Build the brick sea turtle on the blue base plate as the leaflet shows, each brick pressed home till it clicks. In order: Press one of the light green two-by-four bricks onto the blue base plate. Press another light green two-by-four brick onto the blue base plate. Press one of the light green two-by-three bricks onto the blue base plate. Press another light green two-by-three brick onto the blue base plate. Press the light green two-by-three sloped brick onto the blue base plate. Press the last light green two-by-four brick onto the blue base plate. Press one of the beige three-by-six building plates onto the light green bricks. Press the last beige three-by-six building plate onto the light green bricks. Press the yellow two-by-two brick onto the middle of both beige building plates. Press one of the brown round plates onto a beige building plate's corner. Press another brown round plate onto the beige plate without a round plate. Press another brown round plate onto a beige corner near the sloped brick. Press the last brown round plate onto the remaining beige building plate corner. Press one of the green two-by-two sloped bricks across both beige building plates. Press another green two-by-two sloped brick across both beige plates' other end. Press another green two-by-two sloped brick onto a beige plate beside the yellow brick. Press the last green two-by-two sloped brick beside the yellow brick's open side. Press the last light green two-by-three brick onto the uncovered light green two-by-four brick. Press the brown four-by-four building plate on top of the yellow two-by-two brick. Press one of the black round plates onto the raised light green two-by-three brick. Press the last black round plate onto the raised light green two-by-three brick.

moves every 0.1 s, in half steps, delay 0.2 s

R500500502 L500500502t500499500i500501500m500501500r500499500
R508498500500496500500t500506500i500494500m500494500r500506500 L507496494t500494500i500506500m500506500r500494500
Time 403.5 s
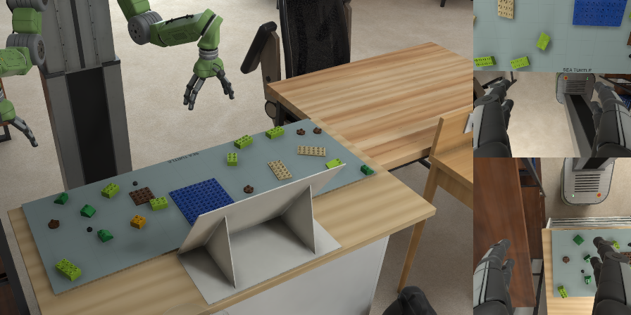C536 R345714556500600500587500550126t518426647i518574647m482574647r482426647e344674630 L484714630500600500413500450126t518574647i518426647m482426647r482574647e429675679

R522498499500492500500t500512500i500489500m500489500r500511500 L517492484t500488500i500512500m500512500r500488500
R548496495500482500500i500489500m500489500r500511500e501490494 L537484467t500488500i500512500m500512500r500488500e536474469
R578494490500470500500t500509499i500489499m500489499r500511499e503486485 L559476447t500491500i500511500m500511500r500489500e556458450
R598494487500462500500t500506500i500489500m500489500r500511500 L577468434t500494500i500511500m500511500r500489500e571456436
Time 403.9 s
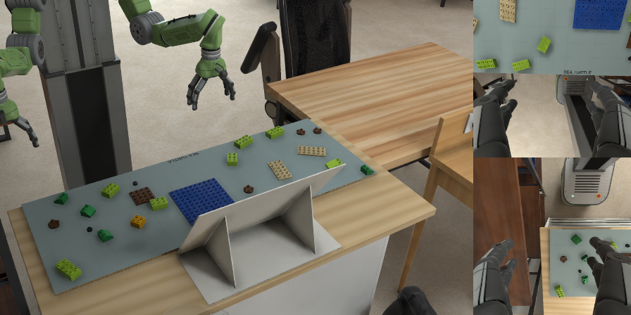C536 R349714556500600500584500554115t518435647i518566647m482566647r482434647e344674629 L486713627500600500413500450115t518565647i518435647m482435647r482565647e431674677

R612494486500458498500t500506500i500489500m500489500r500511500 L587462434t500495500i500511500m500511500r500489500e580464430
R616492485500456498500t500506500i500488500m500488500r500512500 L585454451t500495500i500511500m500511500r500489500e573460442
R616490487500456498500t500507500i500489500m500489500r500511500 L574452474t500494500i500511500m500511500r500489500e558454459
R616490495500456498500t500507500i500489500m500489500r500511500 L554456495t500493500i500511500m500511500r500489500e540460478
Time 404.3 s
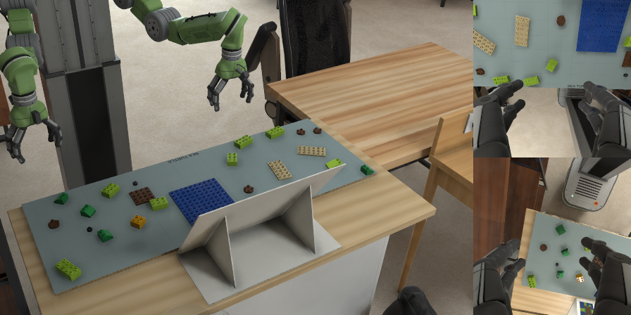C536 R371713553499600500565500576094t518443647i518553647m482553647r482447647e345672624 L504706614499600501413500450093t518557647i518448647m482448647r482552647e446665664

R614490504500454498500t500508500i500488500m500488500r500512500 L533464509t500492500i500511500m500511500r500489500e523470493
R612488514500454498500t500508500i500488500m500488500r500512500 L517476512t500491500i500512500m500512500r500488500e512480497
R611488527499456496500t500509500i500488500m500488500r500512500 L508488508t500491500i500512500m500512500r500488500
R608490540499456496500t500509500i500495500m500495500r500505500 Lt500491500i500505500m500505500r500495500
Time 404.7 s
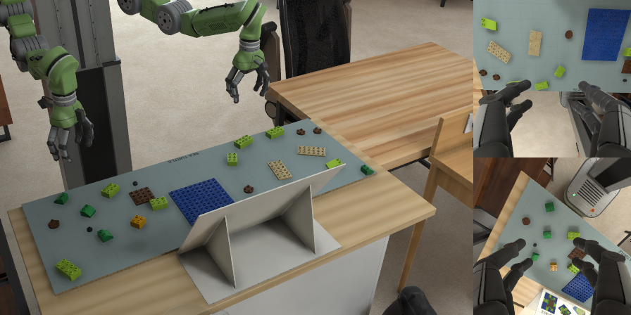C536 R397711552499600500536500593071t518452647i518539647m482539647r482460647e353670614 L515698613500600500413500450072t518548647i518460647m482460647r482540647e455656658

R603490552501454498500t500510500i500495500m500495500r500505500 Lt500490500i500505500m500505500r500495500
R595490564501454498500t500512500 L498498500t500488500i500503500m500503500r500497500
R586488576500456498500t500504499i500491498m500491498r500509498 Lt500496499i500509498m500509498r500491498
R577488589500456498500t500515496i500474492m500474492r500526492 Lt500484496i500526492m500526492r500474492
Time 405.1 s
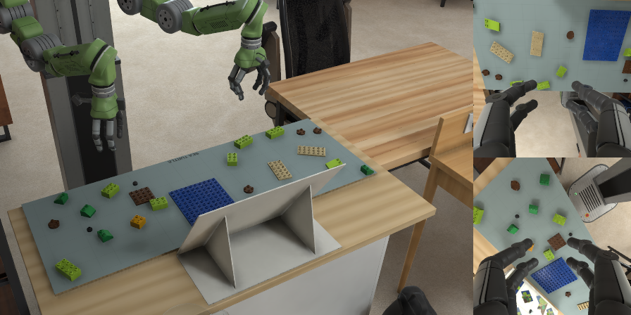C536 R420709562499600500502500600052t518464647i518531647m482531647r482469647e363668611 L516697613500600500413500450052t518537647i518468647m482468647r482531647e456655658

R568490595501456498500t500503500i500501500m500501500r500501500 Lt500498500i500502500m500502500r500498500
R561490594501456498500t500511499i500491498m500491498r500509498 Lt500499501i500494502m500494502r500506502
R557490593501458498500t500496502i500514504m500514504r500486504
R549492585501462498500
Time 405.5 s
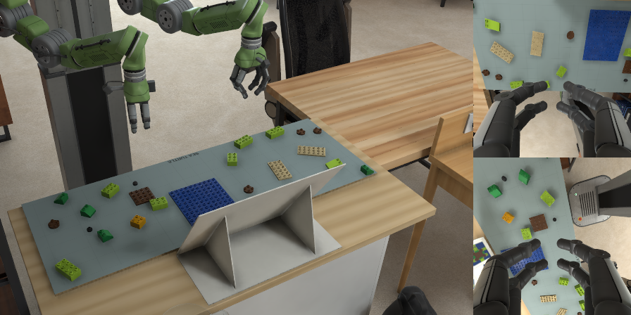C536 R437707582499600500469500595028t518474645i518518644m482518644r482482644e370666615 L516697613500600500413500450027t518526646i518482644m482482644r482518644e456655658

R541494570501468498500r500490502 Li500497500m500497500r500503500
R531494554501476498500
R519496539500484500500
R510498524500490500500
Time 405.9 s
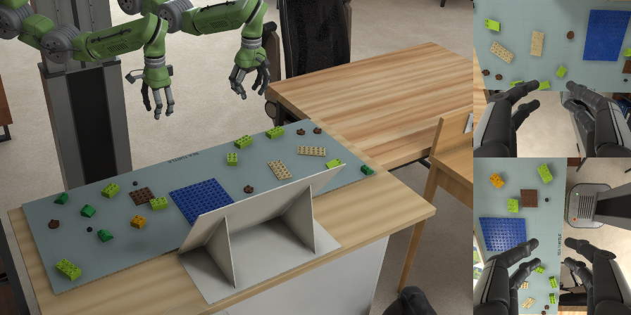C536 R448706599500600500445500583041t518471646i518528647m482528647r482472647e376664619 L516697613500600500413500450042t518529647i518472647m482472647r482528647e456655658

R503498512502494500500
R499498504
R499498502
hold
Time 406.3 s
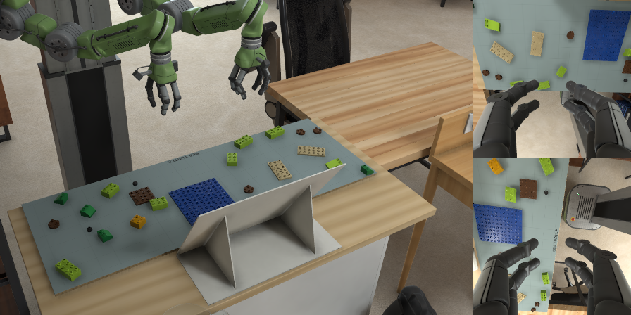C536 R450706604500600500439500579042t518471647i518529647m482529647r482471647e378663621 L516697613500600500413500450042t518529647i518471647m482471647r482529647e456655658

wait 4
R494498501 L494496501
hold
L494496501
R496498501
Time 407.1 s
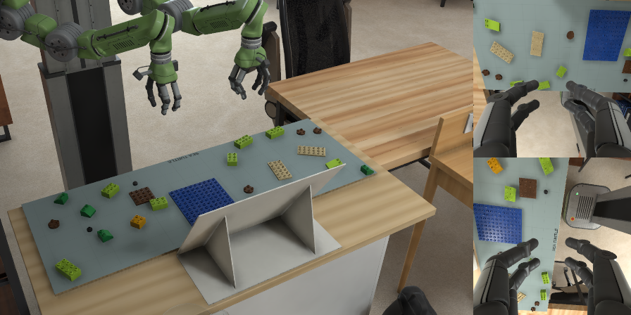C536 R450706604500600500439499579042t518471647i518529647m482529647r482471647e378663621 L515697613500600500413500450042t518529647i518471647m482471647r482529647e456655658

hold
hold
B500504500
B500511500
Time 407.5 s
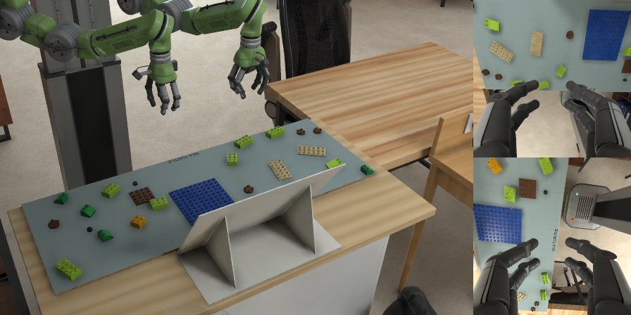C536 R450706604500600500439499579042t518471647i518529647m482529647r482471647e378663621 L515697613500600500413500450042t518529647i518471647m482471647r482529647e456655658

B500518500
B500525500
B500531500
B501537500
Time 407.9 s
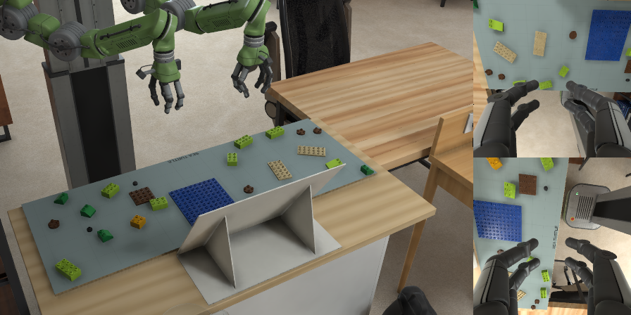C536 R454705606500600501439500579042t518471647i518529647m482529647r482471647e381663623 L519696615501600500413501450042t518529647i518471647m482471647r482529647e459655660

B501542500
L500500502 B500547500
B500551501
R499498502 B500554501
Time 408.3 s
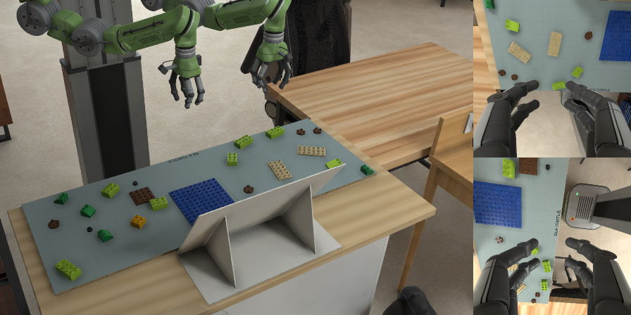C536 R470706615500600501439499579042t518471647i518529647m482529647r482471647e395663631 L535697624500600500413500450042t518529647i518471647m482471647r482529647e473655668

B501556500
B501557500
B500559500
B500559500
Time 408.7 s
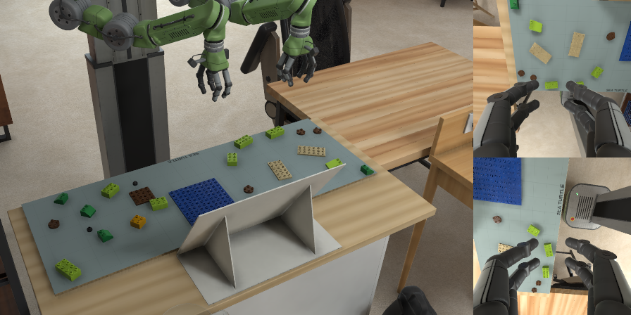C536 R491705627500600500439499579042t518471647i518529647m482529647r482471647e416663642 L556697637500600500413500450042t518529647i518471647m482471647r482529647e494655680

B501557500
B501555501
R496498499500500498500 B500552500
B500549500
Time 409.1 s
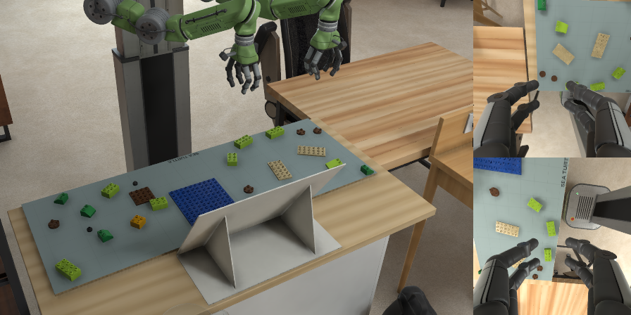C536 R514706640500600500439499579042t518471647i518529647m482529647r482471647e438663655 L579697649500600500413500450042t518529647i518471647m482471647r482529647e516655692

B500545500
B500540501
B501534500
B501528500
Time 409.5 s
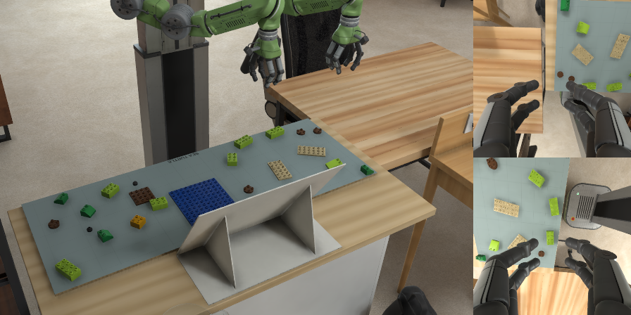C536 R532705650500600500439500579042t518471647i518529647m482529647r482471647e457664666 L597697660500600500413500450042t518529647i518471647m482471647r482529647e535655703

B500522500
B500515500
B500507500
hold
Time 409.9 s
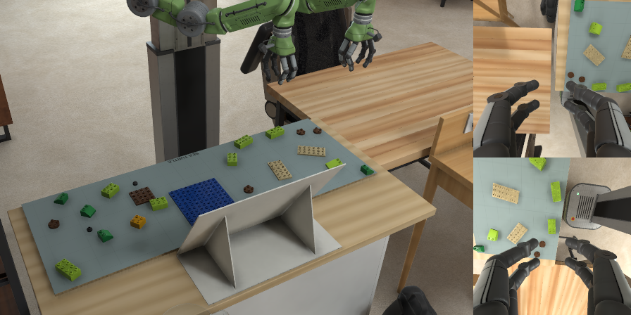C536 R542706656500600500439500579042t518471647i518529647m482529647r482471647e468664672 L607697666500600500413500450042t518529647i518471647m482471647r482529647e546655710

hold
hold
hold
hold
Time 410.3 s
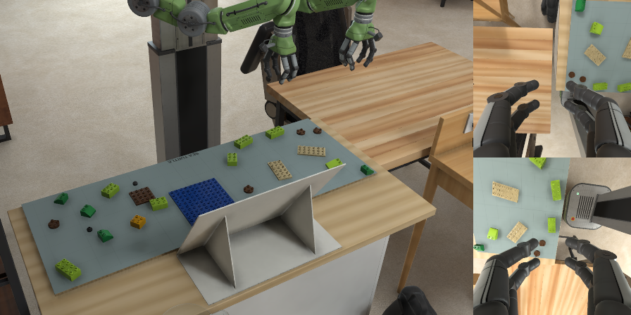C536 R542705656500600500439500579042t518471647i518529647m482529647r482471647e469664673 L607697666500600500413500450042t518529647i518471647m482471647r482529647e548655711

hold
R499504502e500506500 L499504502e500506500
R496516501e500516500 L494514501e500516500
R494528499e500528500 L494526499e501528498
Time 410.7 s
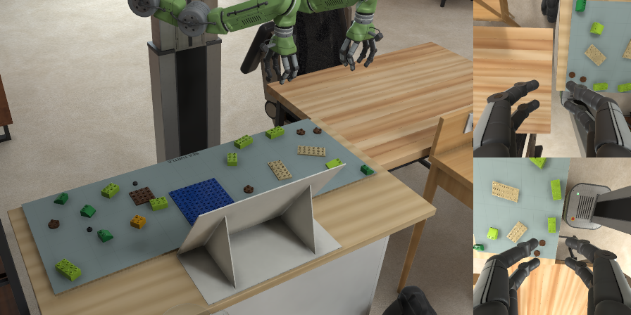C536 R543706656500600500439500579042t518471647i518529647m482529647r482471647e470664673 L608697666500600500413500450042t518529647i518471647m482471647r482529647e548655711

R494536499e502538500 L496534499e501538498
R498546499e502546500 L498544499e502546500
R498554500e502550500 L498554500e500550500
R499550502e500548500 L499552502e500548500
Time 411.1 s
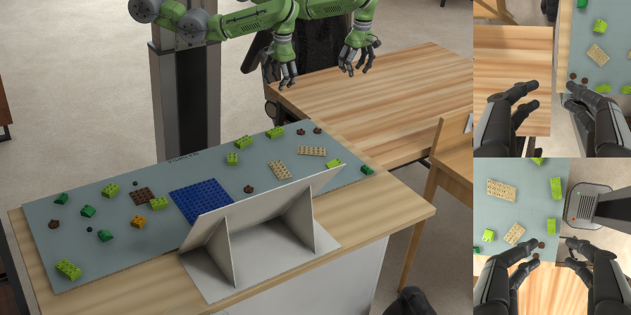C536 R542711656500600500439500579042t518471647i518529647m482529647r482471647e470669673 L607703666500600500413500450042t518529647i518471647m482471647r482529647e548661711

R498542500e502544500 L499542502e502544500
R496538501e502542500 L496538501e501542498
R496540501e502542500 L496538501e501542498
R498540500e502542500 L496540501e502542500
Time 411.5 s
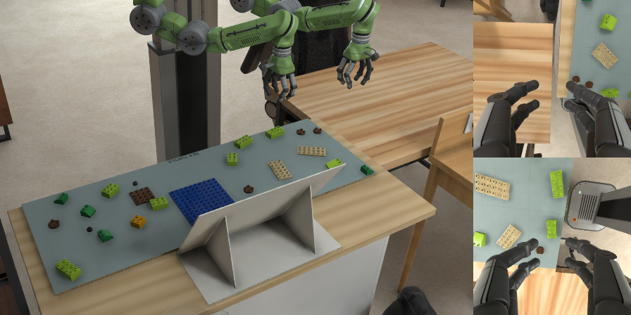C536 R543723656500600500439500579042t518471647i518529647m482529647r482471647e470680673 L608714666500600500413500450042t518529647i518471647m482471647r482529647e548671711

R498540500e502542500 L498540500e502542500
R498544500e500544500 L498542500e502544500
R498542500e500544500 L498540500e502544500
R496542501e502544500 L496540501e500544500
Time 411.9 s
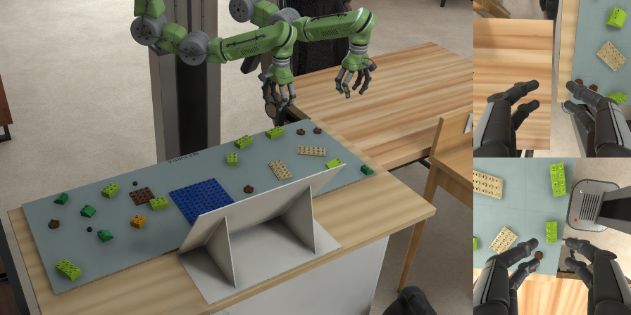C536 R542732656500600500439500579042t518471647i518529647m482529647r482471647e470689673 L607723666500600500413500450042t518529647i518471647m482471647r482529647e548681711

R496542501e500544500 L496542501e500544500
R496544501e502544500 L496544501e502544500
R498540500e502542500 L498540500e502542500
R498538500e502540500 L499536502e502540500
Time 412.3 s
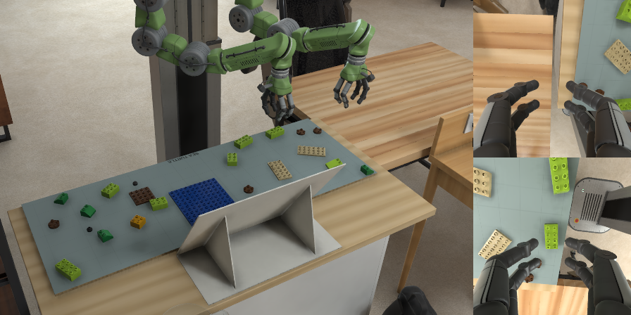C536 R542742656500600500439500579042t518471647i518529647m482529647r482471647e470699673 L607733666500600500413500450042t518529647i518471647m482471647r482529647e548691711

R498530500e502534500 L499530502e502536500
R498518500e502524500 L496518501e501526498
Re502512500 L496506501e501512498
hold
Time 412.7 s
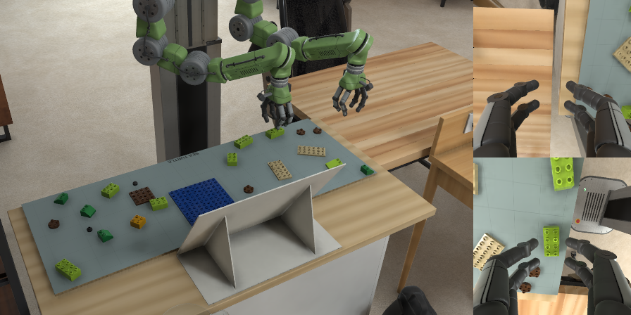C536 R542751656500600500439500579042t518471647i518529647m482529647r482471647e470708673 L607742666500600500413500450042t518529647i518471647m482471647r482529647e548699711

R496500501
L498500500
hold
hold
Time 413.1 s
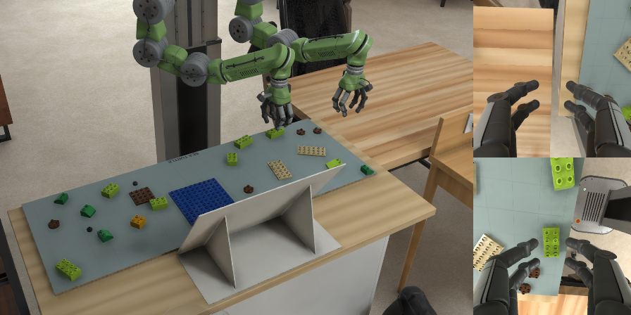C536 R542751656500600500439500579042t518471647i518529647m482529647r482471647e470710673 L607743666500600500413500450042t518529647i518471647m482471647r482529647e548701711

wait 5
R498508499
R495520497
R495530497
R496534499
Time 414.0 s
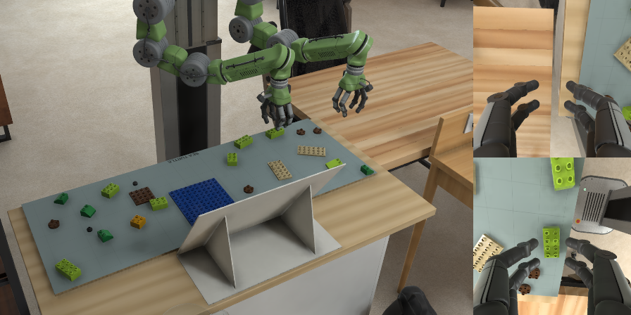C536 R542751656500600500439500579042t518471647i518529647m482529647r482471647e470710673 L607743666500600500413500450042t518529647i518471647m482471647r482529647e548701711

R496526501
R498514500
R498504500
hold
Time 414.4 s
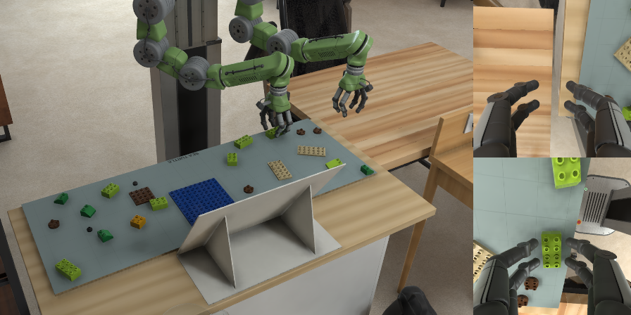C536 R542759655500600500439500579042t518471647i518529647m482529647r482471647e469714673 L607743666500600500413500450042t518529647i518471647m482471647r482529647e548701711

hold
Rt500505500i500494500m500494500r500505500
hold
Rt500505500r500505500
Rt500505500i500494500m500494500r500505500
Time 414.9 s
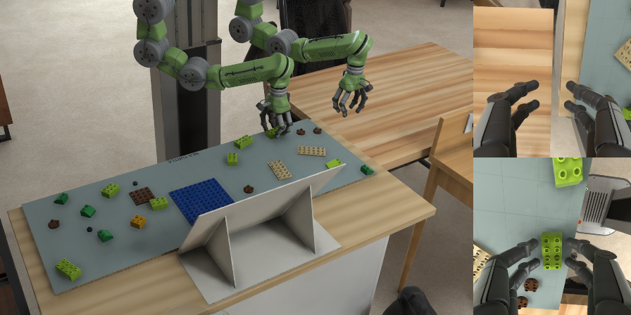C536 R542759655500600500439500579041t518472647i518528647m482528647r482472647e469714673 L607743666500600500413500450042t518529647i518471647m482471647r482529647e548701711

Rt500505500i500494500m500494500r500505500
Rt500502500i500494500m500494500r500505500
Rt500507498i500489496m500489496r500510497
Rt500520491i500471486m500471486r500529487
Rt500532483i500456473m500456473r500544474
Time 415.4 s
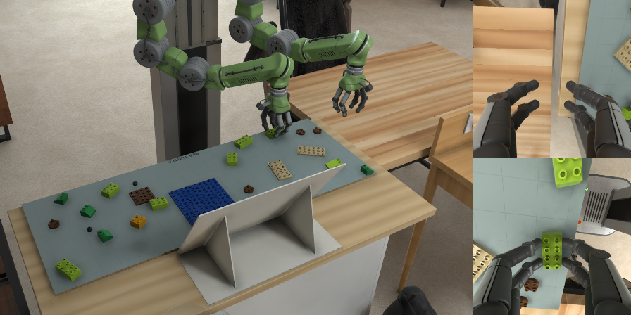C536 R542759655500600500439500579029t518478647i518522648m482522648r482477647e469714673 L607743666500600500413500450042t518529647i518471647m482471647r482529647e548701711

Rt500535480i500454469m500454469r500547469
Rt500534481i500454470m500455470
R498494500t500533482r500546471
R498492500m500454470
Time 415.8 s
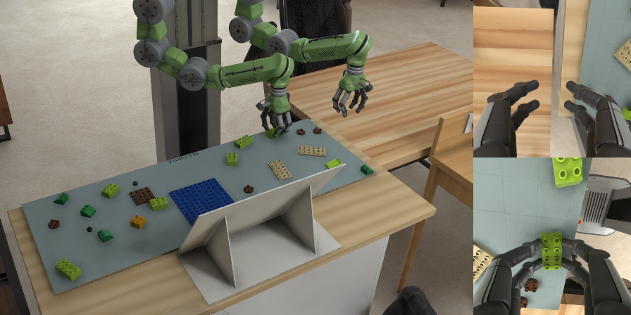C536 R542759655500600500439500579025t518479646i518520646m482520646r482479646e469714673 L607743666500600500413500450042t518529647i518471647m482471647r482529647e548701711

R496490501
R496482501
R498464499
R484454477500502500500
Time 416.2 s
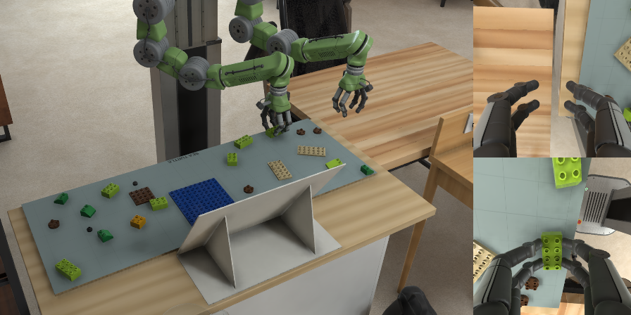C536 R542758655500600500439500579024t518480646i518520646m482520646r482479646e469713673 L607743666500600500413500450042t518529647i518471647m482471647r482529647e548701711

R463456439
R446468412500504500500
R439484399500506500500
R436496396499506502500
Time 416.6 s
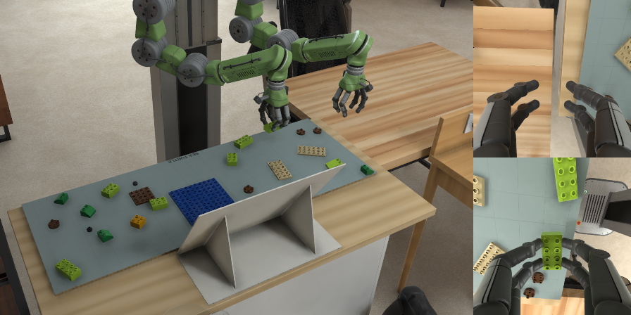C536 R538750649500600500439500579024t518480646i518520646m482520646r482479646e467709671 L608743666500600500413500450042t518529647i518471647m482471647r482529647e548701711

R438500393499504502500
R438500393498504500500
R438500393498506500500
R436498396498506500500
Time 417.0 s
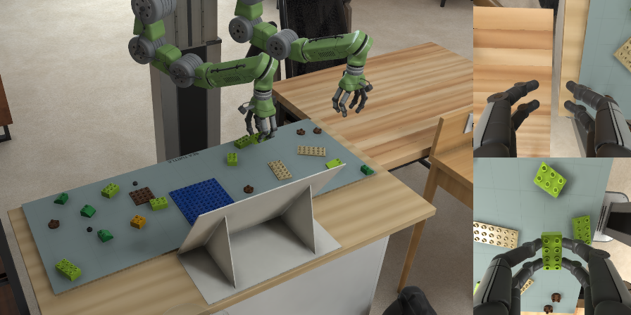C536 R525748626500600501442500582024t518480646i518520646m482520646r482479646e462707665 L607743666500600500413500450042t518529647i518471647m482471647r482529647e548701711

R436498394498504500500
R438498393498506500500
R438500393498506500500
R438500395498504500500
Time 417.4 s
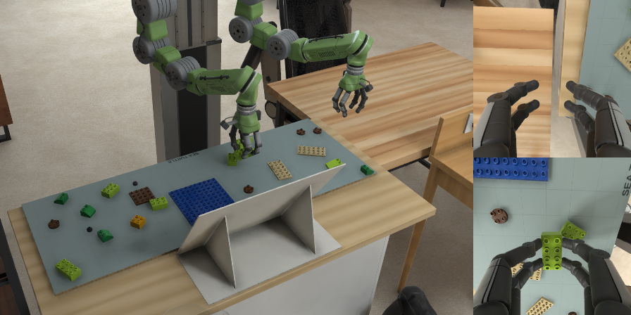C536 R512748602500600501446500584024t518480646i518520646m482520646r482479646e460705656 L607743666500600500413500450042t518529647i518471647m482471647r482529647e548701711

R442498401498504500500
R446504410498506500500
R455512424
R470520450498502500500
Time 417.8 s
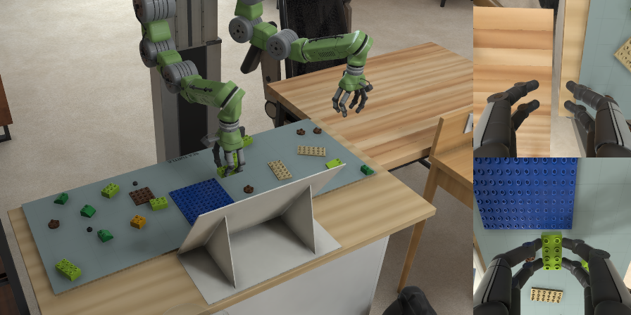C536 R499748579500600501449499586024t518480646i518520646m482520646r482479646e459702643 L607743666500600500413500450042t518529647i518471647m482471647r482529647e548701711

R484528475
R496524493
R500512500
R500504502
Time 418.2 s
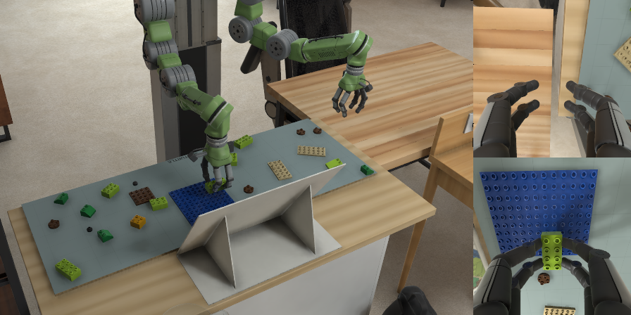C536 R492753567500600501451499587024t518480646i518520646m482520646r482479646e459702635 L607743666500600500413500450042t518529647i518471647m482471647r482529647e548701711

R499502502
R499500502
hold
hold
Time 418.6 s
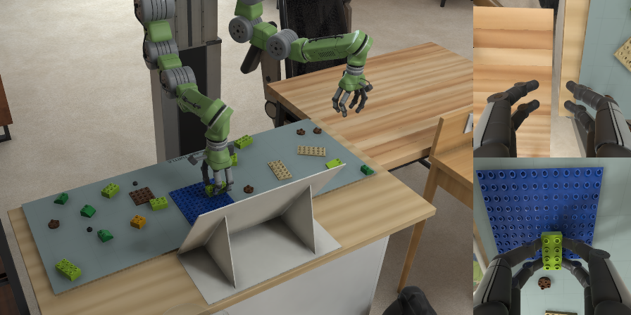C536 R492754566500600500451500587024t518480646i518520646m482520646r482479646e458703635 L607743666500600500413500450042t518529647i518471647m482471647r482529647e548701711

hold
hold
R500498502
hold
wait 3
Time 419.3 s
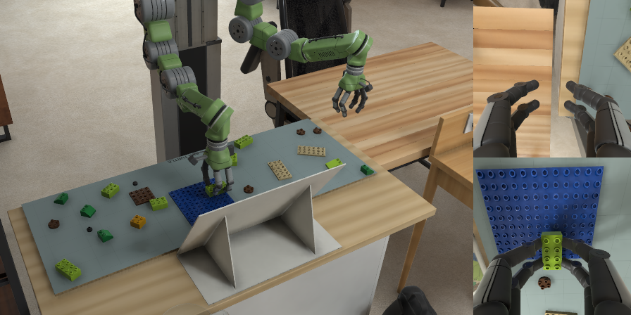C536 R492755567500600500451500587024t518480646i518520646m482520646r482479646e459703635 L607743666500600500413500450042t518529647i518471647m482471647r482529647e548701711

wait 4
R499500502
R501502504
R501506504
R499510502
R498508500
R498504500
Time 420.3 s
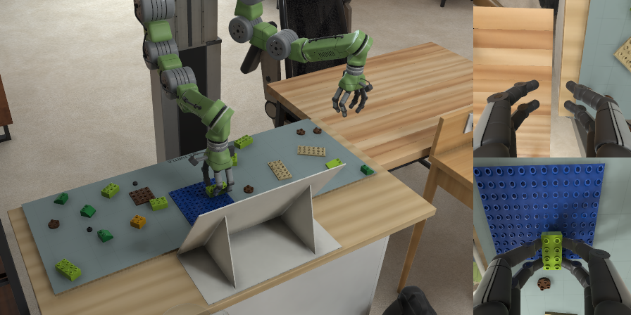C536 R493755567500600500451500587024t518480646i518520646m482520646r482479646e459703635 L607743666500600500413500450042t518529647i518471647m482471647r482529647e548701711

R498504500
R499504502
R499502502
hold
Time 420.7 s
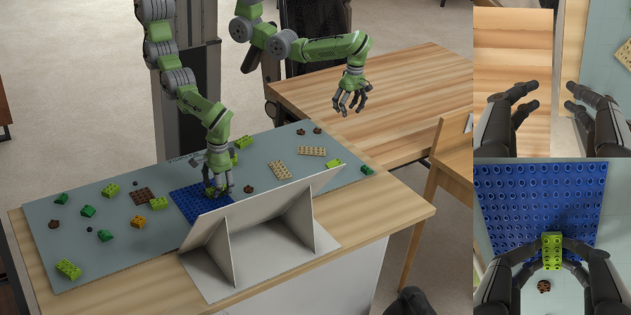C536 R493757567500600500451500587024t518480646i518520646m482520646r482480646e459704635 L607743666500600500413500450042t518529647i518471647m482471647r482529647e548701711

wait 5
R499506502
R499512502
R499516502
R499522502
R499526502
R499528502
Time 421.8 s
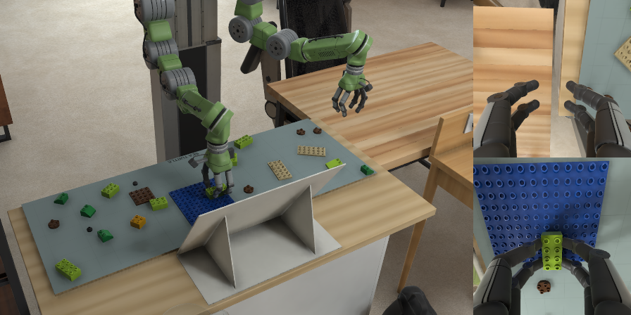C536 R493757567500600500451500587024t518480646i518520646m482520646r482480646e459704635 L607743666500600500413500450042t518529647i518471647m482471647r482529647e548701711

R499524502
hold
R499526502
hold
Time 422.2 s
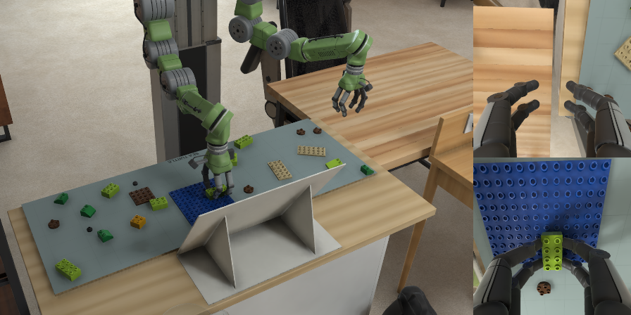C536 R493758567500600499451501587024t518480645i518520646m482520646r482480645e459705635 L607742666500600500413500450042t518529647i518471647m482471647r482529647e548701710

hold
R499518502t500517493i500473489m500473489r500525489
R499512502t500501500i500499500m500499500r500501500
R499506502t500499500i500501500m500501500r500499500
R499500502500500498500t500498500i500501500m500501500r500499500
Rt500498500i500501500m500501500r500499500
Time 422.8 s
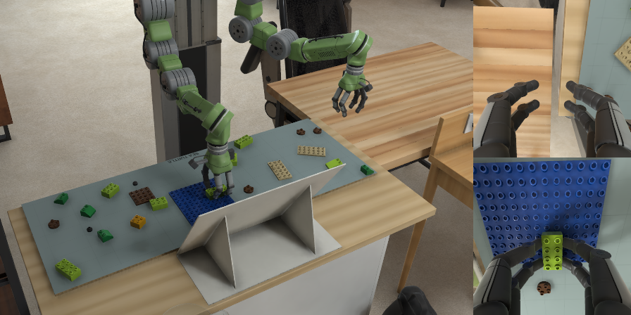C536 R493758567500600500451500587026t518480645i518521646m482521646r482479646e459705635 L607743666500600500413500450042t518529647i518471647m482471647r482529647e548701711

R499494502t500498500i500501500m500501500r500498500
R499482504t500494500i500506500m500506500r500494500
R500468508t500494501r500493501
R508456535500496500500t500496501m500504500r500495501
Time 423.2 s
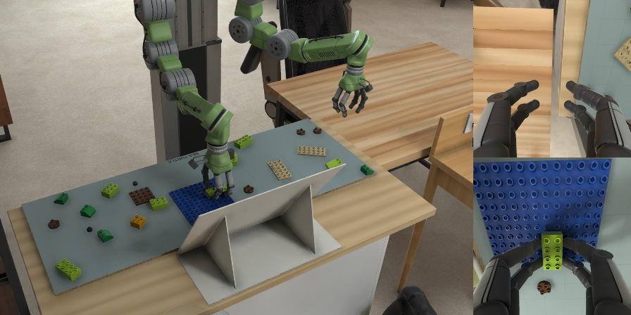C536 R493758567500600500451500587032t518477646i518524647m482524647r482477646e458705636 L607743666500600500413500450042t518529647i518471647m482471647r482529647e548701711

R518452568500494500500i500502500
R527468596500490502500
R532488616502486501500
R533500624502486500500
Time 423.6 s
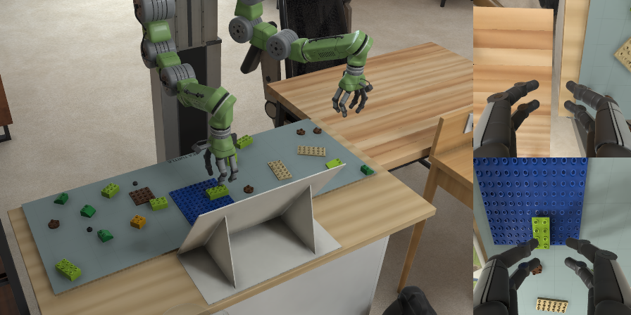C536 R496749577501600499448501585042t518472647i518529647m482529647r482471647e458703641 L607743666500600500413500450042t518529647i518471647m482471647r482529647e548701711

R535502623502486500500
R535500621502486501500t500499500
R535500621502486501500
R532502618502486500500
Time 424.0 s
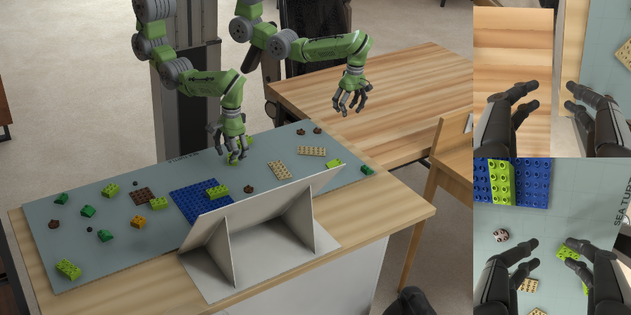C536 R502748600501600499440501580042t518472647i518529647m482529647r482471647e455707658 L607743666500600500413500450042t518529647i518471647m482471647r482529647e548701711

R531502612502488500500
R525502599502490500500
R522504583502490500500
R516508558502492500500
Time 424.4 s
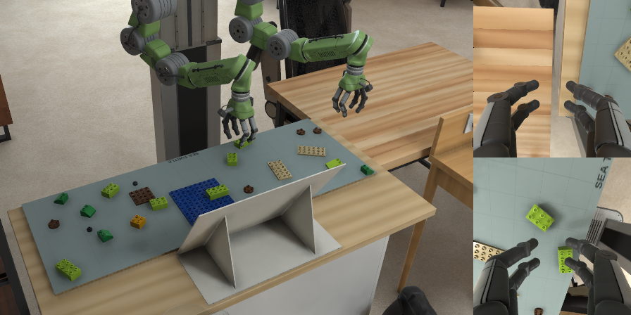C536 R510748628500600498432501573043t518471647i518529647m482529647r482471647e450709670 L607743666500600500413500450042t518529647i518471647m482471647r482529647e548701711

R508512535
R502512518502498500500
R499508506
hold
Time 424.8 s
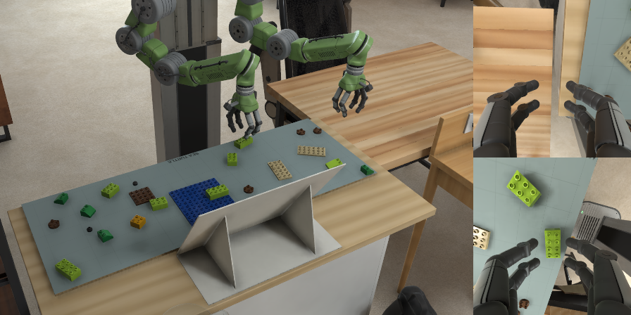C536 R513750639500600499429501570043t518471647i518529647m482529647r482471647e448710674 L607743666500600500413500450042t518529647i518471647m482471647r482529647e548701711

hold
hold
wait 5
R499510502e498496500 Le500502500
R498522500
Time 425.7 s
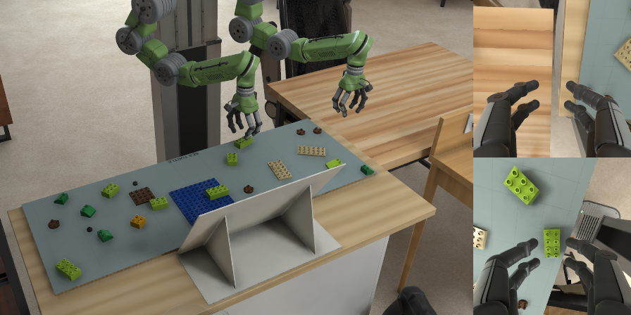C536 R513751639500600499428501570043t518471647i518529647m482529647r482471647e448711674 L607743666500600500413500450042t518529647i518471647m482471647r482529647e548701711

R498532500502500500500
R498538500
R498528500500500500500
R498514500
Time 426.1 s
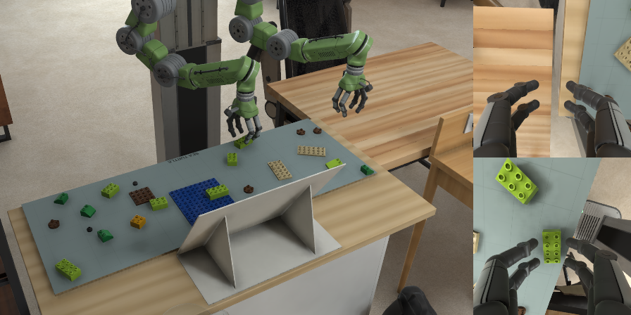C536 R513756639500600500428500570043t518471647i518529647m482529647r482471647e448712675 L607743666500600500413500450042t518529647i518471647m482471647r482529647e548701711

hold
hold
hold
hold
Rt500505500i500495500m500495500r500505500
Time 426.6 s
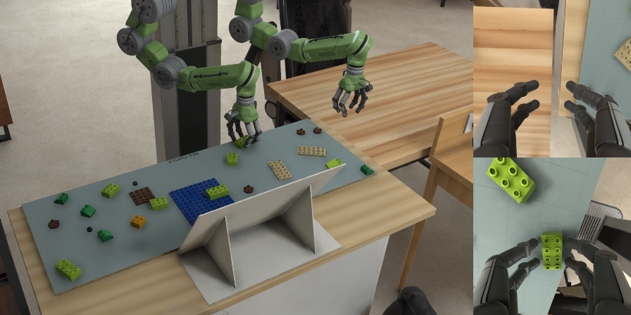C536 R513759639500600500428500570043t518471647i518529647m482529647r482471647e447714675 L607743666500600500413500450042t518529647i518471647m482471647r482529647e548701711

hold
Rt500505500i500495500m500495500r500505500
Rt500505500i500495500m500495500r500505500
Rt500505500i500495500m500495500r500505500
Rt500505500i500495500m500495500r500505500
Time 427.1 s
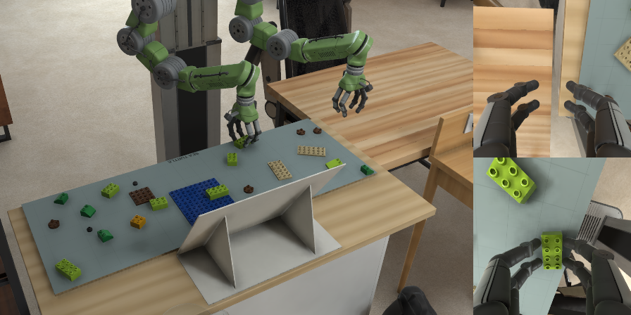C536 R513759639500600500428500570034t518475647i518525647m482524647r482475647e447714675 L607743666500600500413500450042t518529647i518471647m482471647r482529647e548701711

Rt500506498i500491497m500491497r500509497
Rt500519492i500472488m500472488r500528488
Rt500531483i500457474m500457474r500543474
Rt500534481i500453470m500453470r500547470
R498498500
R498494500r500545471
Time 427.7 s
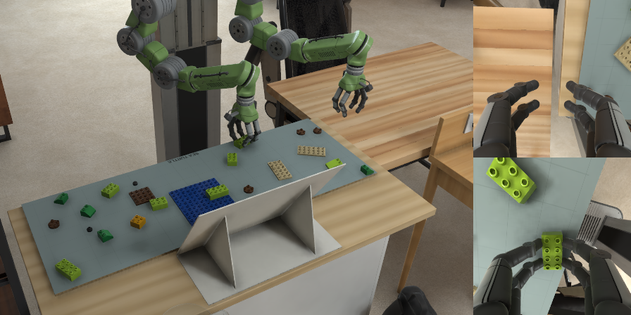C536 R513759639500600500428500570025t519480646i518521646m482521646r482480646e447714675 L607743666500600500413500450042t518529647i518471647m482471647r482529647e548701711

R496492501
R496492501t500532482
R498482500
R498466500
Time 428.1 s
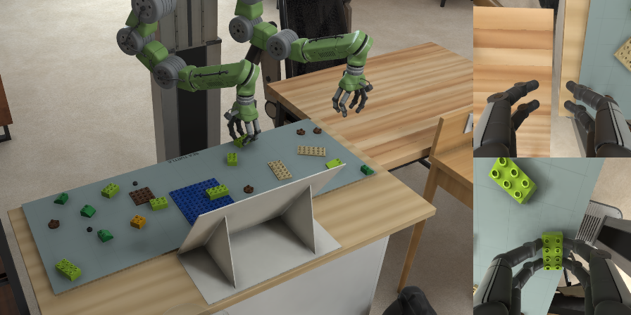C536 R513758639500600500428500570025t519481646i518521646m482521646r482480646e447714675 L607743666500600500413500450042t518529647i518471647m482471647r482529647e548701711

R488452482500502500500
R471448447500504500500
R456458420500506500500
R449480405500510500500e507490470
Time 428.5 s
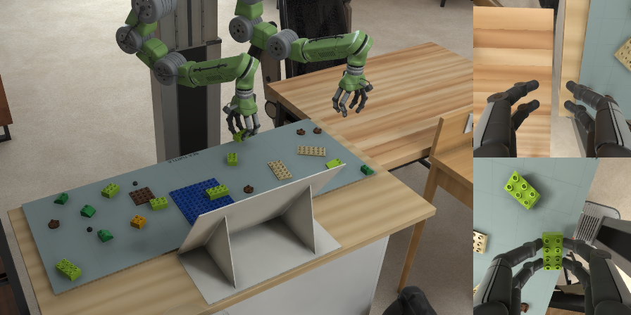C536 R512750636500600500429500570025t519481646i518521646m482521646r482480646e448710674 L607743666500600500413500450042t518529647i518471647m482471647r482529647e548701711

R445496398500512500500
R445500396498510500500
R446498396498510500500
R445498396499510502500
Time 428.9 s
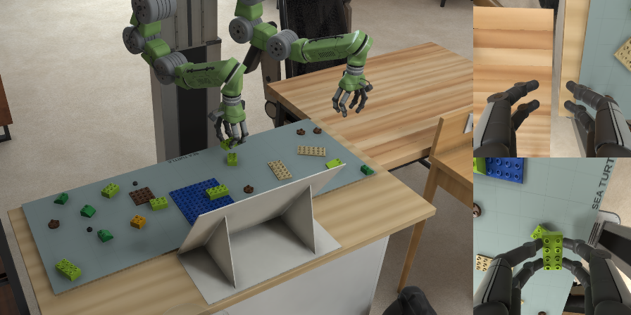C536 R501746614501600501434500576025t519481646i518521646m482521646r482480646e449707668 L607743666500600500413500450042t518529647i518471647m482471647r482529647e548701711

R444498394498510500500
R444500394498510500500
R445500396498512500500
R446498396496512501500
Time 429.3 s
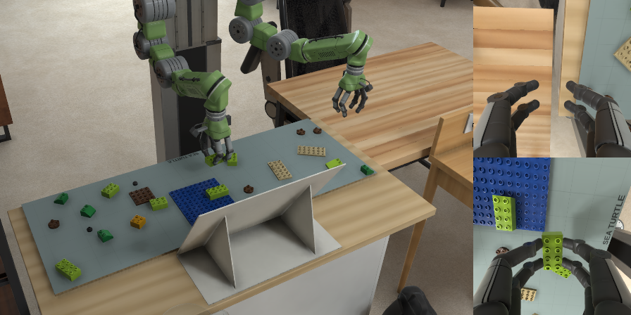C536 R489746591500600501440499580025t519481646i518521646m482521646r482480646e451704656 L607743666500600500413500450042t518529647i518471647m482471647r482529647e548701711

R447498397496510501500
R448500401498510500500
R455510414498508500500
R465524432496506499500
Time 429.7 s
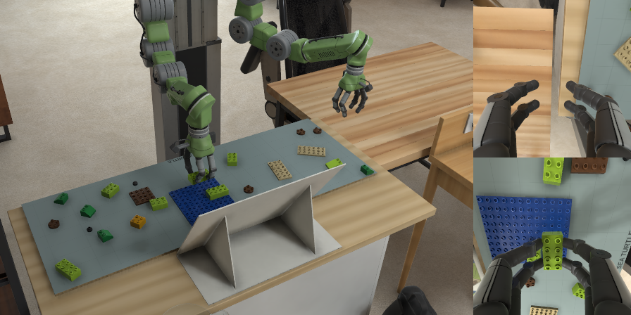C536 R478747568500600501447499585024t519481646i518521646m482521646r482480646e452701640 L607743666500600500413500450042t518529647i518471647m482471647r482529647e548701711

R480534458496504499500
R491534481
R500526498
R500514502
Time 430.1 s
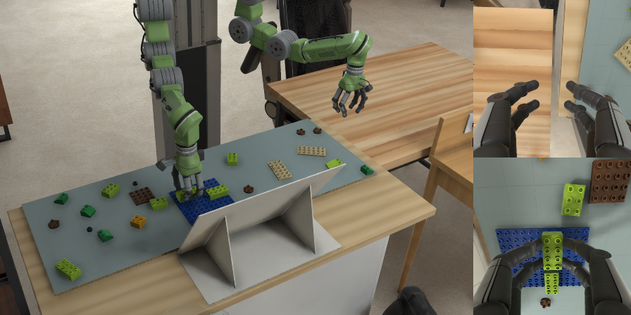C536 R471752555500600501451499587024t519481646i518521646m482521646r482480646e451700629 L607743666500600500413500450042t518529647i518471647m482471647r482529647e548701711

R500504502
hold
hold
hold
hold
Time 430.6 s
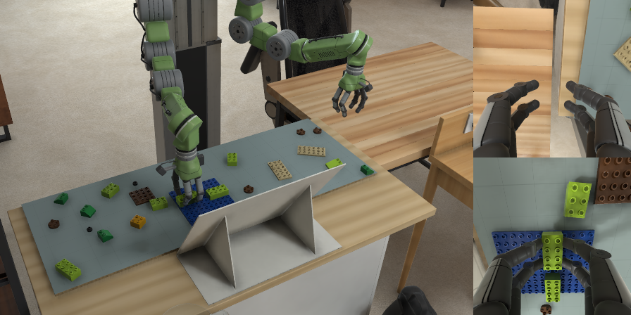C536 R471755555500600500451500587024t519481646i518521646m482521646r482480646e450702629 L607743666500600500413500450042t518529647i518471647m482471647r482529647e548701711

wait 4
R502500501500500502500
R502502501502498501500
R502504501
R500504502500500500500
R499504502
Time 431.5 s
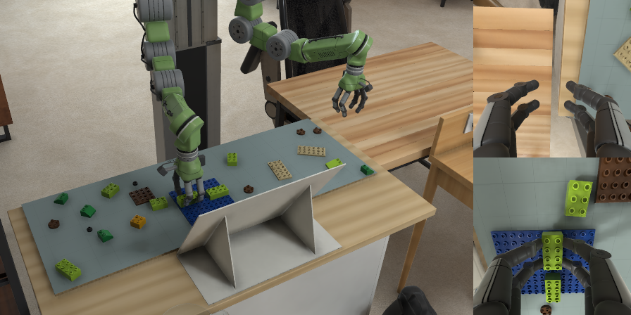C536 R472756555499600501450499587024t519481646i518521646m482521646r482480646e451702628 L607743666500600500413500450042t518529647i518471647m482471647r482529647e548701711

R499504502
R498504500
hold
R499502502
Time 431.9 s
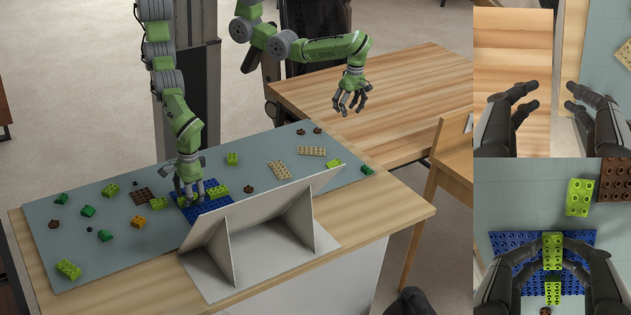C536 R472757555499600501450499587024t519481646i518521646m482521646r482480646e451702628 L607743666500600500413500450042t518529647i518471647m482471647r482529647e548701711

hold
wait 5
R499508502
R499512502
R499516502t500531483i500453470m500453470r500544473
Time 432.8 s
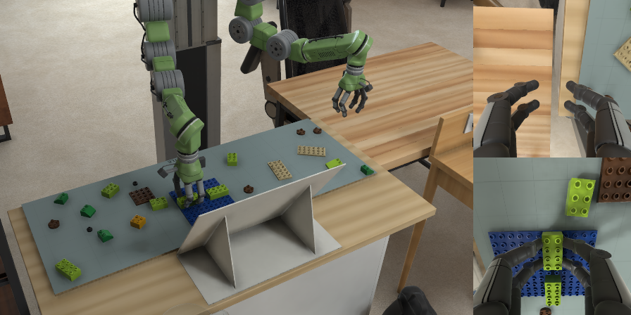C536 R472757555499600501450499587024t519481645i518521646m482521646r482480646e451702628 L607743666500600500413500450042t518529647i518471647m482471647r482529647e548701711

R499522502
R499526502
R499528502
R499524502t500532482i500454471m500454471r500544471
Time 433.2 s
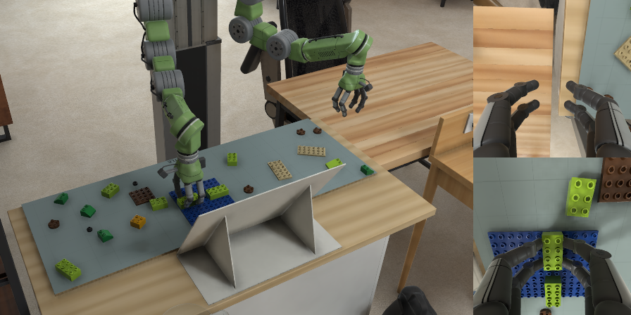C536 R472758555499600500450500587024t519481645i518521646m482521646r482480645e451703628 L607742666500600500413500450042t518529647i518471647m482471647r482529647e548701711

R499526502
hold
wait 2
R499520502t500517493i500473489m500473489r500525489
R499512502t500499500i500499500m500499500r500501500
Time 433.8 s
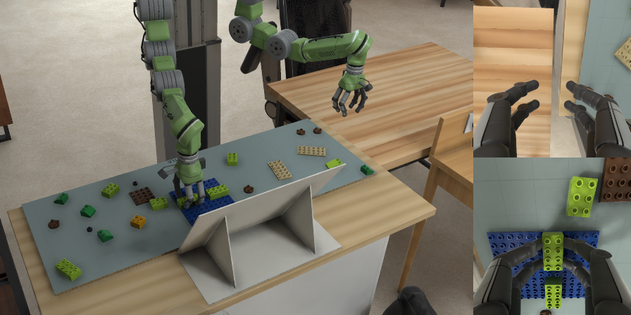C536 R472758555499600500450500587024t519481645i518522646m482521646r482481645e451703628 L607743666500600500413500450042t518529647i518471647m482471647r482529647e548701710

R499506502500500498500i500500501m500500501r500499500
R499502502t500498500i500501500m500501500r500499500
R499498502t500498500r500499500
R499496502t500498500i500501500m500501500r500498500
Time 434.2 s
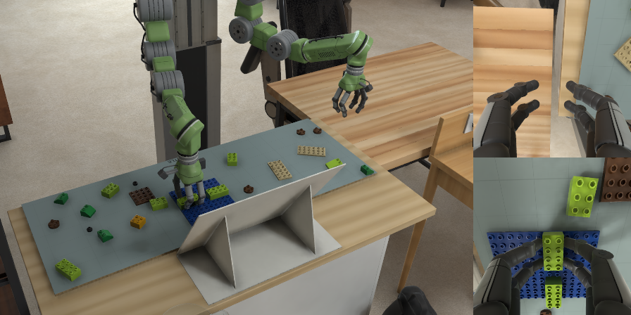C536 R472758555500600500450500587029t519480645i518524647m482524647r482479645e451703628 L607743666500600500413500450042t518529647i518471647m482471647r482529647e548701710

R499482502t500498500
R492468502500502500500t500499500i500501500m500501500r500498500
R461460501500506500500r500499500
R430462500500510500500t500499501r500498501
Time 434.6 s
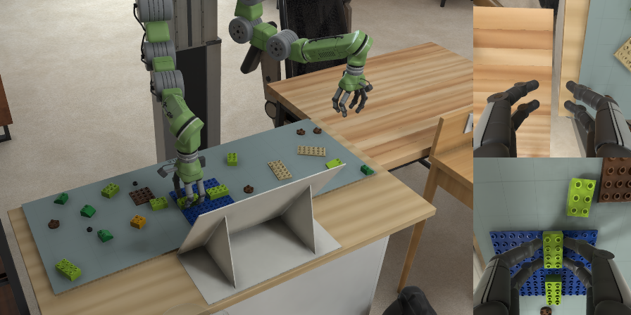C536 R472757555500600500450500587032t519477645i518525647m482525647r482477646e451703629 L607743666500600500413500450042t518529647i518471647m482471647r482529647e548701711

R418476499500510500500t500498501m500501500r500498501
R421490498500510500500t500497501r500498501
R438498500500508500500r500498500
R457498500500506500500
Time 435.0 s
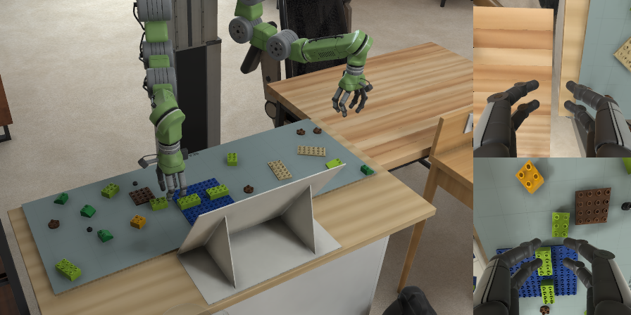C536 R457750554500600500456500590034t519476646i518526646m482526646r482475646e445700629 L607743666500600500413500450042t518529647i518471647m482471647r482529647e548701711

R476498502r500499500
R490498502500502502500i500501500
hold
hold
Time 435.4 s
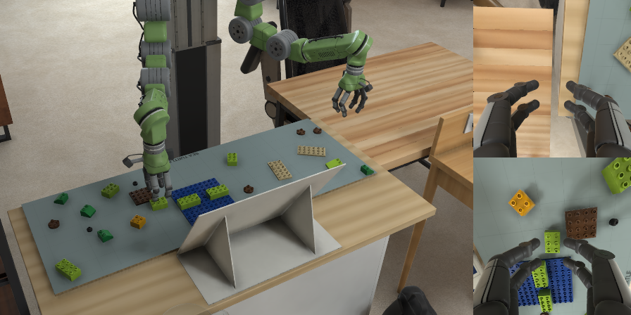C536 R449749554500600500460500592036t519474646i518526646m482526647r482474646e441700629 L607743666500600500413500450042t518529647i518471647m482471647r482529647e548701711

hold
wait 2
R499512502
R499526502
R500538500
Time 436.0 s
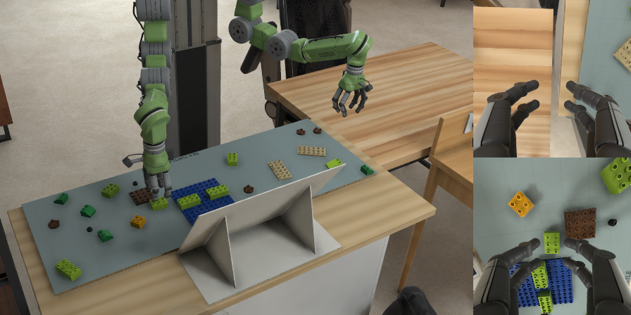C536 R449750554500600500460500592037t519474646i518527647m482526647r482474646e441700629 L607743666500600500413500450042t518529647i518471647m482471647r482529647e548701711

R500542500500500498500
R499532502
R499516502
hold
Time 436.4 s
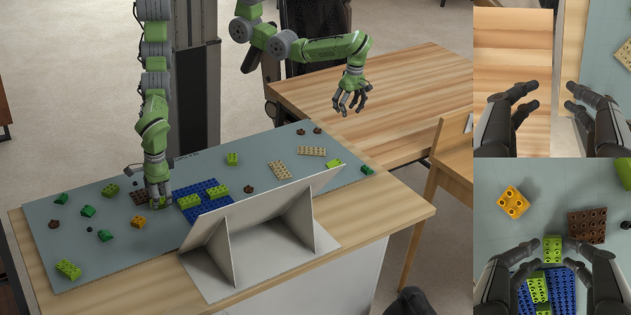C536 R449758554500600500460500592037t519474646i518527647m482526647r482474646e441704630 L607743666500600500413500450042t518529647i518471647m482471647r482529647e548701711

hold
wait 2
Rt500505500i500495500m500495500r500505500
hold
hold
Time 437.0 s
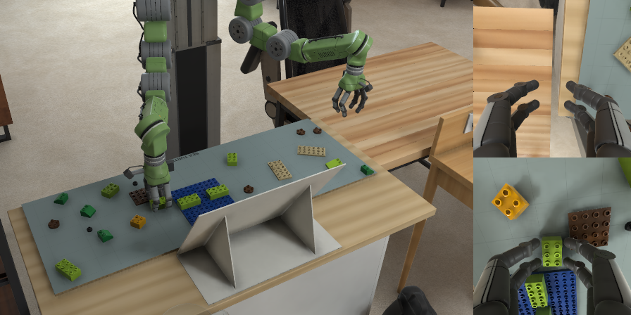C536 R449759553500600500460500592037t519474646i518527647m482526647r482474646e441705630 L607743666500600500413500450042t518529647i518471647m482471647r482529647e548701711

Ri500495500m500495500r500505500
Rt500507498i500490497m500490497r500510497
Rt500521491i500471487m500471487r500529487
Rt500532483i500457474m500457474r500544474
Rt500534481i500454471m500454470r500546470
Rr500545471
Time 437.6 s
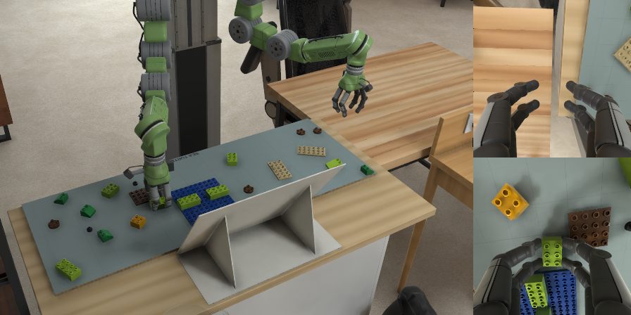C536 R449759554500600500460500592026t519479646i518521646m482521646r482479646e441705630 L607743666500600500413500450042t518529647i518471647m482471647r482529647e548701711

R500494502
R500492502r500544472
R499490502t499532483
R500480502
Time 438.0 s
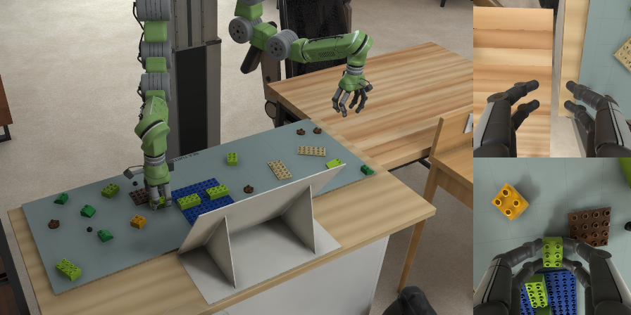C536 R449759553500600500460500592025t519481645i518521646m482521646r482480645e441705630 L607743666500600500413500450042t518529647i518471647m482471647r482529647e548701711

R502464501
R527456492500498500500
R566456476500494500500
R596468465500492502500
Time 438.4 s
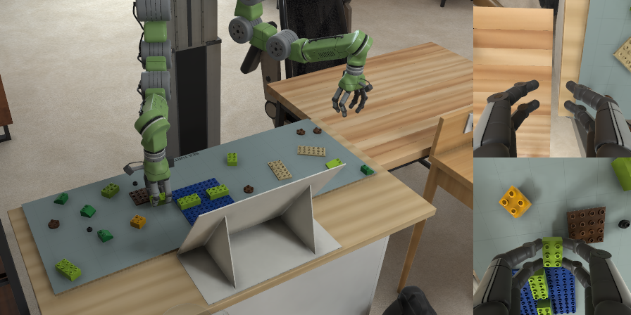C536 R449756553500600500460500592025t518481645i518521646m482521646r482480645e441703630 L607743666500600500413500450042t518529647i518471647m482471647r482529647e548701711

R606486461500490500500
R598502464500490500500
R582514472498492499500
R556522483498494499500
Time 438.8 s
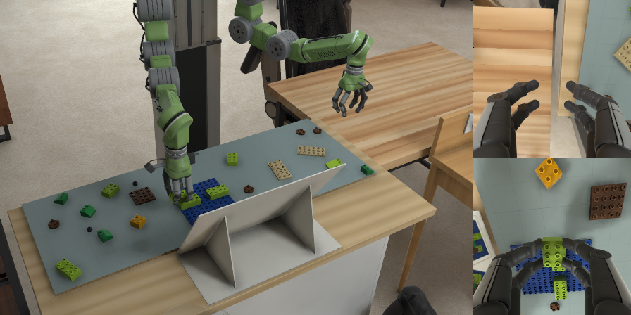C536 R468748547500600501455499589025t518481645i518521646m482521646r482480645e450695621 L607743666500600500413500450042t518529647i518471647m482471647r482529647e548701711

R527528492
R508526498
R500516500
hold
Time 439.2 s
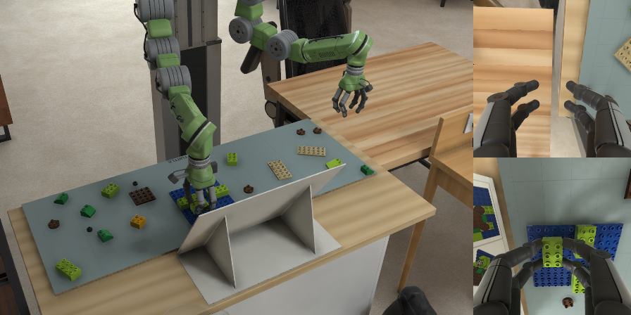C536 R481753542499600501451499587025t518481645i518521646m482521646r482480645e457692615 L607743666500600500413500450042t518529647i518471647m482471647r482529647e548701711

R499500502
hold
hold
hold
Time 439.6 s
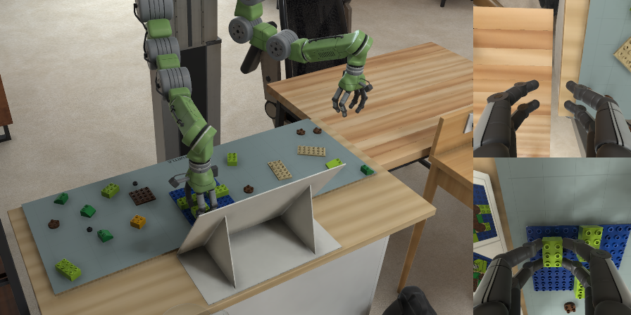C536 R481755542500600500451500587025t518481645i518521646m482521646r482480645e457693615 L607743666500600500413500450042t518529647i518471647m482471647r482529647e548701711

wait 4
R497500503
R497502503500498502500
R499502502
R499502502
R499504502
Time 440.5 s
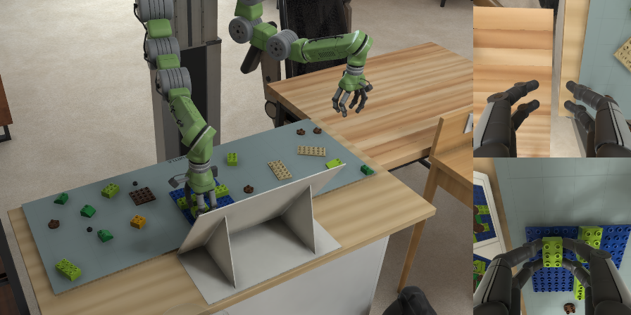C536 R481756542499600500451499587025t518481645i518521646m482521646r482480645e457693615 L607743666500600500413500450042t518529647i518471647m482471647r482529647e548701711

R499504502
R499502502
R499502502
R499502502
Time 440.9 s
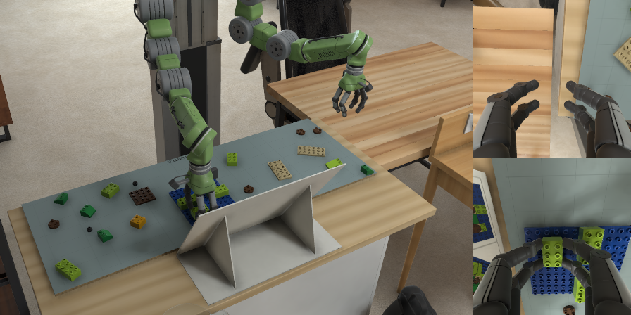C536 R481757542499600501450499587025t518481645i518521646m482521646r482480645e457694615 L607743666500600500413500450042t518529647i518471647m482471647r482529647e548701711

R499502502
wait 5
R499504502
R499510502
R499514502t501532483i499454471m499454470r499544473
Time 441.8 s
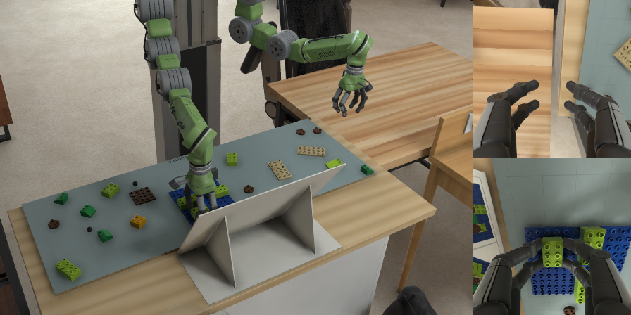C536 R481757542499600500450499587025t518481645i518521646m482521646r482480645e457694615 L607743666500600500413500450042t518529647i518471647m482471647r482529647e548701711

R499518502
R499520502
R499522502
R499520502i499454471m499455471r499544473
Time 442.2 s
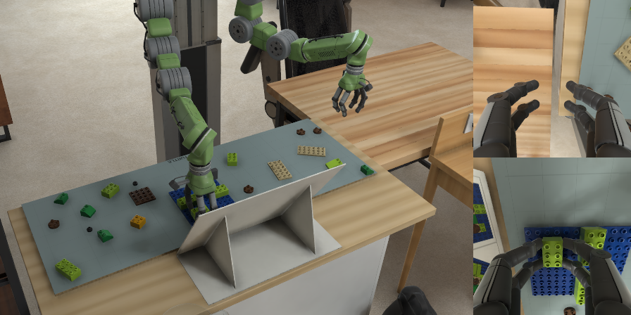C536 R481758542499600500450500587025t519481645i518521646m482520645r482480645e458694615 L607743666500600500413500450042t518529647i518471647m482471647r482529647e548701711

hold
hold
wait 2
R497514503t500517493i500474489m500474489r500525489
R497510503t500499500i500499500m500499500r500501500
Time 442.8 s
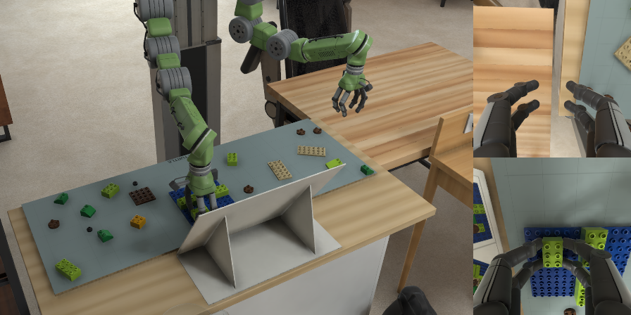C536 R481758542499600500450500587024t519481645i518521646m482521645r482480645e458694615 L607743666500600500413500450042t518529647i518471647m482471647r482529647e548701710

R499504502500500498500i500501500m500501500r500499500
R499500504t500498500i500501500m500501500r500499500
R499498502t500498500i500501500r500499500
R499494502t500498500i500501500m500501500r500498500
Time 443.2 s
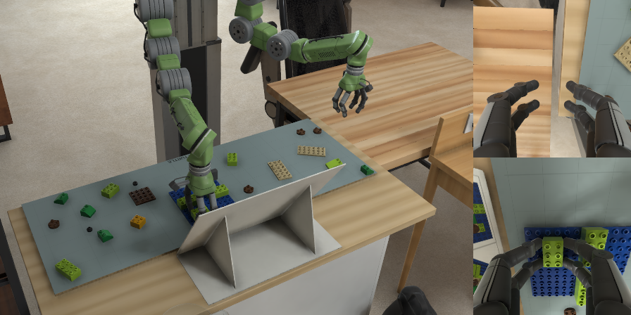C536 R481758542499600500450500587028t519479645i518524646m482523646r482479646e457694615 L607743666500600500413500450042t518529647i518471647m482471647r482529647e548701711

R499482504t500494500i500504500m500505500r500494500
R500468510500498500500t500495501i500504500m500506500r500493501
R508454533500488500500t499495501m500504500r500495501
R520452565500476500500
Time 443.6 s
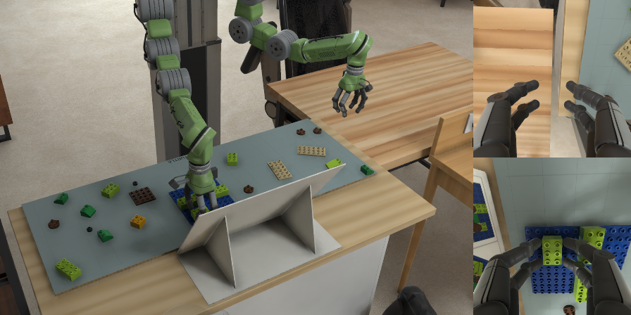C536 R481756542500600500450500587035t519475645i518526646m482526646r482475646e457694616 L607743666500600500413500450042t518529647i518471647m482471647r482529647e548701711

R531468595500464500500
R537488613502454500500
R539498620502450500500
R539500620502448501500
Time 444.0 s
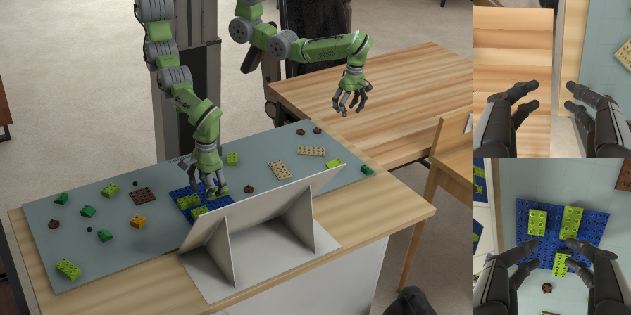C536 R486748558500600499433501574041t518472646i518529646m482529646r482471647e457698626 L607743666500600500413500450042t518529647i518471647m482471647r482529647e548701711

R539500620502448501500
R538500618502450501500
R535502615502452501500
R534502609504452499500
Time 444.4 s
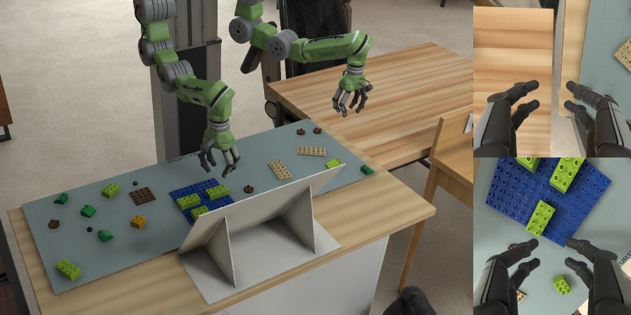C536 R494748583500600499410501544041t518472646i518529646m482529646r482471647e456703646 L607743666500600500413500450042t518529647i518471647m482471647r482529647e548701711

R529502596504458499500
R525504580502466500500
R518510557502476500500
R511514537502484501500
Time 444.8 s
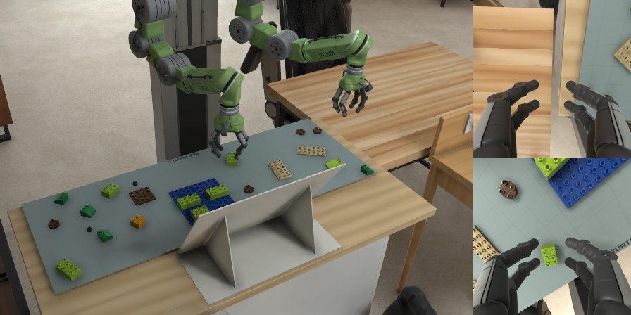C536 R501748606500600499401500512041t518472646i518529646m482529646r482471647e452705661 L607743666500600500413500450042t518529647i518471647m482471647r482529647e548701711

R504510516502490500500
R499508506
hold
hold
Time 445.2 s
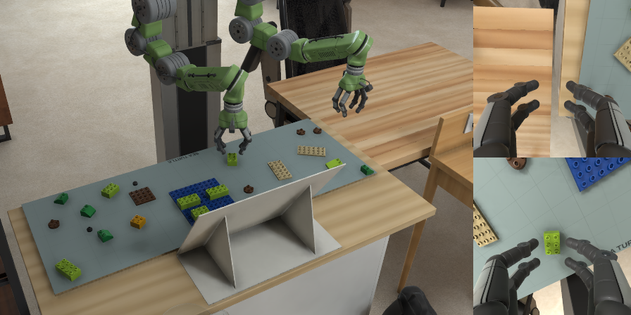C536 R504750612500600500400500501041t518472646i518529646m482529646r482471647e451706666 L607743666500600500413500450042t518529647i518471647m482471647r482529647e548701711

R498498500500500500500
hold
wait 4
R498510500500498500500
R498522500500496500500
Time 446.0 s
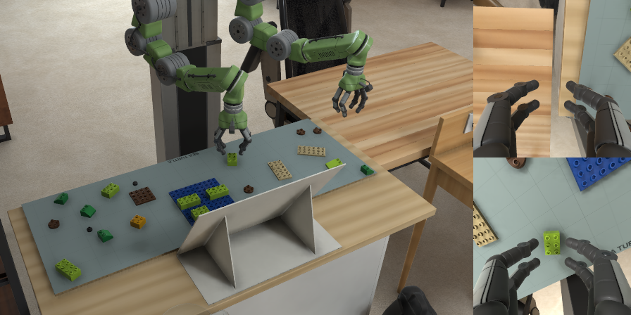C536 R504751612500600500400500501041t518472646i518529646m482529646r482471647e451706666 L607743666500600500413500450042t518529647i518471647m482471647r482529647e548701711

R498532500500494500500
R498536500
R500526500500498500500
R500514500
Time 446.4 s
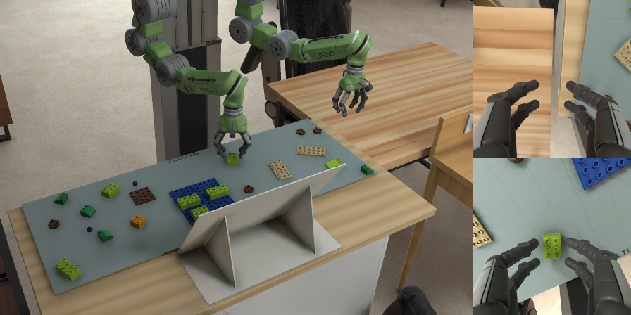C536 R503755612500600500400500498041t518472646i518529646m482529646r482471647e451708666 L607743666500600500413500450042t518529647i518471647m482471647r482529647e548701711

hold
hold
R497500503
hold
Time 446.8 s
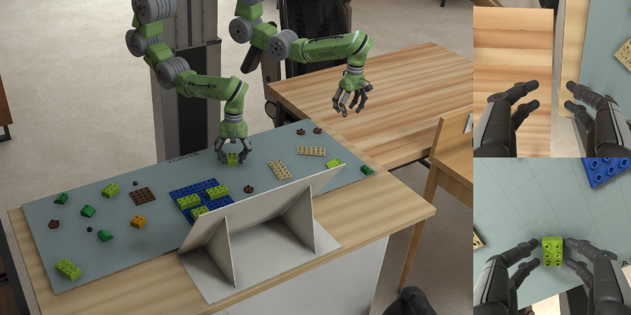C536 R504759612500600500400500497041t518472646i518529646m482529646r482471647e451710666 L607743666500600500413500450042t518529647i518471647m482471647r482529647e548701711

Rt500502500i500498500m500498500r500503500
Rt500505500i500496500m500496500r500505500
hold
Rt500504500i500496500m500496500r500505500
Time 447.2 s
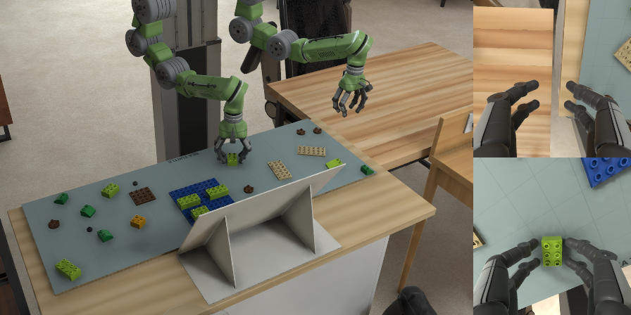C536 R504760612500600500400500497040t518472646i518528646m482528646r482472647e450710666 L607743666500600500413500450042t518529647i518471647m482471647r482529647e548701711

Rt500504500i500496500m500496500r500505500
Rt500504500i500496500m500496500r500505500
Rt500504500i500496500m500496500r500505500
Rt500506498i500491498m500491498r500510497
Rt500519492i500472488m500472488r500528487
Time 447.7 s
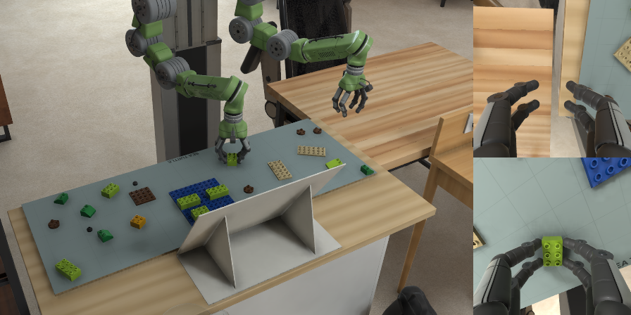C536 R504760612500600500400500497030t518478646i518524646m482524646r482478647e450710666 L607743666500600500413500450042t518529647i518471647m482471647r482529647e548701711

Rt500531484i500457475m500457476r500543474
R498498500t500533482i500454471m500454471r500546470
R498496500r500545471
R498492500m500455472
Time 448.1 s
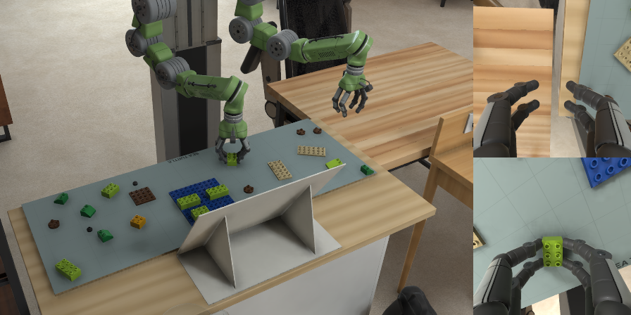C536 R504760612500600500400500497025t518481646i518521646m482521646r482481646e450710666 L607743666500600500413500450042t518529647i518471647m482471647r482529647e548701711

R498490500
R498488500
R498474500
R498458492500504500500
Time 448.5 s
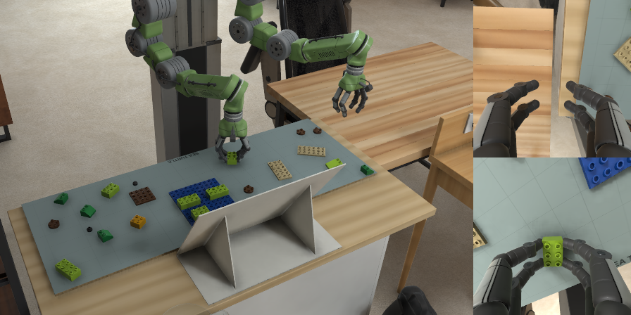C536 R504758612500600500400500497025t518481645i518521646m482521646r482481646e451710666 L607743666500600500413500450042t518529647i518471647m482471647r482529647e548701711

R495452454498522500500
R490456414500542500500
R486474388500556500500
R487490376498564500500
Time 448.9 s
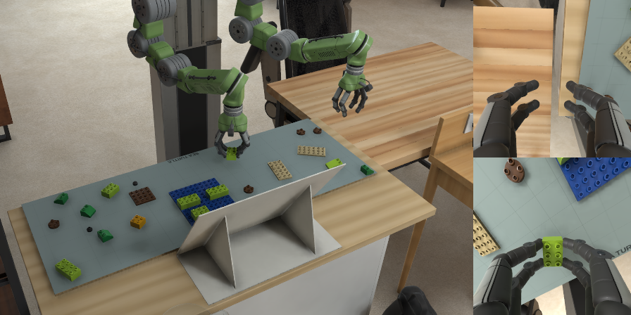C536 R503749605500600500400500509025t518481645i518521646m482521646r482481646e453706663 L607743666500600500413500450042t518529647i518471647m482471647r482529647e548701711

R487498376498568500500
R485498378498568499500
R484498382498566499500
R486502388498562499500
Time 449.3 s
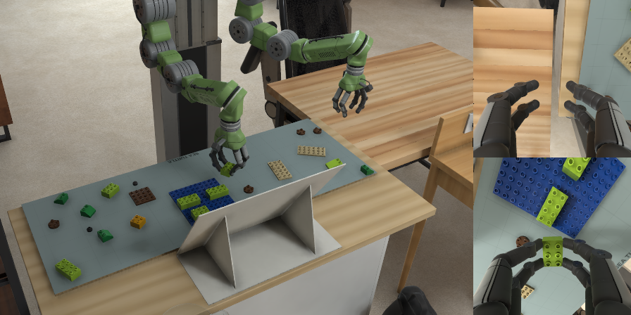C536 R501748582499600501413499549025t518481645i518521646m482521646r482481646e460702644 L607743666500600500413500450042t518529647i518471647m482471647r482529647e548701711

R490512406496550499500
R493524428496538499500
R495532460496522501500
R497532486
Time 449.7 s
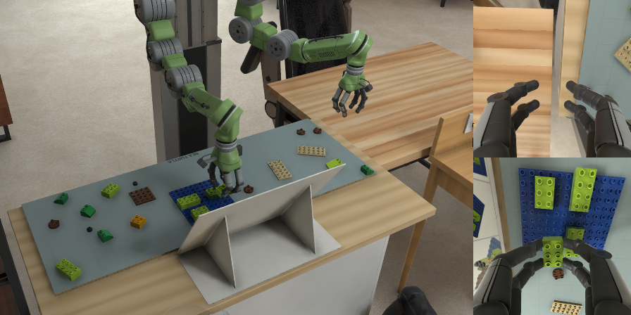C536 R499749557500600501443499582025t518481645i518521646m482521646r482481646e464696625 L607743666500600500413500450042t518529647i518471647m482471647r482529647e548701711

R500522500498500499500
R500510502
hold
hold
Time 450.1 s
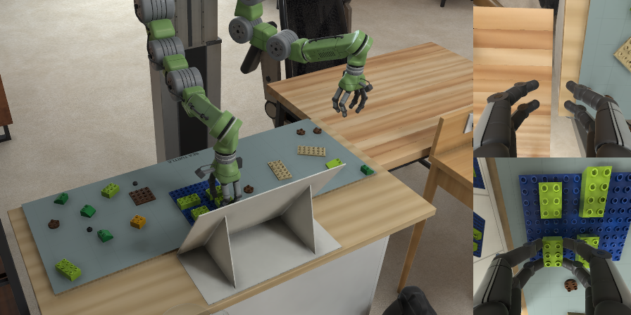C536 R498755552500600500451499587025t518481645i518521646m482521646r482481646e465697621 L607743666500600500413500450042t518529647i518471647m482471647r482529647e548701711

hold
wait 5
R499500502
R500502502500500502500
R500504502
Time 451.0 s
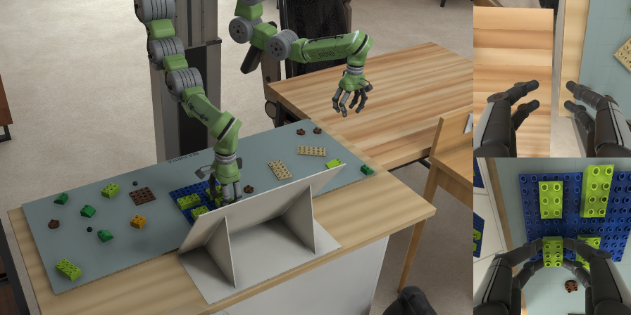C536 R499755552500600500451500587025t518481645i518521646m482521646r482481646e465697621 L607743666500600500413500450042t518529647i518471647m482471647r482529647e548701711

R499504502
R499504502
R499504502
R499504502
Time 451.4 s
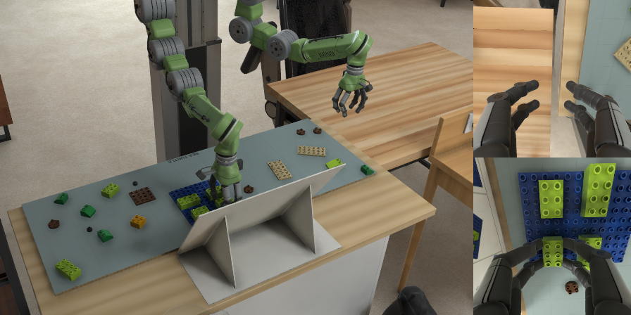C536 R499756551499600500451499587025t518481645i518521646m482521646r482481646e465697621 L607743666500600500413500450042t518529647i518471647m482471647r482529647e548701711

R499504502
hold
hold
hold
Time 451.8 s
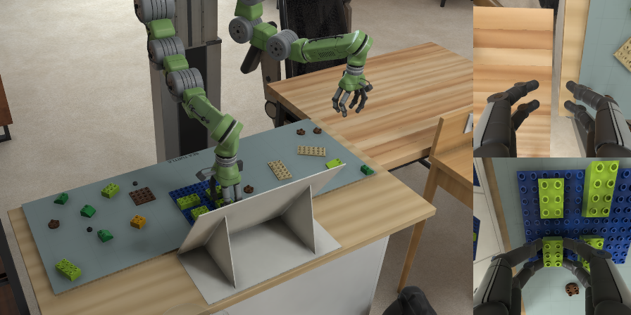C536 R499757552499600500451499587025t518481645i518522646m482521646r482481646e465697621 L607743666500600500413500450042t518529647i518471647m482471647r482529647e548701711

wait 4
R499506502
R499510502
R499514502
R499518502
R499520502t500531483i500454471m500454471r500544472
R499524502
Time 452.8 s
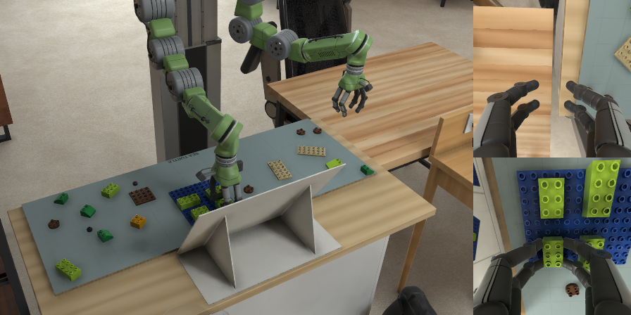C536 R499758551499600500451500587025t518481645i518522646m482522645r482481645e465697621 L607743666500600500413500450042t518529647i518471647m482471647r482529647e548701711

hold
R497520503i500455472m500455473
hold
hold
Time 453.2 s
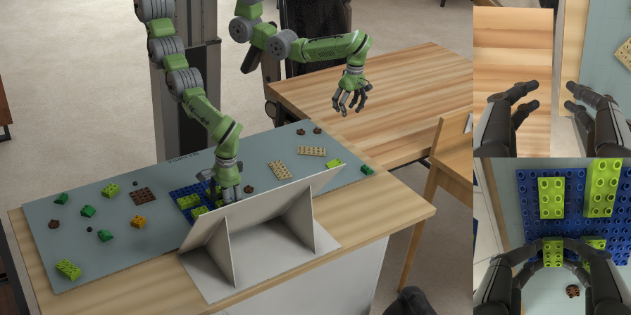C536 R499758551499600500451500587024t518481645i518522645m482522645r482481645e465697621 L607743666500600500413500450042t518529647i518471647m482471647r482529647e548701710

hold
R499514502t500517493i500474490m500474490r500525489 L497500495500510500500
R499510502t501500500i500499500m500499500r500501500 L495500489500522500500
R499504502500500498500t500499500i500501500m500501500r500499500 L491500481500542500500e502500491
R497500503t500498500i500501500r500499500 L488502474500560500500e502498489
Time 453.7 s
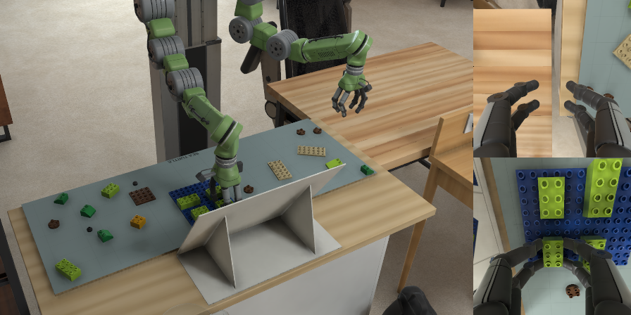C536 R499758551499600500451500587025t518481645i518522646m482522645r482481645e465697620 L607743666500600500411500455042t518529647i518471647m482471647r482529647e548702710

R497498503t500498500i500501500m500501500r500499500 L485502471500572500500e503500485
R497496503t500498500i500501500r500498500 L485502471500578500500e503500485
R499486502m500501500 L484502469500580500500e502502483
R499472502 L486502468498580500500e506504482
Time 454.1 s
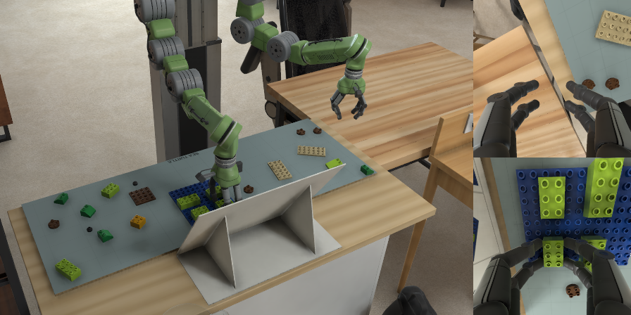C536 R499758551500600500451500587031t518478646i518525646m482525646r482479646e465698621 L605744659500600500400500500042t518529647i518471647m482471647r482529647e548702708

R499454502i500499500 L484502469498580500500e506506482
R499438502t500499500i500499500r500498500 L484502469498580500500e506508480
R499442502t500498500i500501500r500497500e503482495 L484504469500580500500e503504479
R499454502t500497501m500501501r500497501e504482491 L486502468500580500500e503502479
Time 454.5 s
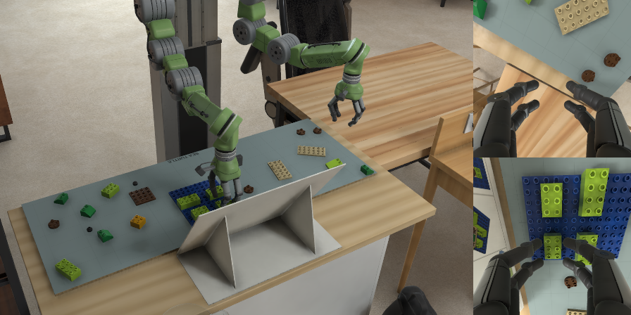C536 R499751551500600500451500587032t518477646i518525646m482525646r482477646e465696621 L602744652500600500418500558042t518529647i518471647m482471647r482529647e549702705

R499472502e503480493 L486502466500580500500e503506479
R498484500t500498501 L486502466498582500500
L484504469498580500500
L484502469500580500500e503502479
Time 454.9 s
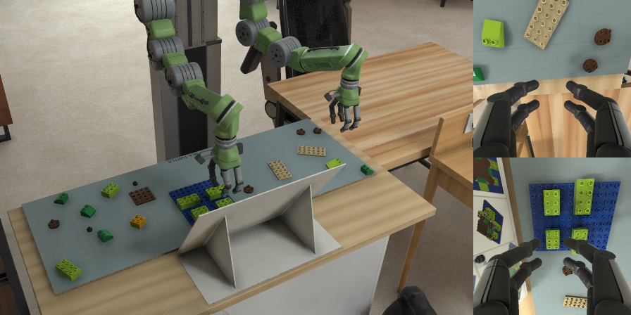C536 R499743552500600500451500587036t518474646i518526646m482527647r482474647e465692621 L599745644500600500467500594042t518529647i518471647m482471647r482529647e549703700

L484502469500580500500e501498477
Re501498498 L484504469498580500500e503506477
L484504469498580500500
L486502468500580500500
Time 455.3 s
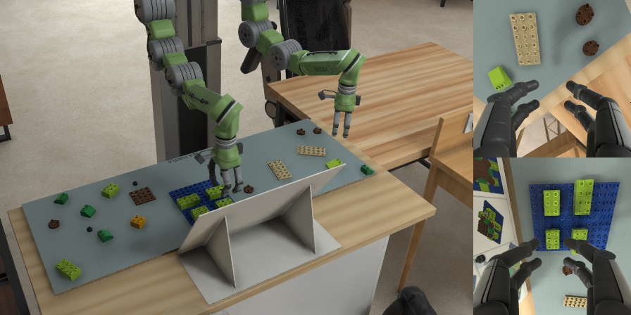C536 R499742551500600500451500587037t518474647i518526646m482527647r482474647e465692621 L596746637500600500527500596042t518529647i518471647m482471647r482529647e550704696

L486502468500580500500
L484502469498580500500
L484502469498580500500
L485502471500580500500
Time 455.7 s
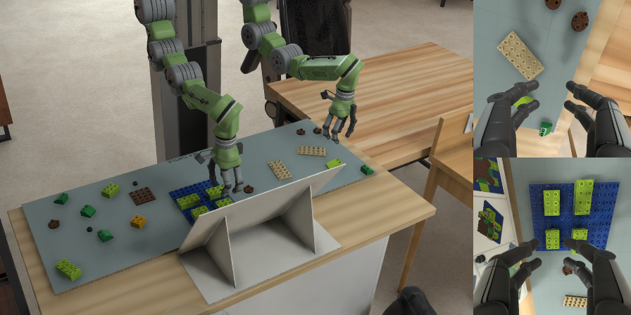C536 R499742551500600500451500587037t518474647i518526646m482527647r482474647e465691621 L593747629499600501578500563042t518529647i518471647m482471647r482529647e550706691

L484502469500582498500
L486504468498582500500
L486502468498580500500
L484502469500580500500
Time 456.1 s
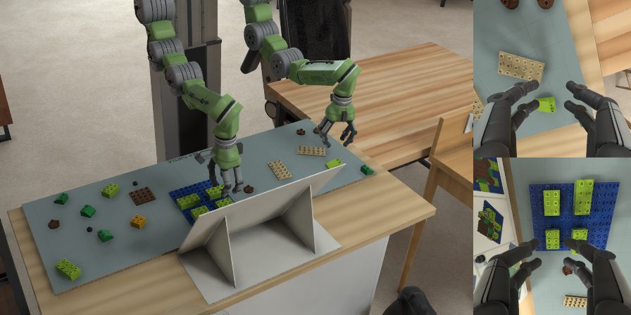C536 R499742551500600500451500587037t518474647i518526646m482527647r482474647e465691621 L590748622500600501600500506042t518529647i518471647m482471647r482529647e550707685

L485502471500580500500
L485502471498580500500
L487502470498578500500
L487502472498572499500
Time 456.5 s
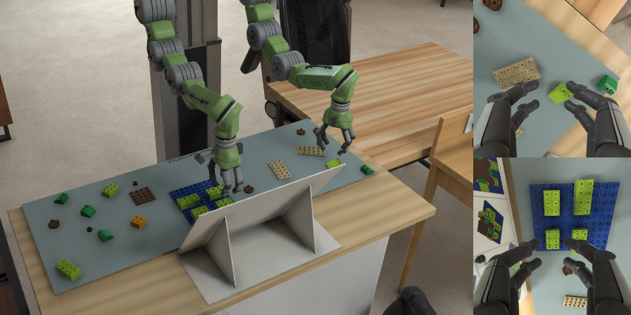C536 R499742551500600500451500587037t518474647i518526646m482527647r482474647e465692621 L587749615500600501585501447042t518529647i518471647m482471647r482529647e551707680

L488502476498564499500
L489502480500554500500
L493500487500540500500
L494502493498526500500
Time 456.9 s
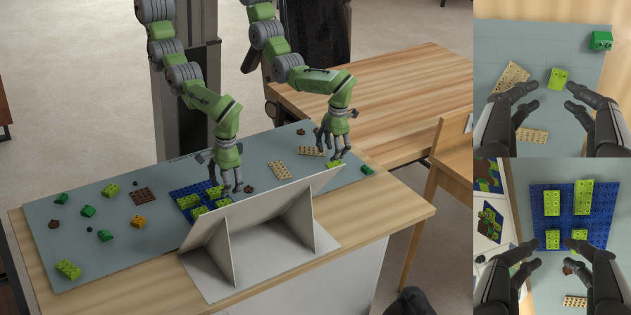C536 R499742551500600500451500587037t518474647i518526646m482527647r482474647e465692621 L585750608500600500547500412042t518529647i518471647m482471647r482529647e550707675

L496502499498514500500
L498498500500506500500
L499498502500502500500
hold
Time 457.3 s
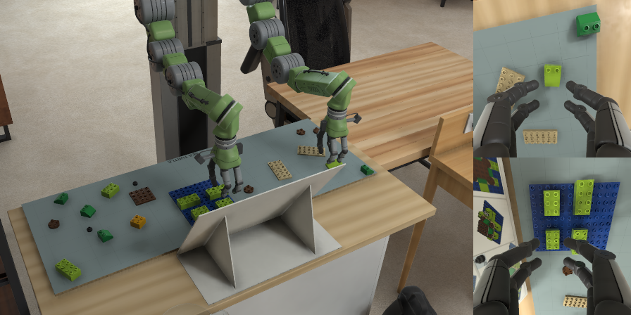C536 R499742551500600500451500587037t518474647i518526646m482527647r482474647e465692621 L584751606500600500531500405042t518529647i518471647m482471647r482529647e550707674

hold
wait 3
L501498504
hold
hold
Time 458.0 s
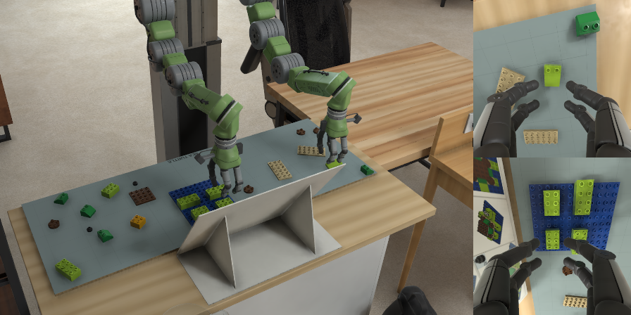C536 R499742551500600500451500587037t518474647i518526646m482527647r482474647e465692621 L584751606500600500530500405042t518529647i518471647m482471647r482529647e550707674

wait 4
L499508502
L499522502
L499534502
L499538502
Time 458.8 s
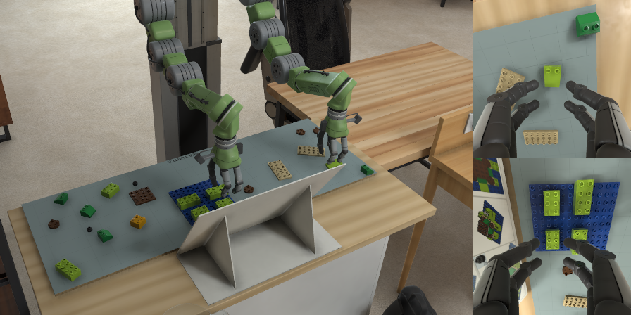C536 R499742551500600500451500587037t518474647i518526646m482527647r482474647e465692621 L584752607500600500530500405042t518529647i518471647m482471647r482529647e550707674

L499528502
L499514502
hold
hold
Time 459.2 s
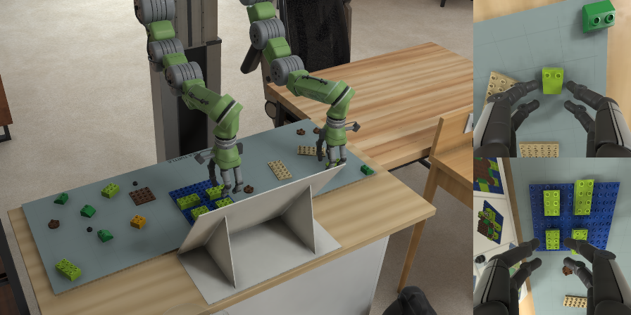C536 R499742551500600500451500587037t518474647i518526646m482527647r482474647e465692621 L584759606500600501530501405042t518529647i518471647m482471647r482529647e550709674

hold
Lt500494500i500505500m500505500r500495500
hold
Lt500494500i500505500m500505500r500495500
Lt500494500i500505500m500505500r500495500
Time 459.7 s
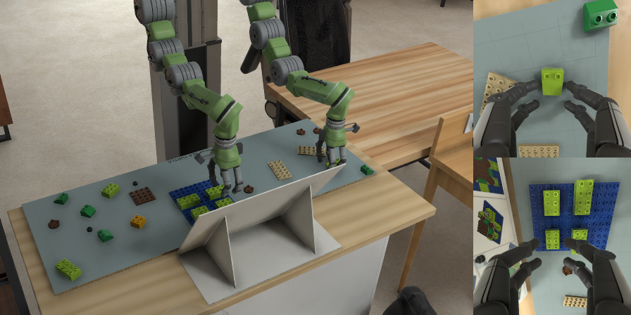C536 R499742551500600500451500587037t518474647i518526646m482527647r482474647e465692621 L584760606500600500530500405041t518528647i518472647m482472647r482528647e550710675

Lt500494500i500505500m500505500r500495500
Lt500497500i500502500m500505500r500495500
Lt500500499i500500499m500505500r500495500
Li500500499m500505500r500495500
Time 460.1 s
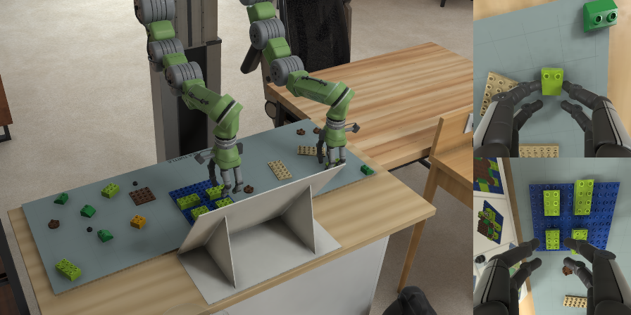C536 R499742551500600500451500587037t518474647i518526646m482527647r482474647e465692621 L584760606500600500530500405029t518521647i518477647m482478647r482522647e550710675

Lm500505500r500495500
Lm500505500r500495500
Lm500505500r500495500
Lm500505500r500495500
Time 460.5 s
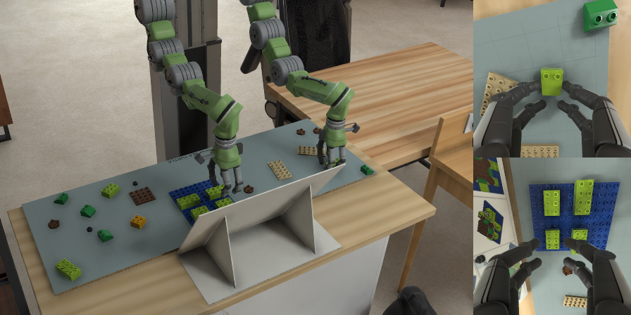C536 R499742551500600500451500587037t518474647i518526646m482527647r482474647e465692621 L584760606500600500530500405030t518522647i518476646m482483647r482517647e550710675

Lm500505500r500495500
Lm500505500r500495500
Lm500505500r500495500
Lm500505500r500495500
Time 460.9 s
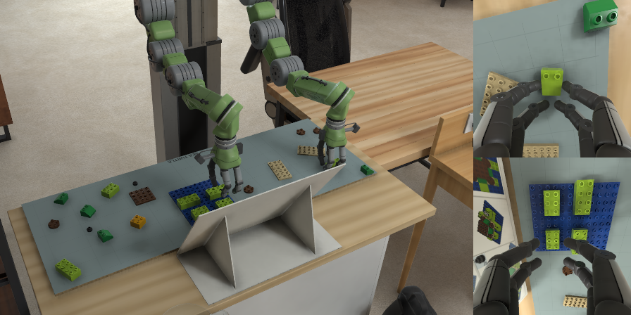C536 R499742551500600500451500587037t518474647i518526646m482527647r482474647e465692621 L584760606500600500530500405030t518522646i518476646m482489647r482511647e550710675

Lt500487496i500518494m500517491r500483491
Lt500475489i500536484m500532478r500468478
Lt500466481i500547471m500542463r500458463
Lm500541465r500459465
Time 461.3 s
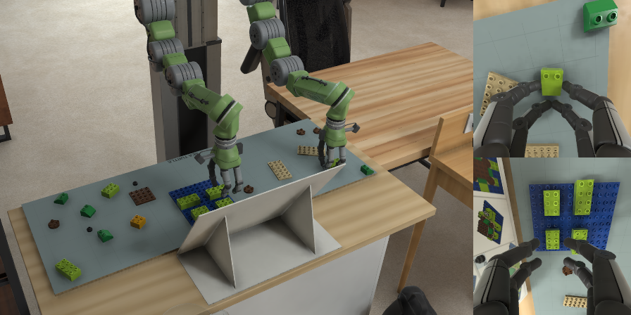C536 R499742551500600500451500587037t518474647i518526646m482527647r482474647e465692621 L584760606500600500530500405028t518521646i518477646m482494647r482506647e550710675

Lt500466481i500546472m500541466r500459466
L499494502t500467482
L499490502
L499490502
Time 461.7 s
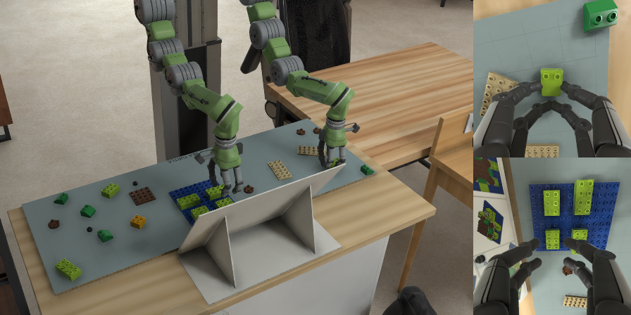C536 R499742551500600500451500587037t518474647i518526646m482527647r482474647e465692621 L584760606500600500530500405024t518519645i518478646m482496645r482504645e550710675

L500482502500498500500
L500468502500494500500
L500466500500474498500
L500476498500444498500
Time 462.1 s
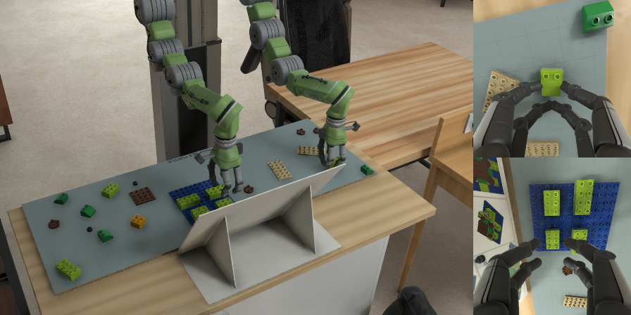C536 R499742551500600500451500587037t518474647i518526646m482527647r482474647e465692621 L584758606500600500531500405024t518519645i518478646m482496645r482504645e550709674

L501482496500424500500
L503486493500418500500
L503488493500416500500
L503490493500416500500
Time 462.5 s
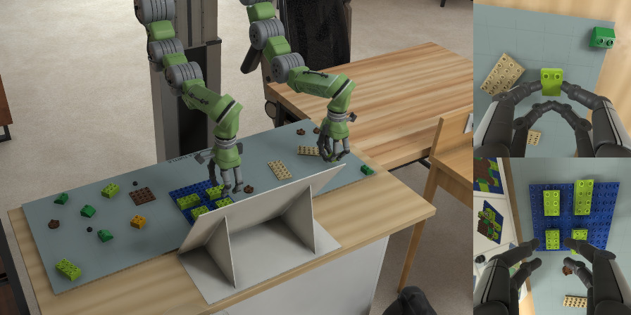C536 R499742551500600500451500587037t518474647i518526646m482527647r482474647e465692621 L584752605501600500563500423024t518519645i518478646m482496645r482504645e550706673

L503490493500418500500
L502490491498416500500
L502494491500418498500
L502494491500422498500
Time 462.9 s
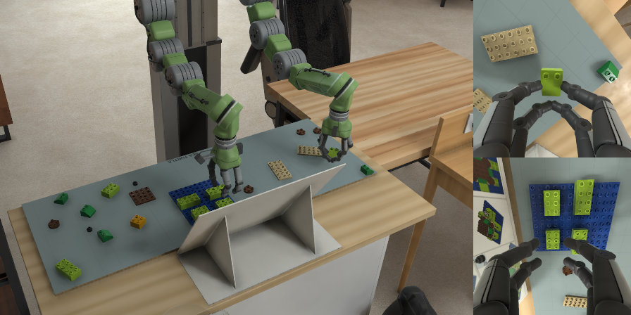C536 R499742551500600500451500587037t518474647i518526646m482527647r482474647e465692621 L585750603500600501597500475024t518519645i518478646m482496645r482504645e551701671

L502494491500430500500
L503494493500438500500
L501496498498450500500
L500496500498466500500
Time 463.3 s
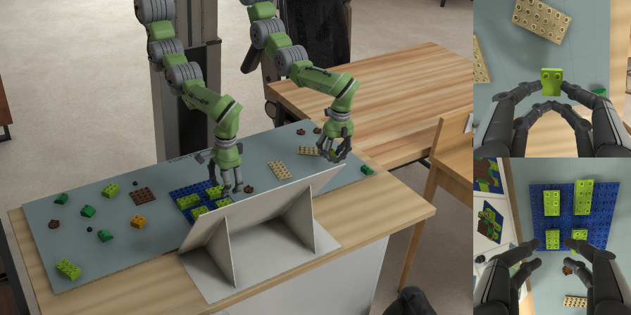C536 R499742551500600500451500587037t518474647i518526646m482527647r482474647e465692621 L586749601500600501594499533024t518519645i518478646m482496645r482504645e552697669

L500496500500480500500
L500496500500490500500
L499498502500496500500
hold
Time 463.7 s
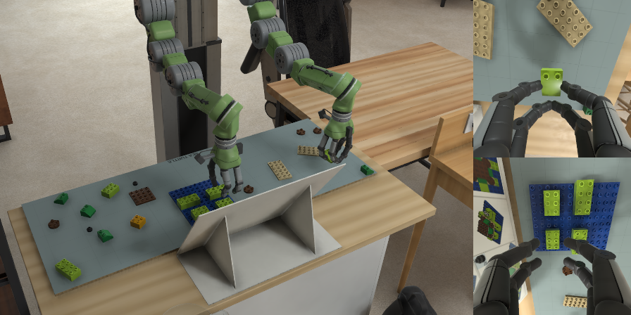C536 R499742551500600500451500587037t518474647i518526646m482527647r482474647e465692621 L586749600500600500581500559024t518519645i518478646m482496645r482504645e552694669

hold
B500498500
B501492500
B502484500
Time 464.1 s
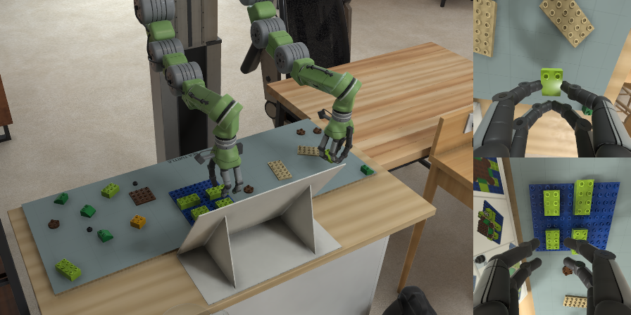C536 R499742551500600500451500587037t518474647i518526646m482527647r482474647e465692621 L586749600500600501580500560024t518519645i518478646m482496645r482504645e552694669

B503476500
B504468500
B505460500
B506454500
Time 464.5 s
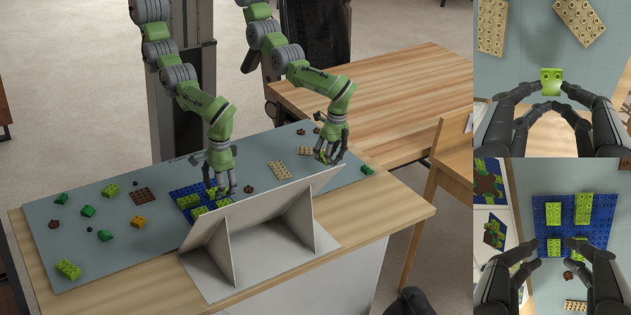C536 R493742547500600500451500587037t518474647i518526646m482527647r482474647e460692617 L580749595500600500580500560024t518519645i518478646m482496645r482504645e547694665

B506450500
R499498502 B506445500
B507441500
B508437500
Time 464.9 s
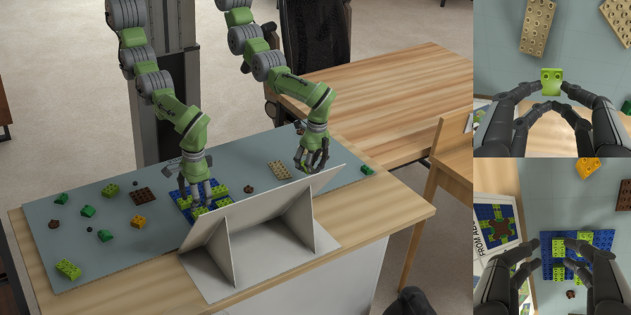C536 R475742534500600500451500587037t518474647i518526646m482527647r482474647e444691605 L563749582500600501580500560024t518519645i518478646m482496645r482504645e531694653

B508436501
B508436501
B508436500
B507438500
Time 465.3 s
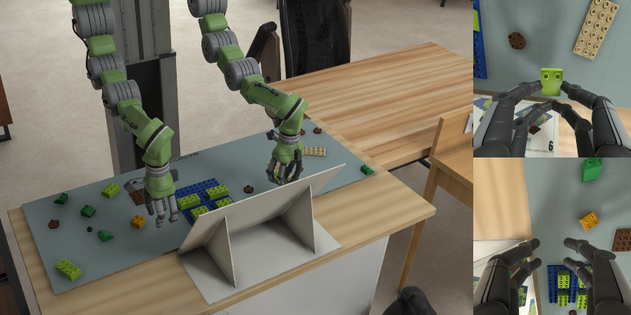C536 R453742517500600500451500587037t518474647i518526646m482527647r482474647e423691588 L541749565500600501580500560024t518519645i518478646m482496645r482504645e509694636

B507440500
B507444500
B506449500
B506454500
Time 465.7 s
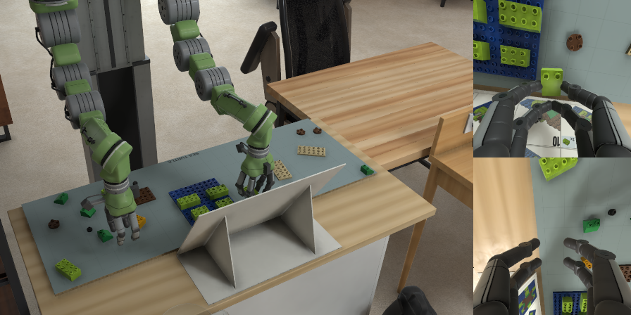C536 R434742502500600500451500587037t518474647i518526646m482527647r482474647e400692572 L521749551500600501580499560024t518519645i518478646m482496645r482504645e487694620

B505460500
B504467500
B503475500
B502483500
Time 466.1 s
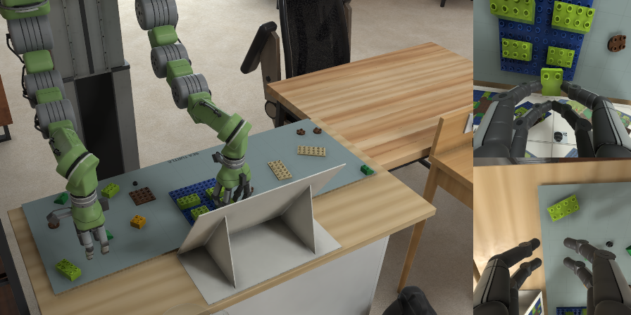C536 R416743488500600500451500587037t518474647i518526646m482527647r482474647e384691559 L503749537500600501580499560024t518519645i518478646m482496645r482504645e471694607

B501491500
hold
hold
hold
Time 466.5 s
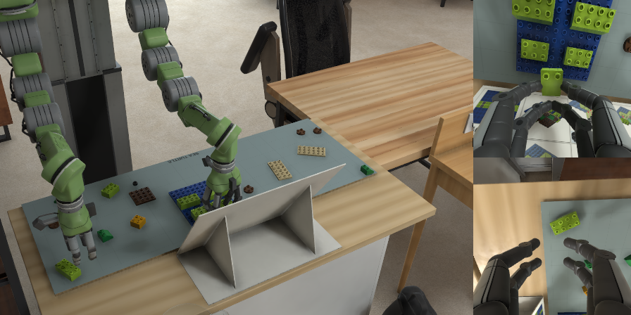C536 R410742485500600500451500587037t518474647i518526646m482527647r482474647e377691554 L498749533500600501580499560024t518519645i518478646m482496645r482504645e464694602

hold
hold
L498516500
L500534500
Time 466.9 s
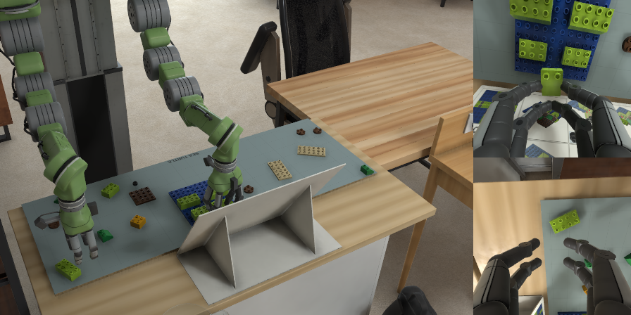C536 R411742485500600500451500587037t518474647i518526646m482527647r482474647e377691554 L499749533500600500580500560024t518519645i518478646m482496645r482504645e464694602

L500530502
L500516502498498500500
L499506502
hold
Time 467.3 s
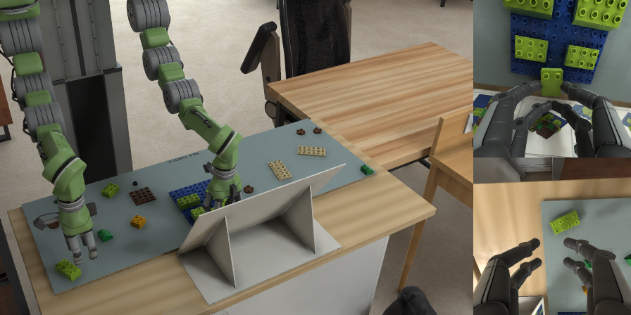C536 R411742485500600500451500587037t518474647i518526646m482527647r482474647e377691554 L498754533500600501580500560024t518519645i518478646m482496645r482504645e464696602

hold
hold
hold
hold
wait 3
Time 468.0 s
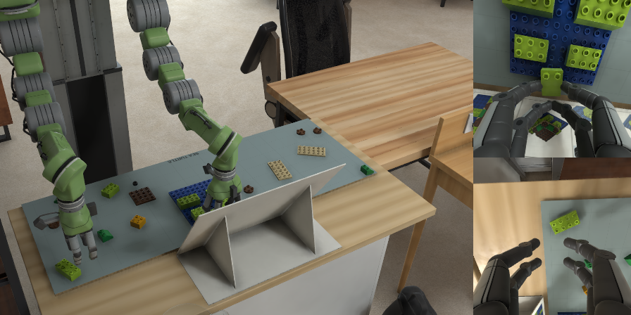C536 R411742485500600500451500587037t518474647i518526646m482527647r482474647e377691554 L498755533500600500579500561024t518519645i518478646m482496645r482504645e464697602

L502500508
L503502512
L502506508
L499508504
L497506505
L496502507
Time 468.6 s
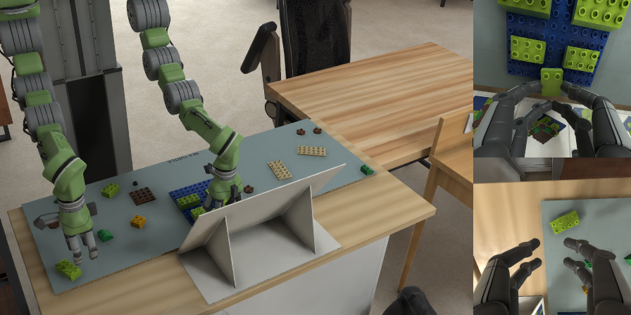C536 R411742485500600500451500587037t518474647i518526646m482527647r482474647e377691554 L499756534500600500579500561024t518519645i518478646m482496645r482504645e464697603

L497498507
L500498508
L500500508500504500500
L496500507500508498500
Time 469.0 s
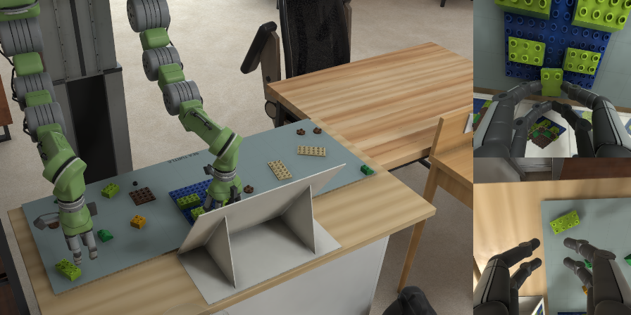C536 R411742485500600500451500587037t518474647i518526646m482527647r482474647e377691554 L499757534500600500579500561024t518519645i518478646m482496645r482504645e464699604

L493498504500512498500
L491498504500516500500
L491498506500516500500
L492498508500512500500
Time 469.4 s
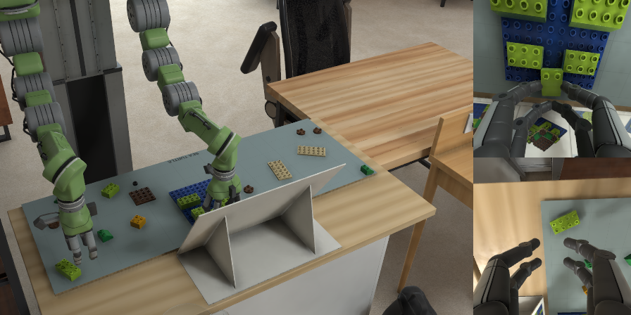C536 R411742485500600500451500587037t518474647i518526646m482527647r482474647e377691554 L498757535501600500583500556024t518519645i518478646m482496645r482504645e463700605

L492498510
L494498510
L494498510
L496500507
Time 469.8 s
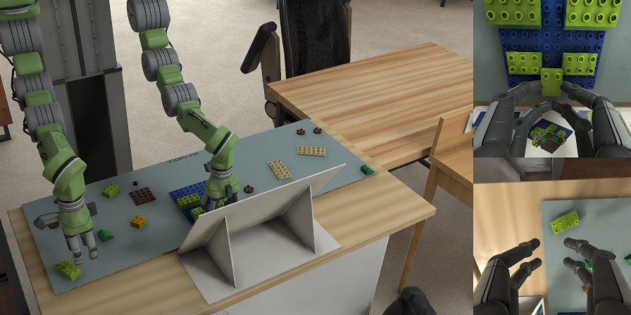C536 R411742485500600500451500587037t518474647i518526646m482527647r482474647e377691554 L496757536501600500587500549024t518519645i518478646m482496645r482504645e462701606

L497504507
L499502502
L499502502i500547470
L499502502
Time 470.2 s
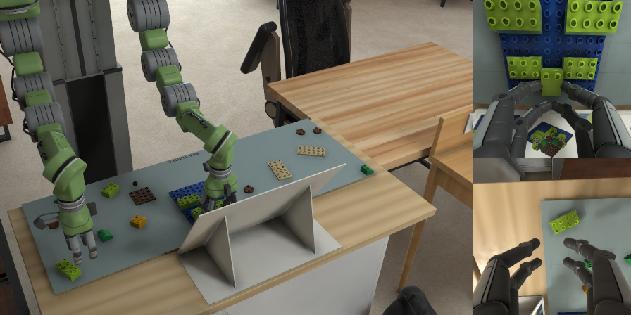C536 R411742485500600500451500587037t518474647i518526646m482527647r482474647e377691554 L496758538500600500587500549024t518519645i518478646m482496645r482504645e461702607

L499504502
hold
hold
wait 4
L499498502
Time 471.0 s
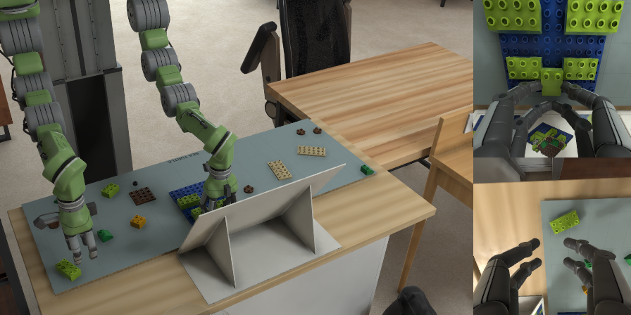C536 R411742485500600500451500587037t518474647i518526646m482527647r482474647e377691554 L496758537500600500587500549024t518519645i518478645m482496645r482504645e461702607

L499494504
L501494504
L501494504
hold
L499496504500498500500
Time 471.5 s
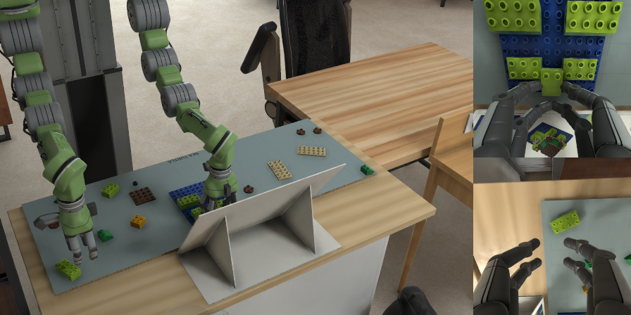C536 R411742485500600500451500587037t518474647i518526646m482527647r482474647e377691554 L496757538500600500587500549024t518519645i518478646m482496645r482504645e461702607

L499498504
L499502502
L499504502
L499502502
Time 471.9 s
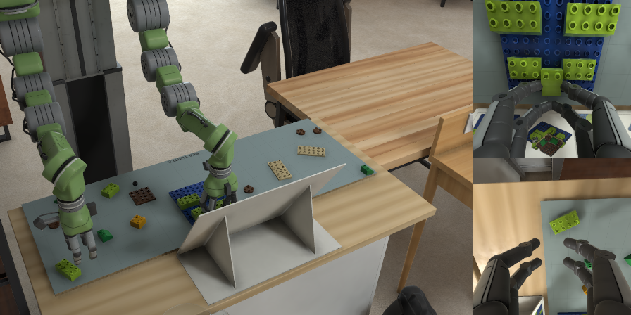C536 R411742485500600500451500587037t518474647i518526646m482527647r482474647e377691554 L496757538500600500587500550024t518519645i518478646m482496645r482504645e461702607

L500502502
L500502502
L499502504
hold
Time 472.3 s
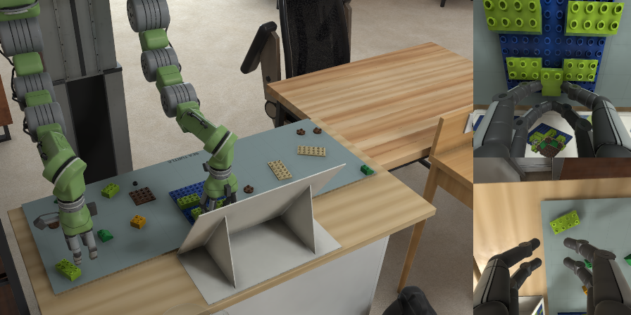C536 R411742485500600500451500587037t518474647i518526646m482527647r482474647e377691554 L496758538500600500587500550024t518519645i518478646m482496645r482504645e461702607

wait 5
Lt500483493i500527489m500524486r500476486
L499500504t499500500i500501500m500501500r500499500
L499498504t500501500i500499500m500499500r500501500
Lt500501500i500499500m500499500r500501500
Lt500501500i500499500m500499499r500501499
L499496502t500502500i500499500m500498499r500502499
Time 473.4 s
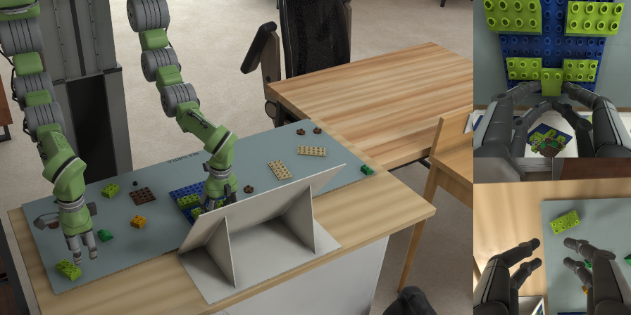C536 R411742485500600500451500587037t518474647i518526646m482527647r482474647e377691554 L496758538500600500587500550028t518521646i518476646m482494646r482506646e461702607

L499486502t500509500i500493500m500489500r500511500
L500478502i500492500m500483501r500517501
L500476502t500505500i500494500m500484501r500516501
L499480502t500500501i500499501
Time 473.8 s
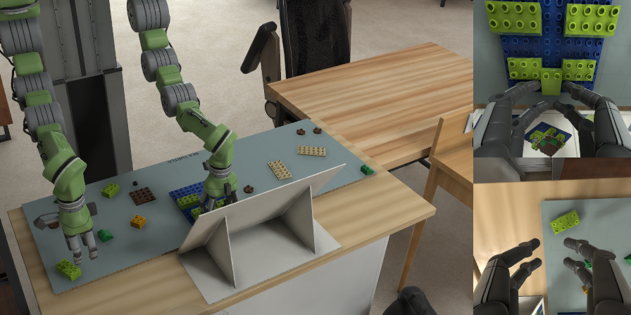C536 R411742485500600500451500587037t518474647i518526646m482527647r482474647e377691554 L496756538500600500587500550038t518526646i518472646m482488645r482512645e461702607

L499488502t500497500i500503500
Lt500497500i500505500m500498500r500502500
Lt500498500i500505500
hold
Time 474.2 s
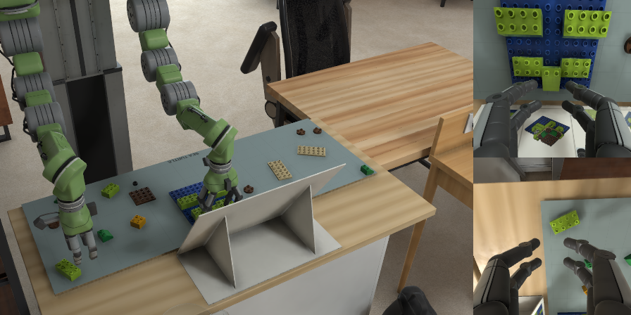C536 R411742485500600500451500587037t518474647i518526646m482527647r482474647e377691554 L496753538500600500587500550042t518527646i518470647m482475646r482525646e461701607

Lt500499500m500502500r500498500
Lt500496500i500505500m500504500r500496500
Li500505500
Lt500496500i500505500m500504500r500496500
Lt500496500i500505500m500504500r500496500
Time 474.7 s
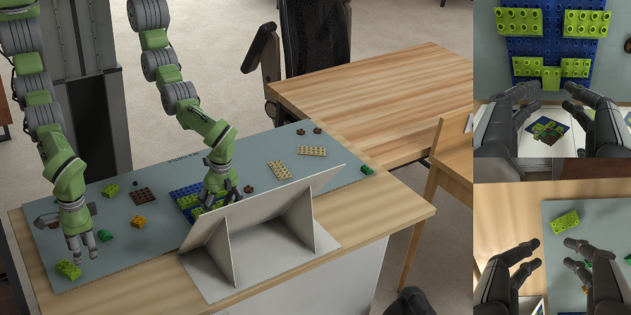C536 R411742485500600500451500587037t518474647i518526646m482527647r482474647e377691554 L496753538500600500587500550035t518525646i518474647m482476646r482524646e461701607

Lt500496500i500505500m500504500r500496500
Lt500496500i500505500m500504500r500496500
Lt500496500i500505500m500504500r500496500
Lt500496500i500505500m500504500r500496500
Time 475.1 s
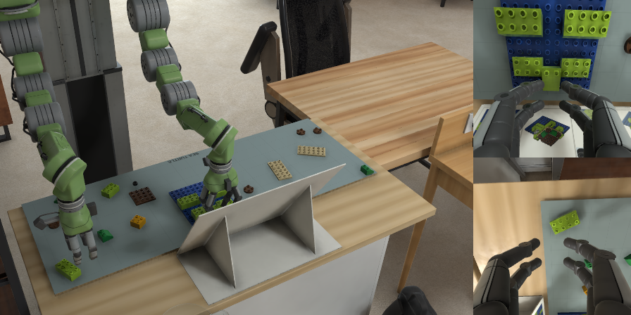C536 R411742485500600500451500587037t518474647i518526646m482527647r482474647e377691554 L496753538500600500587500550025t518521646i518480647m482480646r482520646e461701607

Lt500496500i500505500m500504500r500496500
Lt500496500i500505500m500504500r500496500
Lt500496500i500505500m500504500r500496500
Lt500496500i500505500m500504500r500496500
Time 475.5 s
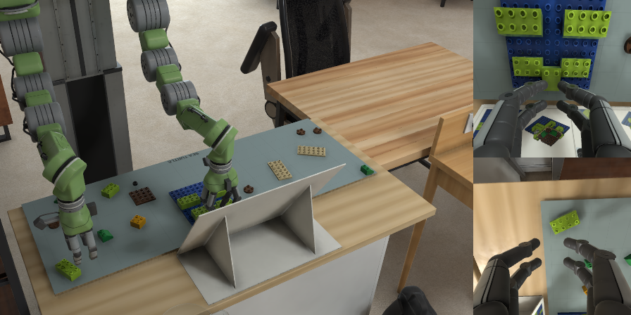C536 R411742485500600500451500587037t518474647i518526646m482527647r482474647e377691554 L496753538500600500587500550013t518515646i518486647m482485646r482515646e461701607

Lt500496500i500505500m500504500r500496500
Lt500496500i500505500m500504500r500496500
Lt500496500m500504500r500496500
Lt500496500m500504500r500496500
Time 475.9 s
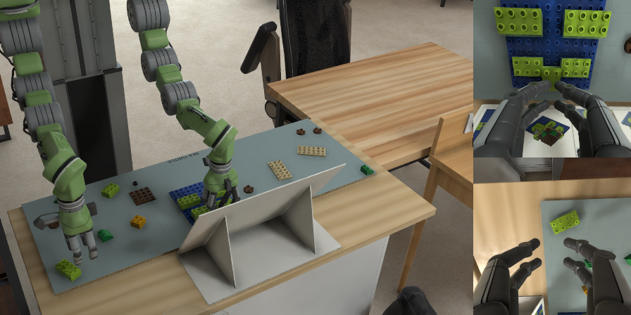C536 R411742485500600500451500587037t518474647i518526646m482527647r482474647e377691554 L496753538500600500587500550002t518510646i518492647m482489646r482511646e461701607

L496498501t500496500i500502499m500504500r500496500
L496500501t500496498i500509496m500506497r500494497
L498506500i500508497m500505498r500495498
L499514502t500496498m500505498r500495498
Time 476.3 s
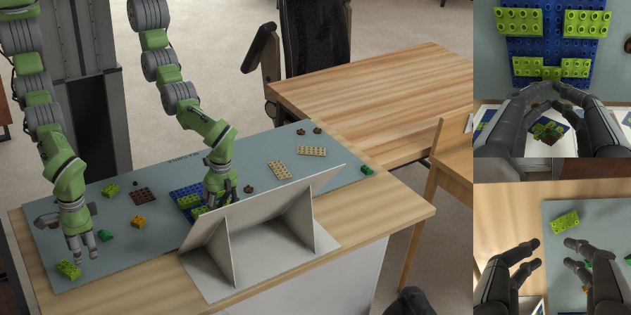C536 R411742485500600500451500587037t518474647i518526646m482527647r482474647e377691554 L496753538500600500587500550000t518507647i518493647m482493647r482507647e461701607

L499516502
L499520504m500505498r500495498
L499526504t500490495i500514493m500514493r500486493
L497528505t500483492i500523487m500523488r500477488
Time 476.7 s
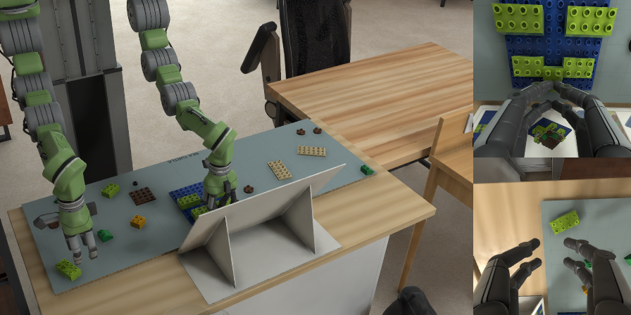C536 R411742485500600500451500587037t518474647i518526646m482527647r482474647e377691554 L495755537500600500587500550000t518507646i518495646m482494646r482506646e461701607

L497526507t500481490i500526484m500525485r500475485
L498528509i500526486
Lm500524486r500476486
hold
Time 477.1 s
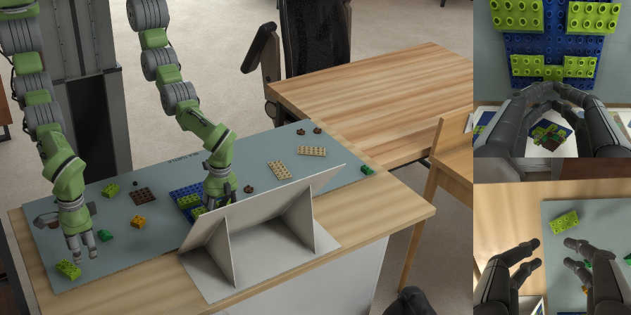C536 R411742485500600500451500587037t518474647i518526646m482527647r482474647e377691554 L496756537501600500587499550000t518506646i518496646m482495646r482505646e462701606

Li500525486
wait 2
R499502502500510500500t500497500i500503501m500502500r500497500 L497512507t501486493i500522488m500521488r500479488
R493504504500522500500 L499498504t501498497i500506495m500506495r500495495
R483508506500538500500 L499484504t501513500i500487500m500488500r500512500
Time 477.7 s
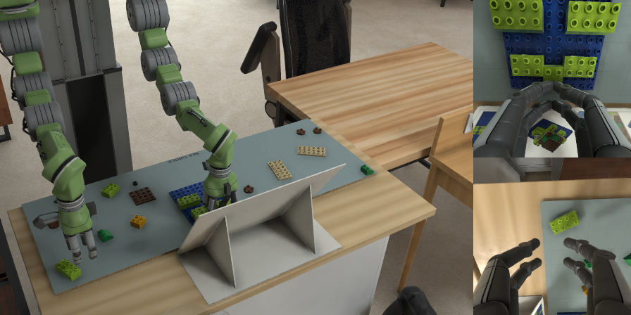C536 R410742485500600500452500588037t518474647i518526646m482527647r482474647e377691554 L496756537500600500587500550000t518506646i518496645m482495646r482505646e462701606

R476510510500554500500i500501500 L502470510t500517501i500480501m500481501r500519501
R470514513500566500500 L516460533t500515502r500517502
R468516512500572500500 L535458560
R470518511500572500500 L549470579
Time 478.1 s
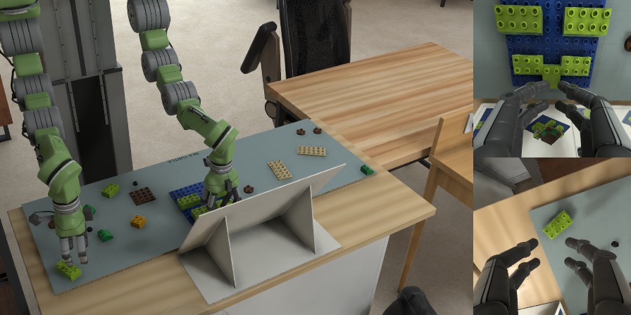C536 R407745486500600500484500599042t518471647i518529647m482528647r482471647e375695555 L496752538500600500587500550019t519519646i518484646m482483646r482517646e462700606

R471518509500570500500 L560484590t500501500e518518549
R475516508500560502500 L562490596e520518551
R479512507500548502500 L562490596e520512549
R485506506500536500500 L561488594e519504547
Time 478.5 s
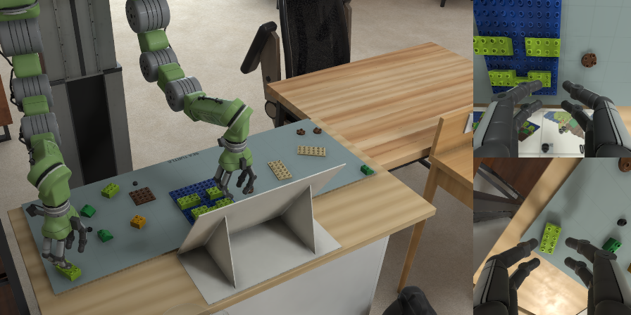C536 R400749487500600500537500593042t518471647i518529647m482528647r482471647e371702558 L508746556501600499587500550031t519524647i518476647m482476647r482524647e464702616

R487506505500526500500 L559490595
R493502504500514500500 L557490591
L555490586
R498498500500502500500 L549490575
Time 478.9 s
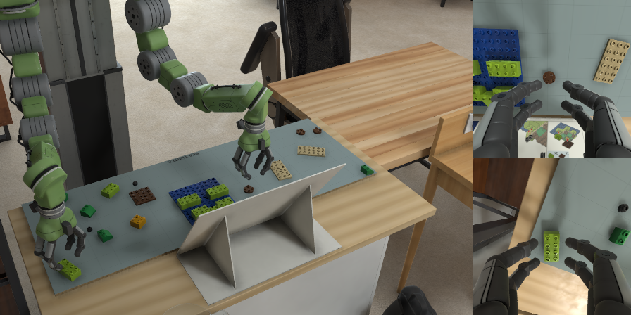C536 R397751488500600500558500582042t518471647i518529647m482528647r482471647e370704559 L519744574500600499587500550031t518524647i518476647m482476647r482524647e468704628

L539492563
L528494547
L518496531
L509498519
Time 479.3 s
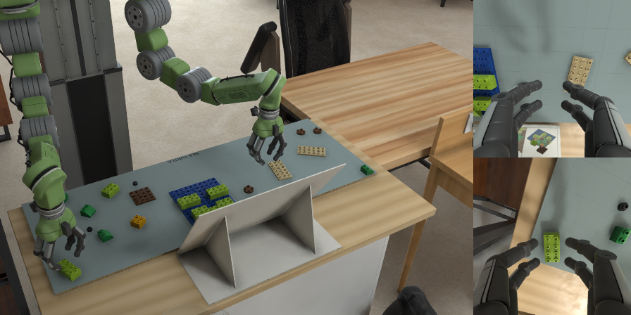C536 R397751488500600500560500580042t518471647i518529647m482528647r482471647e369705559 L531742592500600500587500550031t518524647i518476647m482476647r482524647e472704635

L502498510500500500500
hold
L498498500
L498498500
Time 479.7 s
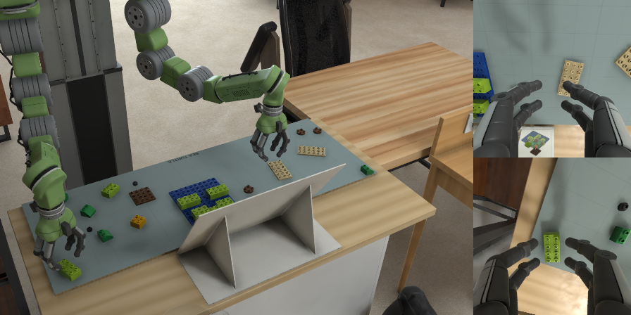C536 R397751488500600500560500580042t518471647i518529647m482528647r482471647e369705559 L533742595500600500587500550031t518524647i518476647m482476647r482524647e473704637

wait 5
R499510502
R499520502
R499530502
R499536502
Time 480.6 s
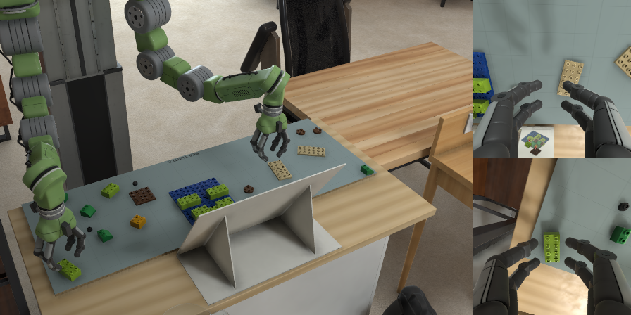C536 R397752488500600500560500580042t518471647i518529647m482528647r482471647e369705559 L533742595500600500587500550031t518524647i518476647m482476647r482524647e473704637

R497528503
R497514503
hold
hold
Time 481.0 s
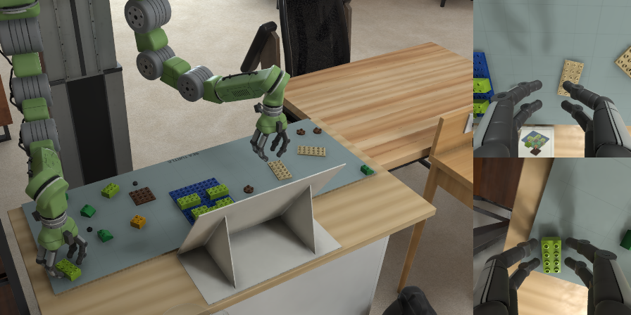C536 R397759488500600500560500580042t518471647i518529647m482528647r482471647e369708559 L533742595500600500587500550031t518524647i518476647m482476647r482524647e473704637

hold
Rt500505500i500495500m500494500r500505500
hold
Rt500505500i500495500r500506500
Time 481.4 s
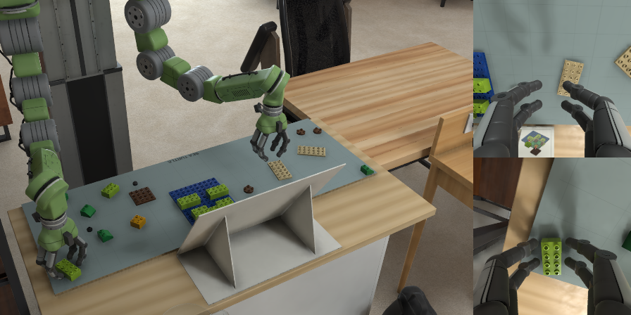C536 R397759488500600500560500580042t518471647i518529647m482528647r482471647e369708560 L533742595500600500587500550031t518524647i518476647m482476647r482524647e473704637

Rt500505500i500495500m500494500r500506500
Rt500505500i500495500m500494500r500505500
Rt500505500i500495500m500499500r500501500
Rt500507498i500490497m500489497r500510497
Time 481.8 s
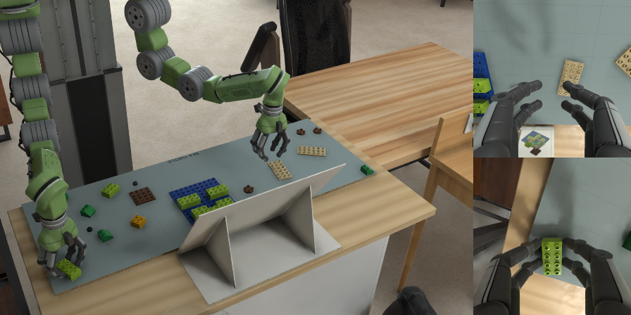C536 R397759488500600500560500580031t518477647i518524647m482523647r482477647e369708560 L533742595500600500587500550031t518524647i518476647m482476647r482524647e473704637

Rt500520491i500471487m500470486r500530486
Rt500531483i500456474m500455473r500545473
Rt500534480i500453469m500452468r500547469
Rt500533482r500546471
R498494500
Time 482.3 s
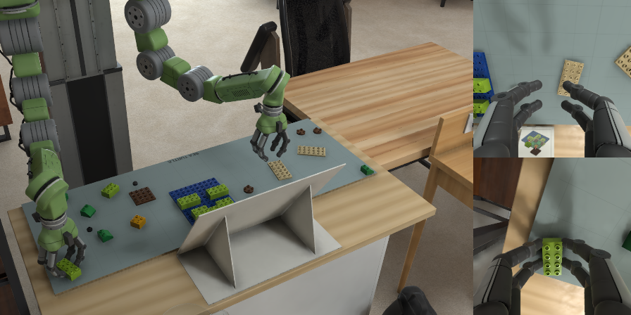C536 R397759488500600500560500580025t518480646i518521646m482521647r482479646e369708560 L533742595500600500587500550031t518524647i518476647m482476647r482524647e473704637

R498490500
R499490502
R499482502
R500466502
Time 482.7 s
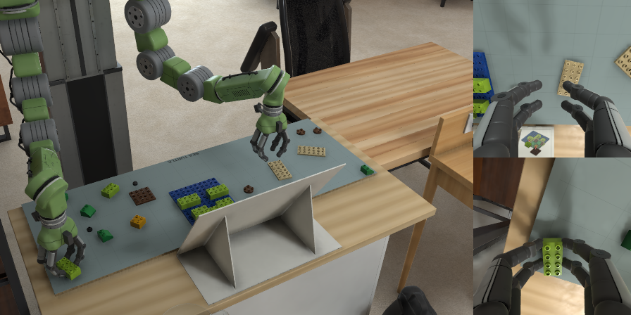C536 R397758488500600500560500580025t519481646i518521646m482521646r482480646e369708559 L533742595500600500587500550031t518524647i518476647m482476647r482524647e473704637

R512452518
R535446543500502500500
R555456565500504500500
R568478578500506500500
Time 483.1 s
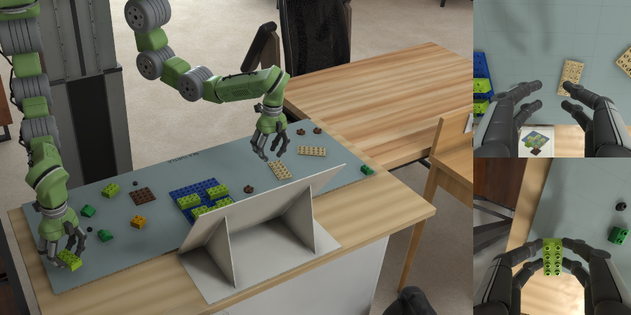C536 R399750491500600500560500580025t519481646i518521646m482521646r482480646e370706560 L533742595500600500587500550031t518524647i518476647m482476647r482524647e473704637

R576494587500508500500
R576500587502508500500
R574500585502508500500
R574500585502508500500
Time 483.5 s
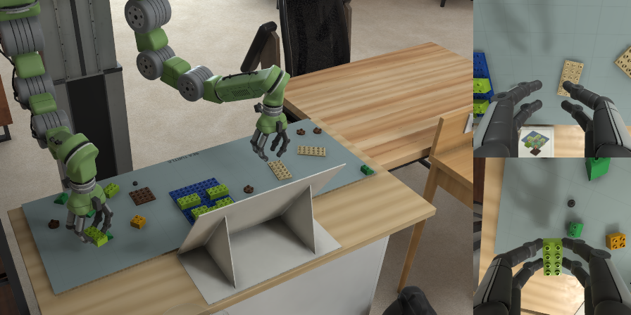C536 R414746508500600499564501577025t519481646i518521646m482521646r482480646e374707570 L533742595500600500587500550031t518524647i518476647m482476647r482524647e473704637

R574500587502508500500
R574500585502508500500
R574498585500508500500
R574498585500508498500
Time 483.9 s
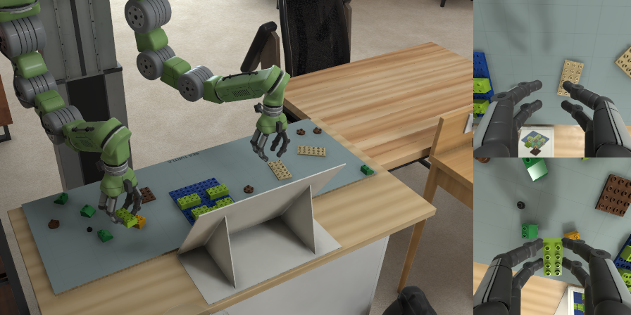C536 R431746527500600499569501573025t519481646i518521646m482521646r482480646e380710579 L533742595500600500587500550031t518524647i518476647m482476647r482524647e473704637

R574500585501508498500
R574500585502508500500
R574498585502508500500
R573498583501508498500
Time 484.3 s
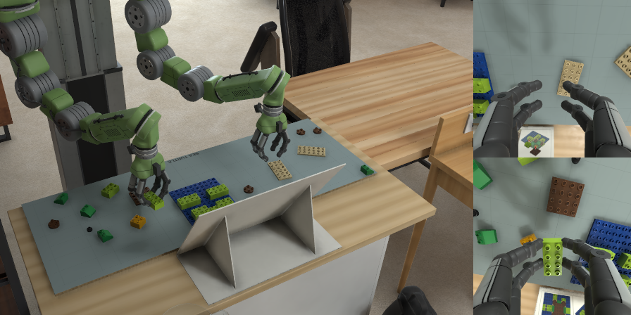C536 R445746544500600499573501569025t519481646i518521646m482521646r482480646e387711586 L533742595500600500587500550031t518524647i518476647m482476647r482524647e473704637

R571498582500506498500
R568500580500506498500
R557510569501506498500
R543526553501504498500
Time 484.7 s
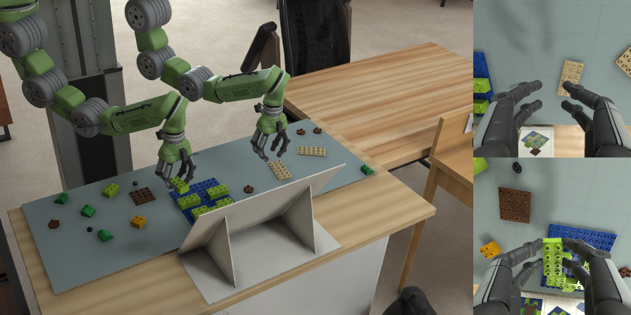C536 R464747564499600499577501564025t519481646i518521646m482521646r482480646e396711593 L533742595500600500587500550031t518524647i518476647m482476647r482524647e473704637

R527534535
R510532514500502498500
R499524502
R496512501
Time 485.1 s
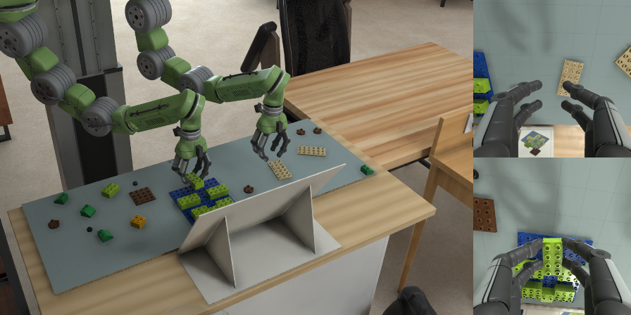C536 R473753575500600500579501562025t519481646i518521646m482521646r482480646e403713597 L533742595500600500587500550031t518524647i518476647m482476647r482524647e473704637

R496504501
Rt500531483i500453469m500452468r500545473
hold
hold
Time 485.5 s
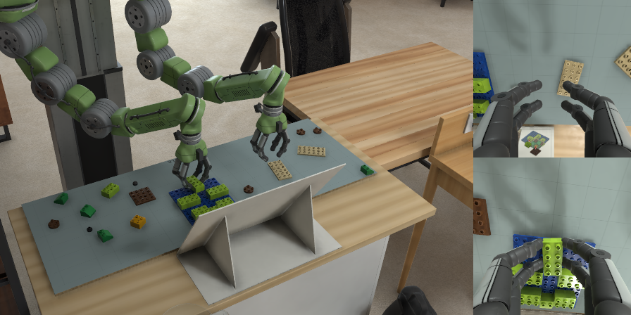C536 R473755575500600499579500561025t519481646i518521646m482521646r482480646e402715597 L533742595500600500587500550031t518524647i518476647m482476647r482524647e473704637

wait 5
R497500497502498500500
R498500492506496499500
R499502494
R498502499
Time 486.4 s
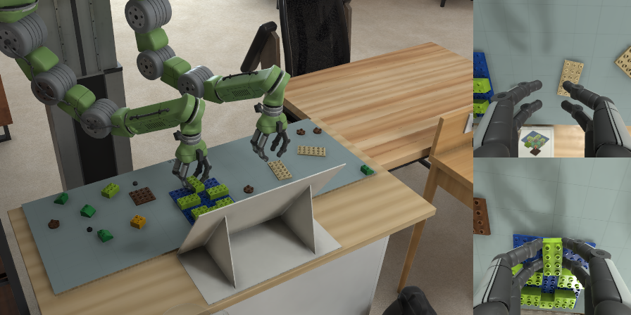C536 R473756574500600500579500562025t519481646i518521646m482520646r482480646e402715597 L533742595500600500587500550031t518524647i518476647m482476647r482524647e473704637

R498502500
R500500498
R499498496
R497498497
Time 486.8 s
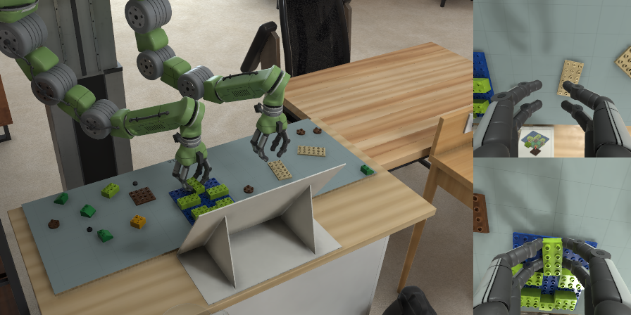C536 R473756574501600502578498563025t519481646i518521646m482520646r482480646e402715596 L533742595500600500587500550031t518524647i518476647m482476647r482524647e473704637

R497498497500504500500
R500498498500508500500
R503498497500512500500
R506498499500516500500
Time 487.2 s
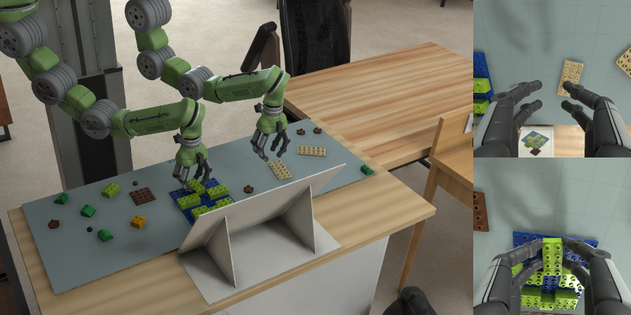C536 R474756573501600502579498562025t519481646i518521646m482521646r482480646e402714596 L533742595500600500587500550031t518524647i518476647m482476647r482524647e473704637

R505498497500516500500
R503498495500512500500
R503498493
R503498493
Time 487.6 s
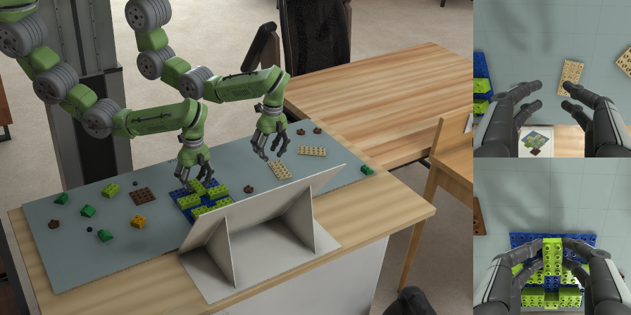C536 R475756572500600502585499553025t519481646i518521646m482521646r482480646e404713595 L533742595500600500587500550031t518524647i518476647m482476647r482524647e473704637

R501498496
R501500496
hold
R498502500
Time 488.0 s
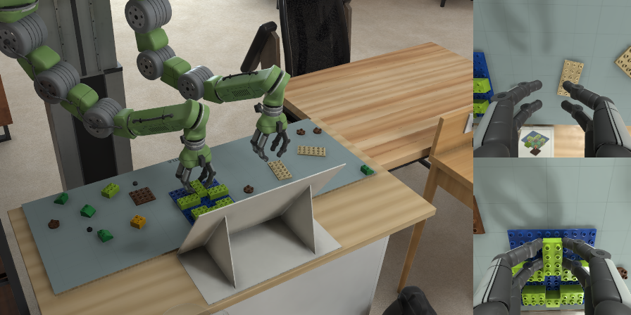C536 R476757571500600502586499551025t519481646i518521646m482521646r482480646e405712594 L533742595500600500587500550031t518524647i518476647m482476647r482524647e473704637

R496504501
R496504501
hold
hold
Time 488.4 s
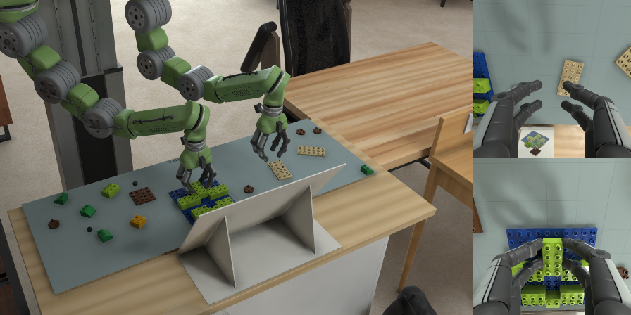C536 R477757570501600502586498551025t519481646i518521646m482520646r482480646e405712594 L533742595500600500587500550031t518524647i518476647m482476647r482524647e473704637

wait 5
R498506500
R498512500502500501500
R498516499505500503500
R498520499507500504500
R498524499507500504500
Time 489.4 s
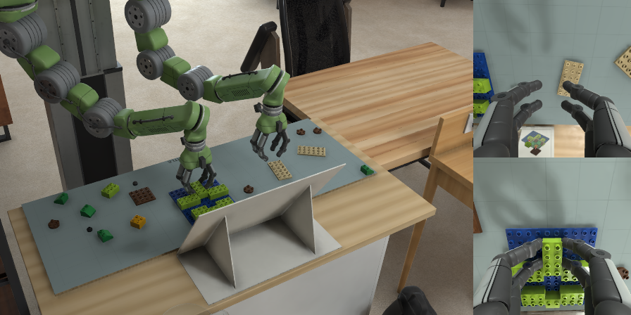C536 R477757570501600502586498551024t519480646i518521646m482520646r482480646e405712594 L533742595500600500587500550031t518524647i518476647m482476647r482524647e473704637

R498526499505500505500t500533482i500454471m500454470r500546471
R498524499505500503500
hold
hold
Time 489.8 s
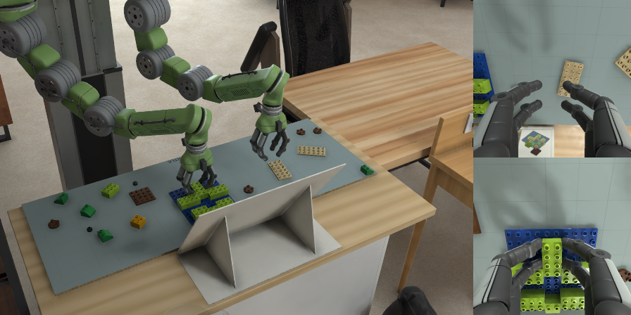C536 R477758570499600506586498551024t519480646i518520646m482520645r482479645e407710592 L533742595500600500587500550031t518524647i518476647m482476647r482524647e473704637

R498524499
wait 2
R498518499499500502500t500518493i500474489m500474489r500526490 L512504507500492500500t500502500i500498500m500499500r500502500
R498510499494500499500t500499500i500499500m500499500r500501500e499506502 L527506520500482500500e510490508
R498504499493500497500i500501500m500500501r500500501e494514508 L546510538500468500500e518480516
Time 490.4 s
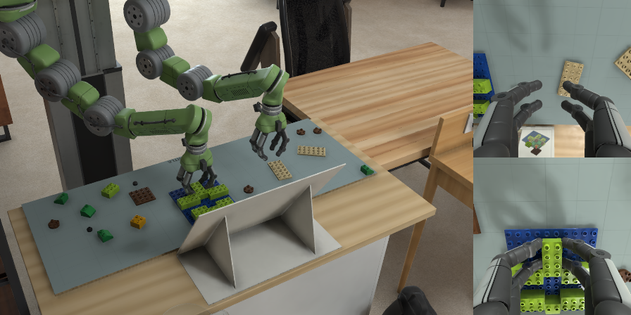C536 R477758570499600506586498551024t519480646i518520646m482520645r482479645e407710592 L532742595500600500587500550031t518524647i518476647m482476647r482524647e473704637

R498498499493500497500t500499500i500501500m500501500r500499500e494512508 L563514557500456500500m500499500
Rt500499500i500502500m500501500e497504505 L574516569500446500500
R498494500t500498500i500502500m500502500r500499500 L580514576500440498500
R496482501m500502500r500499500 L578514576501440498500
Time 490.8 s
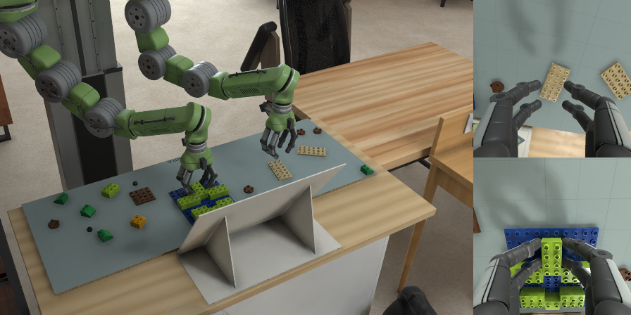C536 R477758570500600501586500551029t519477646i518523646m482522646r482477646e406712594 L542745604499600500573501568035t518526647i518474647m482475647r482525647e477701640

R492466500 L575514573501444498500
R467454489 L564512563500452498500
R437448478498500500500i500501500m500502500r500499500 L553510551500458498500
R415460469t500499500i500502500 L535506537501470498500
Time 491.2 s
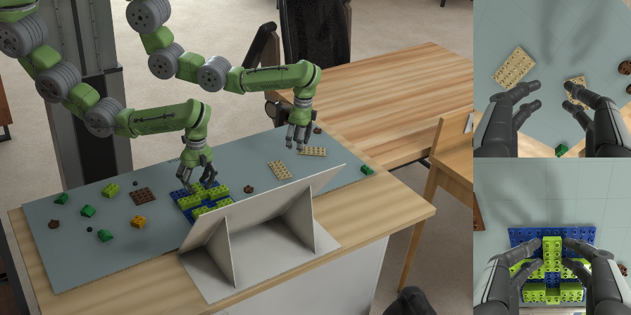C536 R477755570500600501586500551033t519475646i518524646m482524646r482476646e406712594 L560748620499600500537500593035t519526647i518474647m482475647r482526647e488698645

R399474464m500502500r500498500 L522502524501480498500
R392482462t500499500 L511502514500488498500
R397482463 L504500507
R408486468
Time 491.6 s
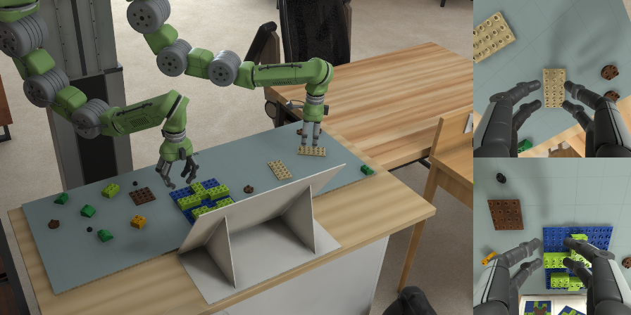C536 R460746563501600500586499551035t519475646i518526646m482525646r482475646e394712593 L569751628499600500513500599035t518526647i518474647m482474647r482526647e495695648

R424488473t500499500
R442492479
R459496485
R475496491
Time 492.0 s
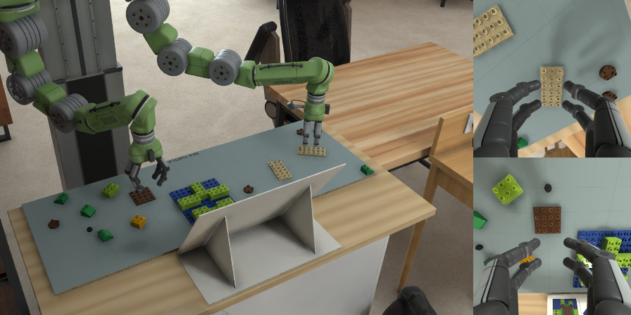C536 R443743556501600500586499551036t519474646i518526646m482526646r482474646e380709594 L570751629500600500511500599035t519526647i518474647m482474647r482526647e496695648

R487498497
hold
L498498500
hold
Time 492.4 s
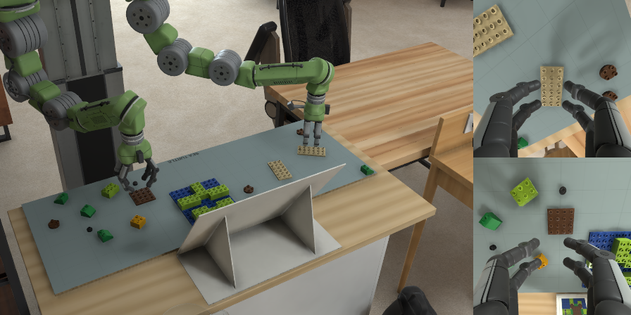C536 R435742553500600500586500551037t519473646i518526646m482526646r482474646e376708595 L570751629500600500511500599035t519526647i518474647m482474647r482526647e496695648

hold
R496498501
hold
hold
L496496499
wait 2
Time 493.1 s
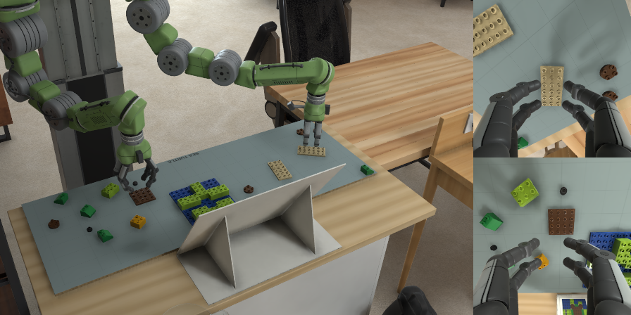C536 R435742553500600500586500551037t519473646i518526646m482526646r482474646e376707595 L570751629500600500511500599035t518526647i518474647m482474647r482526647e496695648

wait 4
L496510501
L496522501
L496532501502498500500
L498536500
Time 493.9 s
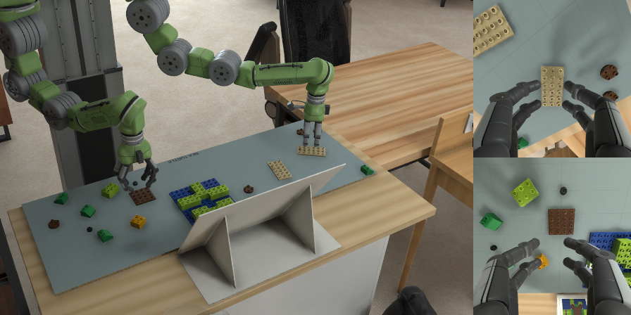C536 R435742553500600500586500551037t519473646i518526646m482526646r482474646e376707595 L570752629500600500511500599035t518526647i518474647m482474647r482526647e496695648

L498528500
L496512501
L496502501
hold
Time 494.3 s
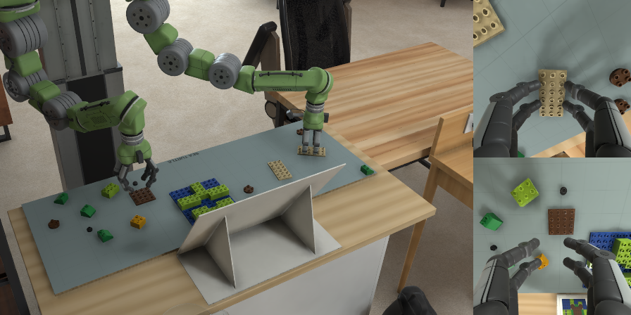C536 R435742553500600500586500551037t519473646i518526646m482526646r482474646e376707595 L570759629500600501510499599035t518526647i518474647m482474647r482526647e495698648

hold
Lt500497500i500503500r500497500
Lt500495500i500505500r500495500
Lt500499500i500501500r500498500
Lt500494498i500509498m500510498r500492498
Li500509497m500511497r500492497
Lt500493498i500511497m500511497r500491497
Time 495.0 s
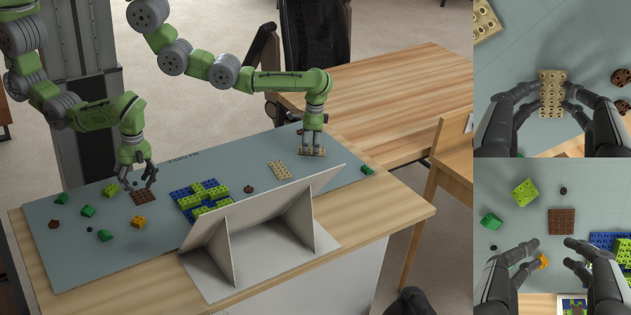C536 R435742553500600500586500551037t519473646i518526646m482526646r482474646e376707595 L570760629500600501510499599034t519524647i518475647m482474647r482524647e495698648

Lt500495499r500492498
Lt500496499i500509498m500509498r500490498
Lt500495499i500510497m500510497r500489497
Lt500494498i500511496m500512496r500488496
Lt500493498i500513496m500513496r500486496
Li500514495m500514495r500485495
Lt500492497i500515495m500516495r500484495
Lt500491497i500517494m500517494r500482494
Lt500490496i500518493m500518493r500481493
Lt500489496i500519493m500520493r500480493
Lt500488495i500521492m500521492r500478492
hold
L497500503
L497496503
L497490503
L498480500
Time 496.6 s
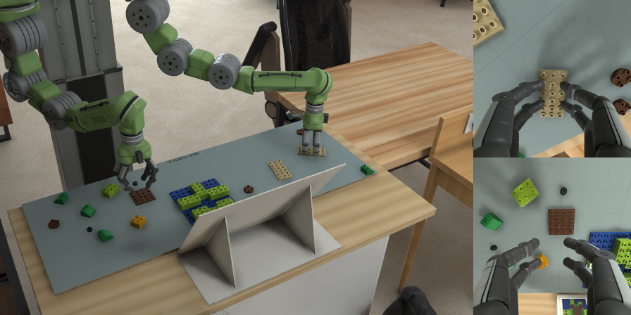C536 R435742553500600500586500551037t519473646i518526646m482526646r482474646e376707595 L570759629500600501510499599025t519519645i518479646m482478646r482522646e495698648

L498466499
L491454496500498498500
L469446474500482500500
L445446451500462500500
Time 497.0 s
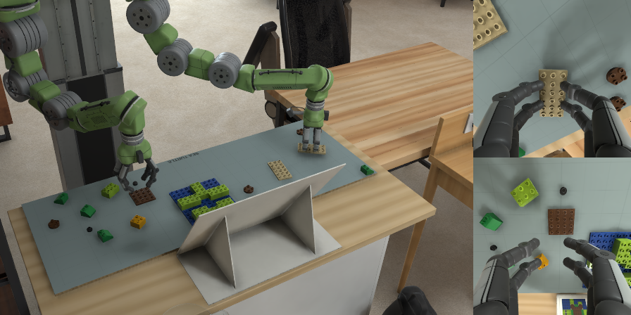C536 R435742553500600500586500551037t519473646i518526646m482526646r482474646e376707595 L570757629500600501510499599025t519519646i518479646m482479646r482522646e495697648

L427464435500446500500
L415486426500436500500
L412498422499430502500
L412500422499430502500
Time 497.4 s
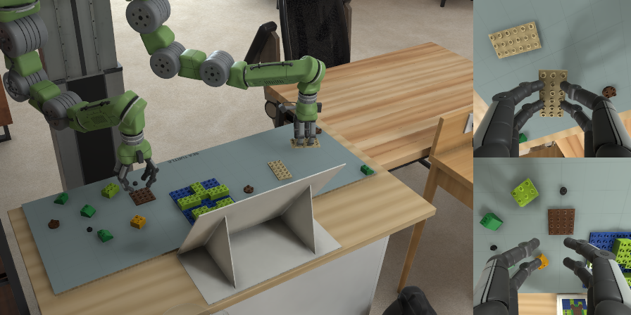C536 R435742553500600500586500551037t519473646i518526646m482526646r482474646e376707595 L560746620501600501485500599025t519519646i518479646m482479646r482522646e487695645

L414500422500430502500
L414500422500430502500e456496478
L412498422498430500500
L412498422498430500500
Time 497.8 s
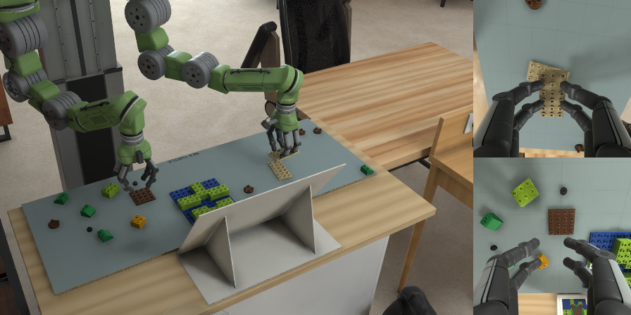C536 R435742553500600500586500551037t519473646i518526646m482526646r482474646e376707595 L544745605501600501443500582024t519519646i518479646m482479646r482522646e475694640

L412498422499430502500
L414498422499430502500e469492472
L414498422500432500500e472502470
L414500424500432500500e474502467
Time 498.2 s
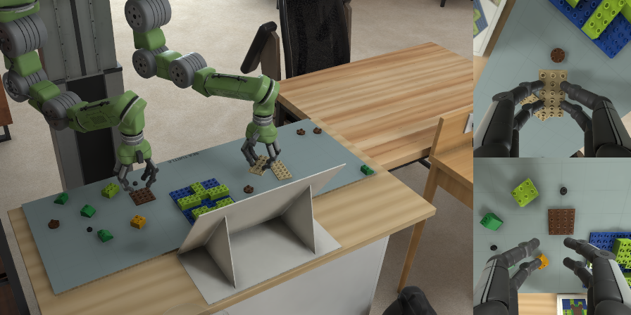C536 R435742553500600500586500551037t519473646i518526646m482526646r482474646e376707595 L523746585500600501407500536024t519519646i518479646m482479646r482522646e465691635

L417498427498432500500e476496469
L422500430498436500500e480494468
L432502440498444500500e484498469
L443508450498454500500e487498472
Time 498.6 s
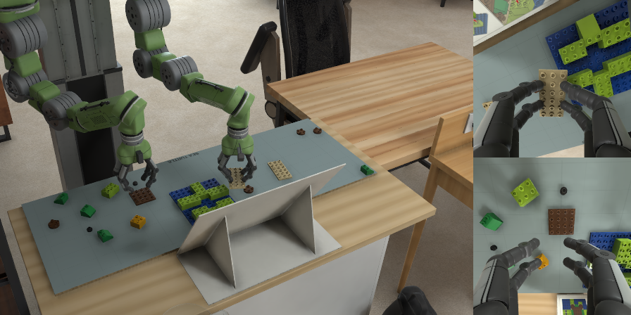C536 R435742553500600500586500551037t519473646i518526646m482526646r482474646e376707595 L505746567500600501401500485024t519519646i518479646m482479646r482522646e459691629

L464514469498470500500e491502481
L480518484500482500500e497506488
L491514496e499506494
L496506501498498500500e501504498
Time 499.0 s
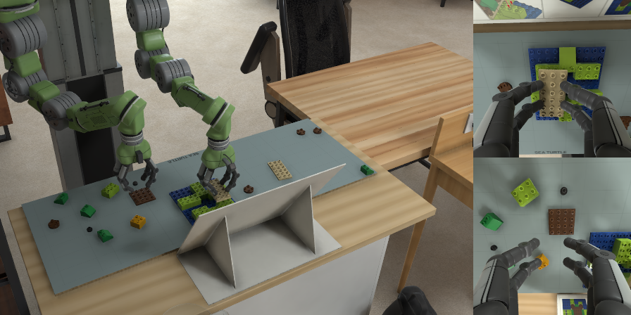C536 R435742553500600500586500551037t519473646i518526646m482526646r482474646e376707595 L494747557500600500411500454024t519519646i518479646m482479646r482522646e456691624

Le502502500
hold
hold
hold
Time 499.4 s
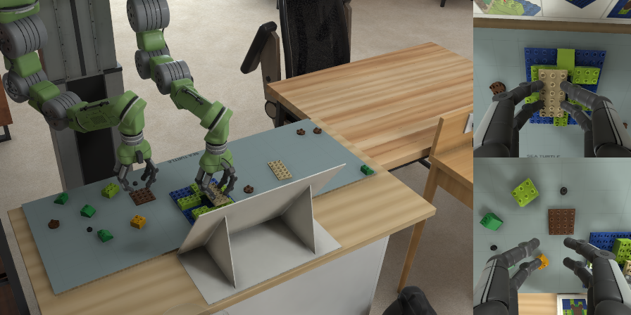C536 R435742553500600500586500551037t519473646i518526646m482526646r482474646e376707595 L492750555500600500414500449024t519519646i518479646m482479646r482522646e455692623

L500500502
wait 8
L500500500
L501502498500502502500
L500504500
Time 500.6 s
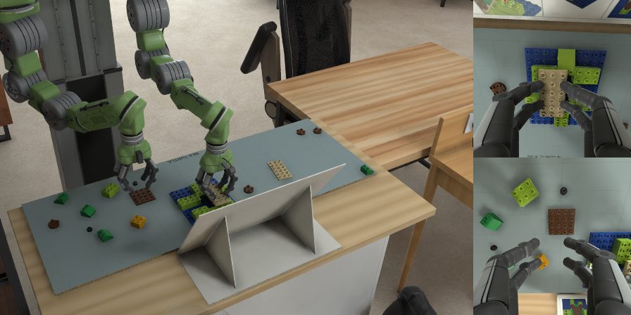C536 R435742553500600500586500551037t519473646i518526646m482526646r482474646e376707595 L492750555500600500414500449024t519519646i518479646m482479646r482522646e455692623

L498506500
L498504500
L498502500
L499504502
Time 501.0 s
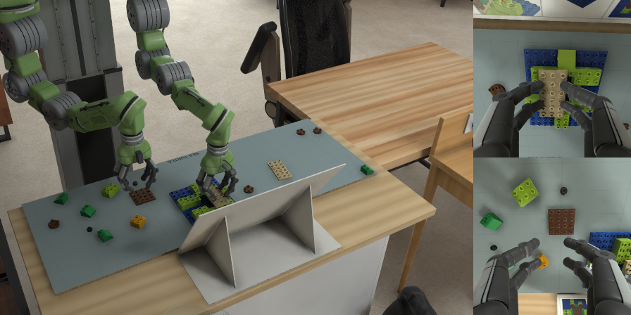C536 R435742553500600500586500551037t519473646i518526646m482526646r482474646e376707595 L493751555499600500413499450024t519519646i518479646m482479646r482522646e456692623

L499504502
hold
hold
hold
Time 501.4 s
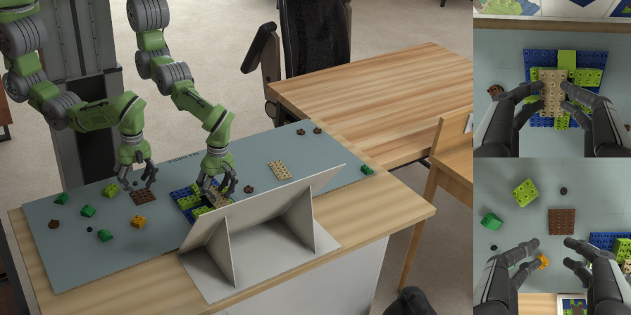C536 R435742553500600500586500551037t519473646i518526646m482526646r482474646e376707595 L493752555499600500414499450024t519519646i518479646m482479646r482522646e456693623

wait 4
L499508502498500499500
L499512502496500499500
L499518504494500499500
L499522504494500499500
L499528502
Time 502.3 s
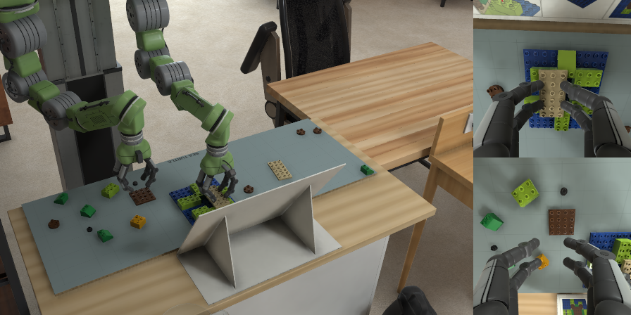C536 R435742553500600500586500551037t519473646i518526646m482526646r482474646e376707595 L493752555500600498414499450024t519520646i518479646m482479646r482522646e456693623

L497530503498500500500i500520492m500520493r500475491
L494530501t500499500
L494530501498500500500i500518493
hold
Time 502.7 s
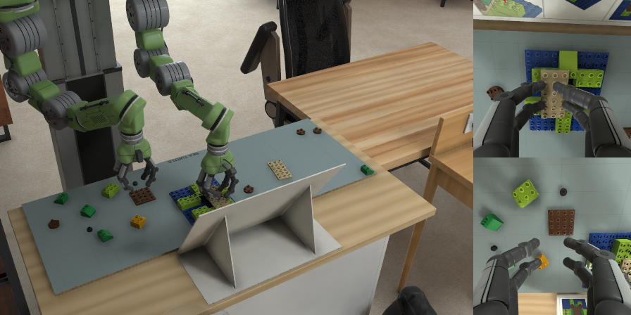C536 R435742554500600500586500551037t519473646i518526646m482526646r482474646e376707594 L493752556500600495414498449010t519508641i518482645m482482644r482525647e455695625

hold
L501502498
hold
Lr500473490
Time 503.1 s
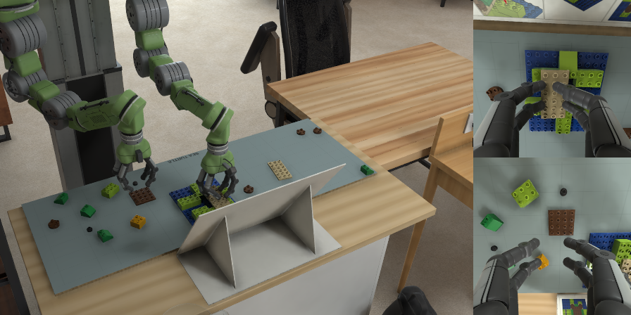C536 R435742554500600500586500551037t519473646i518526646m482526646r482474646e376707594 L493752556501600494414497449009t519508641i518482645m482482644r482525647e455695626

hold
hold
hold
L496502499501500498500t500502501i500514494m500515495r500475491
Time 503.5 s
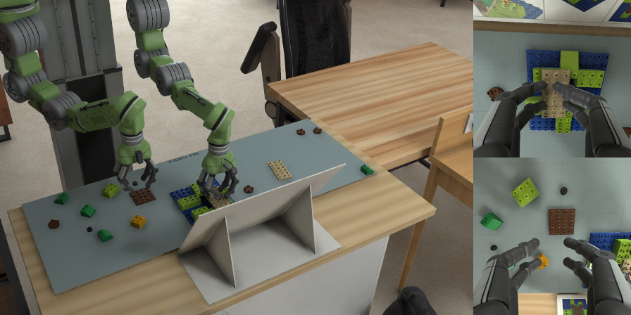C536 R435742553500600500586500551037t519473646i518526646m482526646r482474646e376707595 L494752555500600494414497449008t519508641i518484645m482483644r482527647e455694625

L496500499506500499500t500508503i500504498m500505498r500484495
L498500499506500499500t500516505i500494501m500495501r500496498
L498498499506500499500t500517505i500490502m500491502r500500499
Li500489502m500490502
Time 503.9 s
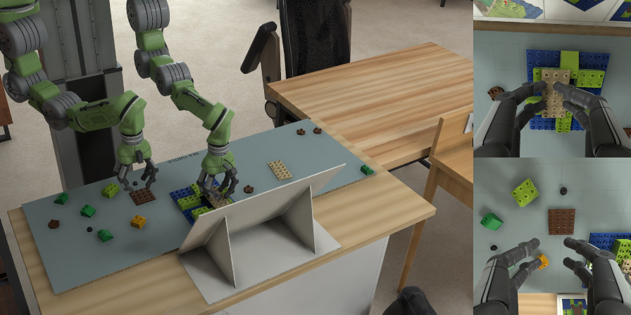C536 R435742553500600500586500551037t519473646i518526646m482526646r482474646e376707595 L494752555500600497414498449010t519510642i518484645m482483645r482526647e456694624

L499496502t500505501m500492502
L499494504i500497500m500497500
L499490502
L497490505
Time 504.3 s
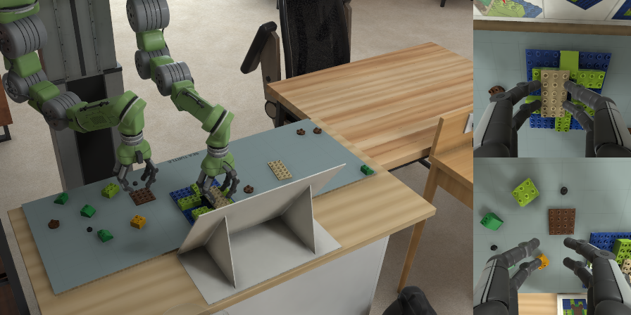C536 R435742553500600500586500551037t519473646i518526646m482526646r482474646e376707595 L493752555501600499414500449036t519526647i518474647m482474647r482526646e456693623

L495492505
L494496508
L492496510
hold
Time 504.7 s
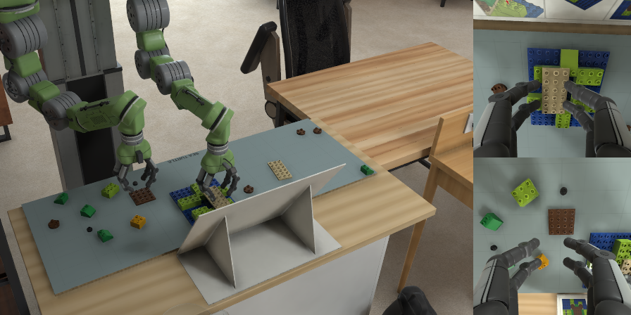C536 R435742553500600500586500551037t519473646i518526646m482526646r482474646e376707595 L493750556501600499414500449037t519526647i518473646m482473646r482526646e455692624

hold
hold
hold
Lt500494500i500505500m500504500r500496500
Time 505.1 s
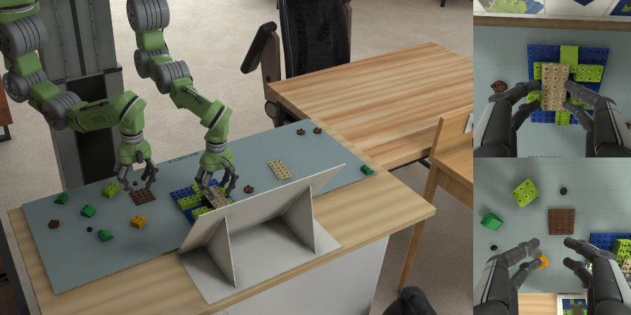C536 R435742553500600500586500551037t519473646i518526646m482526646r482474646e376707595 L492750557501600499414500449037t519526647i518473646m482473646r482526646e455692625

hold
Lm500504500r500496500
Lt500494500i500505500m500504500r500496500
L499500502t500495500i500504500m500504500r500496500
Lt500495500i500505500m500504500r500496500
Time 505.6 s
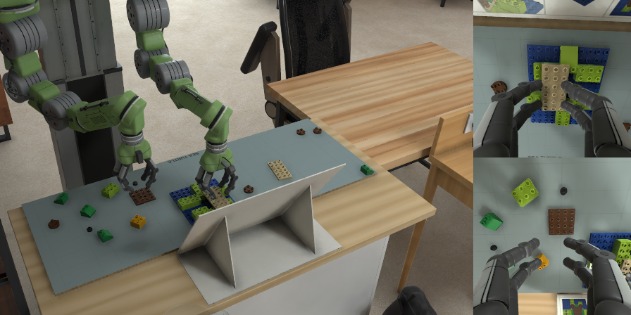C536 R435742553500600500586500551037t519473646i518526646m482526646r482474646e376707595 L492750557501600499414500449027t519521647i518477646m482477646r482523646e455692625

Lt500495500i500505500m500504500r500496500
Lt500495500i500505500m500504500r500496500
Lt500495500i500505500m500504500r500496500
Lt500495500i500505500m500504500r500496500
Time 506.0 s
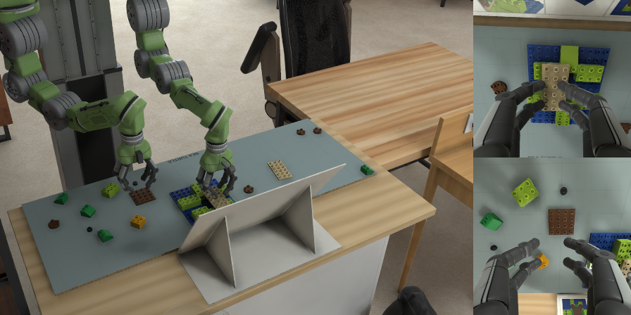C536 R435742553500600500586500551037t519473646i518526646m482526646r482474646e376707595 L492750557501600499414500449018t519515647i518482646m482480646r482519646e455692625

Lt500495500i500505500m500504500r500496500
Lt500495500i500505500m500504500r500496500
Lt500496500i500505500m500504500r500496500
Lt500497500i500505500m500504500r500496500
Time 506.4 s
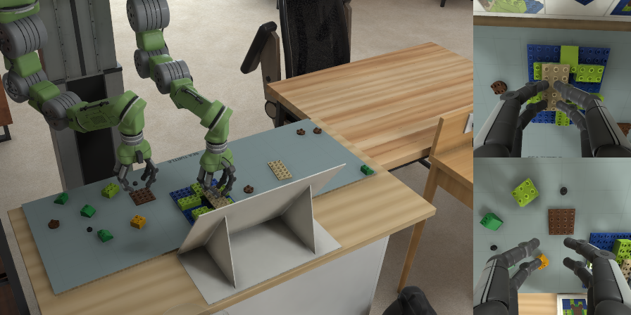C536 R435742553500600500586500551037t519473646i518526646m482526646r482474646e376707595 L492750557501600499414500449004t519508647i518488647m482485646r482514646e455692625

L496498501i500505500m500504500r500496500
L492500500m500504500r500496500
L492504500m500505500r500495500
L494510501i500504499m500505500r500495500
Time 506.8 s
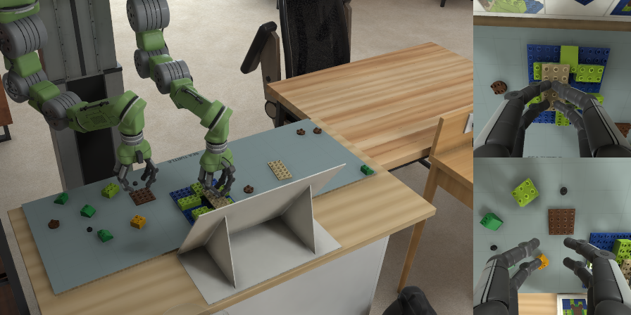C536 R435742553500600500586500551037t519473646i518526646m482526646r482474646e376707595 L492750557501600499414500449000t519505647i518492647m482490646r482510646e455692625

L496516501t500496498i500506498m500502499r500498499
L499520502t500495498i500508497m500504498r500496498
L499522502t500493496i500511495m500507496r500493496
L499528502t500484492i500520489m500518491r500482491
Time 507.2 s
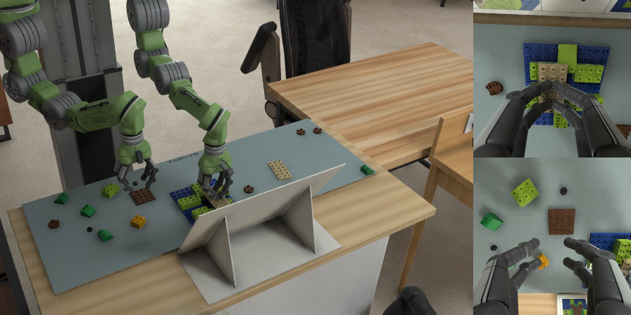C536 R435742553500600500586500551037t519473646i518526646m482526646r482474646e376707595 L491752556501600499414500449000t519506648i518493647m482493647r482507647e454693625

L499532502t500479489i500527484m500525487r500475486
L499532502t500479489m500525487
hold
hold
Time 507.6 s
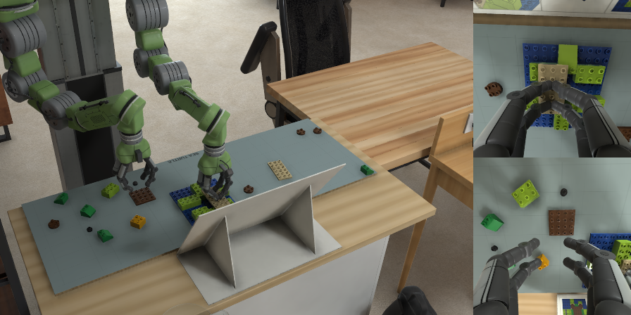C536 R434742554500600500586500551037t519473646i518526646m482526646r482474646e376707595 L491753556501600499414501449000t518505647i518494647m482493645r482506646e454694625

hold
hold
L499532502
L499534502
hold
L499536502
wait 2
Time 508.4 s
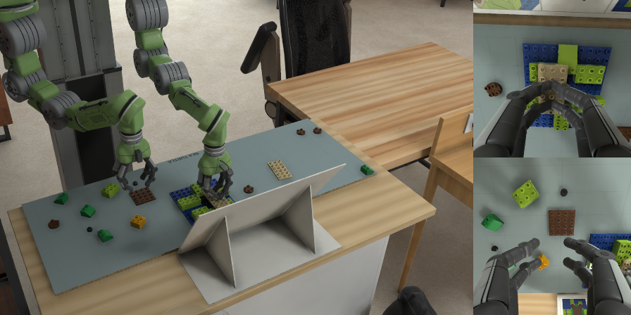C536 R434742554500600500586500551037t519473646i518526646m482526646r482474646e376707595 L491753556501600499414500449000t518504647i518494647m482493645r482506645e455694624

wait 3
L499538502
L499540502
L499544502
L499546502
hold
hold
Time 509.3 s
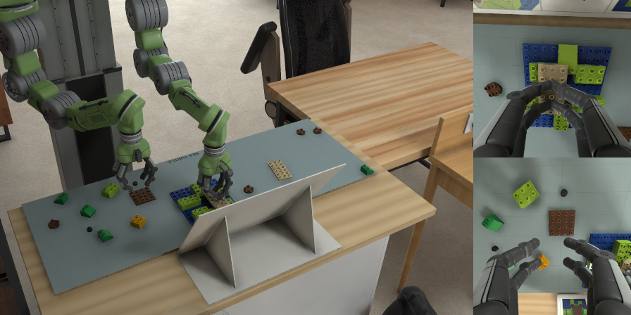C536 R434742554500600500586500551037t519473646i518526646m482526646r482474646e376707594 L491753556501600499414500449000t518504647i518494647m482493645r482506645e455694624

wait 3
R491504496 L499524502502500501500t500484491i500523487m500522489r500479489
R475504498 L499502502t500499497i500507495m500507496r500495496
R453502501 L500488502500500502500t500515499i500488499m500488500r500513500
R437498505 L506474507t500521500i500480500m500482501r500519501
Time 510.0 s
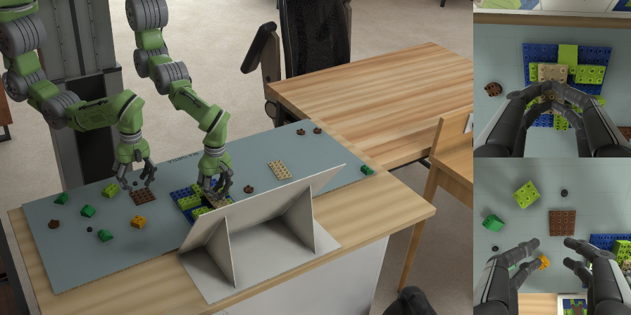C536 R433742554500600500586500551037t519473646i518526646m482526646r482474646e375708595 L491753556501600500414500450000t518504647i518494647m482493646r482506646e455693624

R444496507 L527466528500502498500m500481502r500520502
R459498508 L551472552500506498500r500512501
R477500506e482486510 L574484563500508500500m500495500e526508525
R492502502e493486506 L586496566500508500500r500501500
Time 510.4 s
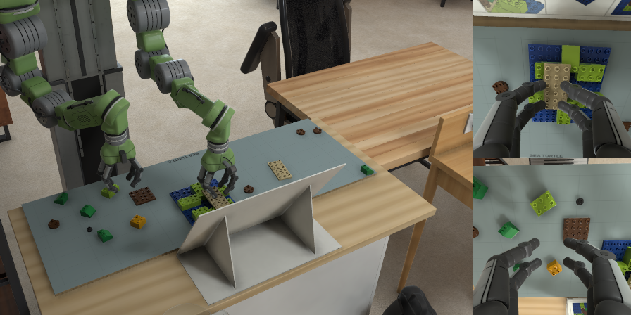C536 R424742553500600500586500551037t519473646i518526646m482526646r482474646e367708599 L493750557500600500414500450021t518520646i518483646m482482646r482518646e456691625

Re500494500 L588502568500508500500
R500502500 L586502568500508500500
L584498568500508500500
L583498571501508498500
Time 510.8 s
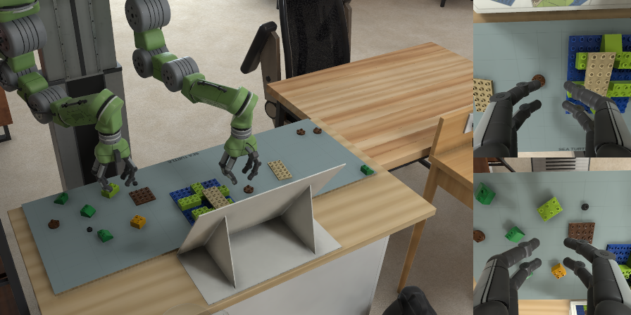C536 R420742554500600500586500551037t519473646i518526646m482526646r482474646e364706601 L512747573500600500410500456035t518526646i518474647m482474646r482525646e462693631

L580498569501508498500
L575500564500508498500
R498500500 L566502554500506498500
L553506543500506500500
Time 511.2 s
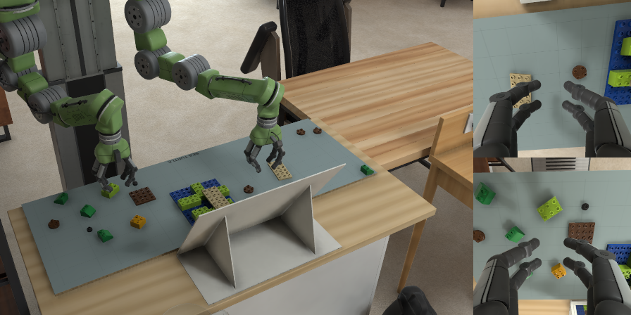C536 R420742554500600500586500551037t519473646i518526646m482526646r482474646e364706601 L531747588500600500408500461035t518526646i518474647m482474646r482525646e470693635

L534512529
L516516517501502498500
L506512507
L499506502
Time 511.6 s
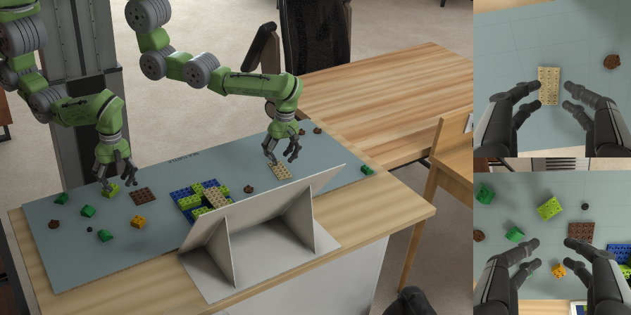C536 R420742554500600500586500551037t519473646i518526646m482526646r482474646e364706601 L543749598499600500406499465035t518526646i518474647m482474646r482525646e477693638

hold
hold
L498498499
hold
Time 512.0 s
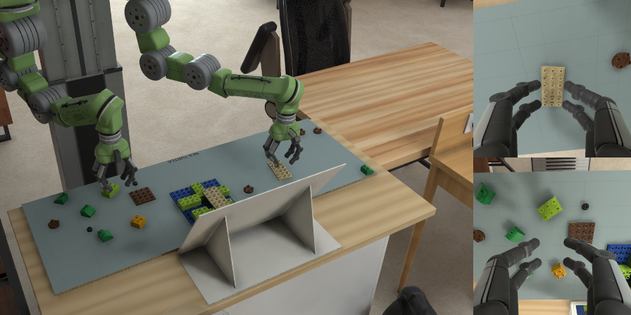C536 R420742554500600500586500551037t519473646i518526646m482526646r482474646e364706601 L544751599500600500406500466035t518526646i518474647m482474646r482525646e477694638

hold
hold
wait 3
L498508500
L496520501
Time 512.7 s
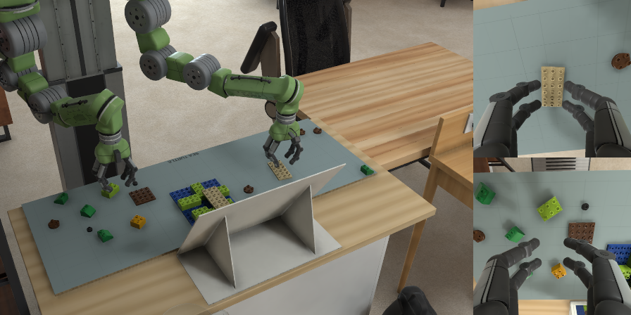C536 R420742554500600500586500551037t519473646i518526646m482526646r482474646e364706601 L544751599500600500406500465035t518526646i518474647m482474646r482525646e477694638

L496532501
L496538501
L496528501
L496514501
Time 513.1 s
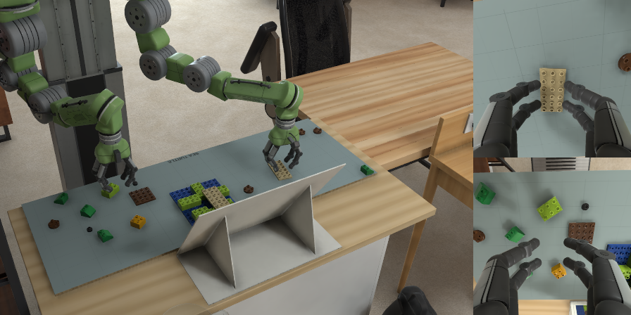C536 R420742554500600500586500551037t519473646i518526646m482526646r482474646e364706601 L544757599500600500406500465035t518526646i518474647m482474646r482525646e477696638

hold
hold
Lm500502500
Lm500504500
Lm500499500
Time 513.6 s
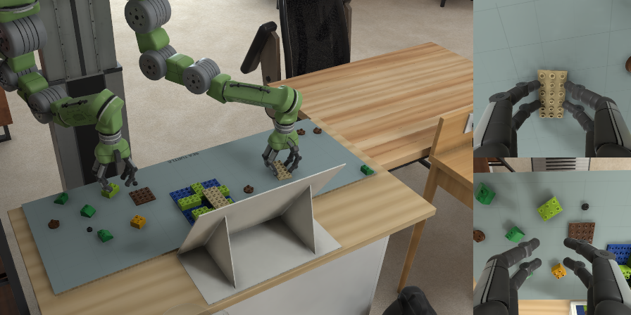C536 R420742554500600500586500551037t519473646i518526646m482526646r482474646e364706601 L543760599500600500406500465036t518526646i518474647m482475646r482525646e477698638

L498500500498500500500t500494499i500509498m500508498r500491498
hold
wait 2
Lt500495499i500508498m500508499r500492498
Lt500495499i500509498m500509498r500490498
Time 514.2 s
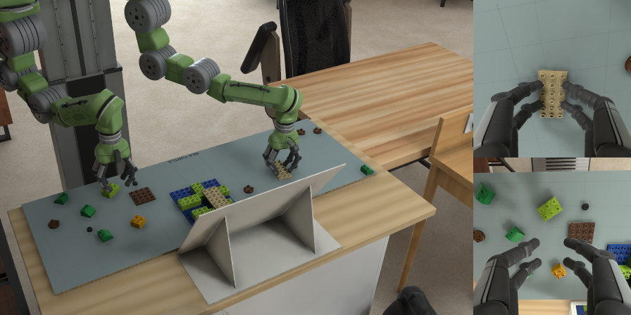C536 R420742554500600500586500551037t519473646i518526646m482526646r482474646e364706601 L544759599500600500406500465029t518523646i518477646m482477645r482523646e477698638

Lt500495498i500511497m500510497r500489497
Lt500495498i500512496m500511496r500487496
Lt500494498i500513496m500513496r500486496
Lt500493497i500514495m500514495r500485495
Lt500492497i500516495m500515495r500483494
Lt500491497i500517494m500517494r500482494
Lt500490496i500518493m500518493r500481493
Lt500489496i500520493m500519493r500479493
L496502501t500488496i500521492m500521492r500478492
L496500501
L496496501
L496490501
L498480500
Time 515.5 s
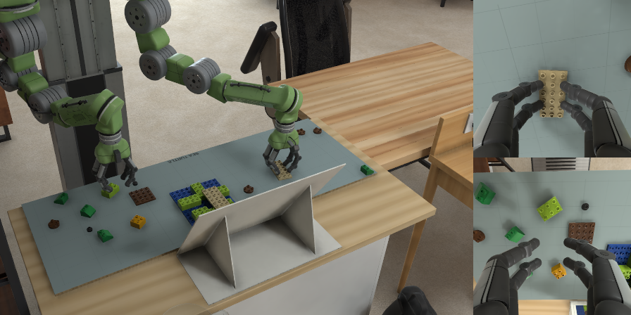C536 R420742554500600500586500551037t519473646i518526646m482526646r482474646e364706601 L544759599500600500406500465025t518519645i518479646m482479646r482522646e477698638

L498466500
L493454497e499488496
L471444480500498500500
L445442460502496500500
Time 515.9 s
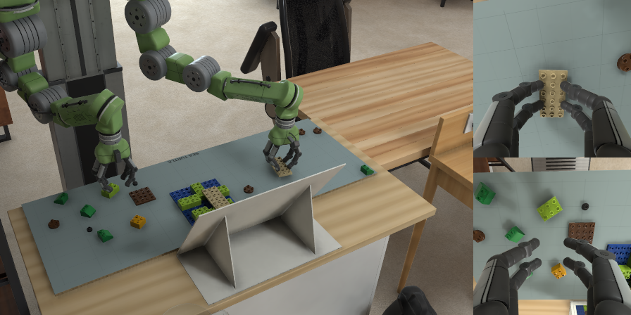C536 R420742554500600500586500551037t519473646i518526646m482526646r482474646e364706601 L543754599500600500406500465025t518520646i518479646m482479646r482522646e477696638

L427460443502496500500
L414484432500494500500
L409498429500492502500
L410500431500494502500
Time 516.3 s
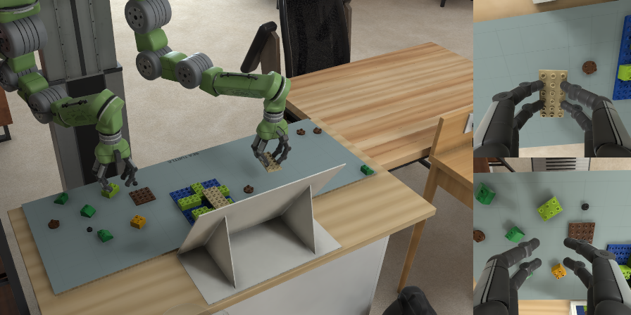C536 R420742554500600500586500551037t519473646i518526646m482526646r482474646e364706601 L531745589501600500407501463025t518520646i518479646m482479646r482522646e471692636

L410498431498494500500
L410498431498494500500e467498475
L407498429500494502500e471498472
Re501498498 L410498431500494502500e474506467
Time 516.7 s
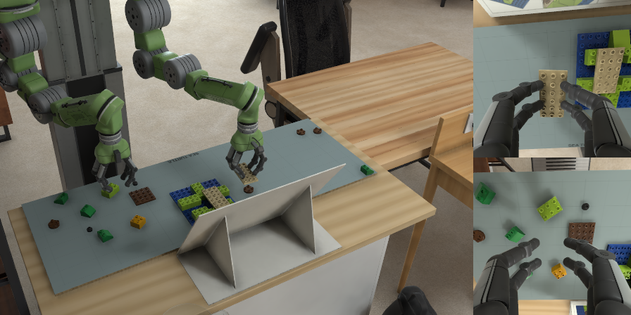C536 R420742554500600500586500551037t519473646i518526646m482526646r482474646e364706601 L512745573501600500409501458025t518520646i518479646m482479646r482522646e462691632

L414498432498494500500e476504467
L419500437498494500500e476498467
L430502447498494500500e480494470
L440508457e483498473
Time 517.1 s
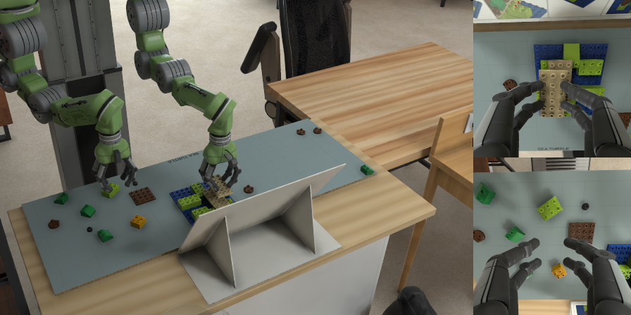C536 R420742554500600500586500551037t519473646i518526646m482526646r482474646e364706601 L493745557501600500411501454024t518520646i518479646m482479646r482523646e456692625

Re501498498 L463514472499498502500e490504482
L481520488500498502500
L493514496
L498506500
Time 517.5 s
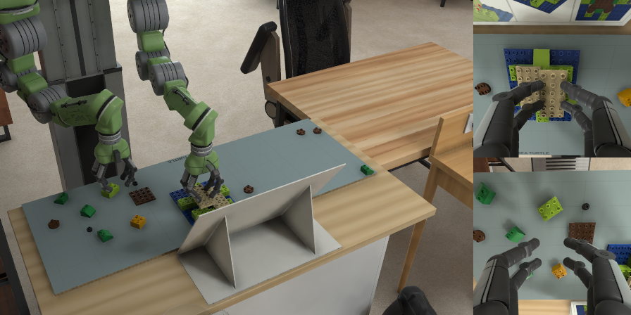C536 R419742554500600500586500551037t519473646i518526646m482526646r482474646e364705601 L482747548500600500413500451024t518520646i518479646m482479646r482523646e452691620

hold
hold
hold
hold
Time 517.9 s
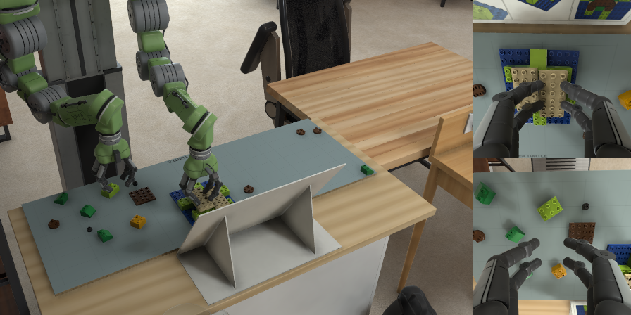C536 R420742554500600500586500551037t519473646i518526646m482526646r482474646e364705601 L481749548500600500413500451024t518520646i518479646m482479646r482523646e452692619

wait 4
L500500502498500499500
L503502503496500501500
L503506503
L500510502
L500510502
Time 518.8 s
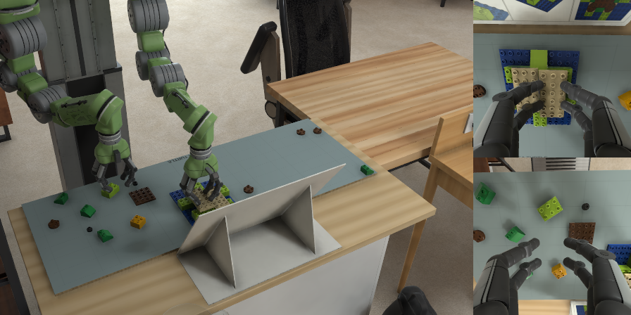C536 R419742554500600500586500551037t519473646i518526646m482526646r482474646e364705601 L482749548500600499413499451024t518520646i518479646m482479646r482523646e452693620

L500506502
hold
L500500502
hold
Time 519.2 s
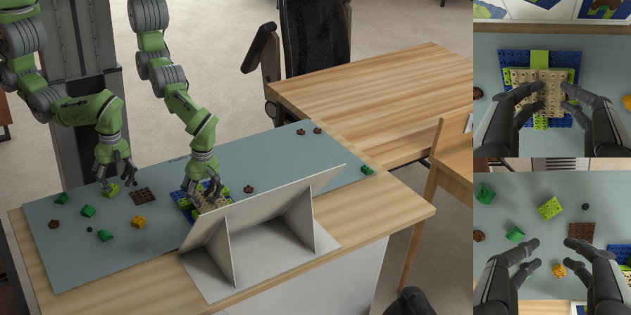C536 R420742554500600500586500551037t519473646i518526646m482526646r482474646e364705601 L482751548499600499413499451024t518520646i518479646m482479646r482523646e452694620

L499500502
L499502502
L499504502
hold
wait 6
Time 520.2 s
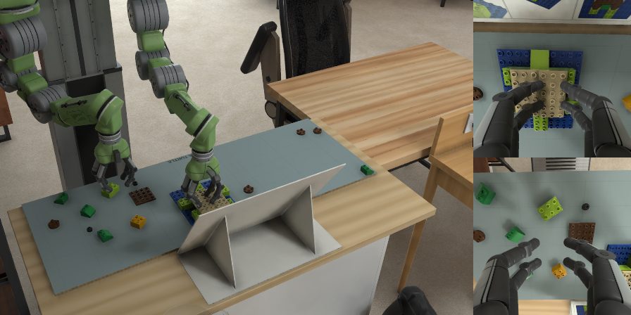C536 R419742554500600500586500551037t519473646i518526646m482526646r482474646e364705601 L482752548499600499413499451024t518520646i518479646m482479646r482523646e452694620

L499508502497500497500
L497514503497500495500
L497520503497500495500
L497526503497500495500
L497530503497500495500
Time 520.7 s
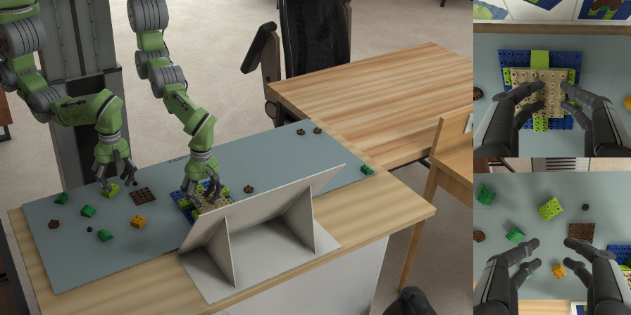C536 R419742554500600500586500551037t519473646i518526646m482526646r482474646e364705601 L482752548502600497413500451024t518519646i518479646m482479646r482522646e452695621

L499534502499500496500
L499536502499500496500
hold
L499534504
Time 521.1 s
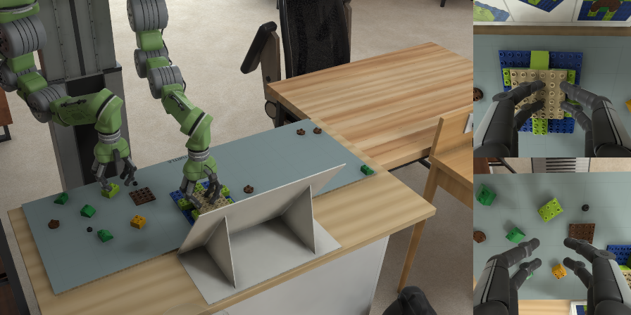C536 R419742554500600500586500551037t519473646i518526646m482526646r482474646e364705601 L482753548505600494413502451024t518519646i518478646m482478645r482522645e450696622

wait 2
R491500490 L499524502505500503500t500490496i500520492m500519494r500480495
R476500479 L499516502507500504500t500498498i500509496m500509498r500491498
R454500464 L497506503506500507500t500507501i500497500m500498501r500503501
R433498452 L497500503506500507500t500510501i500493500m500493501r500507501
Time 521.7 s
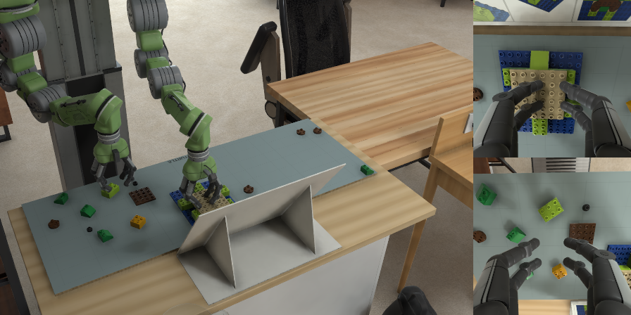C536 R418742554500600500586500551037t519473646i518526646m482526646r482474646e364705601 L482753548505600496413502451024t518519646i518478646m482478645r482522645e451696622

R417498446 L495498503t500511502i500492501m500492502r500508502
R410498441 L495496505i500491501m500492501
R412498441 L495484503500502500500t500502501i500495501m500495501r500503501
R417498444 L490474500500506500500
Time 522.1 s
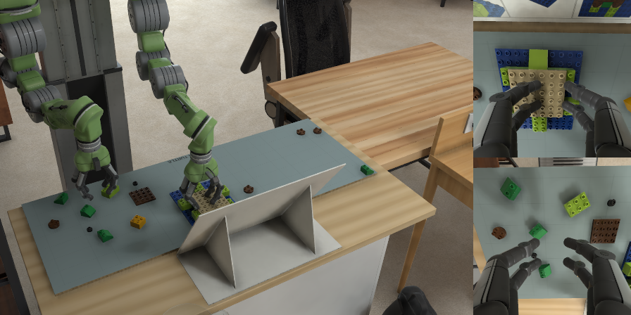C536 R405742543500600500586500551037t519473646i518526646m482526646r482474646e359705600 L482753548500600500413500451037t518527646i518474646m482474646r482527646e452694620

R428500449 L459474491500526500500t500499500i500501500m500500501
R441500459 L426480483500546500500m500501500
R456498469 L402488478500560500500
R469498481 L394494476500566500500
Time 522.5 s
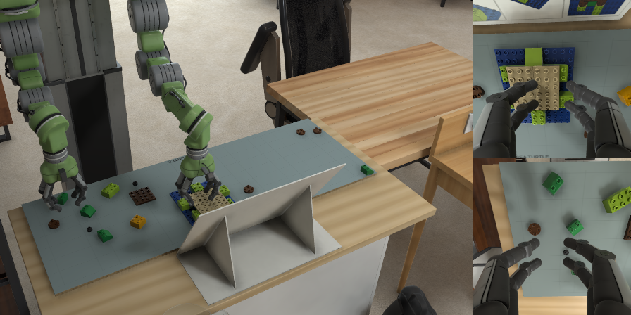C536 R387742530500600500586499551037t519473646i518526646m482526646r482474646e356704597 L477749548500600500409500459044t518529647i518469647m482469647r482529647e450692620

R483498490 L394498476500566502500
R493500497 L400500478500562502500m500501500
R498500500500500500500 L413504481500554500500
L431506486498544500500
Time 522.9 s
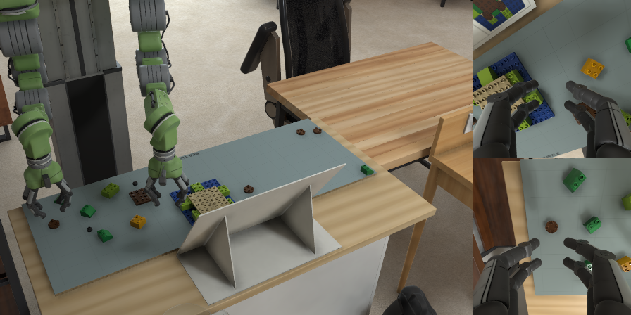C536 R380742525500600500586500551037t519473646i518526646m482526646r482474646e355703594 L458747542501600500400501500042t518529647i518470647m482470647r482529647e441692618

L453512491499530502500
L474516496500518502500
L490514500
L499506502
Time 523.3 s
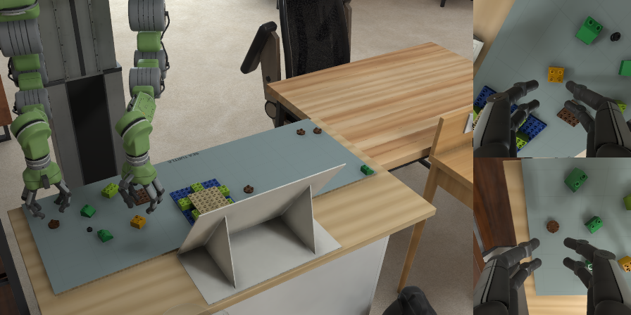C536 R380742524500600500586500551037t519473646i518526646m482526646r482474646e355703594 L439749538501600499408501539042t518529647i518470647m482471647r482529647e436693615

L501502504498500500500
hold
hold
hold
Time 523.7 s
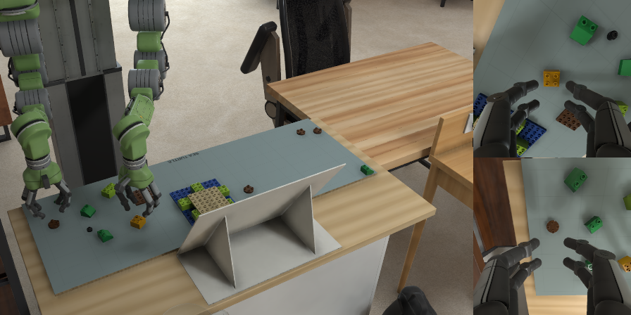C536 R380742524500600500586500551037t519473646i518526646m482526646r482474646e355703594 L438751537500600500409500542042t518529647i518470647m482471647r482529647e435694615

hold
hold
R503500503 L502500501
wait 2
L501498504
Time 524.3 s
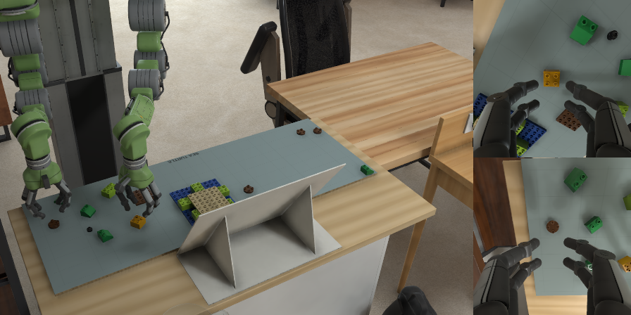C536 R380742524500600500586500551037t519473646i518526646m482526646r482474646e355703594 L438751537500600499409500542042t518529647i518470647m482471647r482529647e435695615

hold
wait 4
L500510502
L500522502
L500532502502500501500
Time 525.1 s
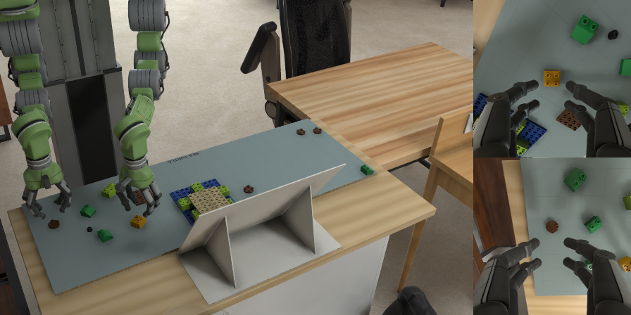C536 R380742525500600500586500551037t519473646i518526646m482526646r482474646e355703594 L438751537500600499409500542042t518529647i518470647m482471647r482529647e435695615

L500536502
L500528502
L501514504
L501504504
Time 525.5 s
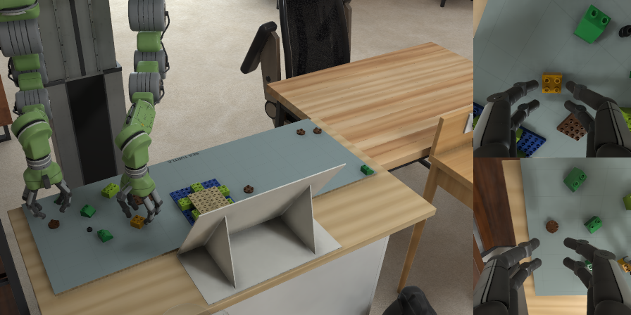C536 R380742525500600500586500551037t519473646i518526646m482526646r482474646e355703594 L438759537499600501409499542042t518529647i518470647m482471647r482529647e435697614

R501498504
hold
hold
Lt500496500i500503500m500503500r500497500
Lt500494500i500505500m500506500r500494500
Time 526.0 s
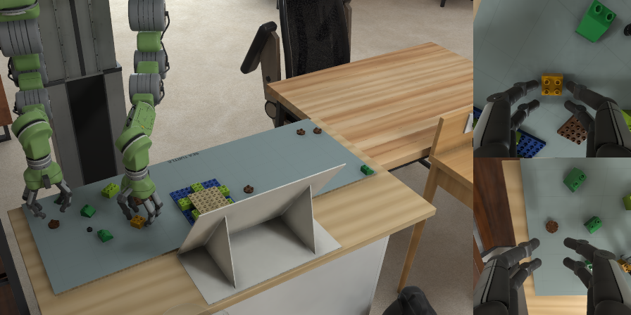C536 R380742525500600500586500551037t519473646i518526646m482526646r482474646e355703594 L438760538500600500409499542042t518529647i518470647m482471647r482529647e435698615

L500498502i500505500
Lt500494500i500505500m500506500r500494500
Lt500494500i500505500m500506500r500494500
Lt500494500i500505500m500506500r500494500
Lt500499500i500501500m500506500r500494500
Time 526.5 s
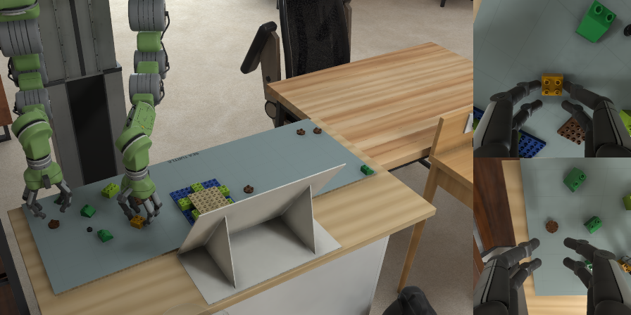C536 R380742525500600500586500551037t519473646i518526646m482526646r482474646e355703594 L439760537500600500409499542031t518523647i518475647m482477647r482524647e435698614

Lt500500499m500506500r500494500
Lm500506500r500494500
Li500500499m500506499r500494499
Lm500506500r500494500
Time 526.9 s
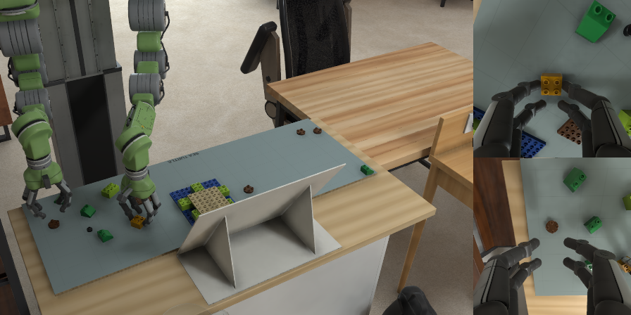C536 R380742525500600500586500551037t519473646i518526646m482526646r482474646e355703594 L438760537499600500409499542029t518521647i518476647m482484647r482517647e435698614

Lm500506500r500494500
Lm500505500r500495500
Lm500506500r500494500
Lt500493498i500510498m500509496r500491496
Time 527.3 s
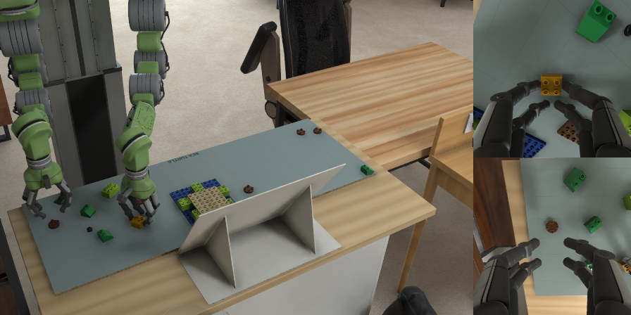C536 R380742525500600500586500551037t519473646i518526646m482526646r482474646e355703594 L439760537500600500409499542030t518521647i518475647m482490647r482510647e435698614

Lt500479492i500529489m500526484r500474484
Lt500468483i500544475m500539468r500461468
Lt500466481i500546472m500541465r500459465
Lt500466480i500547471m500542465r500458465
L500496502t500467481m500541466r500459466
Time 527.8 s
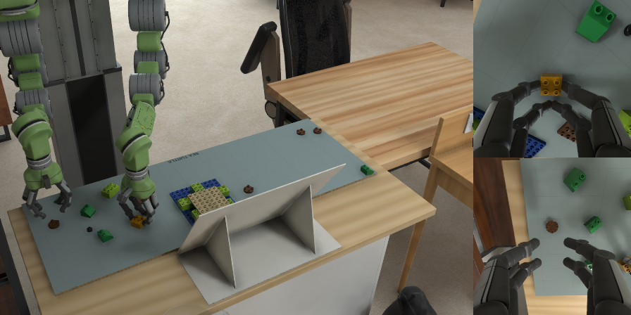C536 R380742525500600500586500551037t519473646i518526646m482526646r482474646e355703594 L439760537500600500409499542025t518519646i518477646m482495645r482505645e435698614

L500492502
L500490502
L500488502
L501472504
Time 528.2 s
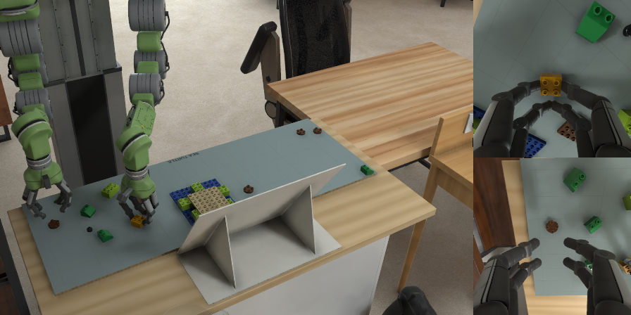C536 R380742525500600500586500551037t519473646i518526646m482526646r482474646e355703594 L439759537499600500409499542024t518518646i518477646m482496645r482505645e435698614

L508456506500498500500
L541448519500480500500
L578450533500460500500
L601468544500444500500
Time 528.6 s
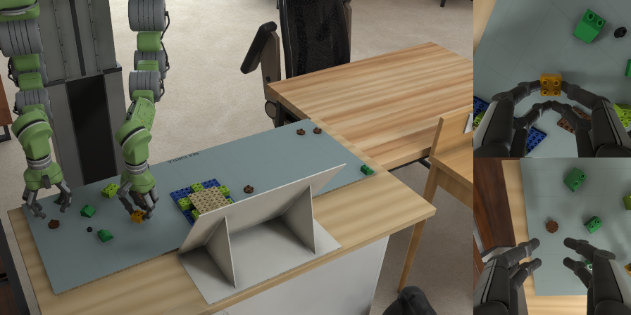C536 R380742525500600500586500551037t519473646i518526646m482526646r482474646e355703594 L439753538500600500409499542024t518518646i518477646m482496645r482505645e436695615

L612488549500434500500e538502530
Re501500498 L612498549502432500500e539514524
L607500544501436498500e536506520
L591500538500444498500e530498515
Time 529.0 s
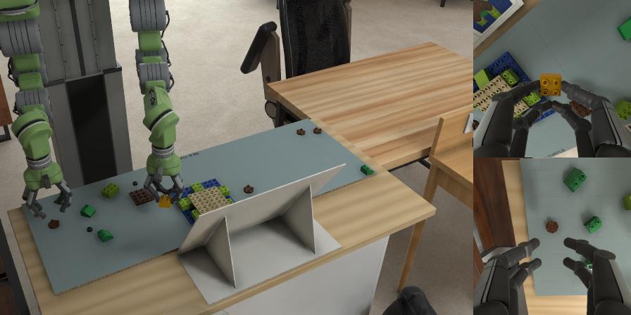C536 R380742525500600500586500551037t519473646i518526646m482526646r482474646e355703594 L456746545499600500401499510024t518518646i518477646m482496645r482505645e443692621

L574504534500454498500e526500512
L553508524501466498500e520502506
L532510515502478500500e513502501
L514510507500488500500e506504501
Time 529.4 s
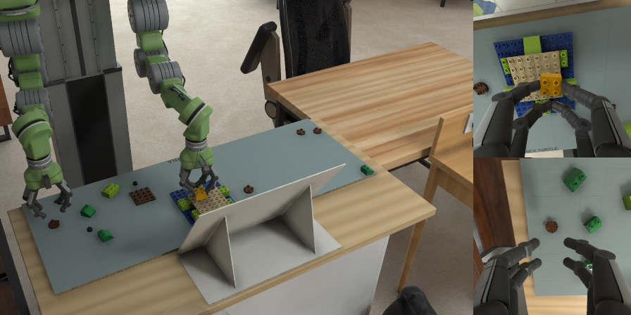C536 R380742525500600500586500551037t519473646i518526646m482526646r482474646e355703594 L480747555500600499408499461024t518518646i518477646m482496645r482505645e450693626

L503506503500496498500e500504500
Le500502500
hold
hold
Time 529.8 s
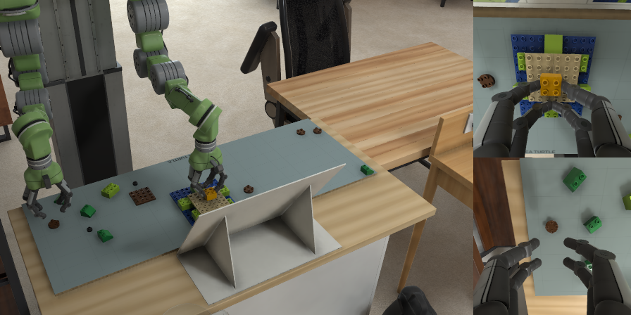C536 R380742525500600500586500551037t519473646i518526646m482526646r482474646e355703594 L484749557500600500413500451024t518518646i518477646m482496645r482505645e451694626

L500500502
hold
hold
hold
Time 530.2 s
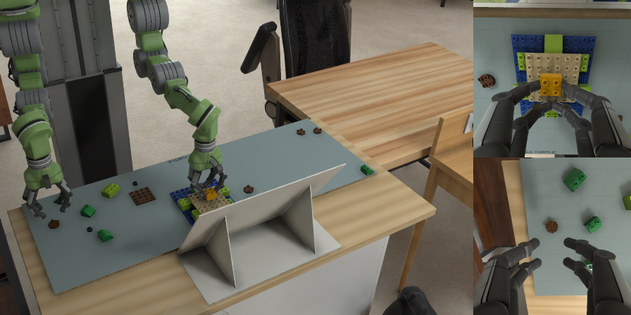C536 R380742525500600500586500551037t519473646i518526646m482526646r482474646e355703594 L484749557500600500413500451024t518518646i518477646m482496645r482505645e451694626

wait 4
L496500501498498500500
L494502499
L494504501
L497506503
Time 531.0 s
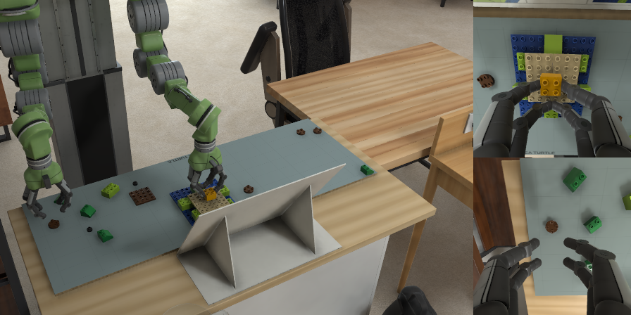C536 R380742525500600500586500551037t519473646i518526646m482526646r482474646e355703594 L484749557500600499413500451024t518518646i518477646m482496645r482505645e451694627

L499504502
L500504500
L500504500
L499504502
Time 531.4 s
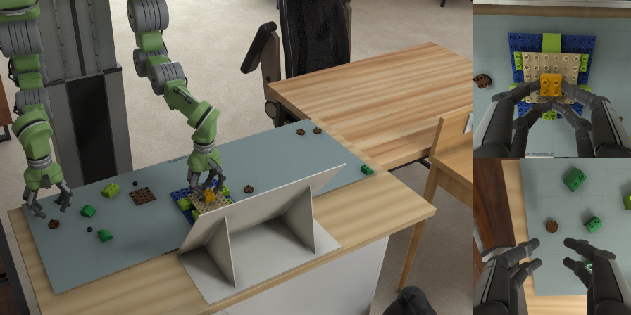C536 R380742525500600500586500551037t519473646i518526646m482526646r482474646e355703594 L484751557500600499413500451024t518518646i518477646m482496645r482505645e451695627

hold
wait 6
L499504502
L499508502
L499512502
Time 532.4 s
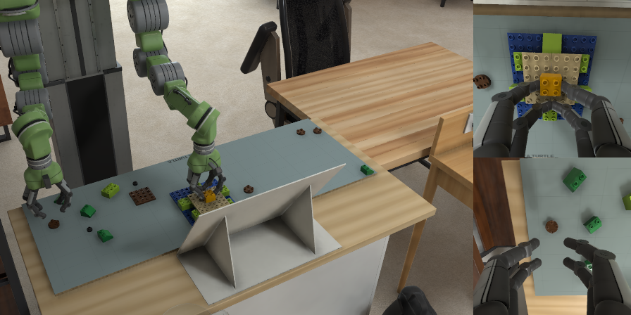C536 R380742525500600500586500551037t519473646i518526646m482526646r482474646e355703594 L484751557500600499413500451024t518518645i518477646m482496645r482505645e451695627

L499516502t500468483i500547471
L499518502
L500516502
L499516502
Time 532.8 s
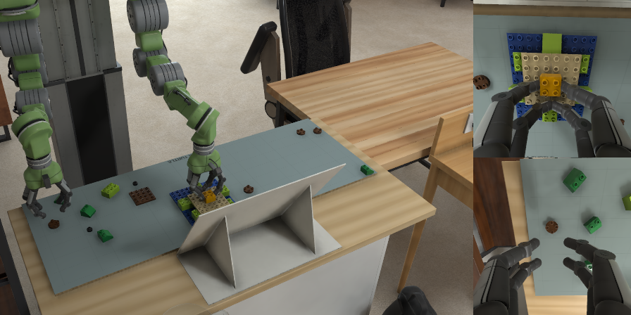C536 R380742525500600500586500551037t519473646i518526646m482526646r482474646e355703594 L484752557501600499413500450024t518517645i518477646m482496645r482505645e451696627

L499518502
hold
Lt500467482
hold
hold
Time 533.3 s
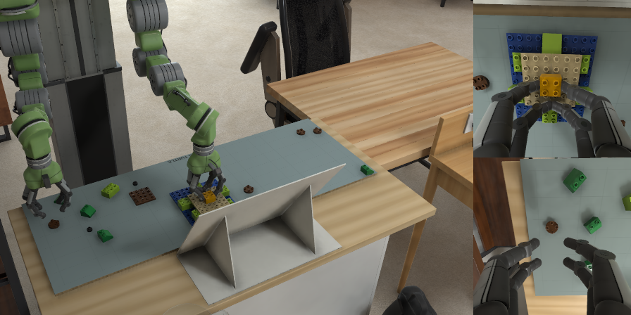C536 R380742525500600500586500551037t519473646i518526646m482526646r482474646e355703594 L484752556501600498413500450024t518517645i518477646m482496645r482505645e451696627

R502502501500492500500t500504500i500496500m500496500r500504500 L499512502t500482493i500527490m500524486r500476486
R503506503500480500500 L499508502t501500500i500501500m500501500r500499500
R502512508500462500500i500496500m500496500 L499504502503500503500t500501500i500500501m500499500r500501500
R501518514500446500500i500499500m500499500r500500501 L499500502t500502500i500499500m500499500r500501500
R502520516500436500500t500508498i500488497m500488497r500511497 Lt500502500i500499500m500499499r500502500
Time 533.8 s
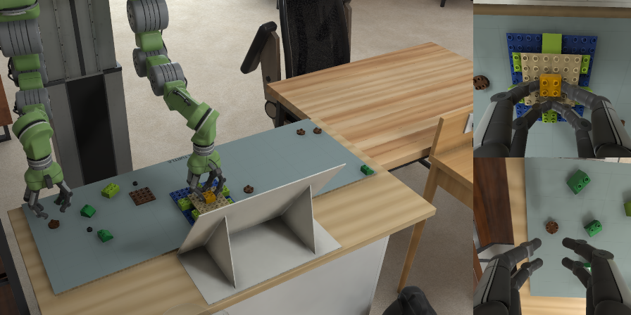C536 R381743525500600500580500560031t519477646i518523646m482523646r482477646e355703594 L484752556501600499413500450027t518518646i518475646m482494646r482505645e451696627

R502522516500436500500t500501500i500499500m500499500r500501500 L499496502t500502500i500498500m500499499r500502499
R501520514500442500500t500506498i500490497m500490497r500510497 L499486502t500509500i500491500m500488500r500512500
R503516512500452500500t500514495i500480492m500480492r500520492 L503472505i500491501m500482501r500518501
R502512510500464500500t500499501i500503501m500503501r500498501e499498504 L518456524t500505500i500494500e506498507
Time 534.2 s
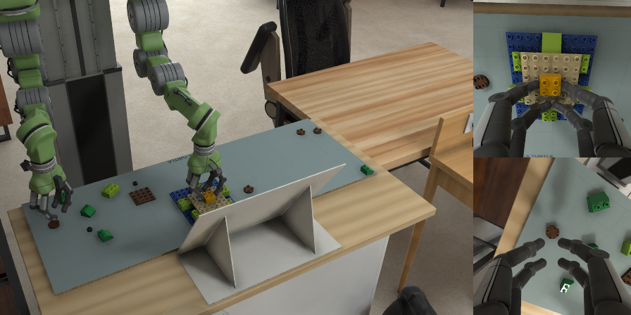C536 R381748528500600500544500590021t519481645i518518645m482517645r482482645e354704598 L483752556500600500413499450032t518521646i518473646m482492645r482508645e451695626

R502506508498476499500r500492503 L538452547t500500501i500499500m500489501e510508518
R499502506498488499500m500514505 L557468569t500498501i500503500r500505500e516512531
R499502504500494500500i500507502e500504500 L567486583i500505500r500502500e517518537
Re501498498 L572496588i500505500e517522537
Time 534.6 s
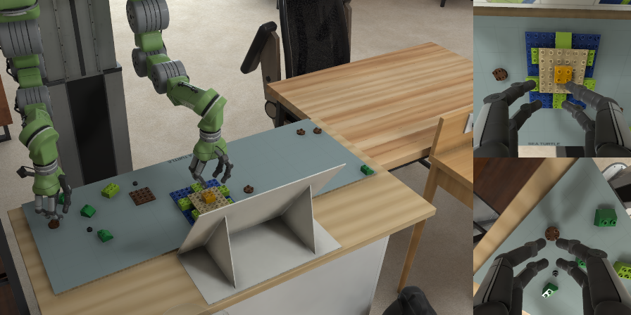C536 R381751530500600500521500598019t519482646i518516645m482516645r482483645e354704600 L489743563500600499413499450045t518528646i518467646m482475647r482525647e452695629

L574500587i500505500e518516535
L572500586e518510531
L564498579
L556500571
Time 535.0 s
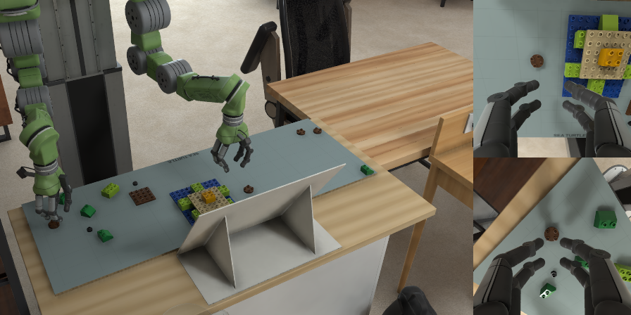C536 R381751530500600500520500598024t519480646i518520646m482520647r482480646e354704600 L505742582499600499413499450038t518526647i518472646m482474647r482526646e455699638

L547500559
L533500544
L521498528
L512498516
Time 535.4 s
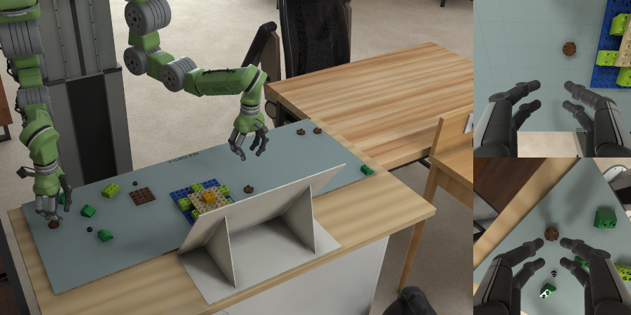C536 R381751530500600500520500598024t519480646i518520646m482520647r482480646e354705600 L516742596499600499413499450037t518526647i518474646m482474647r482526646e459699643

L504498507
L501498504
hold
hold
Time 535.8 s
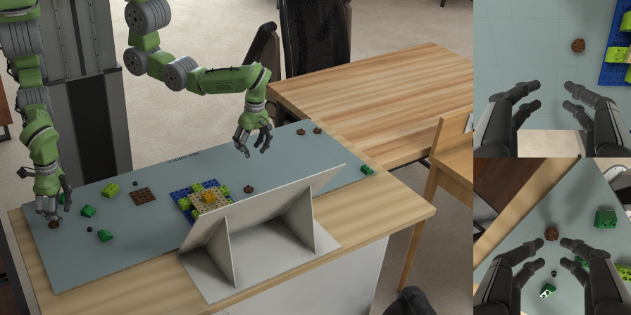C536 R381751530500600500520500598024t519480646i518520646m482520647r482480646e354705600 L519742600499600500413499450037t518526647i518474646m482474647r482526646e460699644

hold
hold
hold
R498498500 L496498501
hold
hold
L498500500
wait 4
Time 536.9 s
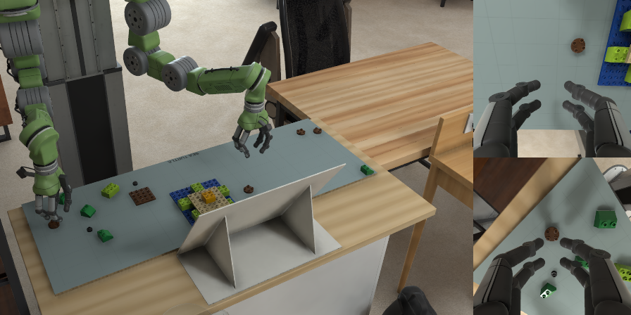C536 R381751530500600500520500598024t519480646i518520646m482520647r482480646e354705600 L519742599499600500413499450037t518526647i518474646m482474647r482526646e460699644

hold
R498512500
R498524500
R499534502
R499540502
R499530502
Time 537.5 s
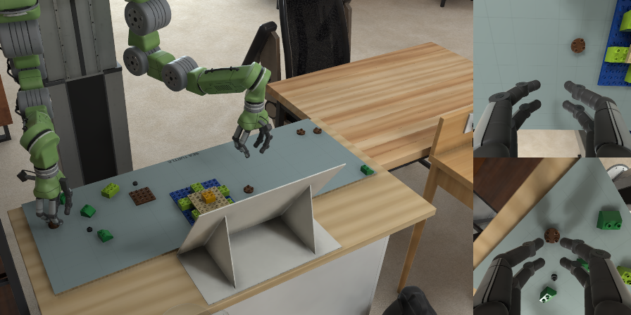C536 R381754530500600500520500598024t519480646i518520646m482520647r482480646e354706600 L519742599499600500413499450037t518526647i518474646m482474647r482526646e460699644

R498516500
L499498502
hold
hold
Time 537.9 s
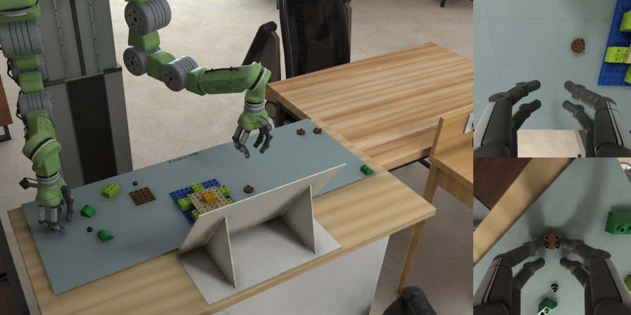C536 R381760530500600500520500598025t519480646i518520646m482520647r482480646e353710601 L519742599499600500413499450037t518526647i518474646m482474647r482526646e460699644

Rt500502500i500498500m500497500r500502500
Rt500504500i500496500m500495500r500504500
hold
Rt500504500i500501500m500495500r500504500
Rt500505500m500495500r500504500
Rm500495500r500504500
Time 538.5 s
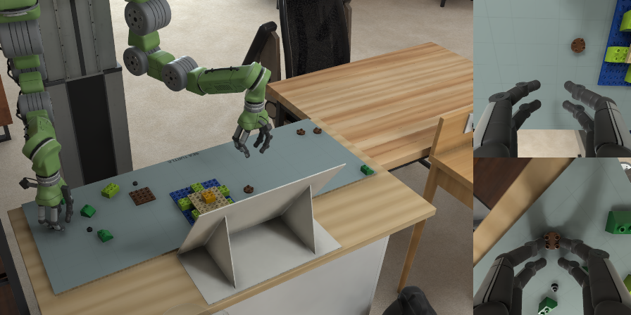C536 R381760530500600500520500598020t519483646i518519647m482516647r482483646e353710601 L519742600499600500413499450037t518526647i518474646m482474647r482526646e460699644

Rt499505500i500501500m500495500r500504500
Rt499500500m500495500r500504500
Rm500495500r500504500
Rt500499500m500495500r500504500
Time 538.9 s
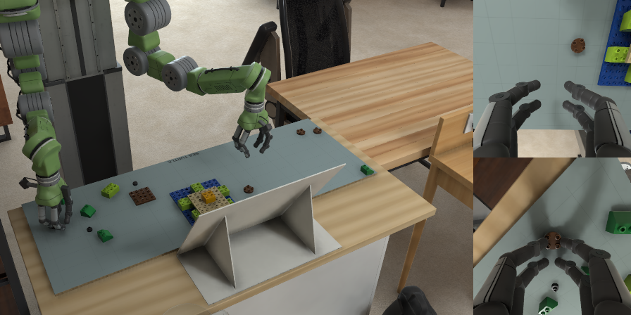C536 R381760529500600500520500598017t519487647i518521647m482511647r482487646e353709600 L519742600499600500413499450037t518526647i518474646m482474647r482526646e460699644

Rm500495500r500505500
Rr500505500
Rr500505500
R499502502t500504498i500493498m500493496r500506497
Rt500506498i500491497m500490495r500508496
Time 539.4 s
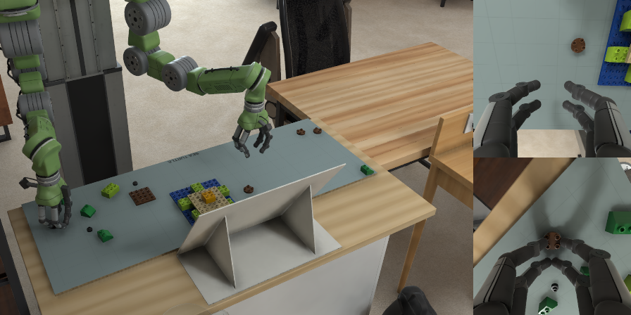C536 R381760530500600500520500598018t518486646i518521647m482506647r482492647e353710601 L519742600499600500413499450037t518526647i518474646m482474647r482526646e460699644

Ri500491497
Rt500507498i500492498m500490496r500509496
Rt500508497i500490497m500489495r500510495
Ri500489497m500488495r500511495
Rt500509497i500488496m500486494r500513494
Rt500510496i500486495m500485492r500514493
Rt500511495i500485494m500484491r500515492
Rt500512495i500484494m500483491r500516492
Rt500513494i500482493m500482490r500517491
Rt500514494i500481492m500481489r500519490
Rt500515493i500480491m500480488r500520489
R499498502t500516493i500479491m500479488r500521489
R499496502t500517492i500477490m500478487r500522488
R499488502i500476489m500477486r500523487e501504496
R499480502t500518491i500475488m500475485r500524486e503502495
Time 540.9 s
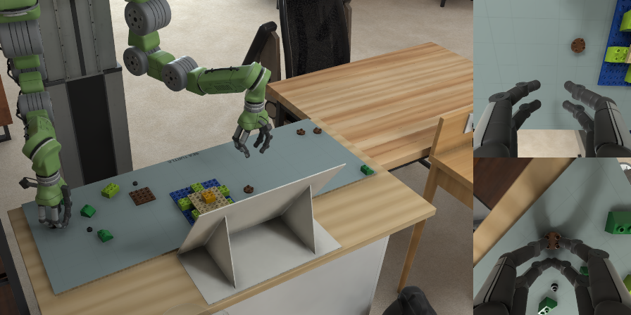C536 R381760530500600500520500598015t518487646i518518646m482503646r482493646e353709601 L519742600499600500413499450037t518526647i518474646m482474647r482526646e460699644

R498468500t500519491i500473487m500474484r500525485e503496493
R502454500e505488488
R519430502500494500500e512480481
R542416502500484500500e520470473
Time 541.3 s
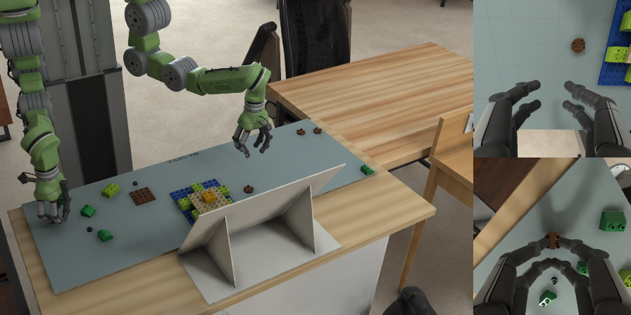C536 R381754530500600500520500598015t518487646i518518646m482503646r482493646e353709600 L519742600499600500413499450037t518526647i518474646m482474647r482526646e460700644

R575438503500458500500e531476464
R599474503502434500500
R612492504502422500500
R614496506500420500500
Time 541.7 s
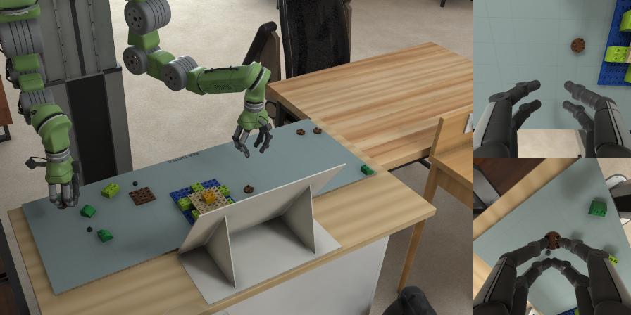C536 R394741530500600500497500600015t518487646i518518646m482503646r482493646e358705595 L519742600500600500413499450037t518526647i518474646m482474647r482526646e460699644

R615498510500420498500
R615500516500420498500
R610500523500420498500
R610500531499420496500
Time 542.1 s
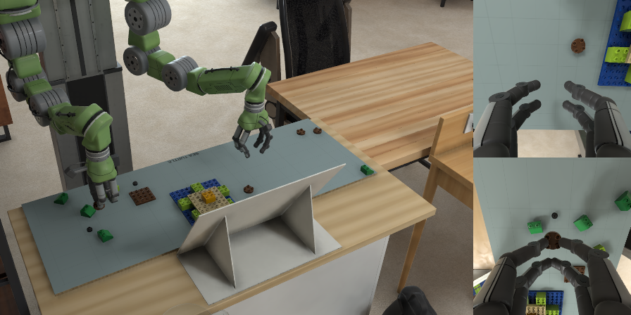C536 R419740532499600501441499580015t518487646i518518646m482503646r482493646e370700588 L519742599500600500413499450037t518526647i518474646m482474647r482526646e460699644

R608500540499420496500
R604500547499420496500
R599498555500420498500e555474507 Le501502498
R595500562500420498500e554472512 Le501504498
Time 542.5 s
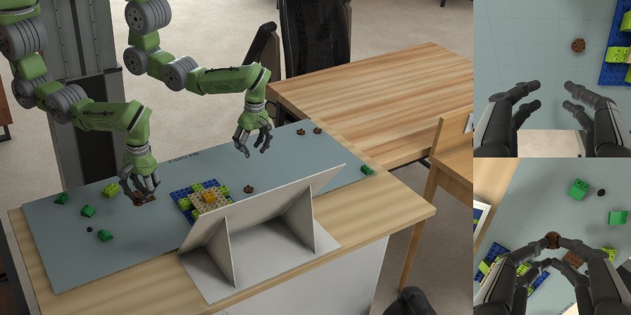C536 R444740540499600500405499532015t518487646i518518646m482503646r482493646e383696586 L519742600500600500413499450037t518526647i518474646m482474647r482526646e459699645

R591502565501422496500e557484513
R582506561501428496500
R567518550500444498500
R550532537500462498500
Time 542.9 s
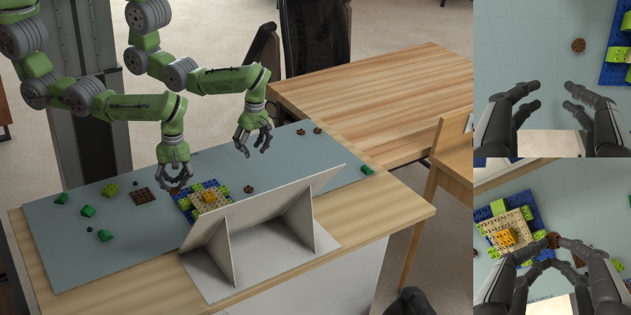C536 R464740553499600500404499473015t518487646i518518646m482503646r482493646e396691588 L519742600499600500413499450037t518526647i518474646m482474647r482526646e460700644

R525538521501480496500
R506534507
R498522500
R498510499
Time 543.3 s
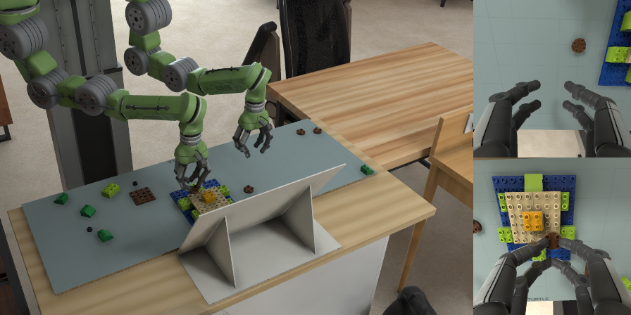C536 R474747560499600500413499450015t518487646i518518646m482503646r482493646e403691590 L519742600499600500413499450037t518526647i518474646m482474647r482526646e460700644

hold
hold
hold
R496498501
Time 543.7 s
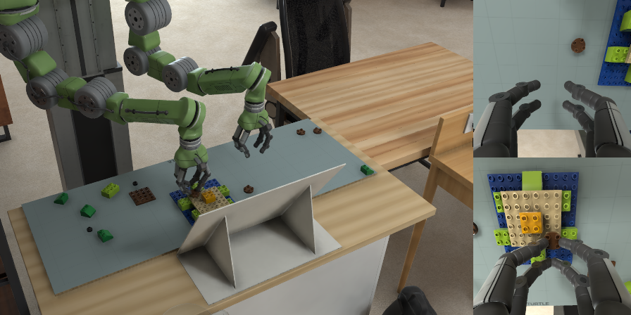C536 R474749560500600500413500451015t518487646i518518646m482503646r482493646e403693590 L519742600499600500413499450037t518526647i518474646m482474647r482526646e460700644

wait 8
R496498501
hold
hold
R497500503
R497502503498500500500
R497502503
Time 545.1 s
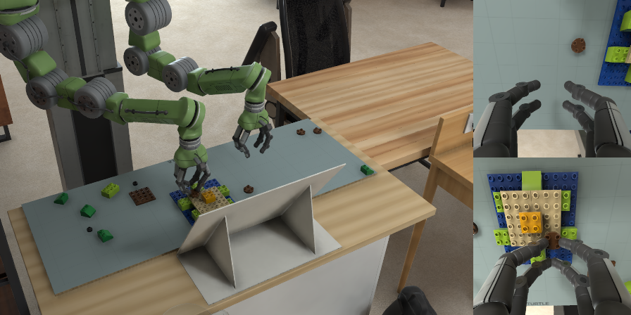C536 R474749560500600500413500451015t518487646i518518646m482503646r482493646e403693591 L519742600499600500413499450037t518526647i518474646m482474647r482526646e460700644

R496504501
R498506500
R498504500
R496504501
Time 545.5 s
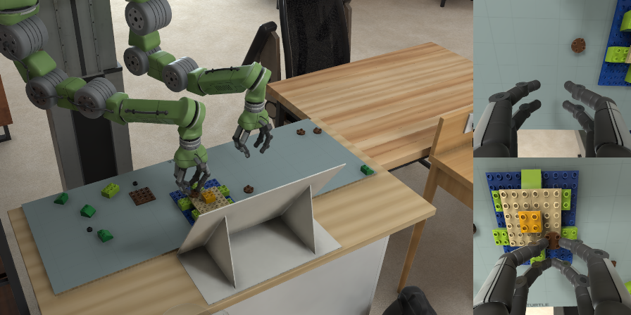C536 R473750560500600499413500451015t518487646i518518646m482503646r482493646e403694591 L519742600499600500413499450037t518526647i518474646m482474647r482526646e460700644

R496504501
hold
hold
hold
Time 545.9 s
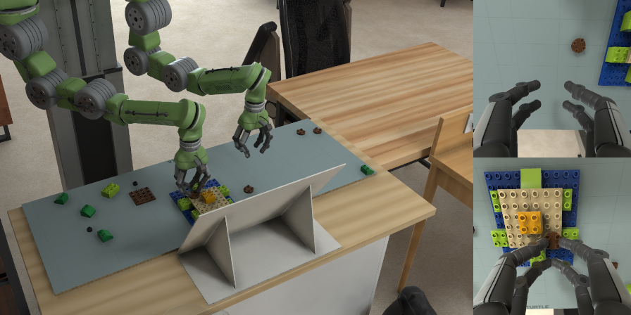C536 R474751560500600499413500451015t518487646i518518646m482503646r482493646e402694591 L519742600499600500413499450037t518526647i518474646m482474647r482526646e460700644

hold
hold
hold
hold
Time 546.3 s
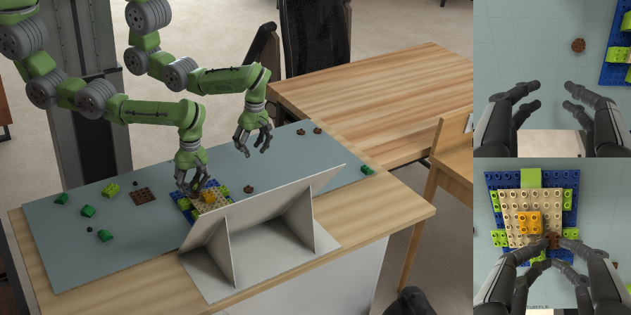C536 R474751560500600499413500451015t518487646i518518646m482503646r482493646e403694591 L519742600499600500413499450037t518526647i518474646m482474647r482526646e460700644

R496504501
R496508501
R496512501
R496514501
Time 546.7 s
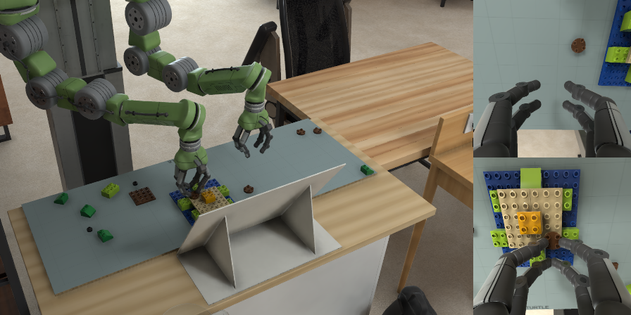C536 R474752560500600499413500451015t518487646i518518646m482503646r482493646e402694591 L519742600499600500413499450037t518526647i518474646m482474647r482526646e460700644

R496518501
R496522501
hold
R496524501
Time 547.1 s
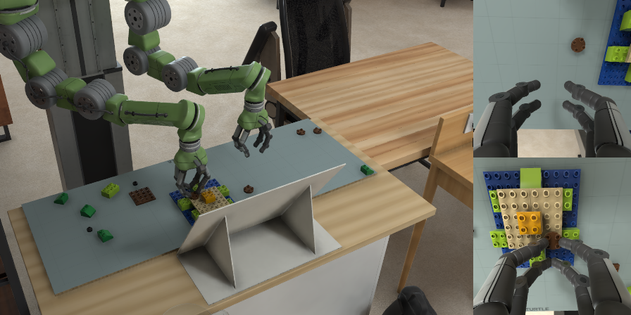C536 R474752560501600499413500451015t518488646i518519646m482503646r482493646e402695591 L519742600500600500413499450037t518526647i518474646m482474647r482526646e460700644

hold
hold
hold
R496516499t500516492i500474489m500478486r500522487 L512500505500498500500t500495500i500505500m500505500r500495500
R496510499t500507497i500484495m500492494r500509495 L530502513500494500500
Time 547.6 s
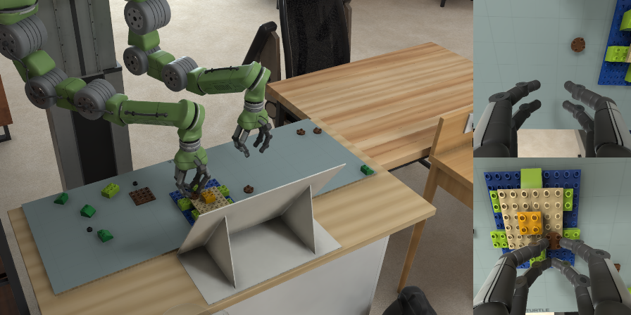C536 R474752560501600498413500451015t518488646i518520646m482503646r482493646e402695591 L519742600500600500413499450037t518526647i518474646m482474647r482526646e460700644

R496504501t500496500i500496500m500510500r500493500 L554506526500488500500t500495500m500505500
R496498501t500493501i500500501m500516501r500487501 L575506540500484500500t500496499i500505499m500506499r500495499
R496498501502500501500t500492501 L589506553500482498500t500490497i500514496m500514496r500486496
R499496502t500493501 L595508562501482498500t500499500i500501500m500501500r500499500
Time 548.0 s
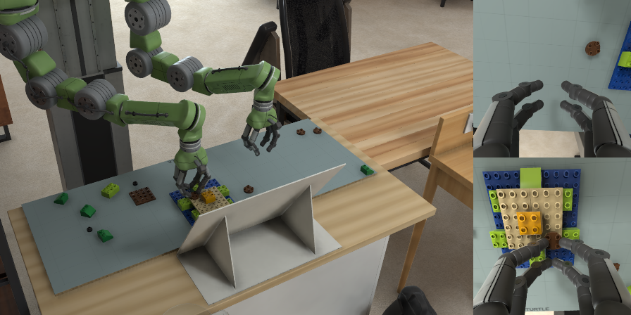C536 R474752560500600499413500451016t518487646i518519646m482505645r482493645e403695591 L526743603499600500416499446028t518522647i518478646m482478647r482522646e464700644

R499486502t500497500 L592508569501480498500t500502501m500497501
R492472500t500499500i500501500 L587506574500480498500
R470458497t500501500 L581506583500480498500e555498524
R445456493 L573506590501480496500e554502528
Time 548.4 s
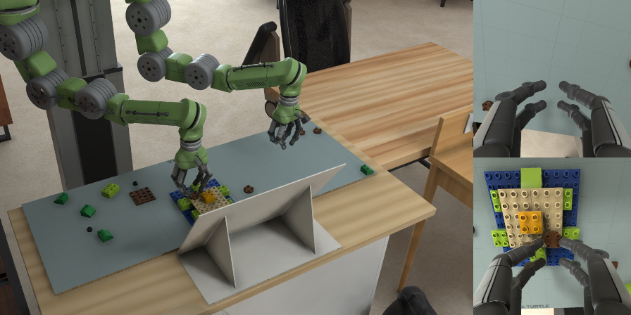C536 R474751560499600500413499451024t518479647i518519647m482519647r482481647e403694591 L546745616499600500424499435019t518518646i518483645m482483646r482517646e477698646

R419468488 L564506596501478496500
R402484486 L558504599500480498500
R398494485 L550506599500480498500
R404498484e437518511 L545506596501482496500e520494522
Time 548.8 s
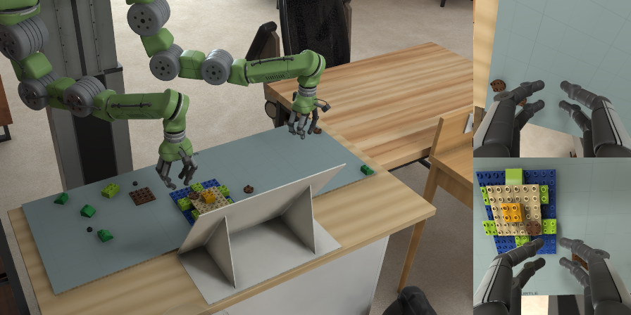C536 R461743558500600500413500451024t518480647i518520647m482520647r482480647e394693592 L565748638499600500437499422024t518520647i518480646m482480647r482520646e489696652

R417498487 L539508585501484498500
R430498490 L533506570502486500500
R447498492 L525504552501490498500
R464500494e488496503 L514506534500494498500e512506516
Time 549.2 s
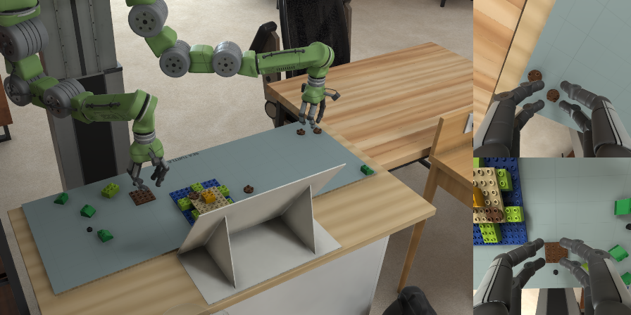C536 R442742555501600500413500451024t518480647i518520647m482520647r482480647e379697595 L574749657499600500447499415024t518520647i518480646m482480647r482520646e497693660

R478500495 L506504517500496498500
R487500499 L499504506
hold
hold
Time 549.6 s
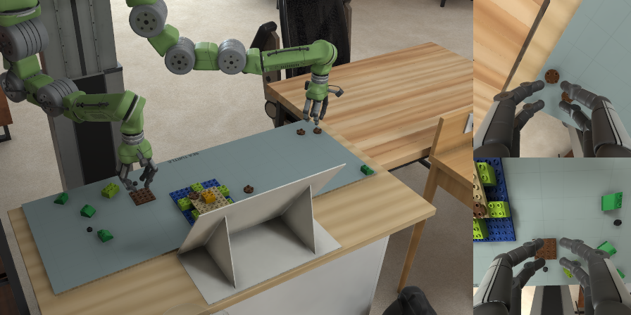C536 R435742554500600500413500451024t518480647i518520647m482520647r482480647e373697597 L578751664499600499451499413024t518520647i518480646m482480647r482520646e501692664

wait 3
L496498501
hold
L496496501
hold
hold
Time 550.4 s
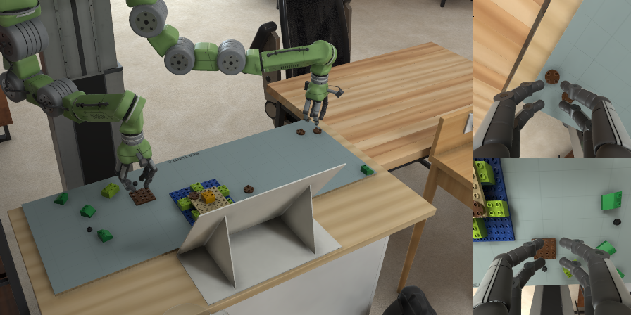C536 R435742554500600500413499451024t518480647i518520647m482520647r482480647e373697597 L577751664500600500451500413024t518520647i518480646m482480647r482520646e500693664

hold
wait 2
L496510501e498496499
L496522501
L498534500
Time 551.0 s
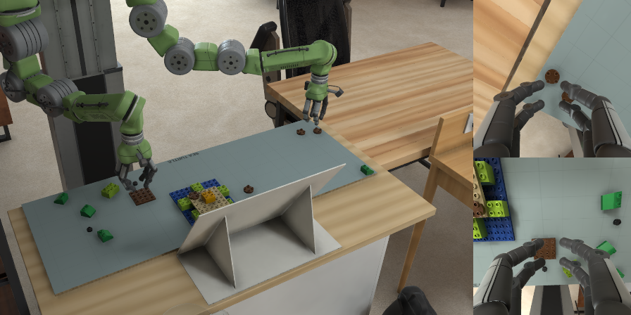C536 R435742554500600500413499451024t518480647i518520647m482520647r482480647e373697597 L577751664500600500451500413024t518520647i518480646m482480647r482520646e500693664

L498540500
L498528499
L498512500501500498500
L496502501
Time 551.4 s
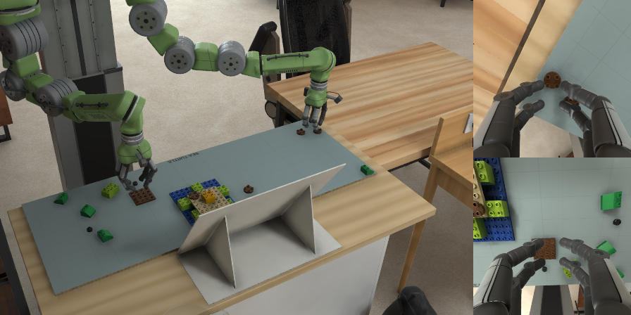C536 R435742554500600500413499451024t518480647i518520647m482520647r482480647e373697597 L577758664499600500451499413024t518520647i518480646m482480647r482520646e500695664

hold
hold
hold
Lt500497500i500502500m500503500r500498500
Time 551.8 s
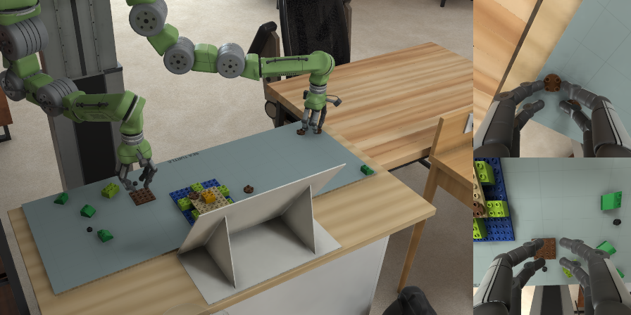C536 R435742554500600500413499451024t518480647i518520647m482520647r482480647e373697597 L577760664500600500451500413024t518520647i518480646m482480647r482520646e500696664

L498498500t500495500i500504500m500505500r500496500
Lt500495500m500505500
Lt500501500i500504501m500505500r500496501
Li500504500m500505500r500496500
Li500499500m500505500r500495500
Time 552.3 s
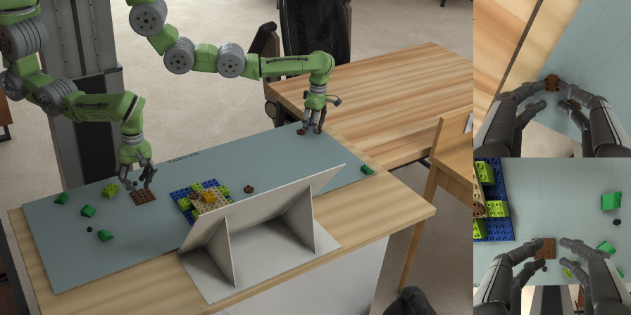C536 R435742554500600500413499451024t518480647i518520647m482520647r482480647e373697597 L577760664500600500451500413018t518516647i518483646m482484647r482517646e500696664

Lt500501500i500499500m500505500r500494500
Lm500506500r500495500
Lm500506500r500495500
Lm500506500r500494500
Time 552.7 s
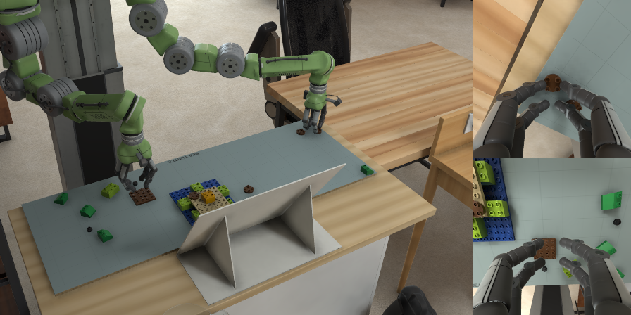C536 R435742554500600500413499451024t518480647i518520647m482520647r482480647e373697597 L577760664500600500451501413020t518519647i518483646m482489647r482512647e500696664

Lr500495500
Lt500492497i500510496m500510495r500491495
Lt500485494i500520491m500519488r500481489
Lt500480491i500528486m500527482r500474483
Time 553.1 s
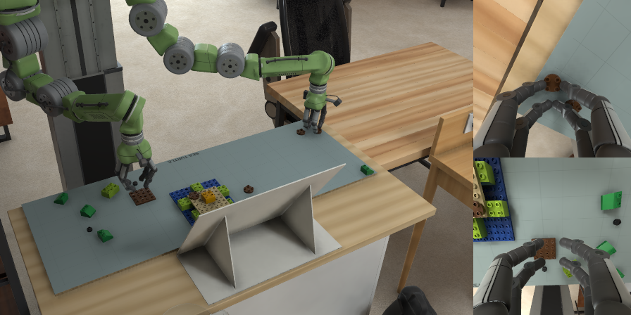C536 R435742554500600500413499451024t518480647i518520647m482520647r482480647e373697597 L577760664501600500451501413020t518519647i518483647m482494648r482507647e500696664

Li500527487m500525484r500475485
hold
Lt500483492m500524485
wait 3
L496496501
L496492501
L498486500
L498478500
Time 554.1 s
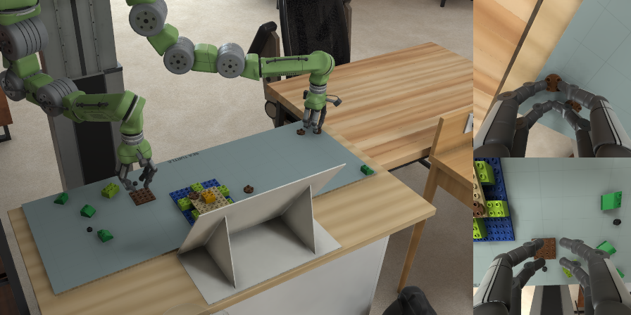C536 R435742554500600500413499451024t518480647i518520647m482520647r482480647e373697597 L577760664500600500451501413015t518516646i518484646m482496645r482506645e500696664

L498466500
L495452497
L488428482500506500500
L474414461500514500500
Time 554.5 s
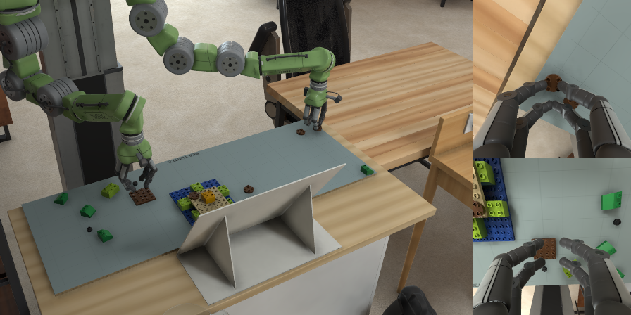C536 R435742554499600500413499451024t518480647i518520647m482520647r482480647e373697597 L577756664500600500451500413015t518516646i518484646m482496645r482506645e500694664

L457436432500532500500
L445470408500548502500
L439492397500556502500e461518456
L438498393499560502500e459522458
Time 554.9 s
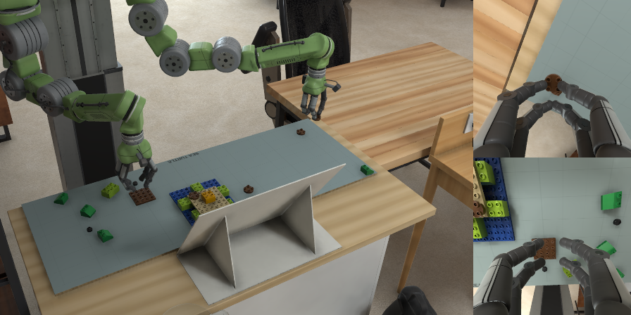C536 R435742554499600500413499451024t518480647i518520647m482520647r482480647e373697597 L574742658501600500444501417015t518516646i518484646m482496645r482506645e495689660

L436500394499560502500e462518460
L434498396500558502500e462514460
L431500399500558502500e462514462
L429500400499560502500e463514464
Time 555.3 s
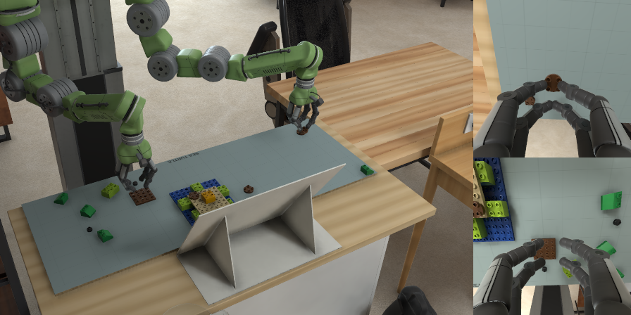C536 R435742554499600500413499451024t518480647i518520647m482520647r482480647e373697597 L560740632501600500412501452015t518516646i518484646m482496645r482506645e486694651

L426498403499558502500e463512466
L420500406499558502500e462510468
L417500411499558502500e460510470
L412498414500558500500e461506472
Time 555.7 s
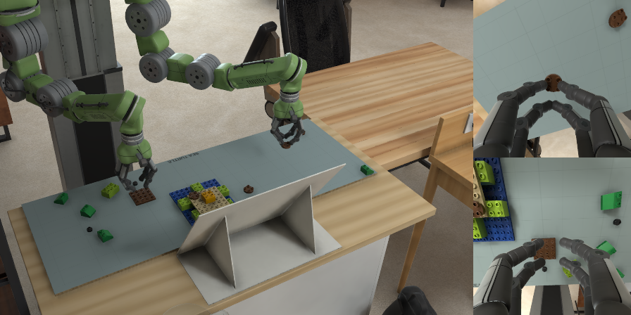C536 R435742554499600500413499451024t518480647i518520647m482520647r482480647e373697597 L545740610501600500400501495015t518516646i518484646m482496645r482506645e477697643

L407498419500558500500e459502475
L406498424499558502500
L402500427499558502500
Re501502498 L401500431500558502500e460496481
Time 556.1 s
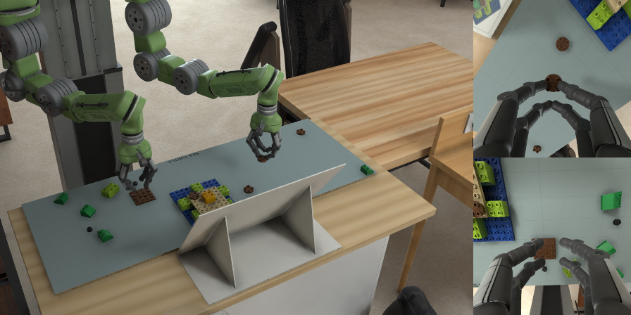C536 R435742554499600500413499451024t518480647i518520647m482520647r482480647e373697597 L526740590501600500408501538015t518516646i518484646m482496645r482506645e468698637

L404500434500556500500
L409504437498552500500
L426518450499540502500
L446532463500526502500
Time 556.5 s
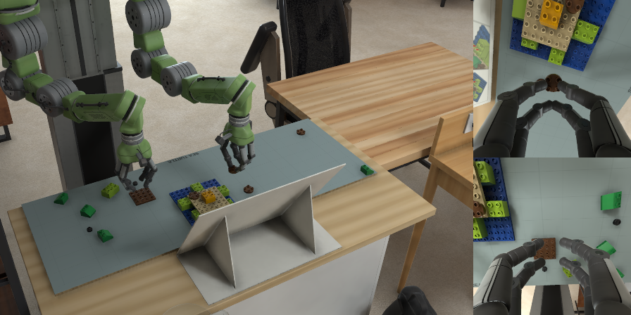C536 R435742554500600500413499451024t518480647i518520647m482520647r482480647e373697597 L508740576501600501429500571015t518516646i518484646m482496645r482506645e458698632

L471536480500514502500
L488532495
L499520502498500500500
L499508502
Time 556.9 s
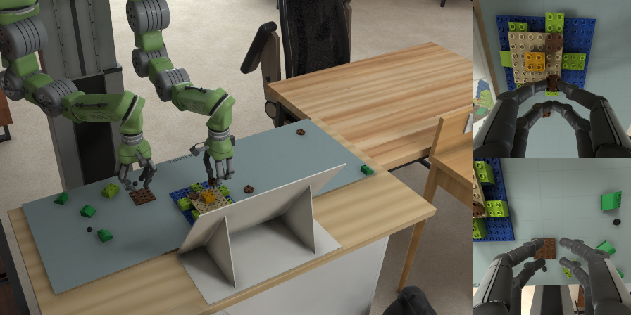C536 R435742553500600500413500451024t518480647i518520647m482520647r482480647e373697597 L493746566500600501451500587015t518516646i518484646m482496645r482506645e454702629

hold
hold
hold
hold
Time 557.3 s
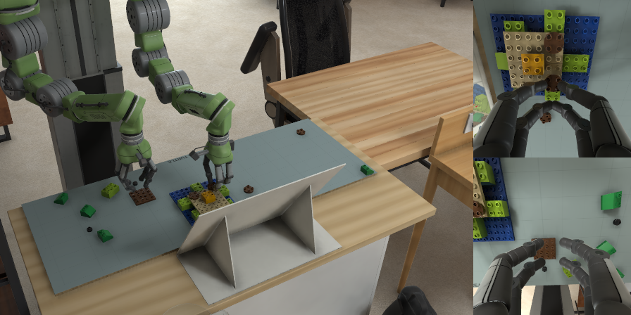C536 R435742554500600500413500451024t518480647i518520647m482520647r482480647e373697597 L493749566500600500451500587015t518516646i518484646m482496645r482506645e454704630

L500500502
hold
L500498502
hold
hold
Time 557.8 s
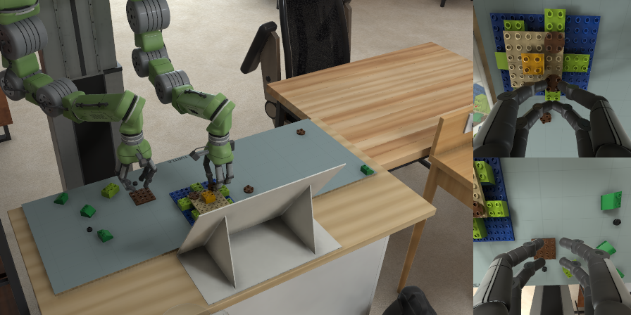C536 R435742554500600500413500451024t518480647i518520647m482520647r482480647e373697597 L494749566500600500451500587015t518516646i518484646m482496645r482506645e454704630

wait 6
L498500500
L498502500
L499504502500502500500
L499504502
L499504502
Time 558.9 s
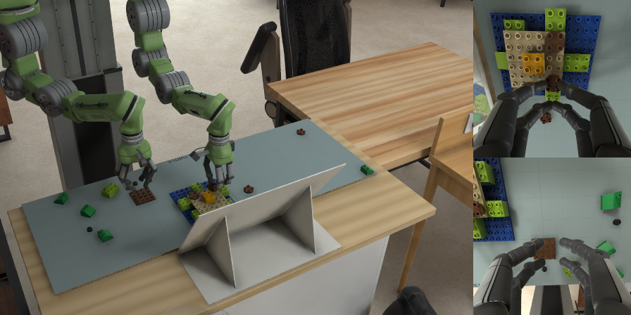C536 R435742554500600500413500451024t518480647i518520647m482520647r482480647e373697597 L494750565500600500451500587015t518516646i518484646m482496645r482506645e454704630

L498504500
L498504500
L498504500
hold
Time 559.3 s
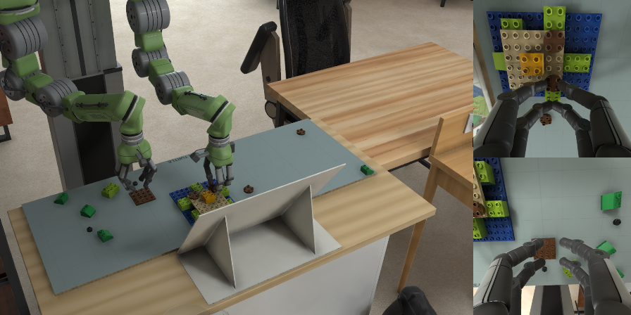C536 R435742554500600500413500451024t518480647i518520647m482520647r482480647e373697597 L494751566500600500452500588015t518516646i518484646m482496645r482506645e454705630

hold
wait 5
L499506502
L499510502
L499514502
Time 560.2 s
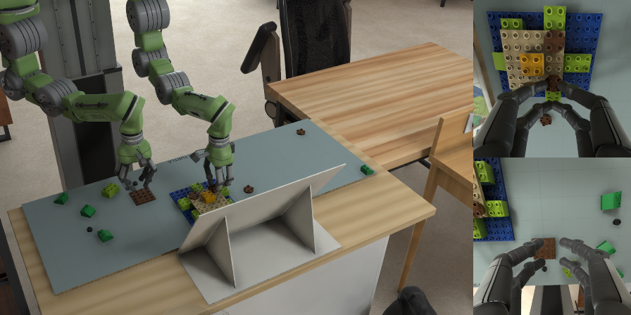C536 R435742554500600500413500451024t518480647i518520647m482520647r482480647e373697597 L494751566500600500452500588015t518516646i518485646m482496645r482506645e454705630

L499518502
L498518500
L499520502
L499522502
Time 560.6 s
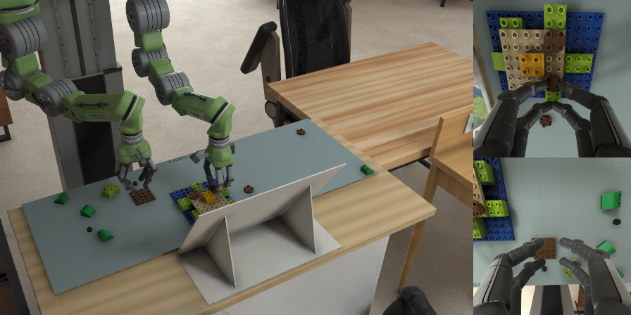C536 R434742554500600500413500451024t518480647i518520647m482520647r482480647e373697597 L494752565500600499452501588015t518516646i518485646m482496645r482506645e454706630

hold
L497524503
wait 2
L499516502t500484494i500523490m500521488r500479488
L499510502t500491497i500512495m500507495r500493495
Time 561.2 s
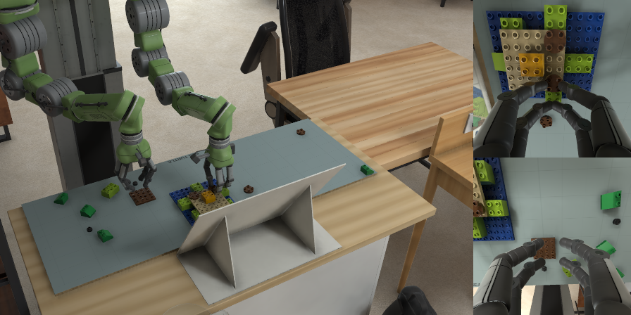C536 R434742554500600500413500451024t518480647i518520647m482520647r482480647e373697597 L494752565499600499452501588015t518517645i518485645m482496645r482506645e455706630

L499504502t500501500i500499500m500490500r500509500
L499500502t500504501i500494501m500484501r500514501
L499498502i500493501
L499496502t500504502i500493502
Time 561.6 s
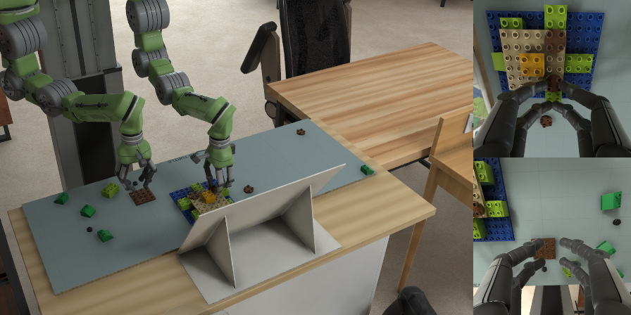C536 R435742553500600500413500451024t518480647i518520647m482520647r482480647e373697597 L494752565499600500452500588016t518517645i518485645m482493645r482509645e455705630

L497484503t500504502i500497501
L501468504
L523452517500508498500t500500499i500501500r500501500
L547446534500520498500t500499499
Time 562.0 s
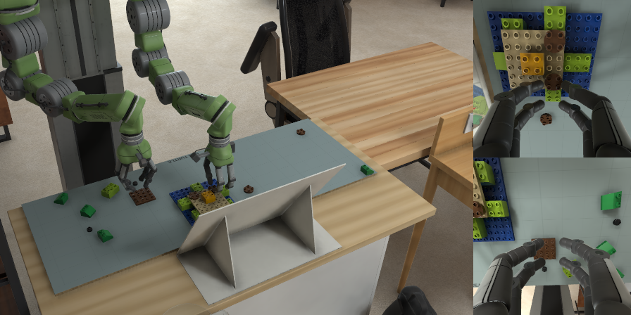C536 R435742554500600500413500451024t518480647i518520647m482520647r482480647e373697597 L494751565500600500452500588027t518521647i518479647m482480647r482519646e454704630

L572462553500532500500t500498499
L589486565500540500500t500499500
L597498570500544500500
L597498572500546500500
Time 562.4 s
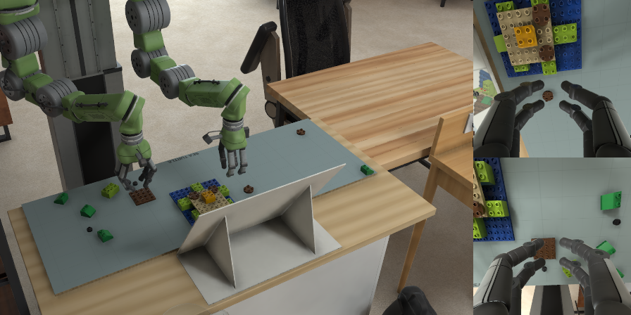C536 R434742554500600500413500451024t518480647i518520647m482520647r482480647e373697597 L506741574500600499469501595025t518521647i518479647m482480647r482520646e458700632

L592498577502546500500
L587498580501546498500
L582498585500546498500
L577498591500546498500
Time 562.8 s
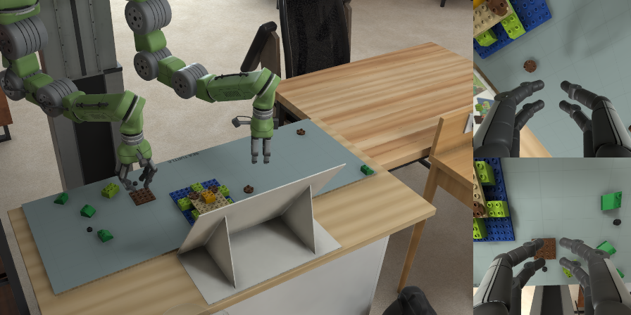C536 R435742554500600500413500451024t518480647i518520647m482520647r482480647e373697597 L525741589499600500499500600025t518520647i518480647m482480647r482520646e468701636

L572498594501546498500
L566498597501546498500
L560498599500546498500
L559496603500546498500
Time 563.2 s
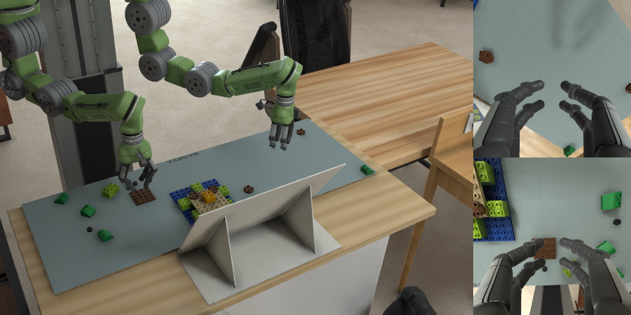C536 R435742554500600500413500451024t518480647i518520647m482520647r482480647e373697597 L544741611499600500537501593025t518520647i518480647m482480647r482520646e477703642

L555496604501546498500
L552498605501546498500
L551500603501544498500
L547504596502540500500
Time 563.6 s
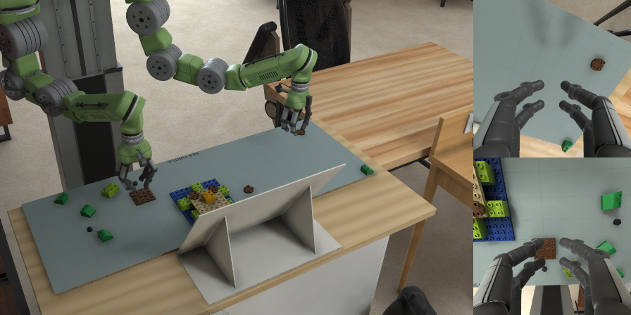C536 R435742554500600500413500451024t518480647i518520647m482520647r482480647e373697597 L558741634499600499567501574025t518520647i518480647m482480647r482520646e486704650

L536518576502530500500
L525534554500520498500
L513536528500510498500
L502530508
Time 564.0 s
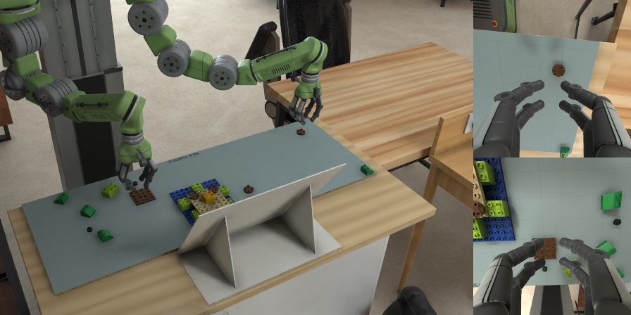C536 R435742554500600500413500451024t518480647i518520647m482520647r482480647e373697597 L567744652499600500583501556025t518520647i518480647m482480647r482520646e494704659

L496518499501500498500
L496508499
hold
hold
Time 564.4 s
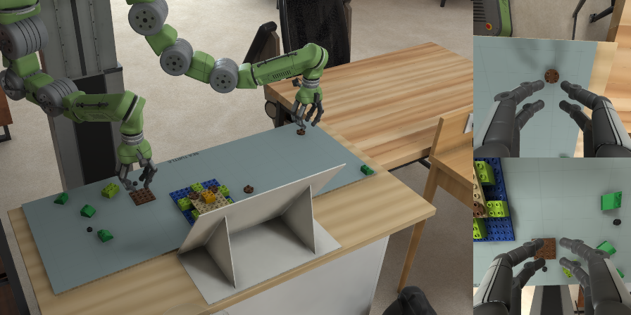C536 R435742554500600500413499451024t518480647i518520647m482520647r482480647e373697597 L569751655500600500586501552025t518520647i518480647m482480647r482520646e495708660

hold
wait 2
L496498499
L494498499
hold
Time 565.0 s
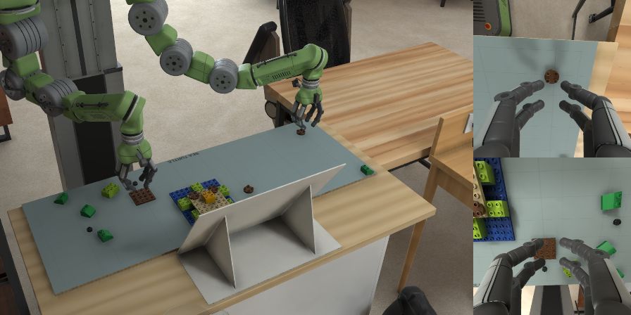C536 R435742554500600500413499451024t518480647i518520647m482520647r482480647e373697597 L569751655500600500586500552025t518520647i518480647m482480647r482520646e494709660

hold
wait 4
L498508500e496494501
L498520500
L496534501
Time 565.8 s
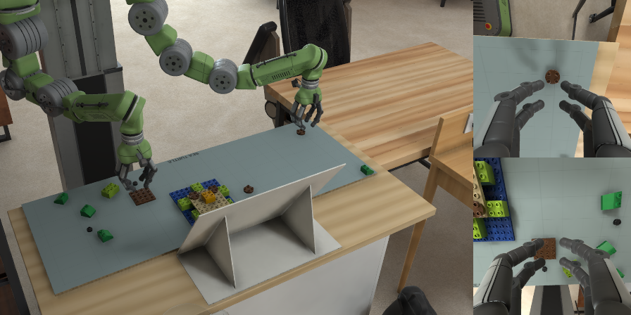C536 R435742554500600500413499451024t518480647i518520647m482520647r482480647e373697597 L568751655500600500586500552025t518520647i518480647m482480647r482520646e494709660

L496540501
L498528500
L498512500
L498502500
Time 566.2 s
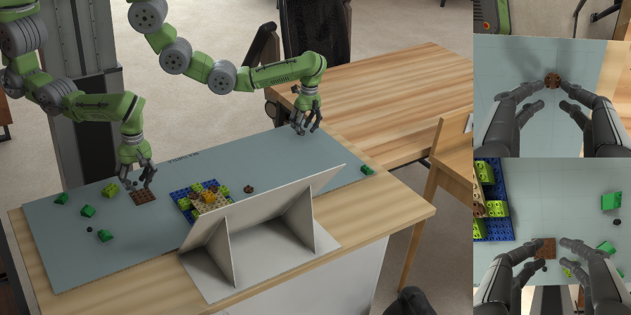C536 R435742554500600500413499451024t518480647i518520647m482520647r482480647e373697597 L568757655499600500586501552025t518520647i518480647m482480647r482520646e493710660

hold
hold
Lt500497500i500504500m500503500r500498500
Lt500495500i500506500m500505500r500495500
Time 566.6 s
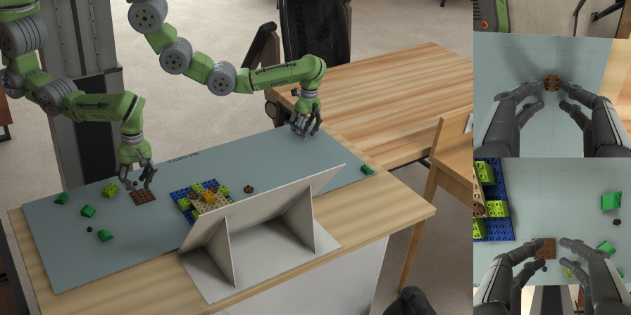C536 R435742554500600500413499451024t518480647i518520647m482520647r482480647e373697597 L568760655500600500586500552025t518520647i518480647m482480647r482520646e493711660

Lt500495500
Lt500495500i500501499m500505500r500495500
Lt500495500m500505500r500495500
Lt500499500m500505500r500495500
Li500499500m500505500r500495500
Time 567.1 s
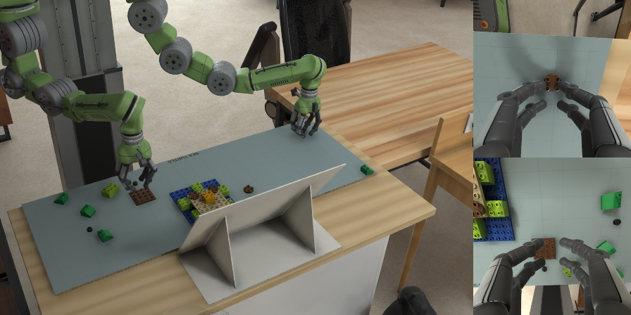C536 R435742554500600500413499451024t518480647i518520647m482520647r482480647e373697597 L568760655500600500586500552017t518516647i518483647m482484647r482516646e493711660

Lt500501500m500505500r500495500
Lm500505500r500495500
Lm500505500r500495500
Lm500505500r500495500
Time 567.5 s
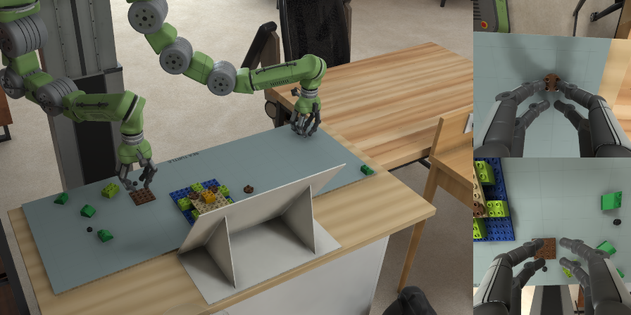C536 R435742554500600500413499451024t518480647i518520647m482520647r482480647e373697597 L568760655500600500586500552017t518515647i518482647m482490647r482510647e493711660

Lt500493497i500509497m500508496r500492496
Lr500493496
Lt500493498i500509498m500508496r500492496
Lt500492498i500511497m500509496r500491496
Lt500491497i500512496m500510495r500490495
Lt500490496i500513495m500512494r500489495
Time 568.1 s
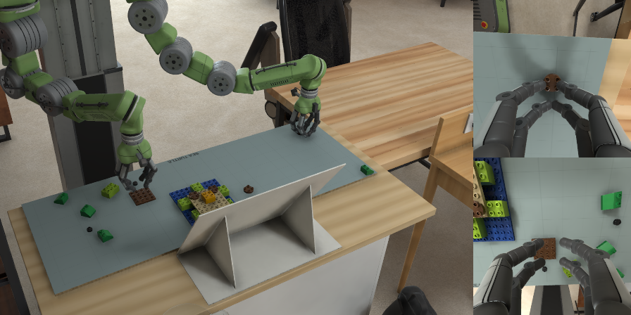C536 R435742554500600500413499451024t518480647i518520647m482520647r482480647e373697597 L568760655500600500586500552015t518514647i518483647m482494646r482506646e493711660

Lt500489496i500515494m500513494r500488494
Lt500488495i500516493m500514493r500487493
Li500517493m500515493r500485493
Lt500487494i500519492m500516492r500484492
Lt500486494i500520492m500517491r500483492
Lt500485493i500521491m500519490r500482490
Lt500484493i500522490m500520489r500481490
L496496501t500483492i500524489m500521488r500480489
L496494501t500482492i500525489m500522488r500479488
L498486500t500481491i500526488m500523487r500478487
L498478500i500527487m500524486r500476486
L498466500t500480490i500529485m500525485
L496452499
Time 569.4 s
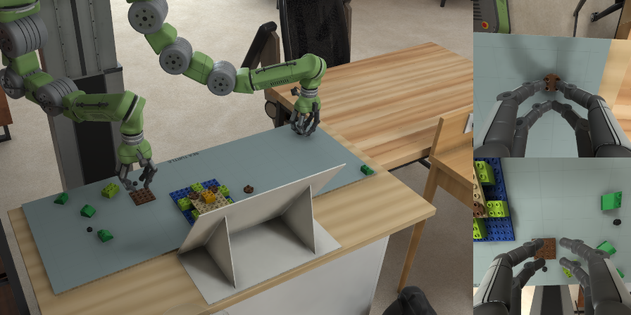C536 R435742554499600500413499451024t518480647i518520647m482520647r482480647e373697597 L568759655500600500586500552015t518513647i518482647m482495646r482505645e493711660

L488428484
L479414462
L463436431500502500500
L449470405
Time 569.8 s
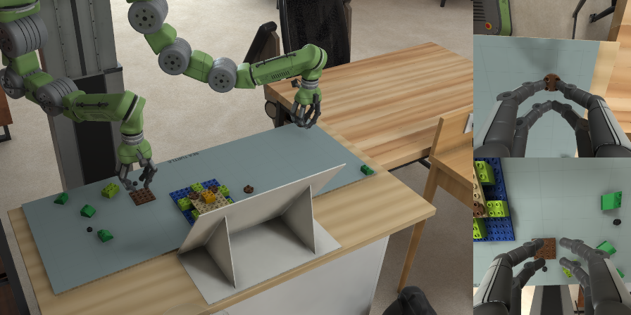C536 R435742554499600500413499451024t518480647i518520647m482520647r482480647e373697597 L568751655500600500585500552015t518513647i518482647m482495646r482505645e493707659

L442490395
L442496395
L442498395
L440500395
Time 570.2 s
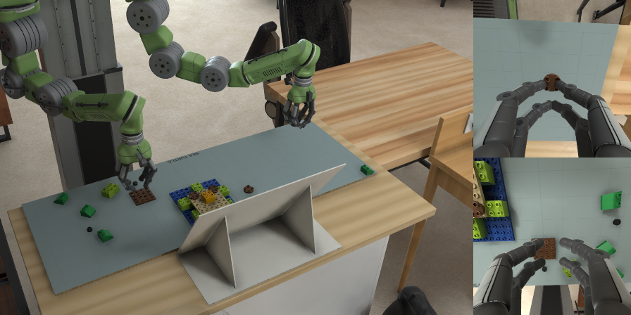C536 R435742554499600500413499451024t518480647i518520647m482520647r482480647e373697597 L558740635501600500586499551015t518513647i518482647m482495646r482505645e487703651

L438500395
L438498395
L437498398498502500500
L435498400
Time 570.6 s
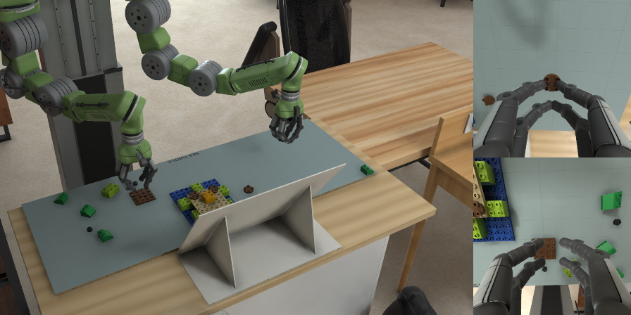C536 R435742554499600500413499451024t518480647i518520647m482520647r482480647e373697597 L546740611500600500586500551015t518513647i518482647m482495646r482505645e480702642

L432498403
L430498404
L428498404
L426498404500502500500
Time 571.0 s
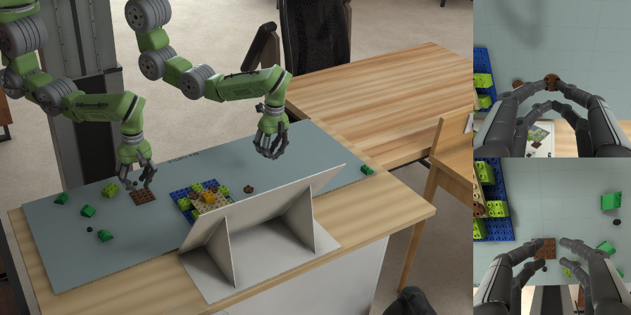C536 R435742554499600500413499451024t518480647i518520647m482520647r482480647e373697597 L532740589500600500586500550015t518513647i518482647m482495646r482505645e473701633

L424498407
L423498409
L426498413
L429502418
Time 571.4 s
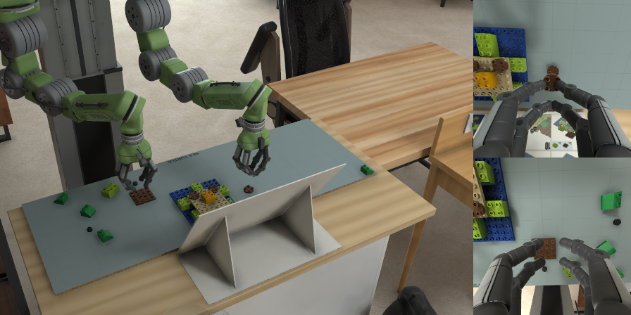C536 R435742554499600500413499451024t518480647i518520647m482520647r482480647e373697597 L519740570500600501587499550015t518513647i518482647m482495646r482505645e468698623

L443516433
L458530452
L478536476
L492532494
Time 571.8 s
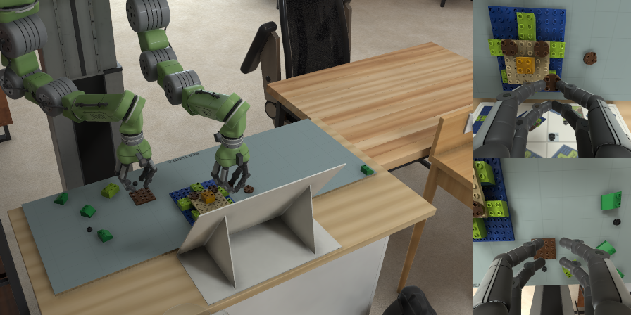C536 R435742554500600500413499451024t518480647i518520647m482520647r482480647e373697597 L502742549500600501587499550015t518513647i518482647m482495646r482505645e463696614

L498520500
L499508502
hold
hold
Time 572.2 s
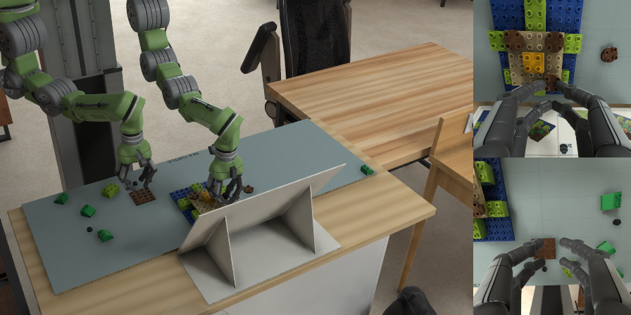C536 R435742553500600500413500451024t518480647i518520647m482520647r482480647e373697597 L499748546500600500587500550015t518513647i518482647m482495646r482505645e462699612

hold
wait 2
L501498504
hold
hold
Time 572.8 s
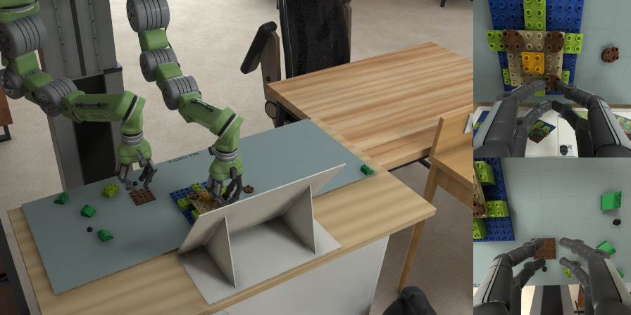C536 R435742554500600500413500451024t518480647i518520647m482520647r482480647e373697597 L499749546500600500587500550015t518513647i518482647m482495646r482505645e462699612

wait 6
L498500500
L498502500500502500500
L499504502
L499506502
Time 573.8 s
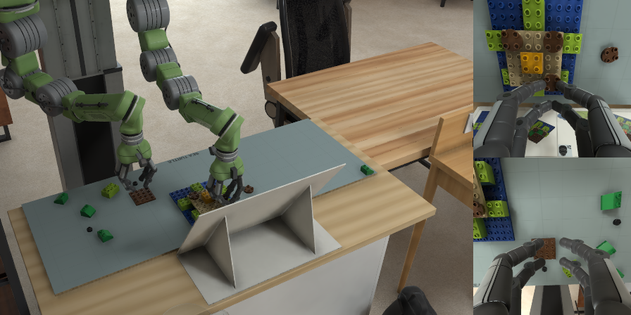C536 R435742554500600500413500451024t518480647i518520647m482520647r482480647e373697597 L500749546500600500587500549015t518513647i518482647m482495646r482505645e462699612

L499506502
L498504500
L499504502
L499504502
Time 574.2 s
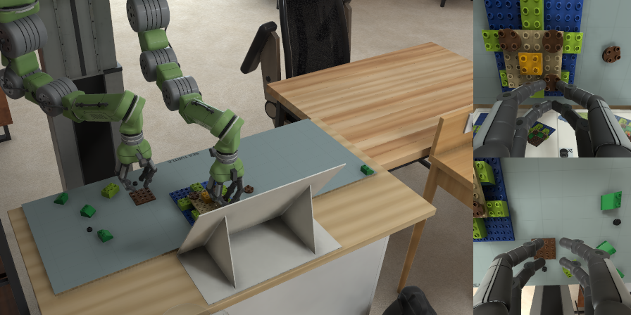C536 R435742554500600500413500451024t518480647i518520647m482520647r482480647e373697597 L500751546500600500587500549015t518513647i518482647m482495646r482505645e462700612

hold
hold
hold
hold
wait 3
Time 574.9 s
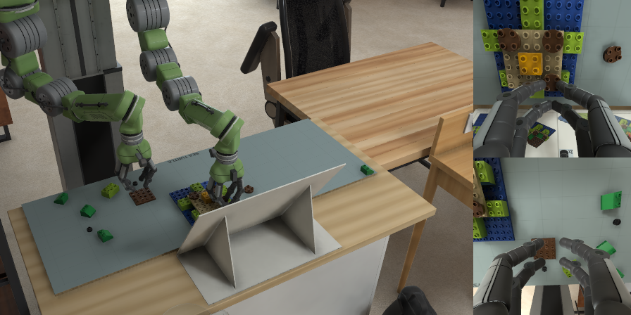C536 R435742554500600500413500451024t518480647i518520647m482520647r482480647e373697597 L500751546500600500587500549015t518513647i518482647m482495646r482505645e462700612

L499508502
L499512502
L499516502
L499520502
L499518502
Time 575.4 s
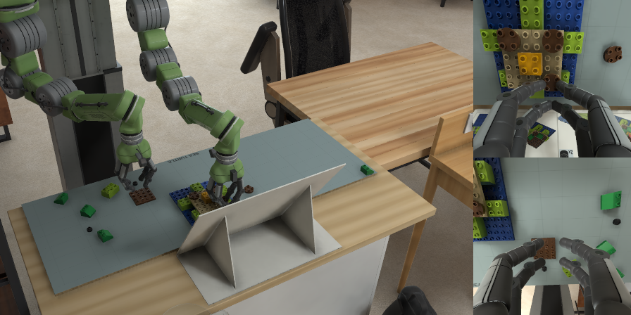C536 R434742554500600500413500451024t518480647i518520647m482520647r482480647e373697597 L500752546500600500587500549015t518513646i518482647m482495646r482505645e462700612

L499522502
L499524502
hold
hold
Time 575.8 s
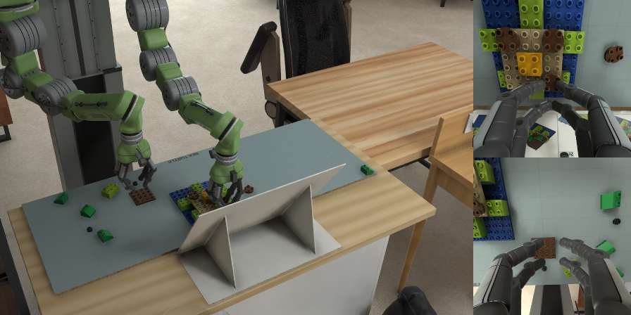C536 R434742554500600500413500451024t518480647i518520647m482520647r482480647e373697597 L500752546500600500587500549015t519513646i518482646m482495646r482505645e462700612

hold
hold
R487500499 L499518502t500483492i500526489m500521488r500479488
R471500501 L499512502t500492496i500516494m500507495r500493495
R453500503e468524514 L499506502498500500500t500503499i500502499m500491500r500509500e496484507
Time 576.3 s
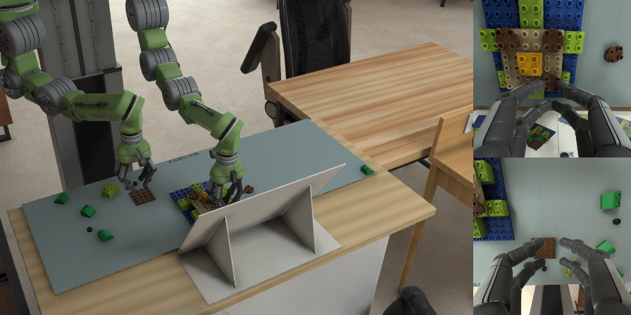C536 R434742554500600500413500451024t518480647i518520647m482520647r482480647e373697597 L500752546500600500587500549015t519513646i518482646m482495646r482505645e463700612

R441500504e463530517 L499500502t500507500i500497500m500485501r500515501e496480507
R446500505e465518517 L499498502t500508501
R460500503e476512512 L499494502t500508502i500496501
R478498503 L499484502t500503501i500497501
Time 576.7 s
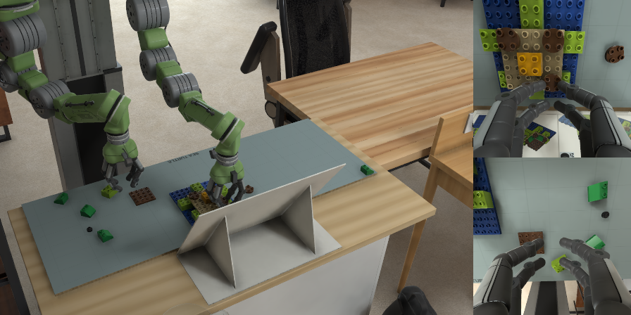C536 R424742554500600500413500451024t518480647i518520647m482520647r482480647e366700600 L500752546499600500587500549019t519517646i518482646m482486646r482514646e462697612

R490498502 L501474506t500499500i500499500
Re501506498 L515462521500494500500m500499500
L532458540500484500500i500501500
R499500502 L547472559500476500500
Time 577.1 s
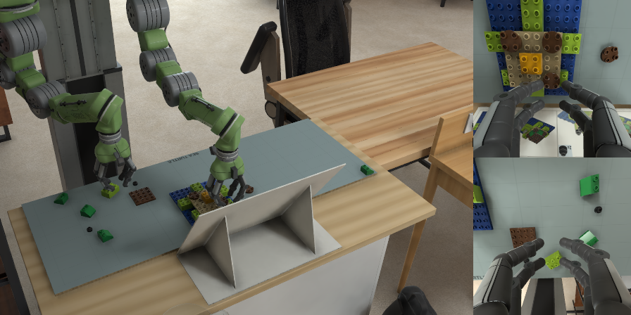C536 R420742554500600500413500451024t518480647i518520647m482520647r482480647e363702602 L500748547500600500587500549026t519521647i518479647m482480647r482520646e462697613

L556488573500470500500
L559498576502468500500
L556504571502470500500
L544518557500476500500
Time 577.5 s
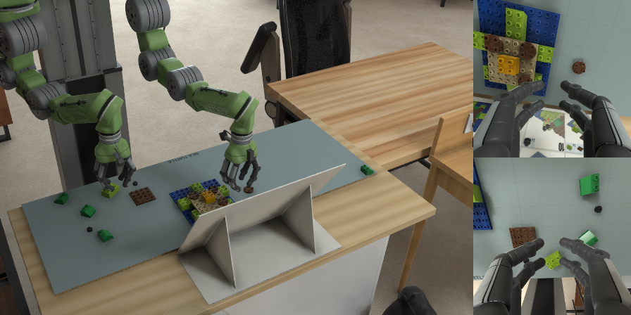C536 R419742554500600500413500451024t518480647i518520647m482520647r482480647e363703602 L511743560500600499576501565025t519520647i518480647m482480647r482520646e465695620

L530526540500484500500
L515530521502492500500
L504526509
L499516502
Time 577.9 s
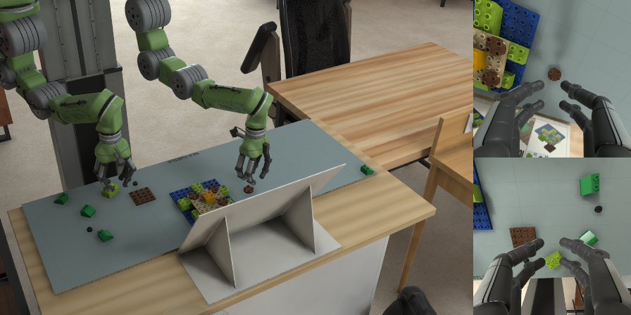C536 R420742554500600500413500451024t518480647i518520647m482520647r482480647e363703602 L520748571500600499565501576025t519520647i518480647m482480647r482520646e468697627

L496506501
hold
hold
hold
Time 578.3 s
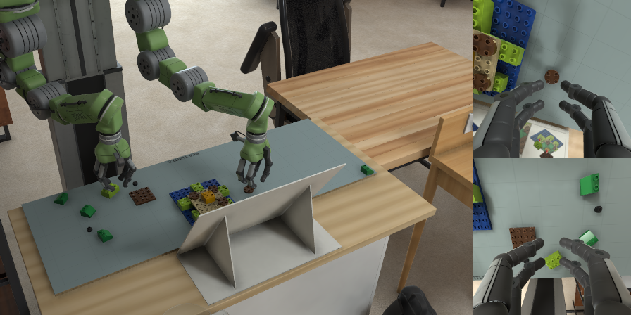C536 R420742554500600500413500451024t518480647i518520647m482520647r482480647e363703602 L520751572500600500564500577025t519520647i518480647m482480647r482520646e468699627

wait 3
L499510502
L499524502
L498536500
L498538500
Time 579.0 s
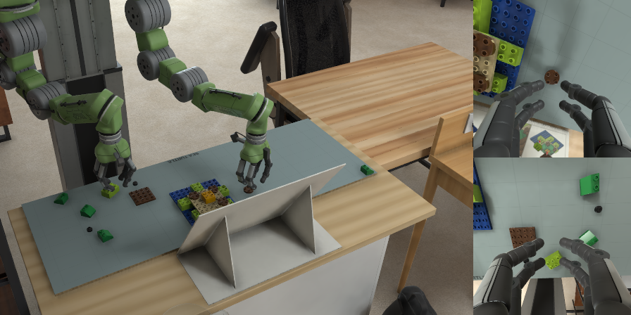C536 R420742554500600500413500451024t518480647i518520647m482520647r482480647e363703602 L520753572500600500564500577025t519520647i518480647m482480647r482520646e468700627

L498528500
L498514500
L498504500
hold
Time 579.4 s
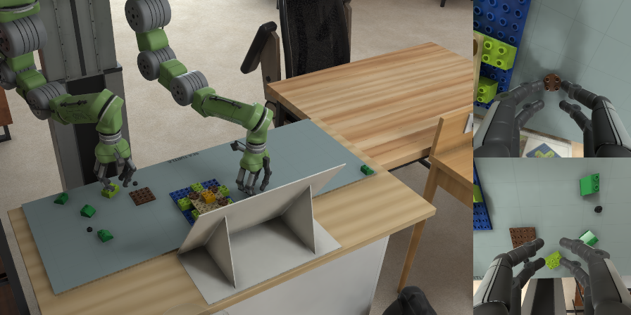C536 R420742554500600500413500451024t518480647i518520647m482520647r482480647e363703602 L520760571500600500564500577025t519520647i518480647m482480647r482520646e468703627

hold
Lt500497500i500503500m500503500r500498500
Lt500495500i500505500m500505500r500495500
Lt500495500i500502500
Lt500501500i500500499m500505500r500495500
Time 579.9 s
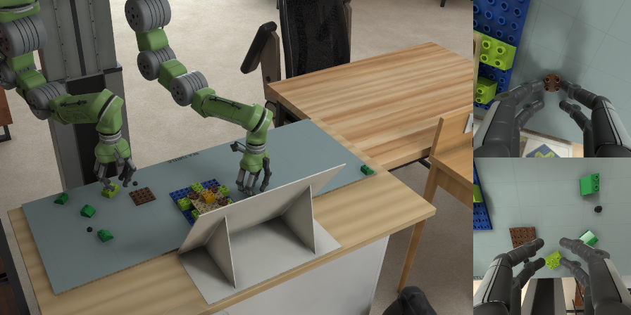C536 R420742554500600500413500451024t518480647i518520647m482520647r482480647e363703602 L520760571500600500564500577023t519519647i518480647m482481647r482520646e468704627

Li500499500m500505500r500495500
Lt500502500i500499500m500505500r500495500
Lm500505500r500495500
Lm500505500r500495500
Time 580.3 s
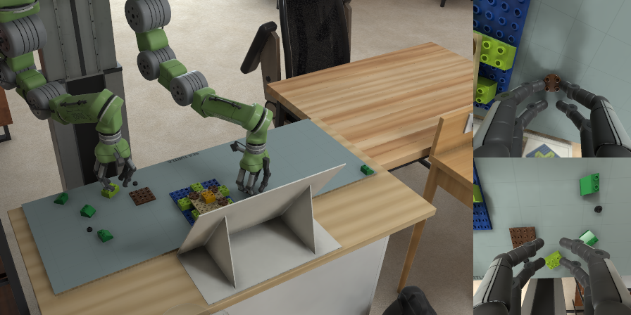C536 R419742554500600500413500451024t518480647i518520647m482520647r482480647e363703602 L520760571500600500564500577022t519519647i518481646m482486647r482514646e468704627

Lm500505500r500495500
Lm500505500r500495500
Lm500505500r500495500
Lt500492497i500511496m500510495r500491495
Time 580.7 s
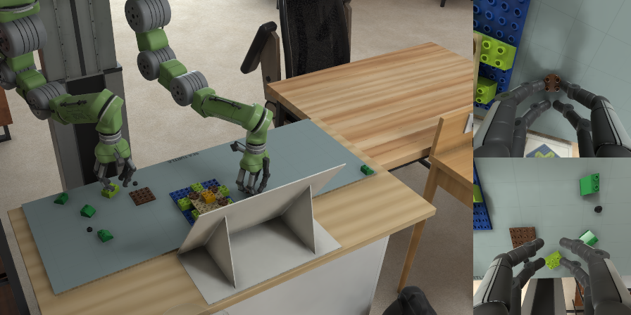C536 R420742554500600500413500451024t518480647i518520647m482520647r482480647e363703602 L520760571500600500564500577022t519519647i518481647m482492647r482508647e468704627

Lt500484494i500521492m500520489r500481489
Lt500479491i500529487m500527483r500474484
hold
Lm500525485
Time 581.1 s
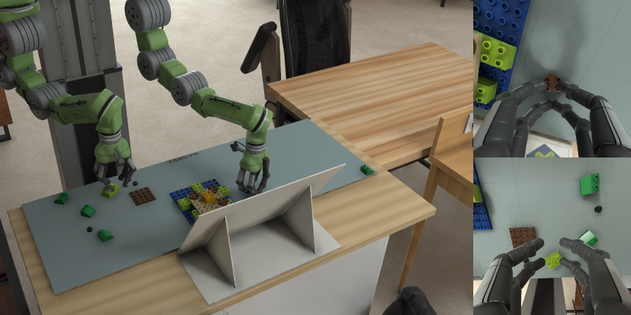C536 R419742554500600500413500451024t518480647i518520647m482520647r482480647e363703602 L520760571500600500564500577015t519515646i518483646m482495646r482506646e468704627

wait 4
L499498502
L499494502
L498486500
L498478500
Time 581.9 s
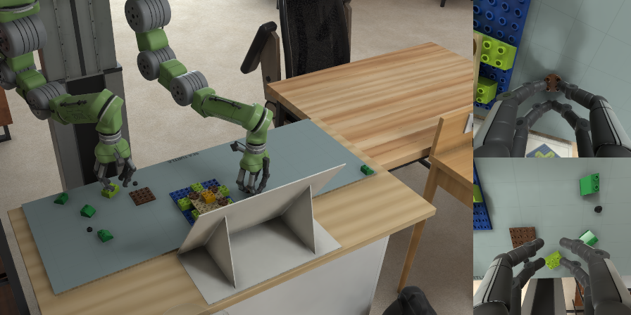C536 R419742554500600500413500451024t518480647i518520647m482520647r482480647e363703602 L520760571500600500564500577015t519515646i518483646m482495646r482505645e468704627

L498468500
L496456499
L482434486500502500500
L466424471500506500500
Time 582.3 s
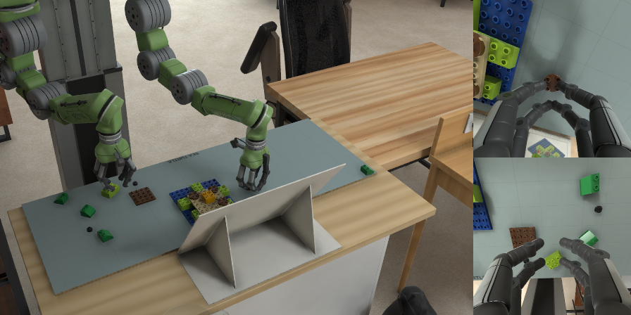C536 R420742554500600500413499451024t518480647i518520647m482520647r482480647e363703602 L520757572500600500564500577015t519515646i518483646m482495646r482505645e468702627

L445444449500514500500
L424474432500524500500
L417492425500528500500
L417498425500526500500
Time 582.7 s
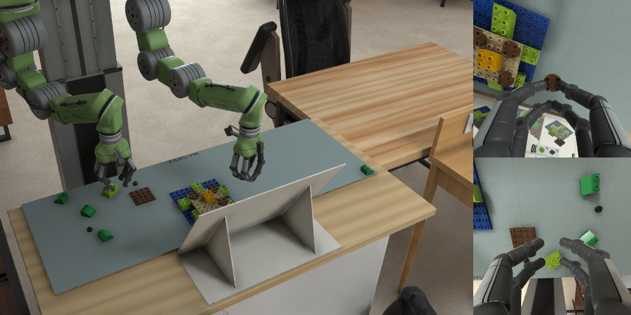C536 R420742554500600500413499451024t518480647i518520647m482520647r482480647e363703602 L513743565500600500568500573015t519515646i518483646m482495646r482505645e466694624

L421500428500526500500
L427502433498524500500
L437512443499520502500
L451522458498514500500
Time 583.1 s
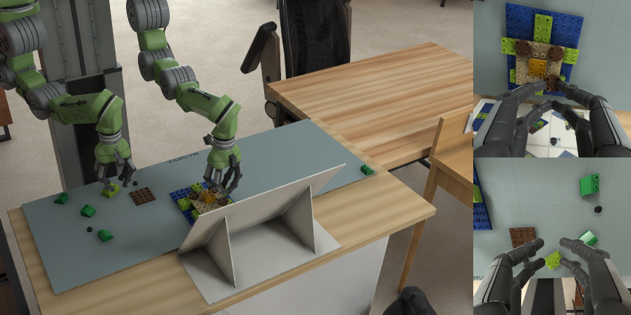C536 R419742554500600500413499451024t518480647i518520647m482520647r482480647e363703602 L496742548501600500582499557015t519515646i518483646m482495646r482505645e460692615

L472528478498508500500
L490528492
L498518500
L499508504
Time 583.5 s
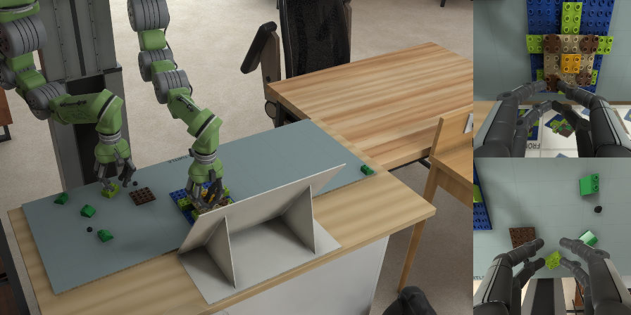C536 R419742554500600500413500451024t518480647i518520647m482520647r482480647e363703602 L485747538500600500588500548015t519515646i518483646m482495646r482505645e456693609

hold
Le503508495
L500498500
hold
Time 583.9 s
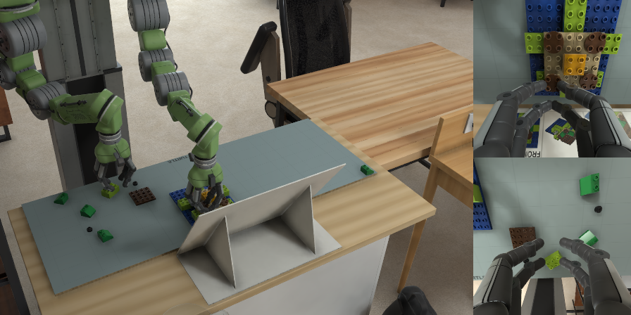C536 R419742554500600500413500451024t518480647i518520647m482520647r482480647e363703602 L485749538500600500588500548015t519515646i518483646m482495646r482505645e456694609

hold
hold
hold
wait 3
L499500504
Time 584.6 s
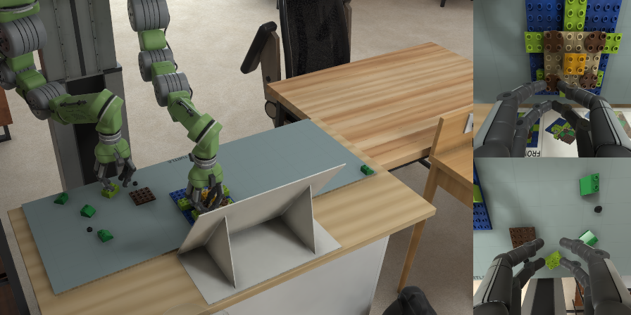C536 R419742554500600500413500451024t518480647i518520647m482520647r482480647e363703602 L485749538500600500588500548015t519515646i518483646m482495646r482505645e456695609

L499502504
L499502502502498500500
L500504502
L500504502500500500500
L499504502
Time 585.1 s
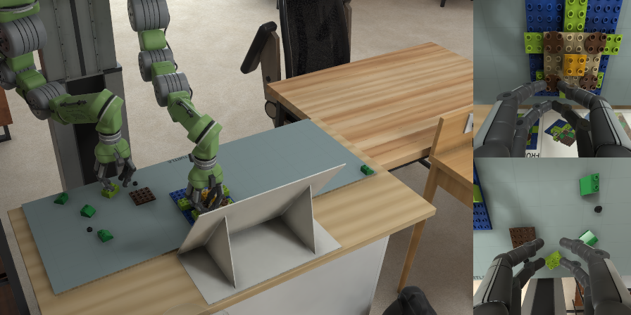C536 R419742554500600500413500451024t518480647i518520647m482520647r482480647e363703602 L485750538500600501588500548015t519515646i518483646m482495646r482505645e456695609

L499504502
hold
L499502502
hold
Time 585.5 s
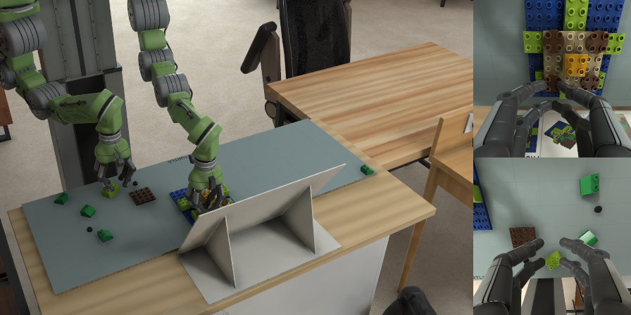C536 R419742554500600500413500451024t518480647i518520647m482520647r482480647e363703602 L485751538500600500588500548015t519515646i518483646m482495646r482505645e456695609

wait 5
L499506502
L499510502
L499514502
L499520502
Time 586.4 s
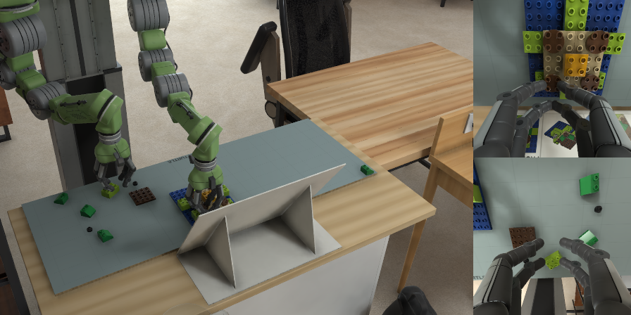C536 R419742554500600500413500451024t518480647i518520647m482520647r482480647e363703602 L485751538500600500588500548015t519515646i518483646m482495646r482505645e456695609

L500520502
L500522502
hold
L499524502
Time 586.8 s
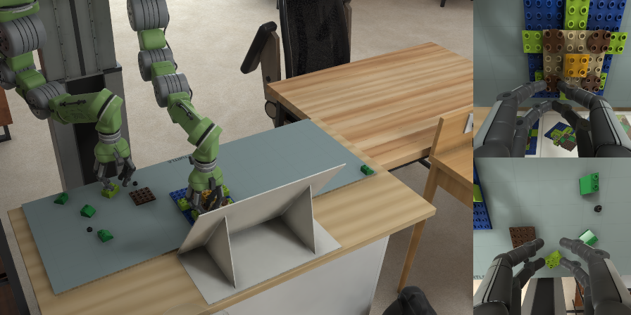C536 R419742554500600500413500451024t518480647i518520647m482520647r482480647e363703602 L485752538500600500588500548015t519515646i518483646m482495646r482505645e456696609

hold
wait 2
R500502492500508500500t500495500i500506500m500506500r500494500 L499518502t500484493i500524489m500522487r500479488
R500504482500520500500t500491500i500509500m500509500r500491500 L499512502t500492497i500514495m500508495r500492495
R501508469500538500500 L499504502t500501500i500501500m500491500r500508500
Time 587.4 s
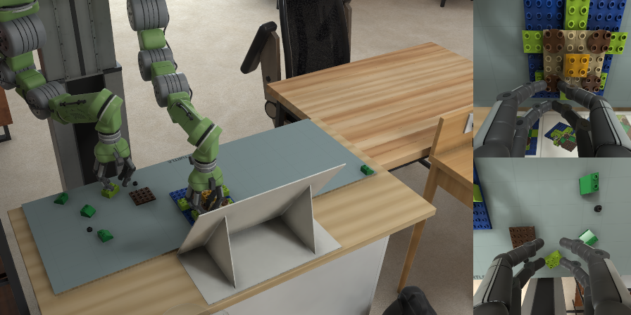C536 R419742554500600500413500451024t518480647i518520647m482520647r482480647e363703601 L485752538500600500588500548015t519515646i518484646m482495646r482505645e456695608

R500510457500554500500 L499500502498500499500t500504501i500497501m500486501r500514501
R498512449500566498500 L499498502t500505501i500496501m500487501
R498512447500570498500i500501500r500499500e517506467 L499496502t500505501i500495501
R498512447498572500500e517498467 L499484504t500504501e500498500
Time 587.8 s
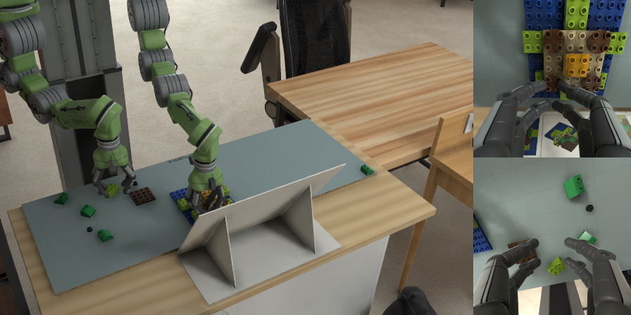C536 R419744547499600500403500477040t518472647i518528647m482528647r482472647e366705598 L485752538500600501588500548016t519516646i518484646m482490645r482510645e456696609

R498514447498572500500e510498481 L502468508t500501500i500499500e504494499
R498514447498570500500 L521454526
R498512449498566500500 L541450550t500499500i500501500
R498510455498558499500 L561470576t500499500
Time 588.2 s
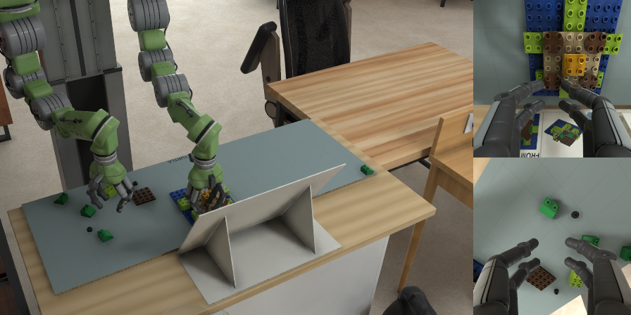C536 R419748535500600500405500530041t518471647i518529647m482529647r482471647e369705591 L486749538500600500588500548025t519521647i518479647m482481646r482519647e456695610

R498508464498548499500 L575488589
R498506476498536500500 L578496595
R500504484500524500500 L578500597
R498500490500514498500 L578500595
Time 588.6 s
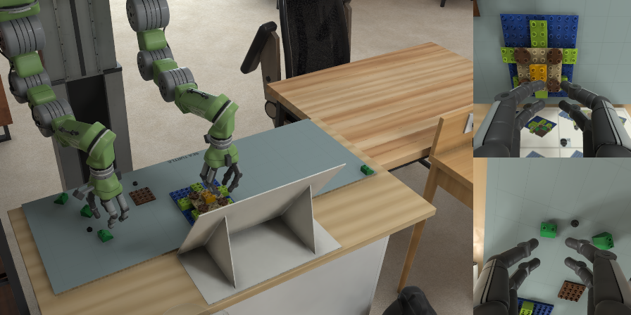C536 R419750525500600500427500569041t518471647i518529647m482529647r482471647e372707583 L498742553500600499588500548023t519520647i518480647m482481646r482519647e460695619

R497498497 L578500595
R498500500498502500500e500500500 L575498591e529512534
L570500586e528512530
Re501498498 L561498574e526506523
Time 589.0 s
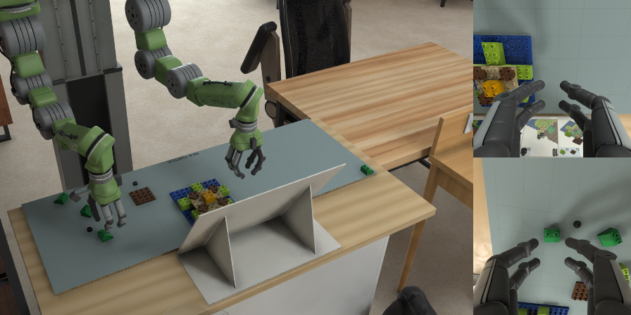C536 R419751522500600500436500577041t518471647i518529647m482529647r482471647e373707581 L513742571500600499588500548023t519520647i518480647m482481646r482519647e465698630

L550498562
L535500545
L524500531
L512498518
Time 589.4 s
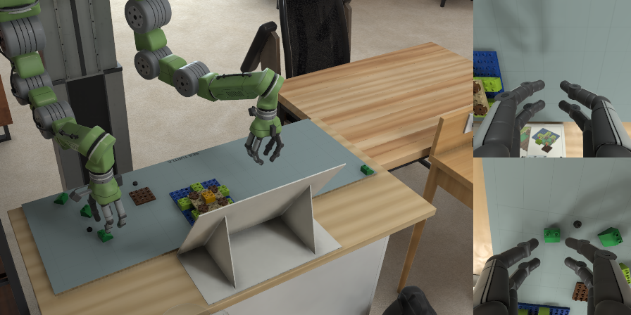C536 R419751522500600500437500578041t518471647i518529647m482529647r482471647e373707582 L528742589500600499588501548023t519520647i518480647m482481646r482519647e470699636

L504498507
hold
hold
hold
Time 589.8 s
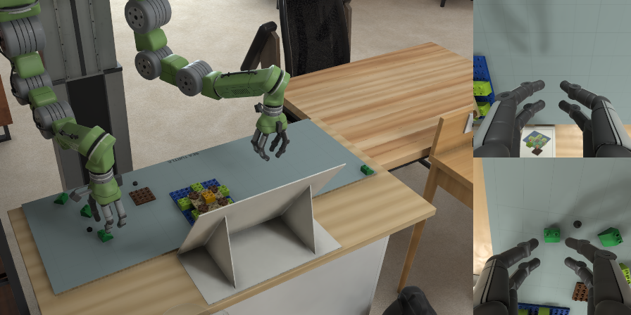C536 R419751522500600499437500578041t518471647i518529647m482529647r482471647e373707582 L533742595500600500588500548023t519520647i518480647m482481646r482519647e472700638

hold
hold
L496500501
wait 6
R499510502
R499520502
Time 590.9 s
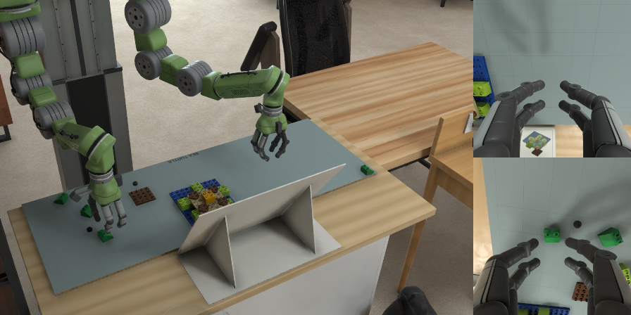C536 R419751522500600500437500577041t518471647i518529647m482529647r482471647e373707582 L533742595500600500588500548023t519520647i518480647m482481646r482519647e471700638

R499530502502500500500
R499536502
R498528500
R498514500
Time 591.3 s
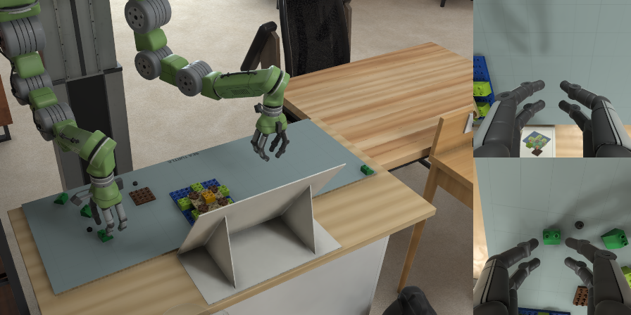C536 R419755522500600500437500577041t518471647i518529647m482529647r482471647e373709582 L533742595500600500588500548023t519520647i518480647m482481646r482519647e471700638

hold
hold
hold
Rt500505500i500495500m500495500r500505500
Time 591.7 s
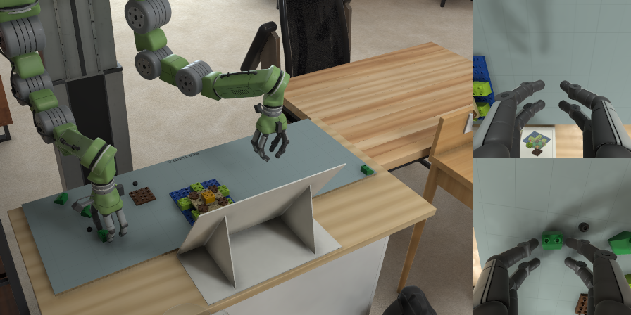C536 R419759522500600500437500577041t518471647i518529647m482529647r482471647e373711582 L533742595500600500588500548023t519520647i518480647m482481646r482519647e471700638

hold
Rt500505500i500495500m500494500r500505500
Rt500505500i500495500m500494500r500505500
Rt500505500i500495500m500494500r500505500
Rt500505500i500495500m500494500r500505500
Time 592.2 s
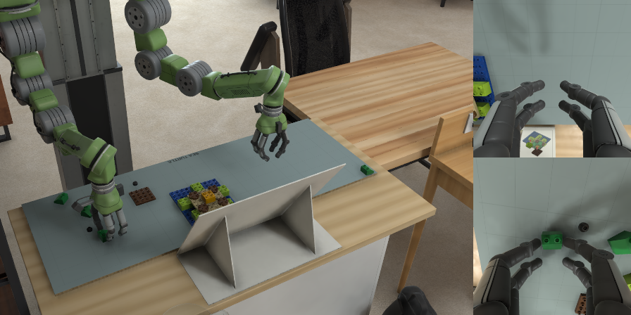C536 R419759522500600500437500577032t518476647i518524647m482524647r482476647e373711582 L533743595500600500588500548023t519520647i518480647m482481646r482519647e471700638

Rt500499500i500500499m500494500r500505500
Rm500494500r500505500
Ri500500499m500494500r500505500
Rm500494500r500505500
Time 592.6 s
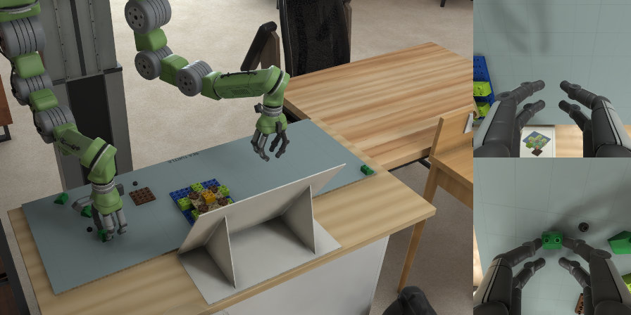C536 R419759522500600500437500577029t518478647i518523647m482518647r482481647e373711582 L533742595500600500588500548023t519520647i518480647m482481646r482519647e471700638

Rm500494500r500505500
Rm500494500r500505500
Rm500494500r500506500
Rm500495500r500506500
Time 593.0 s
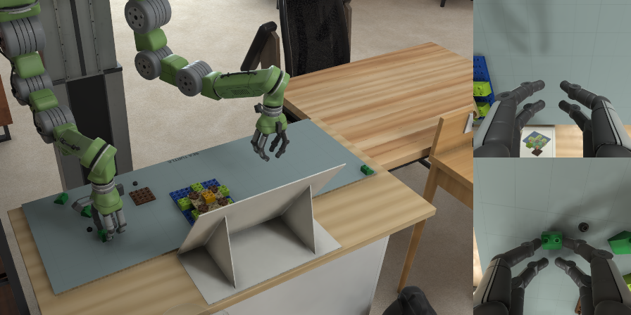C536 R419759522500600500437500577031t518477647i518523646m482511647r482487647e373711582 L533742595500600500588500548023t519520647i518480647m482481646r482519647e471700638

Rr500506500
Rt500507498i500491498m500491496r500509496
Rt500521492i500472489m500472483r500527484
Rt500533484i500457476m500459467r500540469
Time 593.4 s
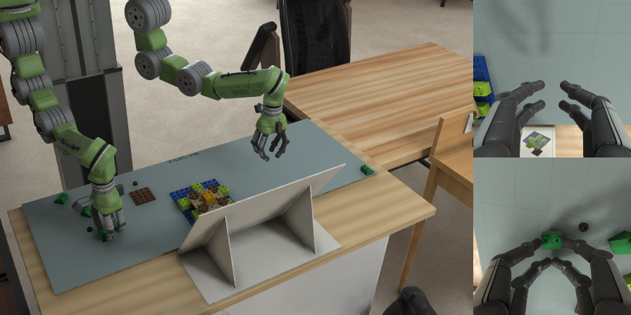C536 R419759522500600500437500577031t518477647i518523646m482506647r482492647e373711582 L533742595500600500588500548023t519520647i518480647m482481646r482519647e471700638

R499498502t500535481i500454471m500456462r500543464
R499494502i500454470m500456462
R498492500m500457463
R498490500i500453470
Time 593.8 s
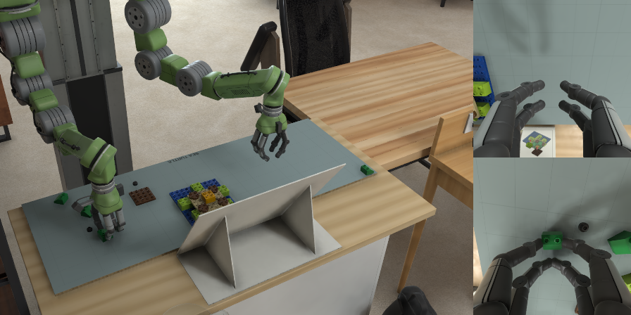C536 R419759522500600500437500577025t518480646i518521646m482504646r482495646e373711582 L533742595500600500588500548023t519520647i518480647m482481646r482519647e471700638

R498480500
R496466501
R506446507500496500500
R521422518500492500500e517464494
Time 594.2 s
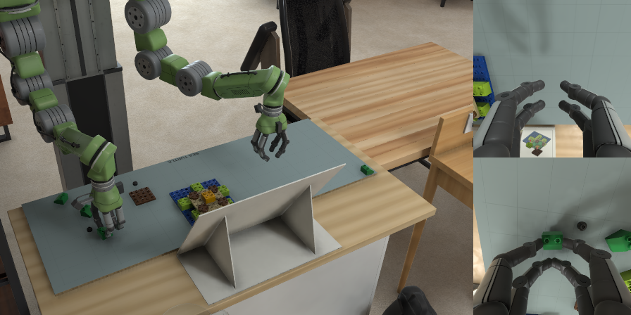C536 R420757522500600500437500577025t518481646i518521646m482503646r482495646e373710582 L533743595500600500588500548023t519520647i518480647m482481646r482519647e471700638

R545426533500478500500e525454500 Le501500498
R572456551500456500500
R587484562500440500500
R591496565500436500500
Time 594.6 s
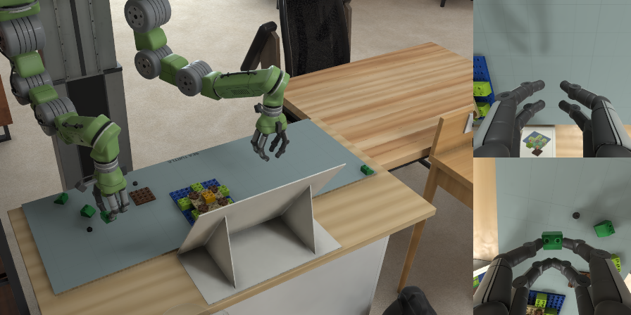C536 R425743526500600500430500572025t518481646i518521646m482503646r482495646e376702582 L533742595500600500588500548023t519520647i518480647m482481646r482519647e471700638

R591498565502436500500
R589498565501436498500
R591498565500434498500
R589498565500436498500
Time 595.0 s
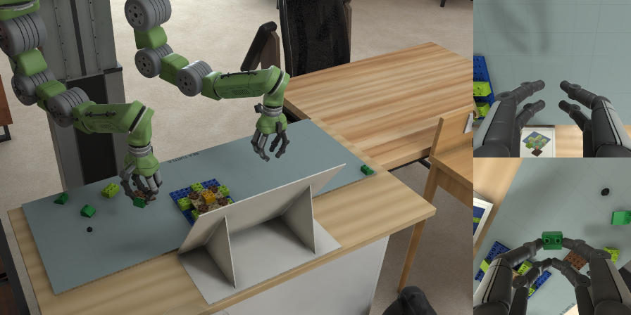C536 R442741538499600500408499538025t518481646i518521646m482503646r482495646e386698585 L533743595500600500588500548023t519520647i518480647m482481646r482519647e471700638

R589498565501438498500
R587498562501440498500
R576504554499446496500
R562516545499456496500
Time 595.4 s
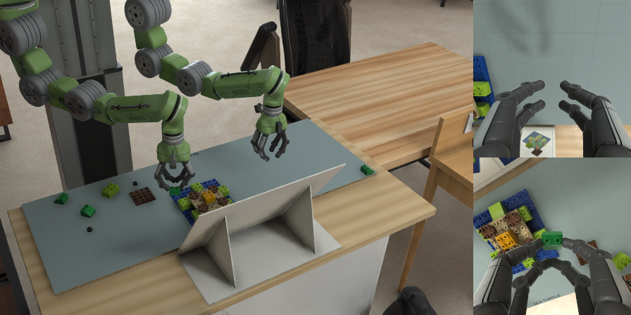C536 R465741554499600500401499484025t518481646i518521646m482503646r482495646e398693589 L533743595500600500588500548023t519520647i518480647m482481646r482519647e471700638

R540524530501470498500 L496496501
R518528514501486498500
R503524503
R498512500
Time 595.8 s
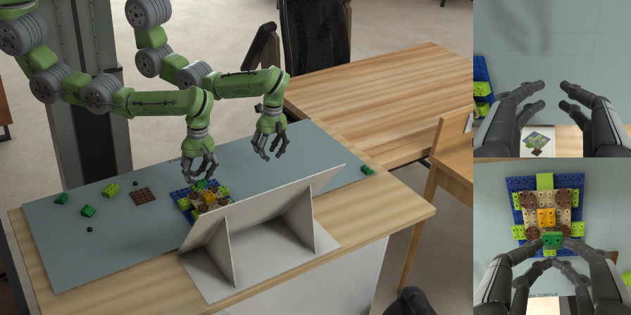C536 R479744564499600500412499452025t518481646i518521646m482503646r482495646e407690592 L533742595500600500588500548023t519520647i518480647m482481646r482519647e471700638

R496504499
hold
hold
R498498500
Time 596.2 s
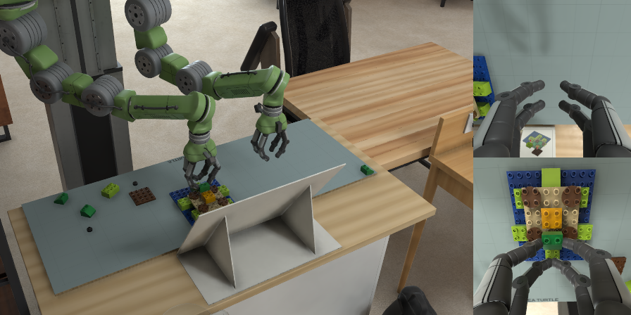C536 R480748565500600501413500451025t518481646i518521646m482503646r482495646e408692592 L533742595500600500588500548023t519520647i518480647m482481646r482519647e471700638

hold
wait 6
R498500499
R499502494498500500500
R499504496
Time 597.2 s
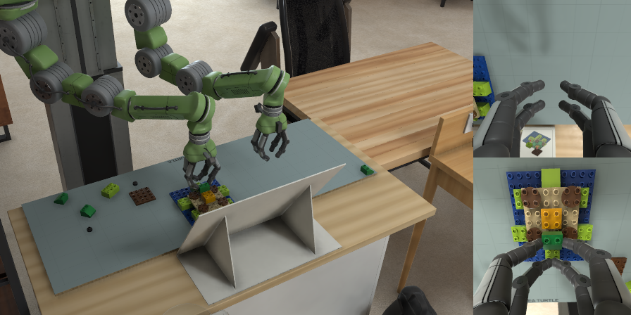C536 R480748565500600500413500451025t518481646i518521646m482503646r482495646e408692592 L533742595500600500588500548023t519520647i518480647m482481646r482519647e471700638

R498506500
R496508501
R496506499
R498504499
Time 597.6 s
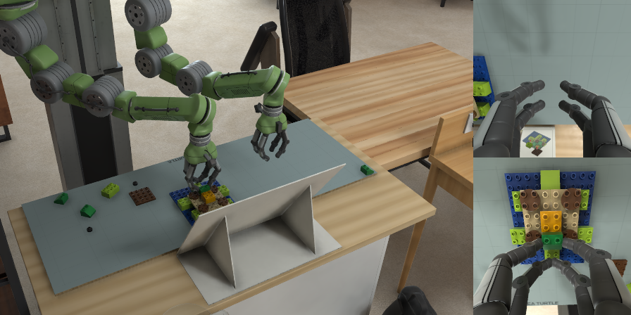C536 R480749564500600500413499451025t518481646i518521646m482503646r482495646e408692592 L533742595500600500588500548023t519520647i518480647m482481646r482519647e471700638

R498502500
R499502502
hold
R501502504
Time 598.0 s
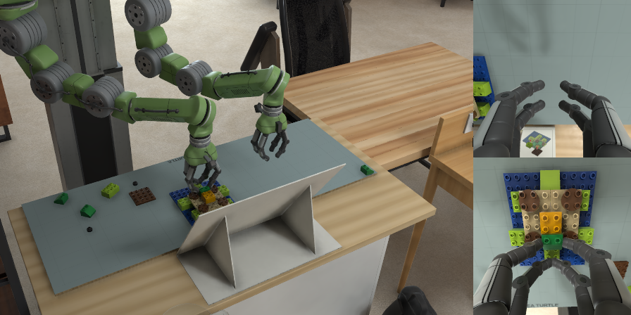C536 R480750564500600500413499451024t518481646i518521646m482503646r482495646e408693591 L533742595500600500588500548023t519520647i518480647m482481646r482519647e471700638

hold
hold
R496500501t500532483i500453469
R496502501
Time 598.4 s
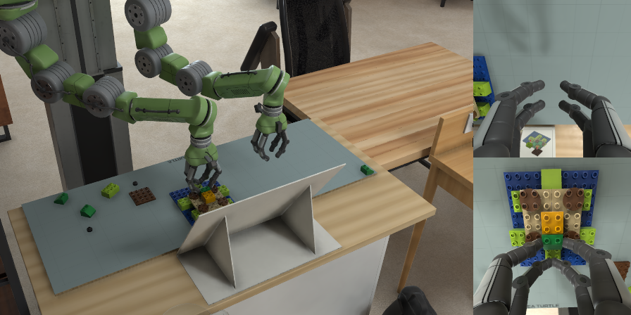C536 R481751564499600500413499451024t518481646i518521646m482503646r482495646e409693592 L533742595500600500588500548023t519520647i518480647m482481646r482519647e471700638

hold
R496502501
hold
hold
R496502501500500500500
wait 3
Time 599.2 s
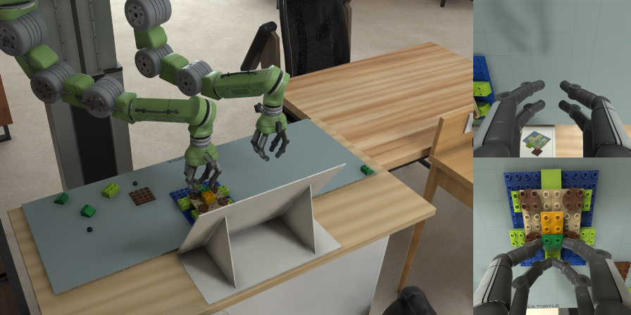C536 R481751564500600500413500451025t518481646i518521646m482503646r482495646e408693592 L533742595500600500588500548023t519520647i518480647m482481646r482519647e471700638

Rt500517493i500473488m500475484r500525485
R496500501t500499500i500499500m500499500r500501500
Ri500501500m500501500r500499500
R498498500t500499500i500501500m500501500r500499500
Rt500499500i500502500m500501499r500499499
R496496501t500498500i500502500m500502499r500498499
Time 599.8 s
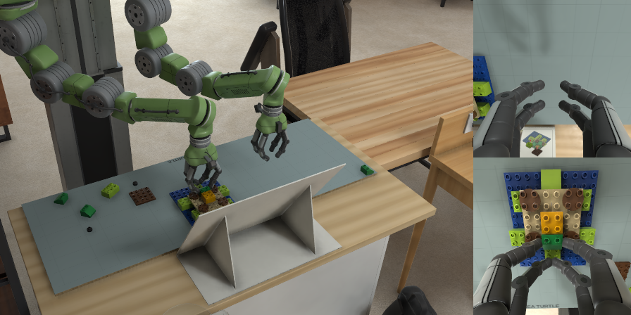C536 R481751564500600499413500451028t518479646i518522646m482505647r482493646e408693592 L533742595500600500588500548023t519520647i518480647m482481646r482519647e471700638

R496486501t500491500i500508500m500511500r500488500
R498476500t500491500i500508500m500517500r500483500
R498474500t500494501i500505501m500517501r500485501
R496476501t500500501i500500501
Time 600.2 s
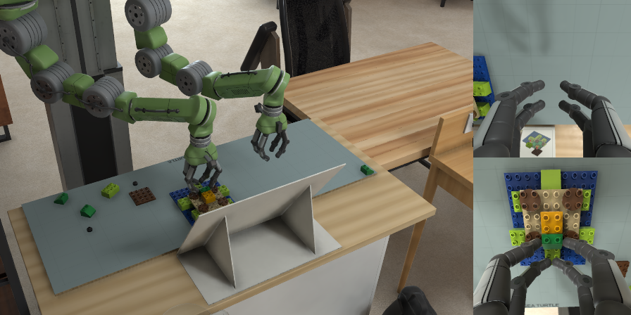C536 R481749564500600500413500451034t518476646i518526646m482508646r482490646e408693592 L533742595500600500588500548023t519520647i518480647m482481646r482519647e471700638

R496486501t500503500i500497500m500506500
Rt500504500i500495500r500498500
hold
Rt500502500
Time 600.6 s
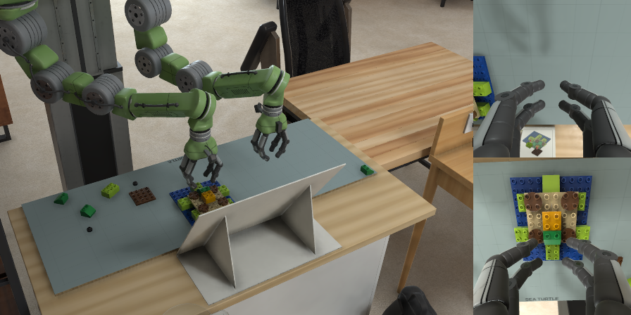C536 R481745564500600499413500451044t518470647i518531647m482524647r482476646e408691591 L533742595500600500588500548023t519520647i518480647m482481646r482519647e471700638

Rt500503500i500497500m500497500r500503500
Rt500505500i500495500m500495500r500505500
Rt500505500i500495500
Rt500505500i500495500m500495500r500505500
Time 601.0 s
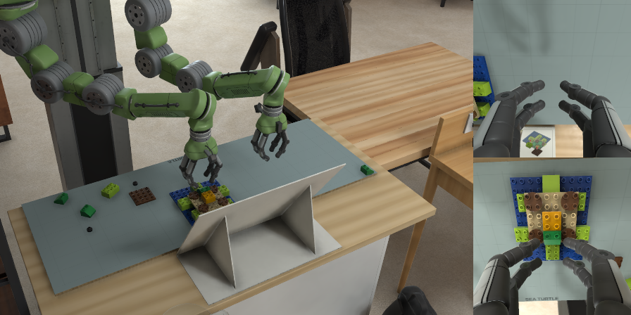C536 R481745564500600500413500451036t518474647i518526647m482525646r482474646e408690591 L533742595500600500588500548023t519520647i518480647m482481646r482519647e471700638

Rt500505500i500495500m500495500r500505500
Rt500505500i500495500r500505500
Rt500505500i500495500m500495500r500505500
Rt500505500i500495500m500495500r500505500
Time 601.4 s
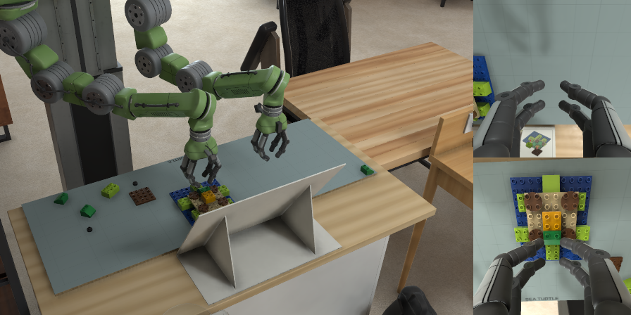C536 R481745564500600500413500451024t518480647i518520647m482520646r482480646e408690591 L533742595500600500588500548023t519520647i518480647m482481646r482519647e471700638

Rt500505500i500495500m500495500r500505500
Rt500505500i500495500m500495500r500505500
Rt500505500i500494500m500495500r500505500
Rt500505500i500494500m500495500r500505500
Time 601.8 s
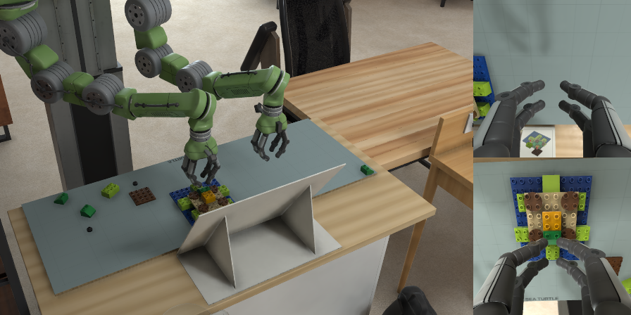C536 R481745564500600500413500451011t518487647i518514647m482513646r482487647e408690591 L533742595500600500588500548023t519520647i518480647m482481646r482519647e471700638

Rt500505500i500494500m500495500r500505500
Rt500505500i500494500m500495500r500505500
Rt500501500i500498500m500499500r500501500
Rt500506497i500491496m500492497r500508497
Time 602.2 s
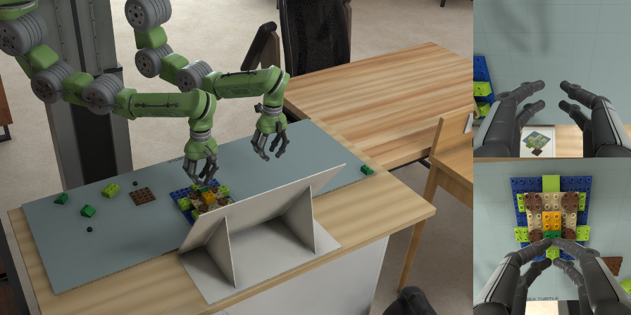C536 R481745564500600500413500451000t518493647i518508647m482509647r482492647e408690591 L533742595500600500588500548023t519520647i518480647m482481646r482519647e471700638

R496500501t500505498i500492497m500494498r500506498
R496506501i500493497m500494498r500506498
R496514501
R496518501
R496524501t500507497i500489495m500491496r500509496
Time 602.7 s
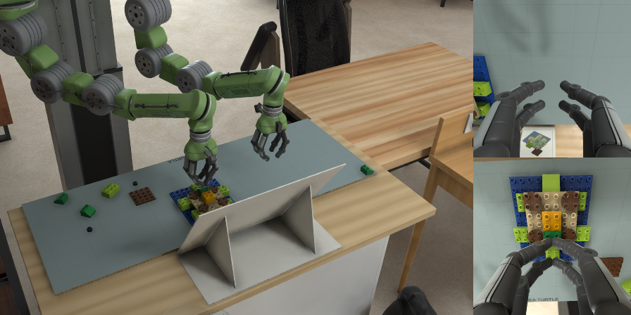C536 R481746564500600500413500451000t518494647i518506647m482506647r482494647e408691591 L533742595500600500588500548023t519520647i518480647m482481646r482519647e471700638

R494530499t500513493i500480490m500481490r500519490
R494530499t500518491i500472484m500474485r500526485
R494532499t500517491
R491532498
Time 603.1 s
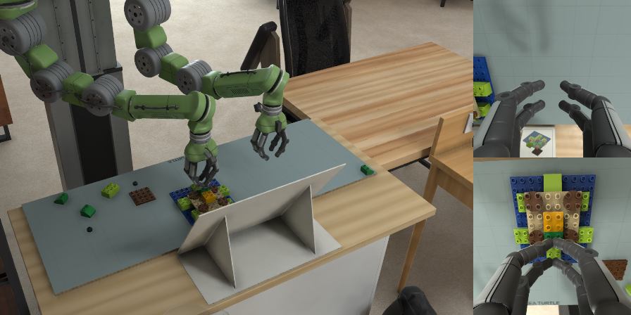C536 R481748564502600498413501451000t518497645i518507647m482506646r482495646e408692592 L533742595500600500588500548023t519520647i518480647m482481646r482519647e471700638

hold
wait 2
R489534498
R489536498
R489540496
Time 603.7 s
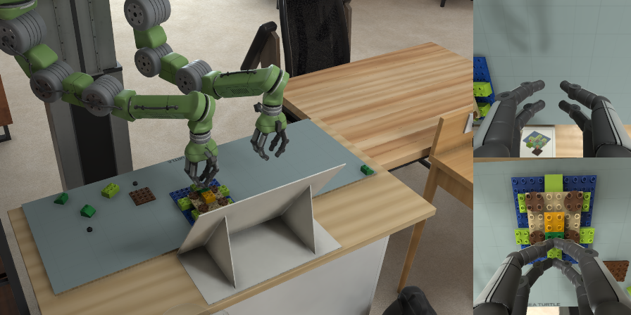C536 R481748564502600498413501451000t518498645i518507647m482505646r482495646e408693592 L533742595500600500588500548023t519520647i518480647m482481646r482519647e471700637

R491542496
hold
hold
hold
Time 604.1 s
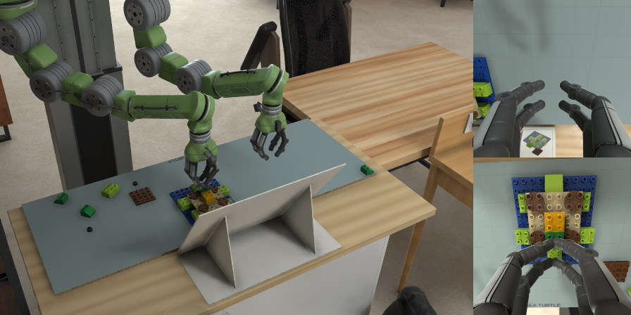C536 R482748564503600497413501451000t518498644i518507647m482505646r482495646e408693592 L532742596500600500588500548023t519520647i518480647m482481646r482519647e471700637

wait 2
R493520497t501511494i500476487m500479488r500521488 L488502501
R496500501t501496499i500494495m500496495r500504495 L475502506
R496484501505502505500t501479502i500514500m500516500r500483500 L458500512
R489472498504506501500t500475502i500522500m500523501r500476501 L444496517
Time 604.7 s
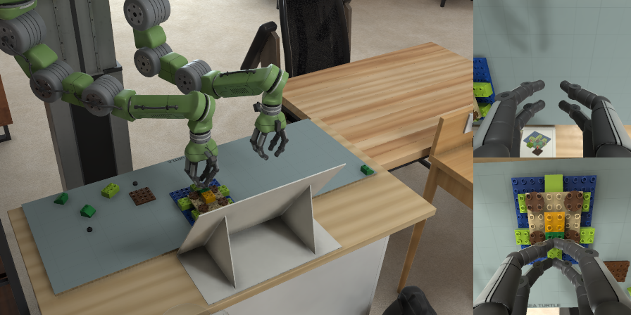C536 R482748564502600497413500451000t518498644i518507647m482505646r482495646e408693592 L531742596500600500588500548023t519520647i518480647m482481646r482519647e471700638

R462466495502528500500m500522502r500478502 L447494521
R434474489500552500500 L461496517
R420484482500568500500 L478498509
R414496477500576502500t500499500 L490500502
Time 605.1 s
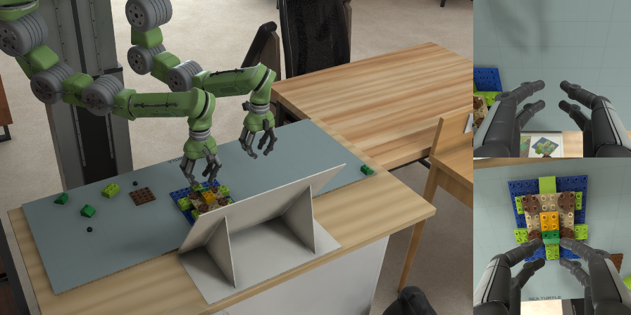C536 R479743563500600500409500459033t518474647i518523646m482523647r482476647e406691592 L522742598501600500588500548023t519520647i518480647m482481646r482519647e462702643

R412502476500578502500
R412502476500578502500
R411500478500578502500
R409500479500578502500
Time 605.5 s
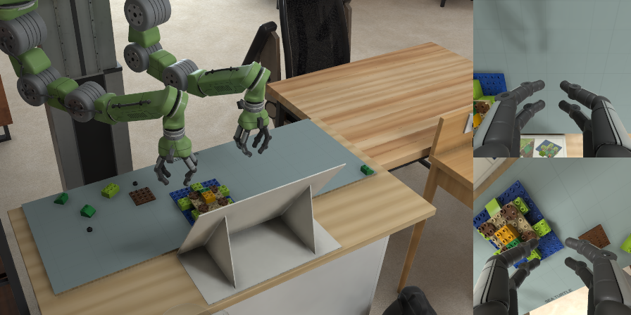C536 R463741559501600499400501505041t518471647i518529647m482529647r482471647e393698592 L519742600500600500588500548023t519520647i518480647m482481646r482519647e460702644

R409500479500578502500
R408500477500578502500 L496498501
R410500476500578502500
R411502478500578502500
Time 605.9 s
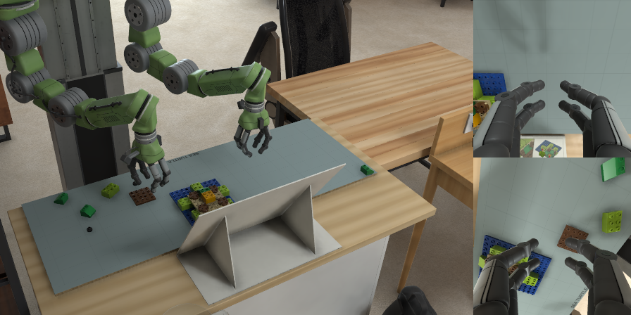C536 R442741554501600499424501565042t518471647i518529647m482529647r482471647e380704594 L519742600500600500588500548023t519520647i518480647m482481646r482519647e460702644

R411502478500578502500
R411500478500578502500
R415502479500574502500
R419508480500570502500
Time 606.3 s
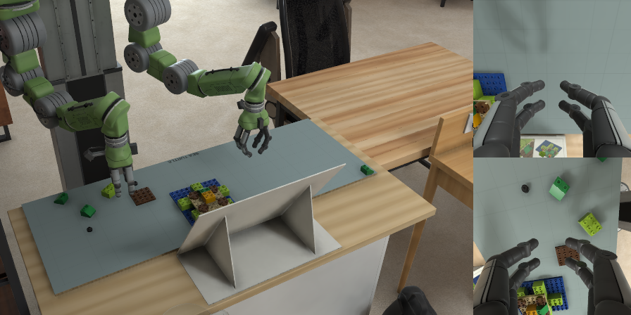C536 R423741548501600499474501596042t518471647i518529647m482529647r482471647e368707596 L519742600500600500588500548023t519520647i518480647m482481646r482519647e460702644

R432522483500556502500 Le500490500
R448534488500538502500
R470538493500518502500
R489532496
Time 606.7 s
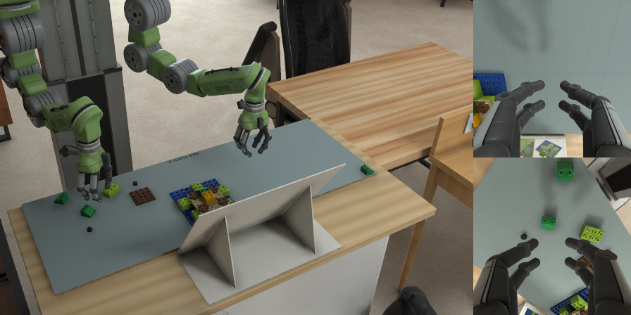C536 R406744544501600500524500597042t518471647i518529646m482529647r482471647e360709599 L519742600500600500588500548023t519520647i518480647m482481646r482519647e460701644

R498520500
R499508502
hold
hold
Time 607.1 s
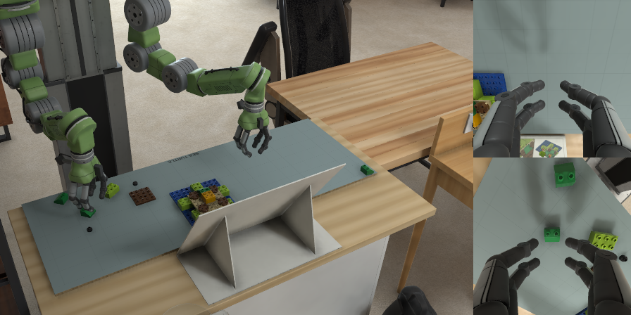C536 R402750542500600500532500595042t518471647i518529647m482529647r482471647e359715600 L519742600500600500588500548023t519520647i518480647m482481646r482519647e460701644

hold
hold
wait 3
R498510500
R500522500
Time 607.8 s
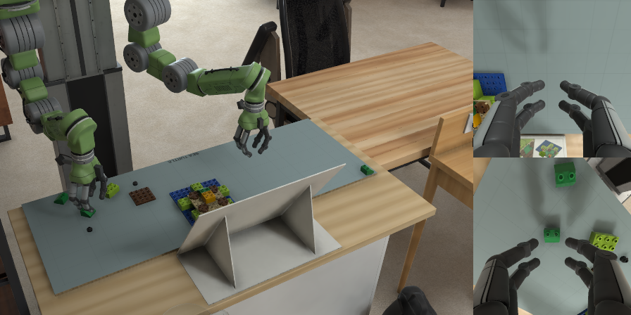C536 R402751543500600500531500595042t518471647i518529646m482529647r482471647e359715600 L519742600500600500588500548023t519520647i518480647m482481646r482519647e460701644

R500532502e497516503
R500534500500502498500e495510505
R499526502
R499514502
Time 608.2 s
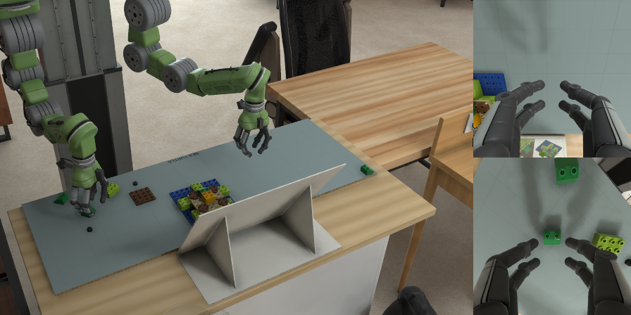C536 R403755542499600500531500595042t518471647i518529646m482529647r482471647e359718600 L519742600500600500588500548023t519520647i518480647m482481646r482519647e460701644

hold
hold
hold
hold
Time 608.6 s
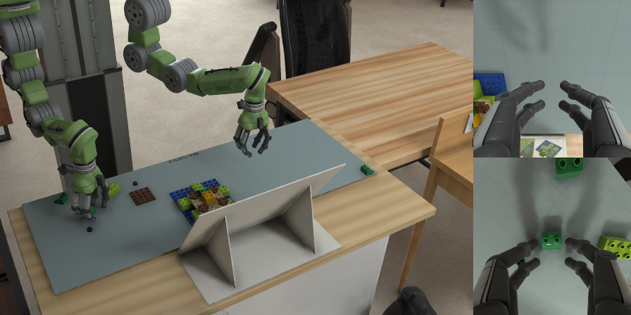C536 R403759543500600500532500595042t518471647i518529647m482529647r482471647e358719601 L519742600500600500588500548023t519520647i518480647m482481646r482519647e460701644

hold
Rt500505500i500495500m500495500r500505500
hold
Rt500505500m500495500r500505500
Rt500505500i500495500m500495500r500505500
Rt500505500i500495500m500495500r500505500
Rt500505500i500495500m500495500r500505500
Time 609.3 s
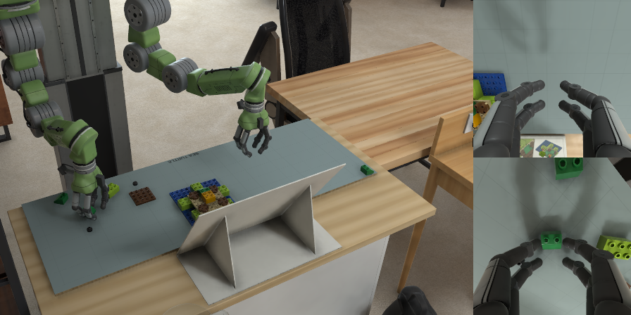C536 R403759543500600500532500595032t518476647i518524646m482524647r482476647e358719601 L519742600500600500588500548023t519520647i518480647m482481646r482519647e460701644

Rt500500499i500501500m500495500r500505500
R498500500m500495500r500505500
Rm500495500r500505500
Ri500499500m500495500r500505500
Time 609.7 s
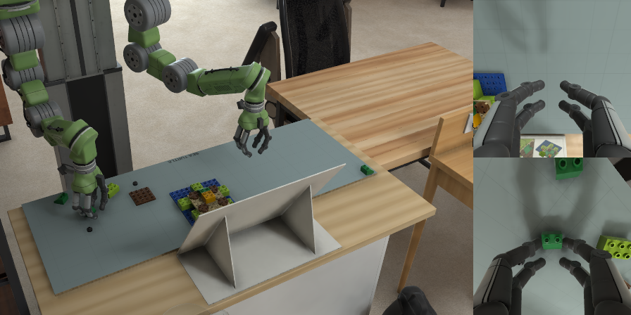C536 R403759543500600500532500595030t518478647i518524647m482519647r482481647e358719601 L519742600500600500588500548023t519520647i518480647m482481646r482519647e460701644

Rt500499501m500495500r500505500
Rm500495500r500505500
Rm500495500r500505500
Rm500495500r500506500
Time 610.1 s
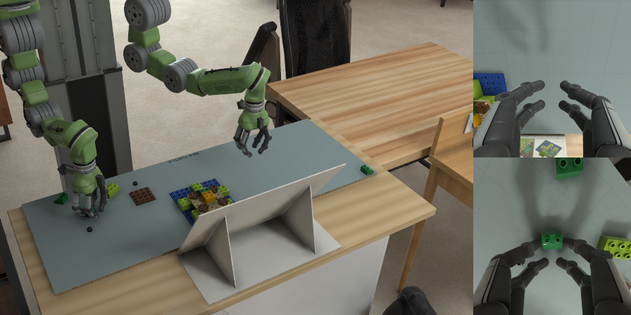C536 R403759543500600500532500595031t518477647i518524647m482513647r482487647e358719601 L519742600500600500588500548023t519520647i518480647m482481646r482519647e460701644

Rm500495500r500506500
Rm500495500r500505500
Rt500515495i500480493m500483491r500517491
Rt500528488i500462481m500467477r500533477
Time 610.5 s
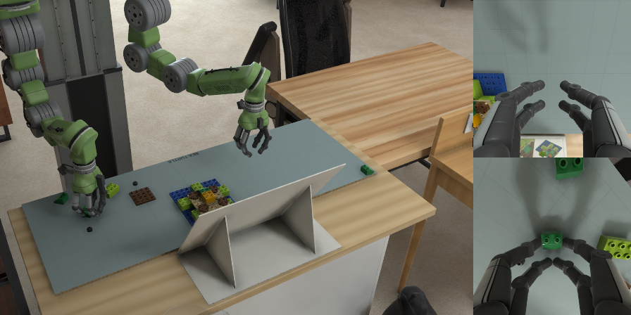C536 R403759543500600500532500595031t518476647i518523647m482508647r482493647e358719601 L519742600500600500588500548023t519520647i518480647m482481646r482519647e460701644

Rt500537480i500452469m500457463r500543463
hold
Rm500458466
R498494500t500534481m500459466
R498490500r500541465
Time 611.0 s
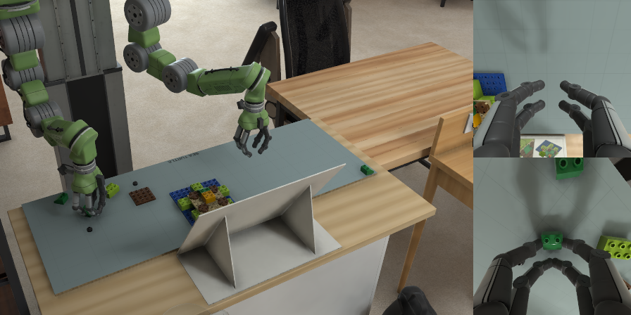C536 R403759542500600500532500595025t518480646i518521646m482505645r482496645e358719601 L519742600500600500588500548023t519520647i518480647m482481646r482519647e460701644

R499490502
R498484500
R498470499
R494458477500508500500
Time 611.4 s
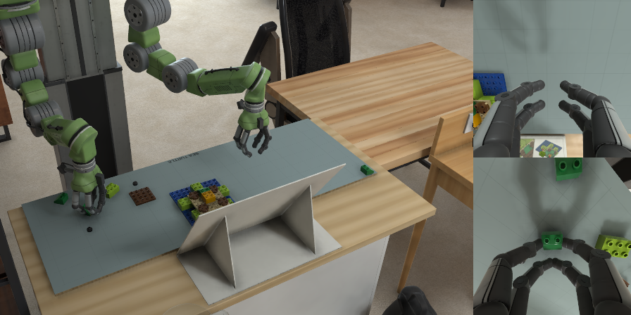C536 R403758542500600500532500595025t518481646i518521646m482505645r482496645e358718601 L519742600500600500588500548023t519520647i518480647m482481646r482519647e460701644

R487454444500522500500
R482460416500532500500
R479474402500538500500
R478482396500540500500
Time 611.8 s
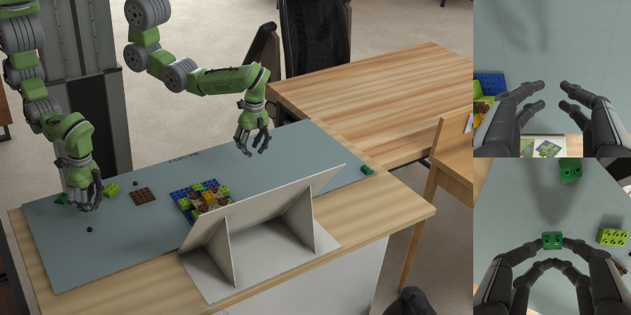C536 R401750536500600500539500592025t518481646i518521646m482505645r482496645e360713596 L519742600500600500588500548023t519520647i518480647m482481646r482519647e460701644

R476484397498540500500
R476484399498540500500
R479484404498538500500
R481486412498534500500
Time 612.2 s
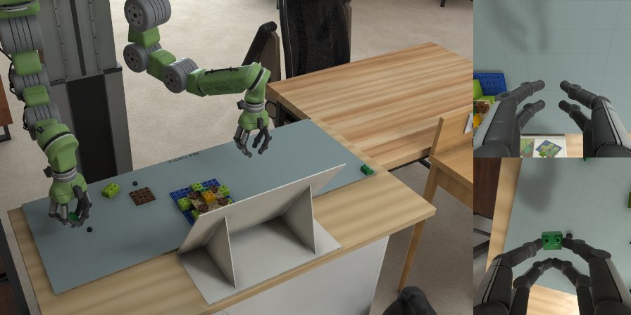C536 R397745514500600501564499576025t518481646i518521646m482505645r482496645e365708579 L519742599500600500588500548023t519520647i518480647m482481646r482519647e460701644

R482488426498530499500
R486490442496524499500
R490494459496516501500
R494496477498510500500
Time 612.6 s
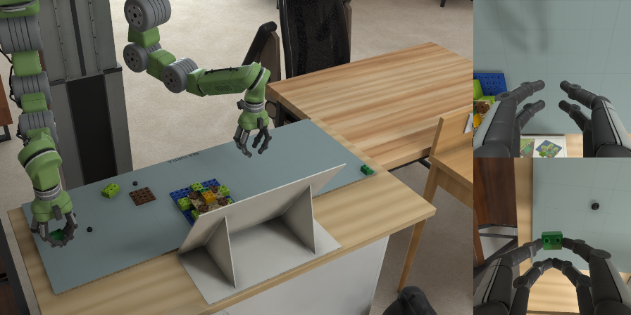C536 R393743494500600501582499557024t518481646i518521646m482505645r482496645e367703562 L519742600500600500588500548023t519520647i518480647m482481646r482519647e460701644

R496496491
R498498499498502500500
hold
hold
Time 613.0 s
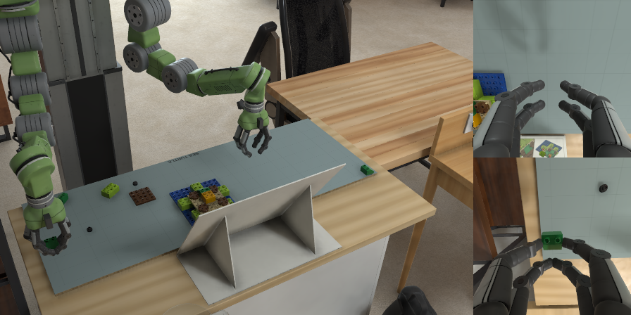C536 R392742488500600501587500550024t518481646i518521646m482505645r482496645e368701557 L519742600500600500588500548023t519520647i518480647m482481646r482519647e460701644

Re499462504
Re499462504
R500498502
hold
R500498502
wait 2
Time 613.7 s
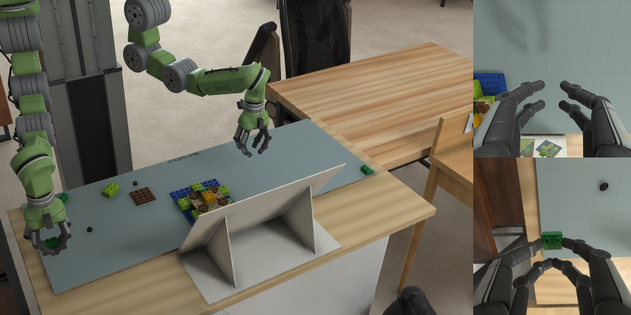C536 R392742487500600500587500549024t518481646i518521646m482505645r482496645e368702557 L519742600500600500588500548023t519520647i518480647m482481646r482519647e460701644

hold
B500504500
B500511500
B500520500
B500528500
B500535500
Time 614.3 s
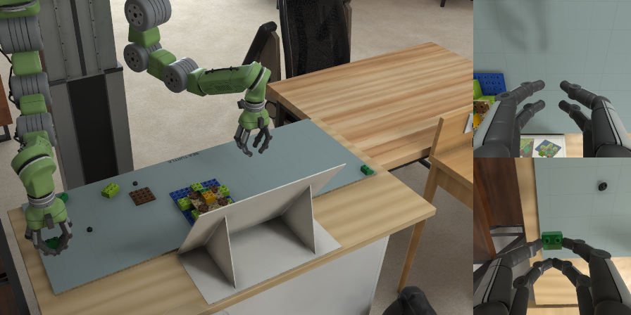C536 R393742488500600500587500549024t518481646i518521646m482505645r482496645e370702558 L520742600501600500588499548023t519520647i518480647m482481646r482519647e461701645

B500542500
B500548500
B500552500
B500557500
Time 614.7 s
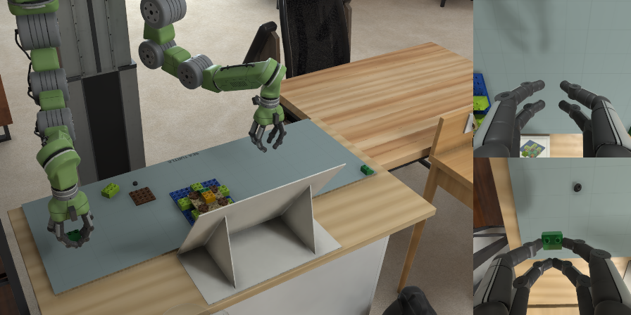C536 R407742496500600500587500549024t518481646i518521646m482505645r482496645e383702566 L534742608500600500588500548023t519520647i518480647m482481646r482519647e474701653

B500560500
B500563500
B500565500
B500566500
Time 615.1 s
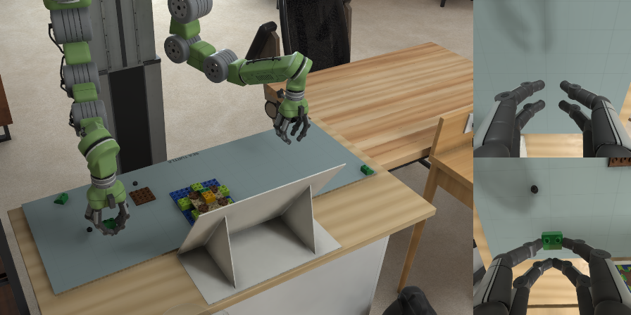C536 R425742506500600500587500549024t518481646i518521646m482505645r482496645e404702578 L552742619500600500588500548023t519520647i518480647m482481646r482519647e496701665

B500565500
B500564500
Rt501533482i499452469 B500561499
B500558499
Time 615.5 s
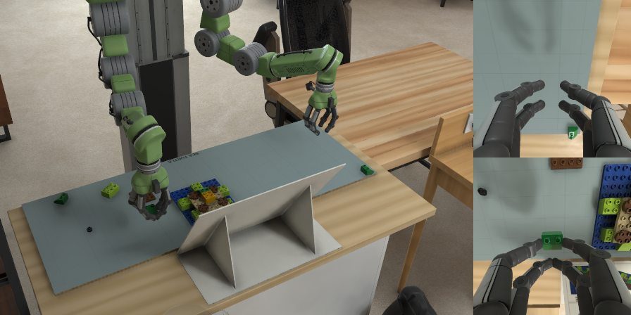C536 R454742523499600500587500549024t518481646i518521646m482505645r482496645e429702593 L580742635500600500588500548023t519520647i518480647m482481646r482519647e521701680

B500554500
B500549500
B500543500
B500537500
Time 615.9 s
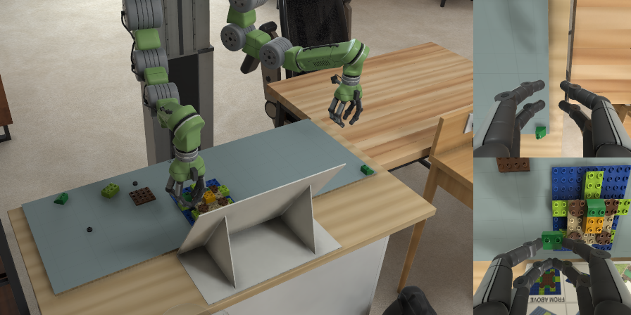C536 R476742536499600500587501549025t519480646i518521646m482505645r482496645e451702606 L603742648500600500588500548023t519520647i518480647m482481646r482519647e543701693

B500530500
B500522500
B500514500
hold
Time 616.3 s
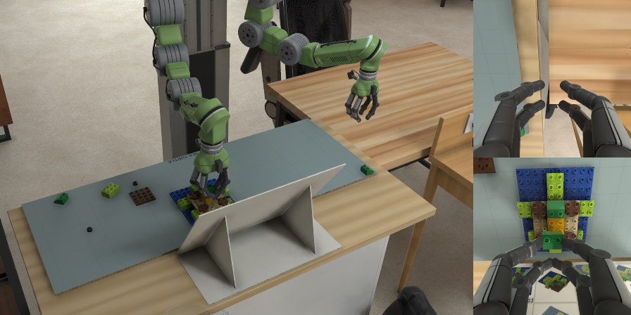C536 R489742544499600500587501549024t519480646i518521646m482505645r482496645e466702614 L616742656500600500588500548023t519520647i518480647m482481646r482519647e557701701

hold
hold
hold
hold
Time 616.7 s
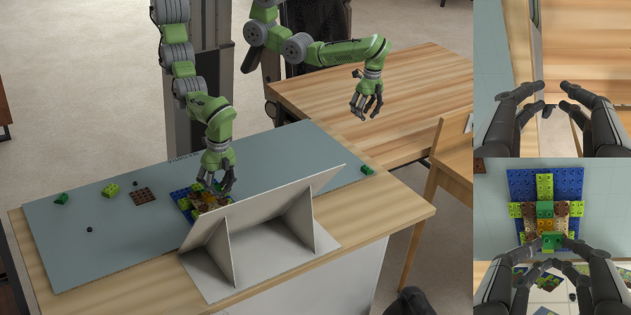C536 R493742546499600500587501549024t519480646i518521646m482505645r482496645e469702616 L620742658500600500588500548023t519520647i518480647m482481646r482519647e561701703

hold
R502502489
R502508475
R501520477
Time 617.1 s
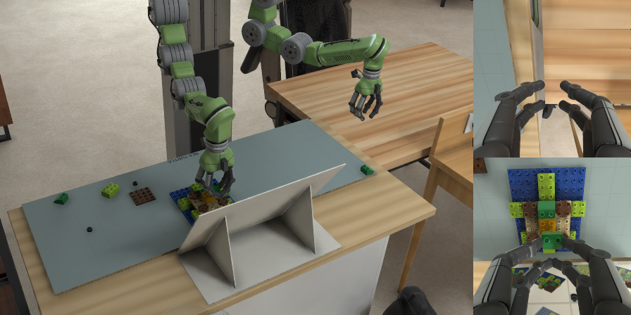C536 R493742546500600500587500549024t519480646i518521646m482505645r482496645e469702616 L620742658500600500588500548023t519520647i518480647m482481646r482519647e561701703

R499526488
R497520497
R499508502
hold
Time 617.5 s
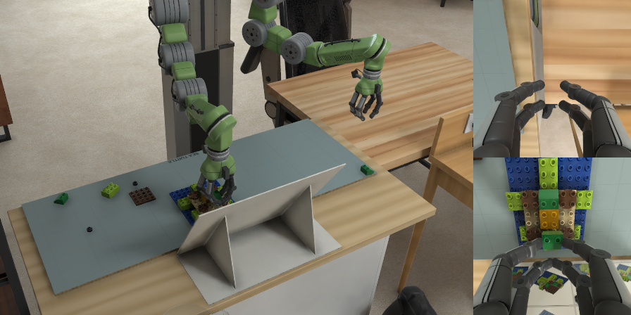C536 R494746542499600501587500549024t519480646i518521646m482505645r482496645e470701613 L620742658500600500588500548023t519520647i518480647m482481646r482519647e561701703

R499498502
hold
hold
hold
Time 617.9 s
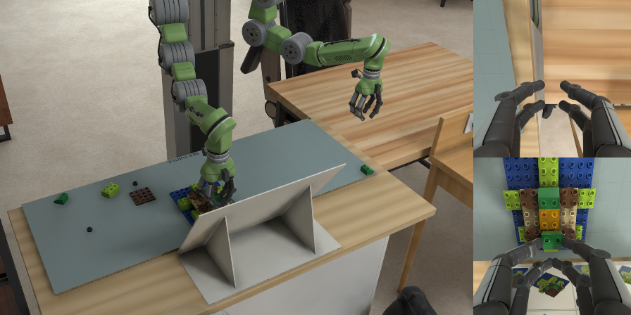C536 R494747542500600500587500549024t519480646i518521646m482505645r482496645e469702613 L620742658500600500588500548023t519520647i518480647m482481646r482519647e561701703

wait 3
R496498501
hold
R499498502
hold
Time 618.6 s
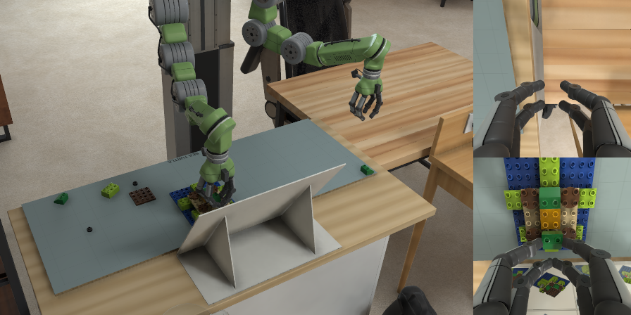C536 R493747541500600500587500549024t519480646i518521646m482505645r482496645e469702613 L620742658500600500588500548023t519520647i518480647m482481646r482519647e561701703

hold
Rt499533482i501452469
Ri501452469
Ri501452469
Ri502452469
Ri502452469
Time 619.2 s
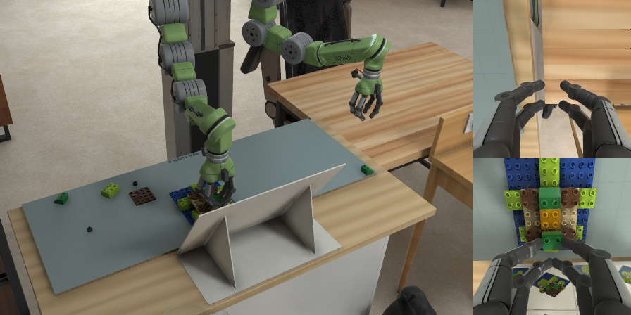C536 R493747542500600500587500549025t518480646i518521646m482505645r482496645e469702613 L620742658500600500588500548023t519520647i518480647m482481646r482519647e561701703

Ri501452469
Ri501452469
Ri501452469
R497498503500502498500i501452469
R495500503500504498500i501452469
R495504503500504500500i501452469
R497508503i501452469
R499508502i501452469
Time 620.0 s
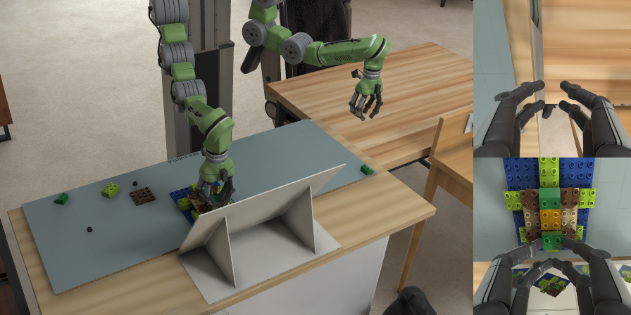C536 R493747542500600500588500548025t518480646i518521646m482505645r482496645e469703613 L620742658500600500588500548023t519520647i518480647m482481646r482519647e561701703

R499508504i501452469
R497506505i501452469
R497504503i501452469
Ri501452469
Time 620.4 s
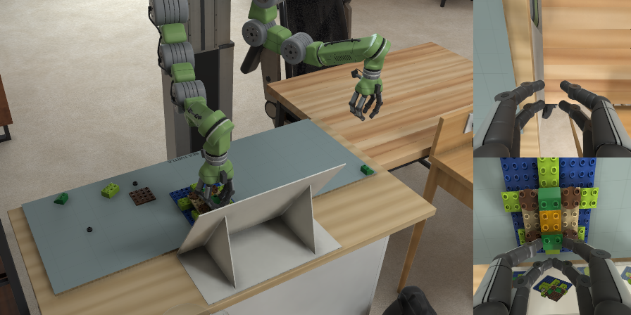C536 R493749542500600500588500547025t518480646i518521646m482505645r482496645e469704614 L620742658500600500588500548023t519520647i518480647m482481646r482519647e561701703

R496502501i501452469
Ri501452469
R494502499i501452469
Ri501452469
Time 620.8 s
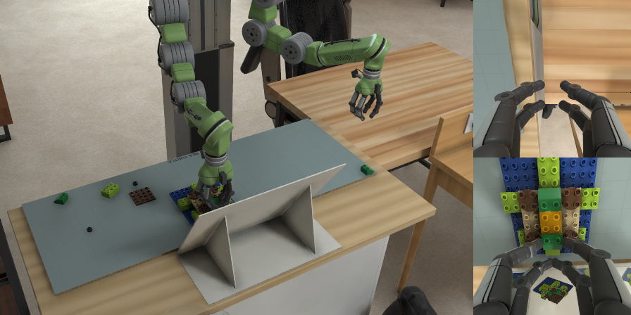C536 R492750542500600500588500547024t518481646i518521646m482505645r482496645e468704614 L620742658500600500588500548023t519520647i518480647m482481646r482519647e561701703

R498502500i501452469
R500500502i501452469
R501502504i501452469
Ri501452469
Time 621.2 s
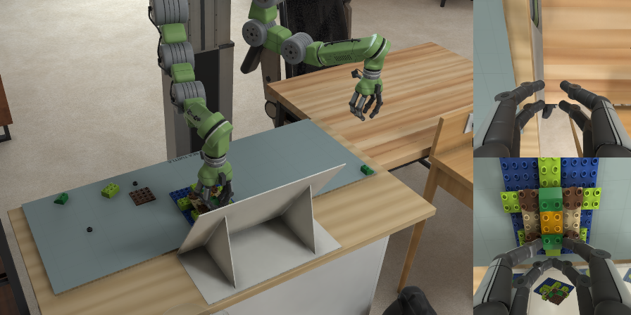C536 R492751542500600500588500547025t518481646i518521646m482505645r482496645e468704614 L620742658500600500588500548023t519520647i518480647m482481646r482519647e561701703

Ri501452469
Ri501452469
Ri501452469
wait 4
Rt500518493i501472488m500476486r500524486
R499500502t499500500i500499500m500499500r500501500
R499498502t500499500i500501500m500501500r500499500
Rt500499500i500501500m500501500r500499500
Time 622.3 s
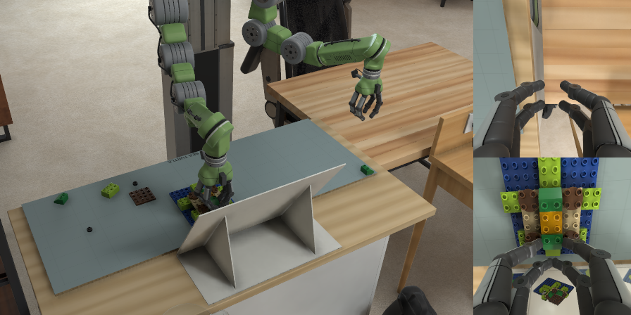C536 R492751542500600500588500547025t518480646i518521646m482505645r482496645e468704614 L620742658500600500588500548023t519520647i518480647m482481646r482519647e561701703

Rt500499499i500502500m500501499r500499499
R499496502t500498499i500502500m500502499r500498499
R499486502t500492500i500508500m500512500r500488500
R498476500t501492501i500508500m500517501r500482501
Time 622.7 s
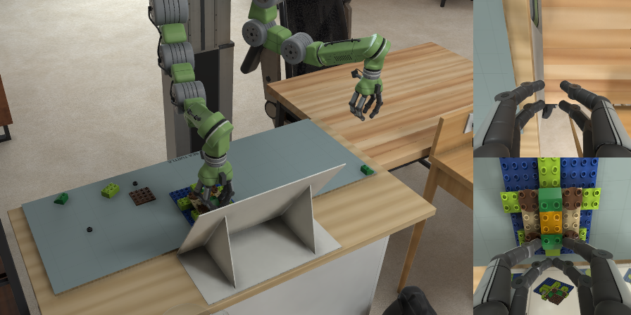C536 R492750542500600500588500547030t518477646i518523646m482508646r482493646e468704614 L620742658500600500588500548023t519520647i518480647m482481646r482519647e561701703

R499474502t501495501i500505500m500516501
R500476502t501500500i500500501
R500486502t500503500i500497500
Rt500504500i500496500r500498500
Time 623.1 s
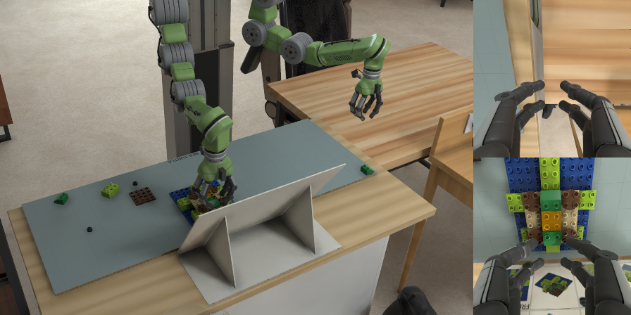C536 R492746542500600500588500547044t519470647i518530646m482523646r482477647e468703613 L620742658500600500588500548023t519520647i518480647m482481646r482519647e561701703

R499498502
hold
Rt500502500i500498500m500498500r500503500
Rt500505500i500495500m500496500r500505500
Rr500505500
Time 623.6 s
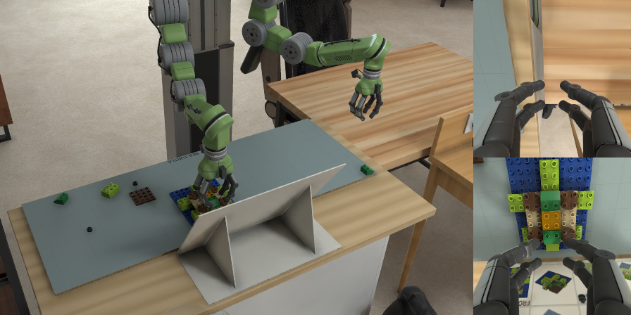C536 R492745542500600500588500547037t519474647i518527647m482526646r482474647e469702613 L620742658500600500588500548023t519520647i518480647m482481646r482519647e561701703

Rt500505500i500495500m500496500r500505500
Rt500505500i500495500m500496500r500505500
Rt500505500i500495500m500496500r500505500
Rt500505500i500495500m500496500r500505500
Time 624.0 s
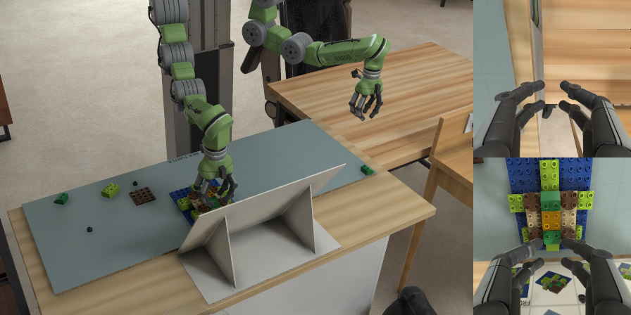C536 R492745542500600500588500547027t519479647i518522647m482522646r482479647e469702613 L620742658500600500588500548023t519520647i518480647m482481646r482519647e561701703

Rt500505500i500495500m500496500r500505500
Rt500505500i500495500m500496500r500505500
Rt500505500i500495500m500496500r500506500
Rt500505500i500495500m500496500r500506500
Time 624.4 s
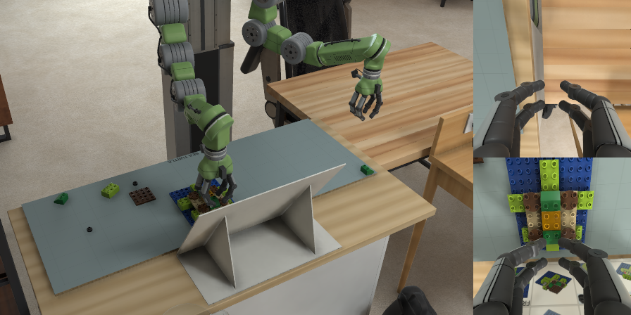C536 R492745542500600500588500547016t519485647i518517647m482517646r482485647e469702613 L620742658500600500588500548023t519520647i518480647m482481646r482519647e561701703

Rt500505500i500495500m500496500r500506500
Rt500505500i500495500m500496500r500506500
Rt500505500i500495500m500496500r500505500
Ri500495500m500496500
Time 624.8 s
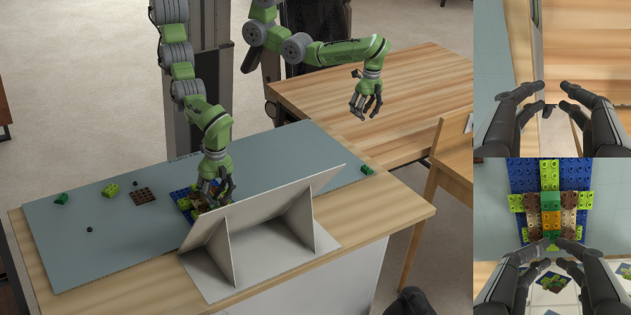C536 R492745542500600500588500547004t519491647i518511647m482513646r482491647e469702613 L620742658500600500588500548023t519520647i518480647m482481646r482519647e561701703

Ri500495500m500495500
R499502502m500495500
R499508502i500496499m500495500
R499516502t500505498i500493497m500496498r500506497
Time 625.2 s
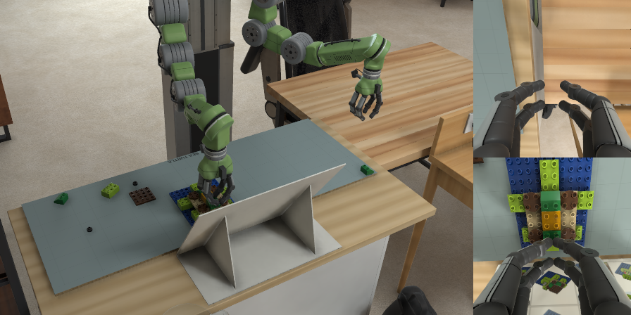C536 R492745542500600500588500547000t519494647i518508647m482510647r482495647e469702613 L620742658500600500588500548023t519520647i518480647m482481646r482519647e561701703

R498520500i500494497r500506497
R499528502t500506497i500491496m500494496r500509496
R499532504t500514493i500480489m500482490r500519489
R499536506t499518490i500472483m500474485r500527483
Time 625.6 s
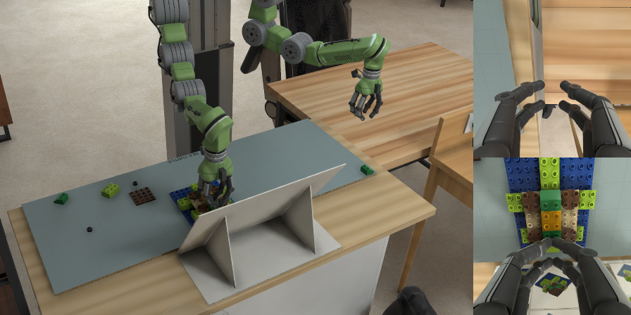C536 R492747542500600500588500547000t519495647i518506647m482508647r482495647e469703613 L620742658500600500588500548023t519520647i518480647m482481646r482519647e561701703

R501538506r500526484
R502540508
hold
Rt499516493
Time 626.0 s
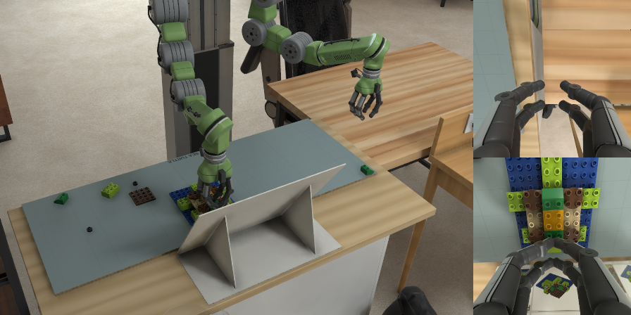C536 R492748541499600499588501547000t520498644i518507647m482507646r482497646e469702612 L620742659500600500588500548023t519520647i518480647m482481646r482519647e561701703

hold
hold
R499518506t499512494i500476486m500479488r500521487
R497500503t499497500i500493495m500496496r500503496
R494486501t499480501i500515499m500515500r500482500
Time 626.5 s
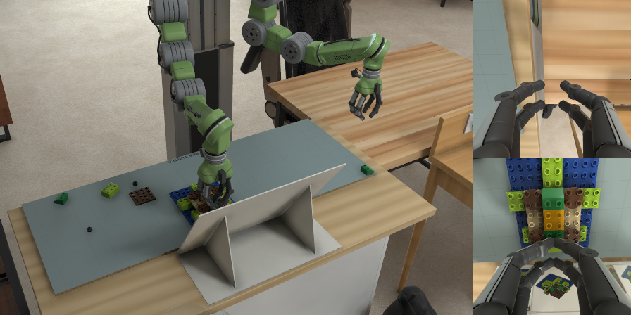C536 R492748541499600499588501547000t520498644i518507647m482507646r482497646e469702612 L620742659500600500588500548023t519520647i518480647m482481646r482519647e561701703

R486472503497506497500t499475502i500522500m500522501r500475501
R455464511498524499500
R420468517500544498500i500514501
R394482519500556500500
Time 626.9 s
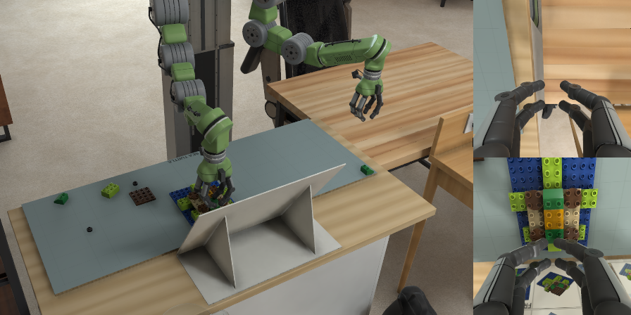C536 R491746541499600501588500547007t519487646i518510645m482512645r482490645e468702612 L620743658500600500588500548023t519520647i518480647m482481646r482519647e561701703

R383494519500562500500
R379500518500566500500
R379500520502568501500
R379500520502568501500
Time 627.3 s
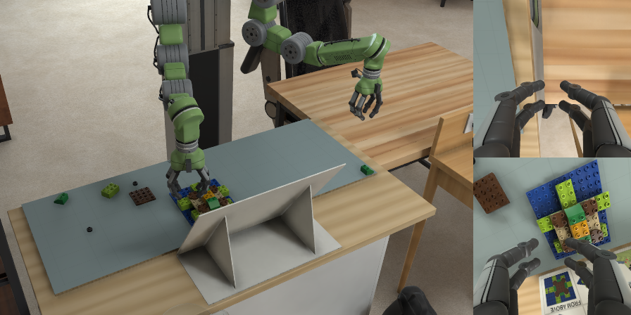C536 R470741544501600499600499508041t518471647i518529647m482528646r482472647e458704617 L620742658500600500588500548023t519520647i518480647m482481646r482519647e561701703

R379500520500566502500
R380500522500566502500
R382498522500566500500
R382498522500564500500
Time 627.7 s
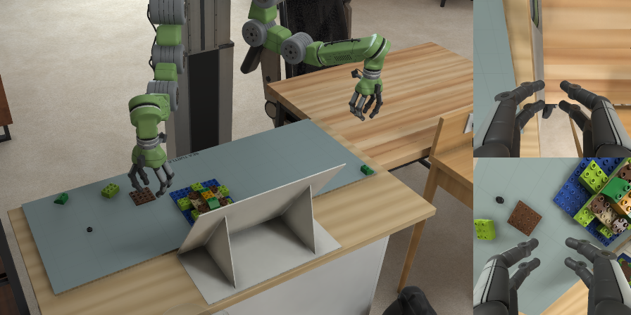C536 R443741548500600500591499458042t518471647i518529647m482529646r482471647e446707620 L620742658500600500588500548023t519520647i518480647m482481646r482519647e561701703

R381500520500564502500
R381500520500566502500
R381498520500566502500
R384498521500564502500
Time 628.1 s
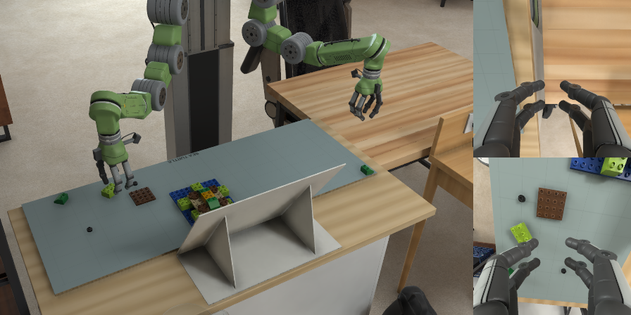C536 R417741552500600500559499420042t518471647i518529647m482529646r482471647e435707622 L620742658500600500588500548023t519520647i518480647m482481646r482519647e561701703

R386498521500564500500
R386498521500564500500
R394504519500558502500
R415520516499544502500
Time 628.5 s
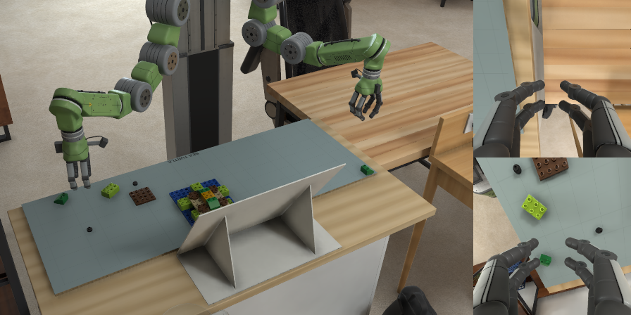C536 R391741556501600500513500401042t518471647i518529647m482529646r482471647e422706620 L620742658500600500588500548023t519520647i518480647m482481646r482519647e561701703

R441534512499528502500
R471536507499512502500
R493530504
R503518503499500502500
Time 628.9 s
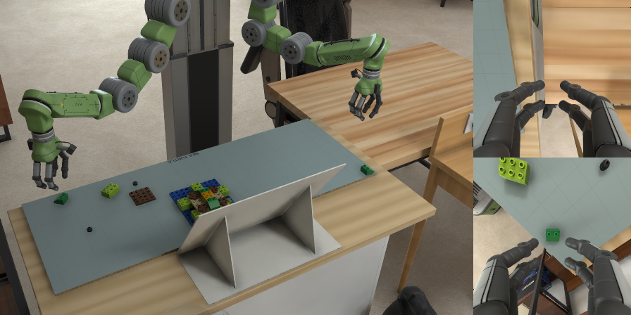C536 R371746558501600500478501402042t518471647i518529647m482529646r482471647e412706619 L620742658500600500588500548023t519520647i518480647m482481646r482519647e561701703

R503508503
R502502501
R500500502
hold
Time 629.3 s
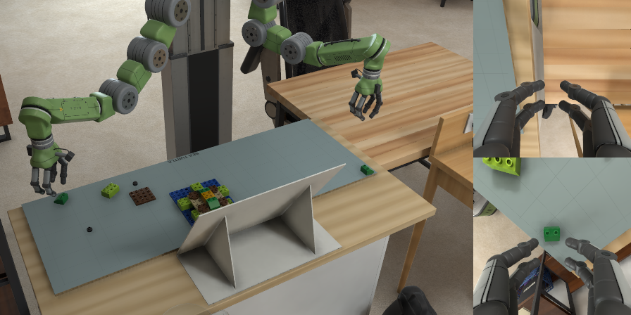C536 R370751559500600500477500403042t518471647i518529647m482529646r482471647e412708620 L620742658500600500588500548023t519520647i518480647m482481646r482519647e561701703

Re502474501
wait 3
R503498503
hold
Re502474501
R500496502
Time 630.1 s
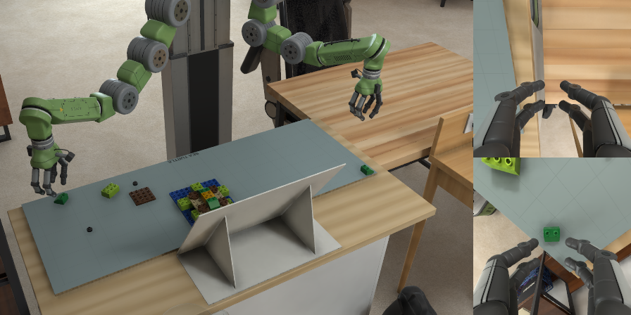C536 R370751559499600500477500403042t518471647i518529647m482529646r482471647e413708621 L620742658500600500588500548023t519520647i518480647m482481646r482519647e561701703

hold
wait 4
R500508502
R500520502
R502530501500498498500
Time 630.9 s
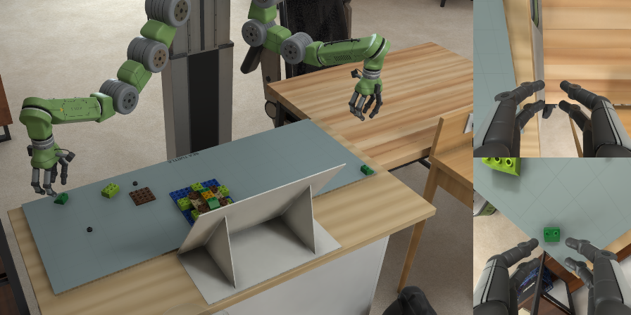C536 R370751559499600500477500403042t518471647i518529647m482529646r482471647e413708620 L620742658500600500588500548023t519520647i518480647m482481646r482519647e561701703

R500532502
R501524504
R501512504
hold
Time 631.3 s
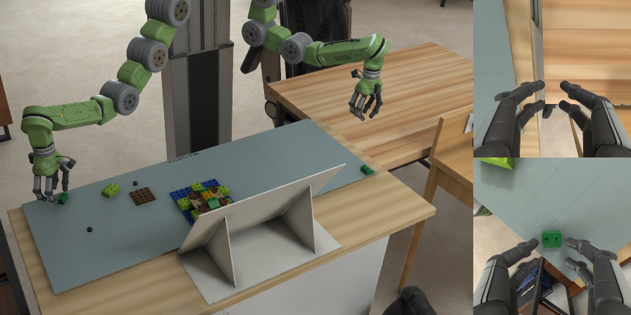C536 R370758559500600500478500402042t518471647i518529647m482529646r482471647e413710621 L620742658500600500588500548023t519520647i518480647m482481646r482519647e561701703

hold
R500498502
hold
Rt500504500i500497500m500498500r500503500
Rt500506500i500495500m500495500r500505500
Rt500506500r500505500
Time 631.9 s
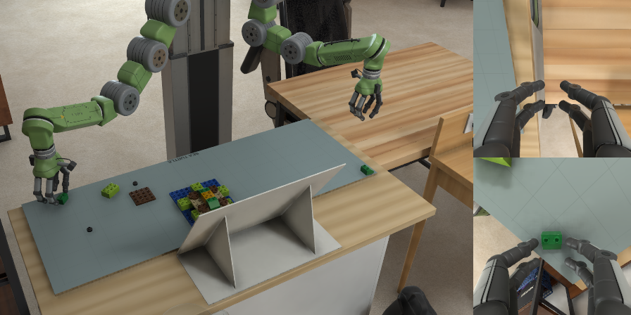C536 R371759559500600500478500402042t518471647i518529647m482529646r482471647e413710621 L620742658500600500588500548023t519520647i518480647m482481646r482519647e561701703

Rt500506500i500495500m500496500r500505500
Rt500506500i500495500m500496500r500505500
Rt500506500i500495500m500496500r500505500
Rt500501499i500500499m500496500r500505500
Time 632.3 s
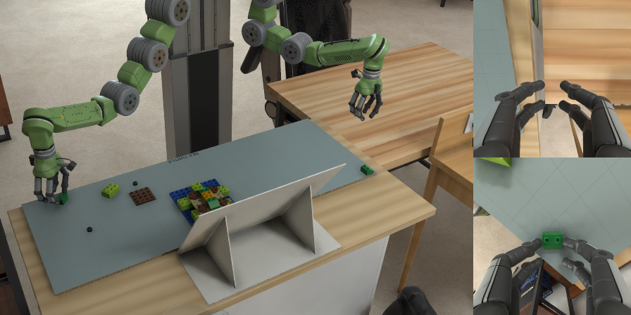C536 R371759559500600500478500402030t518478647i518524647m482524646r482477647e413710621 L620742658500600500588500548023t519520647i518480647m482481646r482519647e561701703

Ri500500499m500496500r500505500
Rm500496500r500505500
Rm500496500r500505500
Ri500500501m500496500r500505500
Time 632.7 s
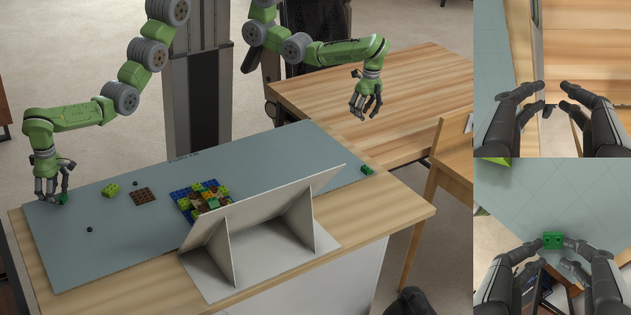C536 R371759559500600500478500402030t518479647i518525647m482519646r482483647e413710621 L620742658500600500588500548023t519520647i518480647m482481646r482519647e561701703

Rm500496500r500506500
Rm500496500r500506500
Ri500499499m500496500r500506500
Rm500496500r500506500
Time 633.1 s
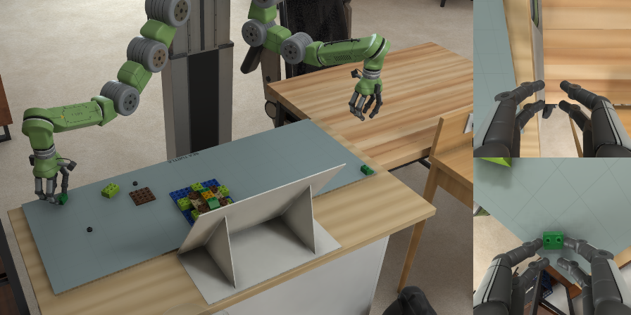C536 R371759559500600500478500402031t518479647i518526647m482515646r482488647e413710621 L620742658500600500588500548023t519520647i518480647m482481646r482519647e561701703

Rm500496500
Rm500496500r500503500
Rm500495500
Rm500495500
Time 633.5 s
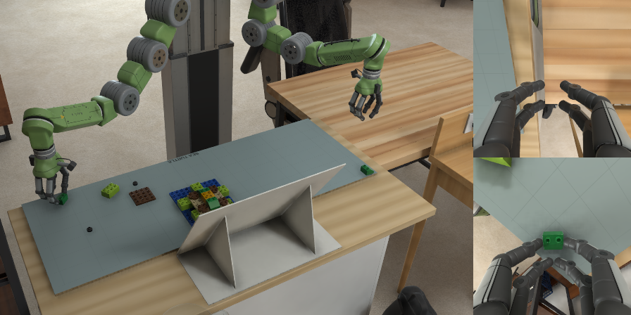C536 R371759559500600500478500402030t518479646i518525647m482511646r482494647e413710621 L620742658500600500588500548023t519520647i518480647m482481646r482519647e561701703

Rm500495500
Rt500512496i500482494m500483491r500519490
Rt500525488i500464483m500467477r500536475
Rt500534481i500453472m500457463r500546460
R501496504m500458465
R501492504
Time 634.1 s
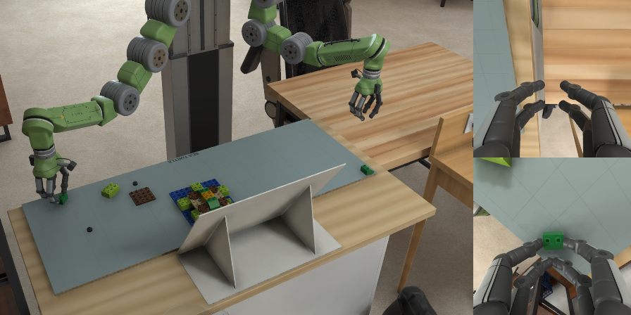C536 R371759559500600500478500402026t518481646i518523646m482506646r482496647e413710621 L620742658500600500588500548023t519520647i518480647m482481646r482519647e561701703

R500490502r500544462
R500486502
R500470502
R504452501
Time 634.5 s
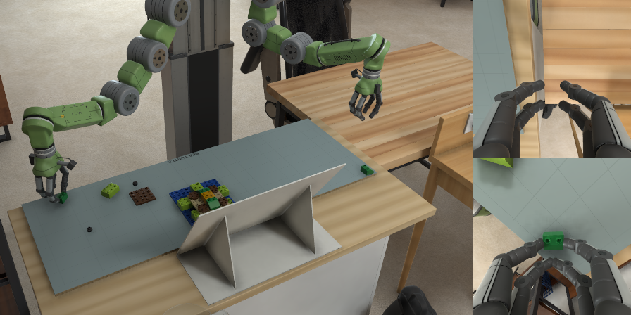C536 R371758559500600500478500402025t518482645i518523645m482505645r482496646e413710621 L620742658500600500588500548023t519520647i518480647m482481646r482519647e561701703

R520426499500498500500
R542412496500494500500
R576436492500488500500
R606470489502480500500
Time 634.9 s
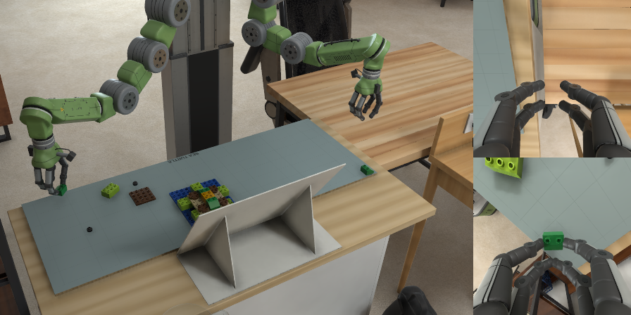C536 R372748558500600500479500402025t518482645i518523645m482505645r482496646e413708620 L620742658500600500588500548023t519520647i518480647m482481646r482519647e561701703

R620490488502474500500
R622496485502474500500
R620500486501476498500
R620500488500476498500
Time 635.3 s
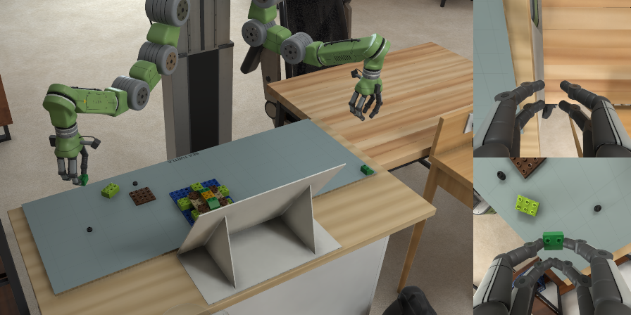C536 R393739556499600500492499400025t518482645i518523645m482505645r482496646e424705621 L620742658500600500588500548023t519520647i518480647m482481646r482519647e561701703

R620498488500474498500
R620498486500474498500
R618498486500476500500
R618498486500476500500
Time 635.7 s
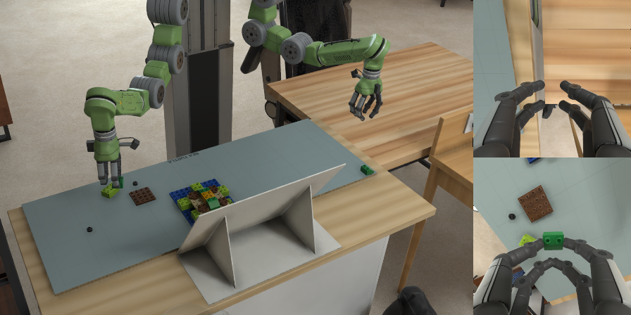C536 R420739553500600500511500401025t518482645i518523645m482505645r482496646e437705623 L620742658500600500588500548023t519520647i518480647m482481646r482519647e561701703

R620498486501474498500
R618498486500476498500
R614498487500476498500
R606502489500478498500
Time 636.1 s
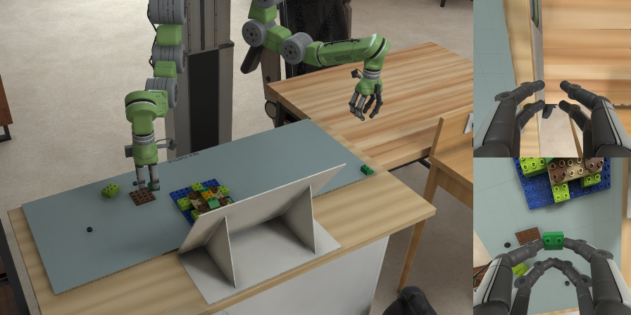C536 R446740549499600500530501405025t518482645i518523645m482505645r482496646e448705621 L620742658500600500588500548023t519520647i518480647m482481646r482519647e561701703

R588512491500482498500
R568524494500486498500
R538530497
R512528499
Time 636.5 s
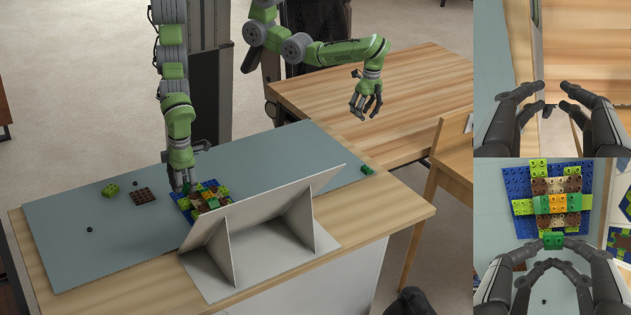C536 R467740547500600500544500410025t518482645i518523645m482505645r482496646e458705618 L620742658500600500588500548023t519520647i518480647m482481646r482519647e561701703

R500518502
R499508502
hold
hold
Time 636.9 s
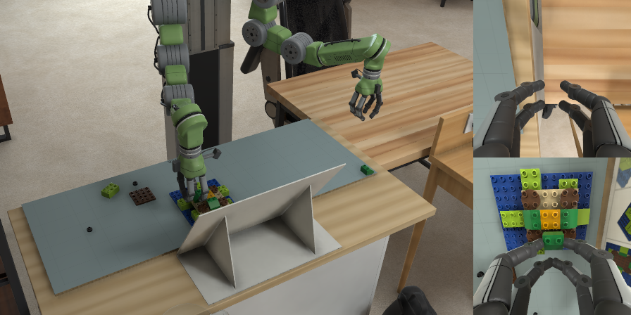C536 R475747546500600501548500412025t518482645i518523645m482505645r482496646e460709618 L620742658500600500588500548023t519520647i518480647m482481646r482519647e561701703

hold
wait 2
R497500503
R496500501
hold
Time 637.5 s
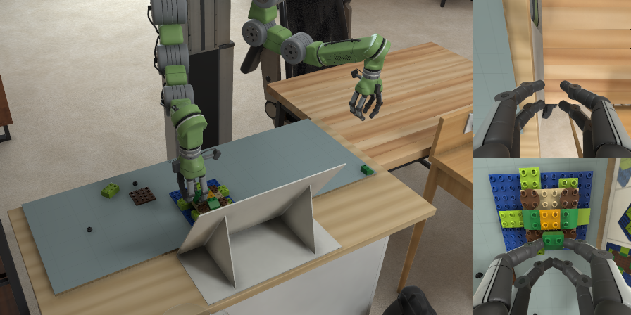C536 R475747546500600500548500412025t518482645i518523645m482505645r482496646e460709618 L620742658500600500588500548023t519520647i518480647m482481646r482519647e561701703

hold
R499498502
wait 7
R502498508
R505500511498498500500
R504504507
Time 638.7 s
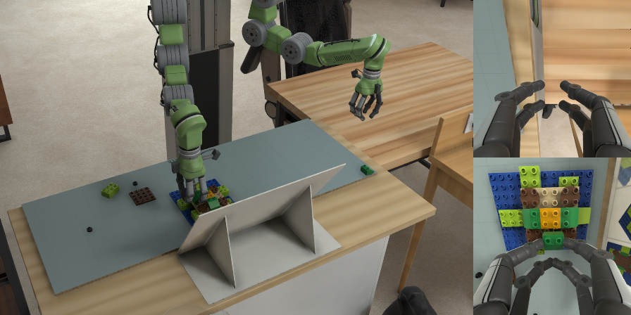C536 R474747546500600500548500412025t518482645i518523645m482505645r482496646e460709618 L620742658500600500588500548023t519520647i518480647m482481646r482519647e561701703

R501508504e502496501 Le501502498
R500508502
R501506504
R501504504
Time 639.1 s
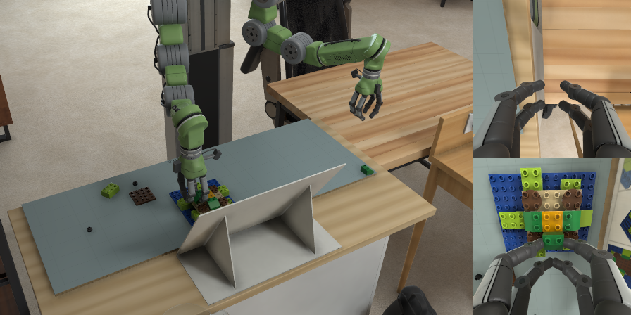C536 R475749547500600499549500413025t518482645i518523645m482505645r482496646e460710619 L620742658500600500588500548023t519520647i518480647m482481646r482519647e561701703

R500502502
R499502504
hold
R497500505
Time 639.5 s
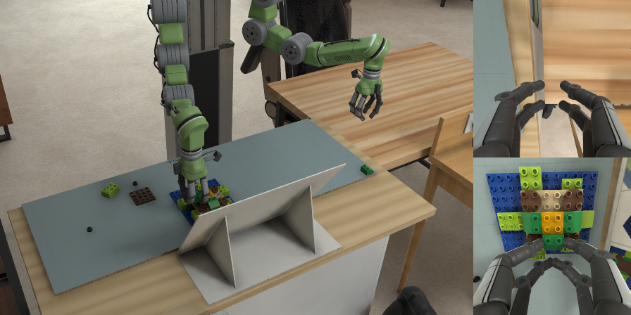C536 R475750547500600499549499413025t518482645i518523645m482505645r482496646e460710620 L620742658500600500588500548023t519520647i518480647m482481646r482519647e561701703

R497500505
hold
R499502502
R500502502
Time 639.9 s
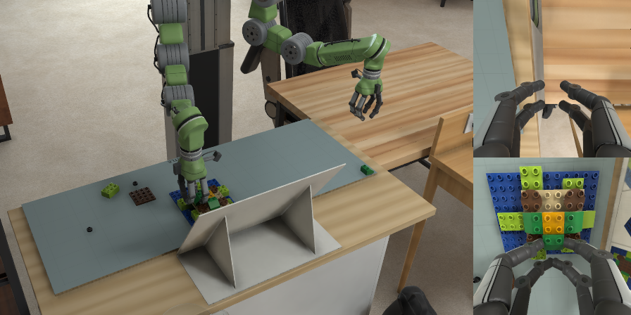C536 R475750548500600499549499413025t518482645i518523645m482505645r482496646e460711620 L620742658500600500588500548023t519520647i518480647m482481646r482519647e561701703

R500502502
hold
hold
hold
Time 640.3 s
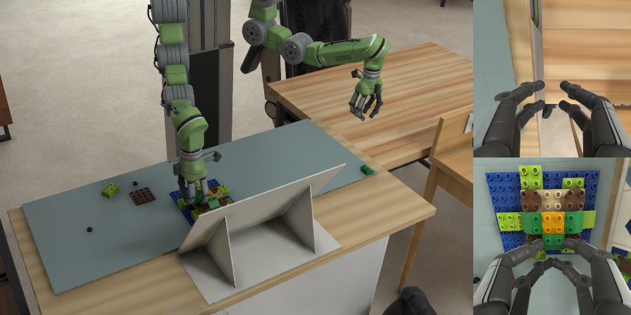C536 R475751548500600499549499413025t518482645i518523645m482505645r482496646e460711620 L620742658500600500588500548023t519520647i518480647m482481646r482519647e561701703

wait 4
Rt500517493i500474490m500476486r500526484
R499498502t500501500i500499500m500499500r500501500
Rt500499500i500501500m500501500r500499500
Rt500499500i500501500m500501500r500499500
R500498502500498502500t500498499i500501500m500501499r500499499
R500496502i500502500m500502499r500498499
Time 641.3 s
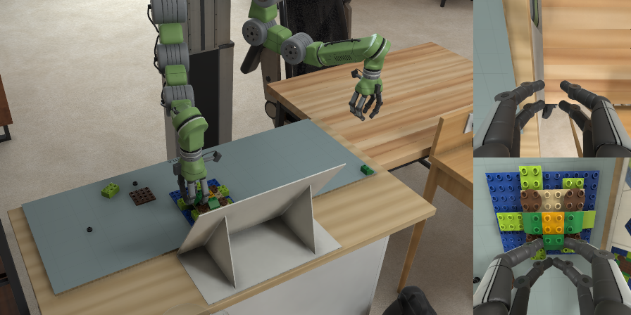C536 R475751548500600499549499413029t518480646i518525646m482508646r482494647e460711620 L620742658500600500588500548023t519520647i518480647m482481646r482519647e561701703

R499486502500500500500t500491500i500508500m500512500r500489499
R499476502t500491501i500509501m500517501r500484500
R499472502t500494502i500506501r500483501
R499476502t500499501i500500501r500488500
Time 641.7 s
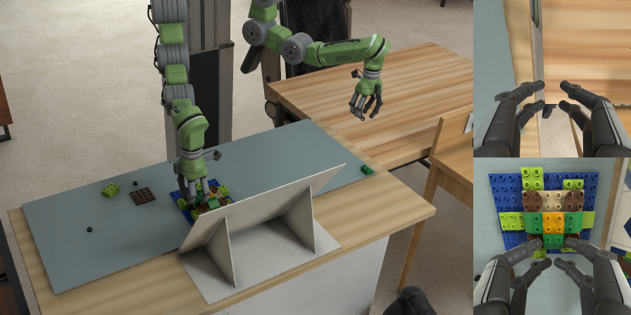C536 R475749548500600500549500413038t518475645i518529646m482513646r482489646e460710620 L620742658500600500588500548023t519520647i518480647m482481646r482519647e561701703

R500486502t500502500i500497500m500504500
Rt500503500i500495500r500497500
Ri500495500
R498498500i500495500
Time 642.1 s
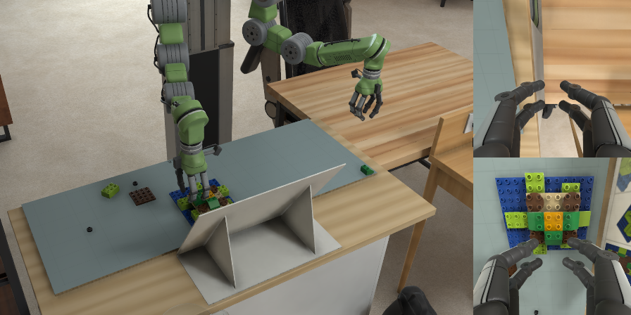C536 R475745548500600500549500413043t518472646i518531647m482525647r482475646e460708619 L620742658500600500588500548023t519520647i518480647m482481646r482519647e561701703

Rt500502500i500498500m500497500r500503500
Rt500505500i500495500m500495500r500505500
Ri500495500m500495500r500505500
Rt500505500i500495500m500495500r500505500
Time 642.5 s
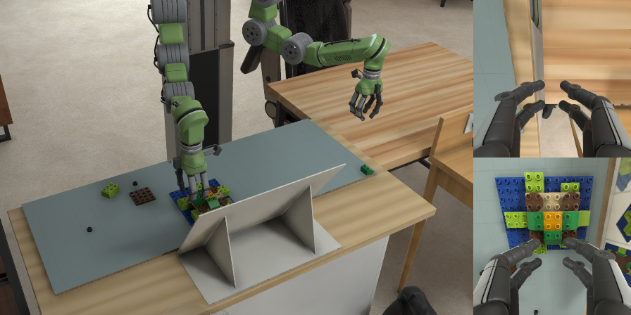C536 R475745547500600500549500413036t518475647i518527647m482525647r482475647e460708619 L620742658500600500588500548023t519520647i518480647m482481646r482519647e561701703

Rt500505500i500495500m500495500r500505500
Rt500505500i500495500m500495500r500505500
Rt500505500i500495500m500495500r500505500
Rt500505500i500495500m500495500r500505500
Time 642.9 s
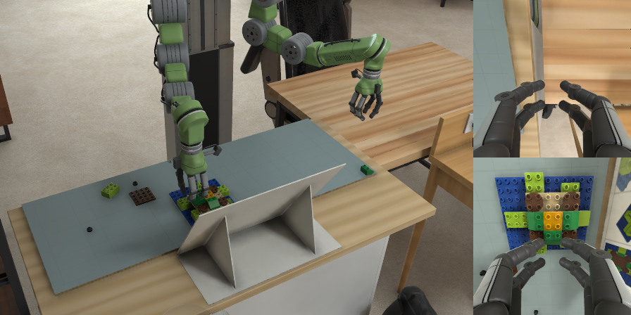C536 R475745547500600500549500413024t518481647i518521647m482519647r482481647e460708619 L620742658500600500588500548023t519520647i518480647m482481646r482519647e561701703

Rt500505500i500495500m500495500r500505500
Rt500505500i500495500m500495500r500505500
Rt500505500i500495500m500495500r500505500
Rt500505500i500495500m500495500r500506500
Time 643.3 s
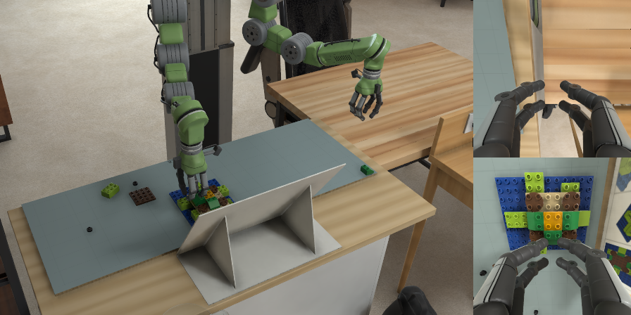C536 R475745547500600500549500413012t518487647i518515647m482513647r482487647e460708619 L620742658500600500588500548023t519520647i518480647m482481646r482519647e561701703

Rt500505500i500495500m500495500r500506500
Rt500505500i500494500m500495500r500506500
Ri500494500m500496500
R500498500i500497499m500496499r500504499
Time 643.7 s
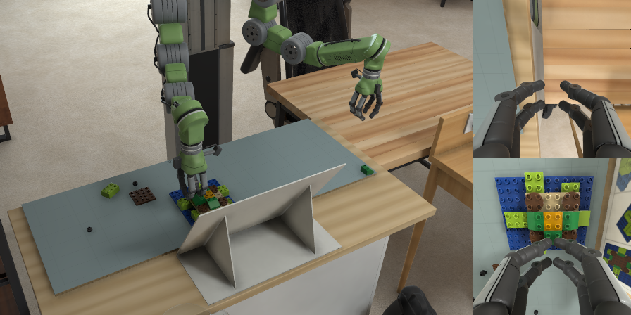C536 R475745547500600500549500413002t518493647i518511647m482508647r482492647e460708619 L620742658500600500588500548023t519520647i518480647m482481646r482519647e561701703

R501500496t500508496i500488494m500487494r500513494
R500508498t500504498i500494497m500493497r500507497
R498516500t500504498m500493497r500507497
R499520502i500494498
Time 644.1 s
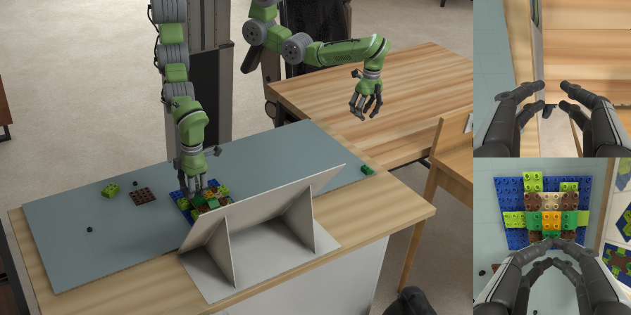C536 R476745547500600500549500413000t518495647i518507647m482506647r482494647e460708619 L620742658500600500588500548023t519520647i518480647m482481646r482519647e561701703

R499526502t500507497i500490496m500489495r500511495
R499530502t500513494i500481490m500480489r500520489
R499536502t500519490i500474485m500472483r500528483
R499538502m500473484
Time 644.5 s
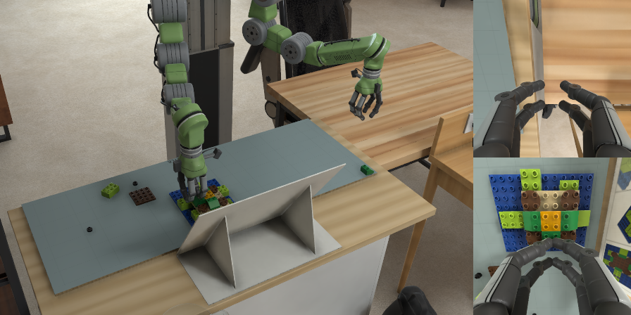C536 R475747547500600499549499413000t519495646i518507646m482506647r482494647e460709618 L620742659500600500588500548023t519520647i518480647m482481646r482519647e561701703

R497536507i500476488r500527484
hold
Ri500478490
hold
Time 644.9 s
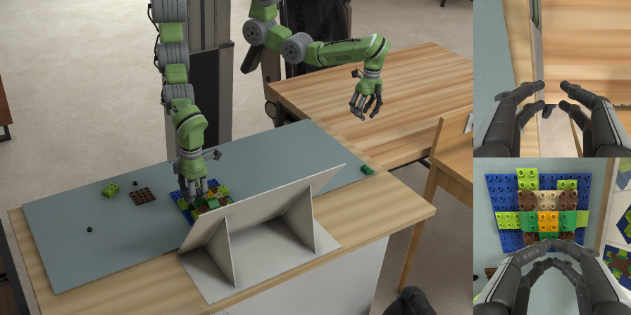C536 R476748546501600499549498413000t518495646i518504643m482505646r482495647e460709618 L620742658500600500588500548023t519520647i518480647m482481646r482519647e561701703

hold
R497516505t500515492i500481492m500477487r500523487 L499500486500490500500t500505500i500495500m500494500r500506500
R499498502t500502497i500496499m500493495r500507495 L497504470500476500500t500509500i500491500m500490500r500510500
R499482504t500486500i500513502m500512499r500488499 L497506445500458500500r500509500
R497468507t500481500i500519502m500518500r500481500 L497508427500440500500
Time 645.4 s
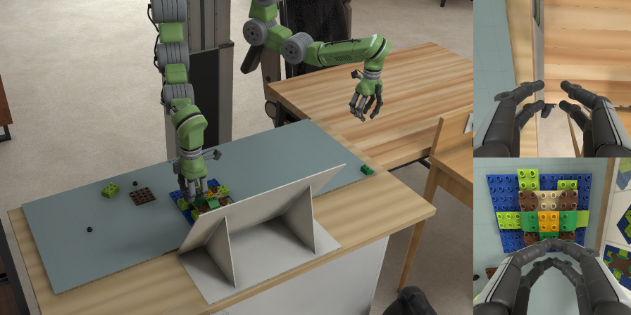C536 R476748546501600500549499413000t518495646i518505644m482505646r482495647e460709618 L620743657500600500585500553027t519522647i518479647m482479646r482522647e561701702

R497466507m500517501 L496510415500426500500t500502500
R497478507500500500500 L495512409500420500500
R499490504 L496512404498418499500
R499496502 L497514402498418499500
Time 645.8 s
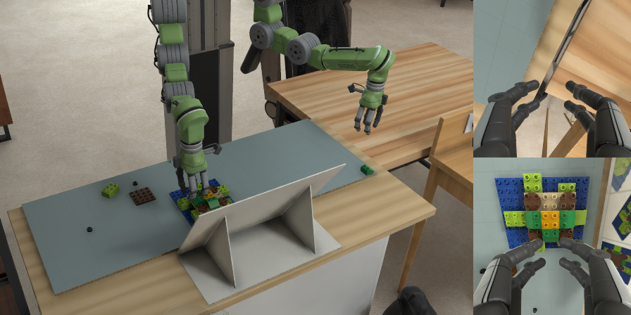C536 R476743546500600500549500413028t518477646i518521646m482521646r482479647e460707618 L620745639499600501551499586041t519529647i518472647m482471646r482529647e565697694

L498514404498420499500
L497512408498424499500e521478433
L496510423498432499500e518488438
L497508437498444499500
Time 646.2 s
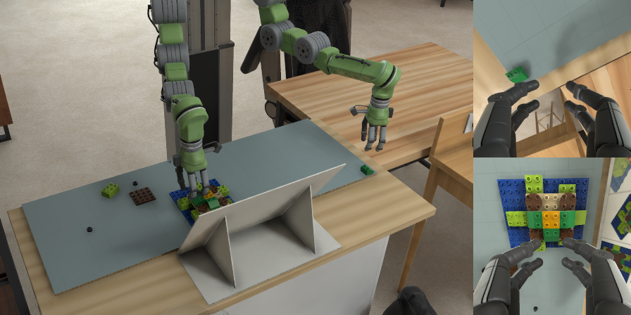C536 R476742547500600500549500413032t518476646i518524646m482524647r482476647e460706618 L620749618499600501492499600041t519529647i518471647m482471646r482529647e571689680

L497504453498460499500
L499502469498472499500
L499502486498484499500
L499502496
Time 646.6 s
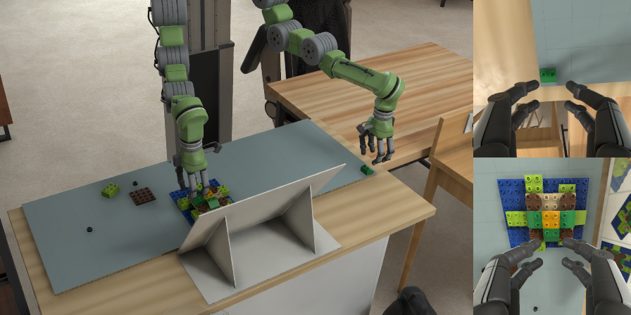C536 R476742547500600500549500413032t518476646i518524646m482524647r482476647e460706618 L619751605499600501456499590041t519529647i518471647m482471646r482529647e574685668

L500502500500498500500
hold
hold
hold
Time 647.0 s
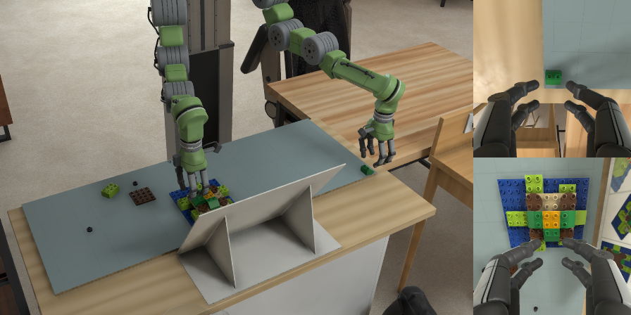C536 R475742547500600500549500413032t518476646i518524646m482524647r482476647e460706618 L620751603500600500451499587041t519529647i518471647m482471646r482529647e575684666

hold
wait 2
L497508505
L496518507498502500500
Re500478502 L496528507e499536502
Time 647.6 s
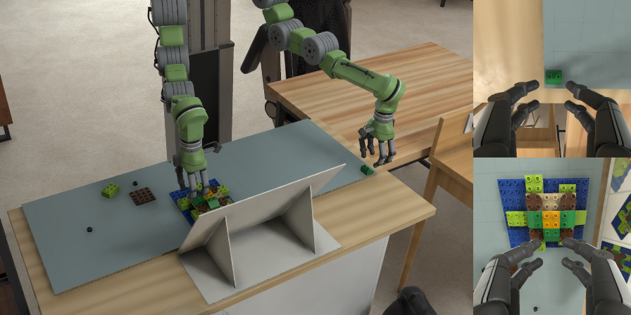C536 R475742547500600500549500413032t518476646i518524646m482524647r482476647e460706618 L620751603500600500451500587041t519529647i518471647m482471646r482529647e575684666

L497534505
L499528504
L499514502
hold
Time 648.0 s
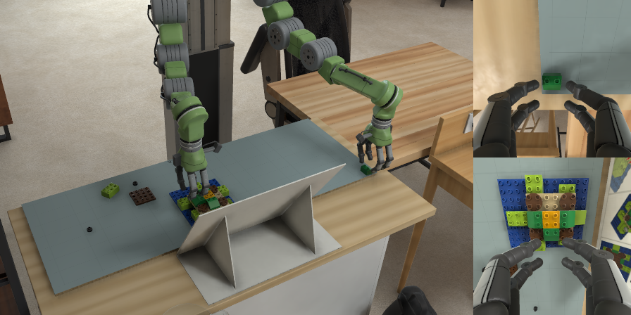C536 R475742547500600500549500413032t518476646i518524646m482524647r482476647e460703619 L619758604499600500452500588041t519529647i518471647m482471646r482529647e574689667

hold
L499498504
hold
hold
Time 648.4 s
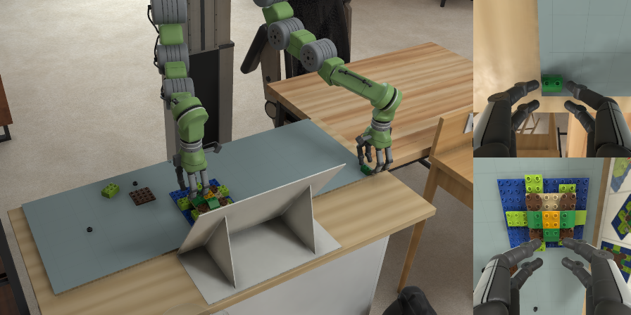C536 R476742547500600500549500413032t518476646i518524646m482524647r482476647e460704619 L619759604500600500452500588041t519529647i518471647m482471646r482529647e574690667

hold
Lt500495500i500506500m500505500r500495500
hold
Lt500495500r500495500
Lt500495500i500506500m500505500r500495500
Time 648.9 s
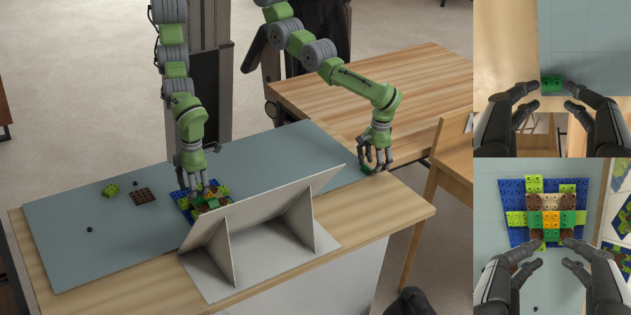C536 R476742547500600500549500413032t518476646i518524646m482524647r482476647e460704619 L619759604500600500452500588037t519527647i518474647m482473646r482527647e574690667

Lt500495500i500506500m500505500r500495500
Lt500499500i500501500r500495500
Lm500505500r500495500
Lm500505500r500495500
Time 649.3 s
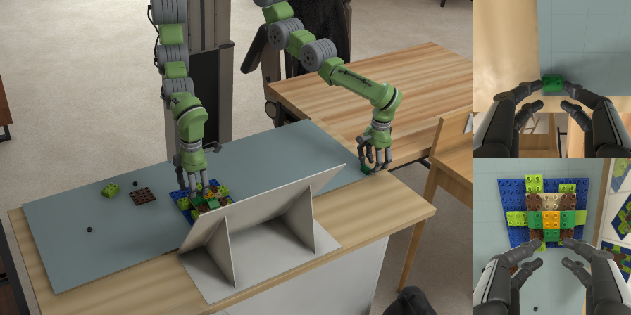C536 R475742547500600500549500413032t518476646i518524646m482524647r482476647e460704619 L619759604500600500452500588028t519522647i518478647m482479646r482521647e574690667

Lr500495500
Lm500505500r500495500
Lm500505500r500495500
Lr500495500
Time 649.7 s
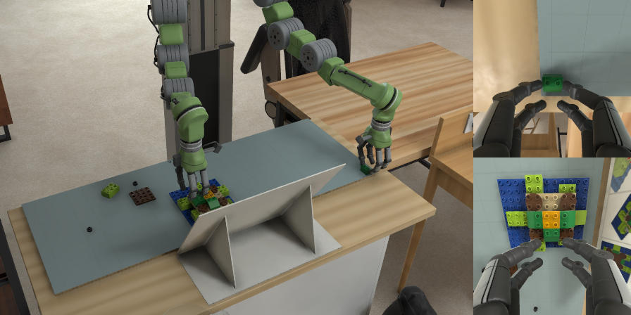C536 R476742547500600500549500413032t518476646i518524646m482524647r482476647e460704619 L619759604500600500452500588030t519523647i518477647m482483646r482517647e574690667

Lm500505500r500495500
Lm500505500r500495500
Lm500505500r500495500
Lm500505500r500495500
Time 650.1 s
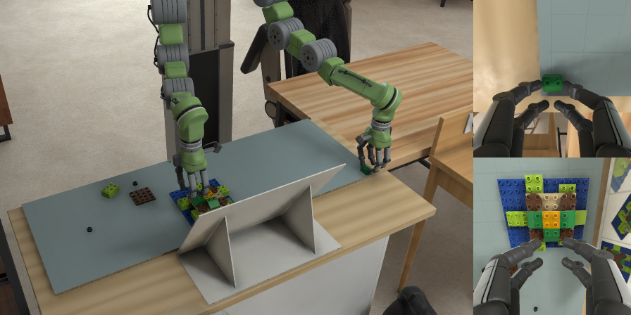C536 R475742547500600500549500413032t518476646i518524646m482524647r482476647e460704619 L619759604500600500452500588030t519523647i518477647m482488646r482511647e574690667

Lm500505500r500496500
Lt500486495i500521492m500517491r500483491
Lt500473488i500538481m500533478r500467477
Lt500464480i500548468m500542463r500457462
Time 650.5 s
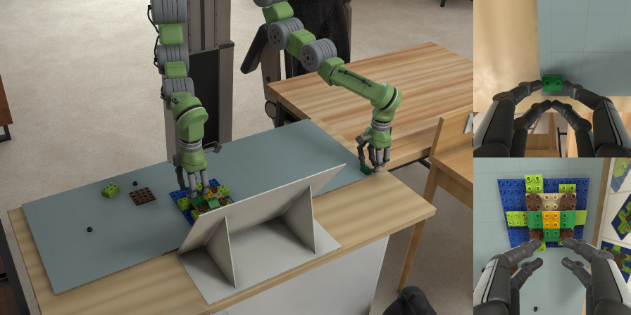C536 R476742547500600500549500413032t518476646i518524646m482524647r482476647e460704619 L619759604500600500452500588030t519523647i518477647m482493647r482507647e574690667

L499496502i500547469m500541465r500458464
L499494502
L499492502r500459465
L499490502
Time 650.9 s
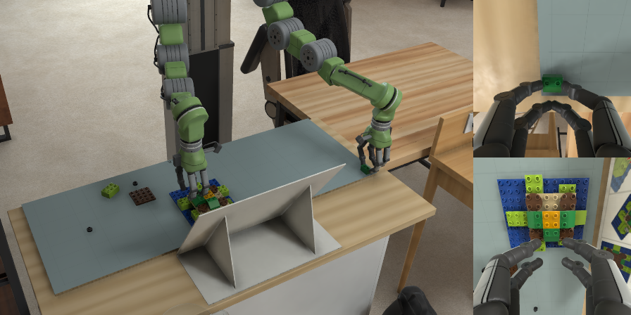C536 R476742547500600500549500413032t518476646i518524646m482524647r482476647e460704619 L619759604500600500452500588024t519520646i518480646m482495645r482504645e574690667

L499480502
L494464501
L470454495
L433450485
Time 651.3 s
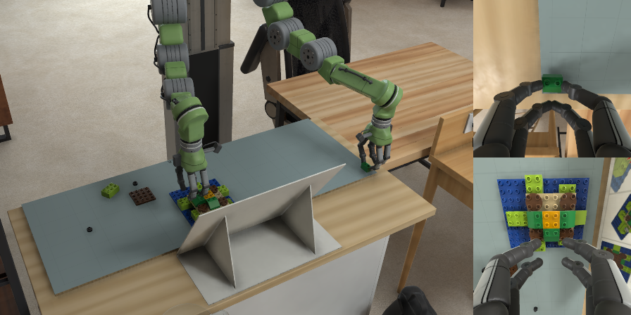C536 R476742547500600500549500413032t518476646i518524646m482524647r482476647e460704619 L619756604500600500452500588024t519520646i518480646m482495645r482504645e574689667

L404456477
L395466473
L400476476502500500500
L413482480
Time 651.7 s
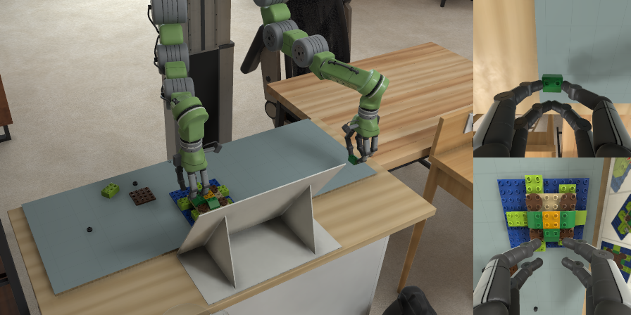C536 R475742547500600500549500413032t518476646i518524646m482524647r482476647e460704619 L603746600500600499452501588024t519520646i518480646m482495645r482504645e567687668

L435486485
L456488490
L472492494
L485494499
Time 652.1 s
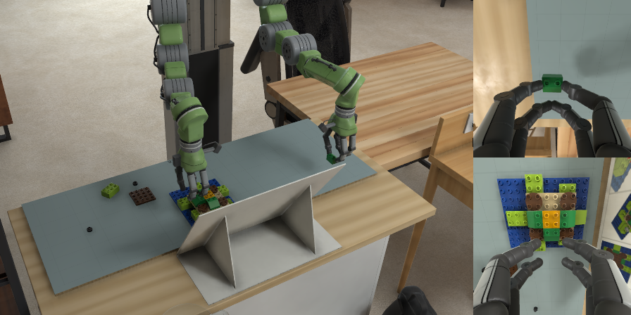C536 R475742547500600500549500413032t518476646i518524646m482524647r482476647e460704619 L586742595501600500452500588024t519520646i518480646m482495645r482504645e558685667

L494498501
hold
hold
L501498504
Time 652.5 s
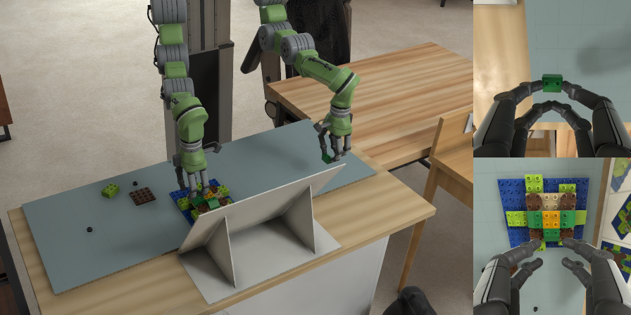C536 R475742547500600500549500413032t518476646i518524646m482524647r482476647e460704619 L583742594500600500452500588024t519520646i518480646m482495645r482504645e556685666

hold
B500498500
B499491500
B497483500
B496474500
B495466499
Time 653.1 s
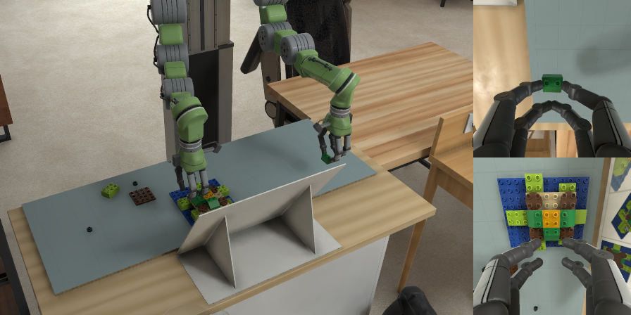C536 R475742546500600500549500413032t518476646i518524646m482524647r482476647e459704618 L583742594500600500452500588024t519520646i518480646m482495645r482504645e554685666

B494458499
B493452500
B493447500
B492444499
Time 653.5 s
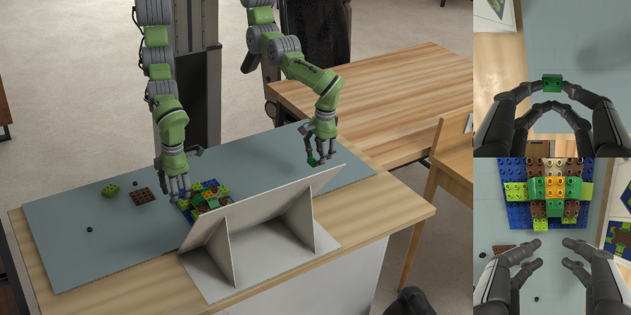C536 R463742542500600500549500413032t518476646i518524646m482524647r482476647e445704613 L571742589500600500452500588024t519520646i518480646m482495645r482504645e541685660

B492441499
B492439500
B492439500
B491441499
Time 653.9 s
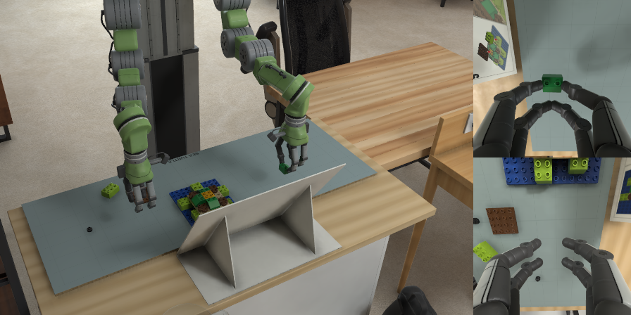C536 R440742533500600500549500413032t518476646i518524646m482524647r482476647e422704604 L549742580500600500452500588024t519520646i518480646m482495645r482504645e518685651

B492443499
B493447499
B493452499
B494458500
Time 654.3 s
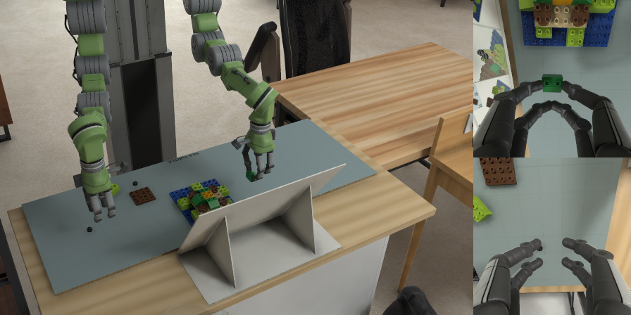C536 R412742521500600500549500413032t518476646i518524646m482524647r482476647e397704594 L520741568500600500452500588024t519520646i518480646m482495645r482504645e493685641

B495465500
B496473500
B497482500
B499490500
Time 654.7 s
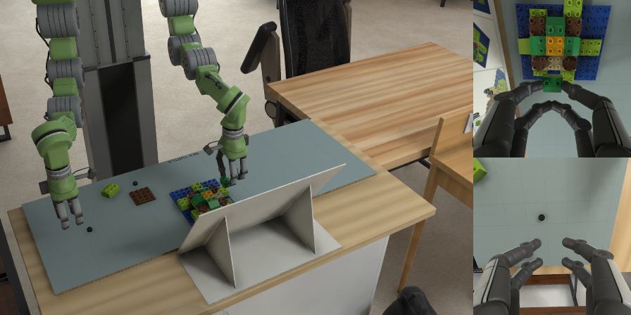C536 R395742515500600500549500413032t518476646i518524646m482524647r482476647e379704586 L504741561500600500452500588024t519520646i518480646m482495645r482504645e475685633

hold
hold
hold
hold
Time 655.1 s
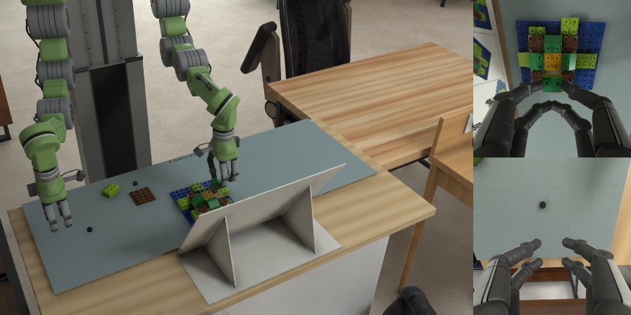C536 R389742512500600500549500413032t518476646i518524646m482524647r482476647e374704584 L497742559500600500452500588024t519520646i518480646m482495645r482504645e470685631

hold
hold
hold
hold
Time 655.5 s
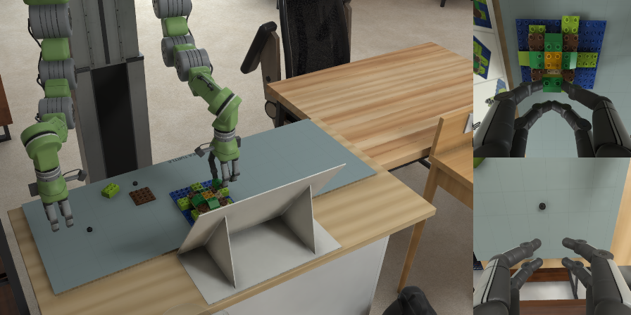C536 R389742512500600500549500413032t518476646i518524646m482524647r482476647e374704585 L498742559500600500452500588024t519520646i518480646m482495645r482504645e470685631

hold
L505508505
L506518507
L505524505500498500500
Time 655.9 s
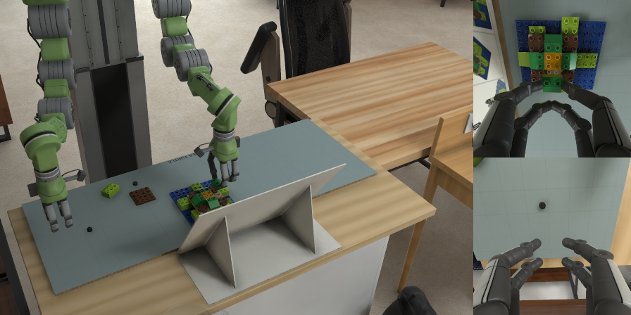C536 R389742512500600500549500413032t518476646i518524646m482524647r482476647e374704584 L497742559500600500452500588024t519520646i518480646m482495645r482504645e470685631

L503524503
L500514502
L499506502
L499500502498500500500
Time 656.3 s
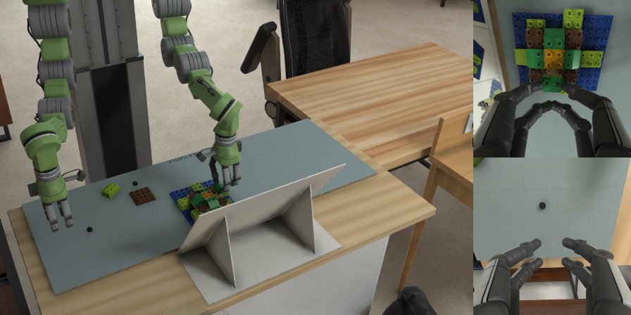C536 R389742512500600500549500413032t518476646i518524646m482524647r482476647e374704584 L499746559500600500452500588024t519520646i518480646m482495645r482504645e471687632

Lt500467482
hold
hold
hold
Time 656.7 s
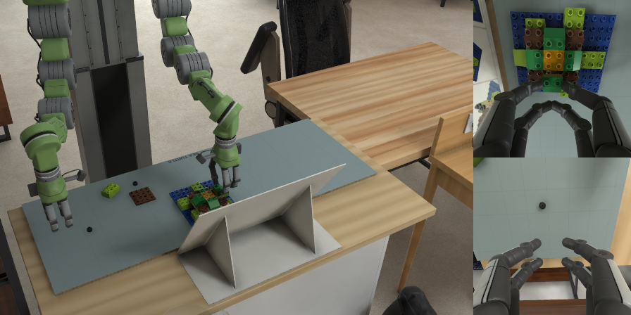C536 R389742512500600500549500413032t518476646i518524646m482524647r482476647e374704584 L498748559500600500452500588024t519520646i518480646m482495645r482504645e471688632

hold
L501498504
L503498503
hold
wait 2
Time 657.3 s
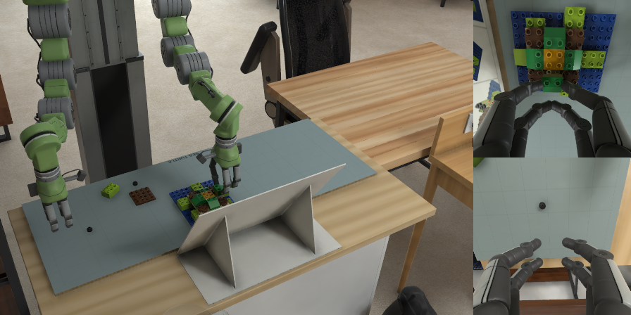C536 R389742512500600500549500413032t518476646i518524646m482524647r482476647e374704584 L499747559500600500452500588024t519520646i518480646m482495645r482504645e471688632

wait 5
L497500503
L492500502500502500500
L490500502
L493500504
L495504503
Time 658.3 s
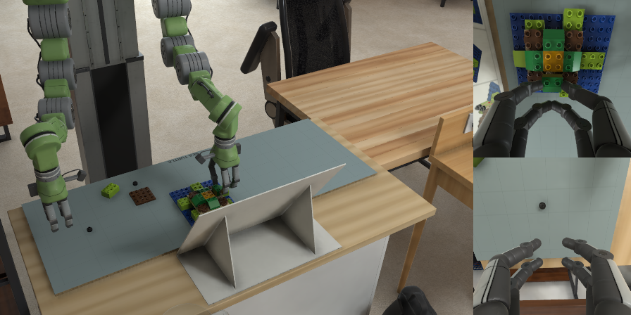C536 R389742512500600500549500413032t518476646i518524646m482524647r482476647e374704584 L498748559500600500452500588024t519520646i518480646m482495645r482504645e470688632

L499510502
L499510502
L499506502
L499504502
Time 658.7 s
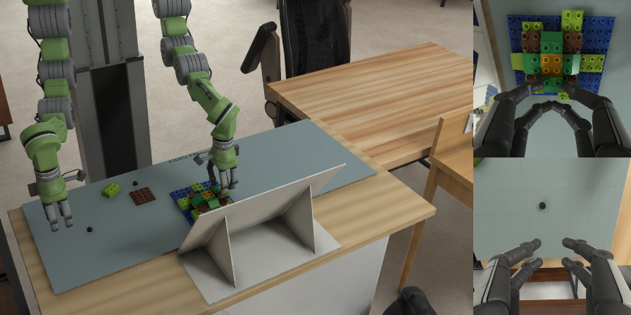C536 R389742512500600500549500413032t518476646i518524646m482524647r482476647e374704584 L497749559500600500452500588024t519520646i518480646m482495645r482504645e470689632

L500502502
L500502502
L502502500
hold
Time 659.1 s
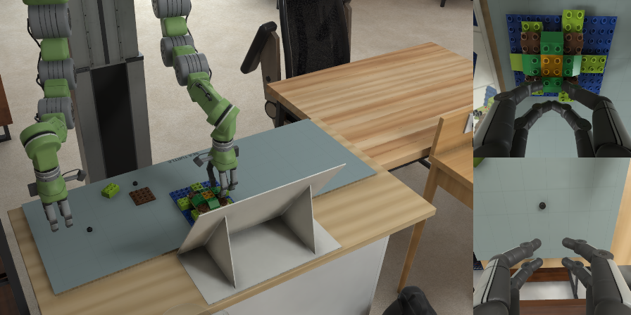C536 R389742512500600500549500413032t518476646i518524646m482524647r482476647e374704584 L497750559500600500452500588024t519520646i518480646m482495645r482504645e470689632

L502504500
hold
L501500504
L499502504
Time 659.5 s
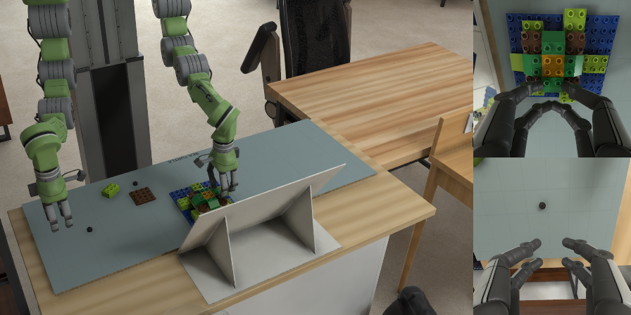C536 R389742512500600500549500413032t518476646i518524646m482524647r482476647e374704584 L497751559500600500453500588024t519520646i518480646m482495645r482504645e470689631

L499502504i501548468
hold
hold
hold
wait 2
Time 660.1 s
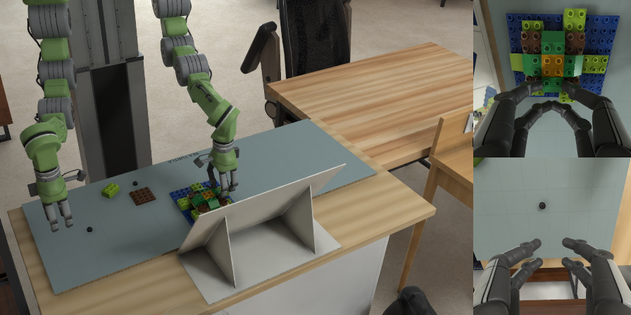C536 R389742512500600500549500413032t518476646i518524646m482524647r482476647e374704584 L497751559500600500452500588024t519520646i518480646m482495645r482504645e470689632

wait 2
Lt500482493i500528488m500524486r500476486
Lt500499500i500501500m500501500r500499500
L499500504t500501500i500499500m500499500r500501500
L499500502t500501500i500499500m500499500r500501500
L500500502t500501499i500499500m500499499r500501499
L500496502t500502499i500498500m500498499r500502499
L501488504t500508500i500492500m500488500r500511500
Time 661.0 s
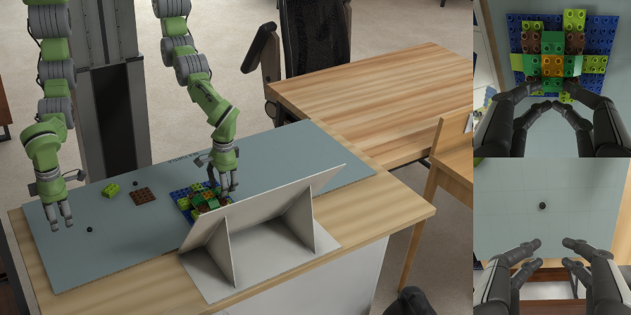C536 R389742512500600500549500413032t518476646i518524646m482524647r482476647e374704584 L497751559500600500452500588029t519522646i518477646m482493646r482507646e470689632

L499476504t500509501i500492500m500483501r500517501
L499472504t500506501i500496500m500484501r500516501
L500476502t500500501i500501501
L500486502t500497500i500504500r500505500
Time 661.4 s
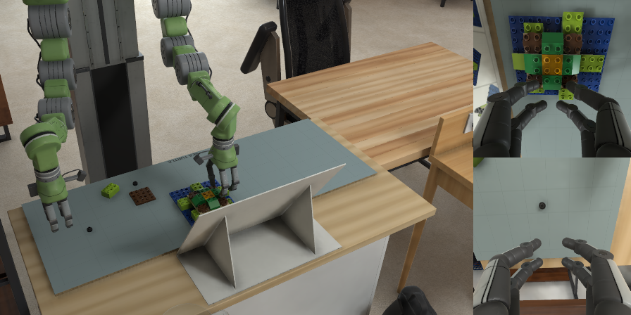C536 R389742512500600500549500413032t518476646i518524646m482524647r482476647e374704584 L497747559500600500452500588043t519530646i518471646m482481646r482518646e470688632

Lt500496500
Lt500497500
hold
Lt500498500i500503500m500502500r500497500
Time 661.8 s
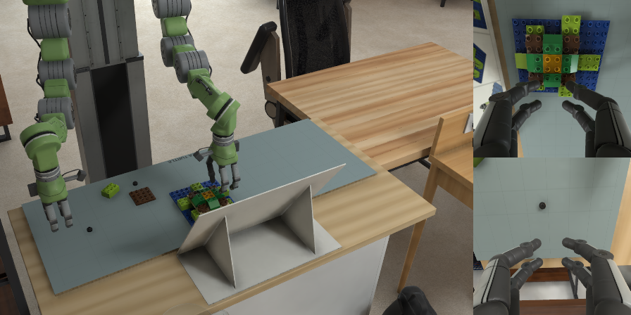C536 R389742512500600500549500413032t518476646i518524646m482524647r482476647e374704584 L497745559500600500452500588038t519528646i518474647m482475646r482525647e470686632

Lt500495500i500505500m500504500r500495500
hold
Lt500495500i500505500m500504500r500495500
Lt500495500i500505500m500504500r500495500
Lt500495500i500505500m500504500r500495500
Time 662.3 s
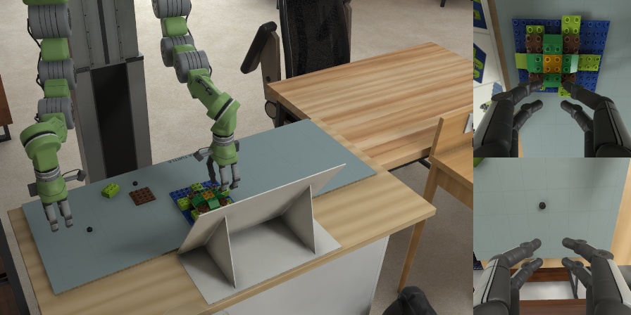C536 R389742512500600500549500413032t518476646i518524646m482524647r482476647e374704584 L497745559500600500452500588029t519523647i518478646m482477646r482522647e470686632

Lt500495500i500505500m500504500r500495500
Lt500495500i500505500m500504500r500495500
Lt500495500i500505500m500504500r500495500
Lt500495500i500505500m500504500r500495500
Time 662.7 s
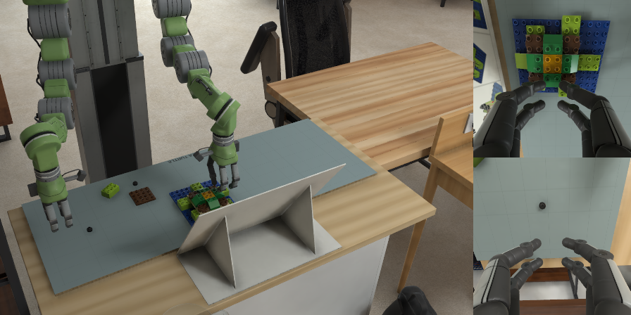C536 R389742512500600500549500413032t518476646i518524646m482524647r482476647e374704584 L497745559500600500452500588018t519517647i518483646m482482646r482517647e470686632

Lt500495500i500505500m500504500r500495500
Lt500495500i500505500m500504500r500495500
Lt500495500i500505500m500504500r500495500
Lt500495500i500505500m500504500r500495500
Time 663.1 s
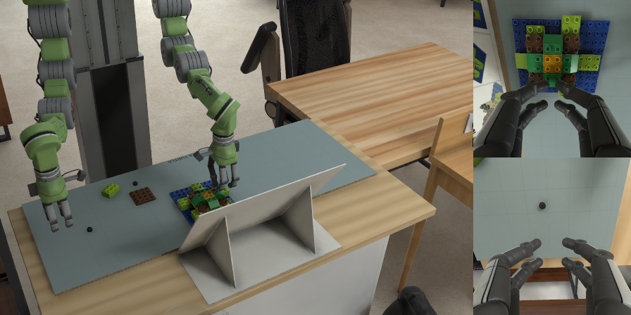C536 R389742512500600500549500413032t518476646i518524646m482524647r482476647e374704584 L497745559500600500452500588007t519511647i518488647m482486646r482511647e470686632

Li500505500m500504500r500496500
L500500502m500504500r500497500
L502502501m500504500
L503508503m500505500
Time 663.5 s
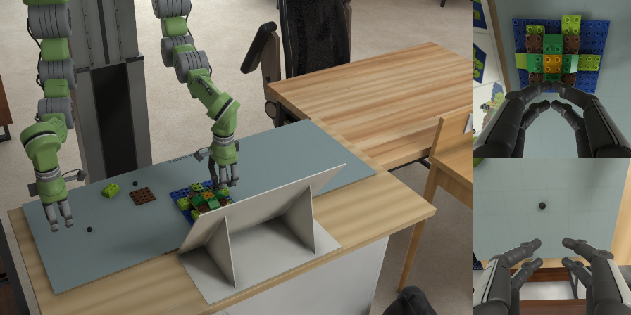C536 R389742512500600500549500413032t518476646i518524646m482524647r482476647e374704584 L497745559500600500452500588000t519506647i518493647m482490646r482506647e470686632

L501516504t500495498i500507497m500505498r500493497
L499522504t500494498i500508497
L499528504t500492496i500511495m500508495r500489495
L499534504t500486493i500520489m500518490r500480489
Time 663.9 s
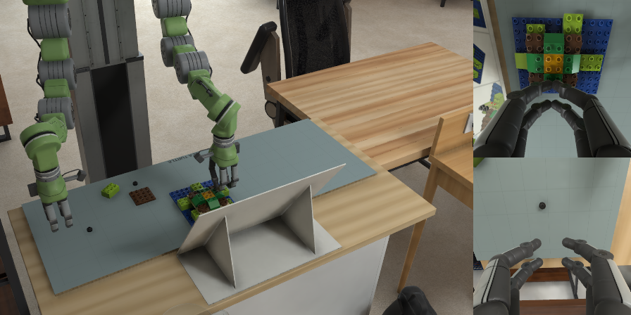C536 R389742512500600500549500413032t518476646i518524646m482524647r482476647e374704584 L497747558500600499452500588000t519506647i518494647m482493647r482506647e470687631

L499538504t500481489i500527484m500525485r500474484
L499538504
L497538507i500526486
hold
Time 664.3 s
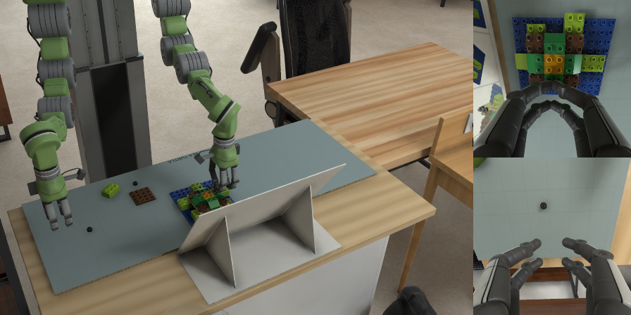C536 R389742513500600500549500413032t518476646i518524646m482524647r482476647e374704584 L497748558500600498452502588000t519505646i518495646m482493646r482504646e471688631

Li500524488
hold
hold
R507502511500496500500t500495500i500505500m500505500r500495500 L497518507t500484492i500520490m500521488r500479487
R513504528500492500500 L499500504t500497497i500505498m500506496r500495495
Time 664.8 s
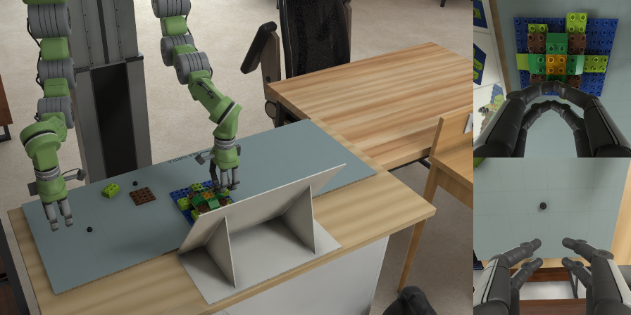C536 R389742513500600500549500413032t518476646i518524646m482524647r482476647e375704584 L498748558499600497452502588000t519505646i518497644m482493646r482503646e471688631

R521506555500484500500 L503486503505500497500t500513500i500486502m500489500r500514500
R529508577500478500500 L508476508t500518501i500480502m500483501r500520501
R535510595500474500500m500501500 L535468525
R537510604500472500500 L564474544
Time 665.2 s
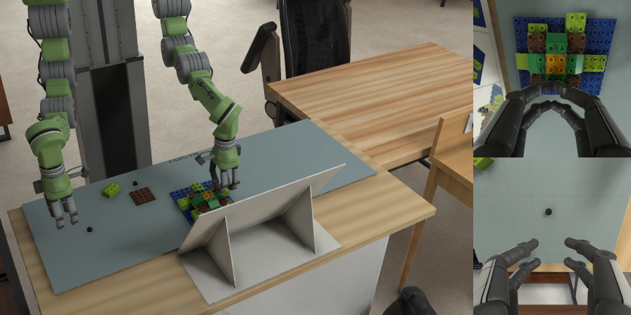C536 R392743518500600500554500416041t518471646i518528646m482528647r482472647e375706590 L498747557499600500452500588000t519508645i518495645m482492645r482506645e471686630

R539512606502470501500 L585484554e538506522
R540516601502470501500 L596496557
R541518597502470500500 L600500557
R536516592502472500500 L595502556
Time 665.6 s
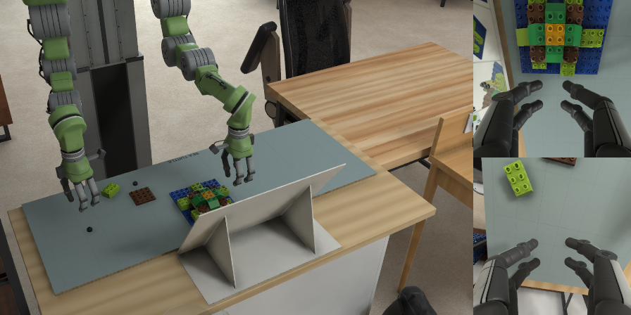C536 R399746540500600499571499429042t518471646i518529646m482529647r482471647e375711608 L510742565500600500452500588031t519524647i518477647m482477646r482523647e476686634

R530512581502476500500 L591498554
R524510568502480500500 L587498553
R518510551502486500500 L575498548
R512508534502490500500 L565498538
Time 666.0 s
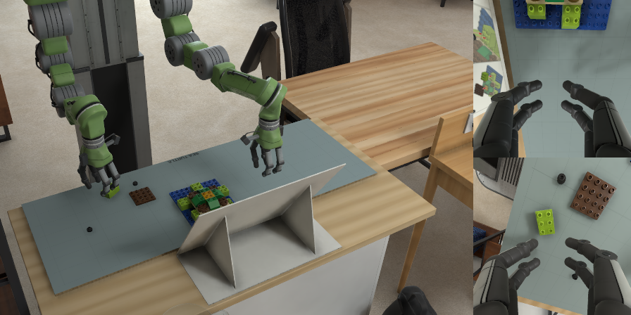C536 R407749559500600499584499445042t518471646i518529646m482529647r482471647e372714623 L532742578500600500452500588032t519524647i518476647m482476646r482524647e486686639

R507506519502494500500 L546500528
R502504508 L529498520
Re496458507 L515498511
L505498505
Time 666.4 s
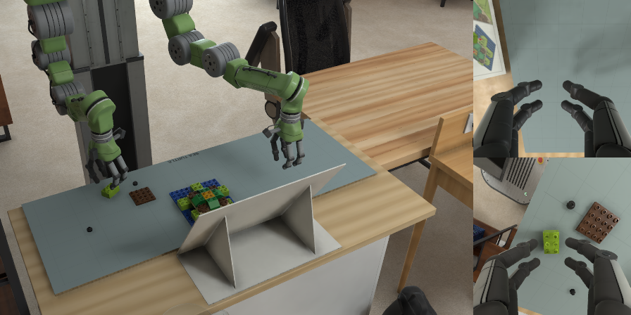C536 R410751568500600499588500453042t518471646i518529646m482529647r482471647e370716628 L546743586500600500452500588032t519524647i518476647m482476646r482524647e493685642

hold
hold
hold
hold
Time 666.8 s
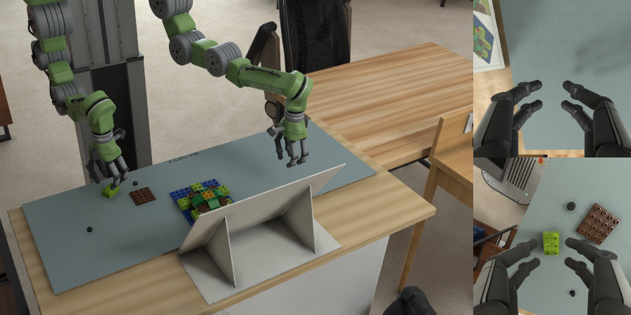C536 R410751568500600500588500453042t518471646i518529646m482529647r482471647e370716628 L548742588500600500452500588032t519524647i518476647m482476646r482524647e494685643

hold
L496498501
hold
hold
hold
L498498500
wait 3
R499510502
R499522502
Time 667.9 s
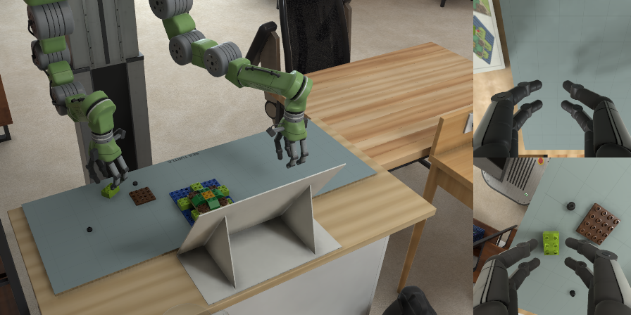C536 R410751568500600500588500453042t518471646i518529646m482529647r482471647e370716628 L548742587500600500452500588032t519524647i518476647m482476646r482524647e494685642

R499532502
R497536503
R499526502
R498514500
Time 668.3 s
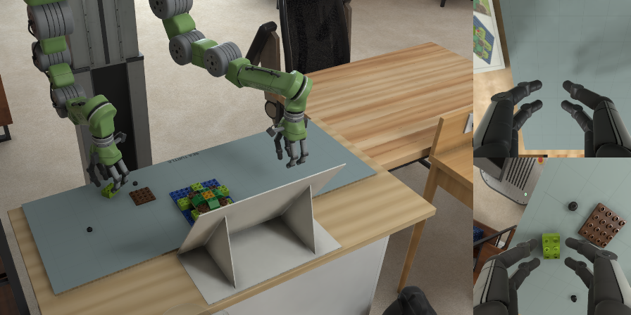C536 R410756568500600500588500453042t518471646i518529646m482529647r482471647e370719629 L548742587500600500452500588032t519524647i518476647m482476646r482524647e494685642

hold
hold
hold
R499500502t500504500i500495500m500495500r500505500
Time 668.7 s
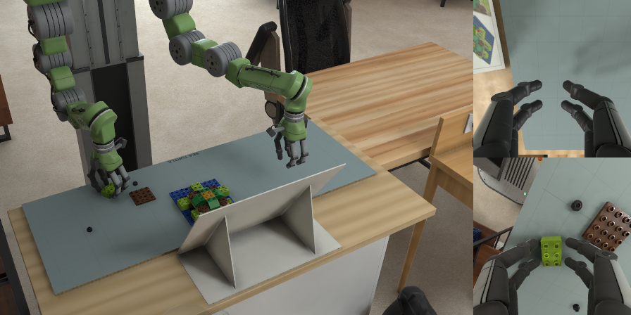C536 R410760568500600500588500453042t518471646i518529646m482529647r482471647e370722629 L548742587500600500452500588032t519524647i518476647m482476646r482524647e494685642

hold
Rm500495500r500505500
Rt500504500i500496500m500495500r500505500
Rt500504500i500496500m500495500r500505500
Ri500496500m500495500r500505500
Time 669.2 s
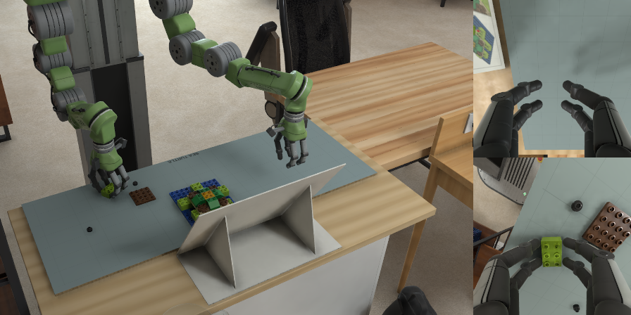C536 R410760568500600500588500453034t518474646i518525646m482524647r482476647e370722629 L548742587500600500452500588032t519524647i518476647m482476646r482524647e494685642

Rt500499501i500496501m500500499r500500499
Rt500512496i500482494m500481493r500519493
Rt500525489i500465482m500464481r500537481
Rt500535481i500454470m500453470r500548469
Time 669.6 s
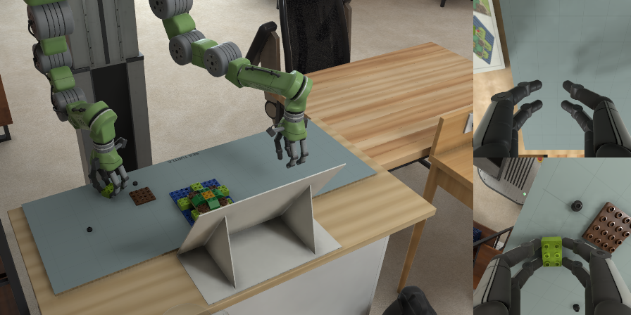C536 R410760568500600500588500453030t518476647i518522647m482522647r482477647e370722629 L548742587500600500452500588032t519524647i518476647m482476646r482524647e494685642

R498496500i500456471
R498494500r500547470
R499492502m500454471r500546471
R499492502t501532483e501486498 Le501502498
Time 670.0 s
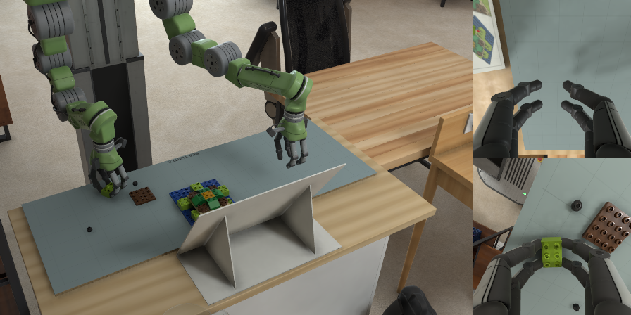C536 R410759568500600500588500453025t518479645i518520646m482520646r482480646e370722629 L548742587500600500452500588032t519524647i518476647m482476646r482524647e494685642

R498482500
R498464500
R511442502500496500500
R535420502500490500500
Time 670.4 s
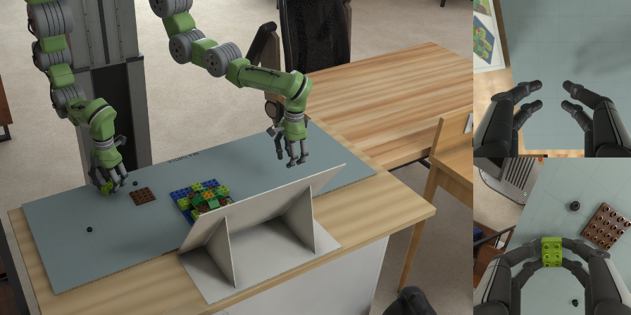C536 R410756568500600500588500453025t519479645i518520646m482520646r482480646e370719629 L548742587500600500452500588032t519524647i518476647m482476646r482524647e494685642

R565428505500476500500
R596460506500458500500
R615486508500446500500
R623496508500442500500
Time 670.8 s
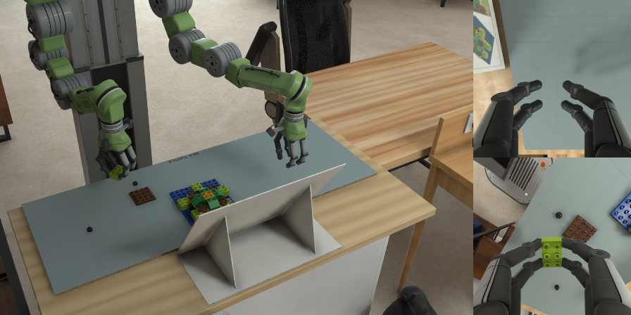C536 R421742569500600500594500465025t519479645i518520646m482520646r482480646e374708625 L548742588500600500452500588032t519524647i518476647m482476646r482524647e494685642

R623498506500442498500
R621498506500442498500
R617500507500444498500
R615500508501446496500
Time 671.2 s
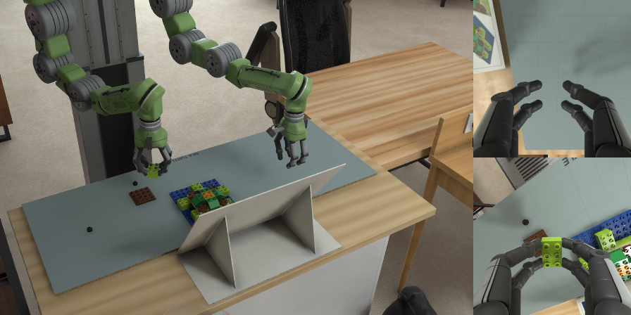C536 R448741570499600500600501508025t519479645i518520646m482520646r482480646e389704617 L548743587500600500452500588032t519524647i518476647m482476646r482524647e494685642

R600510507501454496500
R575528505499466496500
R546538502499480496500
R518538500
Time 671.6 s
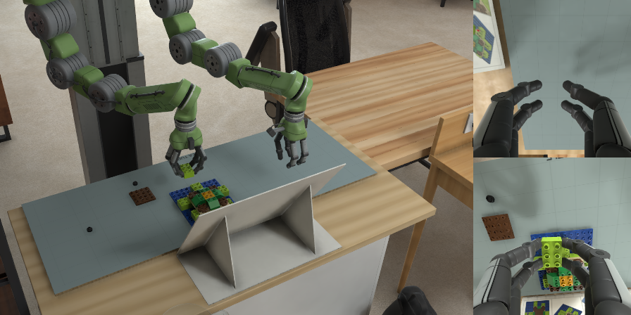C536 R471743572498600501590501543025t519479645i518520646m482520646r482480646e407700611 L548743587500600500452500588032t519524647i518476647m482476646r482524647e494685643

R502528500
R496516501i500455471m500455472
hold
hold
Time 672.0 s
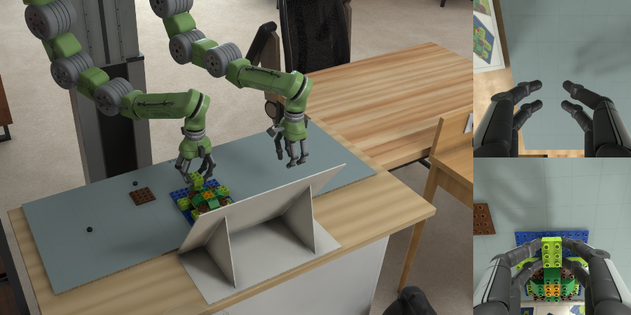C536 R476750572499600500587500549025t519479645i518520646m482520646r482480646e411703611 L548742587500600500452500588032t519524647i518476647m482476646r482524647e494685643

R498500500
hold
hold
hold
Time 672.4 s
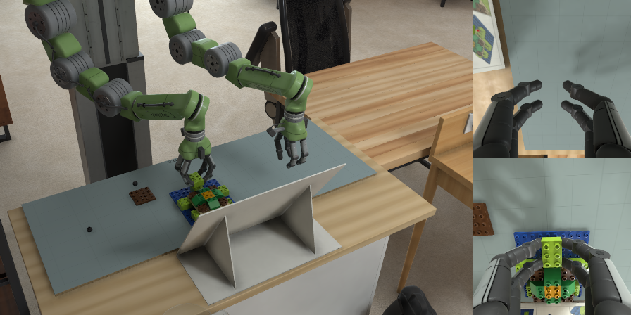C536 R476751572500600500588500548025t519479645i518520646m482520646r482480646e411704611 L548743588500600500452500588032t519524647i518476647m482476646r482524647e494685642

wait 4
R496500501
R494500501502502500500
R494502501
R496504501
R498504500t499532483i501455470m501455472r501546471
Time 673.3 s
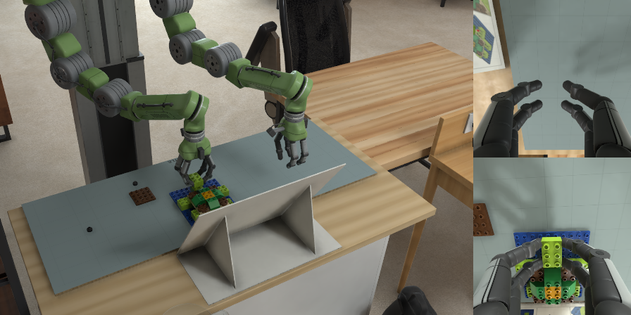C536 R476751572500600501588500548025t519479645i518520646m482520646r482480646e410704611 L548743587500600500452500588032t519524647i518476647m482476646r482524647e494685642

R498504500
R498504500
R496504501
hold
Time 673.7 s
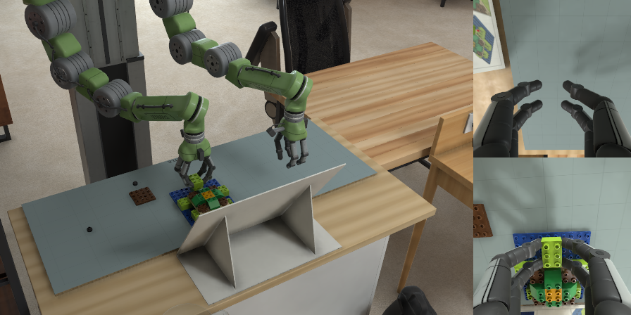C536 R476752572500600501588500548025t518479645i518520646m482520646r482480646e410705611 L548742587500600500452500588032t519524647i518476647m482476646r482524647e494685642

hold
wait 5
R496506501
R498510500502500501500
R498512500
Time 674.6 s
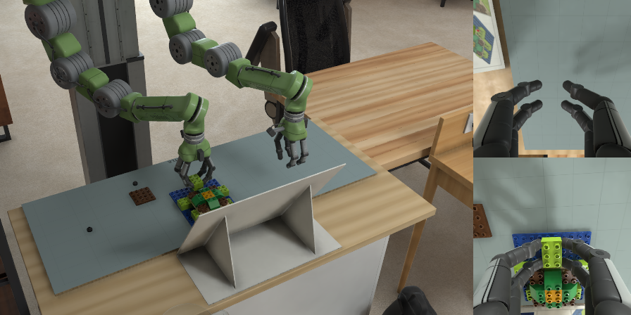C536 R476753572500600501588500547025t518479645i518520646m482520646r482480646e410705611 L548742588500600500452500588032t519524647i518476647m482476646r482524647e494685642

R496518501502500501500
R496520501502500501500
R498518500502500501500
R496520499
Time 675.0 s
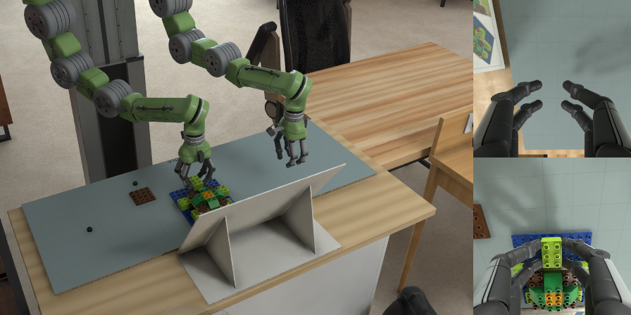C536 R476754572500600502588499547024t518479645i518520646m482520645r482480646e411705610 L548742588500600500452500588032t519524647i518476647m482476646r482524647e494685642

Rt501532483i500456472m500455472
R498520499503500503500
hold
R496520501
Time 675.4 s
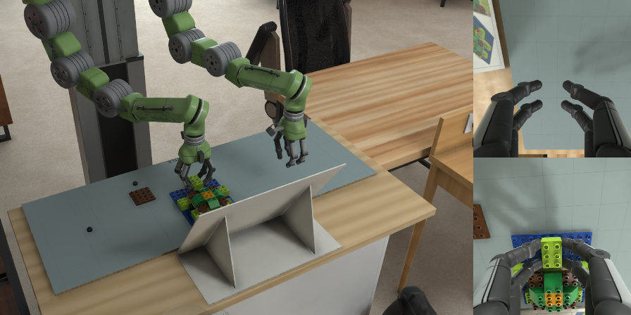C536 R476754572499600502588499547024t518479645i518519646m482520645r482480645e411705610 L548742588500600500452500588032t519524647i518476647m482476646r482524647e494685642

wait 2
R496514501500500500500t500517493i500475489m500474489r500526489
R496508501498500499500t500501500i500499500m500499500r500501500
R496504501498500499500t500499500i500501500m500501500r500499500
R496500499496500499500t500499500i500501500m500501500
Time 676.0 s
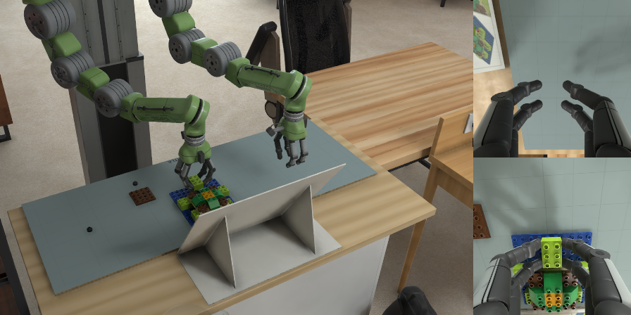C536 R476754572499600502588500547025t518479645i518520646m482520645r482480646e411704610 L548742588500600500452500588032t519524647i518476647m482476646r482524647e494685642

R496498501t500499500i500501500m500501500r500499500
R498494500t500498500i500501500m500501500r500498500
R498482500t500494500i500507500m500506500r500494500
R492468500t500493500i500508500m500507500r500494500
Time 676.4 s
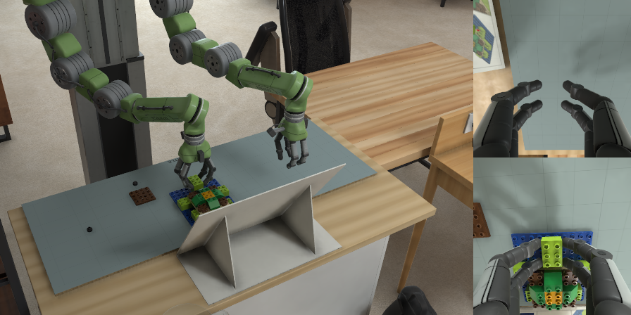C536 R476754572500600500588500547030t518477646i518523646m482523646r482477646e410706611 L549743587500600500452500588032t519524647i518476647m482476646r482524647e494685642

R468454495t500496500i500506500m500505500
R438448488t500499501m500502501
R409464480500498500500
R389486475502496501500
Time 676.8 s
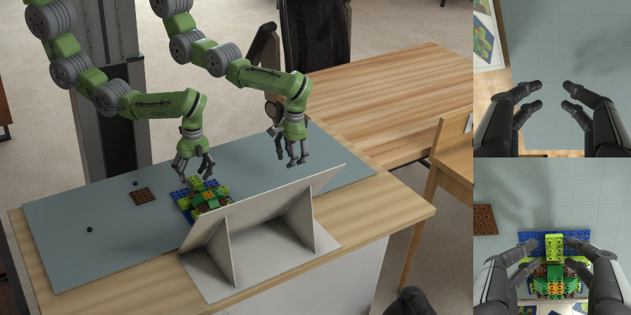C536 R473747571500600499588500547043t518470646i518529646m482529646r482471646e409704611 L549743587500600500452500588032t519524647i518476647m482476646r482524647e494685642

R383498474
R389504475500498502500
R409516480500496502500
R429526486
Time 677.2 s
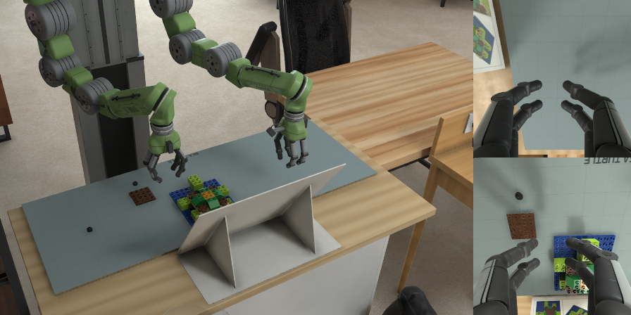C536 R451743566501600500587499549043t518471647i518530646m482529647r482471646e394705613 L548742587500600500452500588032t519524647i518476647m482476646r482524647e494685642

R459532491e476504510 Le501502498
R483532498
R496522501
R498512500
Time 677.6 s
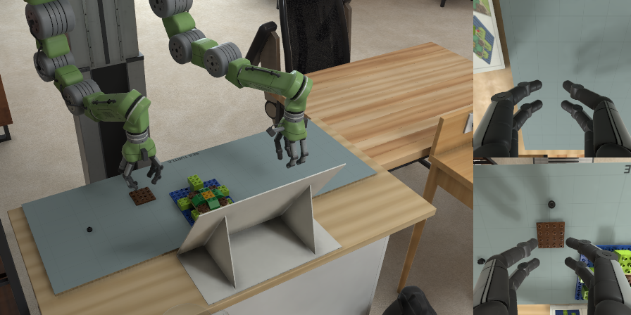C536 R437747562501600500586499550043t518471647i518530646m482529647r482471646e385707616 L548742587500600500452500588032t519524647i518476647m482476646r482524647e494685642

R498502500
hold
hold
hold
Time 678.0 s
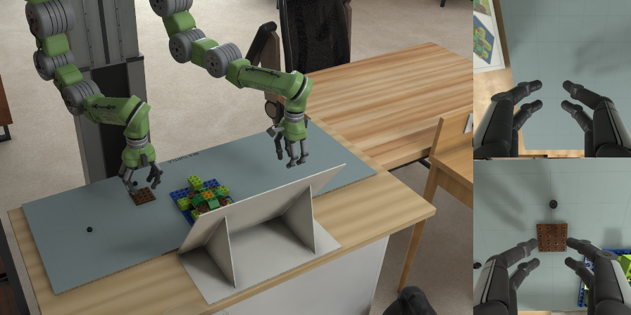C536 R436751562500600500586500550043t518471647i518530646m482529647r482471646e385708616 L548742587500600500452500588032t519524647i518476647m482476646r482524647e494685642

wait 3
R498510500t500495500i500504500m500505500r500495500
R499522502
R499532502t500496500
R499538502
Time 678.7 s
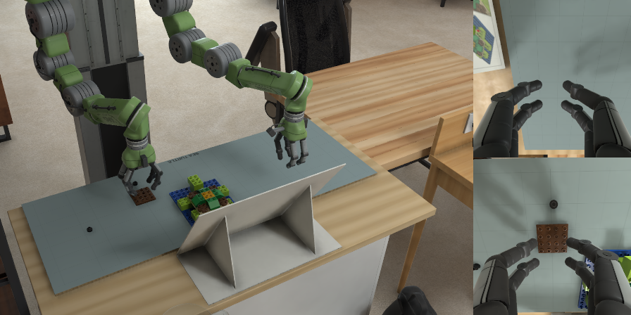C536 R436753562500600500586500550047t518469647i518531646m482531647r482469646e385709617 L548742587500600500452500588032t519524647i518476647m482476646r482524647e494685642

R499528502e502526500
R499514502e502518500
R498504500e502508500
Re502500500
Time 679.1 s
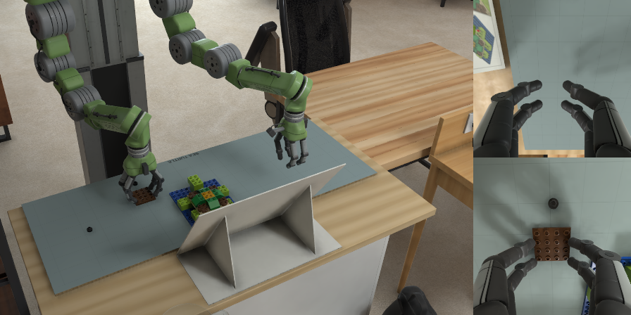C536 R436760562500600500586500550051t518466647i518533646m482534647r482466646e384713617 L548743588500600500452500588032t519524647i518476647m482476646r482524647e494686642

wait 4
R498502500
hold
Ri500501501
hold
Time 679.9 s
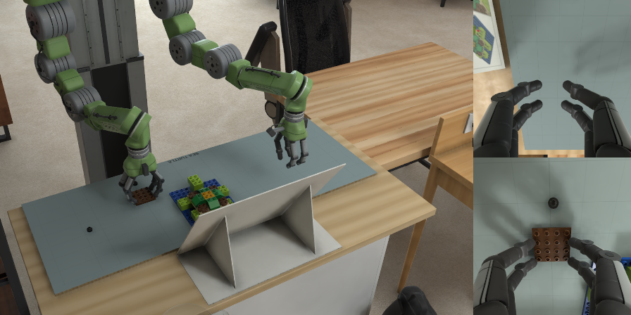C536 R436760562500600500586500550052t518466647i518534646m482534647r482466646e384714617 L548742587500600500452500588032t519524647i518476647m482476646r482524647e494686642

hold
Rr500504501
hold
Ri500499499m500499500r500500501
Rt500507499i500489498m500490498r500508498
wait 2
Ri500493499r500507499
Rt500507499i500492499m500493499r500508499
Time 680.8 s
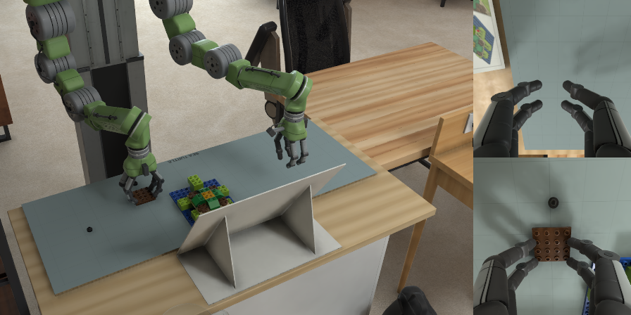C536 R436760562500600500586500550048t518468646i518532646m482531646r482468646e384714617 L548742587500600500452500588032t519524647i518476647m482476646r482524647e494686642

Rt500506499i500491499m500492499r500509499
Rt500506499i500490498m500490498r500510498
Rt500505499i500489498m500489498r500511498
Rt500506498i500488497m500488497r500513497
Rt500507498i500487497m500486497r500514497
Rt500508498i500485496m500485496r500516496
Rt500509498i500484496m500484496r500517496
Rt500510497i500483495m500482495r500519495
Rt500511497i500481495m500481495r500520495
Rt500512497i500480494m500479494r500521494
Rt500513496i500479493m500478493r500523493
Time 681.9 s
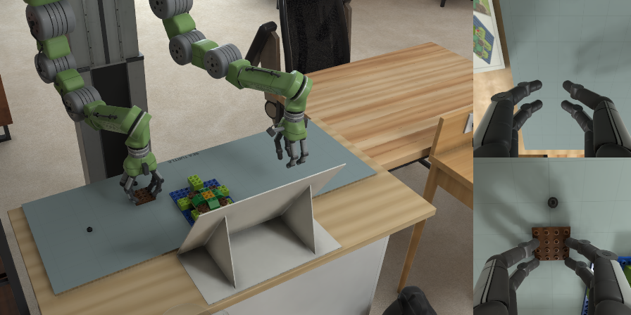C536 R436759562500600500586500550040t518473646i518529646m482528646r482470646e384714617 L548742588500600500452500588032t519524647i518476647m482476646r482524647e494686642

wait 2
R496502501
R496500501
R496492501
R496482501
R498468500
R502454501
R518432498
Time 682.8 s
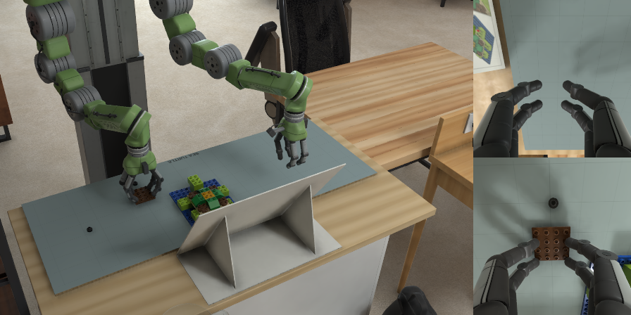C536 R436757562500600500586500550039t518473646i518529646m482528646r482470646e384713617 L548743587500600500452500588032t519524647i518476647m482476646r482524647e494686642

R541420490
R572442483e557442462 Le501500498
R595474477500502500500e572456456
R607492477
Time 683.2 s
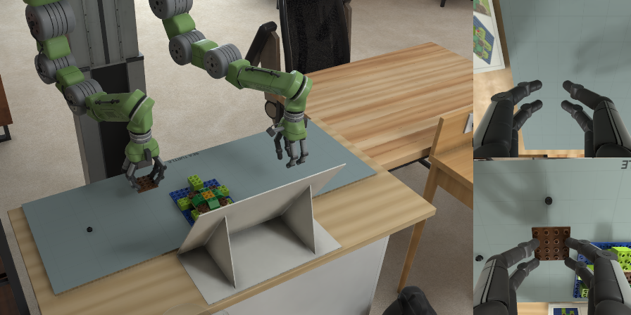C536 R441744561500600500586500550039t518473646i518529646m482528646r482470646e389705613 L548742588500600500452500588032t519524647i518476647m482476646r482524647e494686642

R609498476
R607496475
R600498478497502497500
R586500482
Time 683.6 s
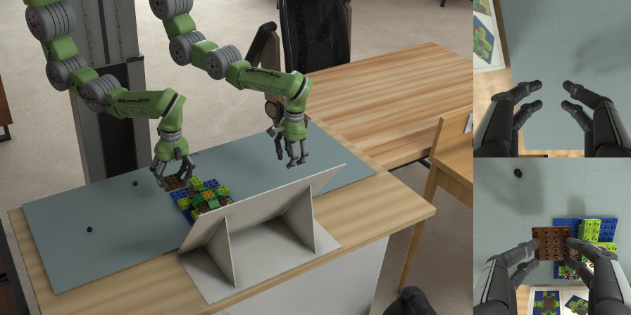C536 R464741556499600501587501550039t518473646i518529646m482528646r482470646e406696604 L548742587500600500452500588032t519524647i518476647m482476646r482524647e494687642

R570504483
R549508488
R529512493
R512512497
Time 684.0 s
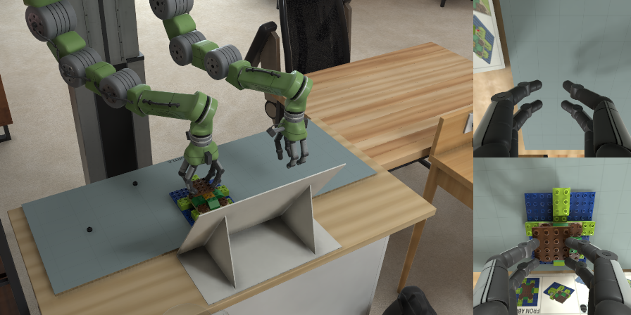C536 R483741552499600500587501549039t518473646i518528646m482528646r482470646e421687597 L548743587500600500452500588032t519524647i518476647m482476646r482524647e494687642

R500506500
R496502501500502498500
hold
hold
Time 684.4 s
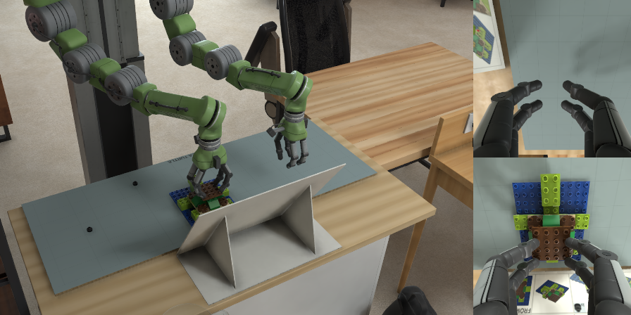C536 R488743551500600500587500549039t518473646i518528646m482528646r482470646e424685596 L548743587500600500452500588032t519524647i518476647m482476646r482524647e494687642

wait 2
R497498503
hold
R495496503
R495496503
hold
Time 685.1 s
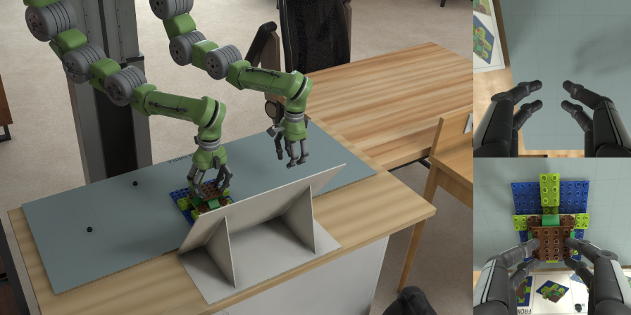C536 R488744551500600500588500548039t518473646i518528646m482528646r482470646e424685596 L548742587500600500452500588032t519524647i518476647m482476646r482524647e494687642

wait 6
R496500501
R496502501502500500500
R496504501
R496504501
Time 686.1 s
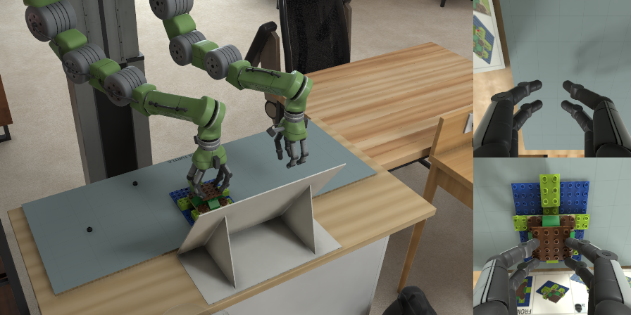C536 R488744551500600500588500548039t518473646i518528646m482528646r482470646e424686596 L548742587500600500452500588032t519524647i518476647m482476646r482524647e494687642

R496504501
R496504501
hold
R496502501
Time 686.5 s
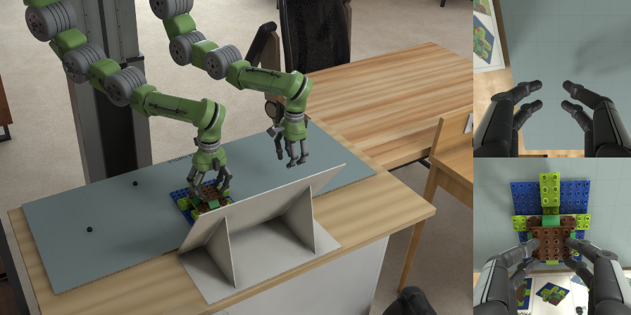C536 R488745551500600501588500548039t518473646i518528646m482528646r482470646e424686596 L548742587500600500452500588032t519524647i518476647m482476646r482524647e494687642

hold
hold
hold
hold
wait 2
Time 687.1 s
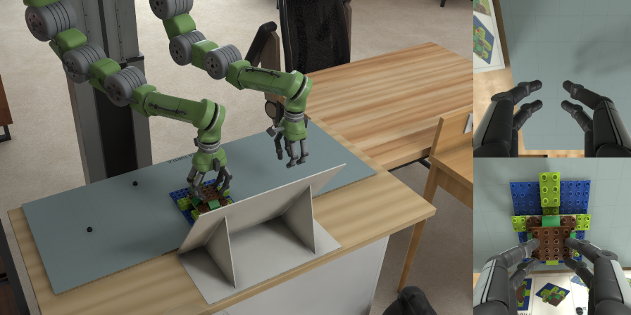C536 R488745551500600501588499548039t518473646i518528646m482528646r482470646e424686595 L548742588500600500452500588032t519524647i518476647m482476646r482524647e494687642

hold
R497508503498500500500
R495512503496500499500
R495518503495500497500
R495524503495500497500
R495530503
R495532503498500499500
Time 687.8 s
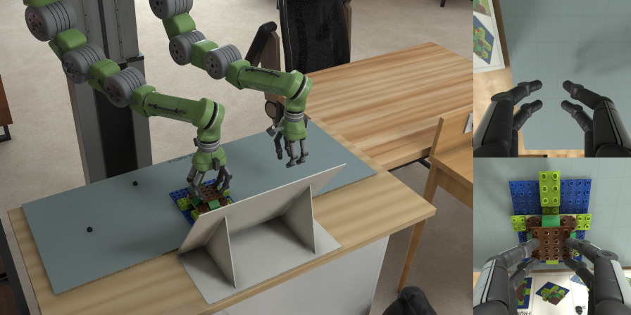C536 R488745551501600498588500548040t518473645i518528645m482528646r482470646e424687596 L548742588500600500452500588032t519524647i518476647m482476646r482524647e494687642

R494534501
R494536501498500500500
hold
hold
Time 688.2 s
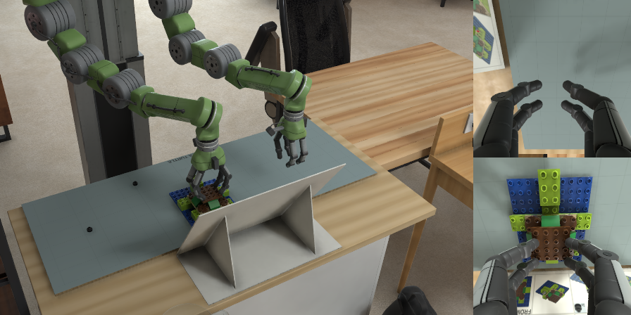C536 R488746551503600496588499548040t518472645i518528645m482528646r482470646e423689597 L548742588500600500452500588032t519524647i518476647m482476646r482524647e494687642

R494532501
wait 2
R494534501502500501500
R494534501505500505500
R496534501505500505500
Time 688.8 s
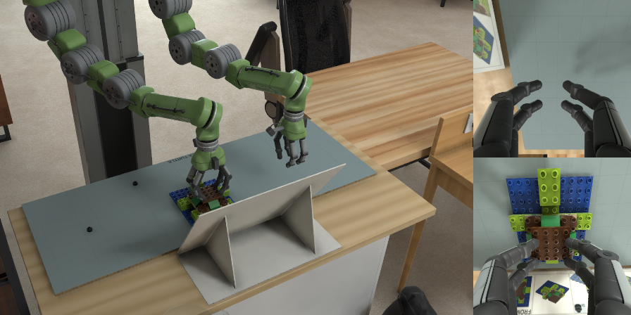C536 R488746551503600495588500548040t518472645i518528645m482528646r482469646e423690598 L548742588500600500452500588032t519524647i518476647m482476646r482524647e494687642

R496534501505500505500
hold
R494534501
R494534499502500501500
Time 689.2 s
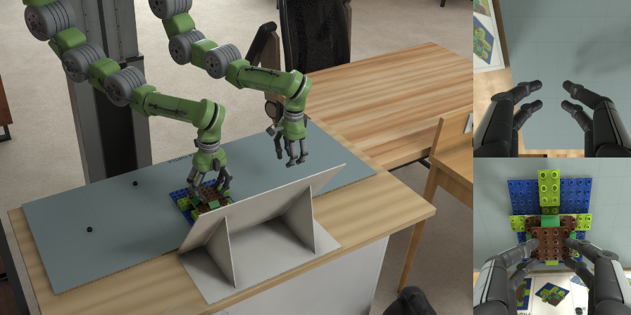C536 R488746551501600498588500548040t518472645i518528645m482528646r482469646e425686596 L548742588500600500452500588032t519524647i518476647m482476646r482524647e494687642

hold
hold
R494526501i500480495m500479494
R494516501t500509498i500486497m500486496r500518496
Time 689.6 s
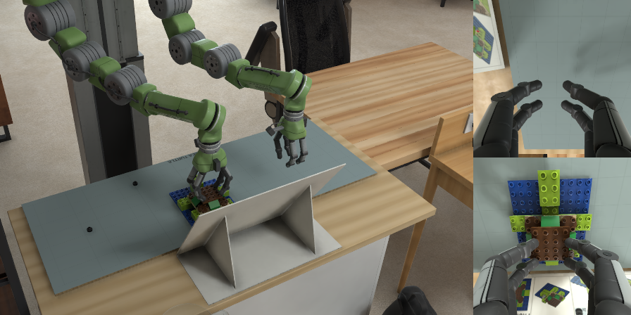C536 R488746551500600499587500548040t519472645i518528645m482527645r482469646e425686596 L548742588500600500452500588032t519524647i518476647m482476646r482524647e494687642

R496508501t500500501i500498500m500498499r500506499
R497500503t500494501i500506501m500506501r500497500
R497498503t500493501i500508502m500508501r500496501
R497496503t500491501i500509502m500509502r500495501
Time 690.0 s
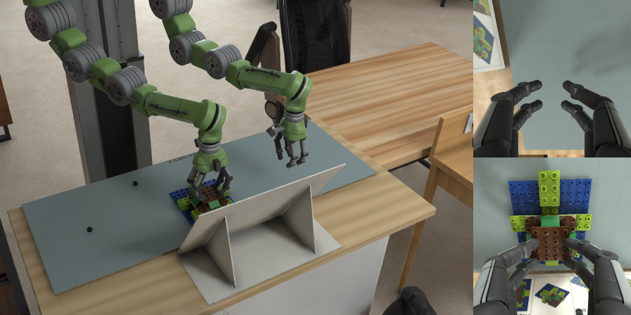C536 R488746551500600499588501548040t519472646i518528645m482527645r482469646e425686596 L548743587500600500452500588032t519524647i518476647m482476646r482524647e494687642

R494488501t500493501i500504501m500504501
R492478502t500497500m500501500r500499500
R494478501t500501500
R496486501
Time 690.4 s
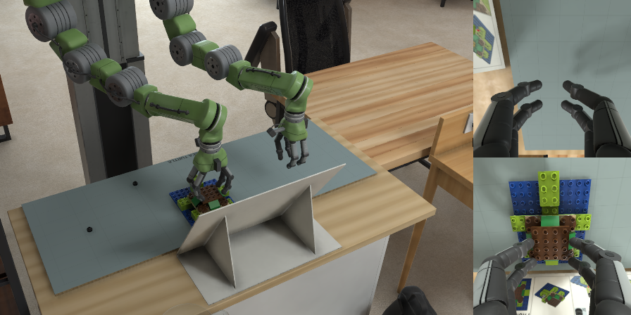C536 R488746551499600500587501548055t519465647i518535647m482535647r482465647e425686596 L549743587500600500452500588032t519524647i518476647m482476646r482524647e494687642

R496492501t500502500
hold
hold
hold
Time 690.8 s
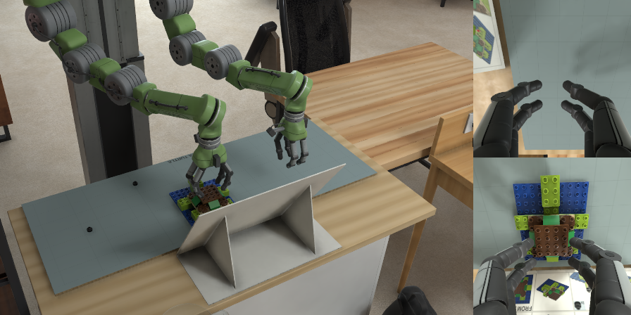C536 R488742551500600499587501548055t519464647i518535647m482535647r482465647e424685596 L548742587500600500452500588032t519524647i518476647m482476646r482524647e494687642

Rt500495501i500505501m500506501r500494501
Rt500482503i500518503m500518503r500482503
Rt500472502i500531501m500531501r500469501
Rt500468499i500533499m500533499r500467499
Ri500523497r500477497
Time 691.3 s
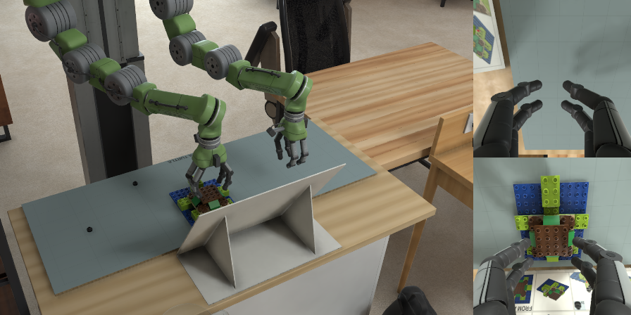C536 R488742551500600499588501548075t519454649i518545649m482545649r482455649e424685596 L548742587500600500452500588032t519524647i518476647m482476646r482524647e494687642

Rt500487497
Rm500504499
Rt500499499
hold
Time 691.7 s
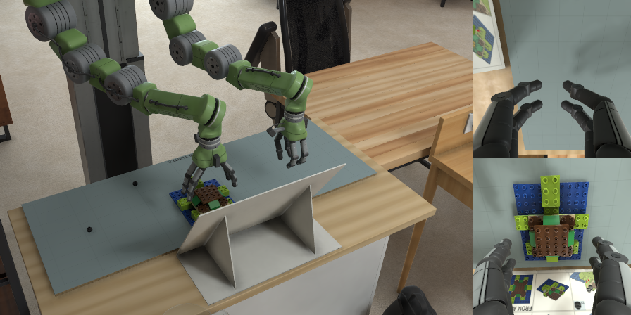C536 R488742551500600500588501548126t519427647i518572647m482572647r482428647e424685596 L548742587500600500452500588032t519524647i518476647m482476646r482524647e494687642

R492500500500496500500t500508500i500496500m500496500r500504500
R479500497500490500500t500513500i500491500m500490500r500510500
R457498492502478500500t500512500i500489500m500489500r500511500
R428500484502460500500t500509500i500490499m500490499r500510499
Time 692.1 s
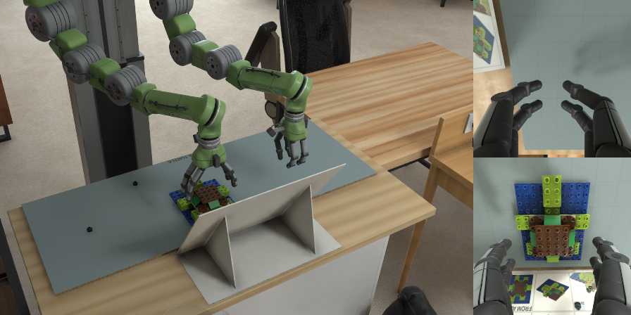C536 R487742551499600500587501549126t519428647i518573647m482573647r482427647e424685596 L548742587500600500452500588032t519524647i518476647m482476646r482524647e494687642

R404502476500448500500t500506500i500490499m500490499r500510499
R389502473500440500500i500489500m500490500r500511500
R384500472500436500500t500504500i500488500m500489500r500512500
R384502470500434502500t500505500i500488500m500488500r500513499
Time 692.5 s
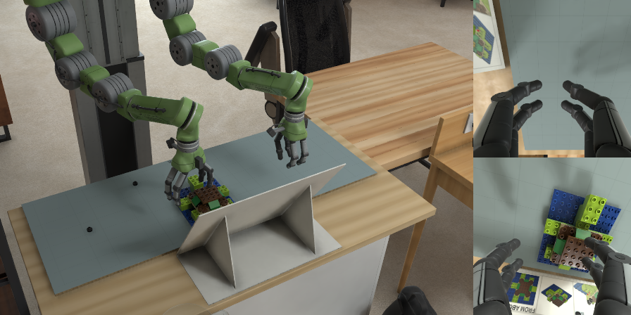C536 R471743546500600500566500575099t519443647i518558647m482557647r482443646e414691596 L548742587500600500452500588032t519524647i518476647m482476646r482524647e494687642

R382502470500434502500t500507500i500488496m500489497r500512495
R382502470500434502500t500508500i500488491m500488492r500512490
R384504470500434502500t500508499i500487485m500487485r500513485
R384504470500434502500t500508496i500489487m500488486r500511488
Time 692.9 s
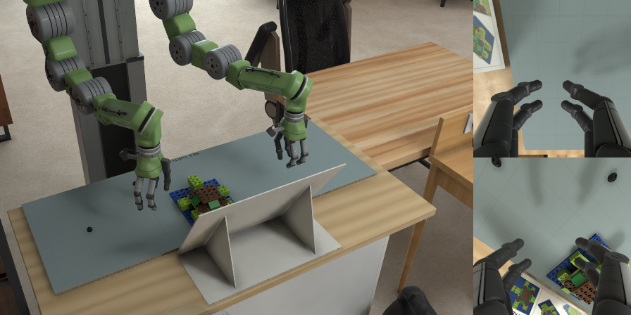C536 R446743539501600500522500597078t519449647i518543645m482544645r482458644e399696598 L548742587500600500452500588032t519524647i518476647m482476646r482524647e494687642

R384504470500436502500t500509492i500490492m500490491r500510493
R391506472500438502500t500509489i500490497m500490497r500510498
R404514476500446502500t500512488i500489500m500489500r500511500e463488501 Le501502498
R428534482500462502500t500511491i500495500m500495500r500505500e473500500
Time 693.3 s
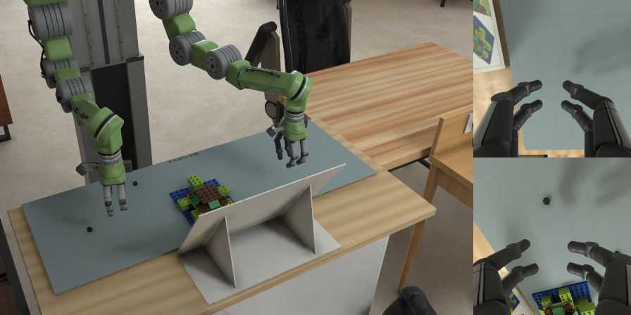C536 R421744532501600500474500596052t519460641i518529631m482529631r482472631e386695599 L548742587500600500452500588032t519524647i518476647m482476646r482524647e494687642

R455544490499480502500t500509495i500495500m500495500r500505500e484516500 Le501494498
R479542497t500506499i500497500m500496500e494522499
R494528499498498500500t500505500e500514498
R499516502t500507500i500498500
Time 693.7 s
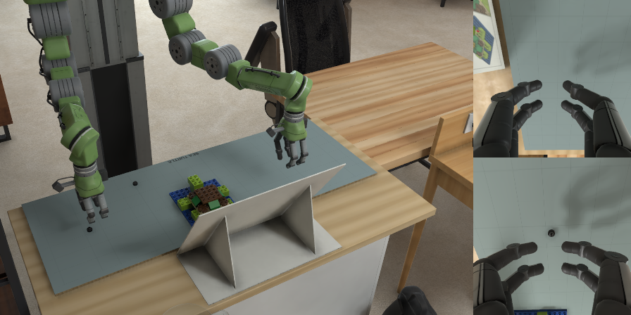C536 R408750529500600501451499587033t519472631i518521631m482522631r482479631e379696600 L548742587500600500452500588032t519524647i518476647m482476646r482524647e494687642

R499506502t500504499i500497499m500498499r500503499
Rt500501500i500499500m500500499r500501500
Rt500500499i500499499m500499499
Rt500504498i500494497m500494497r500505497
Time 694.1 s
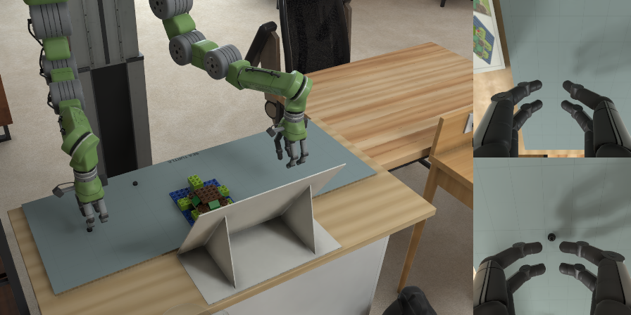C536 R407755528500600500450500587022t519479631i518518631m482518631r482483630e379698600 L548742587500600500452500588032t519524647i518476647m482476646r482524647e494687642

Rt500501500i500501500m500500501r500499500
Rt500502501
hold
R500500502
Rm500501500
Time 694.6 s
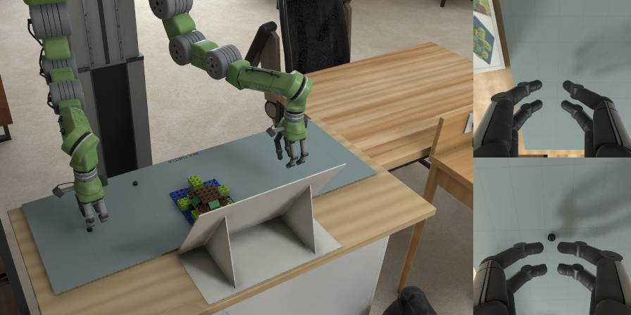C536 R407755528500600500450500587020t519481630i518516630m482516630r482484630e379698600 L548742587500600500452500588032t519524647i518476647m482476646r482524647e494687642

hold
hold
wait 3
R500510502
R500524502
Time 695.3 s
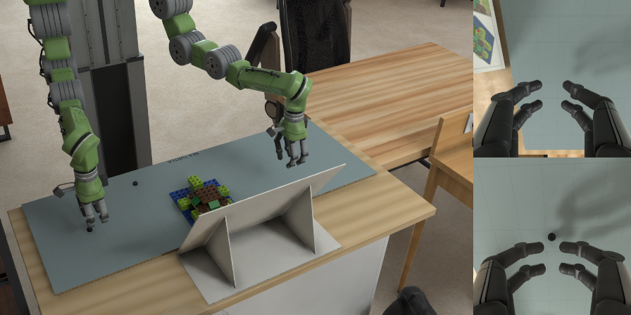C536 R407755528500600500450500587021t519482631i518518630m482518631r482482630e379698600 L548742587500600500452500588032t519524647i518476647m482476646r482524647e494687642

R498536500
R498540500500502500500
R500530500
R500516500
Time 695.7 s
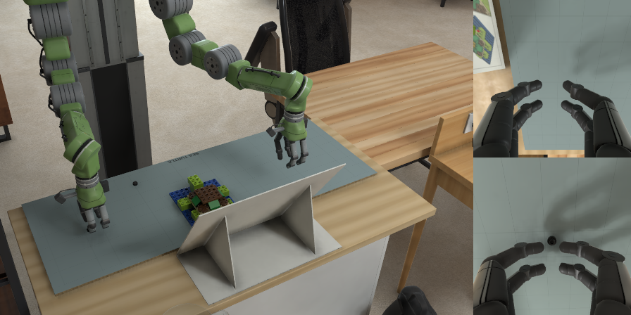C536 R407761528500600500451500587021t519482631i518518630m482518631r482482630e379700600 L548742587500600500452500588032t519524647i518476647m482476646r482524647e494687642

R499504502
hold
hold
hold
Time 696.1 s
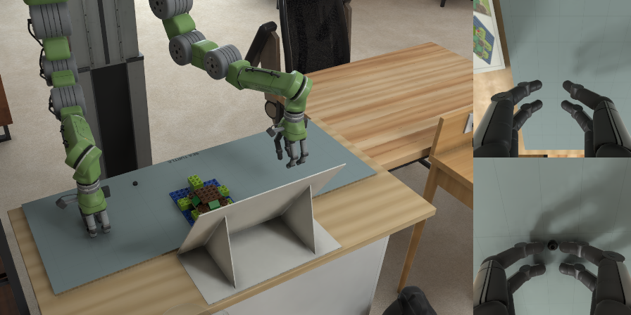C536 R407764528500600500451500587021t519482631i518518630m482518631r482482630e379702600 L548742587500600500452500588032t519524647i518476647m482476646r482524647e494687642

Rt500503500i500497500m500497500r500502500
Rt500505500i500495500m500495500r500505500
Rt500505500m500495500
Rt500504500i500495500m500495500r500505500
Rt500503500i500495500m500495500r500505500
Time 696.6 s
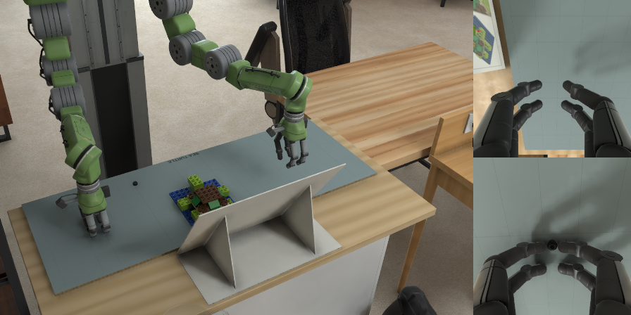C536 R407764528500600500451500587014t519485631i518515630m482515631r482485630e379703600 L548742587500600500452500588032t519524647i518476647m482476646r482524647e494687642

Rt500501500i500500501m500495500r500505500
Rt500498500m500495500r500505501
Ri500500499m500495499r500505500
Rm500495499r500505500
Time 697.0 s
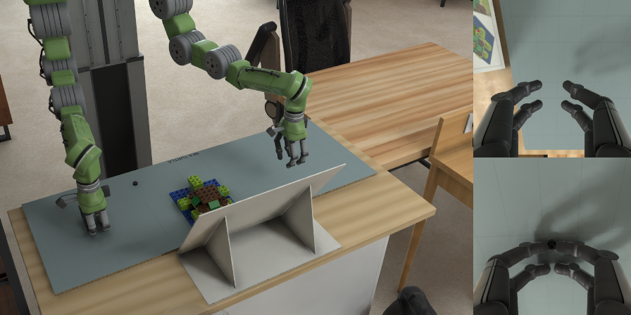C536 R407764528500600500451500587010t519487631i518513631m482510631r482489630e379702600 L548742587500600500452500588032t519524647i518476647m482476646r482524647e494687642

Rt500503498i500496498m500498498r500502498
Rt500505498i500494497m500496497r500504497
Rt500505498i500493498m500496497
hold
Rt500505498i500492496m500495497r500505497
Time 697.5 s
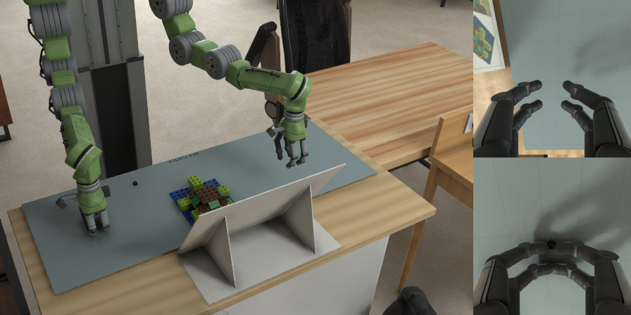C536 R407764528500600500451500587010t519487630i518513630m482506630r482493630e379703600 L548742587500600500452500588032t519524647i518476647m482476646r482524647e494687642

Rm500494497
Rt500506497i500491495r500506496
Rm500493496r500507496
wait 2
R498498500
R498494500
R499488502
R499480502
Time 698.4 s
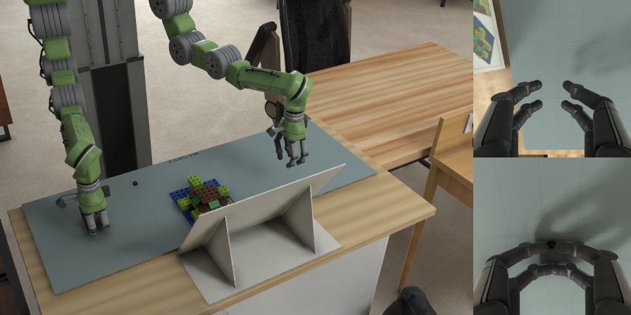C536 R407764528500600500451500587010t519487631i518512631m482505629r482494630e379702600 L548742587500600500452500588032t519524647i518476647m482476646r482524647e494687642

R498468500
R500454502
R510430508
R525416519
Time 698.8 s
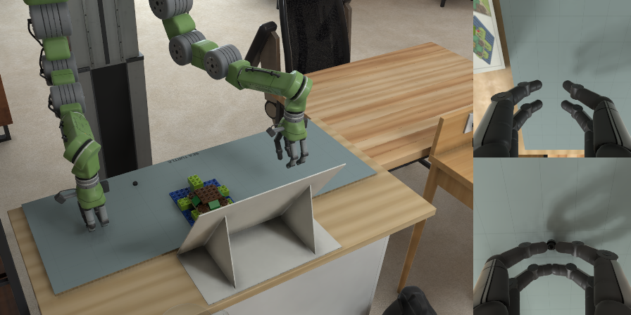C536 R407759528500600500451500587010t519487631i518512631m482505629r482494630e379701600 L548742587500600500452500588032t519524647i518476647m482476646r482524647e494687642

R554434537
R578464553502500500500
R592486558
R594496560
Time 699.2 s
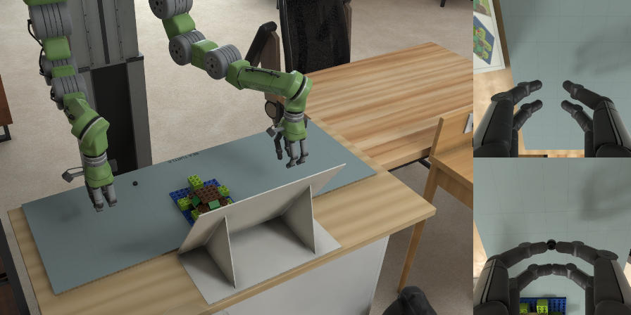C536 R414745532500600500451500587010t519487631i518512631m482505629r482494630e381695602 L548742587500600500452500588032t519524647i518476647m482476646r482524647e494687642

R592498560
R592498560
R592498560
R593500562
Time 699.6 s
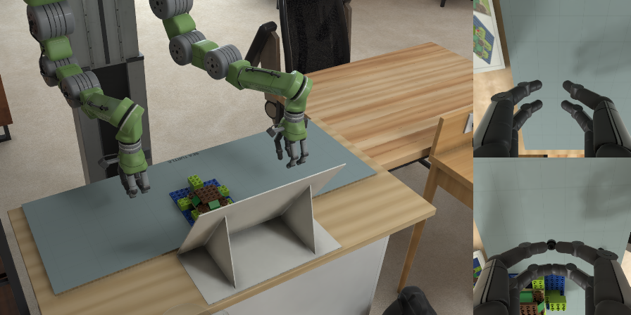C536 R437743547500600500451500587010t519487631i518512631m482505629r482494630e388695606 L548742587500600500452500588032t519524647i518476647m482476646r482524647e494687642

R592500560
R592498558e551492508
R588498557e551486508
R583502556
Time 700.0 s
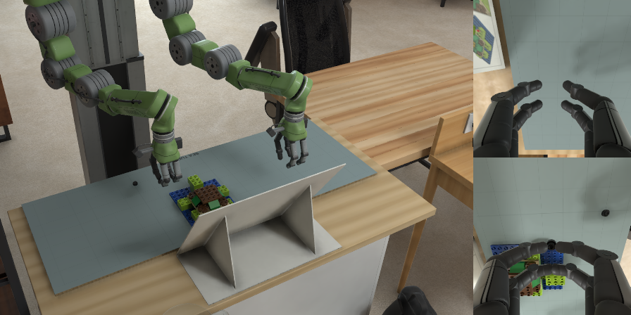C536 R458744560499600500451499587010t519487631i518512631m482505629r482494630e398695609 L548742587500600500452500588032t519524647i518476647m482476646r482524647e494687642

R569512547
R553520535
R529526520
R508526508
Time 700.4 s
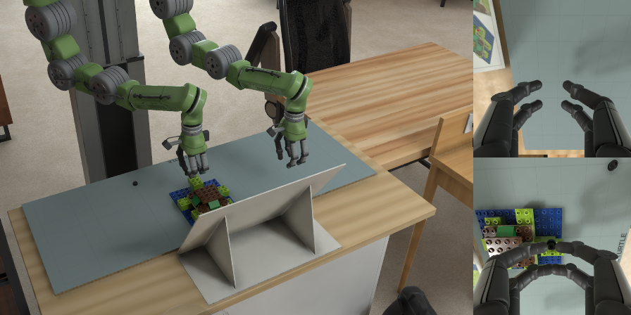C536 R475745572499600500451499587010t519487631i518512631m482505629r482494630e409693611 L548743588500600500452500588032t519524647i518476647m482476646r482524647e494687642

R499518502
R496508501
hold
hold
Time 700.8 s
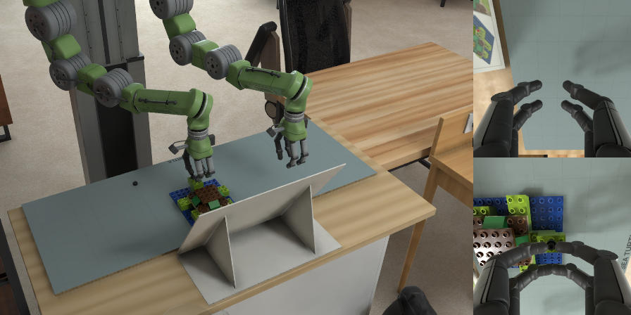C536 R478750574500600500451499587010t519487631i518512631m482505629r482494630e411696612 L548742587500600500452500588032t519524647i518476647m482476646r482524647e494687642

hold
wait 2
R496498499
hold
hold
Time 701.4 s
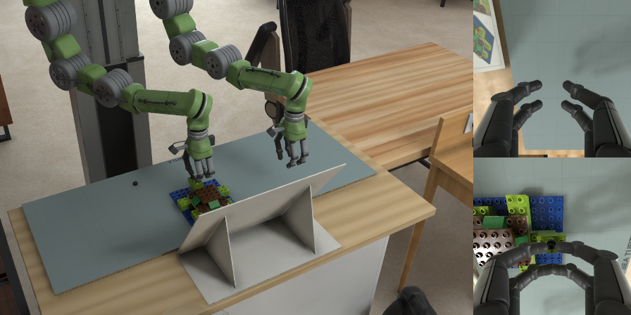C536 R478751574500600500451500587010t519487631i518512631m482505629r482494630e411696612 L548742587500600500452500588032t519524647i518476647m482476646r482524647e494687642

R496498501
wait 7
R499500502
R499502502
R497504503498500500500
R496504501
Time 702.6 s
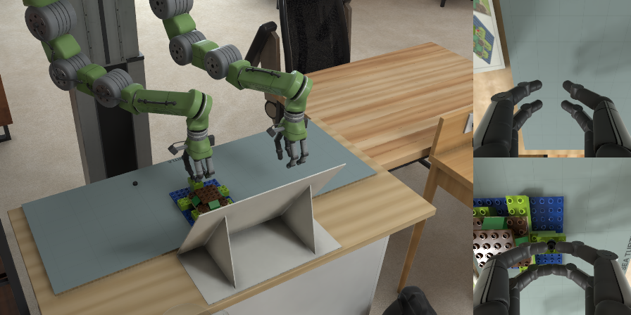C536 R478751573500600501451500587010t519487631i518512631m482505629r482494630e411696612 L548742587500600500452500588032t519524647i518476647m482476646r482524647e494687642

R498504500
R498504500
R496504501
R496504501
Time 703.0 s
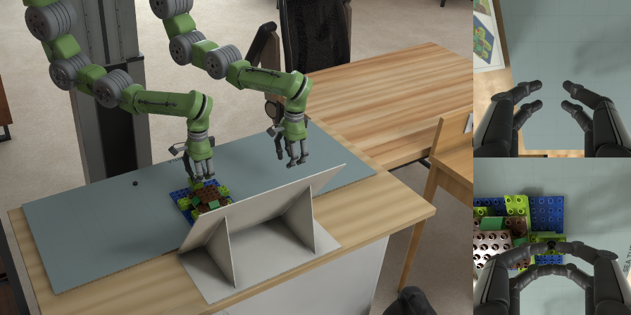C536 R478752574500600500451500587010t519487631i518512631m482505629r482494630e411697612 L548742587500600500452500588032t519524647i518476647m482476646r482524647e494687642

R496506501
hold
hold
hold
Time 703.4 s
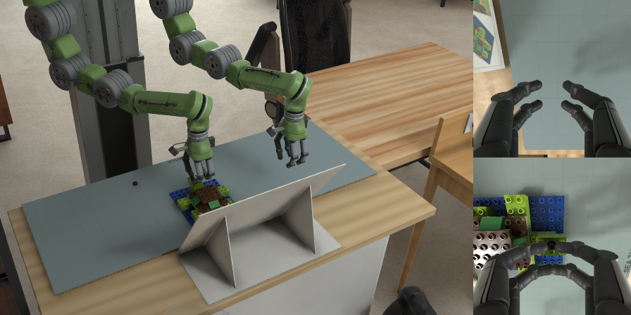C536 R478752574500600499451500587010t519487631i518513631m482505629r482494630e411697612 L548742588500600500452500588032t519524647i518476647m482476646r482524647e494687642

hold
R496504501
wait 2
R496498501
R496494501
R498498500
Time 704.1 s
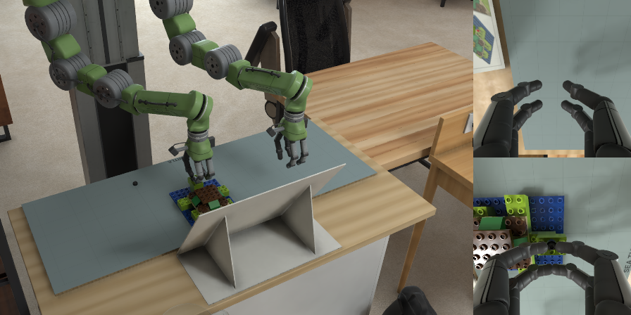C536 R478752574500600499451500587010t519487631i518513631m482505629r482494630e411697612 L548742588500600500452500588032t519524647i518476647m482476646r482524647e494687642

R498502500i500490494
R498504500
R496506501
hold
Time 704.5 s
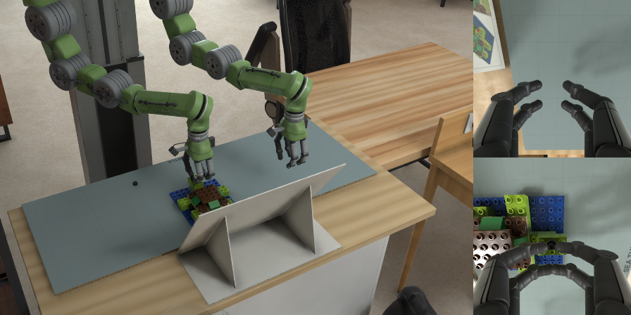C536 R478752573500600500451500587010t519487631i518513631m482505629r482494630e411697612 L548743587500600500452500588032t519524647i518476647m482476646r482524647e494687642

hold
hold
hold
hold
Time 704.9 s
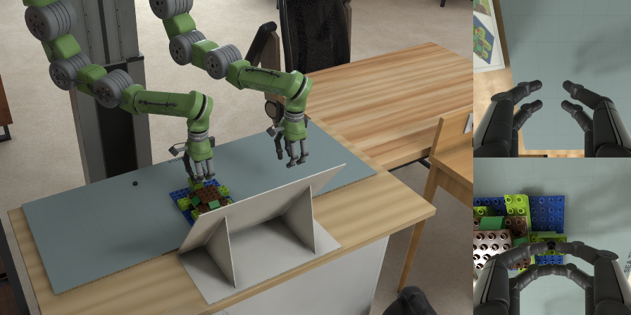C536 R478752573500600499451500587010t519487631i518512630m482505629r482494630e411697612 L548742588500600500452500588032t519524647i518476647m482476646r482524647e494687642

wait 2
R498498500
R498496500
hold
R499494502
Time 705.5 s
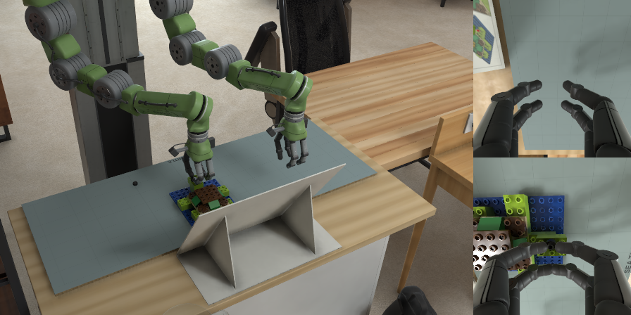C536 R478753573500600500451500587010t519487631i518512630m482505629r482494630e411697612 L548742587500600500452500588032t519524647i518476647m482476646r482524647e494687642

hold
R497496503
R497498503
R497500503t500507496i500491496
R496502501
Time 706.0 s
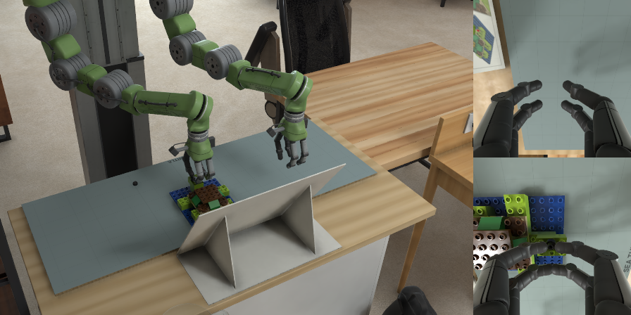C536 R478752574500600500451500587010t519486632i518512630m482505629r482494630e411697612 L548743587500600500452500588032t519524647i518476647m482476646r482524647e494687642

R498502500
R498504500
R496506501
hold
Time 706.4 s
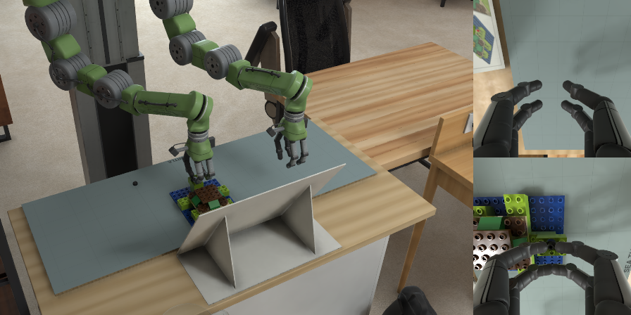C536 R478753574500600500451500587010t519487632i518512630m482505629r482494630e411697612 L548742588500600500452500588032t519524647i518476647m482476646r482524647e494687642

hold
hold
R496504501502500500500
hold
hold
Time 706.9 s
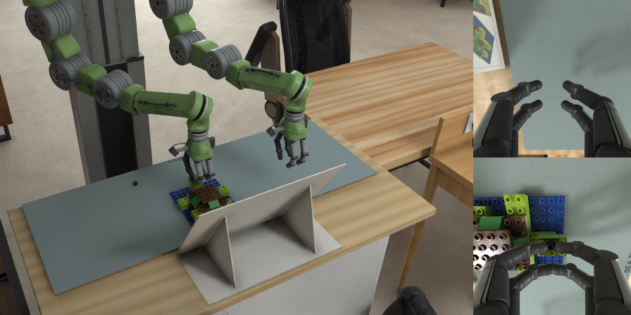C536 R478753574500600499451500587010t519487631i518512630m482505629r482494630e411697612 L548742588500600500452500588032t519524647i518476647m482476646r482524647e494687642

hold
R498500500
R498494500
R498492500
R499492502
hold
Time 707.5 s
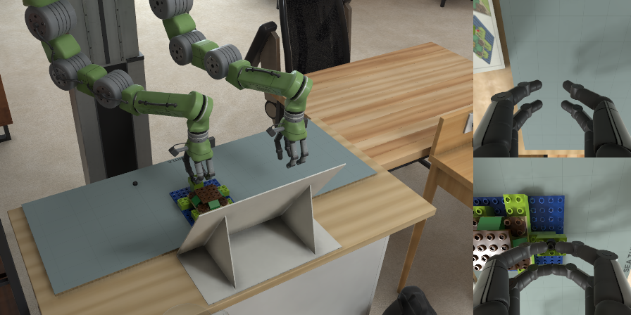C536 R478753574500600500451500587010t519487631i518512631m482505629r482494630e411697612 L548742588500600500452500588032t519524647i518476647m482476646r482524647e494687642

hold
R497498503
R497500503
R499502502
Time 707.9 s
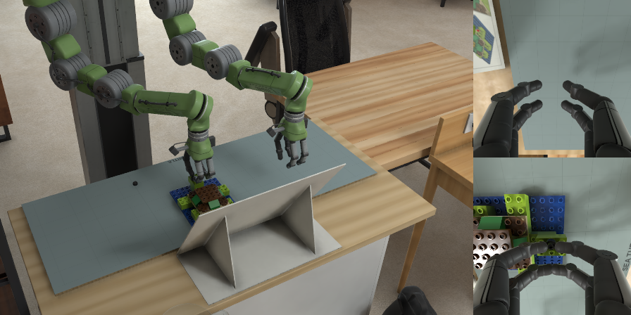C536 R478752574500600500451500587009t519487632i518512631m482505629r482494630e411697612 L548743587500600500452500588032t519524647i518476647m482476646r482524647e494687642

R498502500
R496502501
R496502501
hold
hold
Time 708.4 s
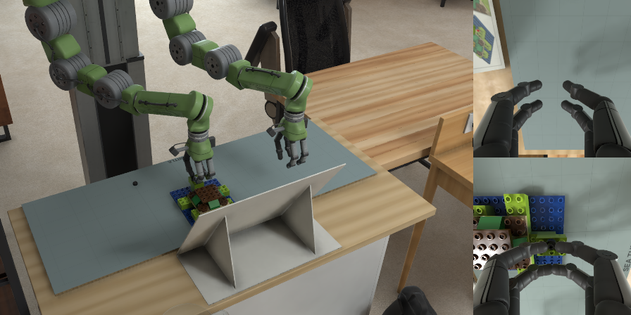C536 R478752574500600500451500587009t519487632i518512631m482505629r482494630e411697612 L548742588500600500452500588032t519524647i518476647m482476646r482524647e494687642

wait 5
R496498501
R498494500
R498492500
R499492502
hold
hold
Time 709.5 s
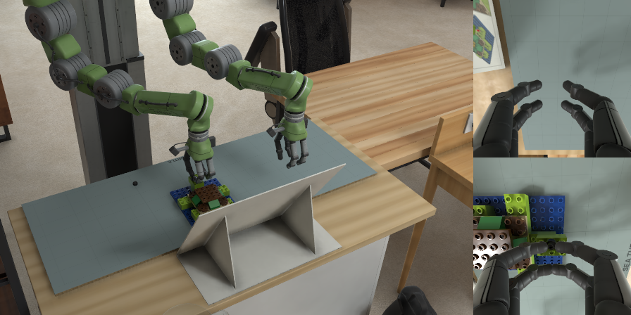C536 R478752574500600500451500587009t519487632i518512631m482505629r482494630e411697612 L548743587500600500452500588032t519524647i518476647m482476646r482524647e494687642

R499498502
R499500502
R497502503
R496502501
R498502500t500507495i501492496
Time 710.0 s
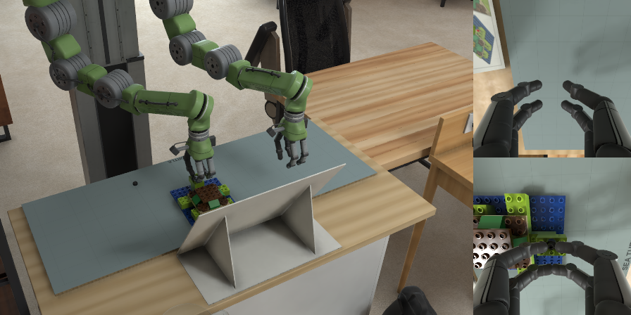C536 R479752575500600500451500587009t519487632i518512631m482505629r482494630e411697612 L548742587500600500452500588032t519524647i518476647m482476646r482524647e494687642

R498502500
hold
hold
hold
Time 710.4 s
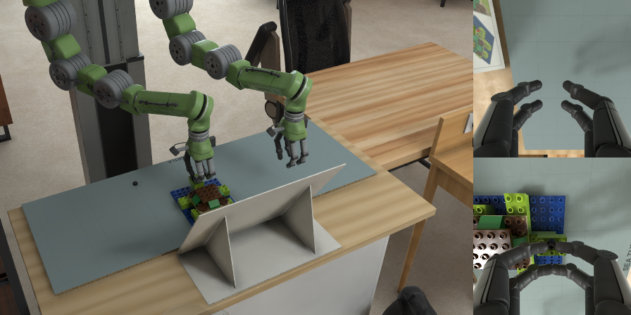C536 R479752575500600500451500587009t519487631i518513631m482505629r482494630e411697612 L548742588500600500452500588032t519524647i518476647m482476646r482524647e494687642

R496502501
hold
hold
hold
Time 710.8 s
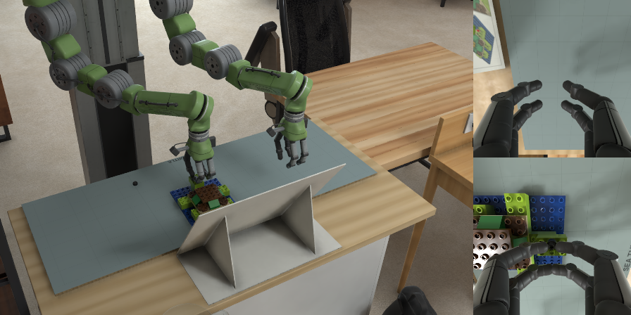C536 R479753575500600500451500587010t519487631i518513631m482505629r482494630e411697612 L548742587500600500452500588032t519524647i518476647m482476646r482524647e494687642

R496504501
R496506501
R496508501
R496510501
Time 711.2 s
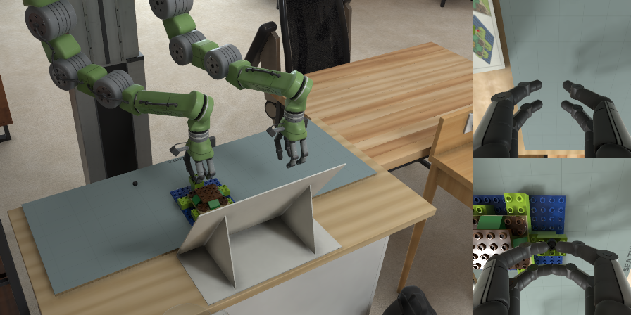C536 R479753575500600500451500587010t519488630i518513631m482505629r482494630e411697612 L548742588500600500452500588032t519524647i518476647m482476646r482524647e494687642

R499510502500502500500
hold
R497510503
hold
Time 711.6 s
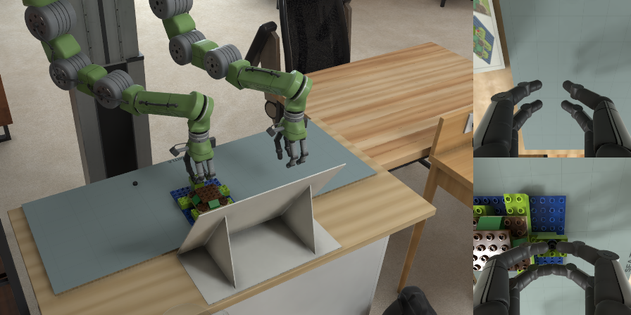C536 R479753574500600500452500588010t519488630i518514631m482505629r482494630e411698612 L548742588500600500452500588032t519524647i518476647m482476646r482524647e494687642

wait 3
R496508501t500503499i500495498m500497498r500503498
R496504501t500501500i500499500m500499500r500501500
R496502501t500499500i500501500m500501500r500499500
R496498501t500498500i500502500m500502500r500498500
Rt500497500i500503500m500502499r500498499
R498494500t500496500i500504501m500503500r500497500
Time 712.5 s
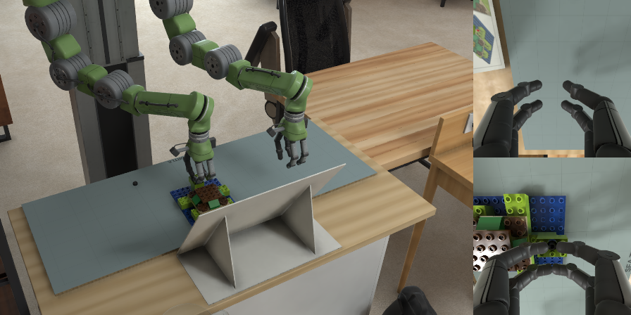C536 R479753574499600500452500588010t519487630i518514630m482507630r482493630e411698612 L548743587500600500452500588032t519524647i518476647m482476646r482524647e494687642

R496484501t500495500i500506500m500510500r500491500
R492472502500502500500t500497500i500504500m500510501r500491501
R466464506500510500500i500501500
R436462507500518500500t500500501i500499500
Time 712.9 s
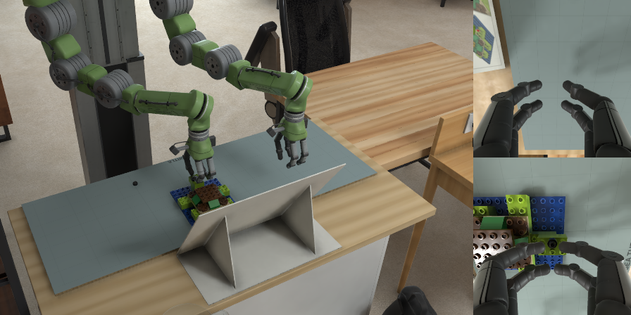C536 R478751574500600500452500588020t519482630i518518631m482512630r482487630e411697612 L548742587500600500452500588032t519524647i518476647m482476646r482524647e494687642

R410476511500526500500
R396490512500532500500
R390498514500536502500
R392500513500536502500
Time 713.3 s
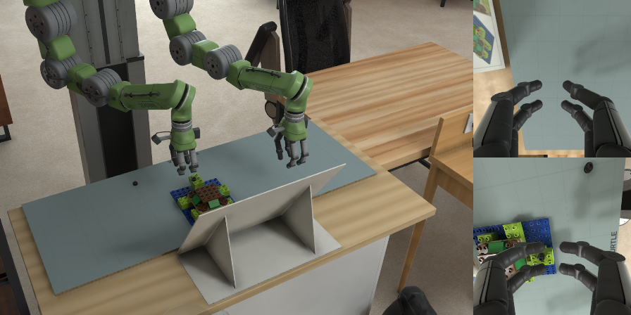C536 R464745576501600499467501594021t519482631i518518630m482518630r482482630e401698616 L548742587500600500452500588032t519524647i518476647m482476646r482524647e494687642

R398504512502534501500
R404510512502532501500
R424526510501522504500
R446538507501514504500
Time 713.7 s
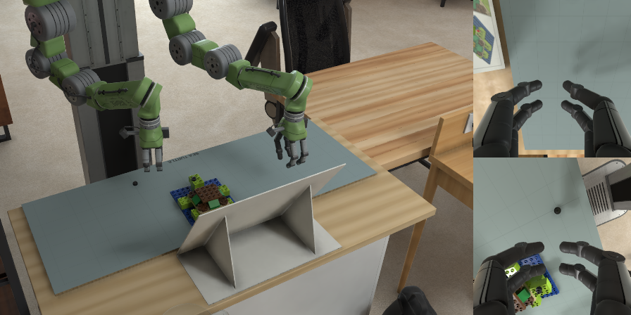C536 R441745578501600500492500600021t519482631i518518630m482518630r482482630e384703624 L548742588500600500452500588032t519524647i518476647m482476646r482524647e494687642

R470538503
R490532502
R499520502
R499510502
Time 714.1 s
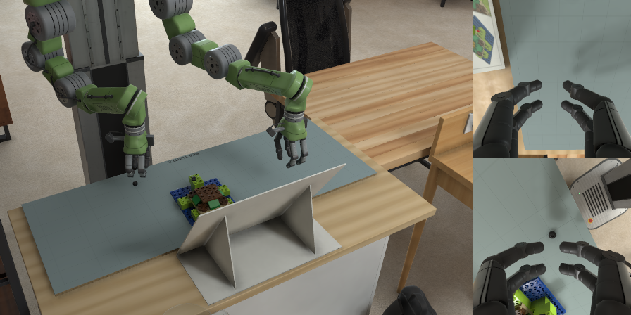C536 R432753579500600500501500600021t519482631i518518630m482518630r482482630e375708629 L548742587500600500452500588032t519524647i518476647m482476646r482524647e494687642

hold
hold
hold
hold
hold
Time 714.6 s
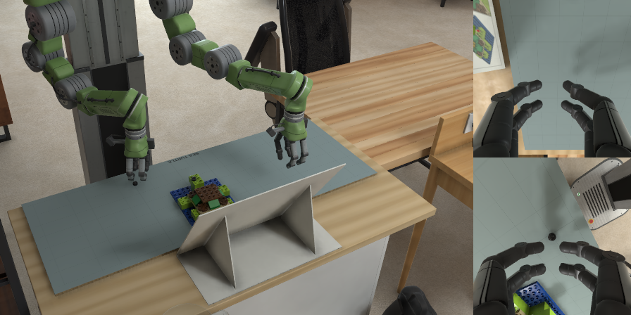C536 R432755579500600500501500600021t519482631i518518630m482518630r482482630e375709629 L548742587500600500452500588032t519524647i518476647m482476646r482524647e494687642

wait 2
R498510500
R498524500500500498500
R498538500
R498542500
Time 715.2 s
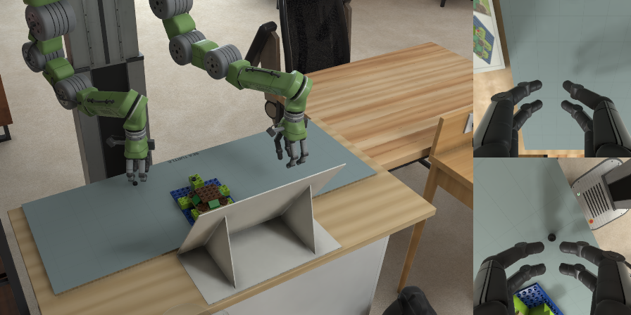C536 R432757579500600500501500600021t519482631i518518630m482518630r482482630e375710629 L548742587500600500452500588032t519524647i518476647m482476646r482524647e494687642

R499532502
R499516502
R498504500
hold
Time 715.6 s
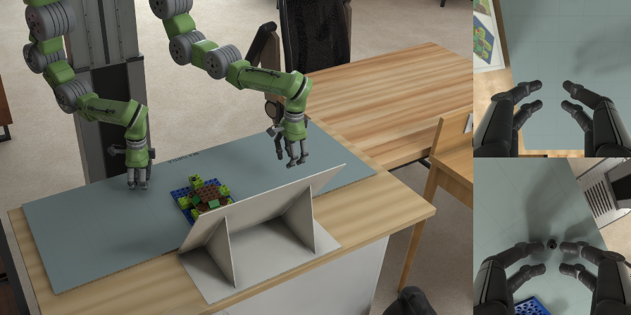C536 R432764579500600500501500600021t519482631i518518630m482518630r482482630e374714629 L548742587500600500452500588032t519524647i518476647m482476646r482524647e494687642

hold
Rt500504499i500497500m500498500r500503500
Rt500506499i500495500m500495500r500505500
Rt500506500
Ri500495500m500495500r500505500
Rt500502500i500495500m500495500r500505500
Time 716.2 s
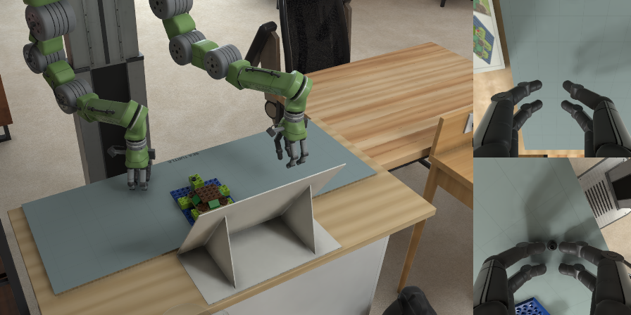C536 R432764579500600500501500600015t519485630i518516630m482516630r482484630e374714630 L548742587500600500452500588032t519524647i518476647m482476646r482524647e494687642

Rt500497500i500501500m500495500r500505500
Ri500500499m500495500r500505500
Ri500501500m500495500r500505500
Rm500495500r500505500
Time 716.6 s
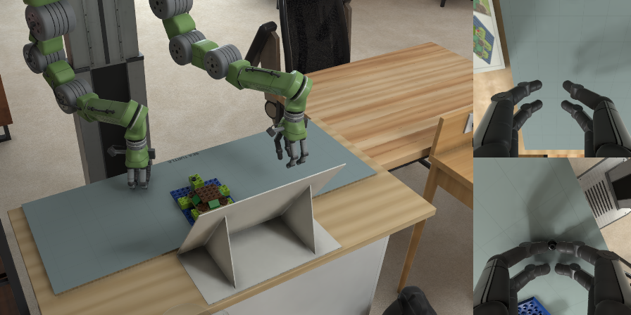C536 R432764579500600500501500600010t519487631i518513631m482510630r482490631e374714630 L548742588500600500452500588032t519524647i518476647m482476646r482524647e494687642

Rt500503499i500498499m500499499r500502499
Rt500505498i500494498m500496497r500504497
Ri500494497
Rt500505499i500493498m500494497r500505497
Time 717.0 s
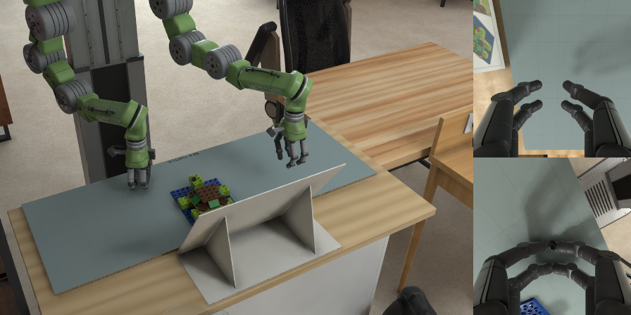C536 R432764579500600500501500600013t519485630i518514631m482507631r482494631e374714630 L548742587500600500452500588032t519524647i518476647m482476646r482524647e494687642

Rt500505498i500493497m500494497r500506497
Rt500506497i500491496m500493496r500507496
Rt500506497i500490495m500492496r500508496
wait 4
R499498502
R499494502
R498488500
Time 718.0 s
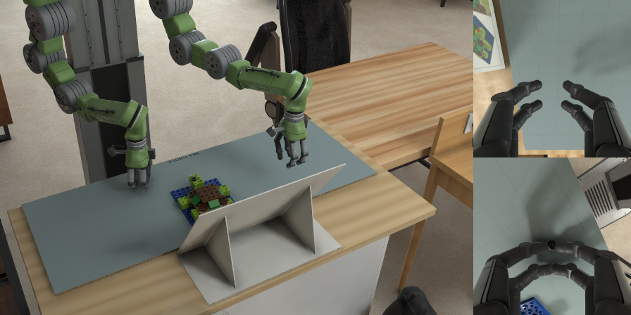C536 R432764579500600500501500600010t519487631i518513631m482506630r482494630e374714630 L548742587500600500452500588032t519524647i518476647m482476646r482524647e494687642

R498480500
R498468500
R500454500
R516432500500498500500
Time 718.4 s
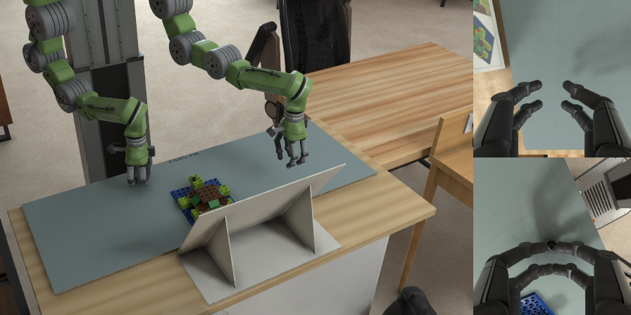C536 R432761579500600500501500600010t519487631i518513631m482506630r482494630e374713629 L548742587500600500452500588032t519524647i518476647m482476646r482524647e494687642

R539418499500494500500
R571440496500482500500
R599472493500472500500
R612490494500466500500
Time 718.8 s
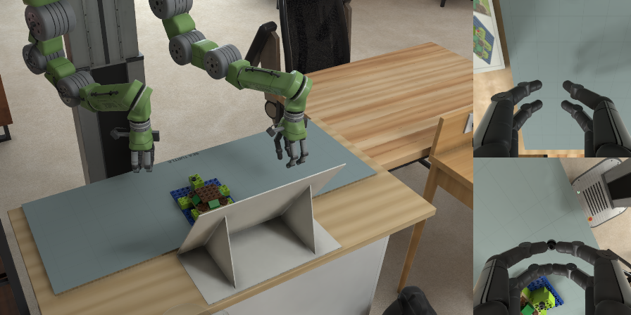C536 R438746579501600499498501600010t519487631i518513631m482506630r482494630e378706627 L548742588500600500452500588032t519524647i518476647m482476646r482524647e494687642

R614496494500466500500
R610498495500468498500
R604500496499468496500
R589504495499472496500
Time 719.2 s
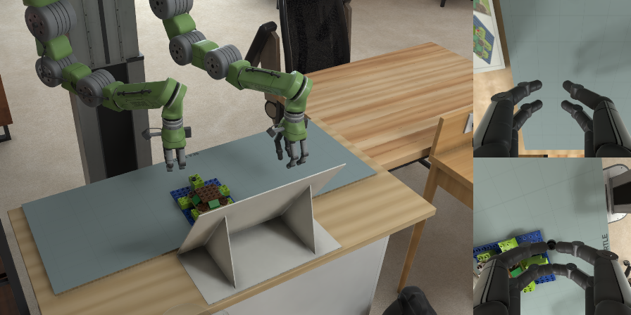C536 R463744578499600500473499596010t519487631i518512631m482506630r482494630e396700618 L548743587500600500452500588032t519524647i518476647m482476646r482524647e494687642

R571510496499478496500
R545520498499486496500
R520524499
R504518499
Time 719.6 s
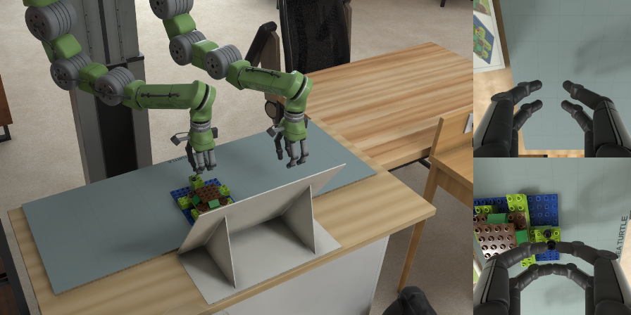C536 R480746577499600500457499590010t519487631i518512631m482506630r482494630e413695613 L548743588500600500452500588032t519524647i518476647m482476646r482524647e494687642

R498508500
Rt500507496
R498500500500498500500
R498500500
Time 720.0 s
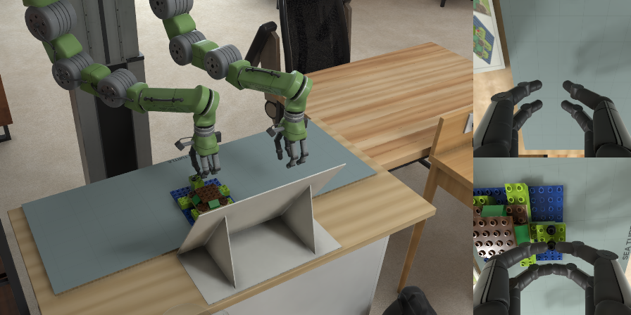C536 R483749577500600500454500589010t519487631i518512631m482506630r482494630e414696612 L548742587500600500452500588032t519524647i518476647m482476646r482524647e494687642

hold
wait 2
R496498501
hold
hold
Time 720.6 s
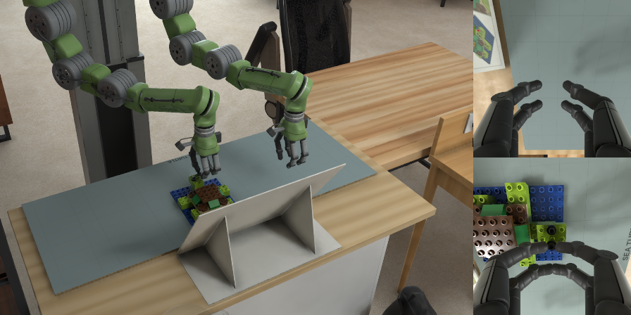C536 R483750577500600500454500589010t519487631i518513631m482506630r482494630e414696612 L548742587500600500452500588032t519524647i518476647m482476646r482524647e494687642

hold
R496500501
R494502499
R494506499
R496508501
R497508503
R496504501
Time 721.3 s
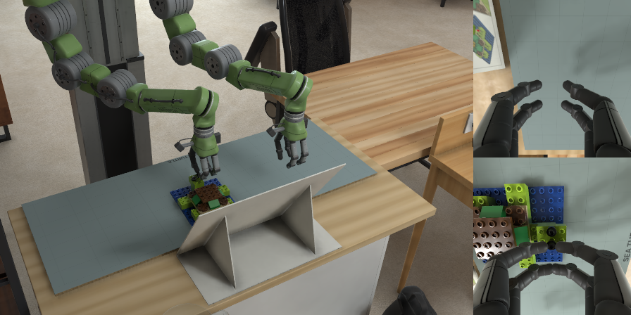C536 R482750576500600500454500589010t519487631i518513631m482506630r482494630e414697612 L548742587500600500452500588032t519524647i518476647m482476646r482524647e494687642

hold
R496500499
R496502501
R496502501
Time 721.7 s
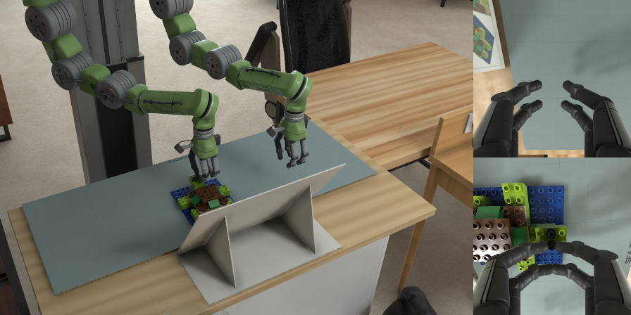C536 R482752576500600500454500589010t519487631i518513631m482506630r482494630e414698612 L548742587500600500452500588032t519524647i518476647m482476646r482524647e494687642

R497504503
Ri501491496
hold
R496504501
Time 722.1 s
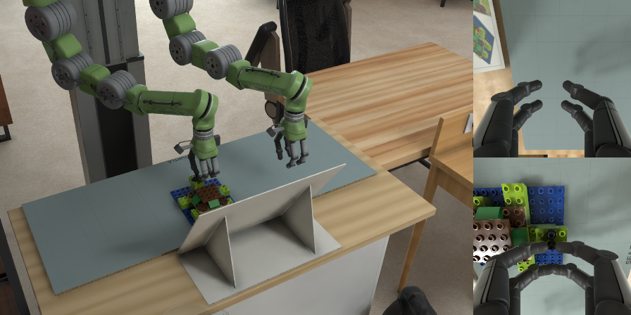C536 R482752576500600500454500589010t519487631i518513631m482506630r482494630e414698612 L548742587500600500452500588032t519524647i518476647m482476646r482524647e494687642

hold
hold
hold
hold
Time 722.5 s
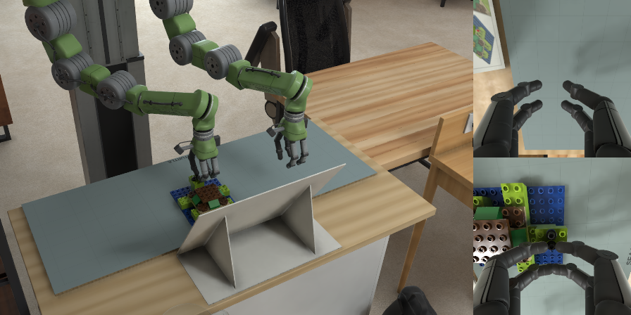C536 R482753576500600500454500589010t519487631i518513631m482506630r482494630e414698612 L548742587500600500452500588032t519524647i518476647m482476646r482524647e494687642

hold
R497504503
R497506503
R497508503
R497510503
R497512503
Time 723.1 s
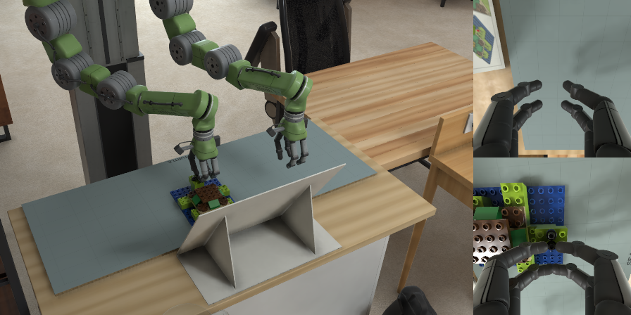C536 R482753576500600500454500589010t519487631i518513631m482506630r482494630e414698612 L548742587500600500452500588032t519524647i518476647m482476646r482524647e494687642

hold
R497514503
hold
hold
hold
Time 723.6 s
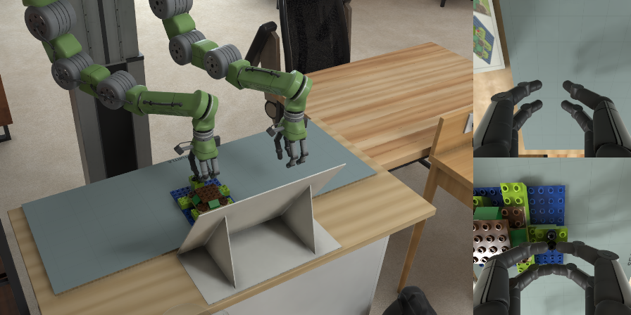C536 R482753576500600499454501589010t519487630i518513630m482506630r482494630e414698612 L548742588500600500452500588032t519524647i518476647m482476646r482524647e494687642

hold
R497510503t500503499i500495499m500496498r500504498
R497506503t500500501i500499500m500499500r500501500
R496502501t500499500i500501500m500501500r500499500
R498500500t500498500i500502500m500502500r500498500
R498498500t500497500i500503500m500502499r500498499
R496494501t500496500i500504500m500503499r500497499
R494482501t500492500i500508500m500511500r500489500
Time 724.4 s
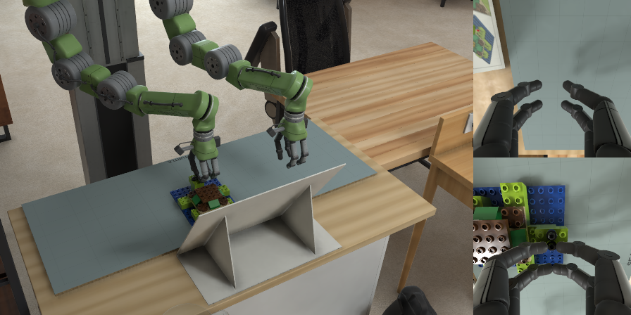C536 R482753576500600500454500589011t519487630i518514630m482507631r482493631e414698612 L548743587500600500452500588032t519524647i518476647m482476646r482524647e494687642

R490470502t500495500i500505500r500489500
R462458503t500498501i500502501m500509501
R427456503
R399466506
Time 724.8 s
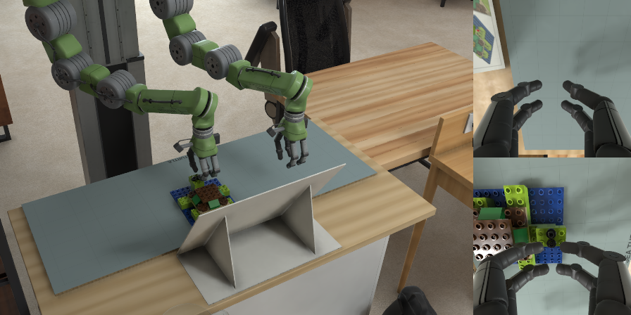C536 R481750576500600500454500589024t519480630i518520630m482515630r482485630e413697613 L548742587500600500452500588032t519524647i518476647m482476646r482524647e494687642

R383478507
R380484506
R386486506
R402490505
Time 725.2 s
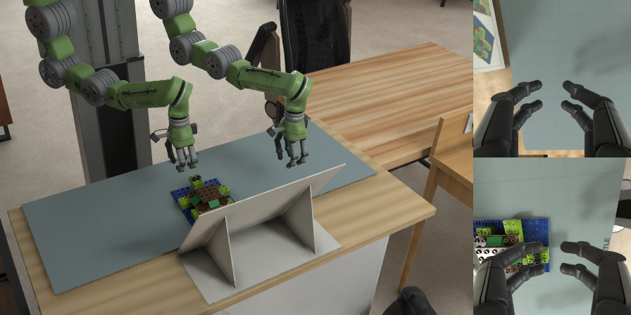C536 R462742577501600500454501589023t519480631i518520631m482519631r482481630e397699618 L548742587500600500452500588032t519524647i518476647m482476646r482524647e494687642

R418492503e452508522 Le501498498
R439494504e467514516 Le501496498
R458496504e480510511 Le501496498
R474498502
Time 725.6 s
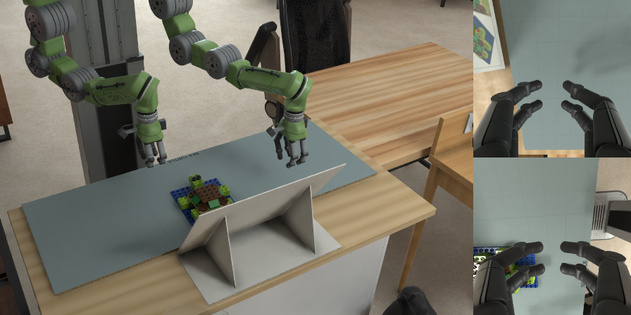C536 R440740578501600500454501589023t519480631i518519631m482519631r482481630e382701624 L548742588500600500452500588032t519524647i518476647m482476646r482524647e494686642

R486500501
hold
hold
hold
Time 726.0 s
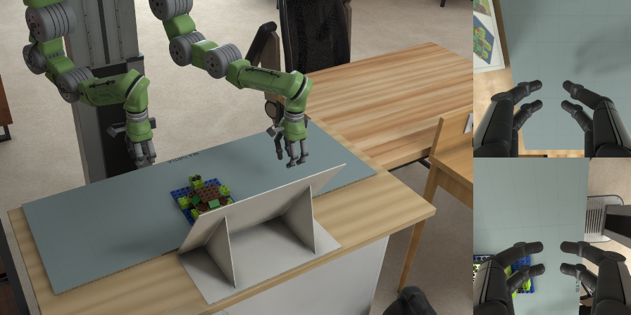C536 R434739578501600500454500589023t519480631i518519631m482519631r482481630e379702626 L548742587500600500452500588032t519524647i518476647m482476646r482524647e494686642

R498498500
hold
hold
hold
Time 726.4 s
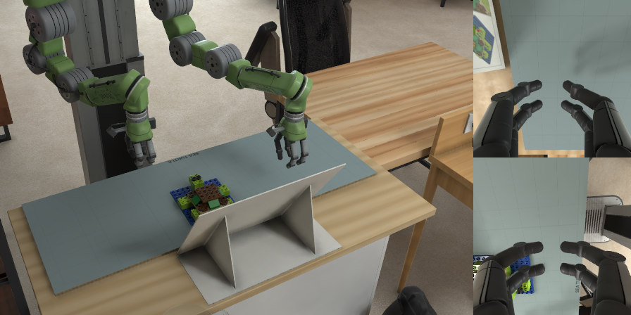C536 R434739578500600500454500589023t519480631i518519631m482519631r482481630e379702626 L548742587500600500452500588032t519524647i518476647m482476646r482524647e494686642

hold
hold
hold
hold
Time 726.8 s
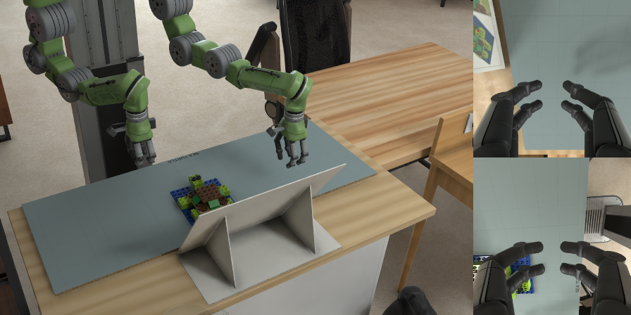C536 R434739578500600500454500589023t519480631i518519631m482519631r482481630e379701626 L548742587500600500452500588032t519524647i518476647m482476646r482524647e494686642

done
